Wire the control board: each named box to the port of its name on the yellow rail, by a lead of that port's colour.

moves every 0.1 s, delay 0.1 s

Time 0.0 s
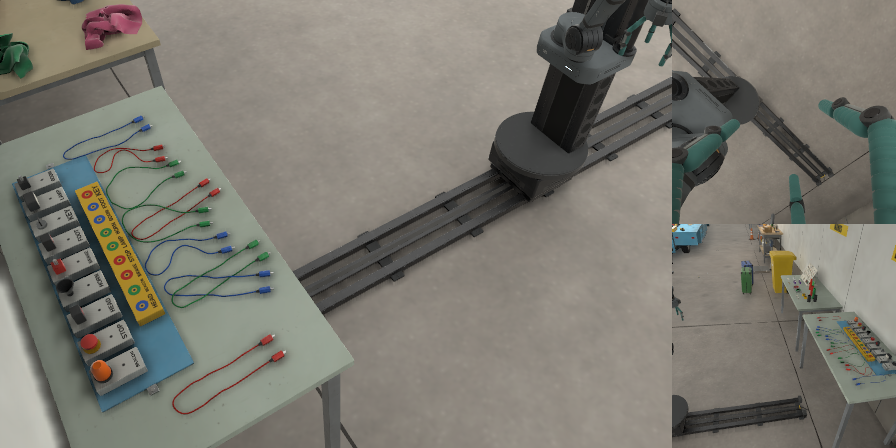C551 R745793666500600500554500416128e730754711

hold
R500498500
R500494500e500494500
R500489500e499487501
R499482500e500482500
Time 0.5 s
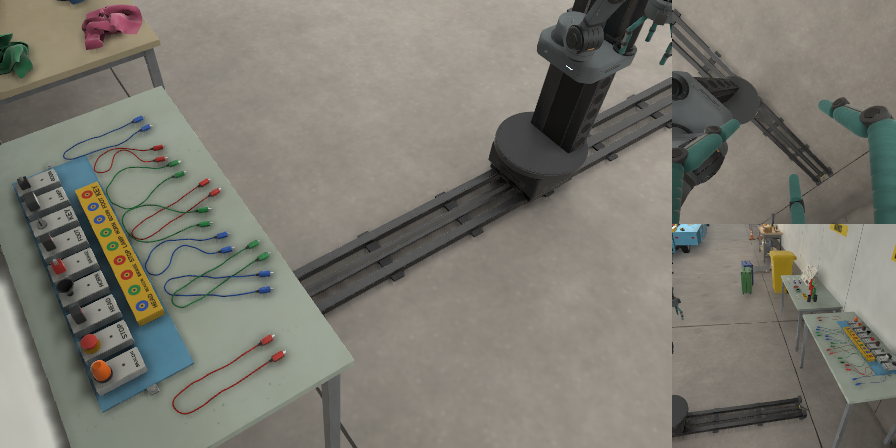C551 R745792666500600500554500416128e730753711

R500477500e503480498
R501473500e511478502
R501474500e509477503
R501476500e503478502
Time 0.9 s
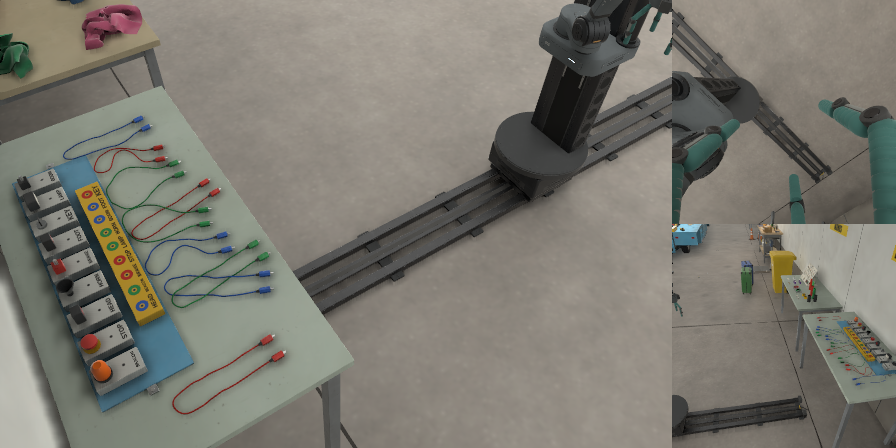C551 R745781666500600499554499416128e732744711

R499478499e499478500
R499477499e500478501
R500477500e499478501
R501478501e497479500
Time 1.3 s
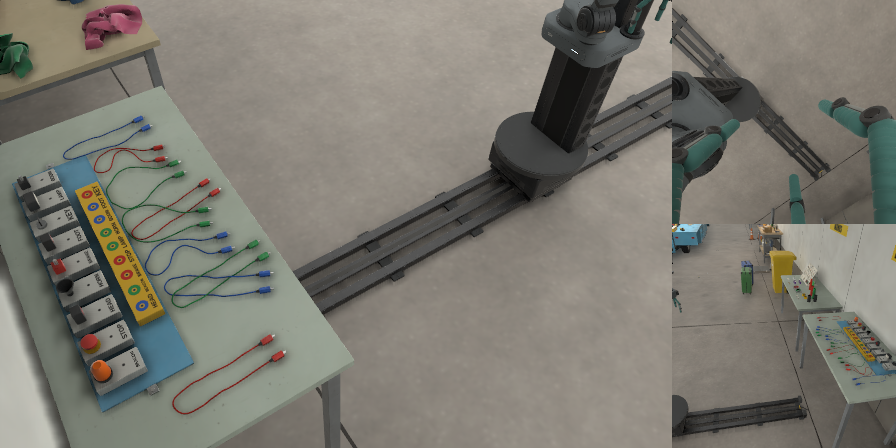C551 R744771666500600499554499416128e733734711

R500477500e499478500
R499477499e501478501
R501477500e499478500
R501477500e499478500
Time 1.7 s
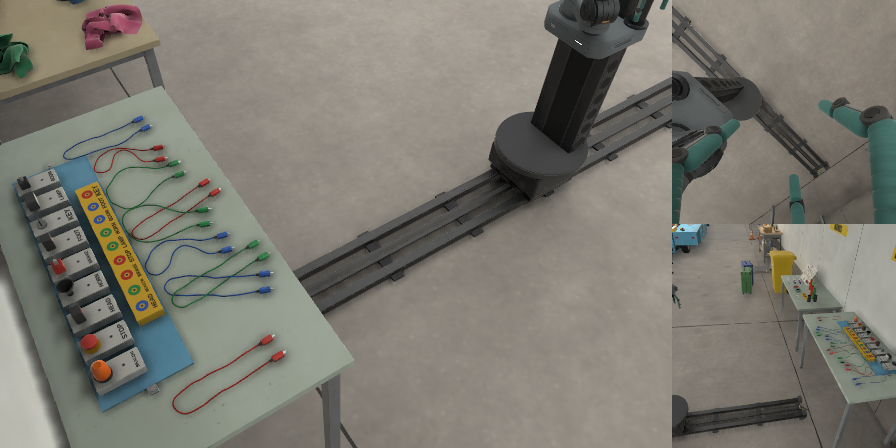C551 R745761666500600499554500416128e733724711

R499477500e499478500
R500478500e497479499
R500482500e491480498
R500487499e491483499
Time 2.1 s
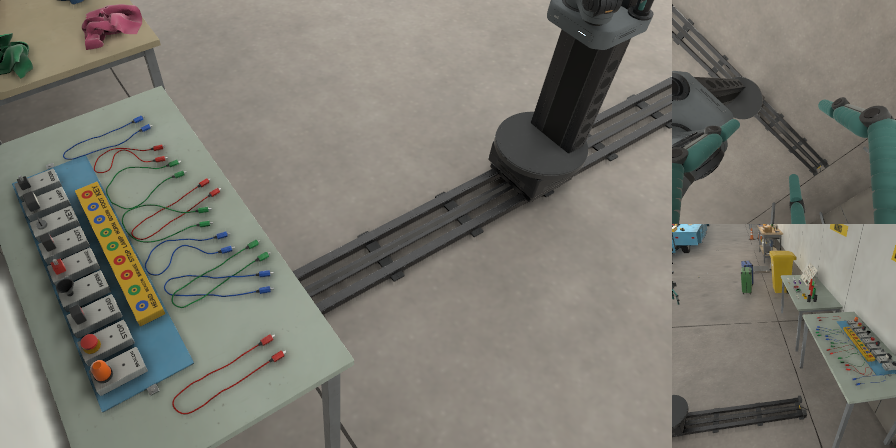C551 R745752666500600499554500416128e732714711

R499493499e496490501
hold
hold
hold
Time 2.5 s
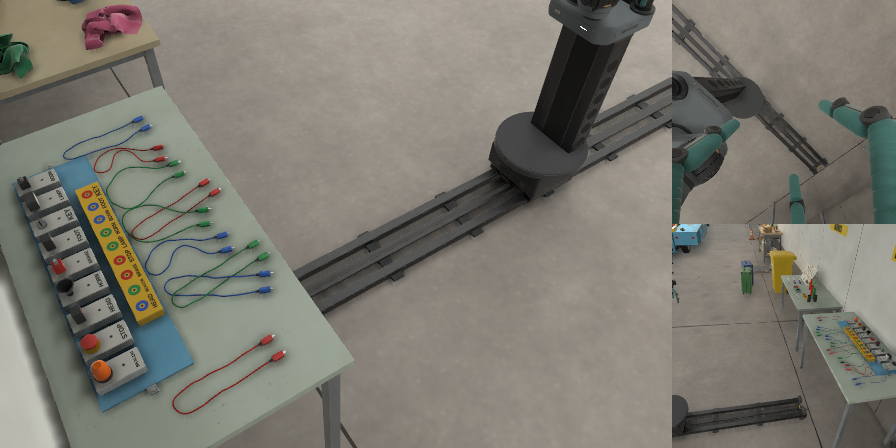C551 R745749666500600500554500416128e730710711

hold
hold
B501500500
B504500500
B507500500
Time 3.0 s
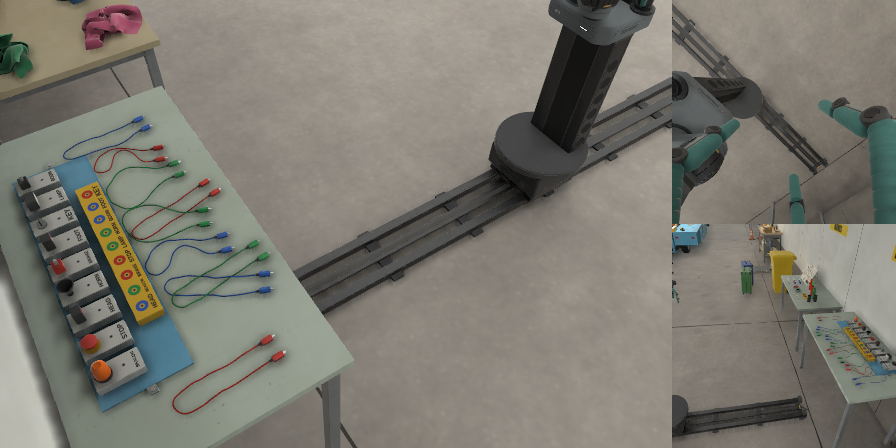C551 R745749666500600499554500416128e730710711

B512500500
B516500500
R499500500 B520500500
B523500500
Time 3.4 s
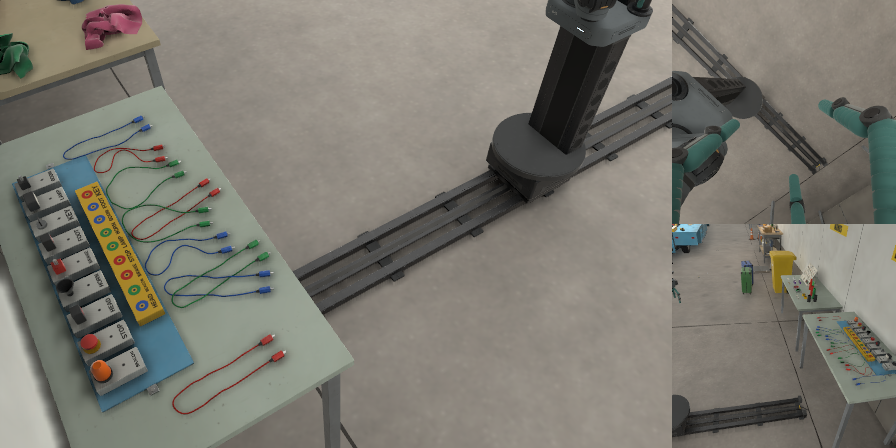C551 R741749663500600499554500416128e726710708

B527500500
B531500500
B535500500
B539500500
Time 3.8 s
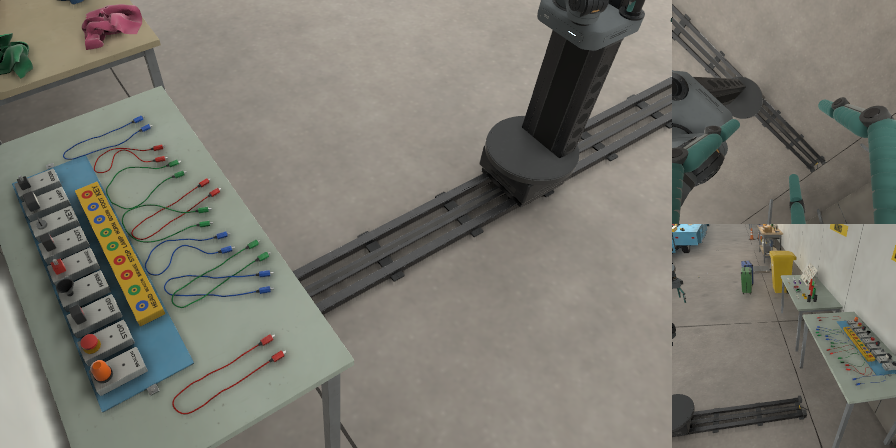C551 R732749658500600499554500416128e716710702

B542500500
B545500499
B548500499
B551500500
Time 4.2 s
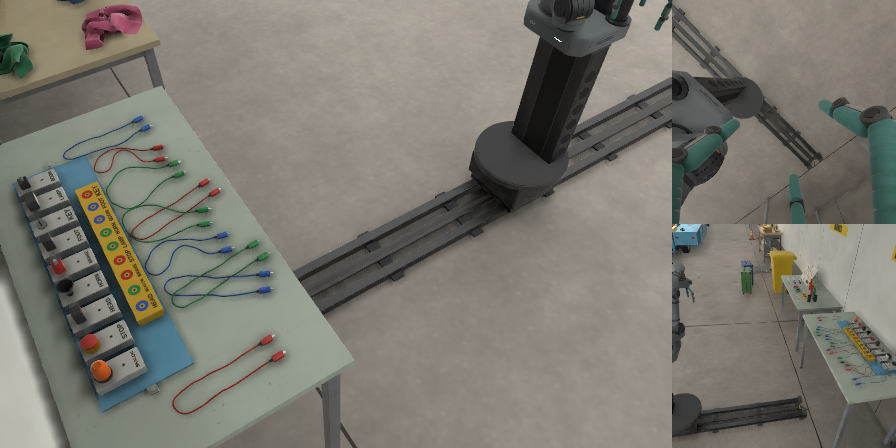C551 R718749649500600499554500416128e700710692

B554500500
B557500500
B559500500
B561500500
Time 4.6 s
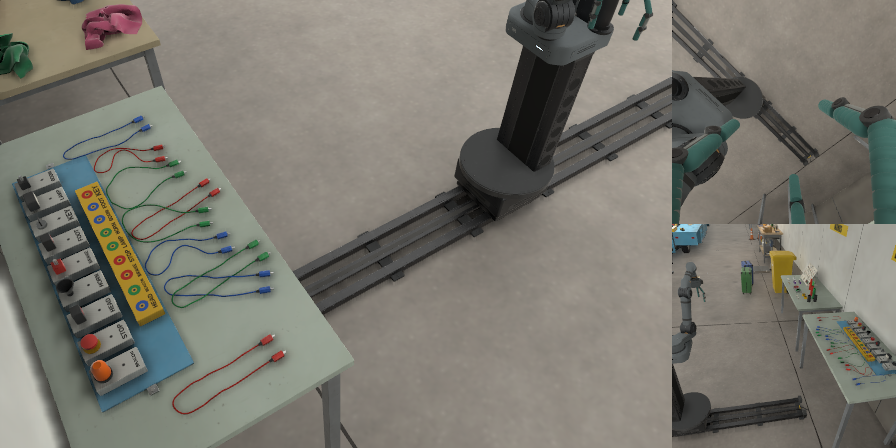C551 R696749635499600499554500416128e681710679

B564500500
B566501500
B568501500
B570500499
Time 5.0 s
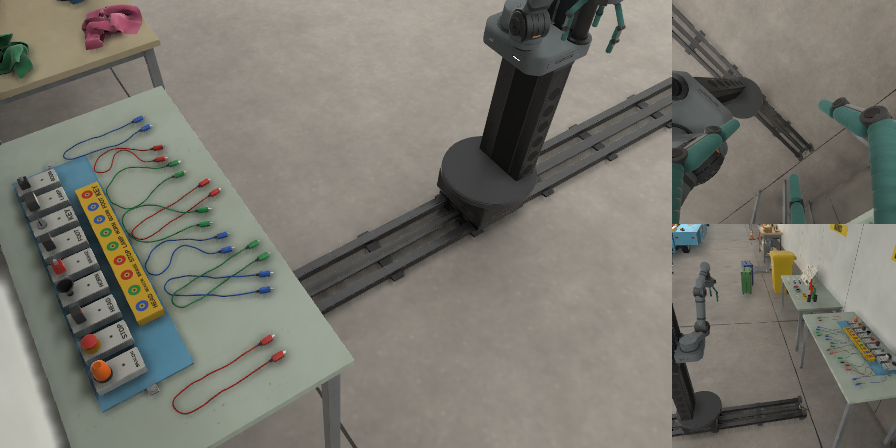C551 R675749622500600499554500416128e657710664

B571500499
B572500500
B573500500
B574500500
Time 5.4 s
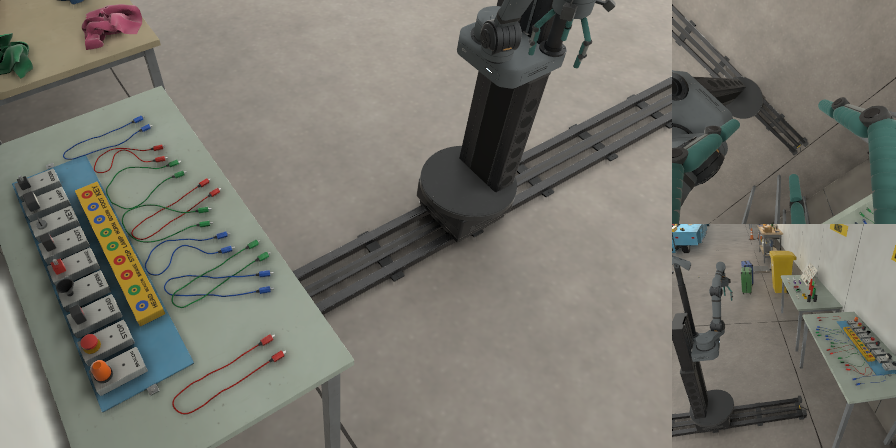C551 R645749603500600499554500416128e631710647

B575500500
B575500500
B576501499
B576501499
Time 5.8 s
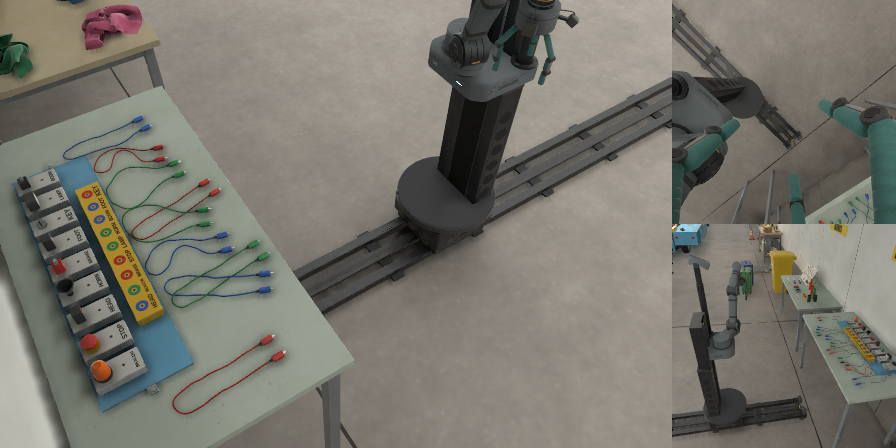C551 R618749585500600500554500416128e603710630

B575500500
B574500500
B573500500
B573500500
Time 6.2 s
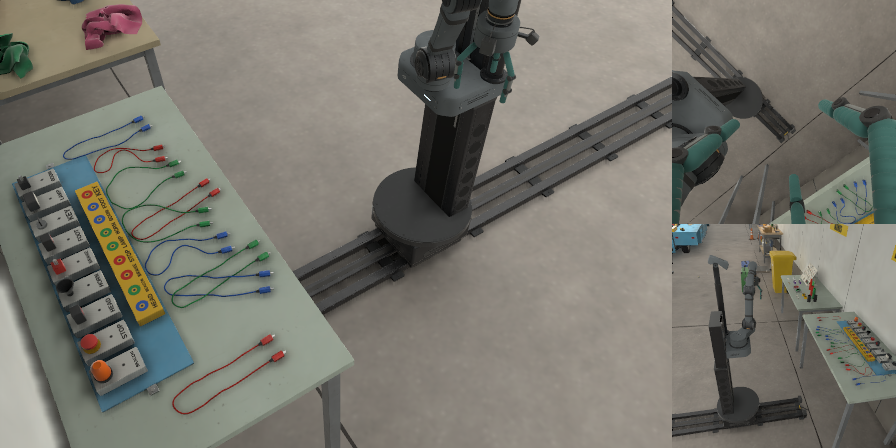C551 R590749567500600500554500416128e575710612

B572501500
B571501500
B569500499
B567500499
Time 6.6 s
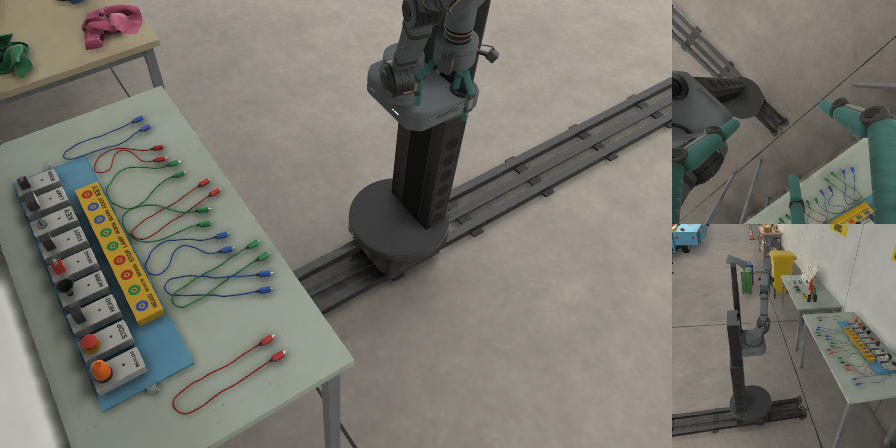C551 R563749549500600500554500416128e549710595

B566500500
B564500500
B561501500
B558501500
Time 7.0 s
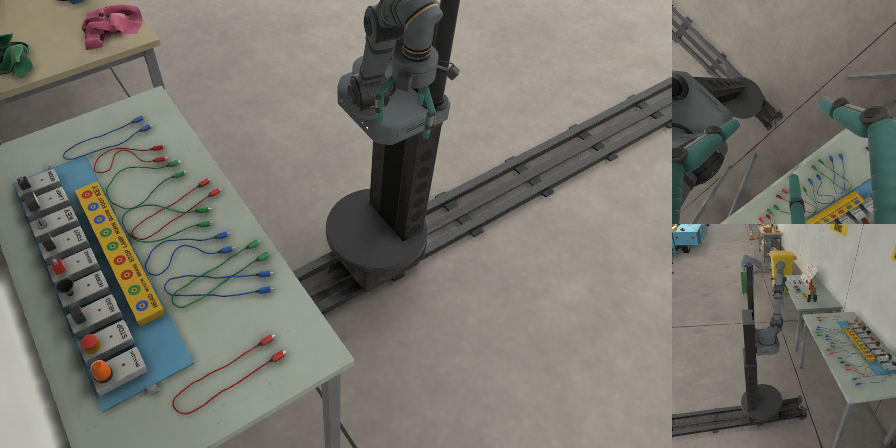C551 R538749534500600500554500416128e524710579

B556500500
B554500500
B551500500
B548501500
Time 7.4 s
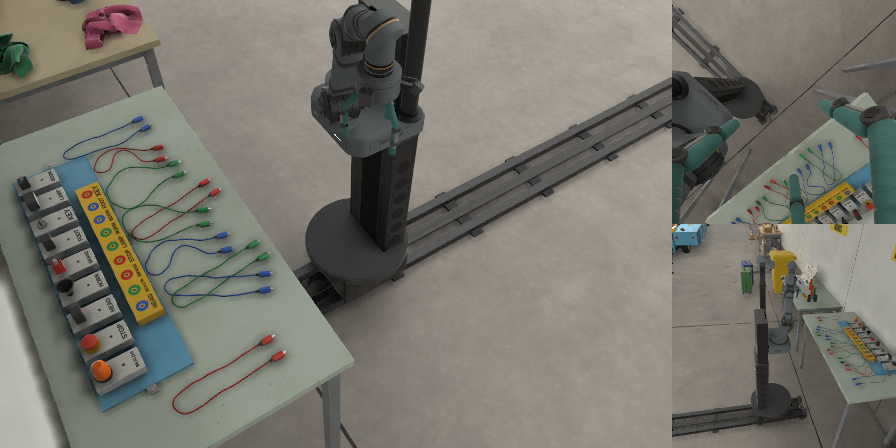C551 R518749521500600500554500416128e503710566

B544501500
B540500499
B537500499
B534500500
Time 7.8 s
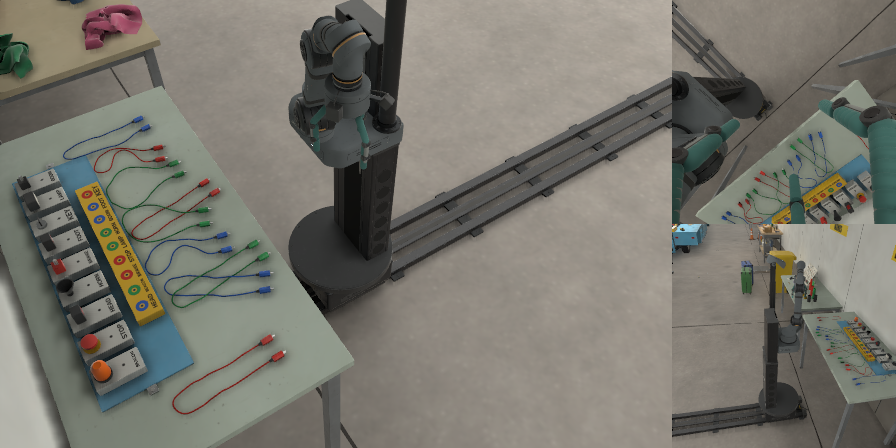C551 R501749510500600500554500416128e486710555

B530500500
B527500500
B523500500
B519501500
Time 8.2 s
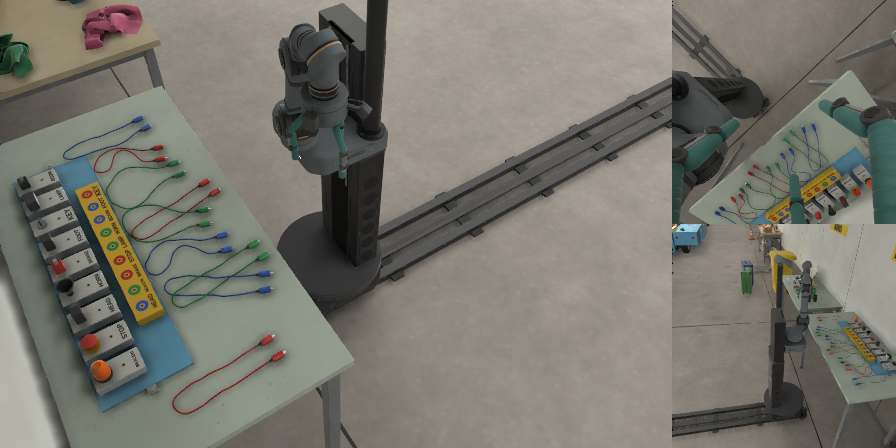C551 R489749503500600500554500416128e475710548

B514501500
B510499500
B506499500
hold
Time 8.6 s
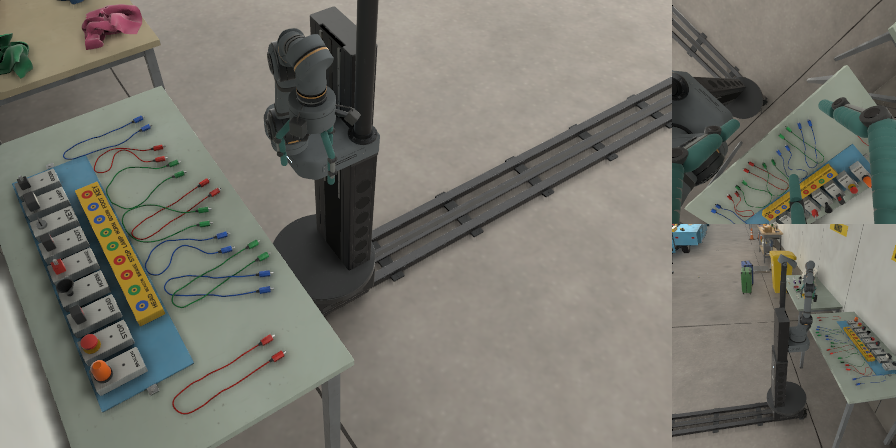C551 R484749499500600500554500416128e469710544

hold
hold
hold
hold
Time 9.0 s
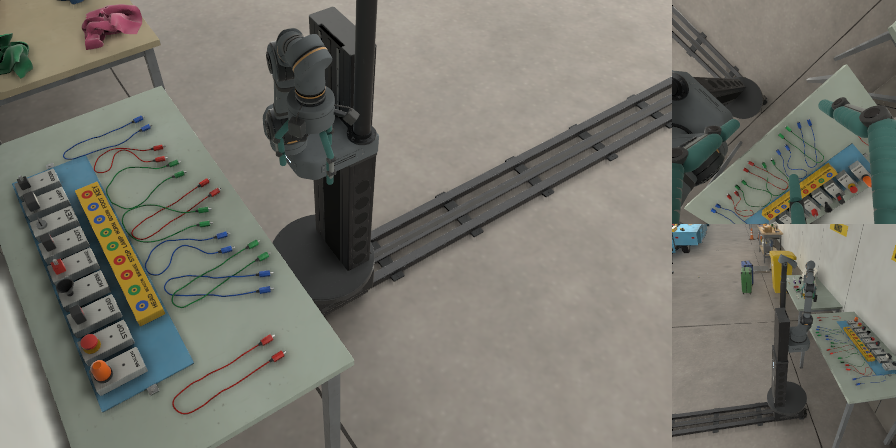C551 R484749499500600500554500416128e469710544

hold
hold
hold
hold
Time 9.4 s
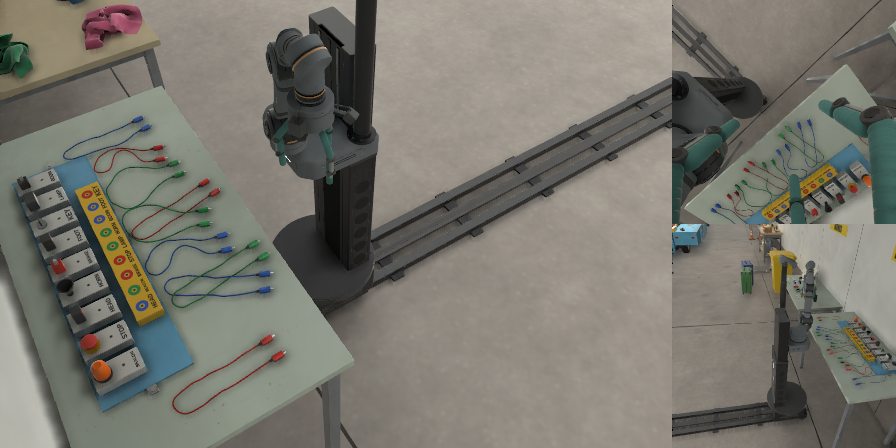C551 R483749499500600500554500416128e469710544

R487500503500500500460
R473501507500500500460
R460502511500500500460
R452504513500500500460
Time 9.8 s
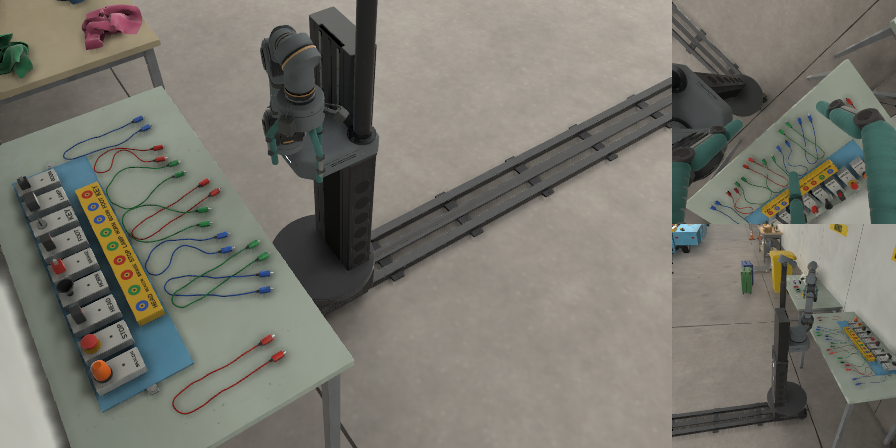C551 R476749501499600500554500416118e465709546

R450507514500500500460
R451510514500500500460
R452512513502502499460
R452514512503505497460
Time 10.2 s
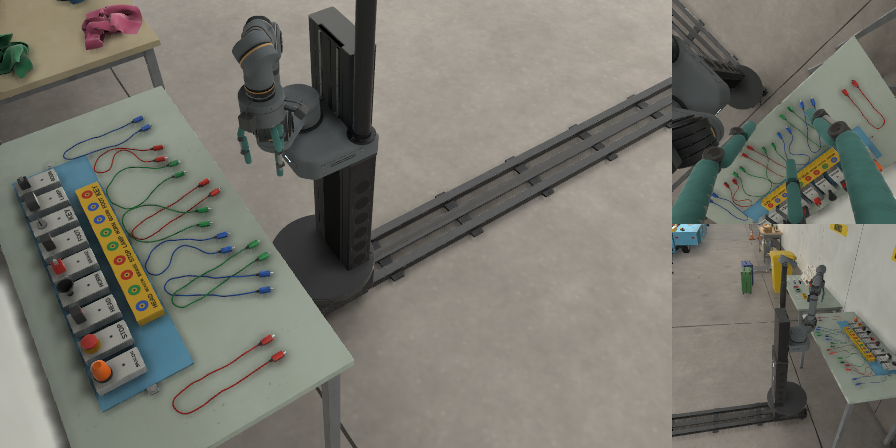C551 R454753507500600500554499416082e453707557

R453518511505507494460
R454521512507509492462
R456524511507510492500
R458527510507510493500
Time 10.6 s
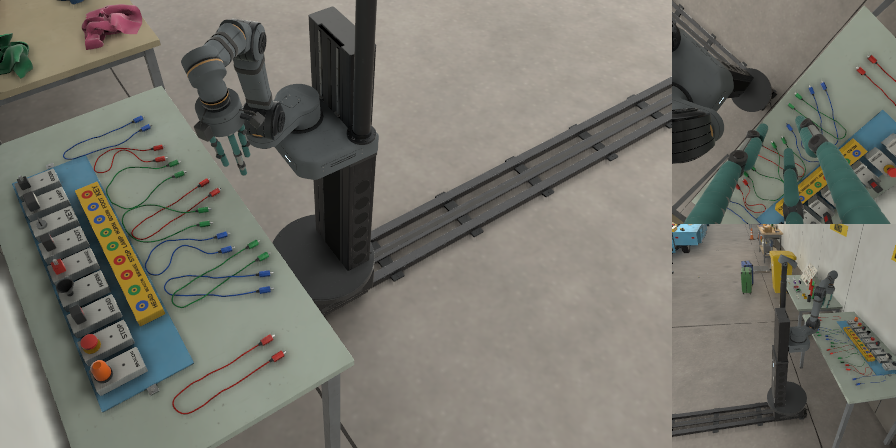C551 R434761512511599508544502410046e442708559

R462530510507510493500
R464534509507510493500
R467538508506510493500
R470540508506509493500
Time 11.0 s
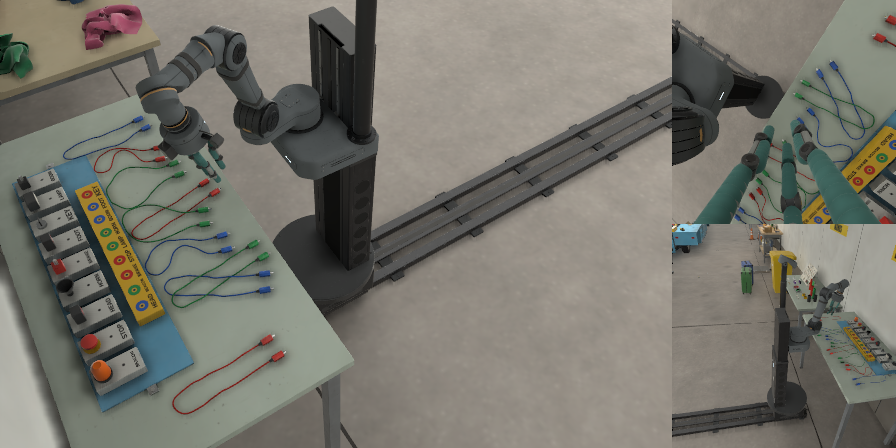C551 R417776516524596516530508405031e430710555

R474542507506509493500
R477544506506509494500
R480546505506509494500
R484547505506509494500
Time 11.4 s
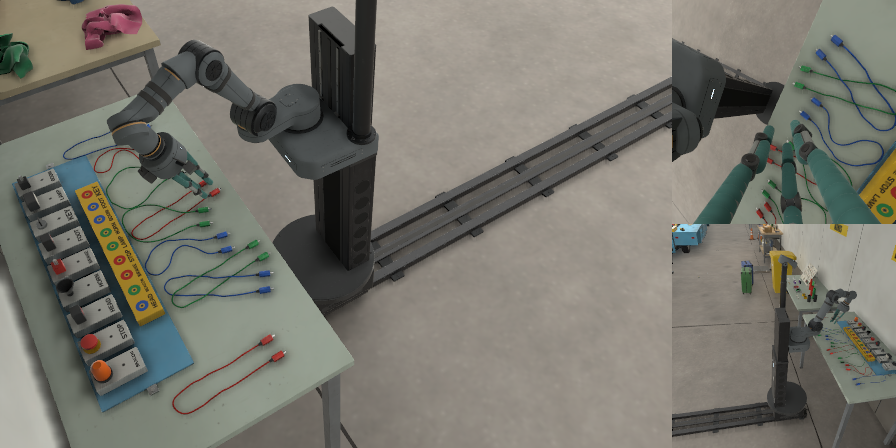C551 R408792518536591521520514403031e416716548

R488549504505509494500
R491549503505509493500
R495550502506510493500
R497549502507511493500
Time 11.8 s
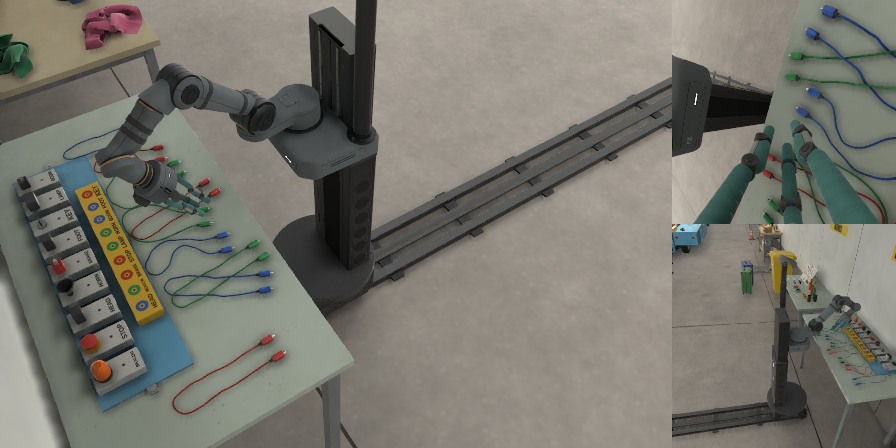C551 R402816520551583524507524403031e402727541

R500539501506510493500
R502527501505508494500
R503516501503505497500
R503508500502504498500
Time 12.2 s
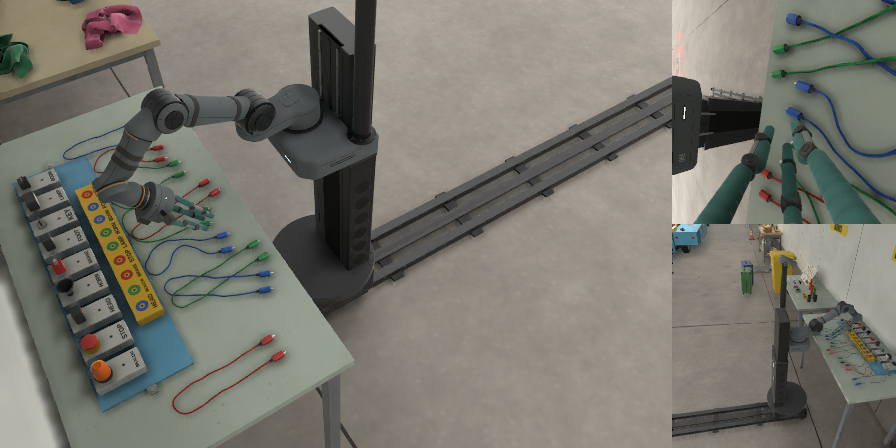C551 R402831521562575524498532405031e391742535

hold
hold
R500500500
hold
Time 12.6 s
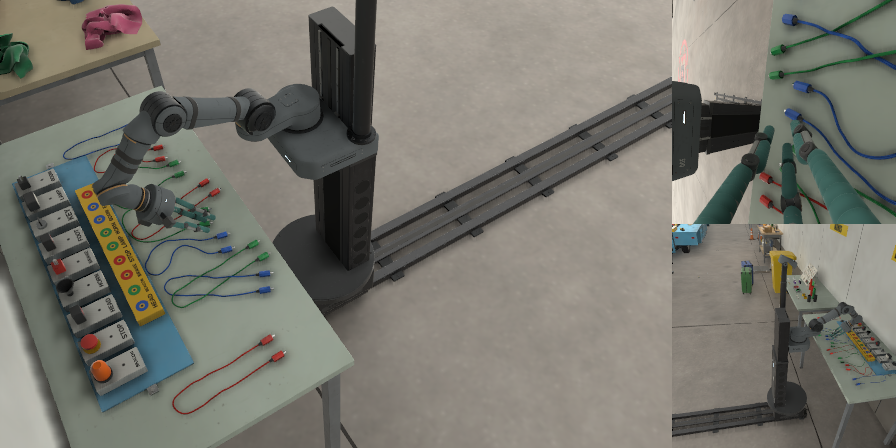C551 R402833521564573523495534406031e390744535

R501501499
R508505496502500495500
R515510492504499490500
R515517492505499487500
R512521495504500487500
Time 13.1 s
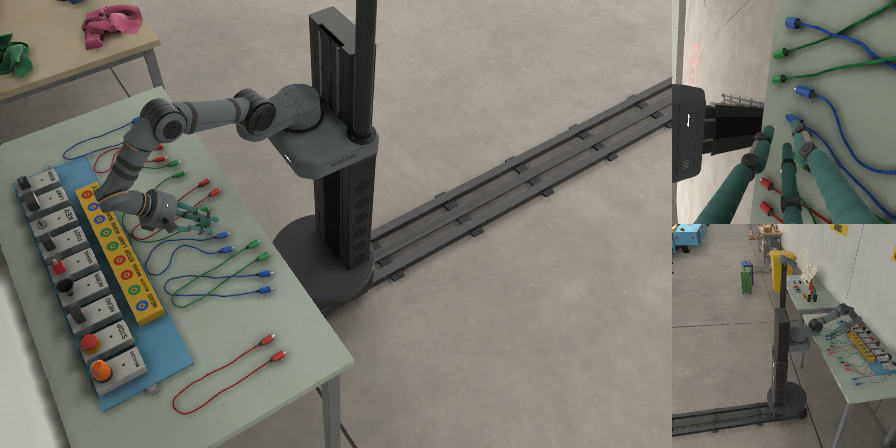C551 R405834520568569525497536407031e388750532

R508519500502500492500
R505514501501500498469
R502508500
R501505500
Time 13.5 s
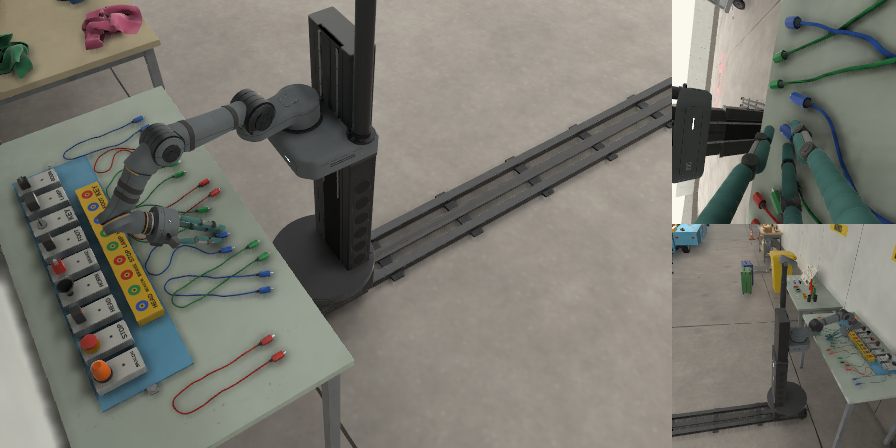C551 R409843518577557529504541409031e386764528

hold
R500503503
hold
hold
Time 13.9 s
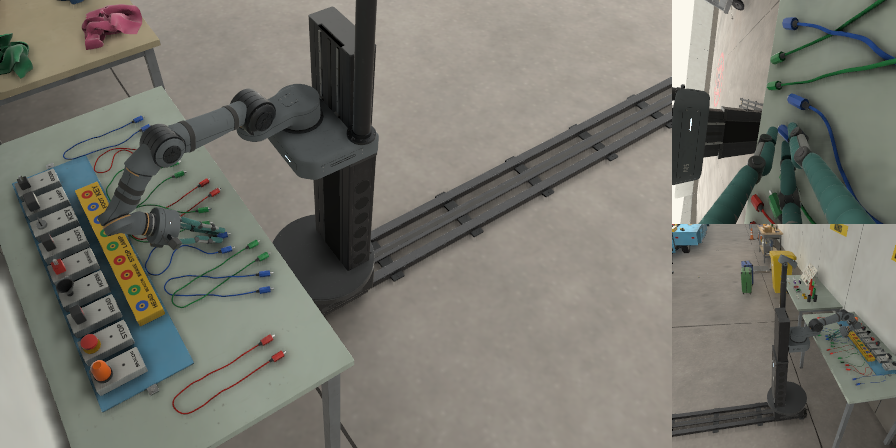C551 R410843518577557528503541409020e386765528

hold
hold
R500492502499500504500
R499480502497499507500
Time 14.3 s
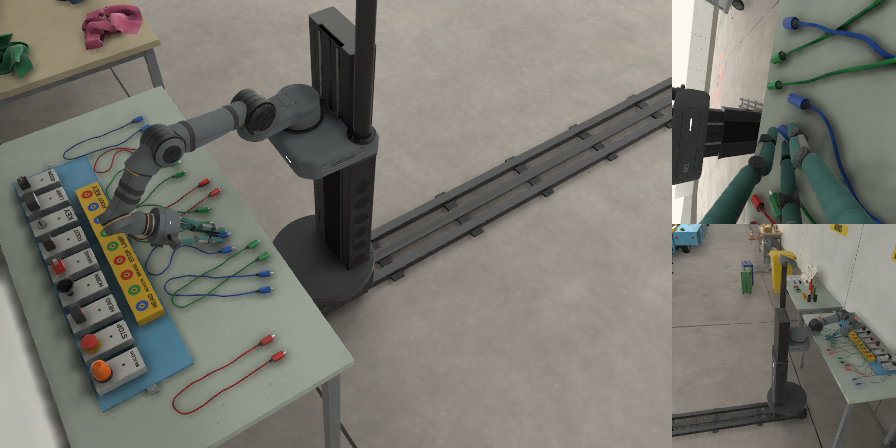C551 R410843518577557528503541409019e386765528

R497468500495499512500
R494463500495499515500
R487462501494500517500
R481463501494499517500
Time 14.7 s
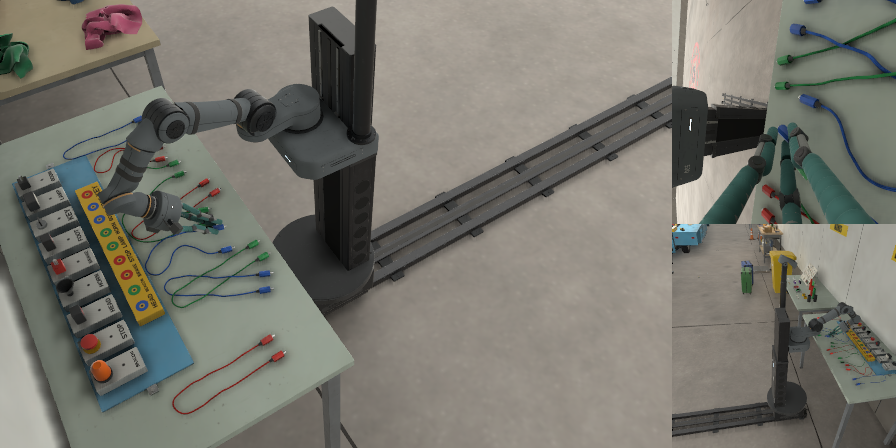C551 R409834518568569525498536407019e392743533

R474466501494499517500
R467469500494499517500
R460473500494500517500
R454477500494500517500
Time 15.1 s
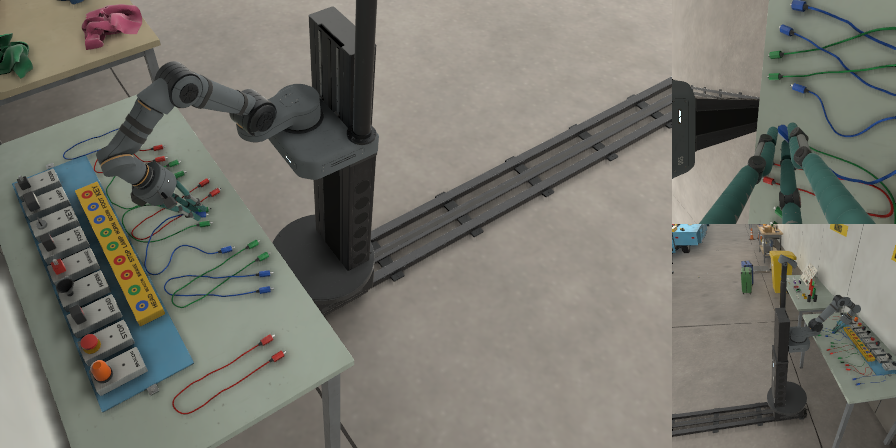C551 R397816519544588516490523403019e402726543

R450481500494499517500
R447485500494499517500
R445489501494500517500
R444491502493500517500
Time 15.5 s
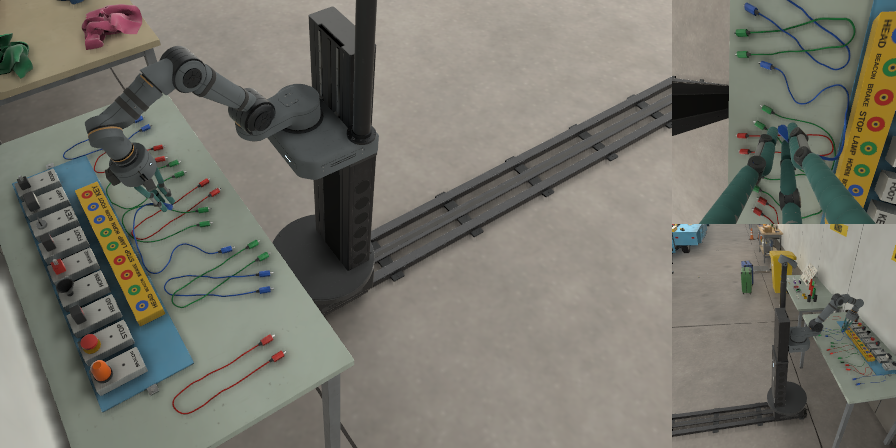C551 R376807519520598508487510401019e404721550

R444494503493499518500
R446496504493499518500
R448498505493500518500
R452500507493500518500
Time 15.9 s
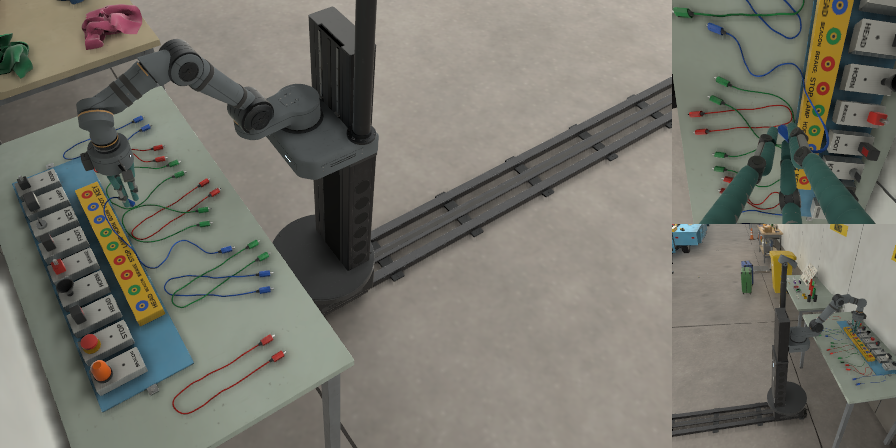C551 R355805519498600499486499401019e402720555

R456503511493500519500
R461505514493500519500
R466507518493499518500
R469509522493499518500
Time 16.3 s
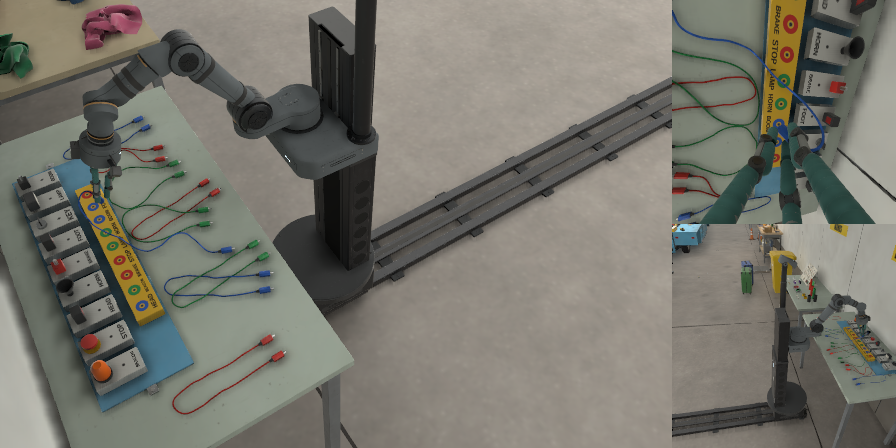C551 R332805524469594488489483402019e403717561

R474511526494500516500
R479512527495500513500
R484511524497500507500
R488509521
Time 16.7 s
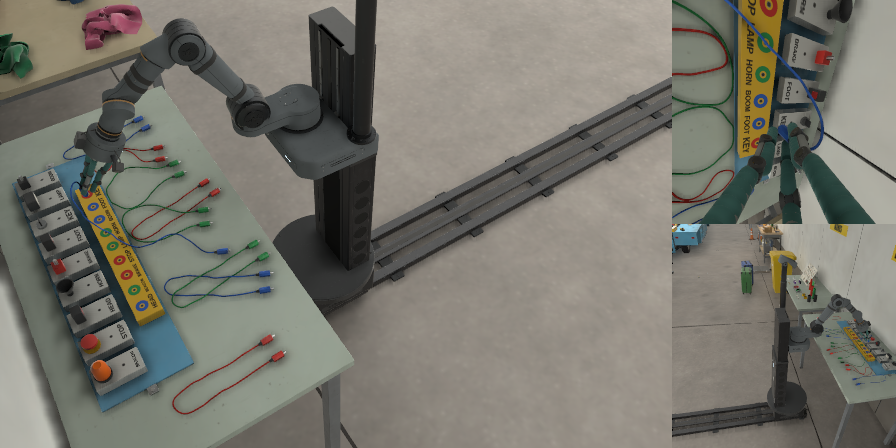C551 R320809534448583479496473404019e402715569

R492506514
R495504508
hold
R500501501
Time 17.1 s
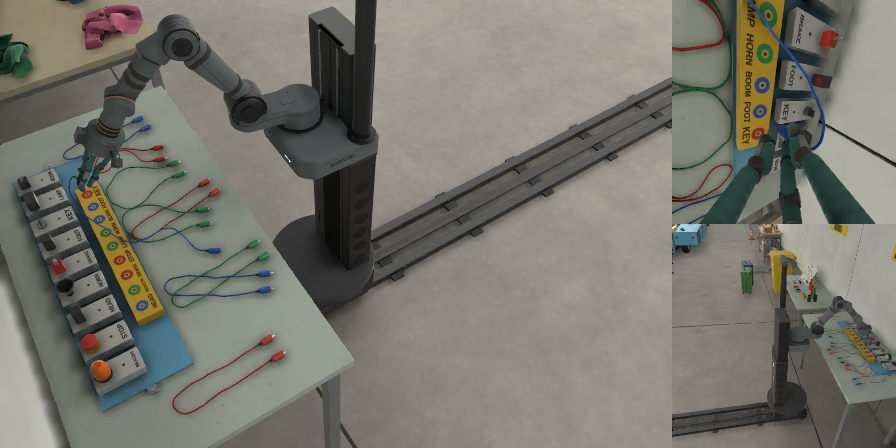C551 R316812541446582478496472404019e398716574

hold
hold
hold
hold
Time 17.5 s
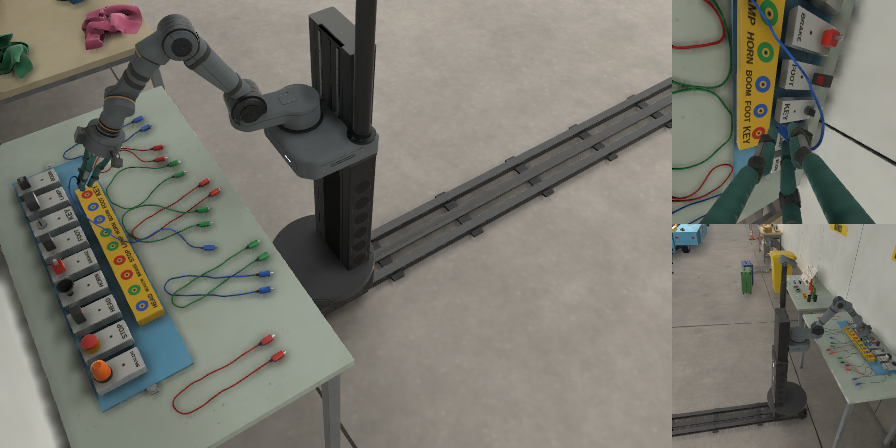C551 R316812541446582478496472404019e398716574

hold
hold
hold
hold
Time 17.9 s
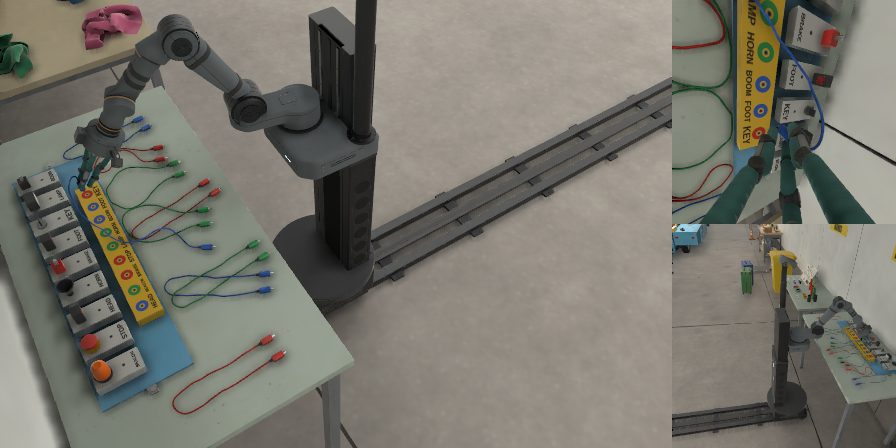C551 R316813541446582478496472404019e398716574

hold
hold
R501505500
R502512501
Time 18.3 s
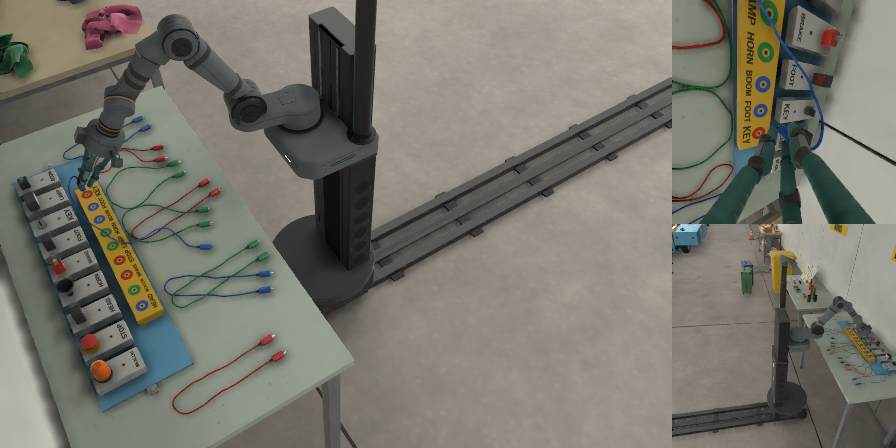C551 R316813541446582478496472404019e398716574

R502519501
R502523501
R501525501
R501525501
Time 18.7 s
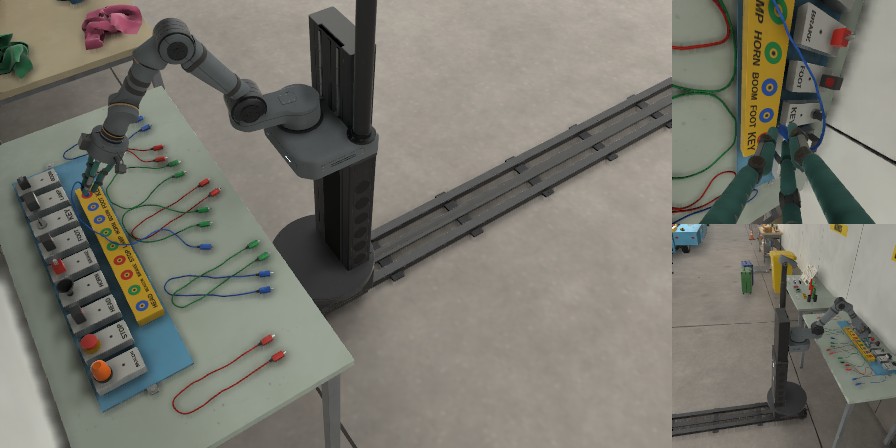C551 R317819541446582478496472404019e394718573

R500521500
R500516500
R501512500
R501511501
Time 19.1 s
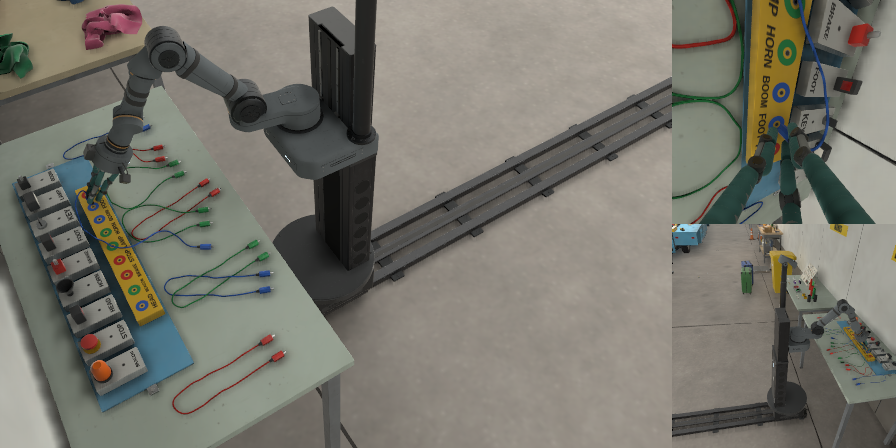C551 R317829541446582478496472404019e389722571

R501511501501500499500
R502514501501500497500
R502516501
R503516502
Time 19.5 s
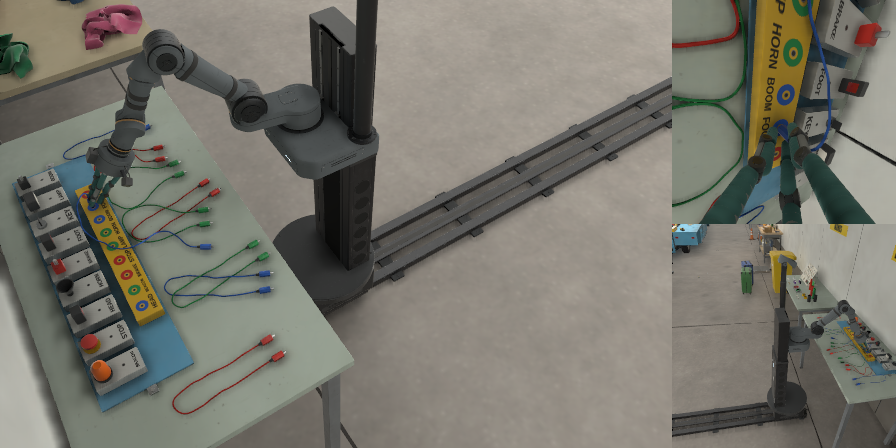C551 R317832541446581478496472404019e387724570

R504517501502501496500
hold
R502508501501500496500
R501500500500500498500
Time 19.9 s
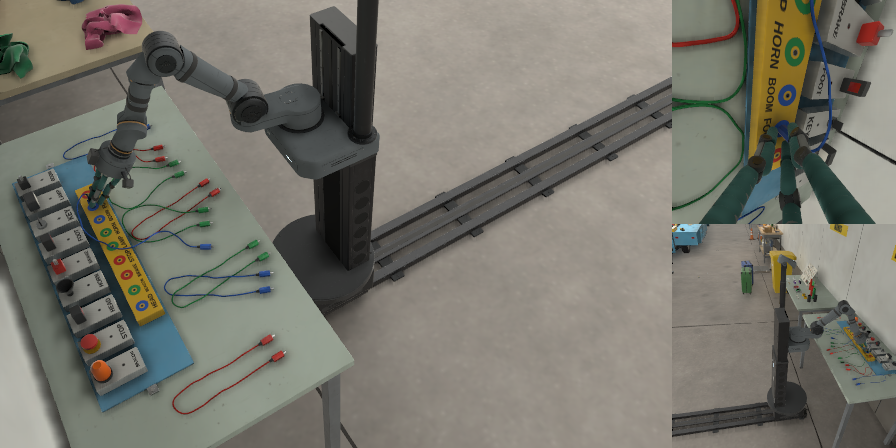C551 R317833541445581478496472404019e386725569

R500498500
hold
hold
R501498500500500500511
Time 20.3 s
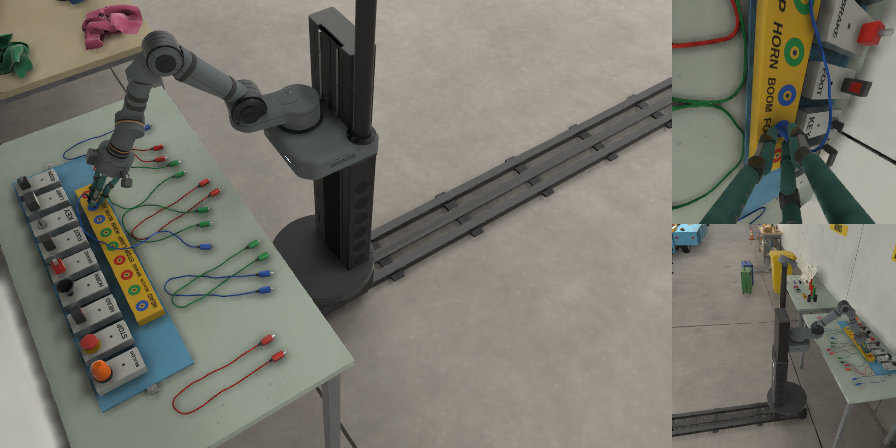C551 R317833541446582479496472404019e387724570

hold
R500498500
hold
R501499501
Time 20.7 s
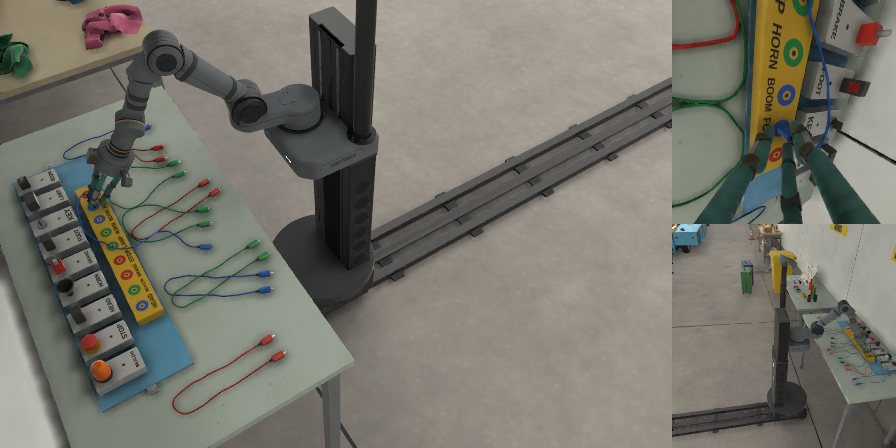C551 R317832541446582479496472404030e387724570

R506489503
R511477504500500498500
R513470504501502492500
R511469503502505486500
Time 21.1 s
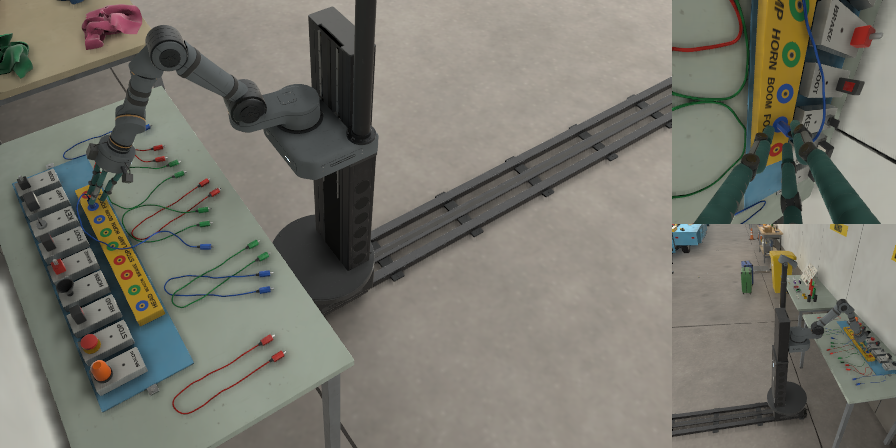C551 R319827542447582479495472404030e392720572

R510472500502506482500
R511476498502506481500
R515482496502506482500
R520486493502507482500
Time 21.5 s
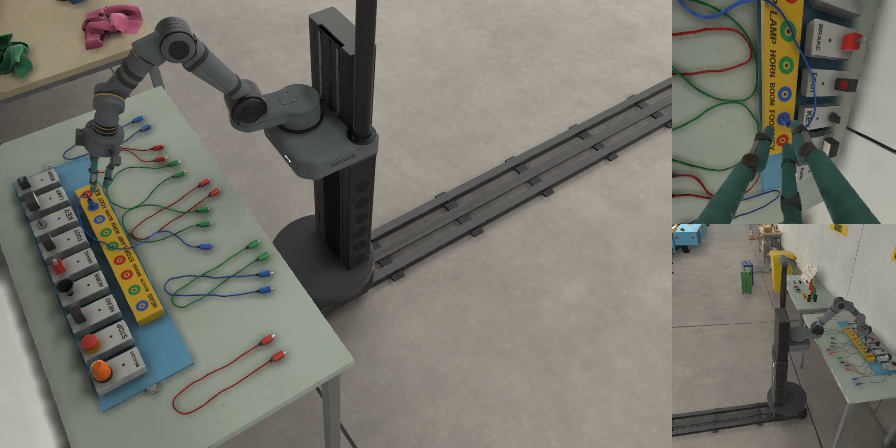C551 R324815543467593485482478404030e396717573

R527491488501506482500
R535496484501506482500
R542500481502506482500
R548503479502506483500
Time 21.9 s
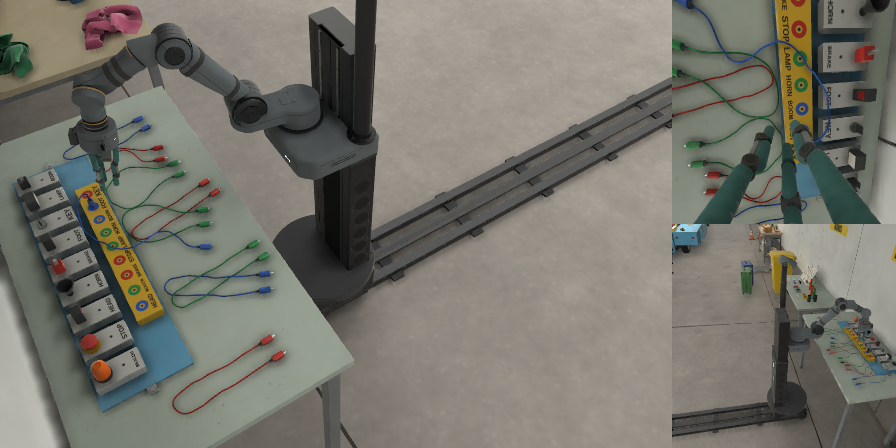C551 R336810539491599489468486406030e393720570

R550506478502505484500
R551509478502505484500
R551511479502505485500
R550512479501505485500
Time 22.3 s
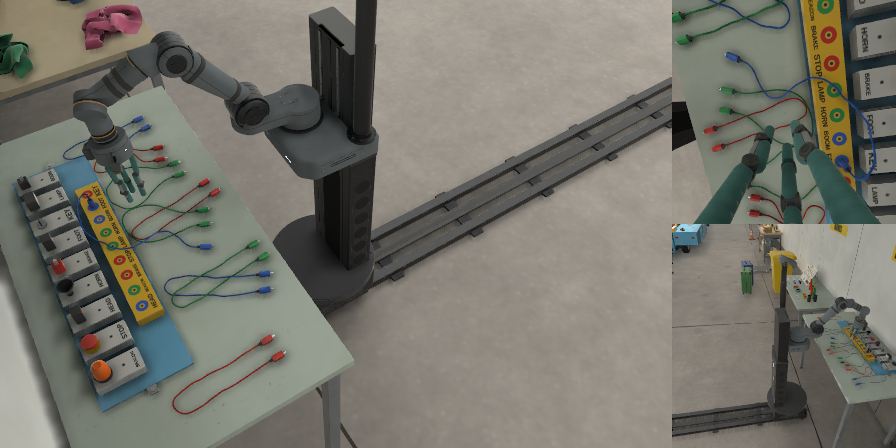C551 R354812531511599492459497409030e395721563

R549514479501505484500
R547517481502505484500
R542519482502506483500
R536520485501506482500
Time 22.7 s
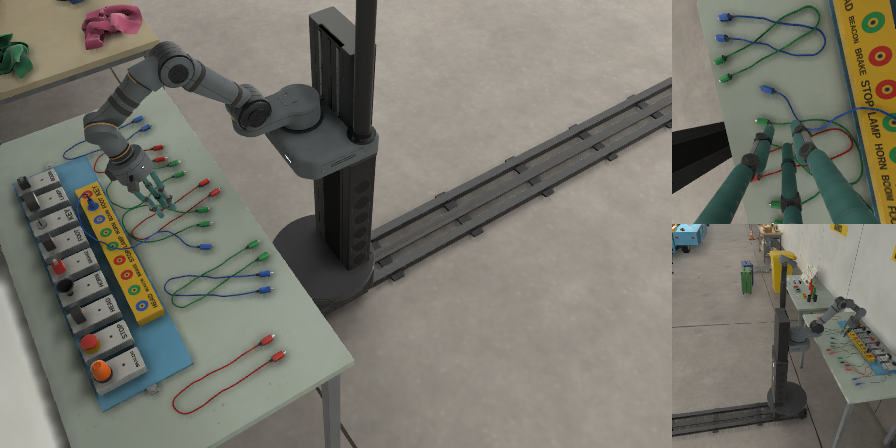C551 R379819521536593493452511413030e395724555

R527519489501506482500
R519518493501506483500
R512515496501505485500
R507512497501505488500
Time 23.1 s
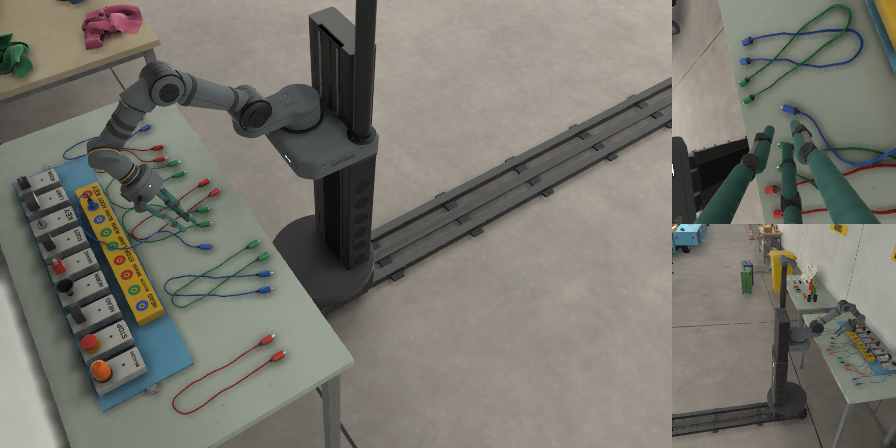C551 R391827516558581491450527418030e387734549

R505510499500503493500
R505508500
R504504500
R502501499500500500500
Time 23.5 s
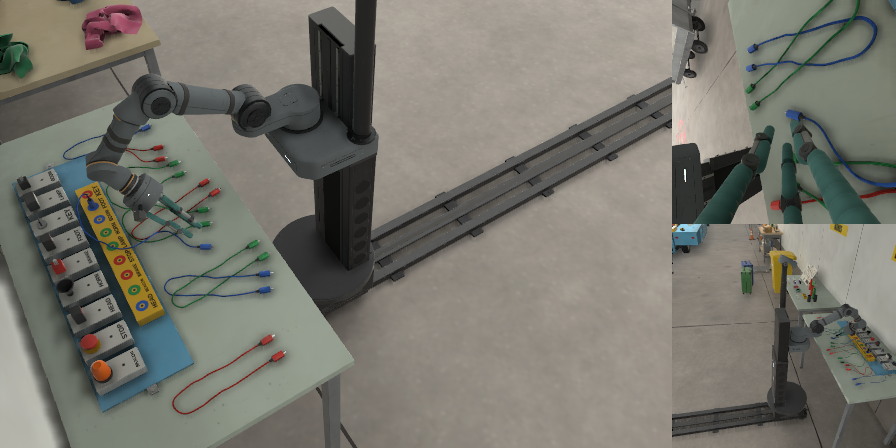C551 R394832515567573489450534420030e382741548

hold
hold
R502503494500497497500
R504506487500494494500
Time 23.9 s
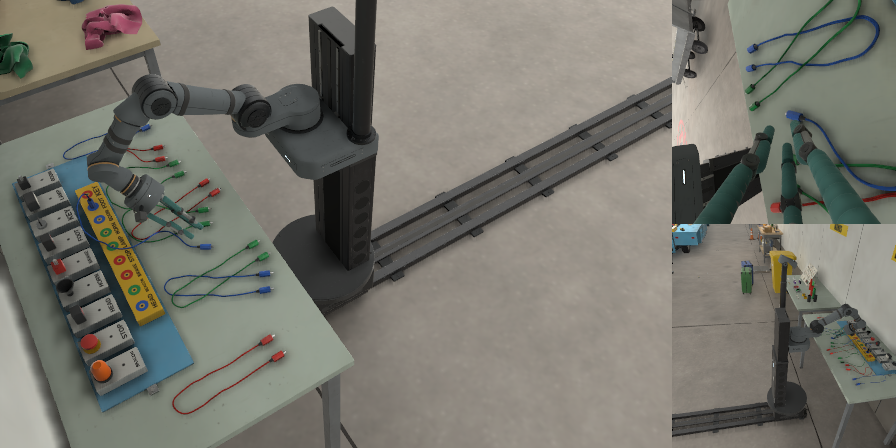C551 R395832515567573489450534420030e382741548

R506510485499491492500
R506512488499491491500
R506514493499492492500
R505516496499494494500
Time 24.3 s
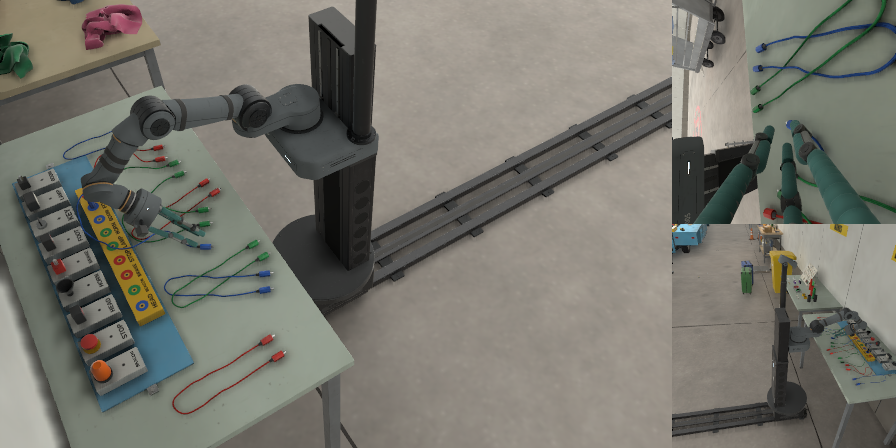C551 R397836509576565497464539415030e379755541

R504515498499496497500
R503511499500499499470
R501506500
R500503500
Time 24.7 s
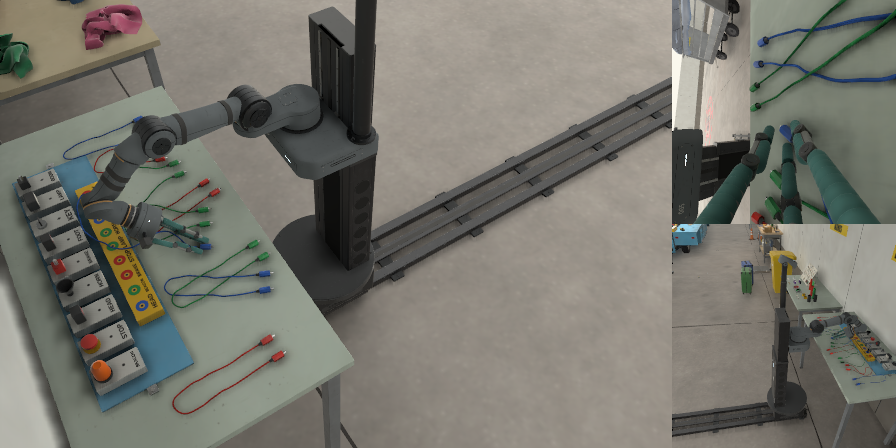C551 R399842508580560502472540413030e378766537

hold
R500501500
hold
hold
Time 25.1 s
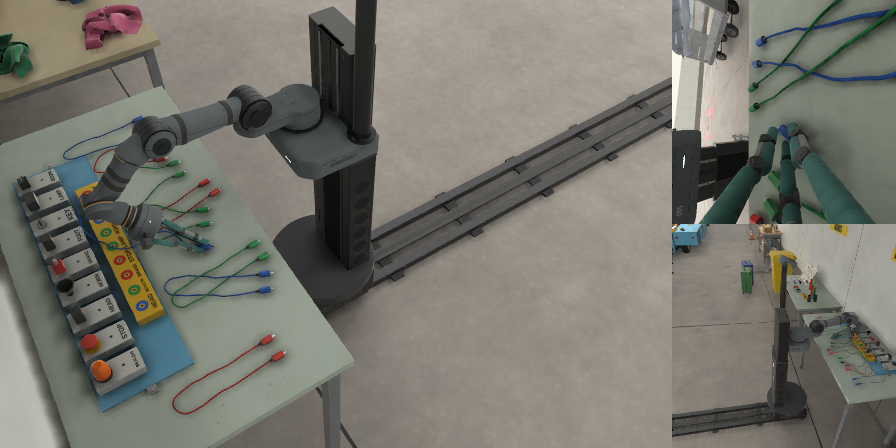C551 R399843508580560502472540413019e378766537

hold
hold
R500491500499499503500
R499481500498498506500
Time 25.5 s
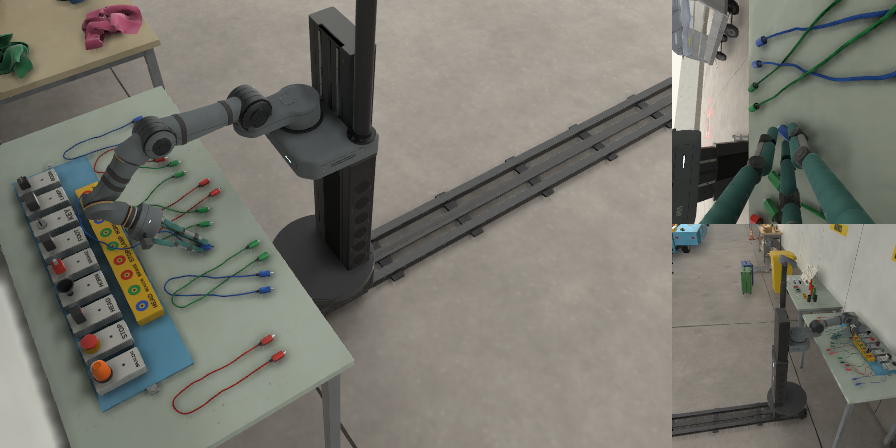C551 R399843509579561502471540413019e378766537

R498473500497497511500
R495470500496496514500
R490469498495495516500
R485470498496495516500
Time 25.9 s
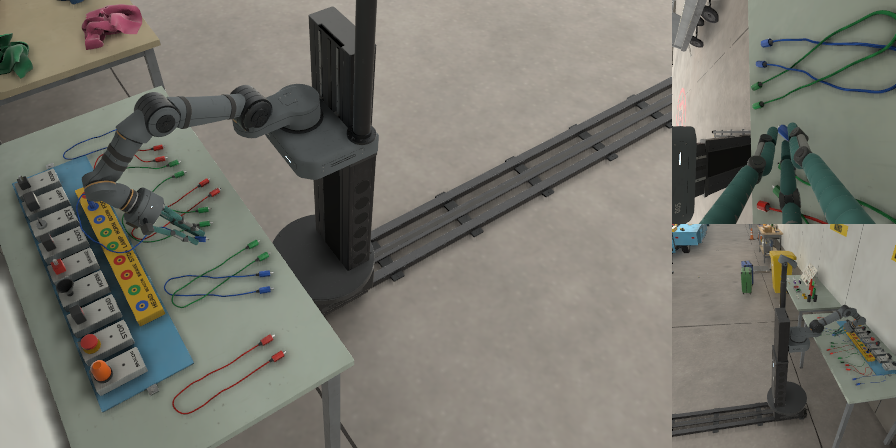C551 R397831508567574501469529409019e384748539

R479472497496495516500
R472474496495495516500
R465477495495495516500
R461480495496495516500
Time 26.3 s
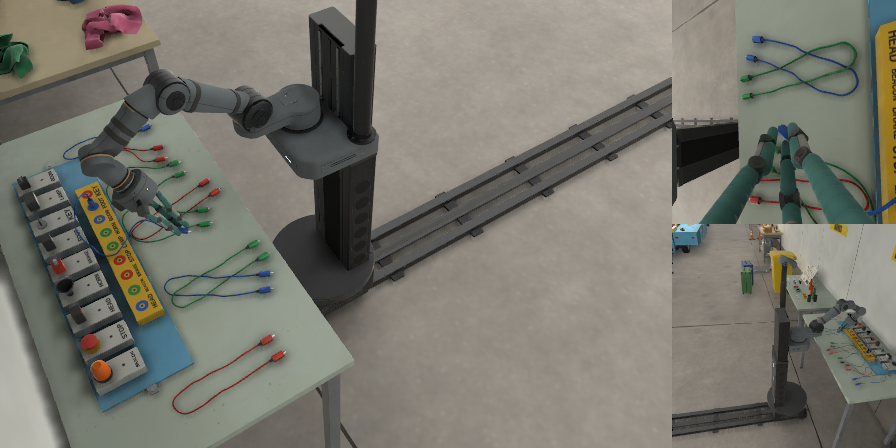C551 R388820507549587499470516406019e392734543

R456483494495496516500
R452485493495496516500
R449487494495496516500
R449490494495496516500
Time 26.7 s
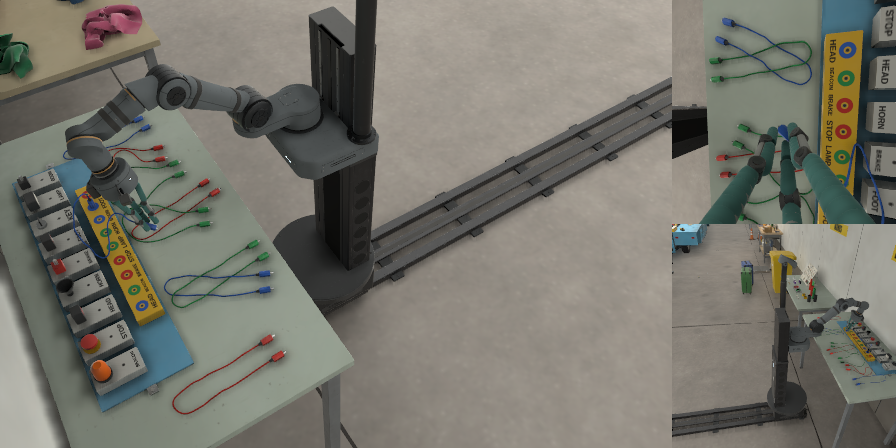C551 R367811504525597495475501403019e393732545

R448492494495495517500
R448494494495496517500
R449495494495496517500
R449496495494496517500
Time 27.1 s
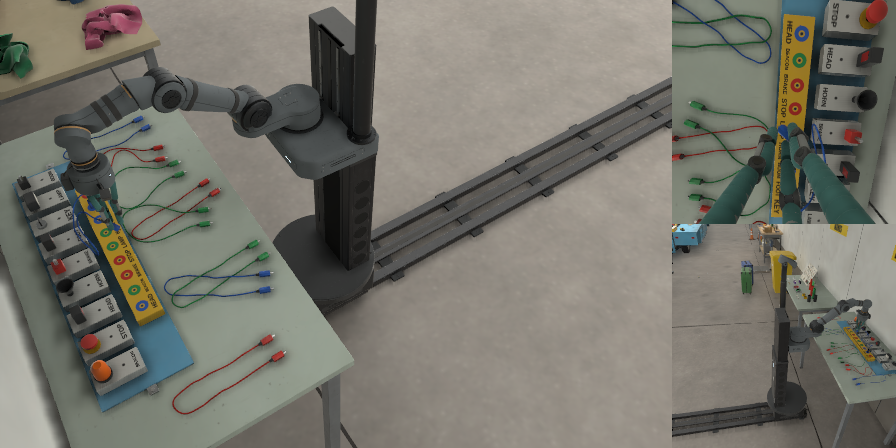C551 R344808501501599489483489402019e390734546

R452497497494495517500
R457498499494495517500
R462499501495496517500
R466500503495496517500
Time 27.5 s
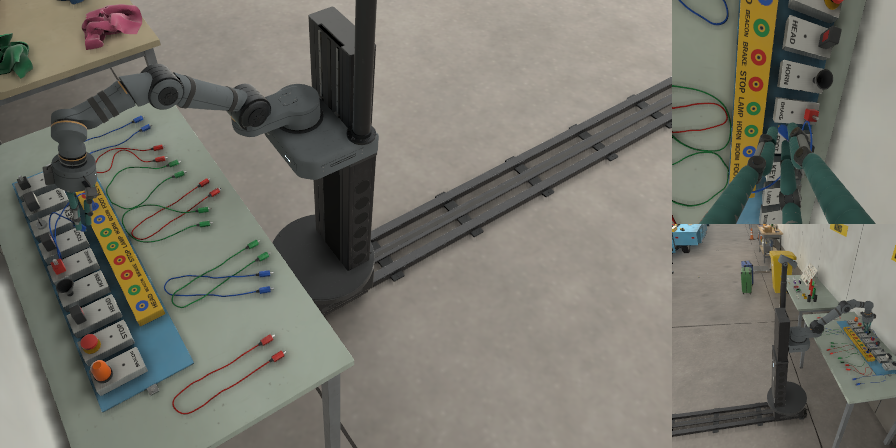C551 R324806500478596480494478403019e388734549

R471502507494495517500e505484521
R475504511494495517500e505484524
R481506514495496515500
R486507514496497512500
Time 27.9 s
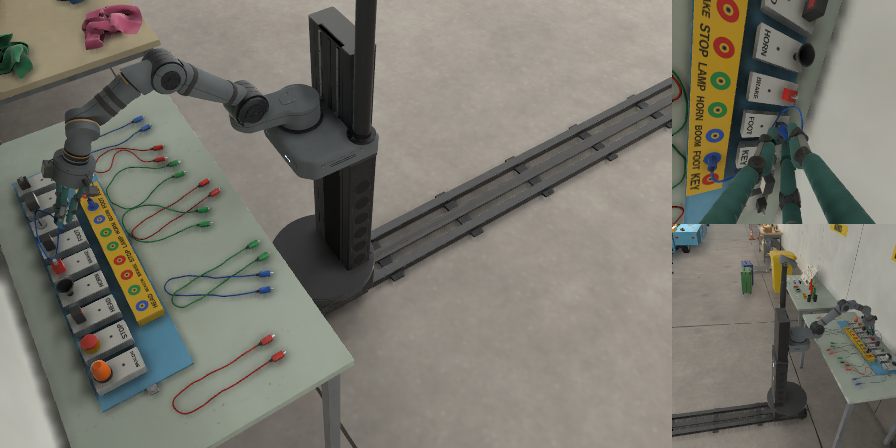C551 R312807504457585471508471405019e389728557

R489509514497498508500
R490509515499499504500
R493507512
R497505507500500500500
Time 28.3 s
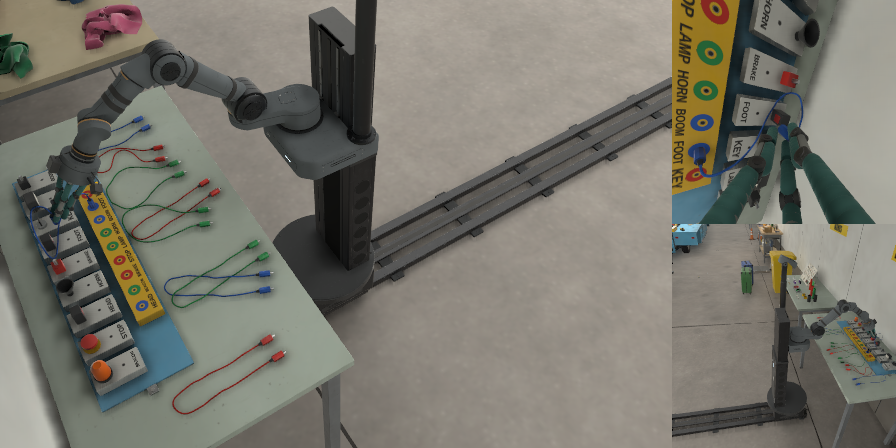C551 R307811510449579467513469406019e389726563

R499503503
hold
hold
hold
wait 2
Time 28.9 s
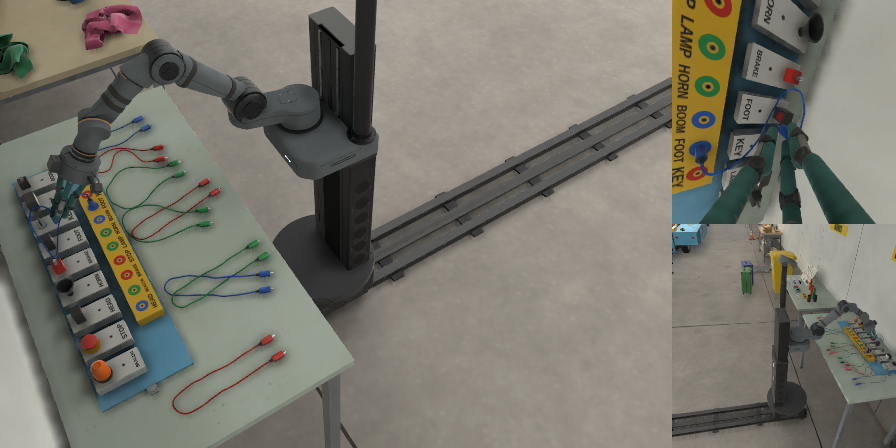C551 R307812511449579467513469406019e388727564

hold
R500506500
R501512500
R501519501
R501524501
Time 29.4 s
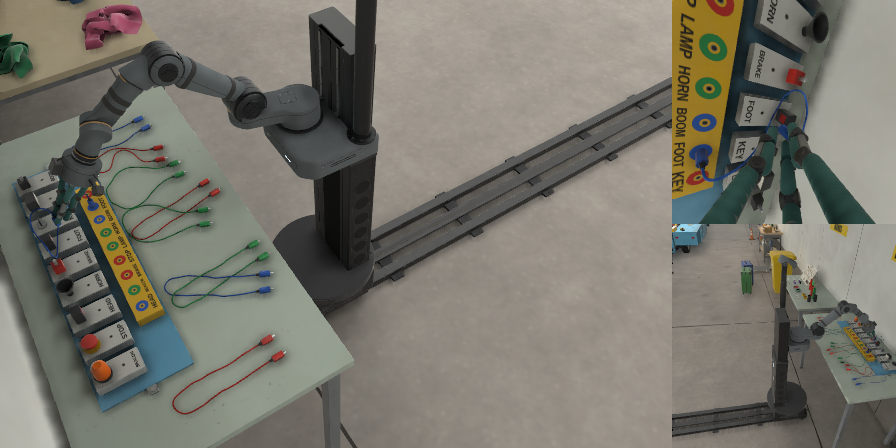C551 R307814511449579467513469406019e387727563

R500527501
R500526500
R500522500
R501517500
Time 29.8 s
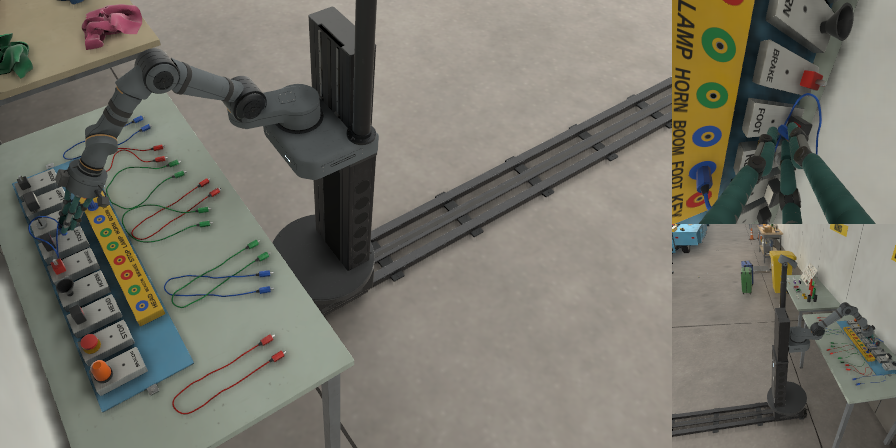C551 R307826511449579467513469406019e384732561

R501513500
R501511501500500499500
R501512501501500498500
R502516501
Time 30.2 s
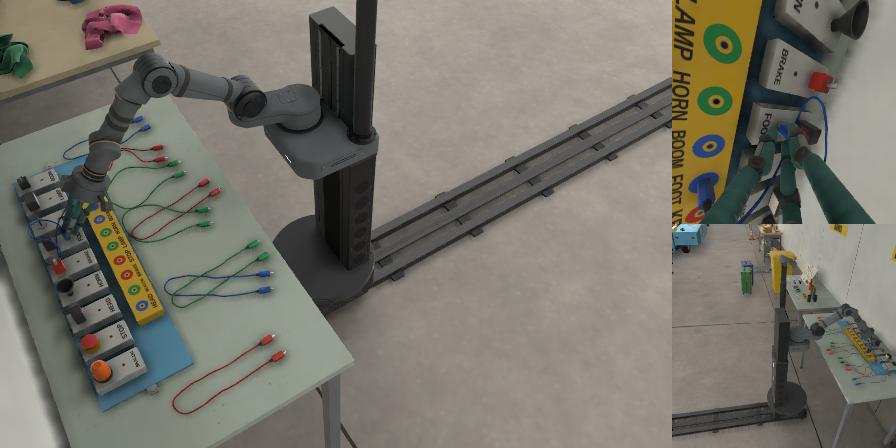C551 R307831511449579466513468406019e381735561

R503519502502500497500
R503521502
R502521501
R503519502
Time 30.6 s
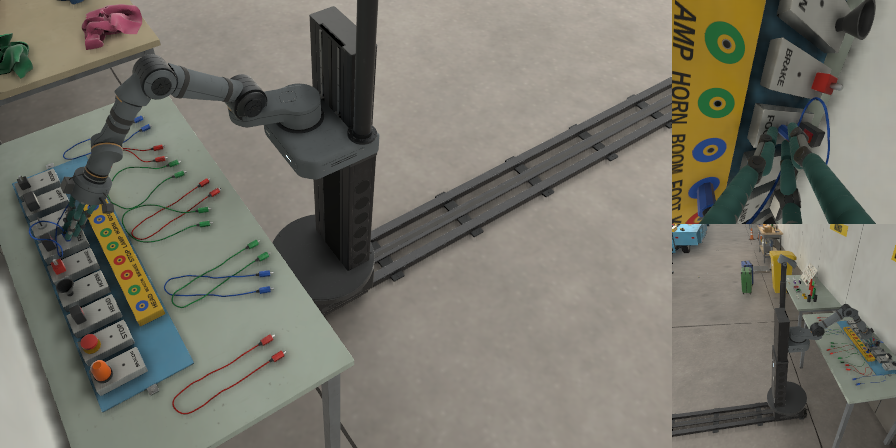C551 R307833511448579466514468406019e381736560

R501510501502500496500
R500500500501500498500
R500498500
hold
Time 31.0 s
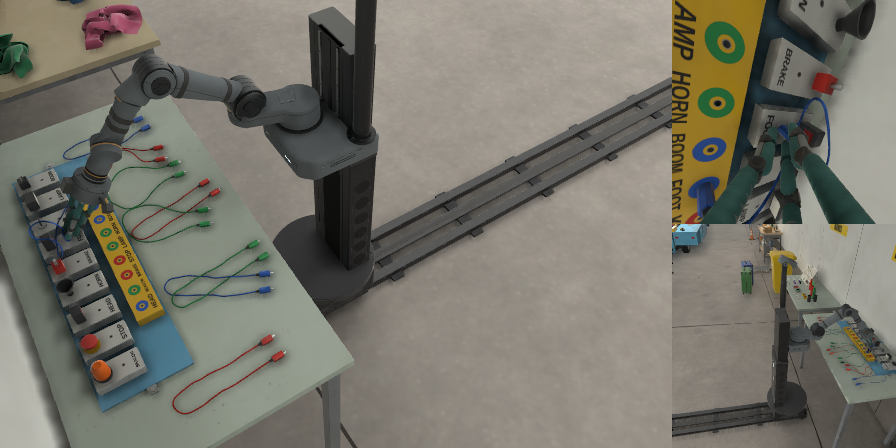C551 R307833511449579466514469406019e381736560

hold
R500498499
R502498496
R505497490499499501500
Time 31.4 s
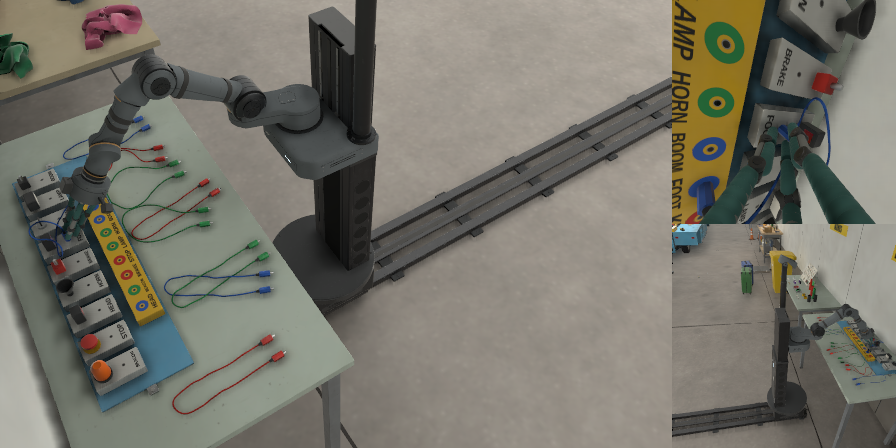C551 R307832511450580467513469406019e381736560

R509496481499497501500
R514494473499496501500
R518493464498495501500
R523492456498493501500
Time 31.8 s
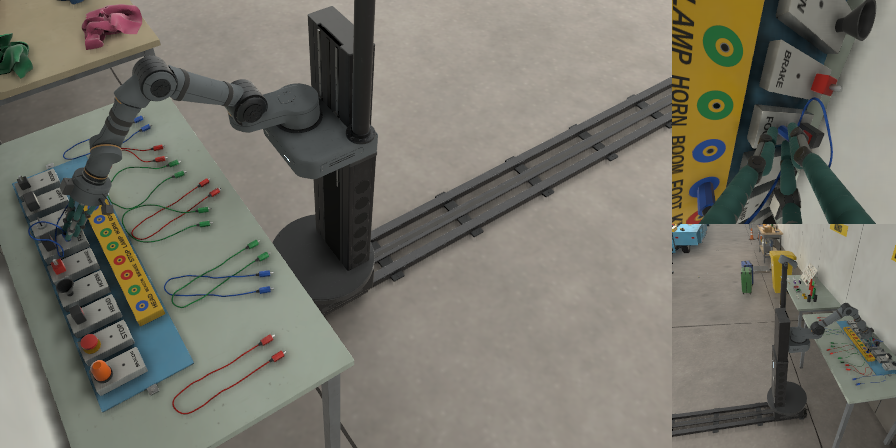C551 R307832511448579468512470405019e383735557

R528491449498491501500e510500488
R504499495500500500500 B500501500
hold
hold
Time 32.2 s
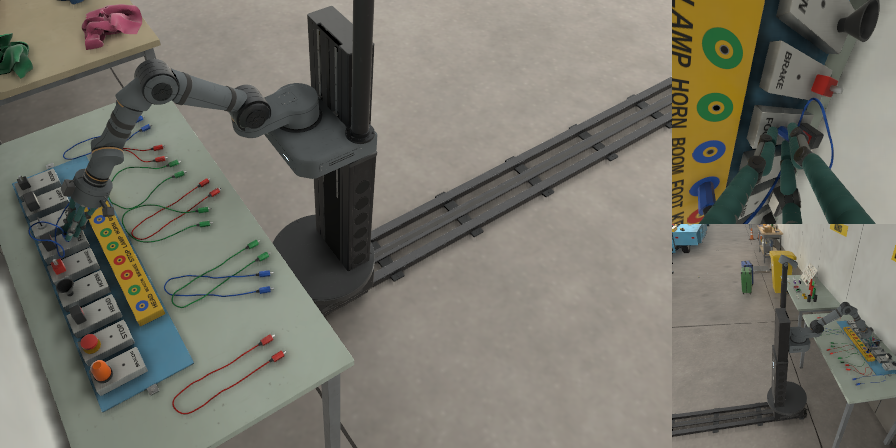C551 R308832510447579470512472405019e385734552

hold
hold
R506499491500498500500
hold
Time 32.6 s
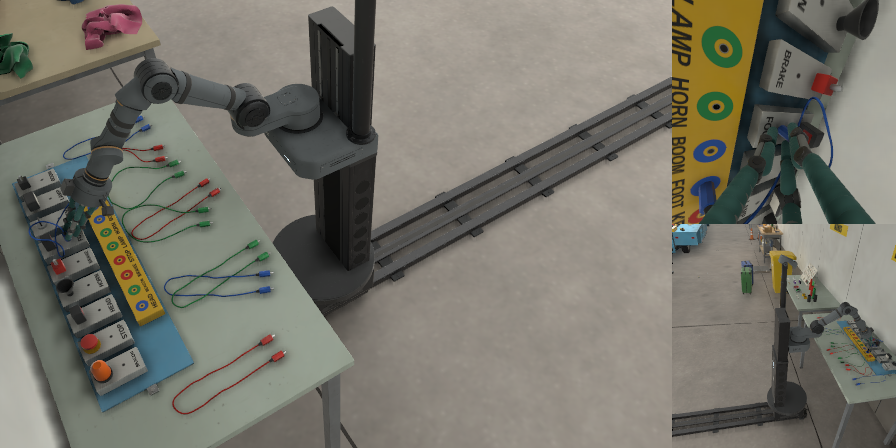C551 R307832511447579470512472405019e384734554

hold
hold
hold
R501500499500500500500
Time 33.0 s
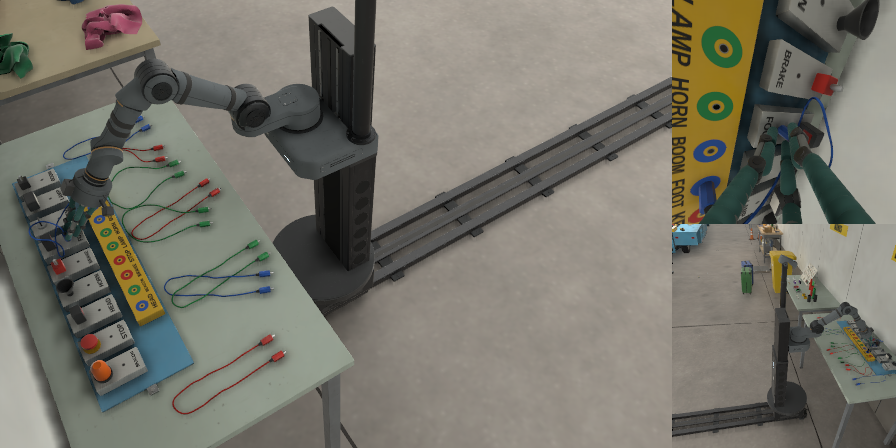C551 R307832511447579470512472405019e384734554

hold
hold
hold
R500500500500500500500
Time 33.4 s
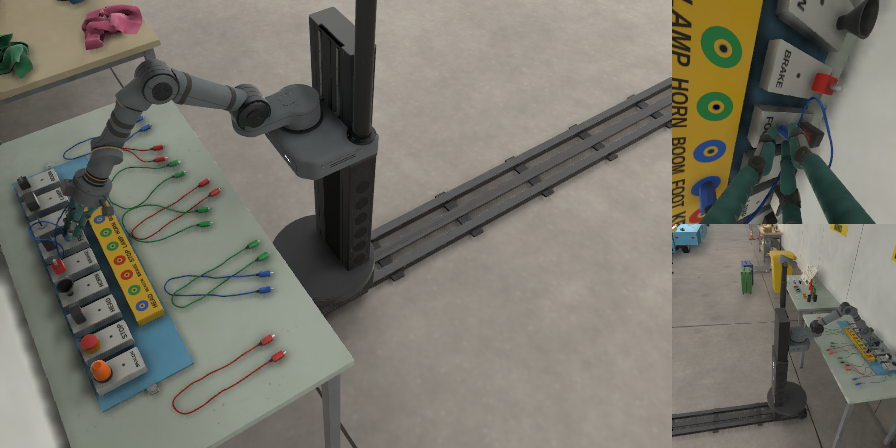C551 R307832511447579470511472405019e384734554

hold
hold
hold
R500500499500500500511
R502500498500499500500
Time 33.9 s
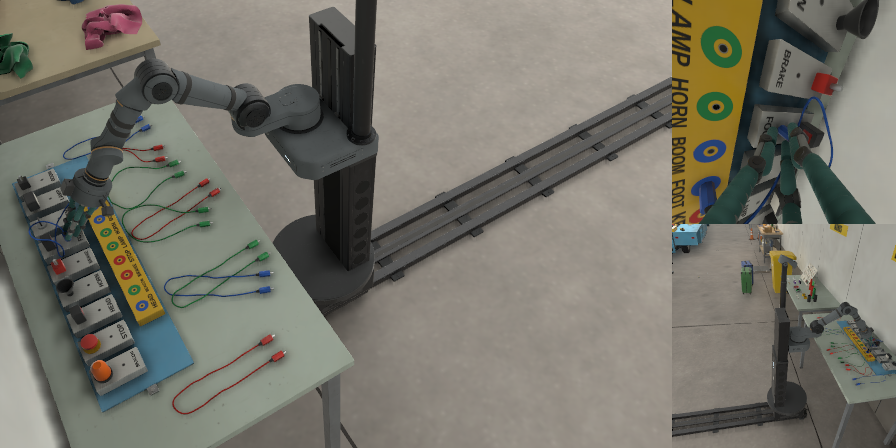C551 R307832511447579470511471405019e384734554

R504499495500498500500
hold
R502500497
R501500497500499499500
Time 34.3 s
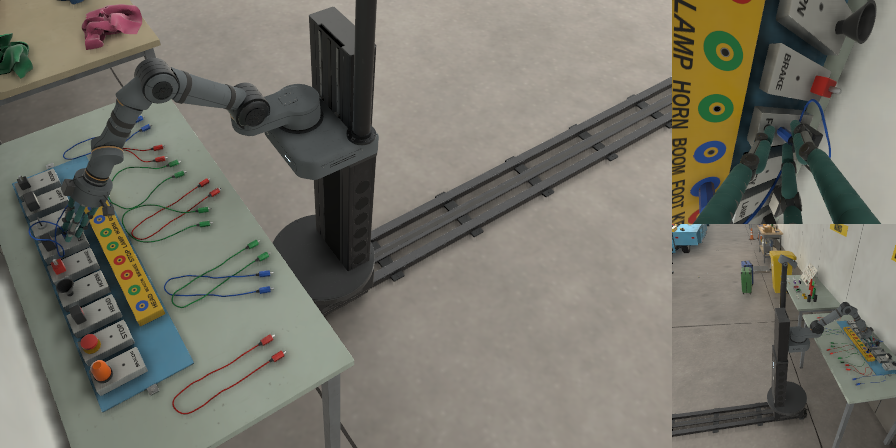C551 R308832510448579469512471405030e384734555

R500499498500498498500
R499499499500498497500
R499499499500498497500
hold
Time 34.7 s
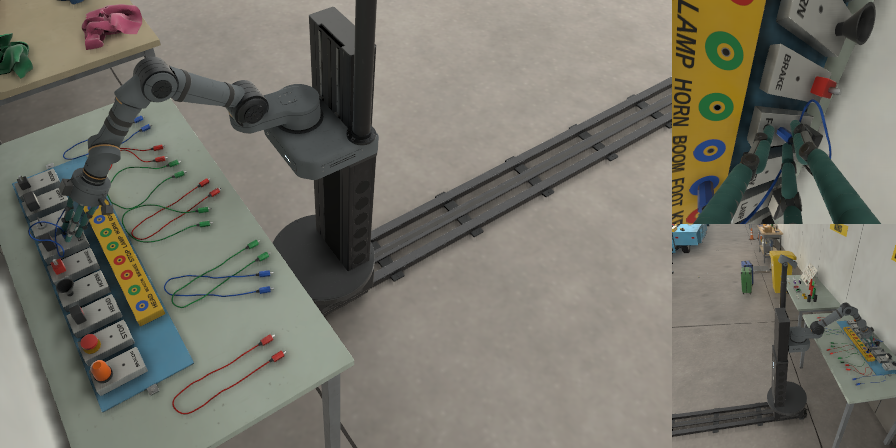C551 R308832510450581469513472405031e383735557

R500500499
hold
hold
R500500499500500500469
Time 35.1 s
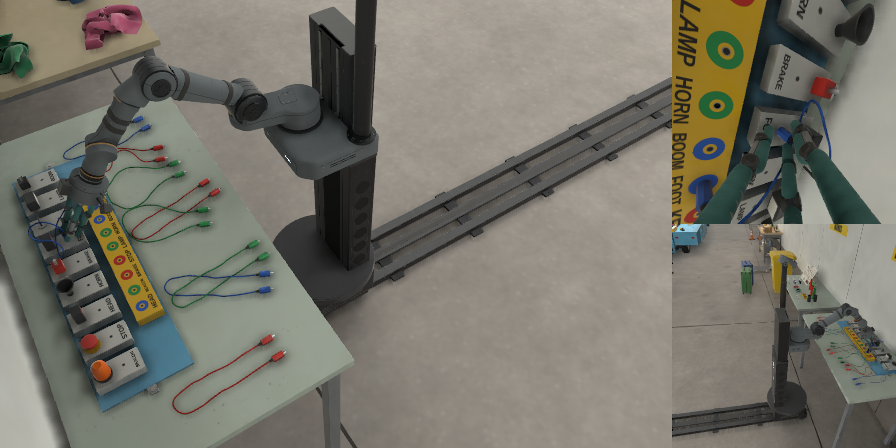C551 R308831510452582468514471405031e382735558

hold
hold
hold
hold
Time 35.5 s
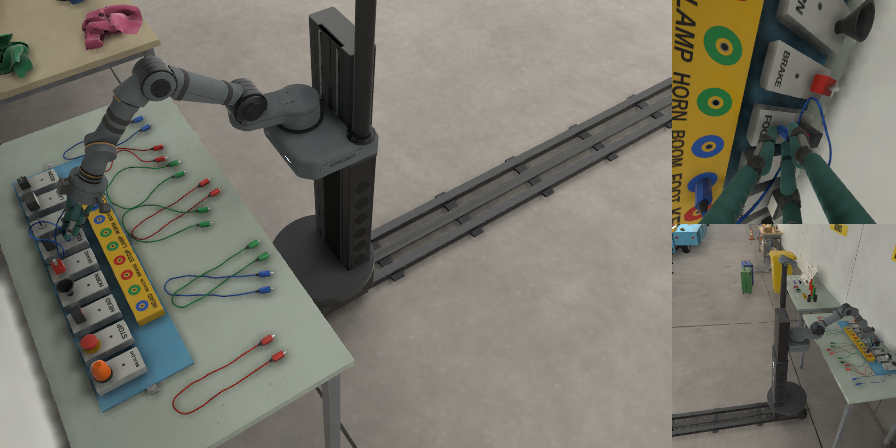C551 R307831511451582469513471405021e382735558

hold
hold
hold
R504504498500499499500
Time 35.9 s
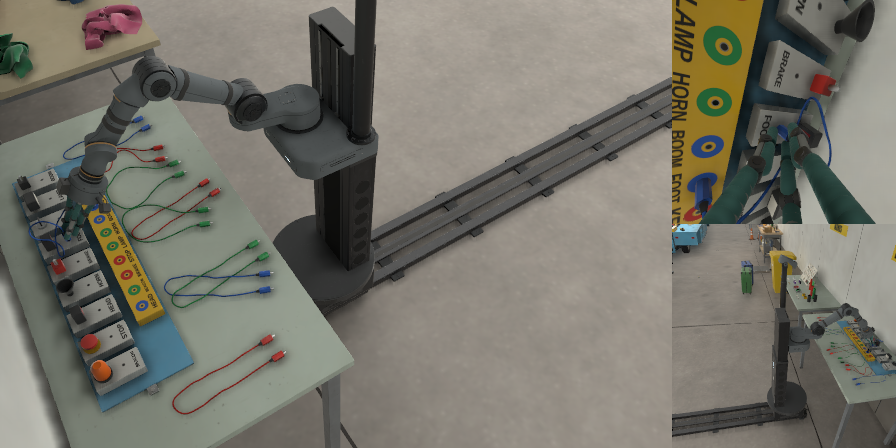C551 R307831510451582469513471405019e382735558

R504508498500499498500
R505512498501499497500
R506516498
R506520499502500496500
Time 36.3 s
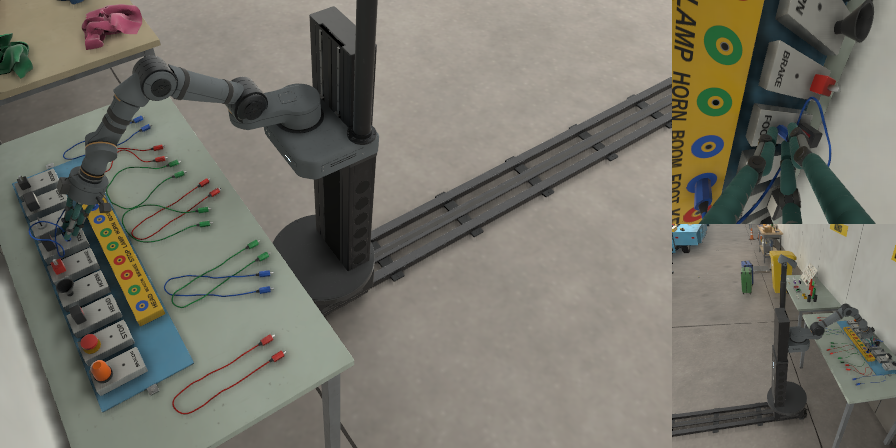C551 R307831511451581468514471405019e381736558

R507523499503500494500
hold
R507521498
R506511497501499496500
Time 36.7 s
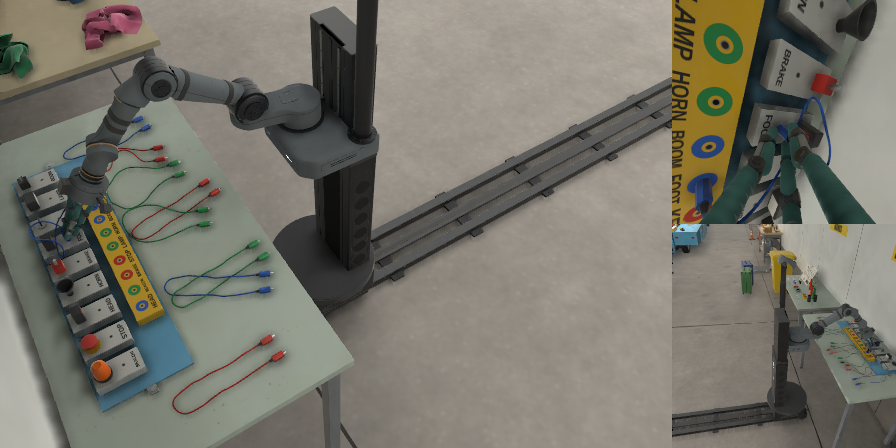C551 R307832511451581469513471405020e381736558

R504500496500499498500
R504498496
hold
hold
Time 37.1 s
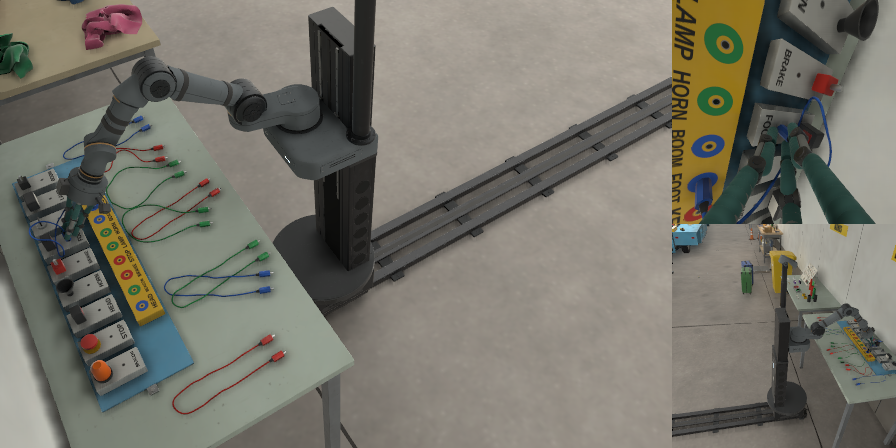C551 R307832511452582469513472405019e382735558

R504497494501499500500
R504496494504499501500
R504495494
R503494494
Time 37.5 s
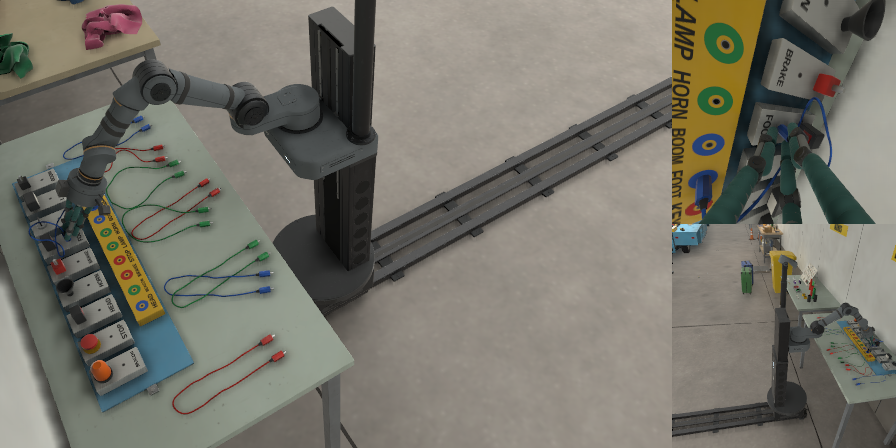C551 R307832511451583473513477404019e383735555

R503494495
hold
hold
hold
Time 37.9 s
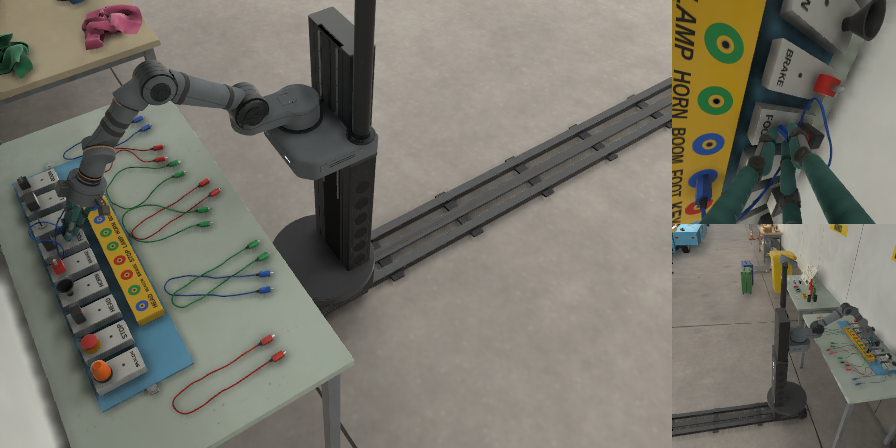C551 R307832511452583473513476404019e383735555

hold
R502494496496499501500
R502494497494499500500
R501494498495499500500
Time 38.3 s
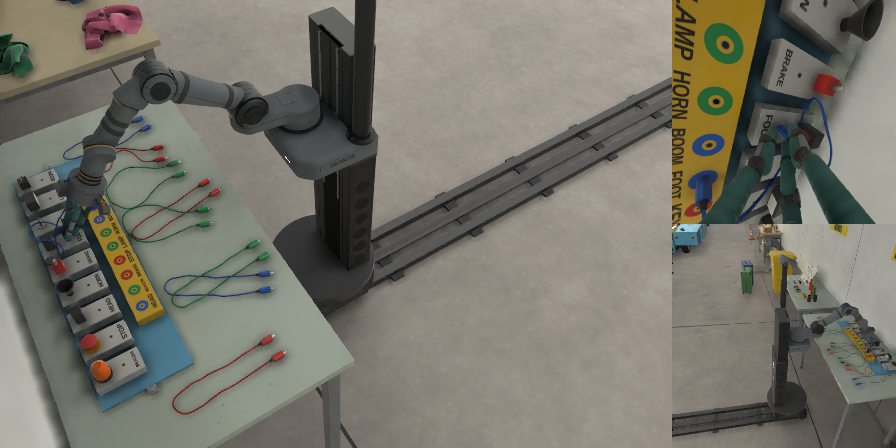C551 R307832511452583471513474404019e383735556

hold
hold
hold
hold
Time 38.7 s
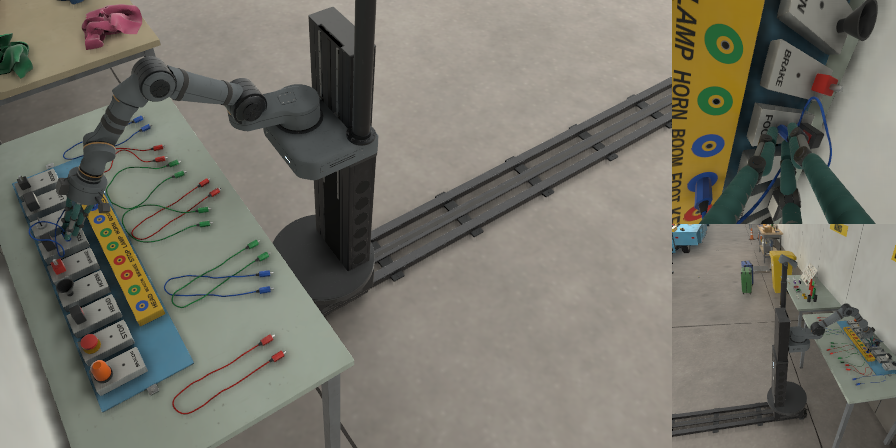C551 R307832511452582469513472405019e381735558

R501499501500500500500
hold
hold
R501499500
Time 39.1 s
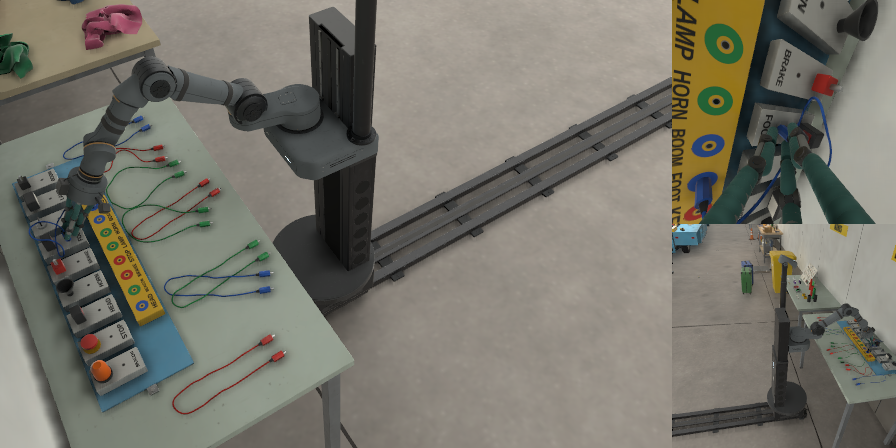C551 R307832511452582469513472405019e381736558

R500500500
hold
hold
hold
R500500500500500500511
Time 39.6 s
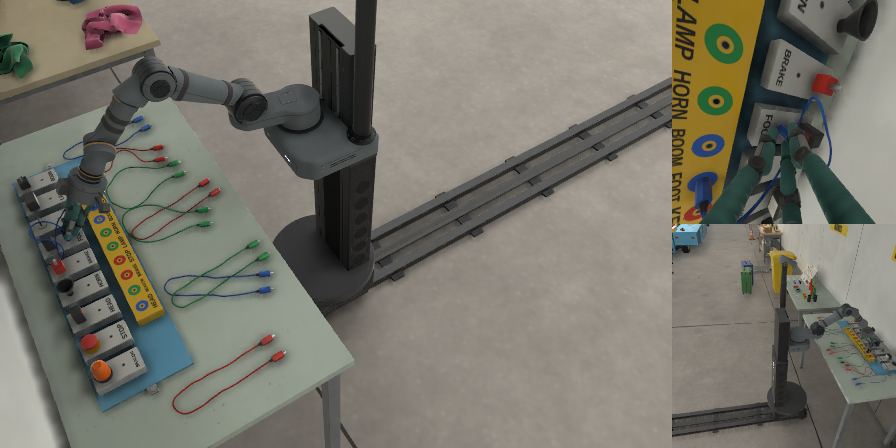C551 R307832511452582469513472405019e381736558

hold
hold
hold
R501496501
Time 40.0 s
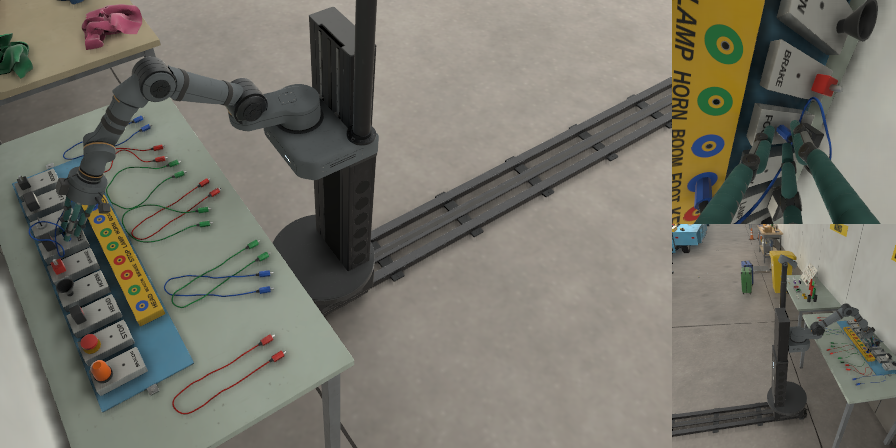C551 R307832511452582469513472405030e381736558

R506483502498500501500
R512469504
R516457506
R520455505501499499500
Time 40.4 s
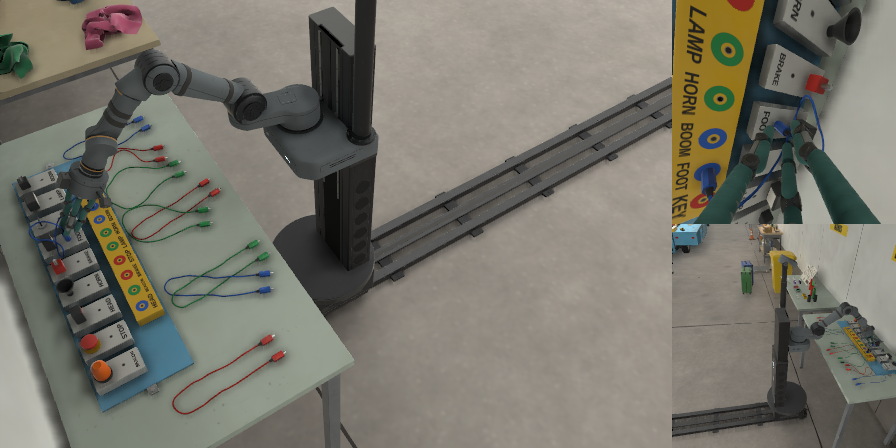C551 R309825512451581468514470405030e385730561

R527464502503499496500
R534476500506500492500
R541486498509500488500
R546493496510499486500
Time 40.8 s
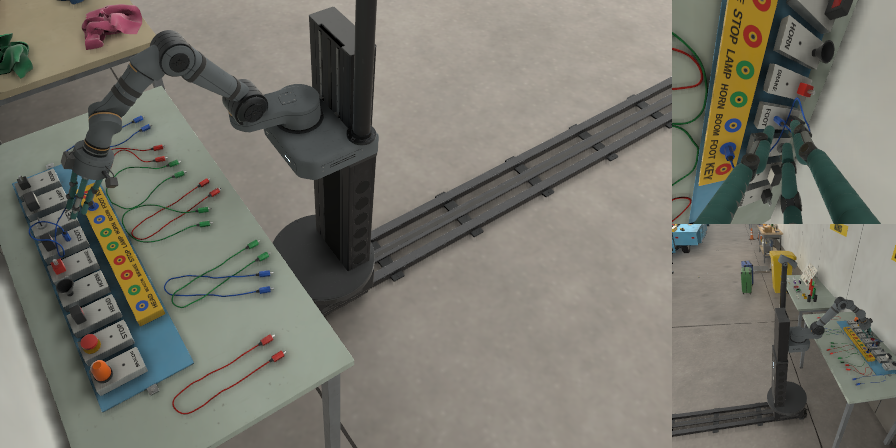C551 R321809513456585470513473404030e396720564

R551498496510499485500
R554501496510499486500
R556503496510499487500
R557505496509499488500
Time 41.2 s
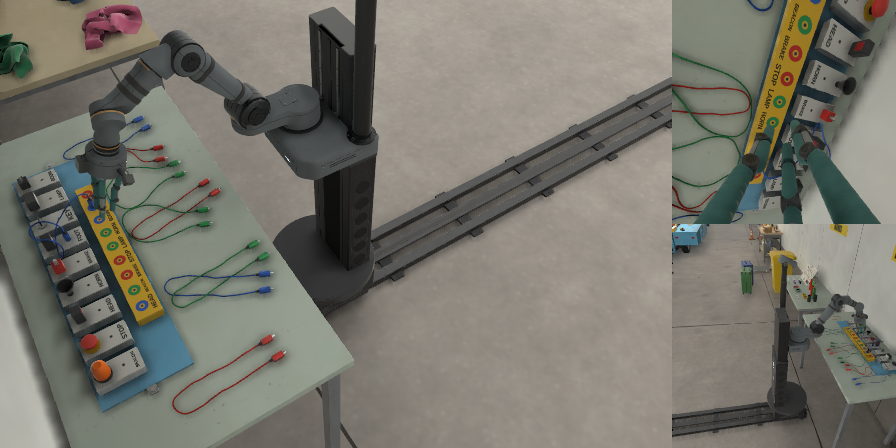C551 R339807512472594481510483402030e404717559

R556506496508499489500
R556507496508500489500
R556508496508500489500
R555509495507499489500
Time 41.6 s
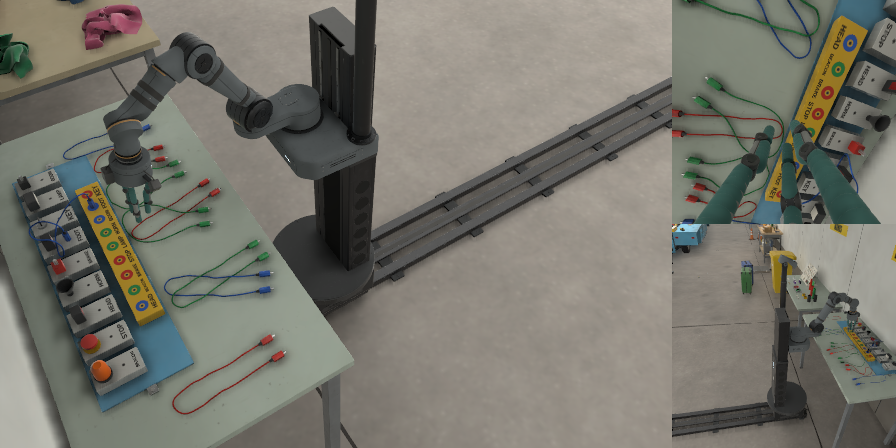C551 R366809511490599494509495401030e411716555

R555510495507499489500
R555511496508499489500
R554512497508499489500
R554514497508500488500
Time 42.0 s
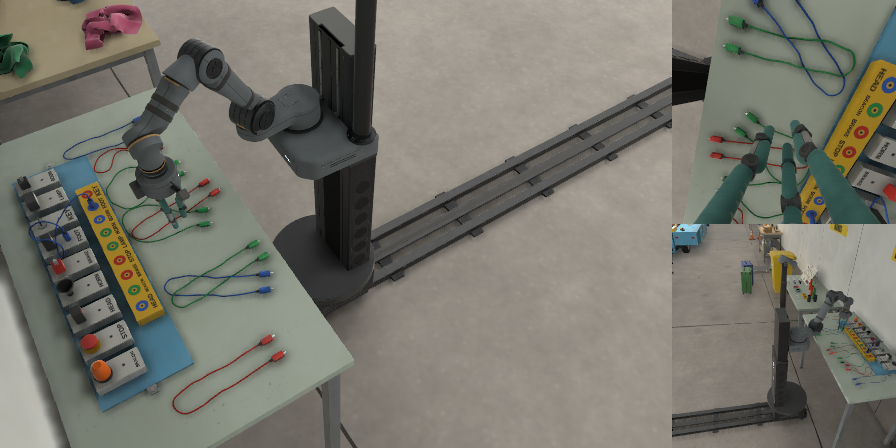C551 R390814509505600505510504401030e417716548

R552516497509500486500
R549518497510499485500
R541519498510499485500
R533519500510499484500
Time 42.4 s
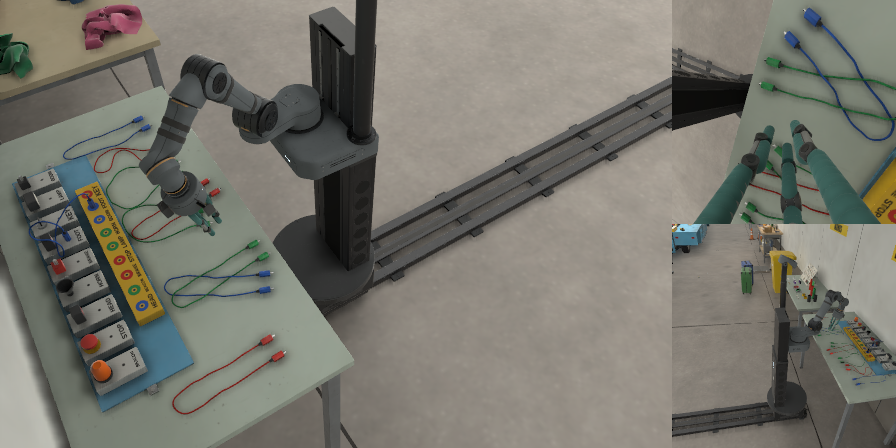C551 R410820508521596517512514402030e419720538

R523517501510499484500
R515515502510499485500
R509512502509499487500
R505510502507500490500
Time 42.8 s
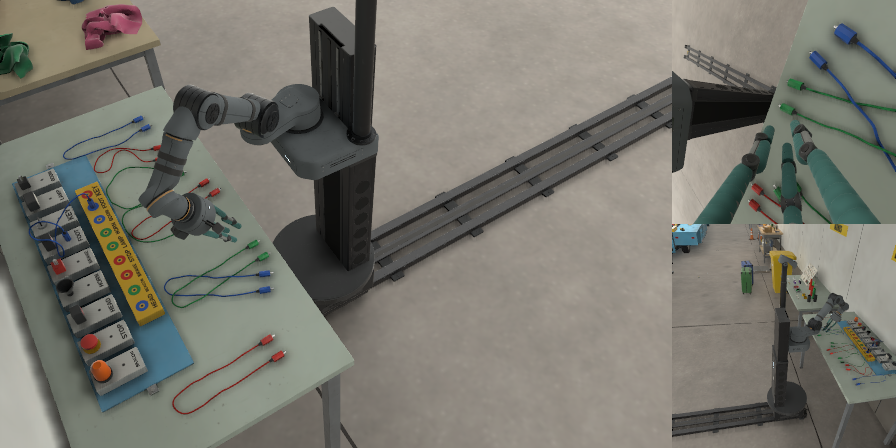C551 R424828508544583534520528406030e414733525

R503507502504500493500
R502505502502500496500
hold
hold
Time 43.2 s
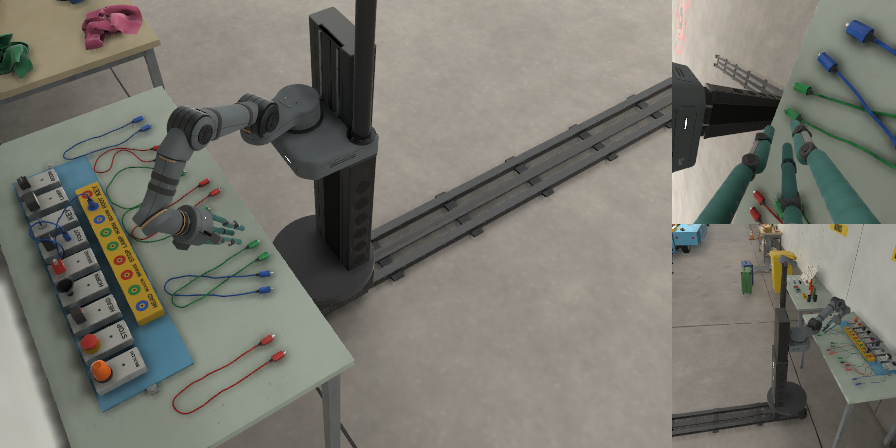C551 R425831509553574541524533409030e409742520

R501501500500500499500
R509506499504501496500
R516512497507501492500
R516518498509501489500
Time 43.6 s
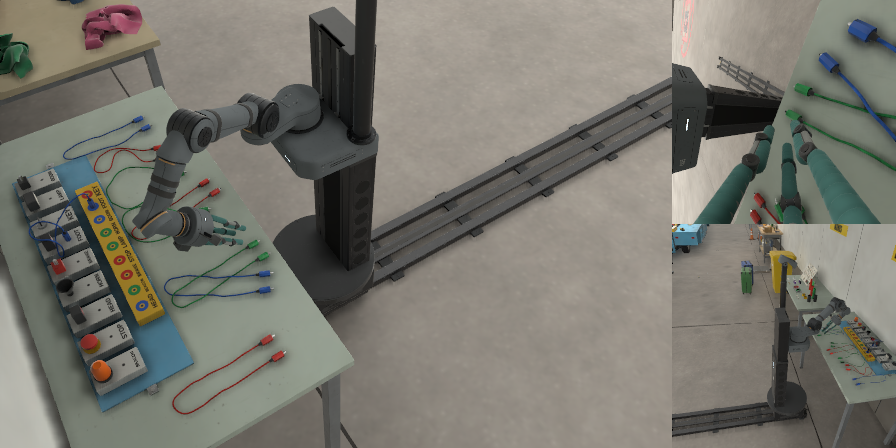C551 R426832509554573541524533409030e409745518

R512521500509502489500
R508519502505501493500
R504515502501500497470
R502508501
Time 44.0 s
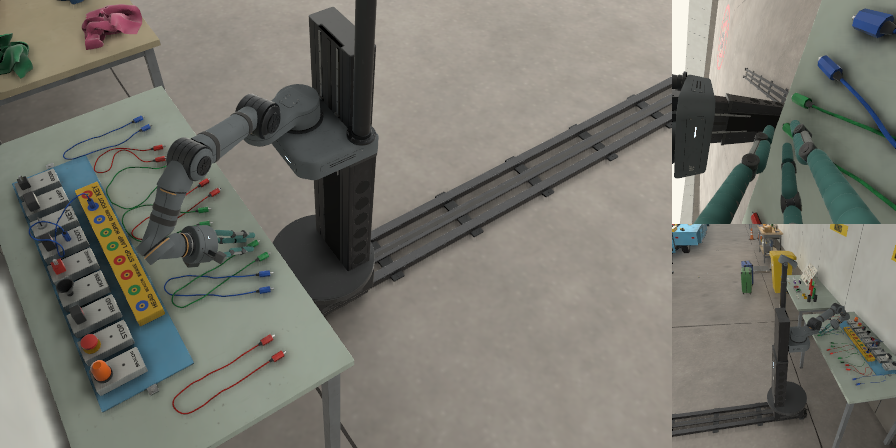C551 R432840509565558549528541413030e407761512

R500504500
hold
hold
hold
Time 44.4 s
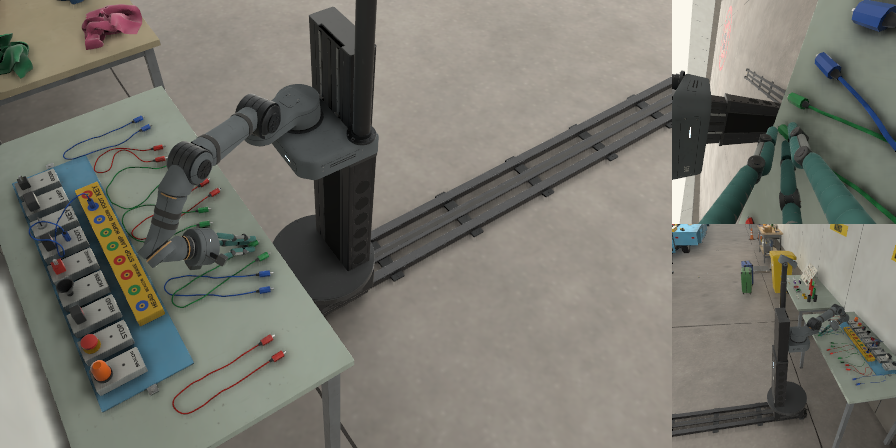C551 R433843509566557549529541414020e406763511

hold
hold
R500491500499501504500
R500481499497502507500
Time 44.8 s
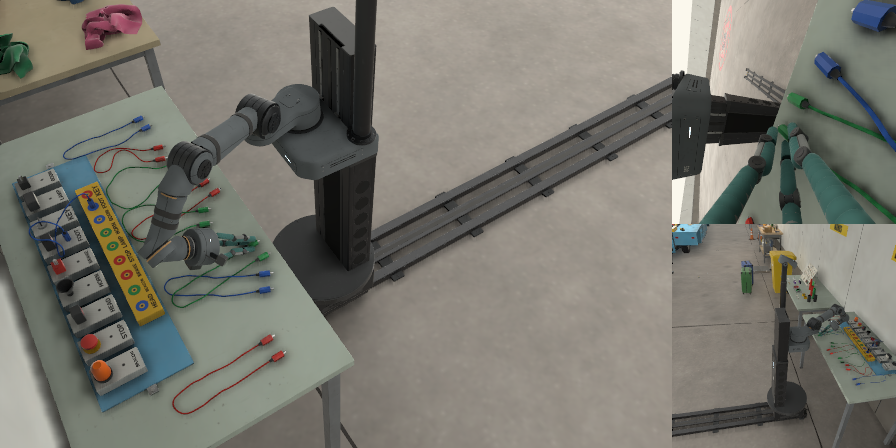C551 R433843509566557549529541413019e406763511

R499473498495503511500
R498471497494503515500
R495471493493503517500
R492471489493503517500
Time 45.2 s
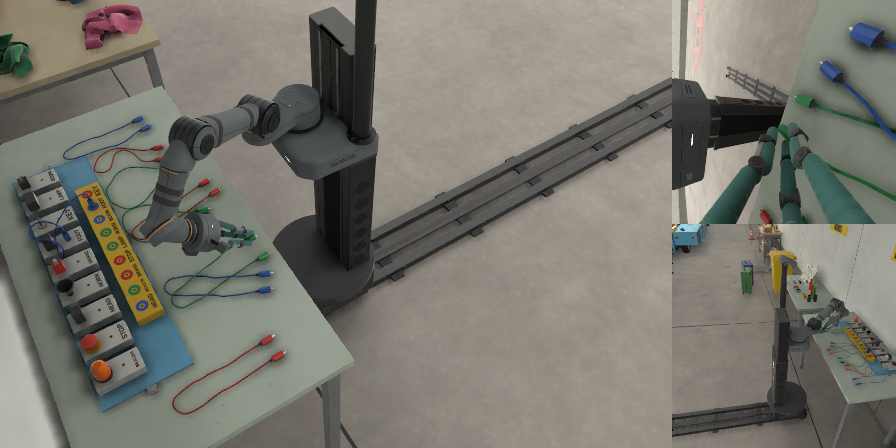C551 R432833508557571541518538409019e411743517

R488473485493503516500
R484475481493503516500
R480477477493504517500
R478480473493504517500
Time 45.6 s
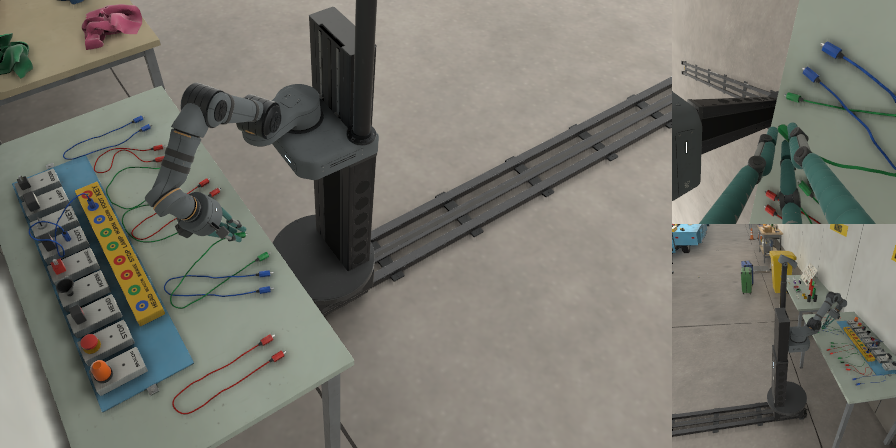C551 R428822503541586531507531405019e420728526

R475483470493504517500
R471485467493504517500
R468487465493503517500
R467490463492503518500
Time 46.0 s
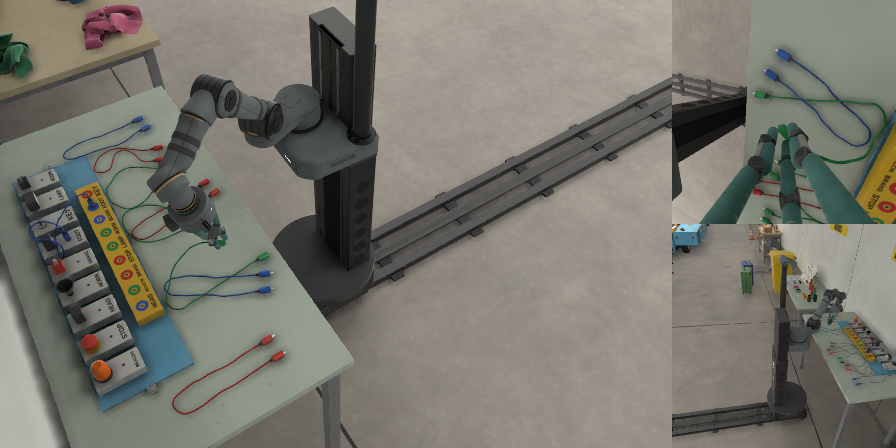C551 R416813489516597518492519402019e426724527

R466492462492503518500
R465493463492504518500
R465494465492504518500
R466495466492503518500
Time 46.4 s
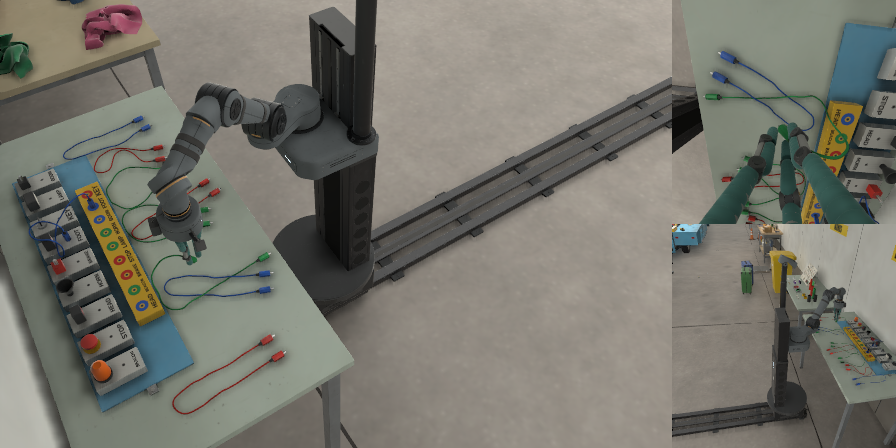C551 R402808473491599506484505401019e428727522

R467497470492503518500
R468498473492503518500
R470499479492503518500
R471500485492503518500
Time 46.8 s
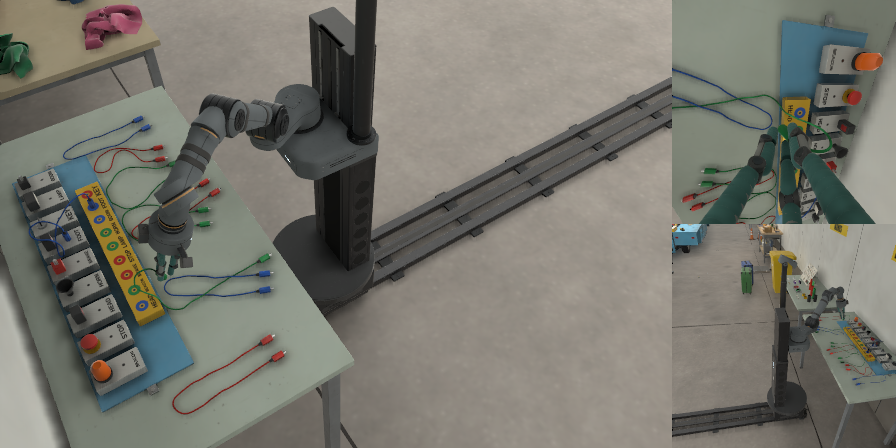C551 R389807461469595497479491403019e431730517

R471501493493503516500
R470503502494502513500
R471507515496501507500
R473509525
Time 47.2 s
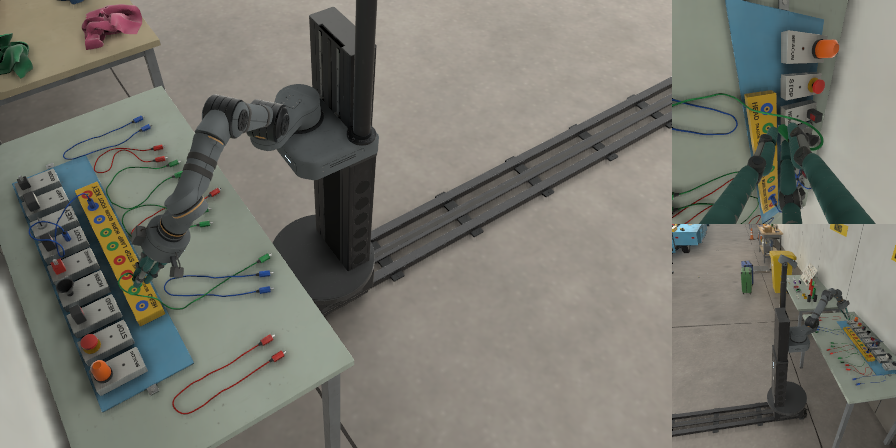C551 R375807456445582489479473406019e432730518

R479509526500500500500
R486508522
R492506514
R495504509
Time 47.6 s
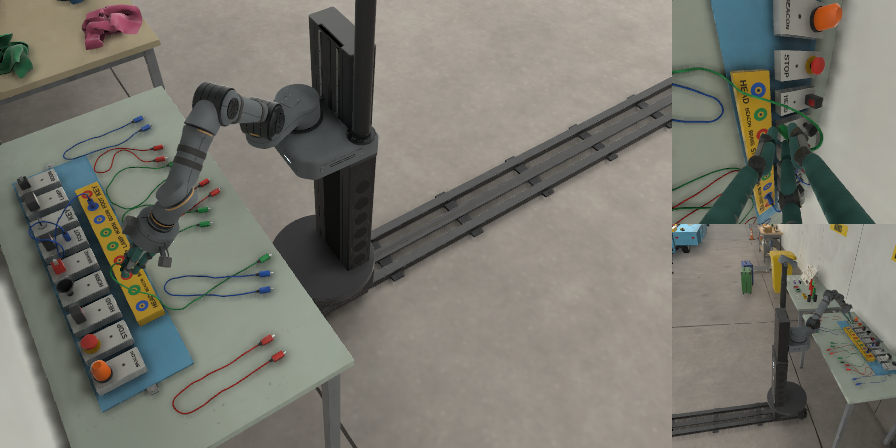C551 R366810465443581487480471406019e427726524

hold
hold
hold
hold
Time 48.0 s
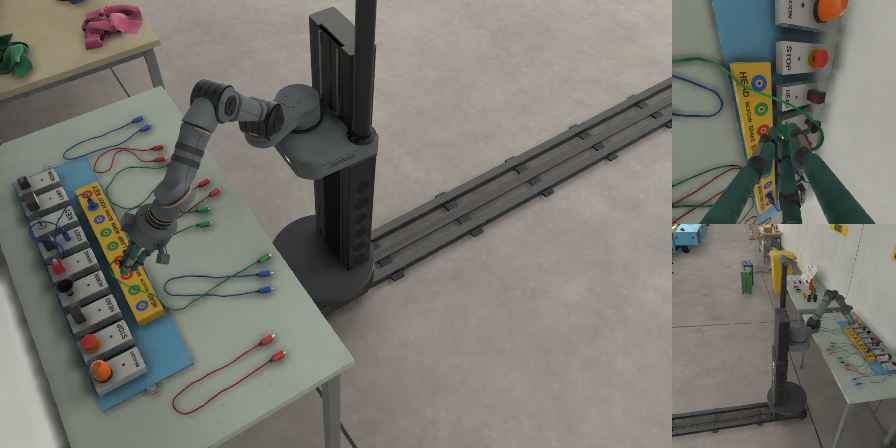C551 R364811468443581488480472406019e425726525

hold
hold
hold
R500506500
R500512500
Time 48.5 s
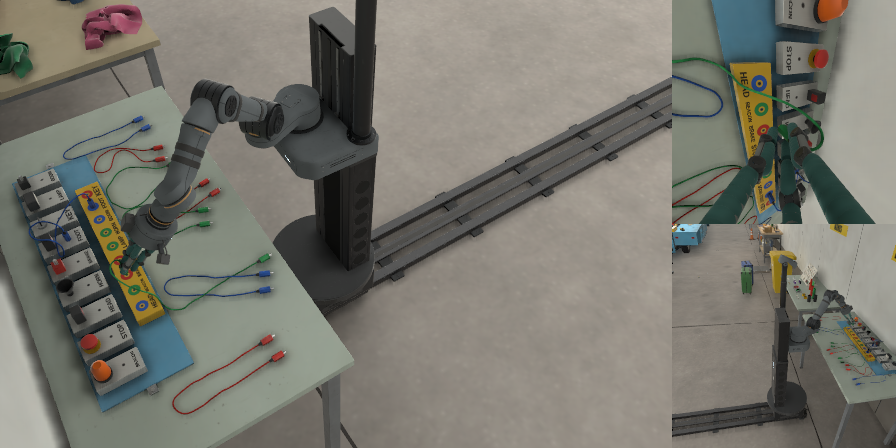C551 R364811468443581488479472406019e426726525

R501519500
R501524500
R501527500
R500526500
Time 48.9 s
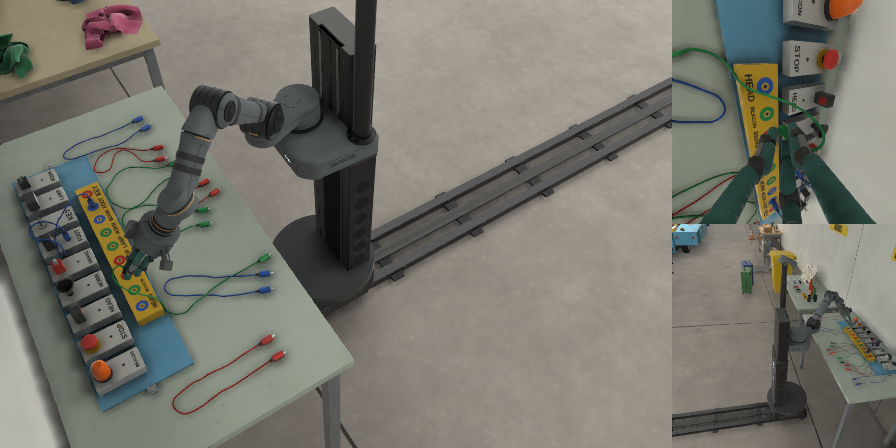C551 R364819468443581488480472406019e425729523

R500522500
R500517500
R500513501
R500510501500500499500
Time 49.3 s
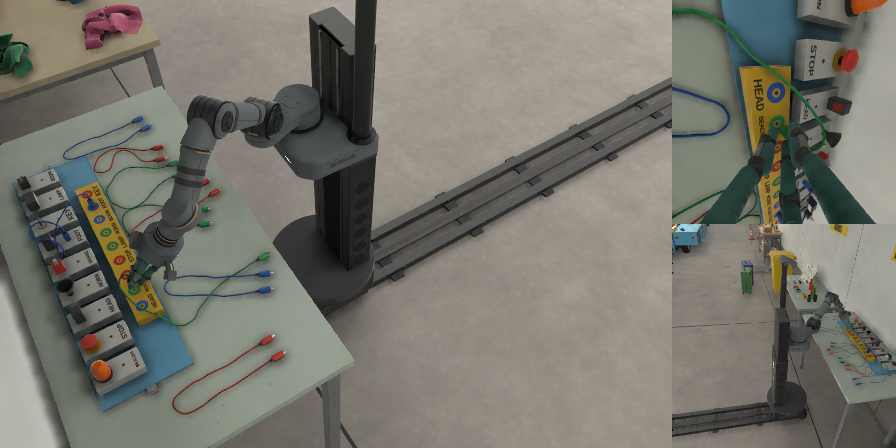C551 R364828468443581488479472406019e423733519

R500511502
R500514502501500498500
R500516503
R500519503503501497500
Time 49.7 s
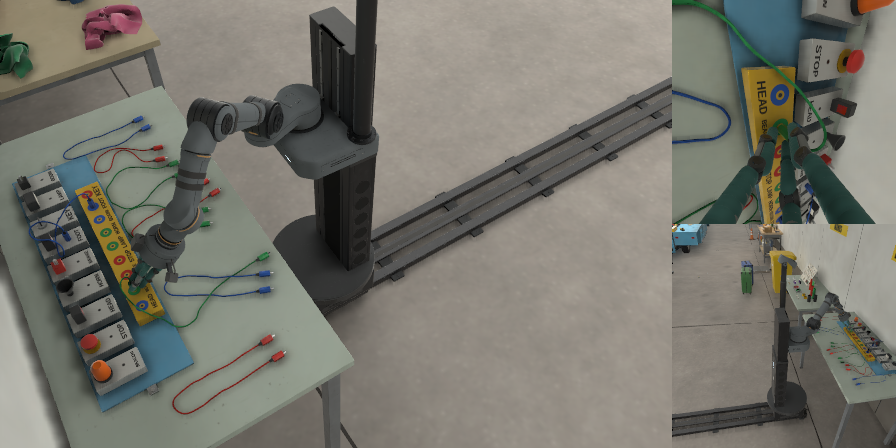C551 R364831468443581487480471406019e422734518

R500520503
hold
R500507502501500497500
R500499501501500499500
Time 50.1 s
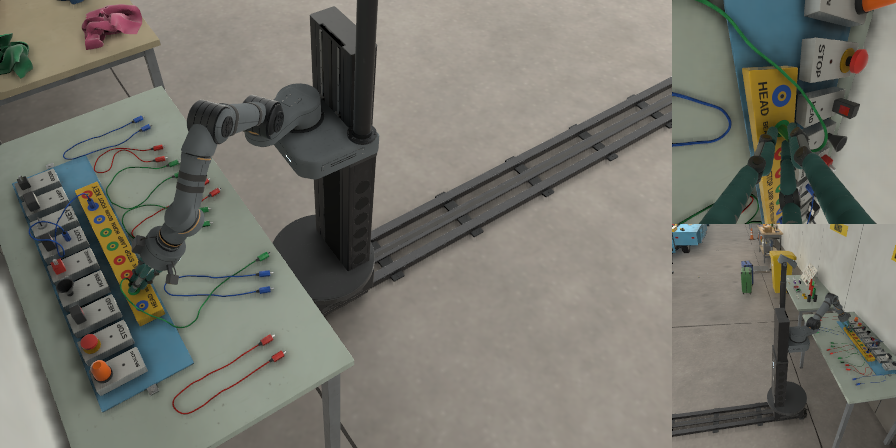C551 R364833468442581488480471406019e422736517

R500497501
hold
hold
R500499501500500500500
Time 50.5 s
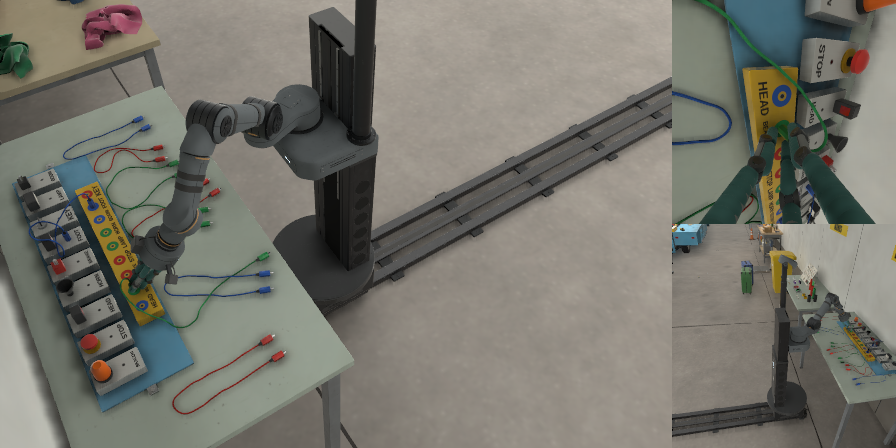C551 R364833468443582488480472406019e422735518

hold
hold
R500499500
R500500500
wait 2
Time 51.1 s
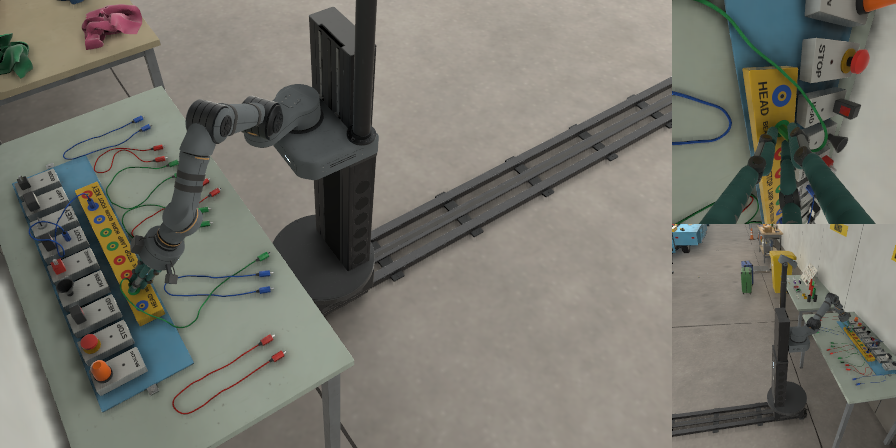C551 R364833468444582488480472406019e422735518

hold
R500500500500500500511
hold
hold
hold
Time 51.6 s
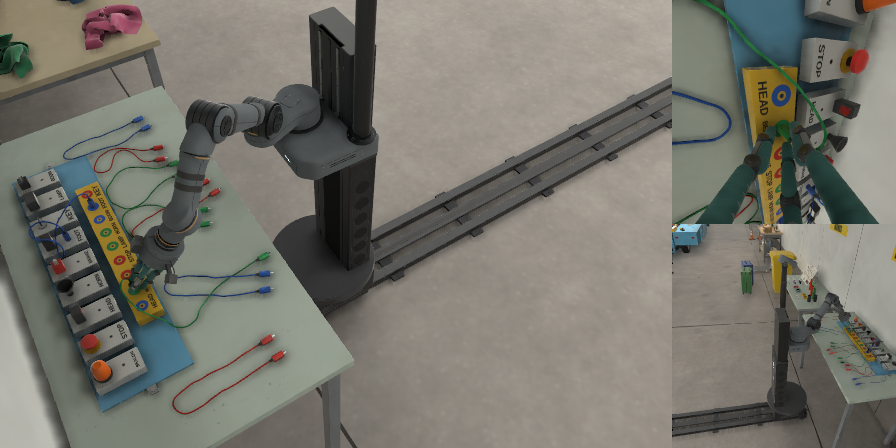C551 R364832468444582488480472406029e422735518

hold
R504492501
R510479503
R515466503
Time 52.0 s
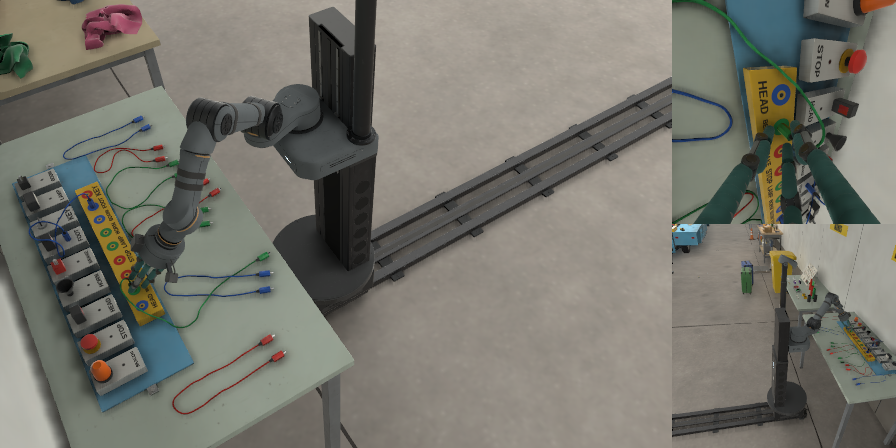C551 R365830468444582488480472406030e423734519

R516458503500501498500
R514462504501503493500
R512472504501503486500
R514482504501503482500
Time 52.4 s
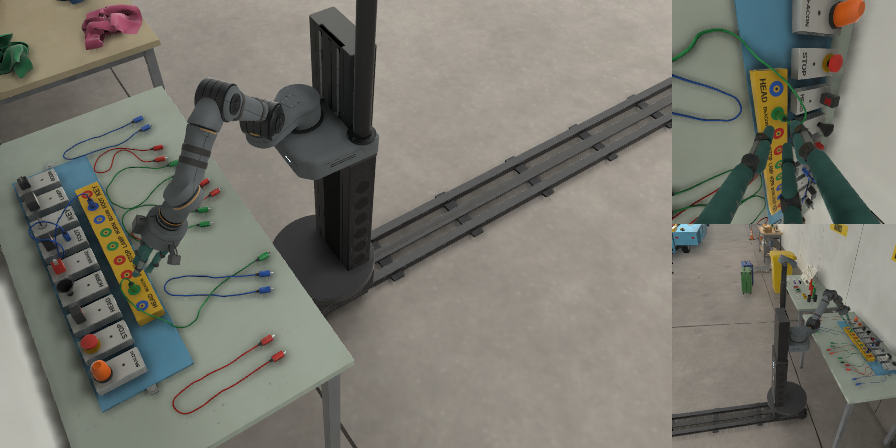C551 R371815470447584489477473407030e428725525

R518487506501504481500
R526491507501504481500
R533495509501503481500
R539500513501503481500
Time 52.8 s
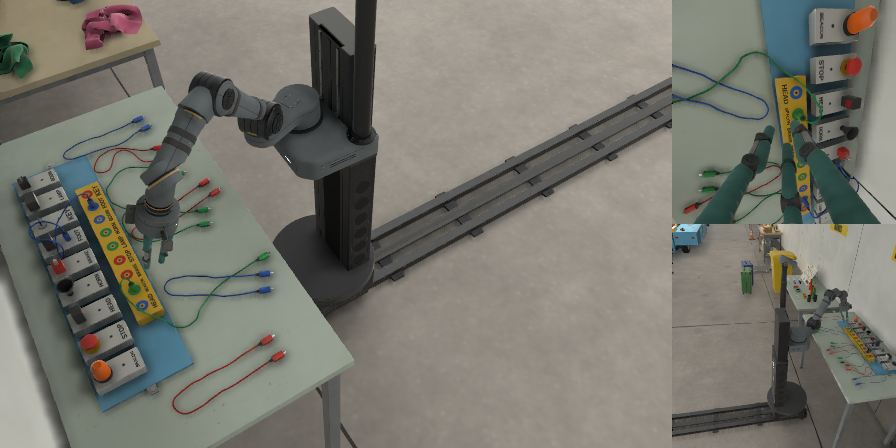C551 R381808473474596493465483408030e424723529

R544503515501504481500
R549507517501504481500
R551510517501504481500
R551513518501504482500
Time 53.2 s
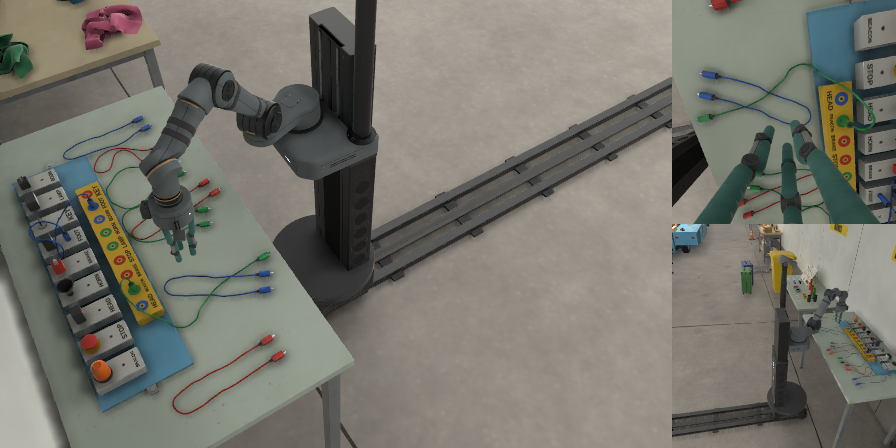C551 R401811480500600495457495410030e424721533

R551515517501503482500
R548517516501503481500
R545520515502504481500
R538521513502504481500
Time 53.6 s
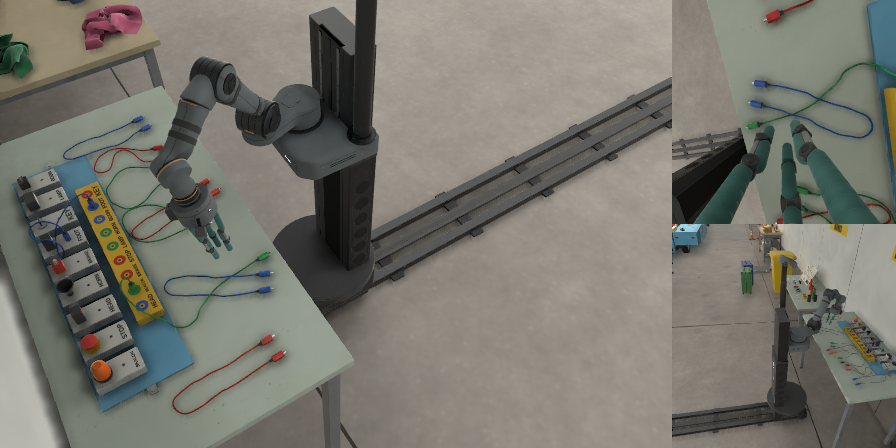C551 R420816486523597495454507412030e425719537

R532521510501504481500
R524520507501504481500
R517520504501504481500
R511517502500504482500
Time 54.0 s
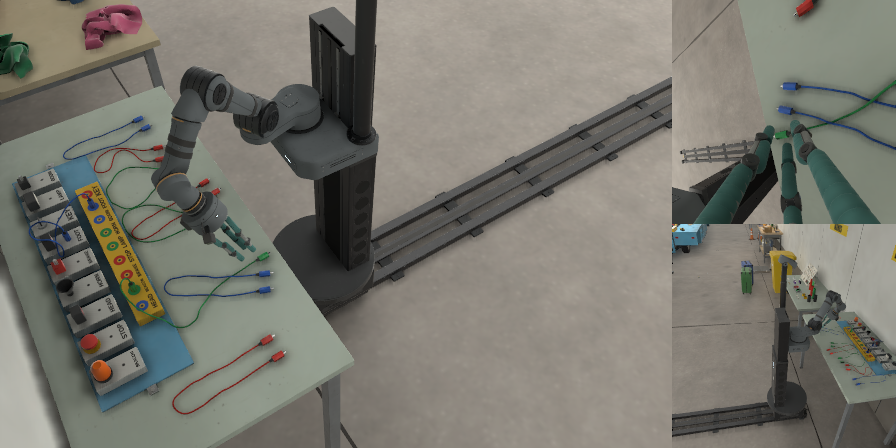C551 R435826491551586496453524415030e419723533

R506512501500503485500
R504509500500502490500
R504508500500501494500
R503505500
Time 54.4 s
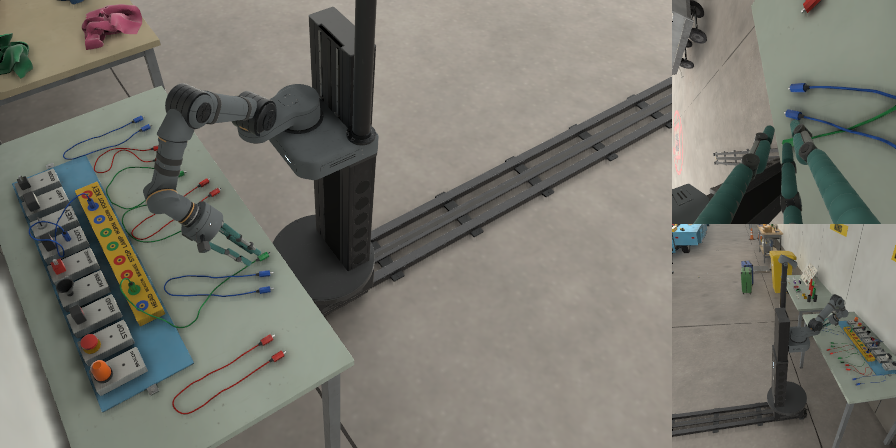C551 R438831491567574494456533417030e409732529

R501502500
hold
hold
R500501499500500499500
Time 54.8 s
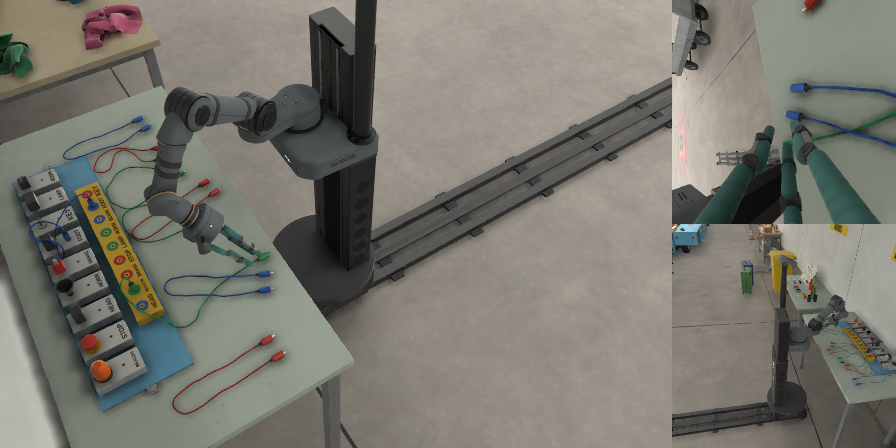C551 R439832491568573494456534417030e408734528

R502503494500496496500
R504506488500492493500
R506509487501490491500
R507511490500490490500
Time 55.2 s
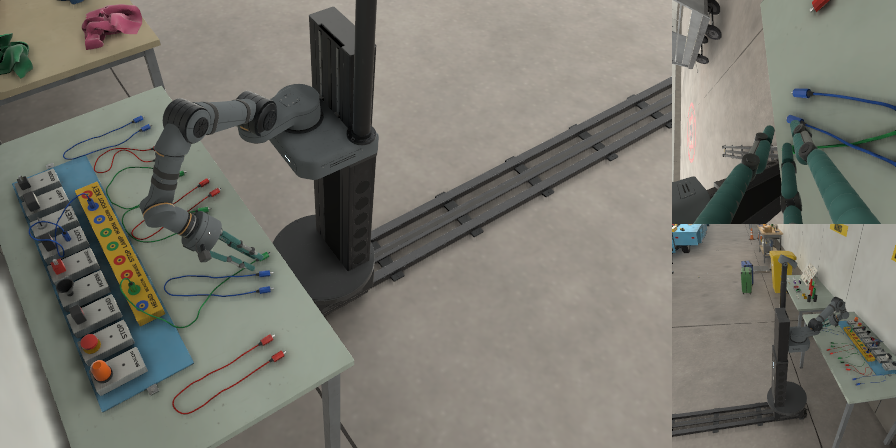C551 R440833489572569498463536415030e407740524

R506514494500491490500
R505516497500492492500
R504515498499495495500
R504513499499499499470
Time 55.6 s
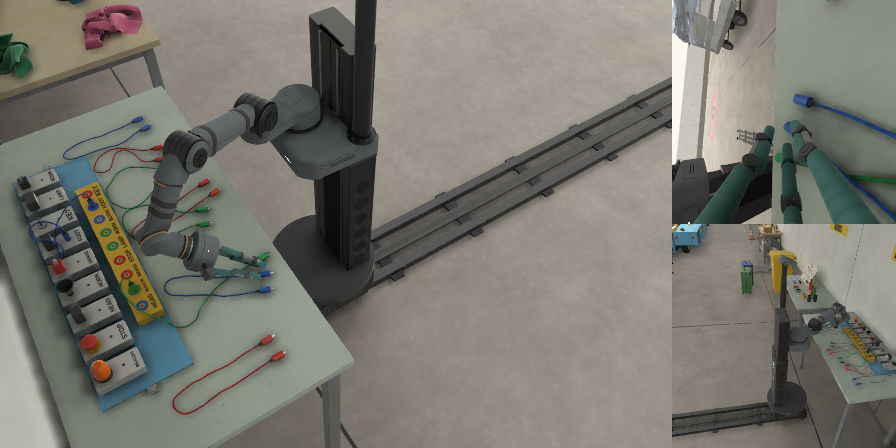C551 R442840485581558511483541411030e404757515

R501508500
R500503500500500500500
R500501500500500500500
hold
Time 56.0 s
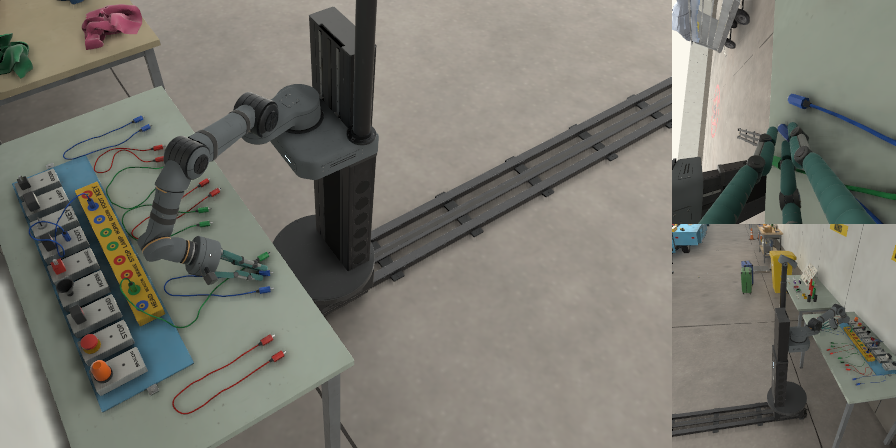C551 R443843485581557511484541410020e404761514

R500500500
hold
R500499499
R500492499500500503500
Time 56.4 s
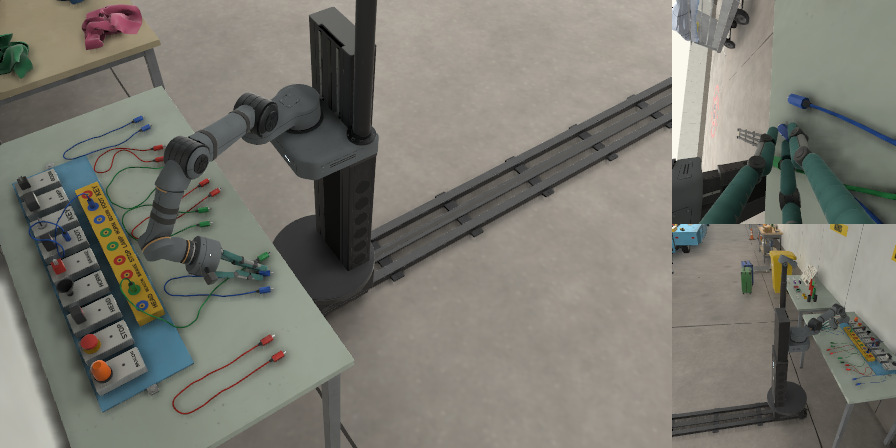C551 R443843485581557511483541410019e404761514

R500483500499500507500
R500478499498499512500
R499476498498498516500
R497476496498498518500
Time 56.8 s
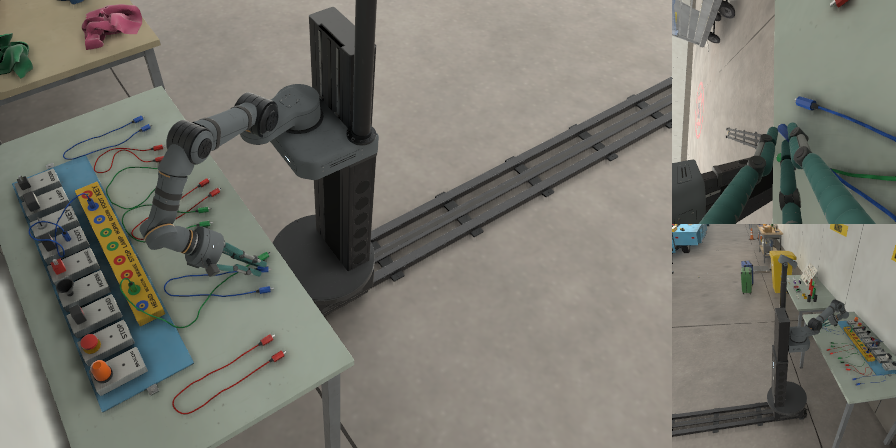C551 R443837485575566510479537410019e408750516

R495477494498498518500
R492478492497498518500
R490480489497499519500
R487481487498499519500
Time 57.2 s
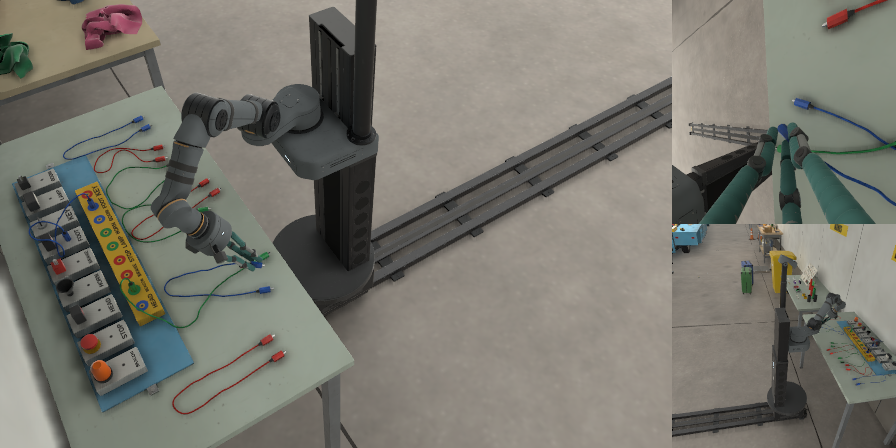C551 R440826482551586507472525407019e420733522

R484482484498499518500
R481484482498498518500
R479486480497498518500
R476488478497499519500
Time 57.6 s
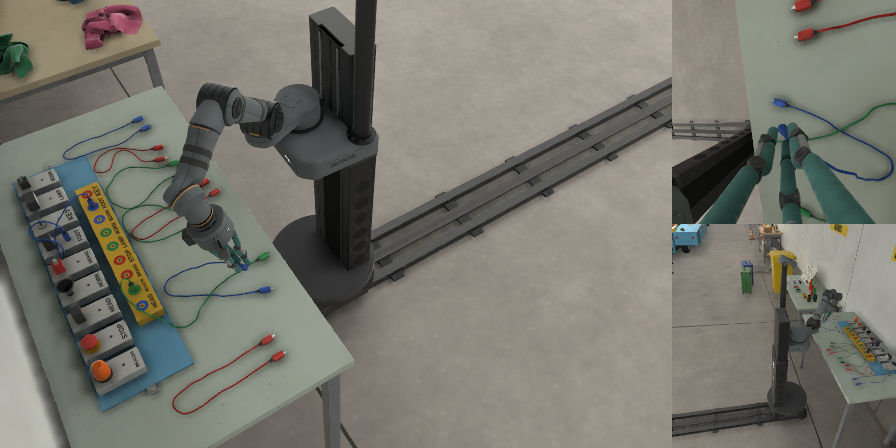C551 R433818475525597505468513406019e429726524

R474488477497499519500
R473490476497499519500
R471492475497499519500
R470493474497499519500
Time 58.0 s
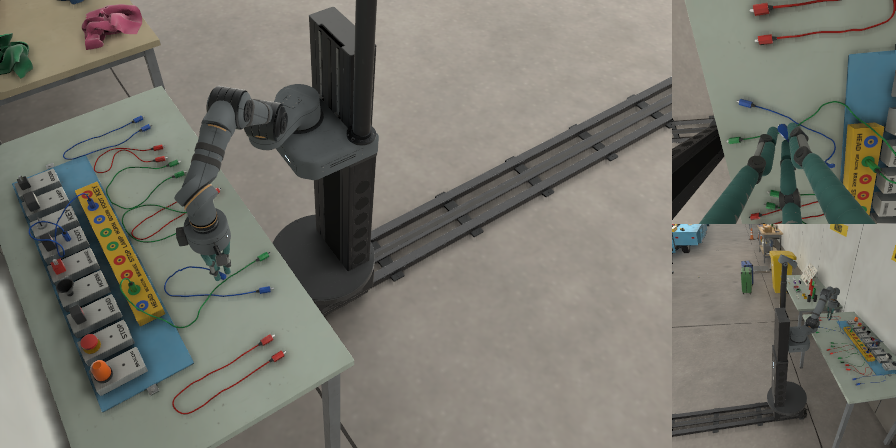C551 R423813466501600501468501405019e435727520

R469494474497499519500
R469495475497498519500
R469496477497498519500
R470497478497499519500
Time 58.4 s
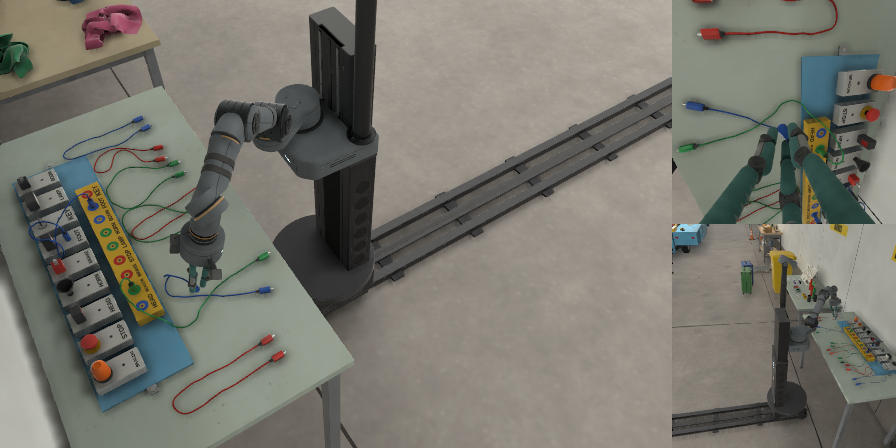C551 R410810454474596496471488405019e440731514

R471497479497499519500
R469497481498499517500
R467497485498499514500
R459498493499499509500
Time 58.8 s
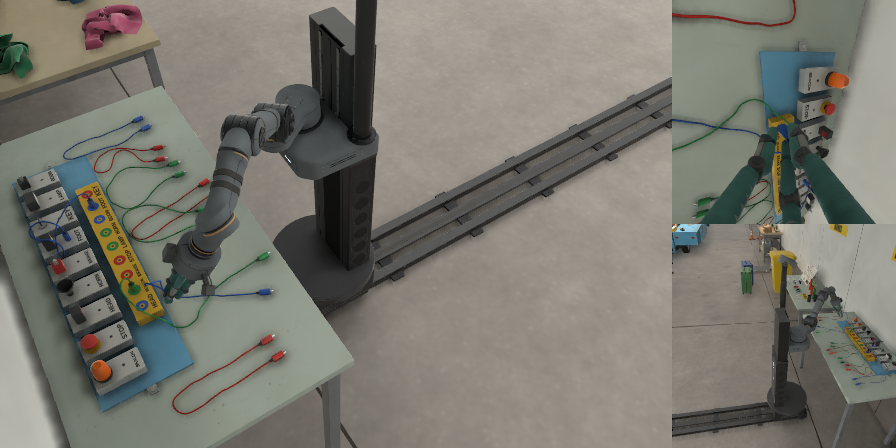C551 R395808444447585492477476406019e443737508

R454499503
R459503516
R470506524
R481506525
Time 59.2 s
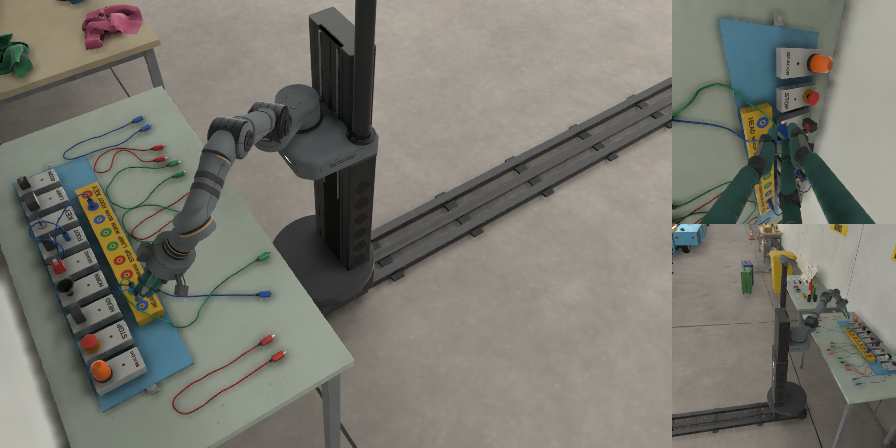C551 R377808447443581491479475406019e435739509

R488506521
R492506514
R494504508
hold
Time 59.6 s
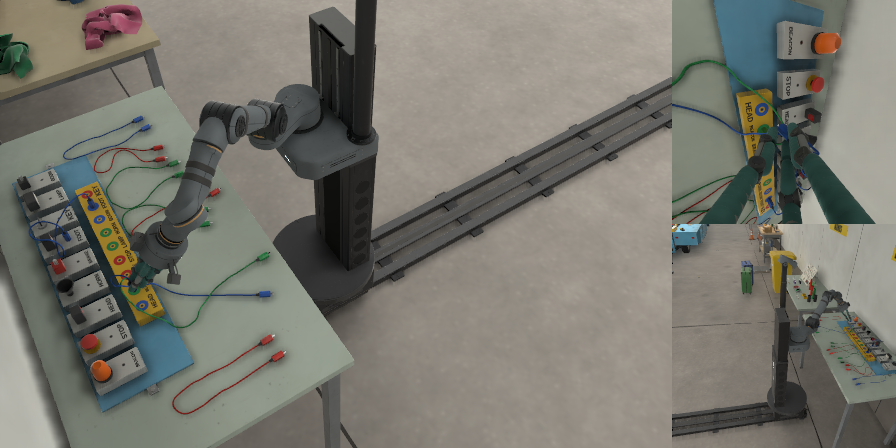C551 R372811455443581490480474406019e431733515

hold
R500500501
hold
hold
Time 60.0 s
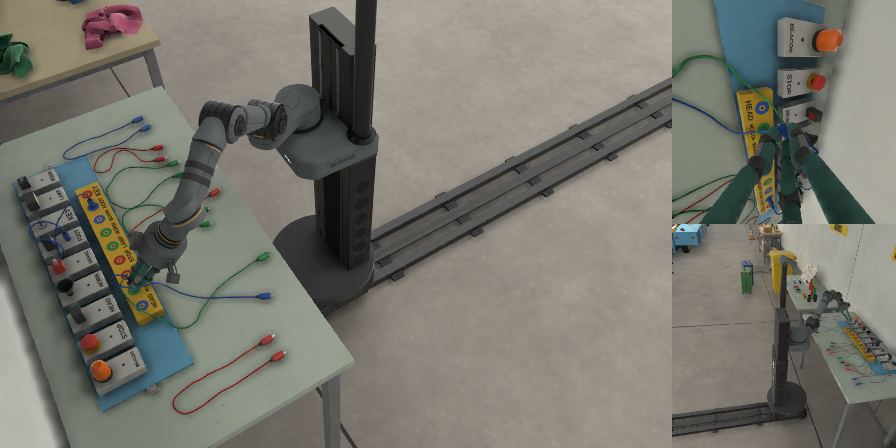C551 R372811456443581491479475406019e430733516

hold
hold
R500506499
R500512499
R500519500
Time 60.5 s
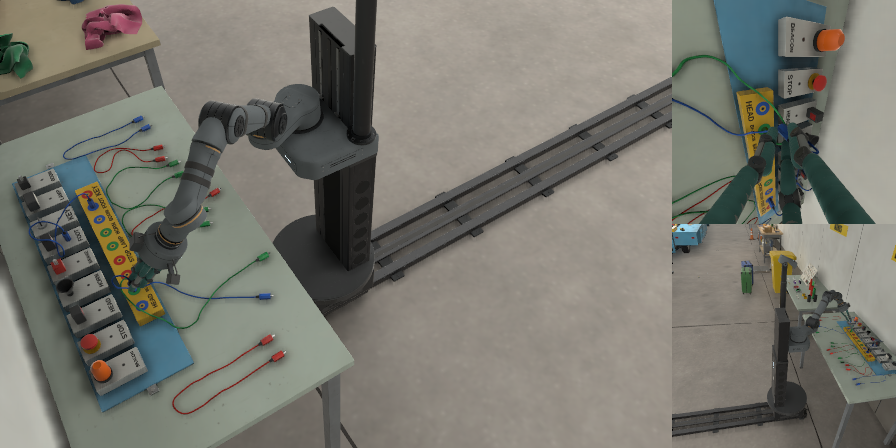C551 R372812456443582491479475406019e430733515

R501524500
R501527500
R500526500
R500522500
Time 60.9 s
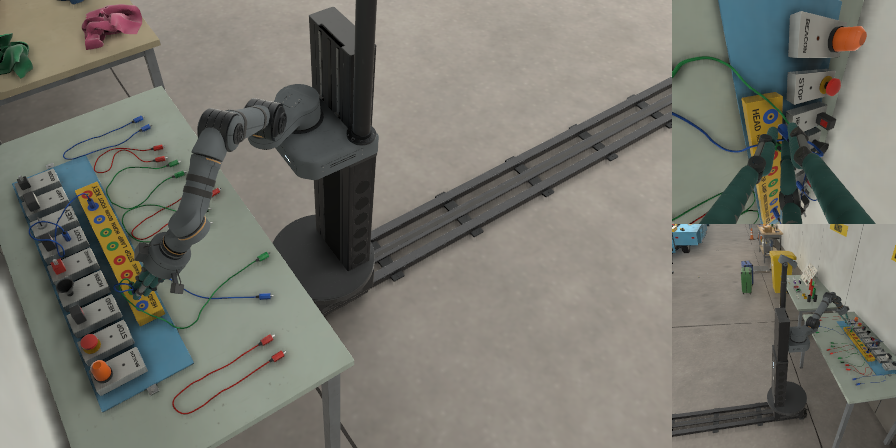C551 R372823456443581491479475406019e429737513

R500517500
R500513500
R500511501
R500511502500500499500
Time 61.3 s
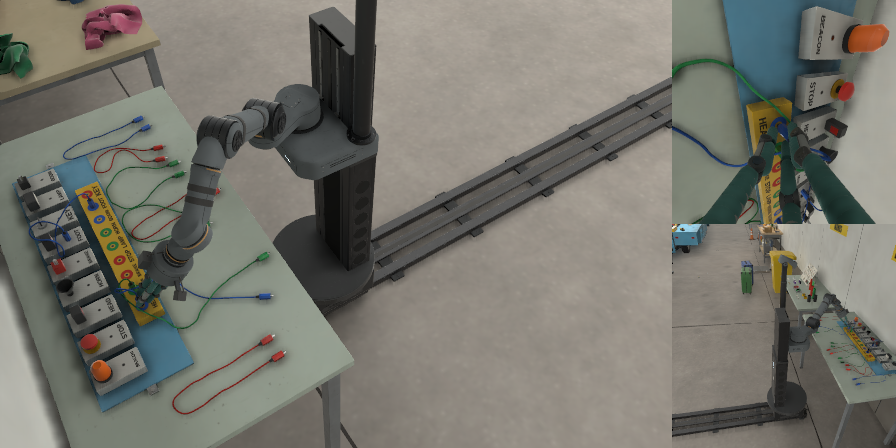C551 R372830455443581491479475405019e428741511

R500514502501500498500
R500516502
R500517503502501497500
R500516503
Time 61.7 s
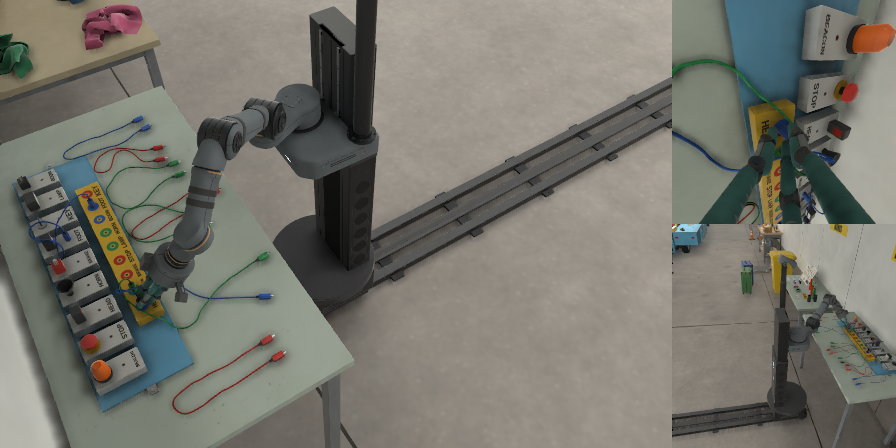C551 R372832455442581490480474406019e428742510

hold
R500508502502500498500
R500500501501500499500
R500498500
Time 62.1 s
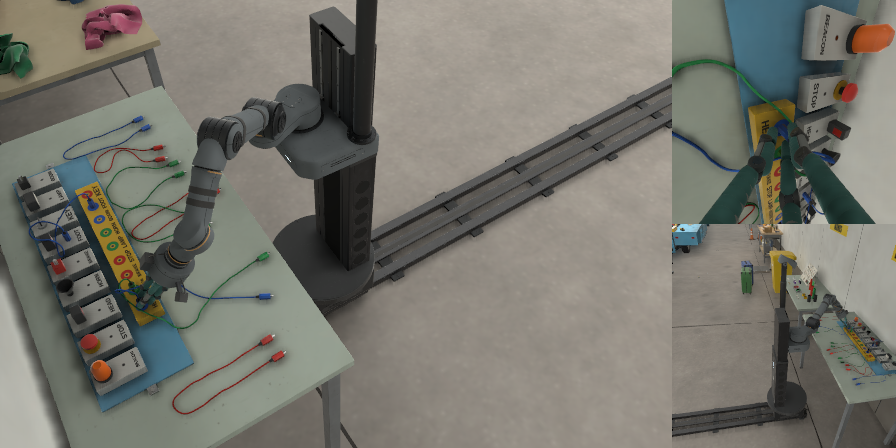C551 R372832455442581489480473406019e428742510

R500497500
hold
hold
R500500500
hold
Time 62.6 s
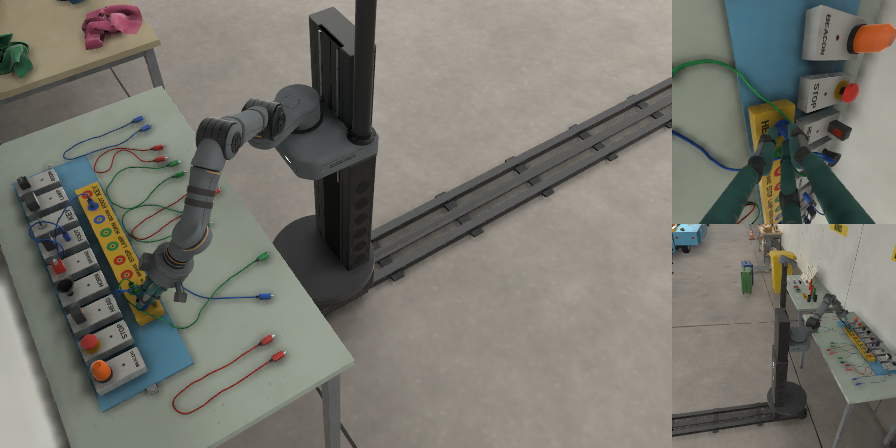C551 R372832455443582490479474406019e428741511

hold
hold
R500500500500500500511
hold
hold
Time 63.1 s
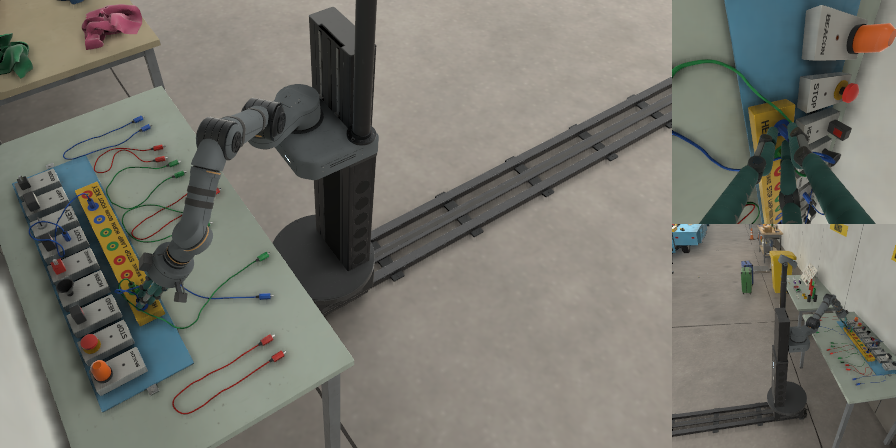C551 R372832455443582490480474406019e428741510

hold
R503495500
R509483501
R515472502501500499500
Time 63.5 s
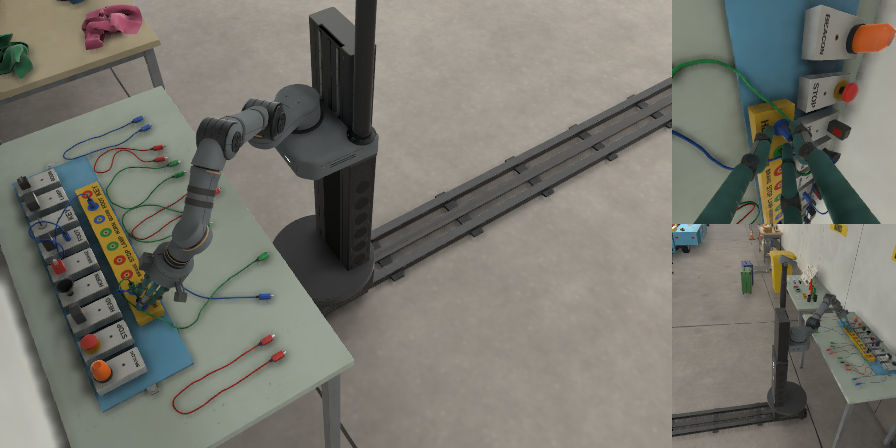C551 R372831455443582490480474406030e428741511

R517465504502499497500
R515466505503498493500
R513475507506497488500
R515485510507495484500
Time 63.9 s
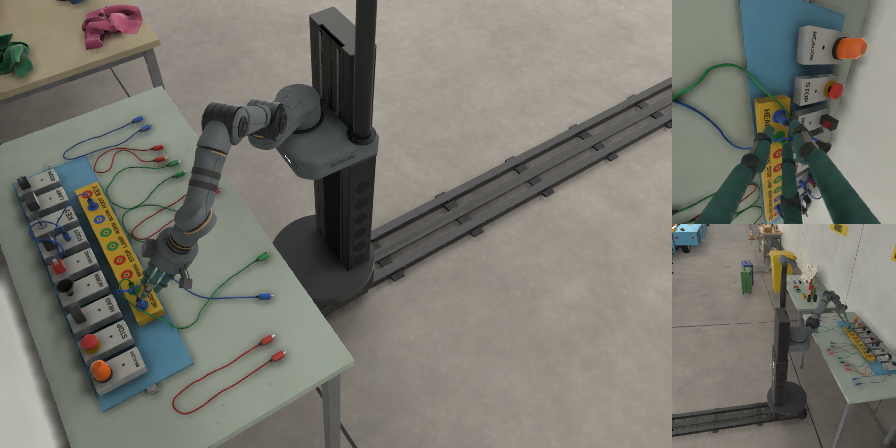C551 R379817457447584491480477405030e432733516

R520492514507495482500
R526495519508495482500
R533498524508494483500
R539502528507495483500
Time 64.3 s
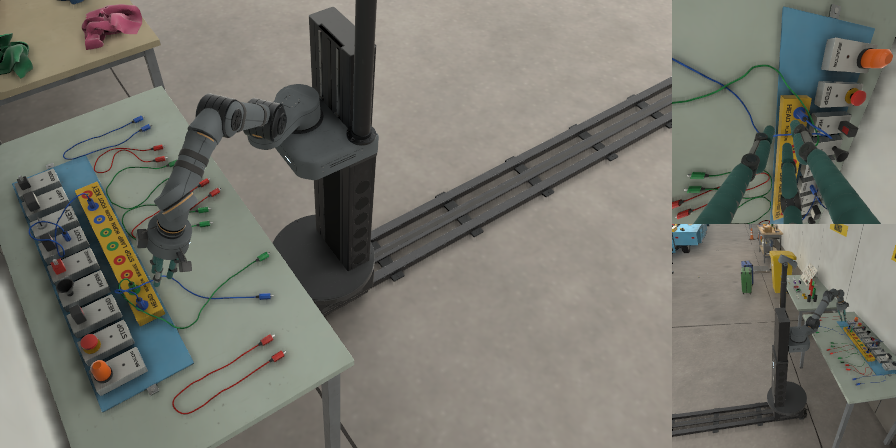C551 R386813462467594497483490402030e428730519

R543506532507495483500
R545508534507495484500
R545510534507496484500
R545513533508496484500
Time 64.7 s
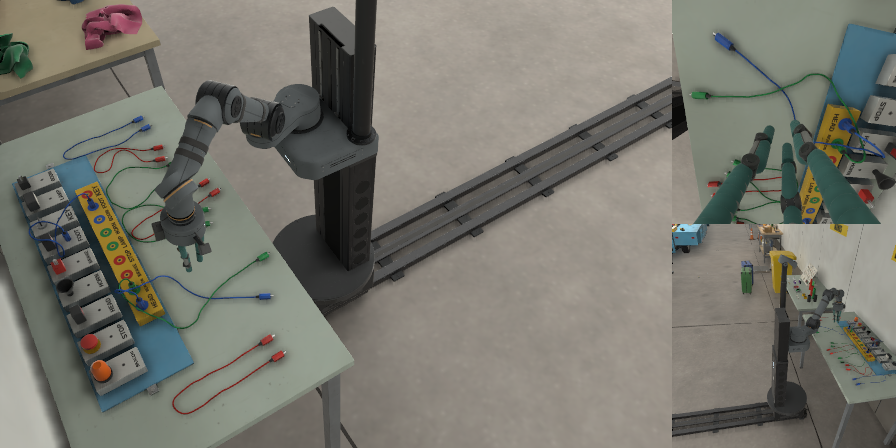C551 R405814476492600506492505400030e429725525

R542516532508495483500
R539517530508495483500
R534518526508495483500
R528519521508495482500
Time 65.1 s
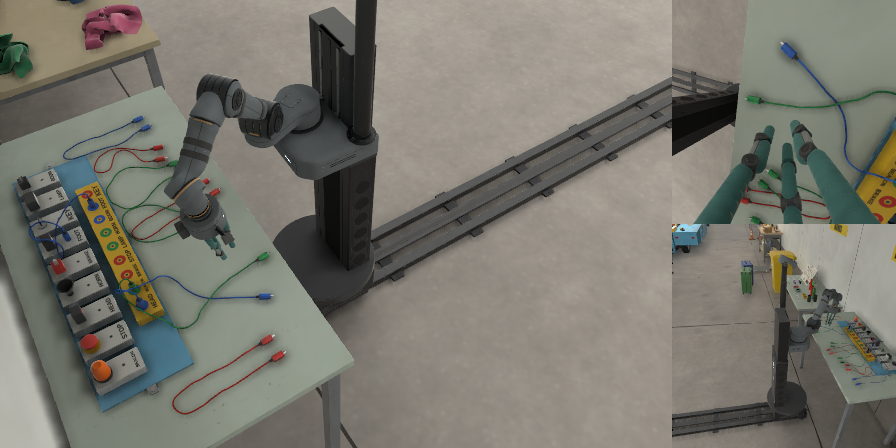C551 R423821490515597517502517401030e429723527

R520519516508495482500
R513517511507495484500
R508514507506496486500
R505510505504497489500
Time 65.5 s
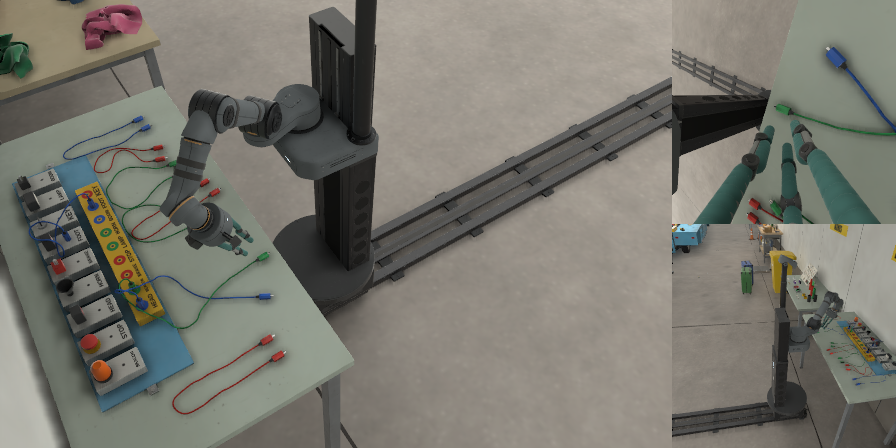C551 R432828497534589529513525404030e423732521

R503508504502498494500
R502506503501499497500
hold
hold
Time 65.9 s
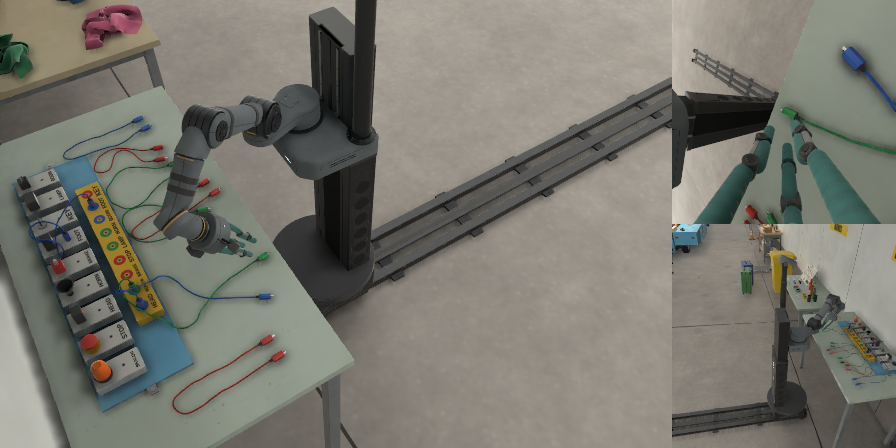C551 R434832499545582535522529407030e419738517

hold
hold
R508505497504500496500
R515511495507500491500
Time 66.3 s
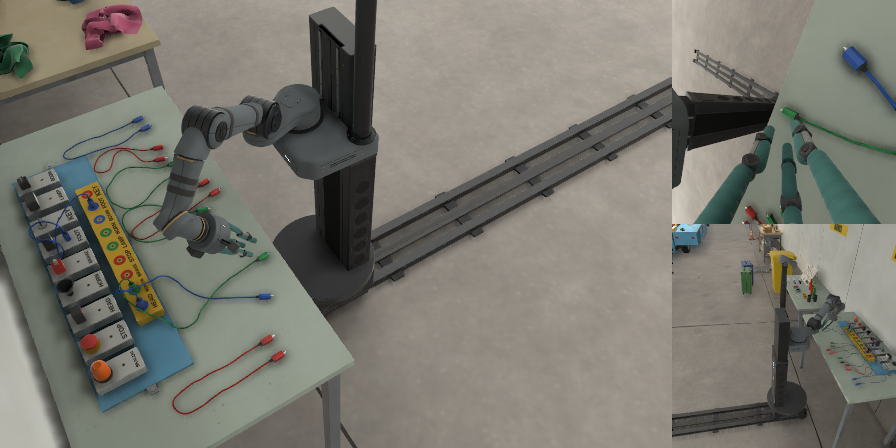C551 R434832499545582535521528407030e419738517

R515518495508500489500
R511521499508500490500
R507519502505500494500
R504514502501501498470
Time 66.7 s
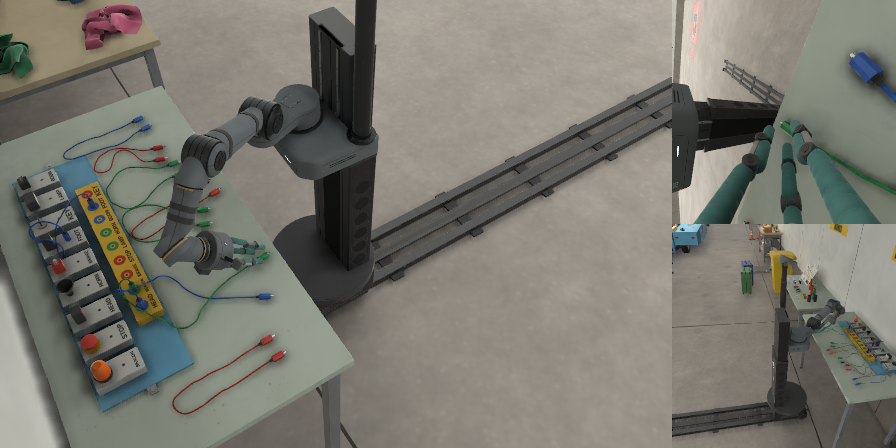C551 R440839497556570545526536411030e417754509

R502508501
R500503500500500500500
hold
hold
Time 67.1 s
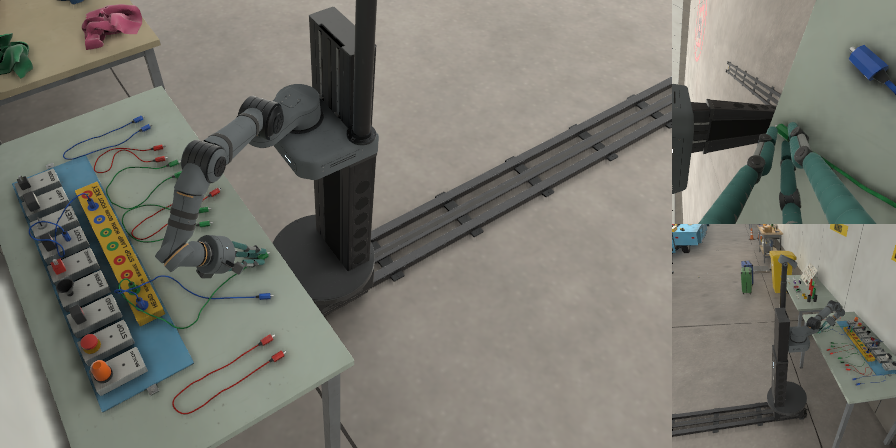C551 R441843498558568546527537411020e417758507

R500500500
hold
R500499500
R500491500498499502500
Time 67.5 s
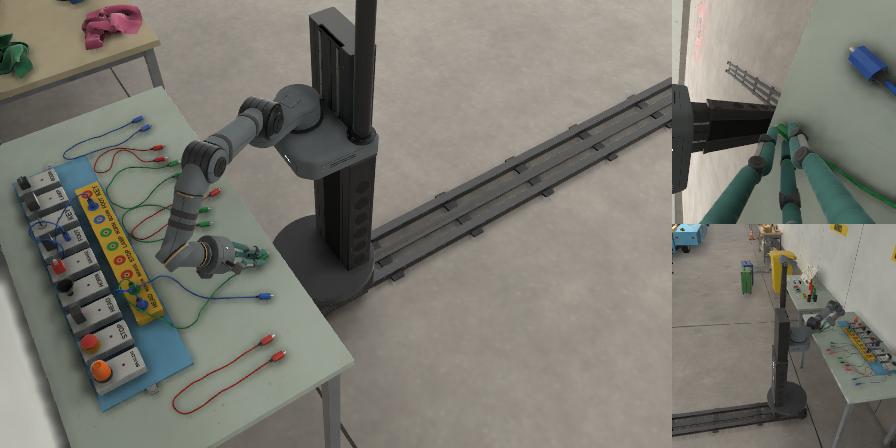C551 R441843498557568545527537411019e417758507

R499482500495499504500
R498476499491498508500
R496473497488496510500
R493472494487496511500
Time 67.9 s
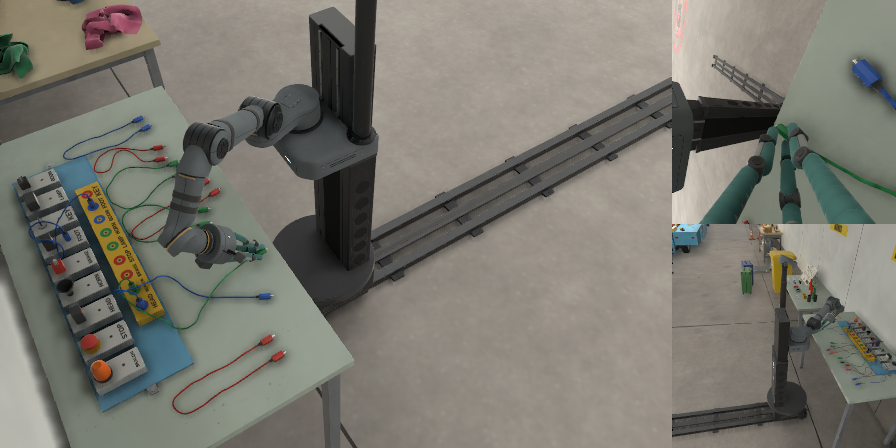C551 R441837498552575541526531409019e419746511

R488473491488496511500
R483474487488496511500
R479476483487496511500
R474478479487496511500
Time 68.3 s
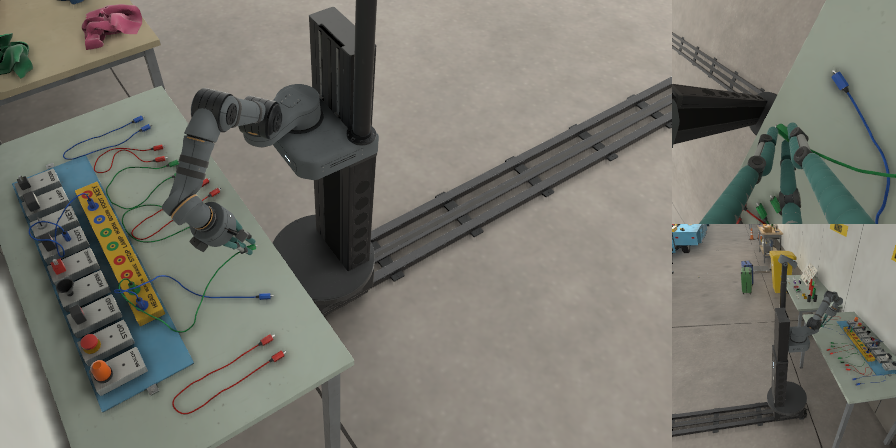C551 R435823493534591524528515405019e425730522

R470480476487496511500
R465482472487496511500
R462484470487497512500
R461487468487497511500
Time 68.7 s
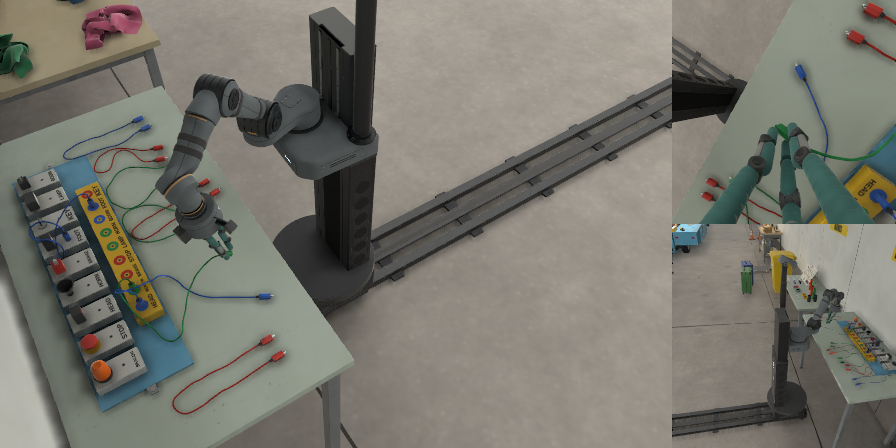C551 R423815483519598509532503405019e427724528

R460489467487496511500
R459491467488497510500
R459493467488497510500
R459494466488497510500
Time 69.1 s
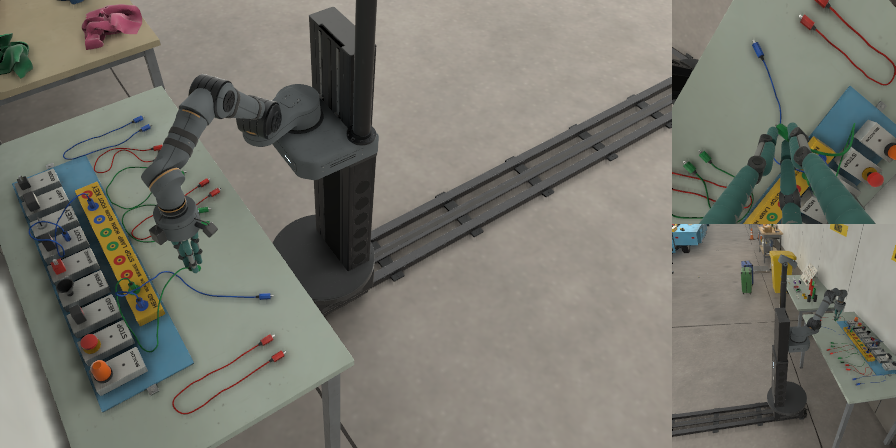C551 R403810467502599490537490408019e424725528

R460494465487497511500
R460495465487496511500
R460496465487496511500
R460497465486497511500
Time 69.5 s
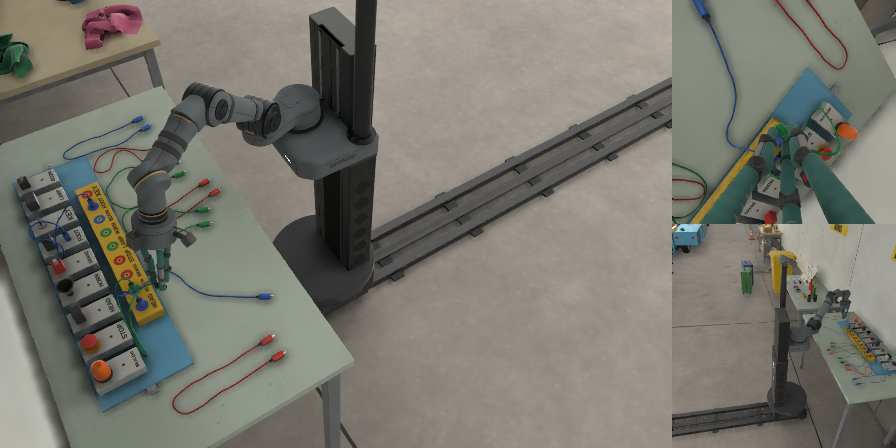C551 R386807452488595472545480413019e420728526

R462498465486497511500
R467499466486496512500
R472500468486496512500
R477500471485496512500
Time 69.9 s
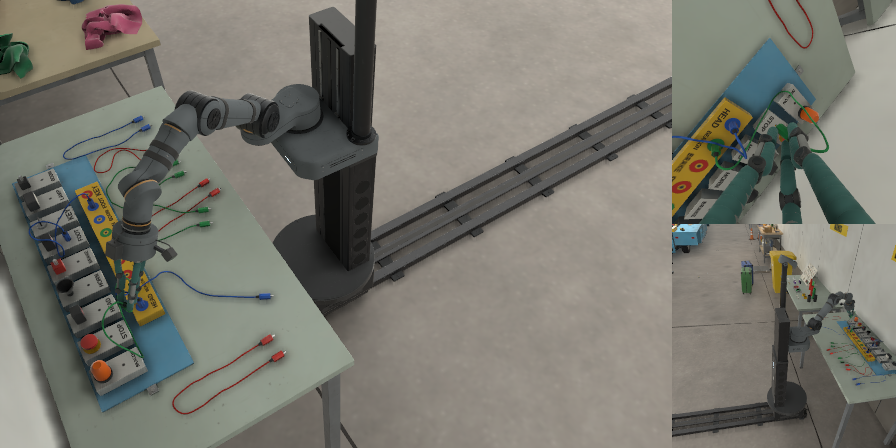C551 R370806437475585453553471420019e415733523

R482502472486496511500
R491505470491498507500
R499508467
R506510470
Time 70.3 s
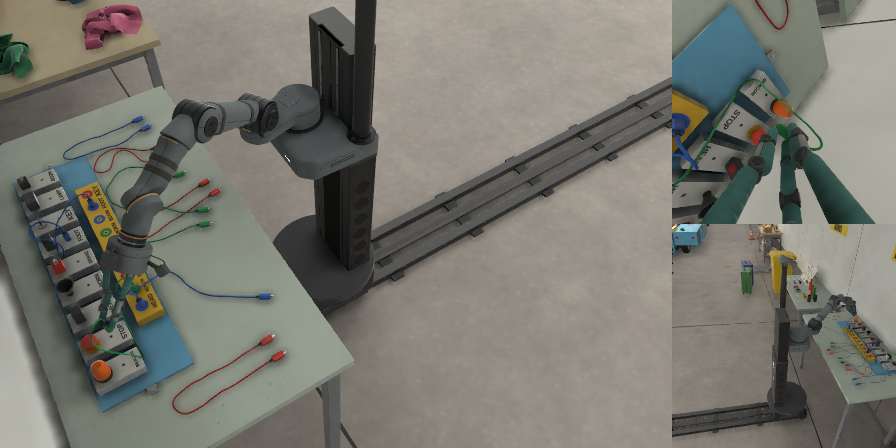C551 R364807425468573439560466428019e413738521

R508511478
R507508488
R505505493
hold
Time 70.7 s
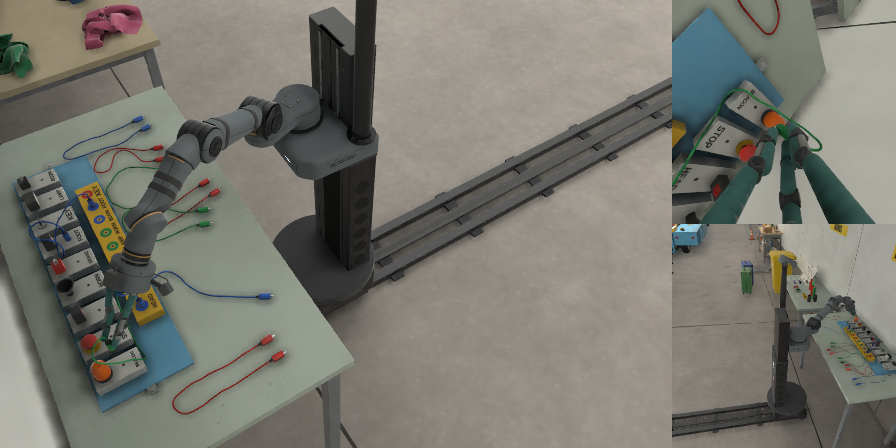C551 R367811416467572439560467428019e415746513

hold
hold
hold
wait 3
R501505500500500499500
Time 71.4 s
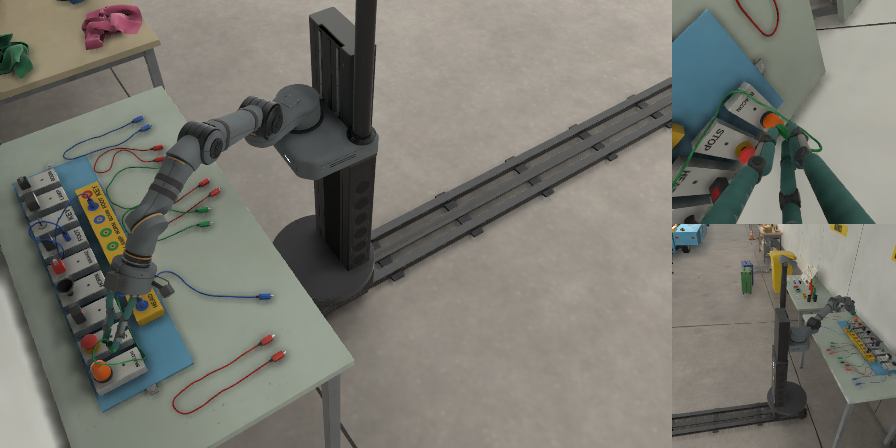C551 R367811416467572439560467428019e416747513

R501512500
R500520501500499499500
R500524501499499499500
R500526501
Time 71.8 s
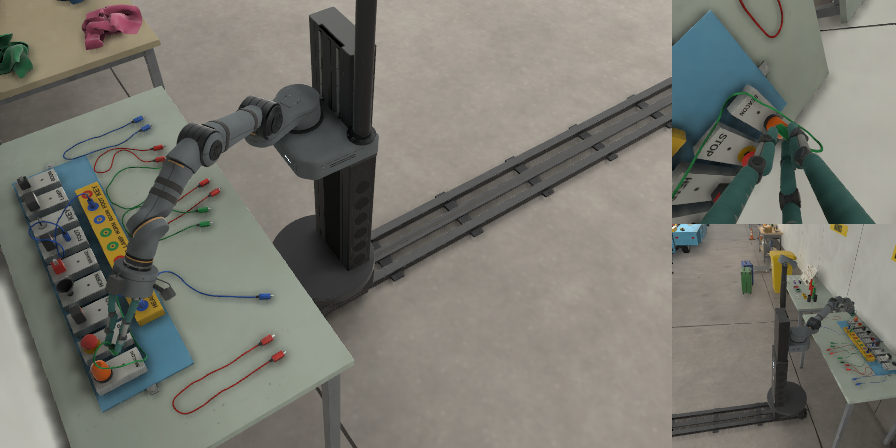C551 R368815416468573439560466428019e415749512

R501526500
R501522500
R500517500
R500513501501500499500
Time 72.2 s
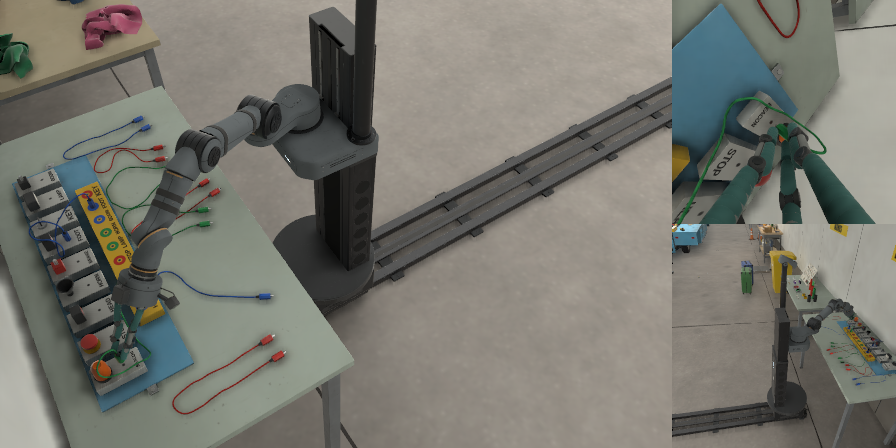C551 R368826416469573438560465428019e414753511

R500512501
R501512502502500499500
R502517503
R502521503504500498500
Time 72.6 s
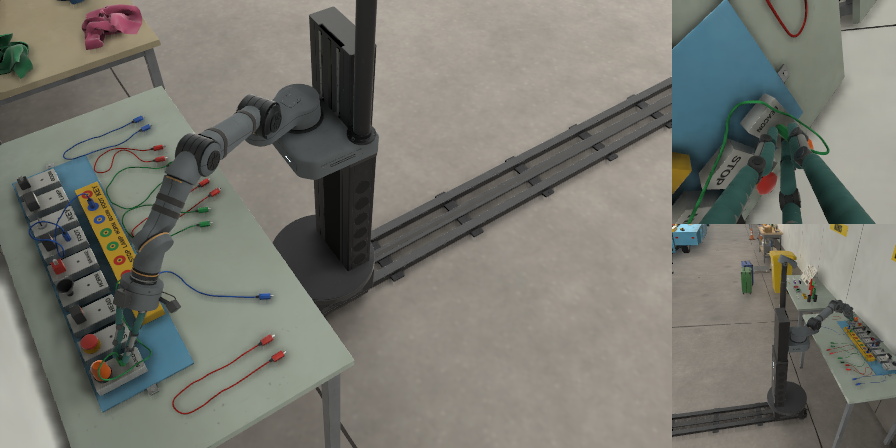C551 R367830416470573438560465428019e413755510

R502523503
R502525504
hold
R502510503503500498500
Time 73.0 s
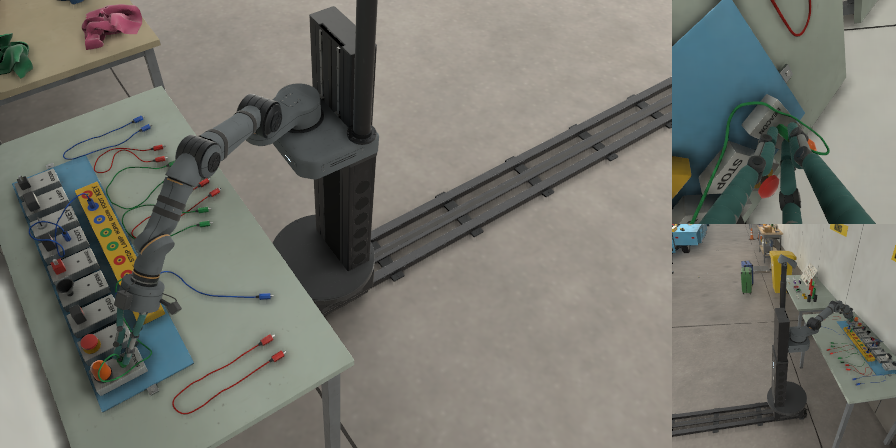C551 R367832416469572438561465429019e413757510

R501500501502500499500
R501497501
hold
hold
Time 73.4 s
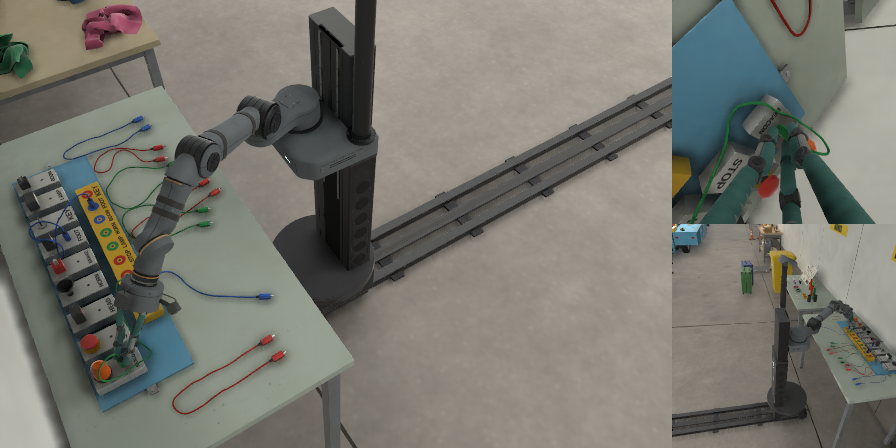C551 R367832416470573439561465428019e413756510

R501499501
hold
R500499500
hold
R500499500500500500511
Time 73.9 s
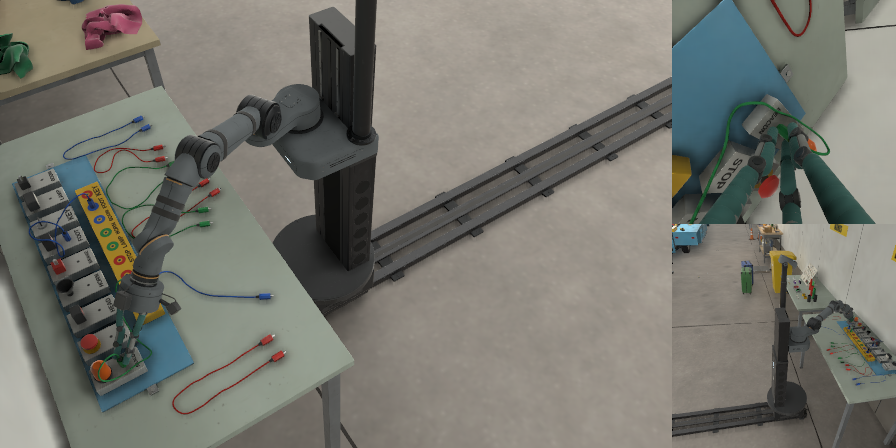C551 R367832416470573439560465428019e413756510

hold
hold
hold
hold
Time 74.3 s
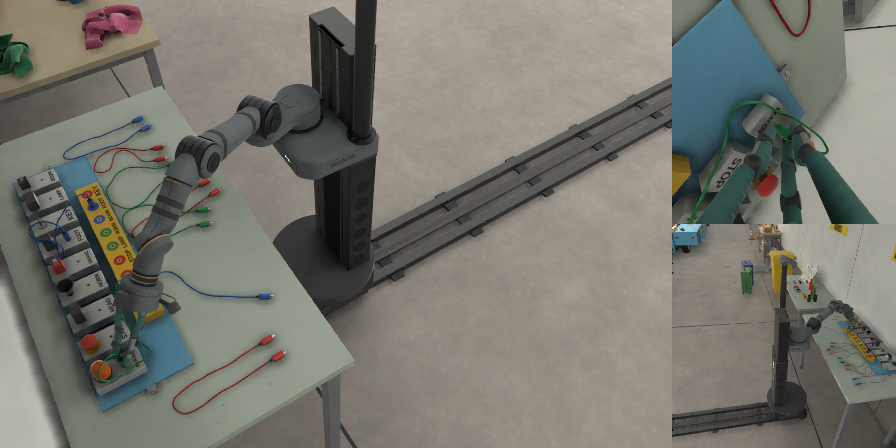C551 R367832416470573439561465428030e413756510

hold
R502496503
R505485509
R507471513
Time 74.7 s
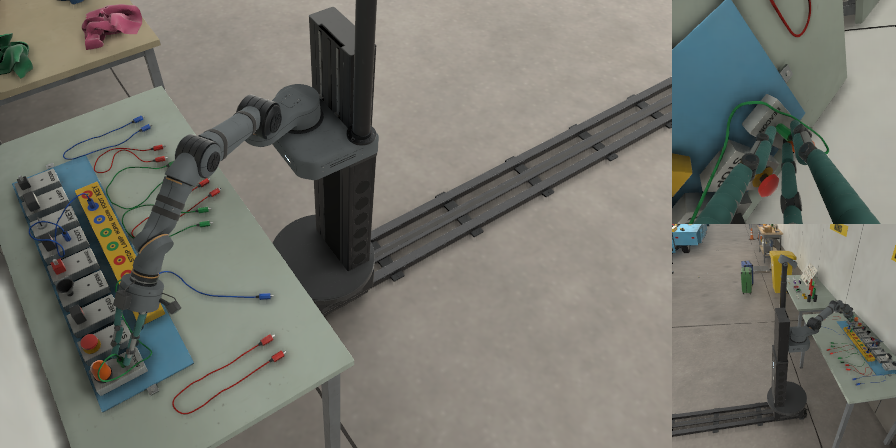C551 R368831416470573439560465428030e413755510

R508459515
R511456515500501499500
R515461516502502497500
R518471516504504494500
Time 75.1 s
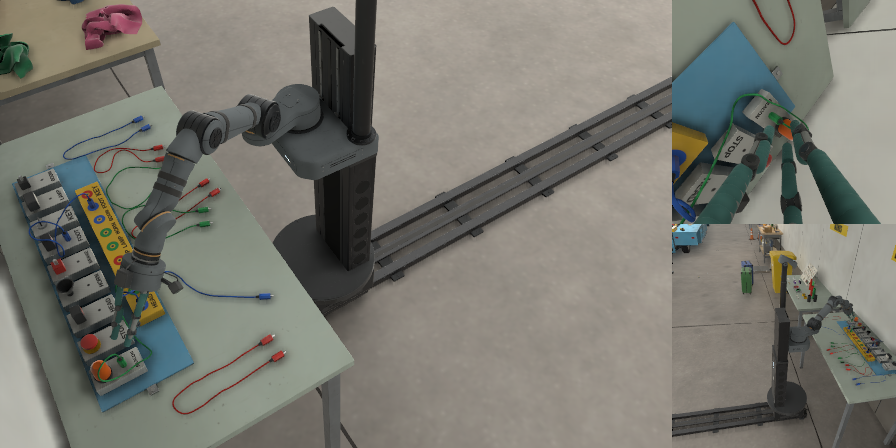C551 R371816422469573439560465428030e416740517

R518482515506507490500
R518491514507509487500
R521496515508509486500
R524498518508510486500
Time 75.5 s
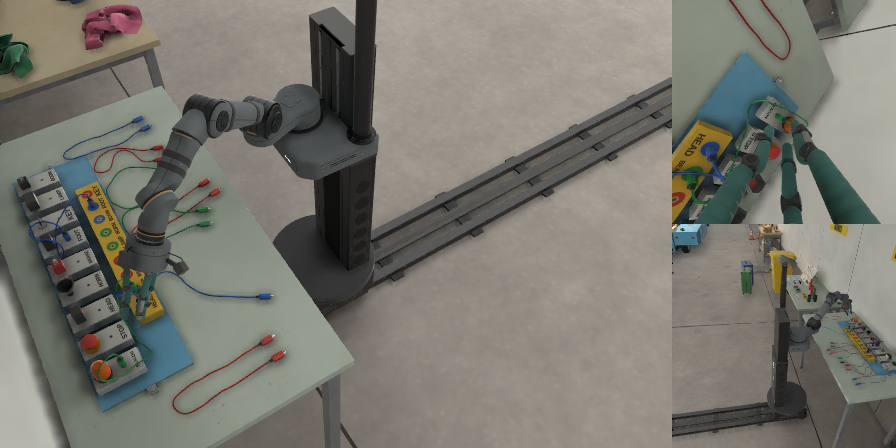C551 R379807429474581447548463421030e421733521

R528500520508510485500
R531502522508509485500
R533504525508509485500
R535505527508510486500
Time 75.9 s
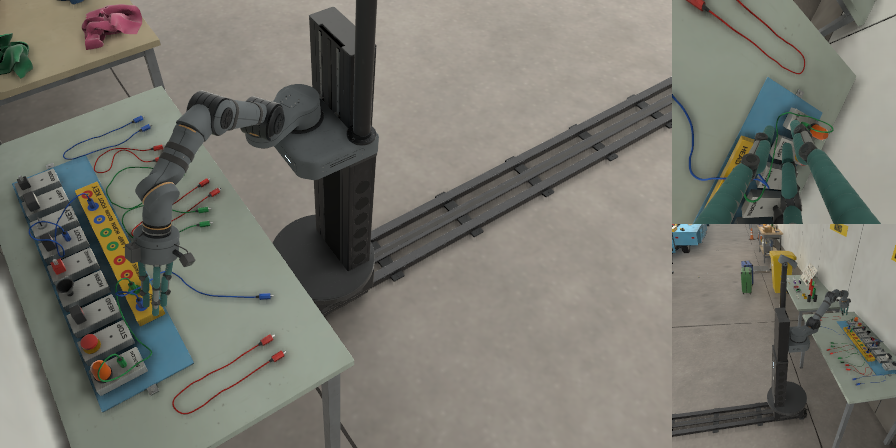C551 R389806437484589458531464412030e423731521

R537507528509510486500
R539509528509509485500
R539511528508509485500
R538512528508509485500
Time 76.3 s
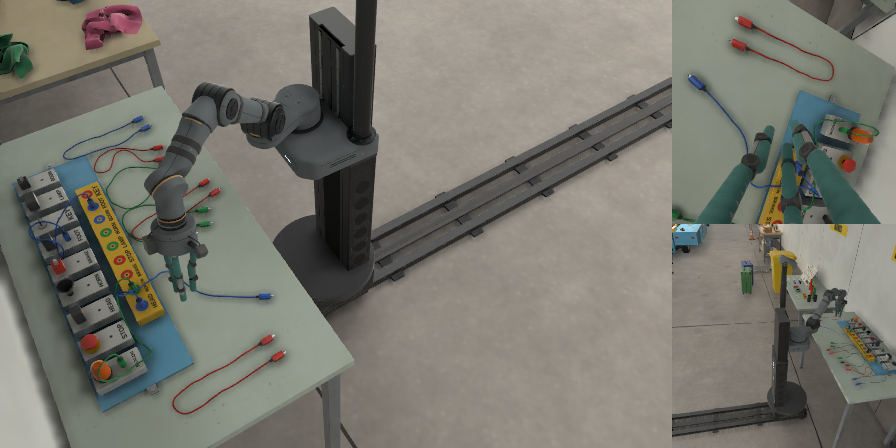C551 R406809450500596471508471405030e427726524

R536513527508509485500
R534514525509510485500
R532515523509510486500
R529515520508509486500
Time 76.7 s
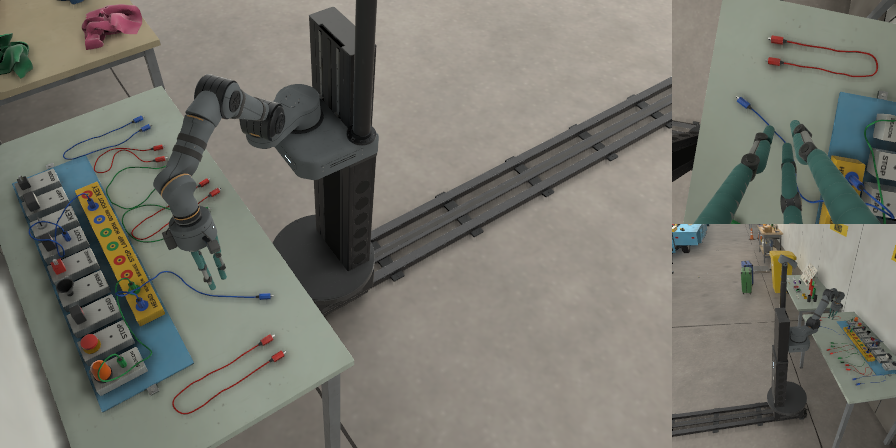C551 R421815462518597481489483402030e428724527

R526515518508509485500
R522516516508509485500
R518516512507509486500
R515514509507509486500
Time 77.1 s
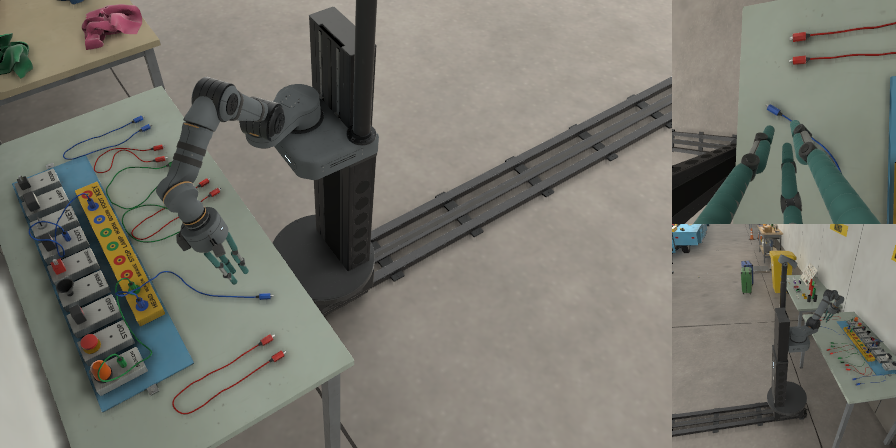C551 R432821469533594488475497403030e426726526

R511513506508509486500
R509512504508510486500
R507512502507510486500
R505510501506509487500
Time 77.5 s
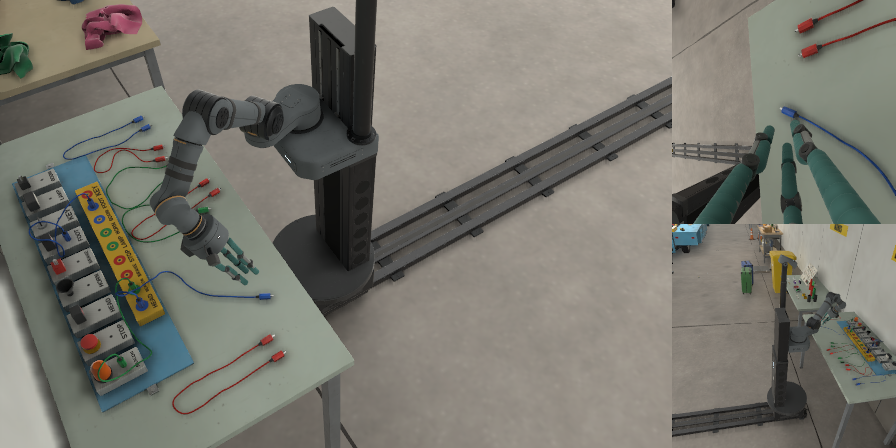C551 R438827473551586493463514408030e420732521

R503508500506507488500
R503506499505506491500
R503505499503504495500
R503503500501502498500
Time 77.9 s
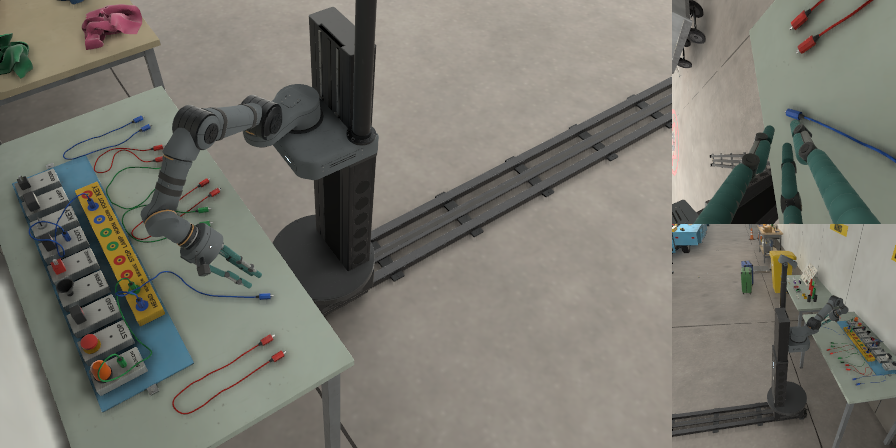C551 R440831473566575494456532416030e413740518

R501502500500501499500
R500501500
hold
hold
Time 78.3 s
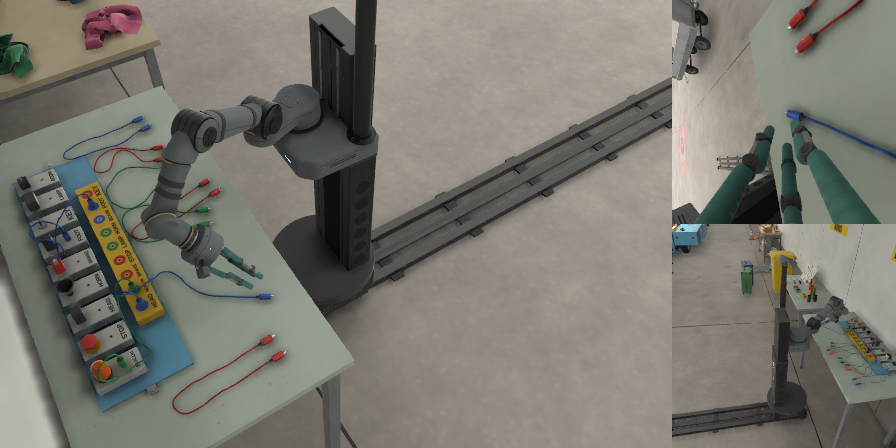C551 R441832473568573493455534418030e412742518

R503504491500495498500
R506509483500490495500
R509517483500488493500
R508522489500489493500
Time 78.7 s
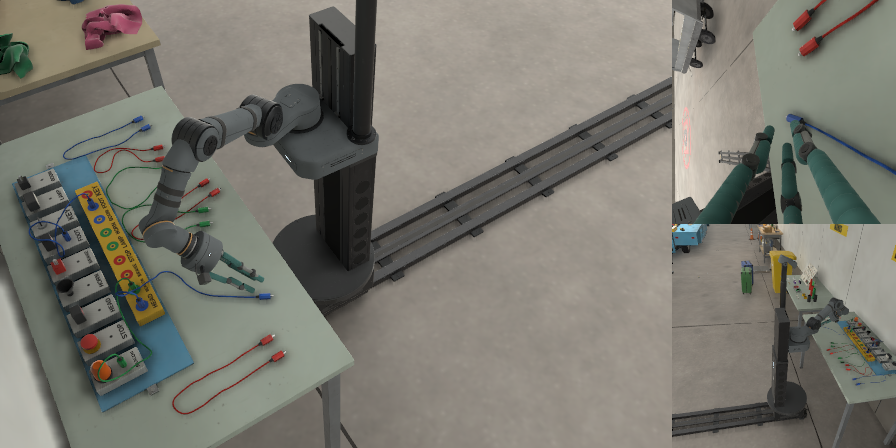C551 R441833471570572496460535415030e412749513

R506520496499493495500
R504515499499498498470
R502508499
R500503499
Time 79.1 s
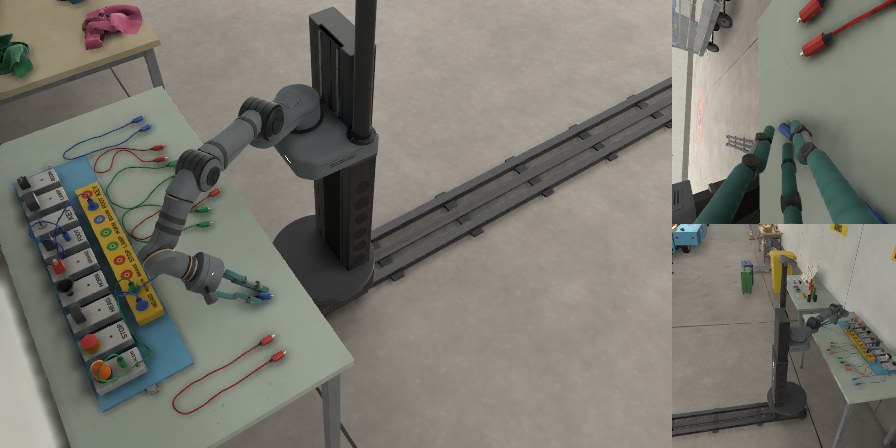C551 R445842467576565507475538411030e412765507

hold
hold
hold
hold
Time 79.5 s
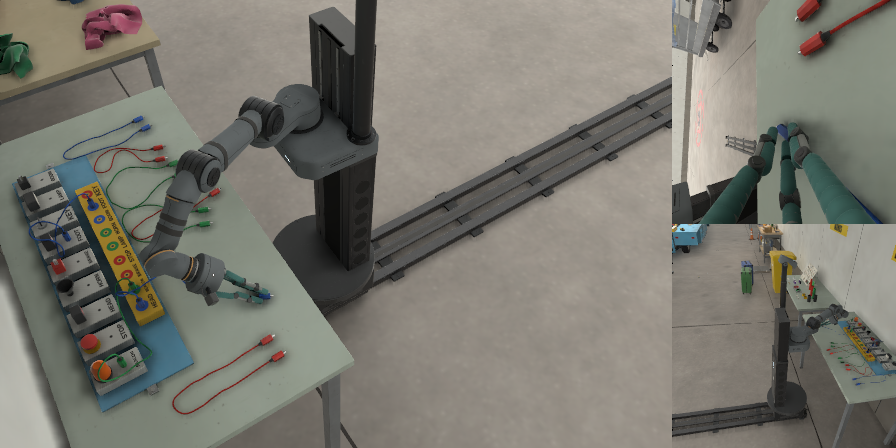C551 R445843466575565506475538411019e412766507

hold
hold
R500491500499499503500
R500481500498498507500
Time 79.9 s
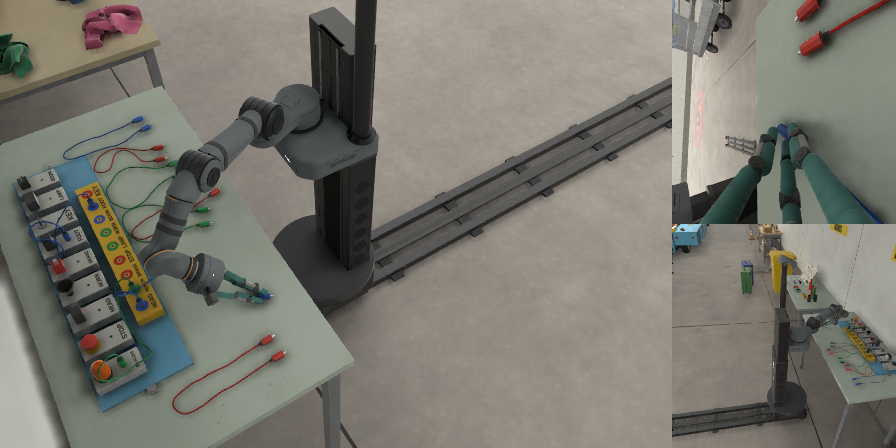C551 R445843467575566506474538411019e412766507

R498474499496497512500
R496472499495496516500
R492471498495495517500
R487472496495495517500
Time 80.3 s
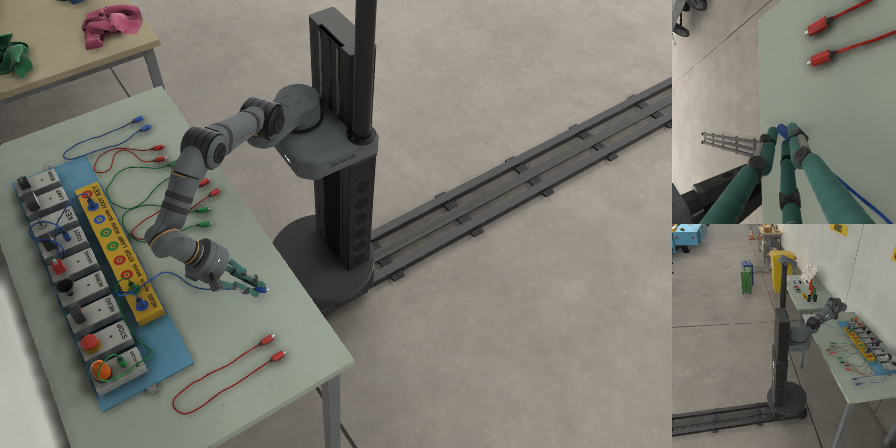C551 R443831466561579504472526408019e418749510

R480474494495495517500
R474476493495495517500
R468478490495495518500
R464480489495496518500
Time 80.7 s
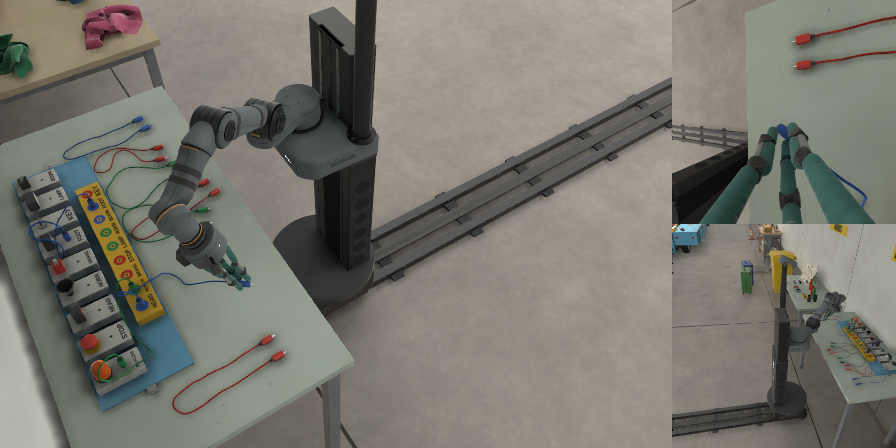C551 R435821464541591501474513404019e424736515

R459482488494496518500
R454484487494496517500
R450487485494495517500
R448490484495495518500
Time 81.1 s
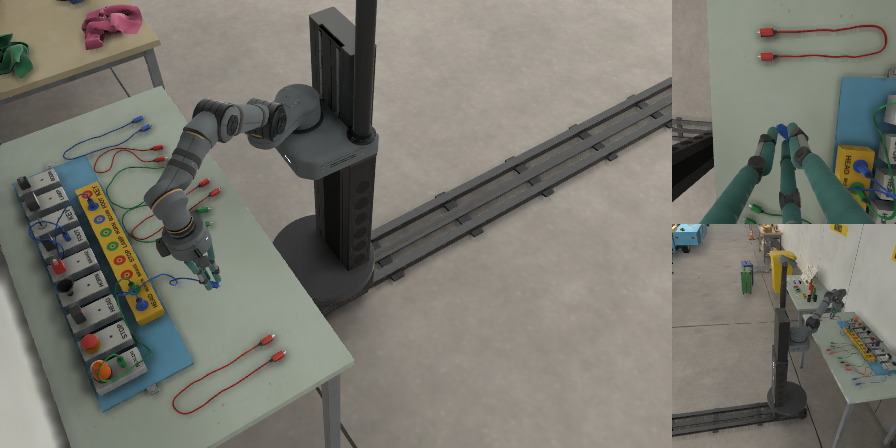C551 R415812458513599493479496402019e426733517

R447492484495496518500
R447492485494496517500
R446494486494495517500
R446495486494495518500
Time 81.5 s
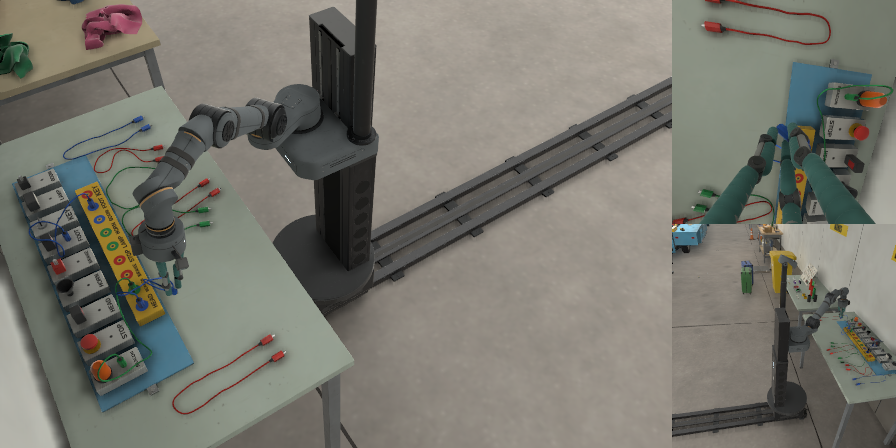C551 R392808451488598486489484402019e424736516

R448496486493496518500
R450497488493496518500
R453498491494495519500
R457499494494495518500
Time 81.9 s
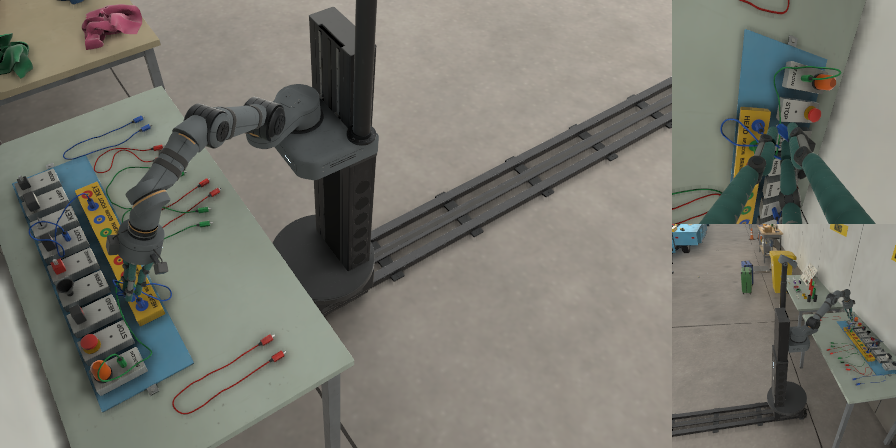C551 R372806446467591477499475403019e420737516

R463500497494496518500
R467501501494496517500
R470504507496497511500
R471508514
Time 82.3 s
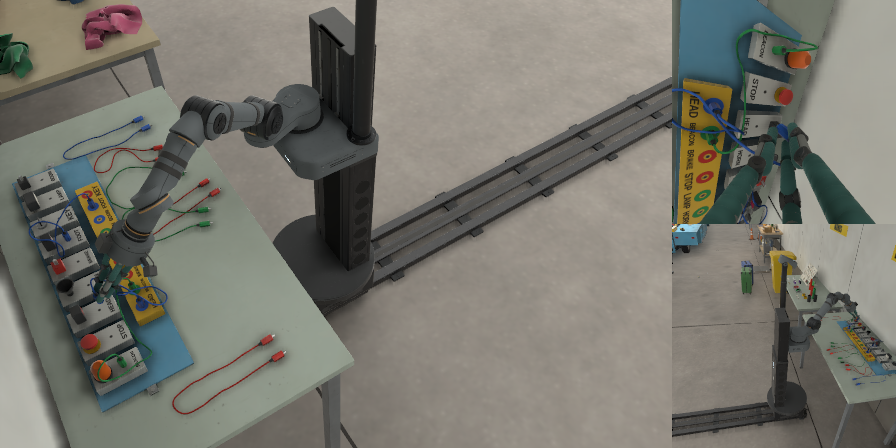C551 R354806445445576465514468406019e419734520

R475511518
R483511518
R492507513
R496504508
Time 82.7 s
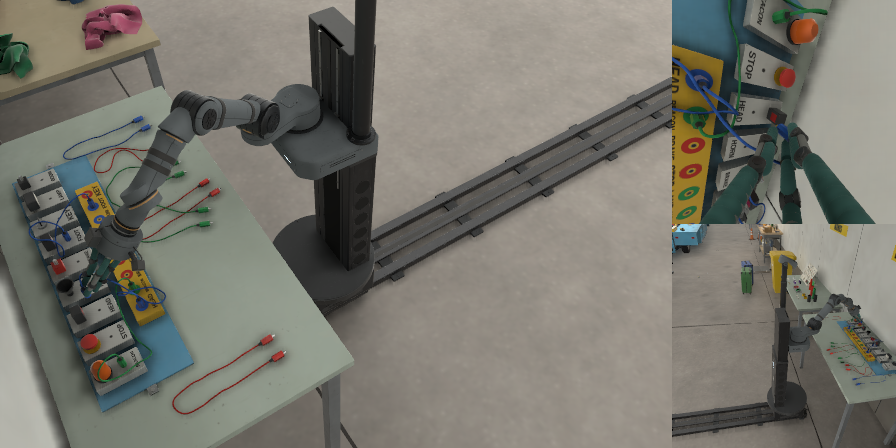C551 R344810452444575465515467407019e413734524

R498503504
hold
hold
hold
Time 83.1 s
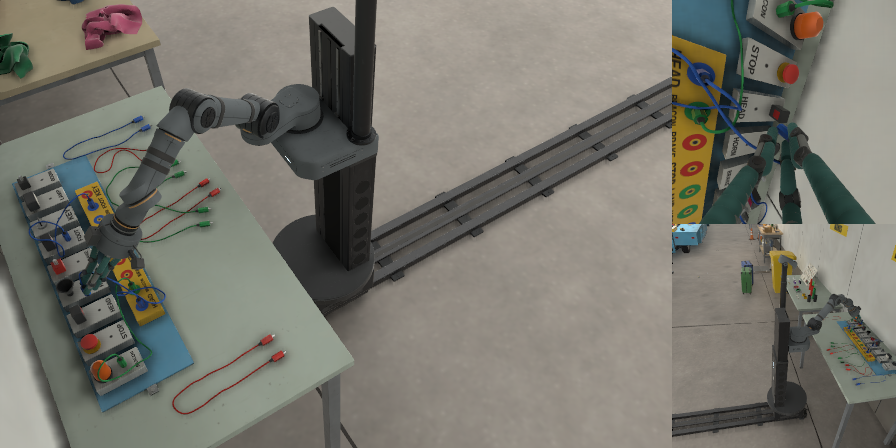C551 R343811453444575465515467407019e412733525

hold
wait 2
R501505500
R501512500
R501519500
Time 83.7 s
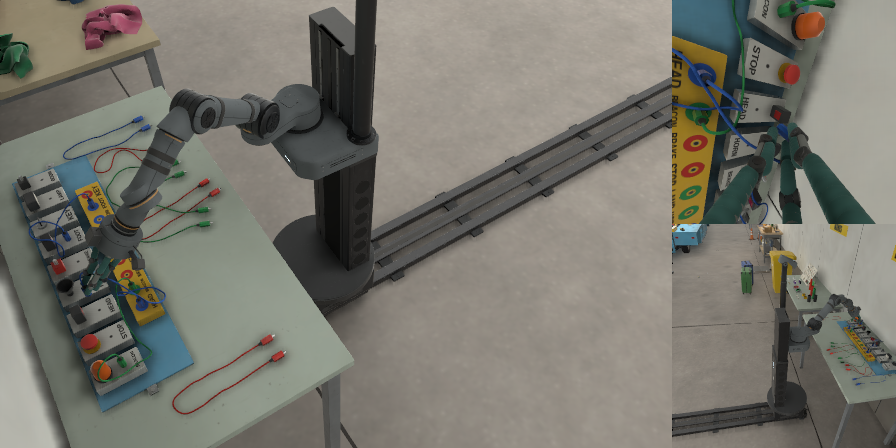C551 R344813453444575465515467407019e412733525

R502524500
R502527501e495511496
R501526500
R499521501
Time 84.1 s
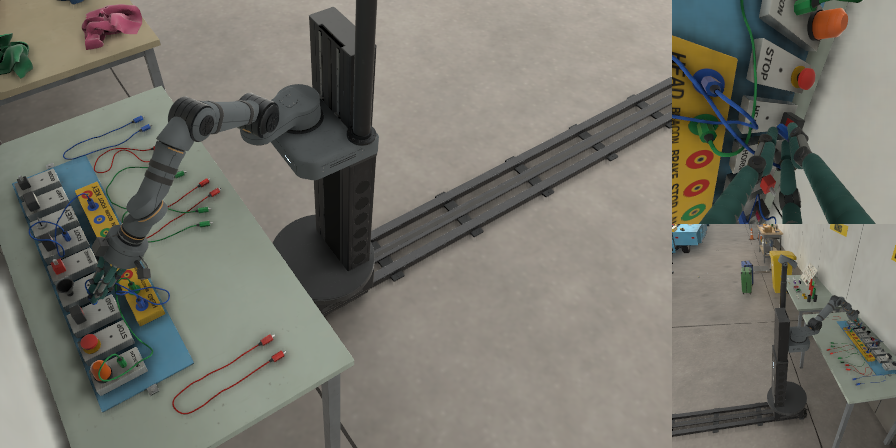C551 R344823453444575465515468407019e411737523

R500517500
R501513501
R501511501
R500512502501500499500
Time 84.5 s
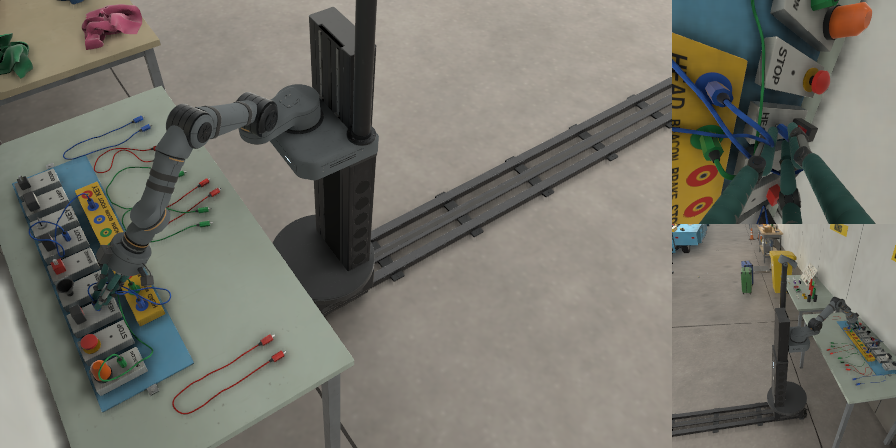C551 R344830453444575465515467407019e409741521

R501515502502500498500
R501518503
R501520503
R501518504503500497500
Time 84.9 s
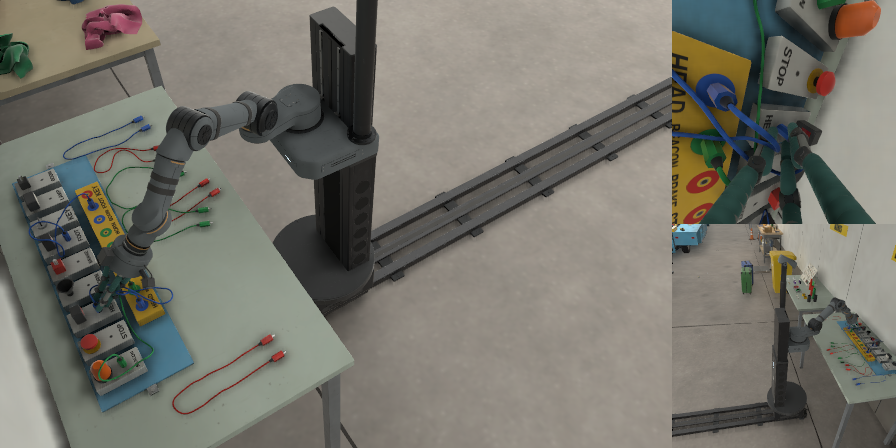C551 R344832453443574464515467407019e408743520

hold
R501509502502500498500
R500500501500500499500
R500497500
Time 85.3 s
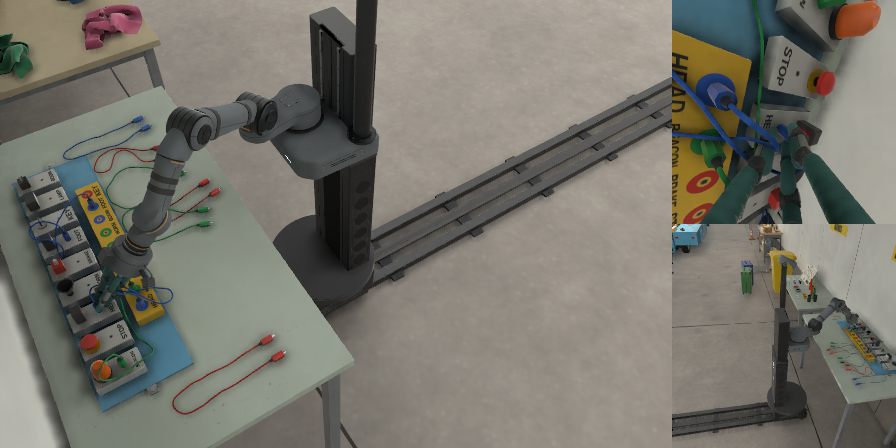C551 R344832453444575464516467407019e408743520

R500497500500500500500
hold
hold
R500500500500500500500
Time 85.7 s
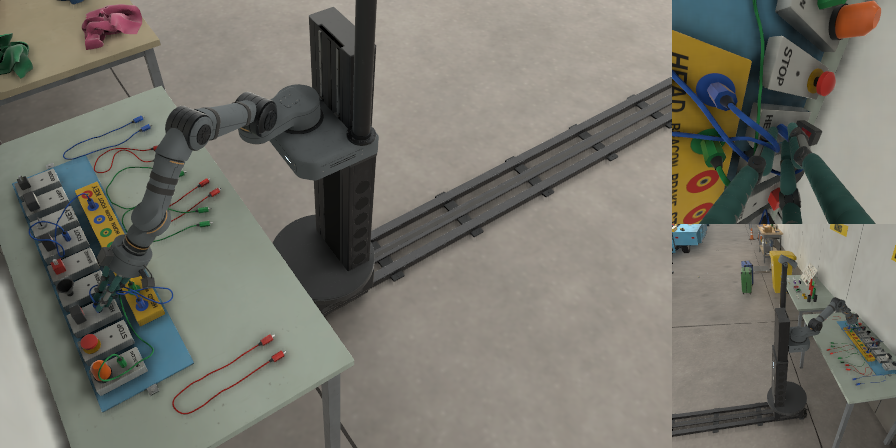C551 R344832453444575464516467407019e408743521

hold
hold
hold
R500500500500500500511
hold
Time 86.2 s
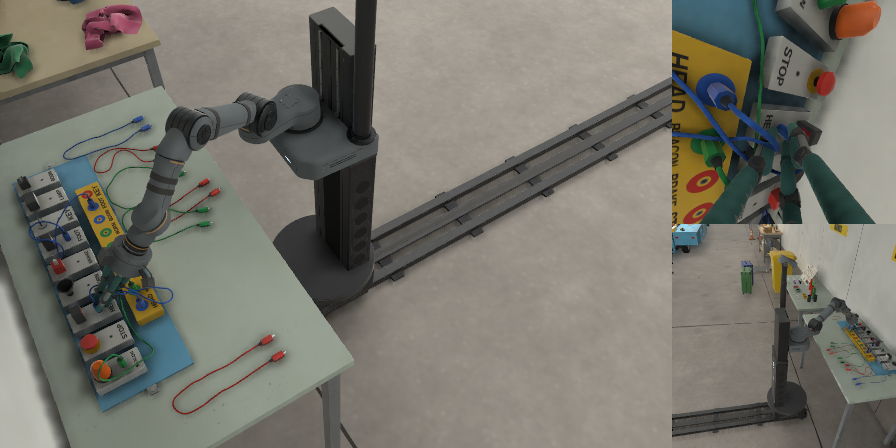C551 R344832453444575464516467407019e408743521

hold
hold
R501500500
R505490503
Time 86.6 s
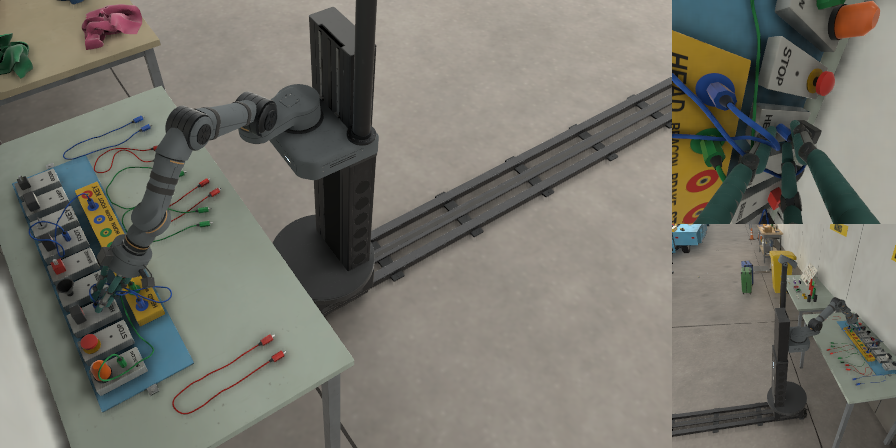C551 R344832453444575464516467407030e408743521

R510477507
R513463509503495502500
R515455508507489503500
R517456505509486504500
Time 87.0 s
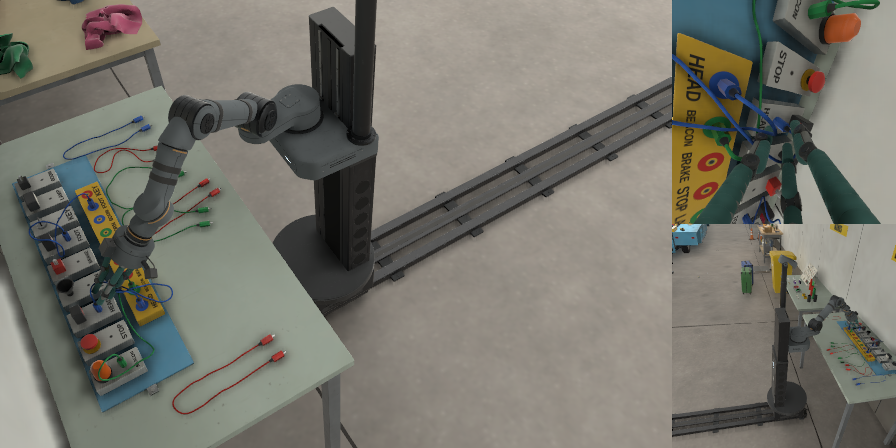C551 R348823455444575464519469407030e412735525

R522462502510485504500
R533473496510486504500
R543484491510487504500
R550492488509488504500
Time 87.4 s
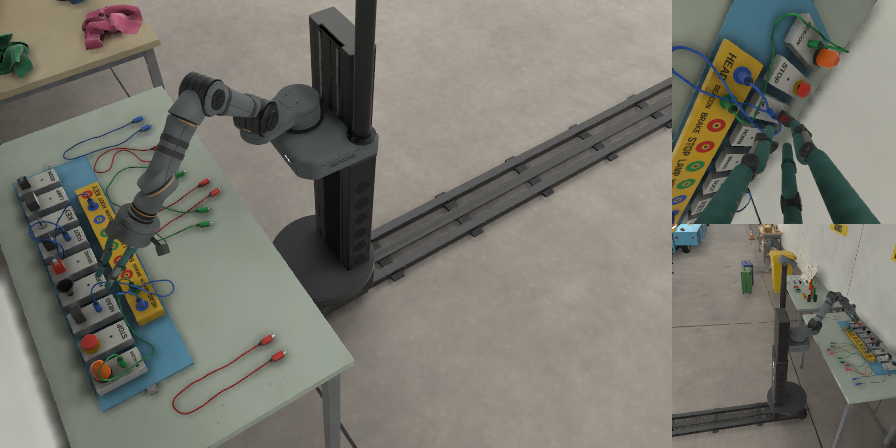C551 R358806457447576462540483410030e419725531

R552498487507490503500
R553502487506491503500
R553504488505492502500
R552506487505493502500
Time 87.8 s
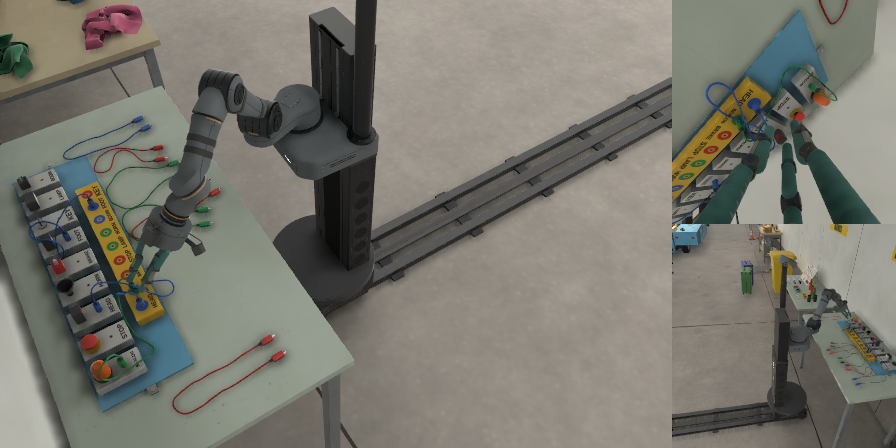C551 R380805452449577463555495416030e431721529

R552507488505494502500
R552509488504494502500
R551509488504494502500
R550510488504494502500
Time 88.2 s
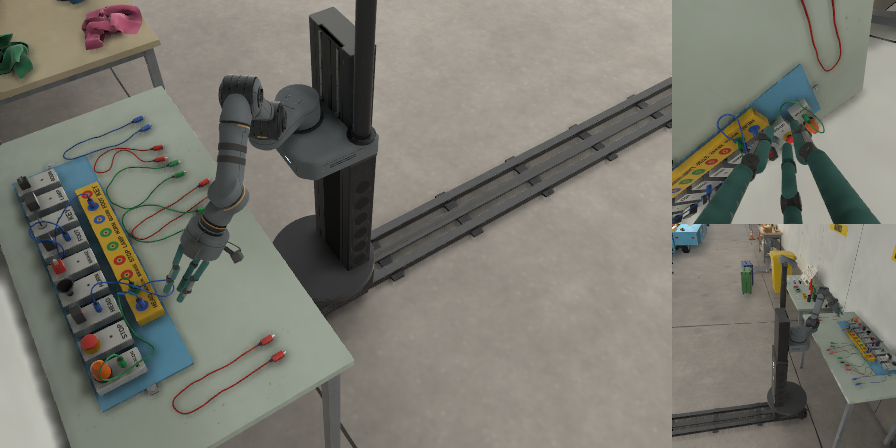C551 R403808446450578462563503422030e444722525

R551512487504493501500
R551513487504493502500
R550514488505493502500
R550517488505492502500
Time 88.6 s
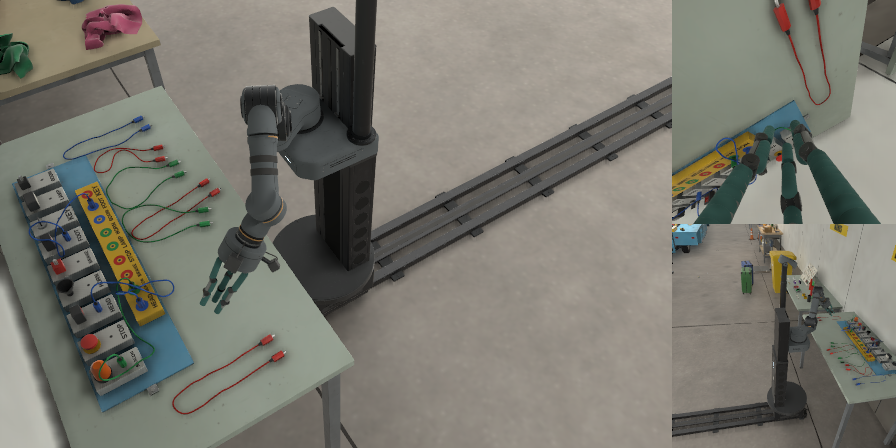C551 R422812442452579463569508428030e456725519

R548520488506491503500
R543523488507489503500
R536526489508487504500
R523523492508488503500
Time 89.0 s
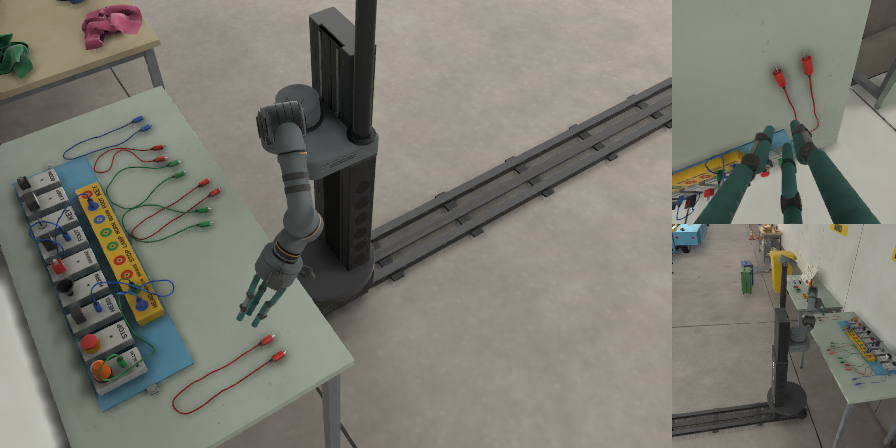C551 R446821436453580464578519441030e469732511

R510518495507489503500
R501513497504492502500
R498510498
R498506499
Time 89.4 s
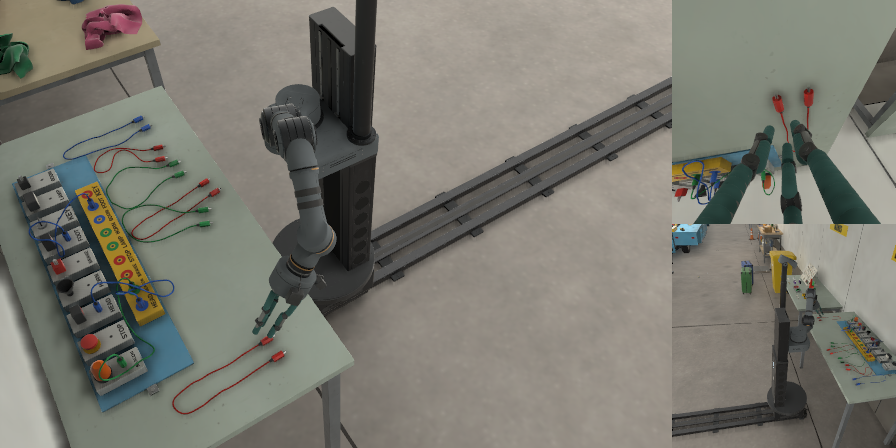C551 R452830433454582465585529456030e473738507

hold
hold
hold
R500500500
R500503500501500500500
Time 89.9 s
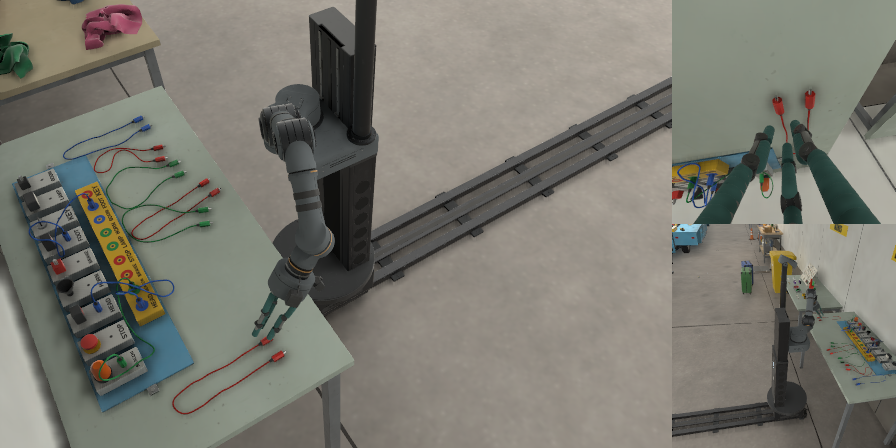C551 R452831433455582464586528457030e473738506

R499510500501501500500
R498517500500503500500
R497522500500503500500
R498522500500502500500
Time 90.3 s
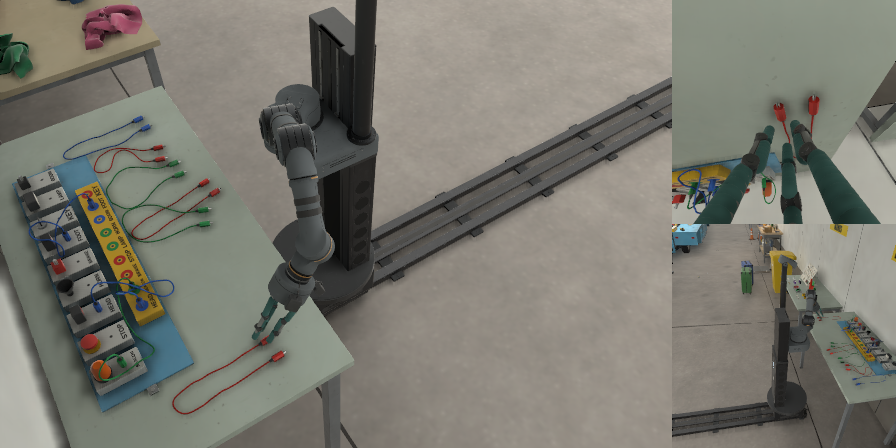C551 R451836433454582466584529455030e473741504

R499516500
R501510501500501500470
R500506501
hold
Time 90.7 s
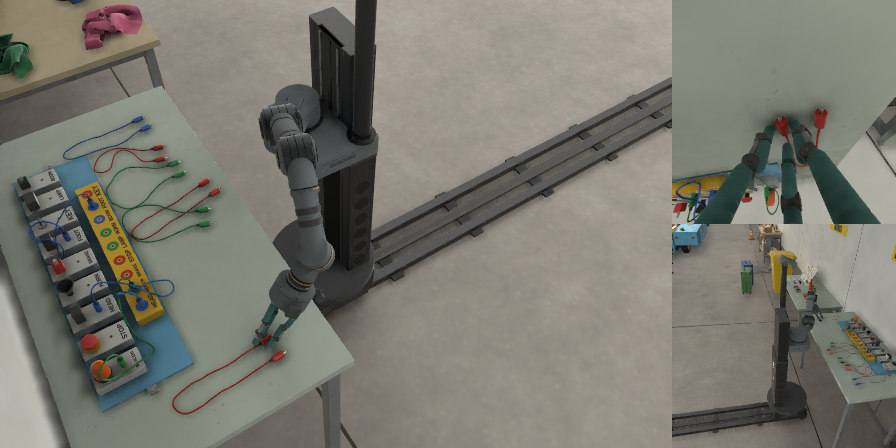C551 R451843433453582467583529453029e474746502

R499501500500500500500
hold
R500500500
hold
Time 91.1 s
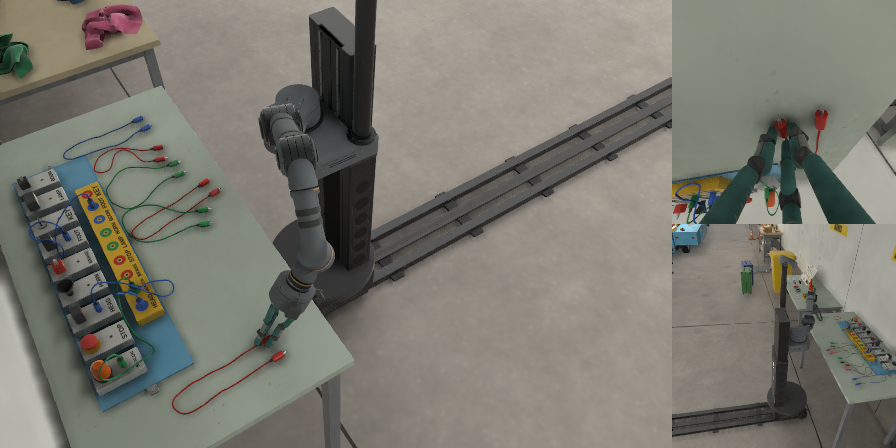C551 R451843433453582467583529453019e474746502

hold
hold
R499496506500503500500
R497492513500507500500
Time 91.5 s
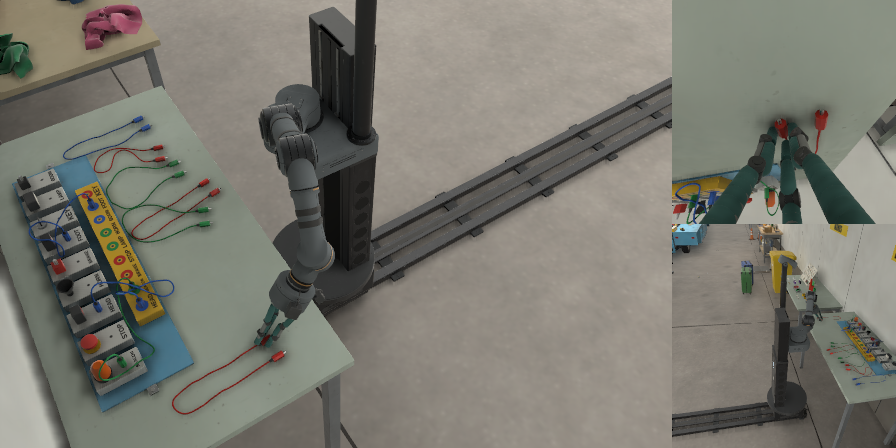C551 R451843433453582467583529453019e474746502

R494490525500512500500
R491491537500515500500
R489493543500515500500
R488496545501514500500
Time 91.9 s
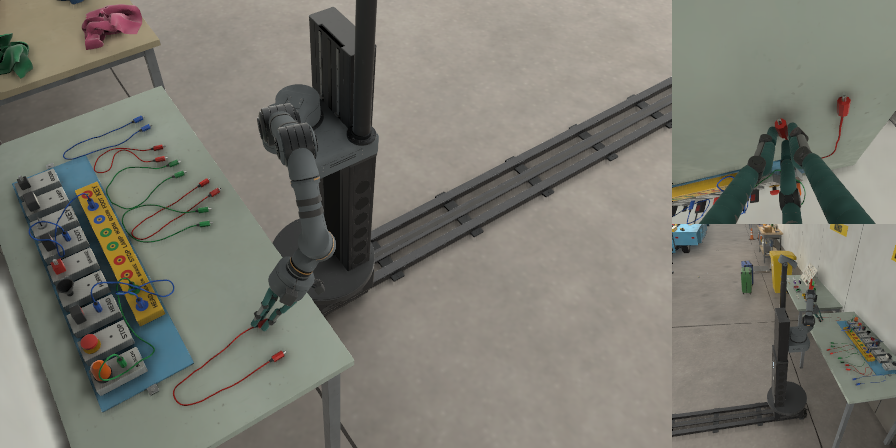C551 R448839446448582475574528438019e474741505

R487498545501513500500
R487499545501513500500
R487500546501513501500
R488502546501513501500
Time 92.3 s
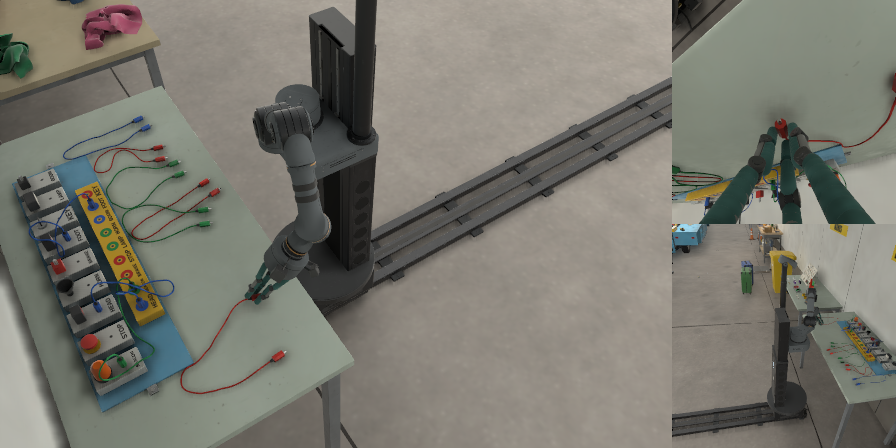C551 R443838463445582484562528427019e471734511

R488504546501514500500
R488505544501515500500
R490506534501513500500
R494507523501510500500
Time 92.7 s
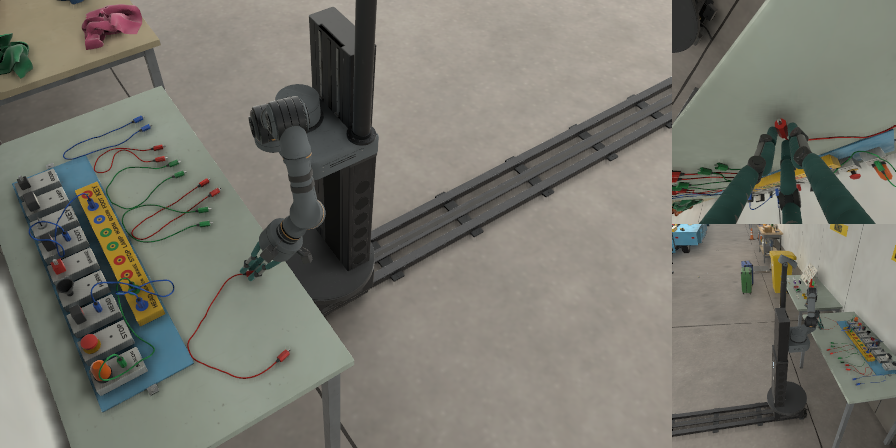C551 R436840485443582497544528415019e469731516

R496507514501506500500
R498506508500502500511
R499504504
hold
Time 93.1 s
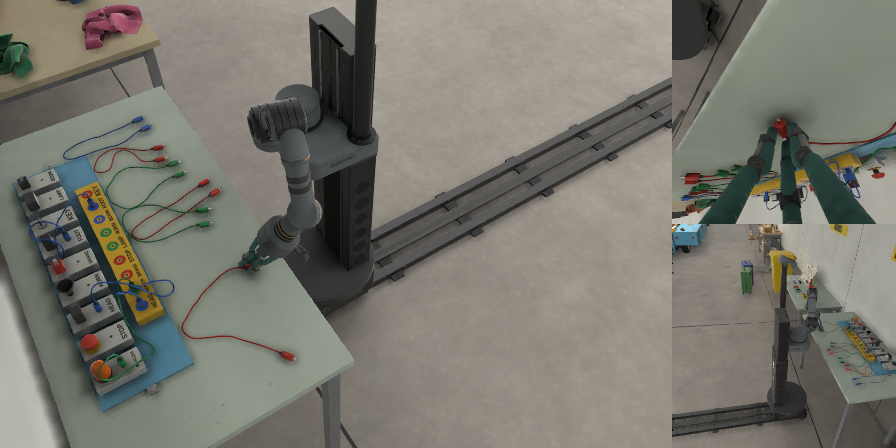C551 R435843490443582502538529412023e468731516

hold
hold
hold
R500489499
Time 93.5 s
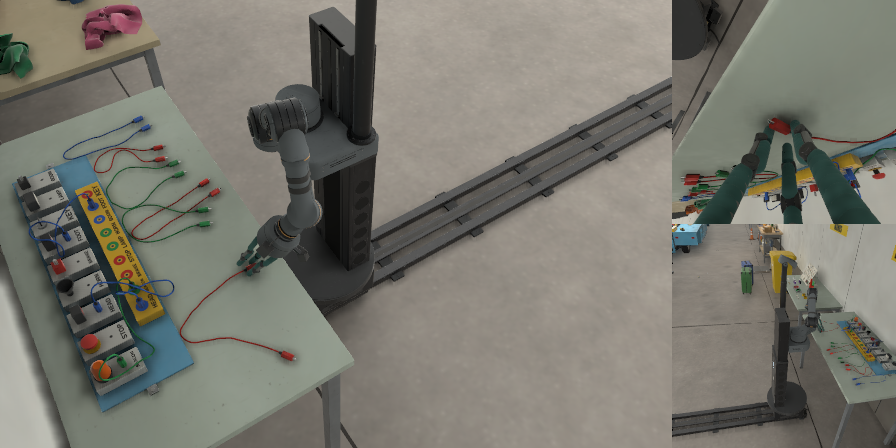C551 R435843490443582502538529412030e468732516

R500478499500501499500
R501477500500506494500
R500482500501510489500
R499485500501512487500
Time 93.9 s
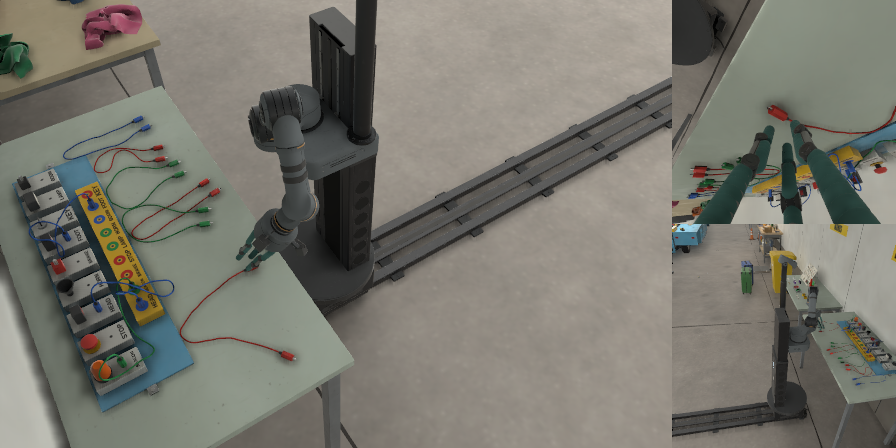C551 R435836490446584504536527411030e465726520

R499487500500513486500
R499489500500513486500
R499491500500512486500
R498493501500512487500
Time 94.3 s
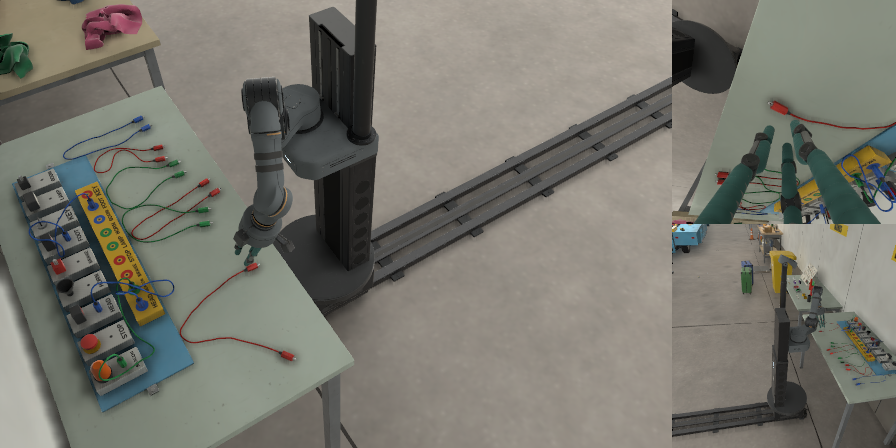C551 R435829490469594513522521405030e455722524

R498494502500513487500
R498495502501513486500
R498497502501512486500
R497499502500512486500
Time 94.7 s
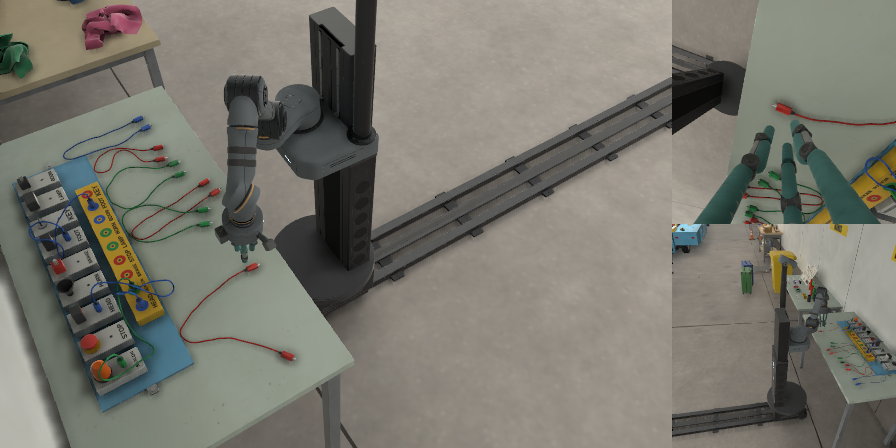C551 R434827491491598518507519402030e445721525

R496499503500513486500
R496499504500513486500
R496501504500512487500
R496502504500512487500
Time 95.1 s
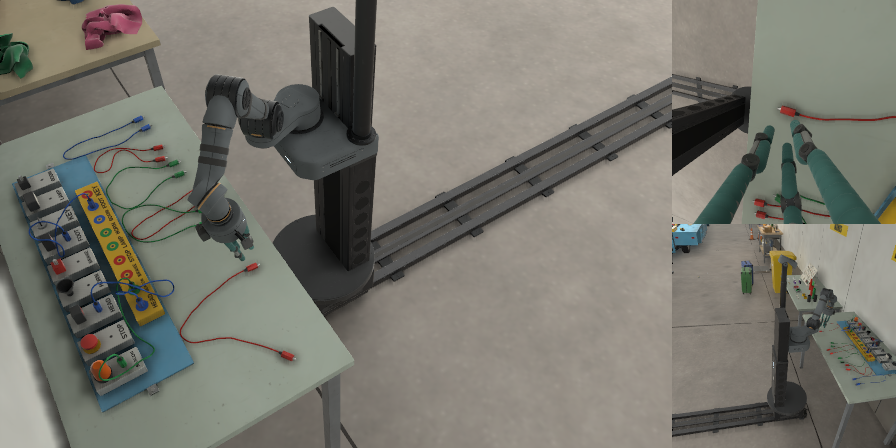C551 R433826492512598518494519402030e434723526

R496503504500513486500
R496504504500513486500
R495504503500512486500
R496504503500512486500
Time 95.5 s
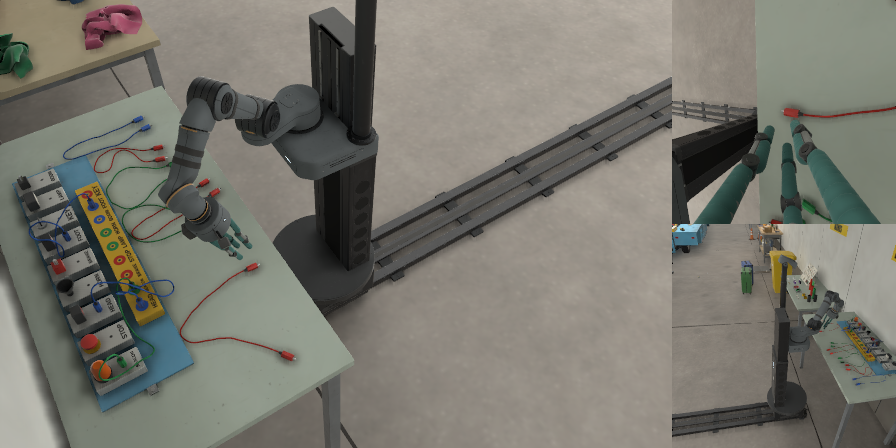C551 R431828494538592513479523405030e423726528

R496505504500513486500
R496506504500513487500
R497506503500512487500
R498505502500510488500
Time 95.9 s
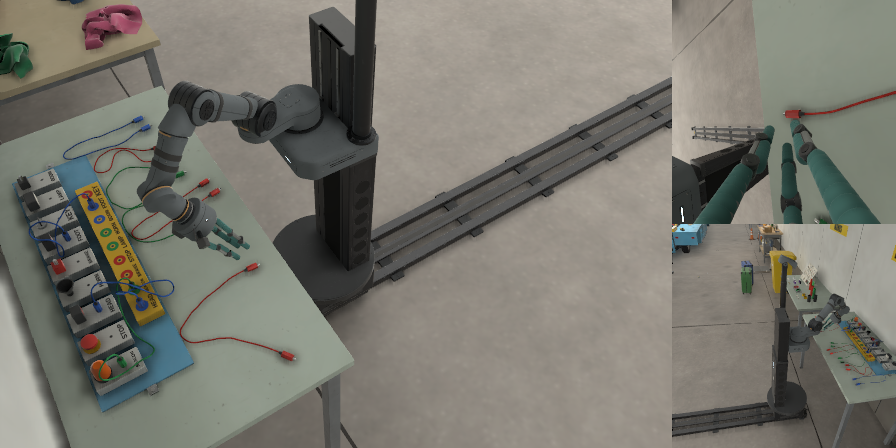C551 R429830495557582505466529410030e411731529

R498504501500509491500
R498504500500506494500
R500503500500503496500
R500502500500502498500
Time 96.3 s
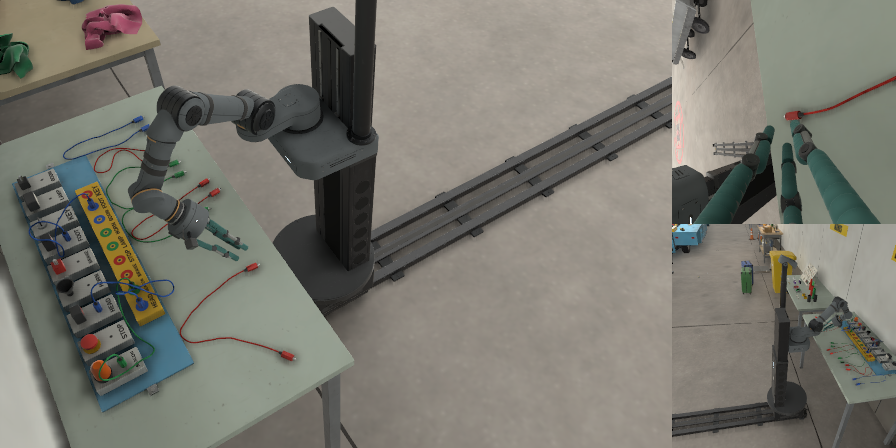C551 R428832496568574498461534414030e403736530

hold
hold
hold
R503501495500494500500
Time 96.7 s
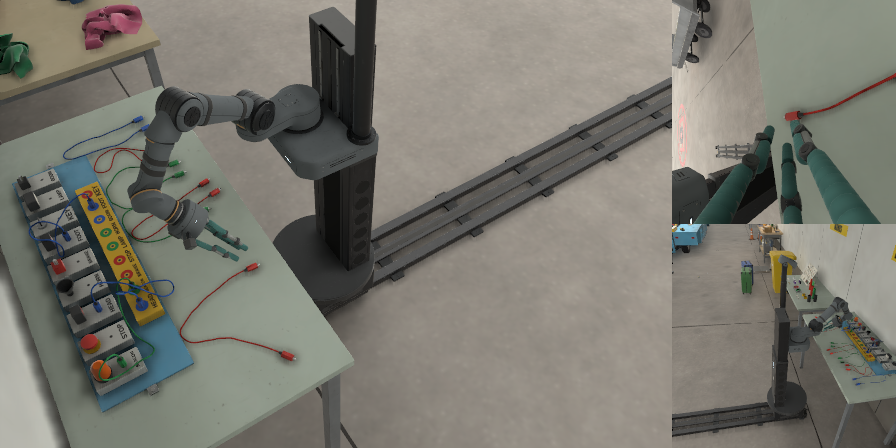C551 R428832496568573497460534415030e402736531

R505503491500489499500
R506506489501486498500
R506506490501485498500
R506506492500485498500
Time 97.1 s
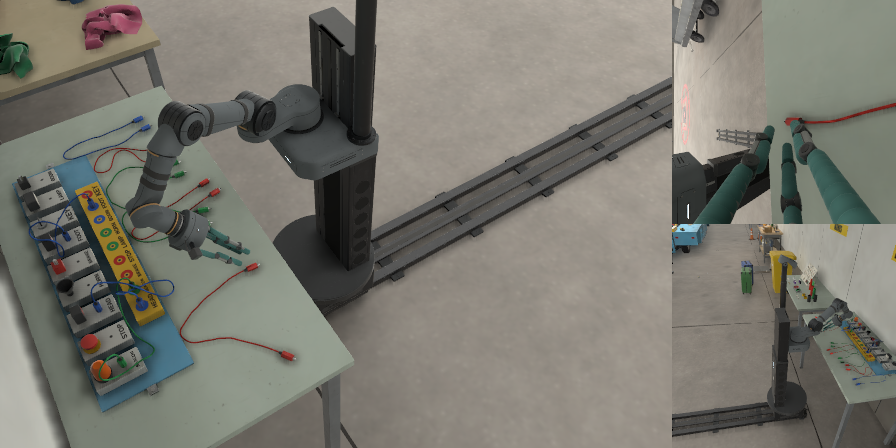C551 R430834492569572509475535410030e403742525

R505507494500485498500
R505507496500484498500
R504508497500485498500
R504510498500486499500
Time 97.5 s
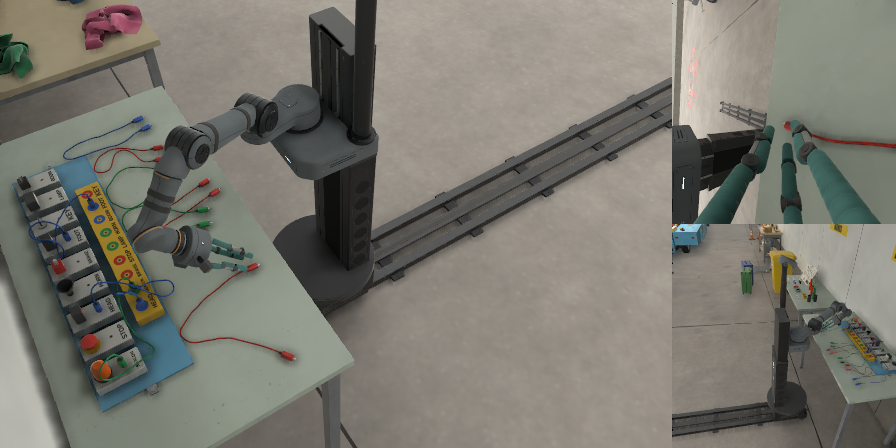C551 R432836490568570524495536407030e406754515

R504512500500488499500
R503512500500493499500
R502512501500498499470
R501508501500500500500
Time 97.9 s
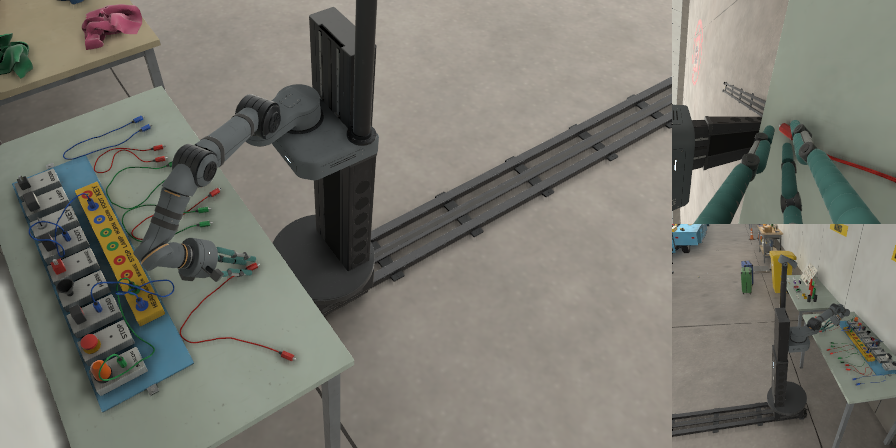C551 R434841489564568535512536408030e410763510

hold
R500501499
hold
hold
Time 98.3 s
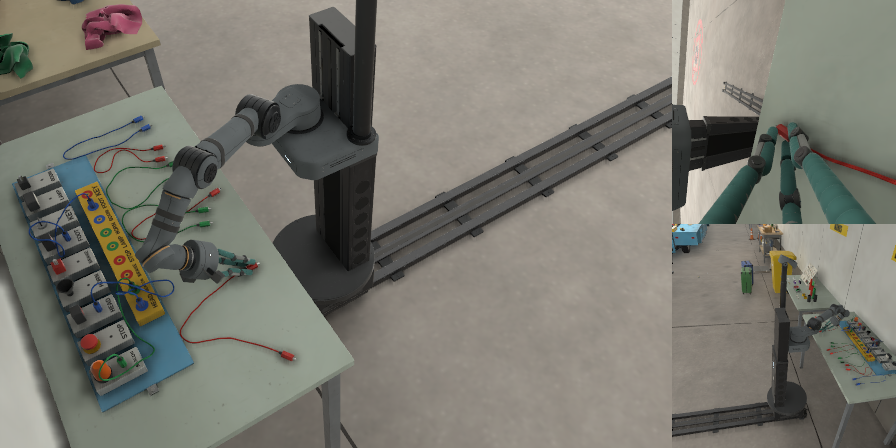C551 R434843489564568535512537408019e410765509

R500490500499501503500
R499479500497501507500
R497471500495501512500
R495468499495502515500
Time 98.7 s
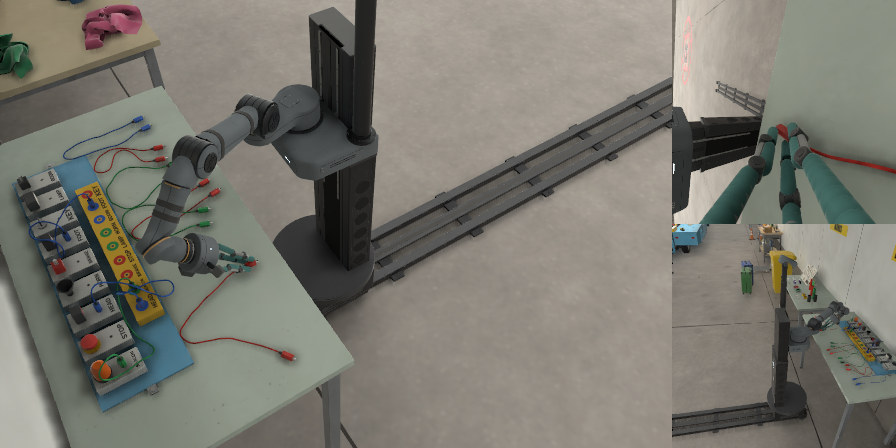C551 R434837489559574532508534406019e411757511

R489468497495503517500
R483470495494502517500
R477472493494502517500
R472475492494502517500
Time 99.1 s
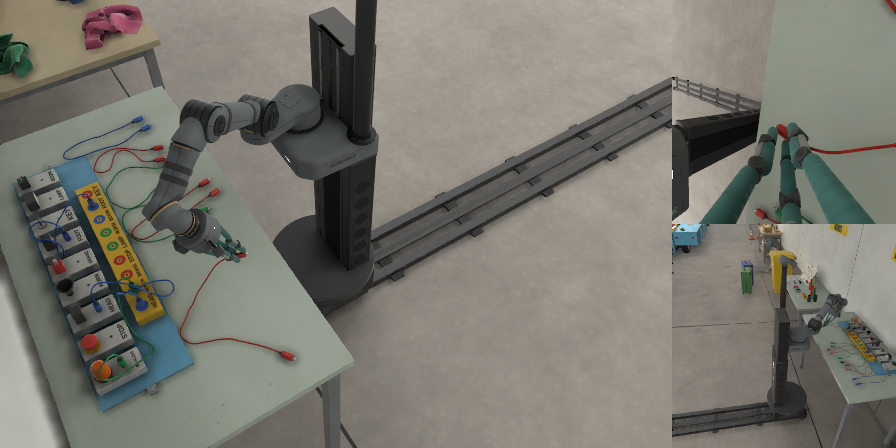C551 R428823488539589522497525403019e418736520

R465478490494502518500
R459481489494502518500
R454484488494503518500
R452487488494503518500
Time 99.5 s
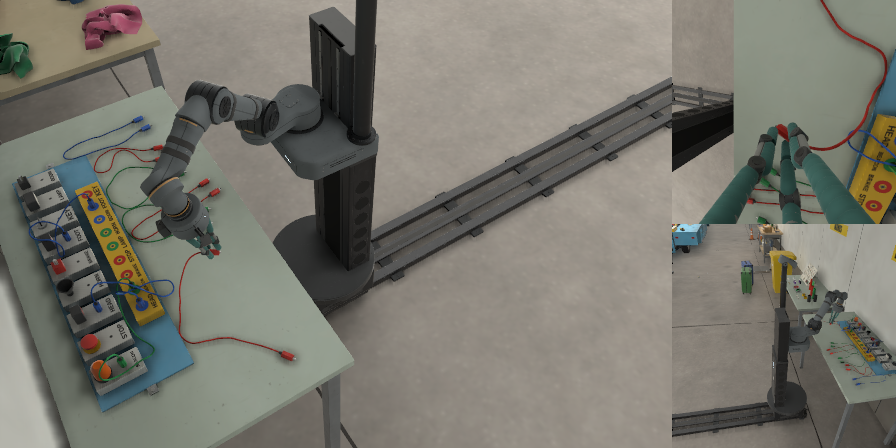C551 R412814483515598512488514402019e422728527

R450489488494503518500
R449490488494502518500
R449492489493502518500
R449493491493503518500
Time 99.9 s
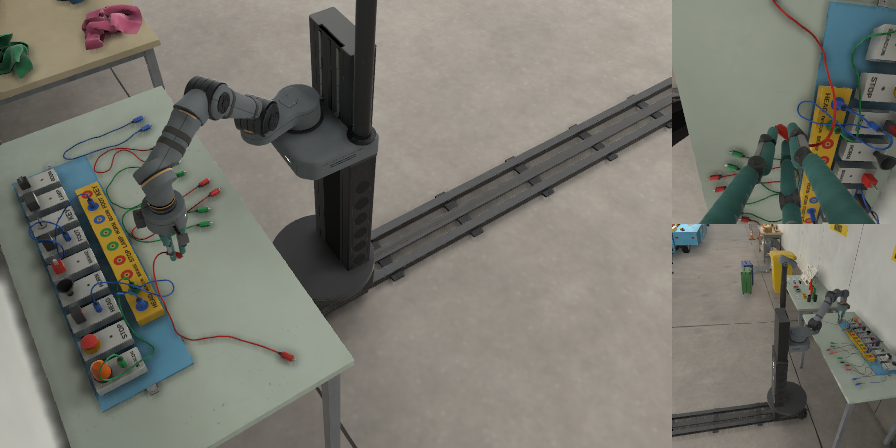C551 R393810479492600504482502402019e421726529

R452494494493503518500
R456496497494502518500
R460497501494502519500
R463498506493503519500
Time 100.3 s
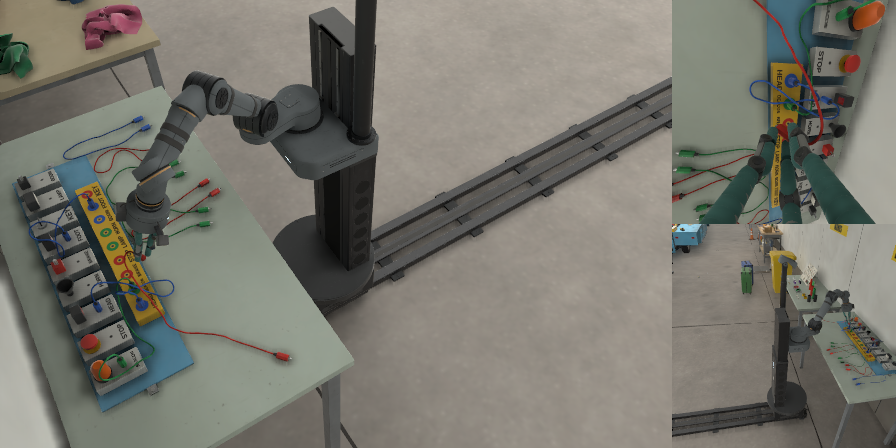C551 R370807476463593494480486403019e420725531

R467500513493503518500
R471503519494502517500
R475506523495502516500
R480508524495502513500
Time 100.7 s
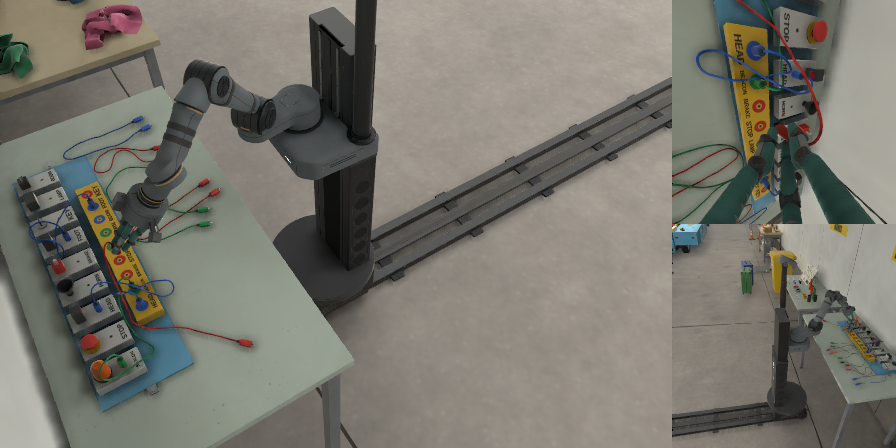C551 R356807481440579487482471406019e421721537

R485508522497501507500
R487508520
R491506515
R494504510
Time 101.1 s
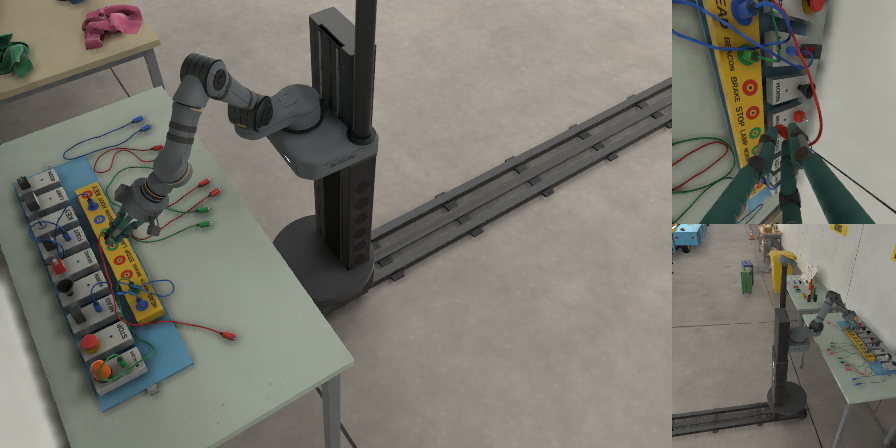C551 R350810490433572484484465407019e418720542

hold
hold
hold
hold
hold
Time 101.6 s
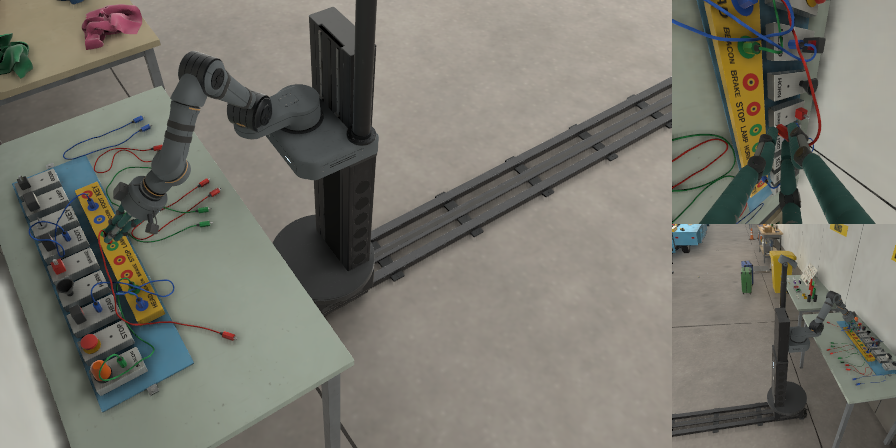C551 R348811492433573485484466407019e417720543

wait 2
R500506500499500500500
R501512500498500500500
R501520501497500500500
R501525501497500499500
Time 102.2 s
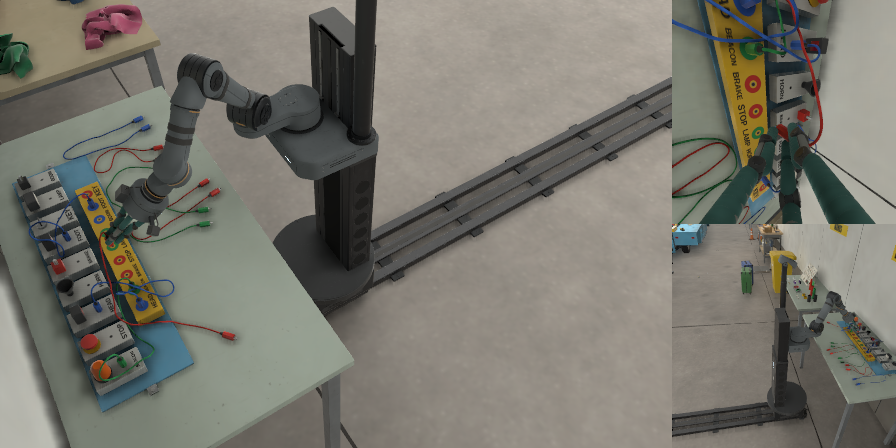C551 R348815492433572483484464408019e416721543

R501527500
R501527500
R501522500
R501517500
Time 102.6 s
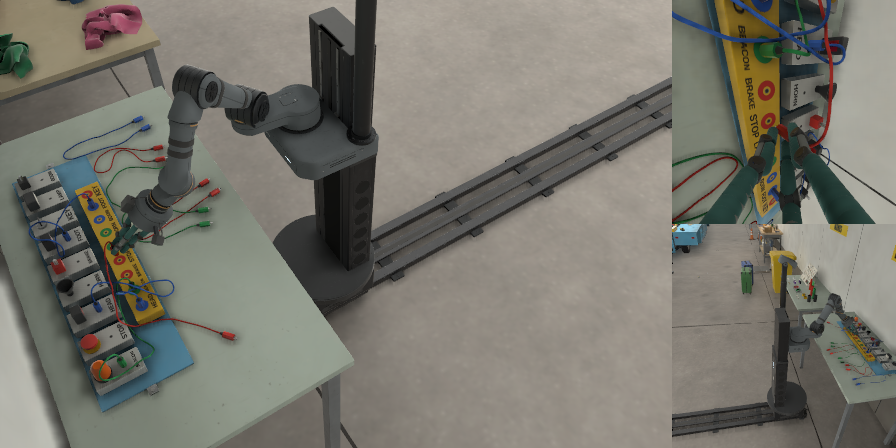C551 R349826492434573482483463409019e413726539

R500513501
R500511501
R500511501500500499500
R500513501501500498500
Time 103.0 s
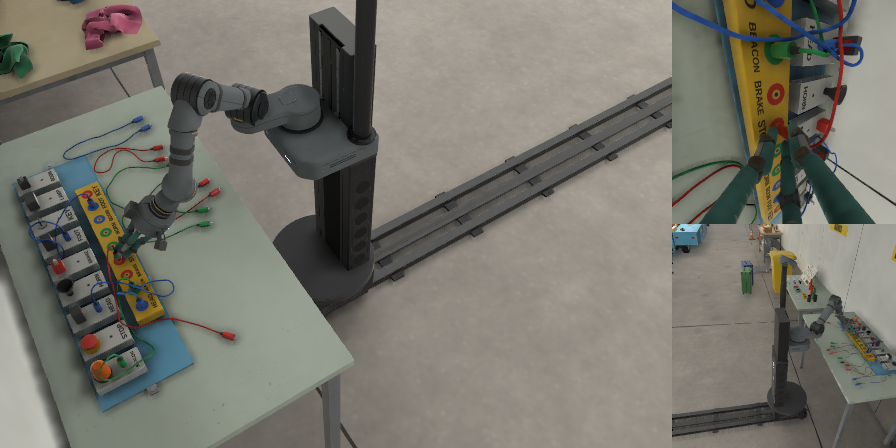C551 R349831492433572482483462409019e411730537

R500515501
R501515502502500497500
R501516502
hold
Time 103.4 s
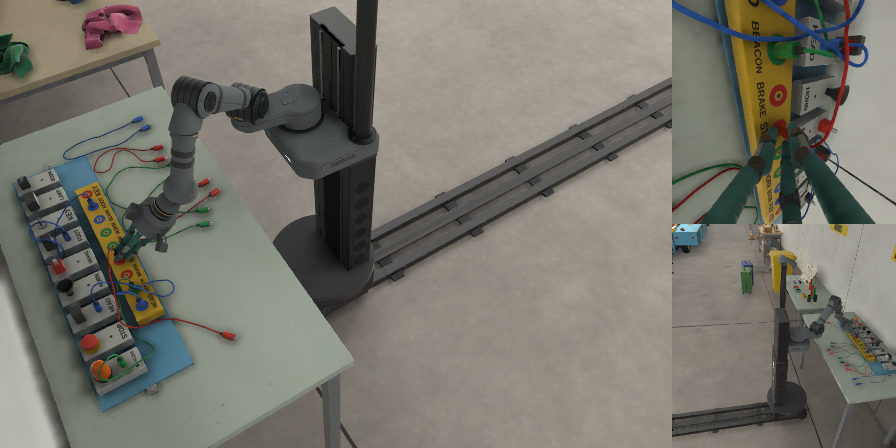C551 R349833492433572482484462409019e410732536

R500508502502499497500
R500499501501499498500
R500498500
R500497500
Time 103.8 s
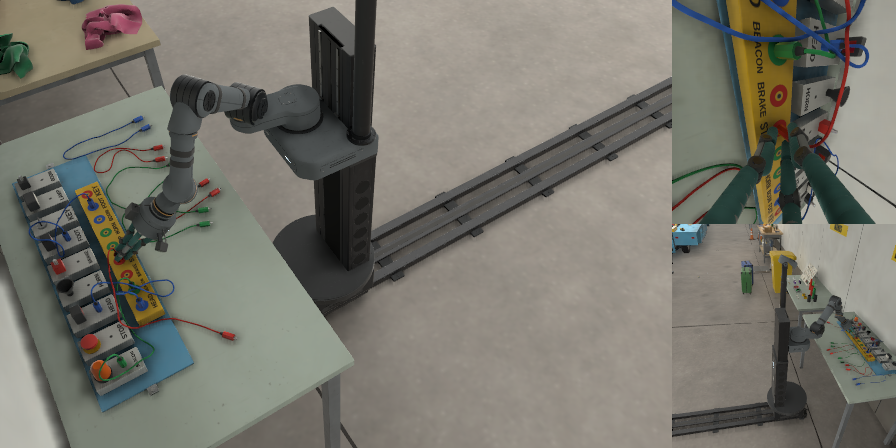C551 R349833492434572482484462409019e411731537

hold
hold
R500500500
hold
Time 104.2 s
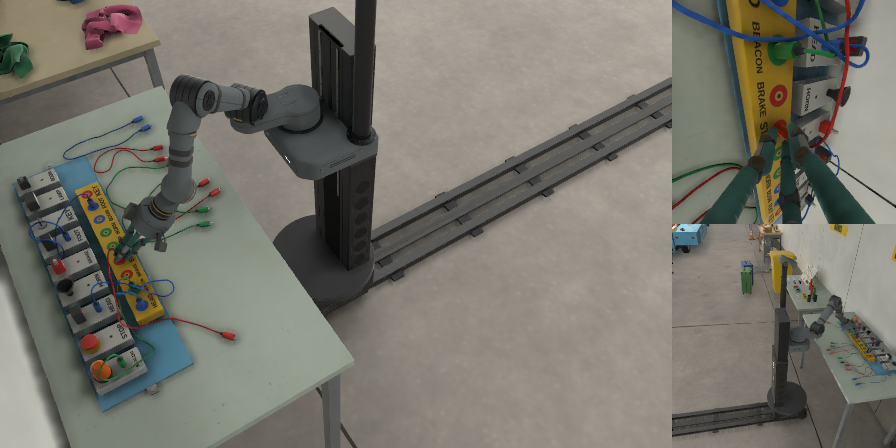C551 R349833492434573482484463409019e410731537

R500500500500500500500
hold
R500500500500500500511
hold
hold
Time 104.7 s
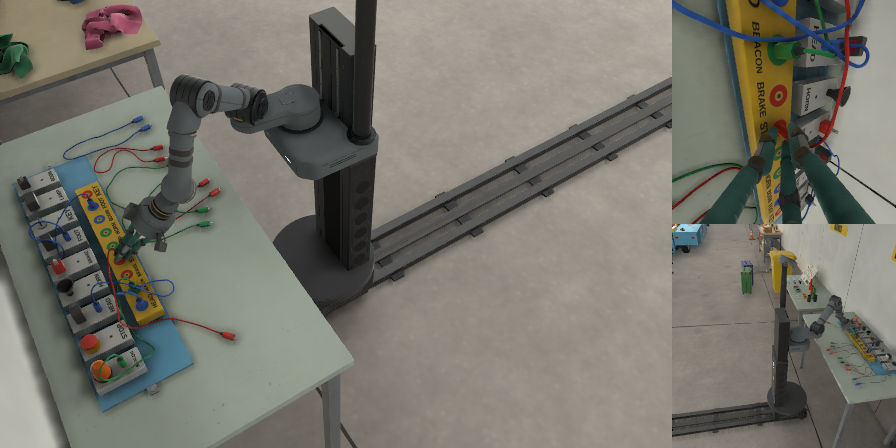C551 R349833492434573482484463409019e410731536

hold
hold
hold
hold
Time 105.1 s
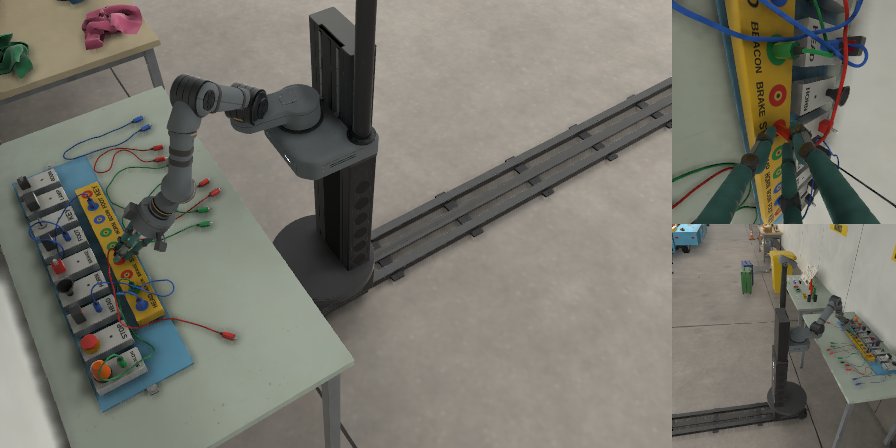C551 R349832492434573482484462409030e410731537

hold
R503496501
R509484502500500501500
R514471503
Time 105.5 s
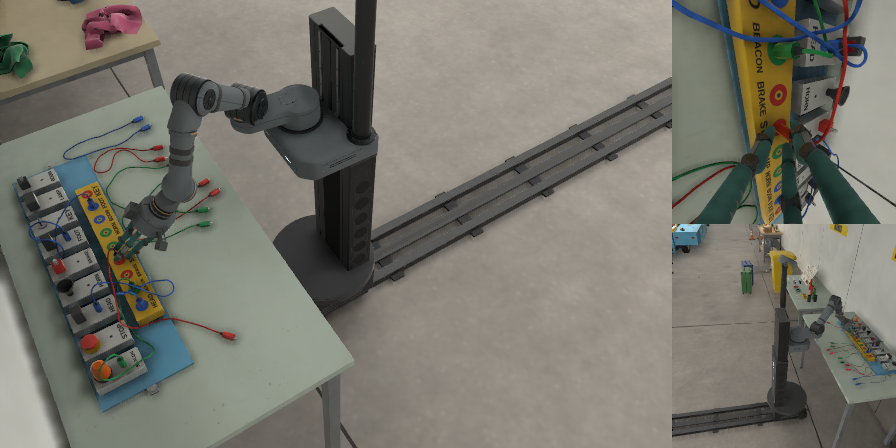C551 R349831493434573482484463409030e411730537

R516460503
R516454501500501499500
R518457496500502498500
R520465491500502494500
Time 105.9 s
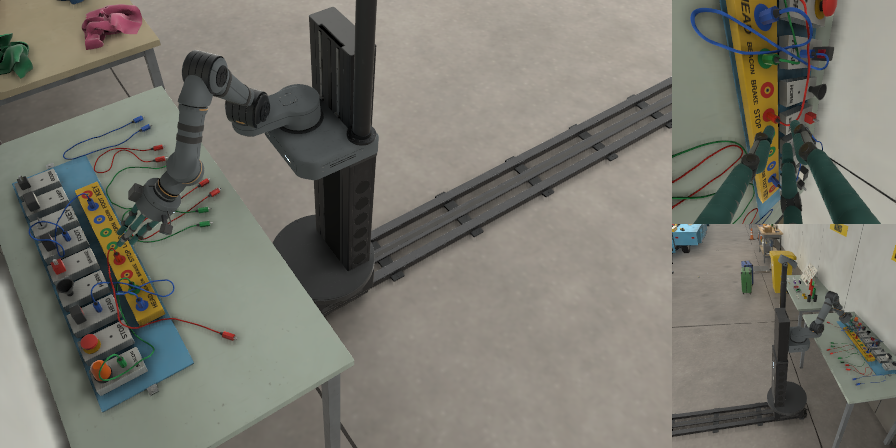C551 R357813493434573481483462409030e419720545

R521478486500504489500
R523489482499505484500
R528496477498505482500
R533500473498505482500
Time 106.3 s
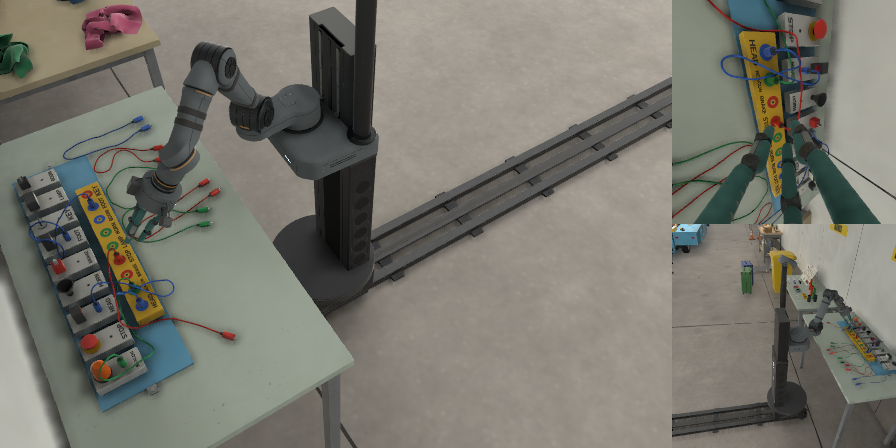C551 R367805487447583484471465411030e424715547

R538504469498505483500
R540507467498505483500
R541510467498505484500
R541512467497504484500
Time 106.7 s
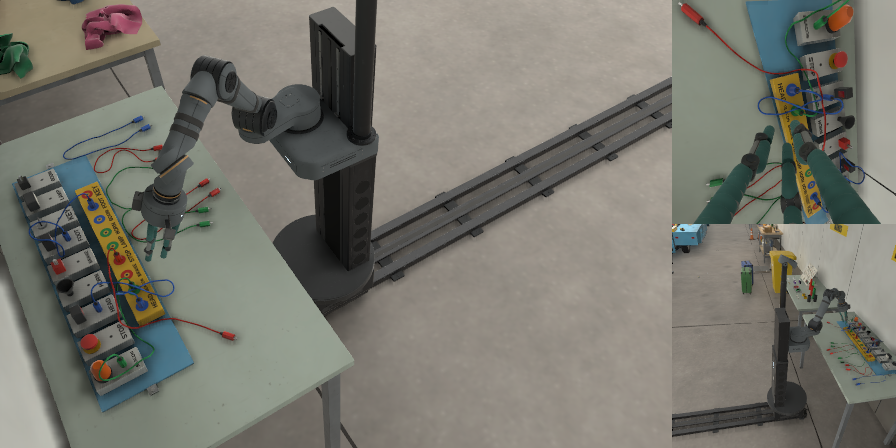C551 R383807474469594485456472414030e425719538

R540514467497504484500
R538516468498505484500
R538519469498505484500
R536521471497505483500
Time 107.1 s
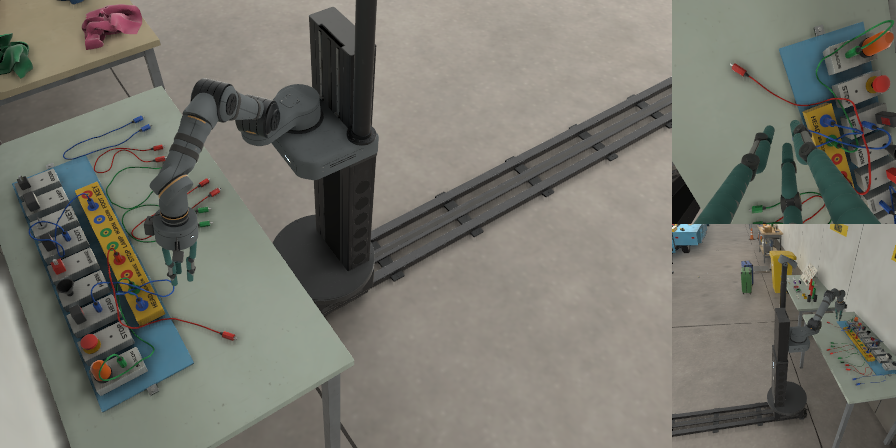C551 R401813459491598484445482419030e425726526

R532522474497505483500
R526522478497505483500
R521522482497505483500
R516520487497505482500
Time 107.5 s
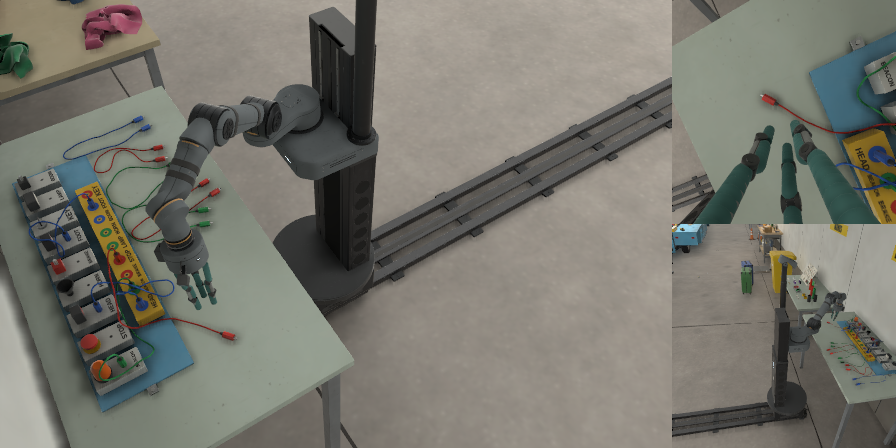C551 R415822449515597481436495423030e423736517

R511518492497506482500
R506515495497506483500
R503511497497505486500
R502509499498503489500
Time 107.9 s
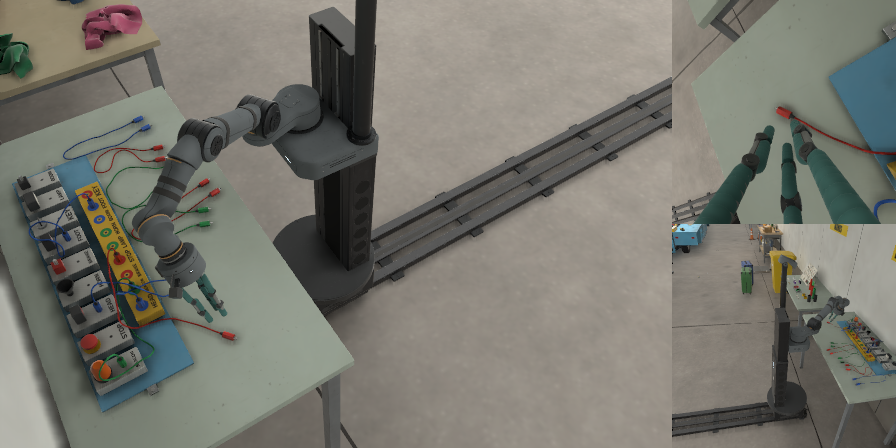C551 R420830445538589476431510429030e416746514

R502507500499502493500
R501505499
R501502500500501499500
hold
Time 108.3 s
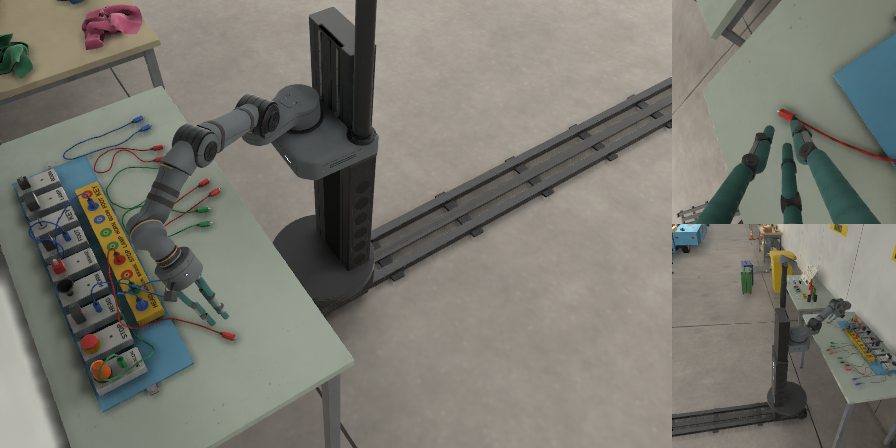C551 R421832444545585474430515430030e412750514

R499500500
hold
hold
R502505492498499495500
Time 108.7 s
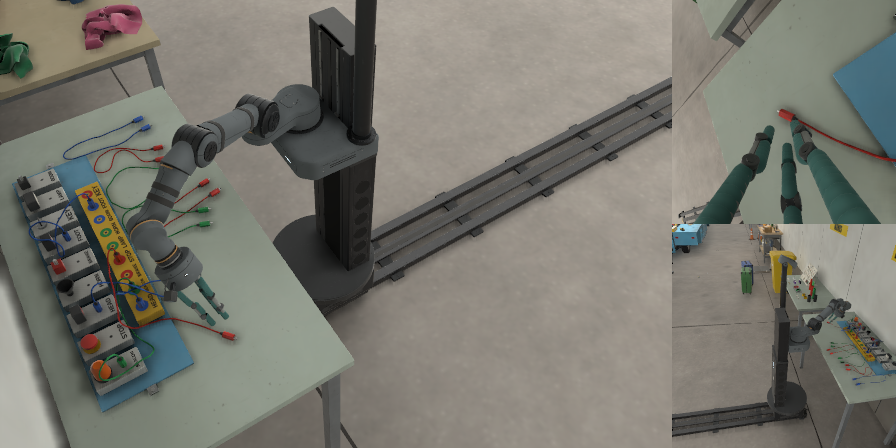C551 R421832444545585474430516430030e412750514

R504510484496498489500
R504516484495498487500
R505519489495498488500
R505517495497499492500
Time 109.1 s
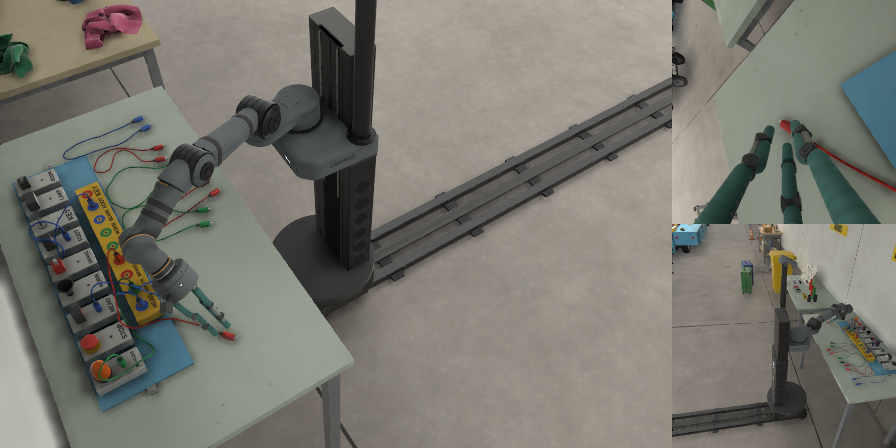C551 R422837439558576471435522428030e408764510

R504514497499500497470
R502509498
hold
R499501500
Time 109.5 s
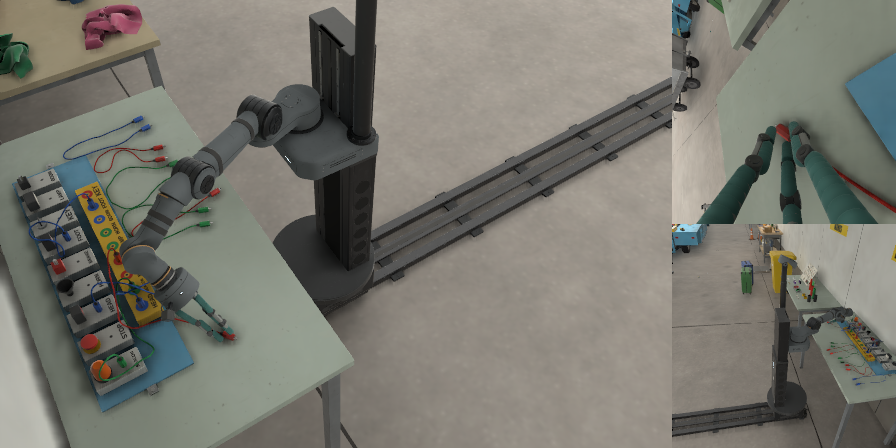C551 R424843438562573470436524427021e407774509

hold
hold
hold
hold
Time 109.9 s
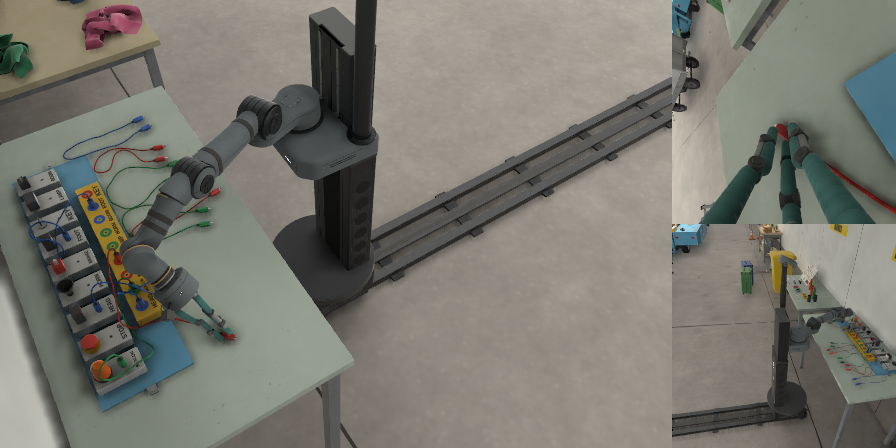C551 R424843438562573470436524427019e406774509

R500491500499499503500
R500482500499497506500
R499476501500495512500
R500475501500494516500
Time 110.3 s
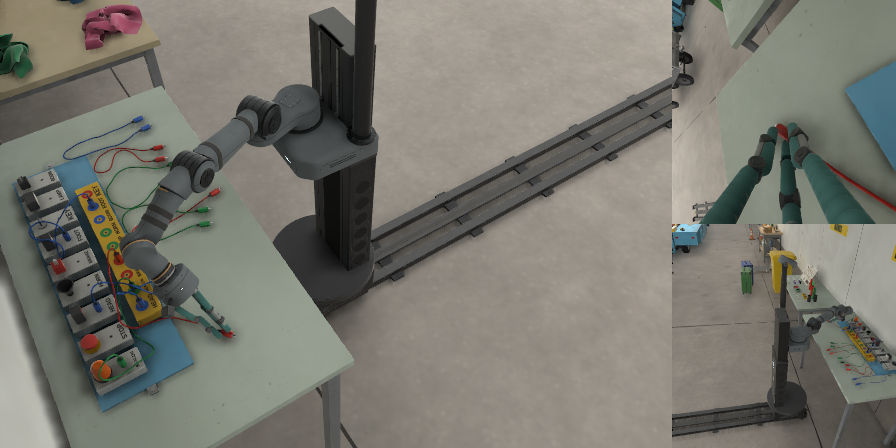C551 R423838438557576471437519425019e407769509

R497474501500493518500
R494473502499493518500
R490474502499493517500
R487475503500493517500
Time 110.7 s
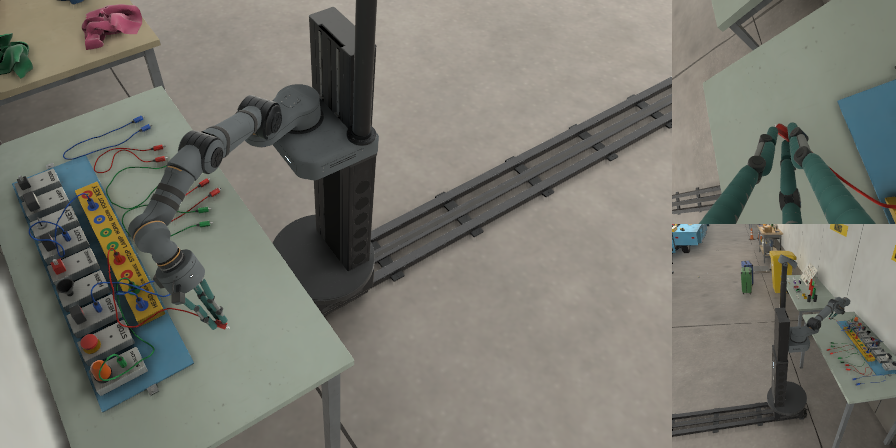C551 R422826438538589474442501419019e415753510

R485476502500493518500
R482477502499493518500
R478479503499493518500
R474481505500494518500
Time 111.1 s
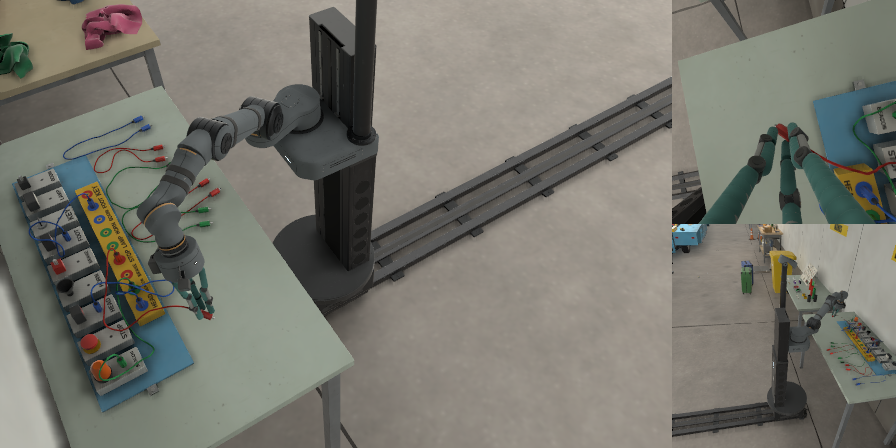C551 R414815439516596475452485413019e422743512

R472483504500494518500
R471484504499493517500
R469487505499493517500
R465488505499493518500
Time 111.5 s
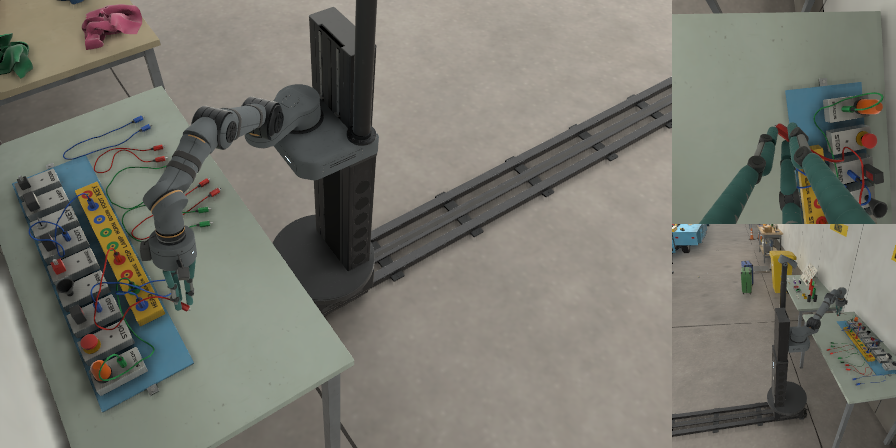C551 R403809441495597475465475410019e425737515

R464490505499493518500
R464492505499494518500e498493511
R463494505499494518500
R463495505499494518500
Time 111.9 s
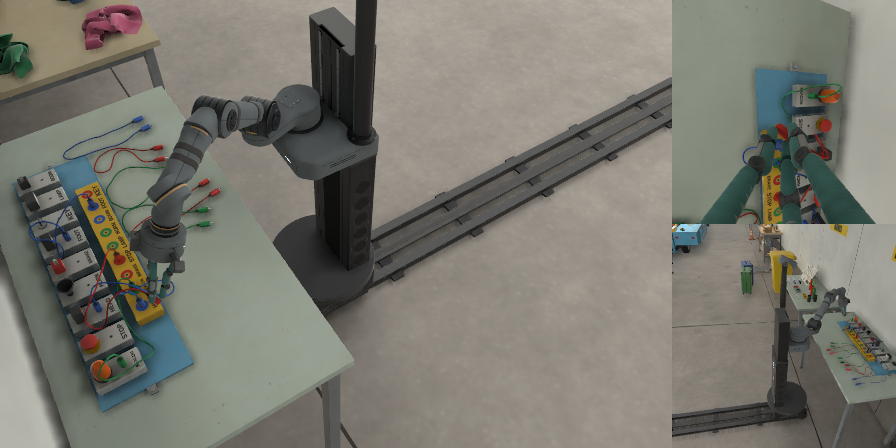C551 R388804443473592472482466408019e425733520

R464496504499494518500
R466497503499493518500
R467499503499493518500
R468500502499494517500
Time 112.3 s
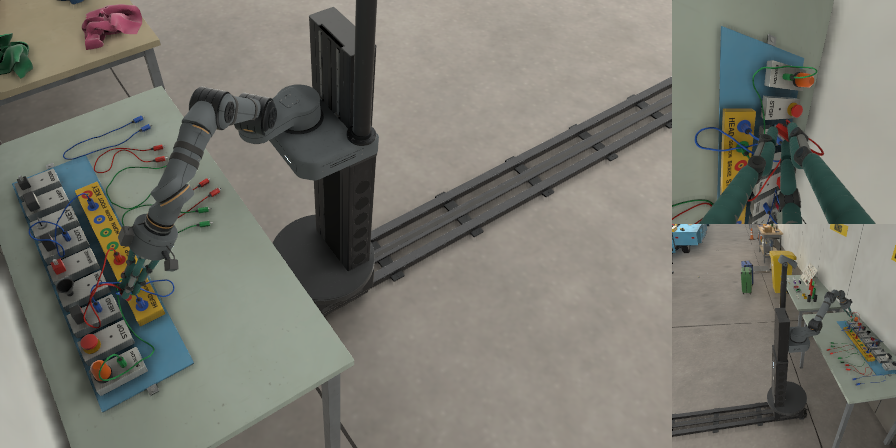C551 R370802445450579465504462407019e424730524

R466502500499495514500
R466505497500496511500
R473511489500498506500
R484516480
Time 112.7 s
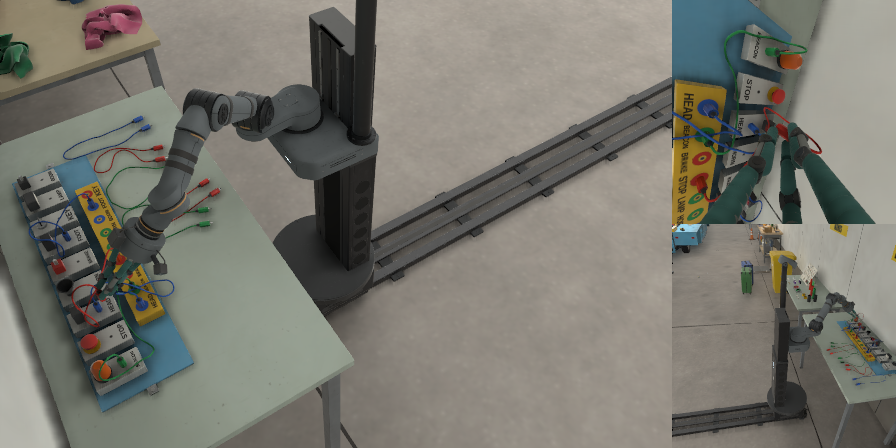C551 R358803445439569461517464408019e419733525

R498516477
R507513480
R508508487
R505505493
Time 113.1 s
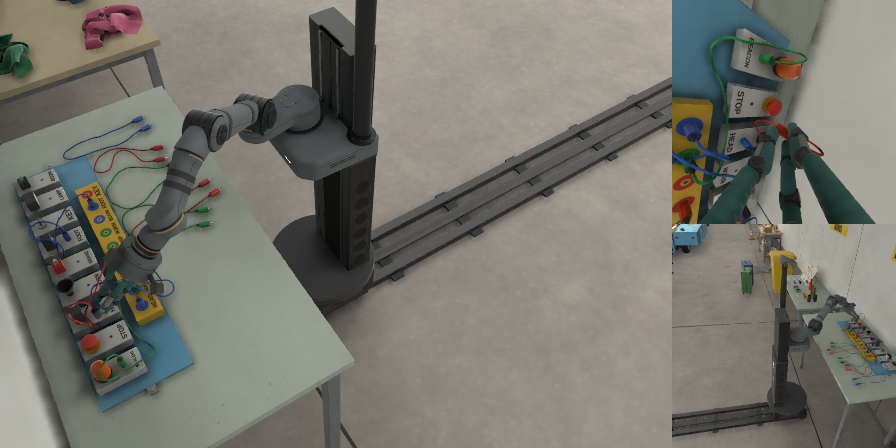C551 R356810435438568461518464408019e419741517

R503502496499499500500
hold
hold
hold
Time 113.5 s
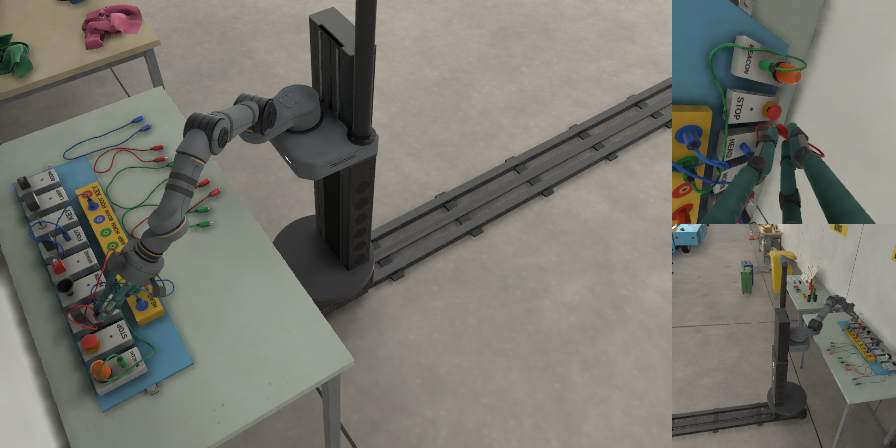C551 R356811434438567460519463409019e419743516

hold
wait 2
R500506500
R500513500
R500520500
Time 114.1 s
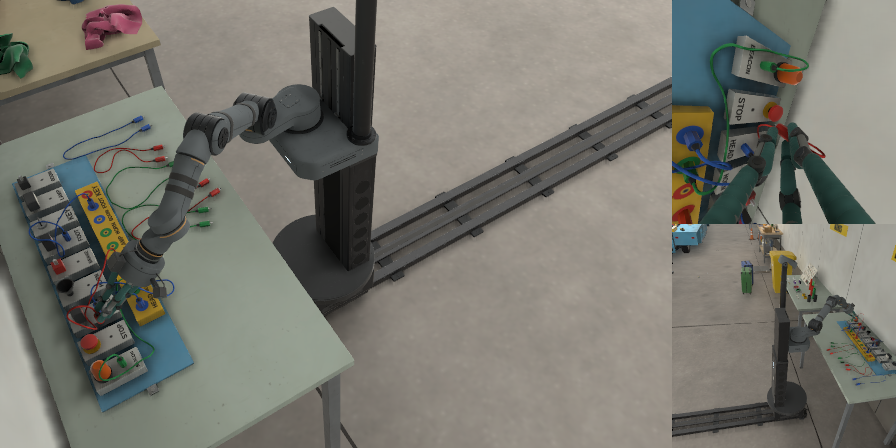C551 R357813434438568460519463409019e419743516

R500524500
R500527501
R499526501
R500522500
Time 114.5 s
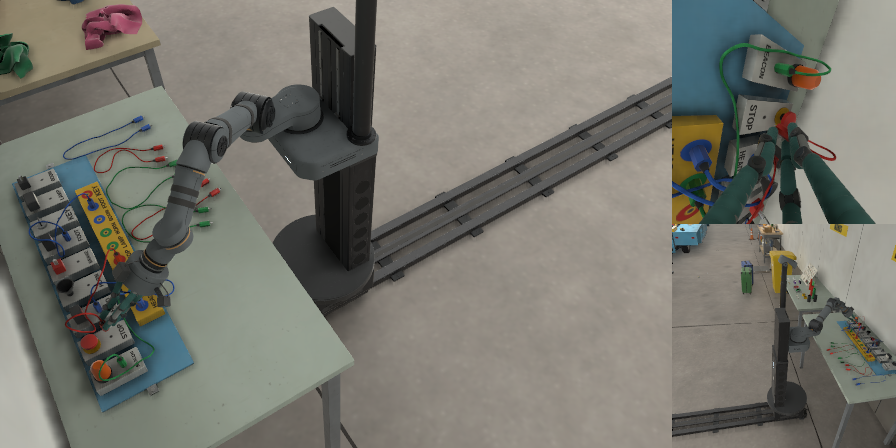C551 R357824434438568460519463409019e418748514

R500517500
R501514500501500500500
R500512501
R500513502501500499500
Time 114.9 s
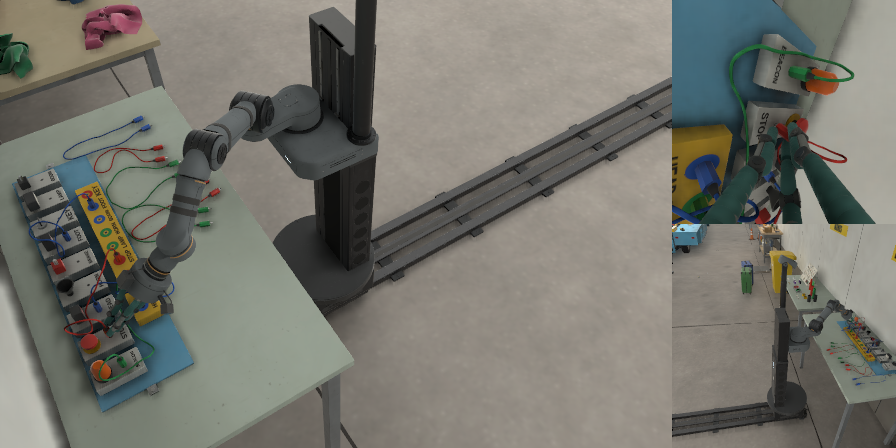C551 R357830434438568460519464409019e417753513

R500517502502500497500
R500519503
R500522503
R500520504503501497500
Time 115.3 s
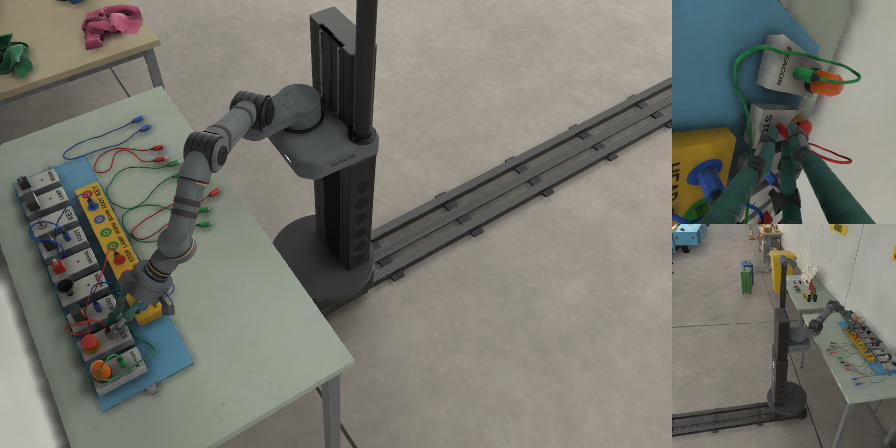C551 R357832434438568460519463409019e417755513

hold
R499511502502501498500
R499501501501500499500
R499499500
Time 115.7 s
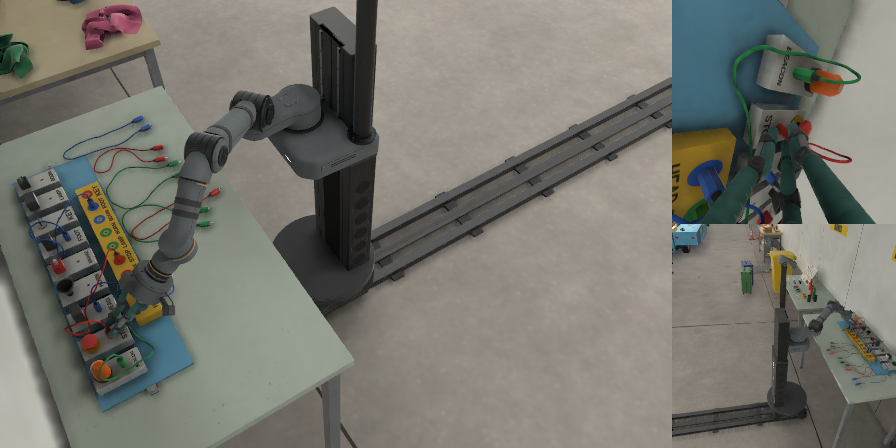C551 R357832434438567460519463409019e417756513

hold
hold
hold
hold
R499498501
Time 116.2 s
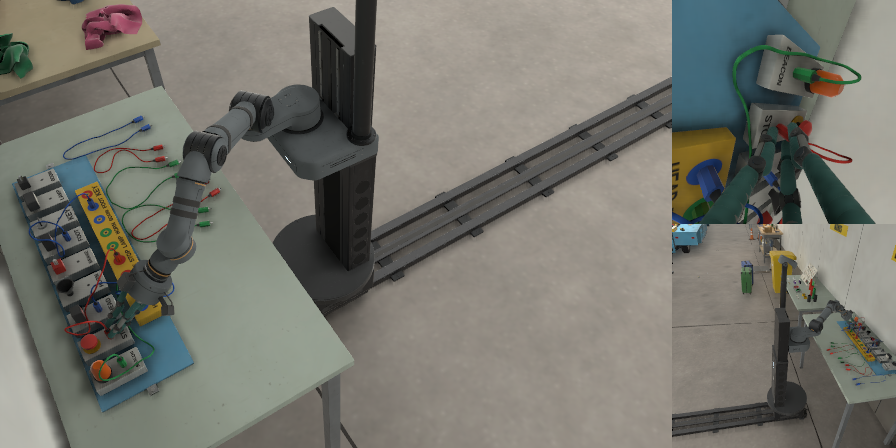C551 R357832434438568460519464409019e417755513

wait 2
R499498501499501501511
hold
R499499501500500500500
hold
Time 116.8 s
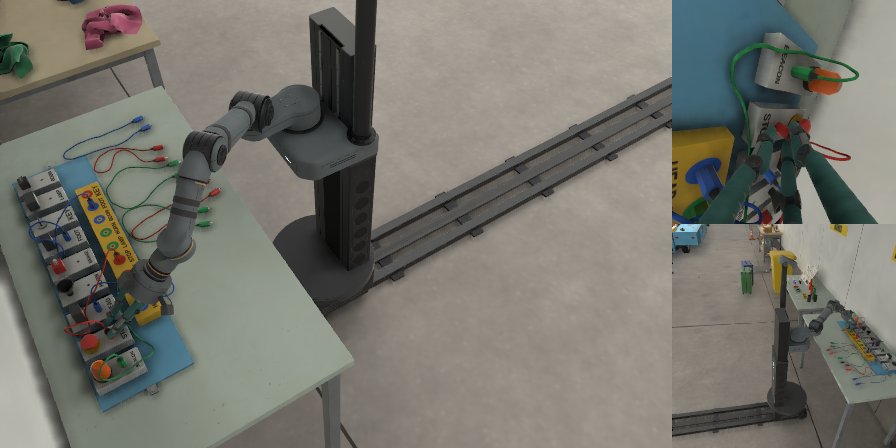C551 R356832434438567460518463409024e417755513

R504496502
R510485506
R514471508
R515459510
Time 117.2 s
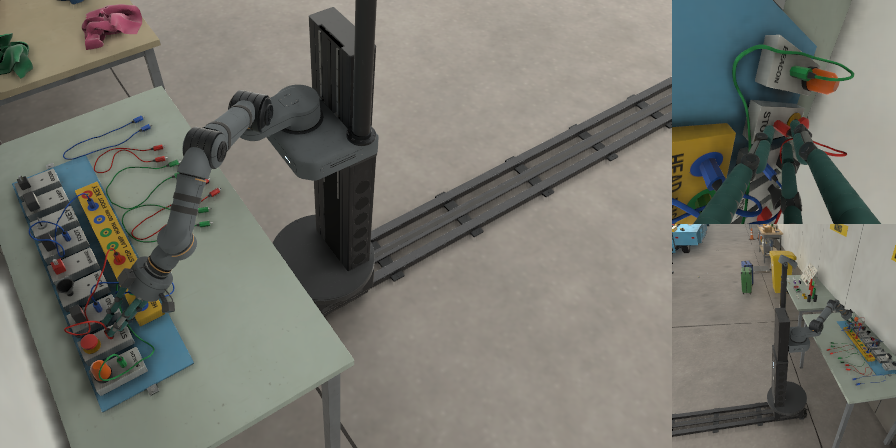C551 R358829435438568460519463409030e418751515

R512459511502501497500
R508466511504503490500
R506474513505505485500
R507480517506505483500
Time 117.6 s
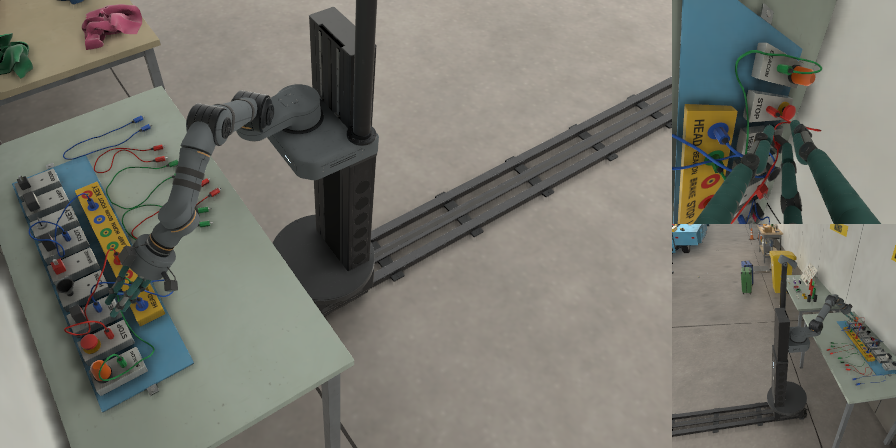C551 R363812440442572463515464408030e421738520

R508485523506504483500
R508489530506503482500
R508492538505504482500
R509496545505504483500
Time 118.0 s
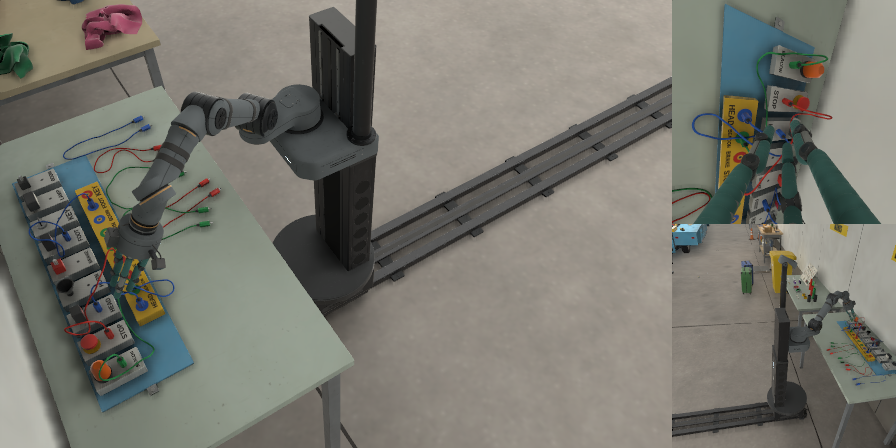C551 R366805450459587473500471404030e418733524

R509499550505504484500
R510502552505504485500
R510504553505503486500
R510506552505503487500
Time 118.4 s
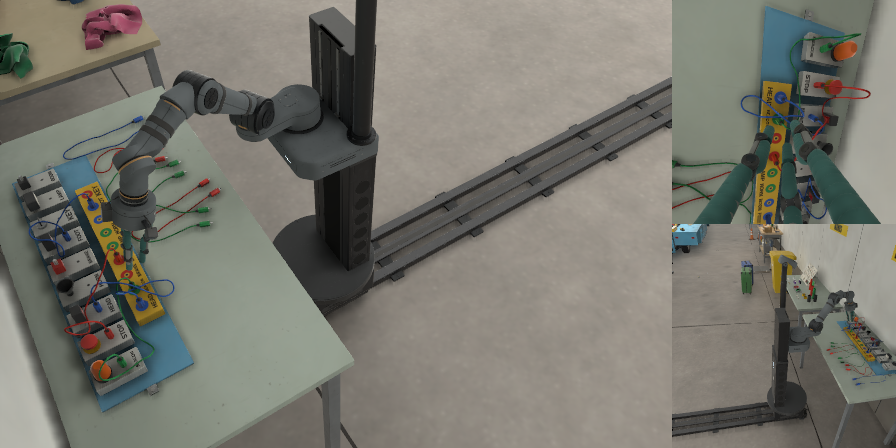C551 R370804471479596481489478403030e413726536

R509507552505503487500
R509508552505503488500
R508509552504503488500
R509510552504503488500
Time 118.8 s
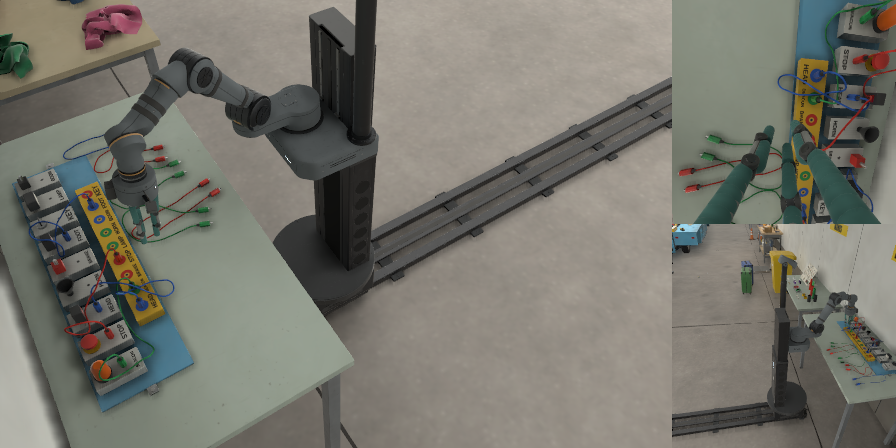C551 R373807493496599487482487403030e409720549

R509512552505503488500
R509513550505503488500
R509514550505503487500
R509515550505503487500
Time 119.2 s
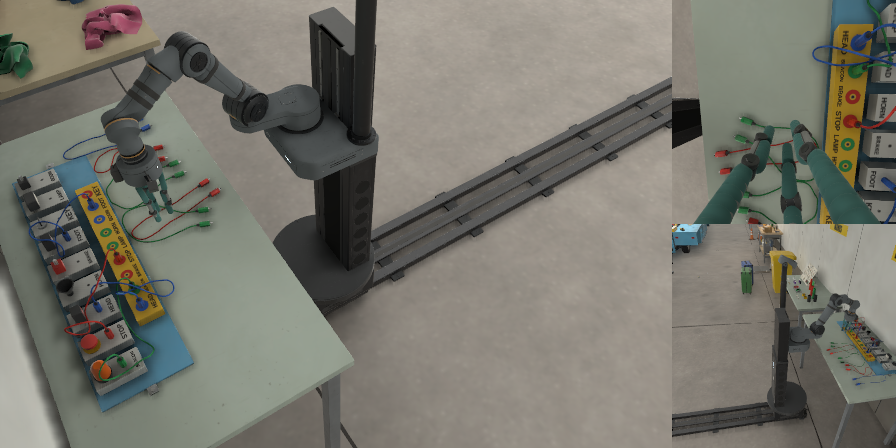C551 R377812516512599493476496403030e405718560

R509517548505504486500
R509520545505504484500
R508521539506504483500
R507520531506504483500
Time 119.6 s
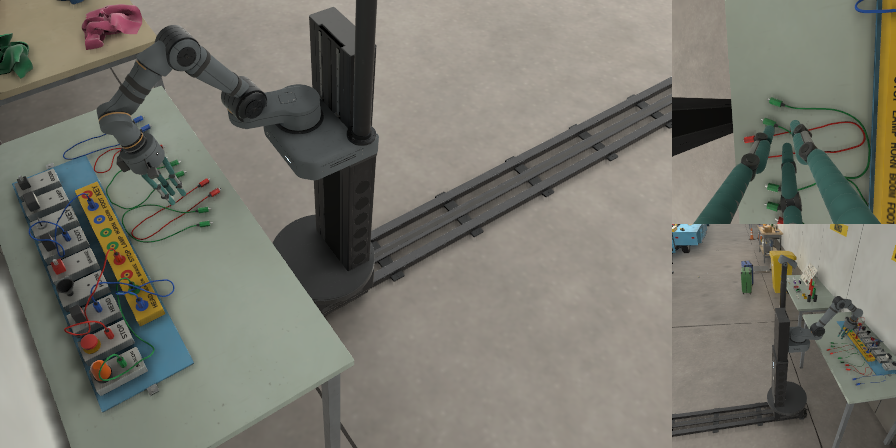C551 R381819537533594498471508405030e397720568

R506518522506504483500
R506517514506504484500
R505515508505504485500
R504511504504503487500
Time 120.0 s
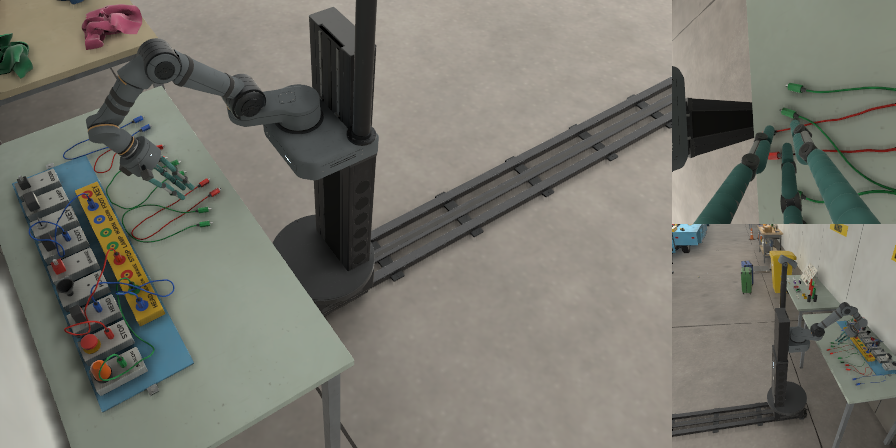C551 R384827547556583503469525408030e383731567

R504508501503503491500
R504507500502502495500
R503505500
hold
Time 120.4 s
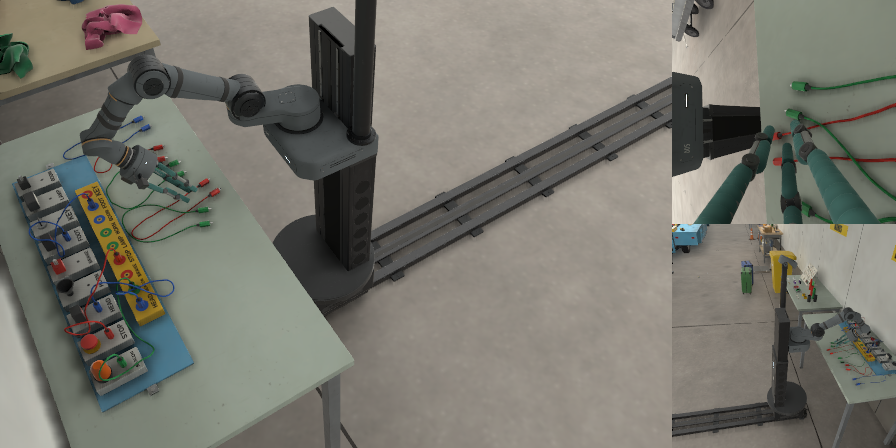C551 R385831548567574505470533411030e375740566

hold
hold
R504503494501497496500
R508506488501495493500
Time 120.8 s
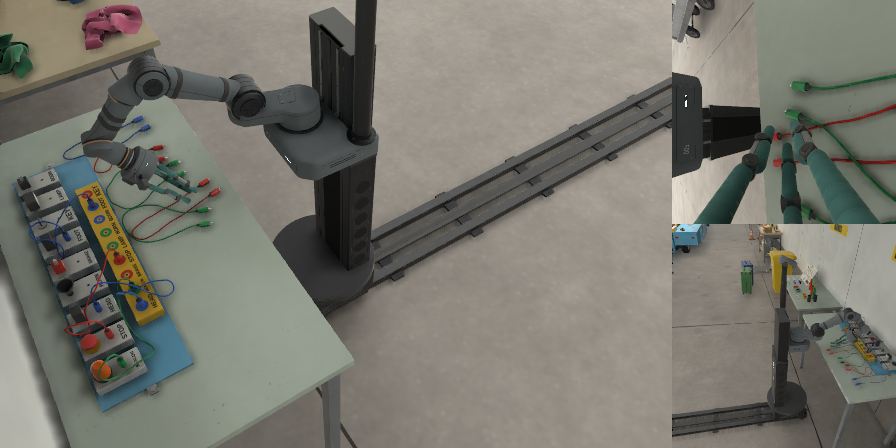C551 R386832548568573505470534411030e375740565

R509510486502493491500
R508512490502493490500
R507515495501494490500
R506516498500495492500
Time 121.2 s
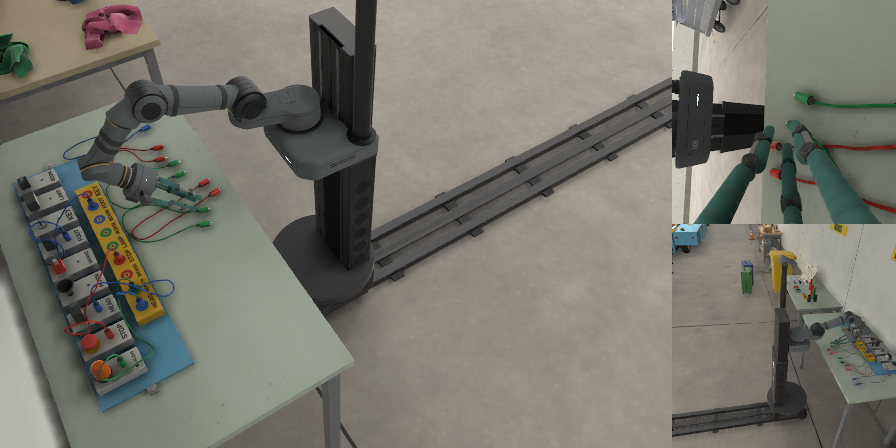C551 R389836543576563513483540410030e372752557

R504515499500497496500
R503512499500499499470
R501507500
hold
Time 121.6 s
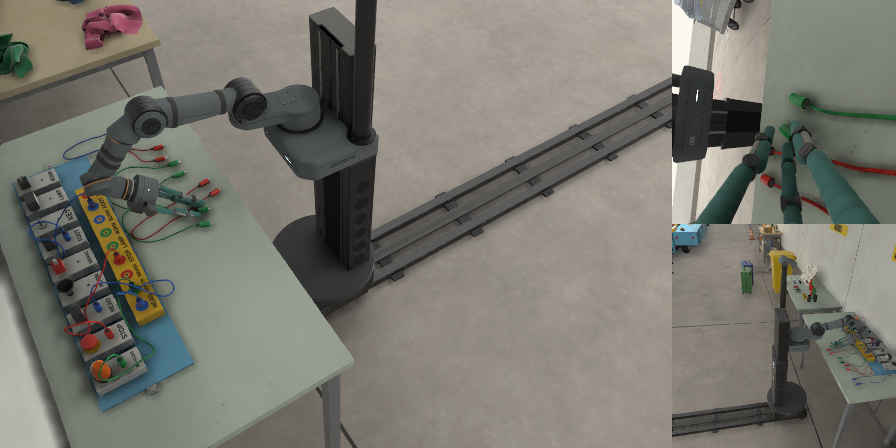C551 R392842543580557518491541409027e370762553

hold
R500500500
hold
hold
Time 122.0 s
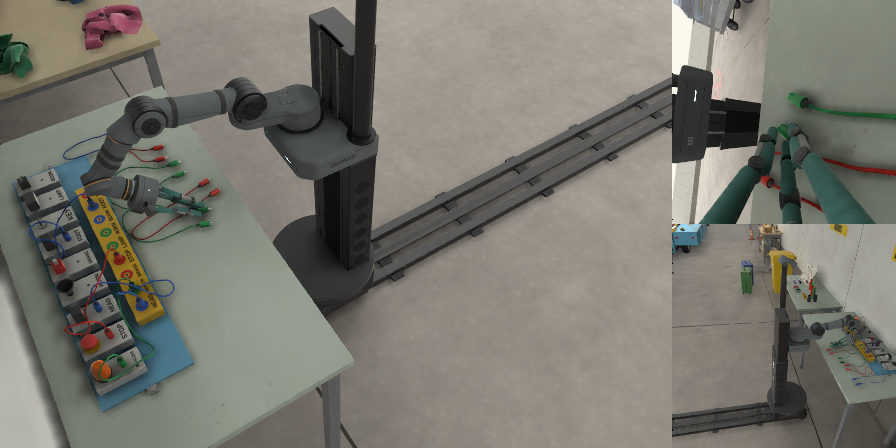C551 R391843543580557517490541409019e370763553

R500491500499499503500
R500481500497498506500
R499473499495497510500
R498470497493496513500
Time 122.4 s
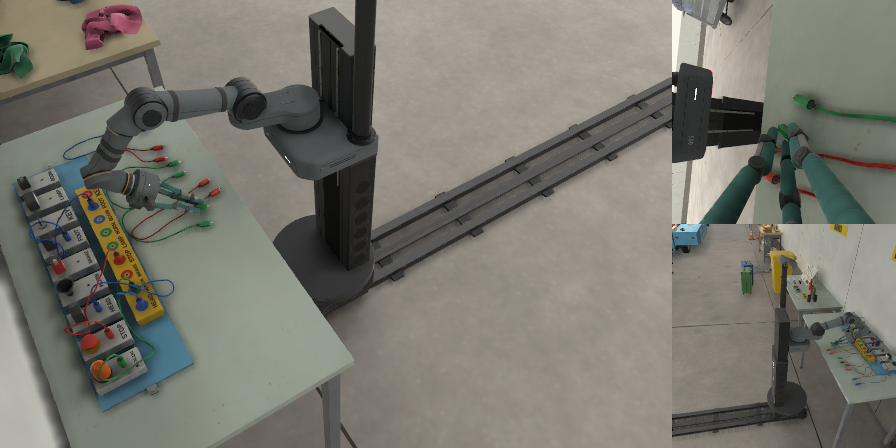C551 R391837543576563517490537408019e372756554

R495470494493495515500
R492471491493495515500
R488473487493495514500
R485475483492496514500
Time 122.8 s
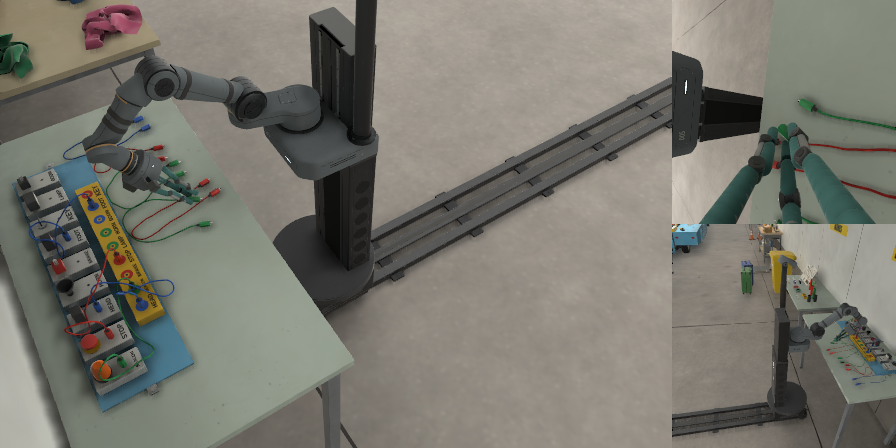C551 R389824539558580513489524403019e383735558

R481478480492496515500
R478481477492496515500
R476483474492495515500
R474486472492495515500
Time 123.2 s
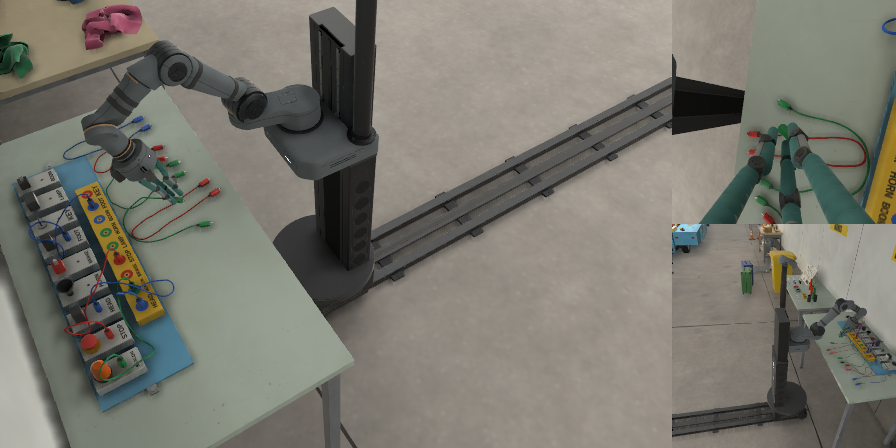C551 R380815530538592506492509401019e393725560

R471488471492496516500
R470490471492496516500
R469491471492495516500
R469492473492496516500
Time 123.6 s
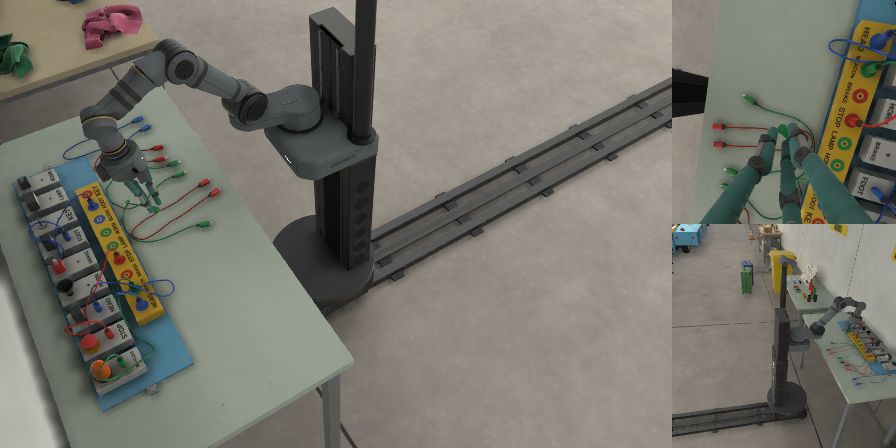C551 R368810518515599496498496400019e397723559

R470494475492496516500
R471495478491496516500
R472496482491495516500e505495509
R473496488492495516500e504495513
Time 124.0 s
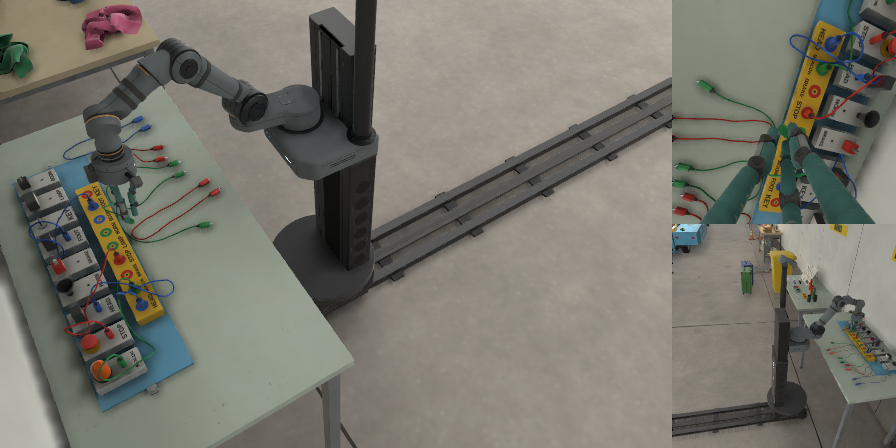C551 R355807507493598484507485401019e400721558

R475497495492496515500e506493516
R476499500491496515500e507491518
R477502508491496516500e506491522
R478503515492496515500
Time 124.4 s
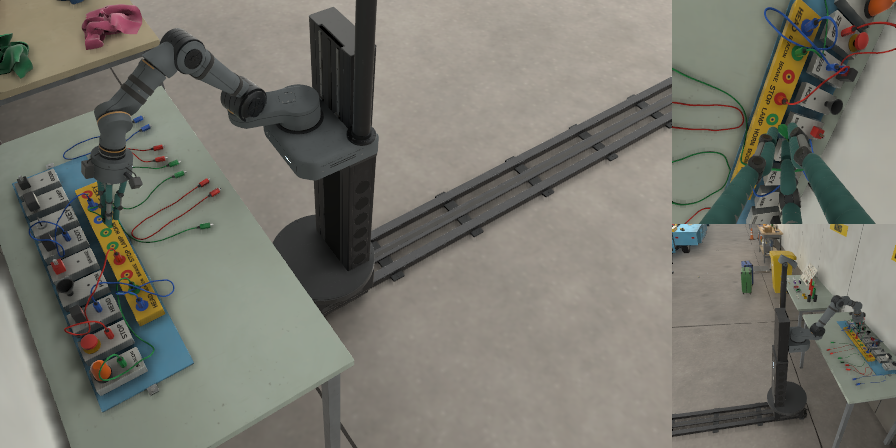C551 R345806504475593473517477404019e402719564

R480505522493496513500
R482507524495497511500
R485508522497498506500
R488507518
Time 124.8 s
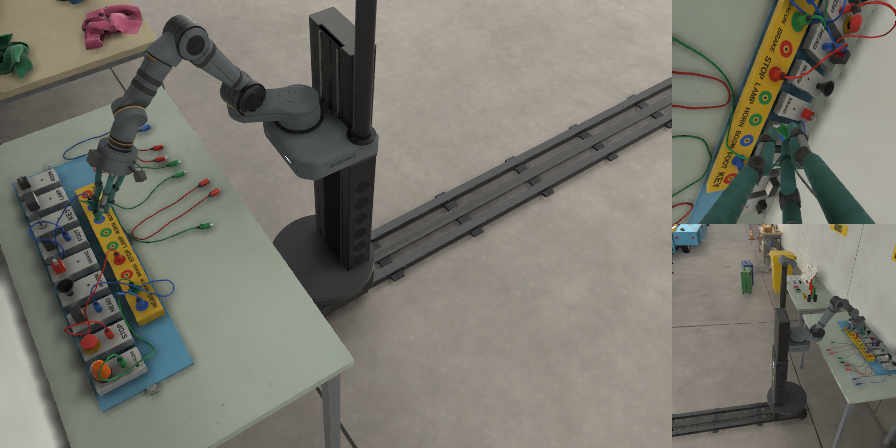C551 R336808512458582462528471408019e403716574

R491505514
R494503508
R498502503
hold
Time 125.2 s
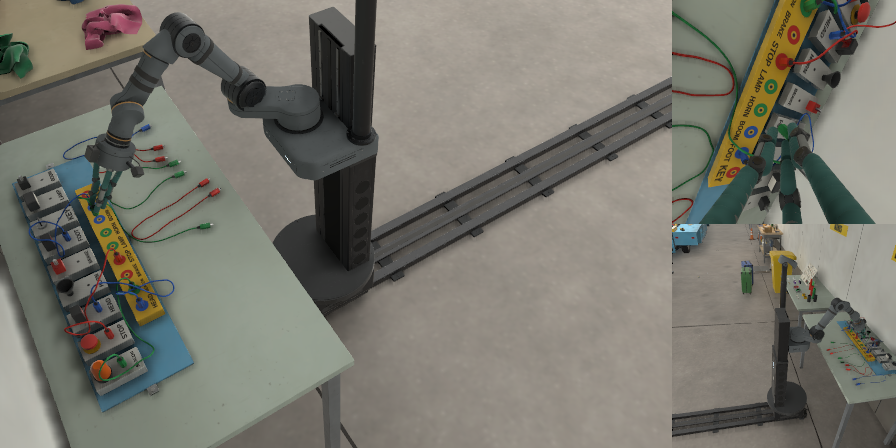C551 R332810518458582460529471409019e400718579

hold
hold
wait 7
R501506500
R501513501
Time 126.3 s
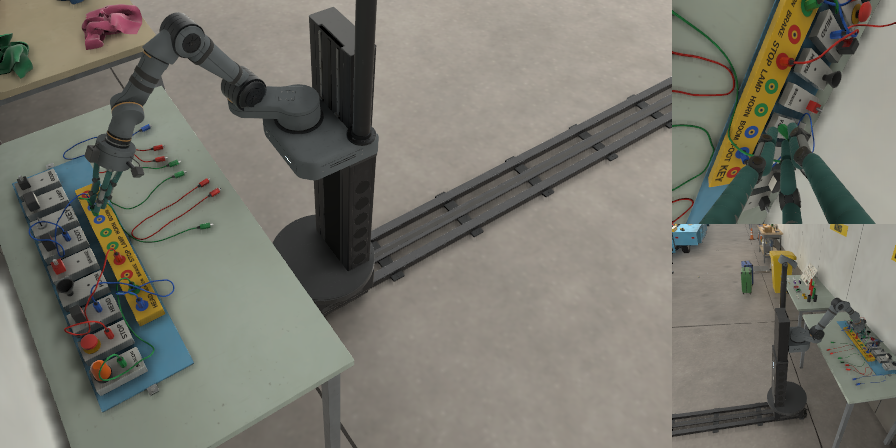C551 R332811518458582461529471409019e400718579

R501520501
R501525500
R501527500
R501526500
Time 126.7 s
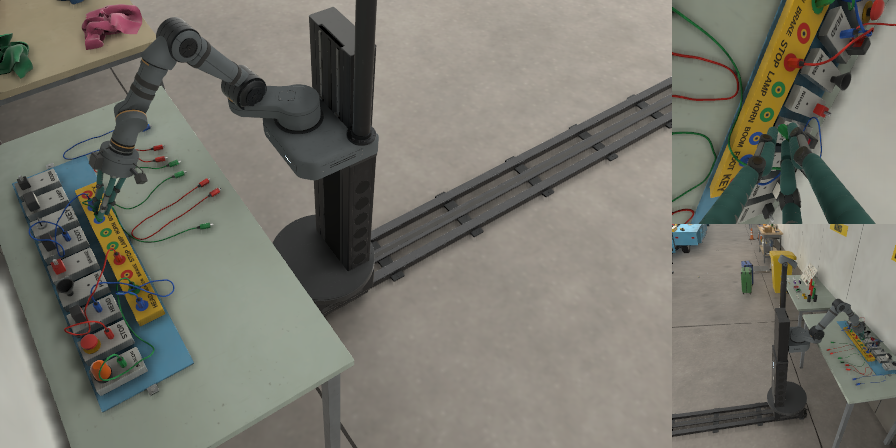C551 R332819519458582461529471409019e397721577

R500522501
R500517501
R501513500
R501511500
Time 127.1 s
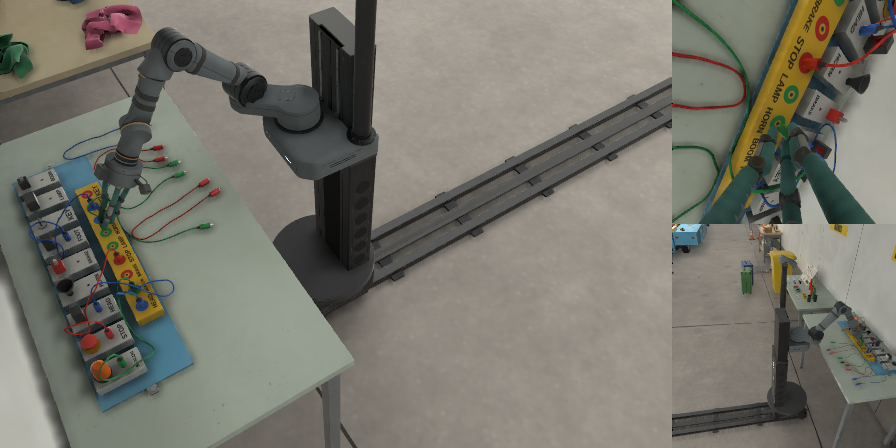C551 R332829519458582461529471409019e393726575

R501511501501500499500
R501516501502500497500
R502518501
R502521502503501496500
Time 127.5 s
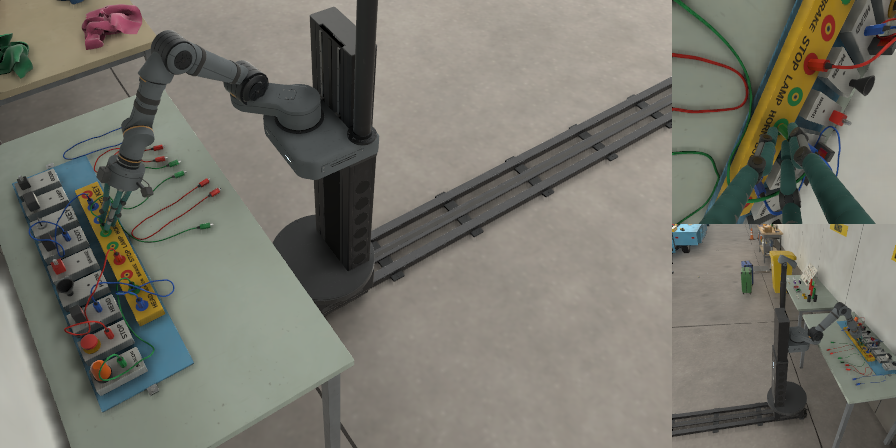C551 R333831519457581460529471409019e392728575

R502522502
hold
R502510502502500497500
R501501501501500498500
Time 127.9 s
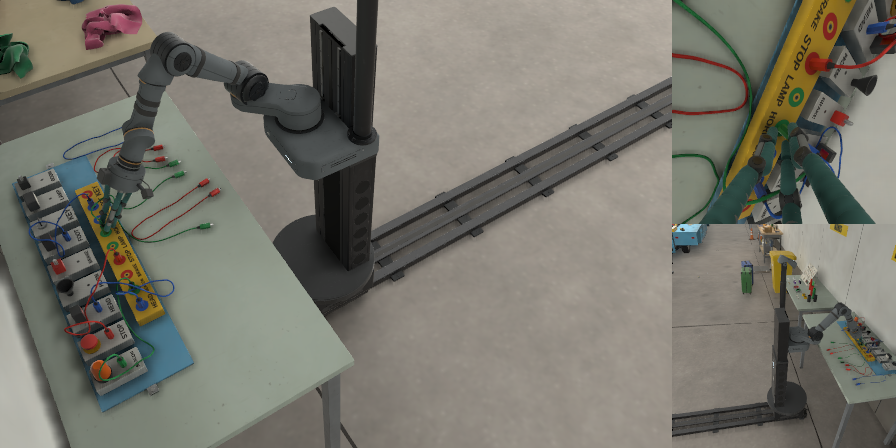C551 R332832519457581460529471409019e391729574

R501499500501500499500
hold
hold
hold
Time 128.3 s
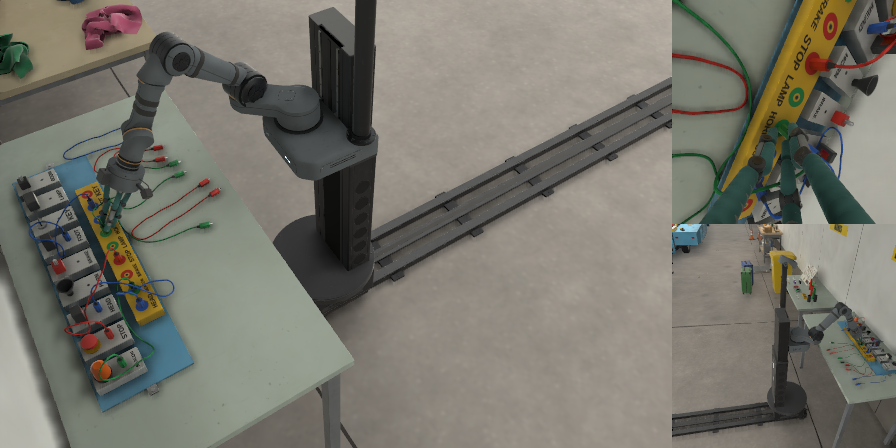C551 R332832518457581461529471409019e392728574

hold
hold
hold
hold
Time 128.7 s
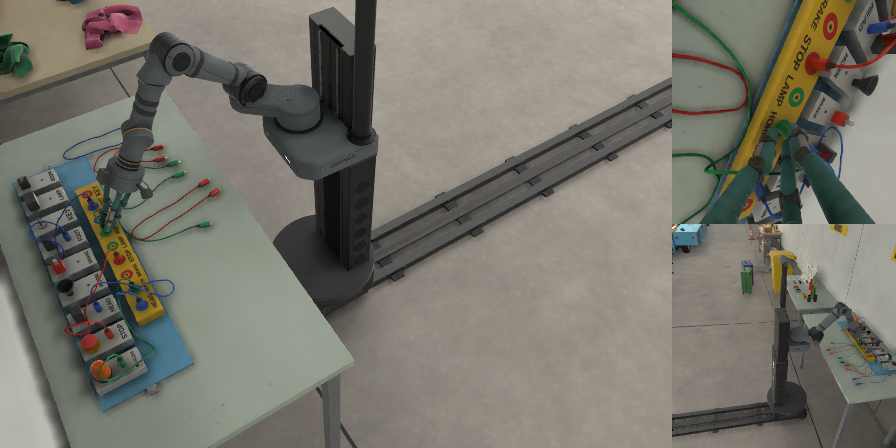C551 R332832518457581461529471409019e392728574

R501498501500500500511
hold
hold
R500500500
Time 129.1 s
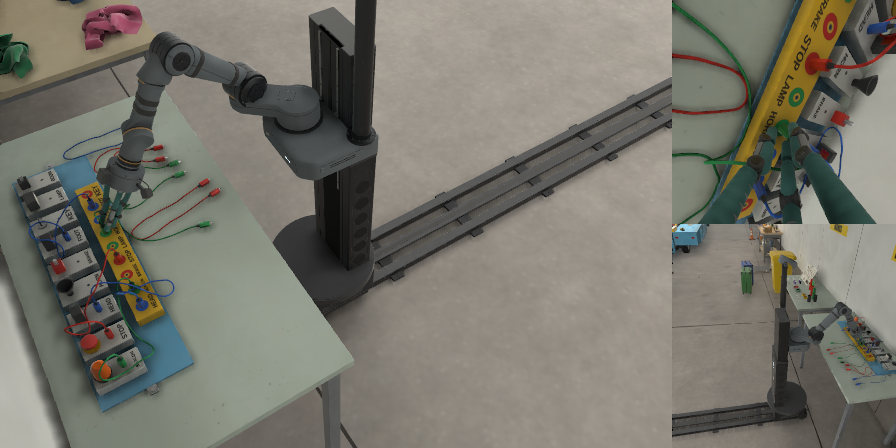C551 R333832519457581461529471409024e392727574

R500500500
R504490503500500499500
R508478507500500498500
R510471509502503494500
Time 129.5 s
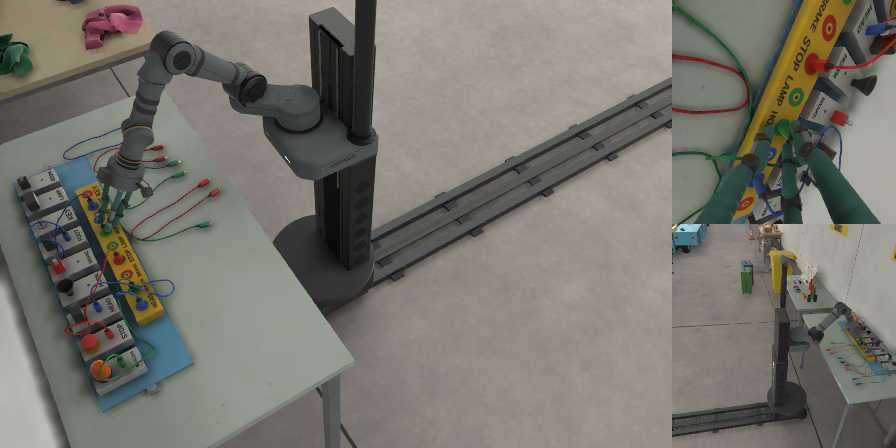C551 R333830519458582461528471409030e393726575

R509470507505506488500
R508473503507506484500
R508477503508507483500
R509481505508507484500
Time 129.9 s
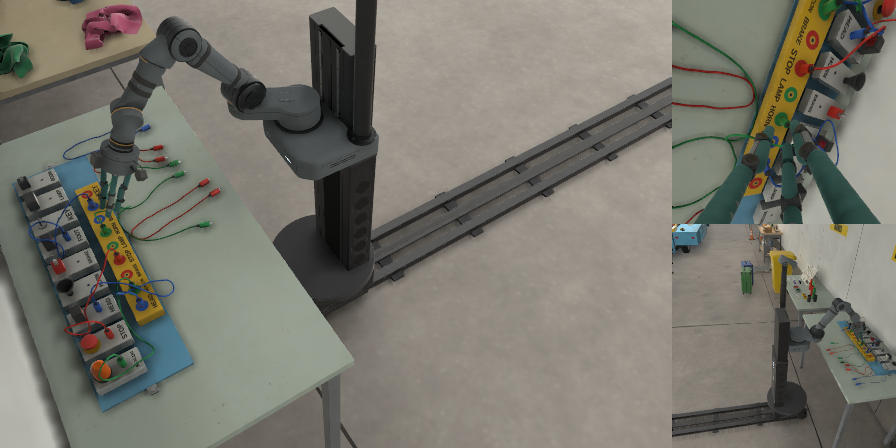C551 R337819522466588466520472406030e398718576

R512485504507507485500
R517491503507507484500
R521495504507507484500
R526498505507507484500
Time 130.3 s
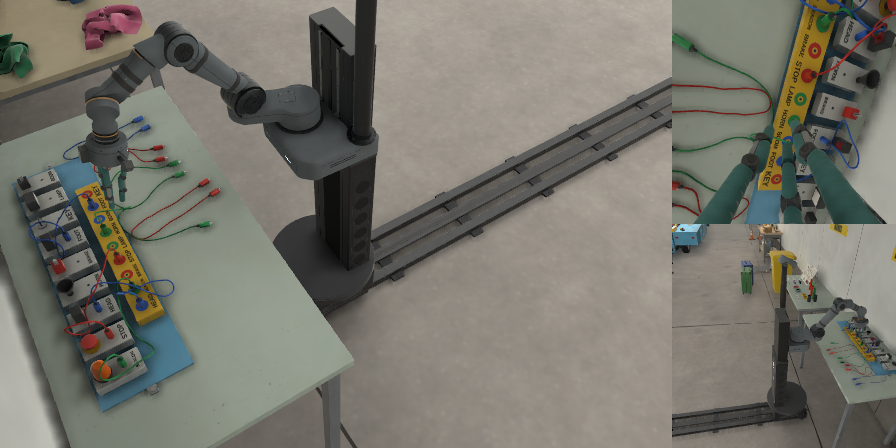C551 R343811524488597480503481402030e396720571

R532501506507507484500
R537505506507507484500
R540509507507507484500
R541512508507507484500
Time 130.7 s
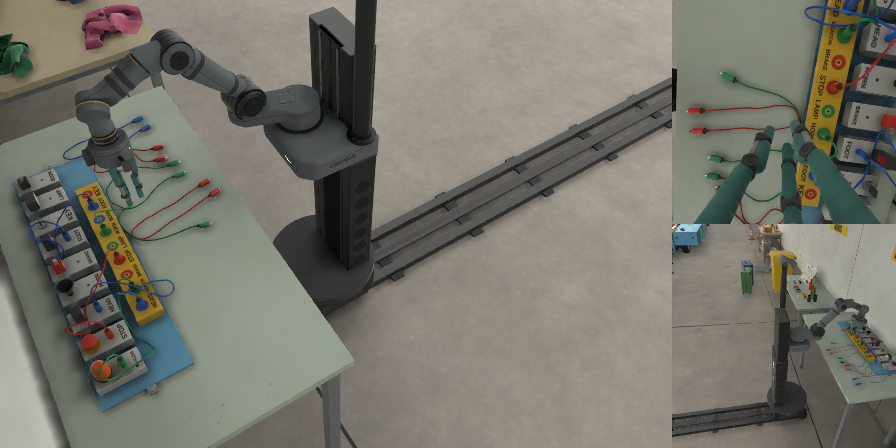C551 R356811527510599491489492401030e394722567

R541515508507507484500
R539517507507507484500
R536518507507507484500
R530519506507507484500
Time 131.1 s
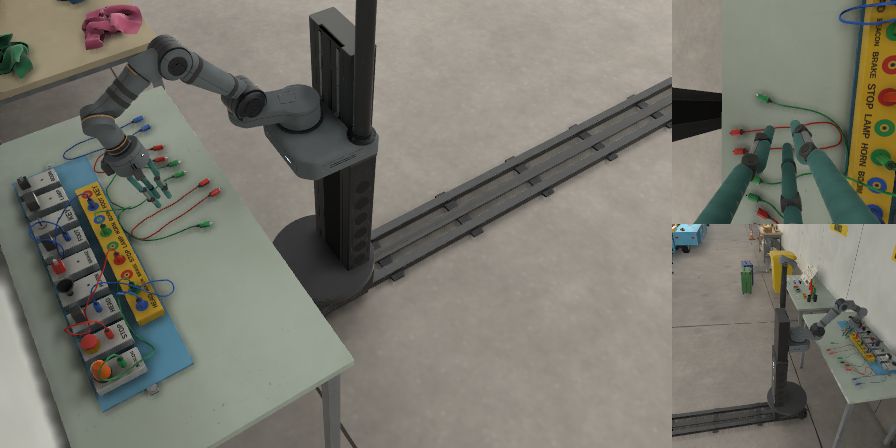C551 R374817530532595499478506403030e392724564

R525519505506507484500
R520519503506507484500
R515518502506507484500
R510515501506506486500
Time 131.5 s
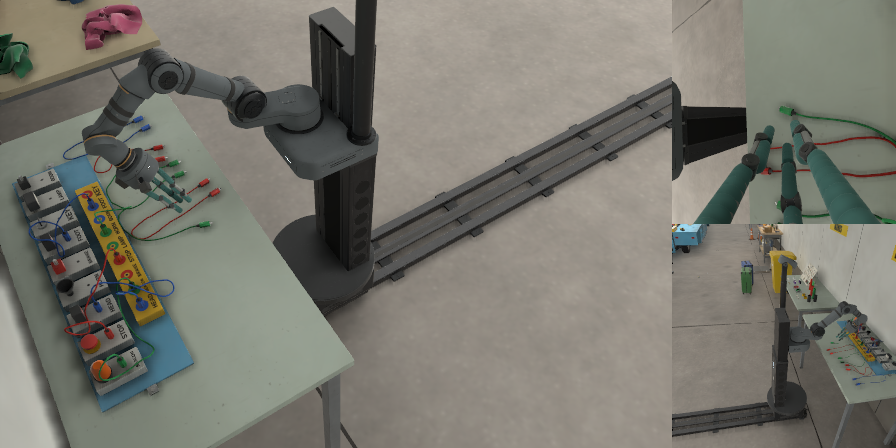C551 R385825533554584503471522407030e385732559

R506511500504504489500
R505509500502503494500
R505509501501501498500
R504505501
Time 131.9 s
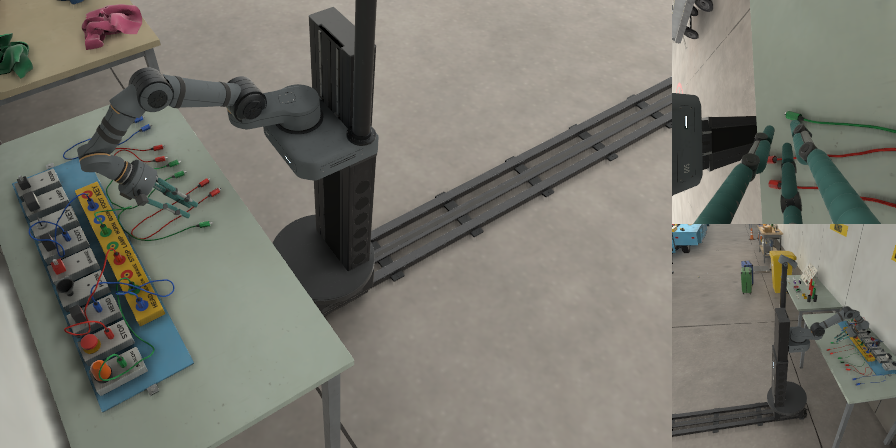C551 R389831533568574504469534411030e378743556

R502502500500500500500
hold
hold
R503502495501497497500
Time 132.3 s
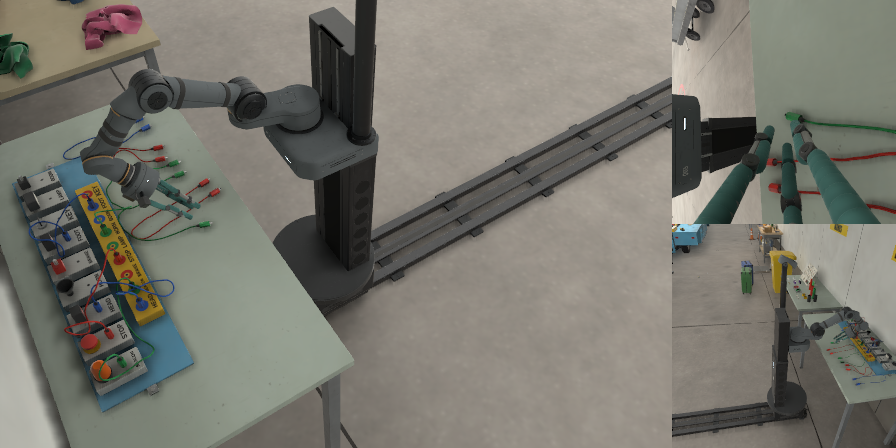C551 R390832533568573505469534411030e378743556

R506506490501493493500
R508510488502491490500
R508512491502491490500
R507514495501491491500
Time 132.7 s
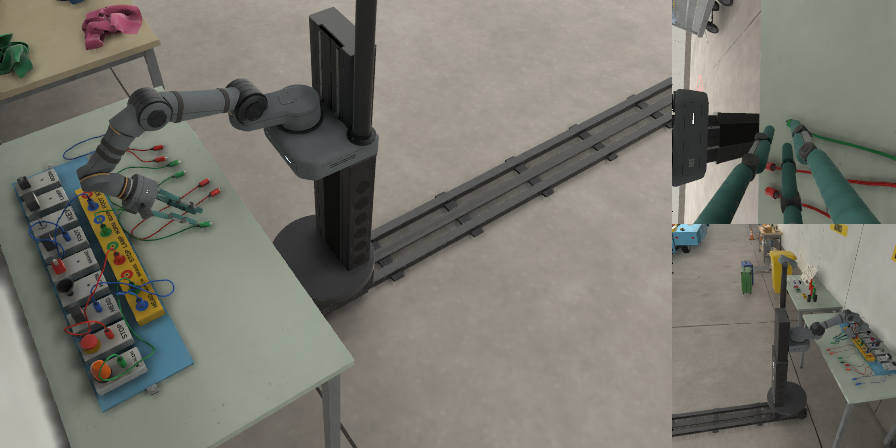C551 R392835529575565514483539410030e376753549

R506516498501492492500
R505515499
R503513500500499499470
R501507501
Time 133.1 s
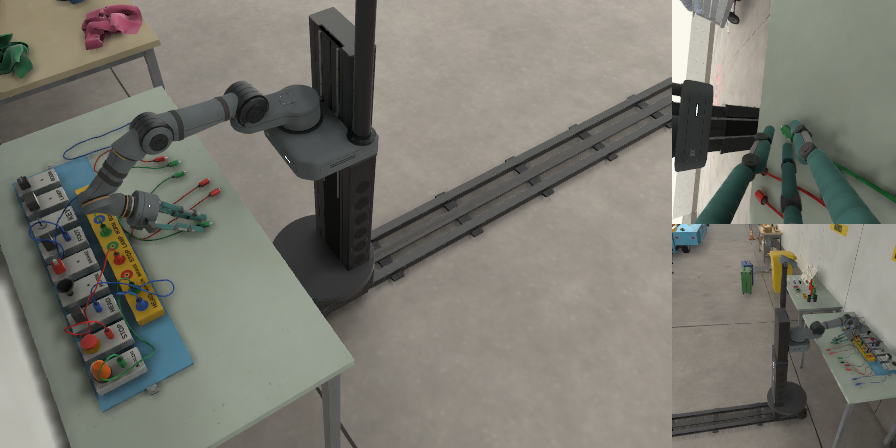C551 R395841528579557522495542409030e375767543

R500503500
hold
hold
hold
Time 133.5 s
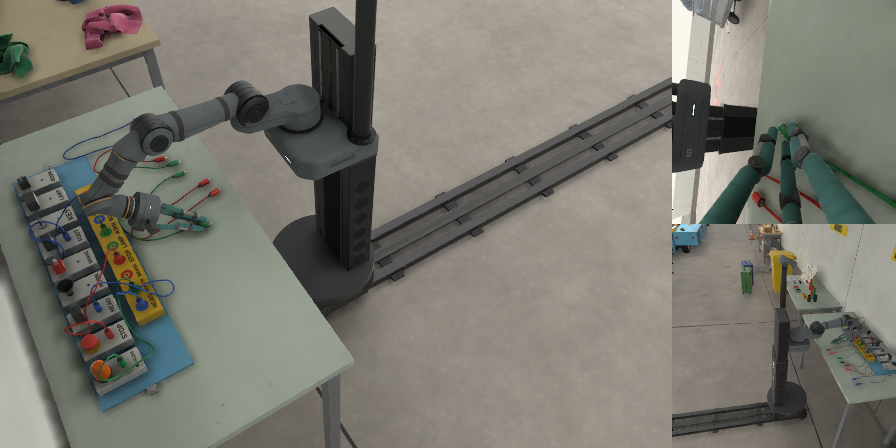C551 R395843528579557521495541409020e375768542

R500491500498499503500
R499481500497498506500
R498474499495497510500
R497471498492496514500
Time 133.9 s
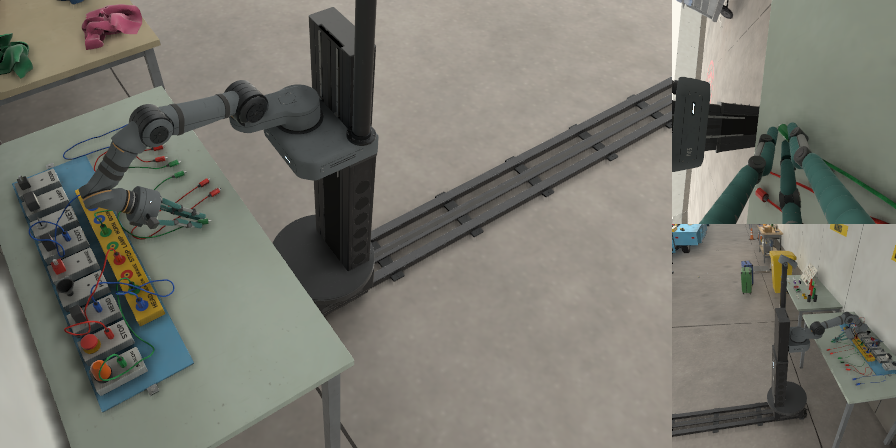C551 R394838528575563521494538408019e376761543

R493469497491496516500
R490469495492496515500
R485472492492496515500
R480474489492495515500
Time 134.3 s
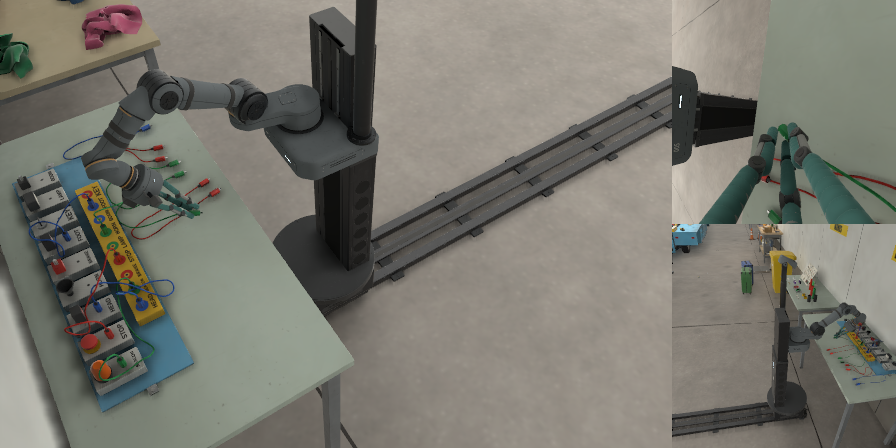C551 R391824526556581515492523403019e386739549

R475476486492495515500
R472478484492496516500e512486509
R468481482492496516500
R464483481491496516500
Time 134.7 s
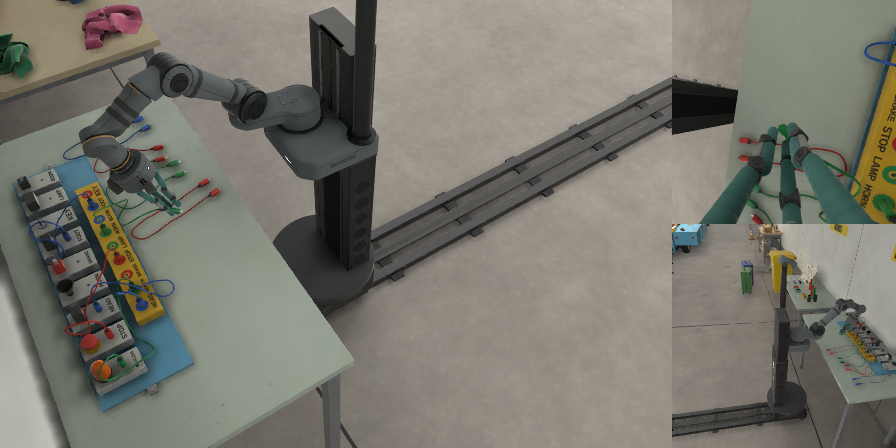C551 R380814520534594507495509401019e393729554

R461486478491496516500
R459488477491496516500
R458490476491496516500
R457492476491496516500
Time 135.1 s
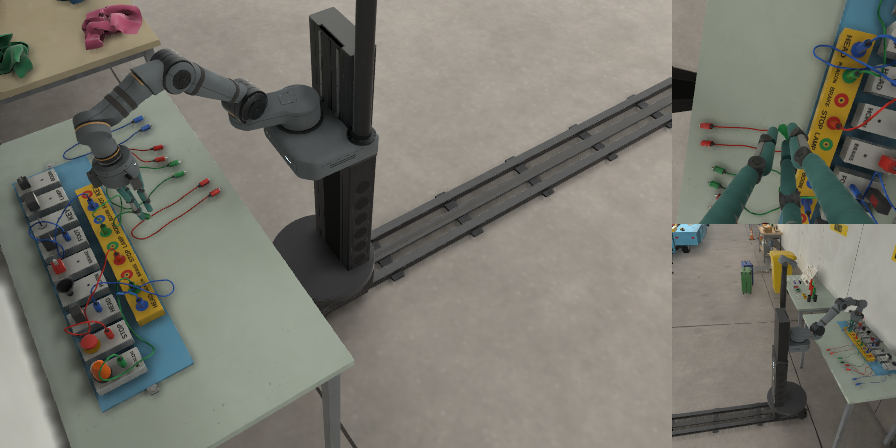C551 R365808512514599497500497400019e395727555

R458494475491495517500
R459496475491495517500
R461497475491496517500
R463498477491496517500
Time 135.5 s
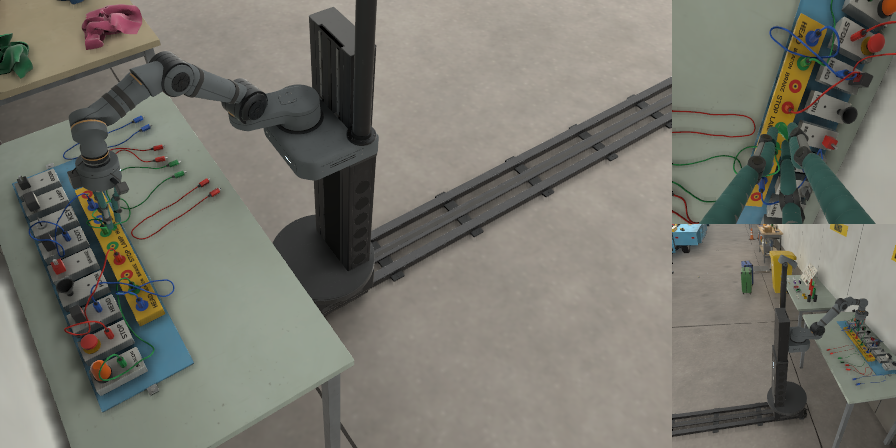C551 R345805500489598483511484402019e394728553

R467499478490496517500
R472500479490496516500
R477501480491496516500
R483504480492496516500
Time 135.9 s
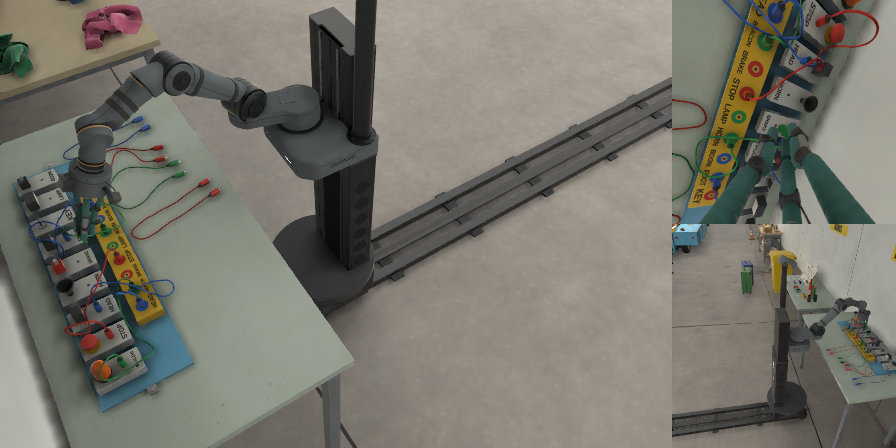C551 R331805490467589469522475406019e394728554

R491507475494497511500
R499510471497498505500
R504512473
R508511478
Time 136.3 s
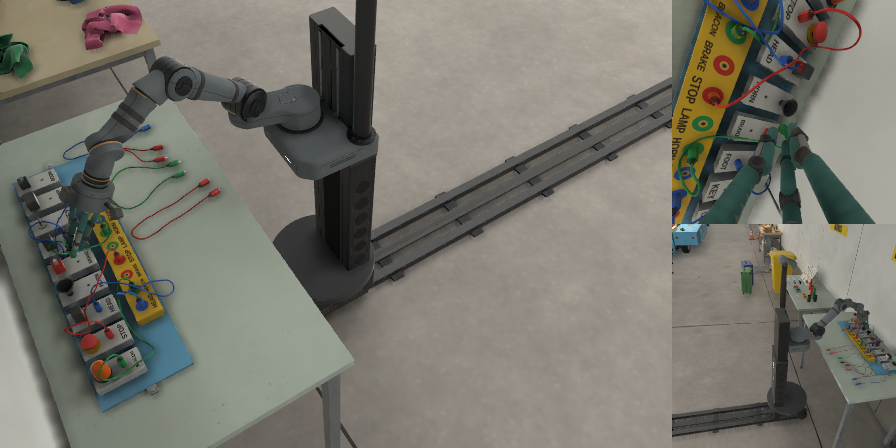C551 R328808478458582461529471409019e395730551

R508508487
R505505493
hold
hold
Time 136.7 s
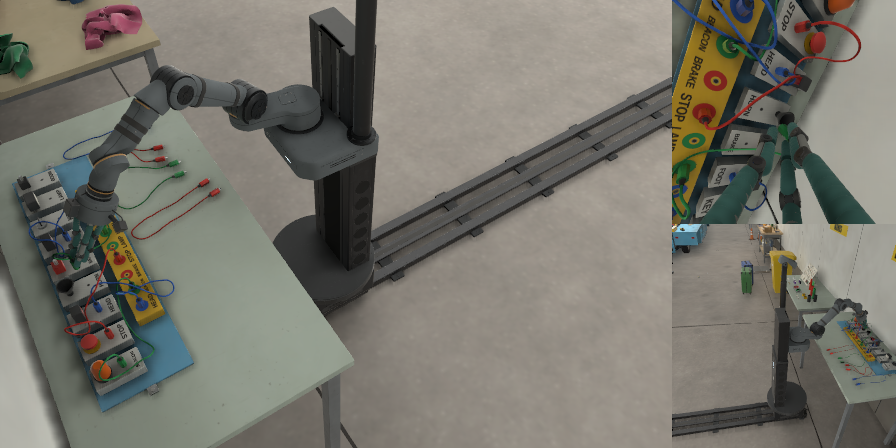C551 R331811473457582461529471409019e396732546

hold
hold
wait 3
R501506500e498504501
R502512501501500501500
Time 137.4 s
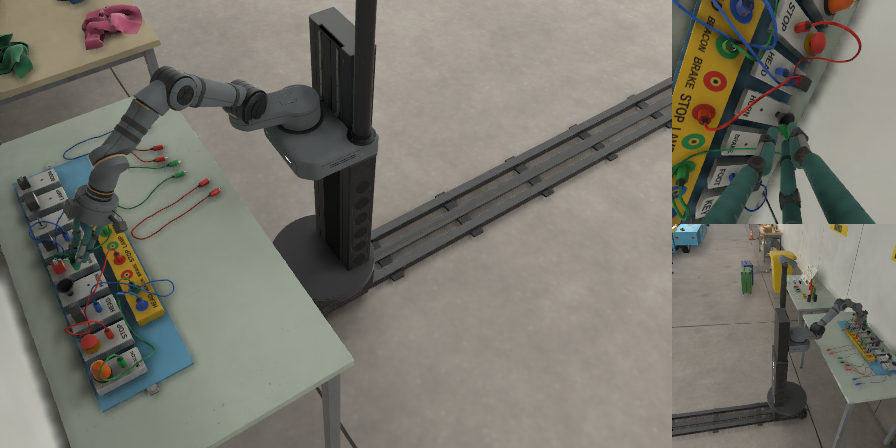C551 R331811473457582461529471409019e396732546

R502519501
R502525501501500501500
R501527501
R501526500
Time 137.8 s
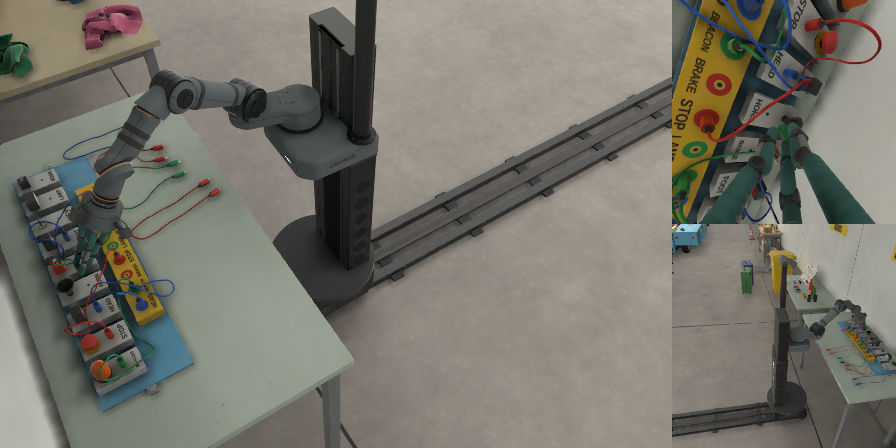C551 R332819473456582462529473408019e396735544

R500521500
R500516500
R500513501
R501512502501500500500
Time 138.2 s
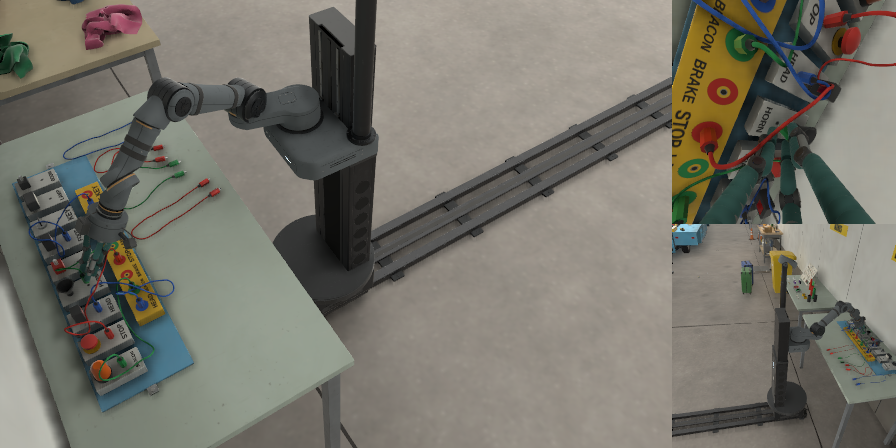C551 R332828473456581462529473408019e394739542

R501512501502500499500
R501514502
R502517503502501498500
R502520503503501497500
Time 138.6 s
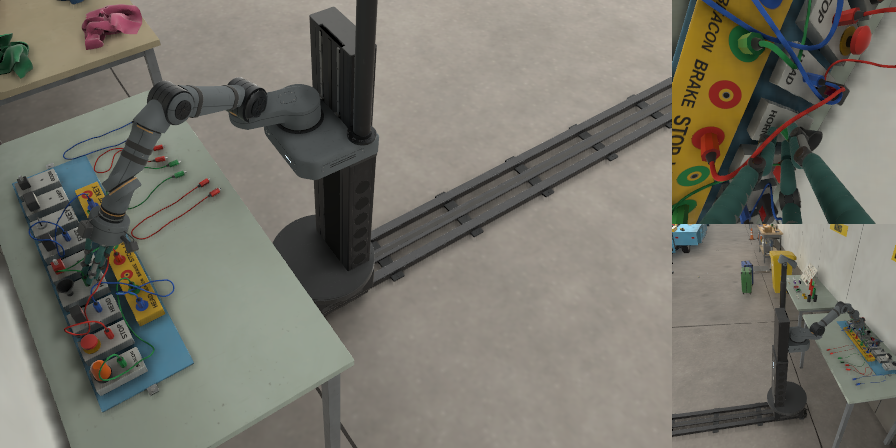C551 R332831473456581462530473408019e393741541

R502519503
hold
R501509502502500498500
R500500501501500499500
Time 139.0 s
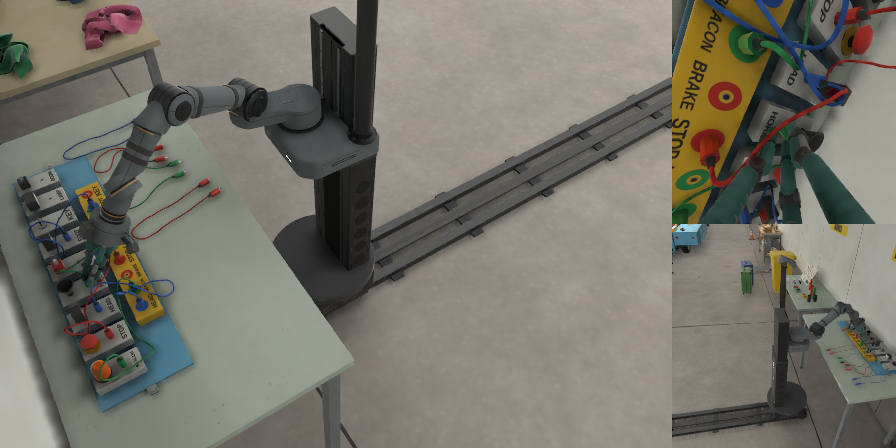C551 R332832473456581462529473408019e393742541

R500497501500500500500
hold
hold
R500499501
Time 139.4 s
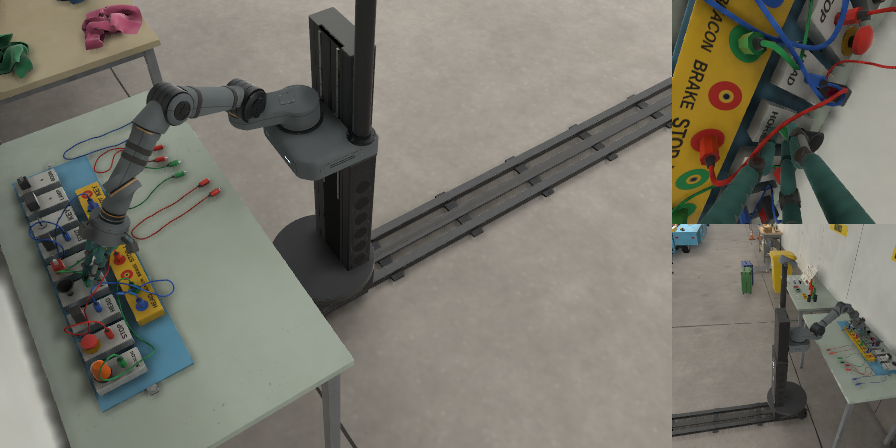C551 R332832473456581462530473408019e393741541

hold
R500499500
hold
R500499500500500500511
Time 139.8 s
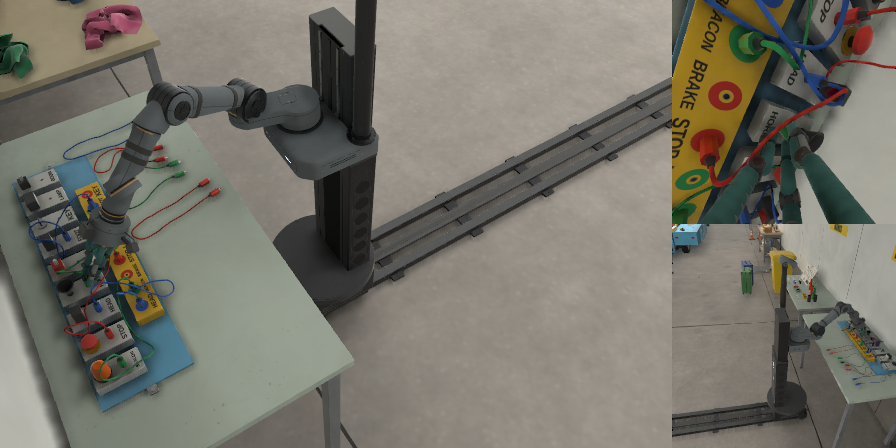C551 R332832473456581462530473408019e393741541

hold
hold
hold
R501500500
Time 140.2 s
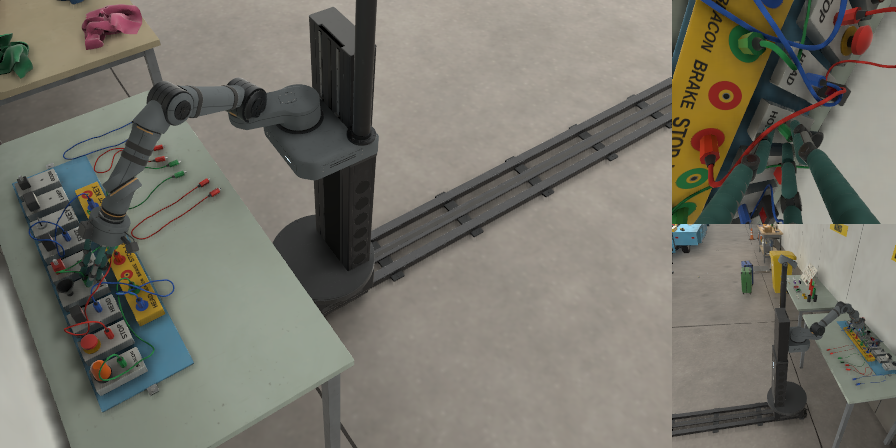C551 R332832473456581462530473408030e393741541

R504490504
R508476508
R511463511501501499500
R512458511502501497500
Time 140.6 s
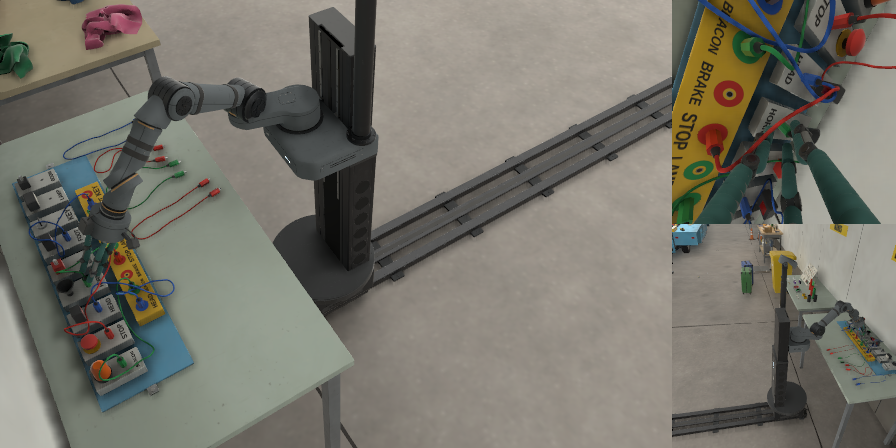C551 R333827475456581462530473408030e395737544

R511464512506501493500
R510474513510501487500
R514483517511501484500
R519488524511501484500
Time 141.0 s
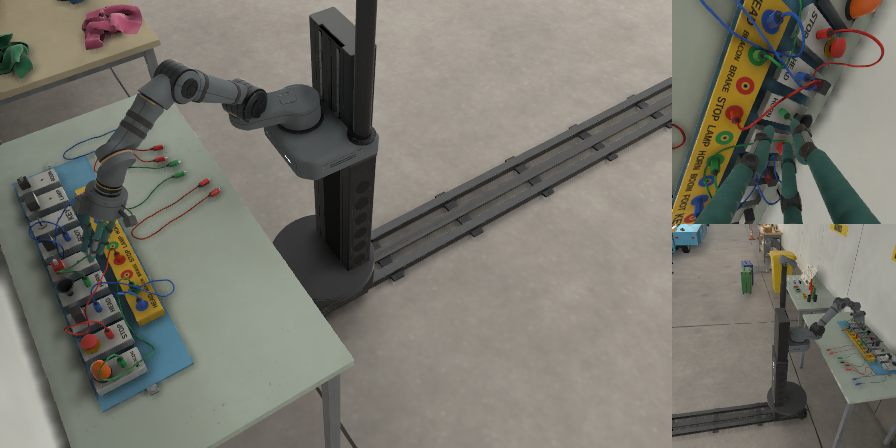C551 R338812481464588470525478406030e398730547

R524492534512502485500
R528496542512502485500
R530500546511502486500
R530504548510502487500
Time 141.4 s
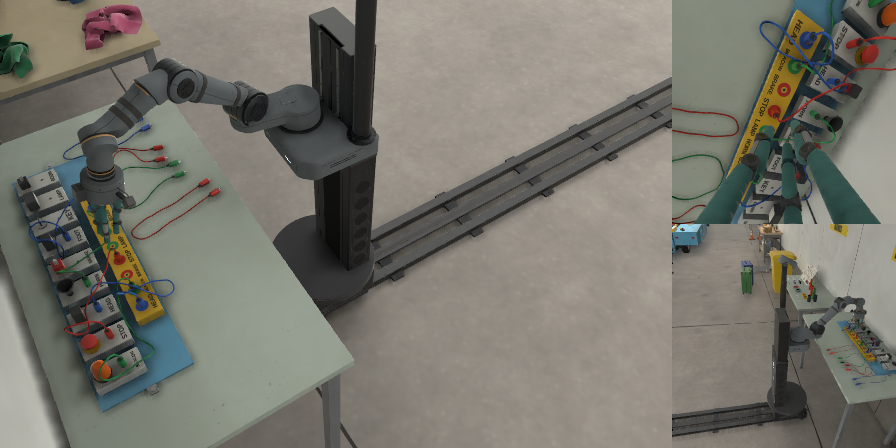C551 R348808495484598486519489402030e398728549

R530506548509501488500
R530507548509501489500
R531509547509501489500
R531510547508501489500
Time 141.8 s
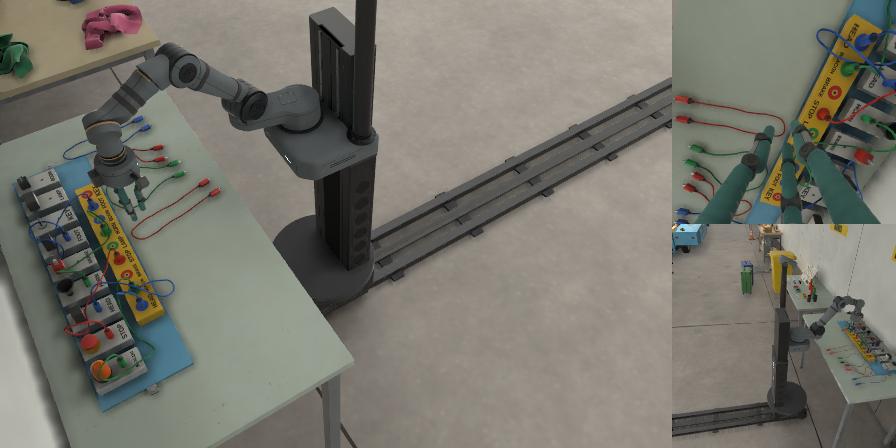C551 R359810513499600497516498401030e399723557

R530511547508502489500
R530513547509501488500
R530516546510501488500
R529517544510502487500
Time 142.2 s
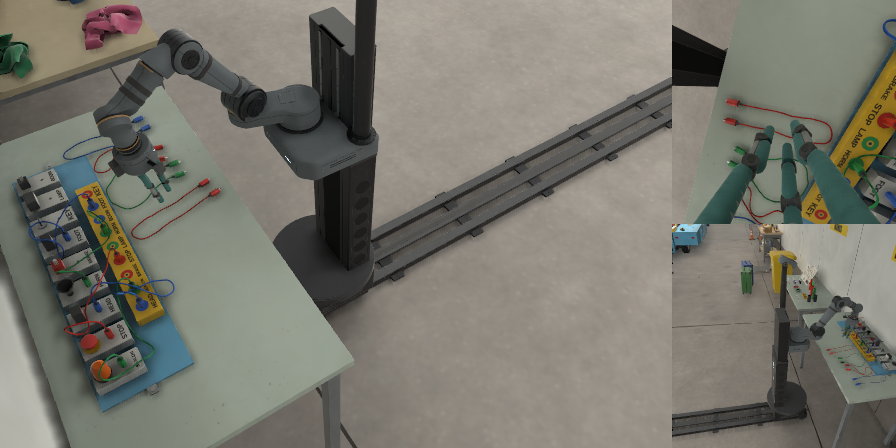C551 R373815536516598510515508401030e400719565

R527519541511502486500
R524521538512502485500
R520522529512501484500
R514520519511502485500
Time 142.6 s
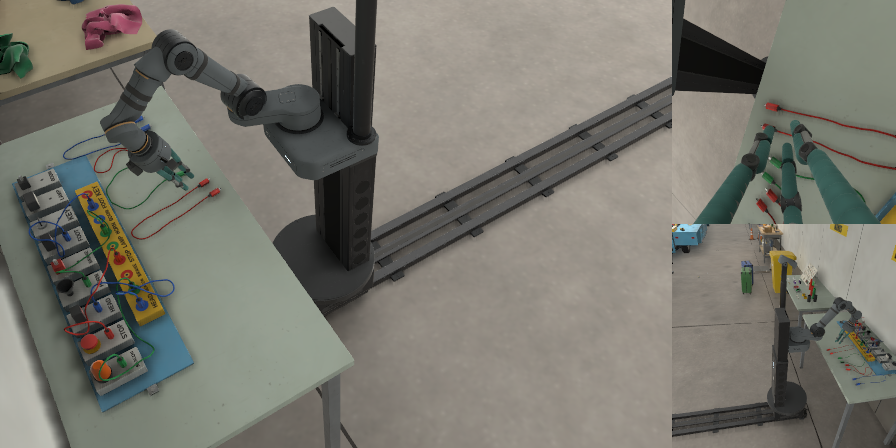C551 R385823554535590525515521403030e395722566

R509516511510502487500
R506512506509501489500
R505509503506500493500
R504507502503500496500
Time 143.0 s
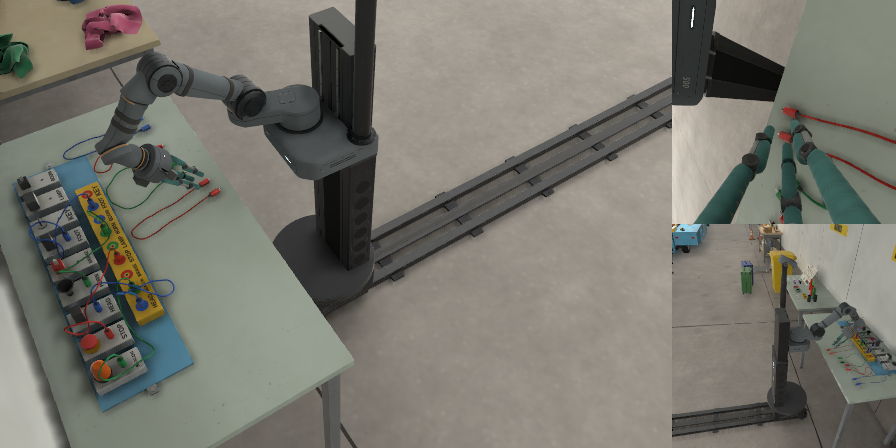C551 R389830560553576537518532407030e384734559

R503504502
hold
hold
hold
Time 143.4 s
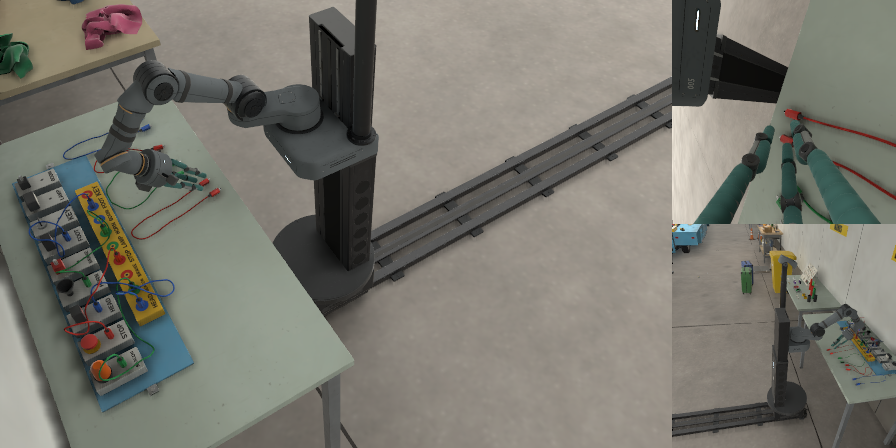C551 R391832561556573539519534408030e382737557

R506503497503497497500
R513506495505494494500
R515510494506493493500
R513512497507492492500
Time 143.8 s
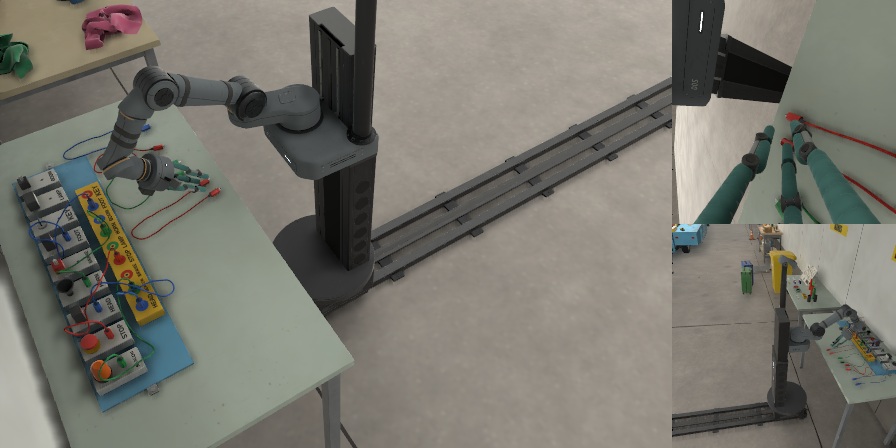C551 R393833560557570542523536409030e382741553

R510515500506492492500
R507516501505494494500
R504514501502497497500
R502512501500499499470
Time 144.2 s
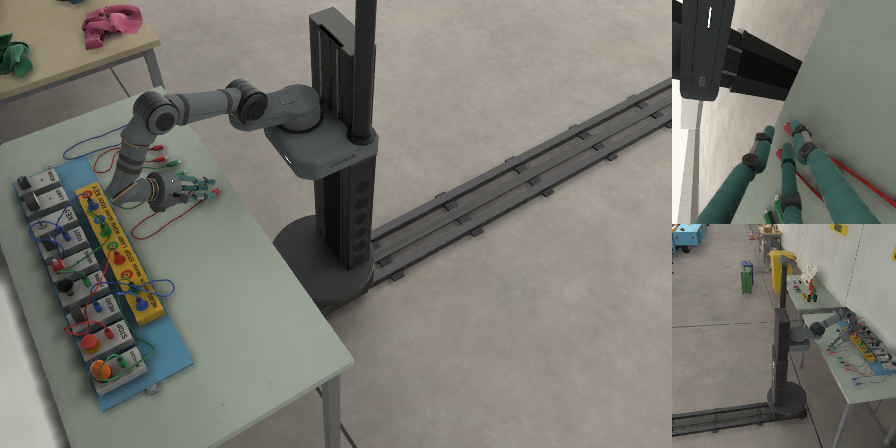C551 R398840559559558556539541417030e382752543

R501507501
R500503500
hold
hold
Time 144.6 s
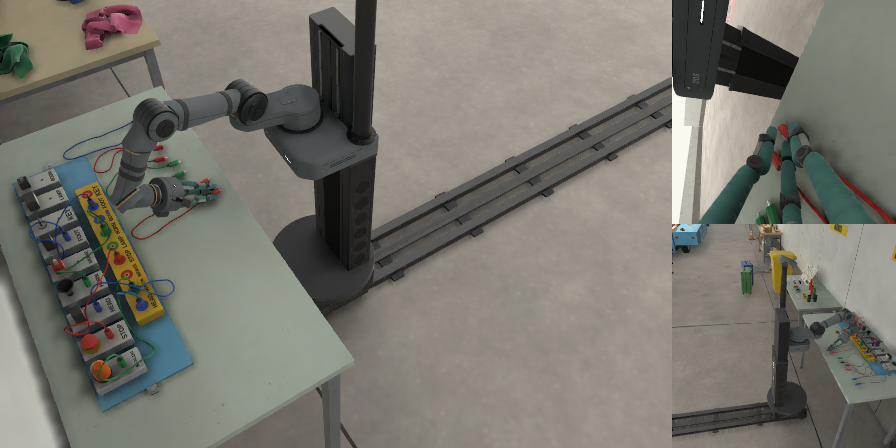C551 R398843559559557557540541418020e381755542

hold
hold
hold
R500490500498500502500
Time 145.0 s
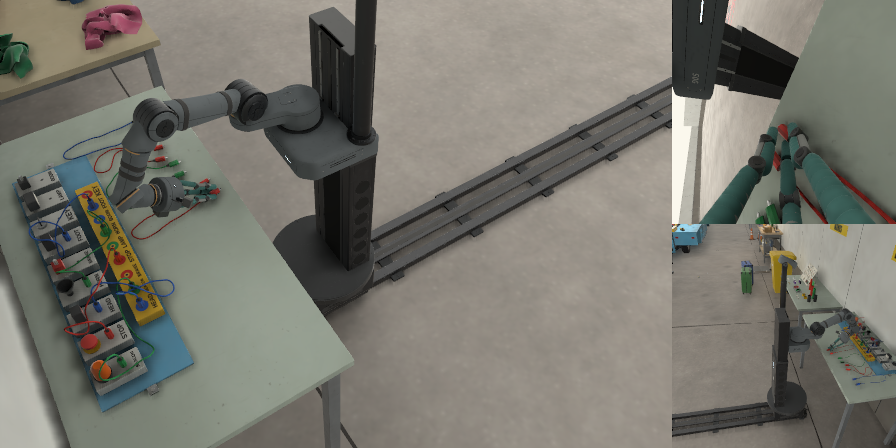C551 R398843559559557557540541418019e381755542

R500478500495499505500
R498468499490497508500
R495463496487497510500e525449529
R490461492486497511500
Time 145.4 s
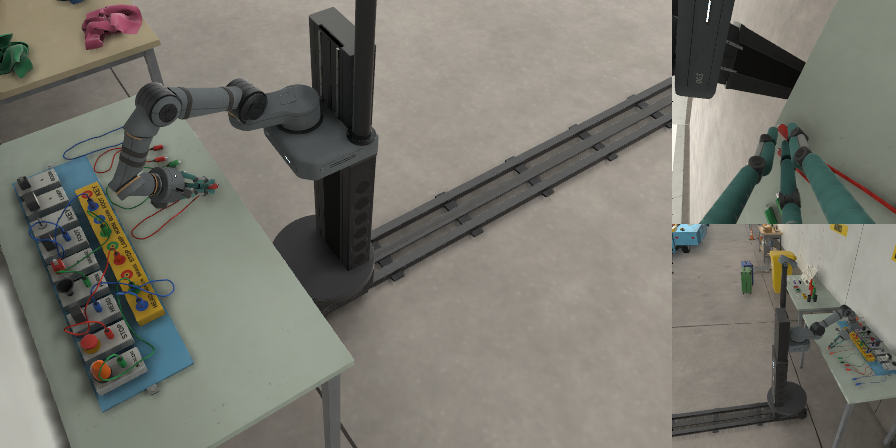C551 R398835559553566553539536415019e386742547

R486463488486497510500
R480466482486497510500
R475469477486497510500
R470472473486497511500
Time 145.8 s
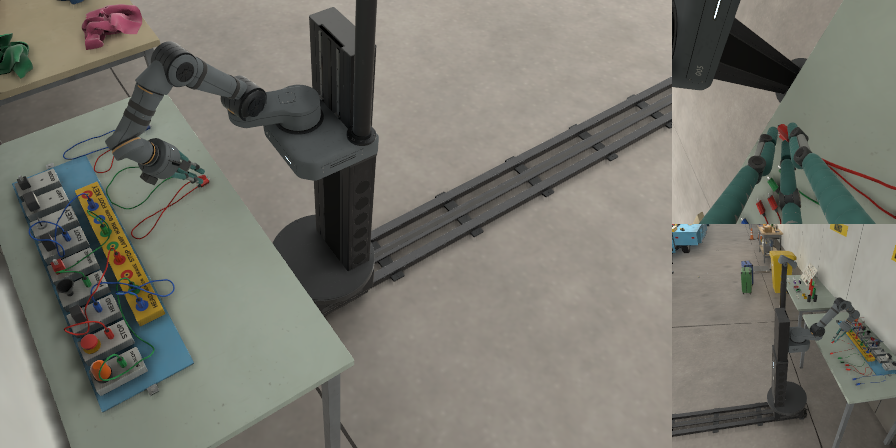C551 R392819554538585537538523410019e397723560

R465476469486496511500
R462481465486496511500
R461485462485497512500
R460489461485497512500
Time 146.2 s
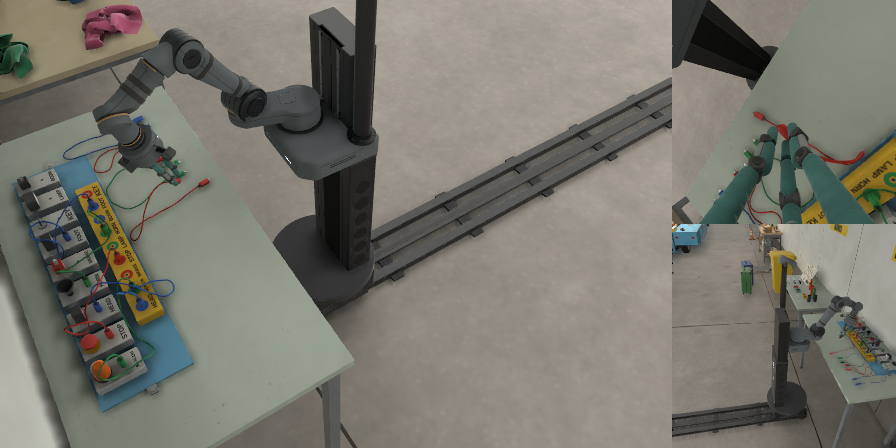C551 R378808540522596520540510409019e401719564

R460491461485497512500
R460494460485497512500
R462497460484497512500
R466499461484497512500
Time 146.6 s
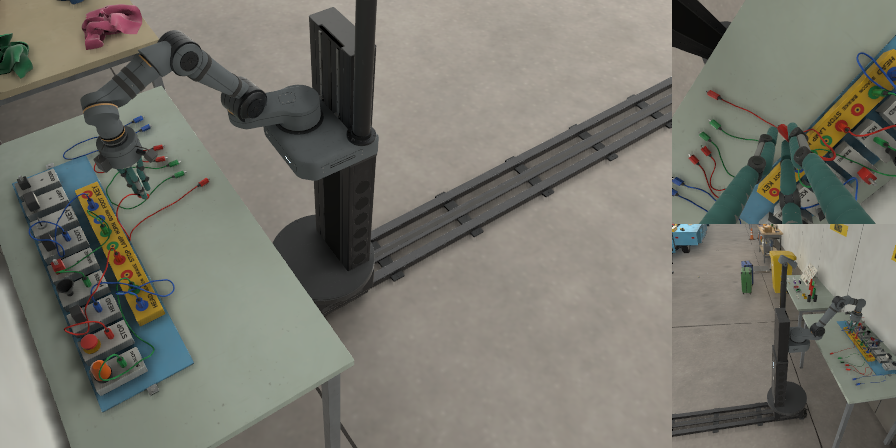C551 R361803523505600499543497410019e399720563

R471500462484497513500
R478502463484497513500
R485505465484497512500
R493508465484497512500
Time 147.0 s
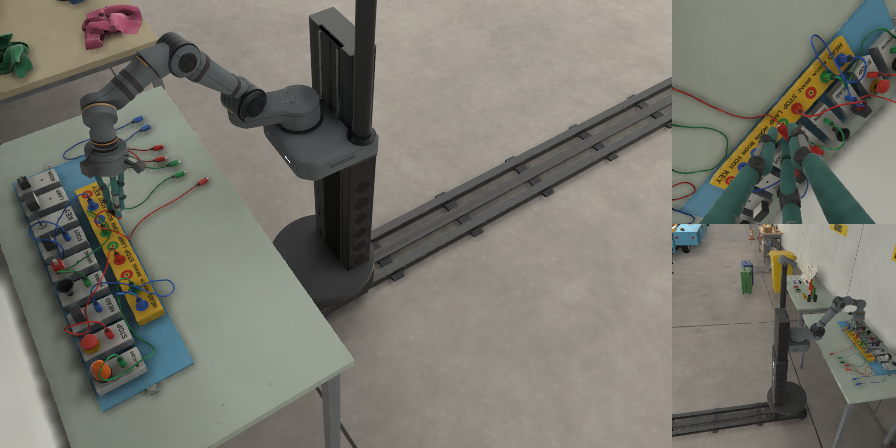C551 R349803507488596476549485414019e399721564

R501510466484496512500
R508511468486497511500
R512511471489498508500
R514511475494499505500
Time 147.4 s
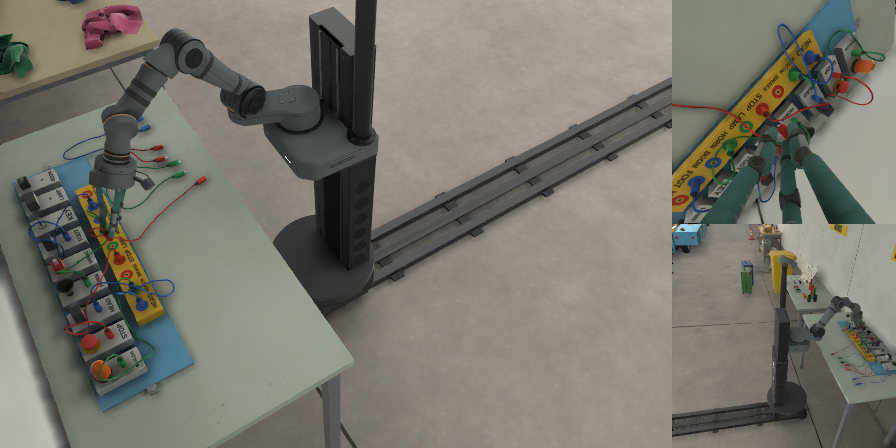C551 R348807492474585455557476421019e402720565

R513510480
R510507485
R506505491
hold
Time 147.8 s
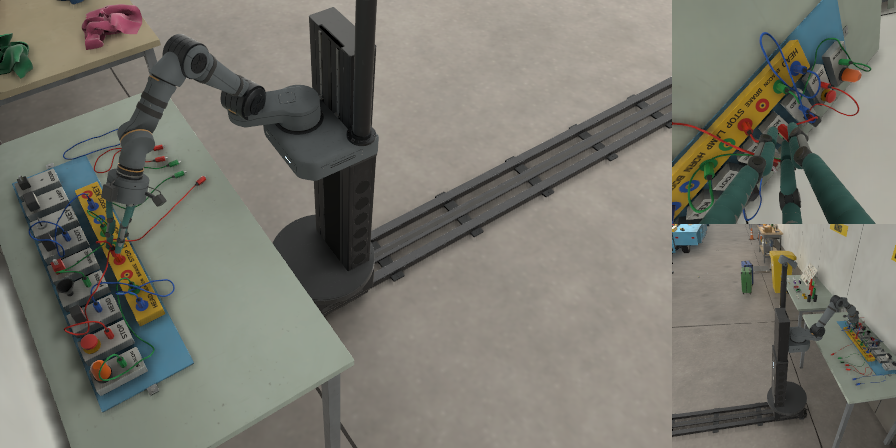C551 R353810484471581450559474423019e405720560

hold
hold
hold
hold
hold
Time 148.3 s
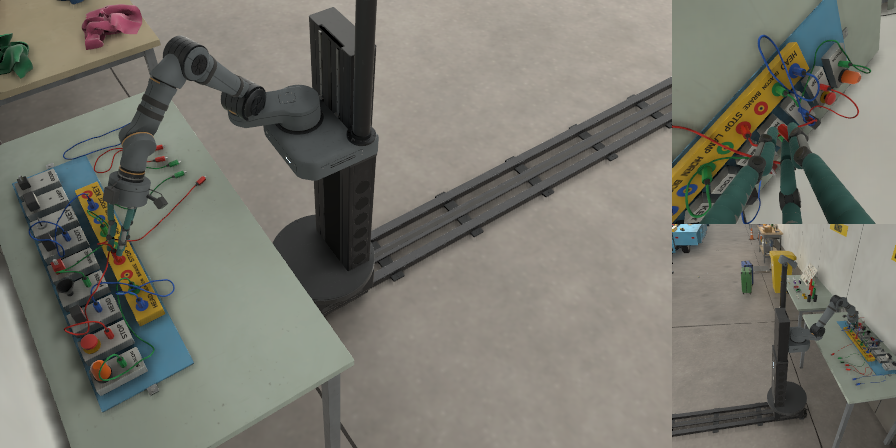C551 R354811482471582450559474423019e405721559

hold
R500506500
R501513500
R501520501
R501525501
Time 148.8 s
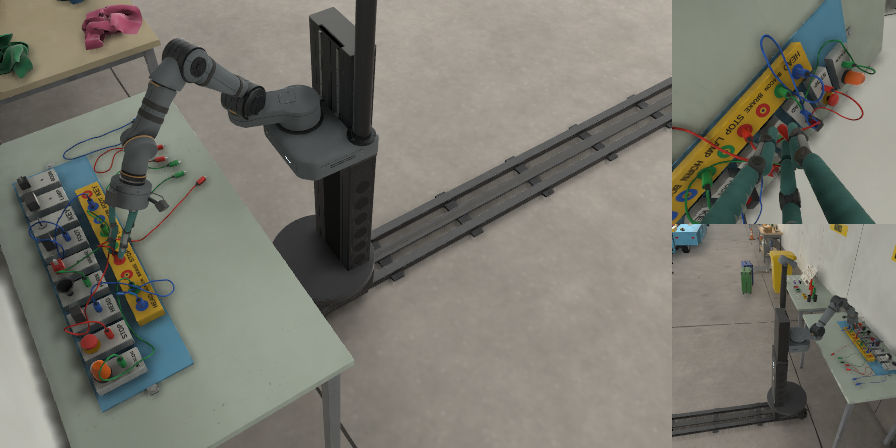C551 R354814482471582450559474423019e404722558

R501527501
R501526500
R501522500
R500517500
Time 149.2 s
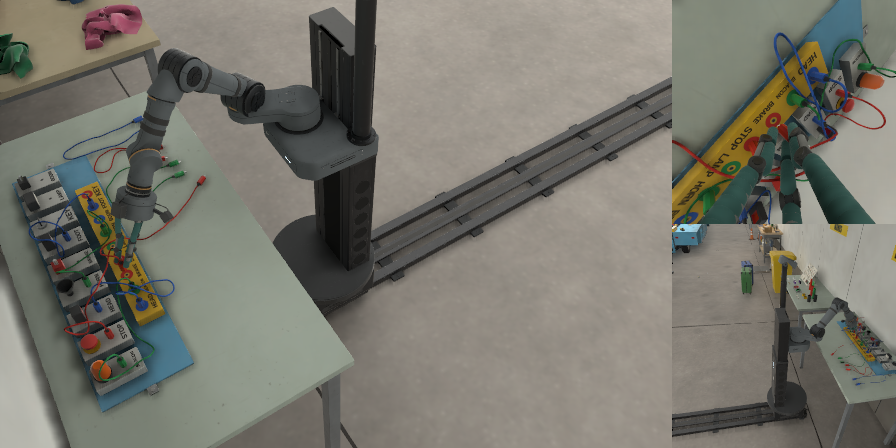C551 R355825482471582450559474423019e401727556

R500513501
R501511501500500499500
R501512502501500499500
R501516502502500498500
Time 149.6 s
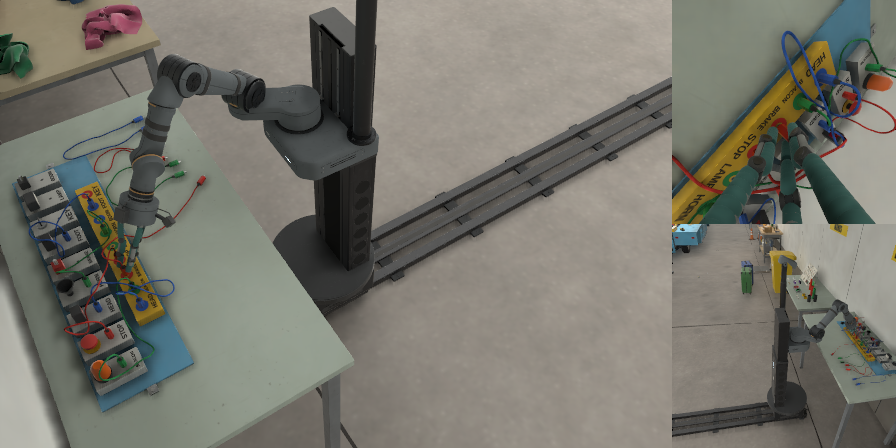C551 R355831482470581449559474424019e399731556

R502519502503500497500
R502522503504500497500
R502523503
hold
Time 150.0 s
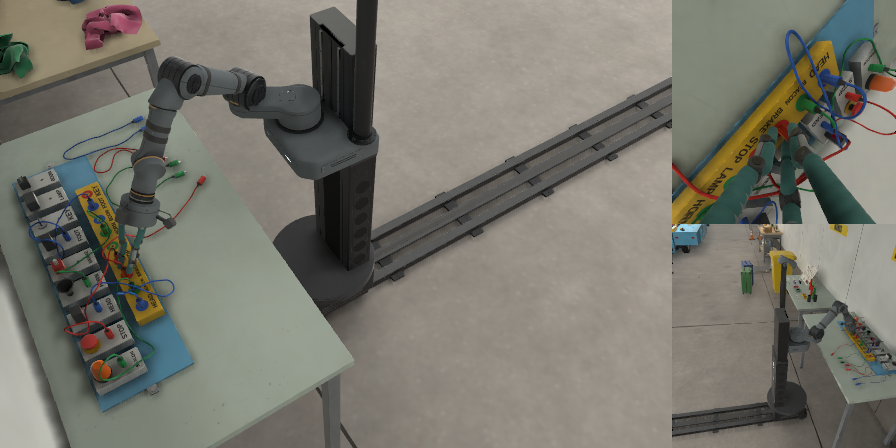C551 R354832482470581449559473424019e399733556

R501510502503500498500
R500501500502500498500
R500499500501500499500
hold
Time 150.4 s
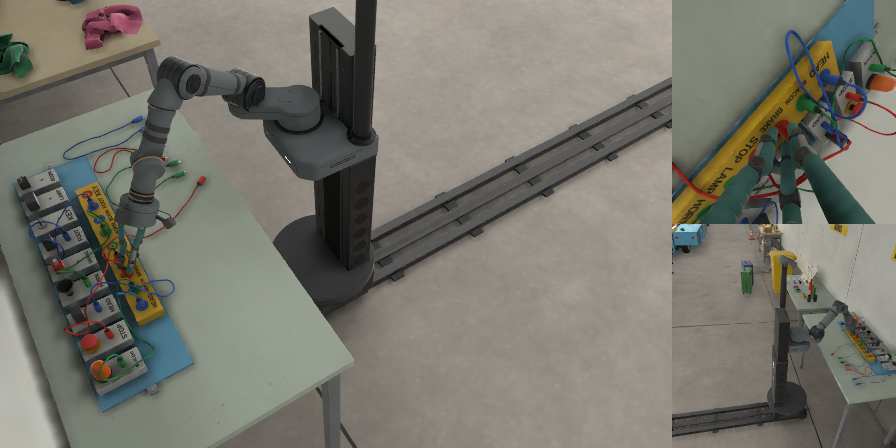C551 R354832482471581450559473423019e399733556

hold
R500498500500500500511
hold
hold
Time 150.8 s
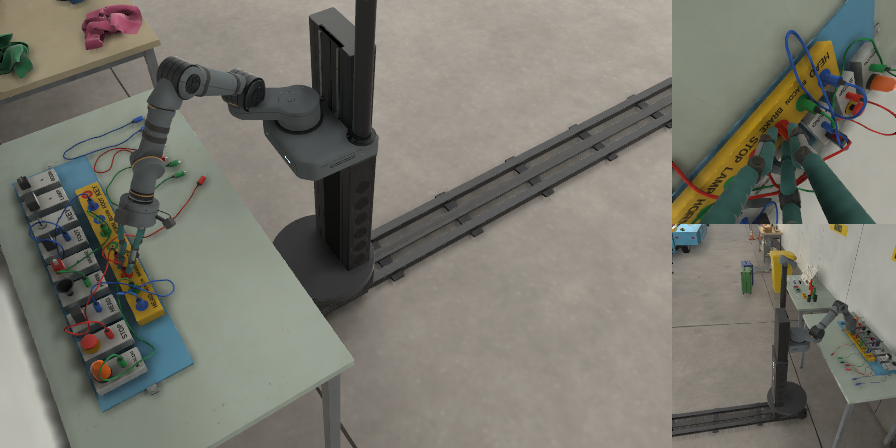C551 R354832482471581450559474423020e399733556

hold
R501499501
R503489505
R506477509502499499500
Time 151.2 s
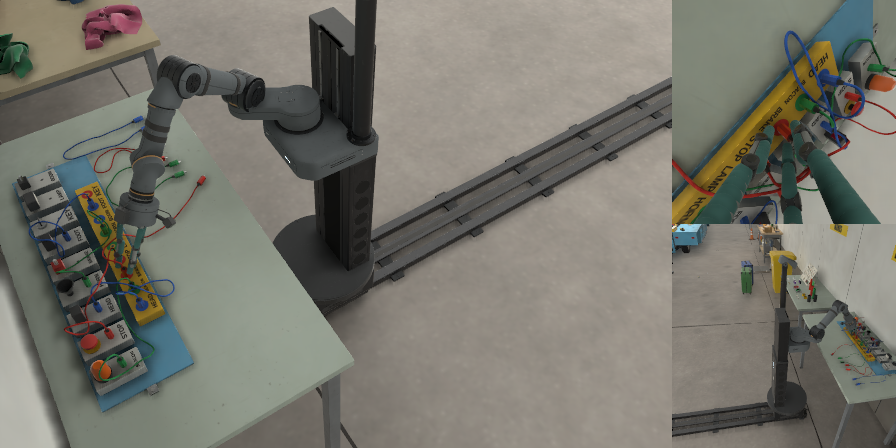C551 R355831483471581450559474423030e399732556

R507469510507498498500e511474502
R506469509513496496500e512477496
R504471510516496496500e509486492
R504473511518496495500e506495489
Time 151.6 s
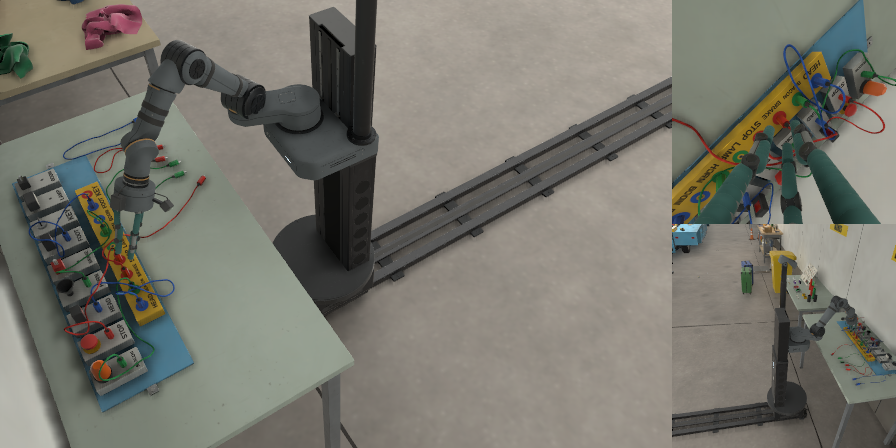C551 R357820487475586456561479423030e403723558

R504477516518496495500e503500486
R506482520518496495500e502502486
R510489527518495495500e501502489
R512494535518495495500e501501494
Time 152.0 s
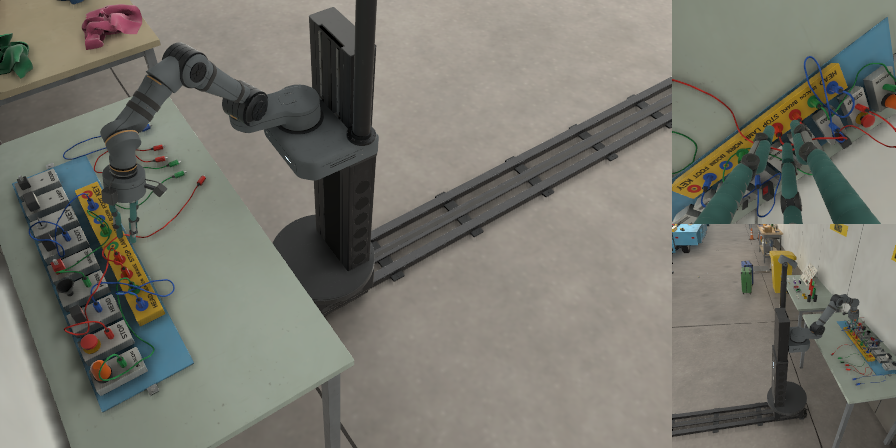C551 R360809494485597482565496424030e405721553

R515499544518496495500e502499500
R517503550518496496500
R518506552517496496500
R518508552515496495500
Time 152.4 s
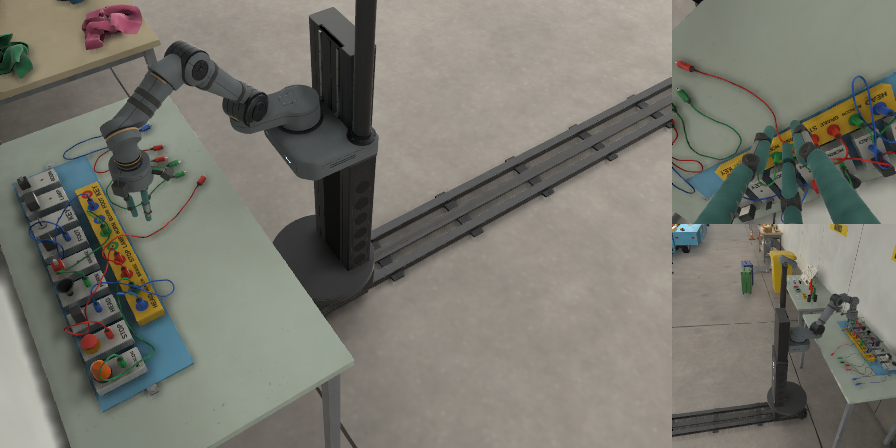C551 R366809514491599506571510430030e406720554

R518511552514496495500
R518513552515496496500
R518515551515497496500
R518517550516497495500
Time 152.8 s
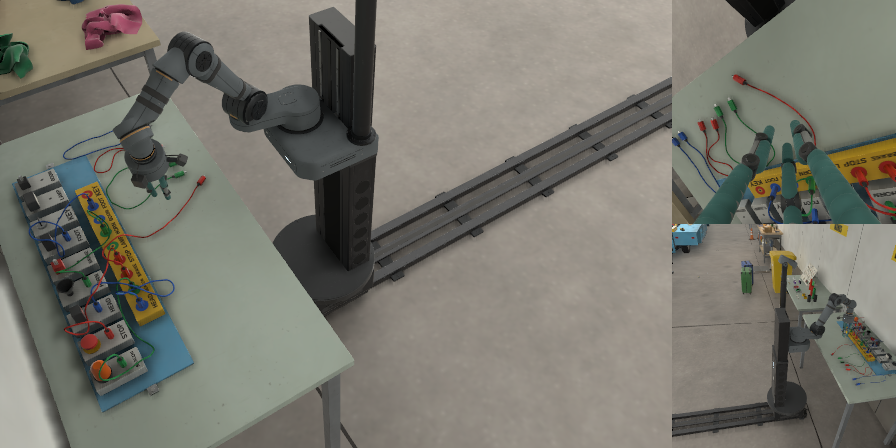C551 R374814536496597526575520437030e408717559

R516520547517496495500
R514523543518495495500
R511523535518495495500
R507521525518496495500
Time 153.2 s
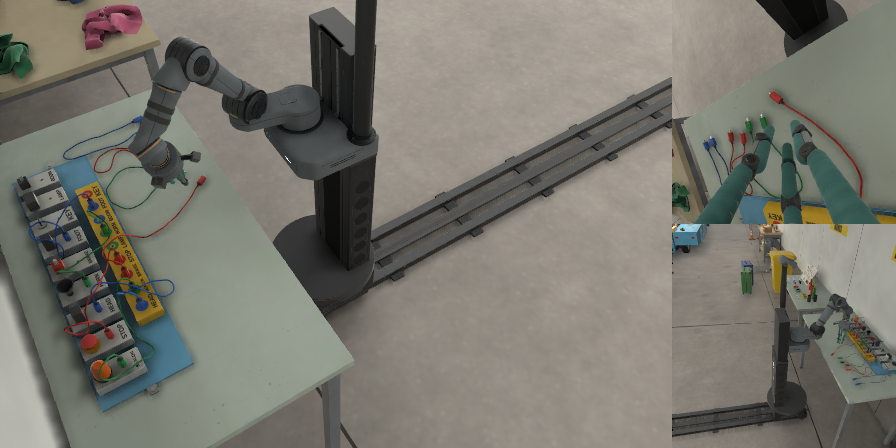C551 R380822554499589546580528447030e407719556

R504517516516496495500
R502513509513496496500
R501511507508498498500
R501510506504499499500
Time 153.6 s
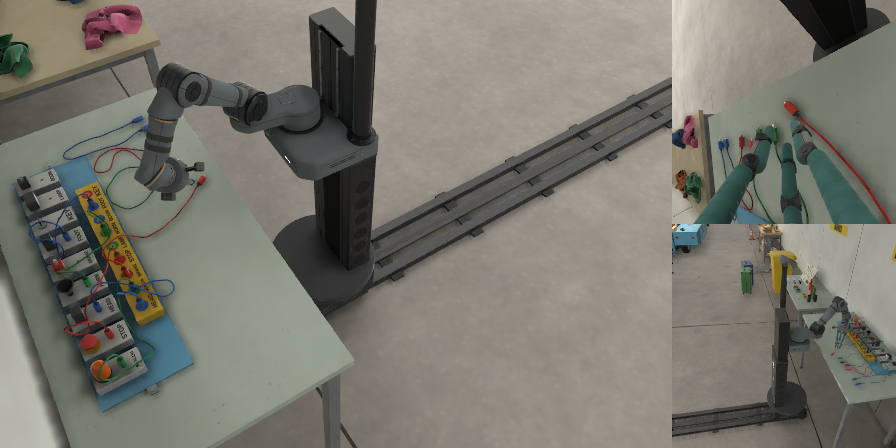C551 R382830562502575567585534460030e402729544

R500506504
hold
R500500500
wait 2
R503501503502503500500
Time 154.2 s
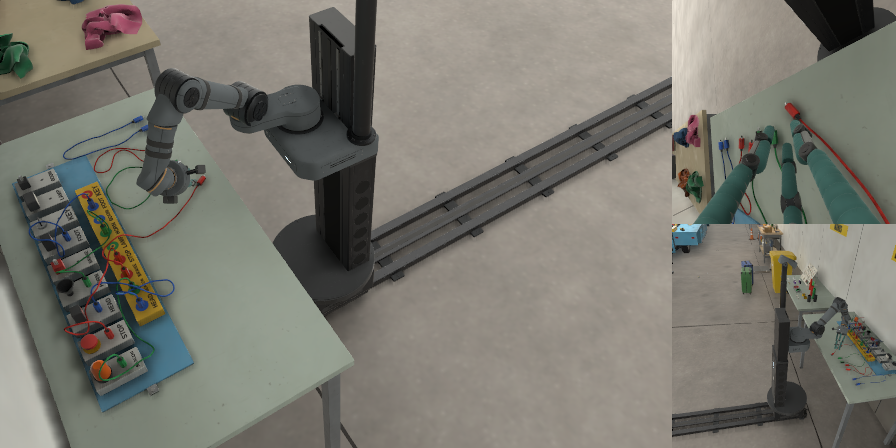C551 R382832564502573568586534461030e400732542

R507503506505507499500
R508506508506510498500
R507507508507512498500
R506508508508513499500
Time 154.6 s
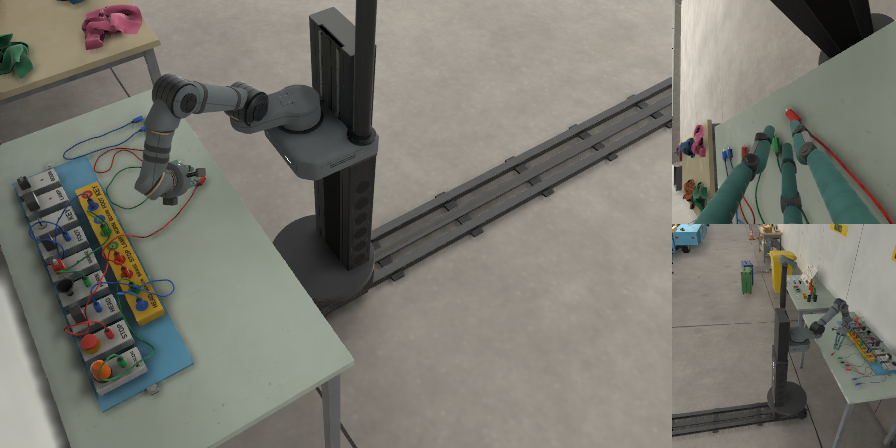C551 R384833566509569572582535455030e397735540

R506509507508512499500
R505511506507511499500
R503513505505510499500
R502514504503507499500
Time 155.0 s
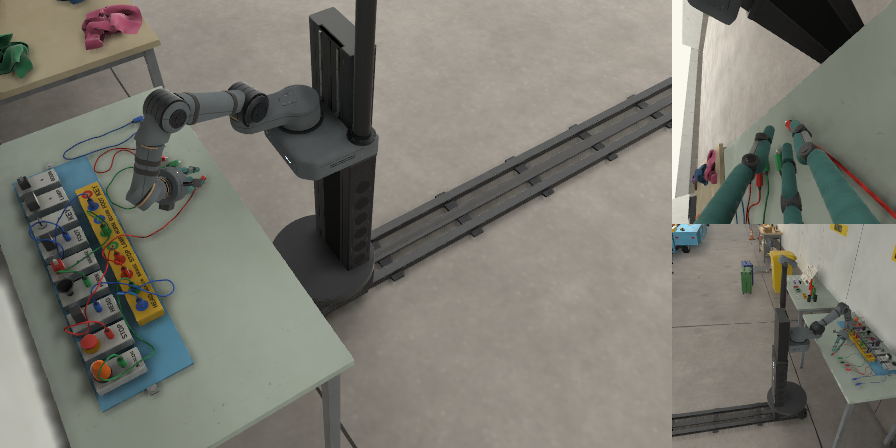C551 R386837568522561576575539446030e390745538

R501513503501503500470
R501509502500500500500
hold
R500501500
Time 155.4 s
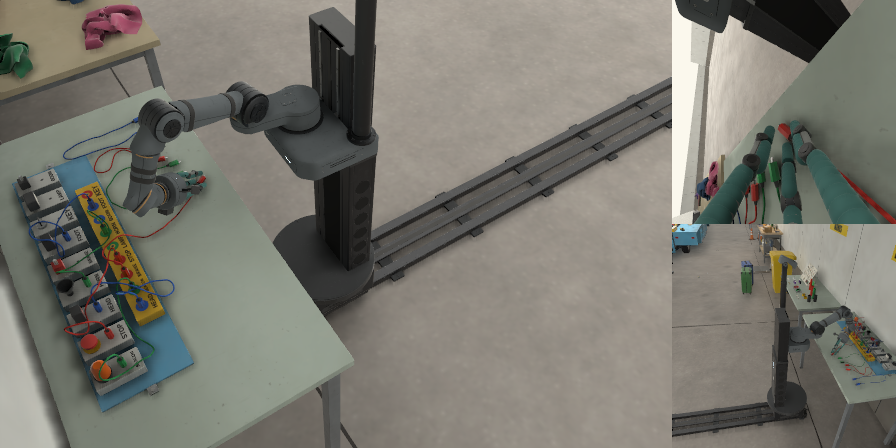C551 R387843570530557576570541442026e386751537

hold
hold
hold
hold
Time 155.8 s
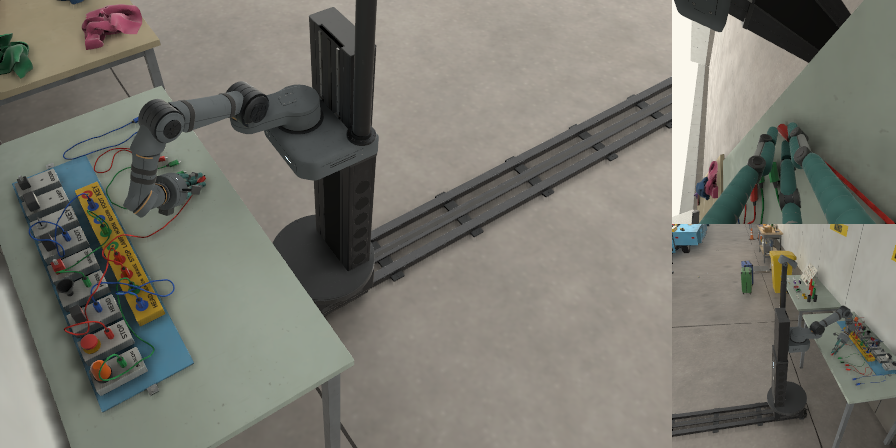C551 R387843570529557576571541442019e386752537

R500491500498501502500
R500481499495501504500
R499475498490502506500
R497472497488504508500
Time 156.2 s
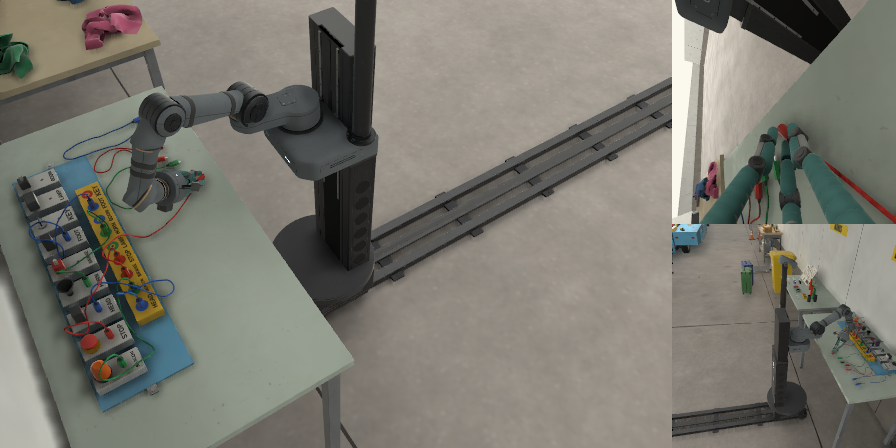C551 R387839570528561574569541440019e388745539

R495470492487505509500
R492471488486504510500
R488473482486504510500
R485474477487504509500
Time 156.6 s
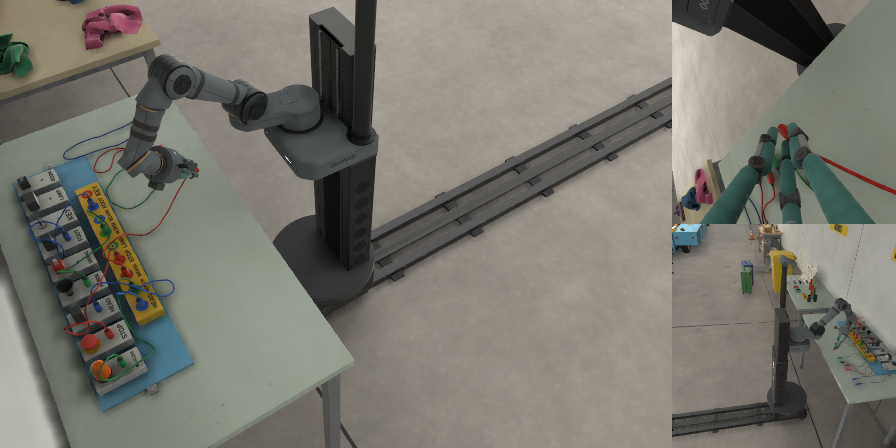C551 R385827567522579558560536428019e397726553

R481476472487504509500
R479478467486504510500
R476481463486504510500
R473484460487503509500
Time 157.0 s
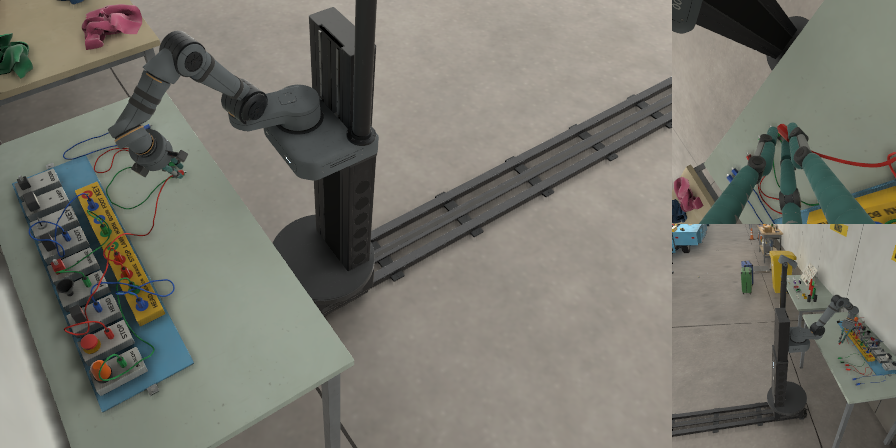C551 R377816555512592538550528418019e403718562

R472487458487503509500
R472489457487503509500
R471490457487503509500
R470492457487503509500
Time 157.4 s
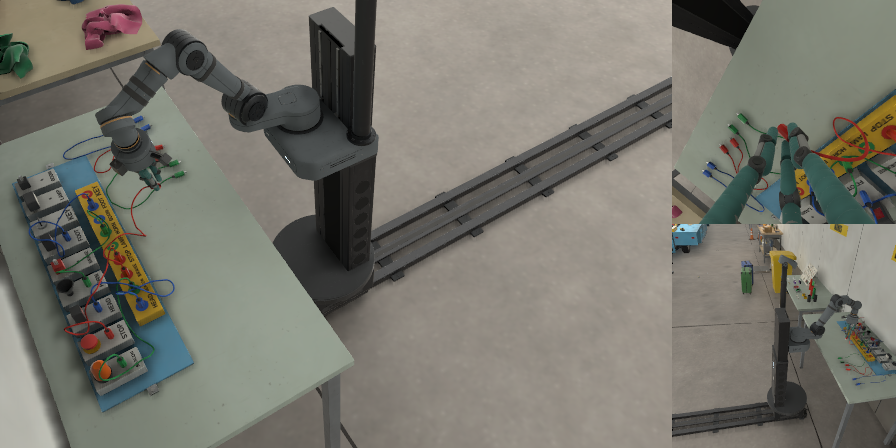C551 R366809537501598519543517411019e404718561

R470494457487504510500
R470495456487504510500
R470496456487503510500
R469497457487503510500
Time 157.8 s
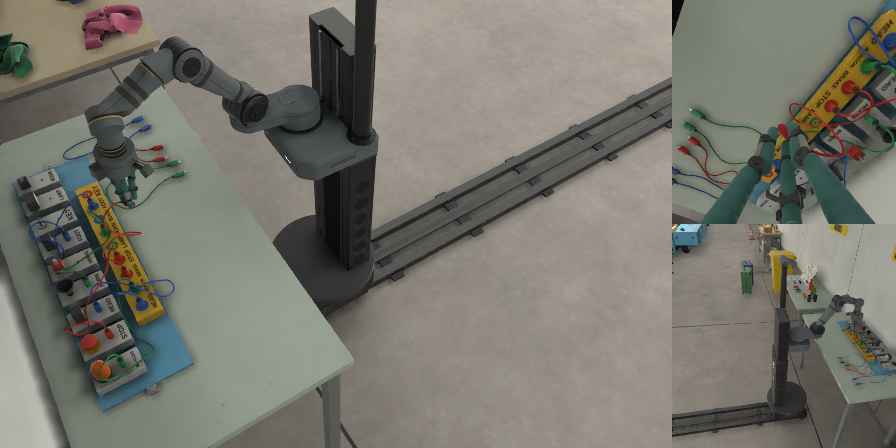C551 R353806518489599501536505407019e402721557

R468498458486503510500
R469499459485503510500
R471500463484504511500
R473501467484504511500
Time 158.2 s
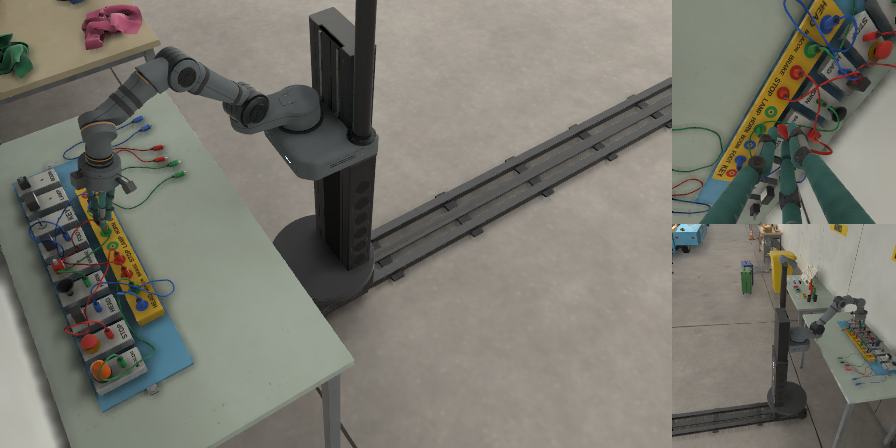C551 R340805499475595483532491406019e399724553

R475502474485504511500e496503506
R476503482486504510500e496502507
R475507493490502507500e491505506
R474510502495501504500
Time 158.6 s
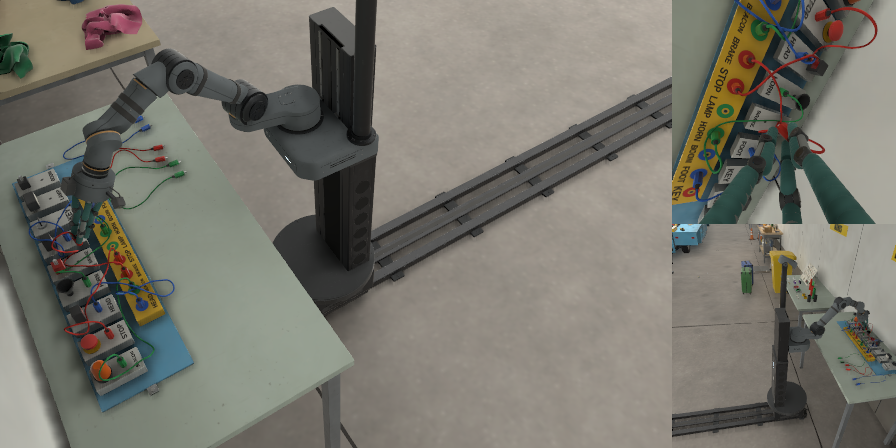C551 R329805487459584465529475407019e397726553

R478512510
R485512514
R492508512
R496505508
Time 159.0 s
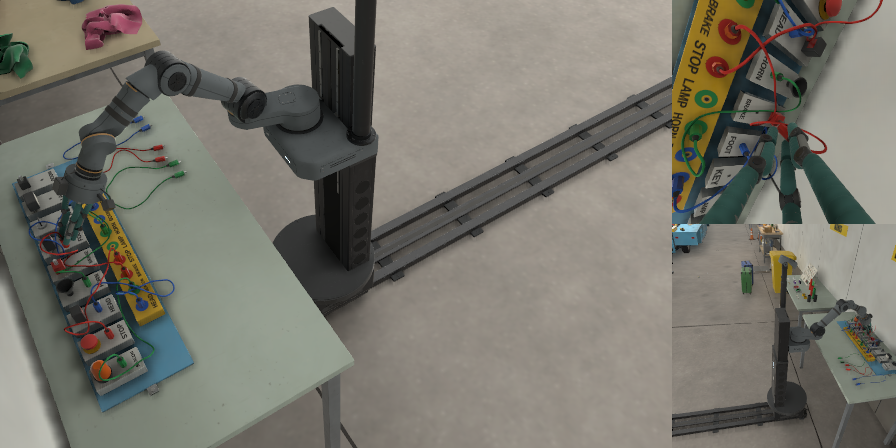C551 R319810490456581462529472408019e392729556

hold
R500501501
hold
hold
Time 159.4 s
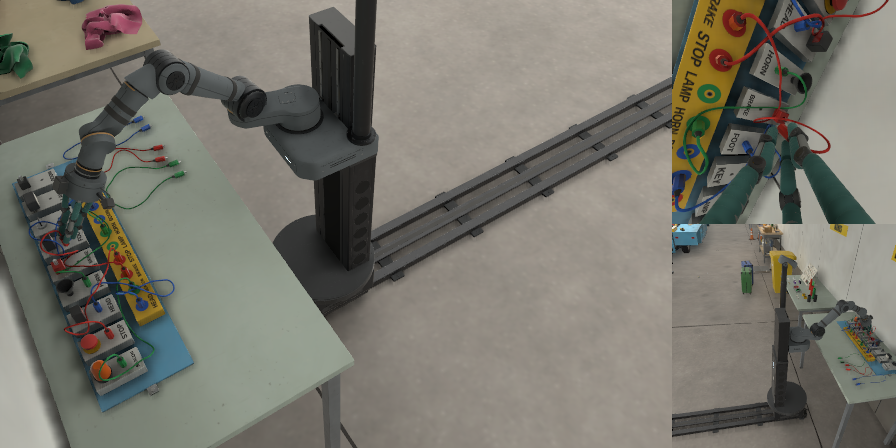C551 R318811492456581462529472408019e391729557

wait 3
R500506503
R500512505
R500520505
R501525505
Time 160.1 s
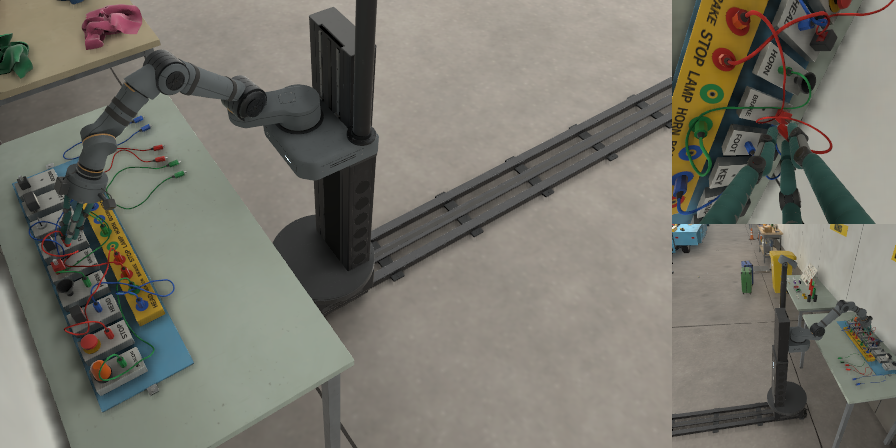C551 R318813493456581462529473408019e390730557

R501528502
R501526501
R500521500
R500515500
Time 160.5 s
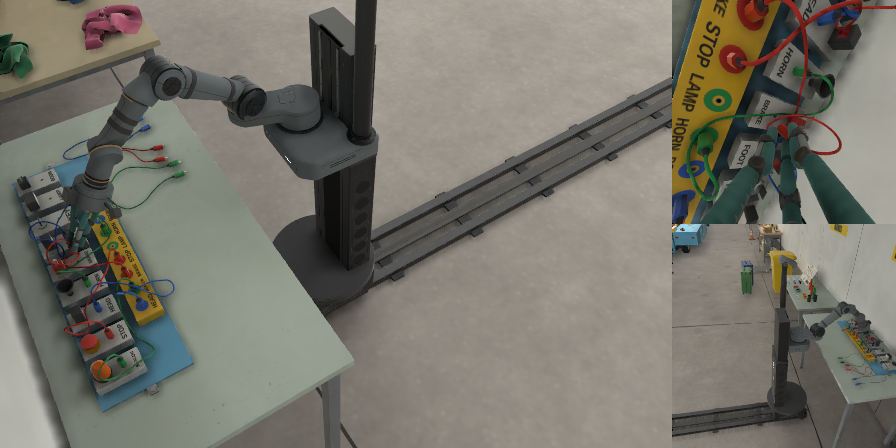C551 R319825495456581462529472408019e387734556

R501509500
R502504499
R506501496
R509501493
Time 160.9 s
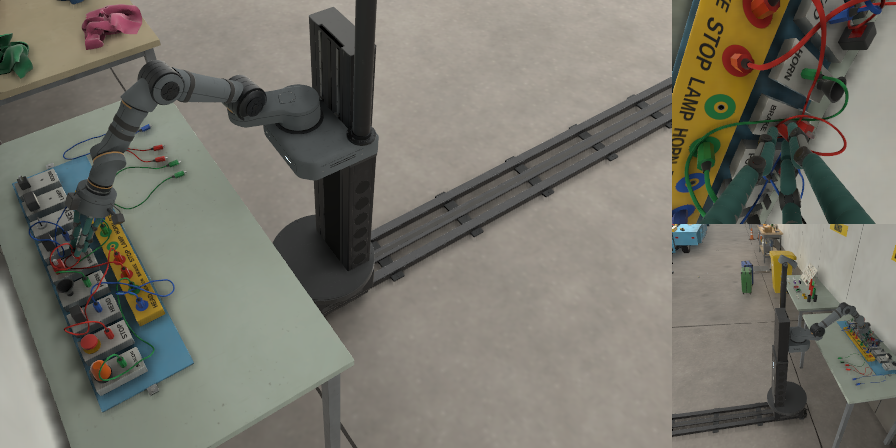C551 R319829494456581462529472408019e386735555

R511500490
R511500491
R506499495
R500497500
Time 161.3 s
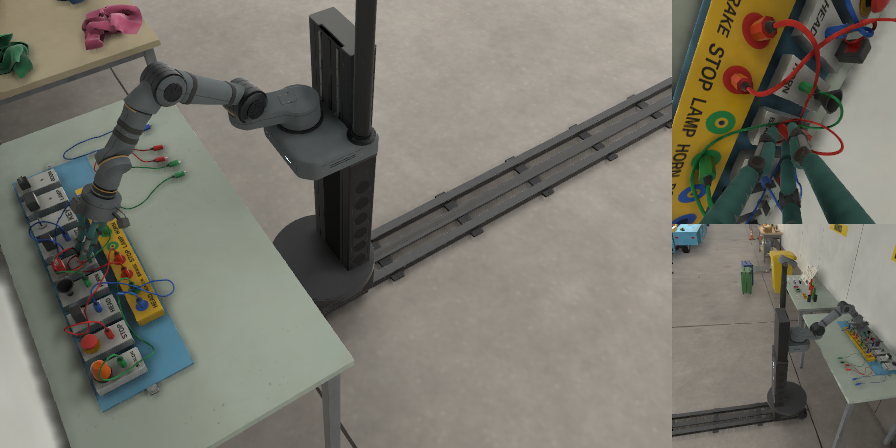C551 R323829491456581462529472408019e389734551

R494494503
R490491504
R490493503
R492496503
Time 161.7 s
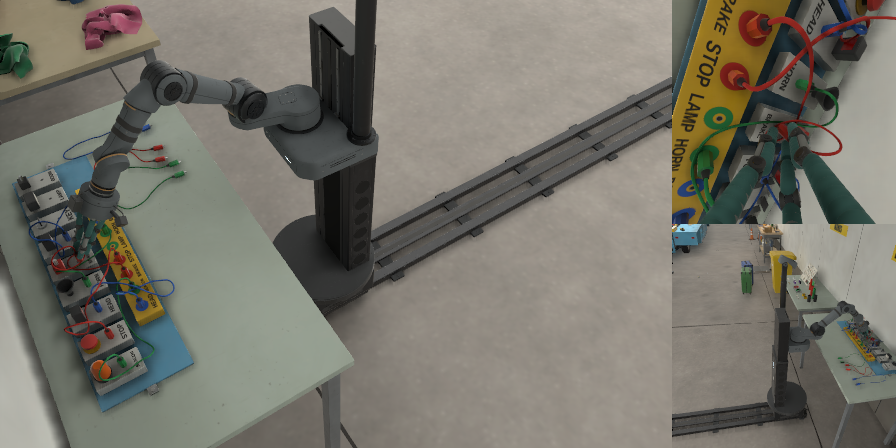C551 R321827492456581462529473408019e389734552

R495498502
R497499501
hold
hold
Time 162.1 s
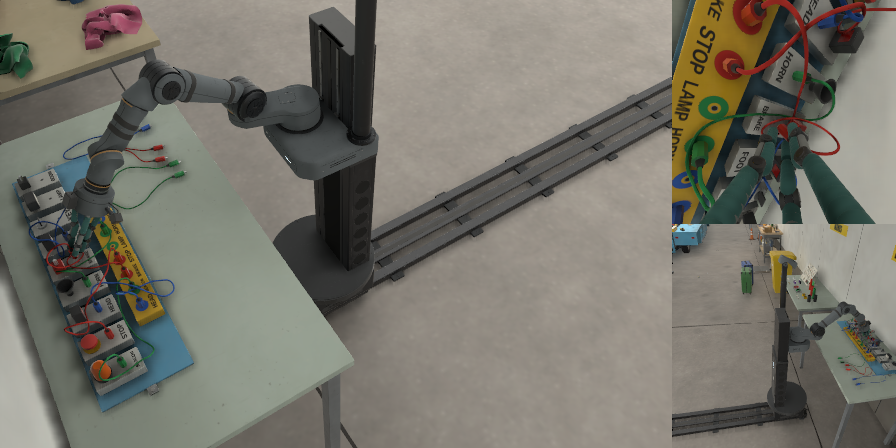C551 R319826492456581462529472408019e387734554

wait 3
R501501503
R502502505
R501505504
R501508501
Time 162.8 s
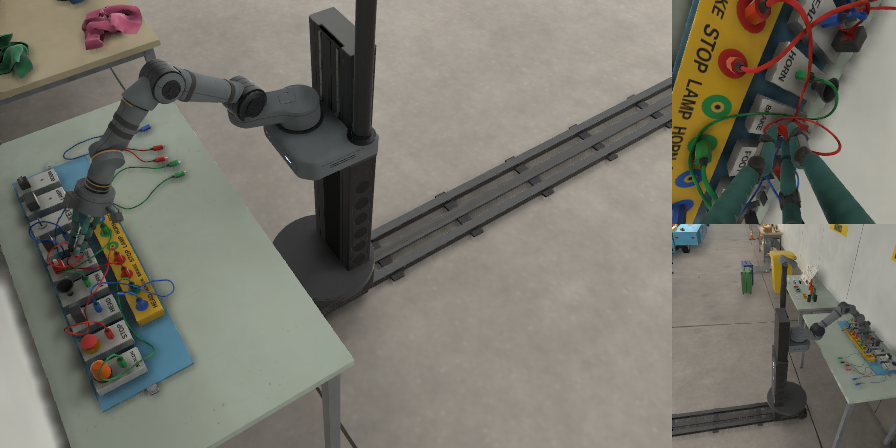C551 R319826494456581462529472408019e388734555

R501508500
R502504499
R505501498
R509500496
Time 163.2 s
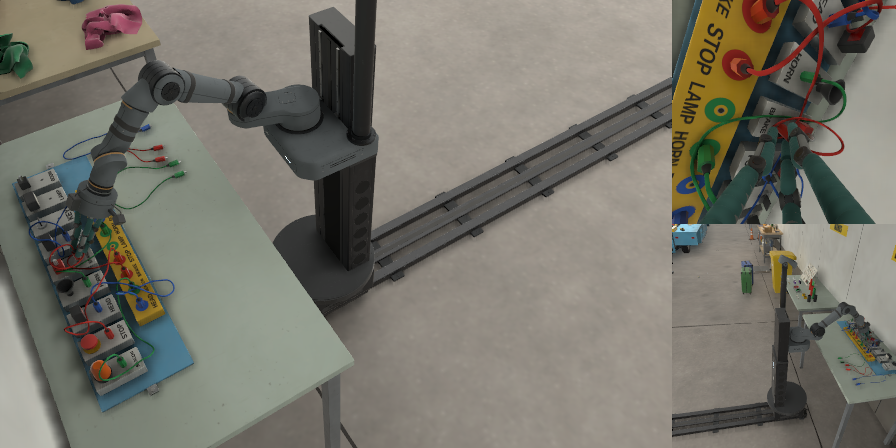C551 R320829494456581462529472408019e387735554

R511500494
R511500494
R506499497
R500497500
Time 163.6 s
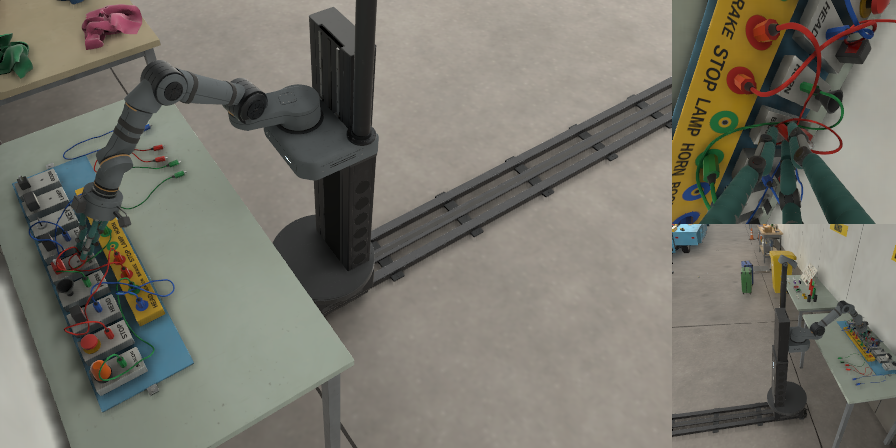C551 R324829492456581462529472408019e390733551

R494494501
R489492502
R488493502
R490495501
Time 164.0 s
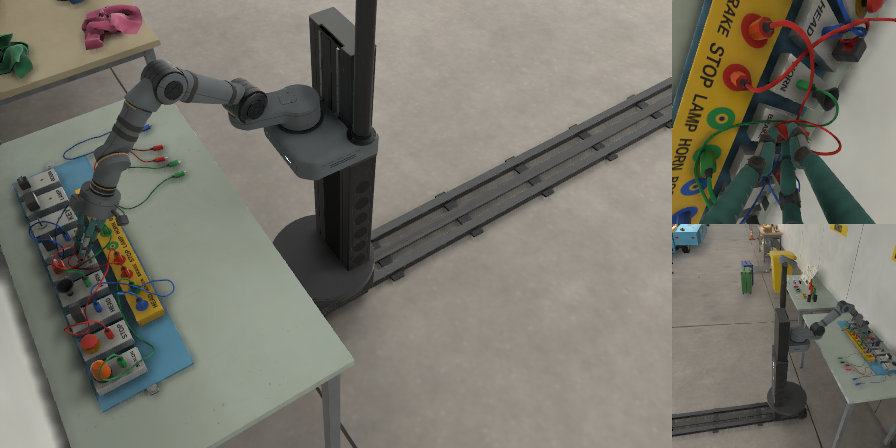C551 R322827492456581462529473408019e389733552

R494498501
R497500501
hold
hold
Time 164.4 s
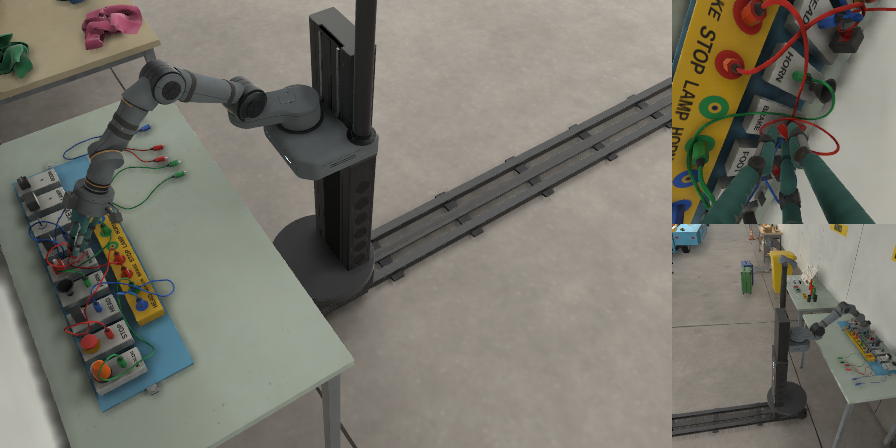C551 R319826492456581462529472408019e388734554

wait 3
R498503501
R497505502
R497507502
R498506500
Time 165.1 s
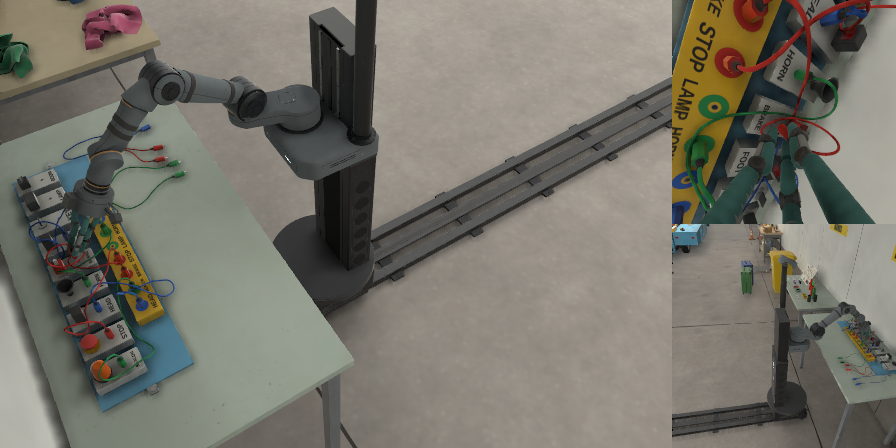C551 R318827493456581462529472408019e387735554

R500505499
R502503499
R503501499
R502501499
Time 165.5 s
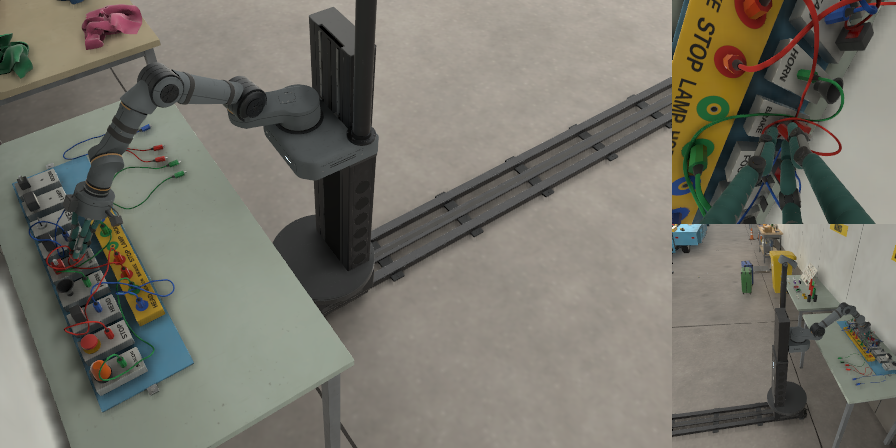C551 R318829493456581462529472408019e386736553

R502505500
R501509500501500499500
R501512501501500498500
R502516502502500498500
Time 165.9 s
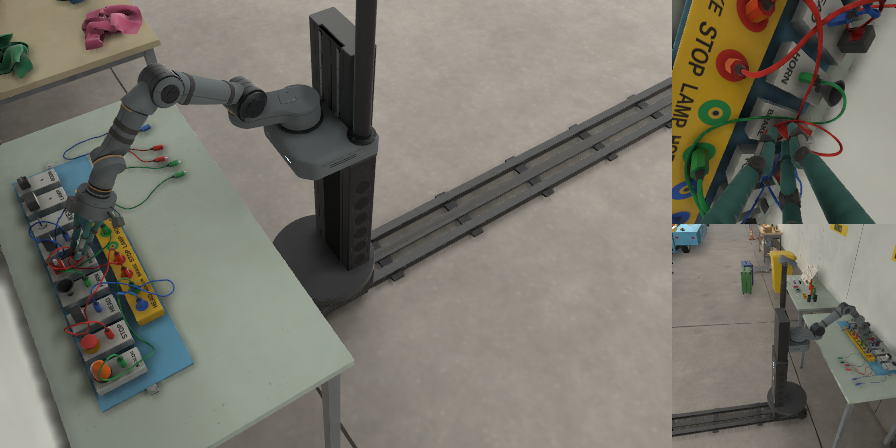C551 R319830492456581462529472408019e386737552

R502518502502500497500
R502521502
R503519503
hold
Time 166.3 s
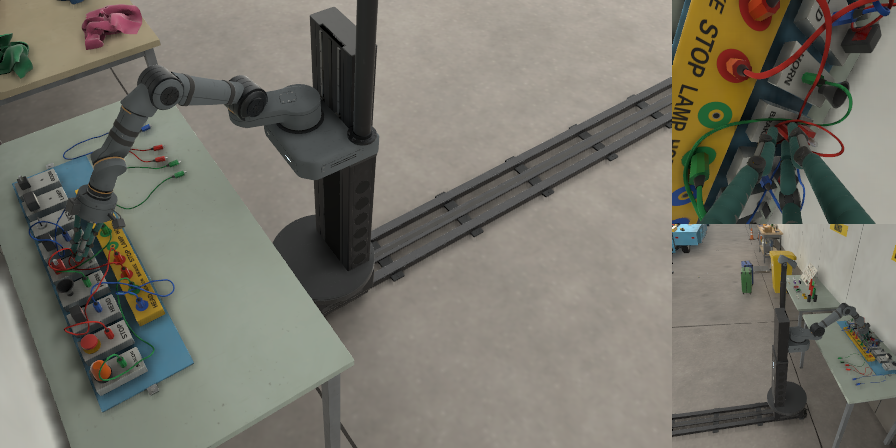C551 R319832492456581461529472409019e385738552

R502510501503500497500
R500500500502500498500
R500498500501500499500
hold
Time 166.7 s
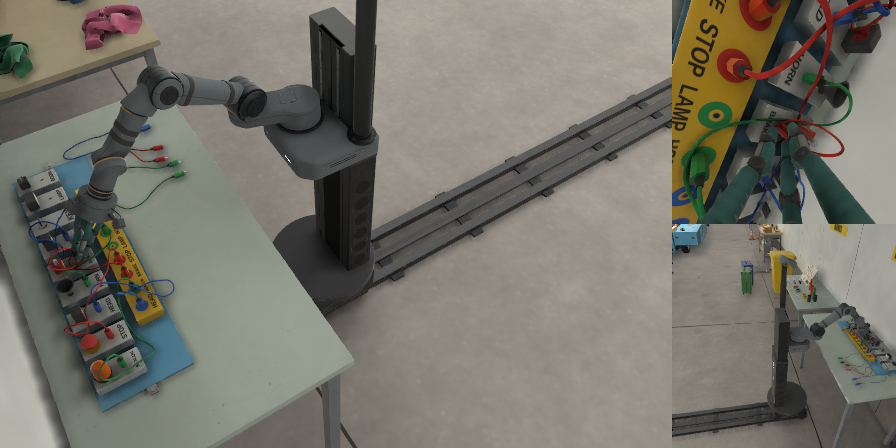C551 R319832492457581461529472409019e386737553

hold
R500498500500500500511
hold
hold
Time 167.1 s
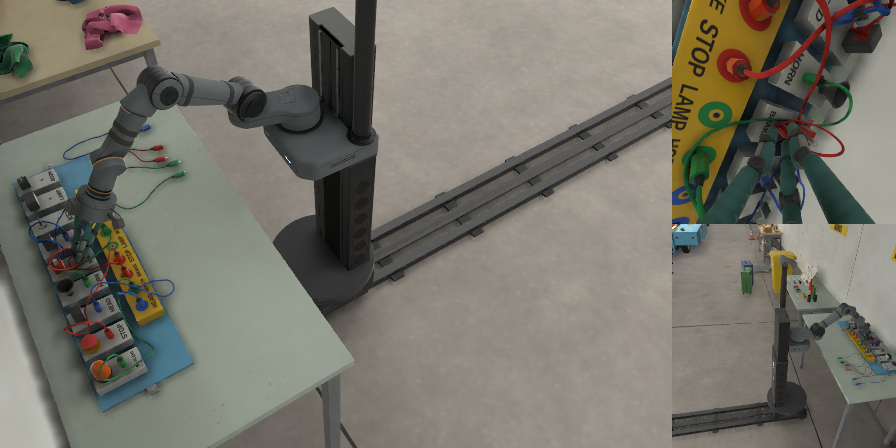C551 R319832492457582462529472408019e386737552

hold
R501499501
R505488504
R509475508501501499500
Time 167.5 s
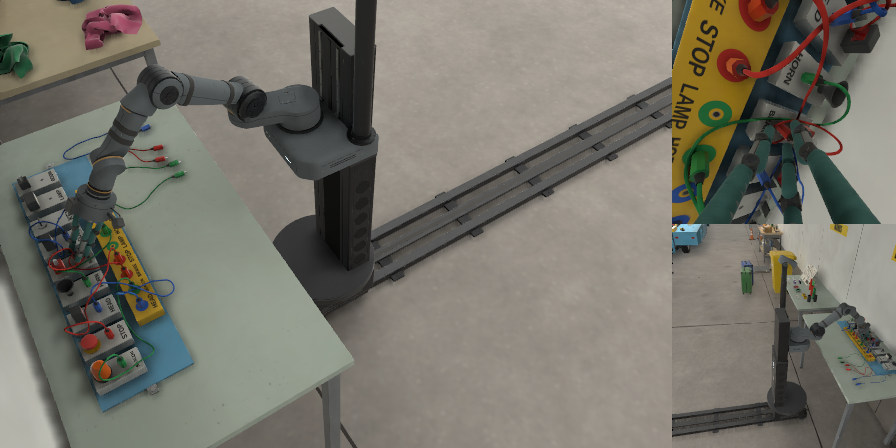C551 R319831493457582462529472408030e386737553

R510464510504503493500
R510459509507505487500
R508462512508506484500
R507469518509506484500
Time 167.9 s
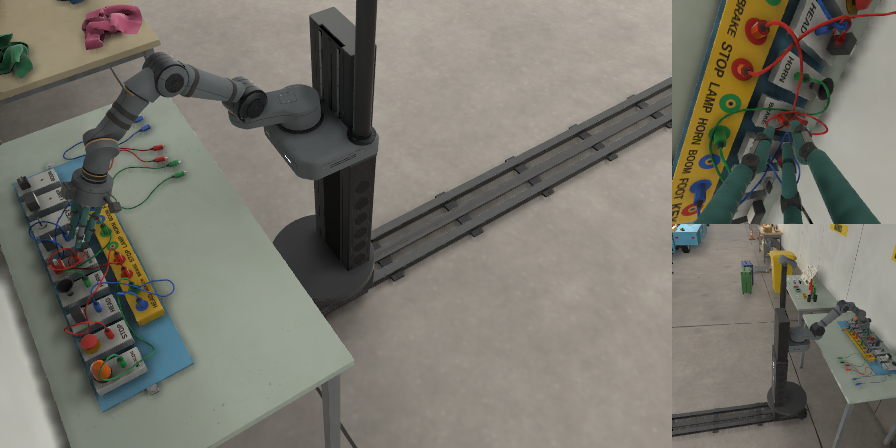C551 R323817496463587468523475406030e390730556

R507477530508506484500
R508485541508506484500
R507492550508506486500
R508498553507505488500
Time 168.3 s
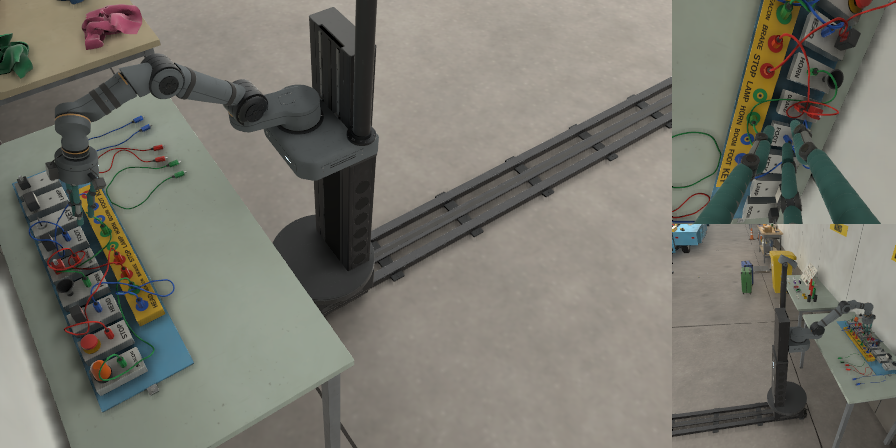C551 R326806509482597481509483402030e386732556

R509503555506504489500
R508505556505504490500
R508506556505504491500
R508508555505503491500
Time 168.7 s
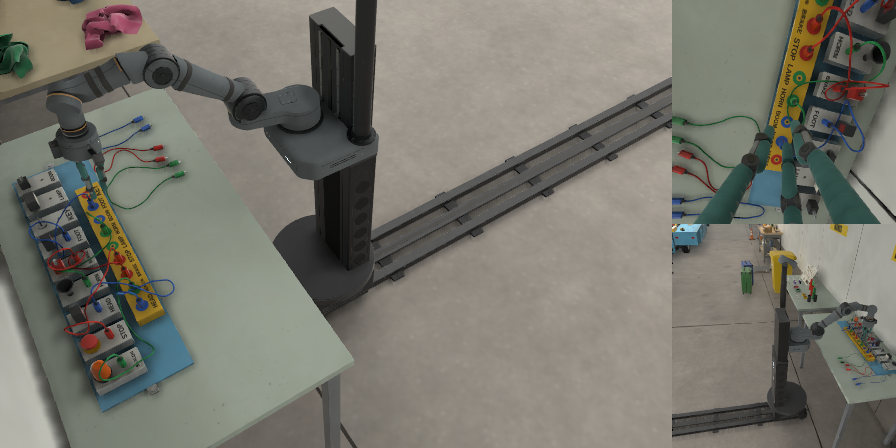C551 R329806532497600491500491400030e383730566

R508509554505503492500
R508511554505503492500
R509511553504503492500
R509512553504503492500
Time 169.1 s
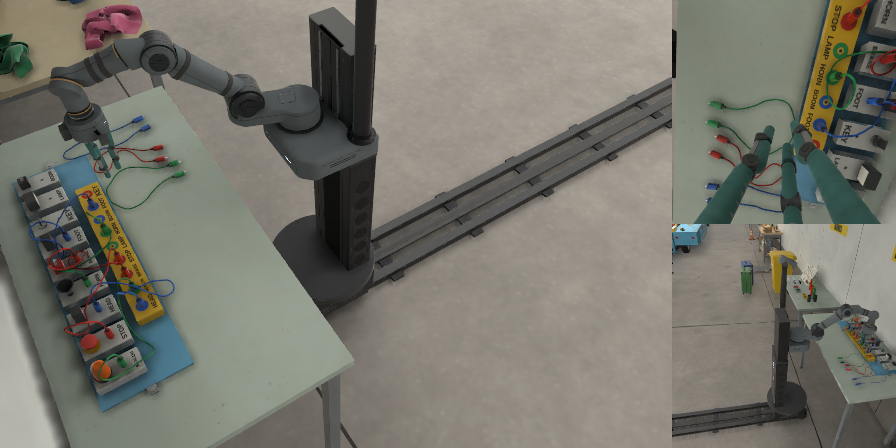C551 R332810553507600496495497400030e381728577

R508514553505503491500
R508516551505503491500
R508519550506504490500
R510521548507505489500
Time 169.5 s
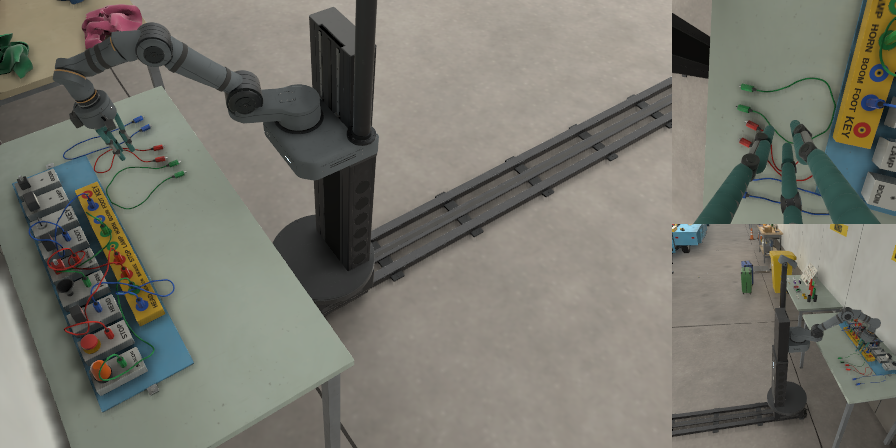C551 R336816578521598503490505401030e376730588

R509524542507505487500
R509525533508505486500
R508522521508505487500
R506516510506504489500
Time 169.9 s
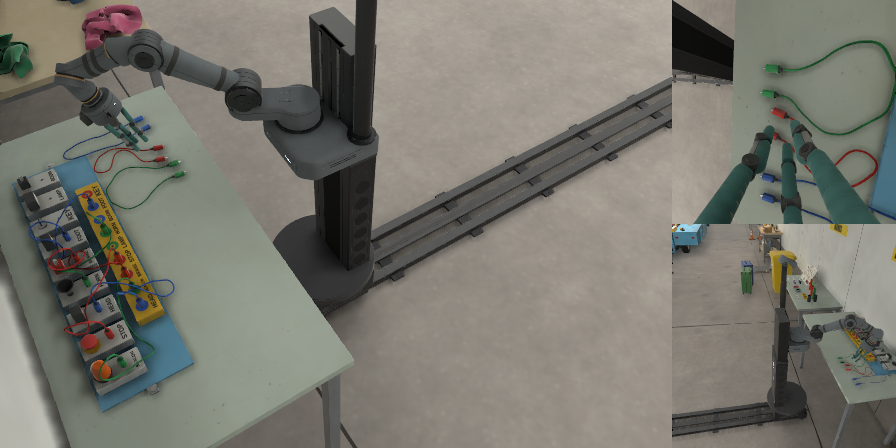C551 R340826597539591510485517403030e366742595

R506511504504503494500
R506509502502501498500
R504505500
R501502499500500500500
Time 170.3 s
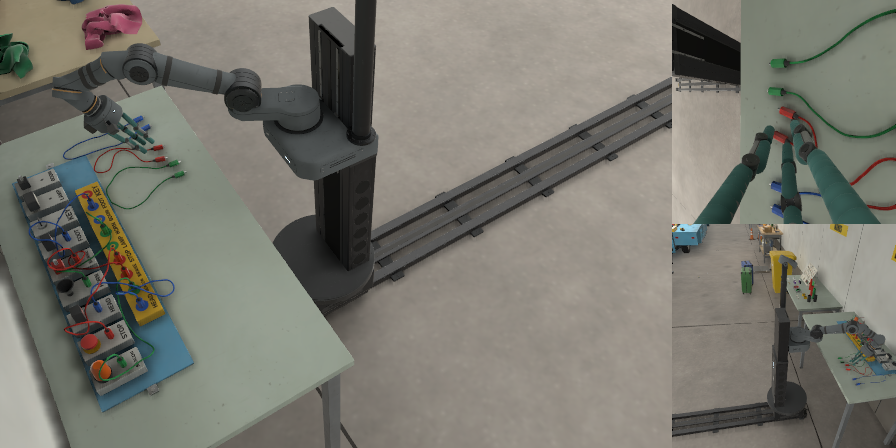C551 R342832600549586514483525405030e362751595

hold
hold
R506504494502499495500
R511510489503498489500
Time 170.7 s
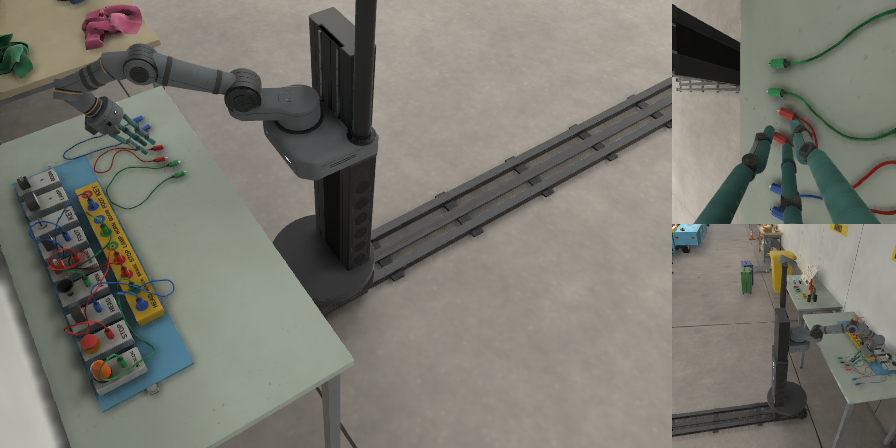C551 R343832600550586514483525405030e362751594

R511517489504498486500
R510521494504498487500
R508519498502499492500
R506515499501500497470
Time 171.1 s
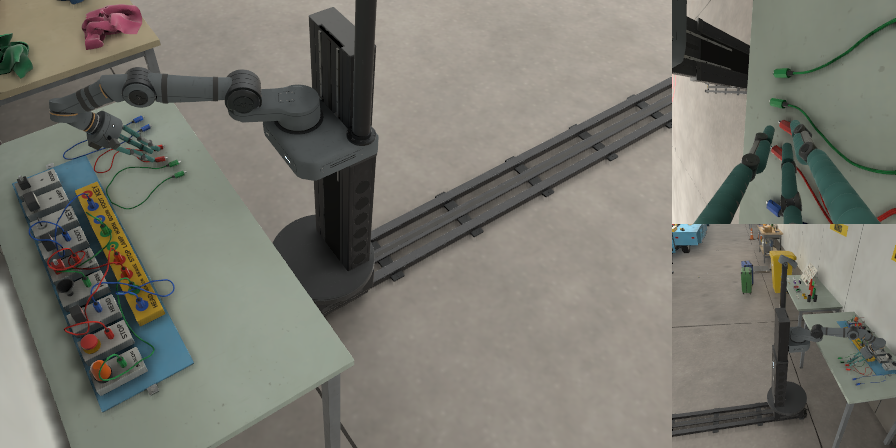C551 R347839596563575520491533406030e357770589

R503508500
R500504500
hold
hold
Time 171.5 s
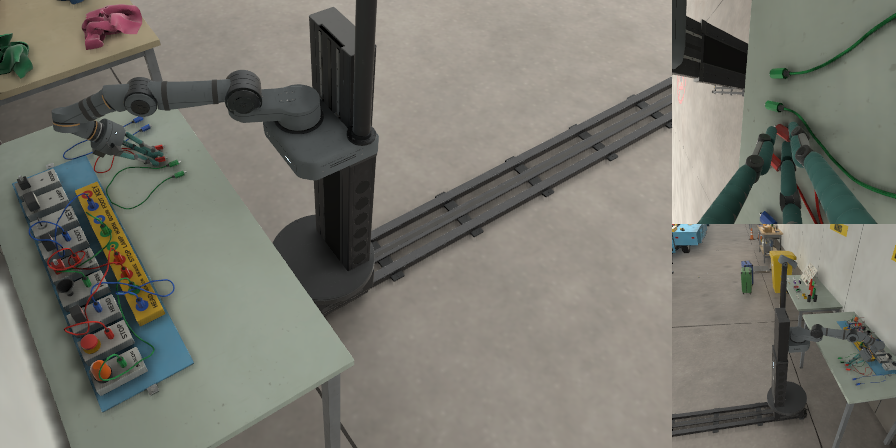C551 R349843596565573521492534406021e357775588

hold
hold
hold
R499490500499500503500
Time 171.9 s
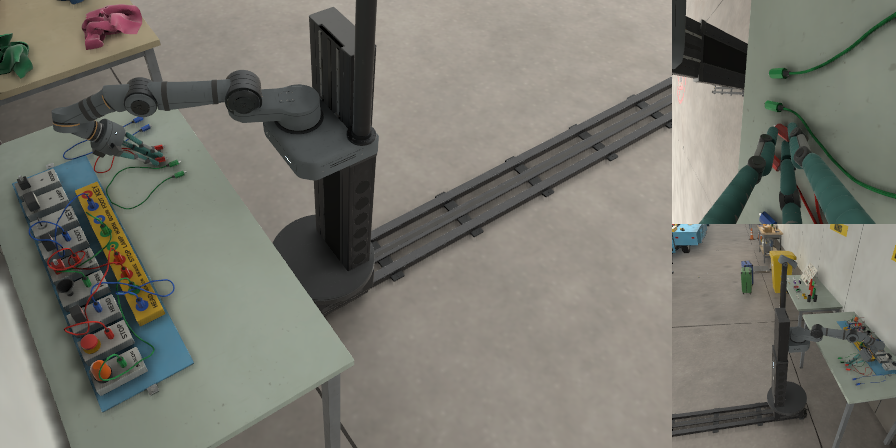C551 R349843596565573521492534406019e357775588

R498478500498500507500
R497469498496499512500
R495465495494499516500
R491464491494499517500e528440508
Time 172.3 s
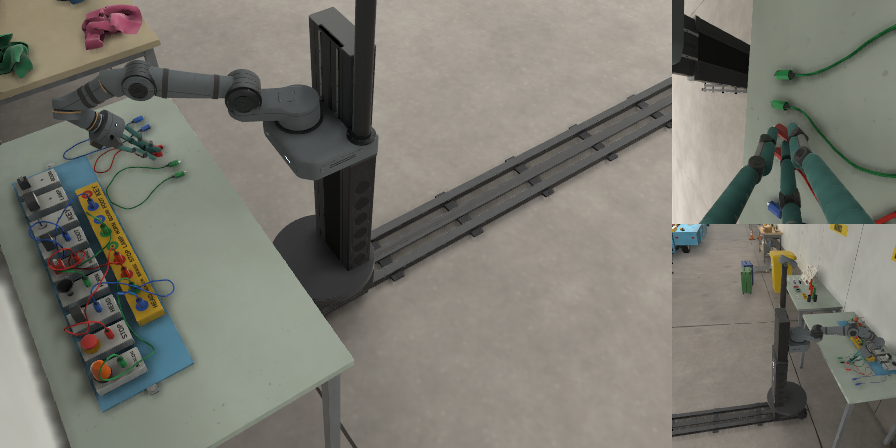C551 R348835596558580519489530405019e360757590

R486465489494499517500
R479468485494499517500
R474470479493499517500
R468474474494499517500
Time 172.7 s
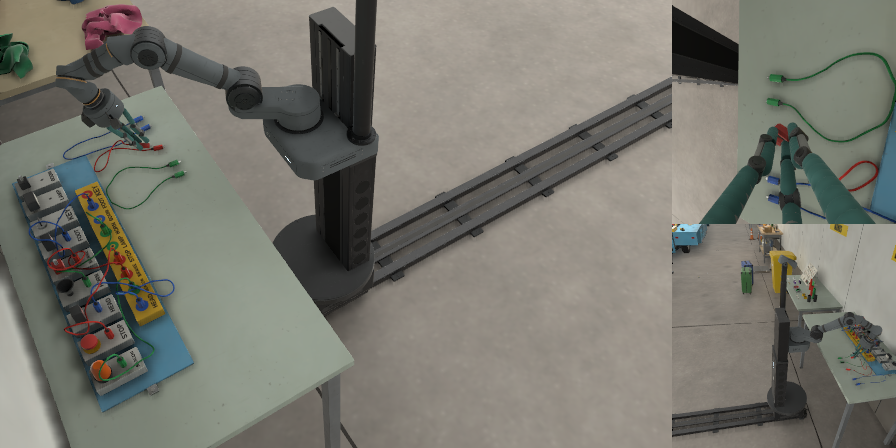C551 R342820591534593511484517403019e372735592

R464478472494499517500
R461482469494499517500
R458485467494499517500
R457488466494499518500
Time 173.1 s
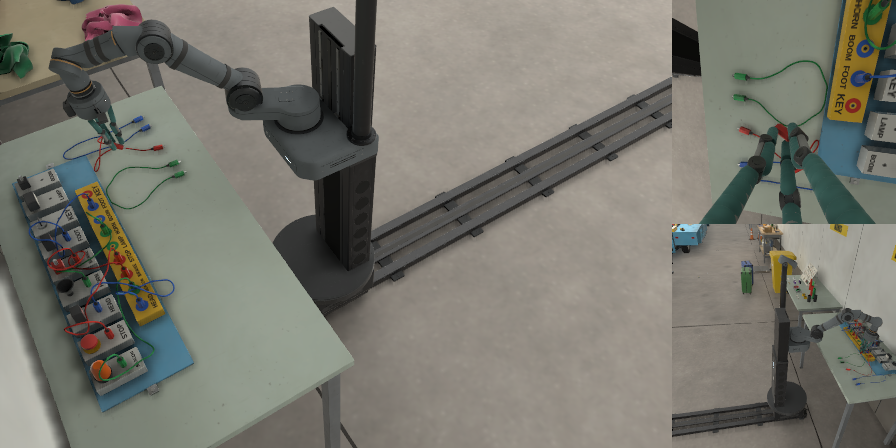C551 R327810578510600502483504402019e377730589

R457491466494499518500
R458493465493499518500
R459495465493499518500
R461497465494499518500
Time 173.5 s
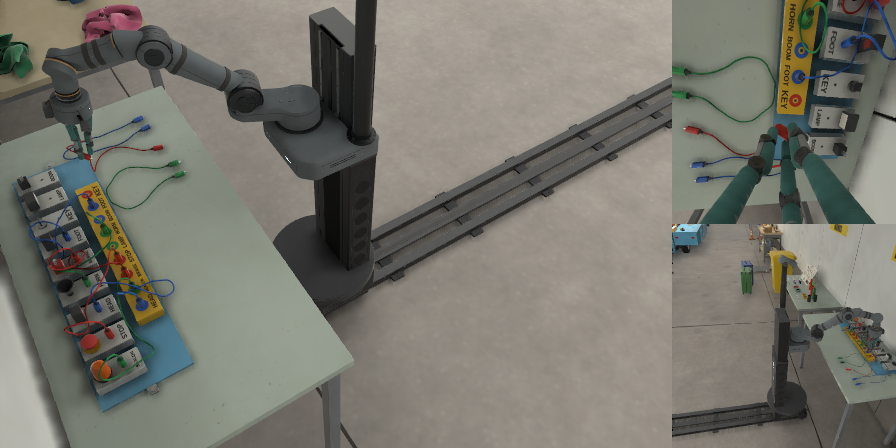C551 R311806565487599494484493402019e377731584

R465498467494499518500
R471500469494499519500
R477502472493499519500
R485504474493499519500e512491500
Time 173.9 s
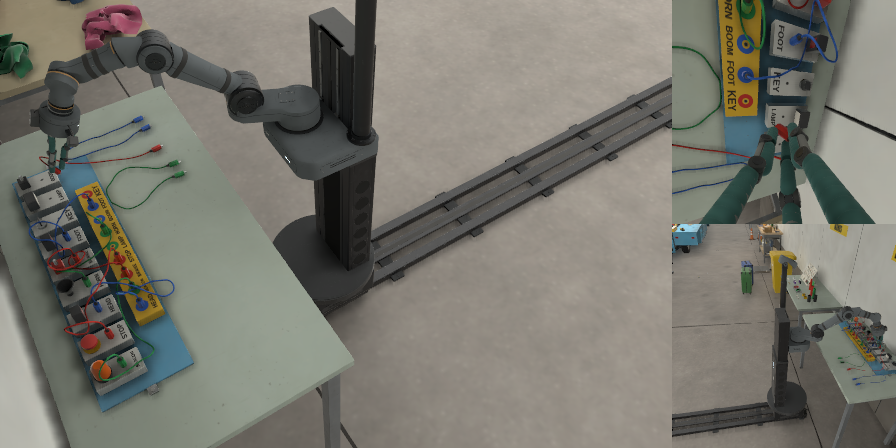C551 R294804549459590484490478403019e378730580

R491506477494499518500
R498509480495499516500
R504510481496499514500
R509511481497499509500
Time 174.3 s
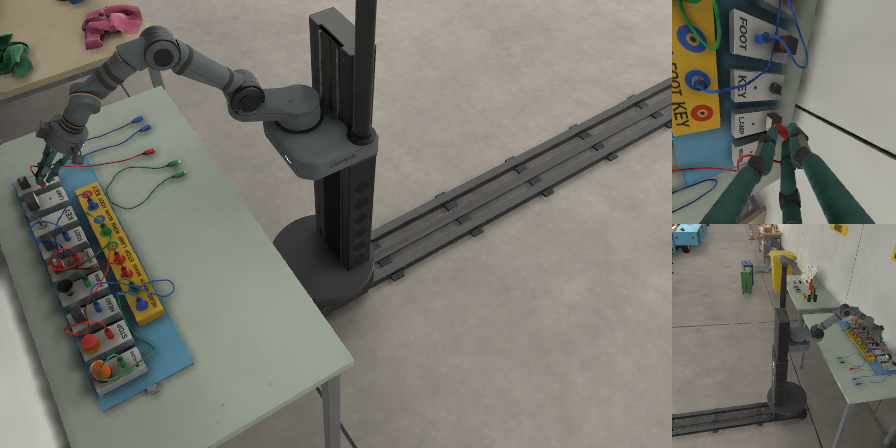C551 R289806538438574475499467405019e383727578

R511510482499499504500
R508508488500500501500
R505505494
R503503498
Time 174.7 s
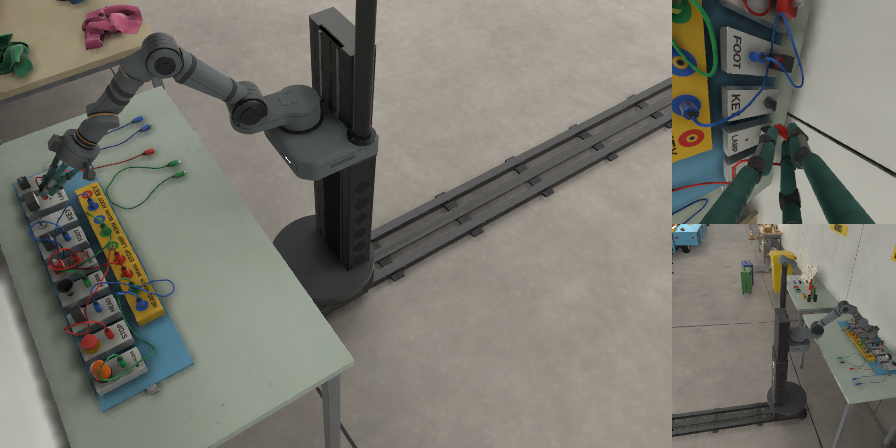C551 R293810531432568472503464407019e387725568

hold
hold
hold
hold
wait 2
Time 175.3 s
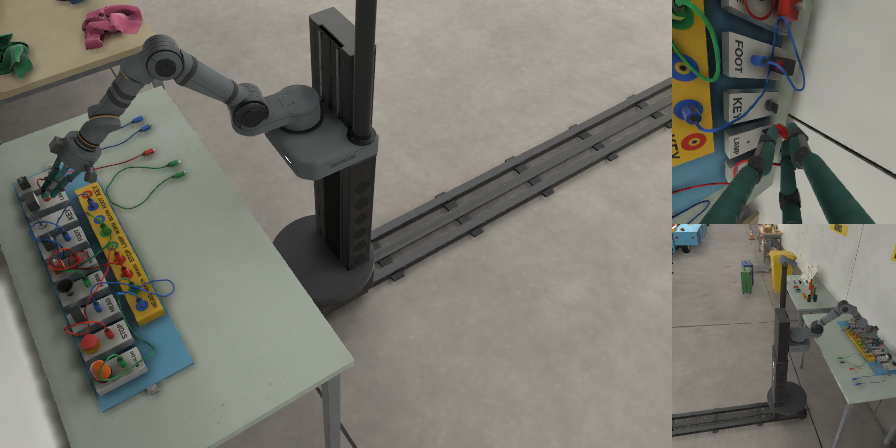C551 R294811530432568472503464407019e388726567

R500506500
R501513500
R502520499
R502524499
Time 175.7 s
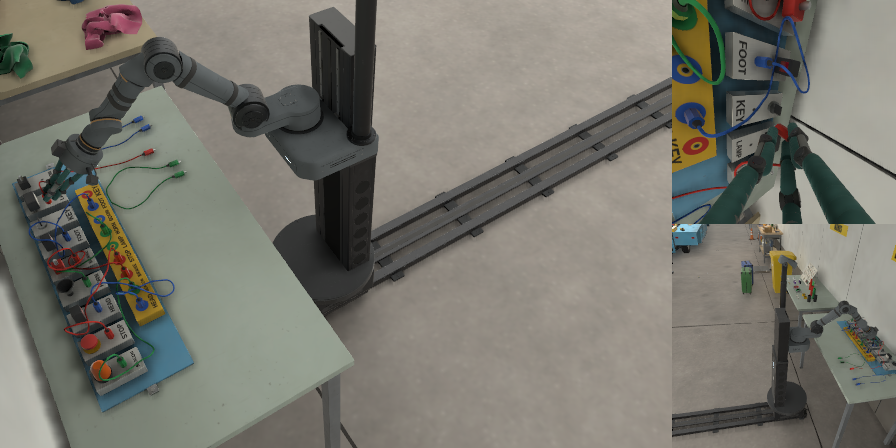C551 R294815530432568472503464407019e387727566

R501526500
R500526501
R500522501
R500517500
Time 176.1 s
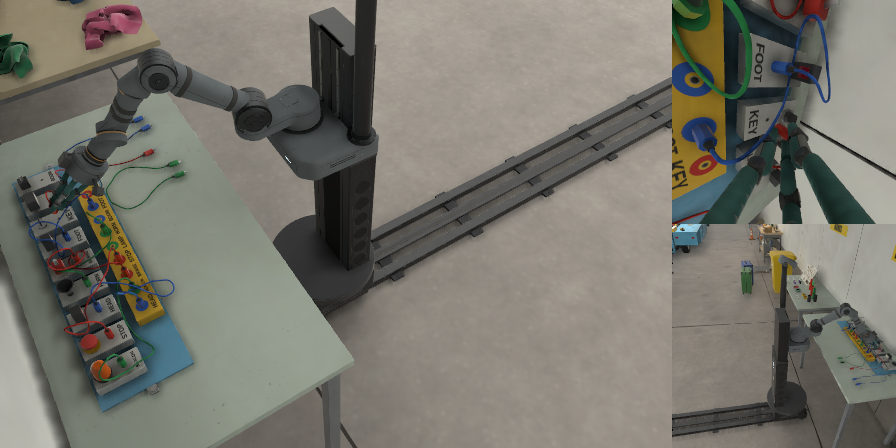C551 R294826530432568472503464407019e383733563

R501513499
R501512500501500499500
R502513501
R502517501501500497500
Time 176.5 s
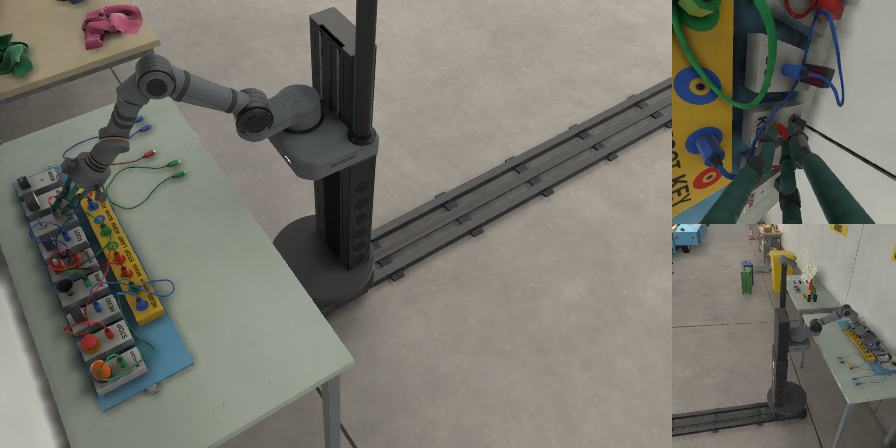C551 R294830530432568472503465406019e381736561

R503520502
R503522502501501495500
R503524502
hold
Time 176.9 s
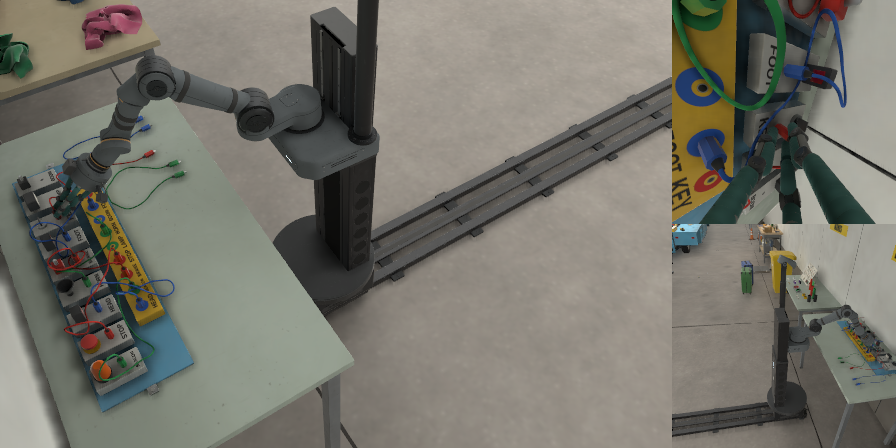C551 R294832530432568472503465407019e380737561

R502510501501500497500
R500501501500500499500
R500499500
R500498500
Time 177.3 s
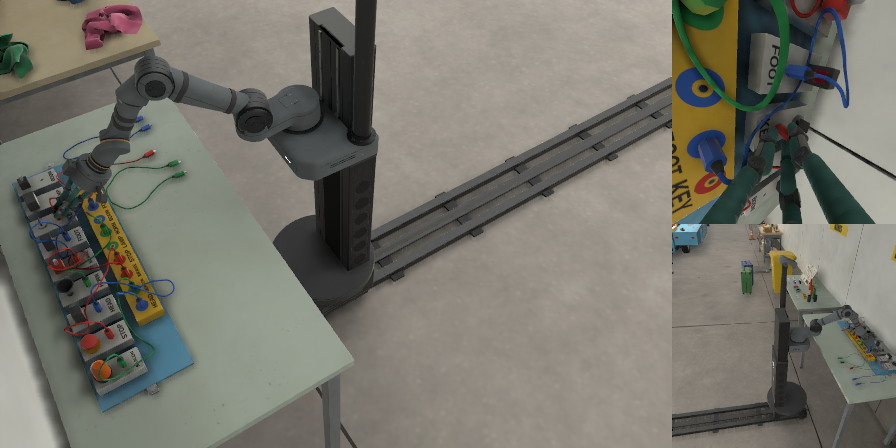C551 R294832530432568472503464407019e380737561

hold
hold
R500498501500500501511
hold
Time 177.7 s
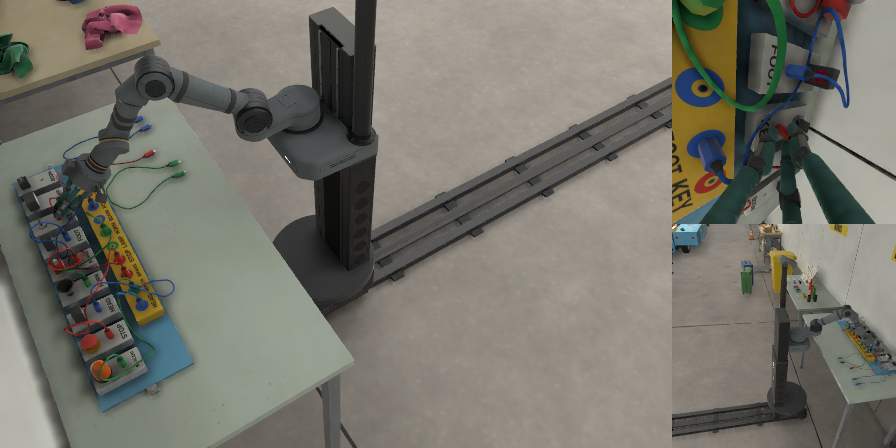C551 R294832530432568472503465406019e380737561

hold
R501502500
hold
hold
R505497501
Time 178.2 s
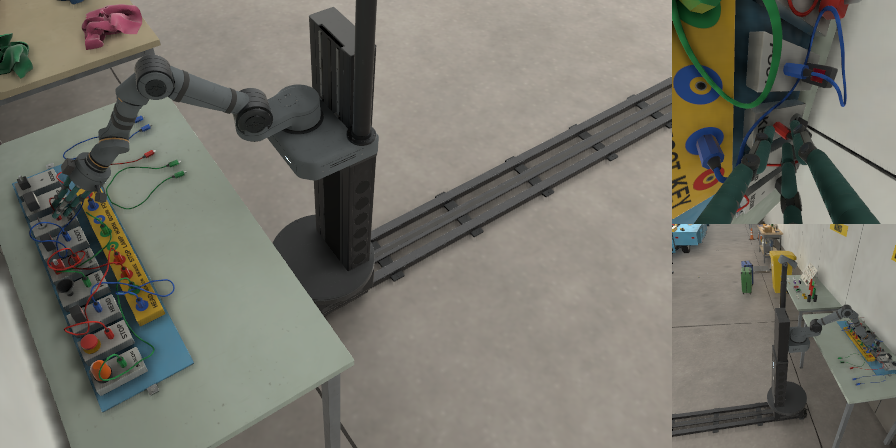C551 R294831530432568472503465406030e381737561

R511486504
R514480505501500498500
R510479504502499496500
R506482502503499494500
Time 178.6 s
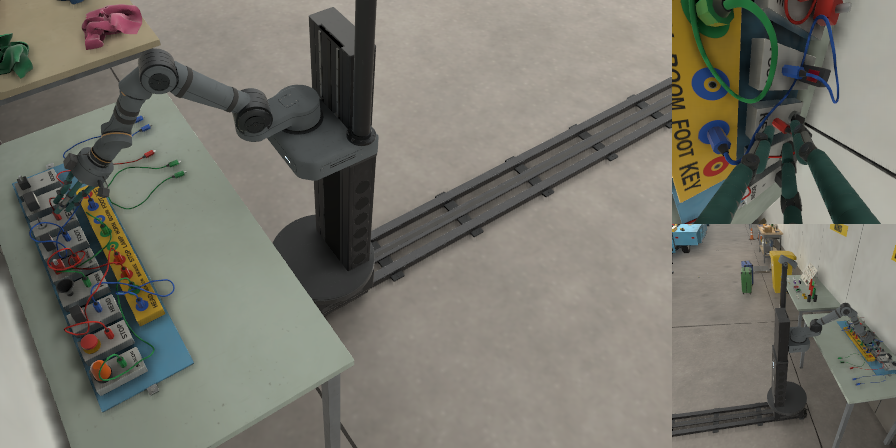C551 R298826531433569473503466406030e385731563

R504484503504499493500
R504483503505498494500
R505481505505498493500
R506481505505498491500
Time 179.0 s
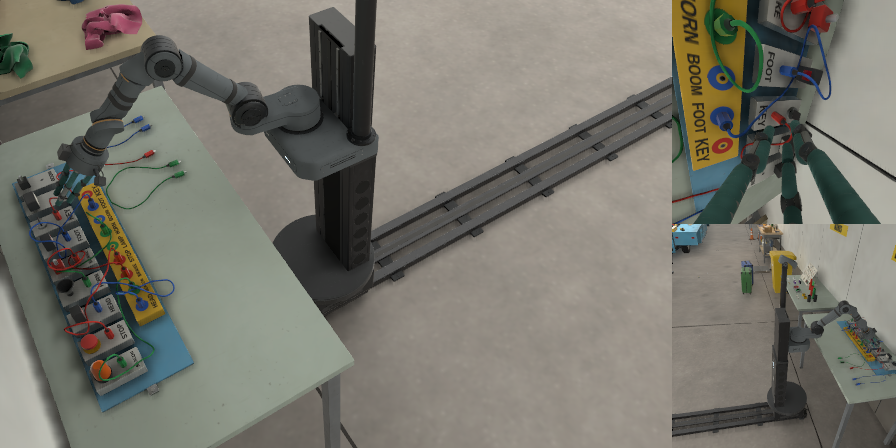C551 R300819532439575476501470405030e387726568

R507481505506497490500
R508482508507496488500
R510483513508496486500
R511487523509496485500
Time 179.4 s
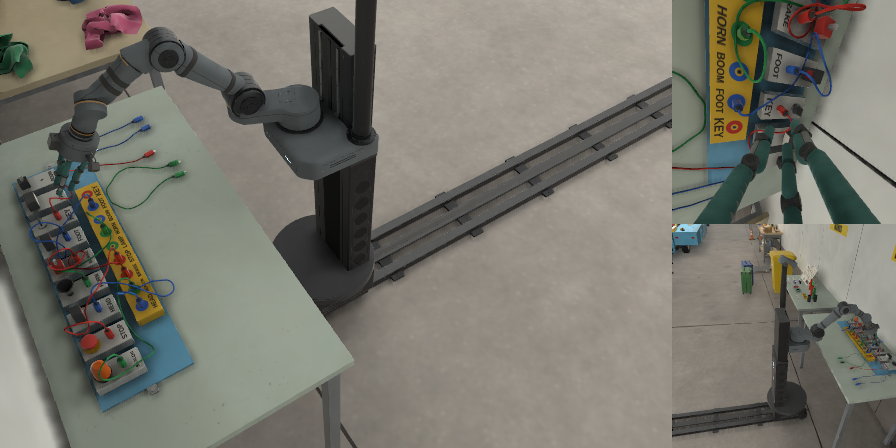C551 R303810536452586483501481402030e386725574

R513493531509496484500
R516499538509496485500
R519504545510496485500
R520508549510497486500
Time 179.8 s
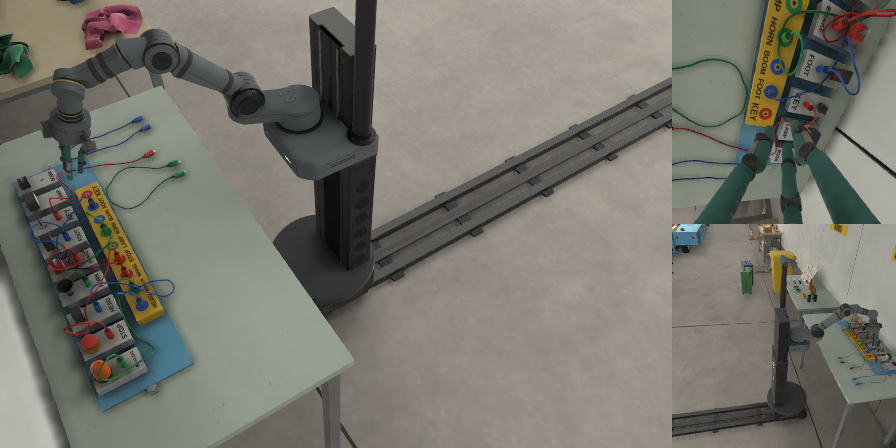C551 R308806546471595491504492400030e382728577

R519511550509498487500
R519514550508497487500
R520516549508497487500
R520519548509497487500
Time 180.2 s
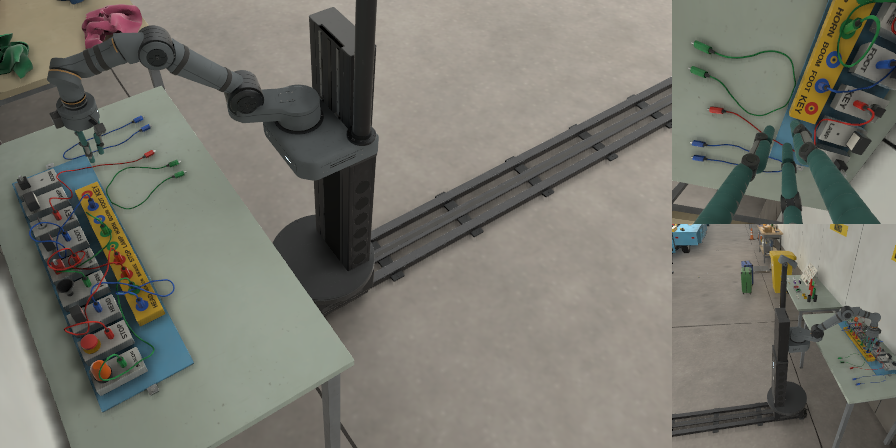C551 R316809567490599504508505400030e378730583

R519522546509497487500
R517524542510497486500
R516525538510497485500
R513525528510496485500
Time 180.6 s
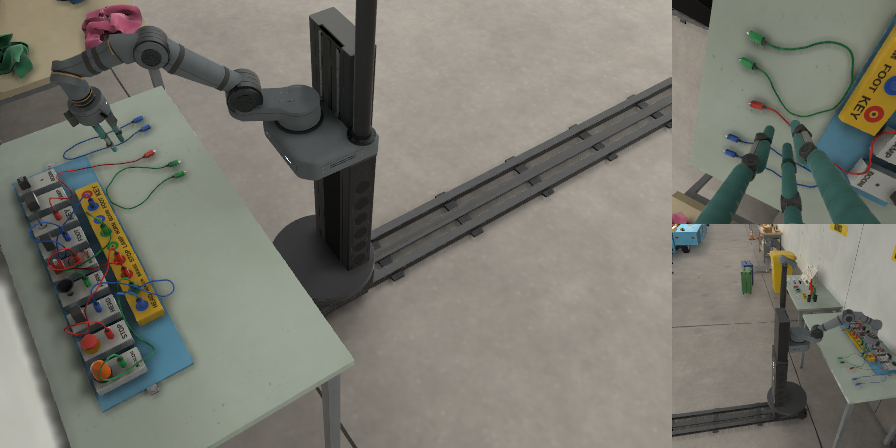C551 R325817587509598516515515402030e373735588

R510524520510496485500
R507519512509497487500
R505514507508497489500
R505511505505498493500
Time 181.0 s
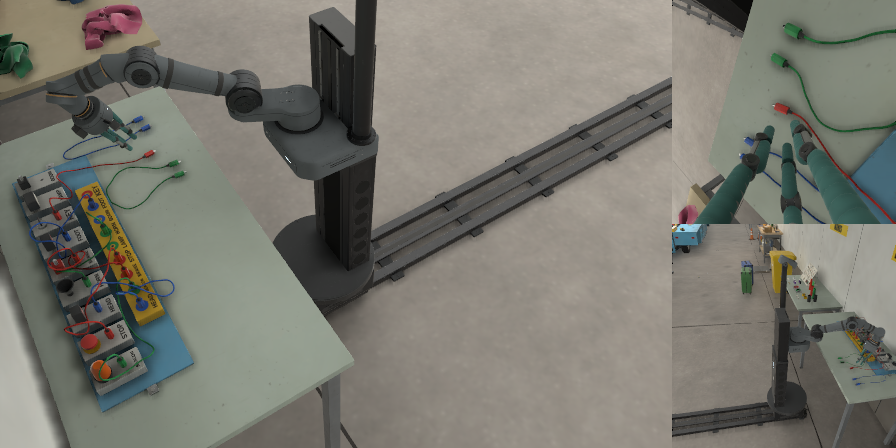C551 R330828599531590532525525407030e363750586

R505510504
R503506503501500500500
hold
hold
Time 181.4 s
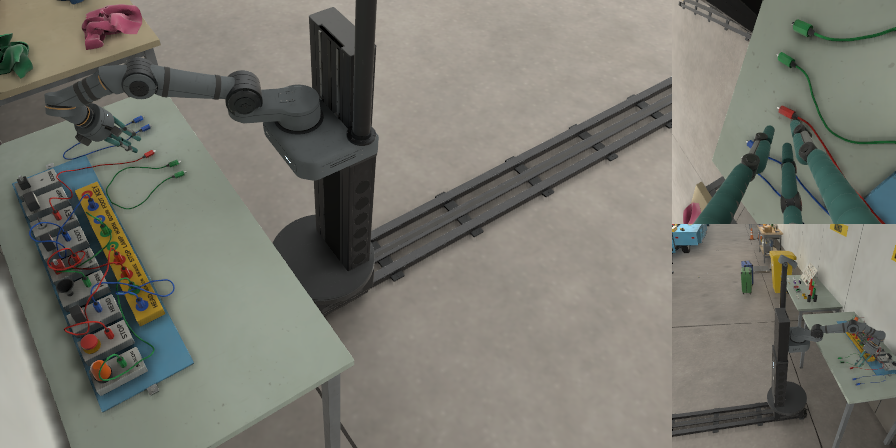C551 R332832601536586537529528408030e361756585

hold
hold
R508504498504501496500
R516509497509501492500
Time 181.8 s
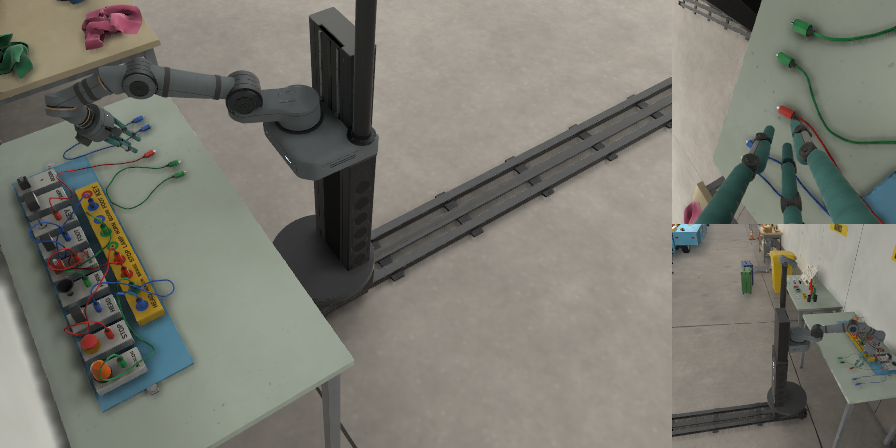C551 R331832601535586537529528408030e361756585

R515516497511501490500
R512520500510502491500
R508519502506502494500
R505515502502501498470
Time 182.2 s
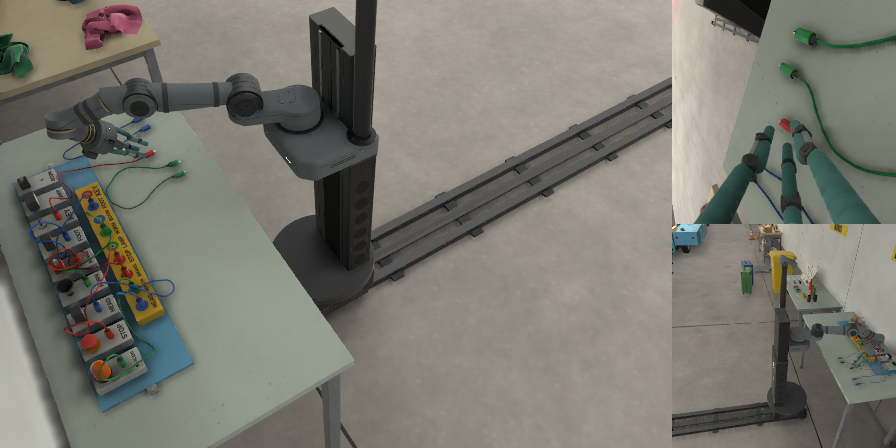C551 R337838600546575547531537412030e359771578

R503509501
hold
hold
R499500500
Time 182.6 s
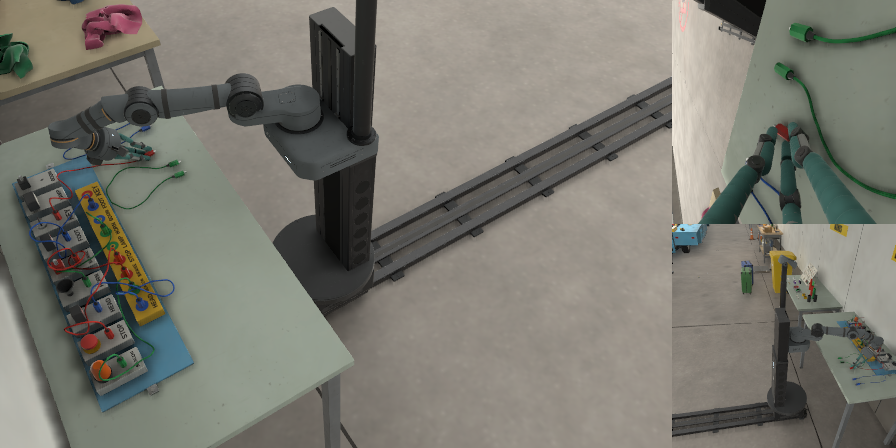C551 R339843601548573548531538413020e358775578

hold
hold
R499490500498499502500
R499479500495498504500
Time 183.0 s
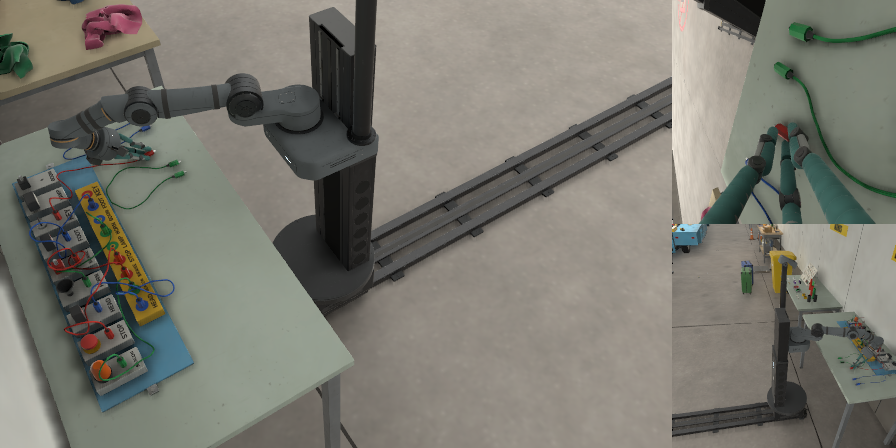C551 R339843601548573548531538413019e358775578

R500470498490498507500
R499466494486497510500
R498466489484497511500
R497467484484497511500
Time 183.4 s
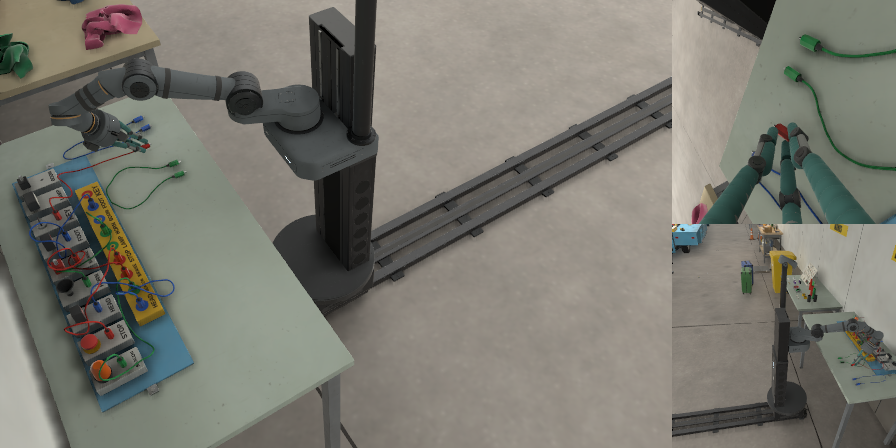C551 R338833600540581542531531410019e364750583

R495470478485497511500e525461515
R493473472485496510500
R491476467485496510500
R490479462485497511500
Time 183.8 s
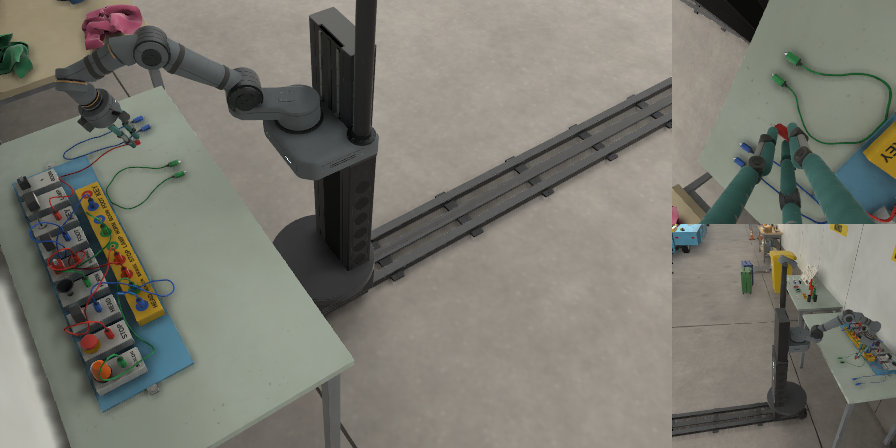C551 R336818590521596520533512406019e375732589

R489482457485497511500
R488485455484496511500
R487488454484496511500
R486490454484497511500
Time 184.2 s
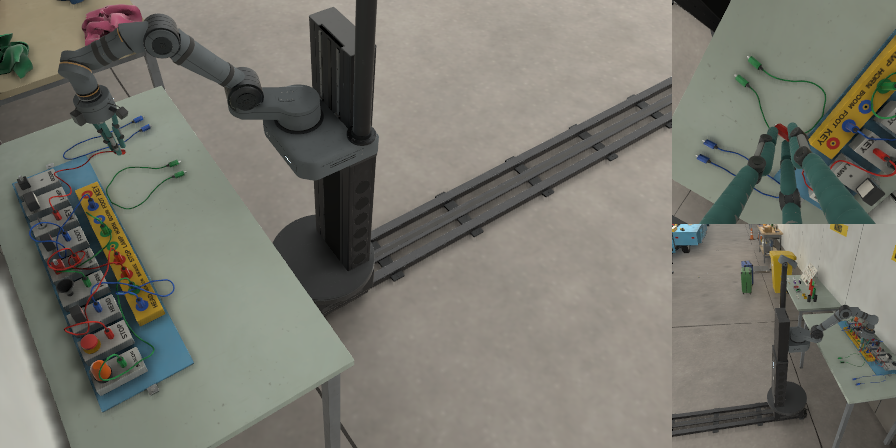C551 R332810572505600498537497407019e383724589

R486492456484497511500
R485494459485496511500
R485496465484496512500
R485498471484496512500
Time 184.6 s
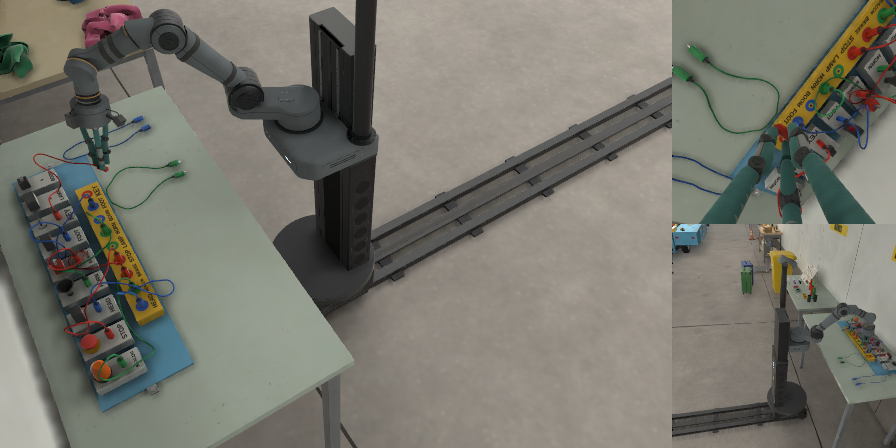C551 R326806553490596476544482412019e387721589

R484499480484497511500
R484500488484497511500
R483503498484496512500
R481505509484496512500
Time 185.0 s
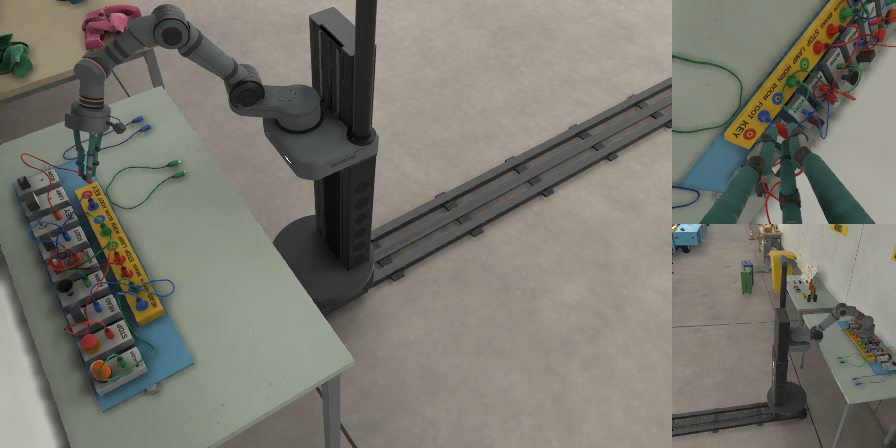C551 R320805543476585453552470420019e388721594

R481507518486497510500
R481509524489497508500
R483510523493498505500
R486509520
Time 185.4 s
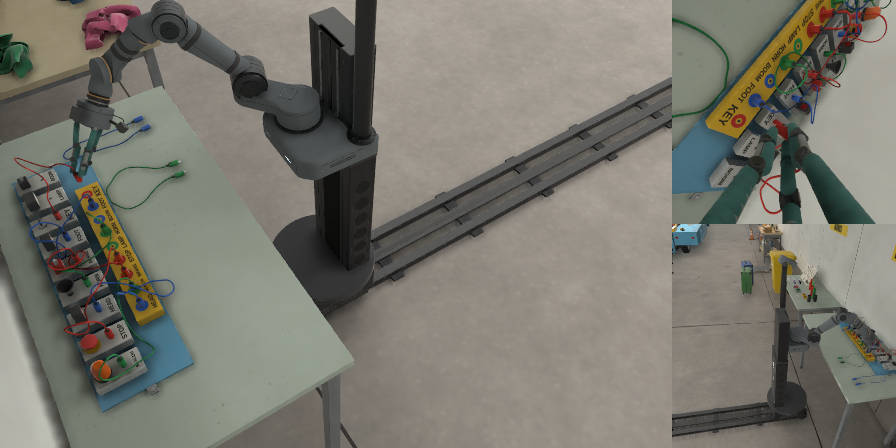C551 R312808549467570437560464429019e384725606

R491506514
R495504509
R498502504
hold
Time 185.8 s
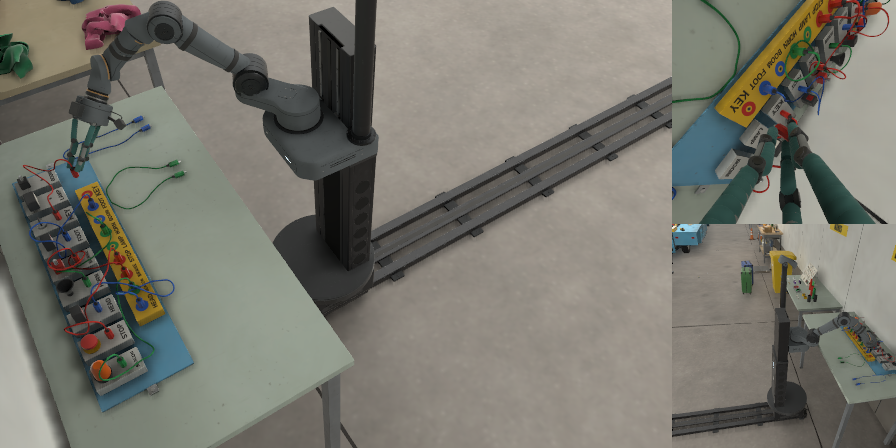C551 R307811555467568434562463430019e380729611

hold
hold
hold
hold
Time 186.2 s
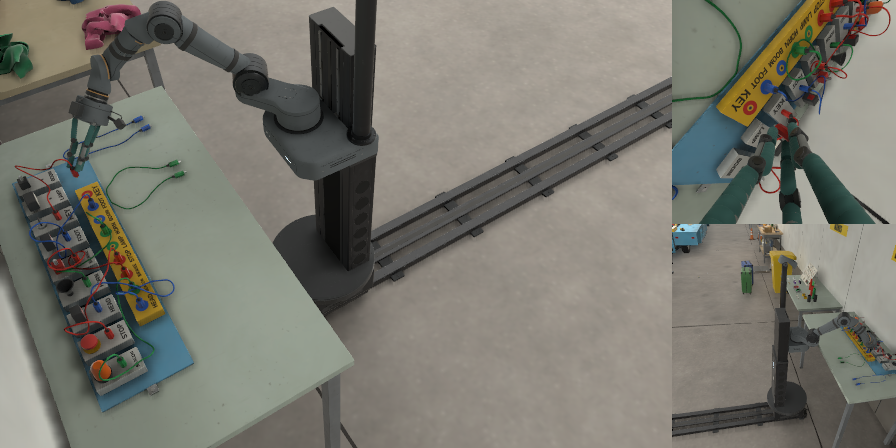C551 R307811556467568435561463430019e380729611

hold
hold
hold
hold
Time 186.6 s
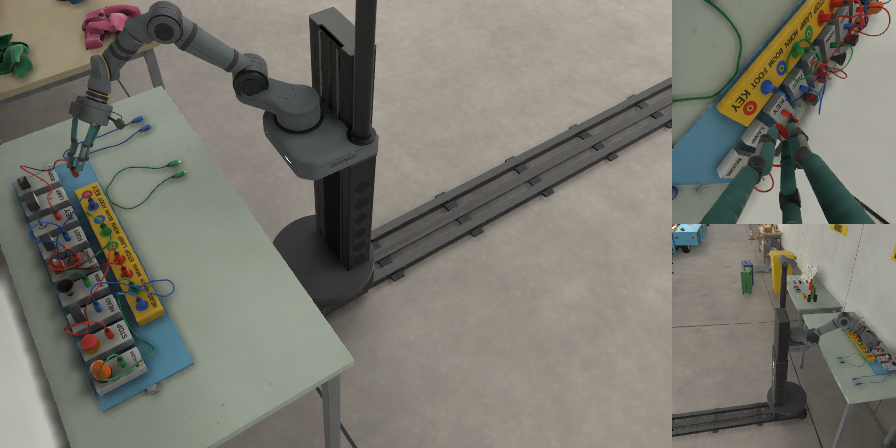C551 R307811555467568435561463430019e380729611

hold
hold
hold
hold
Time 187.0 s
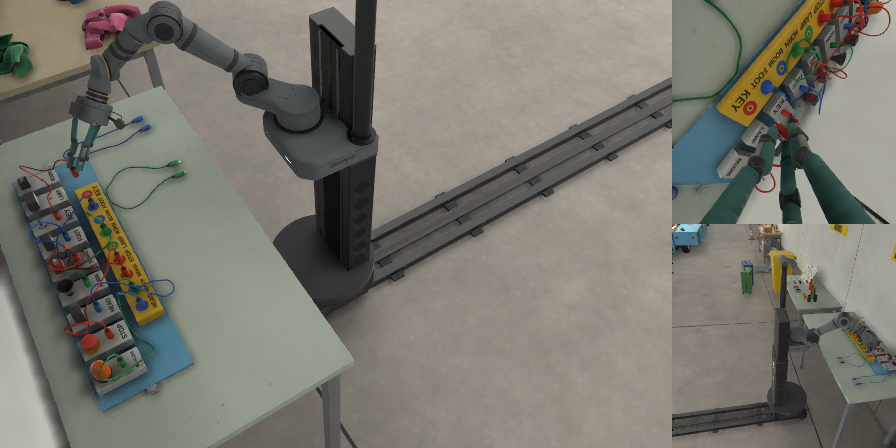C551 R307811555467568435561463430019e380729611

R501506501
R502513501
R502520501
R502525501
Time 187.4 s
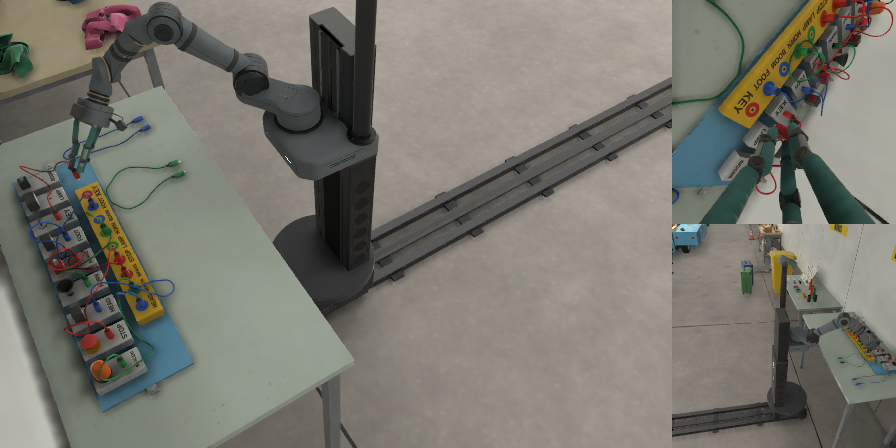C551 R307814556467568434562463430019e379730611

R501527501
R500527500
R500522500
R500517500
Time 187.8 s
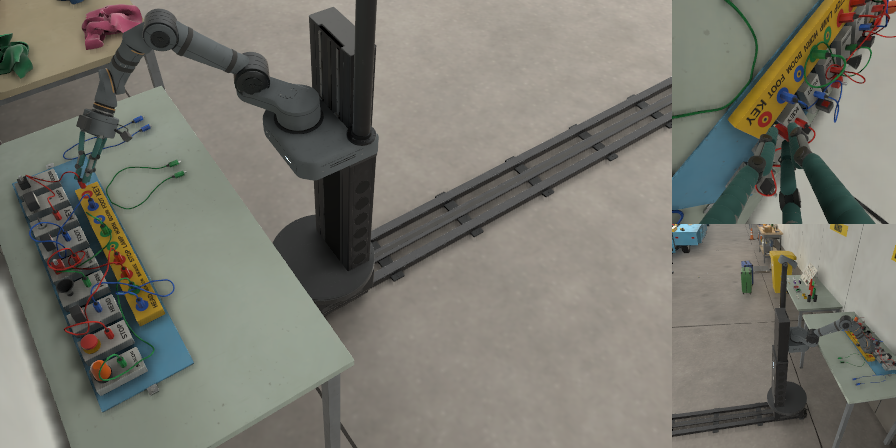C551 R308824556467568434562463431019e375736611

R501513501
R501511500
R502512500501500499500
R502515500502500498500
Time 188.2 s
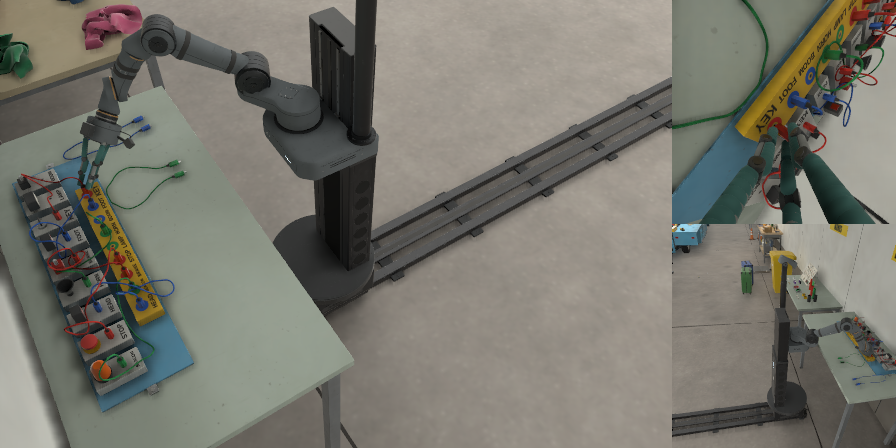C551 R308831556466567434562463431019e373740611

R502517500503500498500
R503520500504500497500
R503522500
hold
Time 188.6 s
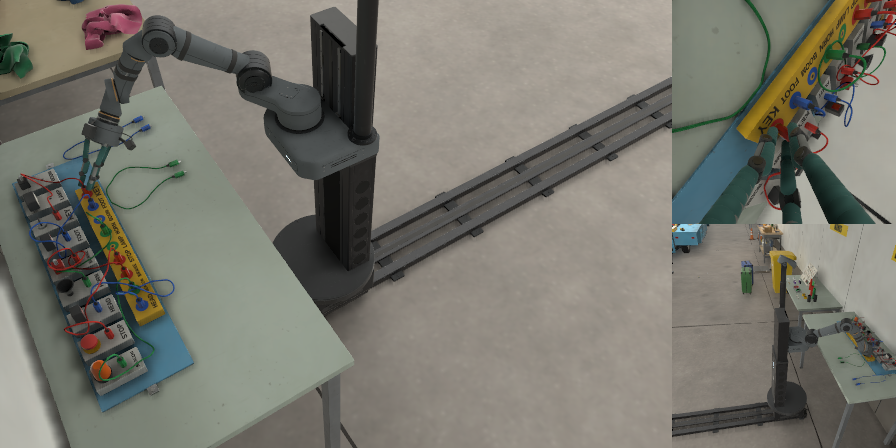C551 R308832556466567434561463430019e372741611

R502509500503499498500
R500500500502499499500
R500498500501499499500
R500498500500500500500
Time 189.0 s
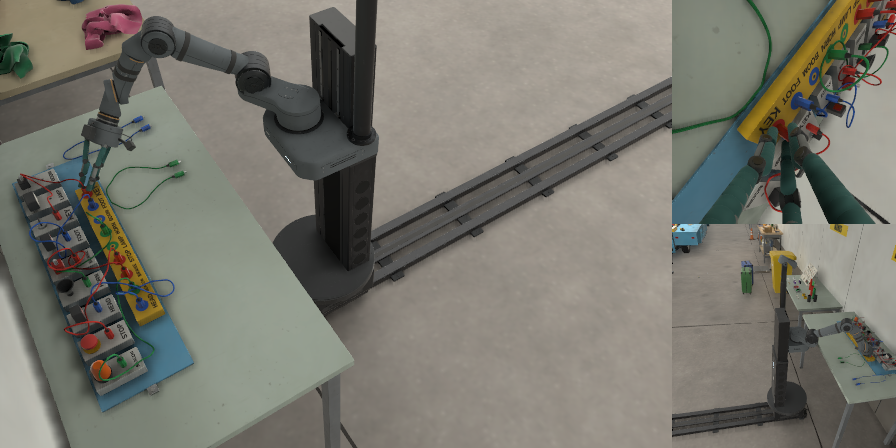C551 R308832556466568435561463430019e373741611

hold
hold
R500500500
hold
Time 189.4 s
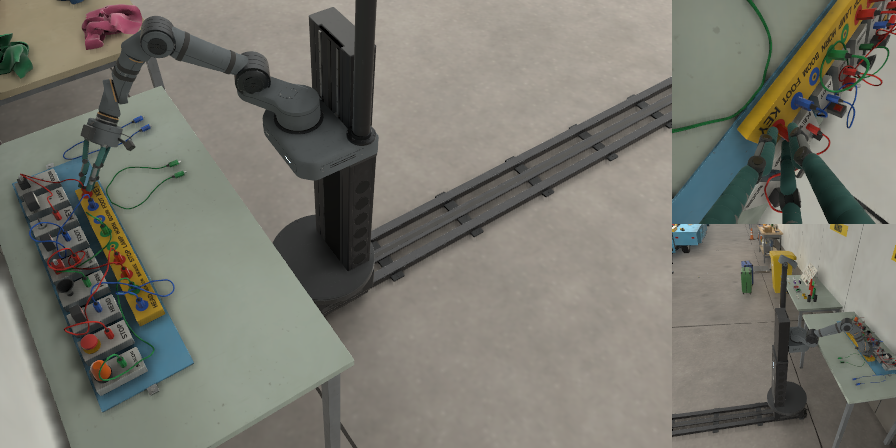C551 R308832556467568435561463430019e373740611

hold
hold
R500500500500500500511
hold
hold
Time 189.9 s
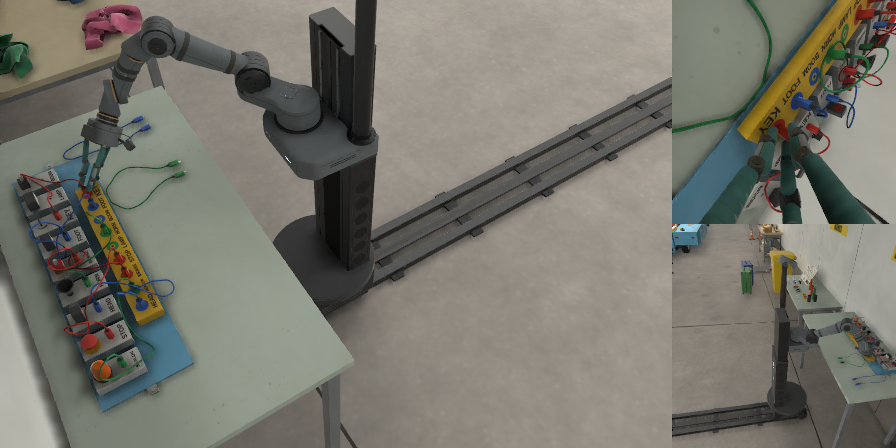C551 R308832556466568435561463430022e373741611

hold
R500500500
R503491506
R507479513
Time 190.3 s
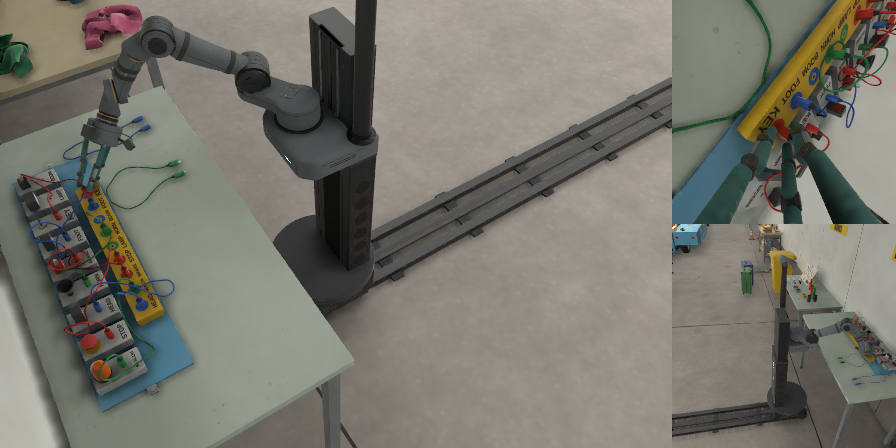C551 R308832556467568435561463430030e373740611

R509466517501500499500
R510459516502501497500
R509464510506502493500
R508474505510503489500
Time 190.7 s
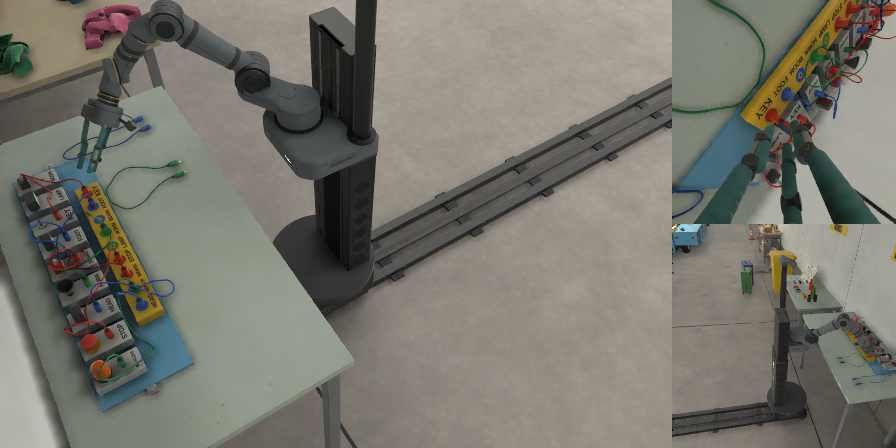C551 R312817563467570437559463428030e380730615

R509483503513505487500
R511488505514506487500
R515491507514506487500
R519494507514506487500
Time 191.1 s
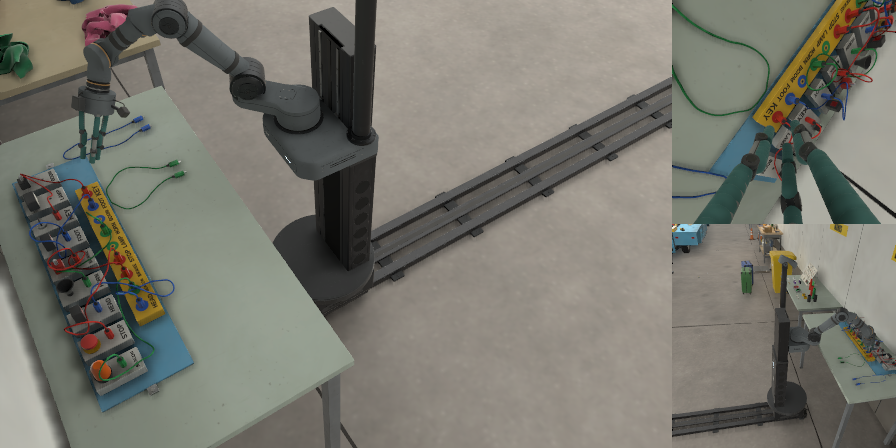C551 R316810565476584451549467419030e385723608

R523498508514505486500
R526502509514505486500
R529505511514506487500
R532507511514506487500
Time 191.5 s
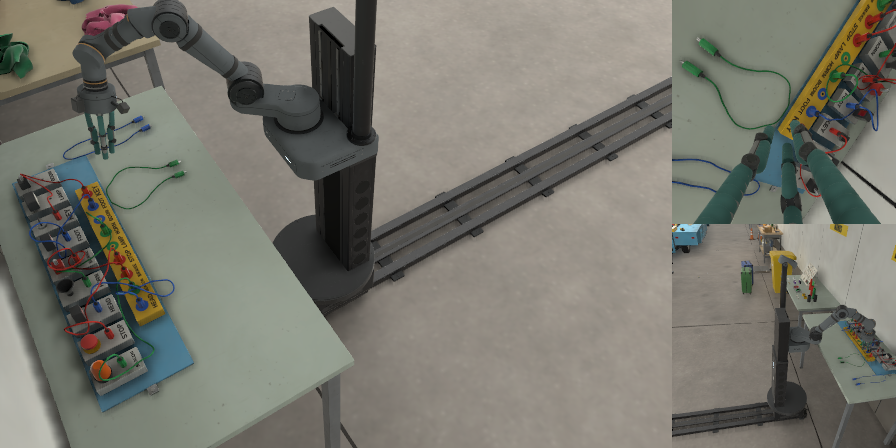C551 R327809569492596473535477409030e387721601

R534510511514506486500
R535513511514505486500
R534516511514505486500
R532517510514506486500
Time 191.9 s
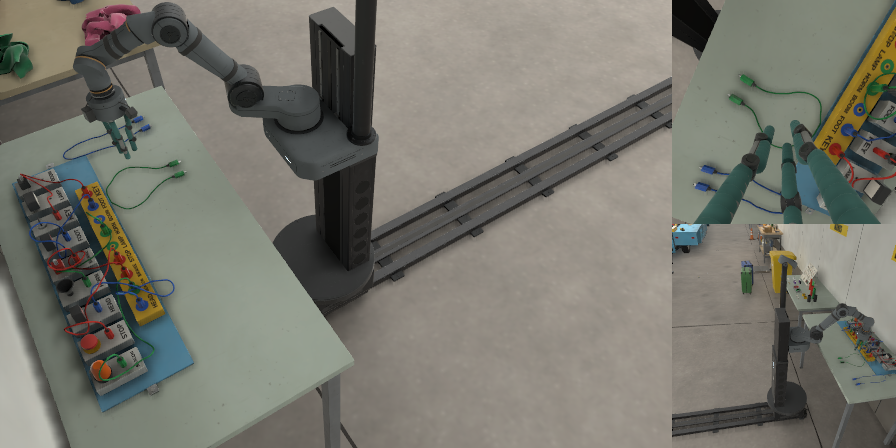C551 R341813574509599492524490403030e388720595

R529519509514506486500
R526520508514505487500
R521519507513505487500
R518518506513505487500
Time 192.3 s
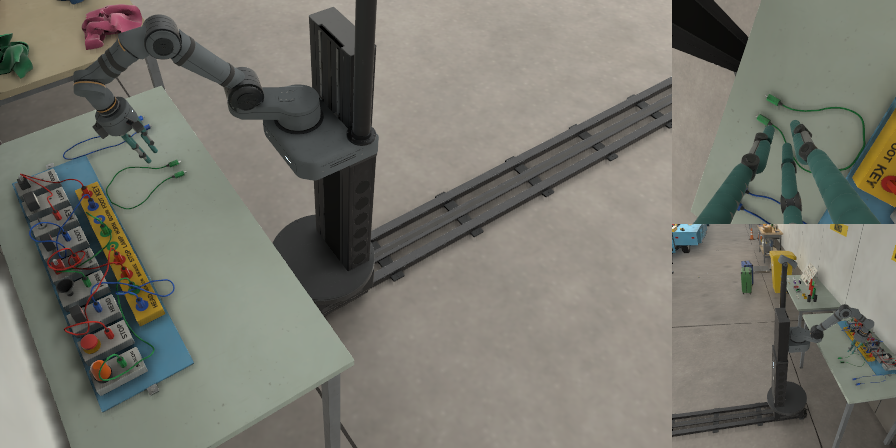C551 R353821578528595511515507401030e383725587

R514518504513505487500
R510517503513506487500
R507513502512505488500
R505510502510504491500
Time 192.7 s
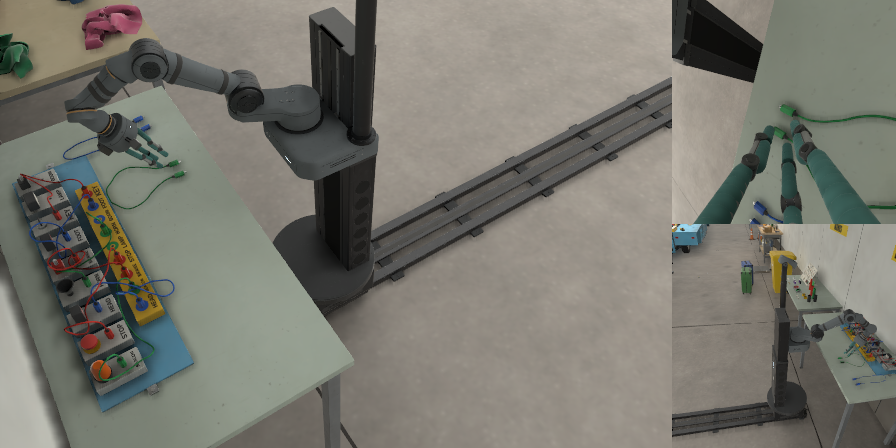C551 R358829580548584525509524403030e373737580

R504508502506502494500
R504507502503501497500
hold
R501501500
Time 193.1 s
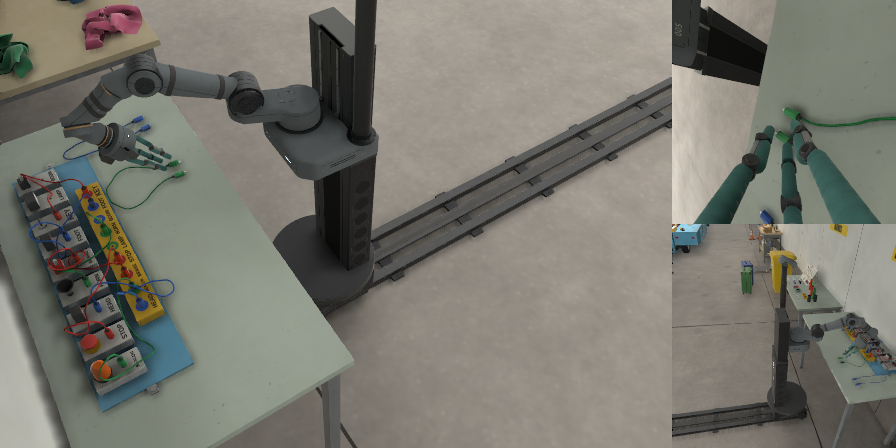C551 R360832581555578530508531405030e368746576

R500500500500500500500
R500500500
hold
R506504497502500496500
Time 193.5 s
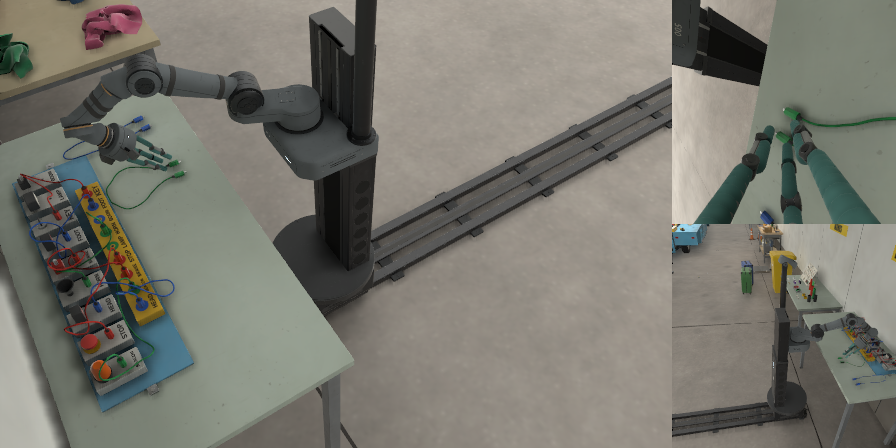C551 R360832581555578530508531405030e368747576

R514508493505501491500
R515515493507501488500
R513520495507500488500
R510520499504500492500
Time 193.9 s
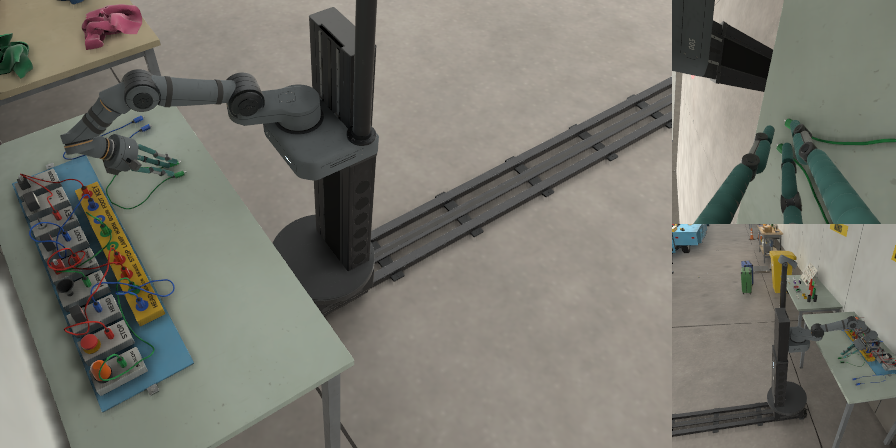C551 R365837579565567535512537408030e365755571

R506516501501501497470
R502509502
R500504500
hold
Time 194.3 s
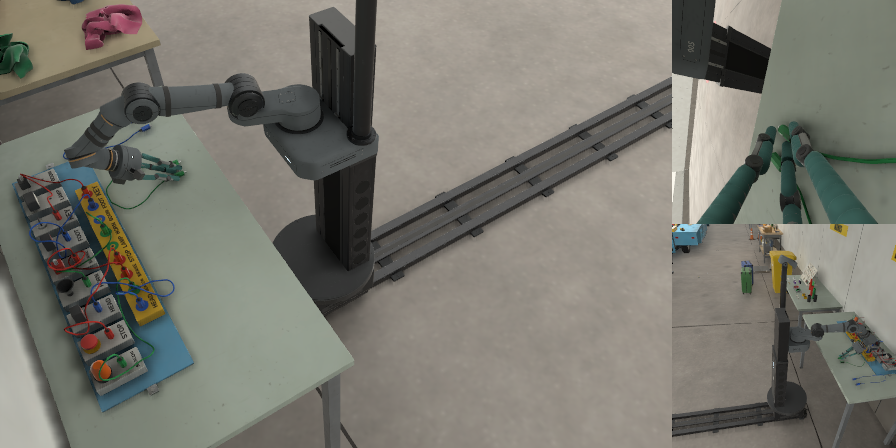C551 R367842579569563536513539409021e362765569

R500501499
hold
hold
R499490499498499503500
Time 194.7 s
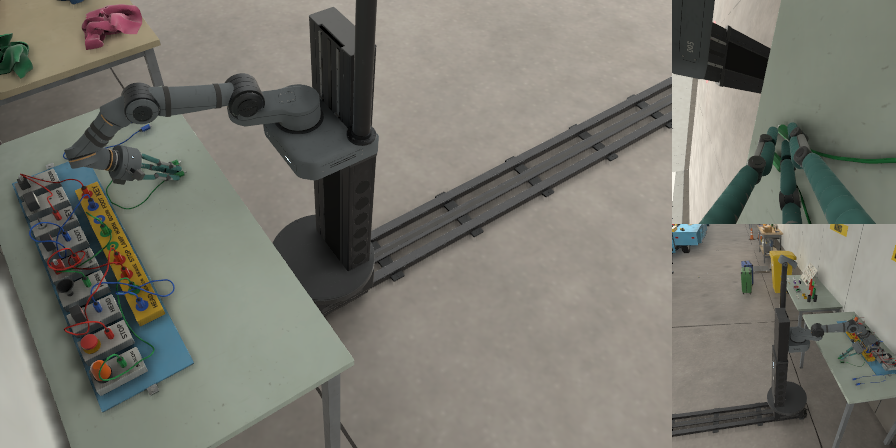C551 R367842579569563537513539409019e362765569

R499479499496499506500
R499469499493498510500
R497465497490498513500
R494464492489498515500
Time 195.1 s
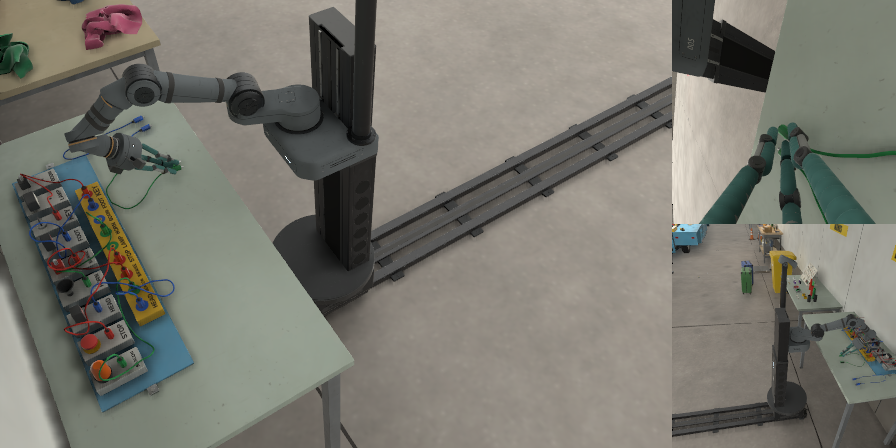C551 R367833578560573533511532406019e367751571

R491466489490498515500
R486468484490498514500
R482471480490498514500
R478475476489498514500
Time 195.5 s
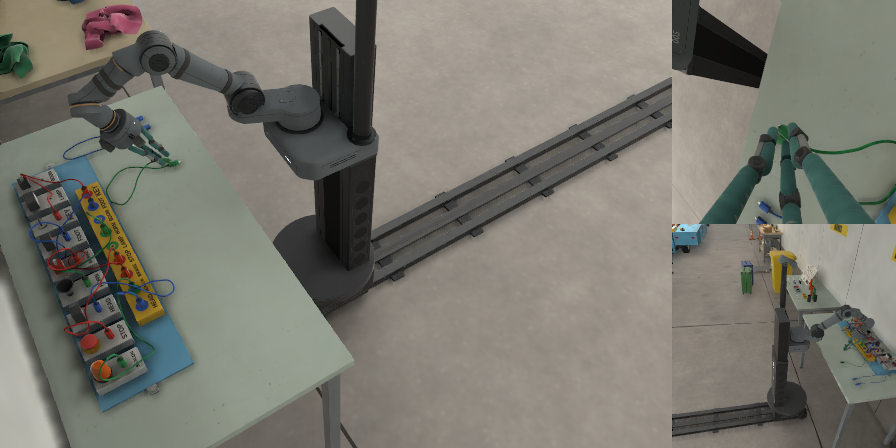C551 R362818572540589521508519402019e380730577

R476479472489498515500
R473482468489498515500
R472485466489498515500e511493502
R471488464489498515500e510495502
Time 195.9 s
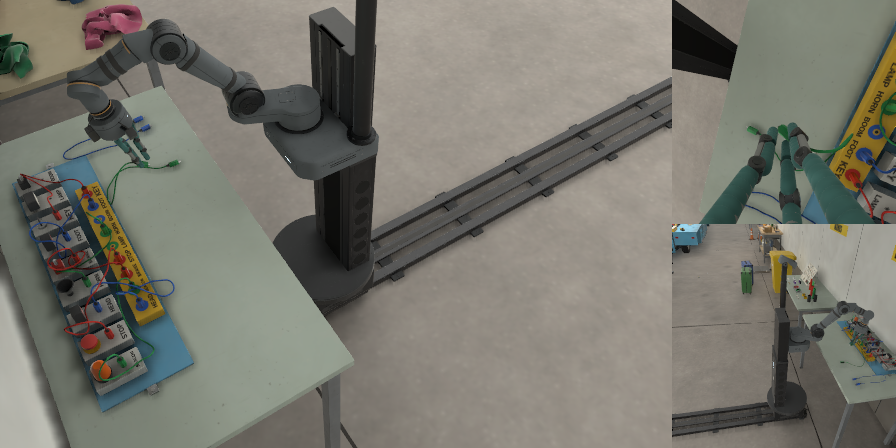C551 R351809560519598506509504400019e388722579

R470491464489498516500
R472493463489498516500
R474495463488497516500
R477497465488497516500
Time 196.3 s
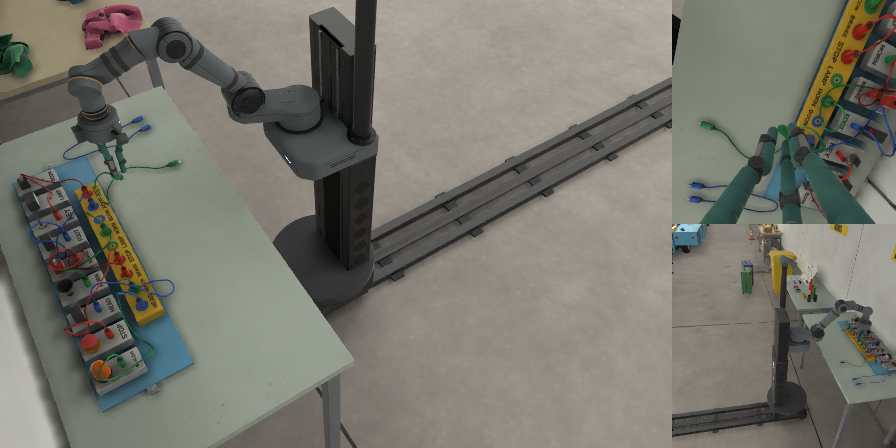C551 R339805543496599490513491401019e392720578

R481499467489498516500
R486501467489498516500
R492503467488498516500
R499505468488498516500
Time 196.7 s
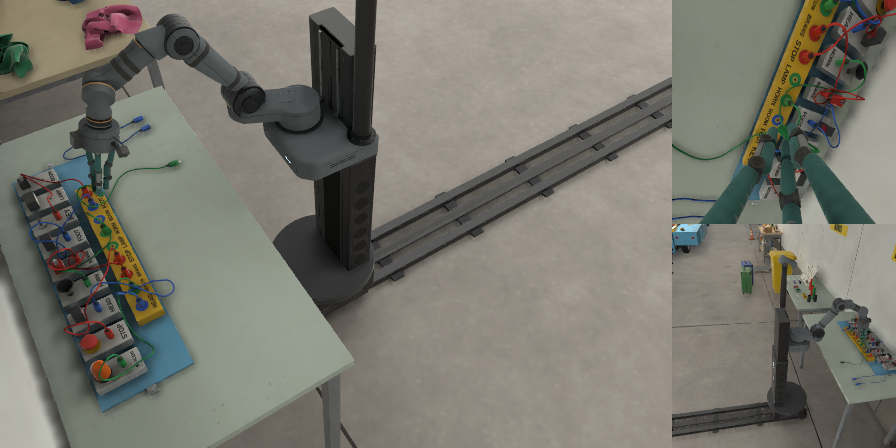C551 R332805530477594476519480404019e397718578

R505507469489498515500
R511510470491498513500
R514511471493498511500
R515510475496499506500
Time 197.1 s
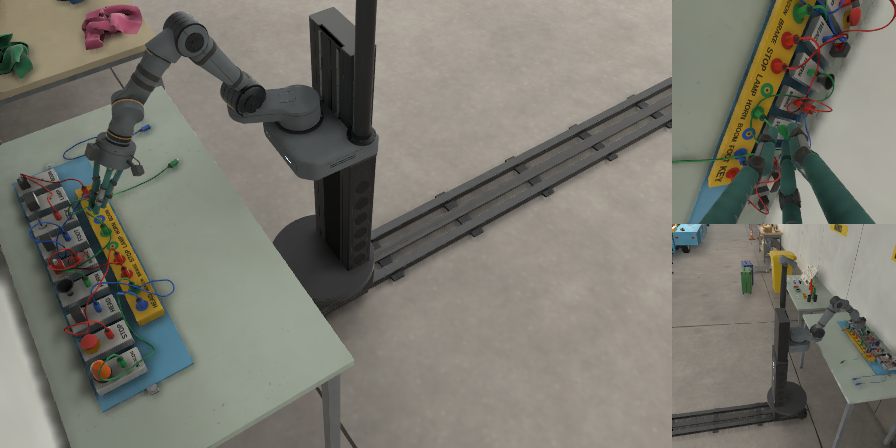C551 R334808515456580459528469409019e403715577

R513509480
R509506486500500500500
R505504492
R503502498
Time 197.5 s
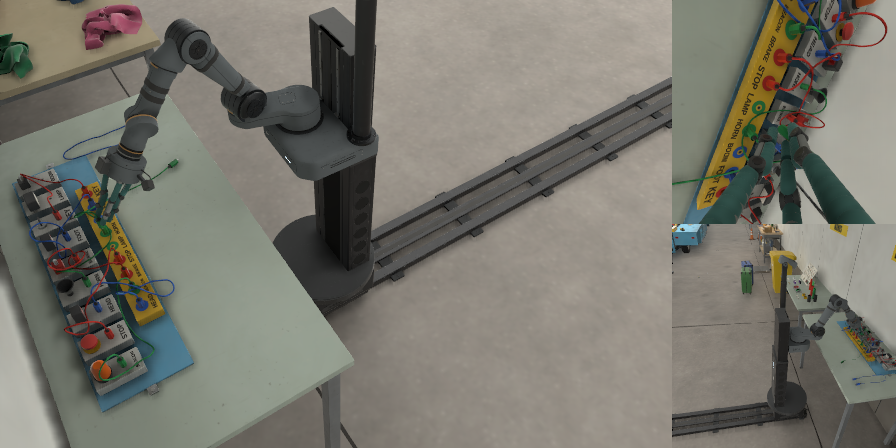C551 R339811507454577457530468410019e405715569

R501501500
R500500500
hold
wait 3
R500506500
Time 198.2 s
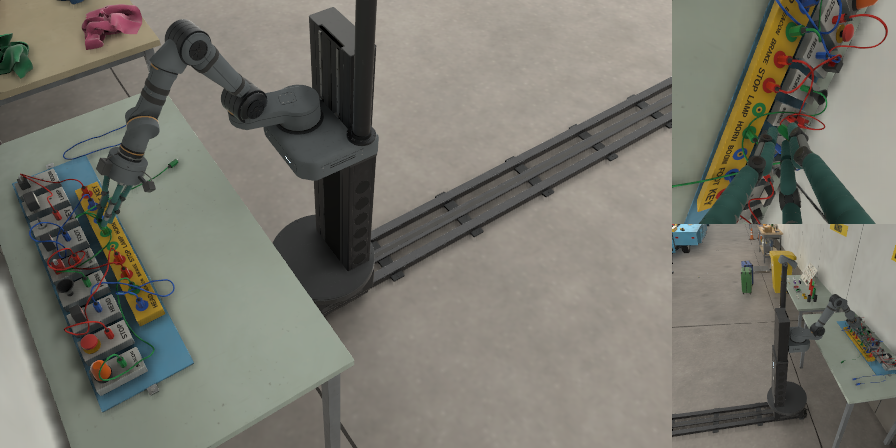C551 R340812507454578457530468410019e405715568

R501512500
R501520499
R501525499
R501527500
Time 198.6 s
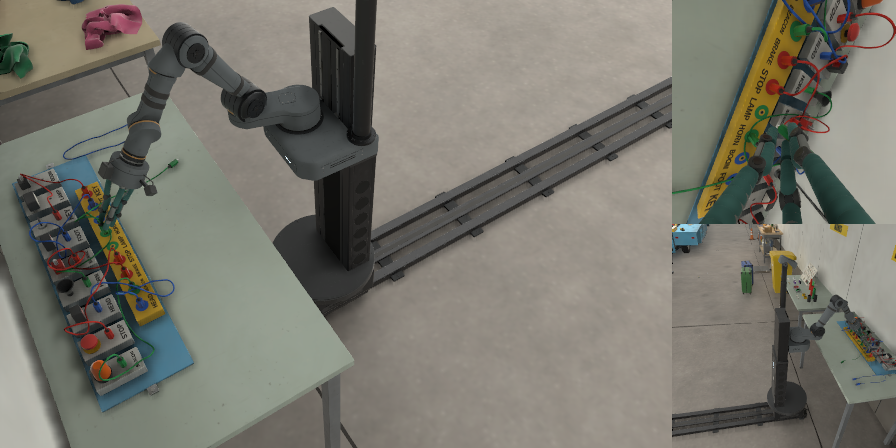C551 R340816506454578457530468410019e403717566

R501526501
R500522500
R500517500
R500513500
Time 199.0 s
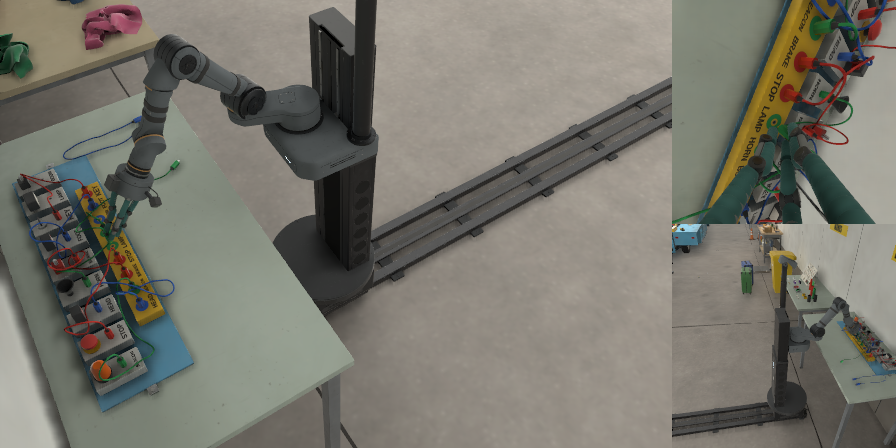C551 R340827506454578457530468410019e398723563

R501511501
R502511501501500499500
R502514502502500497500
R502517502503500497500
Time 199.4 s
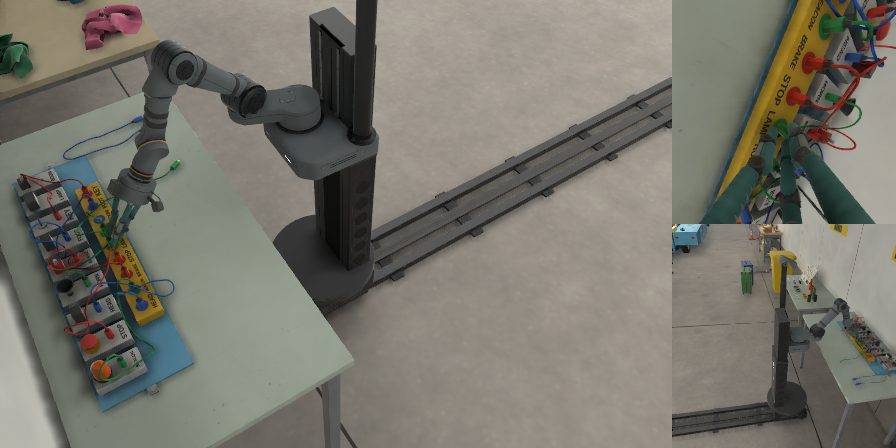C551 R340831506453577456530467411019e396725561

R502517503503500497500
R502518503
hold
R501509502502500497500
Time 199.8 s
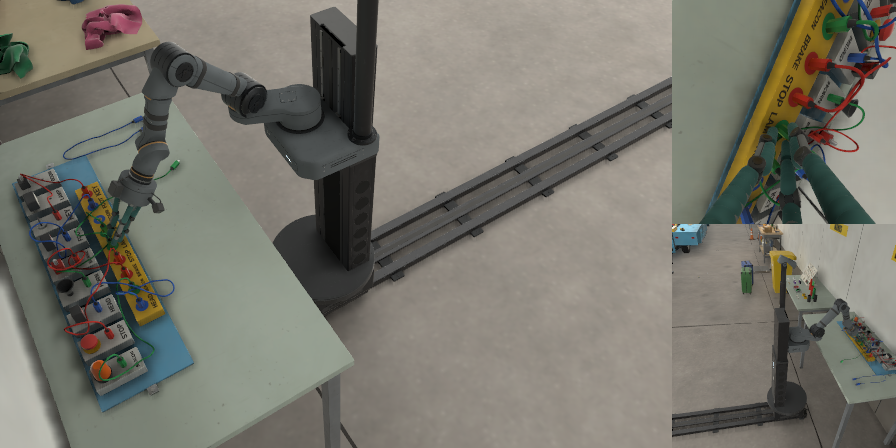C551 R340833506453577456531467411019e395727560

R500501501501500498500
R500499500
hold
hold
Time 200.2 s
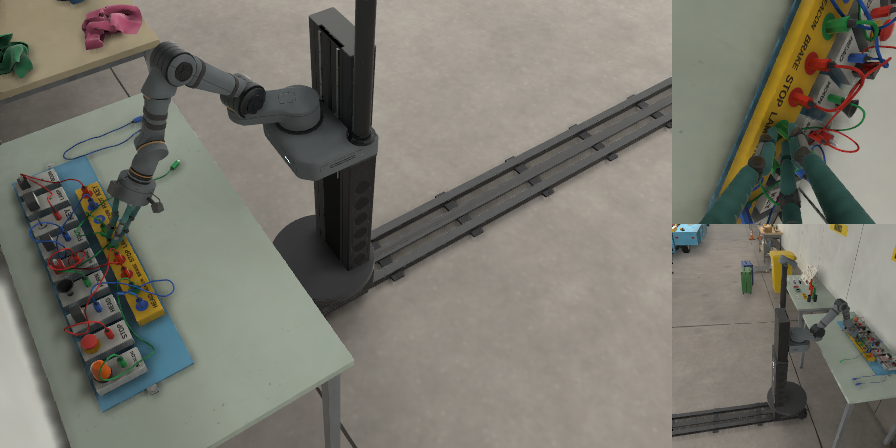C551 R340833506454578456531468410019e395726561

R500499500500500501511
hold
hold
hold
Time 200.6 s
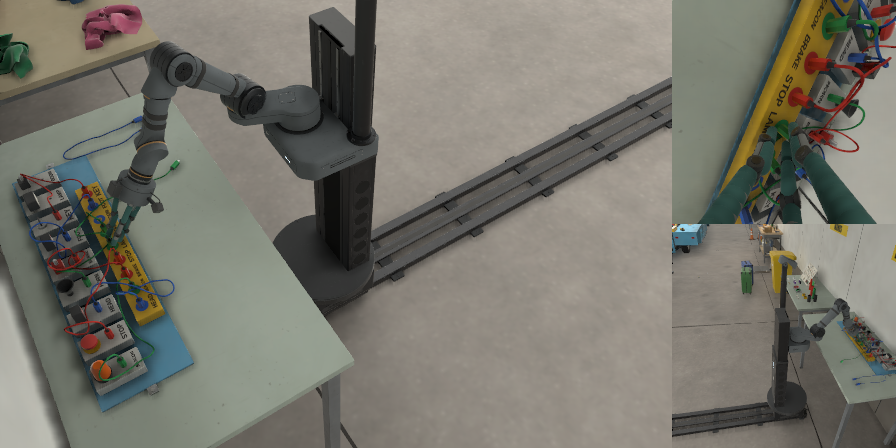C551 R340832506454577456531468410024e395726561

R502499501
R506489505500500499500
R509478509501500498500
R509471510507498496500
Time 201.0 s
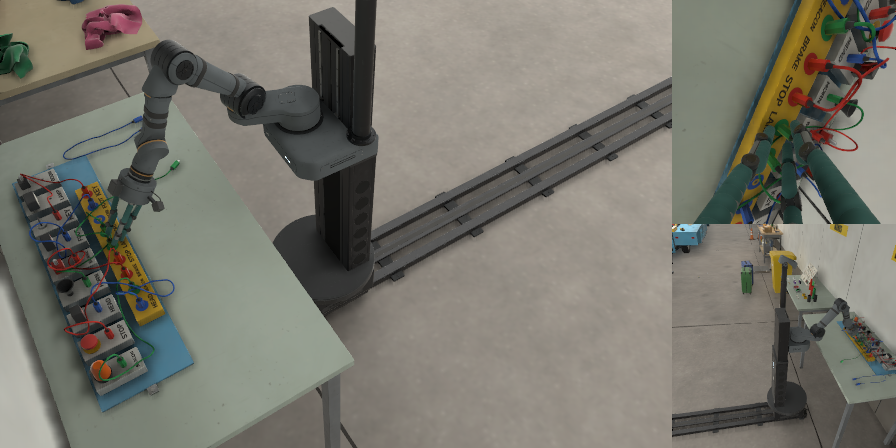C551 R341832507454578457531468410030e397724562

R509470508512495492500
R508473506514494490500
R505476509516495490500
R503481515516495491500
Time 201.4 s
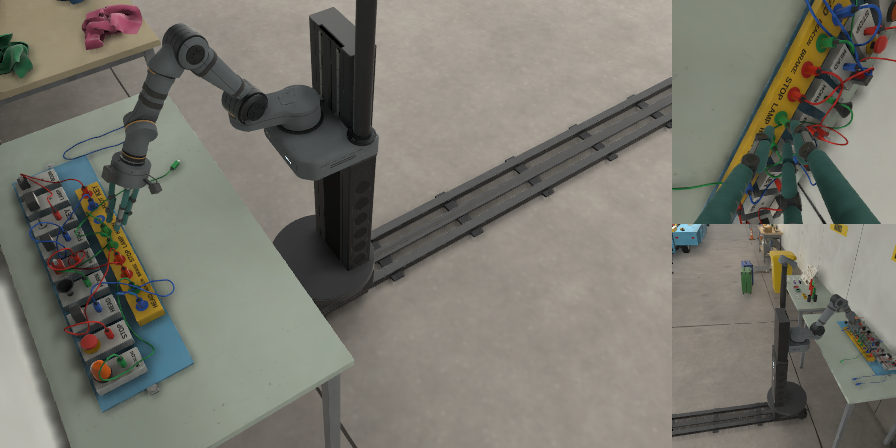C551 R345818511465587466533478408030e405716565

R502485519516495491500
R503490526516495490500
R505494531516495490500
R506499540516495490500
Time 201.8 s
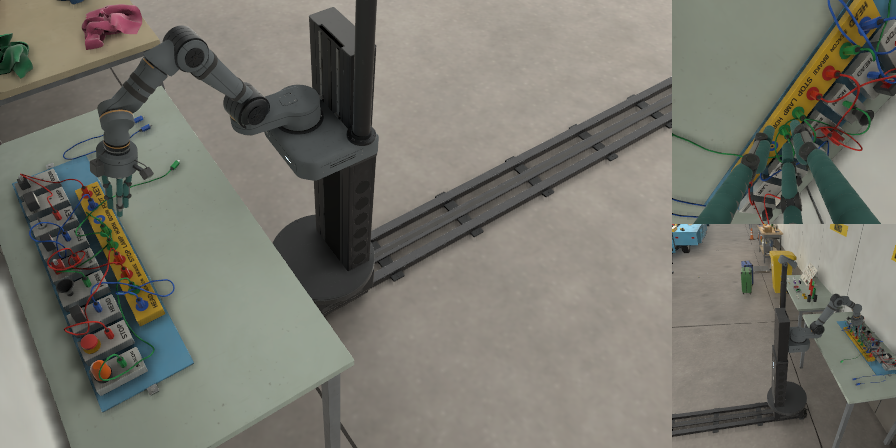C551 R346811518478596483538492408030e404717563

R506502547516495490500
R507505552515495491500
R508508554515495491500
R509511555515495491500
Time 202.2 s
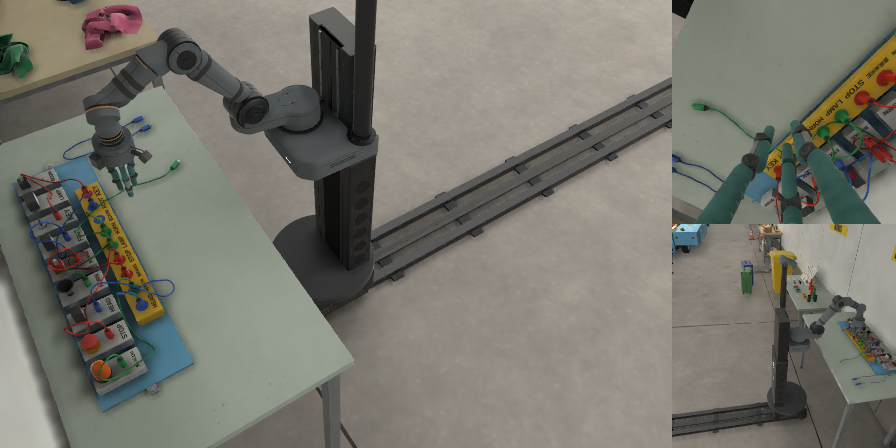C551 R349811539494600507546509412030e399719564

R508513555514495491500
R507516553515495490500
R507517551516495490500
R507519543516495490500
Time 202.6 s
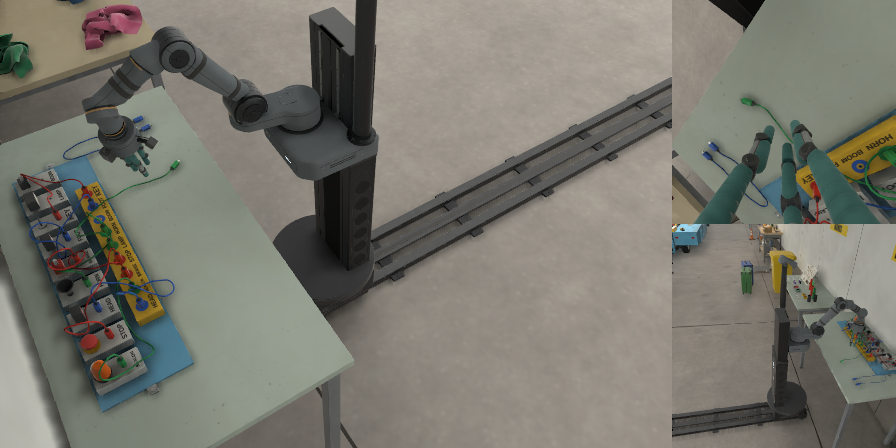C551 R352816559504597525553519418030e394721567

R506520537516495490500
R504519528516494490500
R503518520515494491500
R503515512513495492500
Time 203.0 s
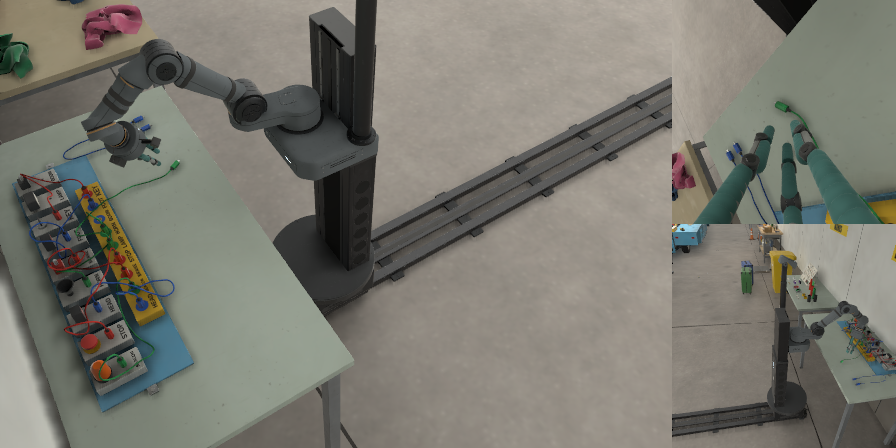C551 R355825579516585550565529430030e385729564

R502512507511496494500
R501510506507498496500
R501509505503499498500
R501505504501499500500
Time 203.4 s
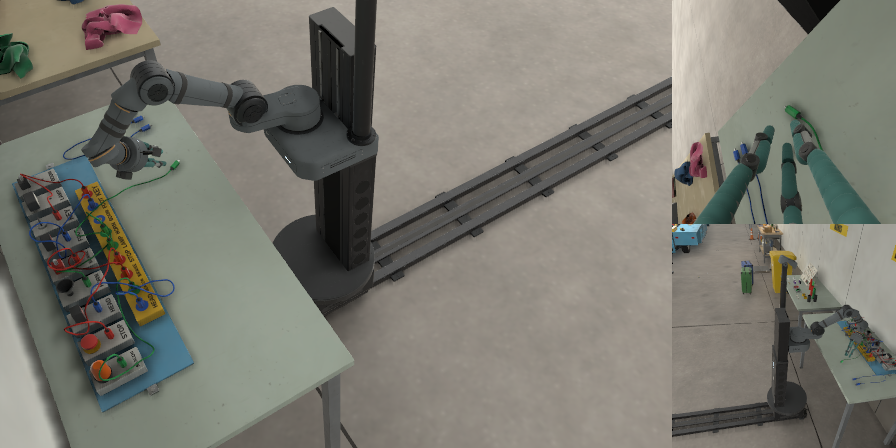C551 R356831583521574564571533438030e379739558

hold
hold
hold
R508505503505504498500
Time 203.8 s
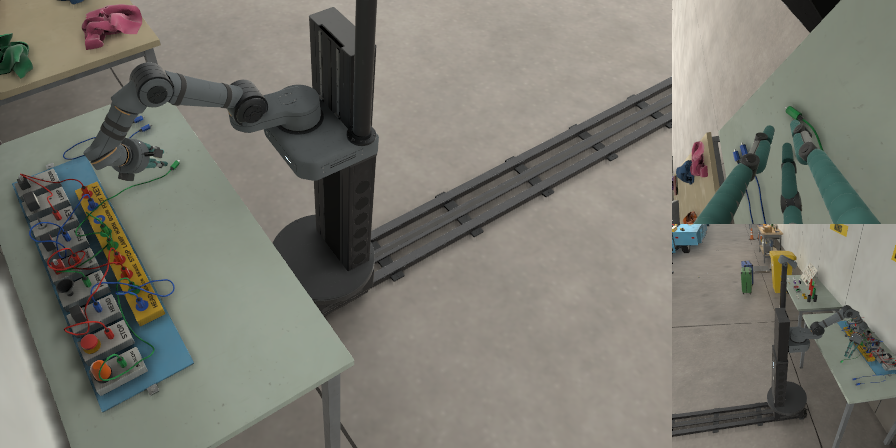C551 R356832584520573565572534439030e379739557

R516510507510507496500
R515516508513508495500
R511520507513508495500
R507519505508505497500
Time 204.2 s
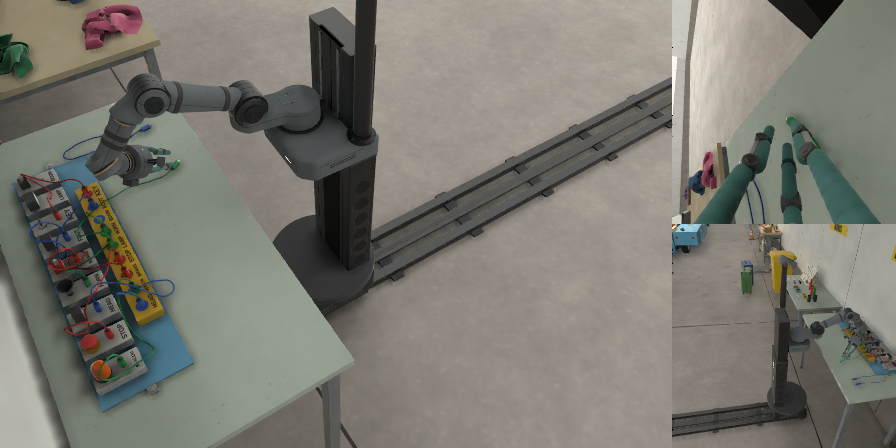C551 R360835585528565570569537438030e375748554

R504515504502501499470
R502509502
R500504501
hold
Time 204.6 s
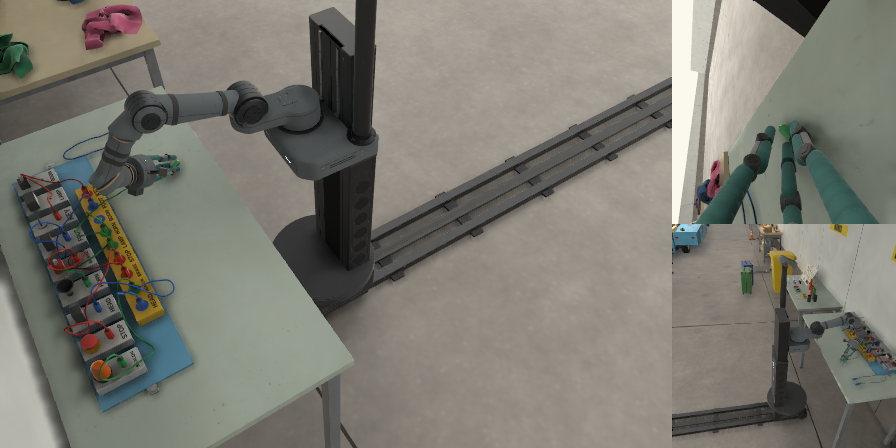C551 R363842588534557575567541438024e372757552

hold
hold
hold
hold
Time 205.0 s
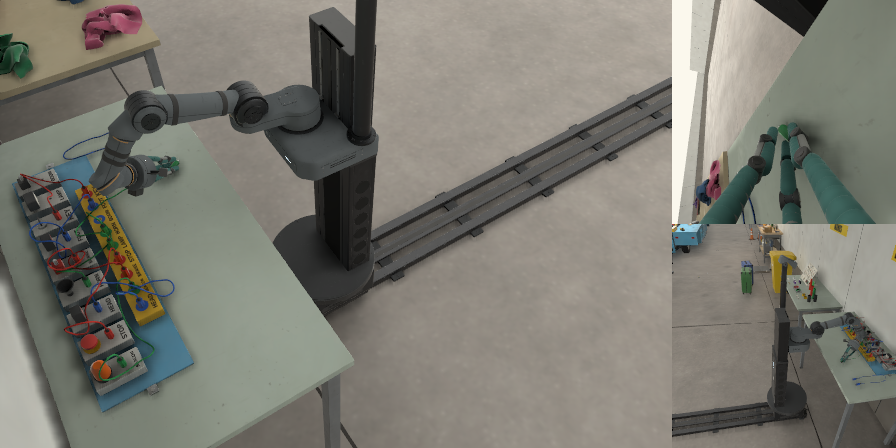C551 R363843588534557574567541438019e372757552

R500491500498501502500
R500481500495502505500
R499474499491504508500
R497471497488505510500
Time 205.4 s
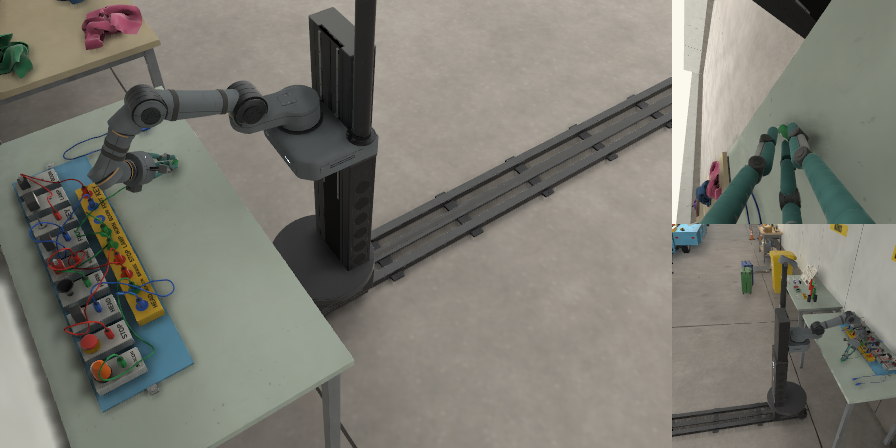C551 R363840588534560573565541436019e373751554

R492470495487505511500
R489470493487506511500
R485472490487506511500
R480474487486505512500
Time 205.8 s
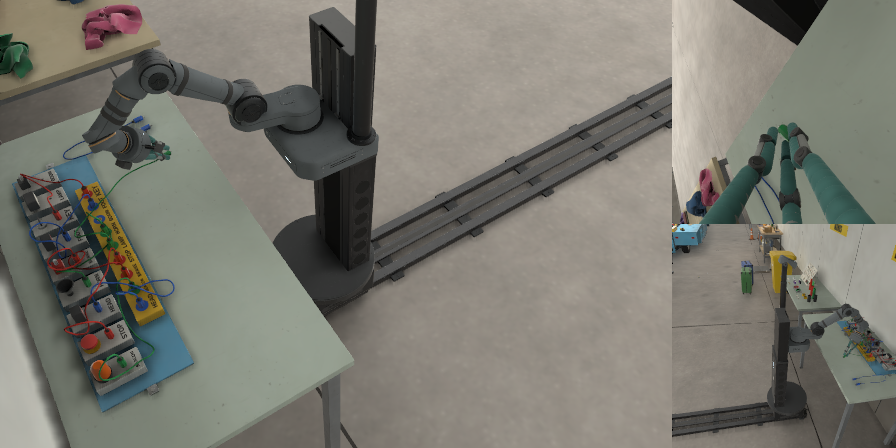C551 R360826586526579556553537423019e382732565

R475477483486505512500
R472478480487505512500
R468481477487505511500
R464484475486505512500
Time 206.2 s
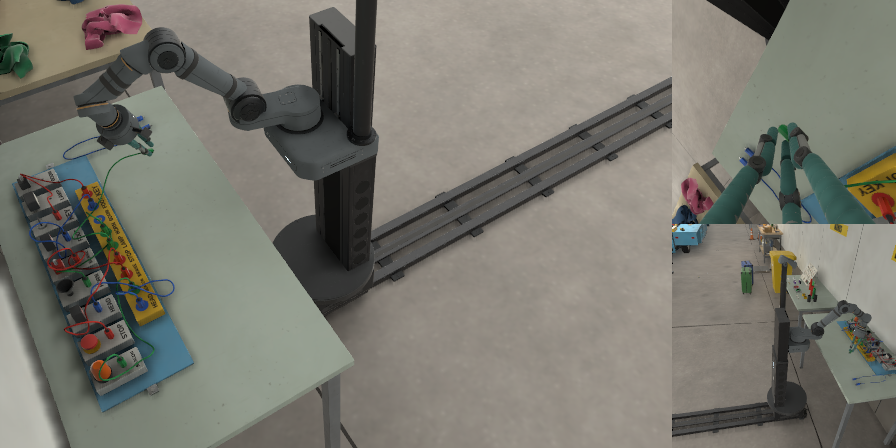C551 R350815578514592536541528413019e388723572

R461487474486505512500
R459488472486505512500
R457491471486505513500
R456493470486505513500
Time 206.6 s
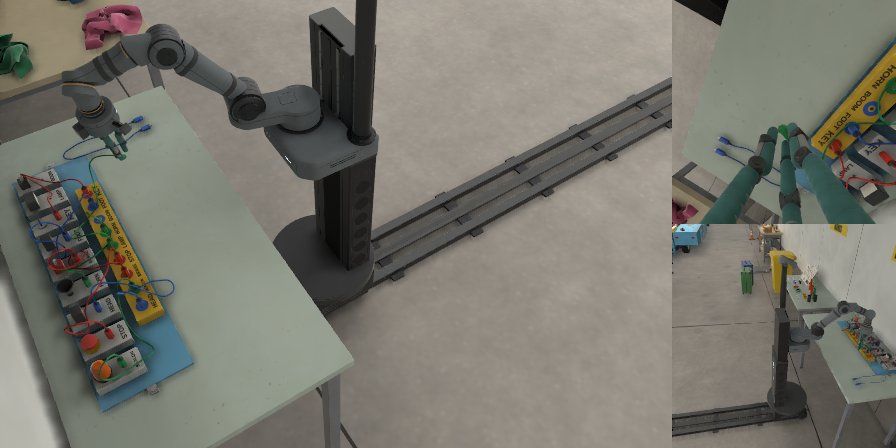C551 R334809567500599516530515406019e387724575

R456494471486505513500
R457495472486505513500
R459497474485505513500
R460498476485506513500
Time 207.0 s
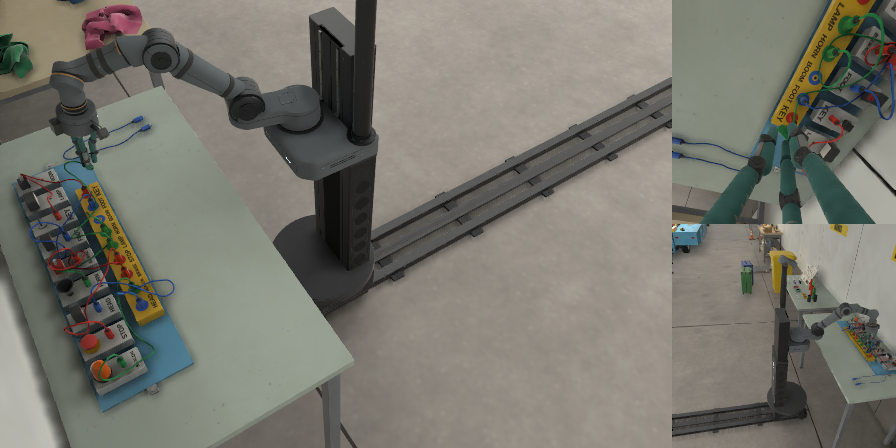C551 R317806556485599499522502402019e383727575

R463500480486506513500
R466501483486505513500
R470503487486505513500
R472504493486505512500
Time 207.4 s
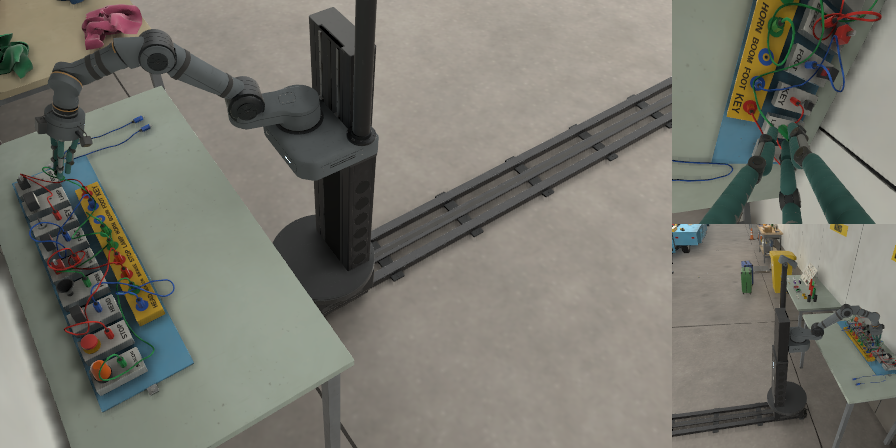C551 R301805546466592480515485402019e381728577

R472507502491503509500
R472510510496502504500
R477512514498501501500
R484512516499500501500
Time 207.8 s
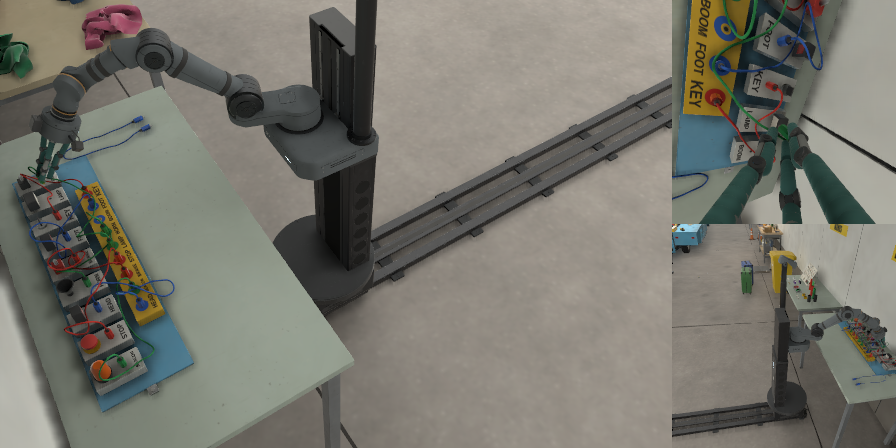C551 R287807545452582469512471405019e377731581

R491508513
R496505508
R498502503
hold
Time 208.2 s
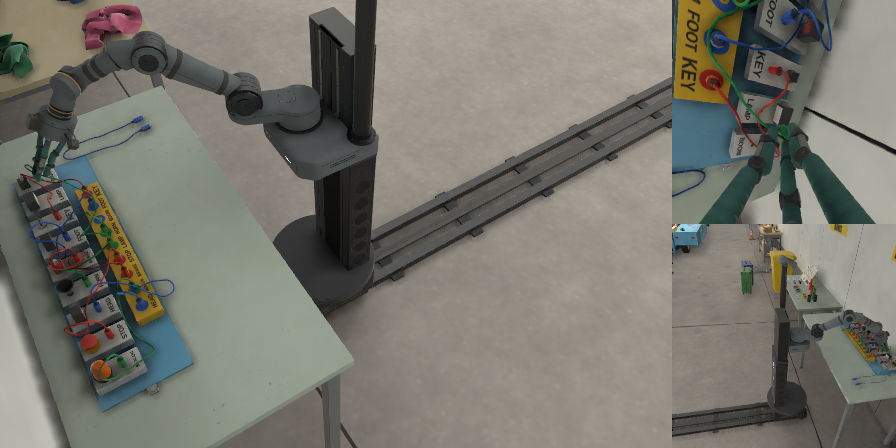C551 R282811550452581468513470405019e373735585

hold
hold
hold
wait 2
R499506500
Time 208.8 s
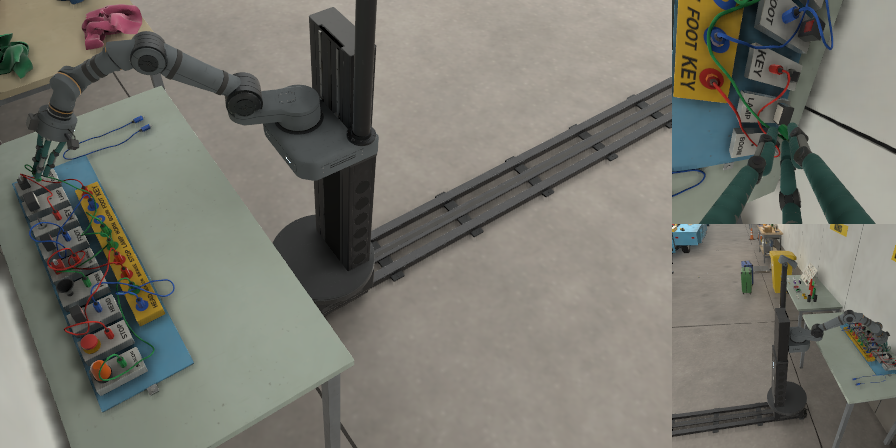C551 R282811550452581468513470405019e372735585

R497513501
R496520501
R496525501
R498527501
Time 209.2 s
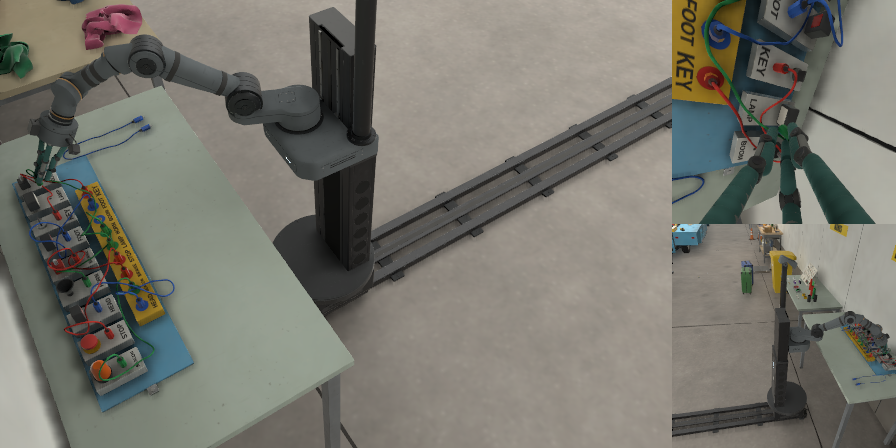C551 R280818551452582468513470405019e371738585

R500526501
R501521500
R501515500
R501509501
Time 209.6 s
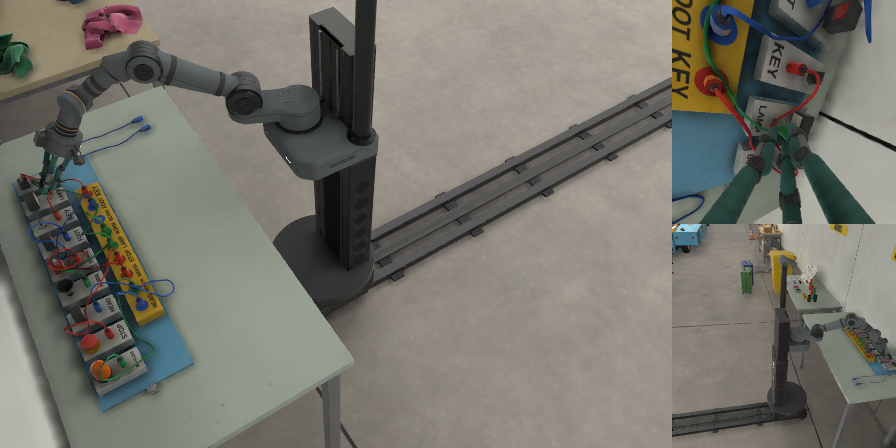C551 R280828551452581468513470405019e368742585

R502504501
R505501502
R508500504
R509500505
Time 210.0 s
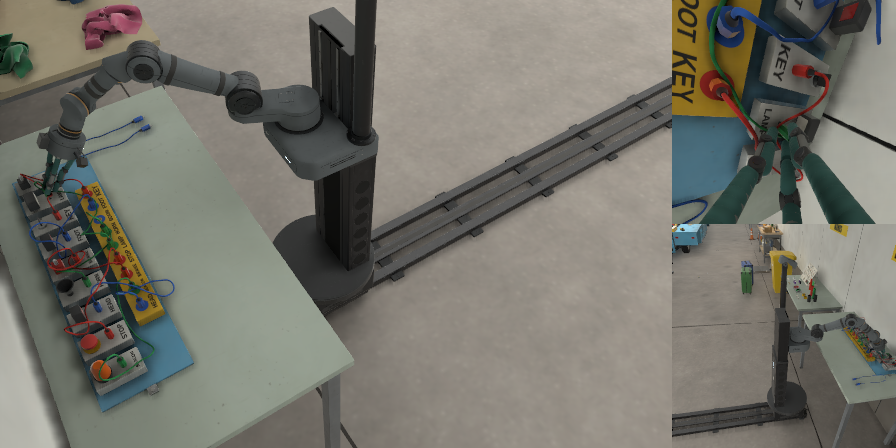C551 R281830552451581468513470405019e367742585

R510500505
R510500505
R510500505
R506499503
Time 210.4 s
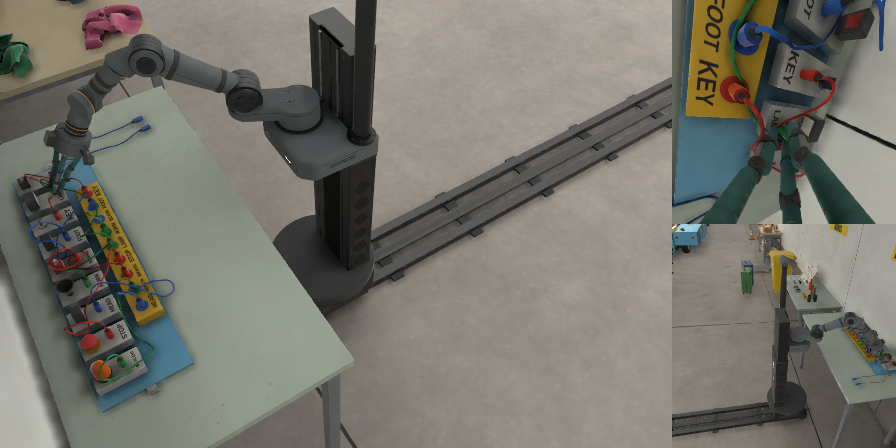C551 R286830554451581468513470405019e370739587

R500497500
R494495495
R491492491
R491493491
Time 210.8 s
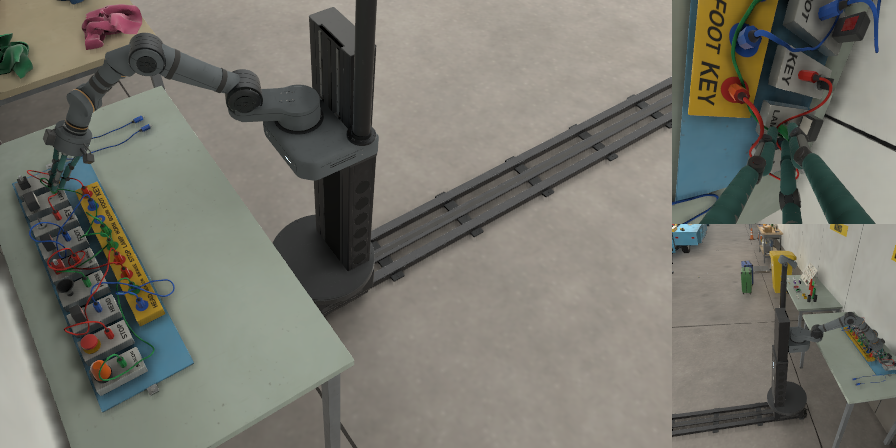C551 R286828554452581468513470405019e370738587

R492495493
R495498496
R497499498
hold
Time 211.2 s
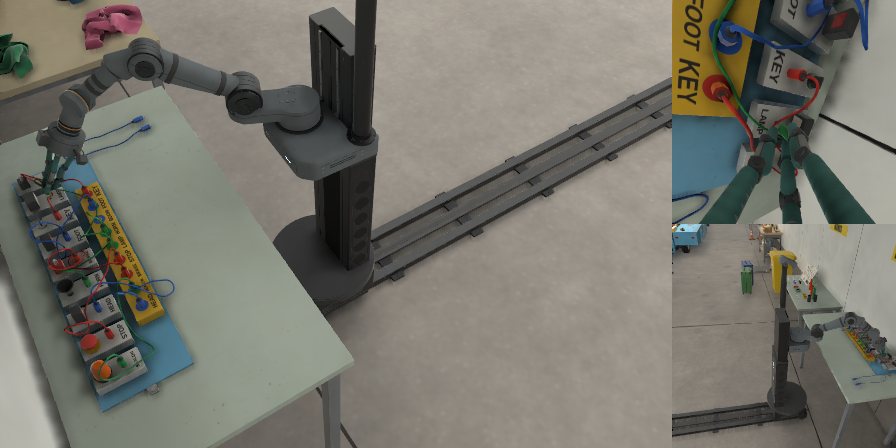C551 R282826550452582468512470405019e369740585

hold
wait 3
R498503502
R496505504
R496507504
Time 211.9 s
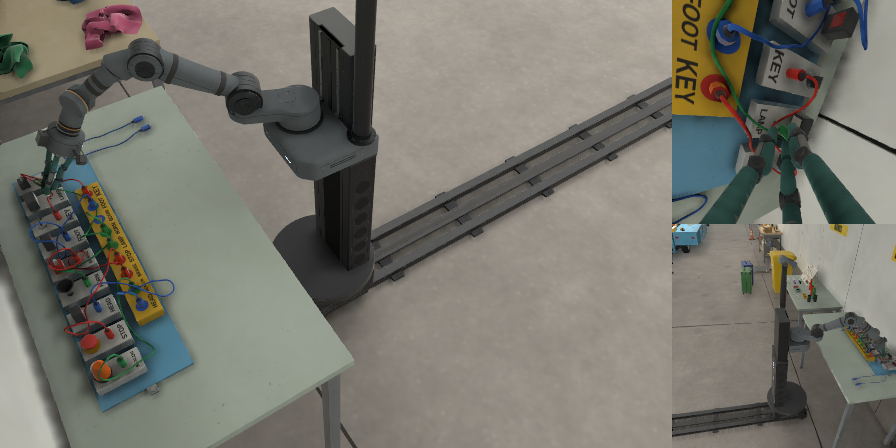C551 R282827550452582468513470405019e369741585

R498507503
R504506504
R510503507
R512500508
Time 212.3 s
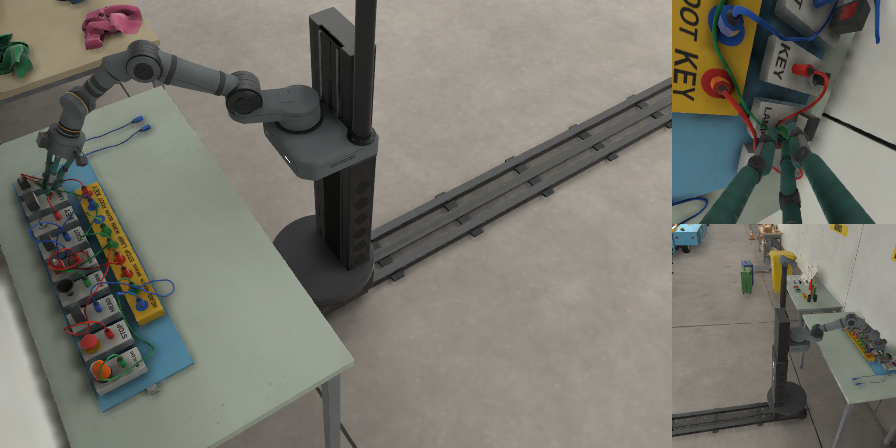C551 R281829552452581468513470405019e368742586

R513500508
R513500508
R511500507
R503501502
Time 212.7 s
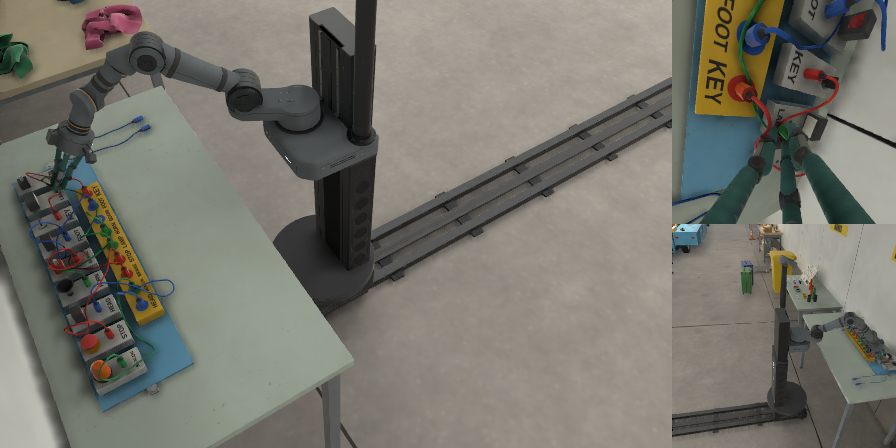C551 R287830556451581468513470405019e371737589

R494501496500500499500
R489501492
R487500491
R489498491
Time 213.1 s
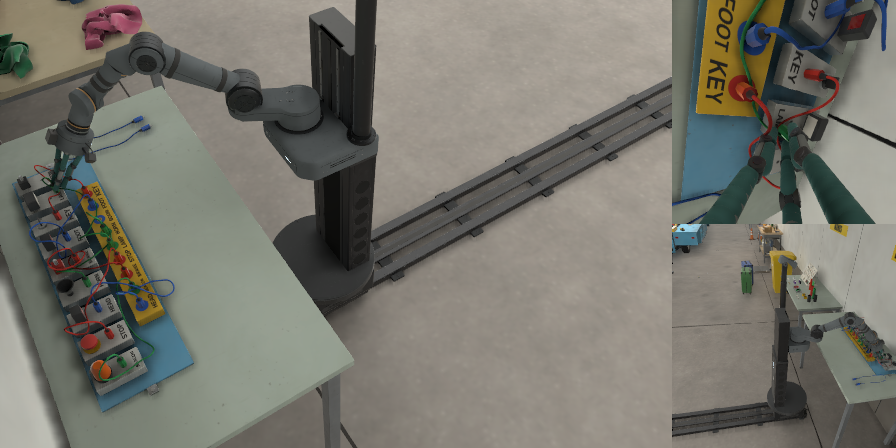C551 R286830555452582468512470405019e370739588

R492497491
R495494493500500501500
R497492494
R499494497
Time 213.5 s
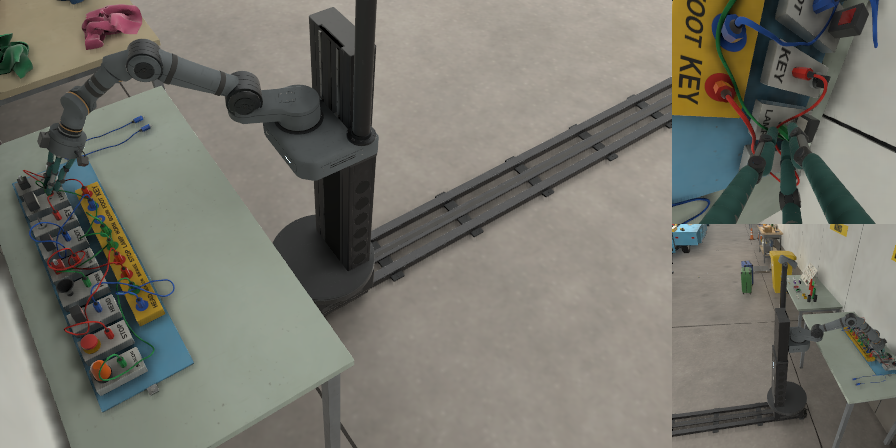C551 R282829551452582468512470405019e368741585

R499496499
hold
hold
hold
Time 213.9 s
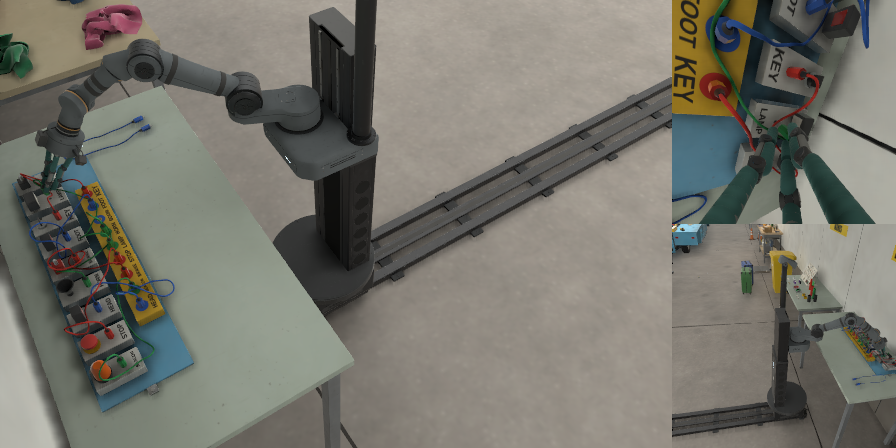C551 R282827550452582468513470405019e369741585

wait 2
R500502498499500503500
R499504497498500505500
R499506498497500507500
R499507500497500508500e503505519
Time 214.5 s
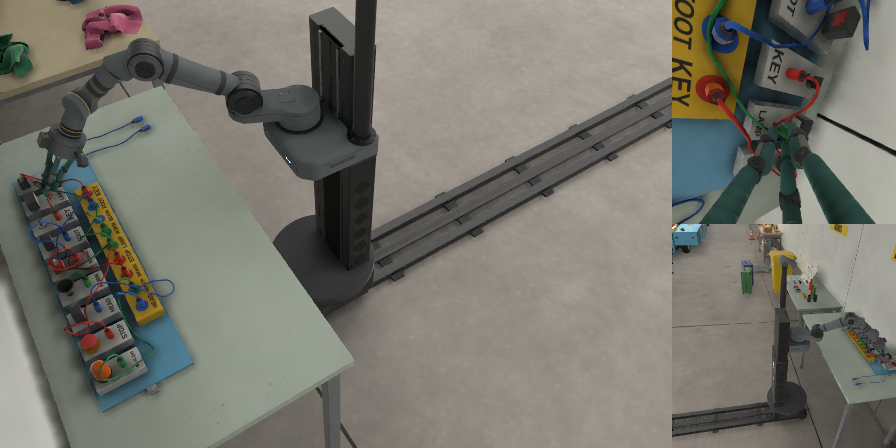C551 R281828550449579467514470406019e369740585

R500506502498500508500
R503504503498500505500
R505502501
R504501500499499501500
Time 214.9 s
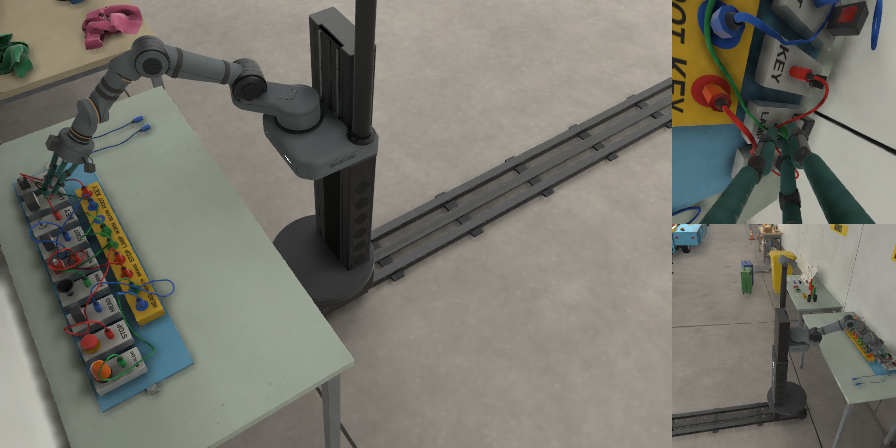C551 R282830550441572465516468407019e371743592

R503500500
R503500501
R502500500500500498500
R499501500501500497500
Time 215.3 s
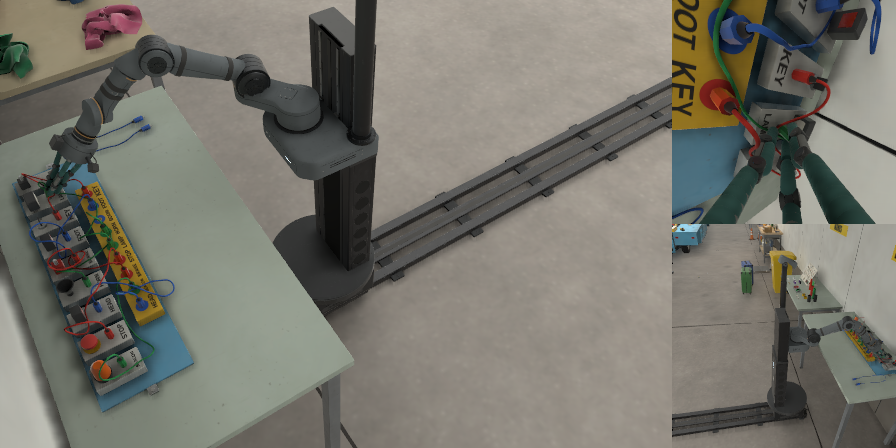C551 R283830550440571464517468407019e372744595

R498502498502500495500
R498502498503500493500
R499501497503500493500
R499502498503501493500
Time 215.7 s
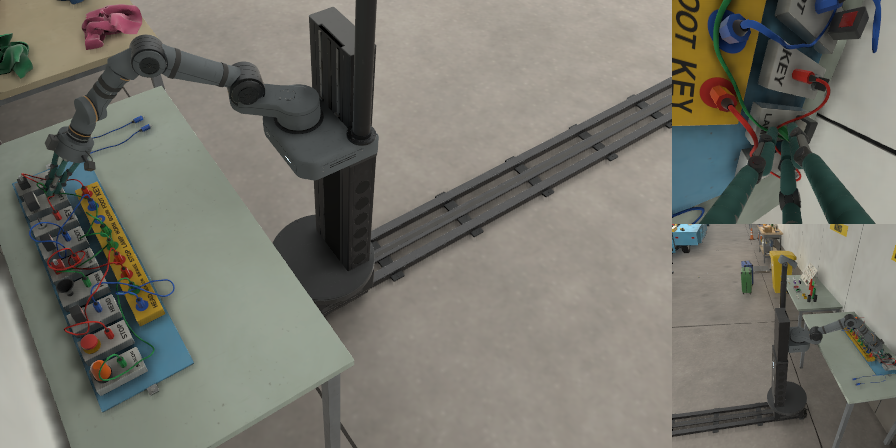C551 R283830550446576465516468406019e369741589

R500503499502501494500
R502505500
R503509500501500498500
R504514500501500497500
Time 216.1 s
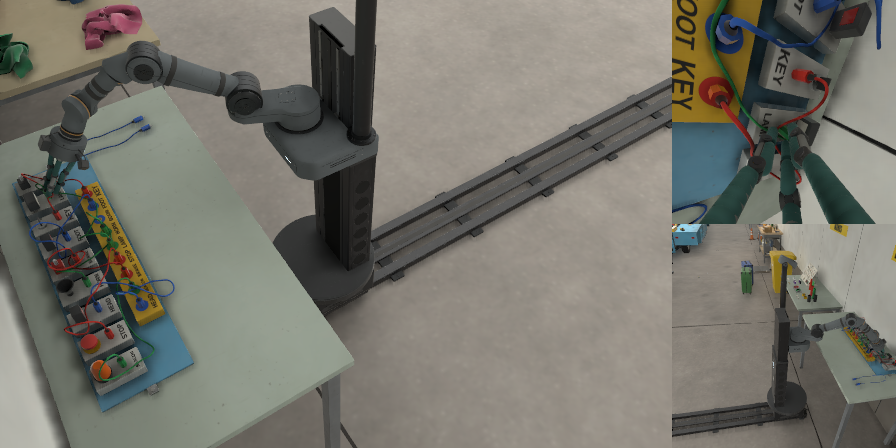C551 R282831550451581468512470405019e368742584

R504518500501500496500
R505520500
R504521500502499495500
R505520499
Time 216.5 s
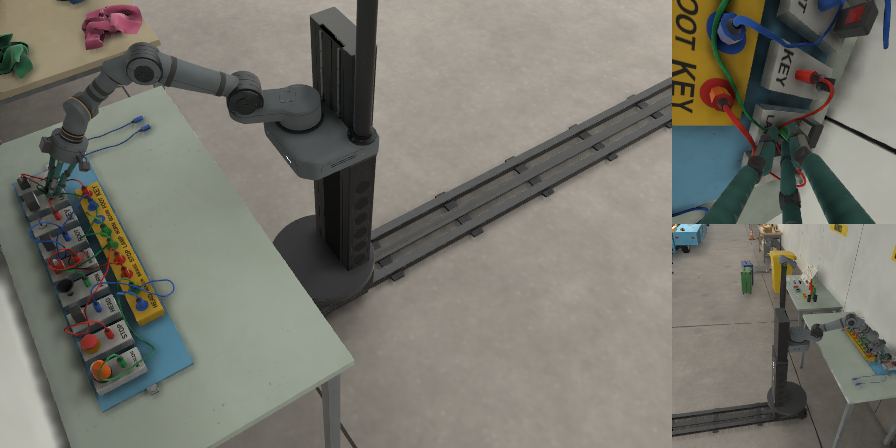C551 R282832550451581468512470405019e367743584

R503513499501500497500
R502502499500500499500
R501498499
hold
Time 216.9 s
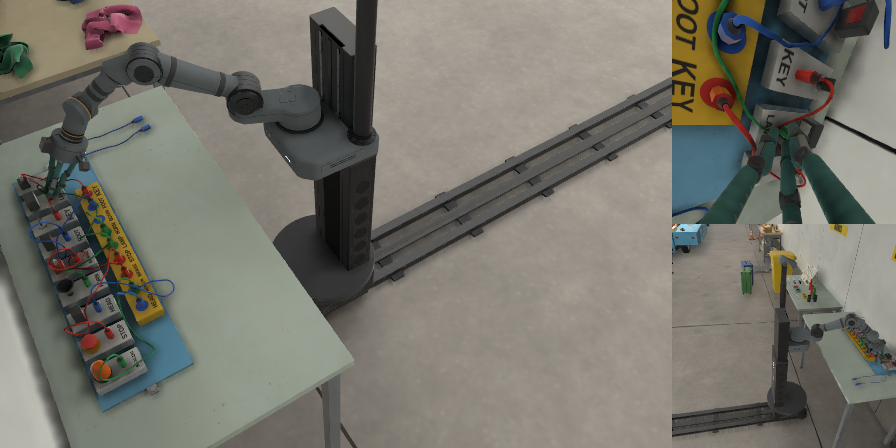C551 R282832550451581469512471405019e367743584

hold
R501499500500500500500
hold
hold
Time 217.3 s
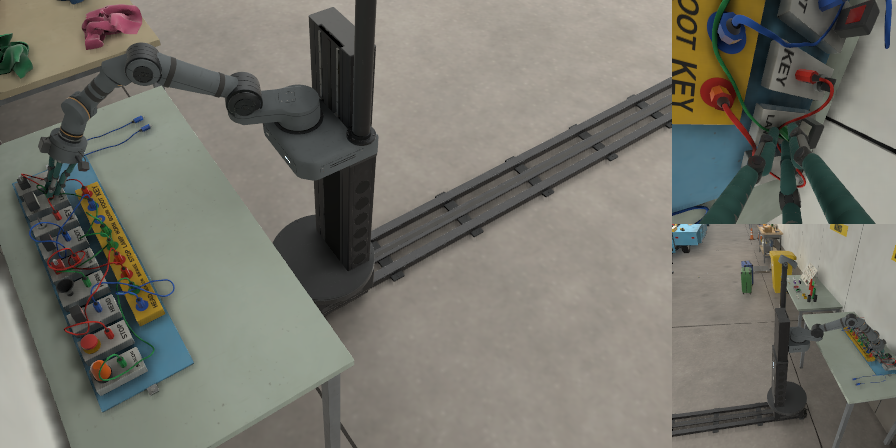C551 R282832550452582469512471405019e367743583

hold
hold
R500499500500500500500
hold
hold
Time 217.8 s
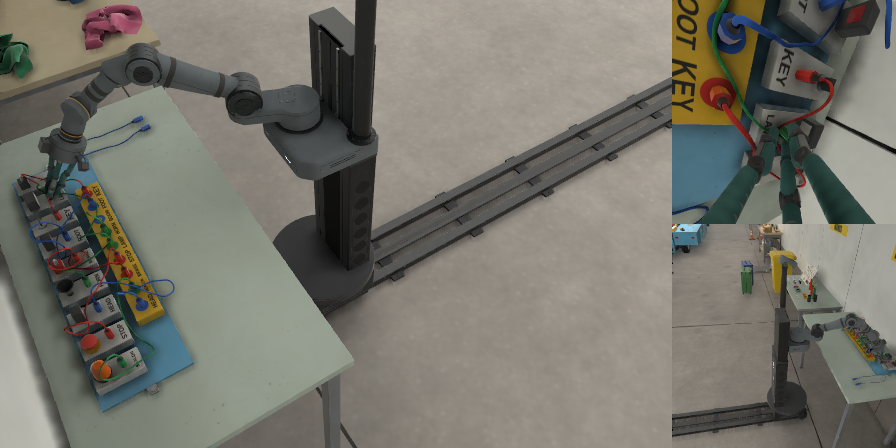C551 R282832550452582469512472405019e367743583

hold
R500500500500500500511
hold
R501500500
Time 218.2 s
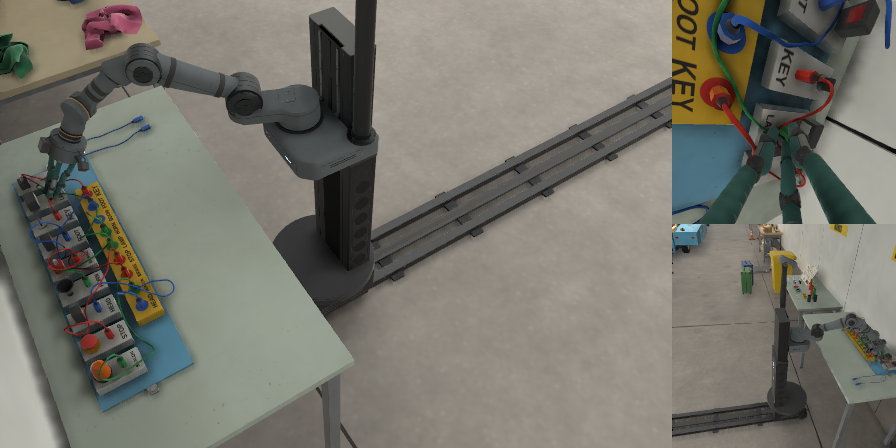C551 R282832550452582469512472405023e367743583

hold
R502496501499500501500
R506484503
R510469507499499500500
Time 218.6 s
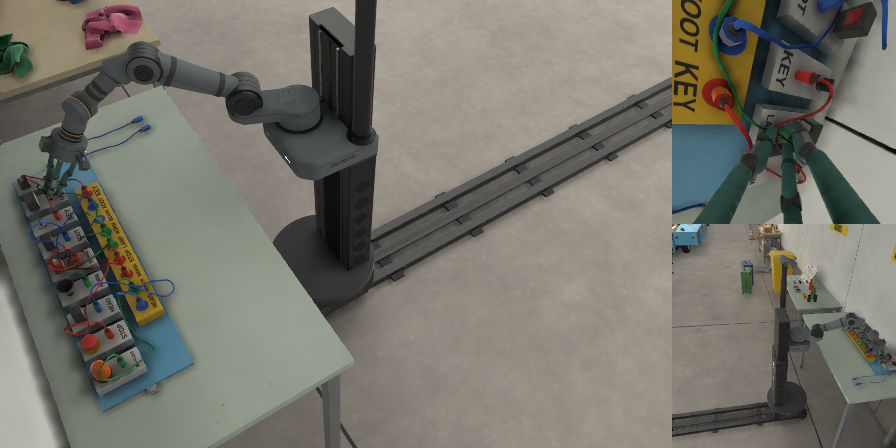C551 R283831551451582469512471405030e368742584

R513457508
R512453511500500499500
R512457517502500498500
R513466524505500495500
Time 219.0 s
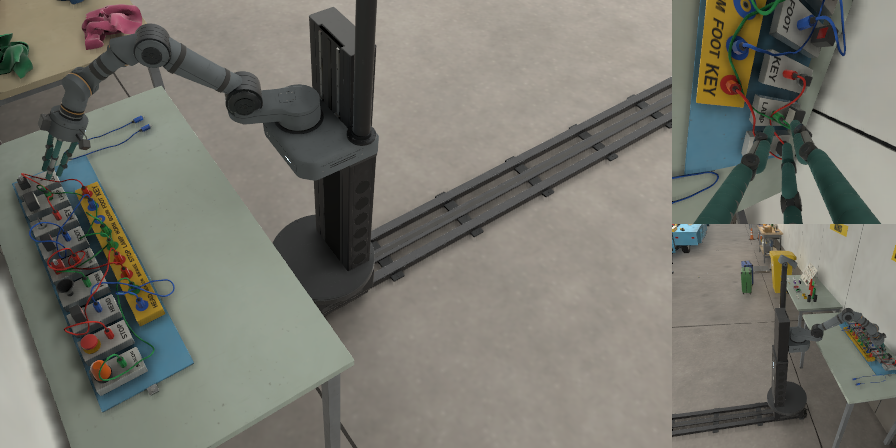C551 R288812555452582468512471405031e376731587

R514479531509500490500
R516491538513500487500
R518499546514500487500
R520503551513500487500
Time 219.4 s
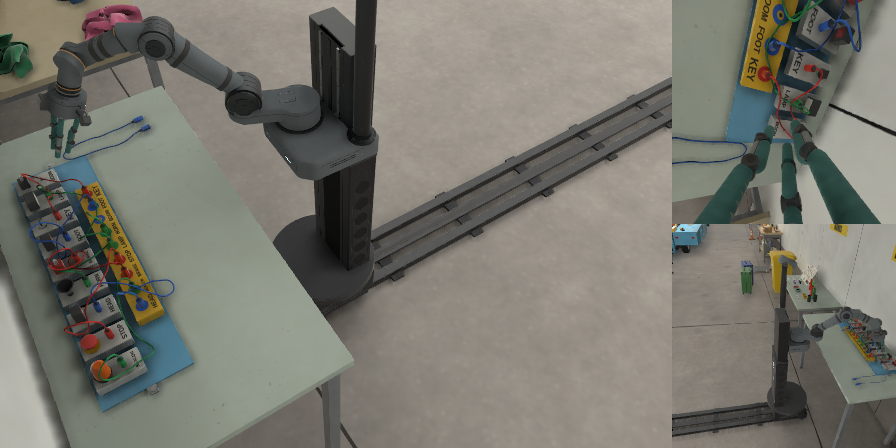C551 R294805567462590478510481402030e379728590

R521506553512501488500
R521509553511501489500
R521512551510500490500
R521515551510500490500
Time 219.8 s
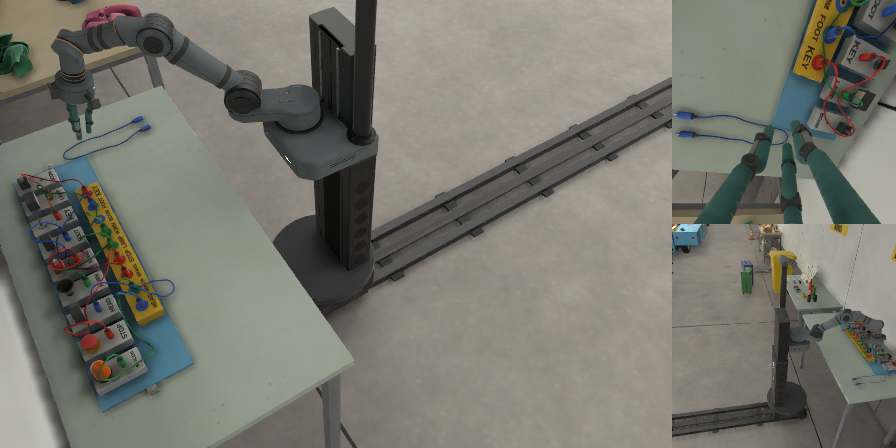C551 R303807591479598496508498400031e377729595

R522517551511500490500
R521518549511500489500
R520520548511500489500
R519523545512500488500
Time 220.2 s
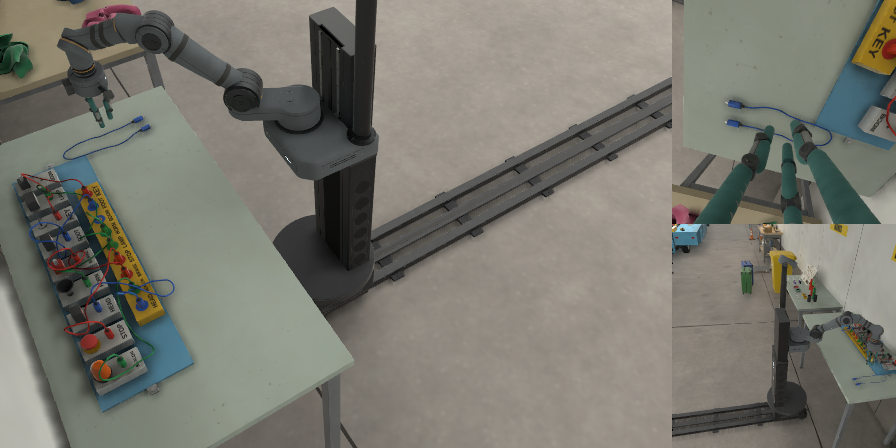C551 R312815613494599512509512401031e375731602

R518525540513501487500
R515526533514500487500
R512524523514500487500
R509520514514500488500
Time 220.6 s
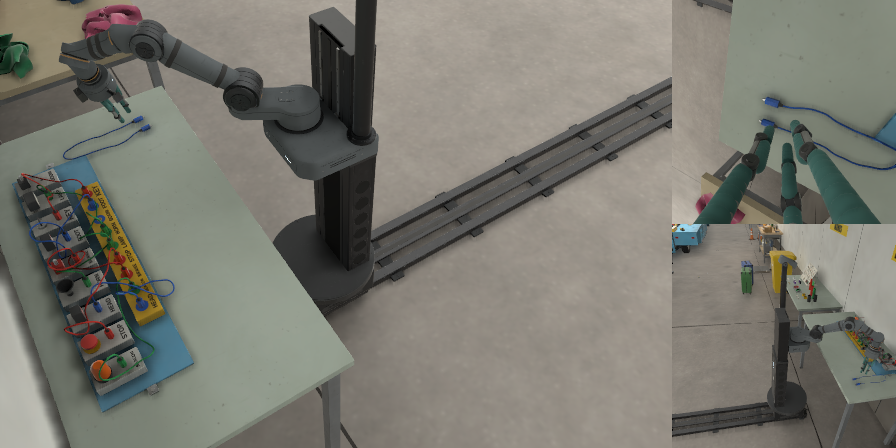C551 R319825629512595530512529405031e368739605

R506515507512500489500
R504511503509500492500
R503508503506500495500
R503505503503500497500
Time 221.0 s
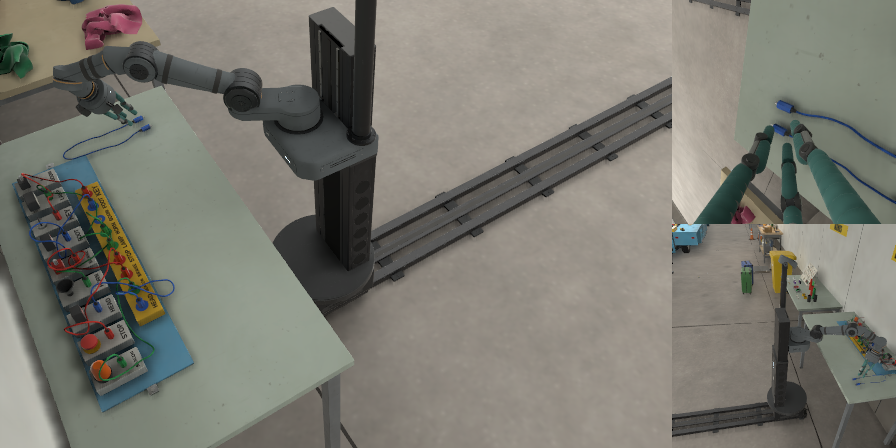C551 R322831633525586544517541410031e360754601

hold
R500501500
hold
hold
R508503497504501496500
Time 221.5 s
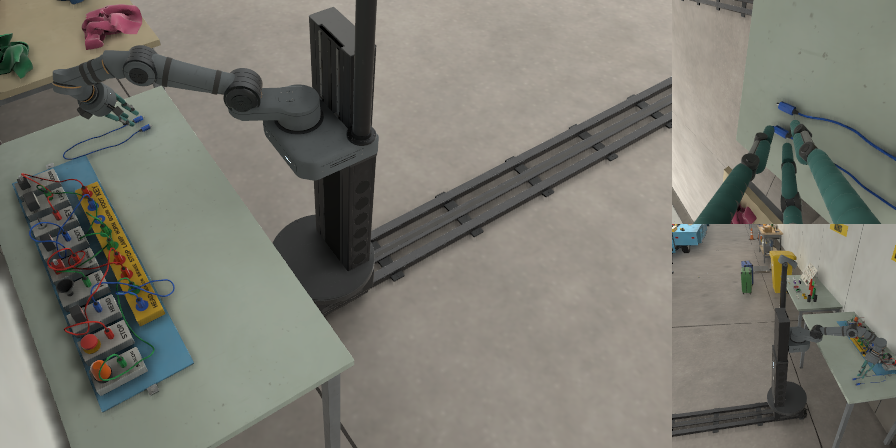C551 R322832633527585545518542411031e359757600

R516508494507503491500
R516515494509503489500
R512519498509503490500
R509519501505503494500
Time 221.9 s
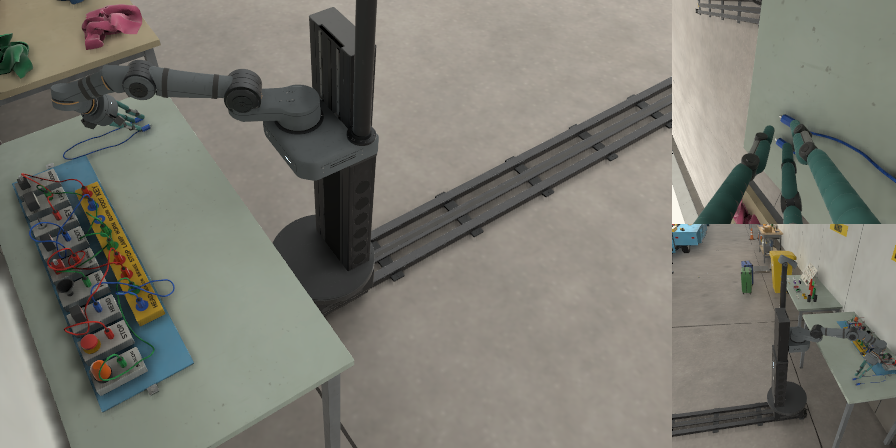C551 R328837631538576553520549415031e357766596

R506515502502501498469
R503508502
R500504500500500500500
hold
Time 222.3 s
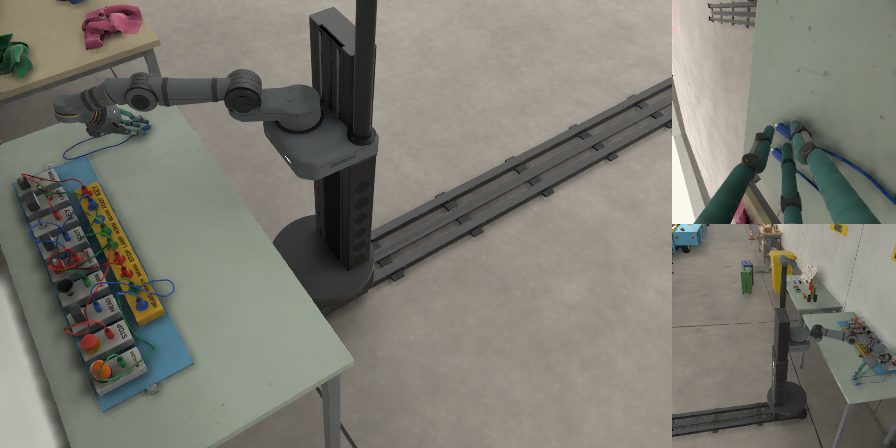C551 R330842631542573555520551416030e356776595

hold
hold
hold
hold
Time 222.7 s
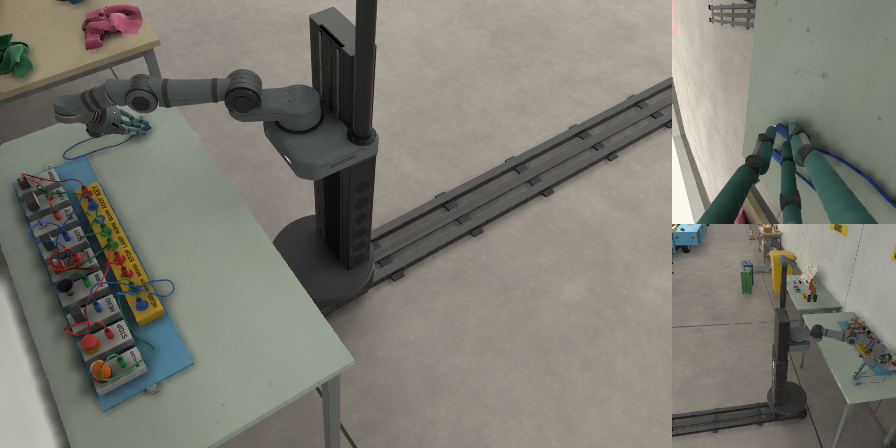C551 R330842631542573554520551416021e356777595

hold
hold
R504498505
R509497507
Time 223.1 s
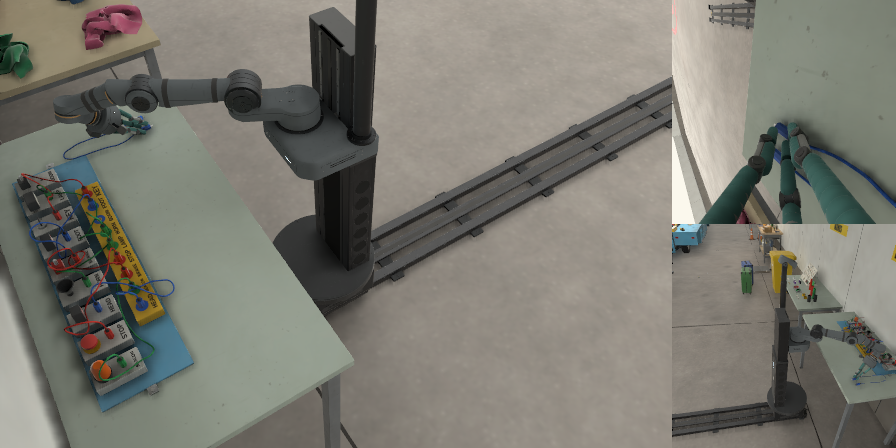C551 R330842632542573554520551416019e356777595

R514496509497500498500
R517496510494501496500
R519499511492501495500
R518501511491501494500
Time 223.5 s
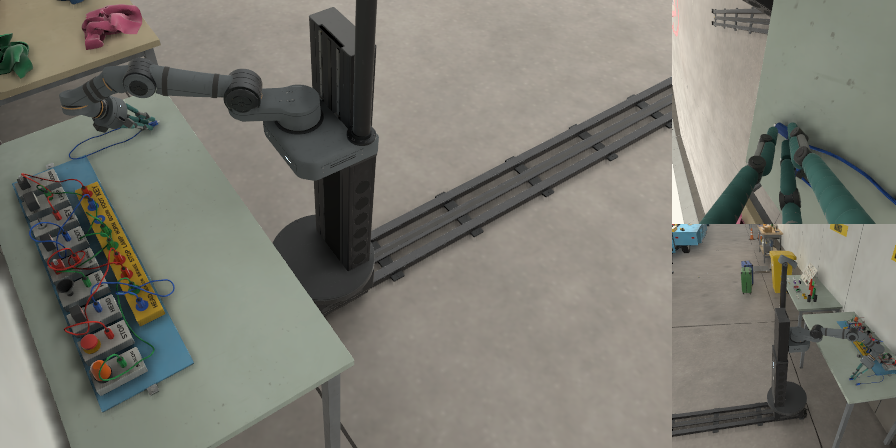C551 R336841636545574550522545414019e357766598

R512502507491501494500
R506503504493501495511
R502502501497500497500
R501501500
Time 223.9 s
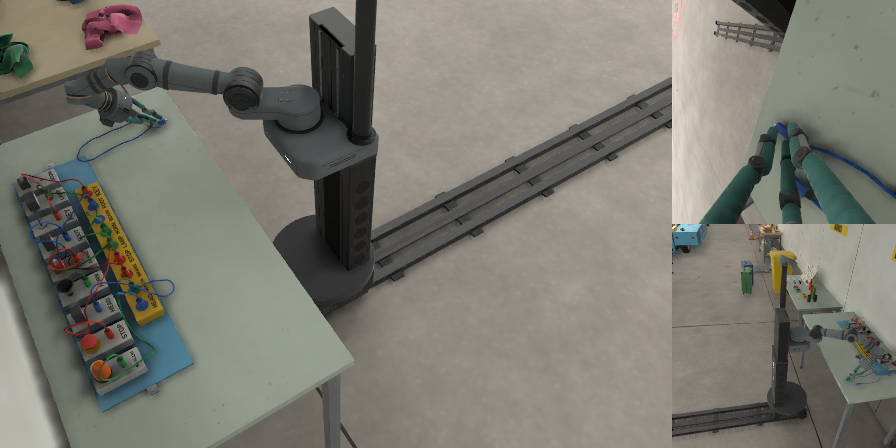C551 R341842639552575541524533409021e357765605

R500500500500500500500
R500500500500500499500
R501501502502500497500
R502503501504500495500
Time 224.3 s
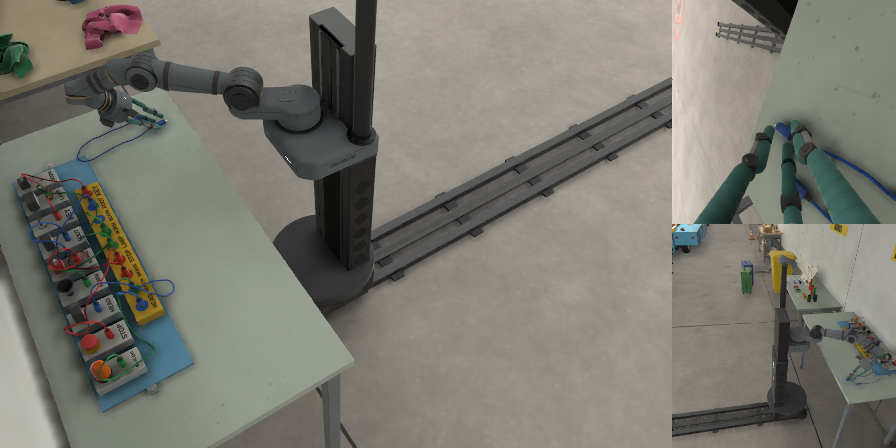C551 R341842639553574542525533409030e357766606

hold
hold
R501501500
R501501500500500500470
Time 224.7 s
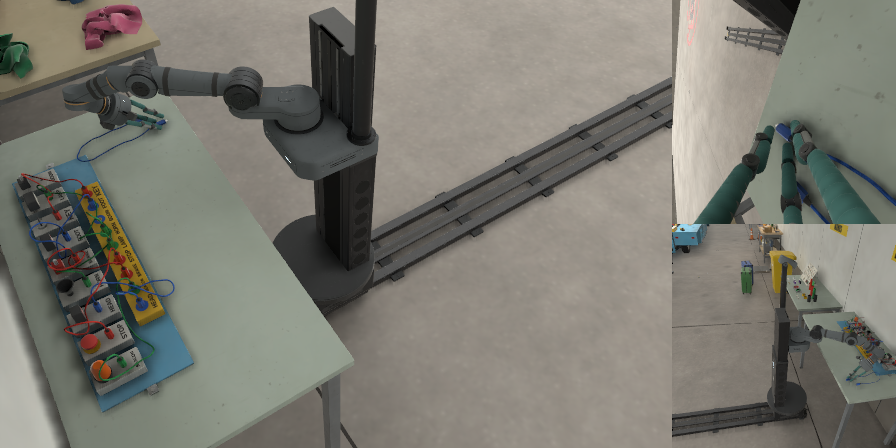C551 R341842639555571544526535410030e356772605

R501502500
hold
hold
hold
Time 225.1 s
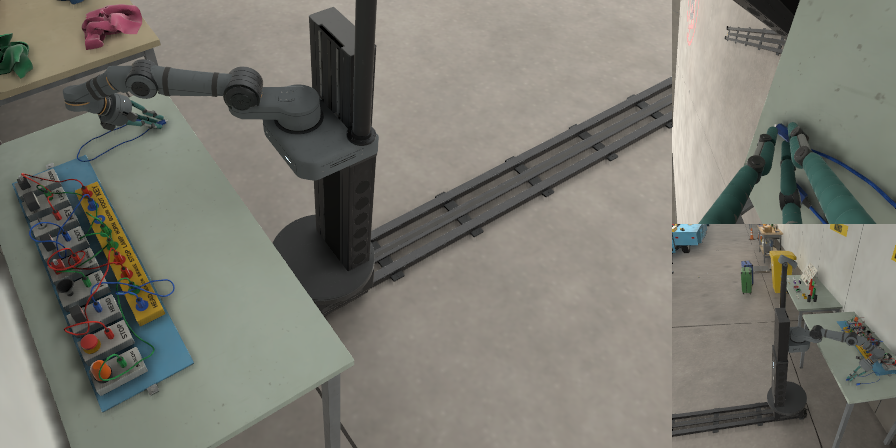C551 R341843639555571544526535410020e356772605

hold
hold
hold
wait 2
R499490500499500502500
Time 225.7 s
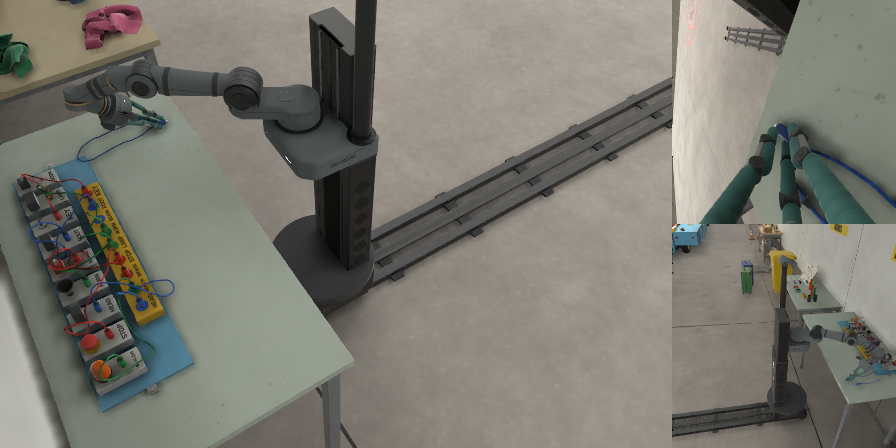C551 R341843639555571544526535410019e356772605

R499479499497501506500
R499472497494501511500
R499470493492502514500
R496469486491503515500
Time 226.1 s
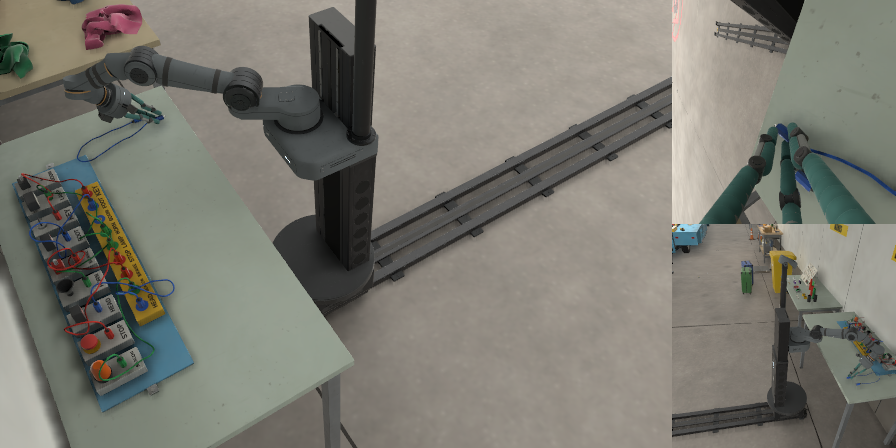C551 R341837639551575541523534409019e359757606

R494470480491503515500
R491473473491502515500
R488475466491502516500
R485478460491502515500
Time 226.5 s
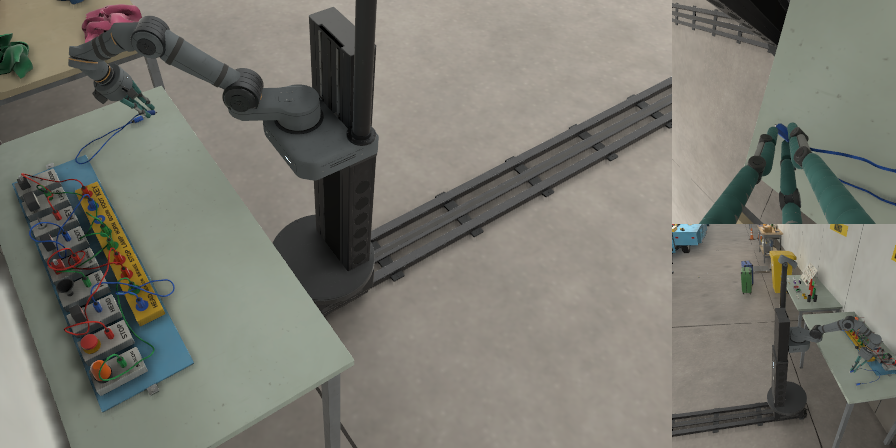C551 R339823630530591527512525404019e371735605

R483481456491502515500
R481485452492502514500
R482487451492502514500
R482489451492502514500
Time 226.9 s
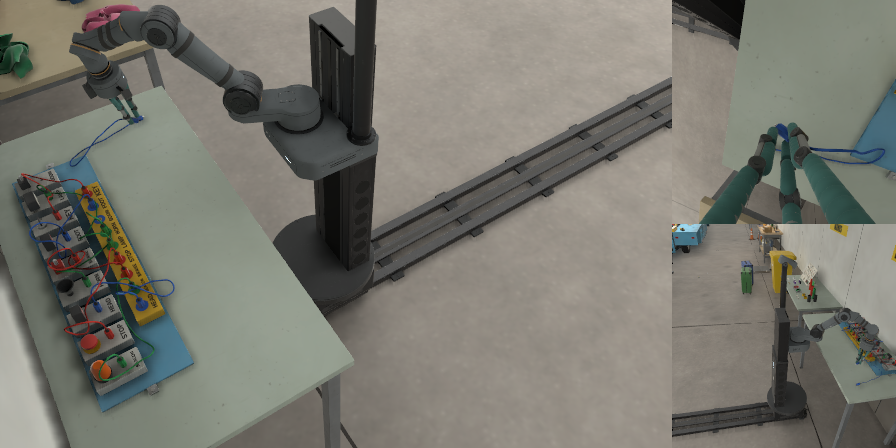C551 R332814611509599514505514401019e381725599

R482490451492502513500
R482492450493501513500
R482494450493501513500e514492485
R483494450492502514500
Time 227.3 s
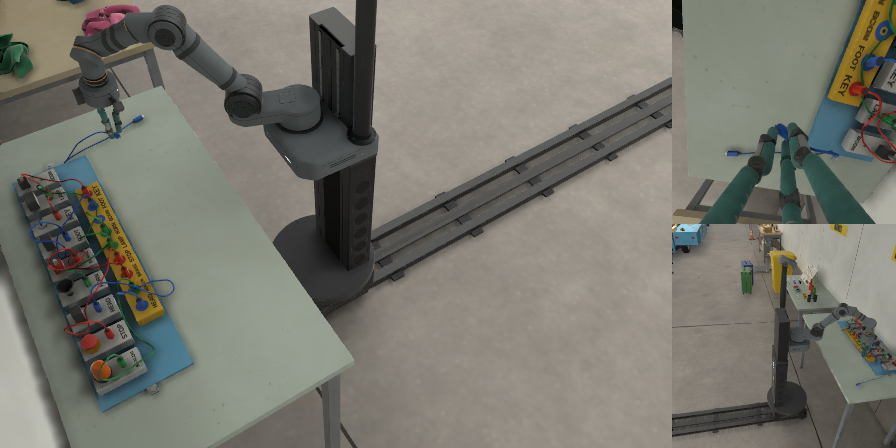C551 R324810589489599503500503400019e388720590

R484494450491502514500
R487495449491502515500
R489496449491502516500
R493497453492502516500
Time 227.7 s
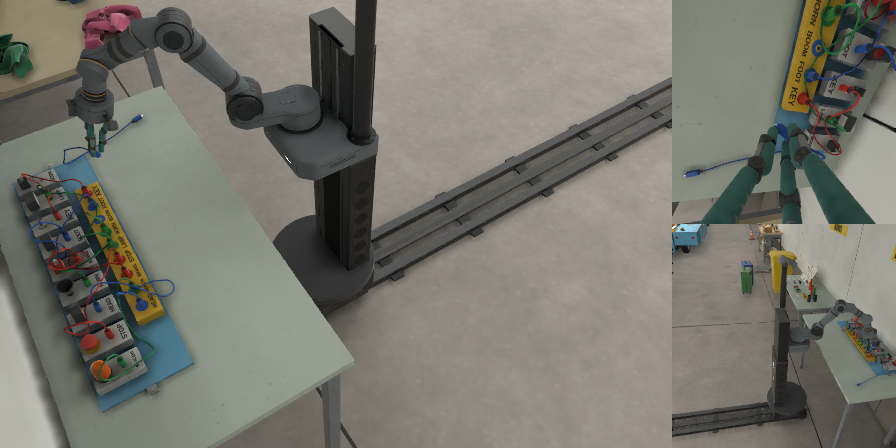C551 R317808567468594492498491400019e394717583

R497498456492501516500
R502501459491501517500
R507503461491502516500
R511505466492502514500
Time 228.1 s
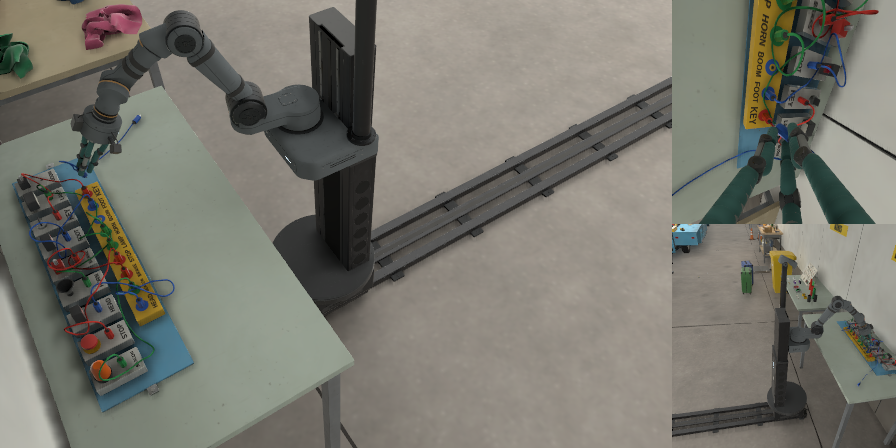C551 R315807549449584482499479402019e402714576

R514507470494501511500
R514507475497501506500
R512507480
R509506486
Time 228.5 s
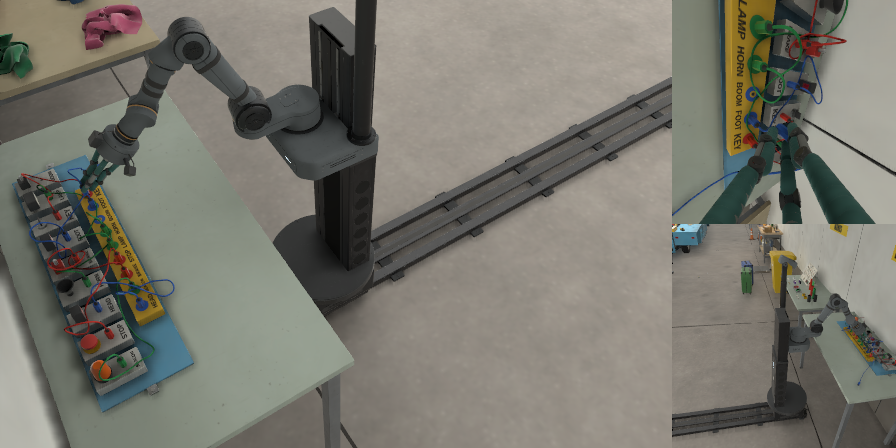C551 R321810534433570475501468405019e407714567

R505503492
R502501497
hold
hold
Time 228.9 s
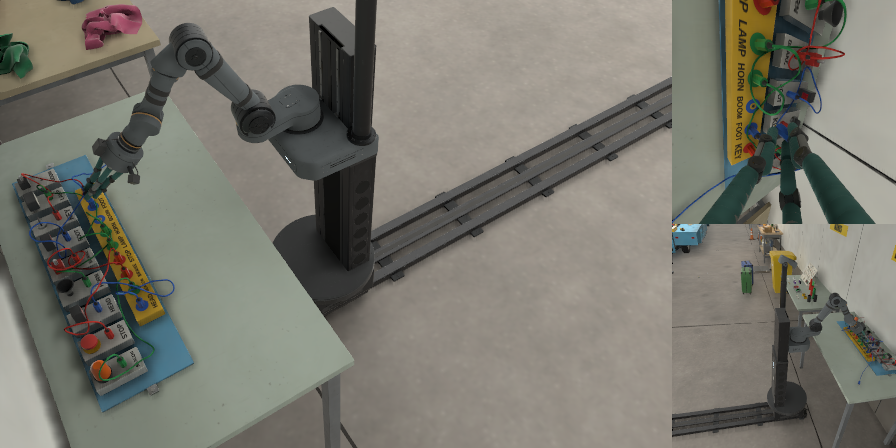C551 R324811530433570476501468405019e408715563

hold
hold
hold
hold
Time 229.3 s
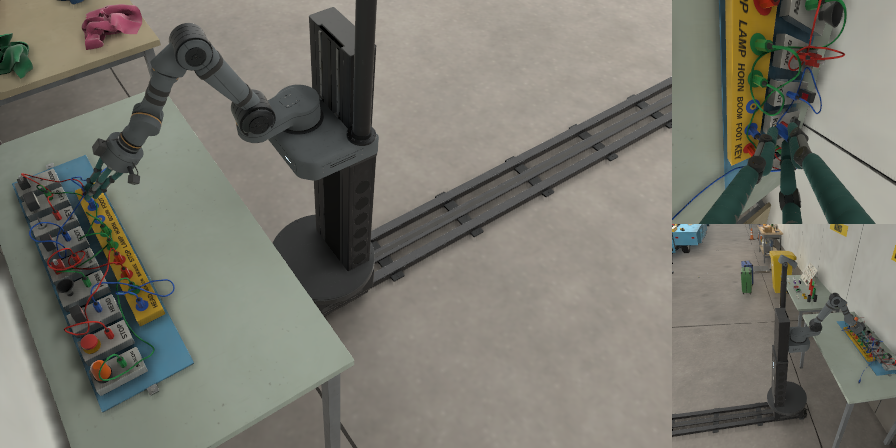C551 R324811530433570476501468405019e408715563

hold
hold
R501506501
R502512502500499499500
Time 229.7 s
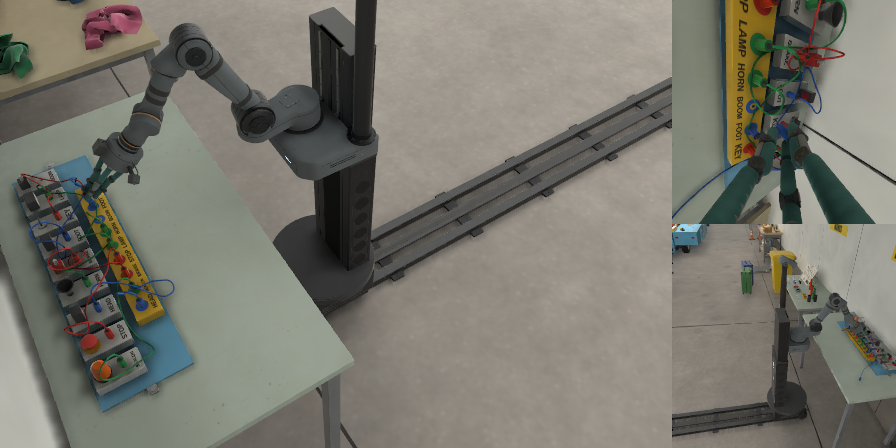C551 R324811530433570476501468405019e408715563

R502519503500499498500
R502525504501500497500
R502527502502500498500
R501526501503500499500
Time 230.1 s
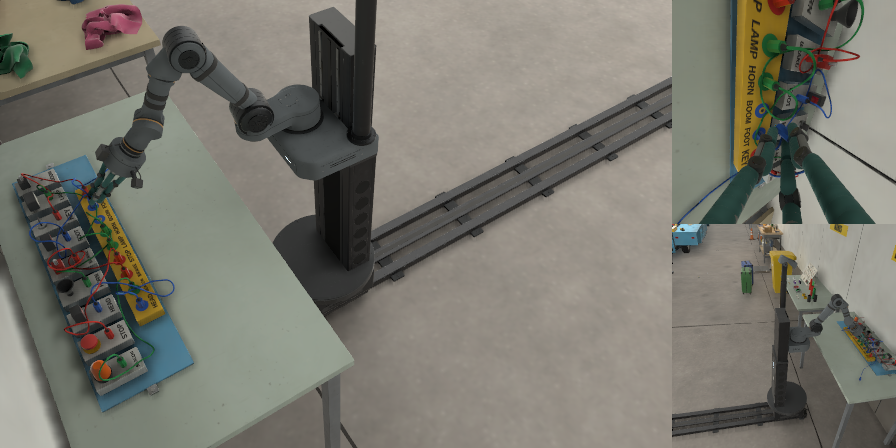C551 R325819531435572476501469405019e403718562

R500521500503500500500
R500515500502500500500
R500509499
R500504498
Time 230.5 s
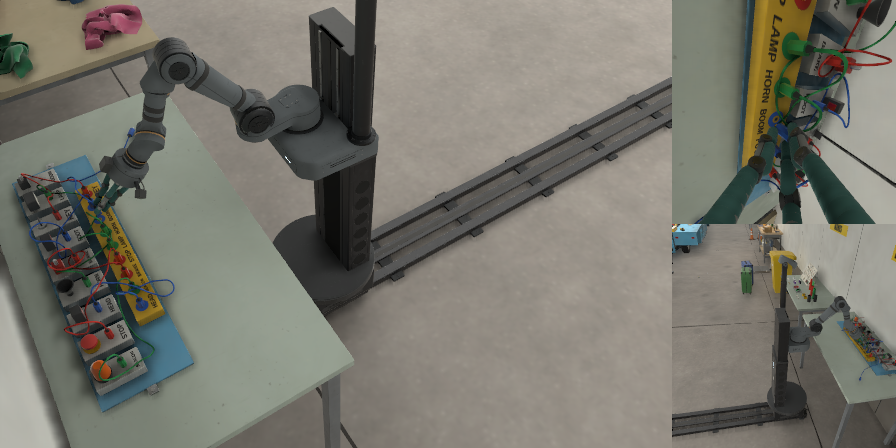C551 R325829531436574478501473404019e397722558

R500502496
R499501495
R499500496
R499500497
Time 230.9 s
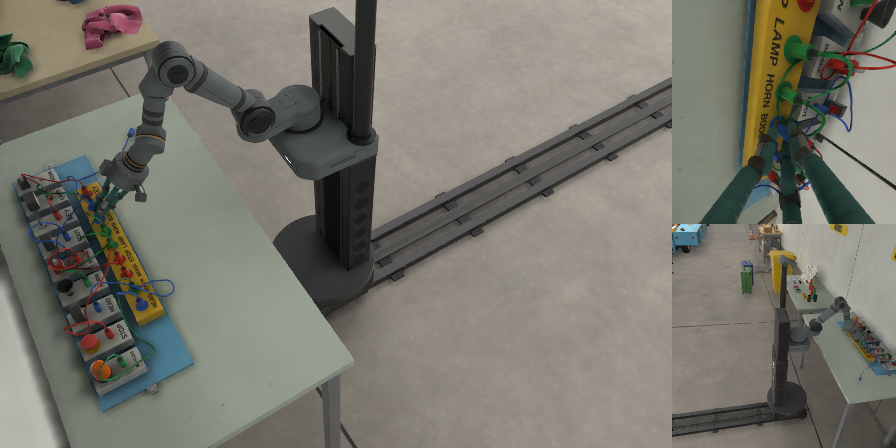C551 R325830529436574478501473404019e396724557

hold
R500502500498500500500
R500503501496500501500
R500504501496500501500
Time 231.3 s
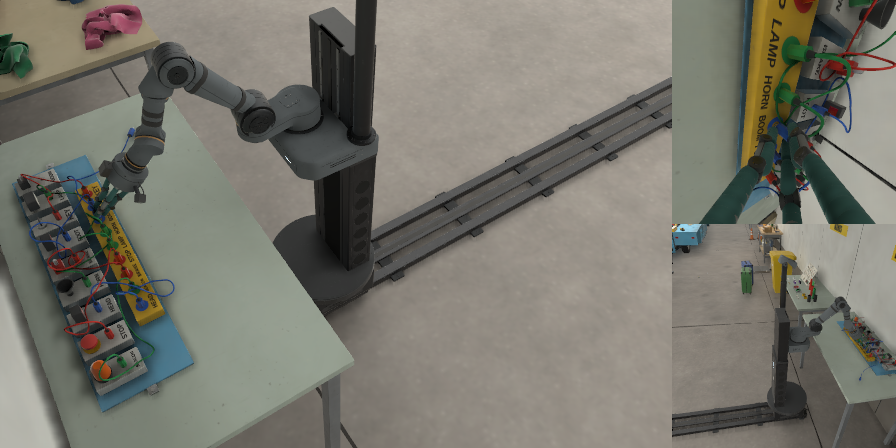C551 R325830529436574478501472404019e396724557

R500504501497500500500
R501506501
R501510501
R502514501500500498500
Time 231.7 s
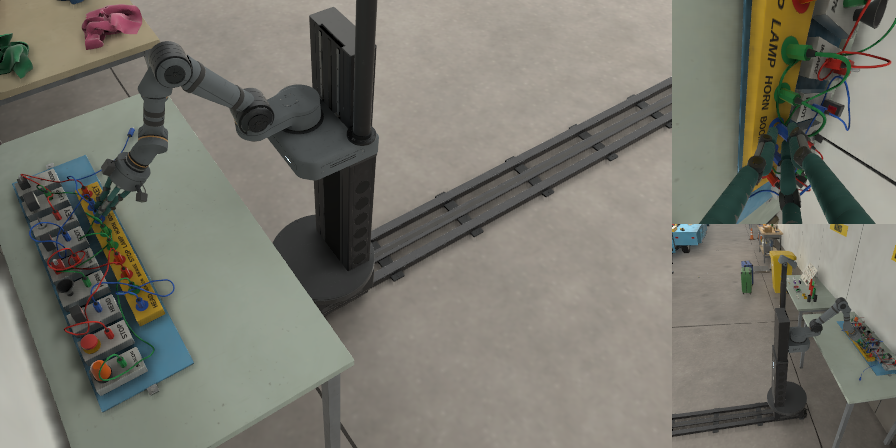C551 R325831529435571474501467406019e394725558

R502516501501500496500
R502515501
R503517502
hold
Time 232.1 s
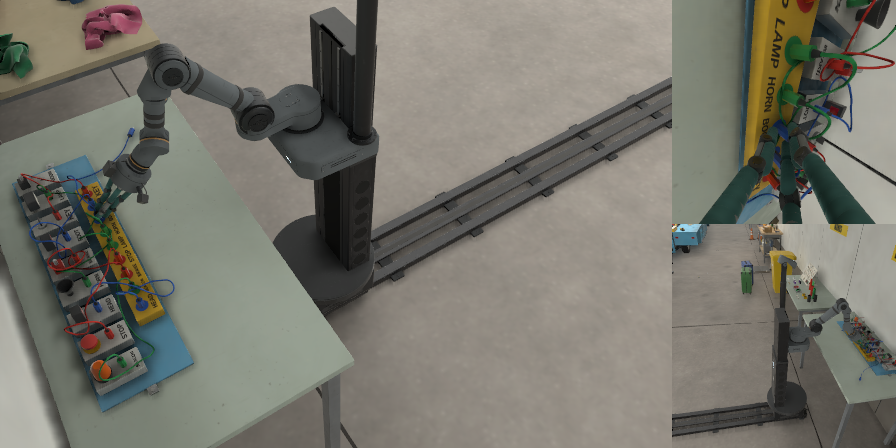C551 R325832529435571473502466406019e392726558

R502509501501501497500
R500500500501501498500
R500498500
R500498500500500499500
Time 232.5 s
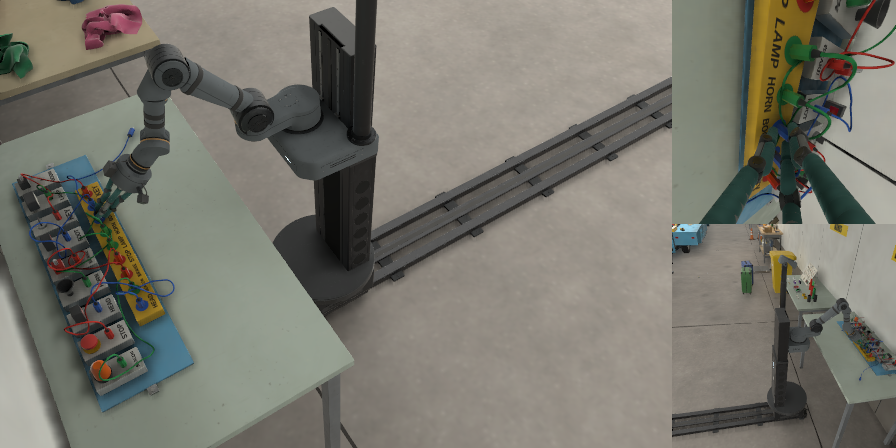C551 R325832529435571474501467406019e393726558

hold
hold
R500498500500500501511
hold
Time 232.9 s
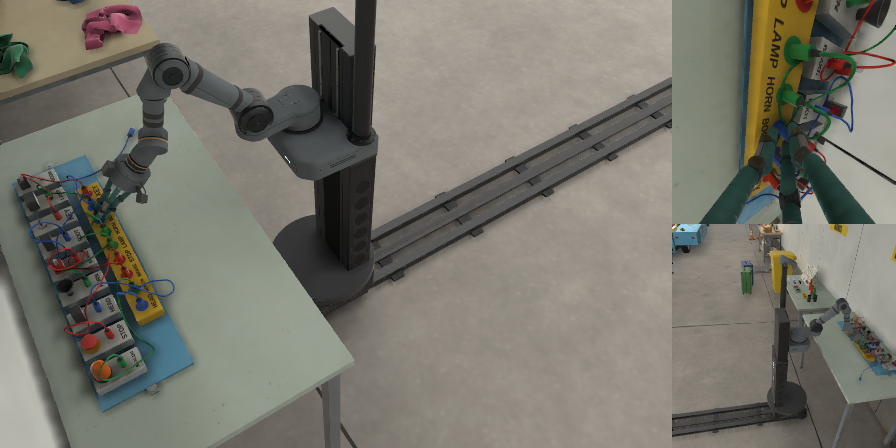C551 R325832529435572474501467406019e393725558

hold
hold
R502500501
R508490503
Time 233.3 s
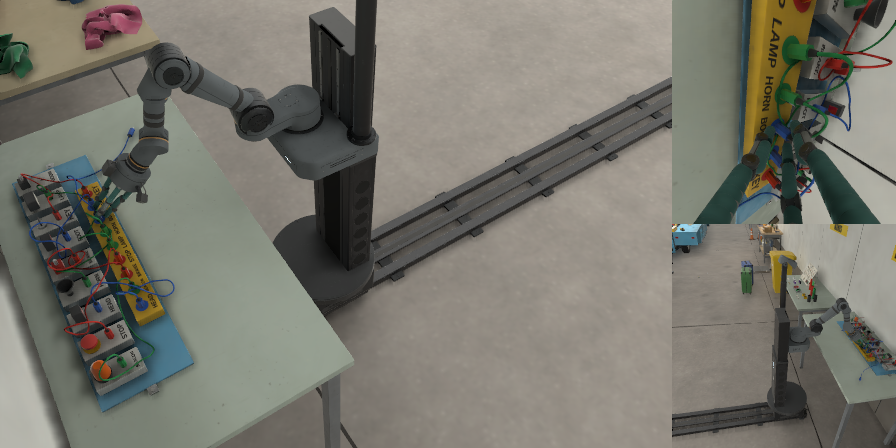C551 R325832529435571474501466406030e393725558

R513477506
R515462507
R513454509501500499500
R508458515503498497500
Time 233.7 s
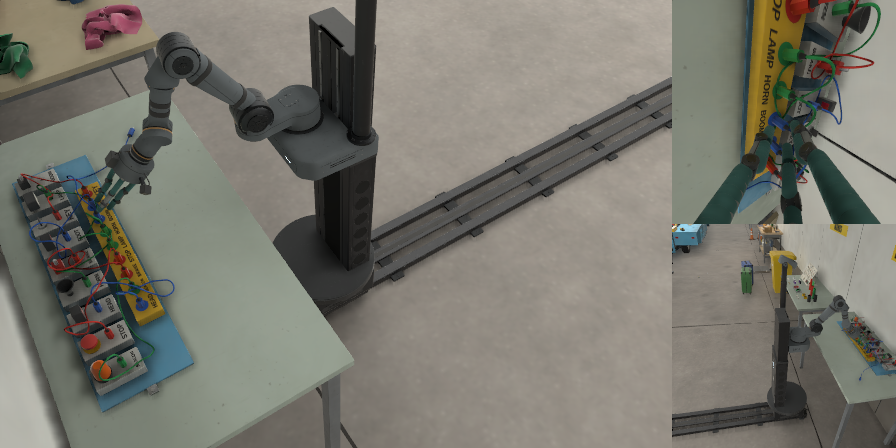C551 R329822531435571474501466406030e402718562

R502468521505496495500
R497481525509494493500
R495490526512492491500
R494495529513491489500
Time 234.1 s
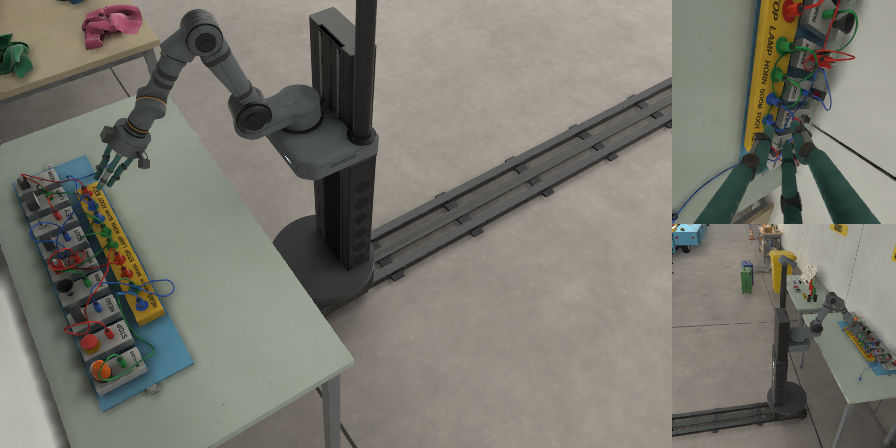C551 R331808540441577477505474404030e414711572

R492497534513491489500
R491500539513492490500
R492503542513492490500
R491505544513491489500
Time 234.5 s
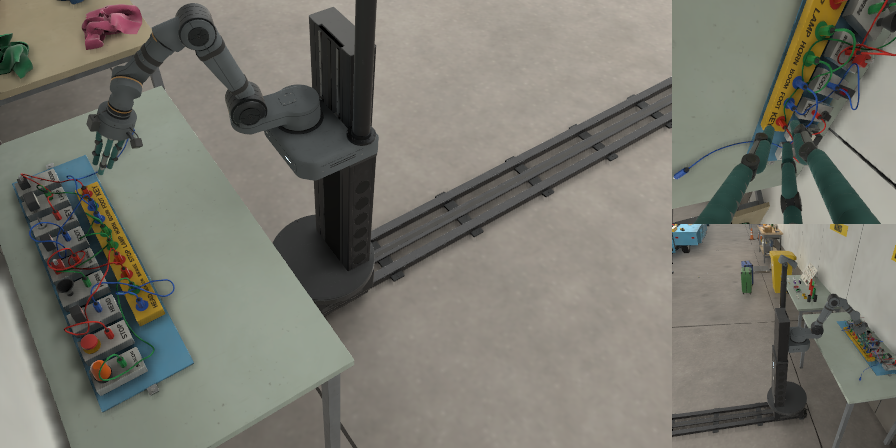C551 R328806552454588485514490401030e408712579

R490507548513491489500
R489509551513492490500
R490511551514492490500
R490512549514491490500
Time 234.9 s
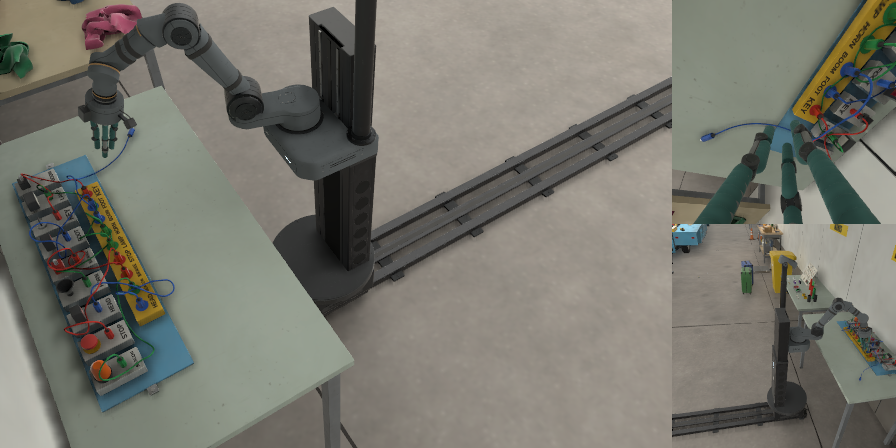C551 R323809575472596500528509404030e397716585

R490513548513491490500
R490515546513492490500
R490516543514492490500
R491516538514492490500
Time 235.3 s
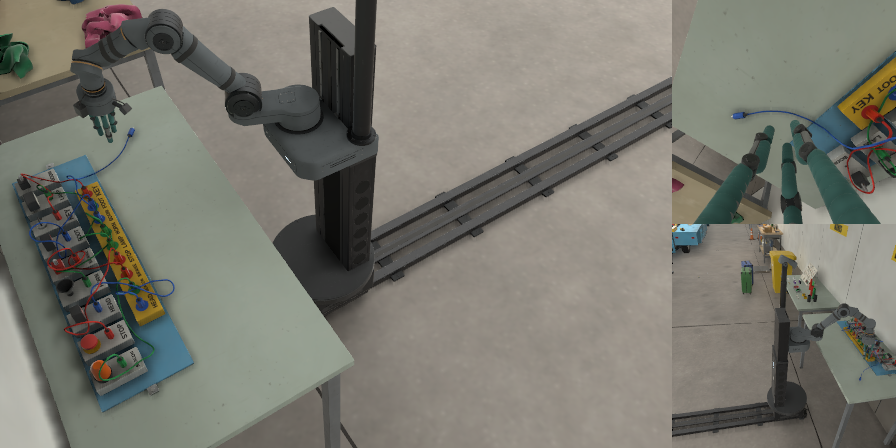C551 R319815596486598517543521412030e383723590

R493516534514491490500
R494516529514491490500
R495516524514491491500
R496515518514491491500
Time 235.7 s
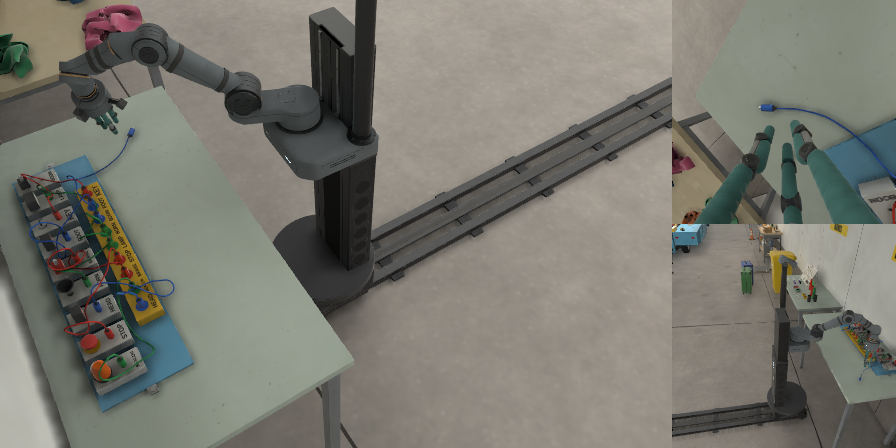C551 R316821610497594534556529423030e372735591

R497514513514491490500
R498513510514491490500
R498511508513492490500
R499509505511493492500
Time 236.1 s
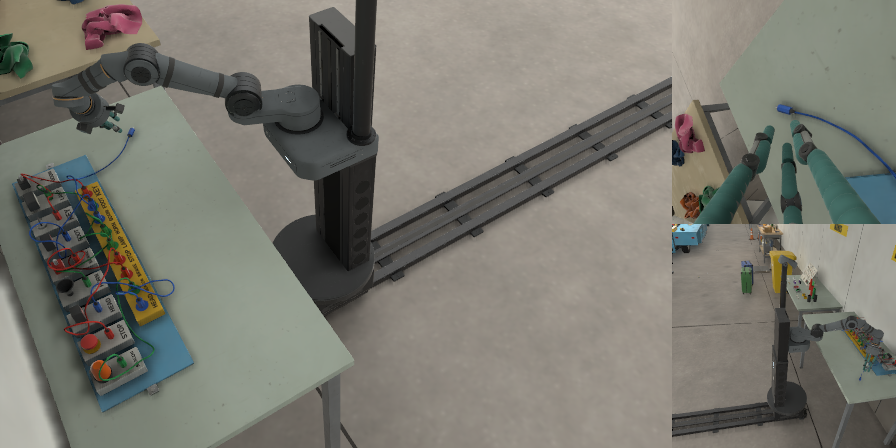C551 R314828618506584555572534440030e364747586

R500507503509494493500
R500505503507496495500
R500505503504497498500
hold
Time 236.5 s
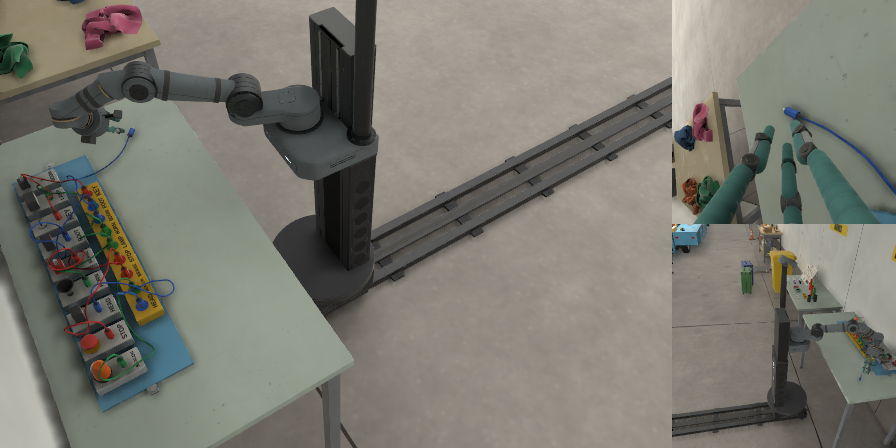C551 R314831620509574566581534451030e361757582

hold
R500500500500500500500
hold
R501501501501500500500
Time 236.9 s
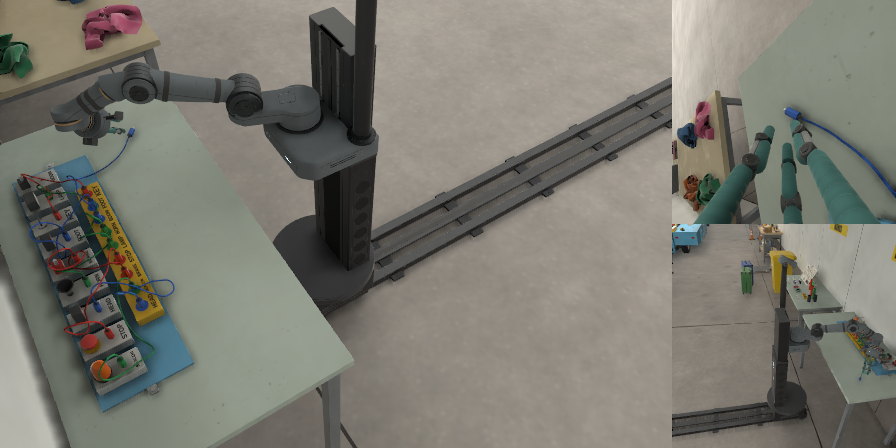C551 R314832621508573568581534453030e361757581

R508504505505499499500
R514509508510498499500
R514515509514498499500
R510519508514498498500
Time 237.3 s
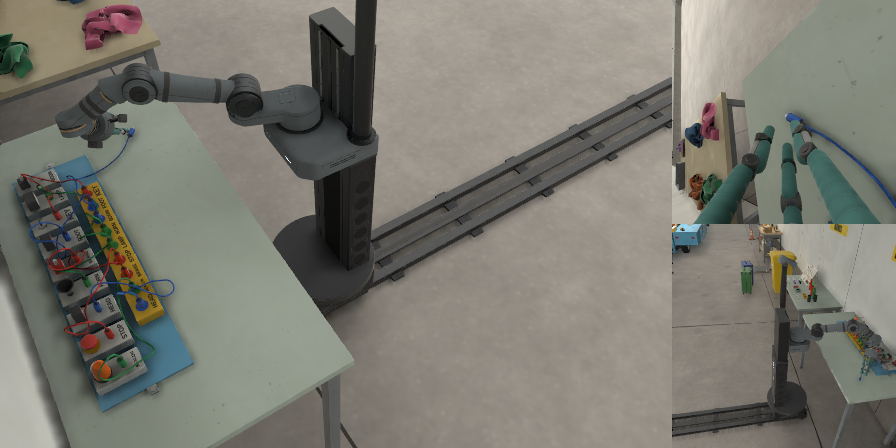C551 R317834623508568573582537457030e362757580

R505519506509498498500
R502515505503499500470
R501508503
R501504501
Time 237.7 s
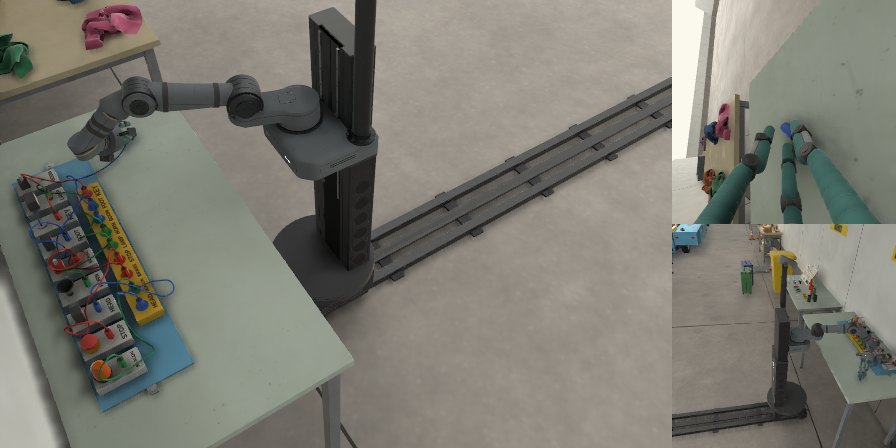C551 R319842625507557582584541465030e360765576

hold
hold
hold
hold
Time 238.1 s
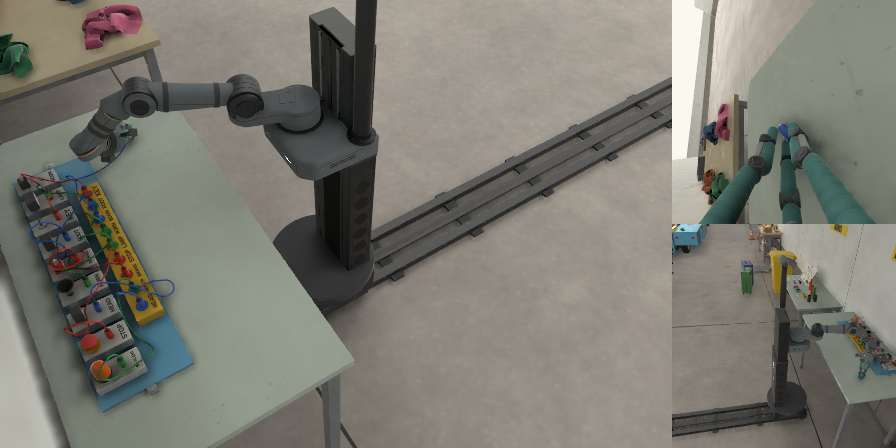C551 R320843626507557582584541464019e360765576

hold
R500492500497502501500
R499484500495504503500
R500479500491506506500
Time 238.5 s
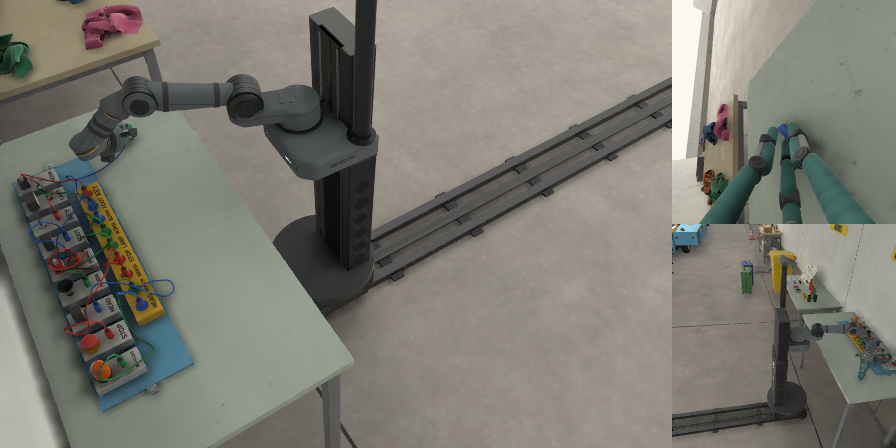C551 R319841626507558581583541463019e360764577

R500478499488508509500
R498477497487508510500
R497477495487508510500
R496478492486509510500
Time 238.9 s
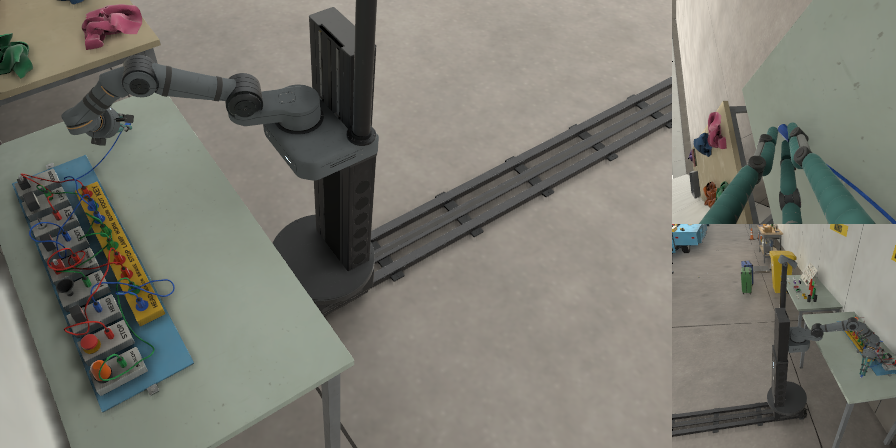C551 R319832625507571570574544448019e364750583

R494479490486509510500
R492479488487509510500
R491480485487508510500
R490482482487508510500
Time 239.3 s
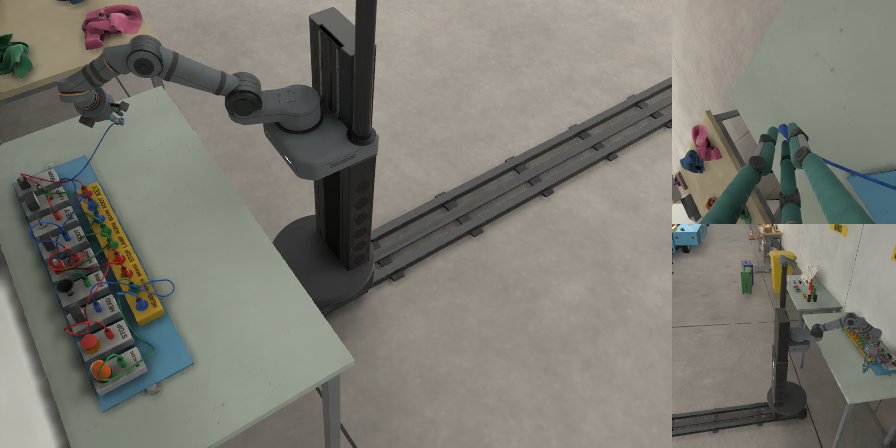C551 R317822621503585553559541430019e369739589

R488484480487508510500
R487485478486508510500
R486486476486508510500
R484487474487509510500
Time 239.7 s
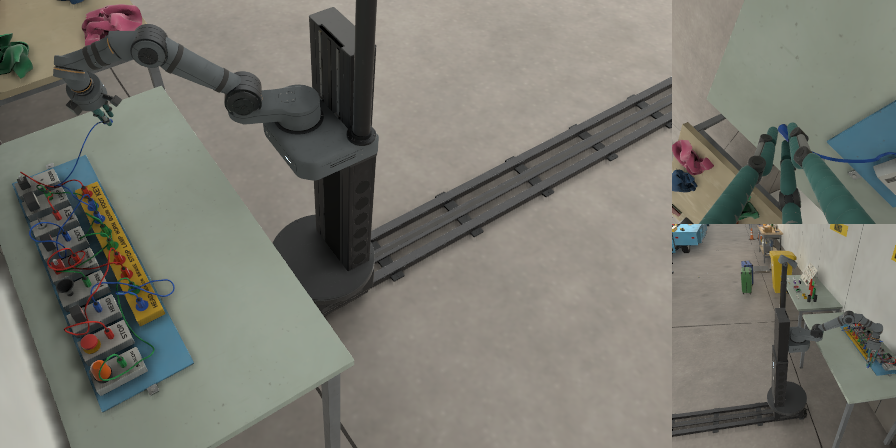C551 R313816613496593537546535418019e373734592

R483489472487509510500
R482491470486508511500
R482492470486508511500
R482492469487508510500
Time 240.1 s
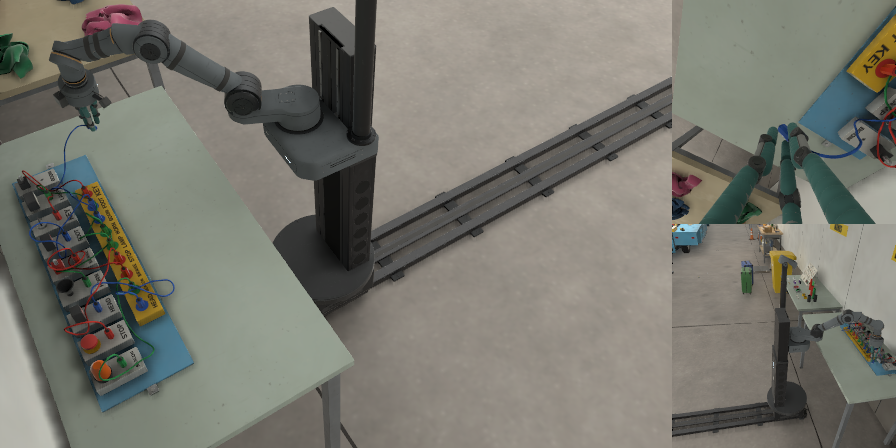C551 R305810600483597517528521406019e375731592

R481494468487508510500
R481495468486508511500
R481496470486508511500
R481496471486508511500
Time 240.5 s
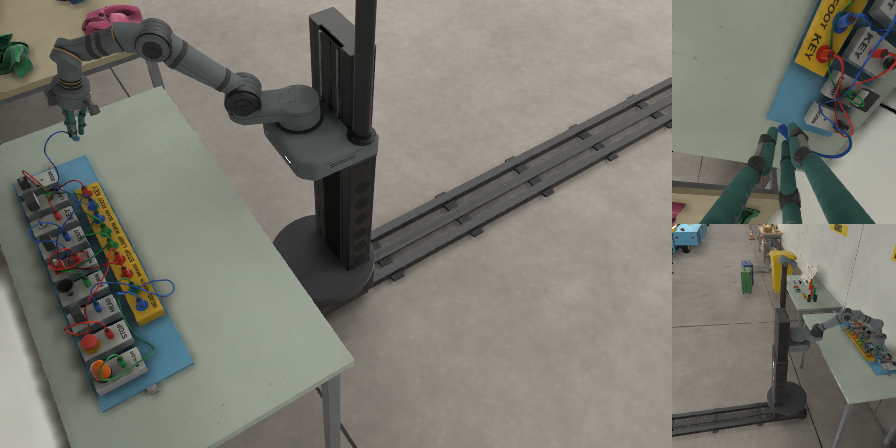C551 R297807586470595500514504401019e377729591

R482497471487508510500
R482498472487508510500
R482499474487508510500
R479500474489507509500
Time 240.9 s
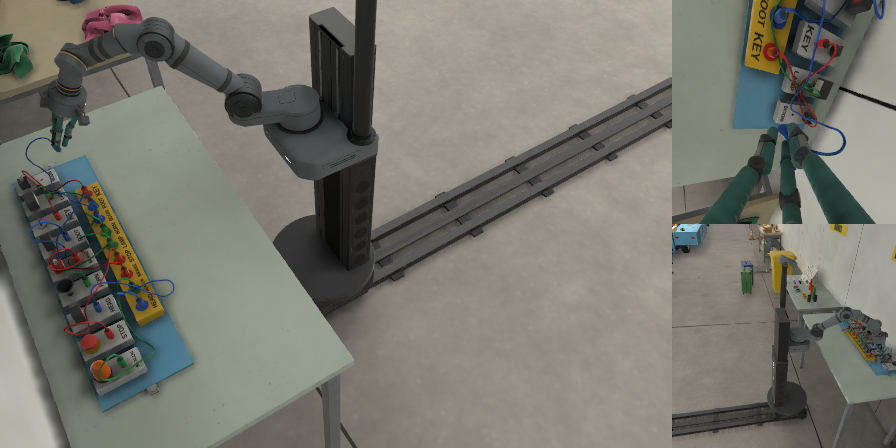C551 R290806575457589487503488401019e379728589

R474501474493505506500
R470505484497502503500
R469510497
R475512510
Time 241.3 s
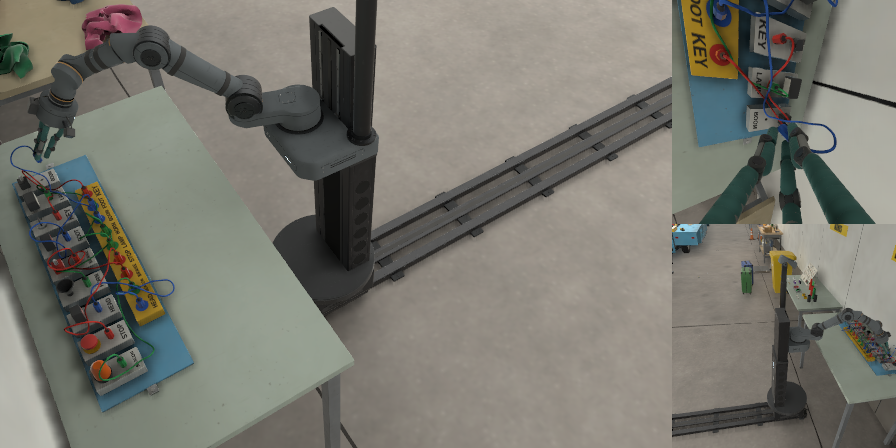C551 R280806564447582480496474404019e374733586

R484511516
R491507513
R496505507
R498503503
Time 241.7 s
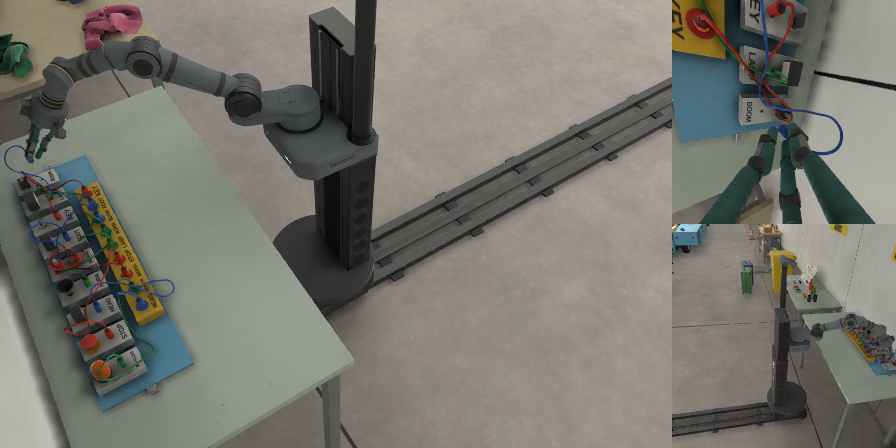C551 R270811568446582480496473404019e367742589

R499501502
hold
hold
hold
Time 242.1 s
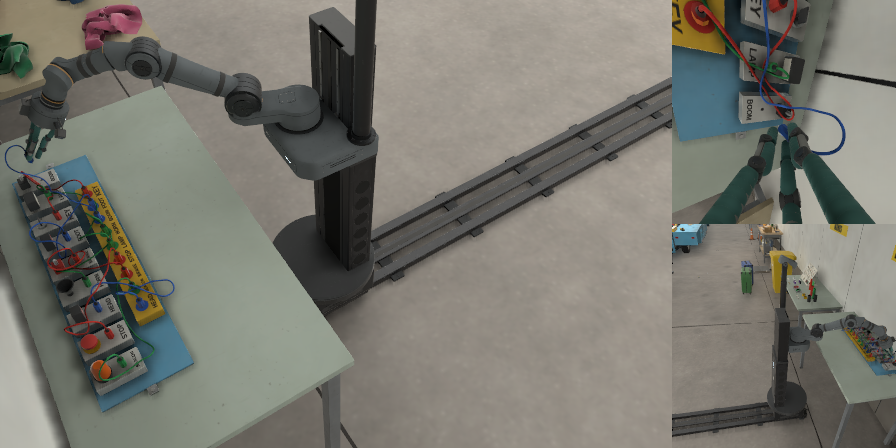C551 R269811569446582480496474404019e367742589

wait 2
R501506500
R501512500
R500520500
R500525500
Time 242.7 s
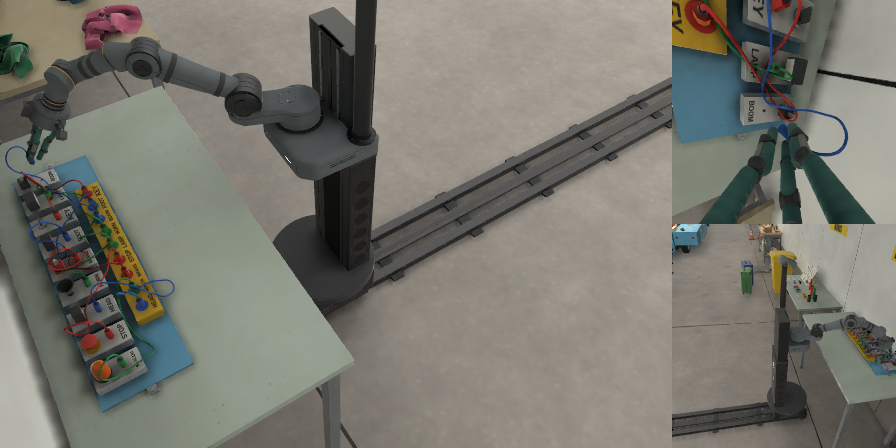C551 R270814569446582480496474404019e367743589

R500527500
R500526500
R500522500
R500517500
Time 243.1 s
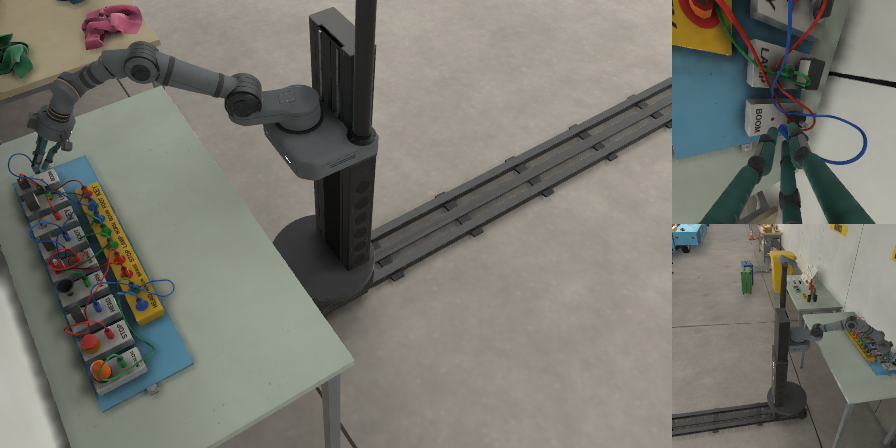C551 R270824569446582480496474404019e365746589

R501513500
R502512500500500499500
R502512500
R503517500500500497500
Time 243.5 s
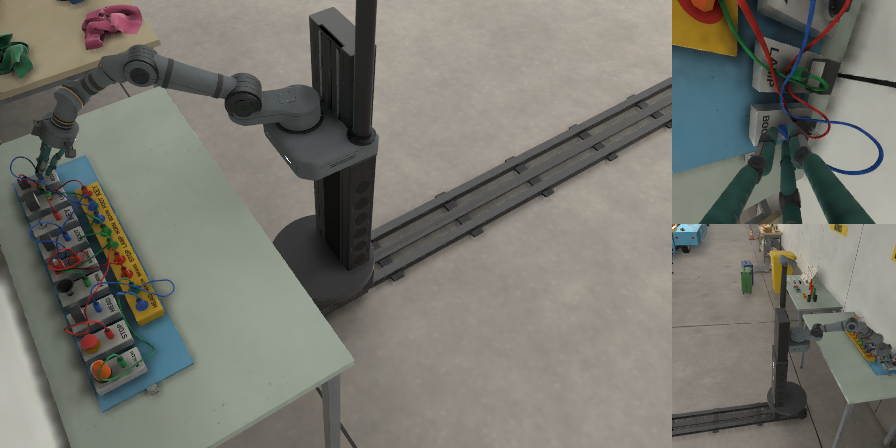C551 R270831569446581480497474404019e364749589

R503519500501500496500
R503521500
R504521500501500495500
R504521500501500495500
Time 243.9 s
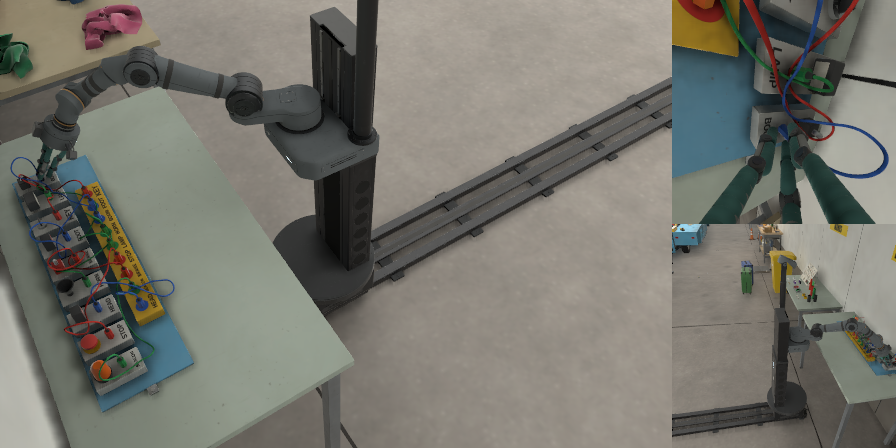C551 R270832569445581479497473404019e363750589

R502511500501500497500
R501501500500500498500
R500499500500500499500
hold
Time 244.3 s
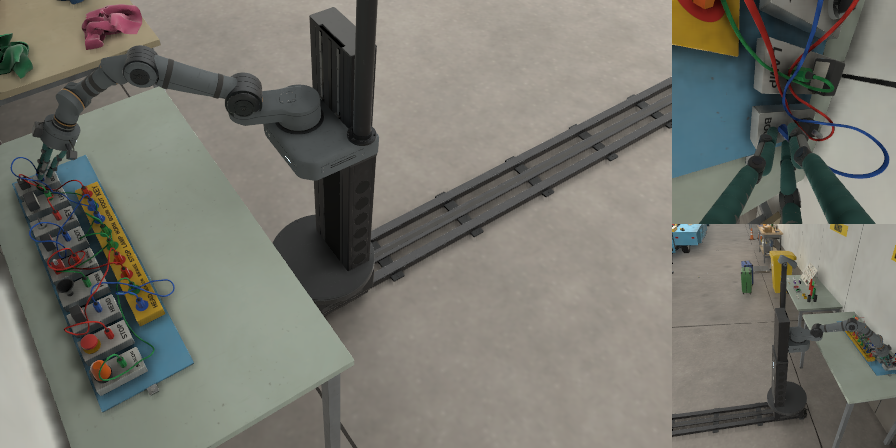C551 R270832569446581479497473404019e363749589

hold
R500499500500500500511
hold
hold
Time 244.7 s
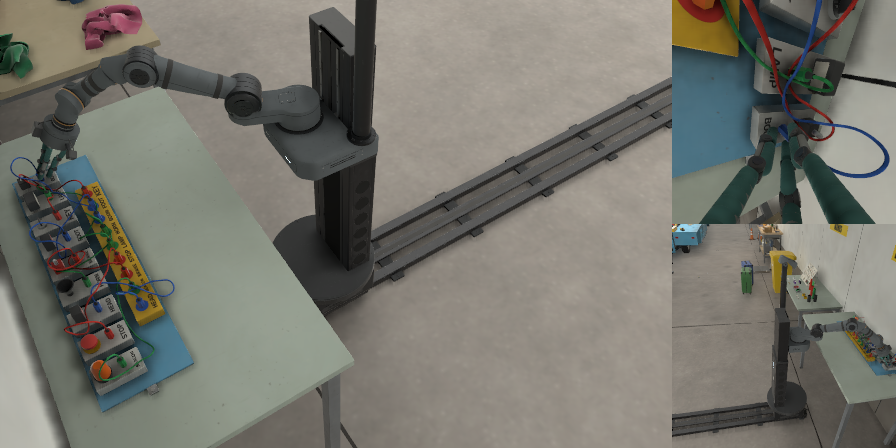C551 R270832569446582479496473404020e363749589

hold
R501499500
R507491503
R513482506
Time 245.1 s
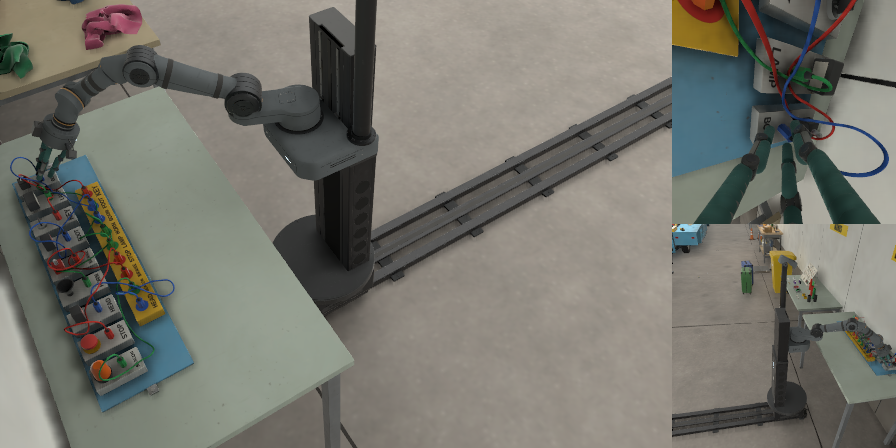C551 R270832569446581479496473404030e363749589

R519472510
R522467512500500499515
R524466514e523467513
R525467516500500499530
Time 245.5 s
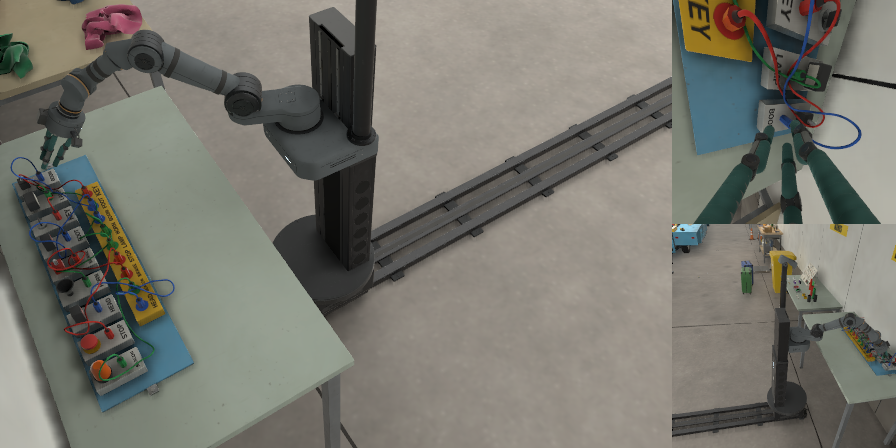C551 R277821573445581479496473404030e370737592

R525467518
R524467517500500499533
R524467516
R524469517500500499530
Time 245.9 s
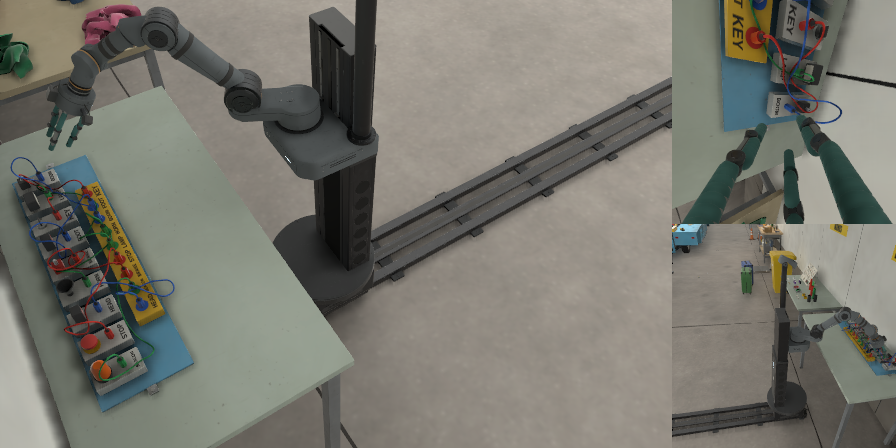C551 R288806580445581480496473404059e382724597

R520475515
R514482511
R507491505
hold
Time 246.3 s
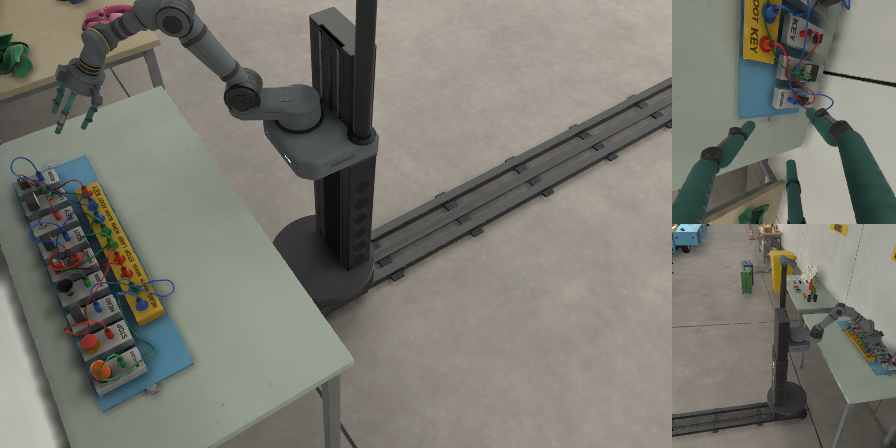C551 R296796586445581480496473404089e392717601

hold
hold
hold
hold
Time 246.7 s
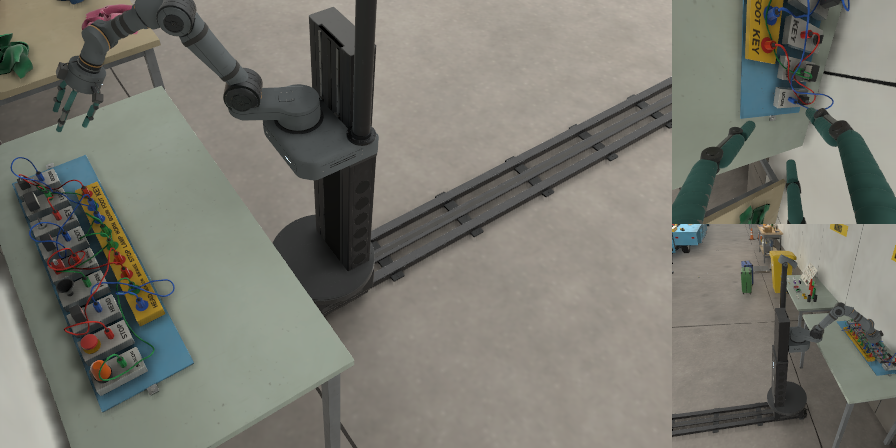C551 R297794586446582480496473404089e393716601

hold
hold
hold
hold
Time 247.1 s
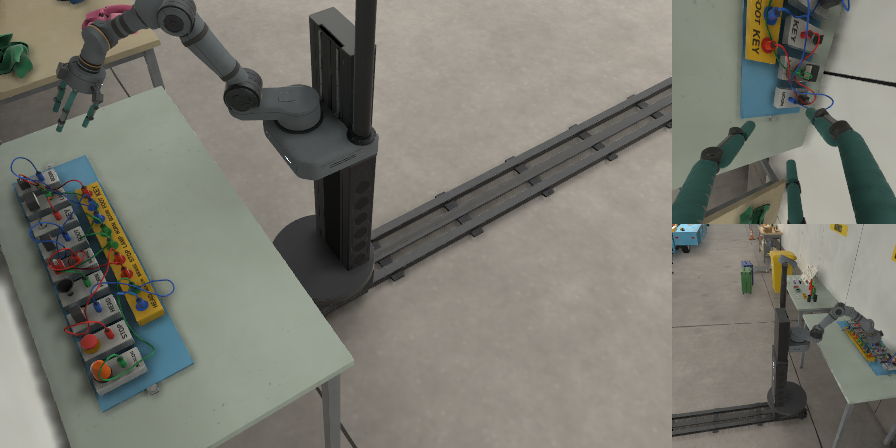C551 R297794586446582480496473404089e392716601

hold
hold
hold
hold
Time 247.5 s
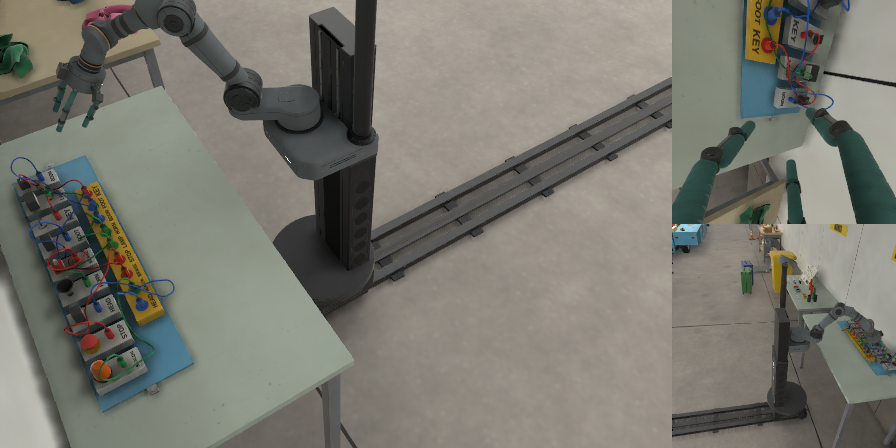C551 R297794586446582480496473404089e392716601

done
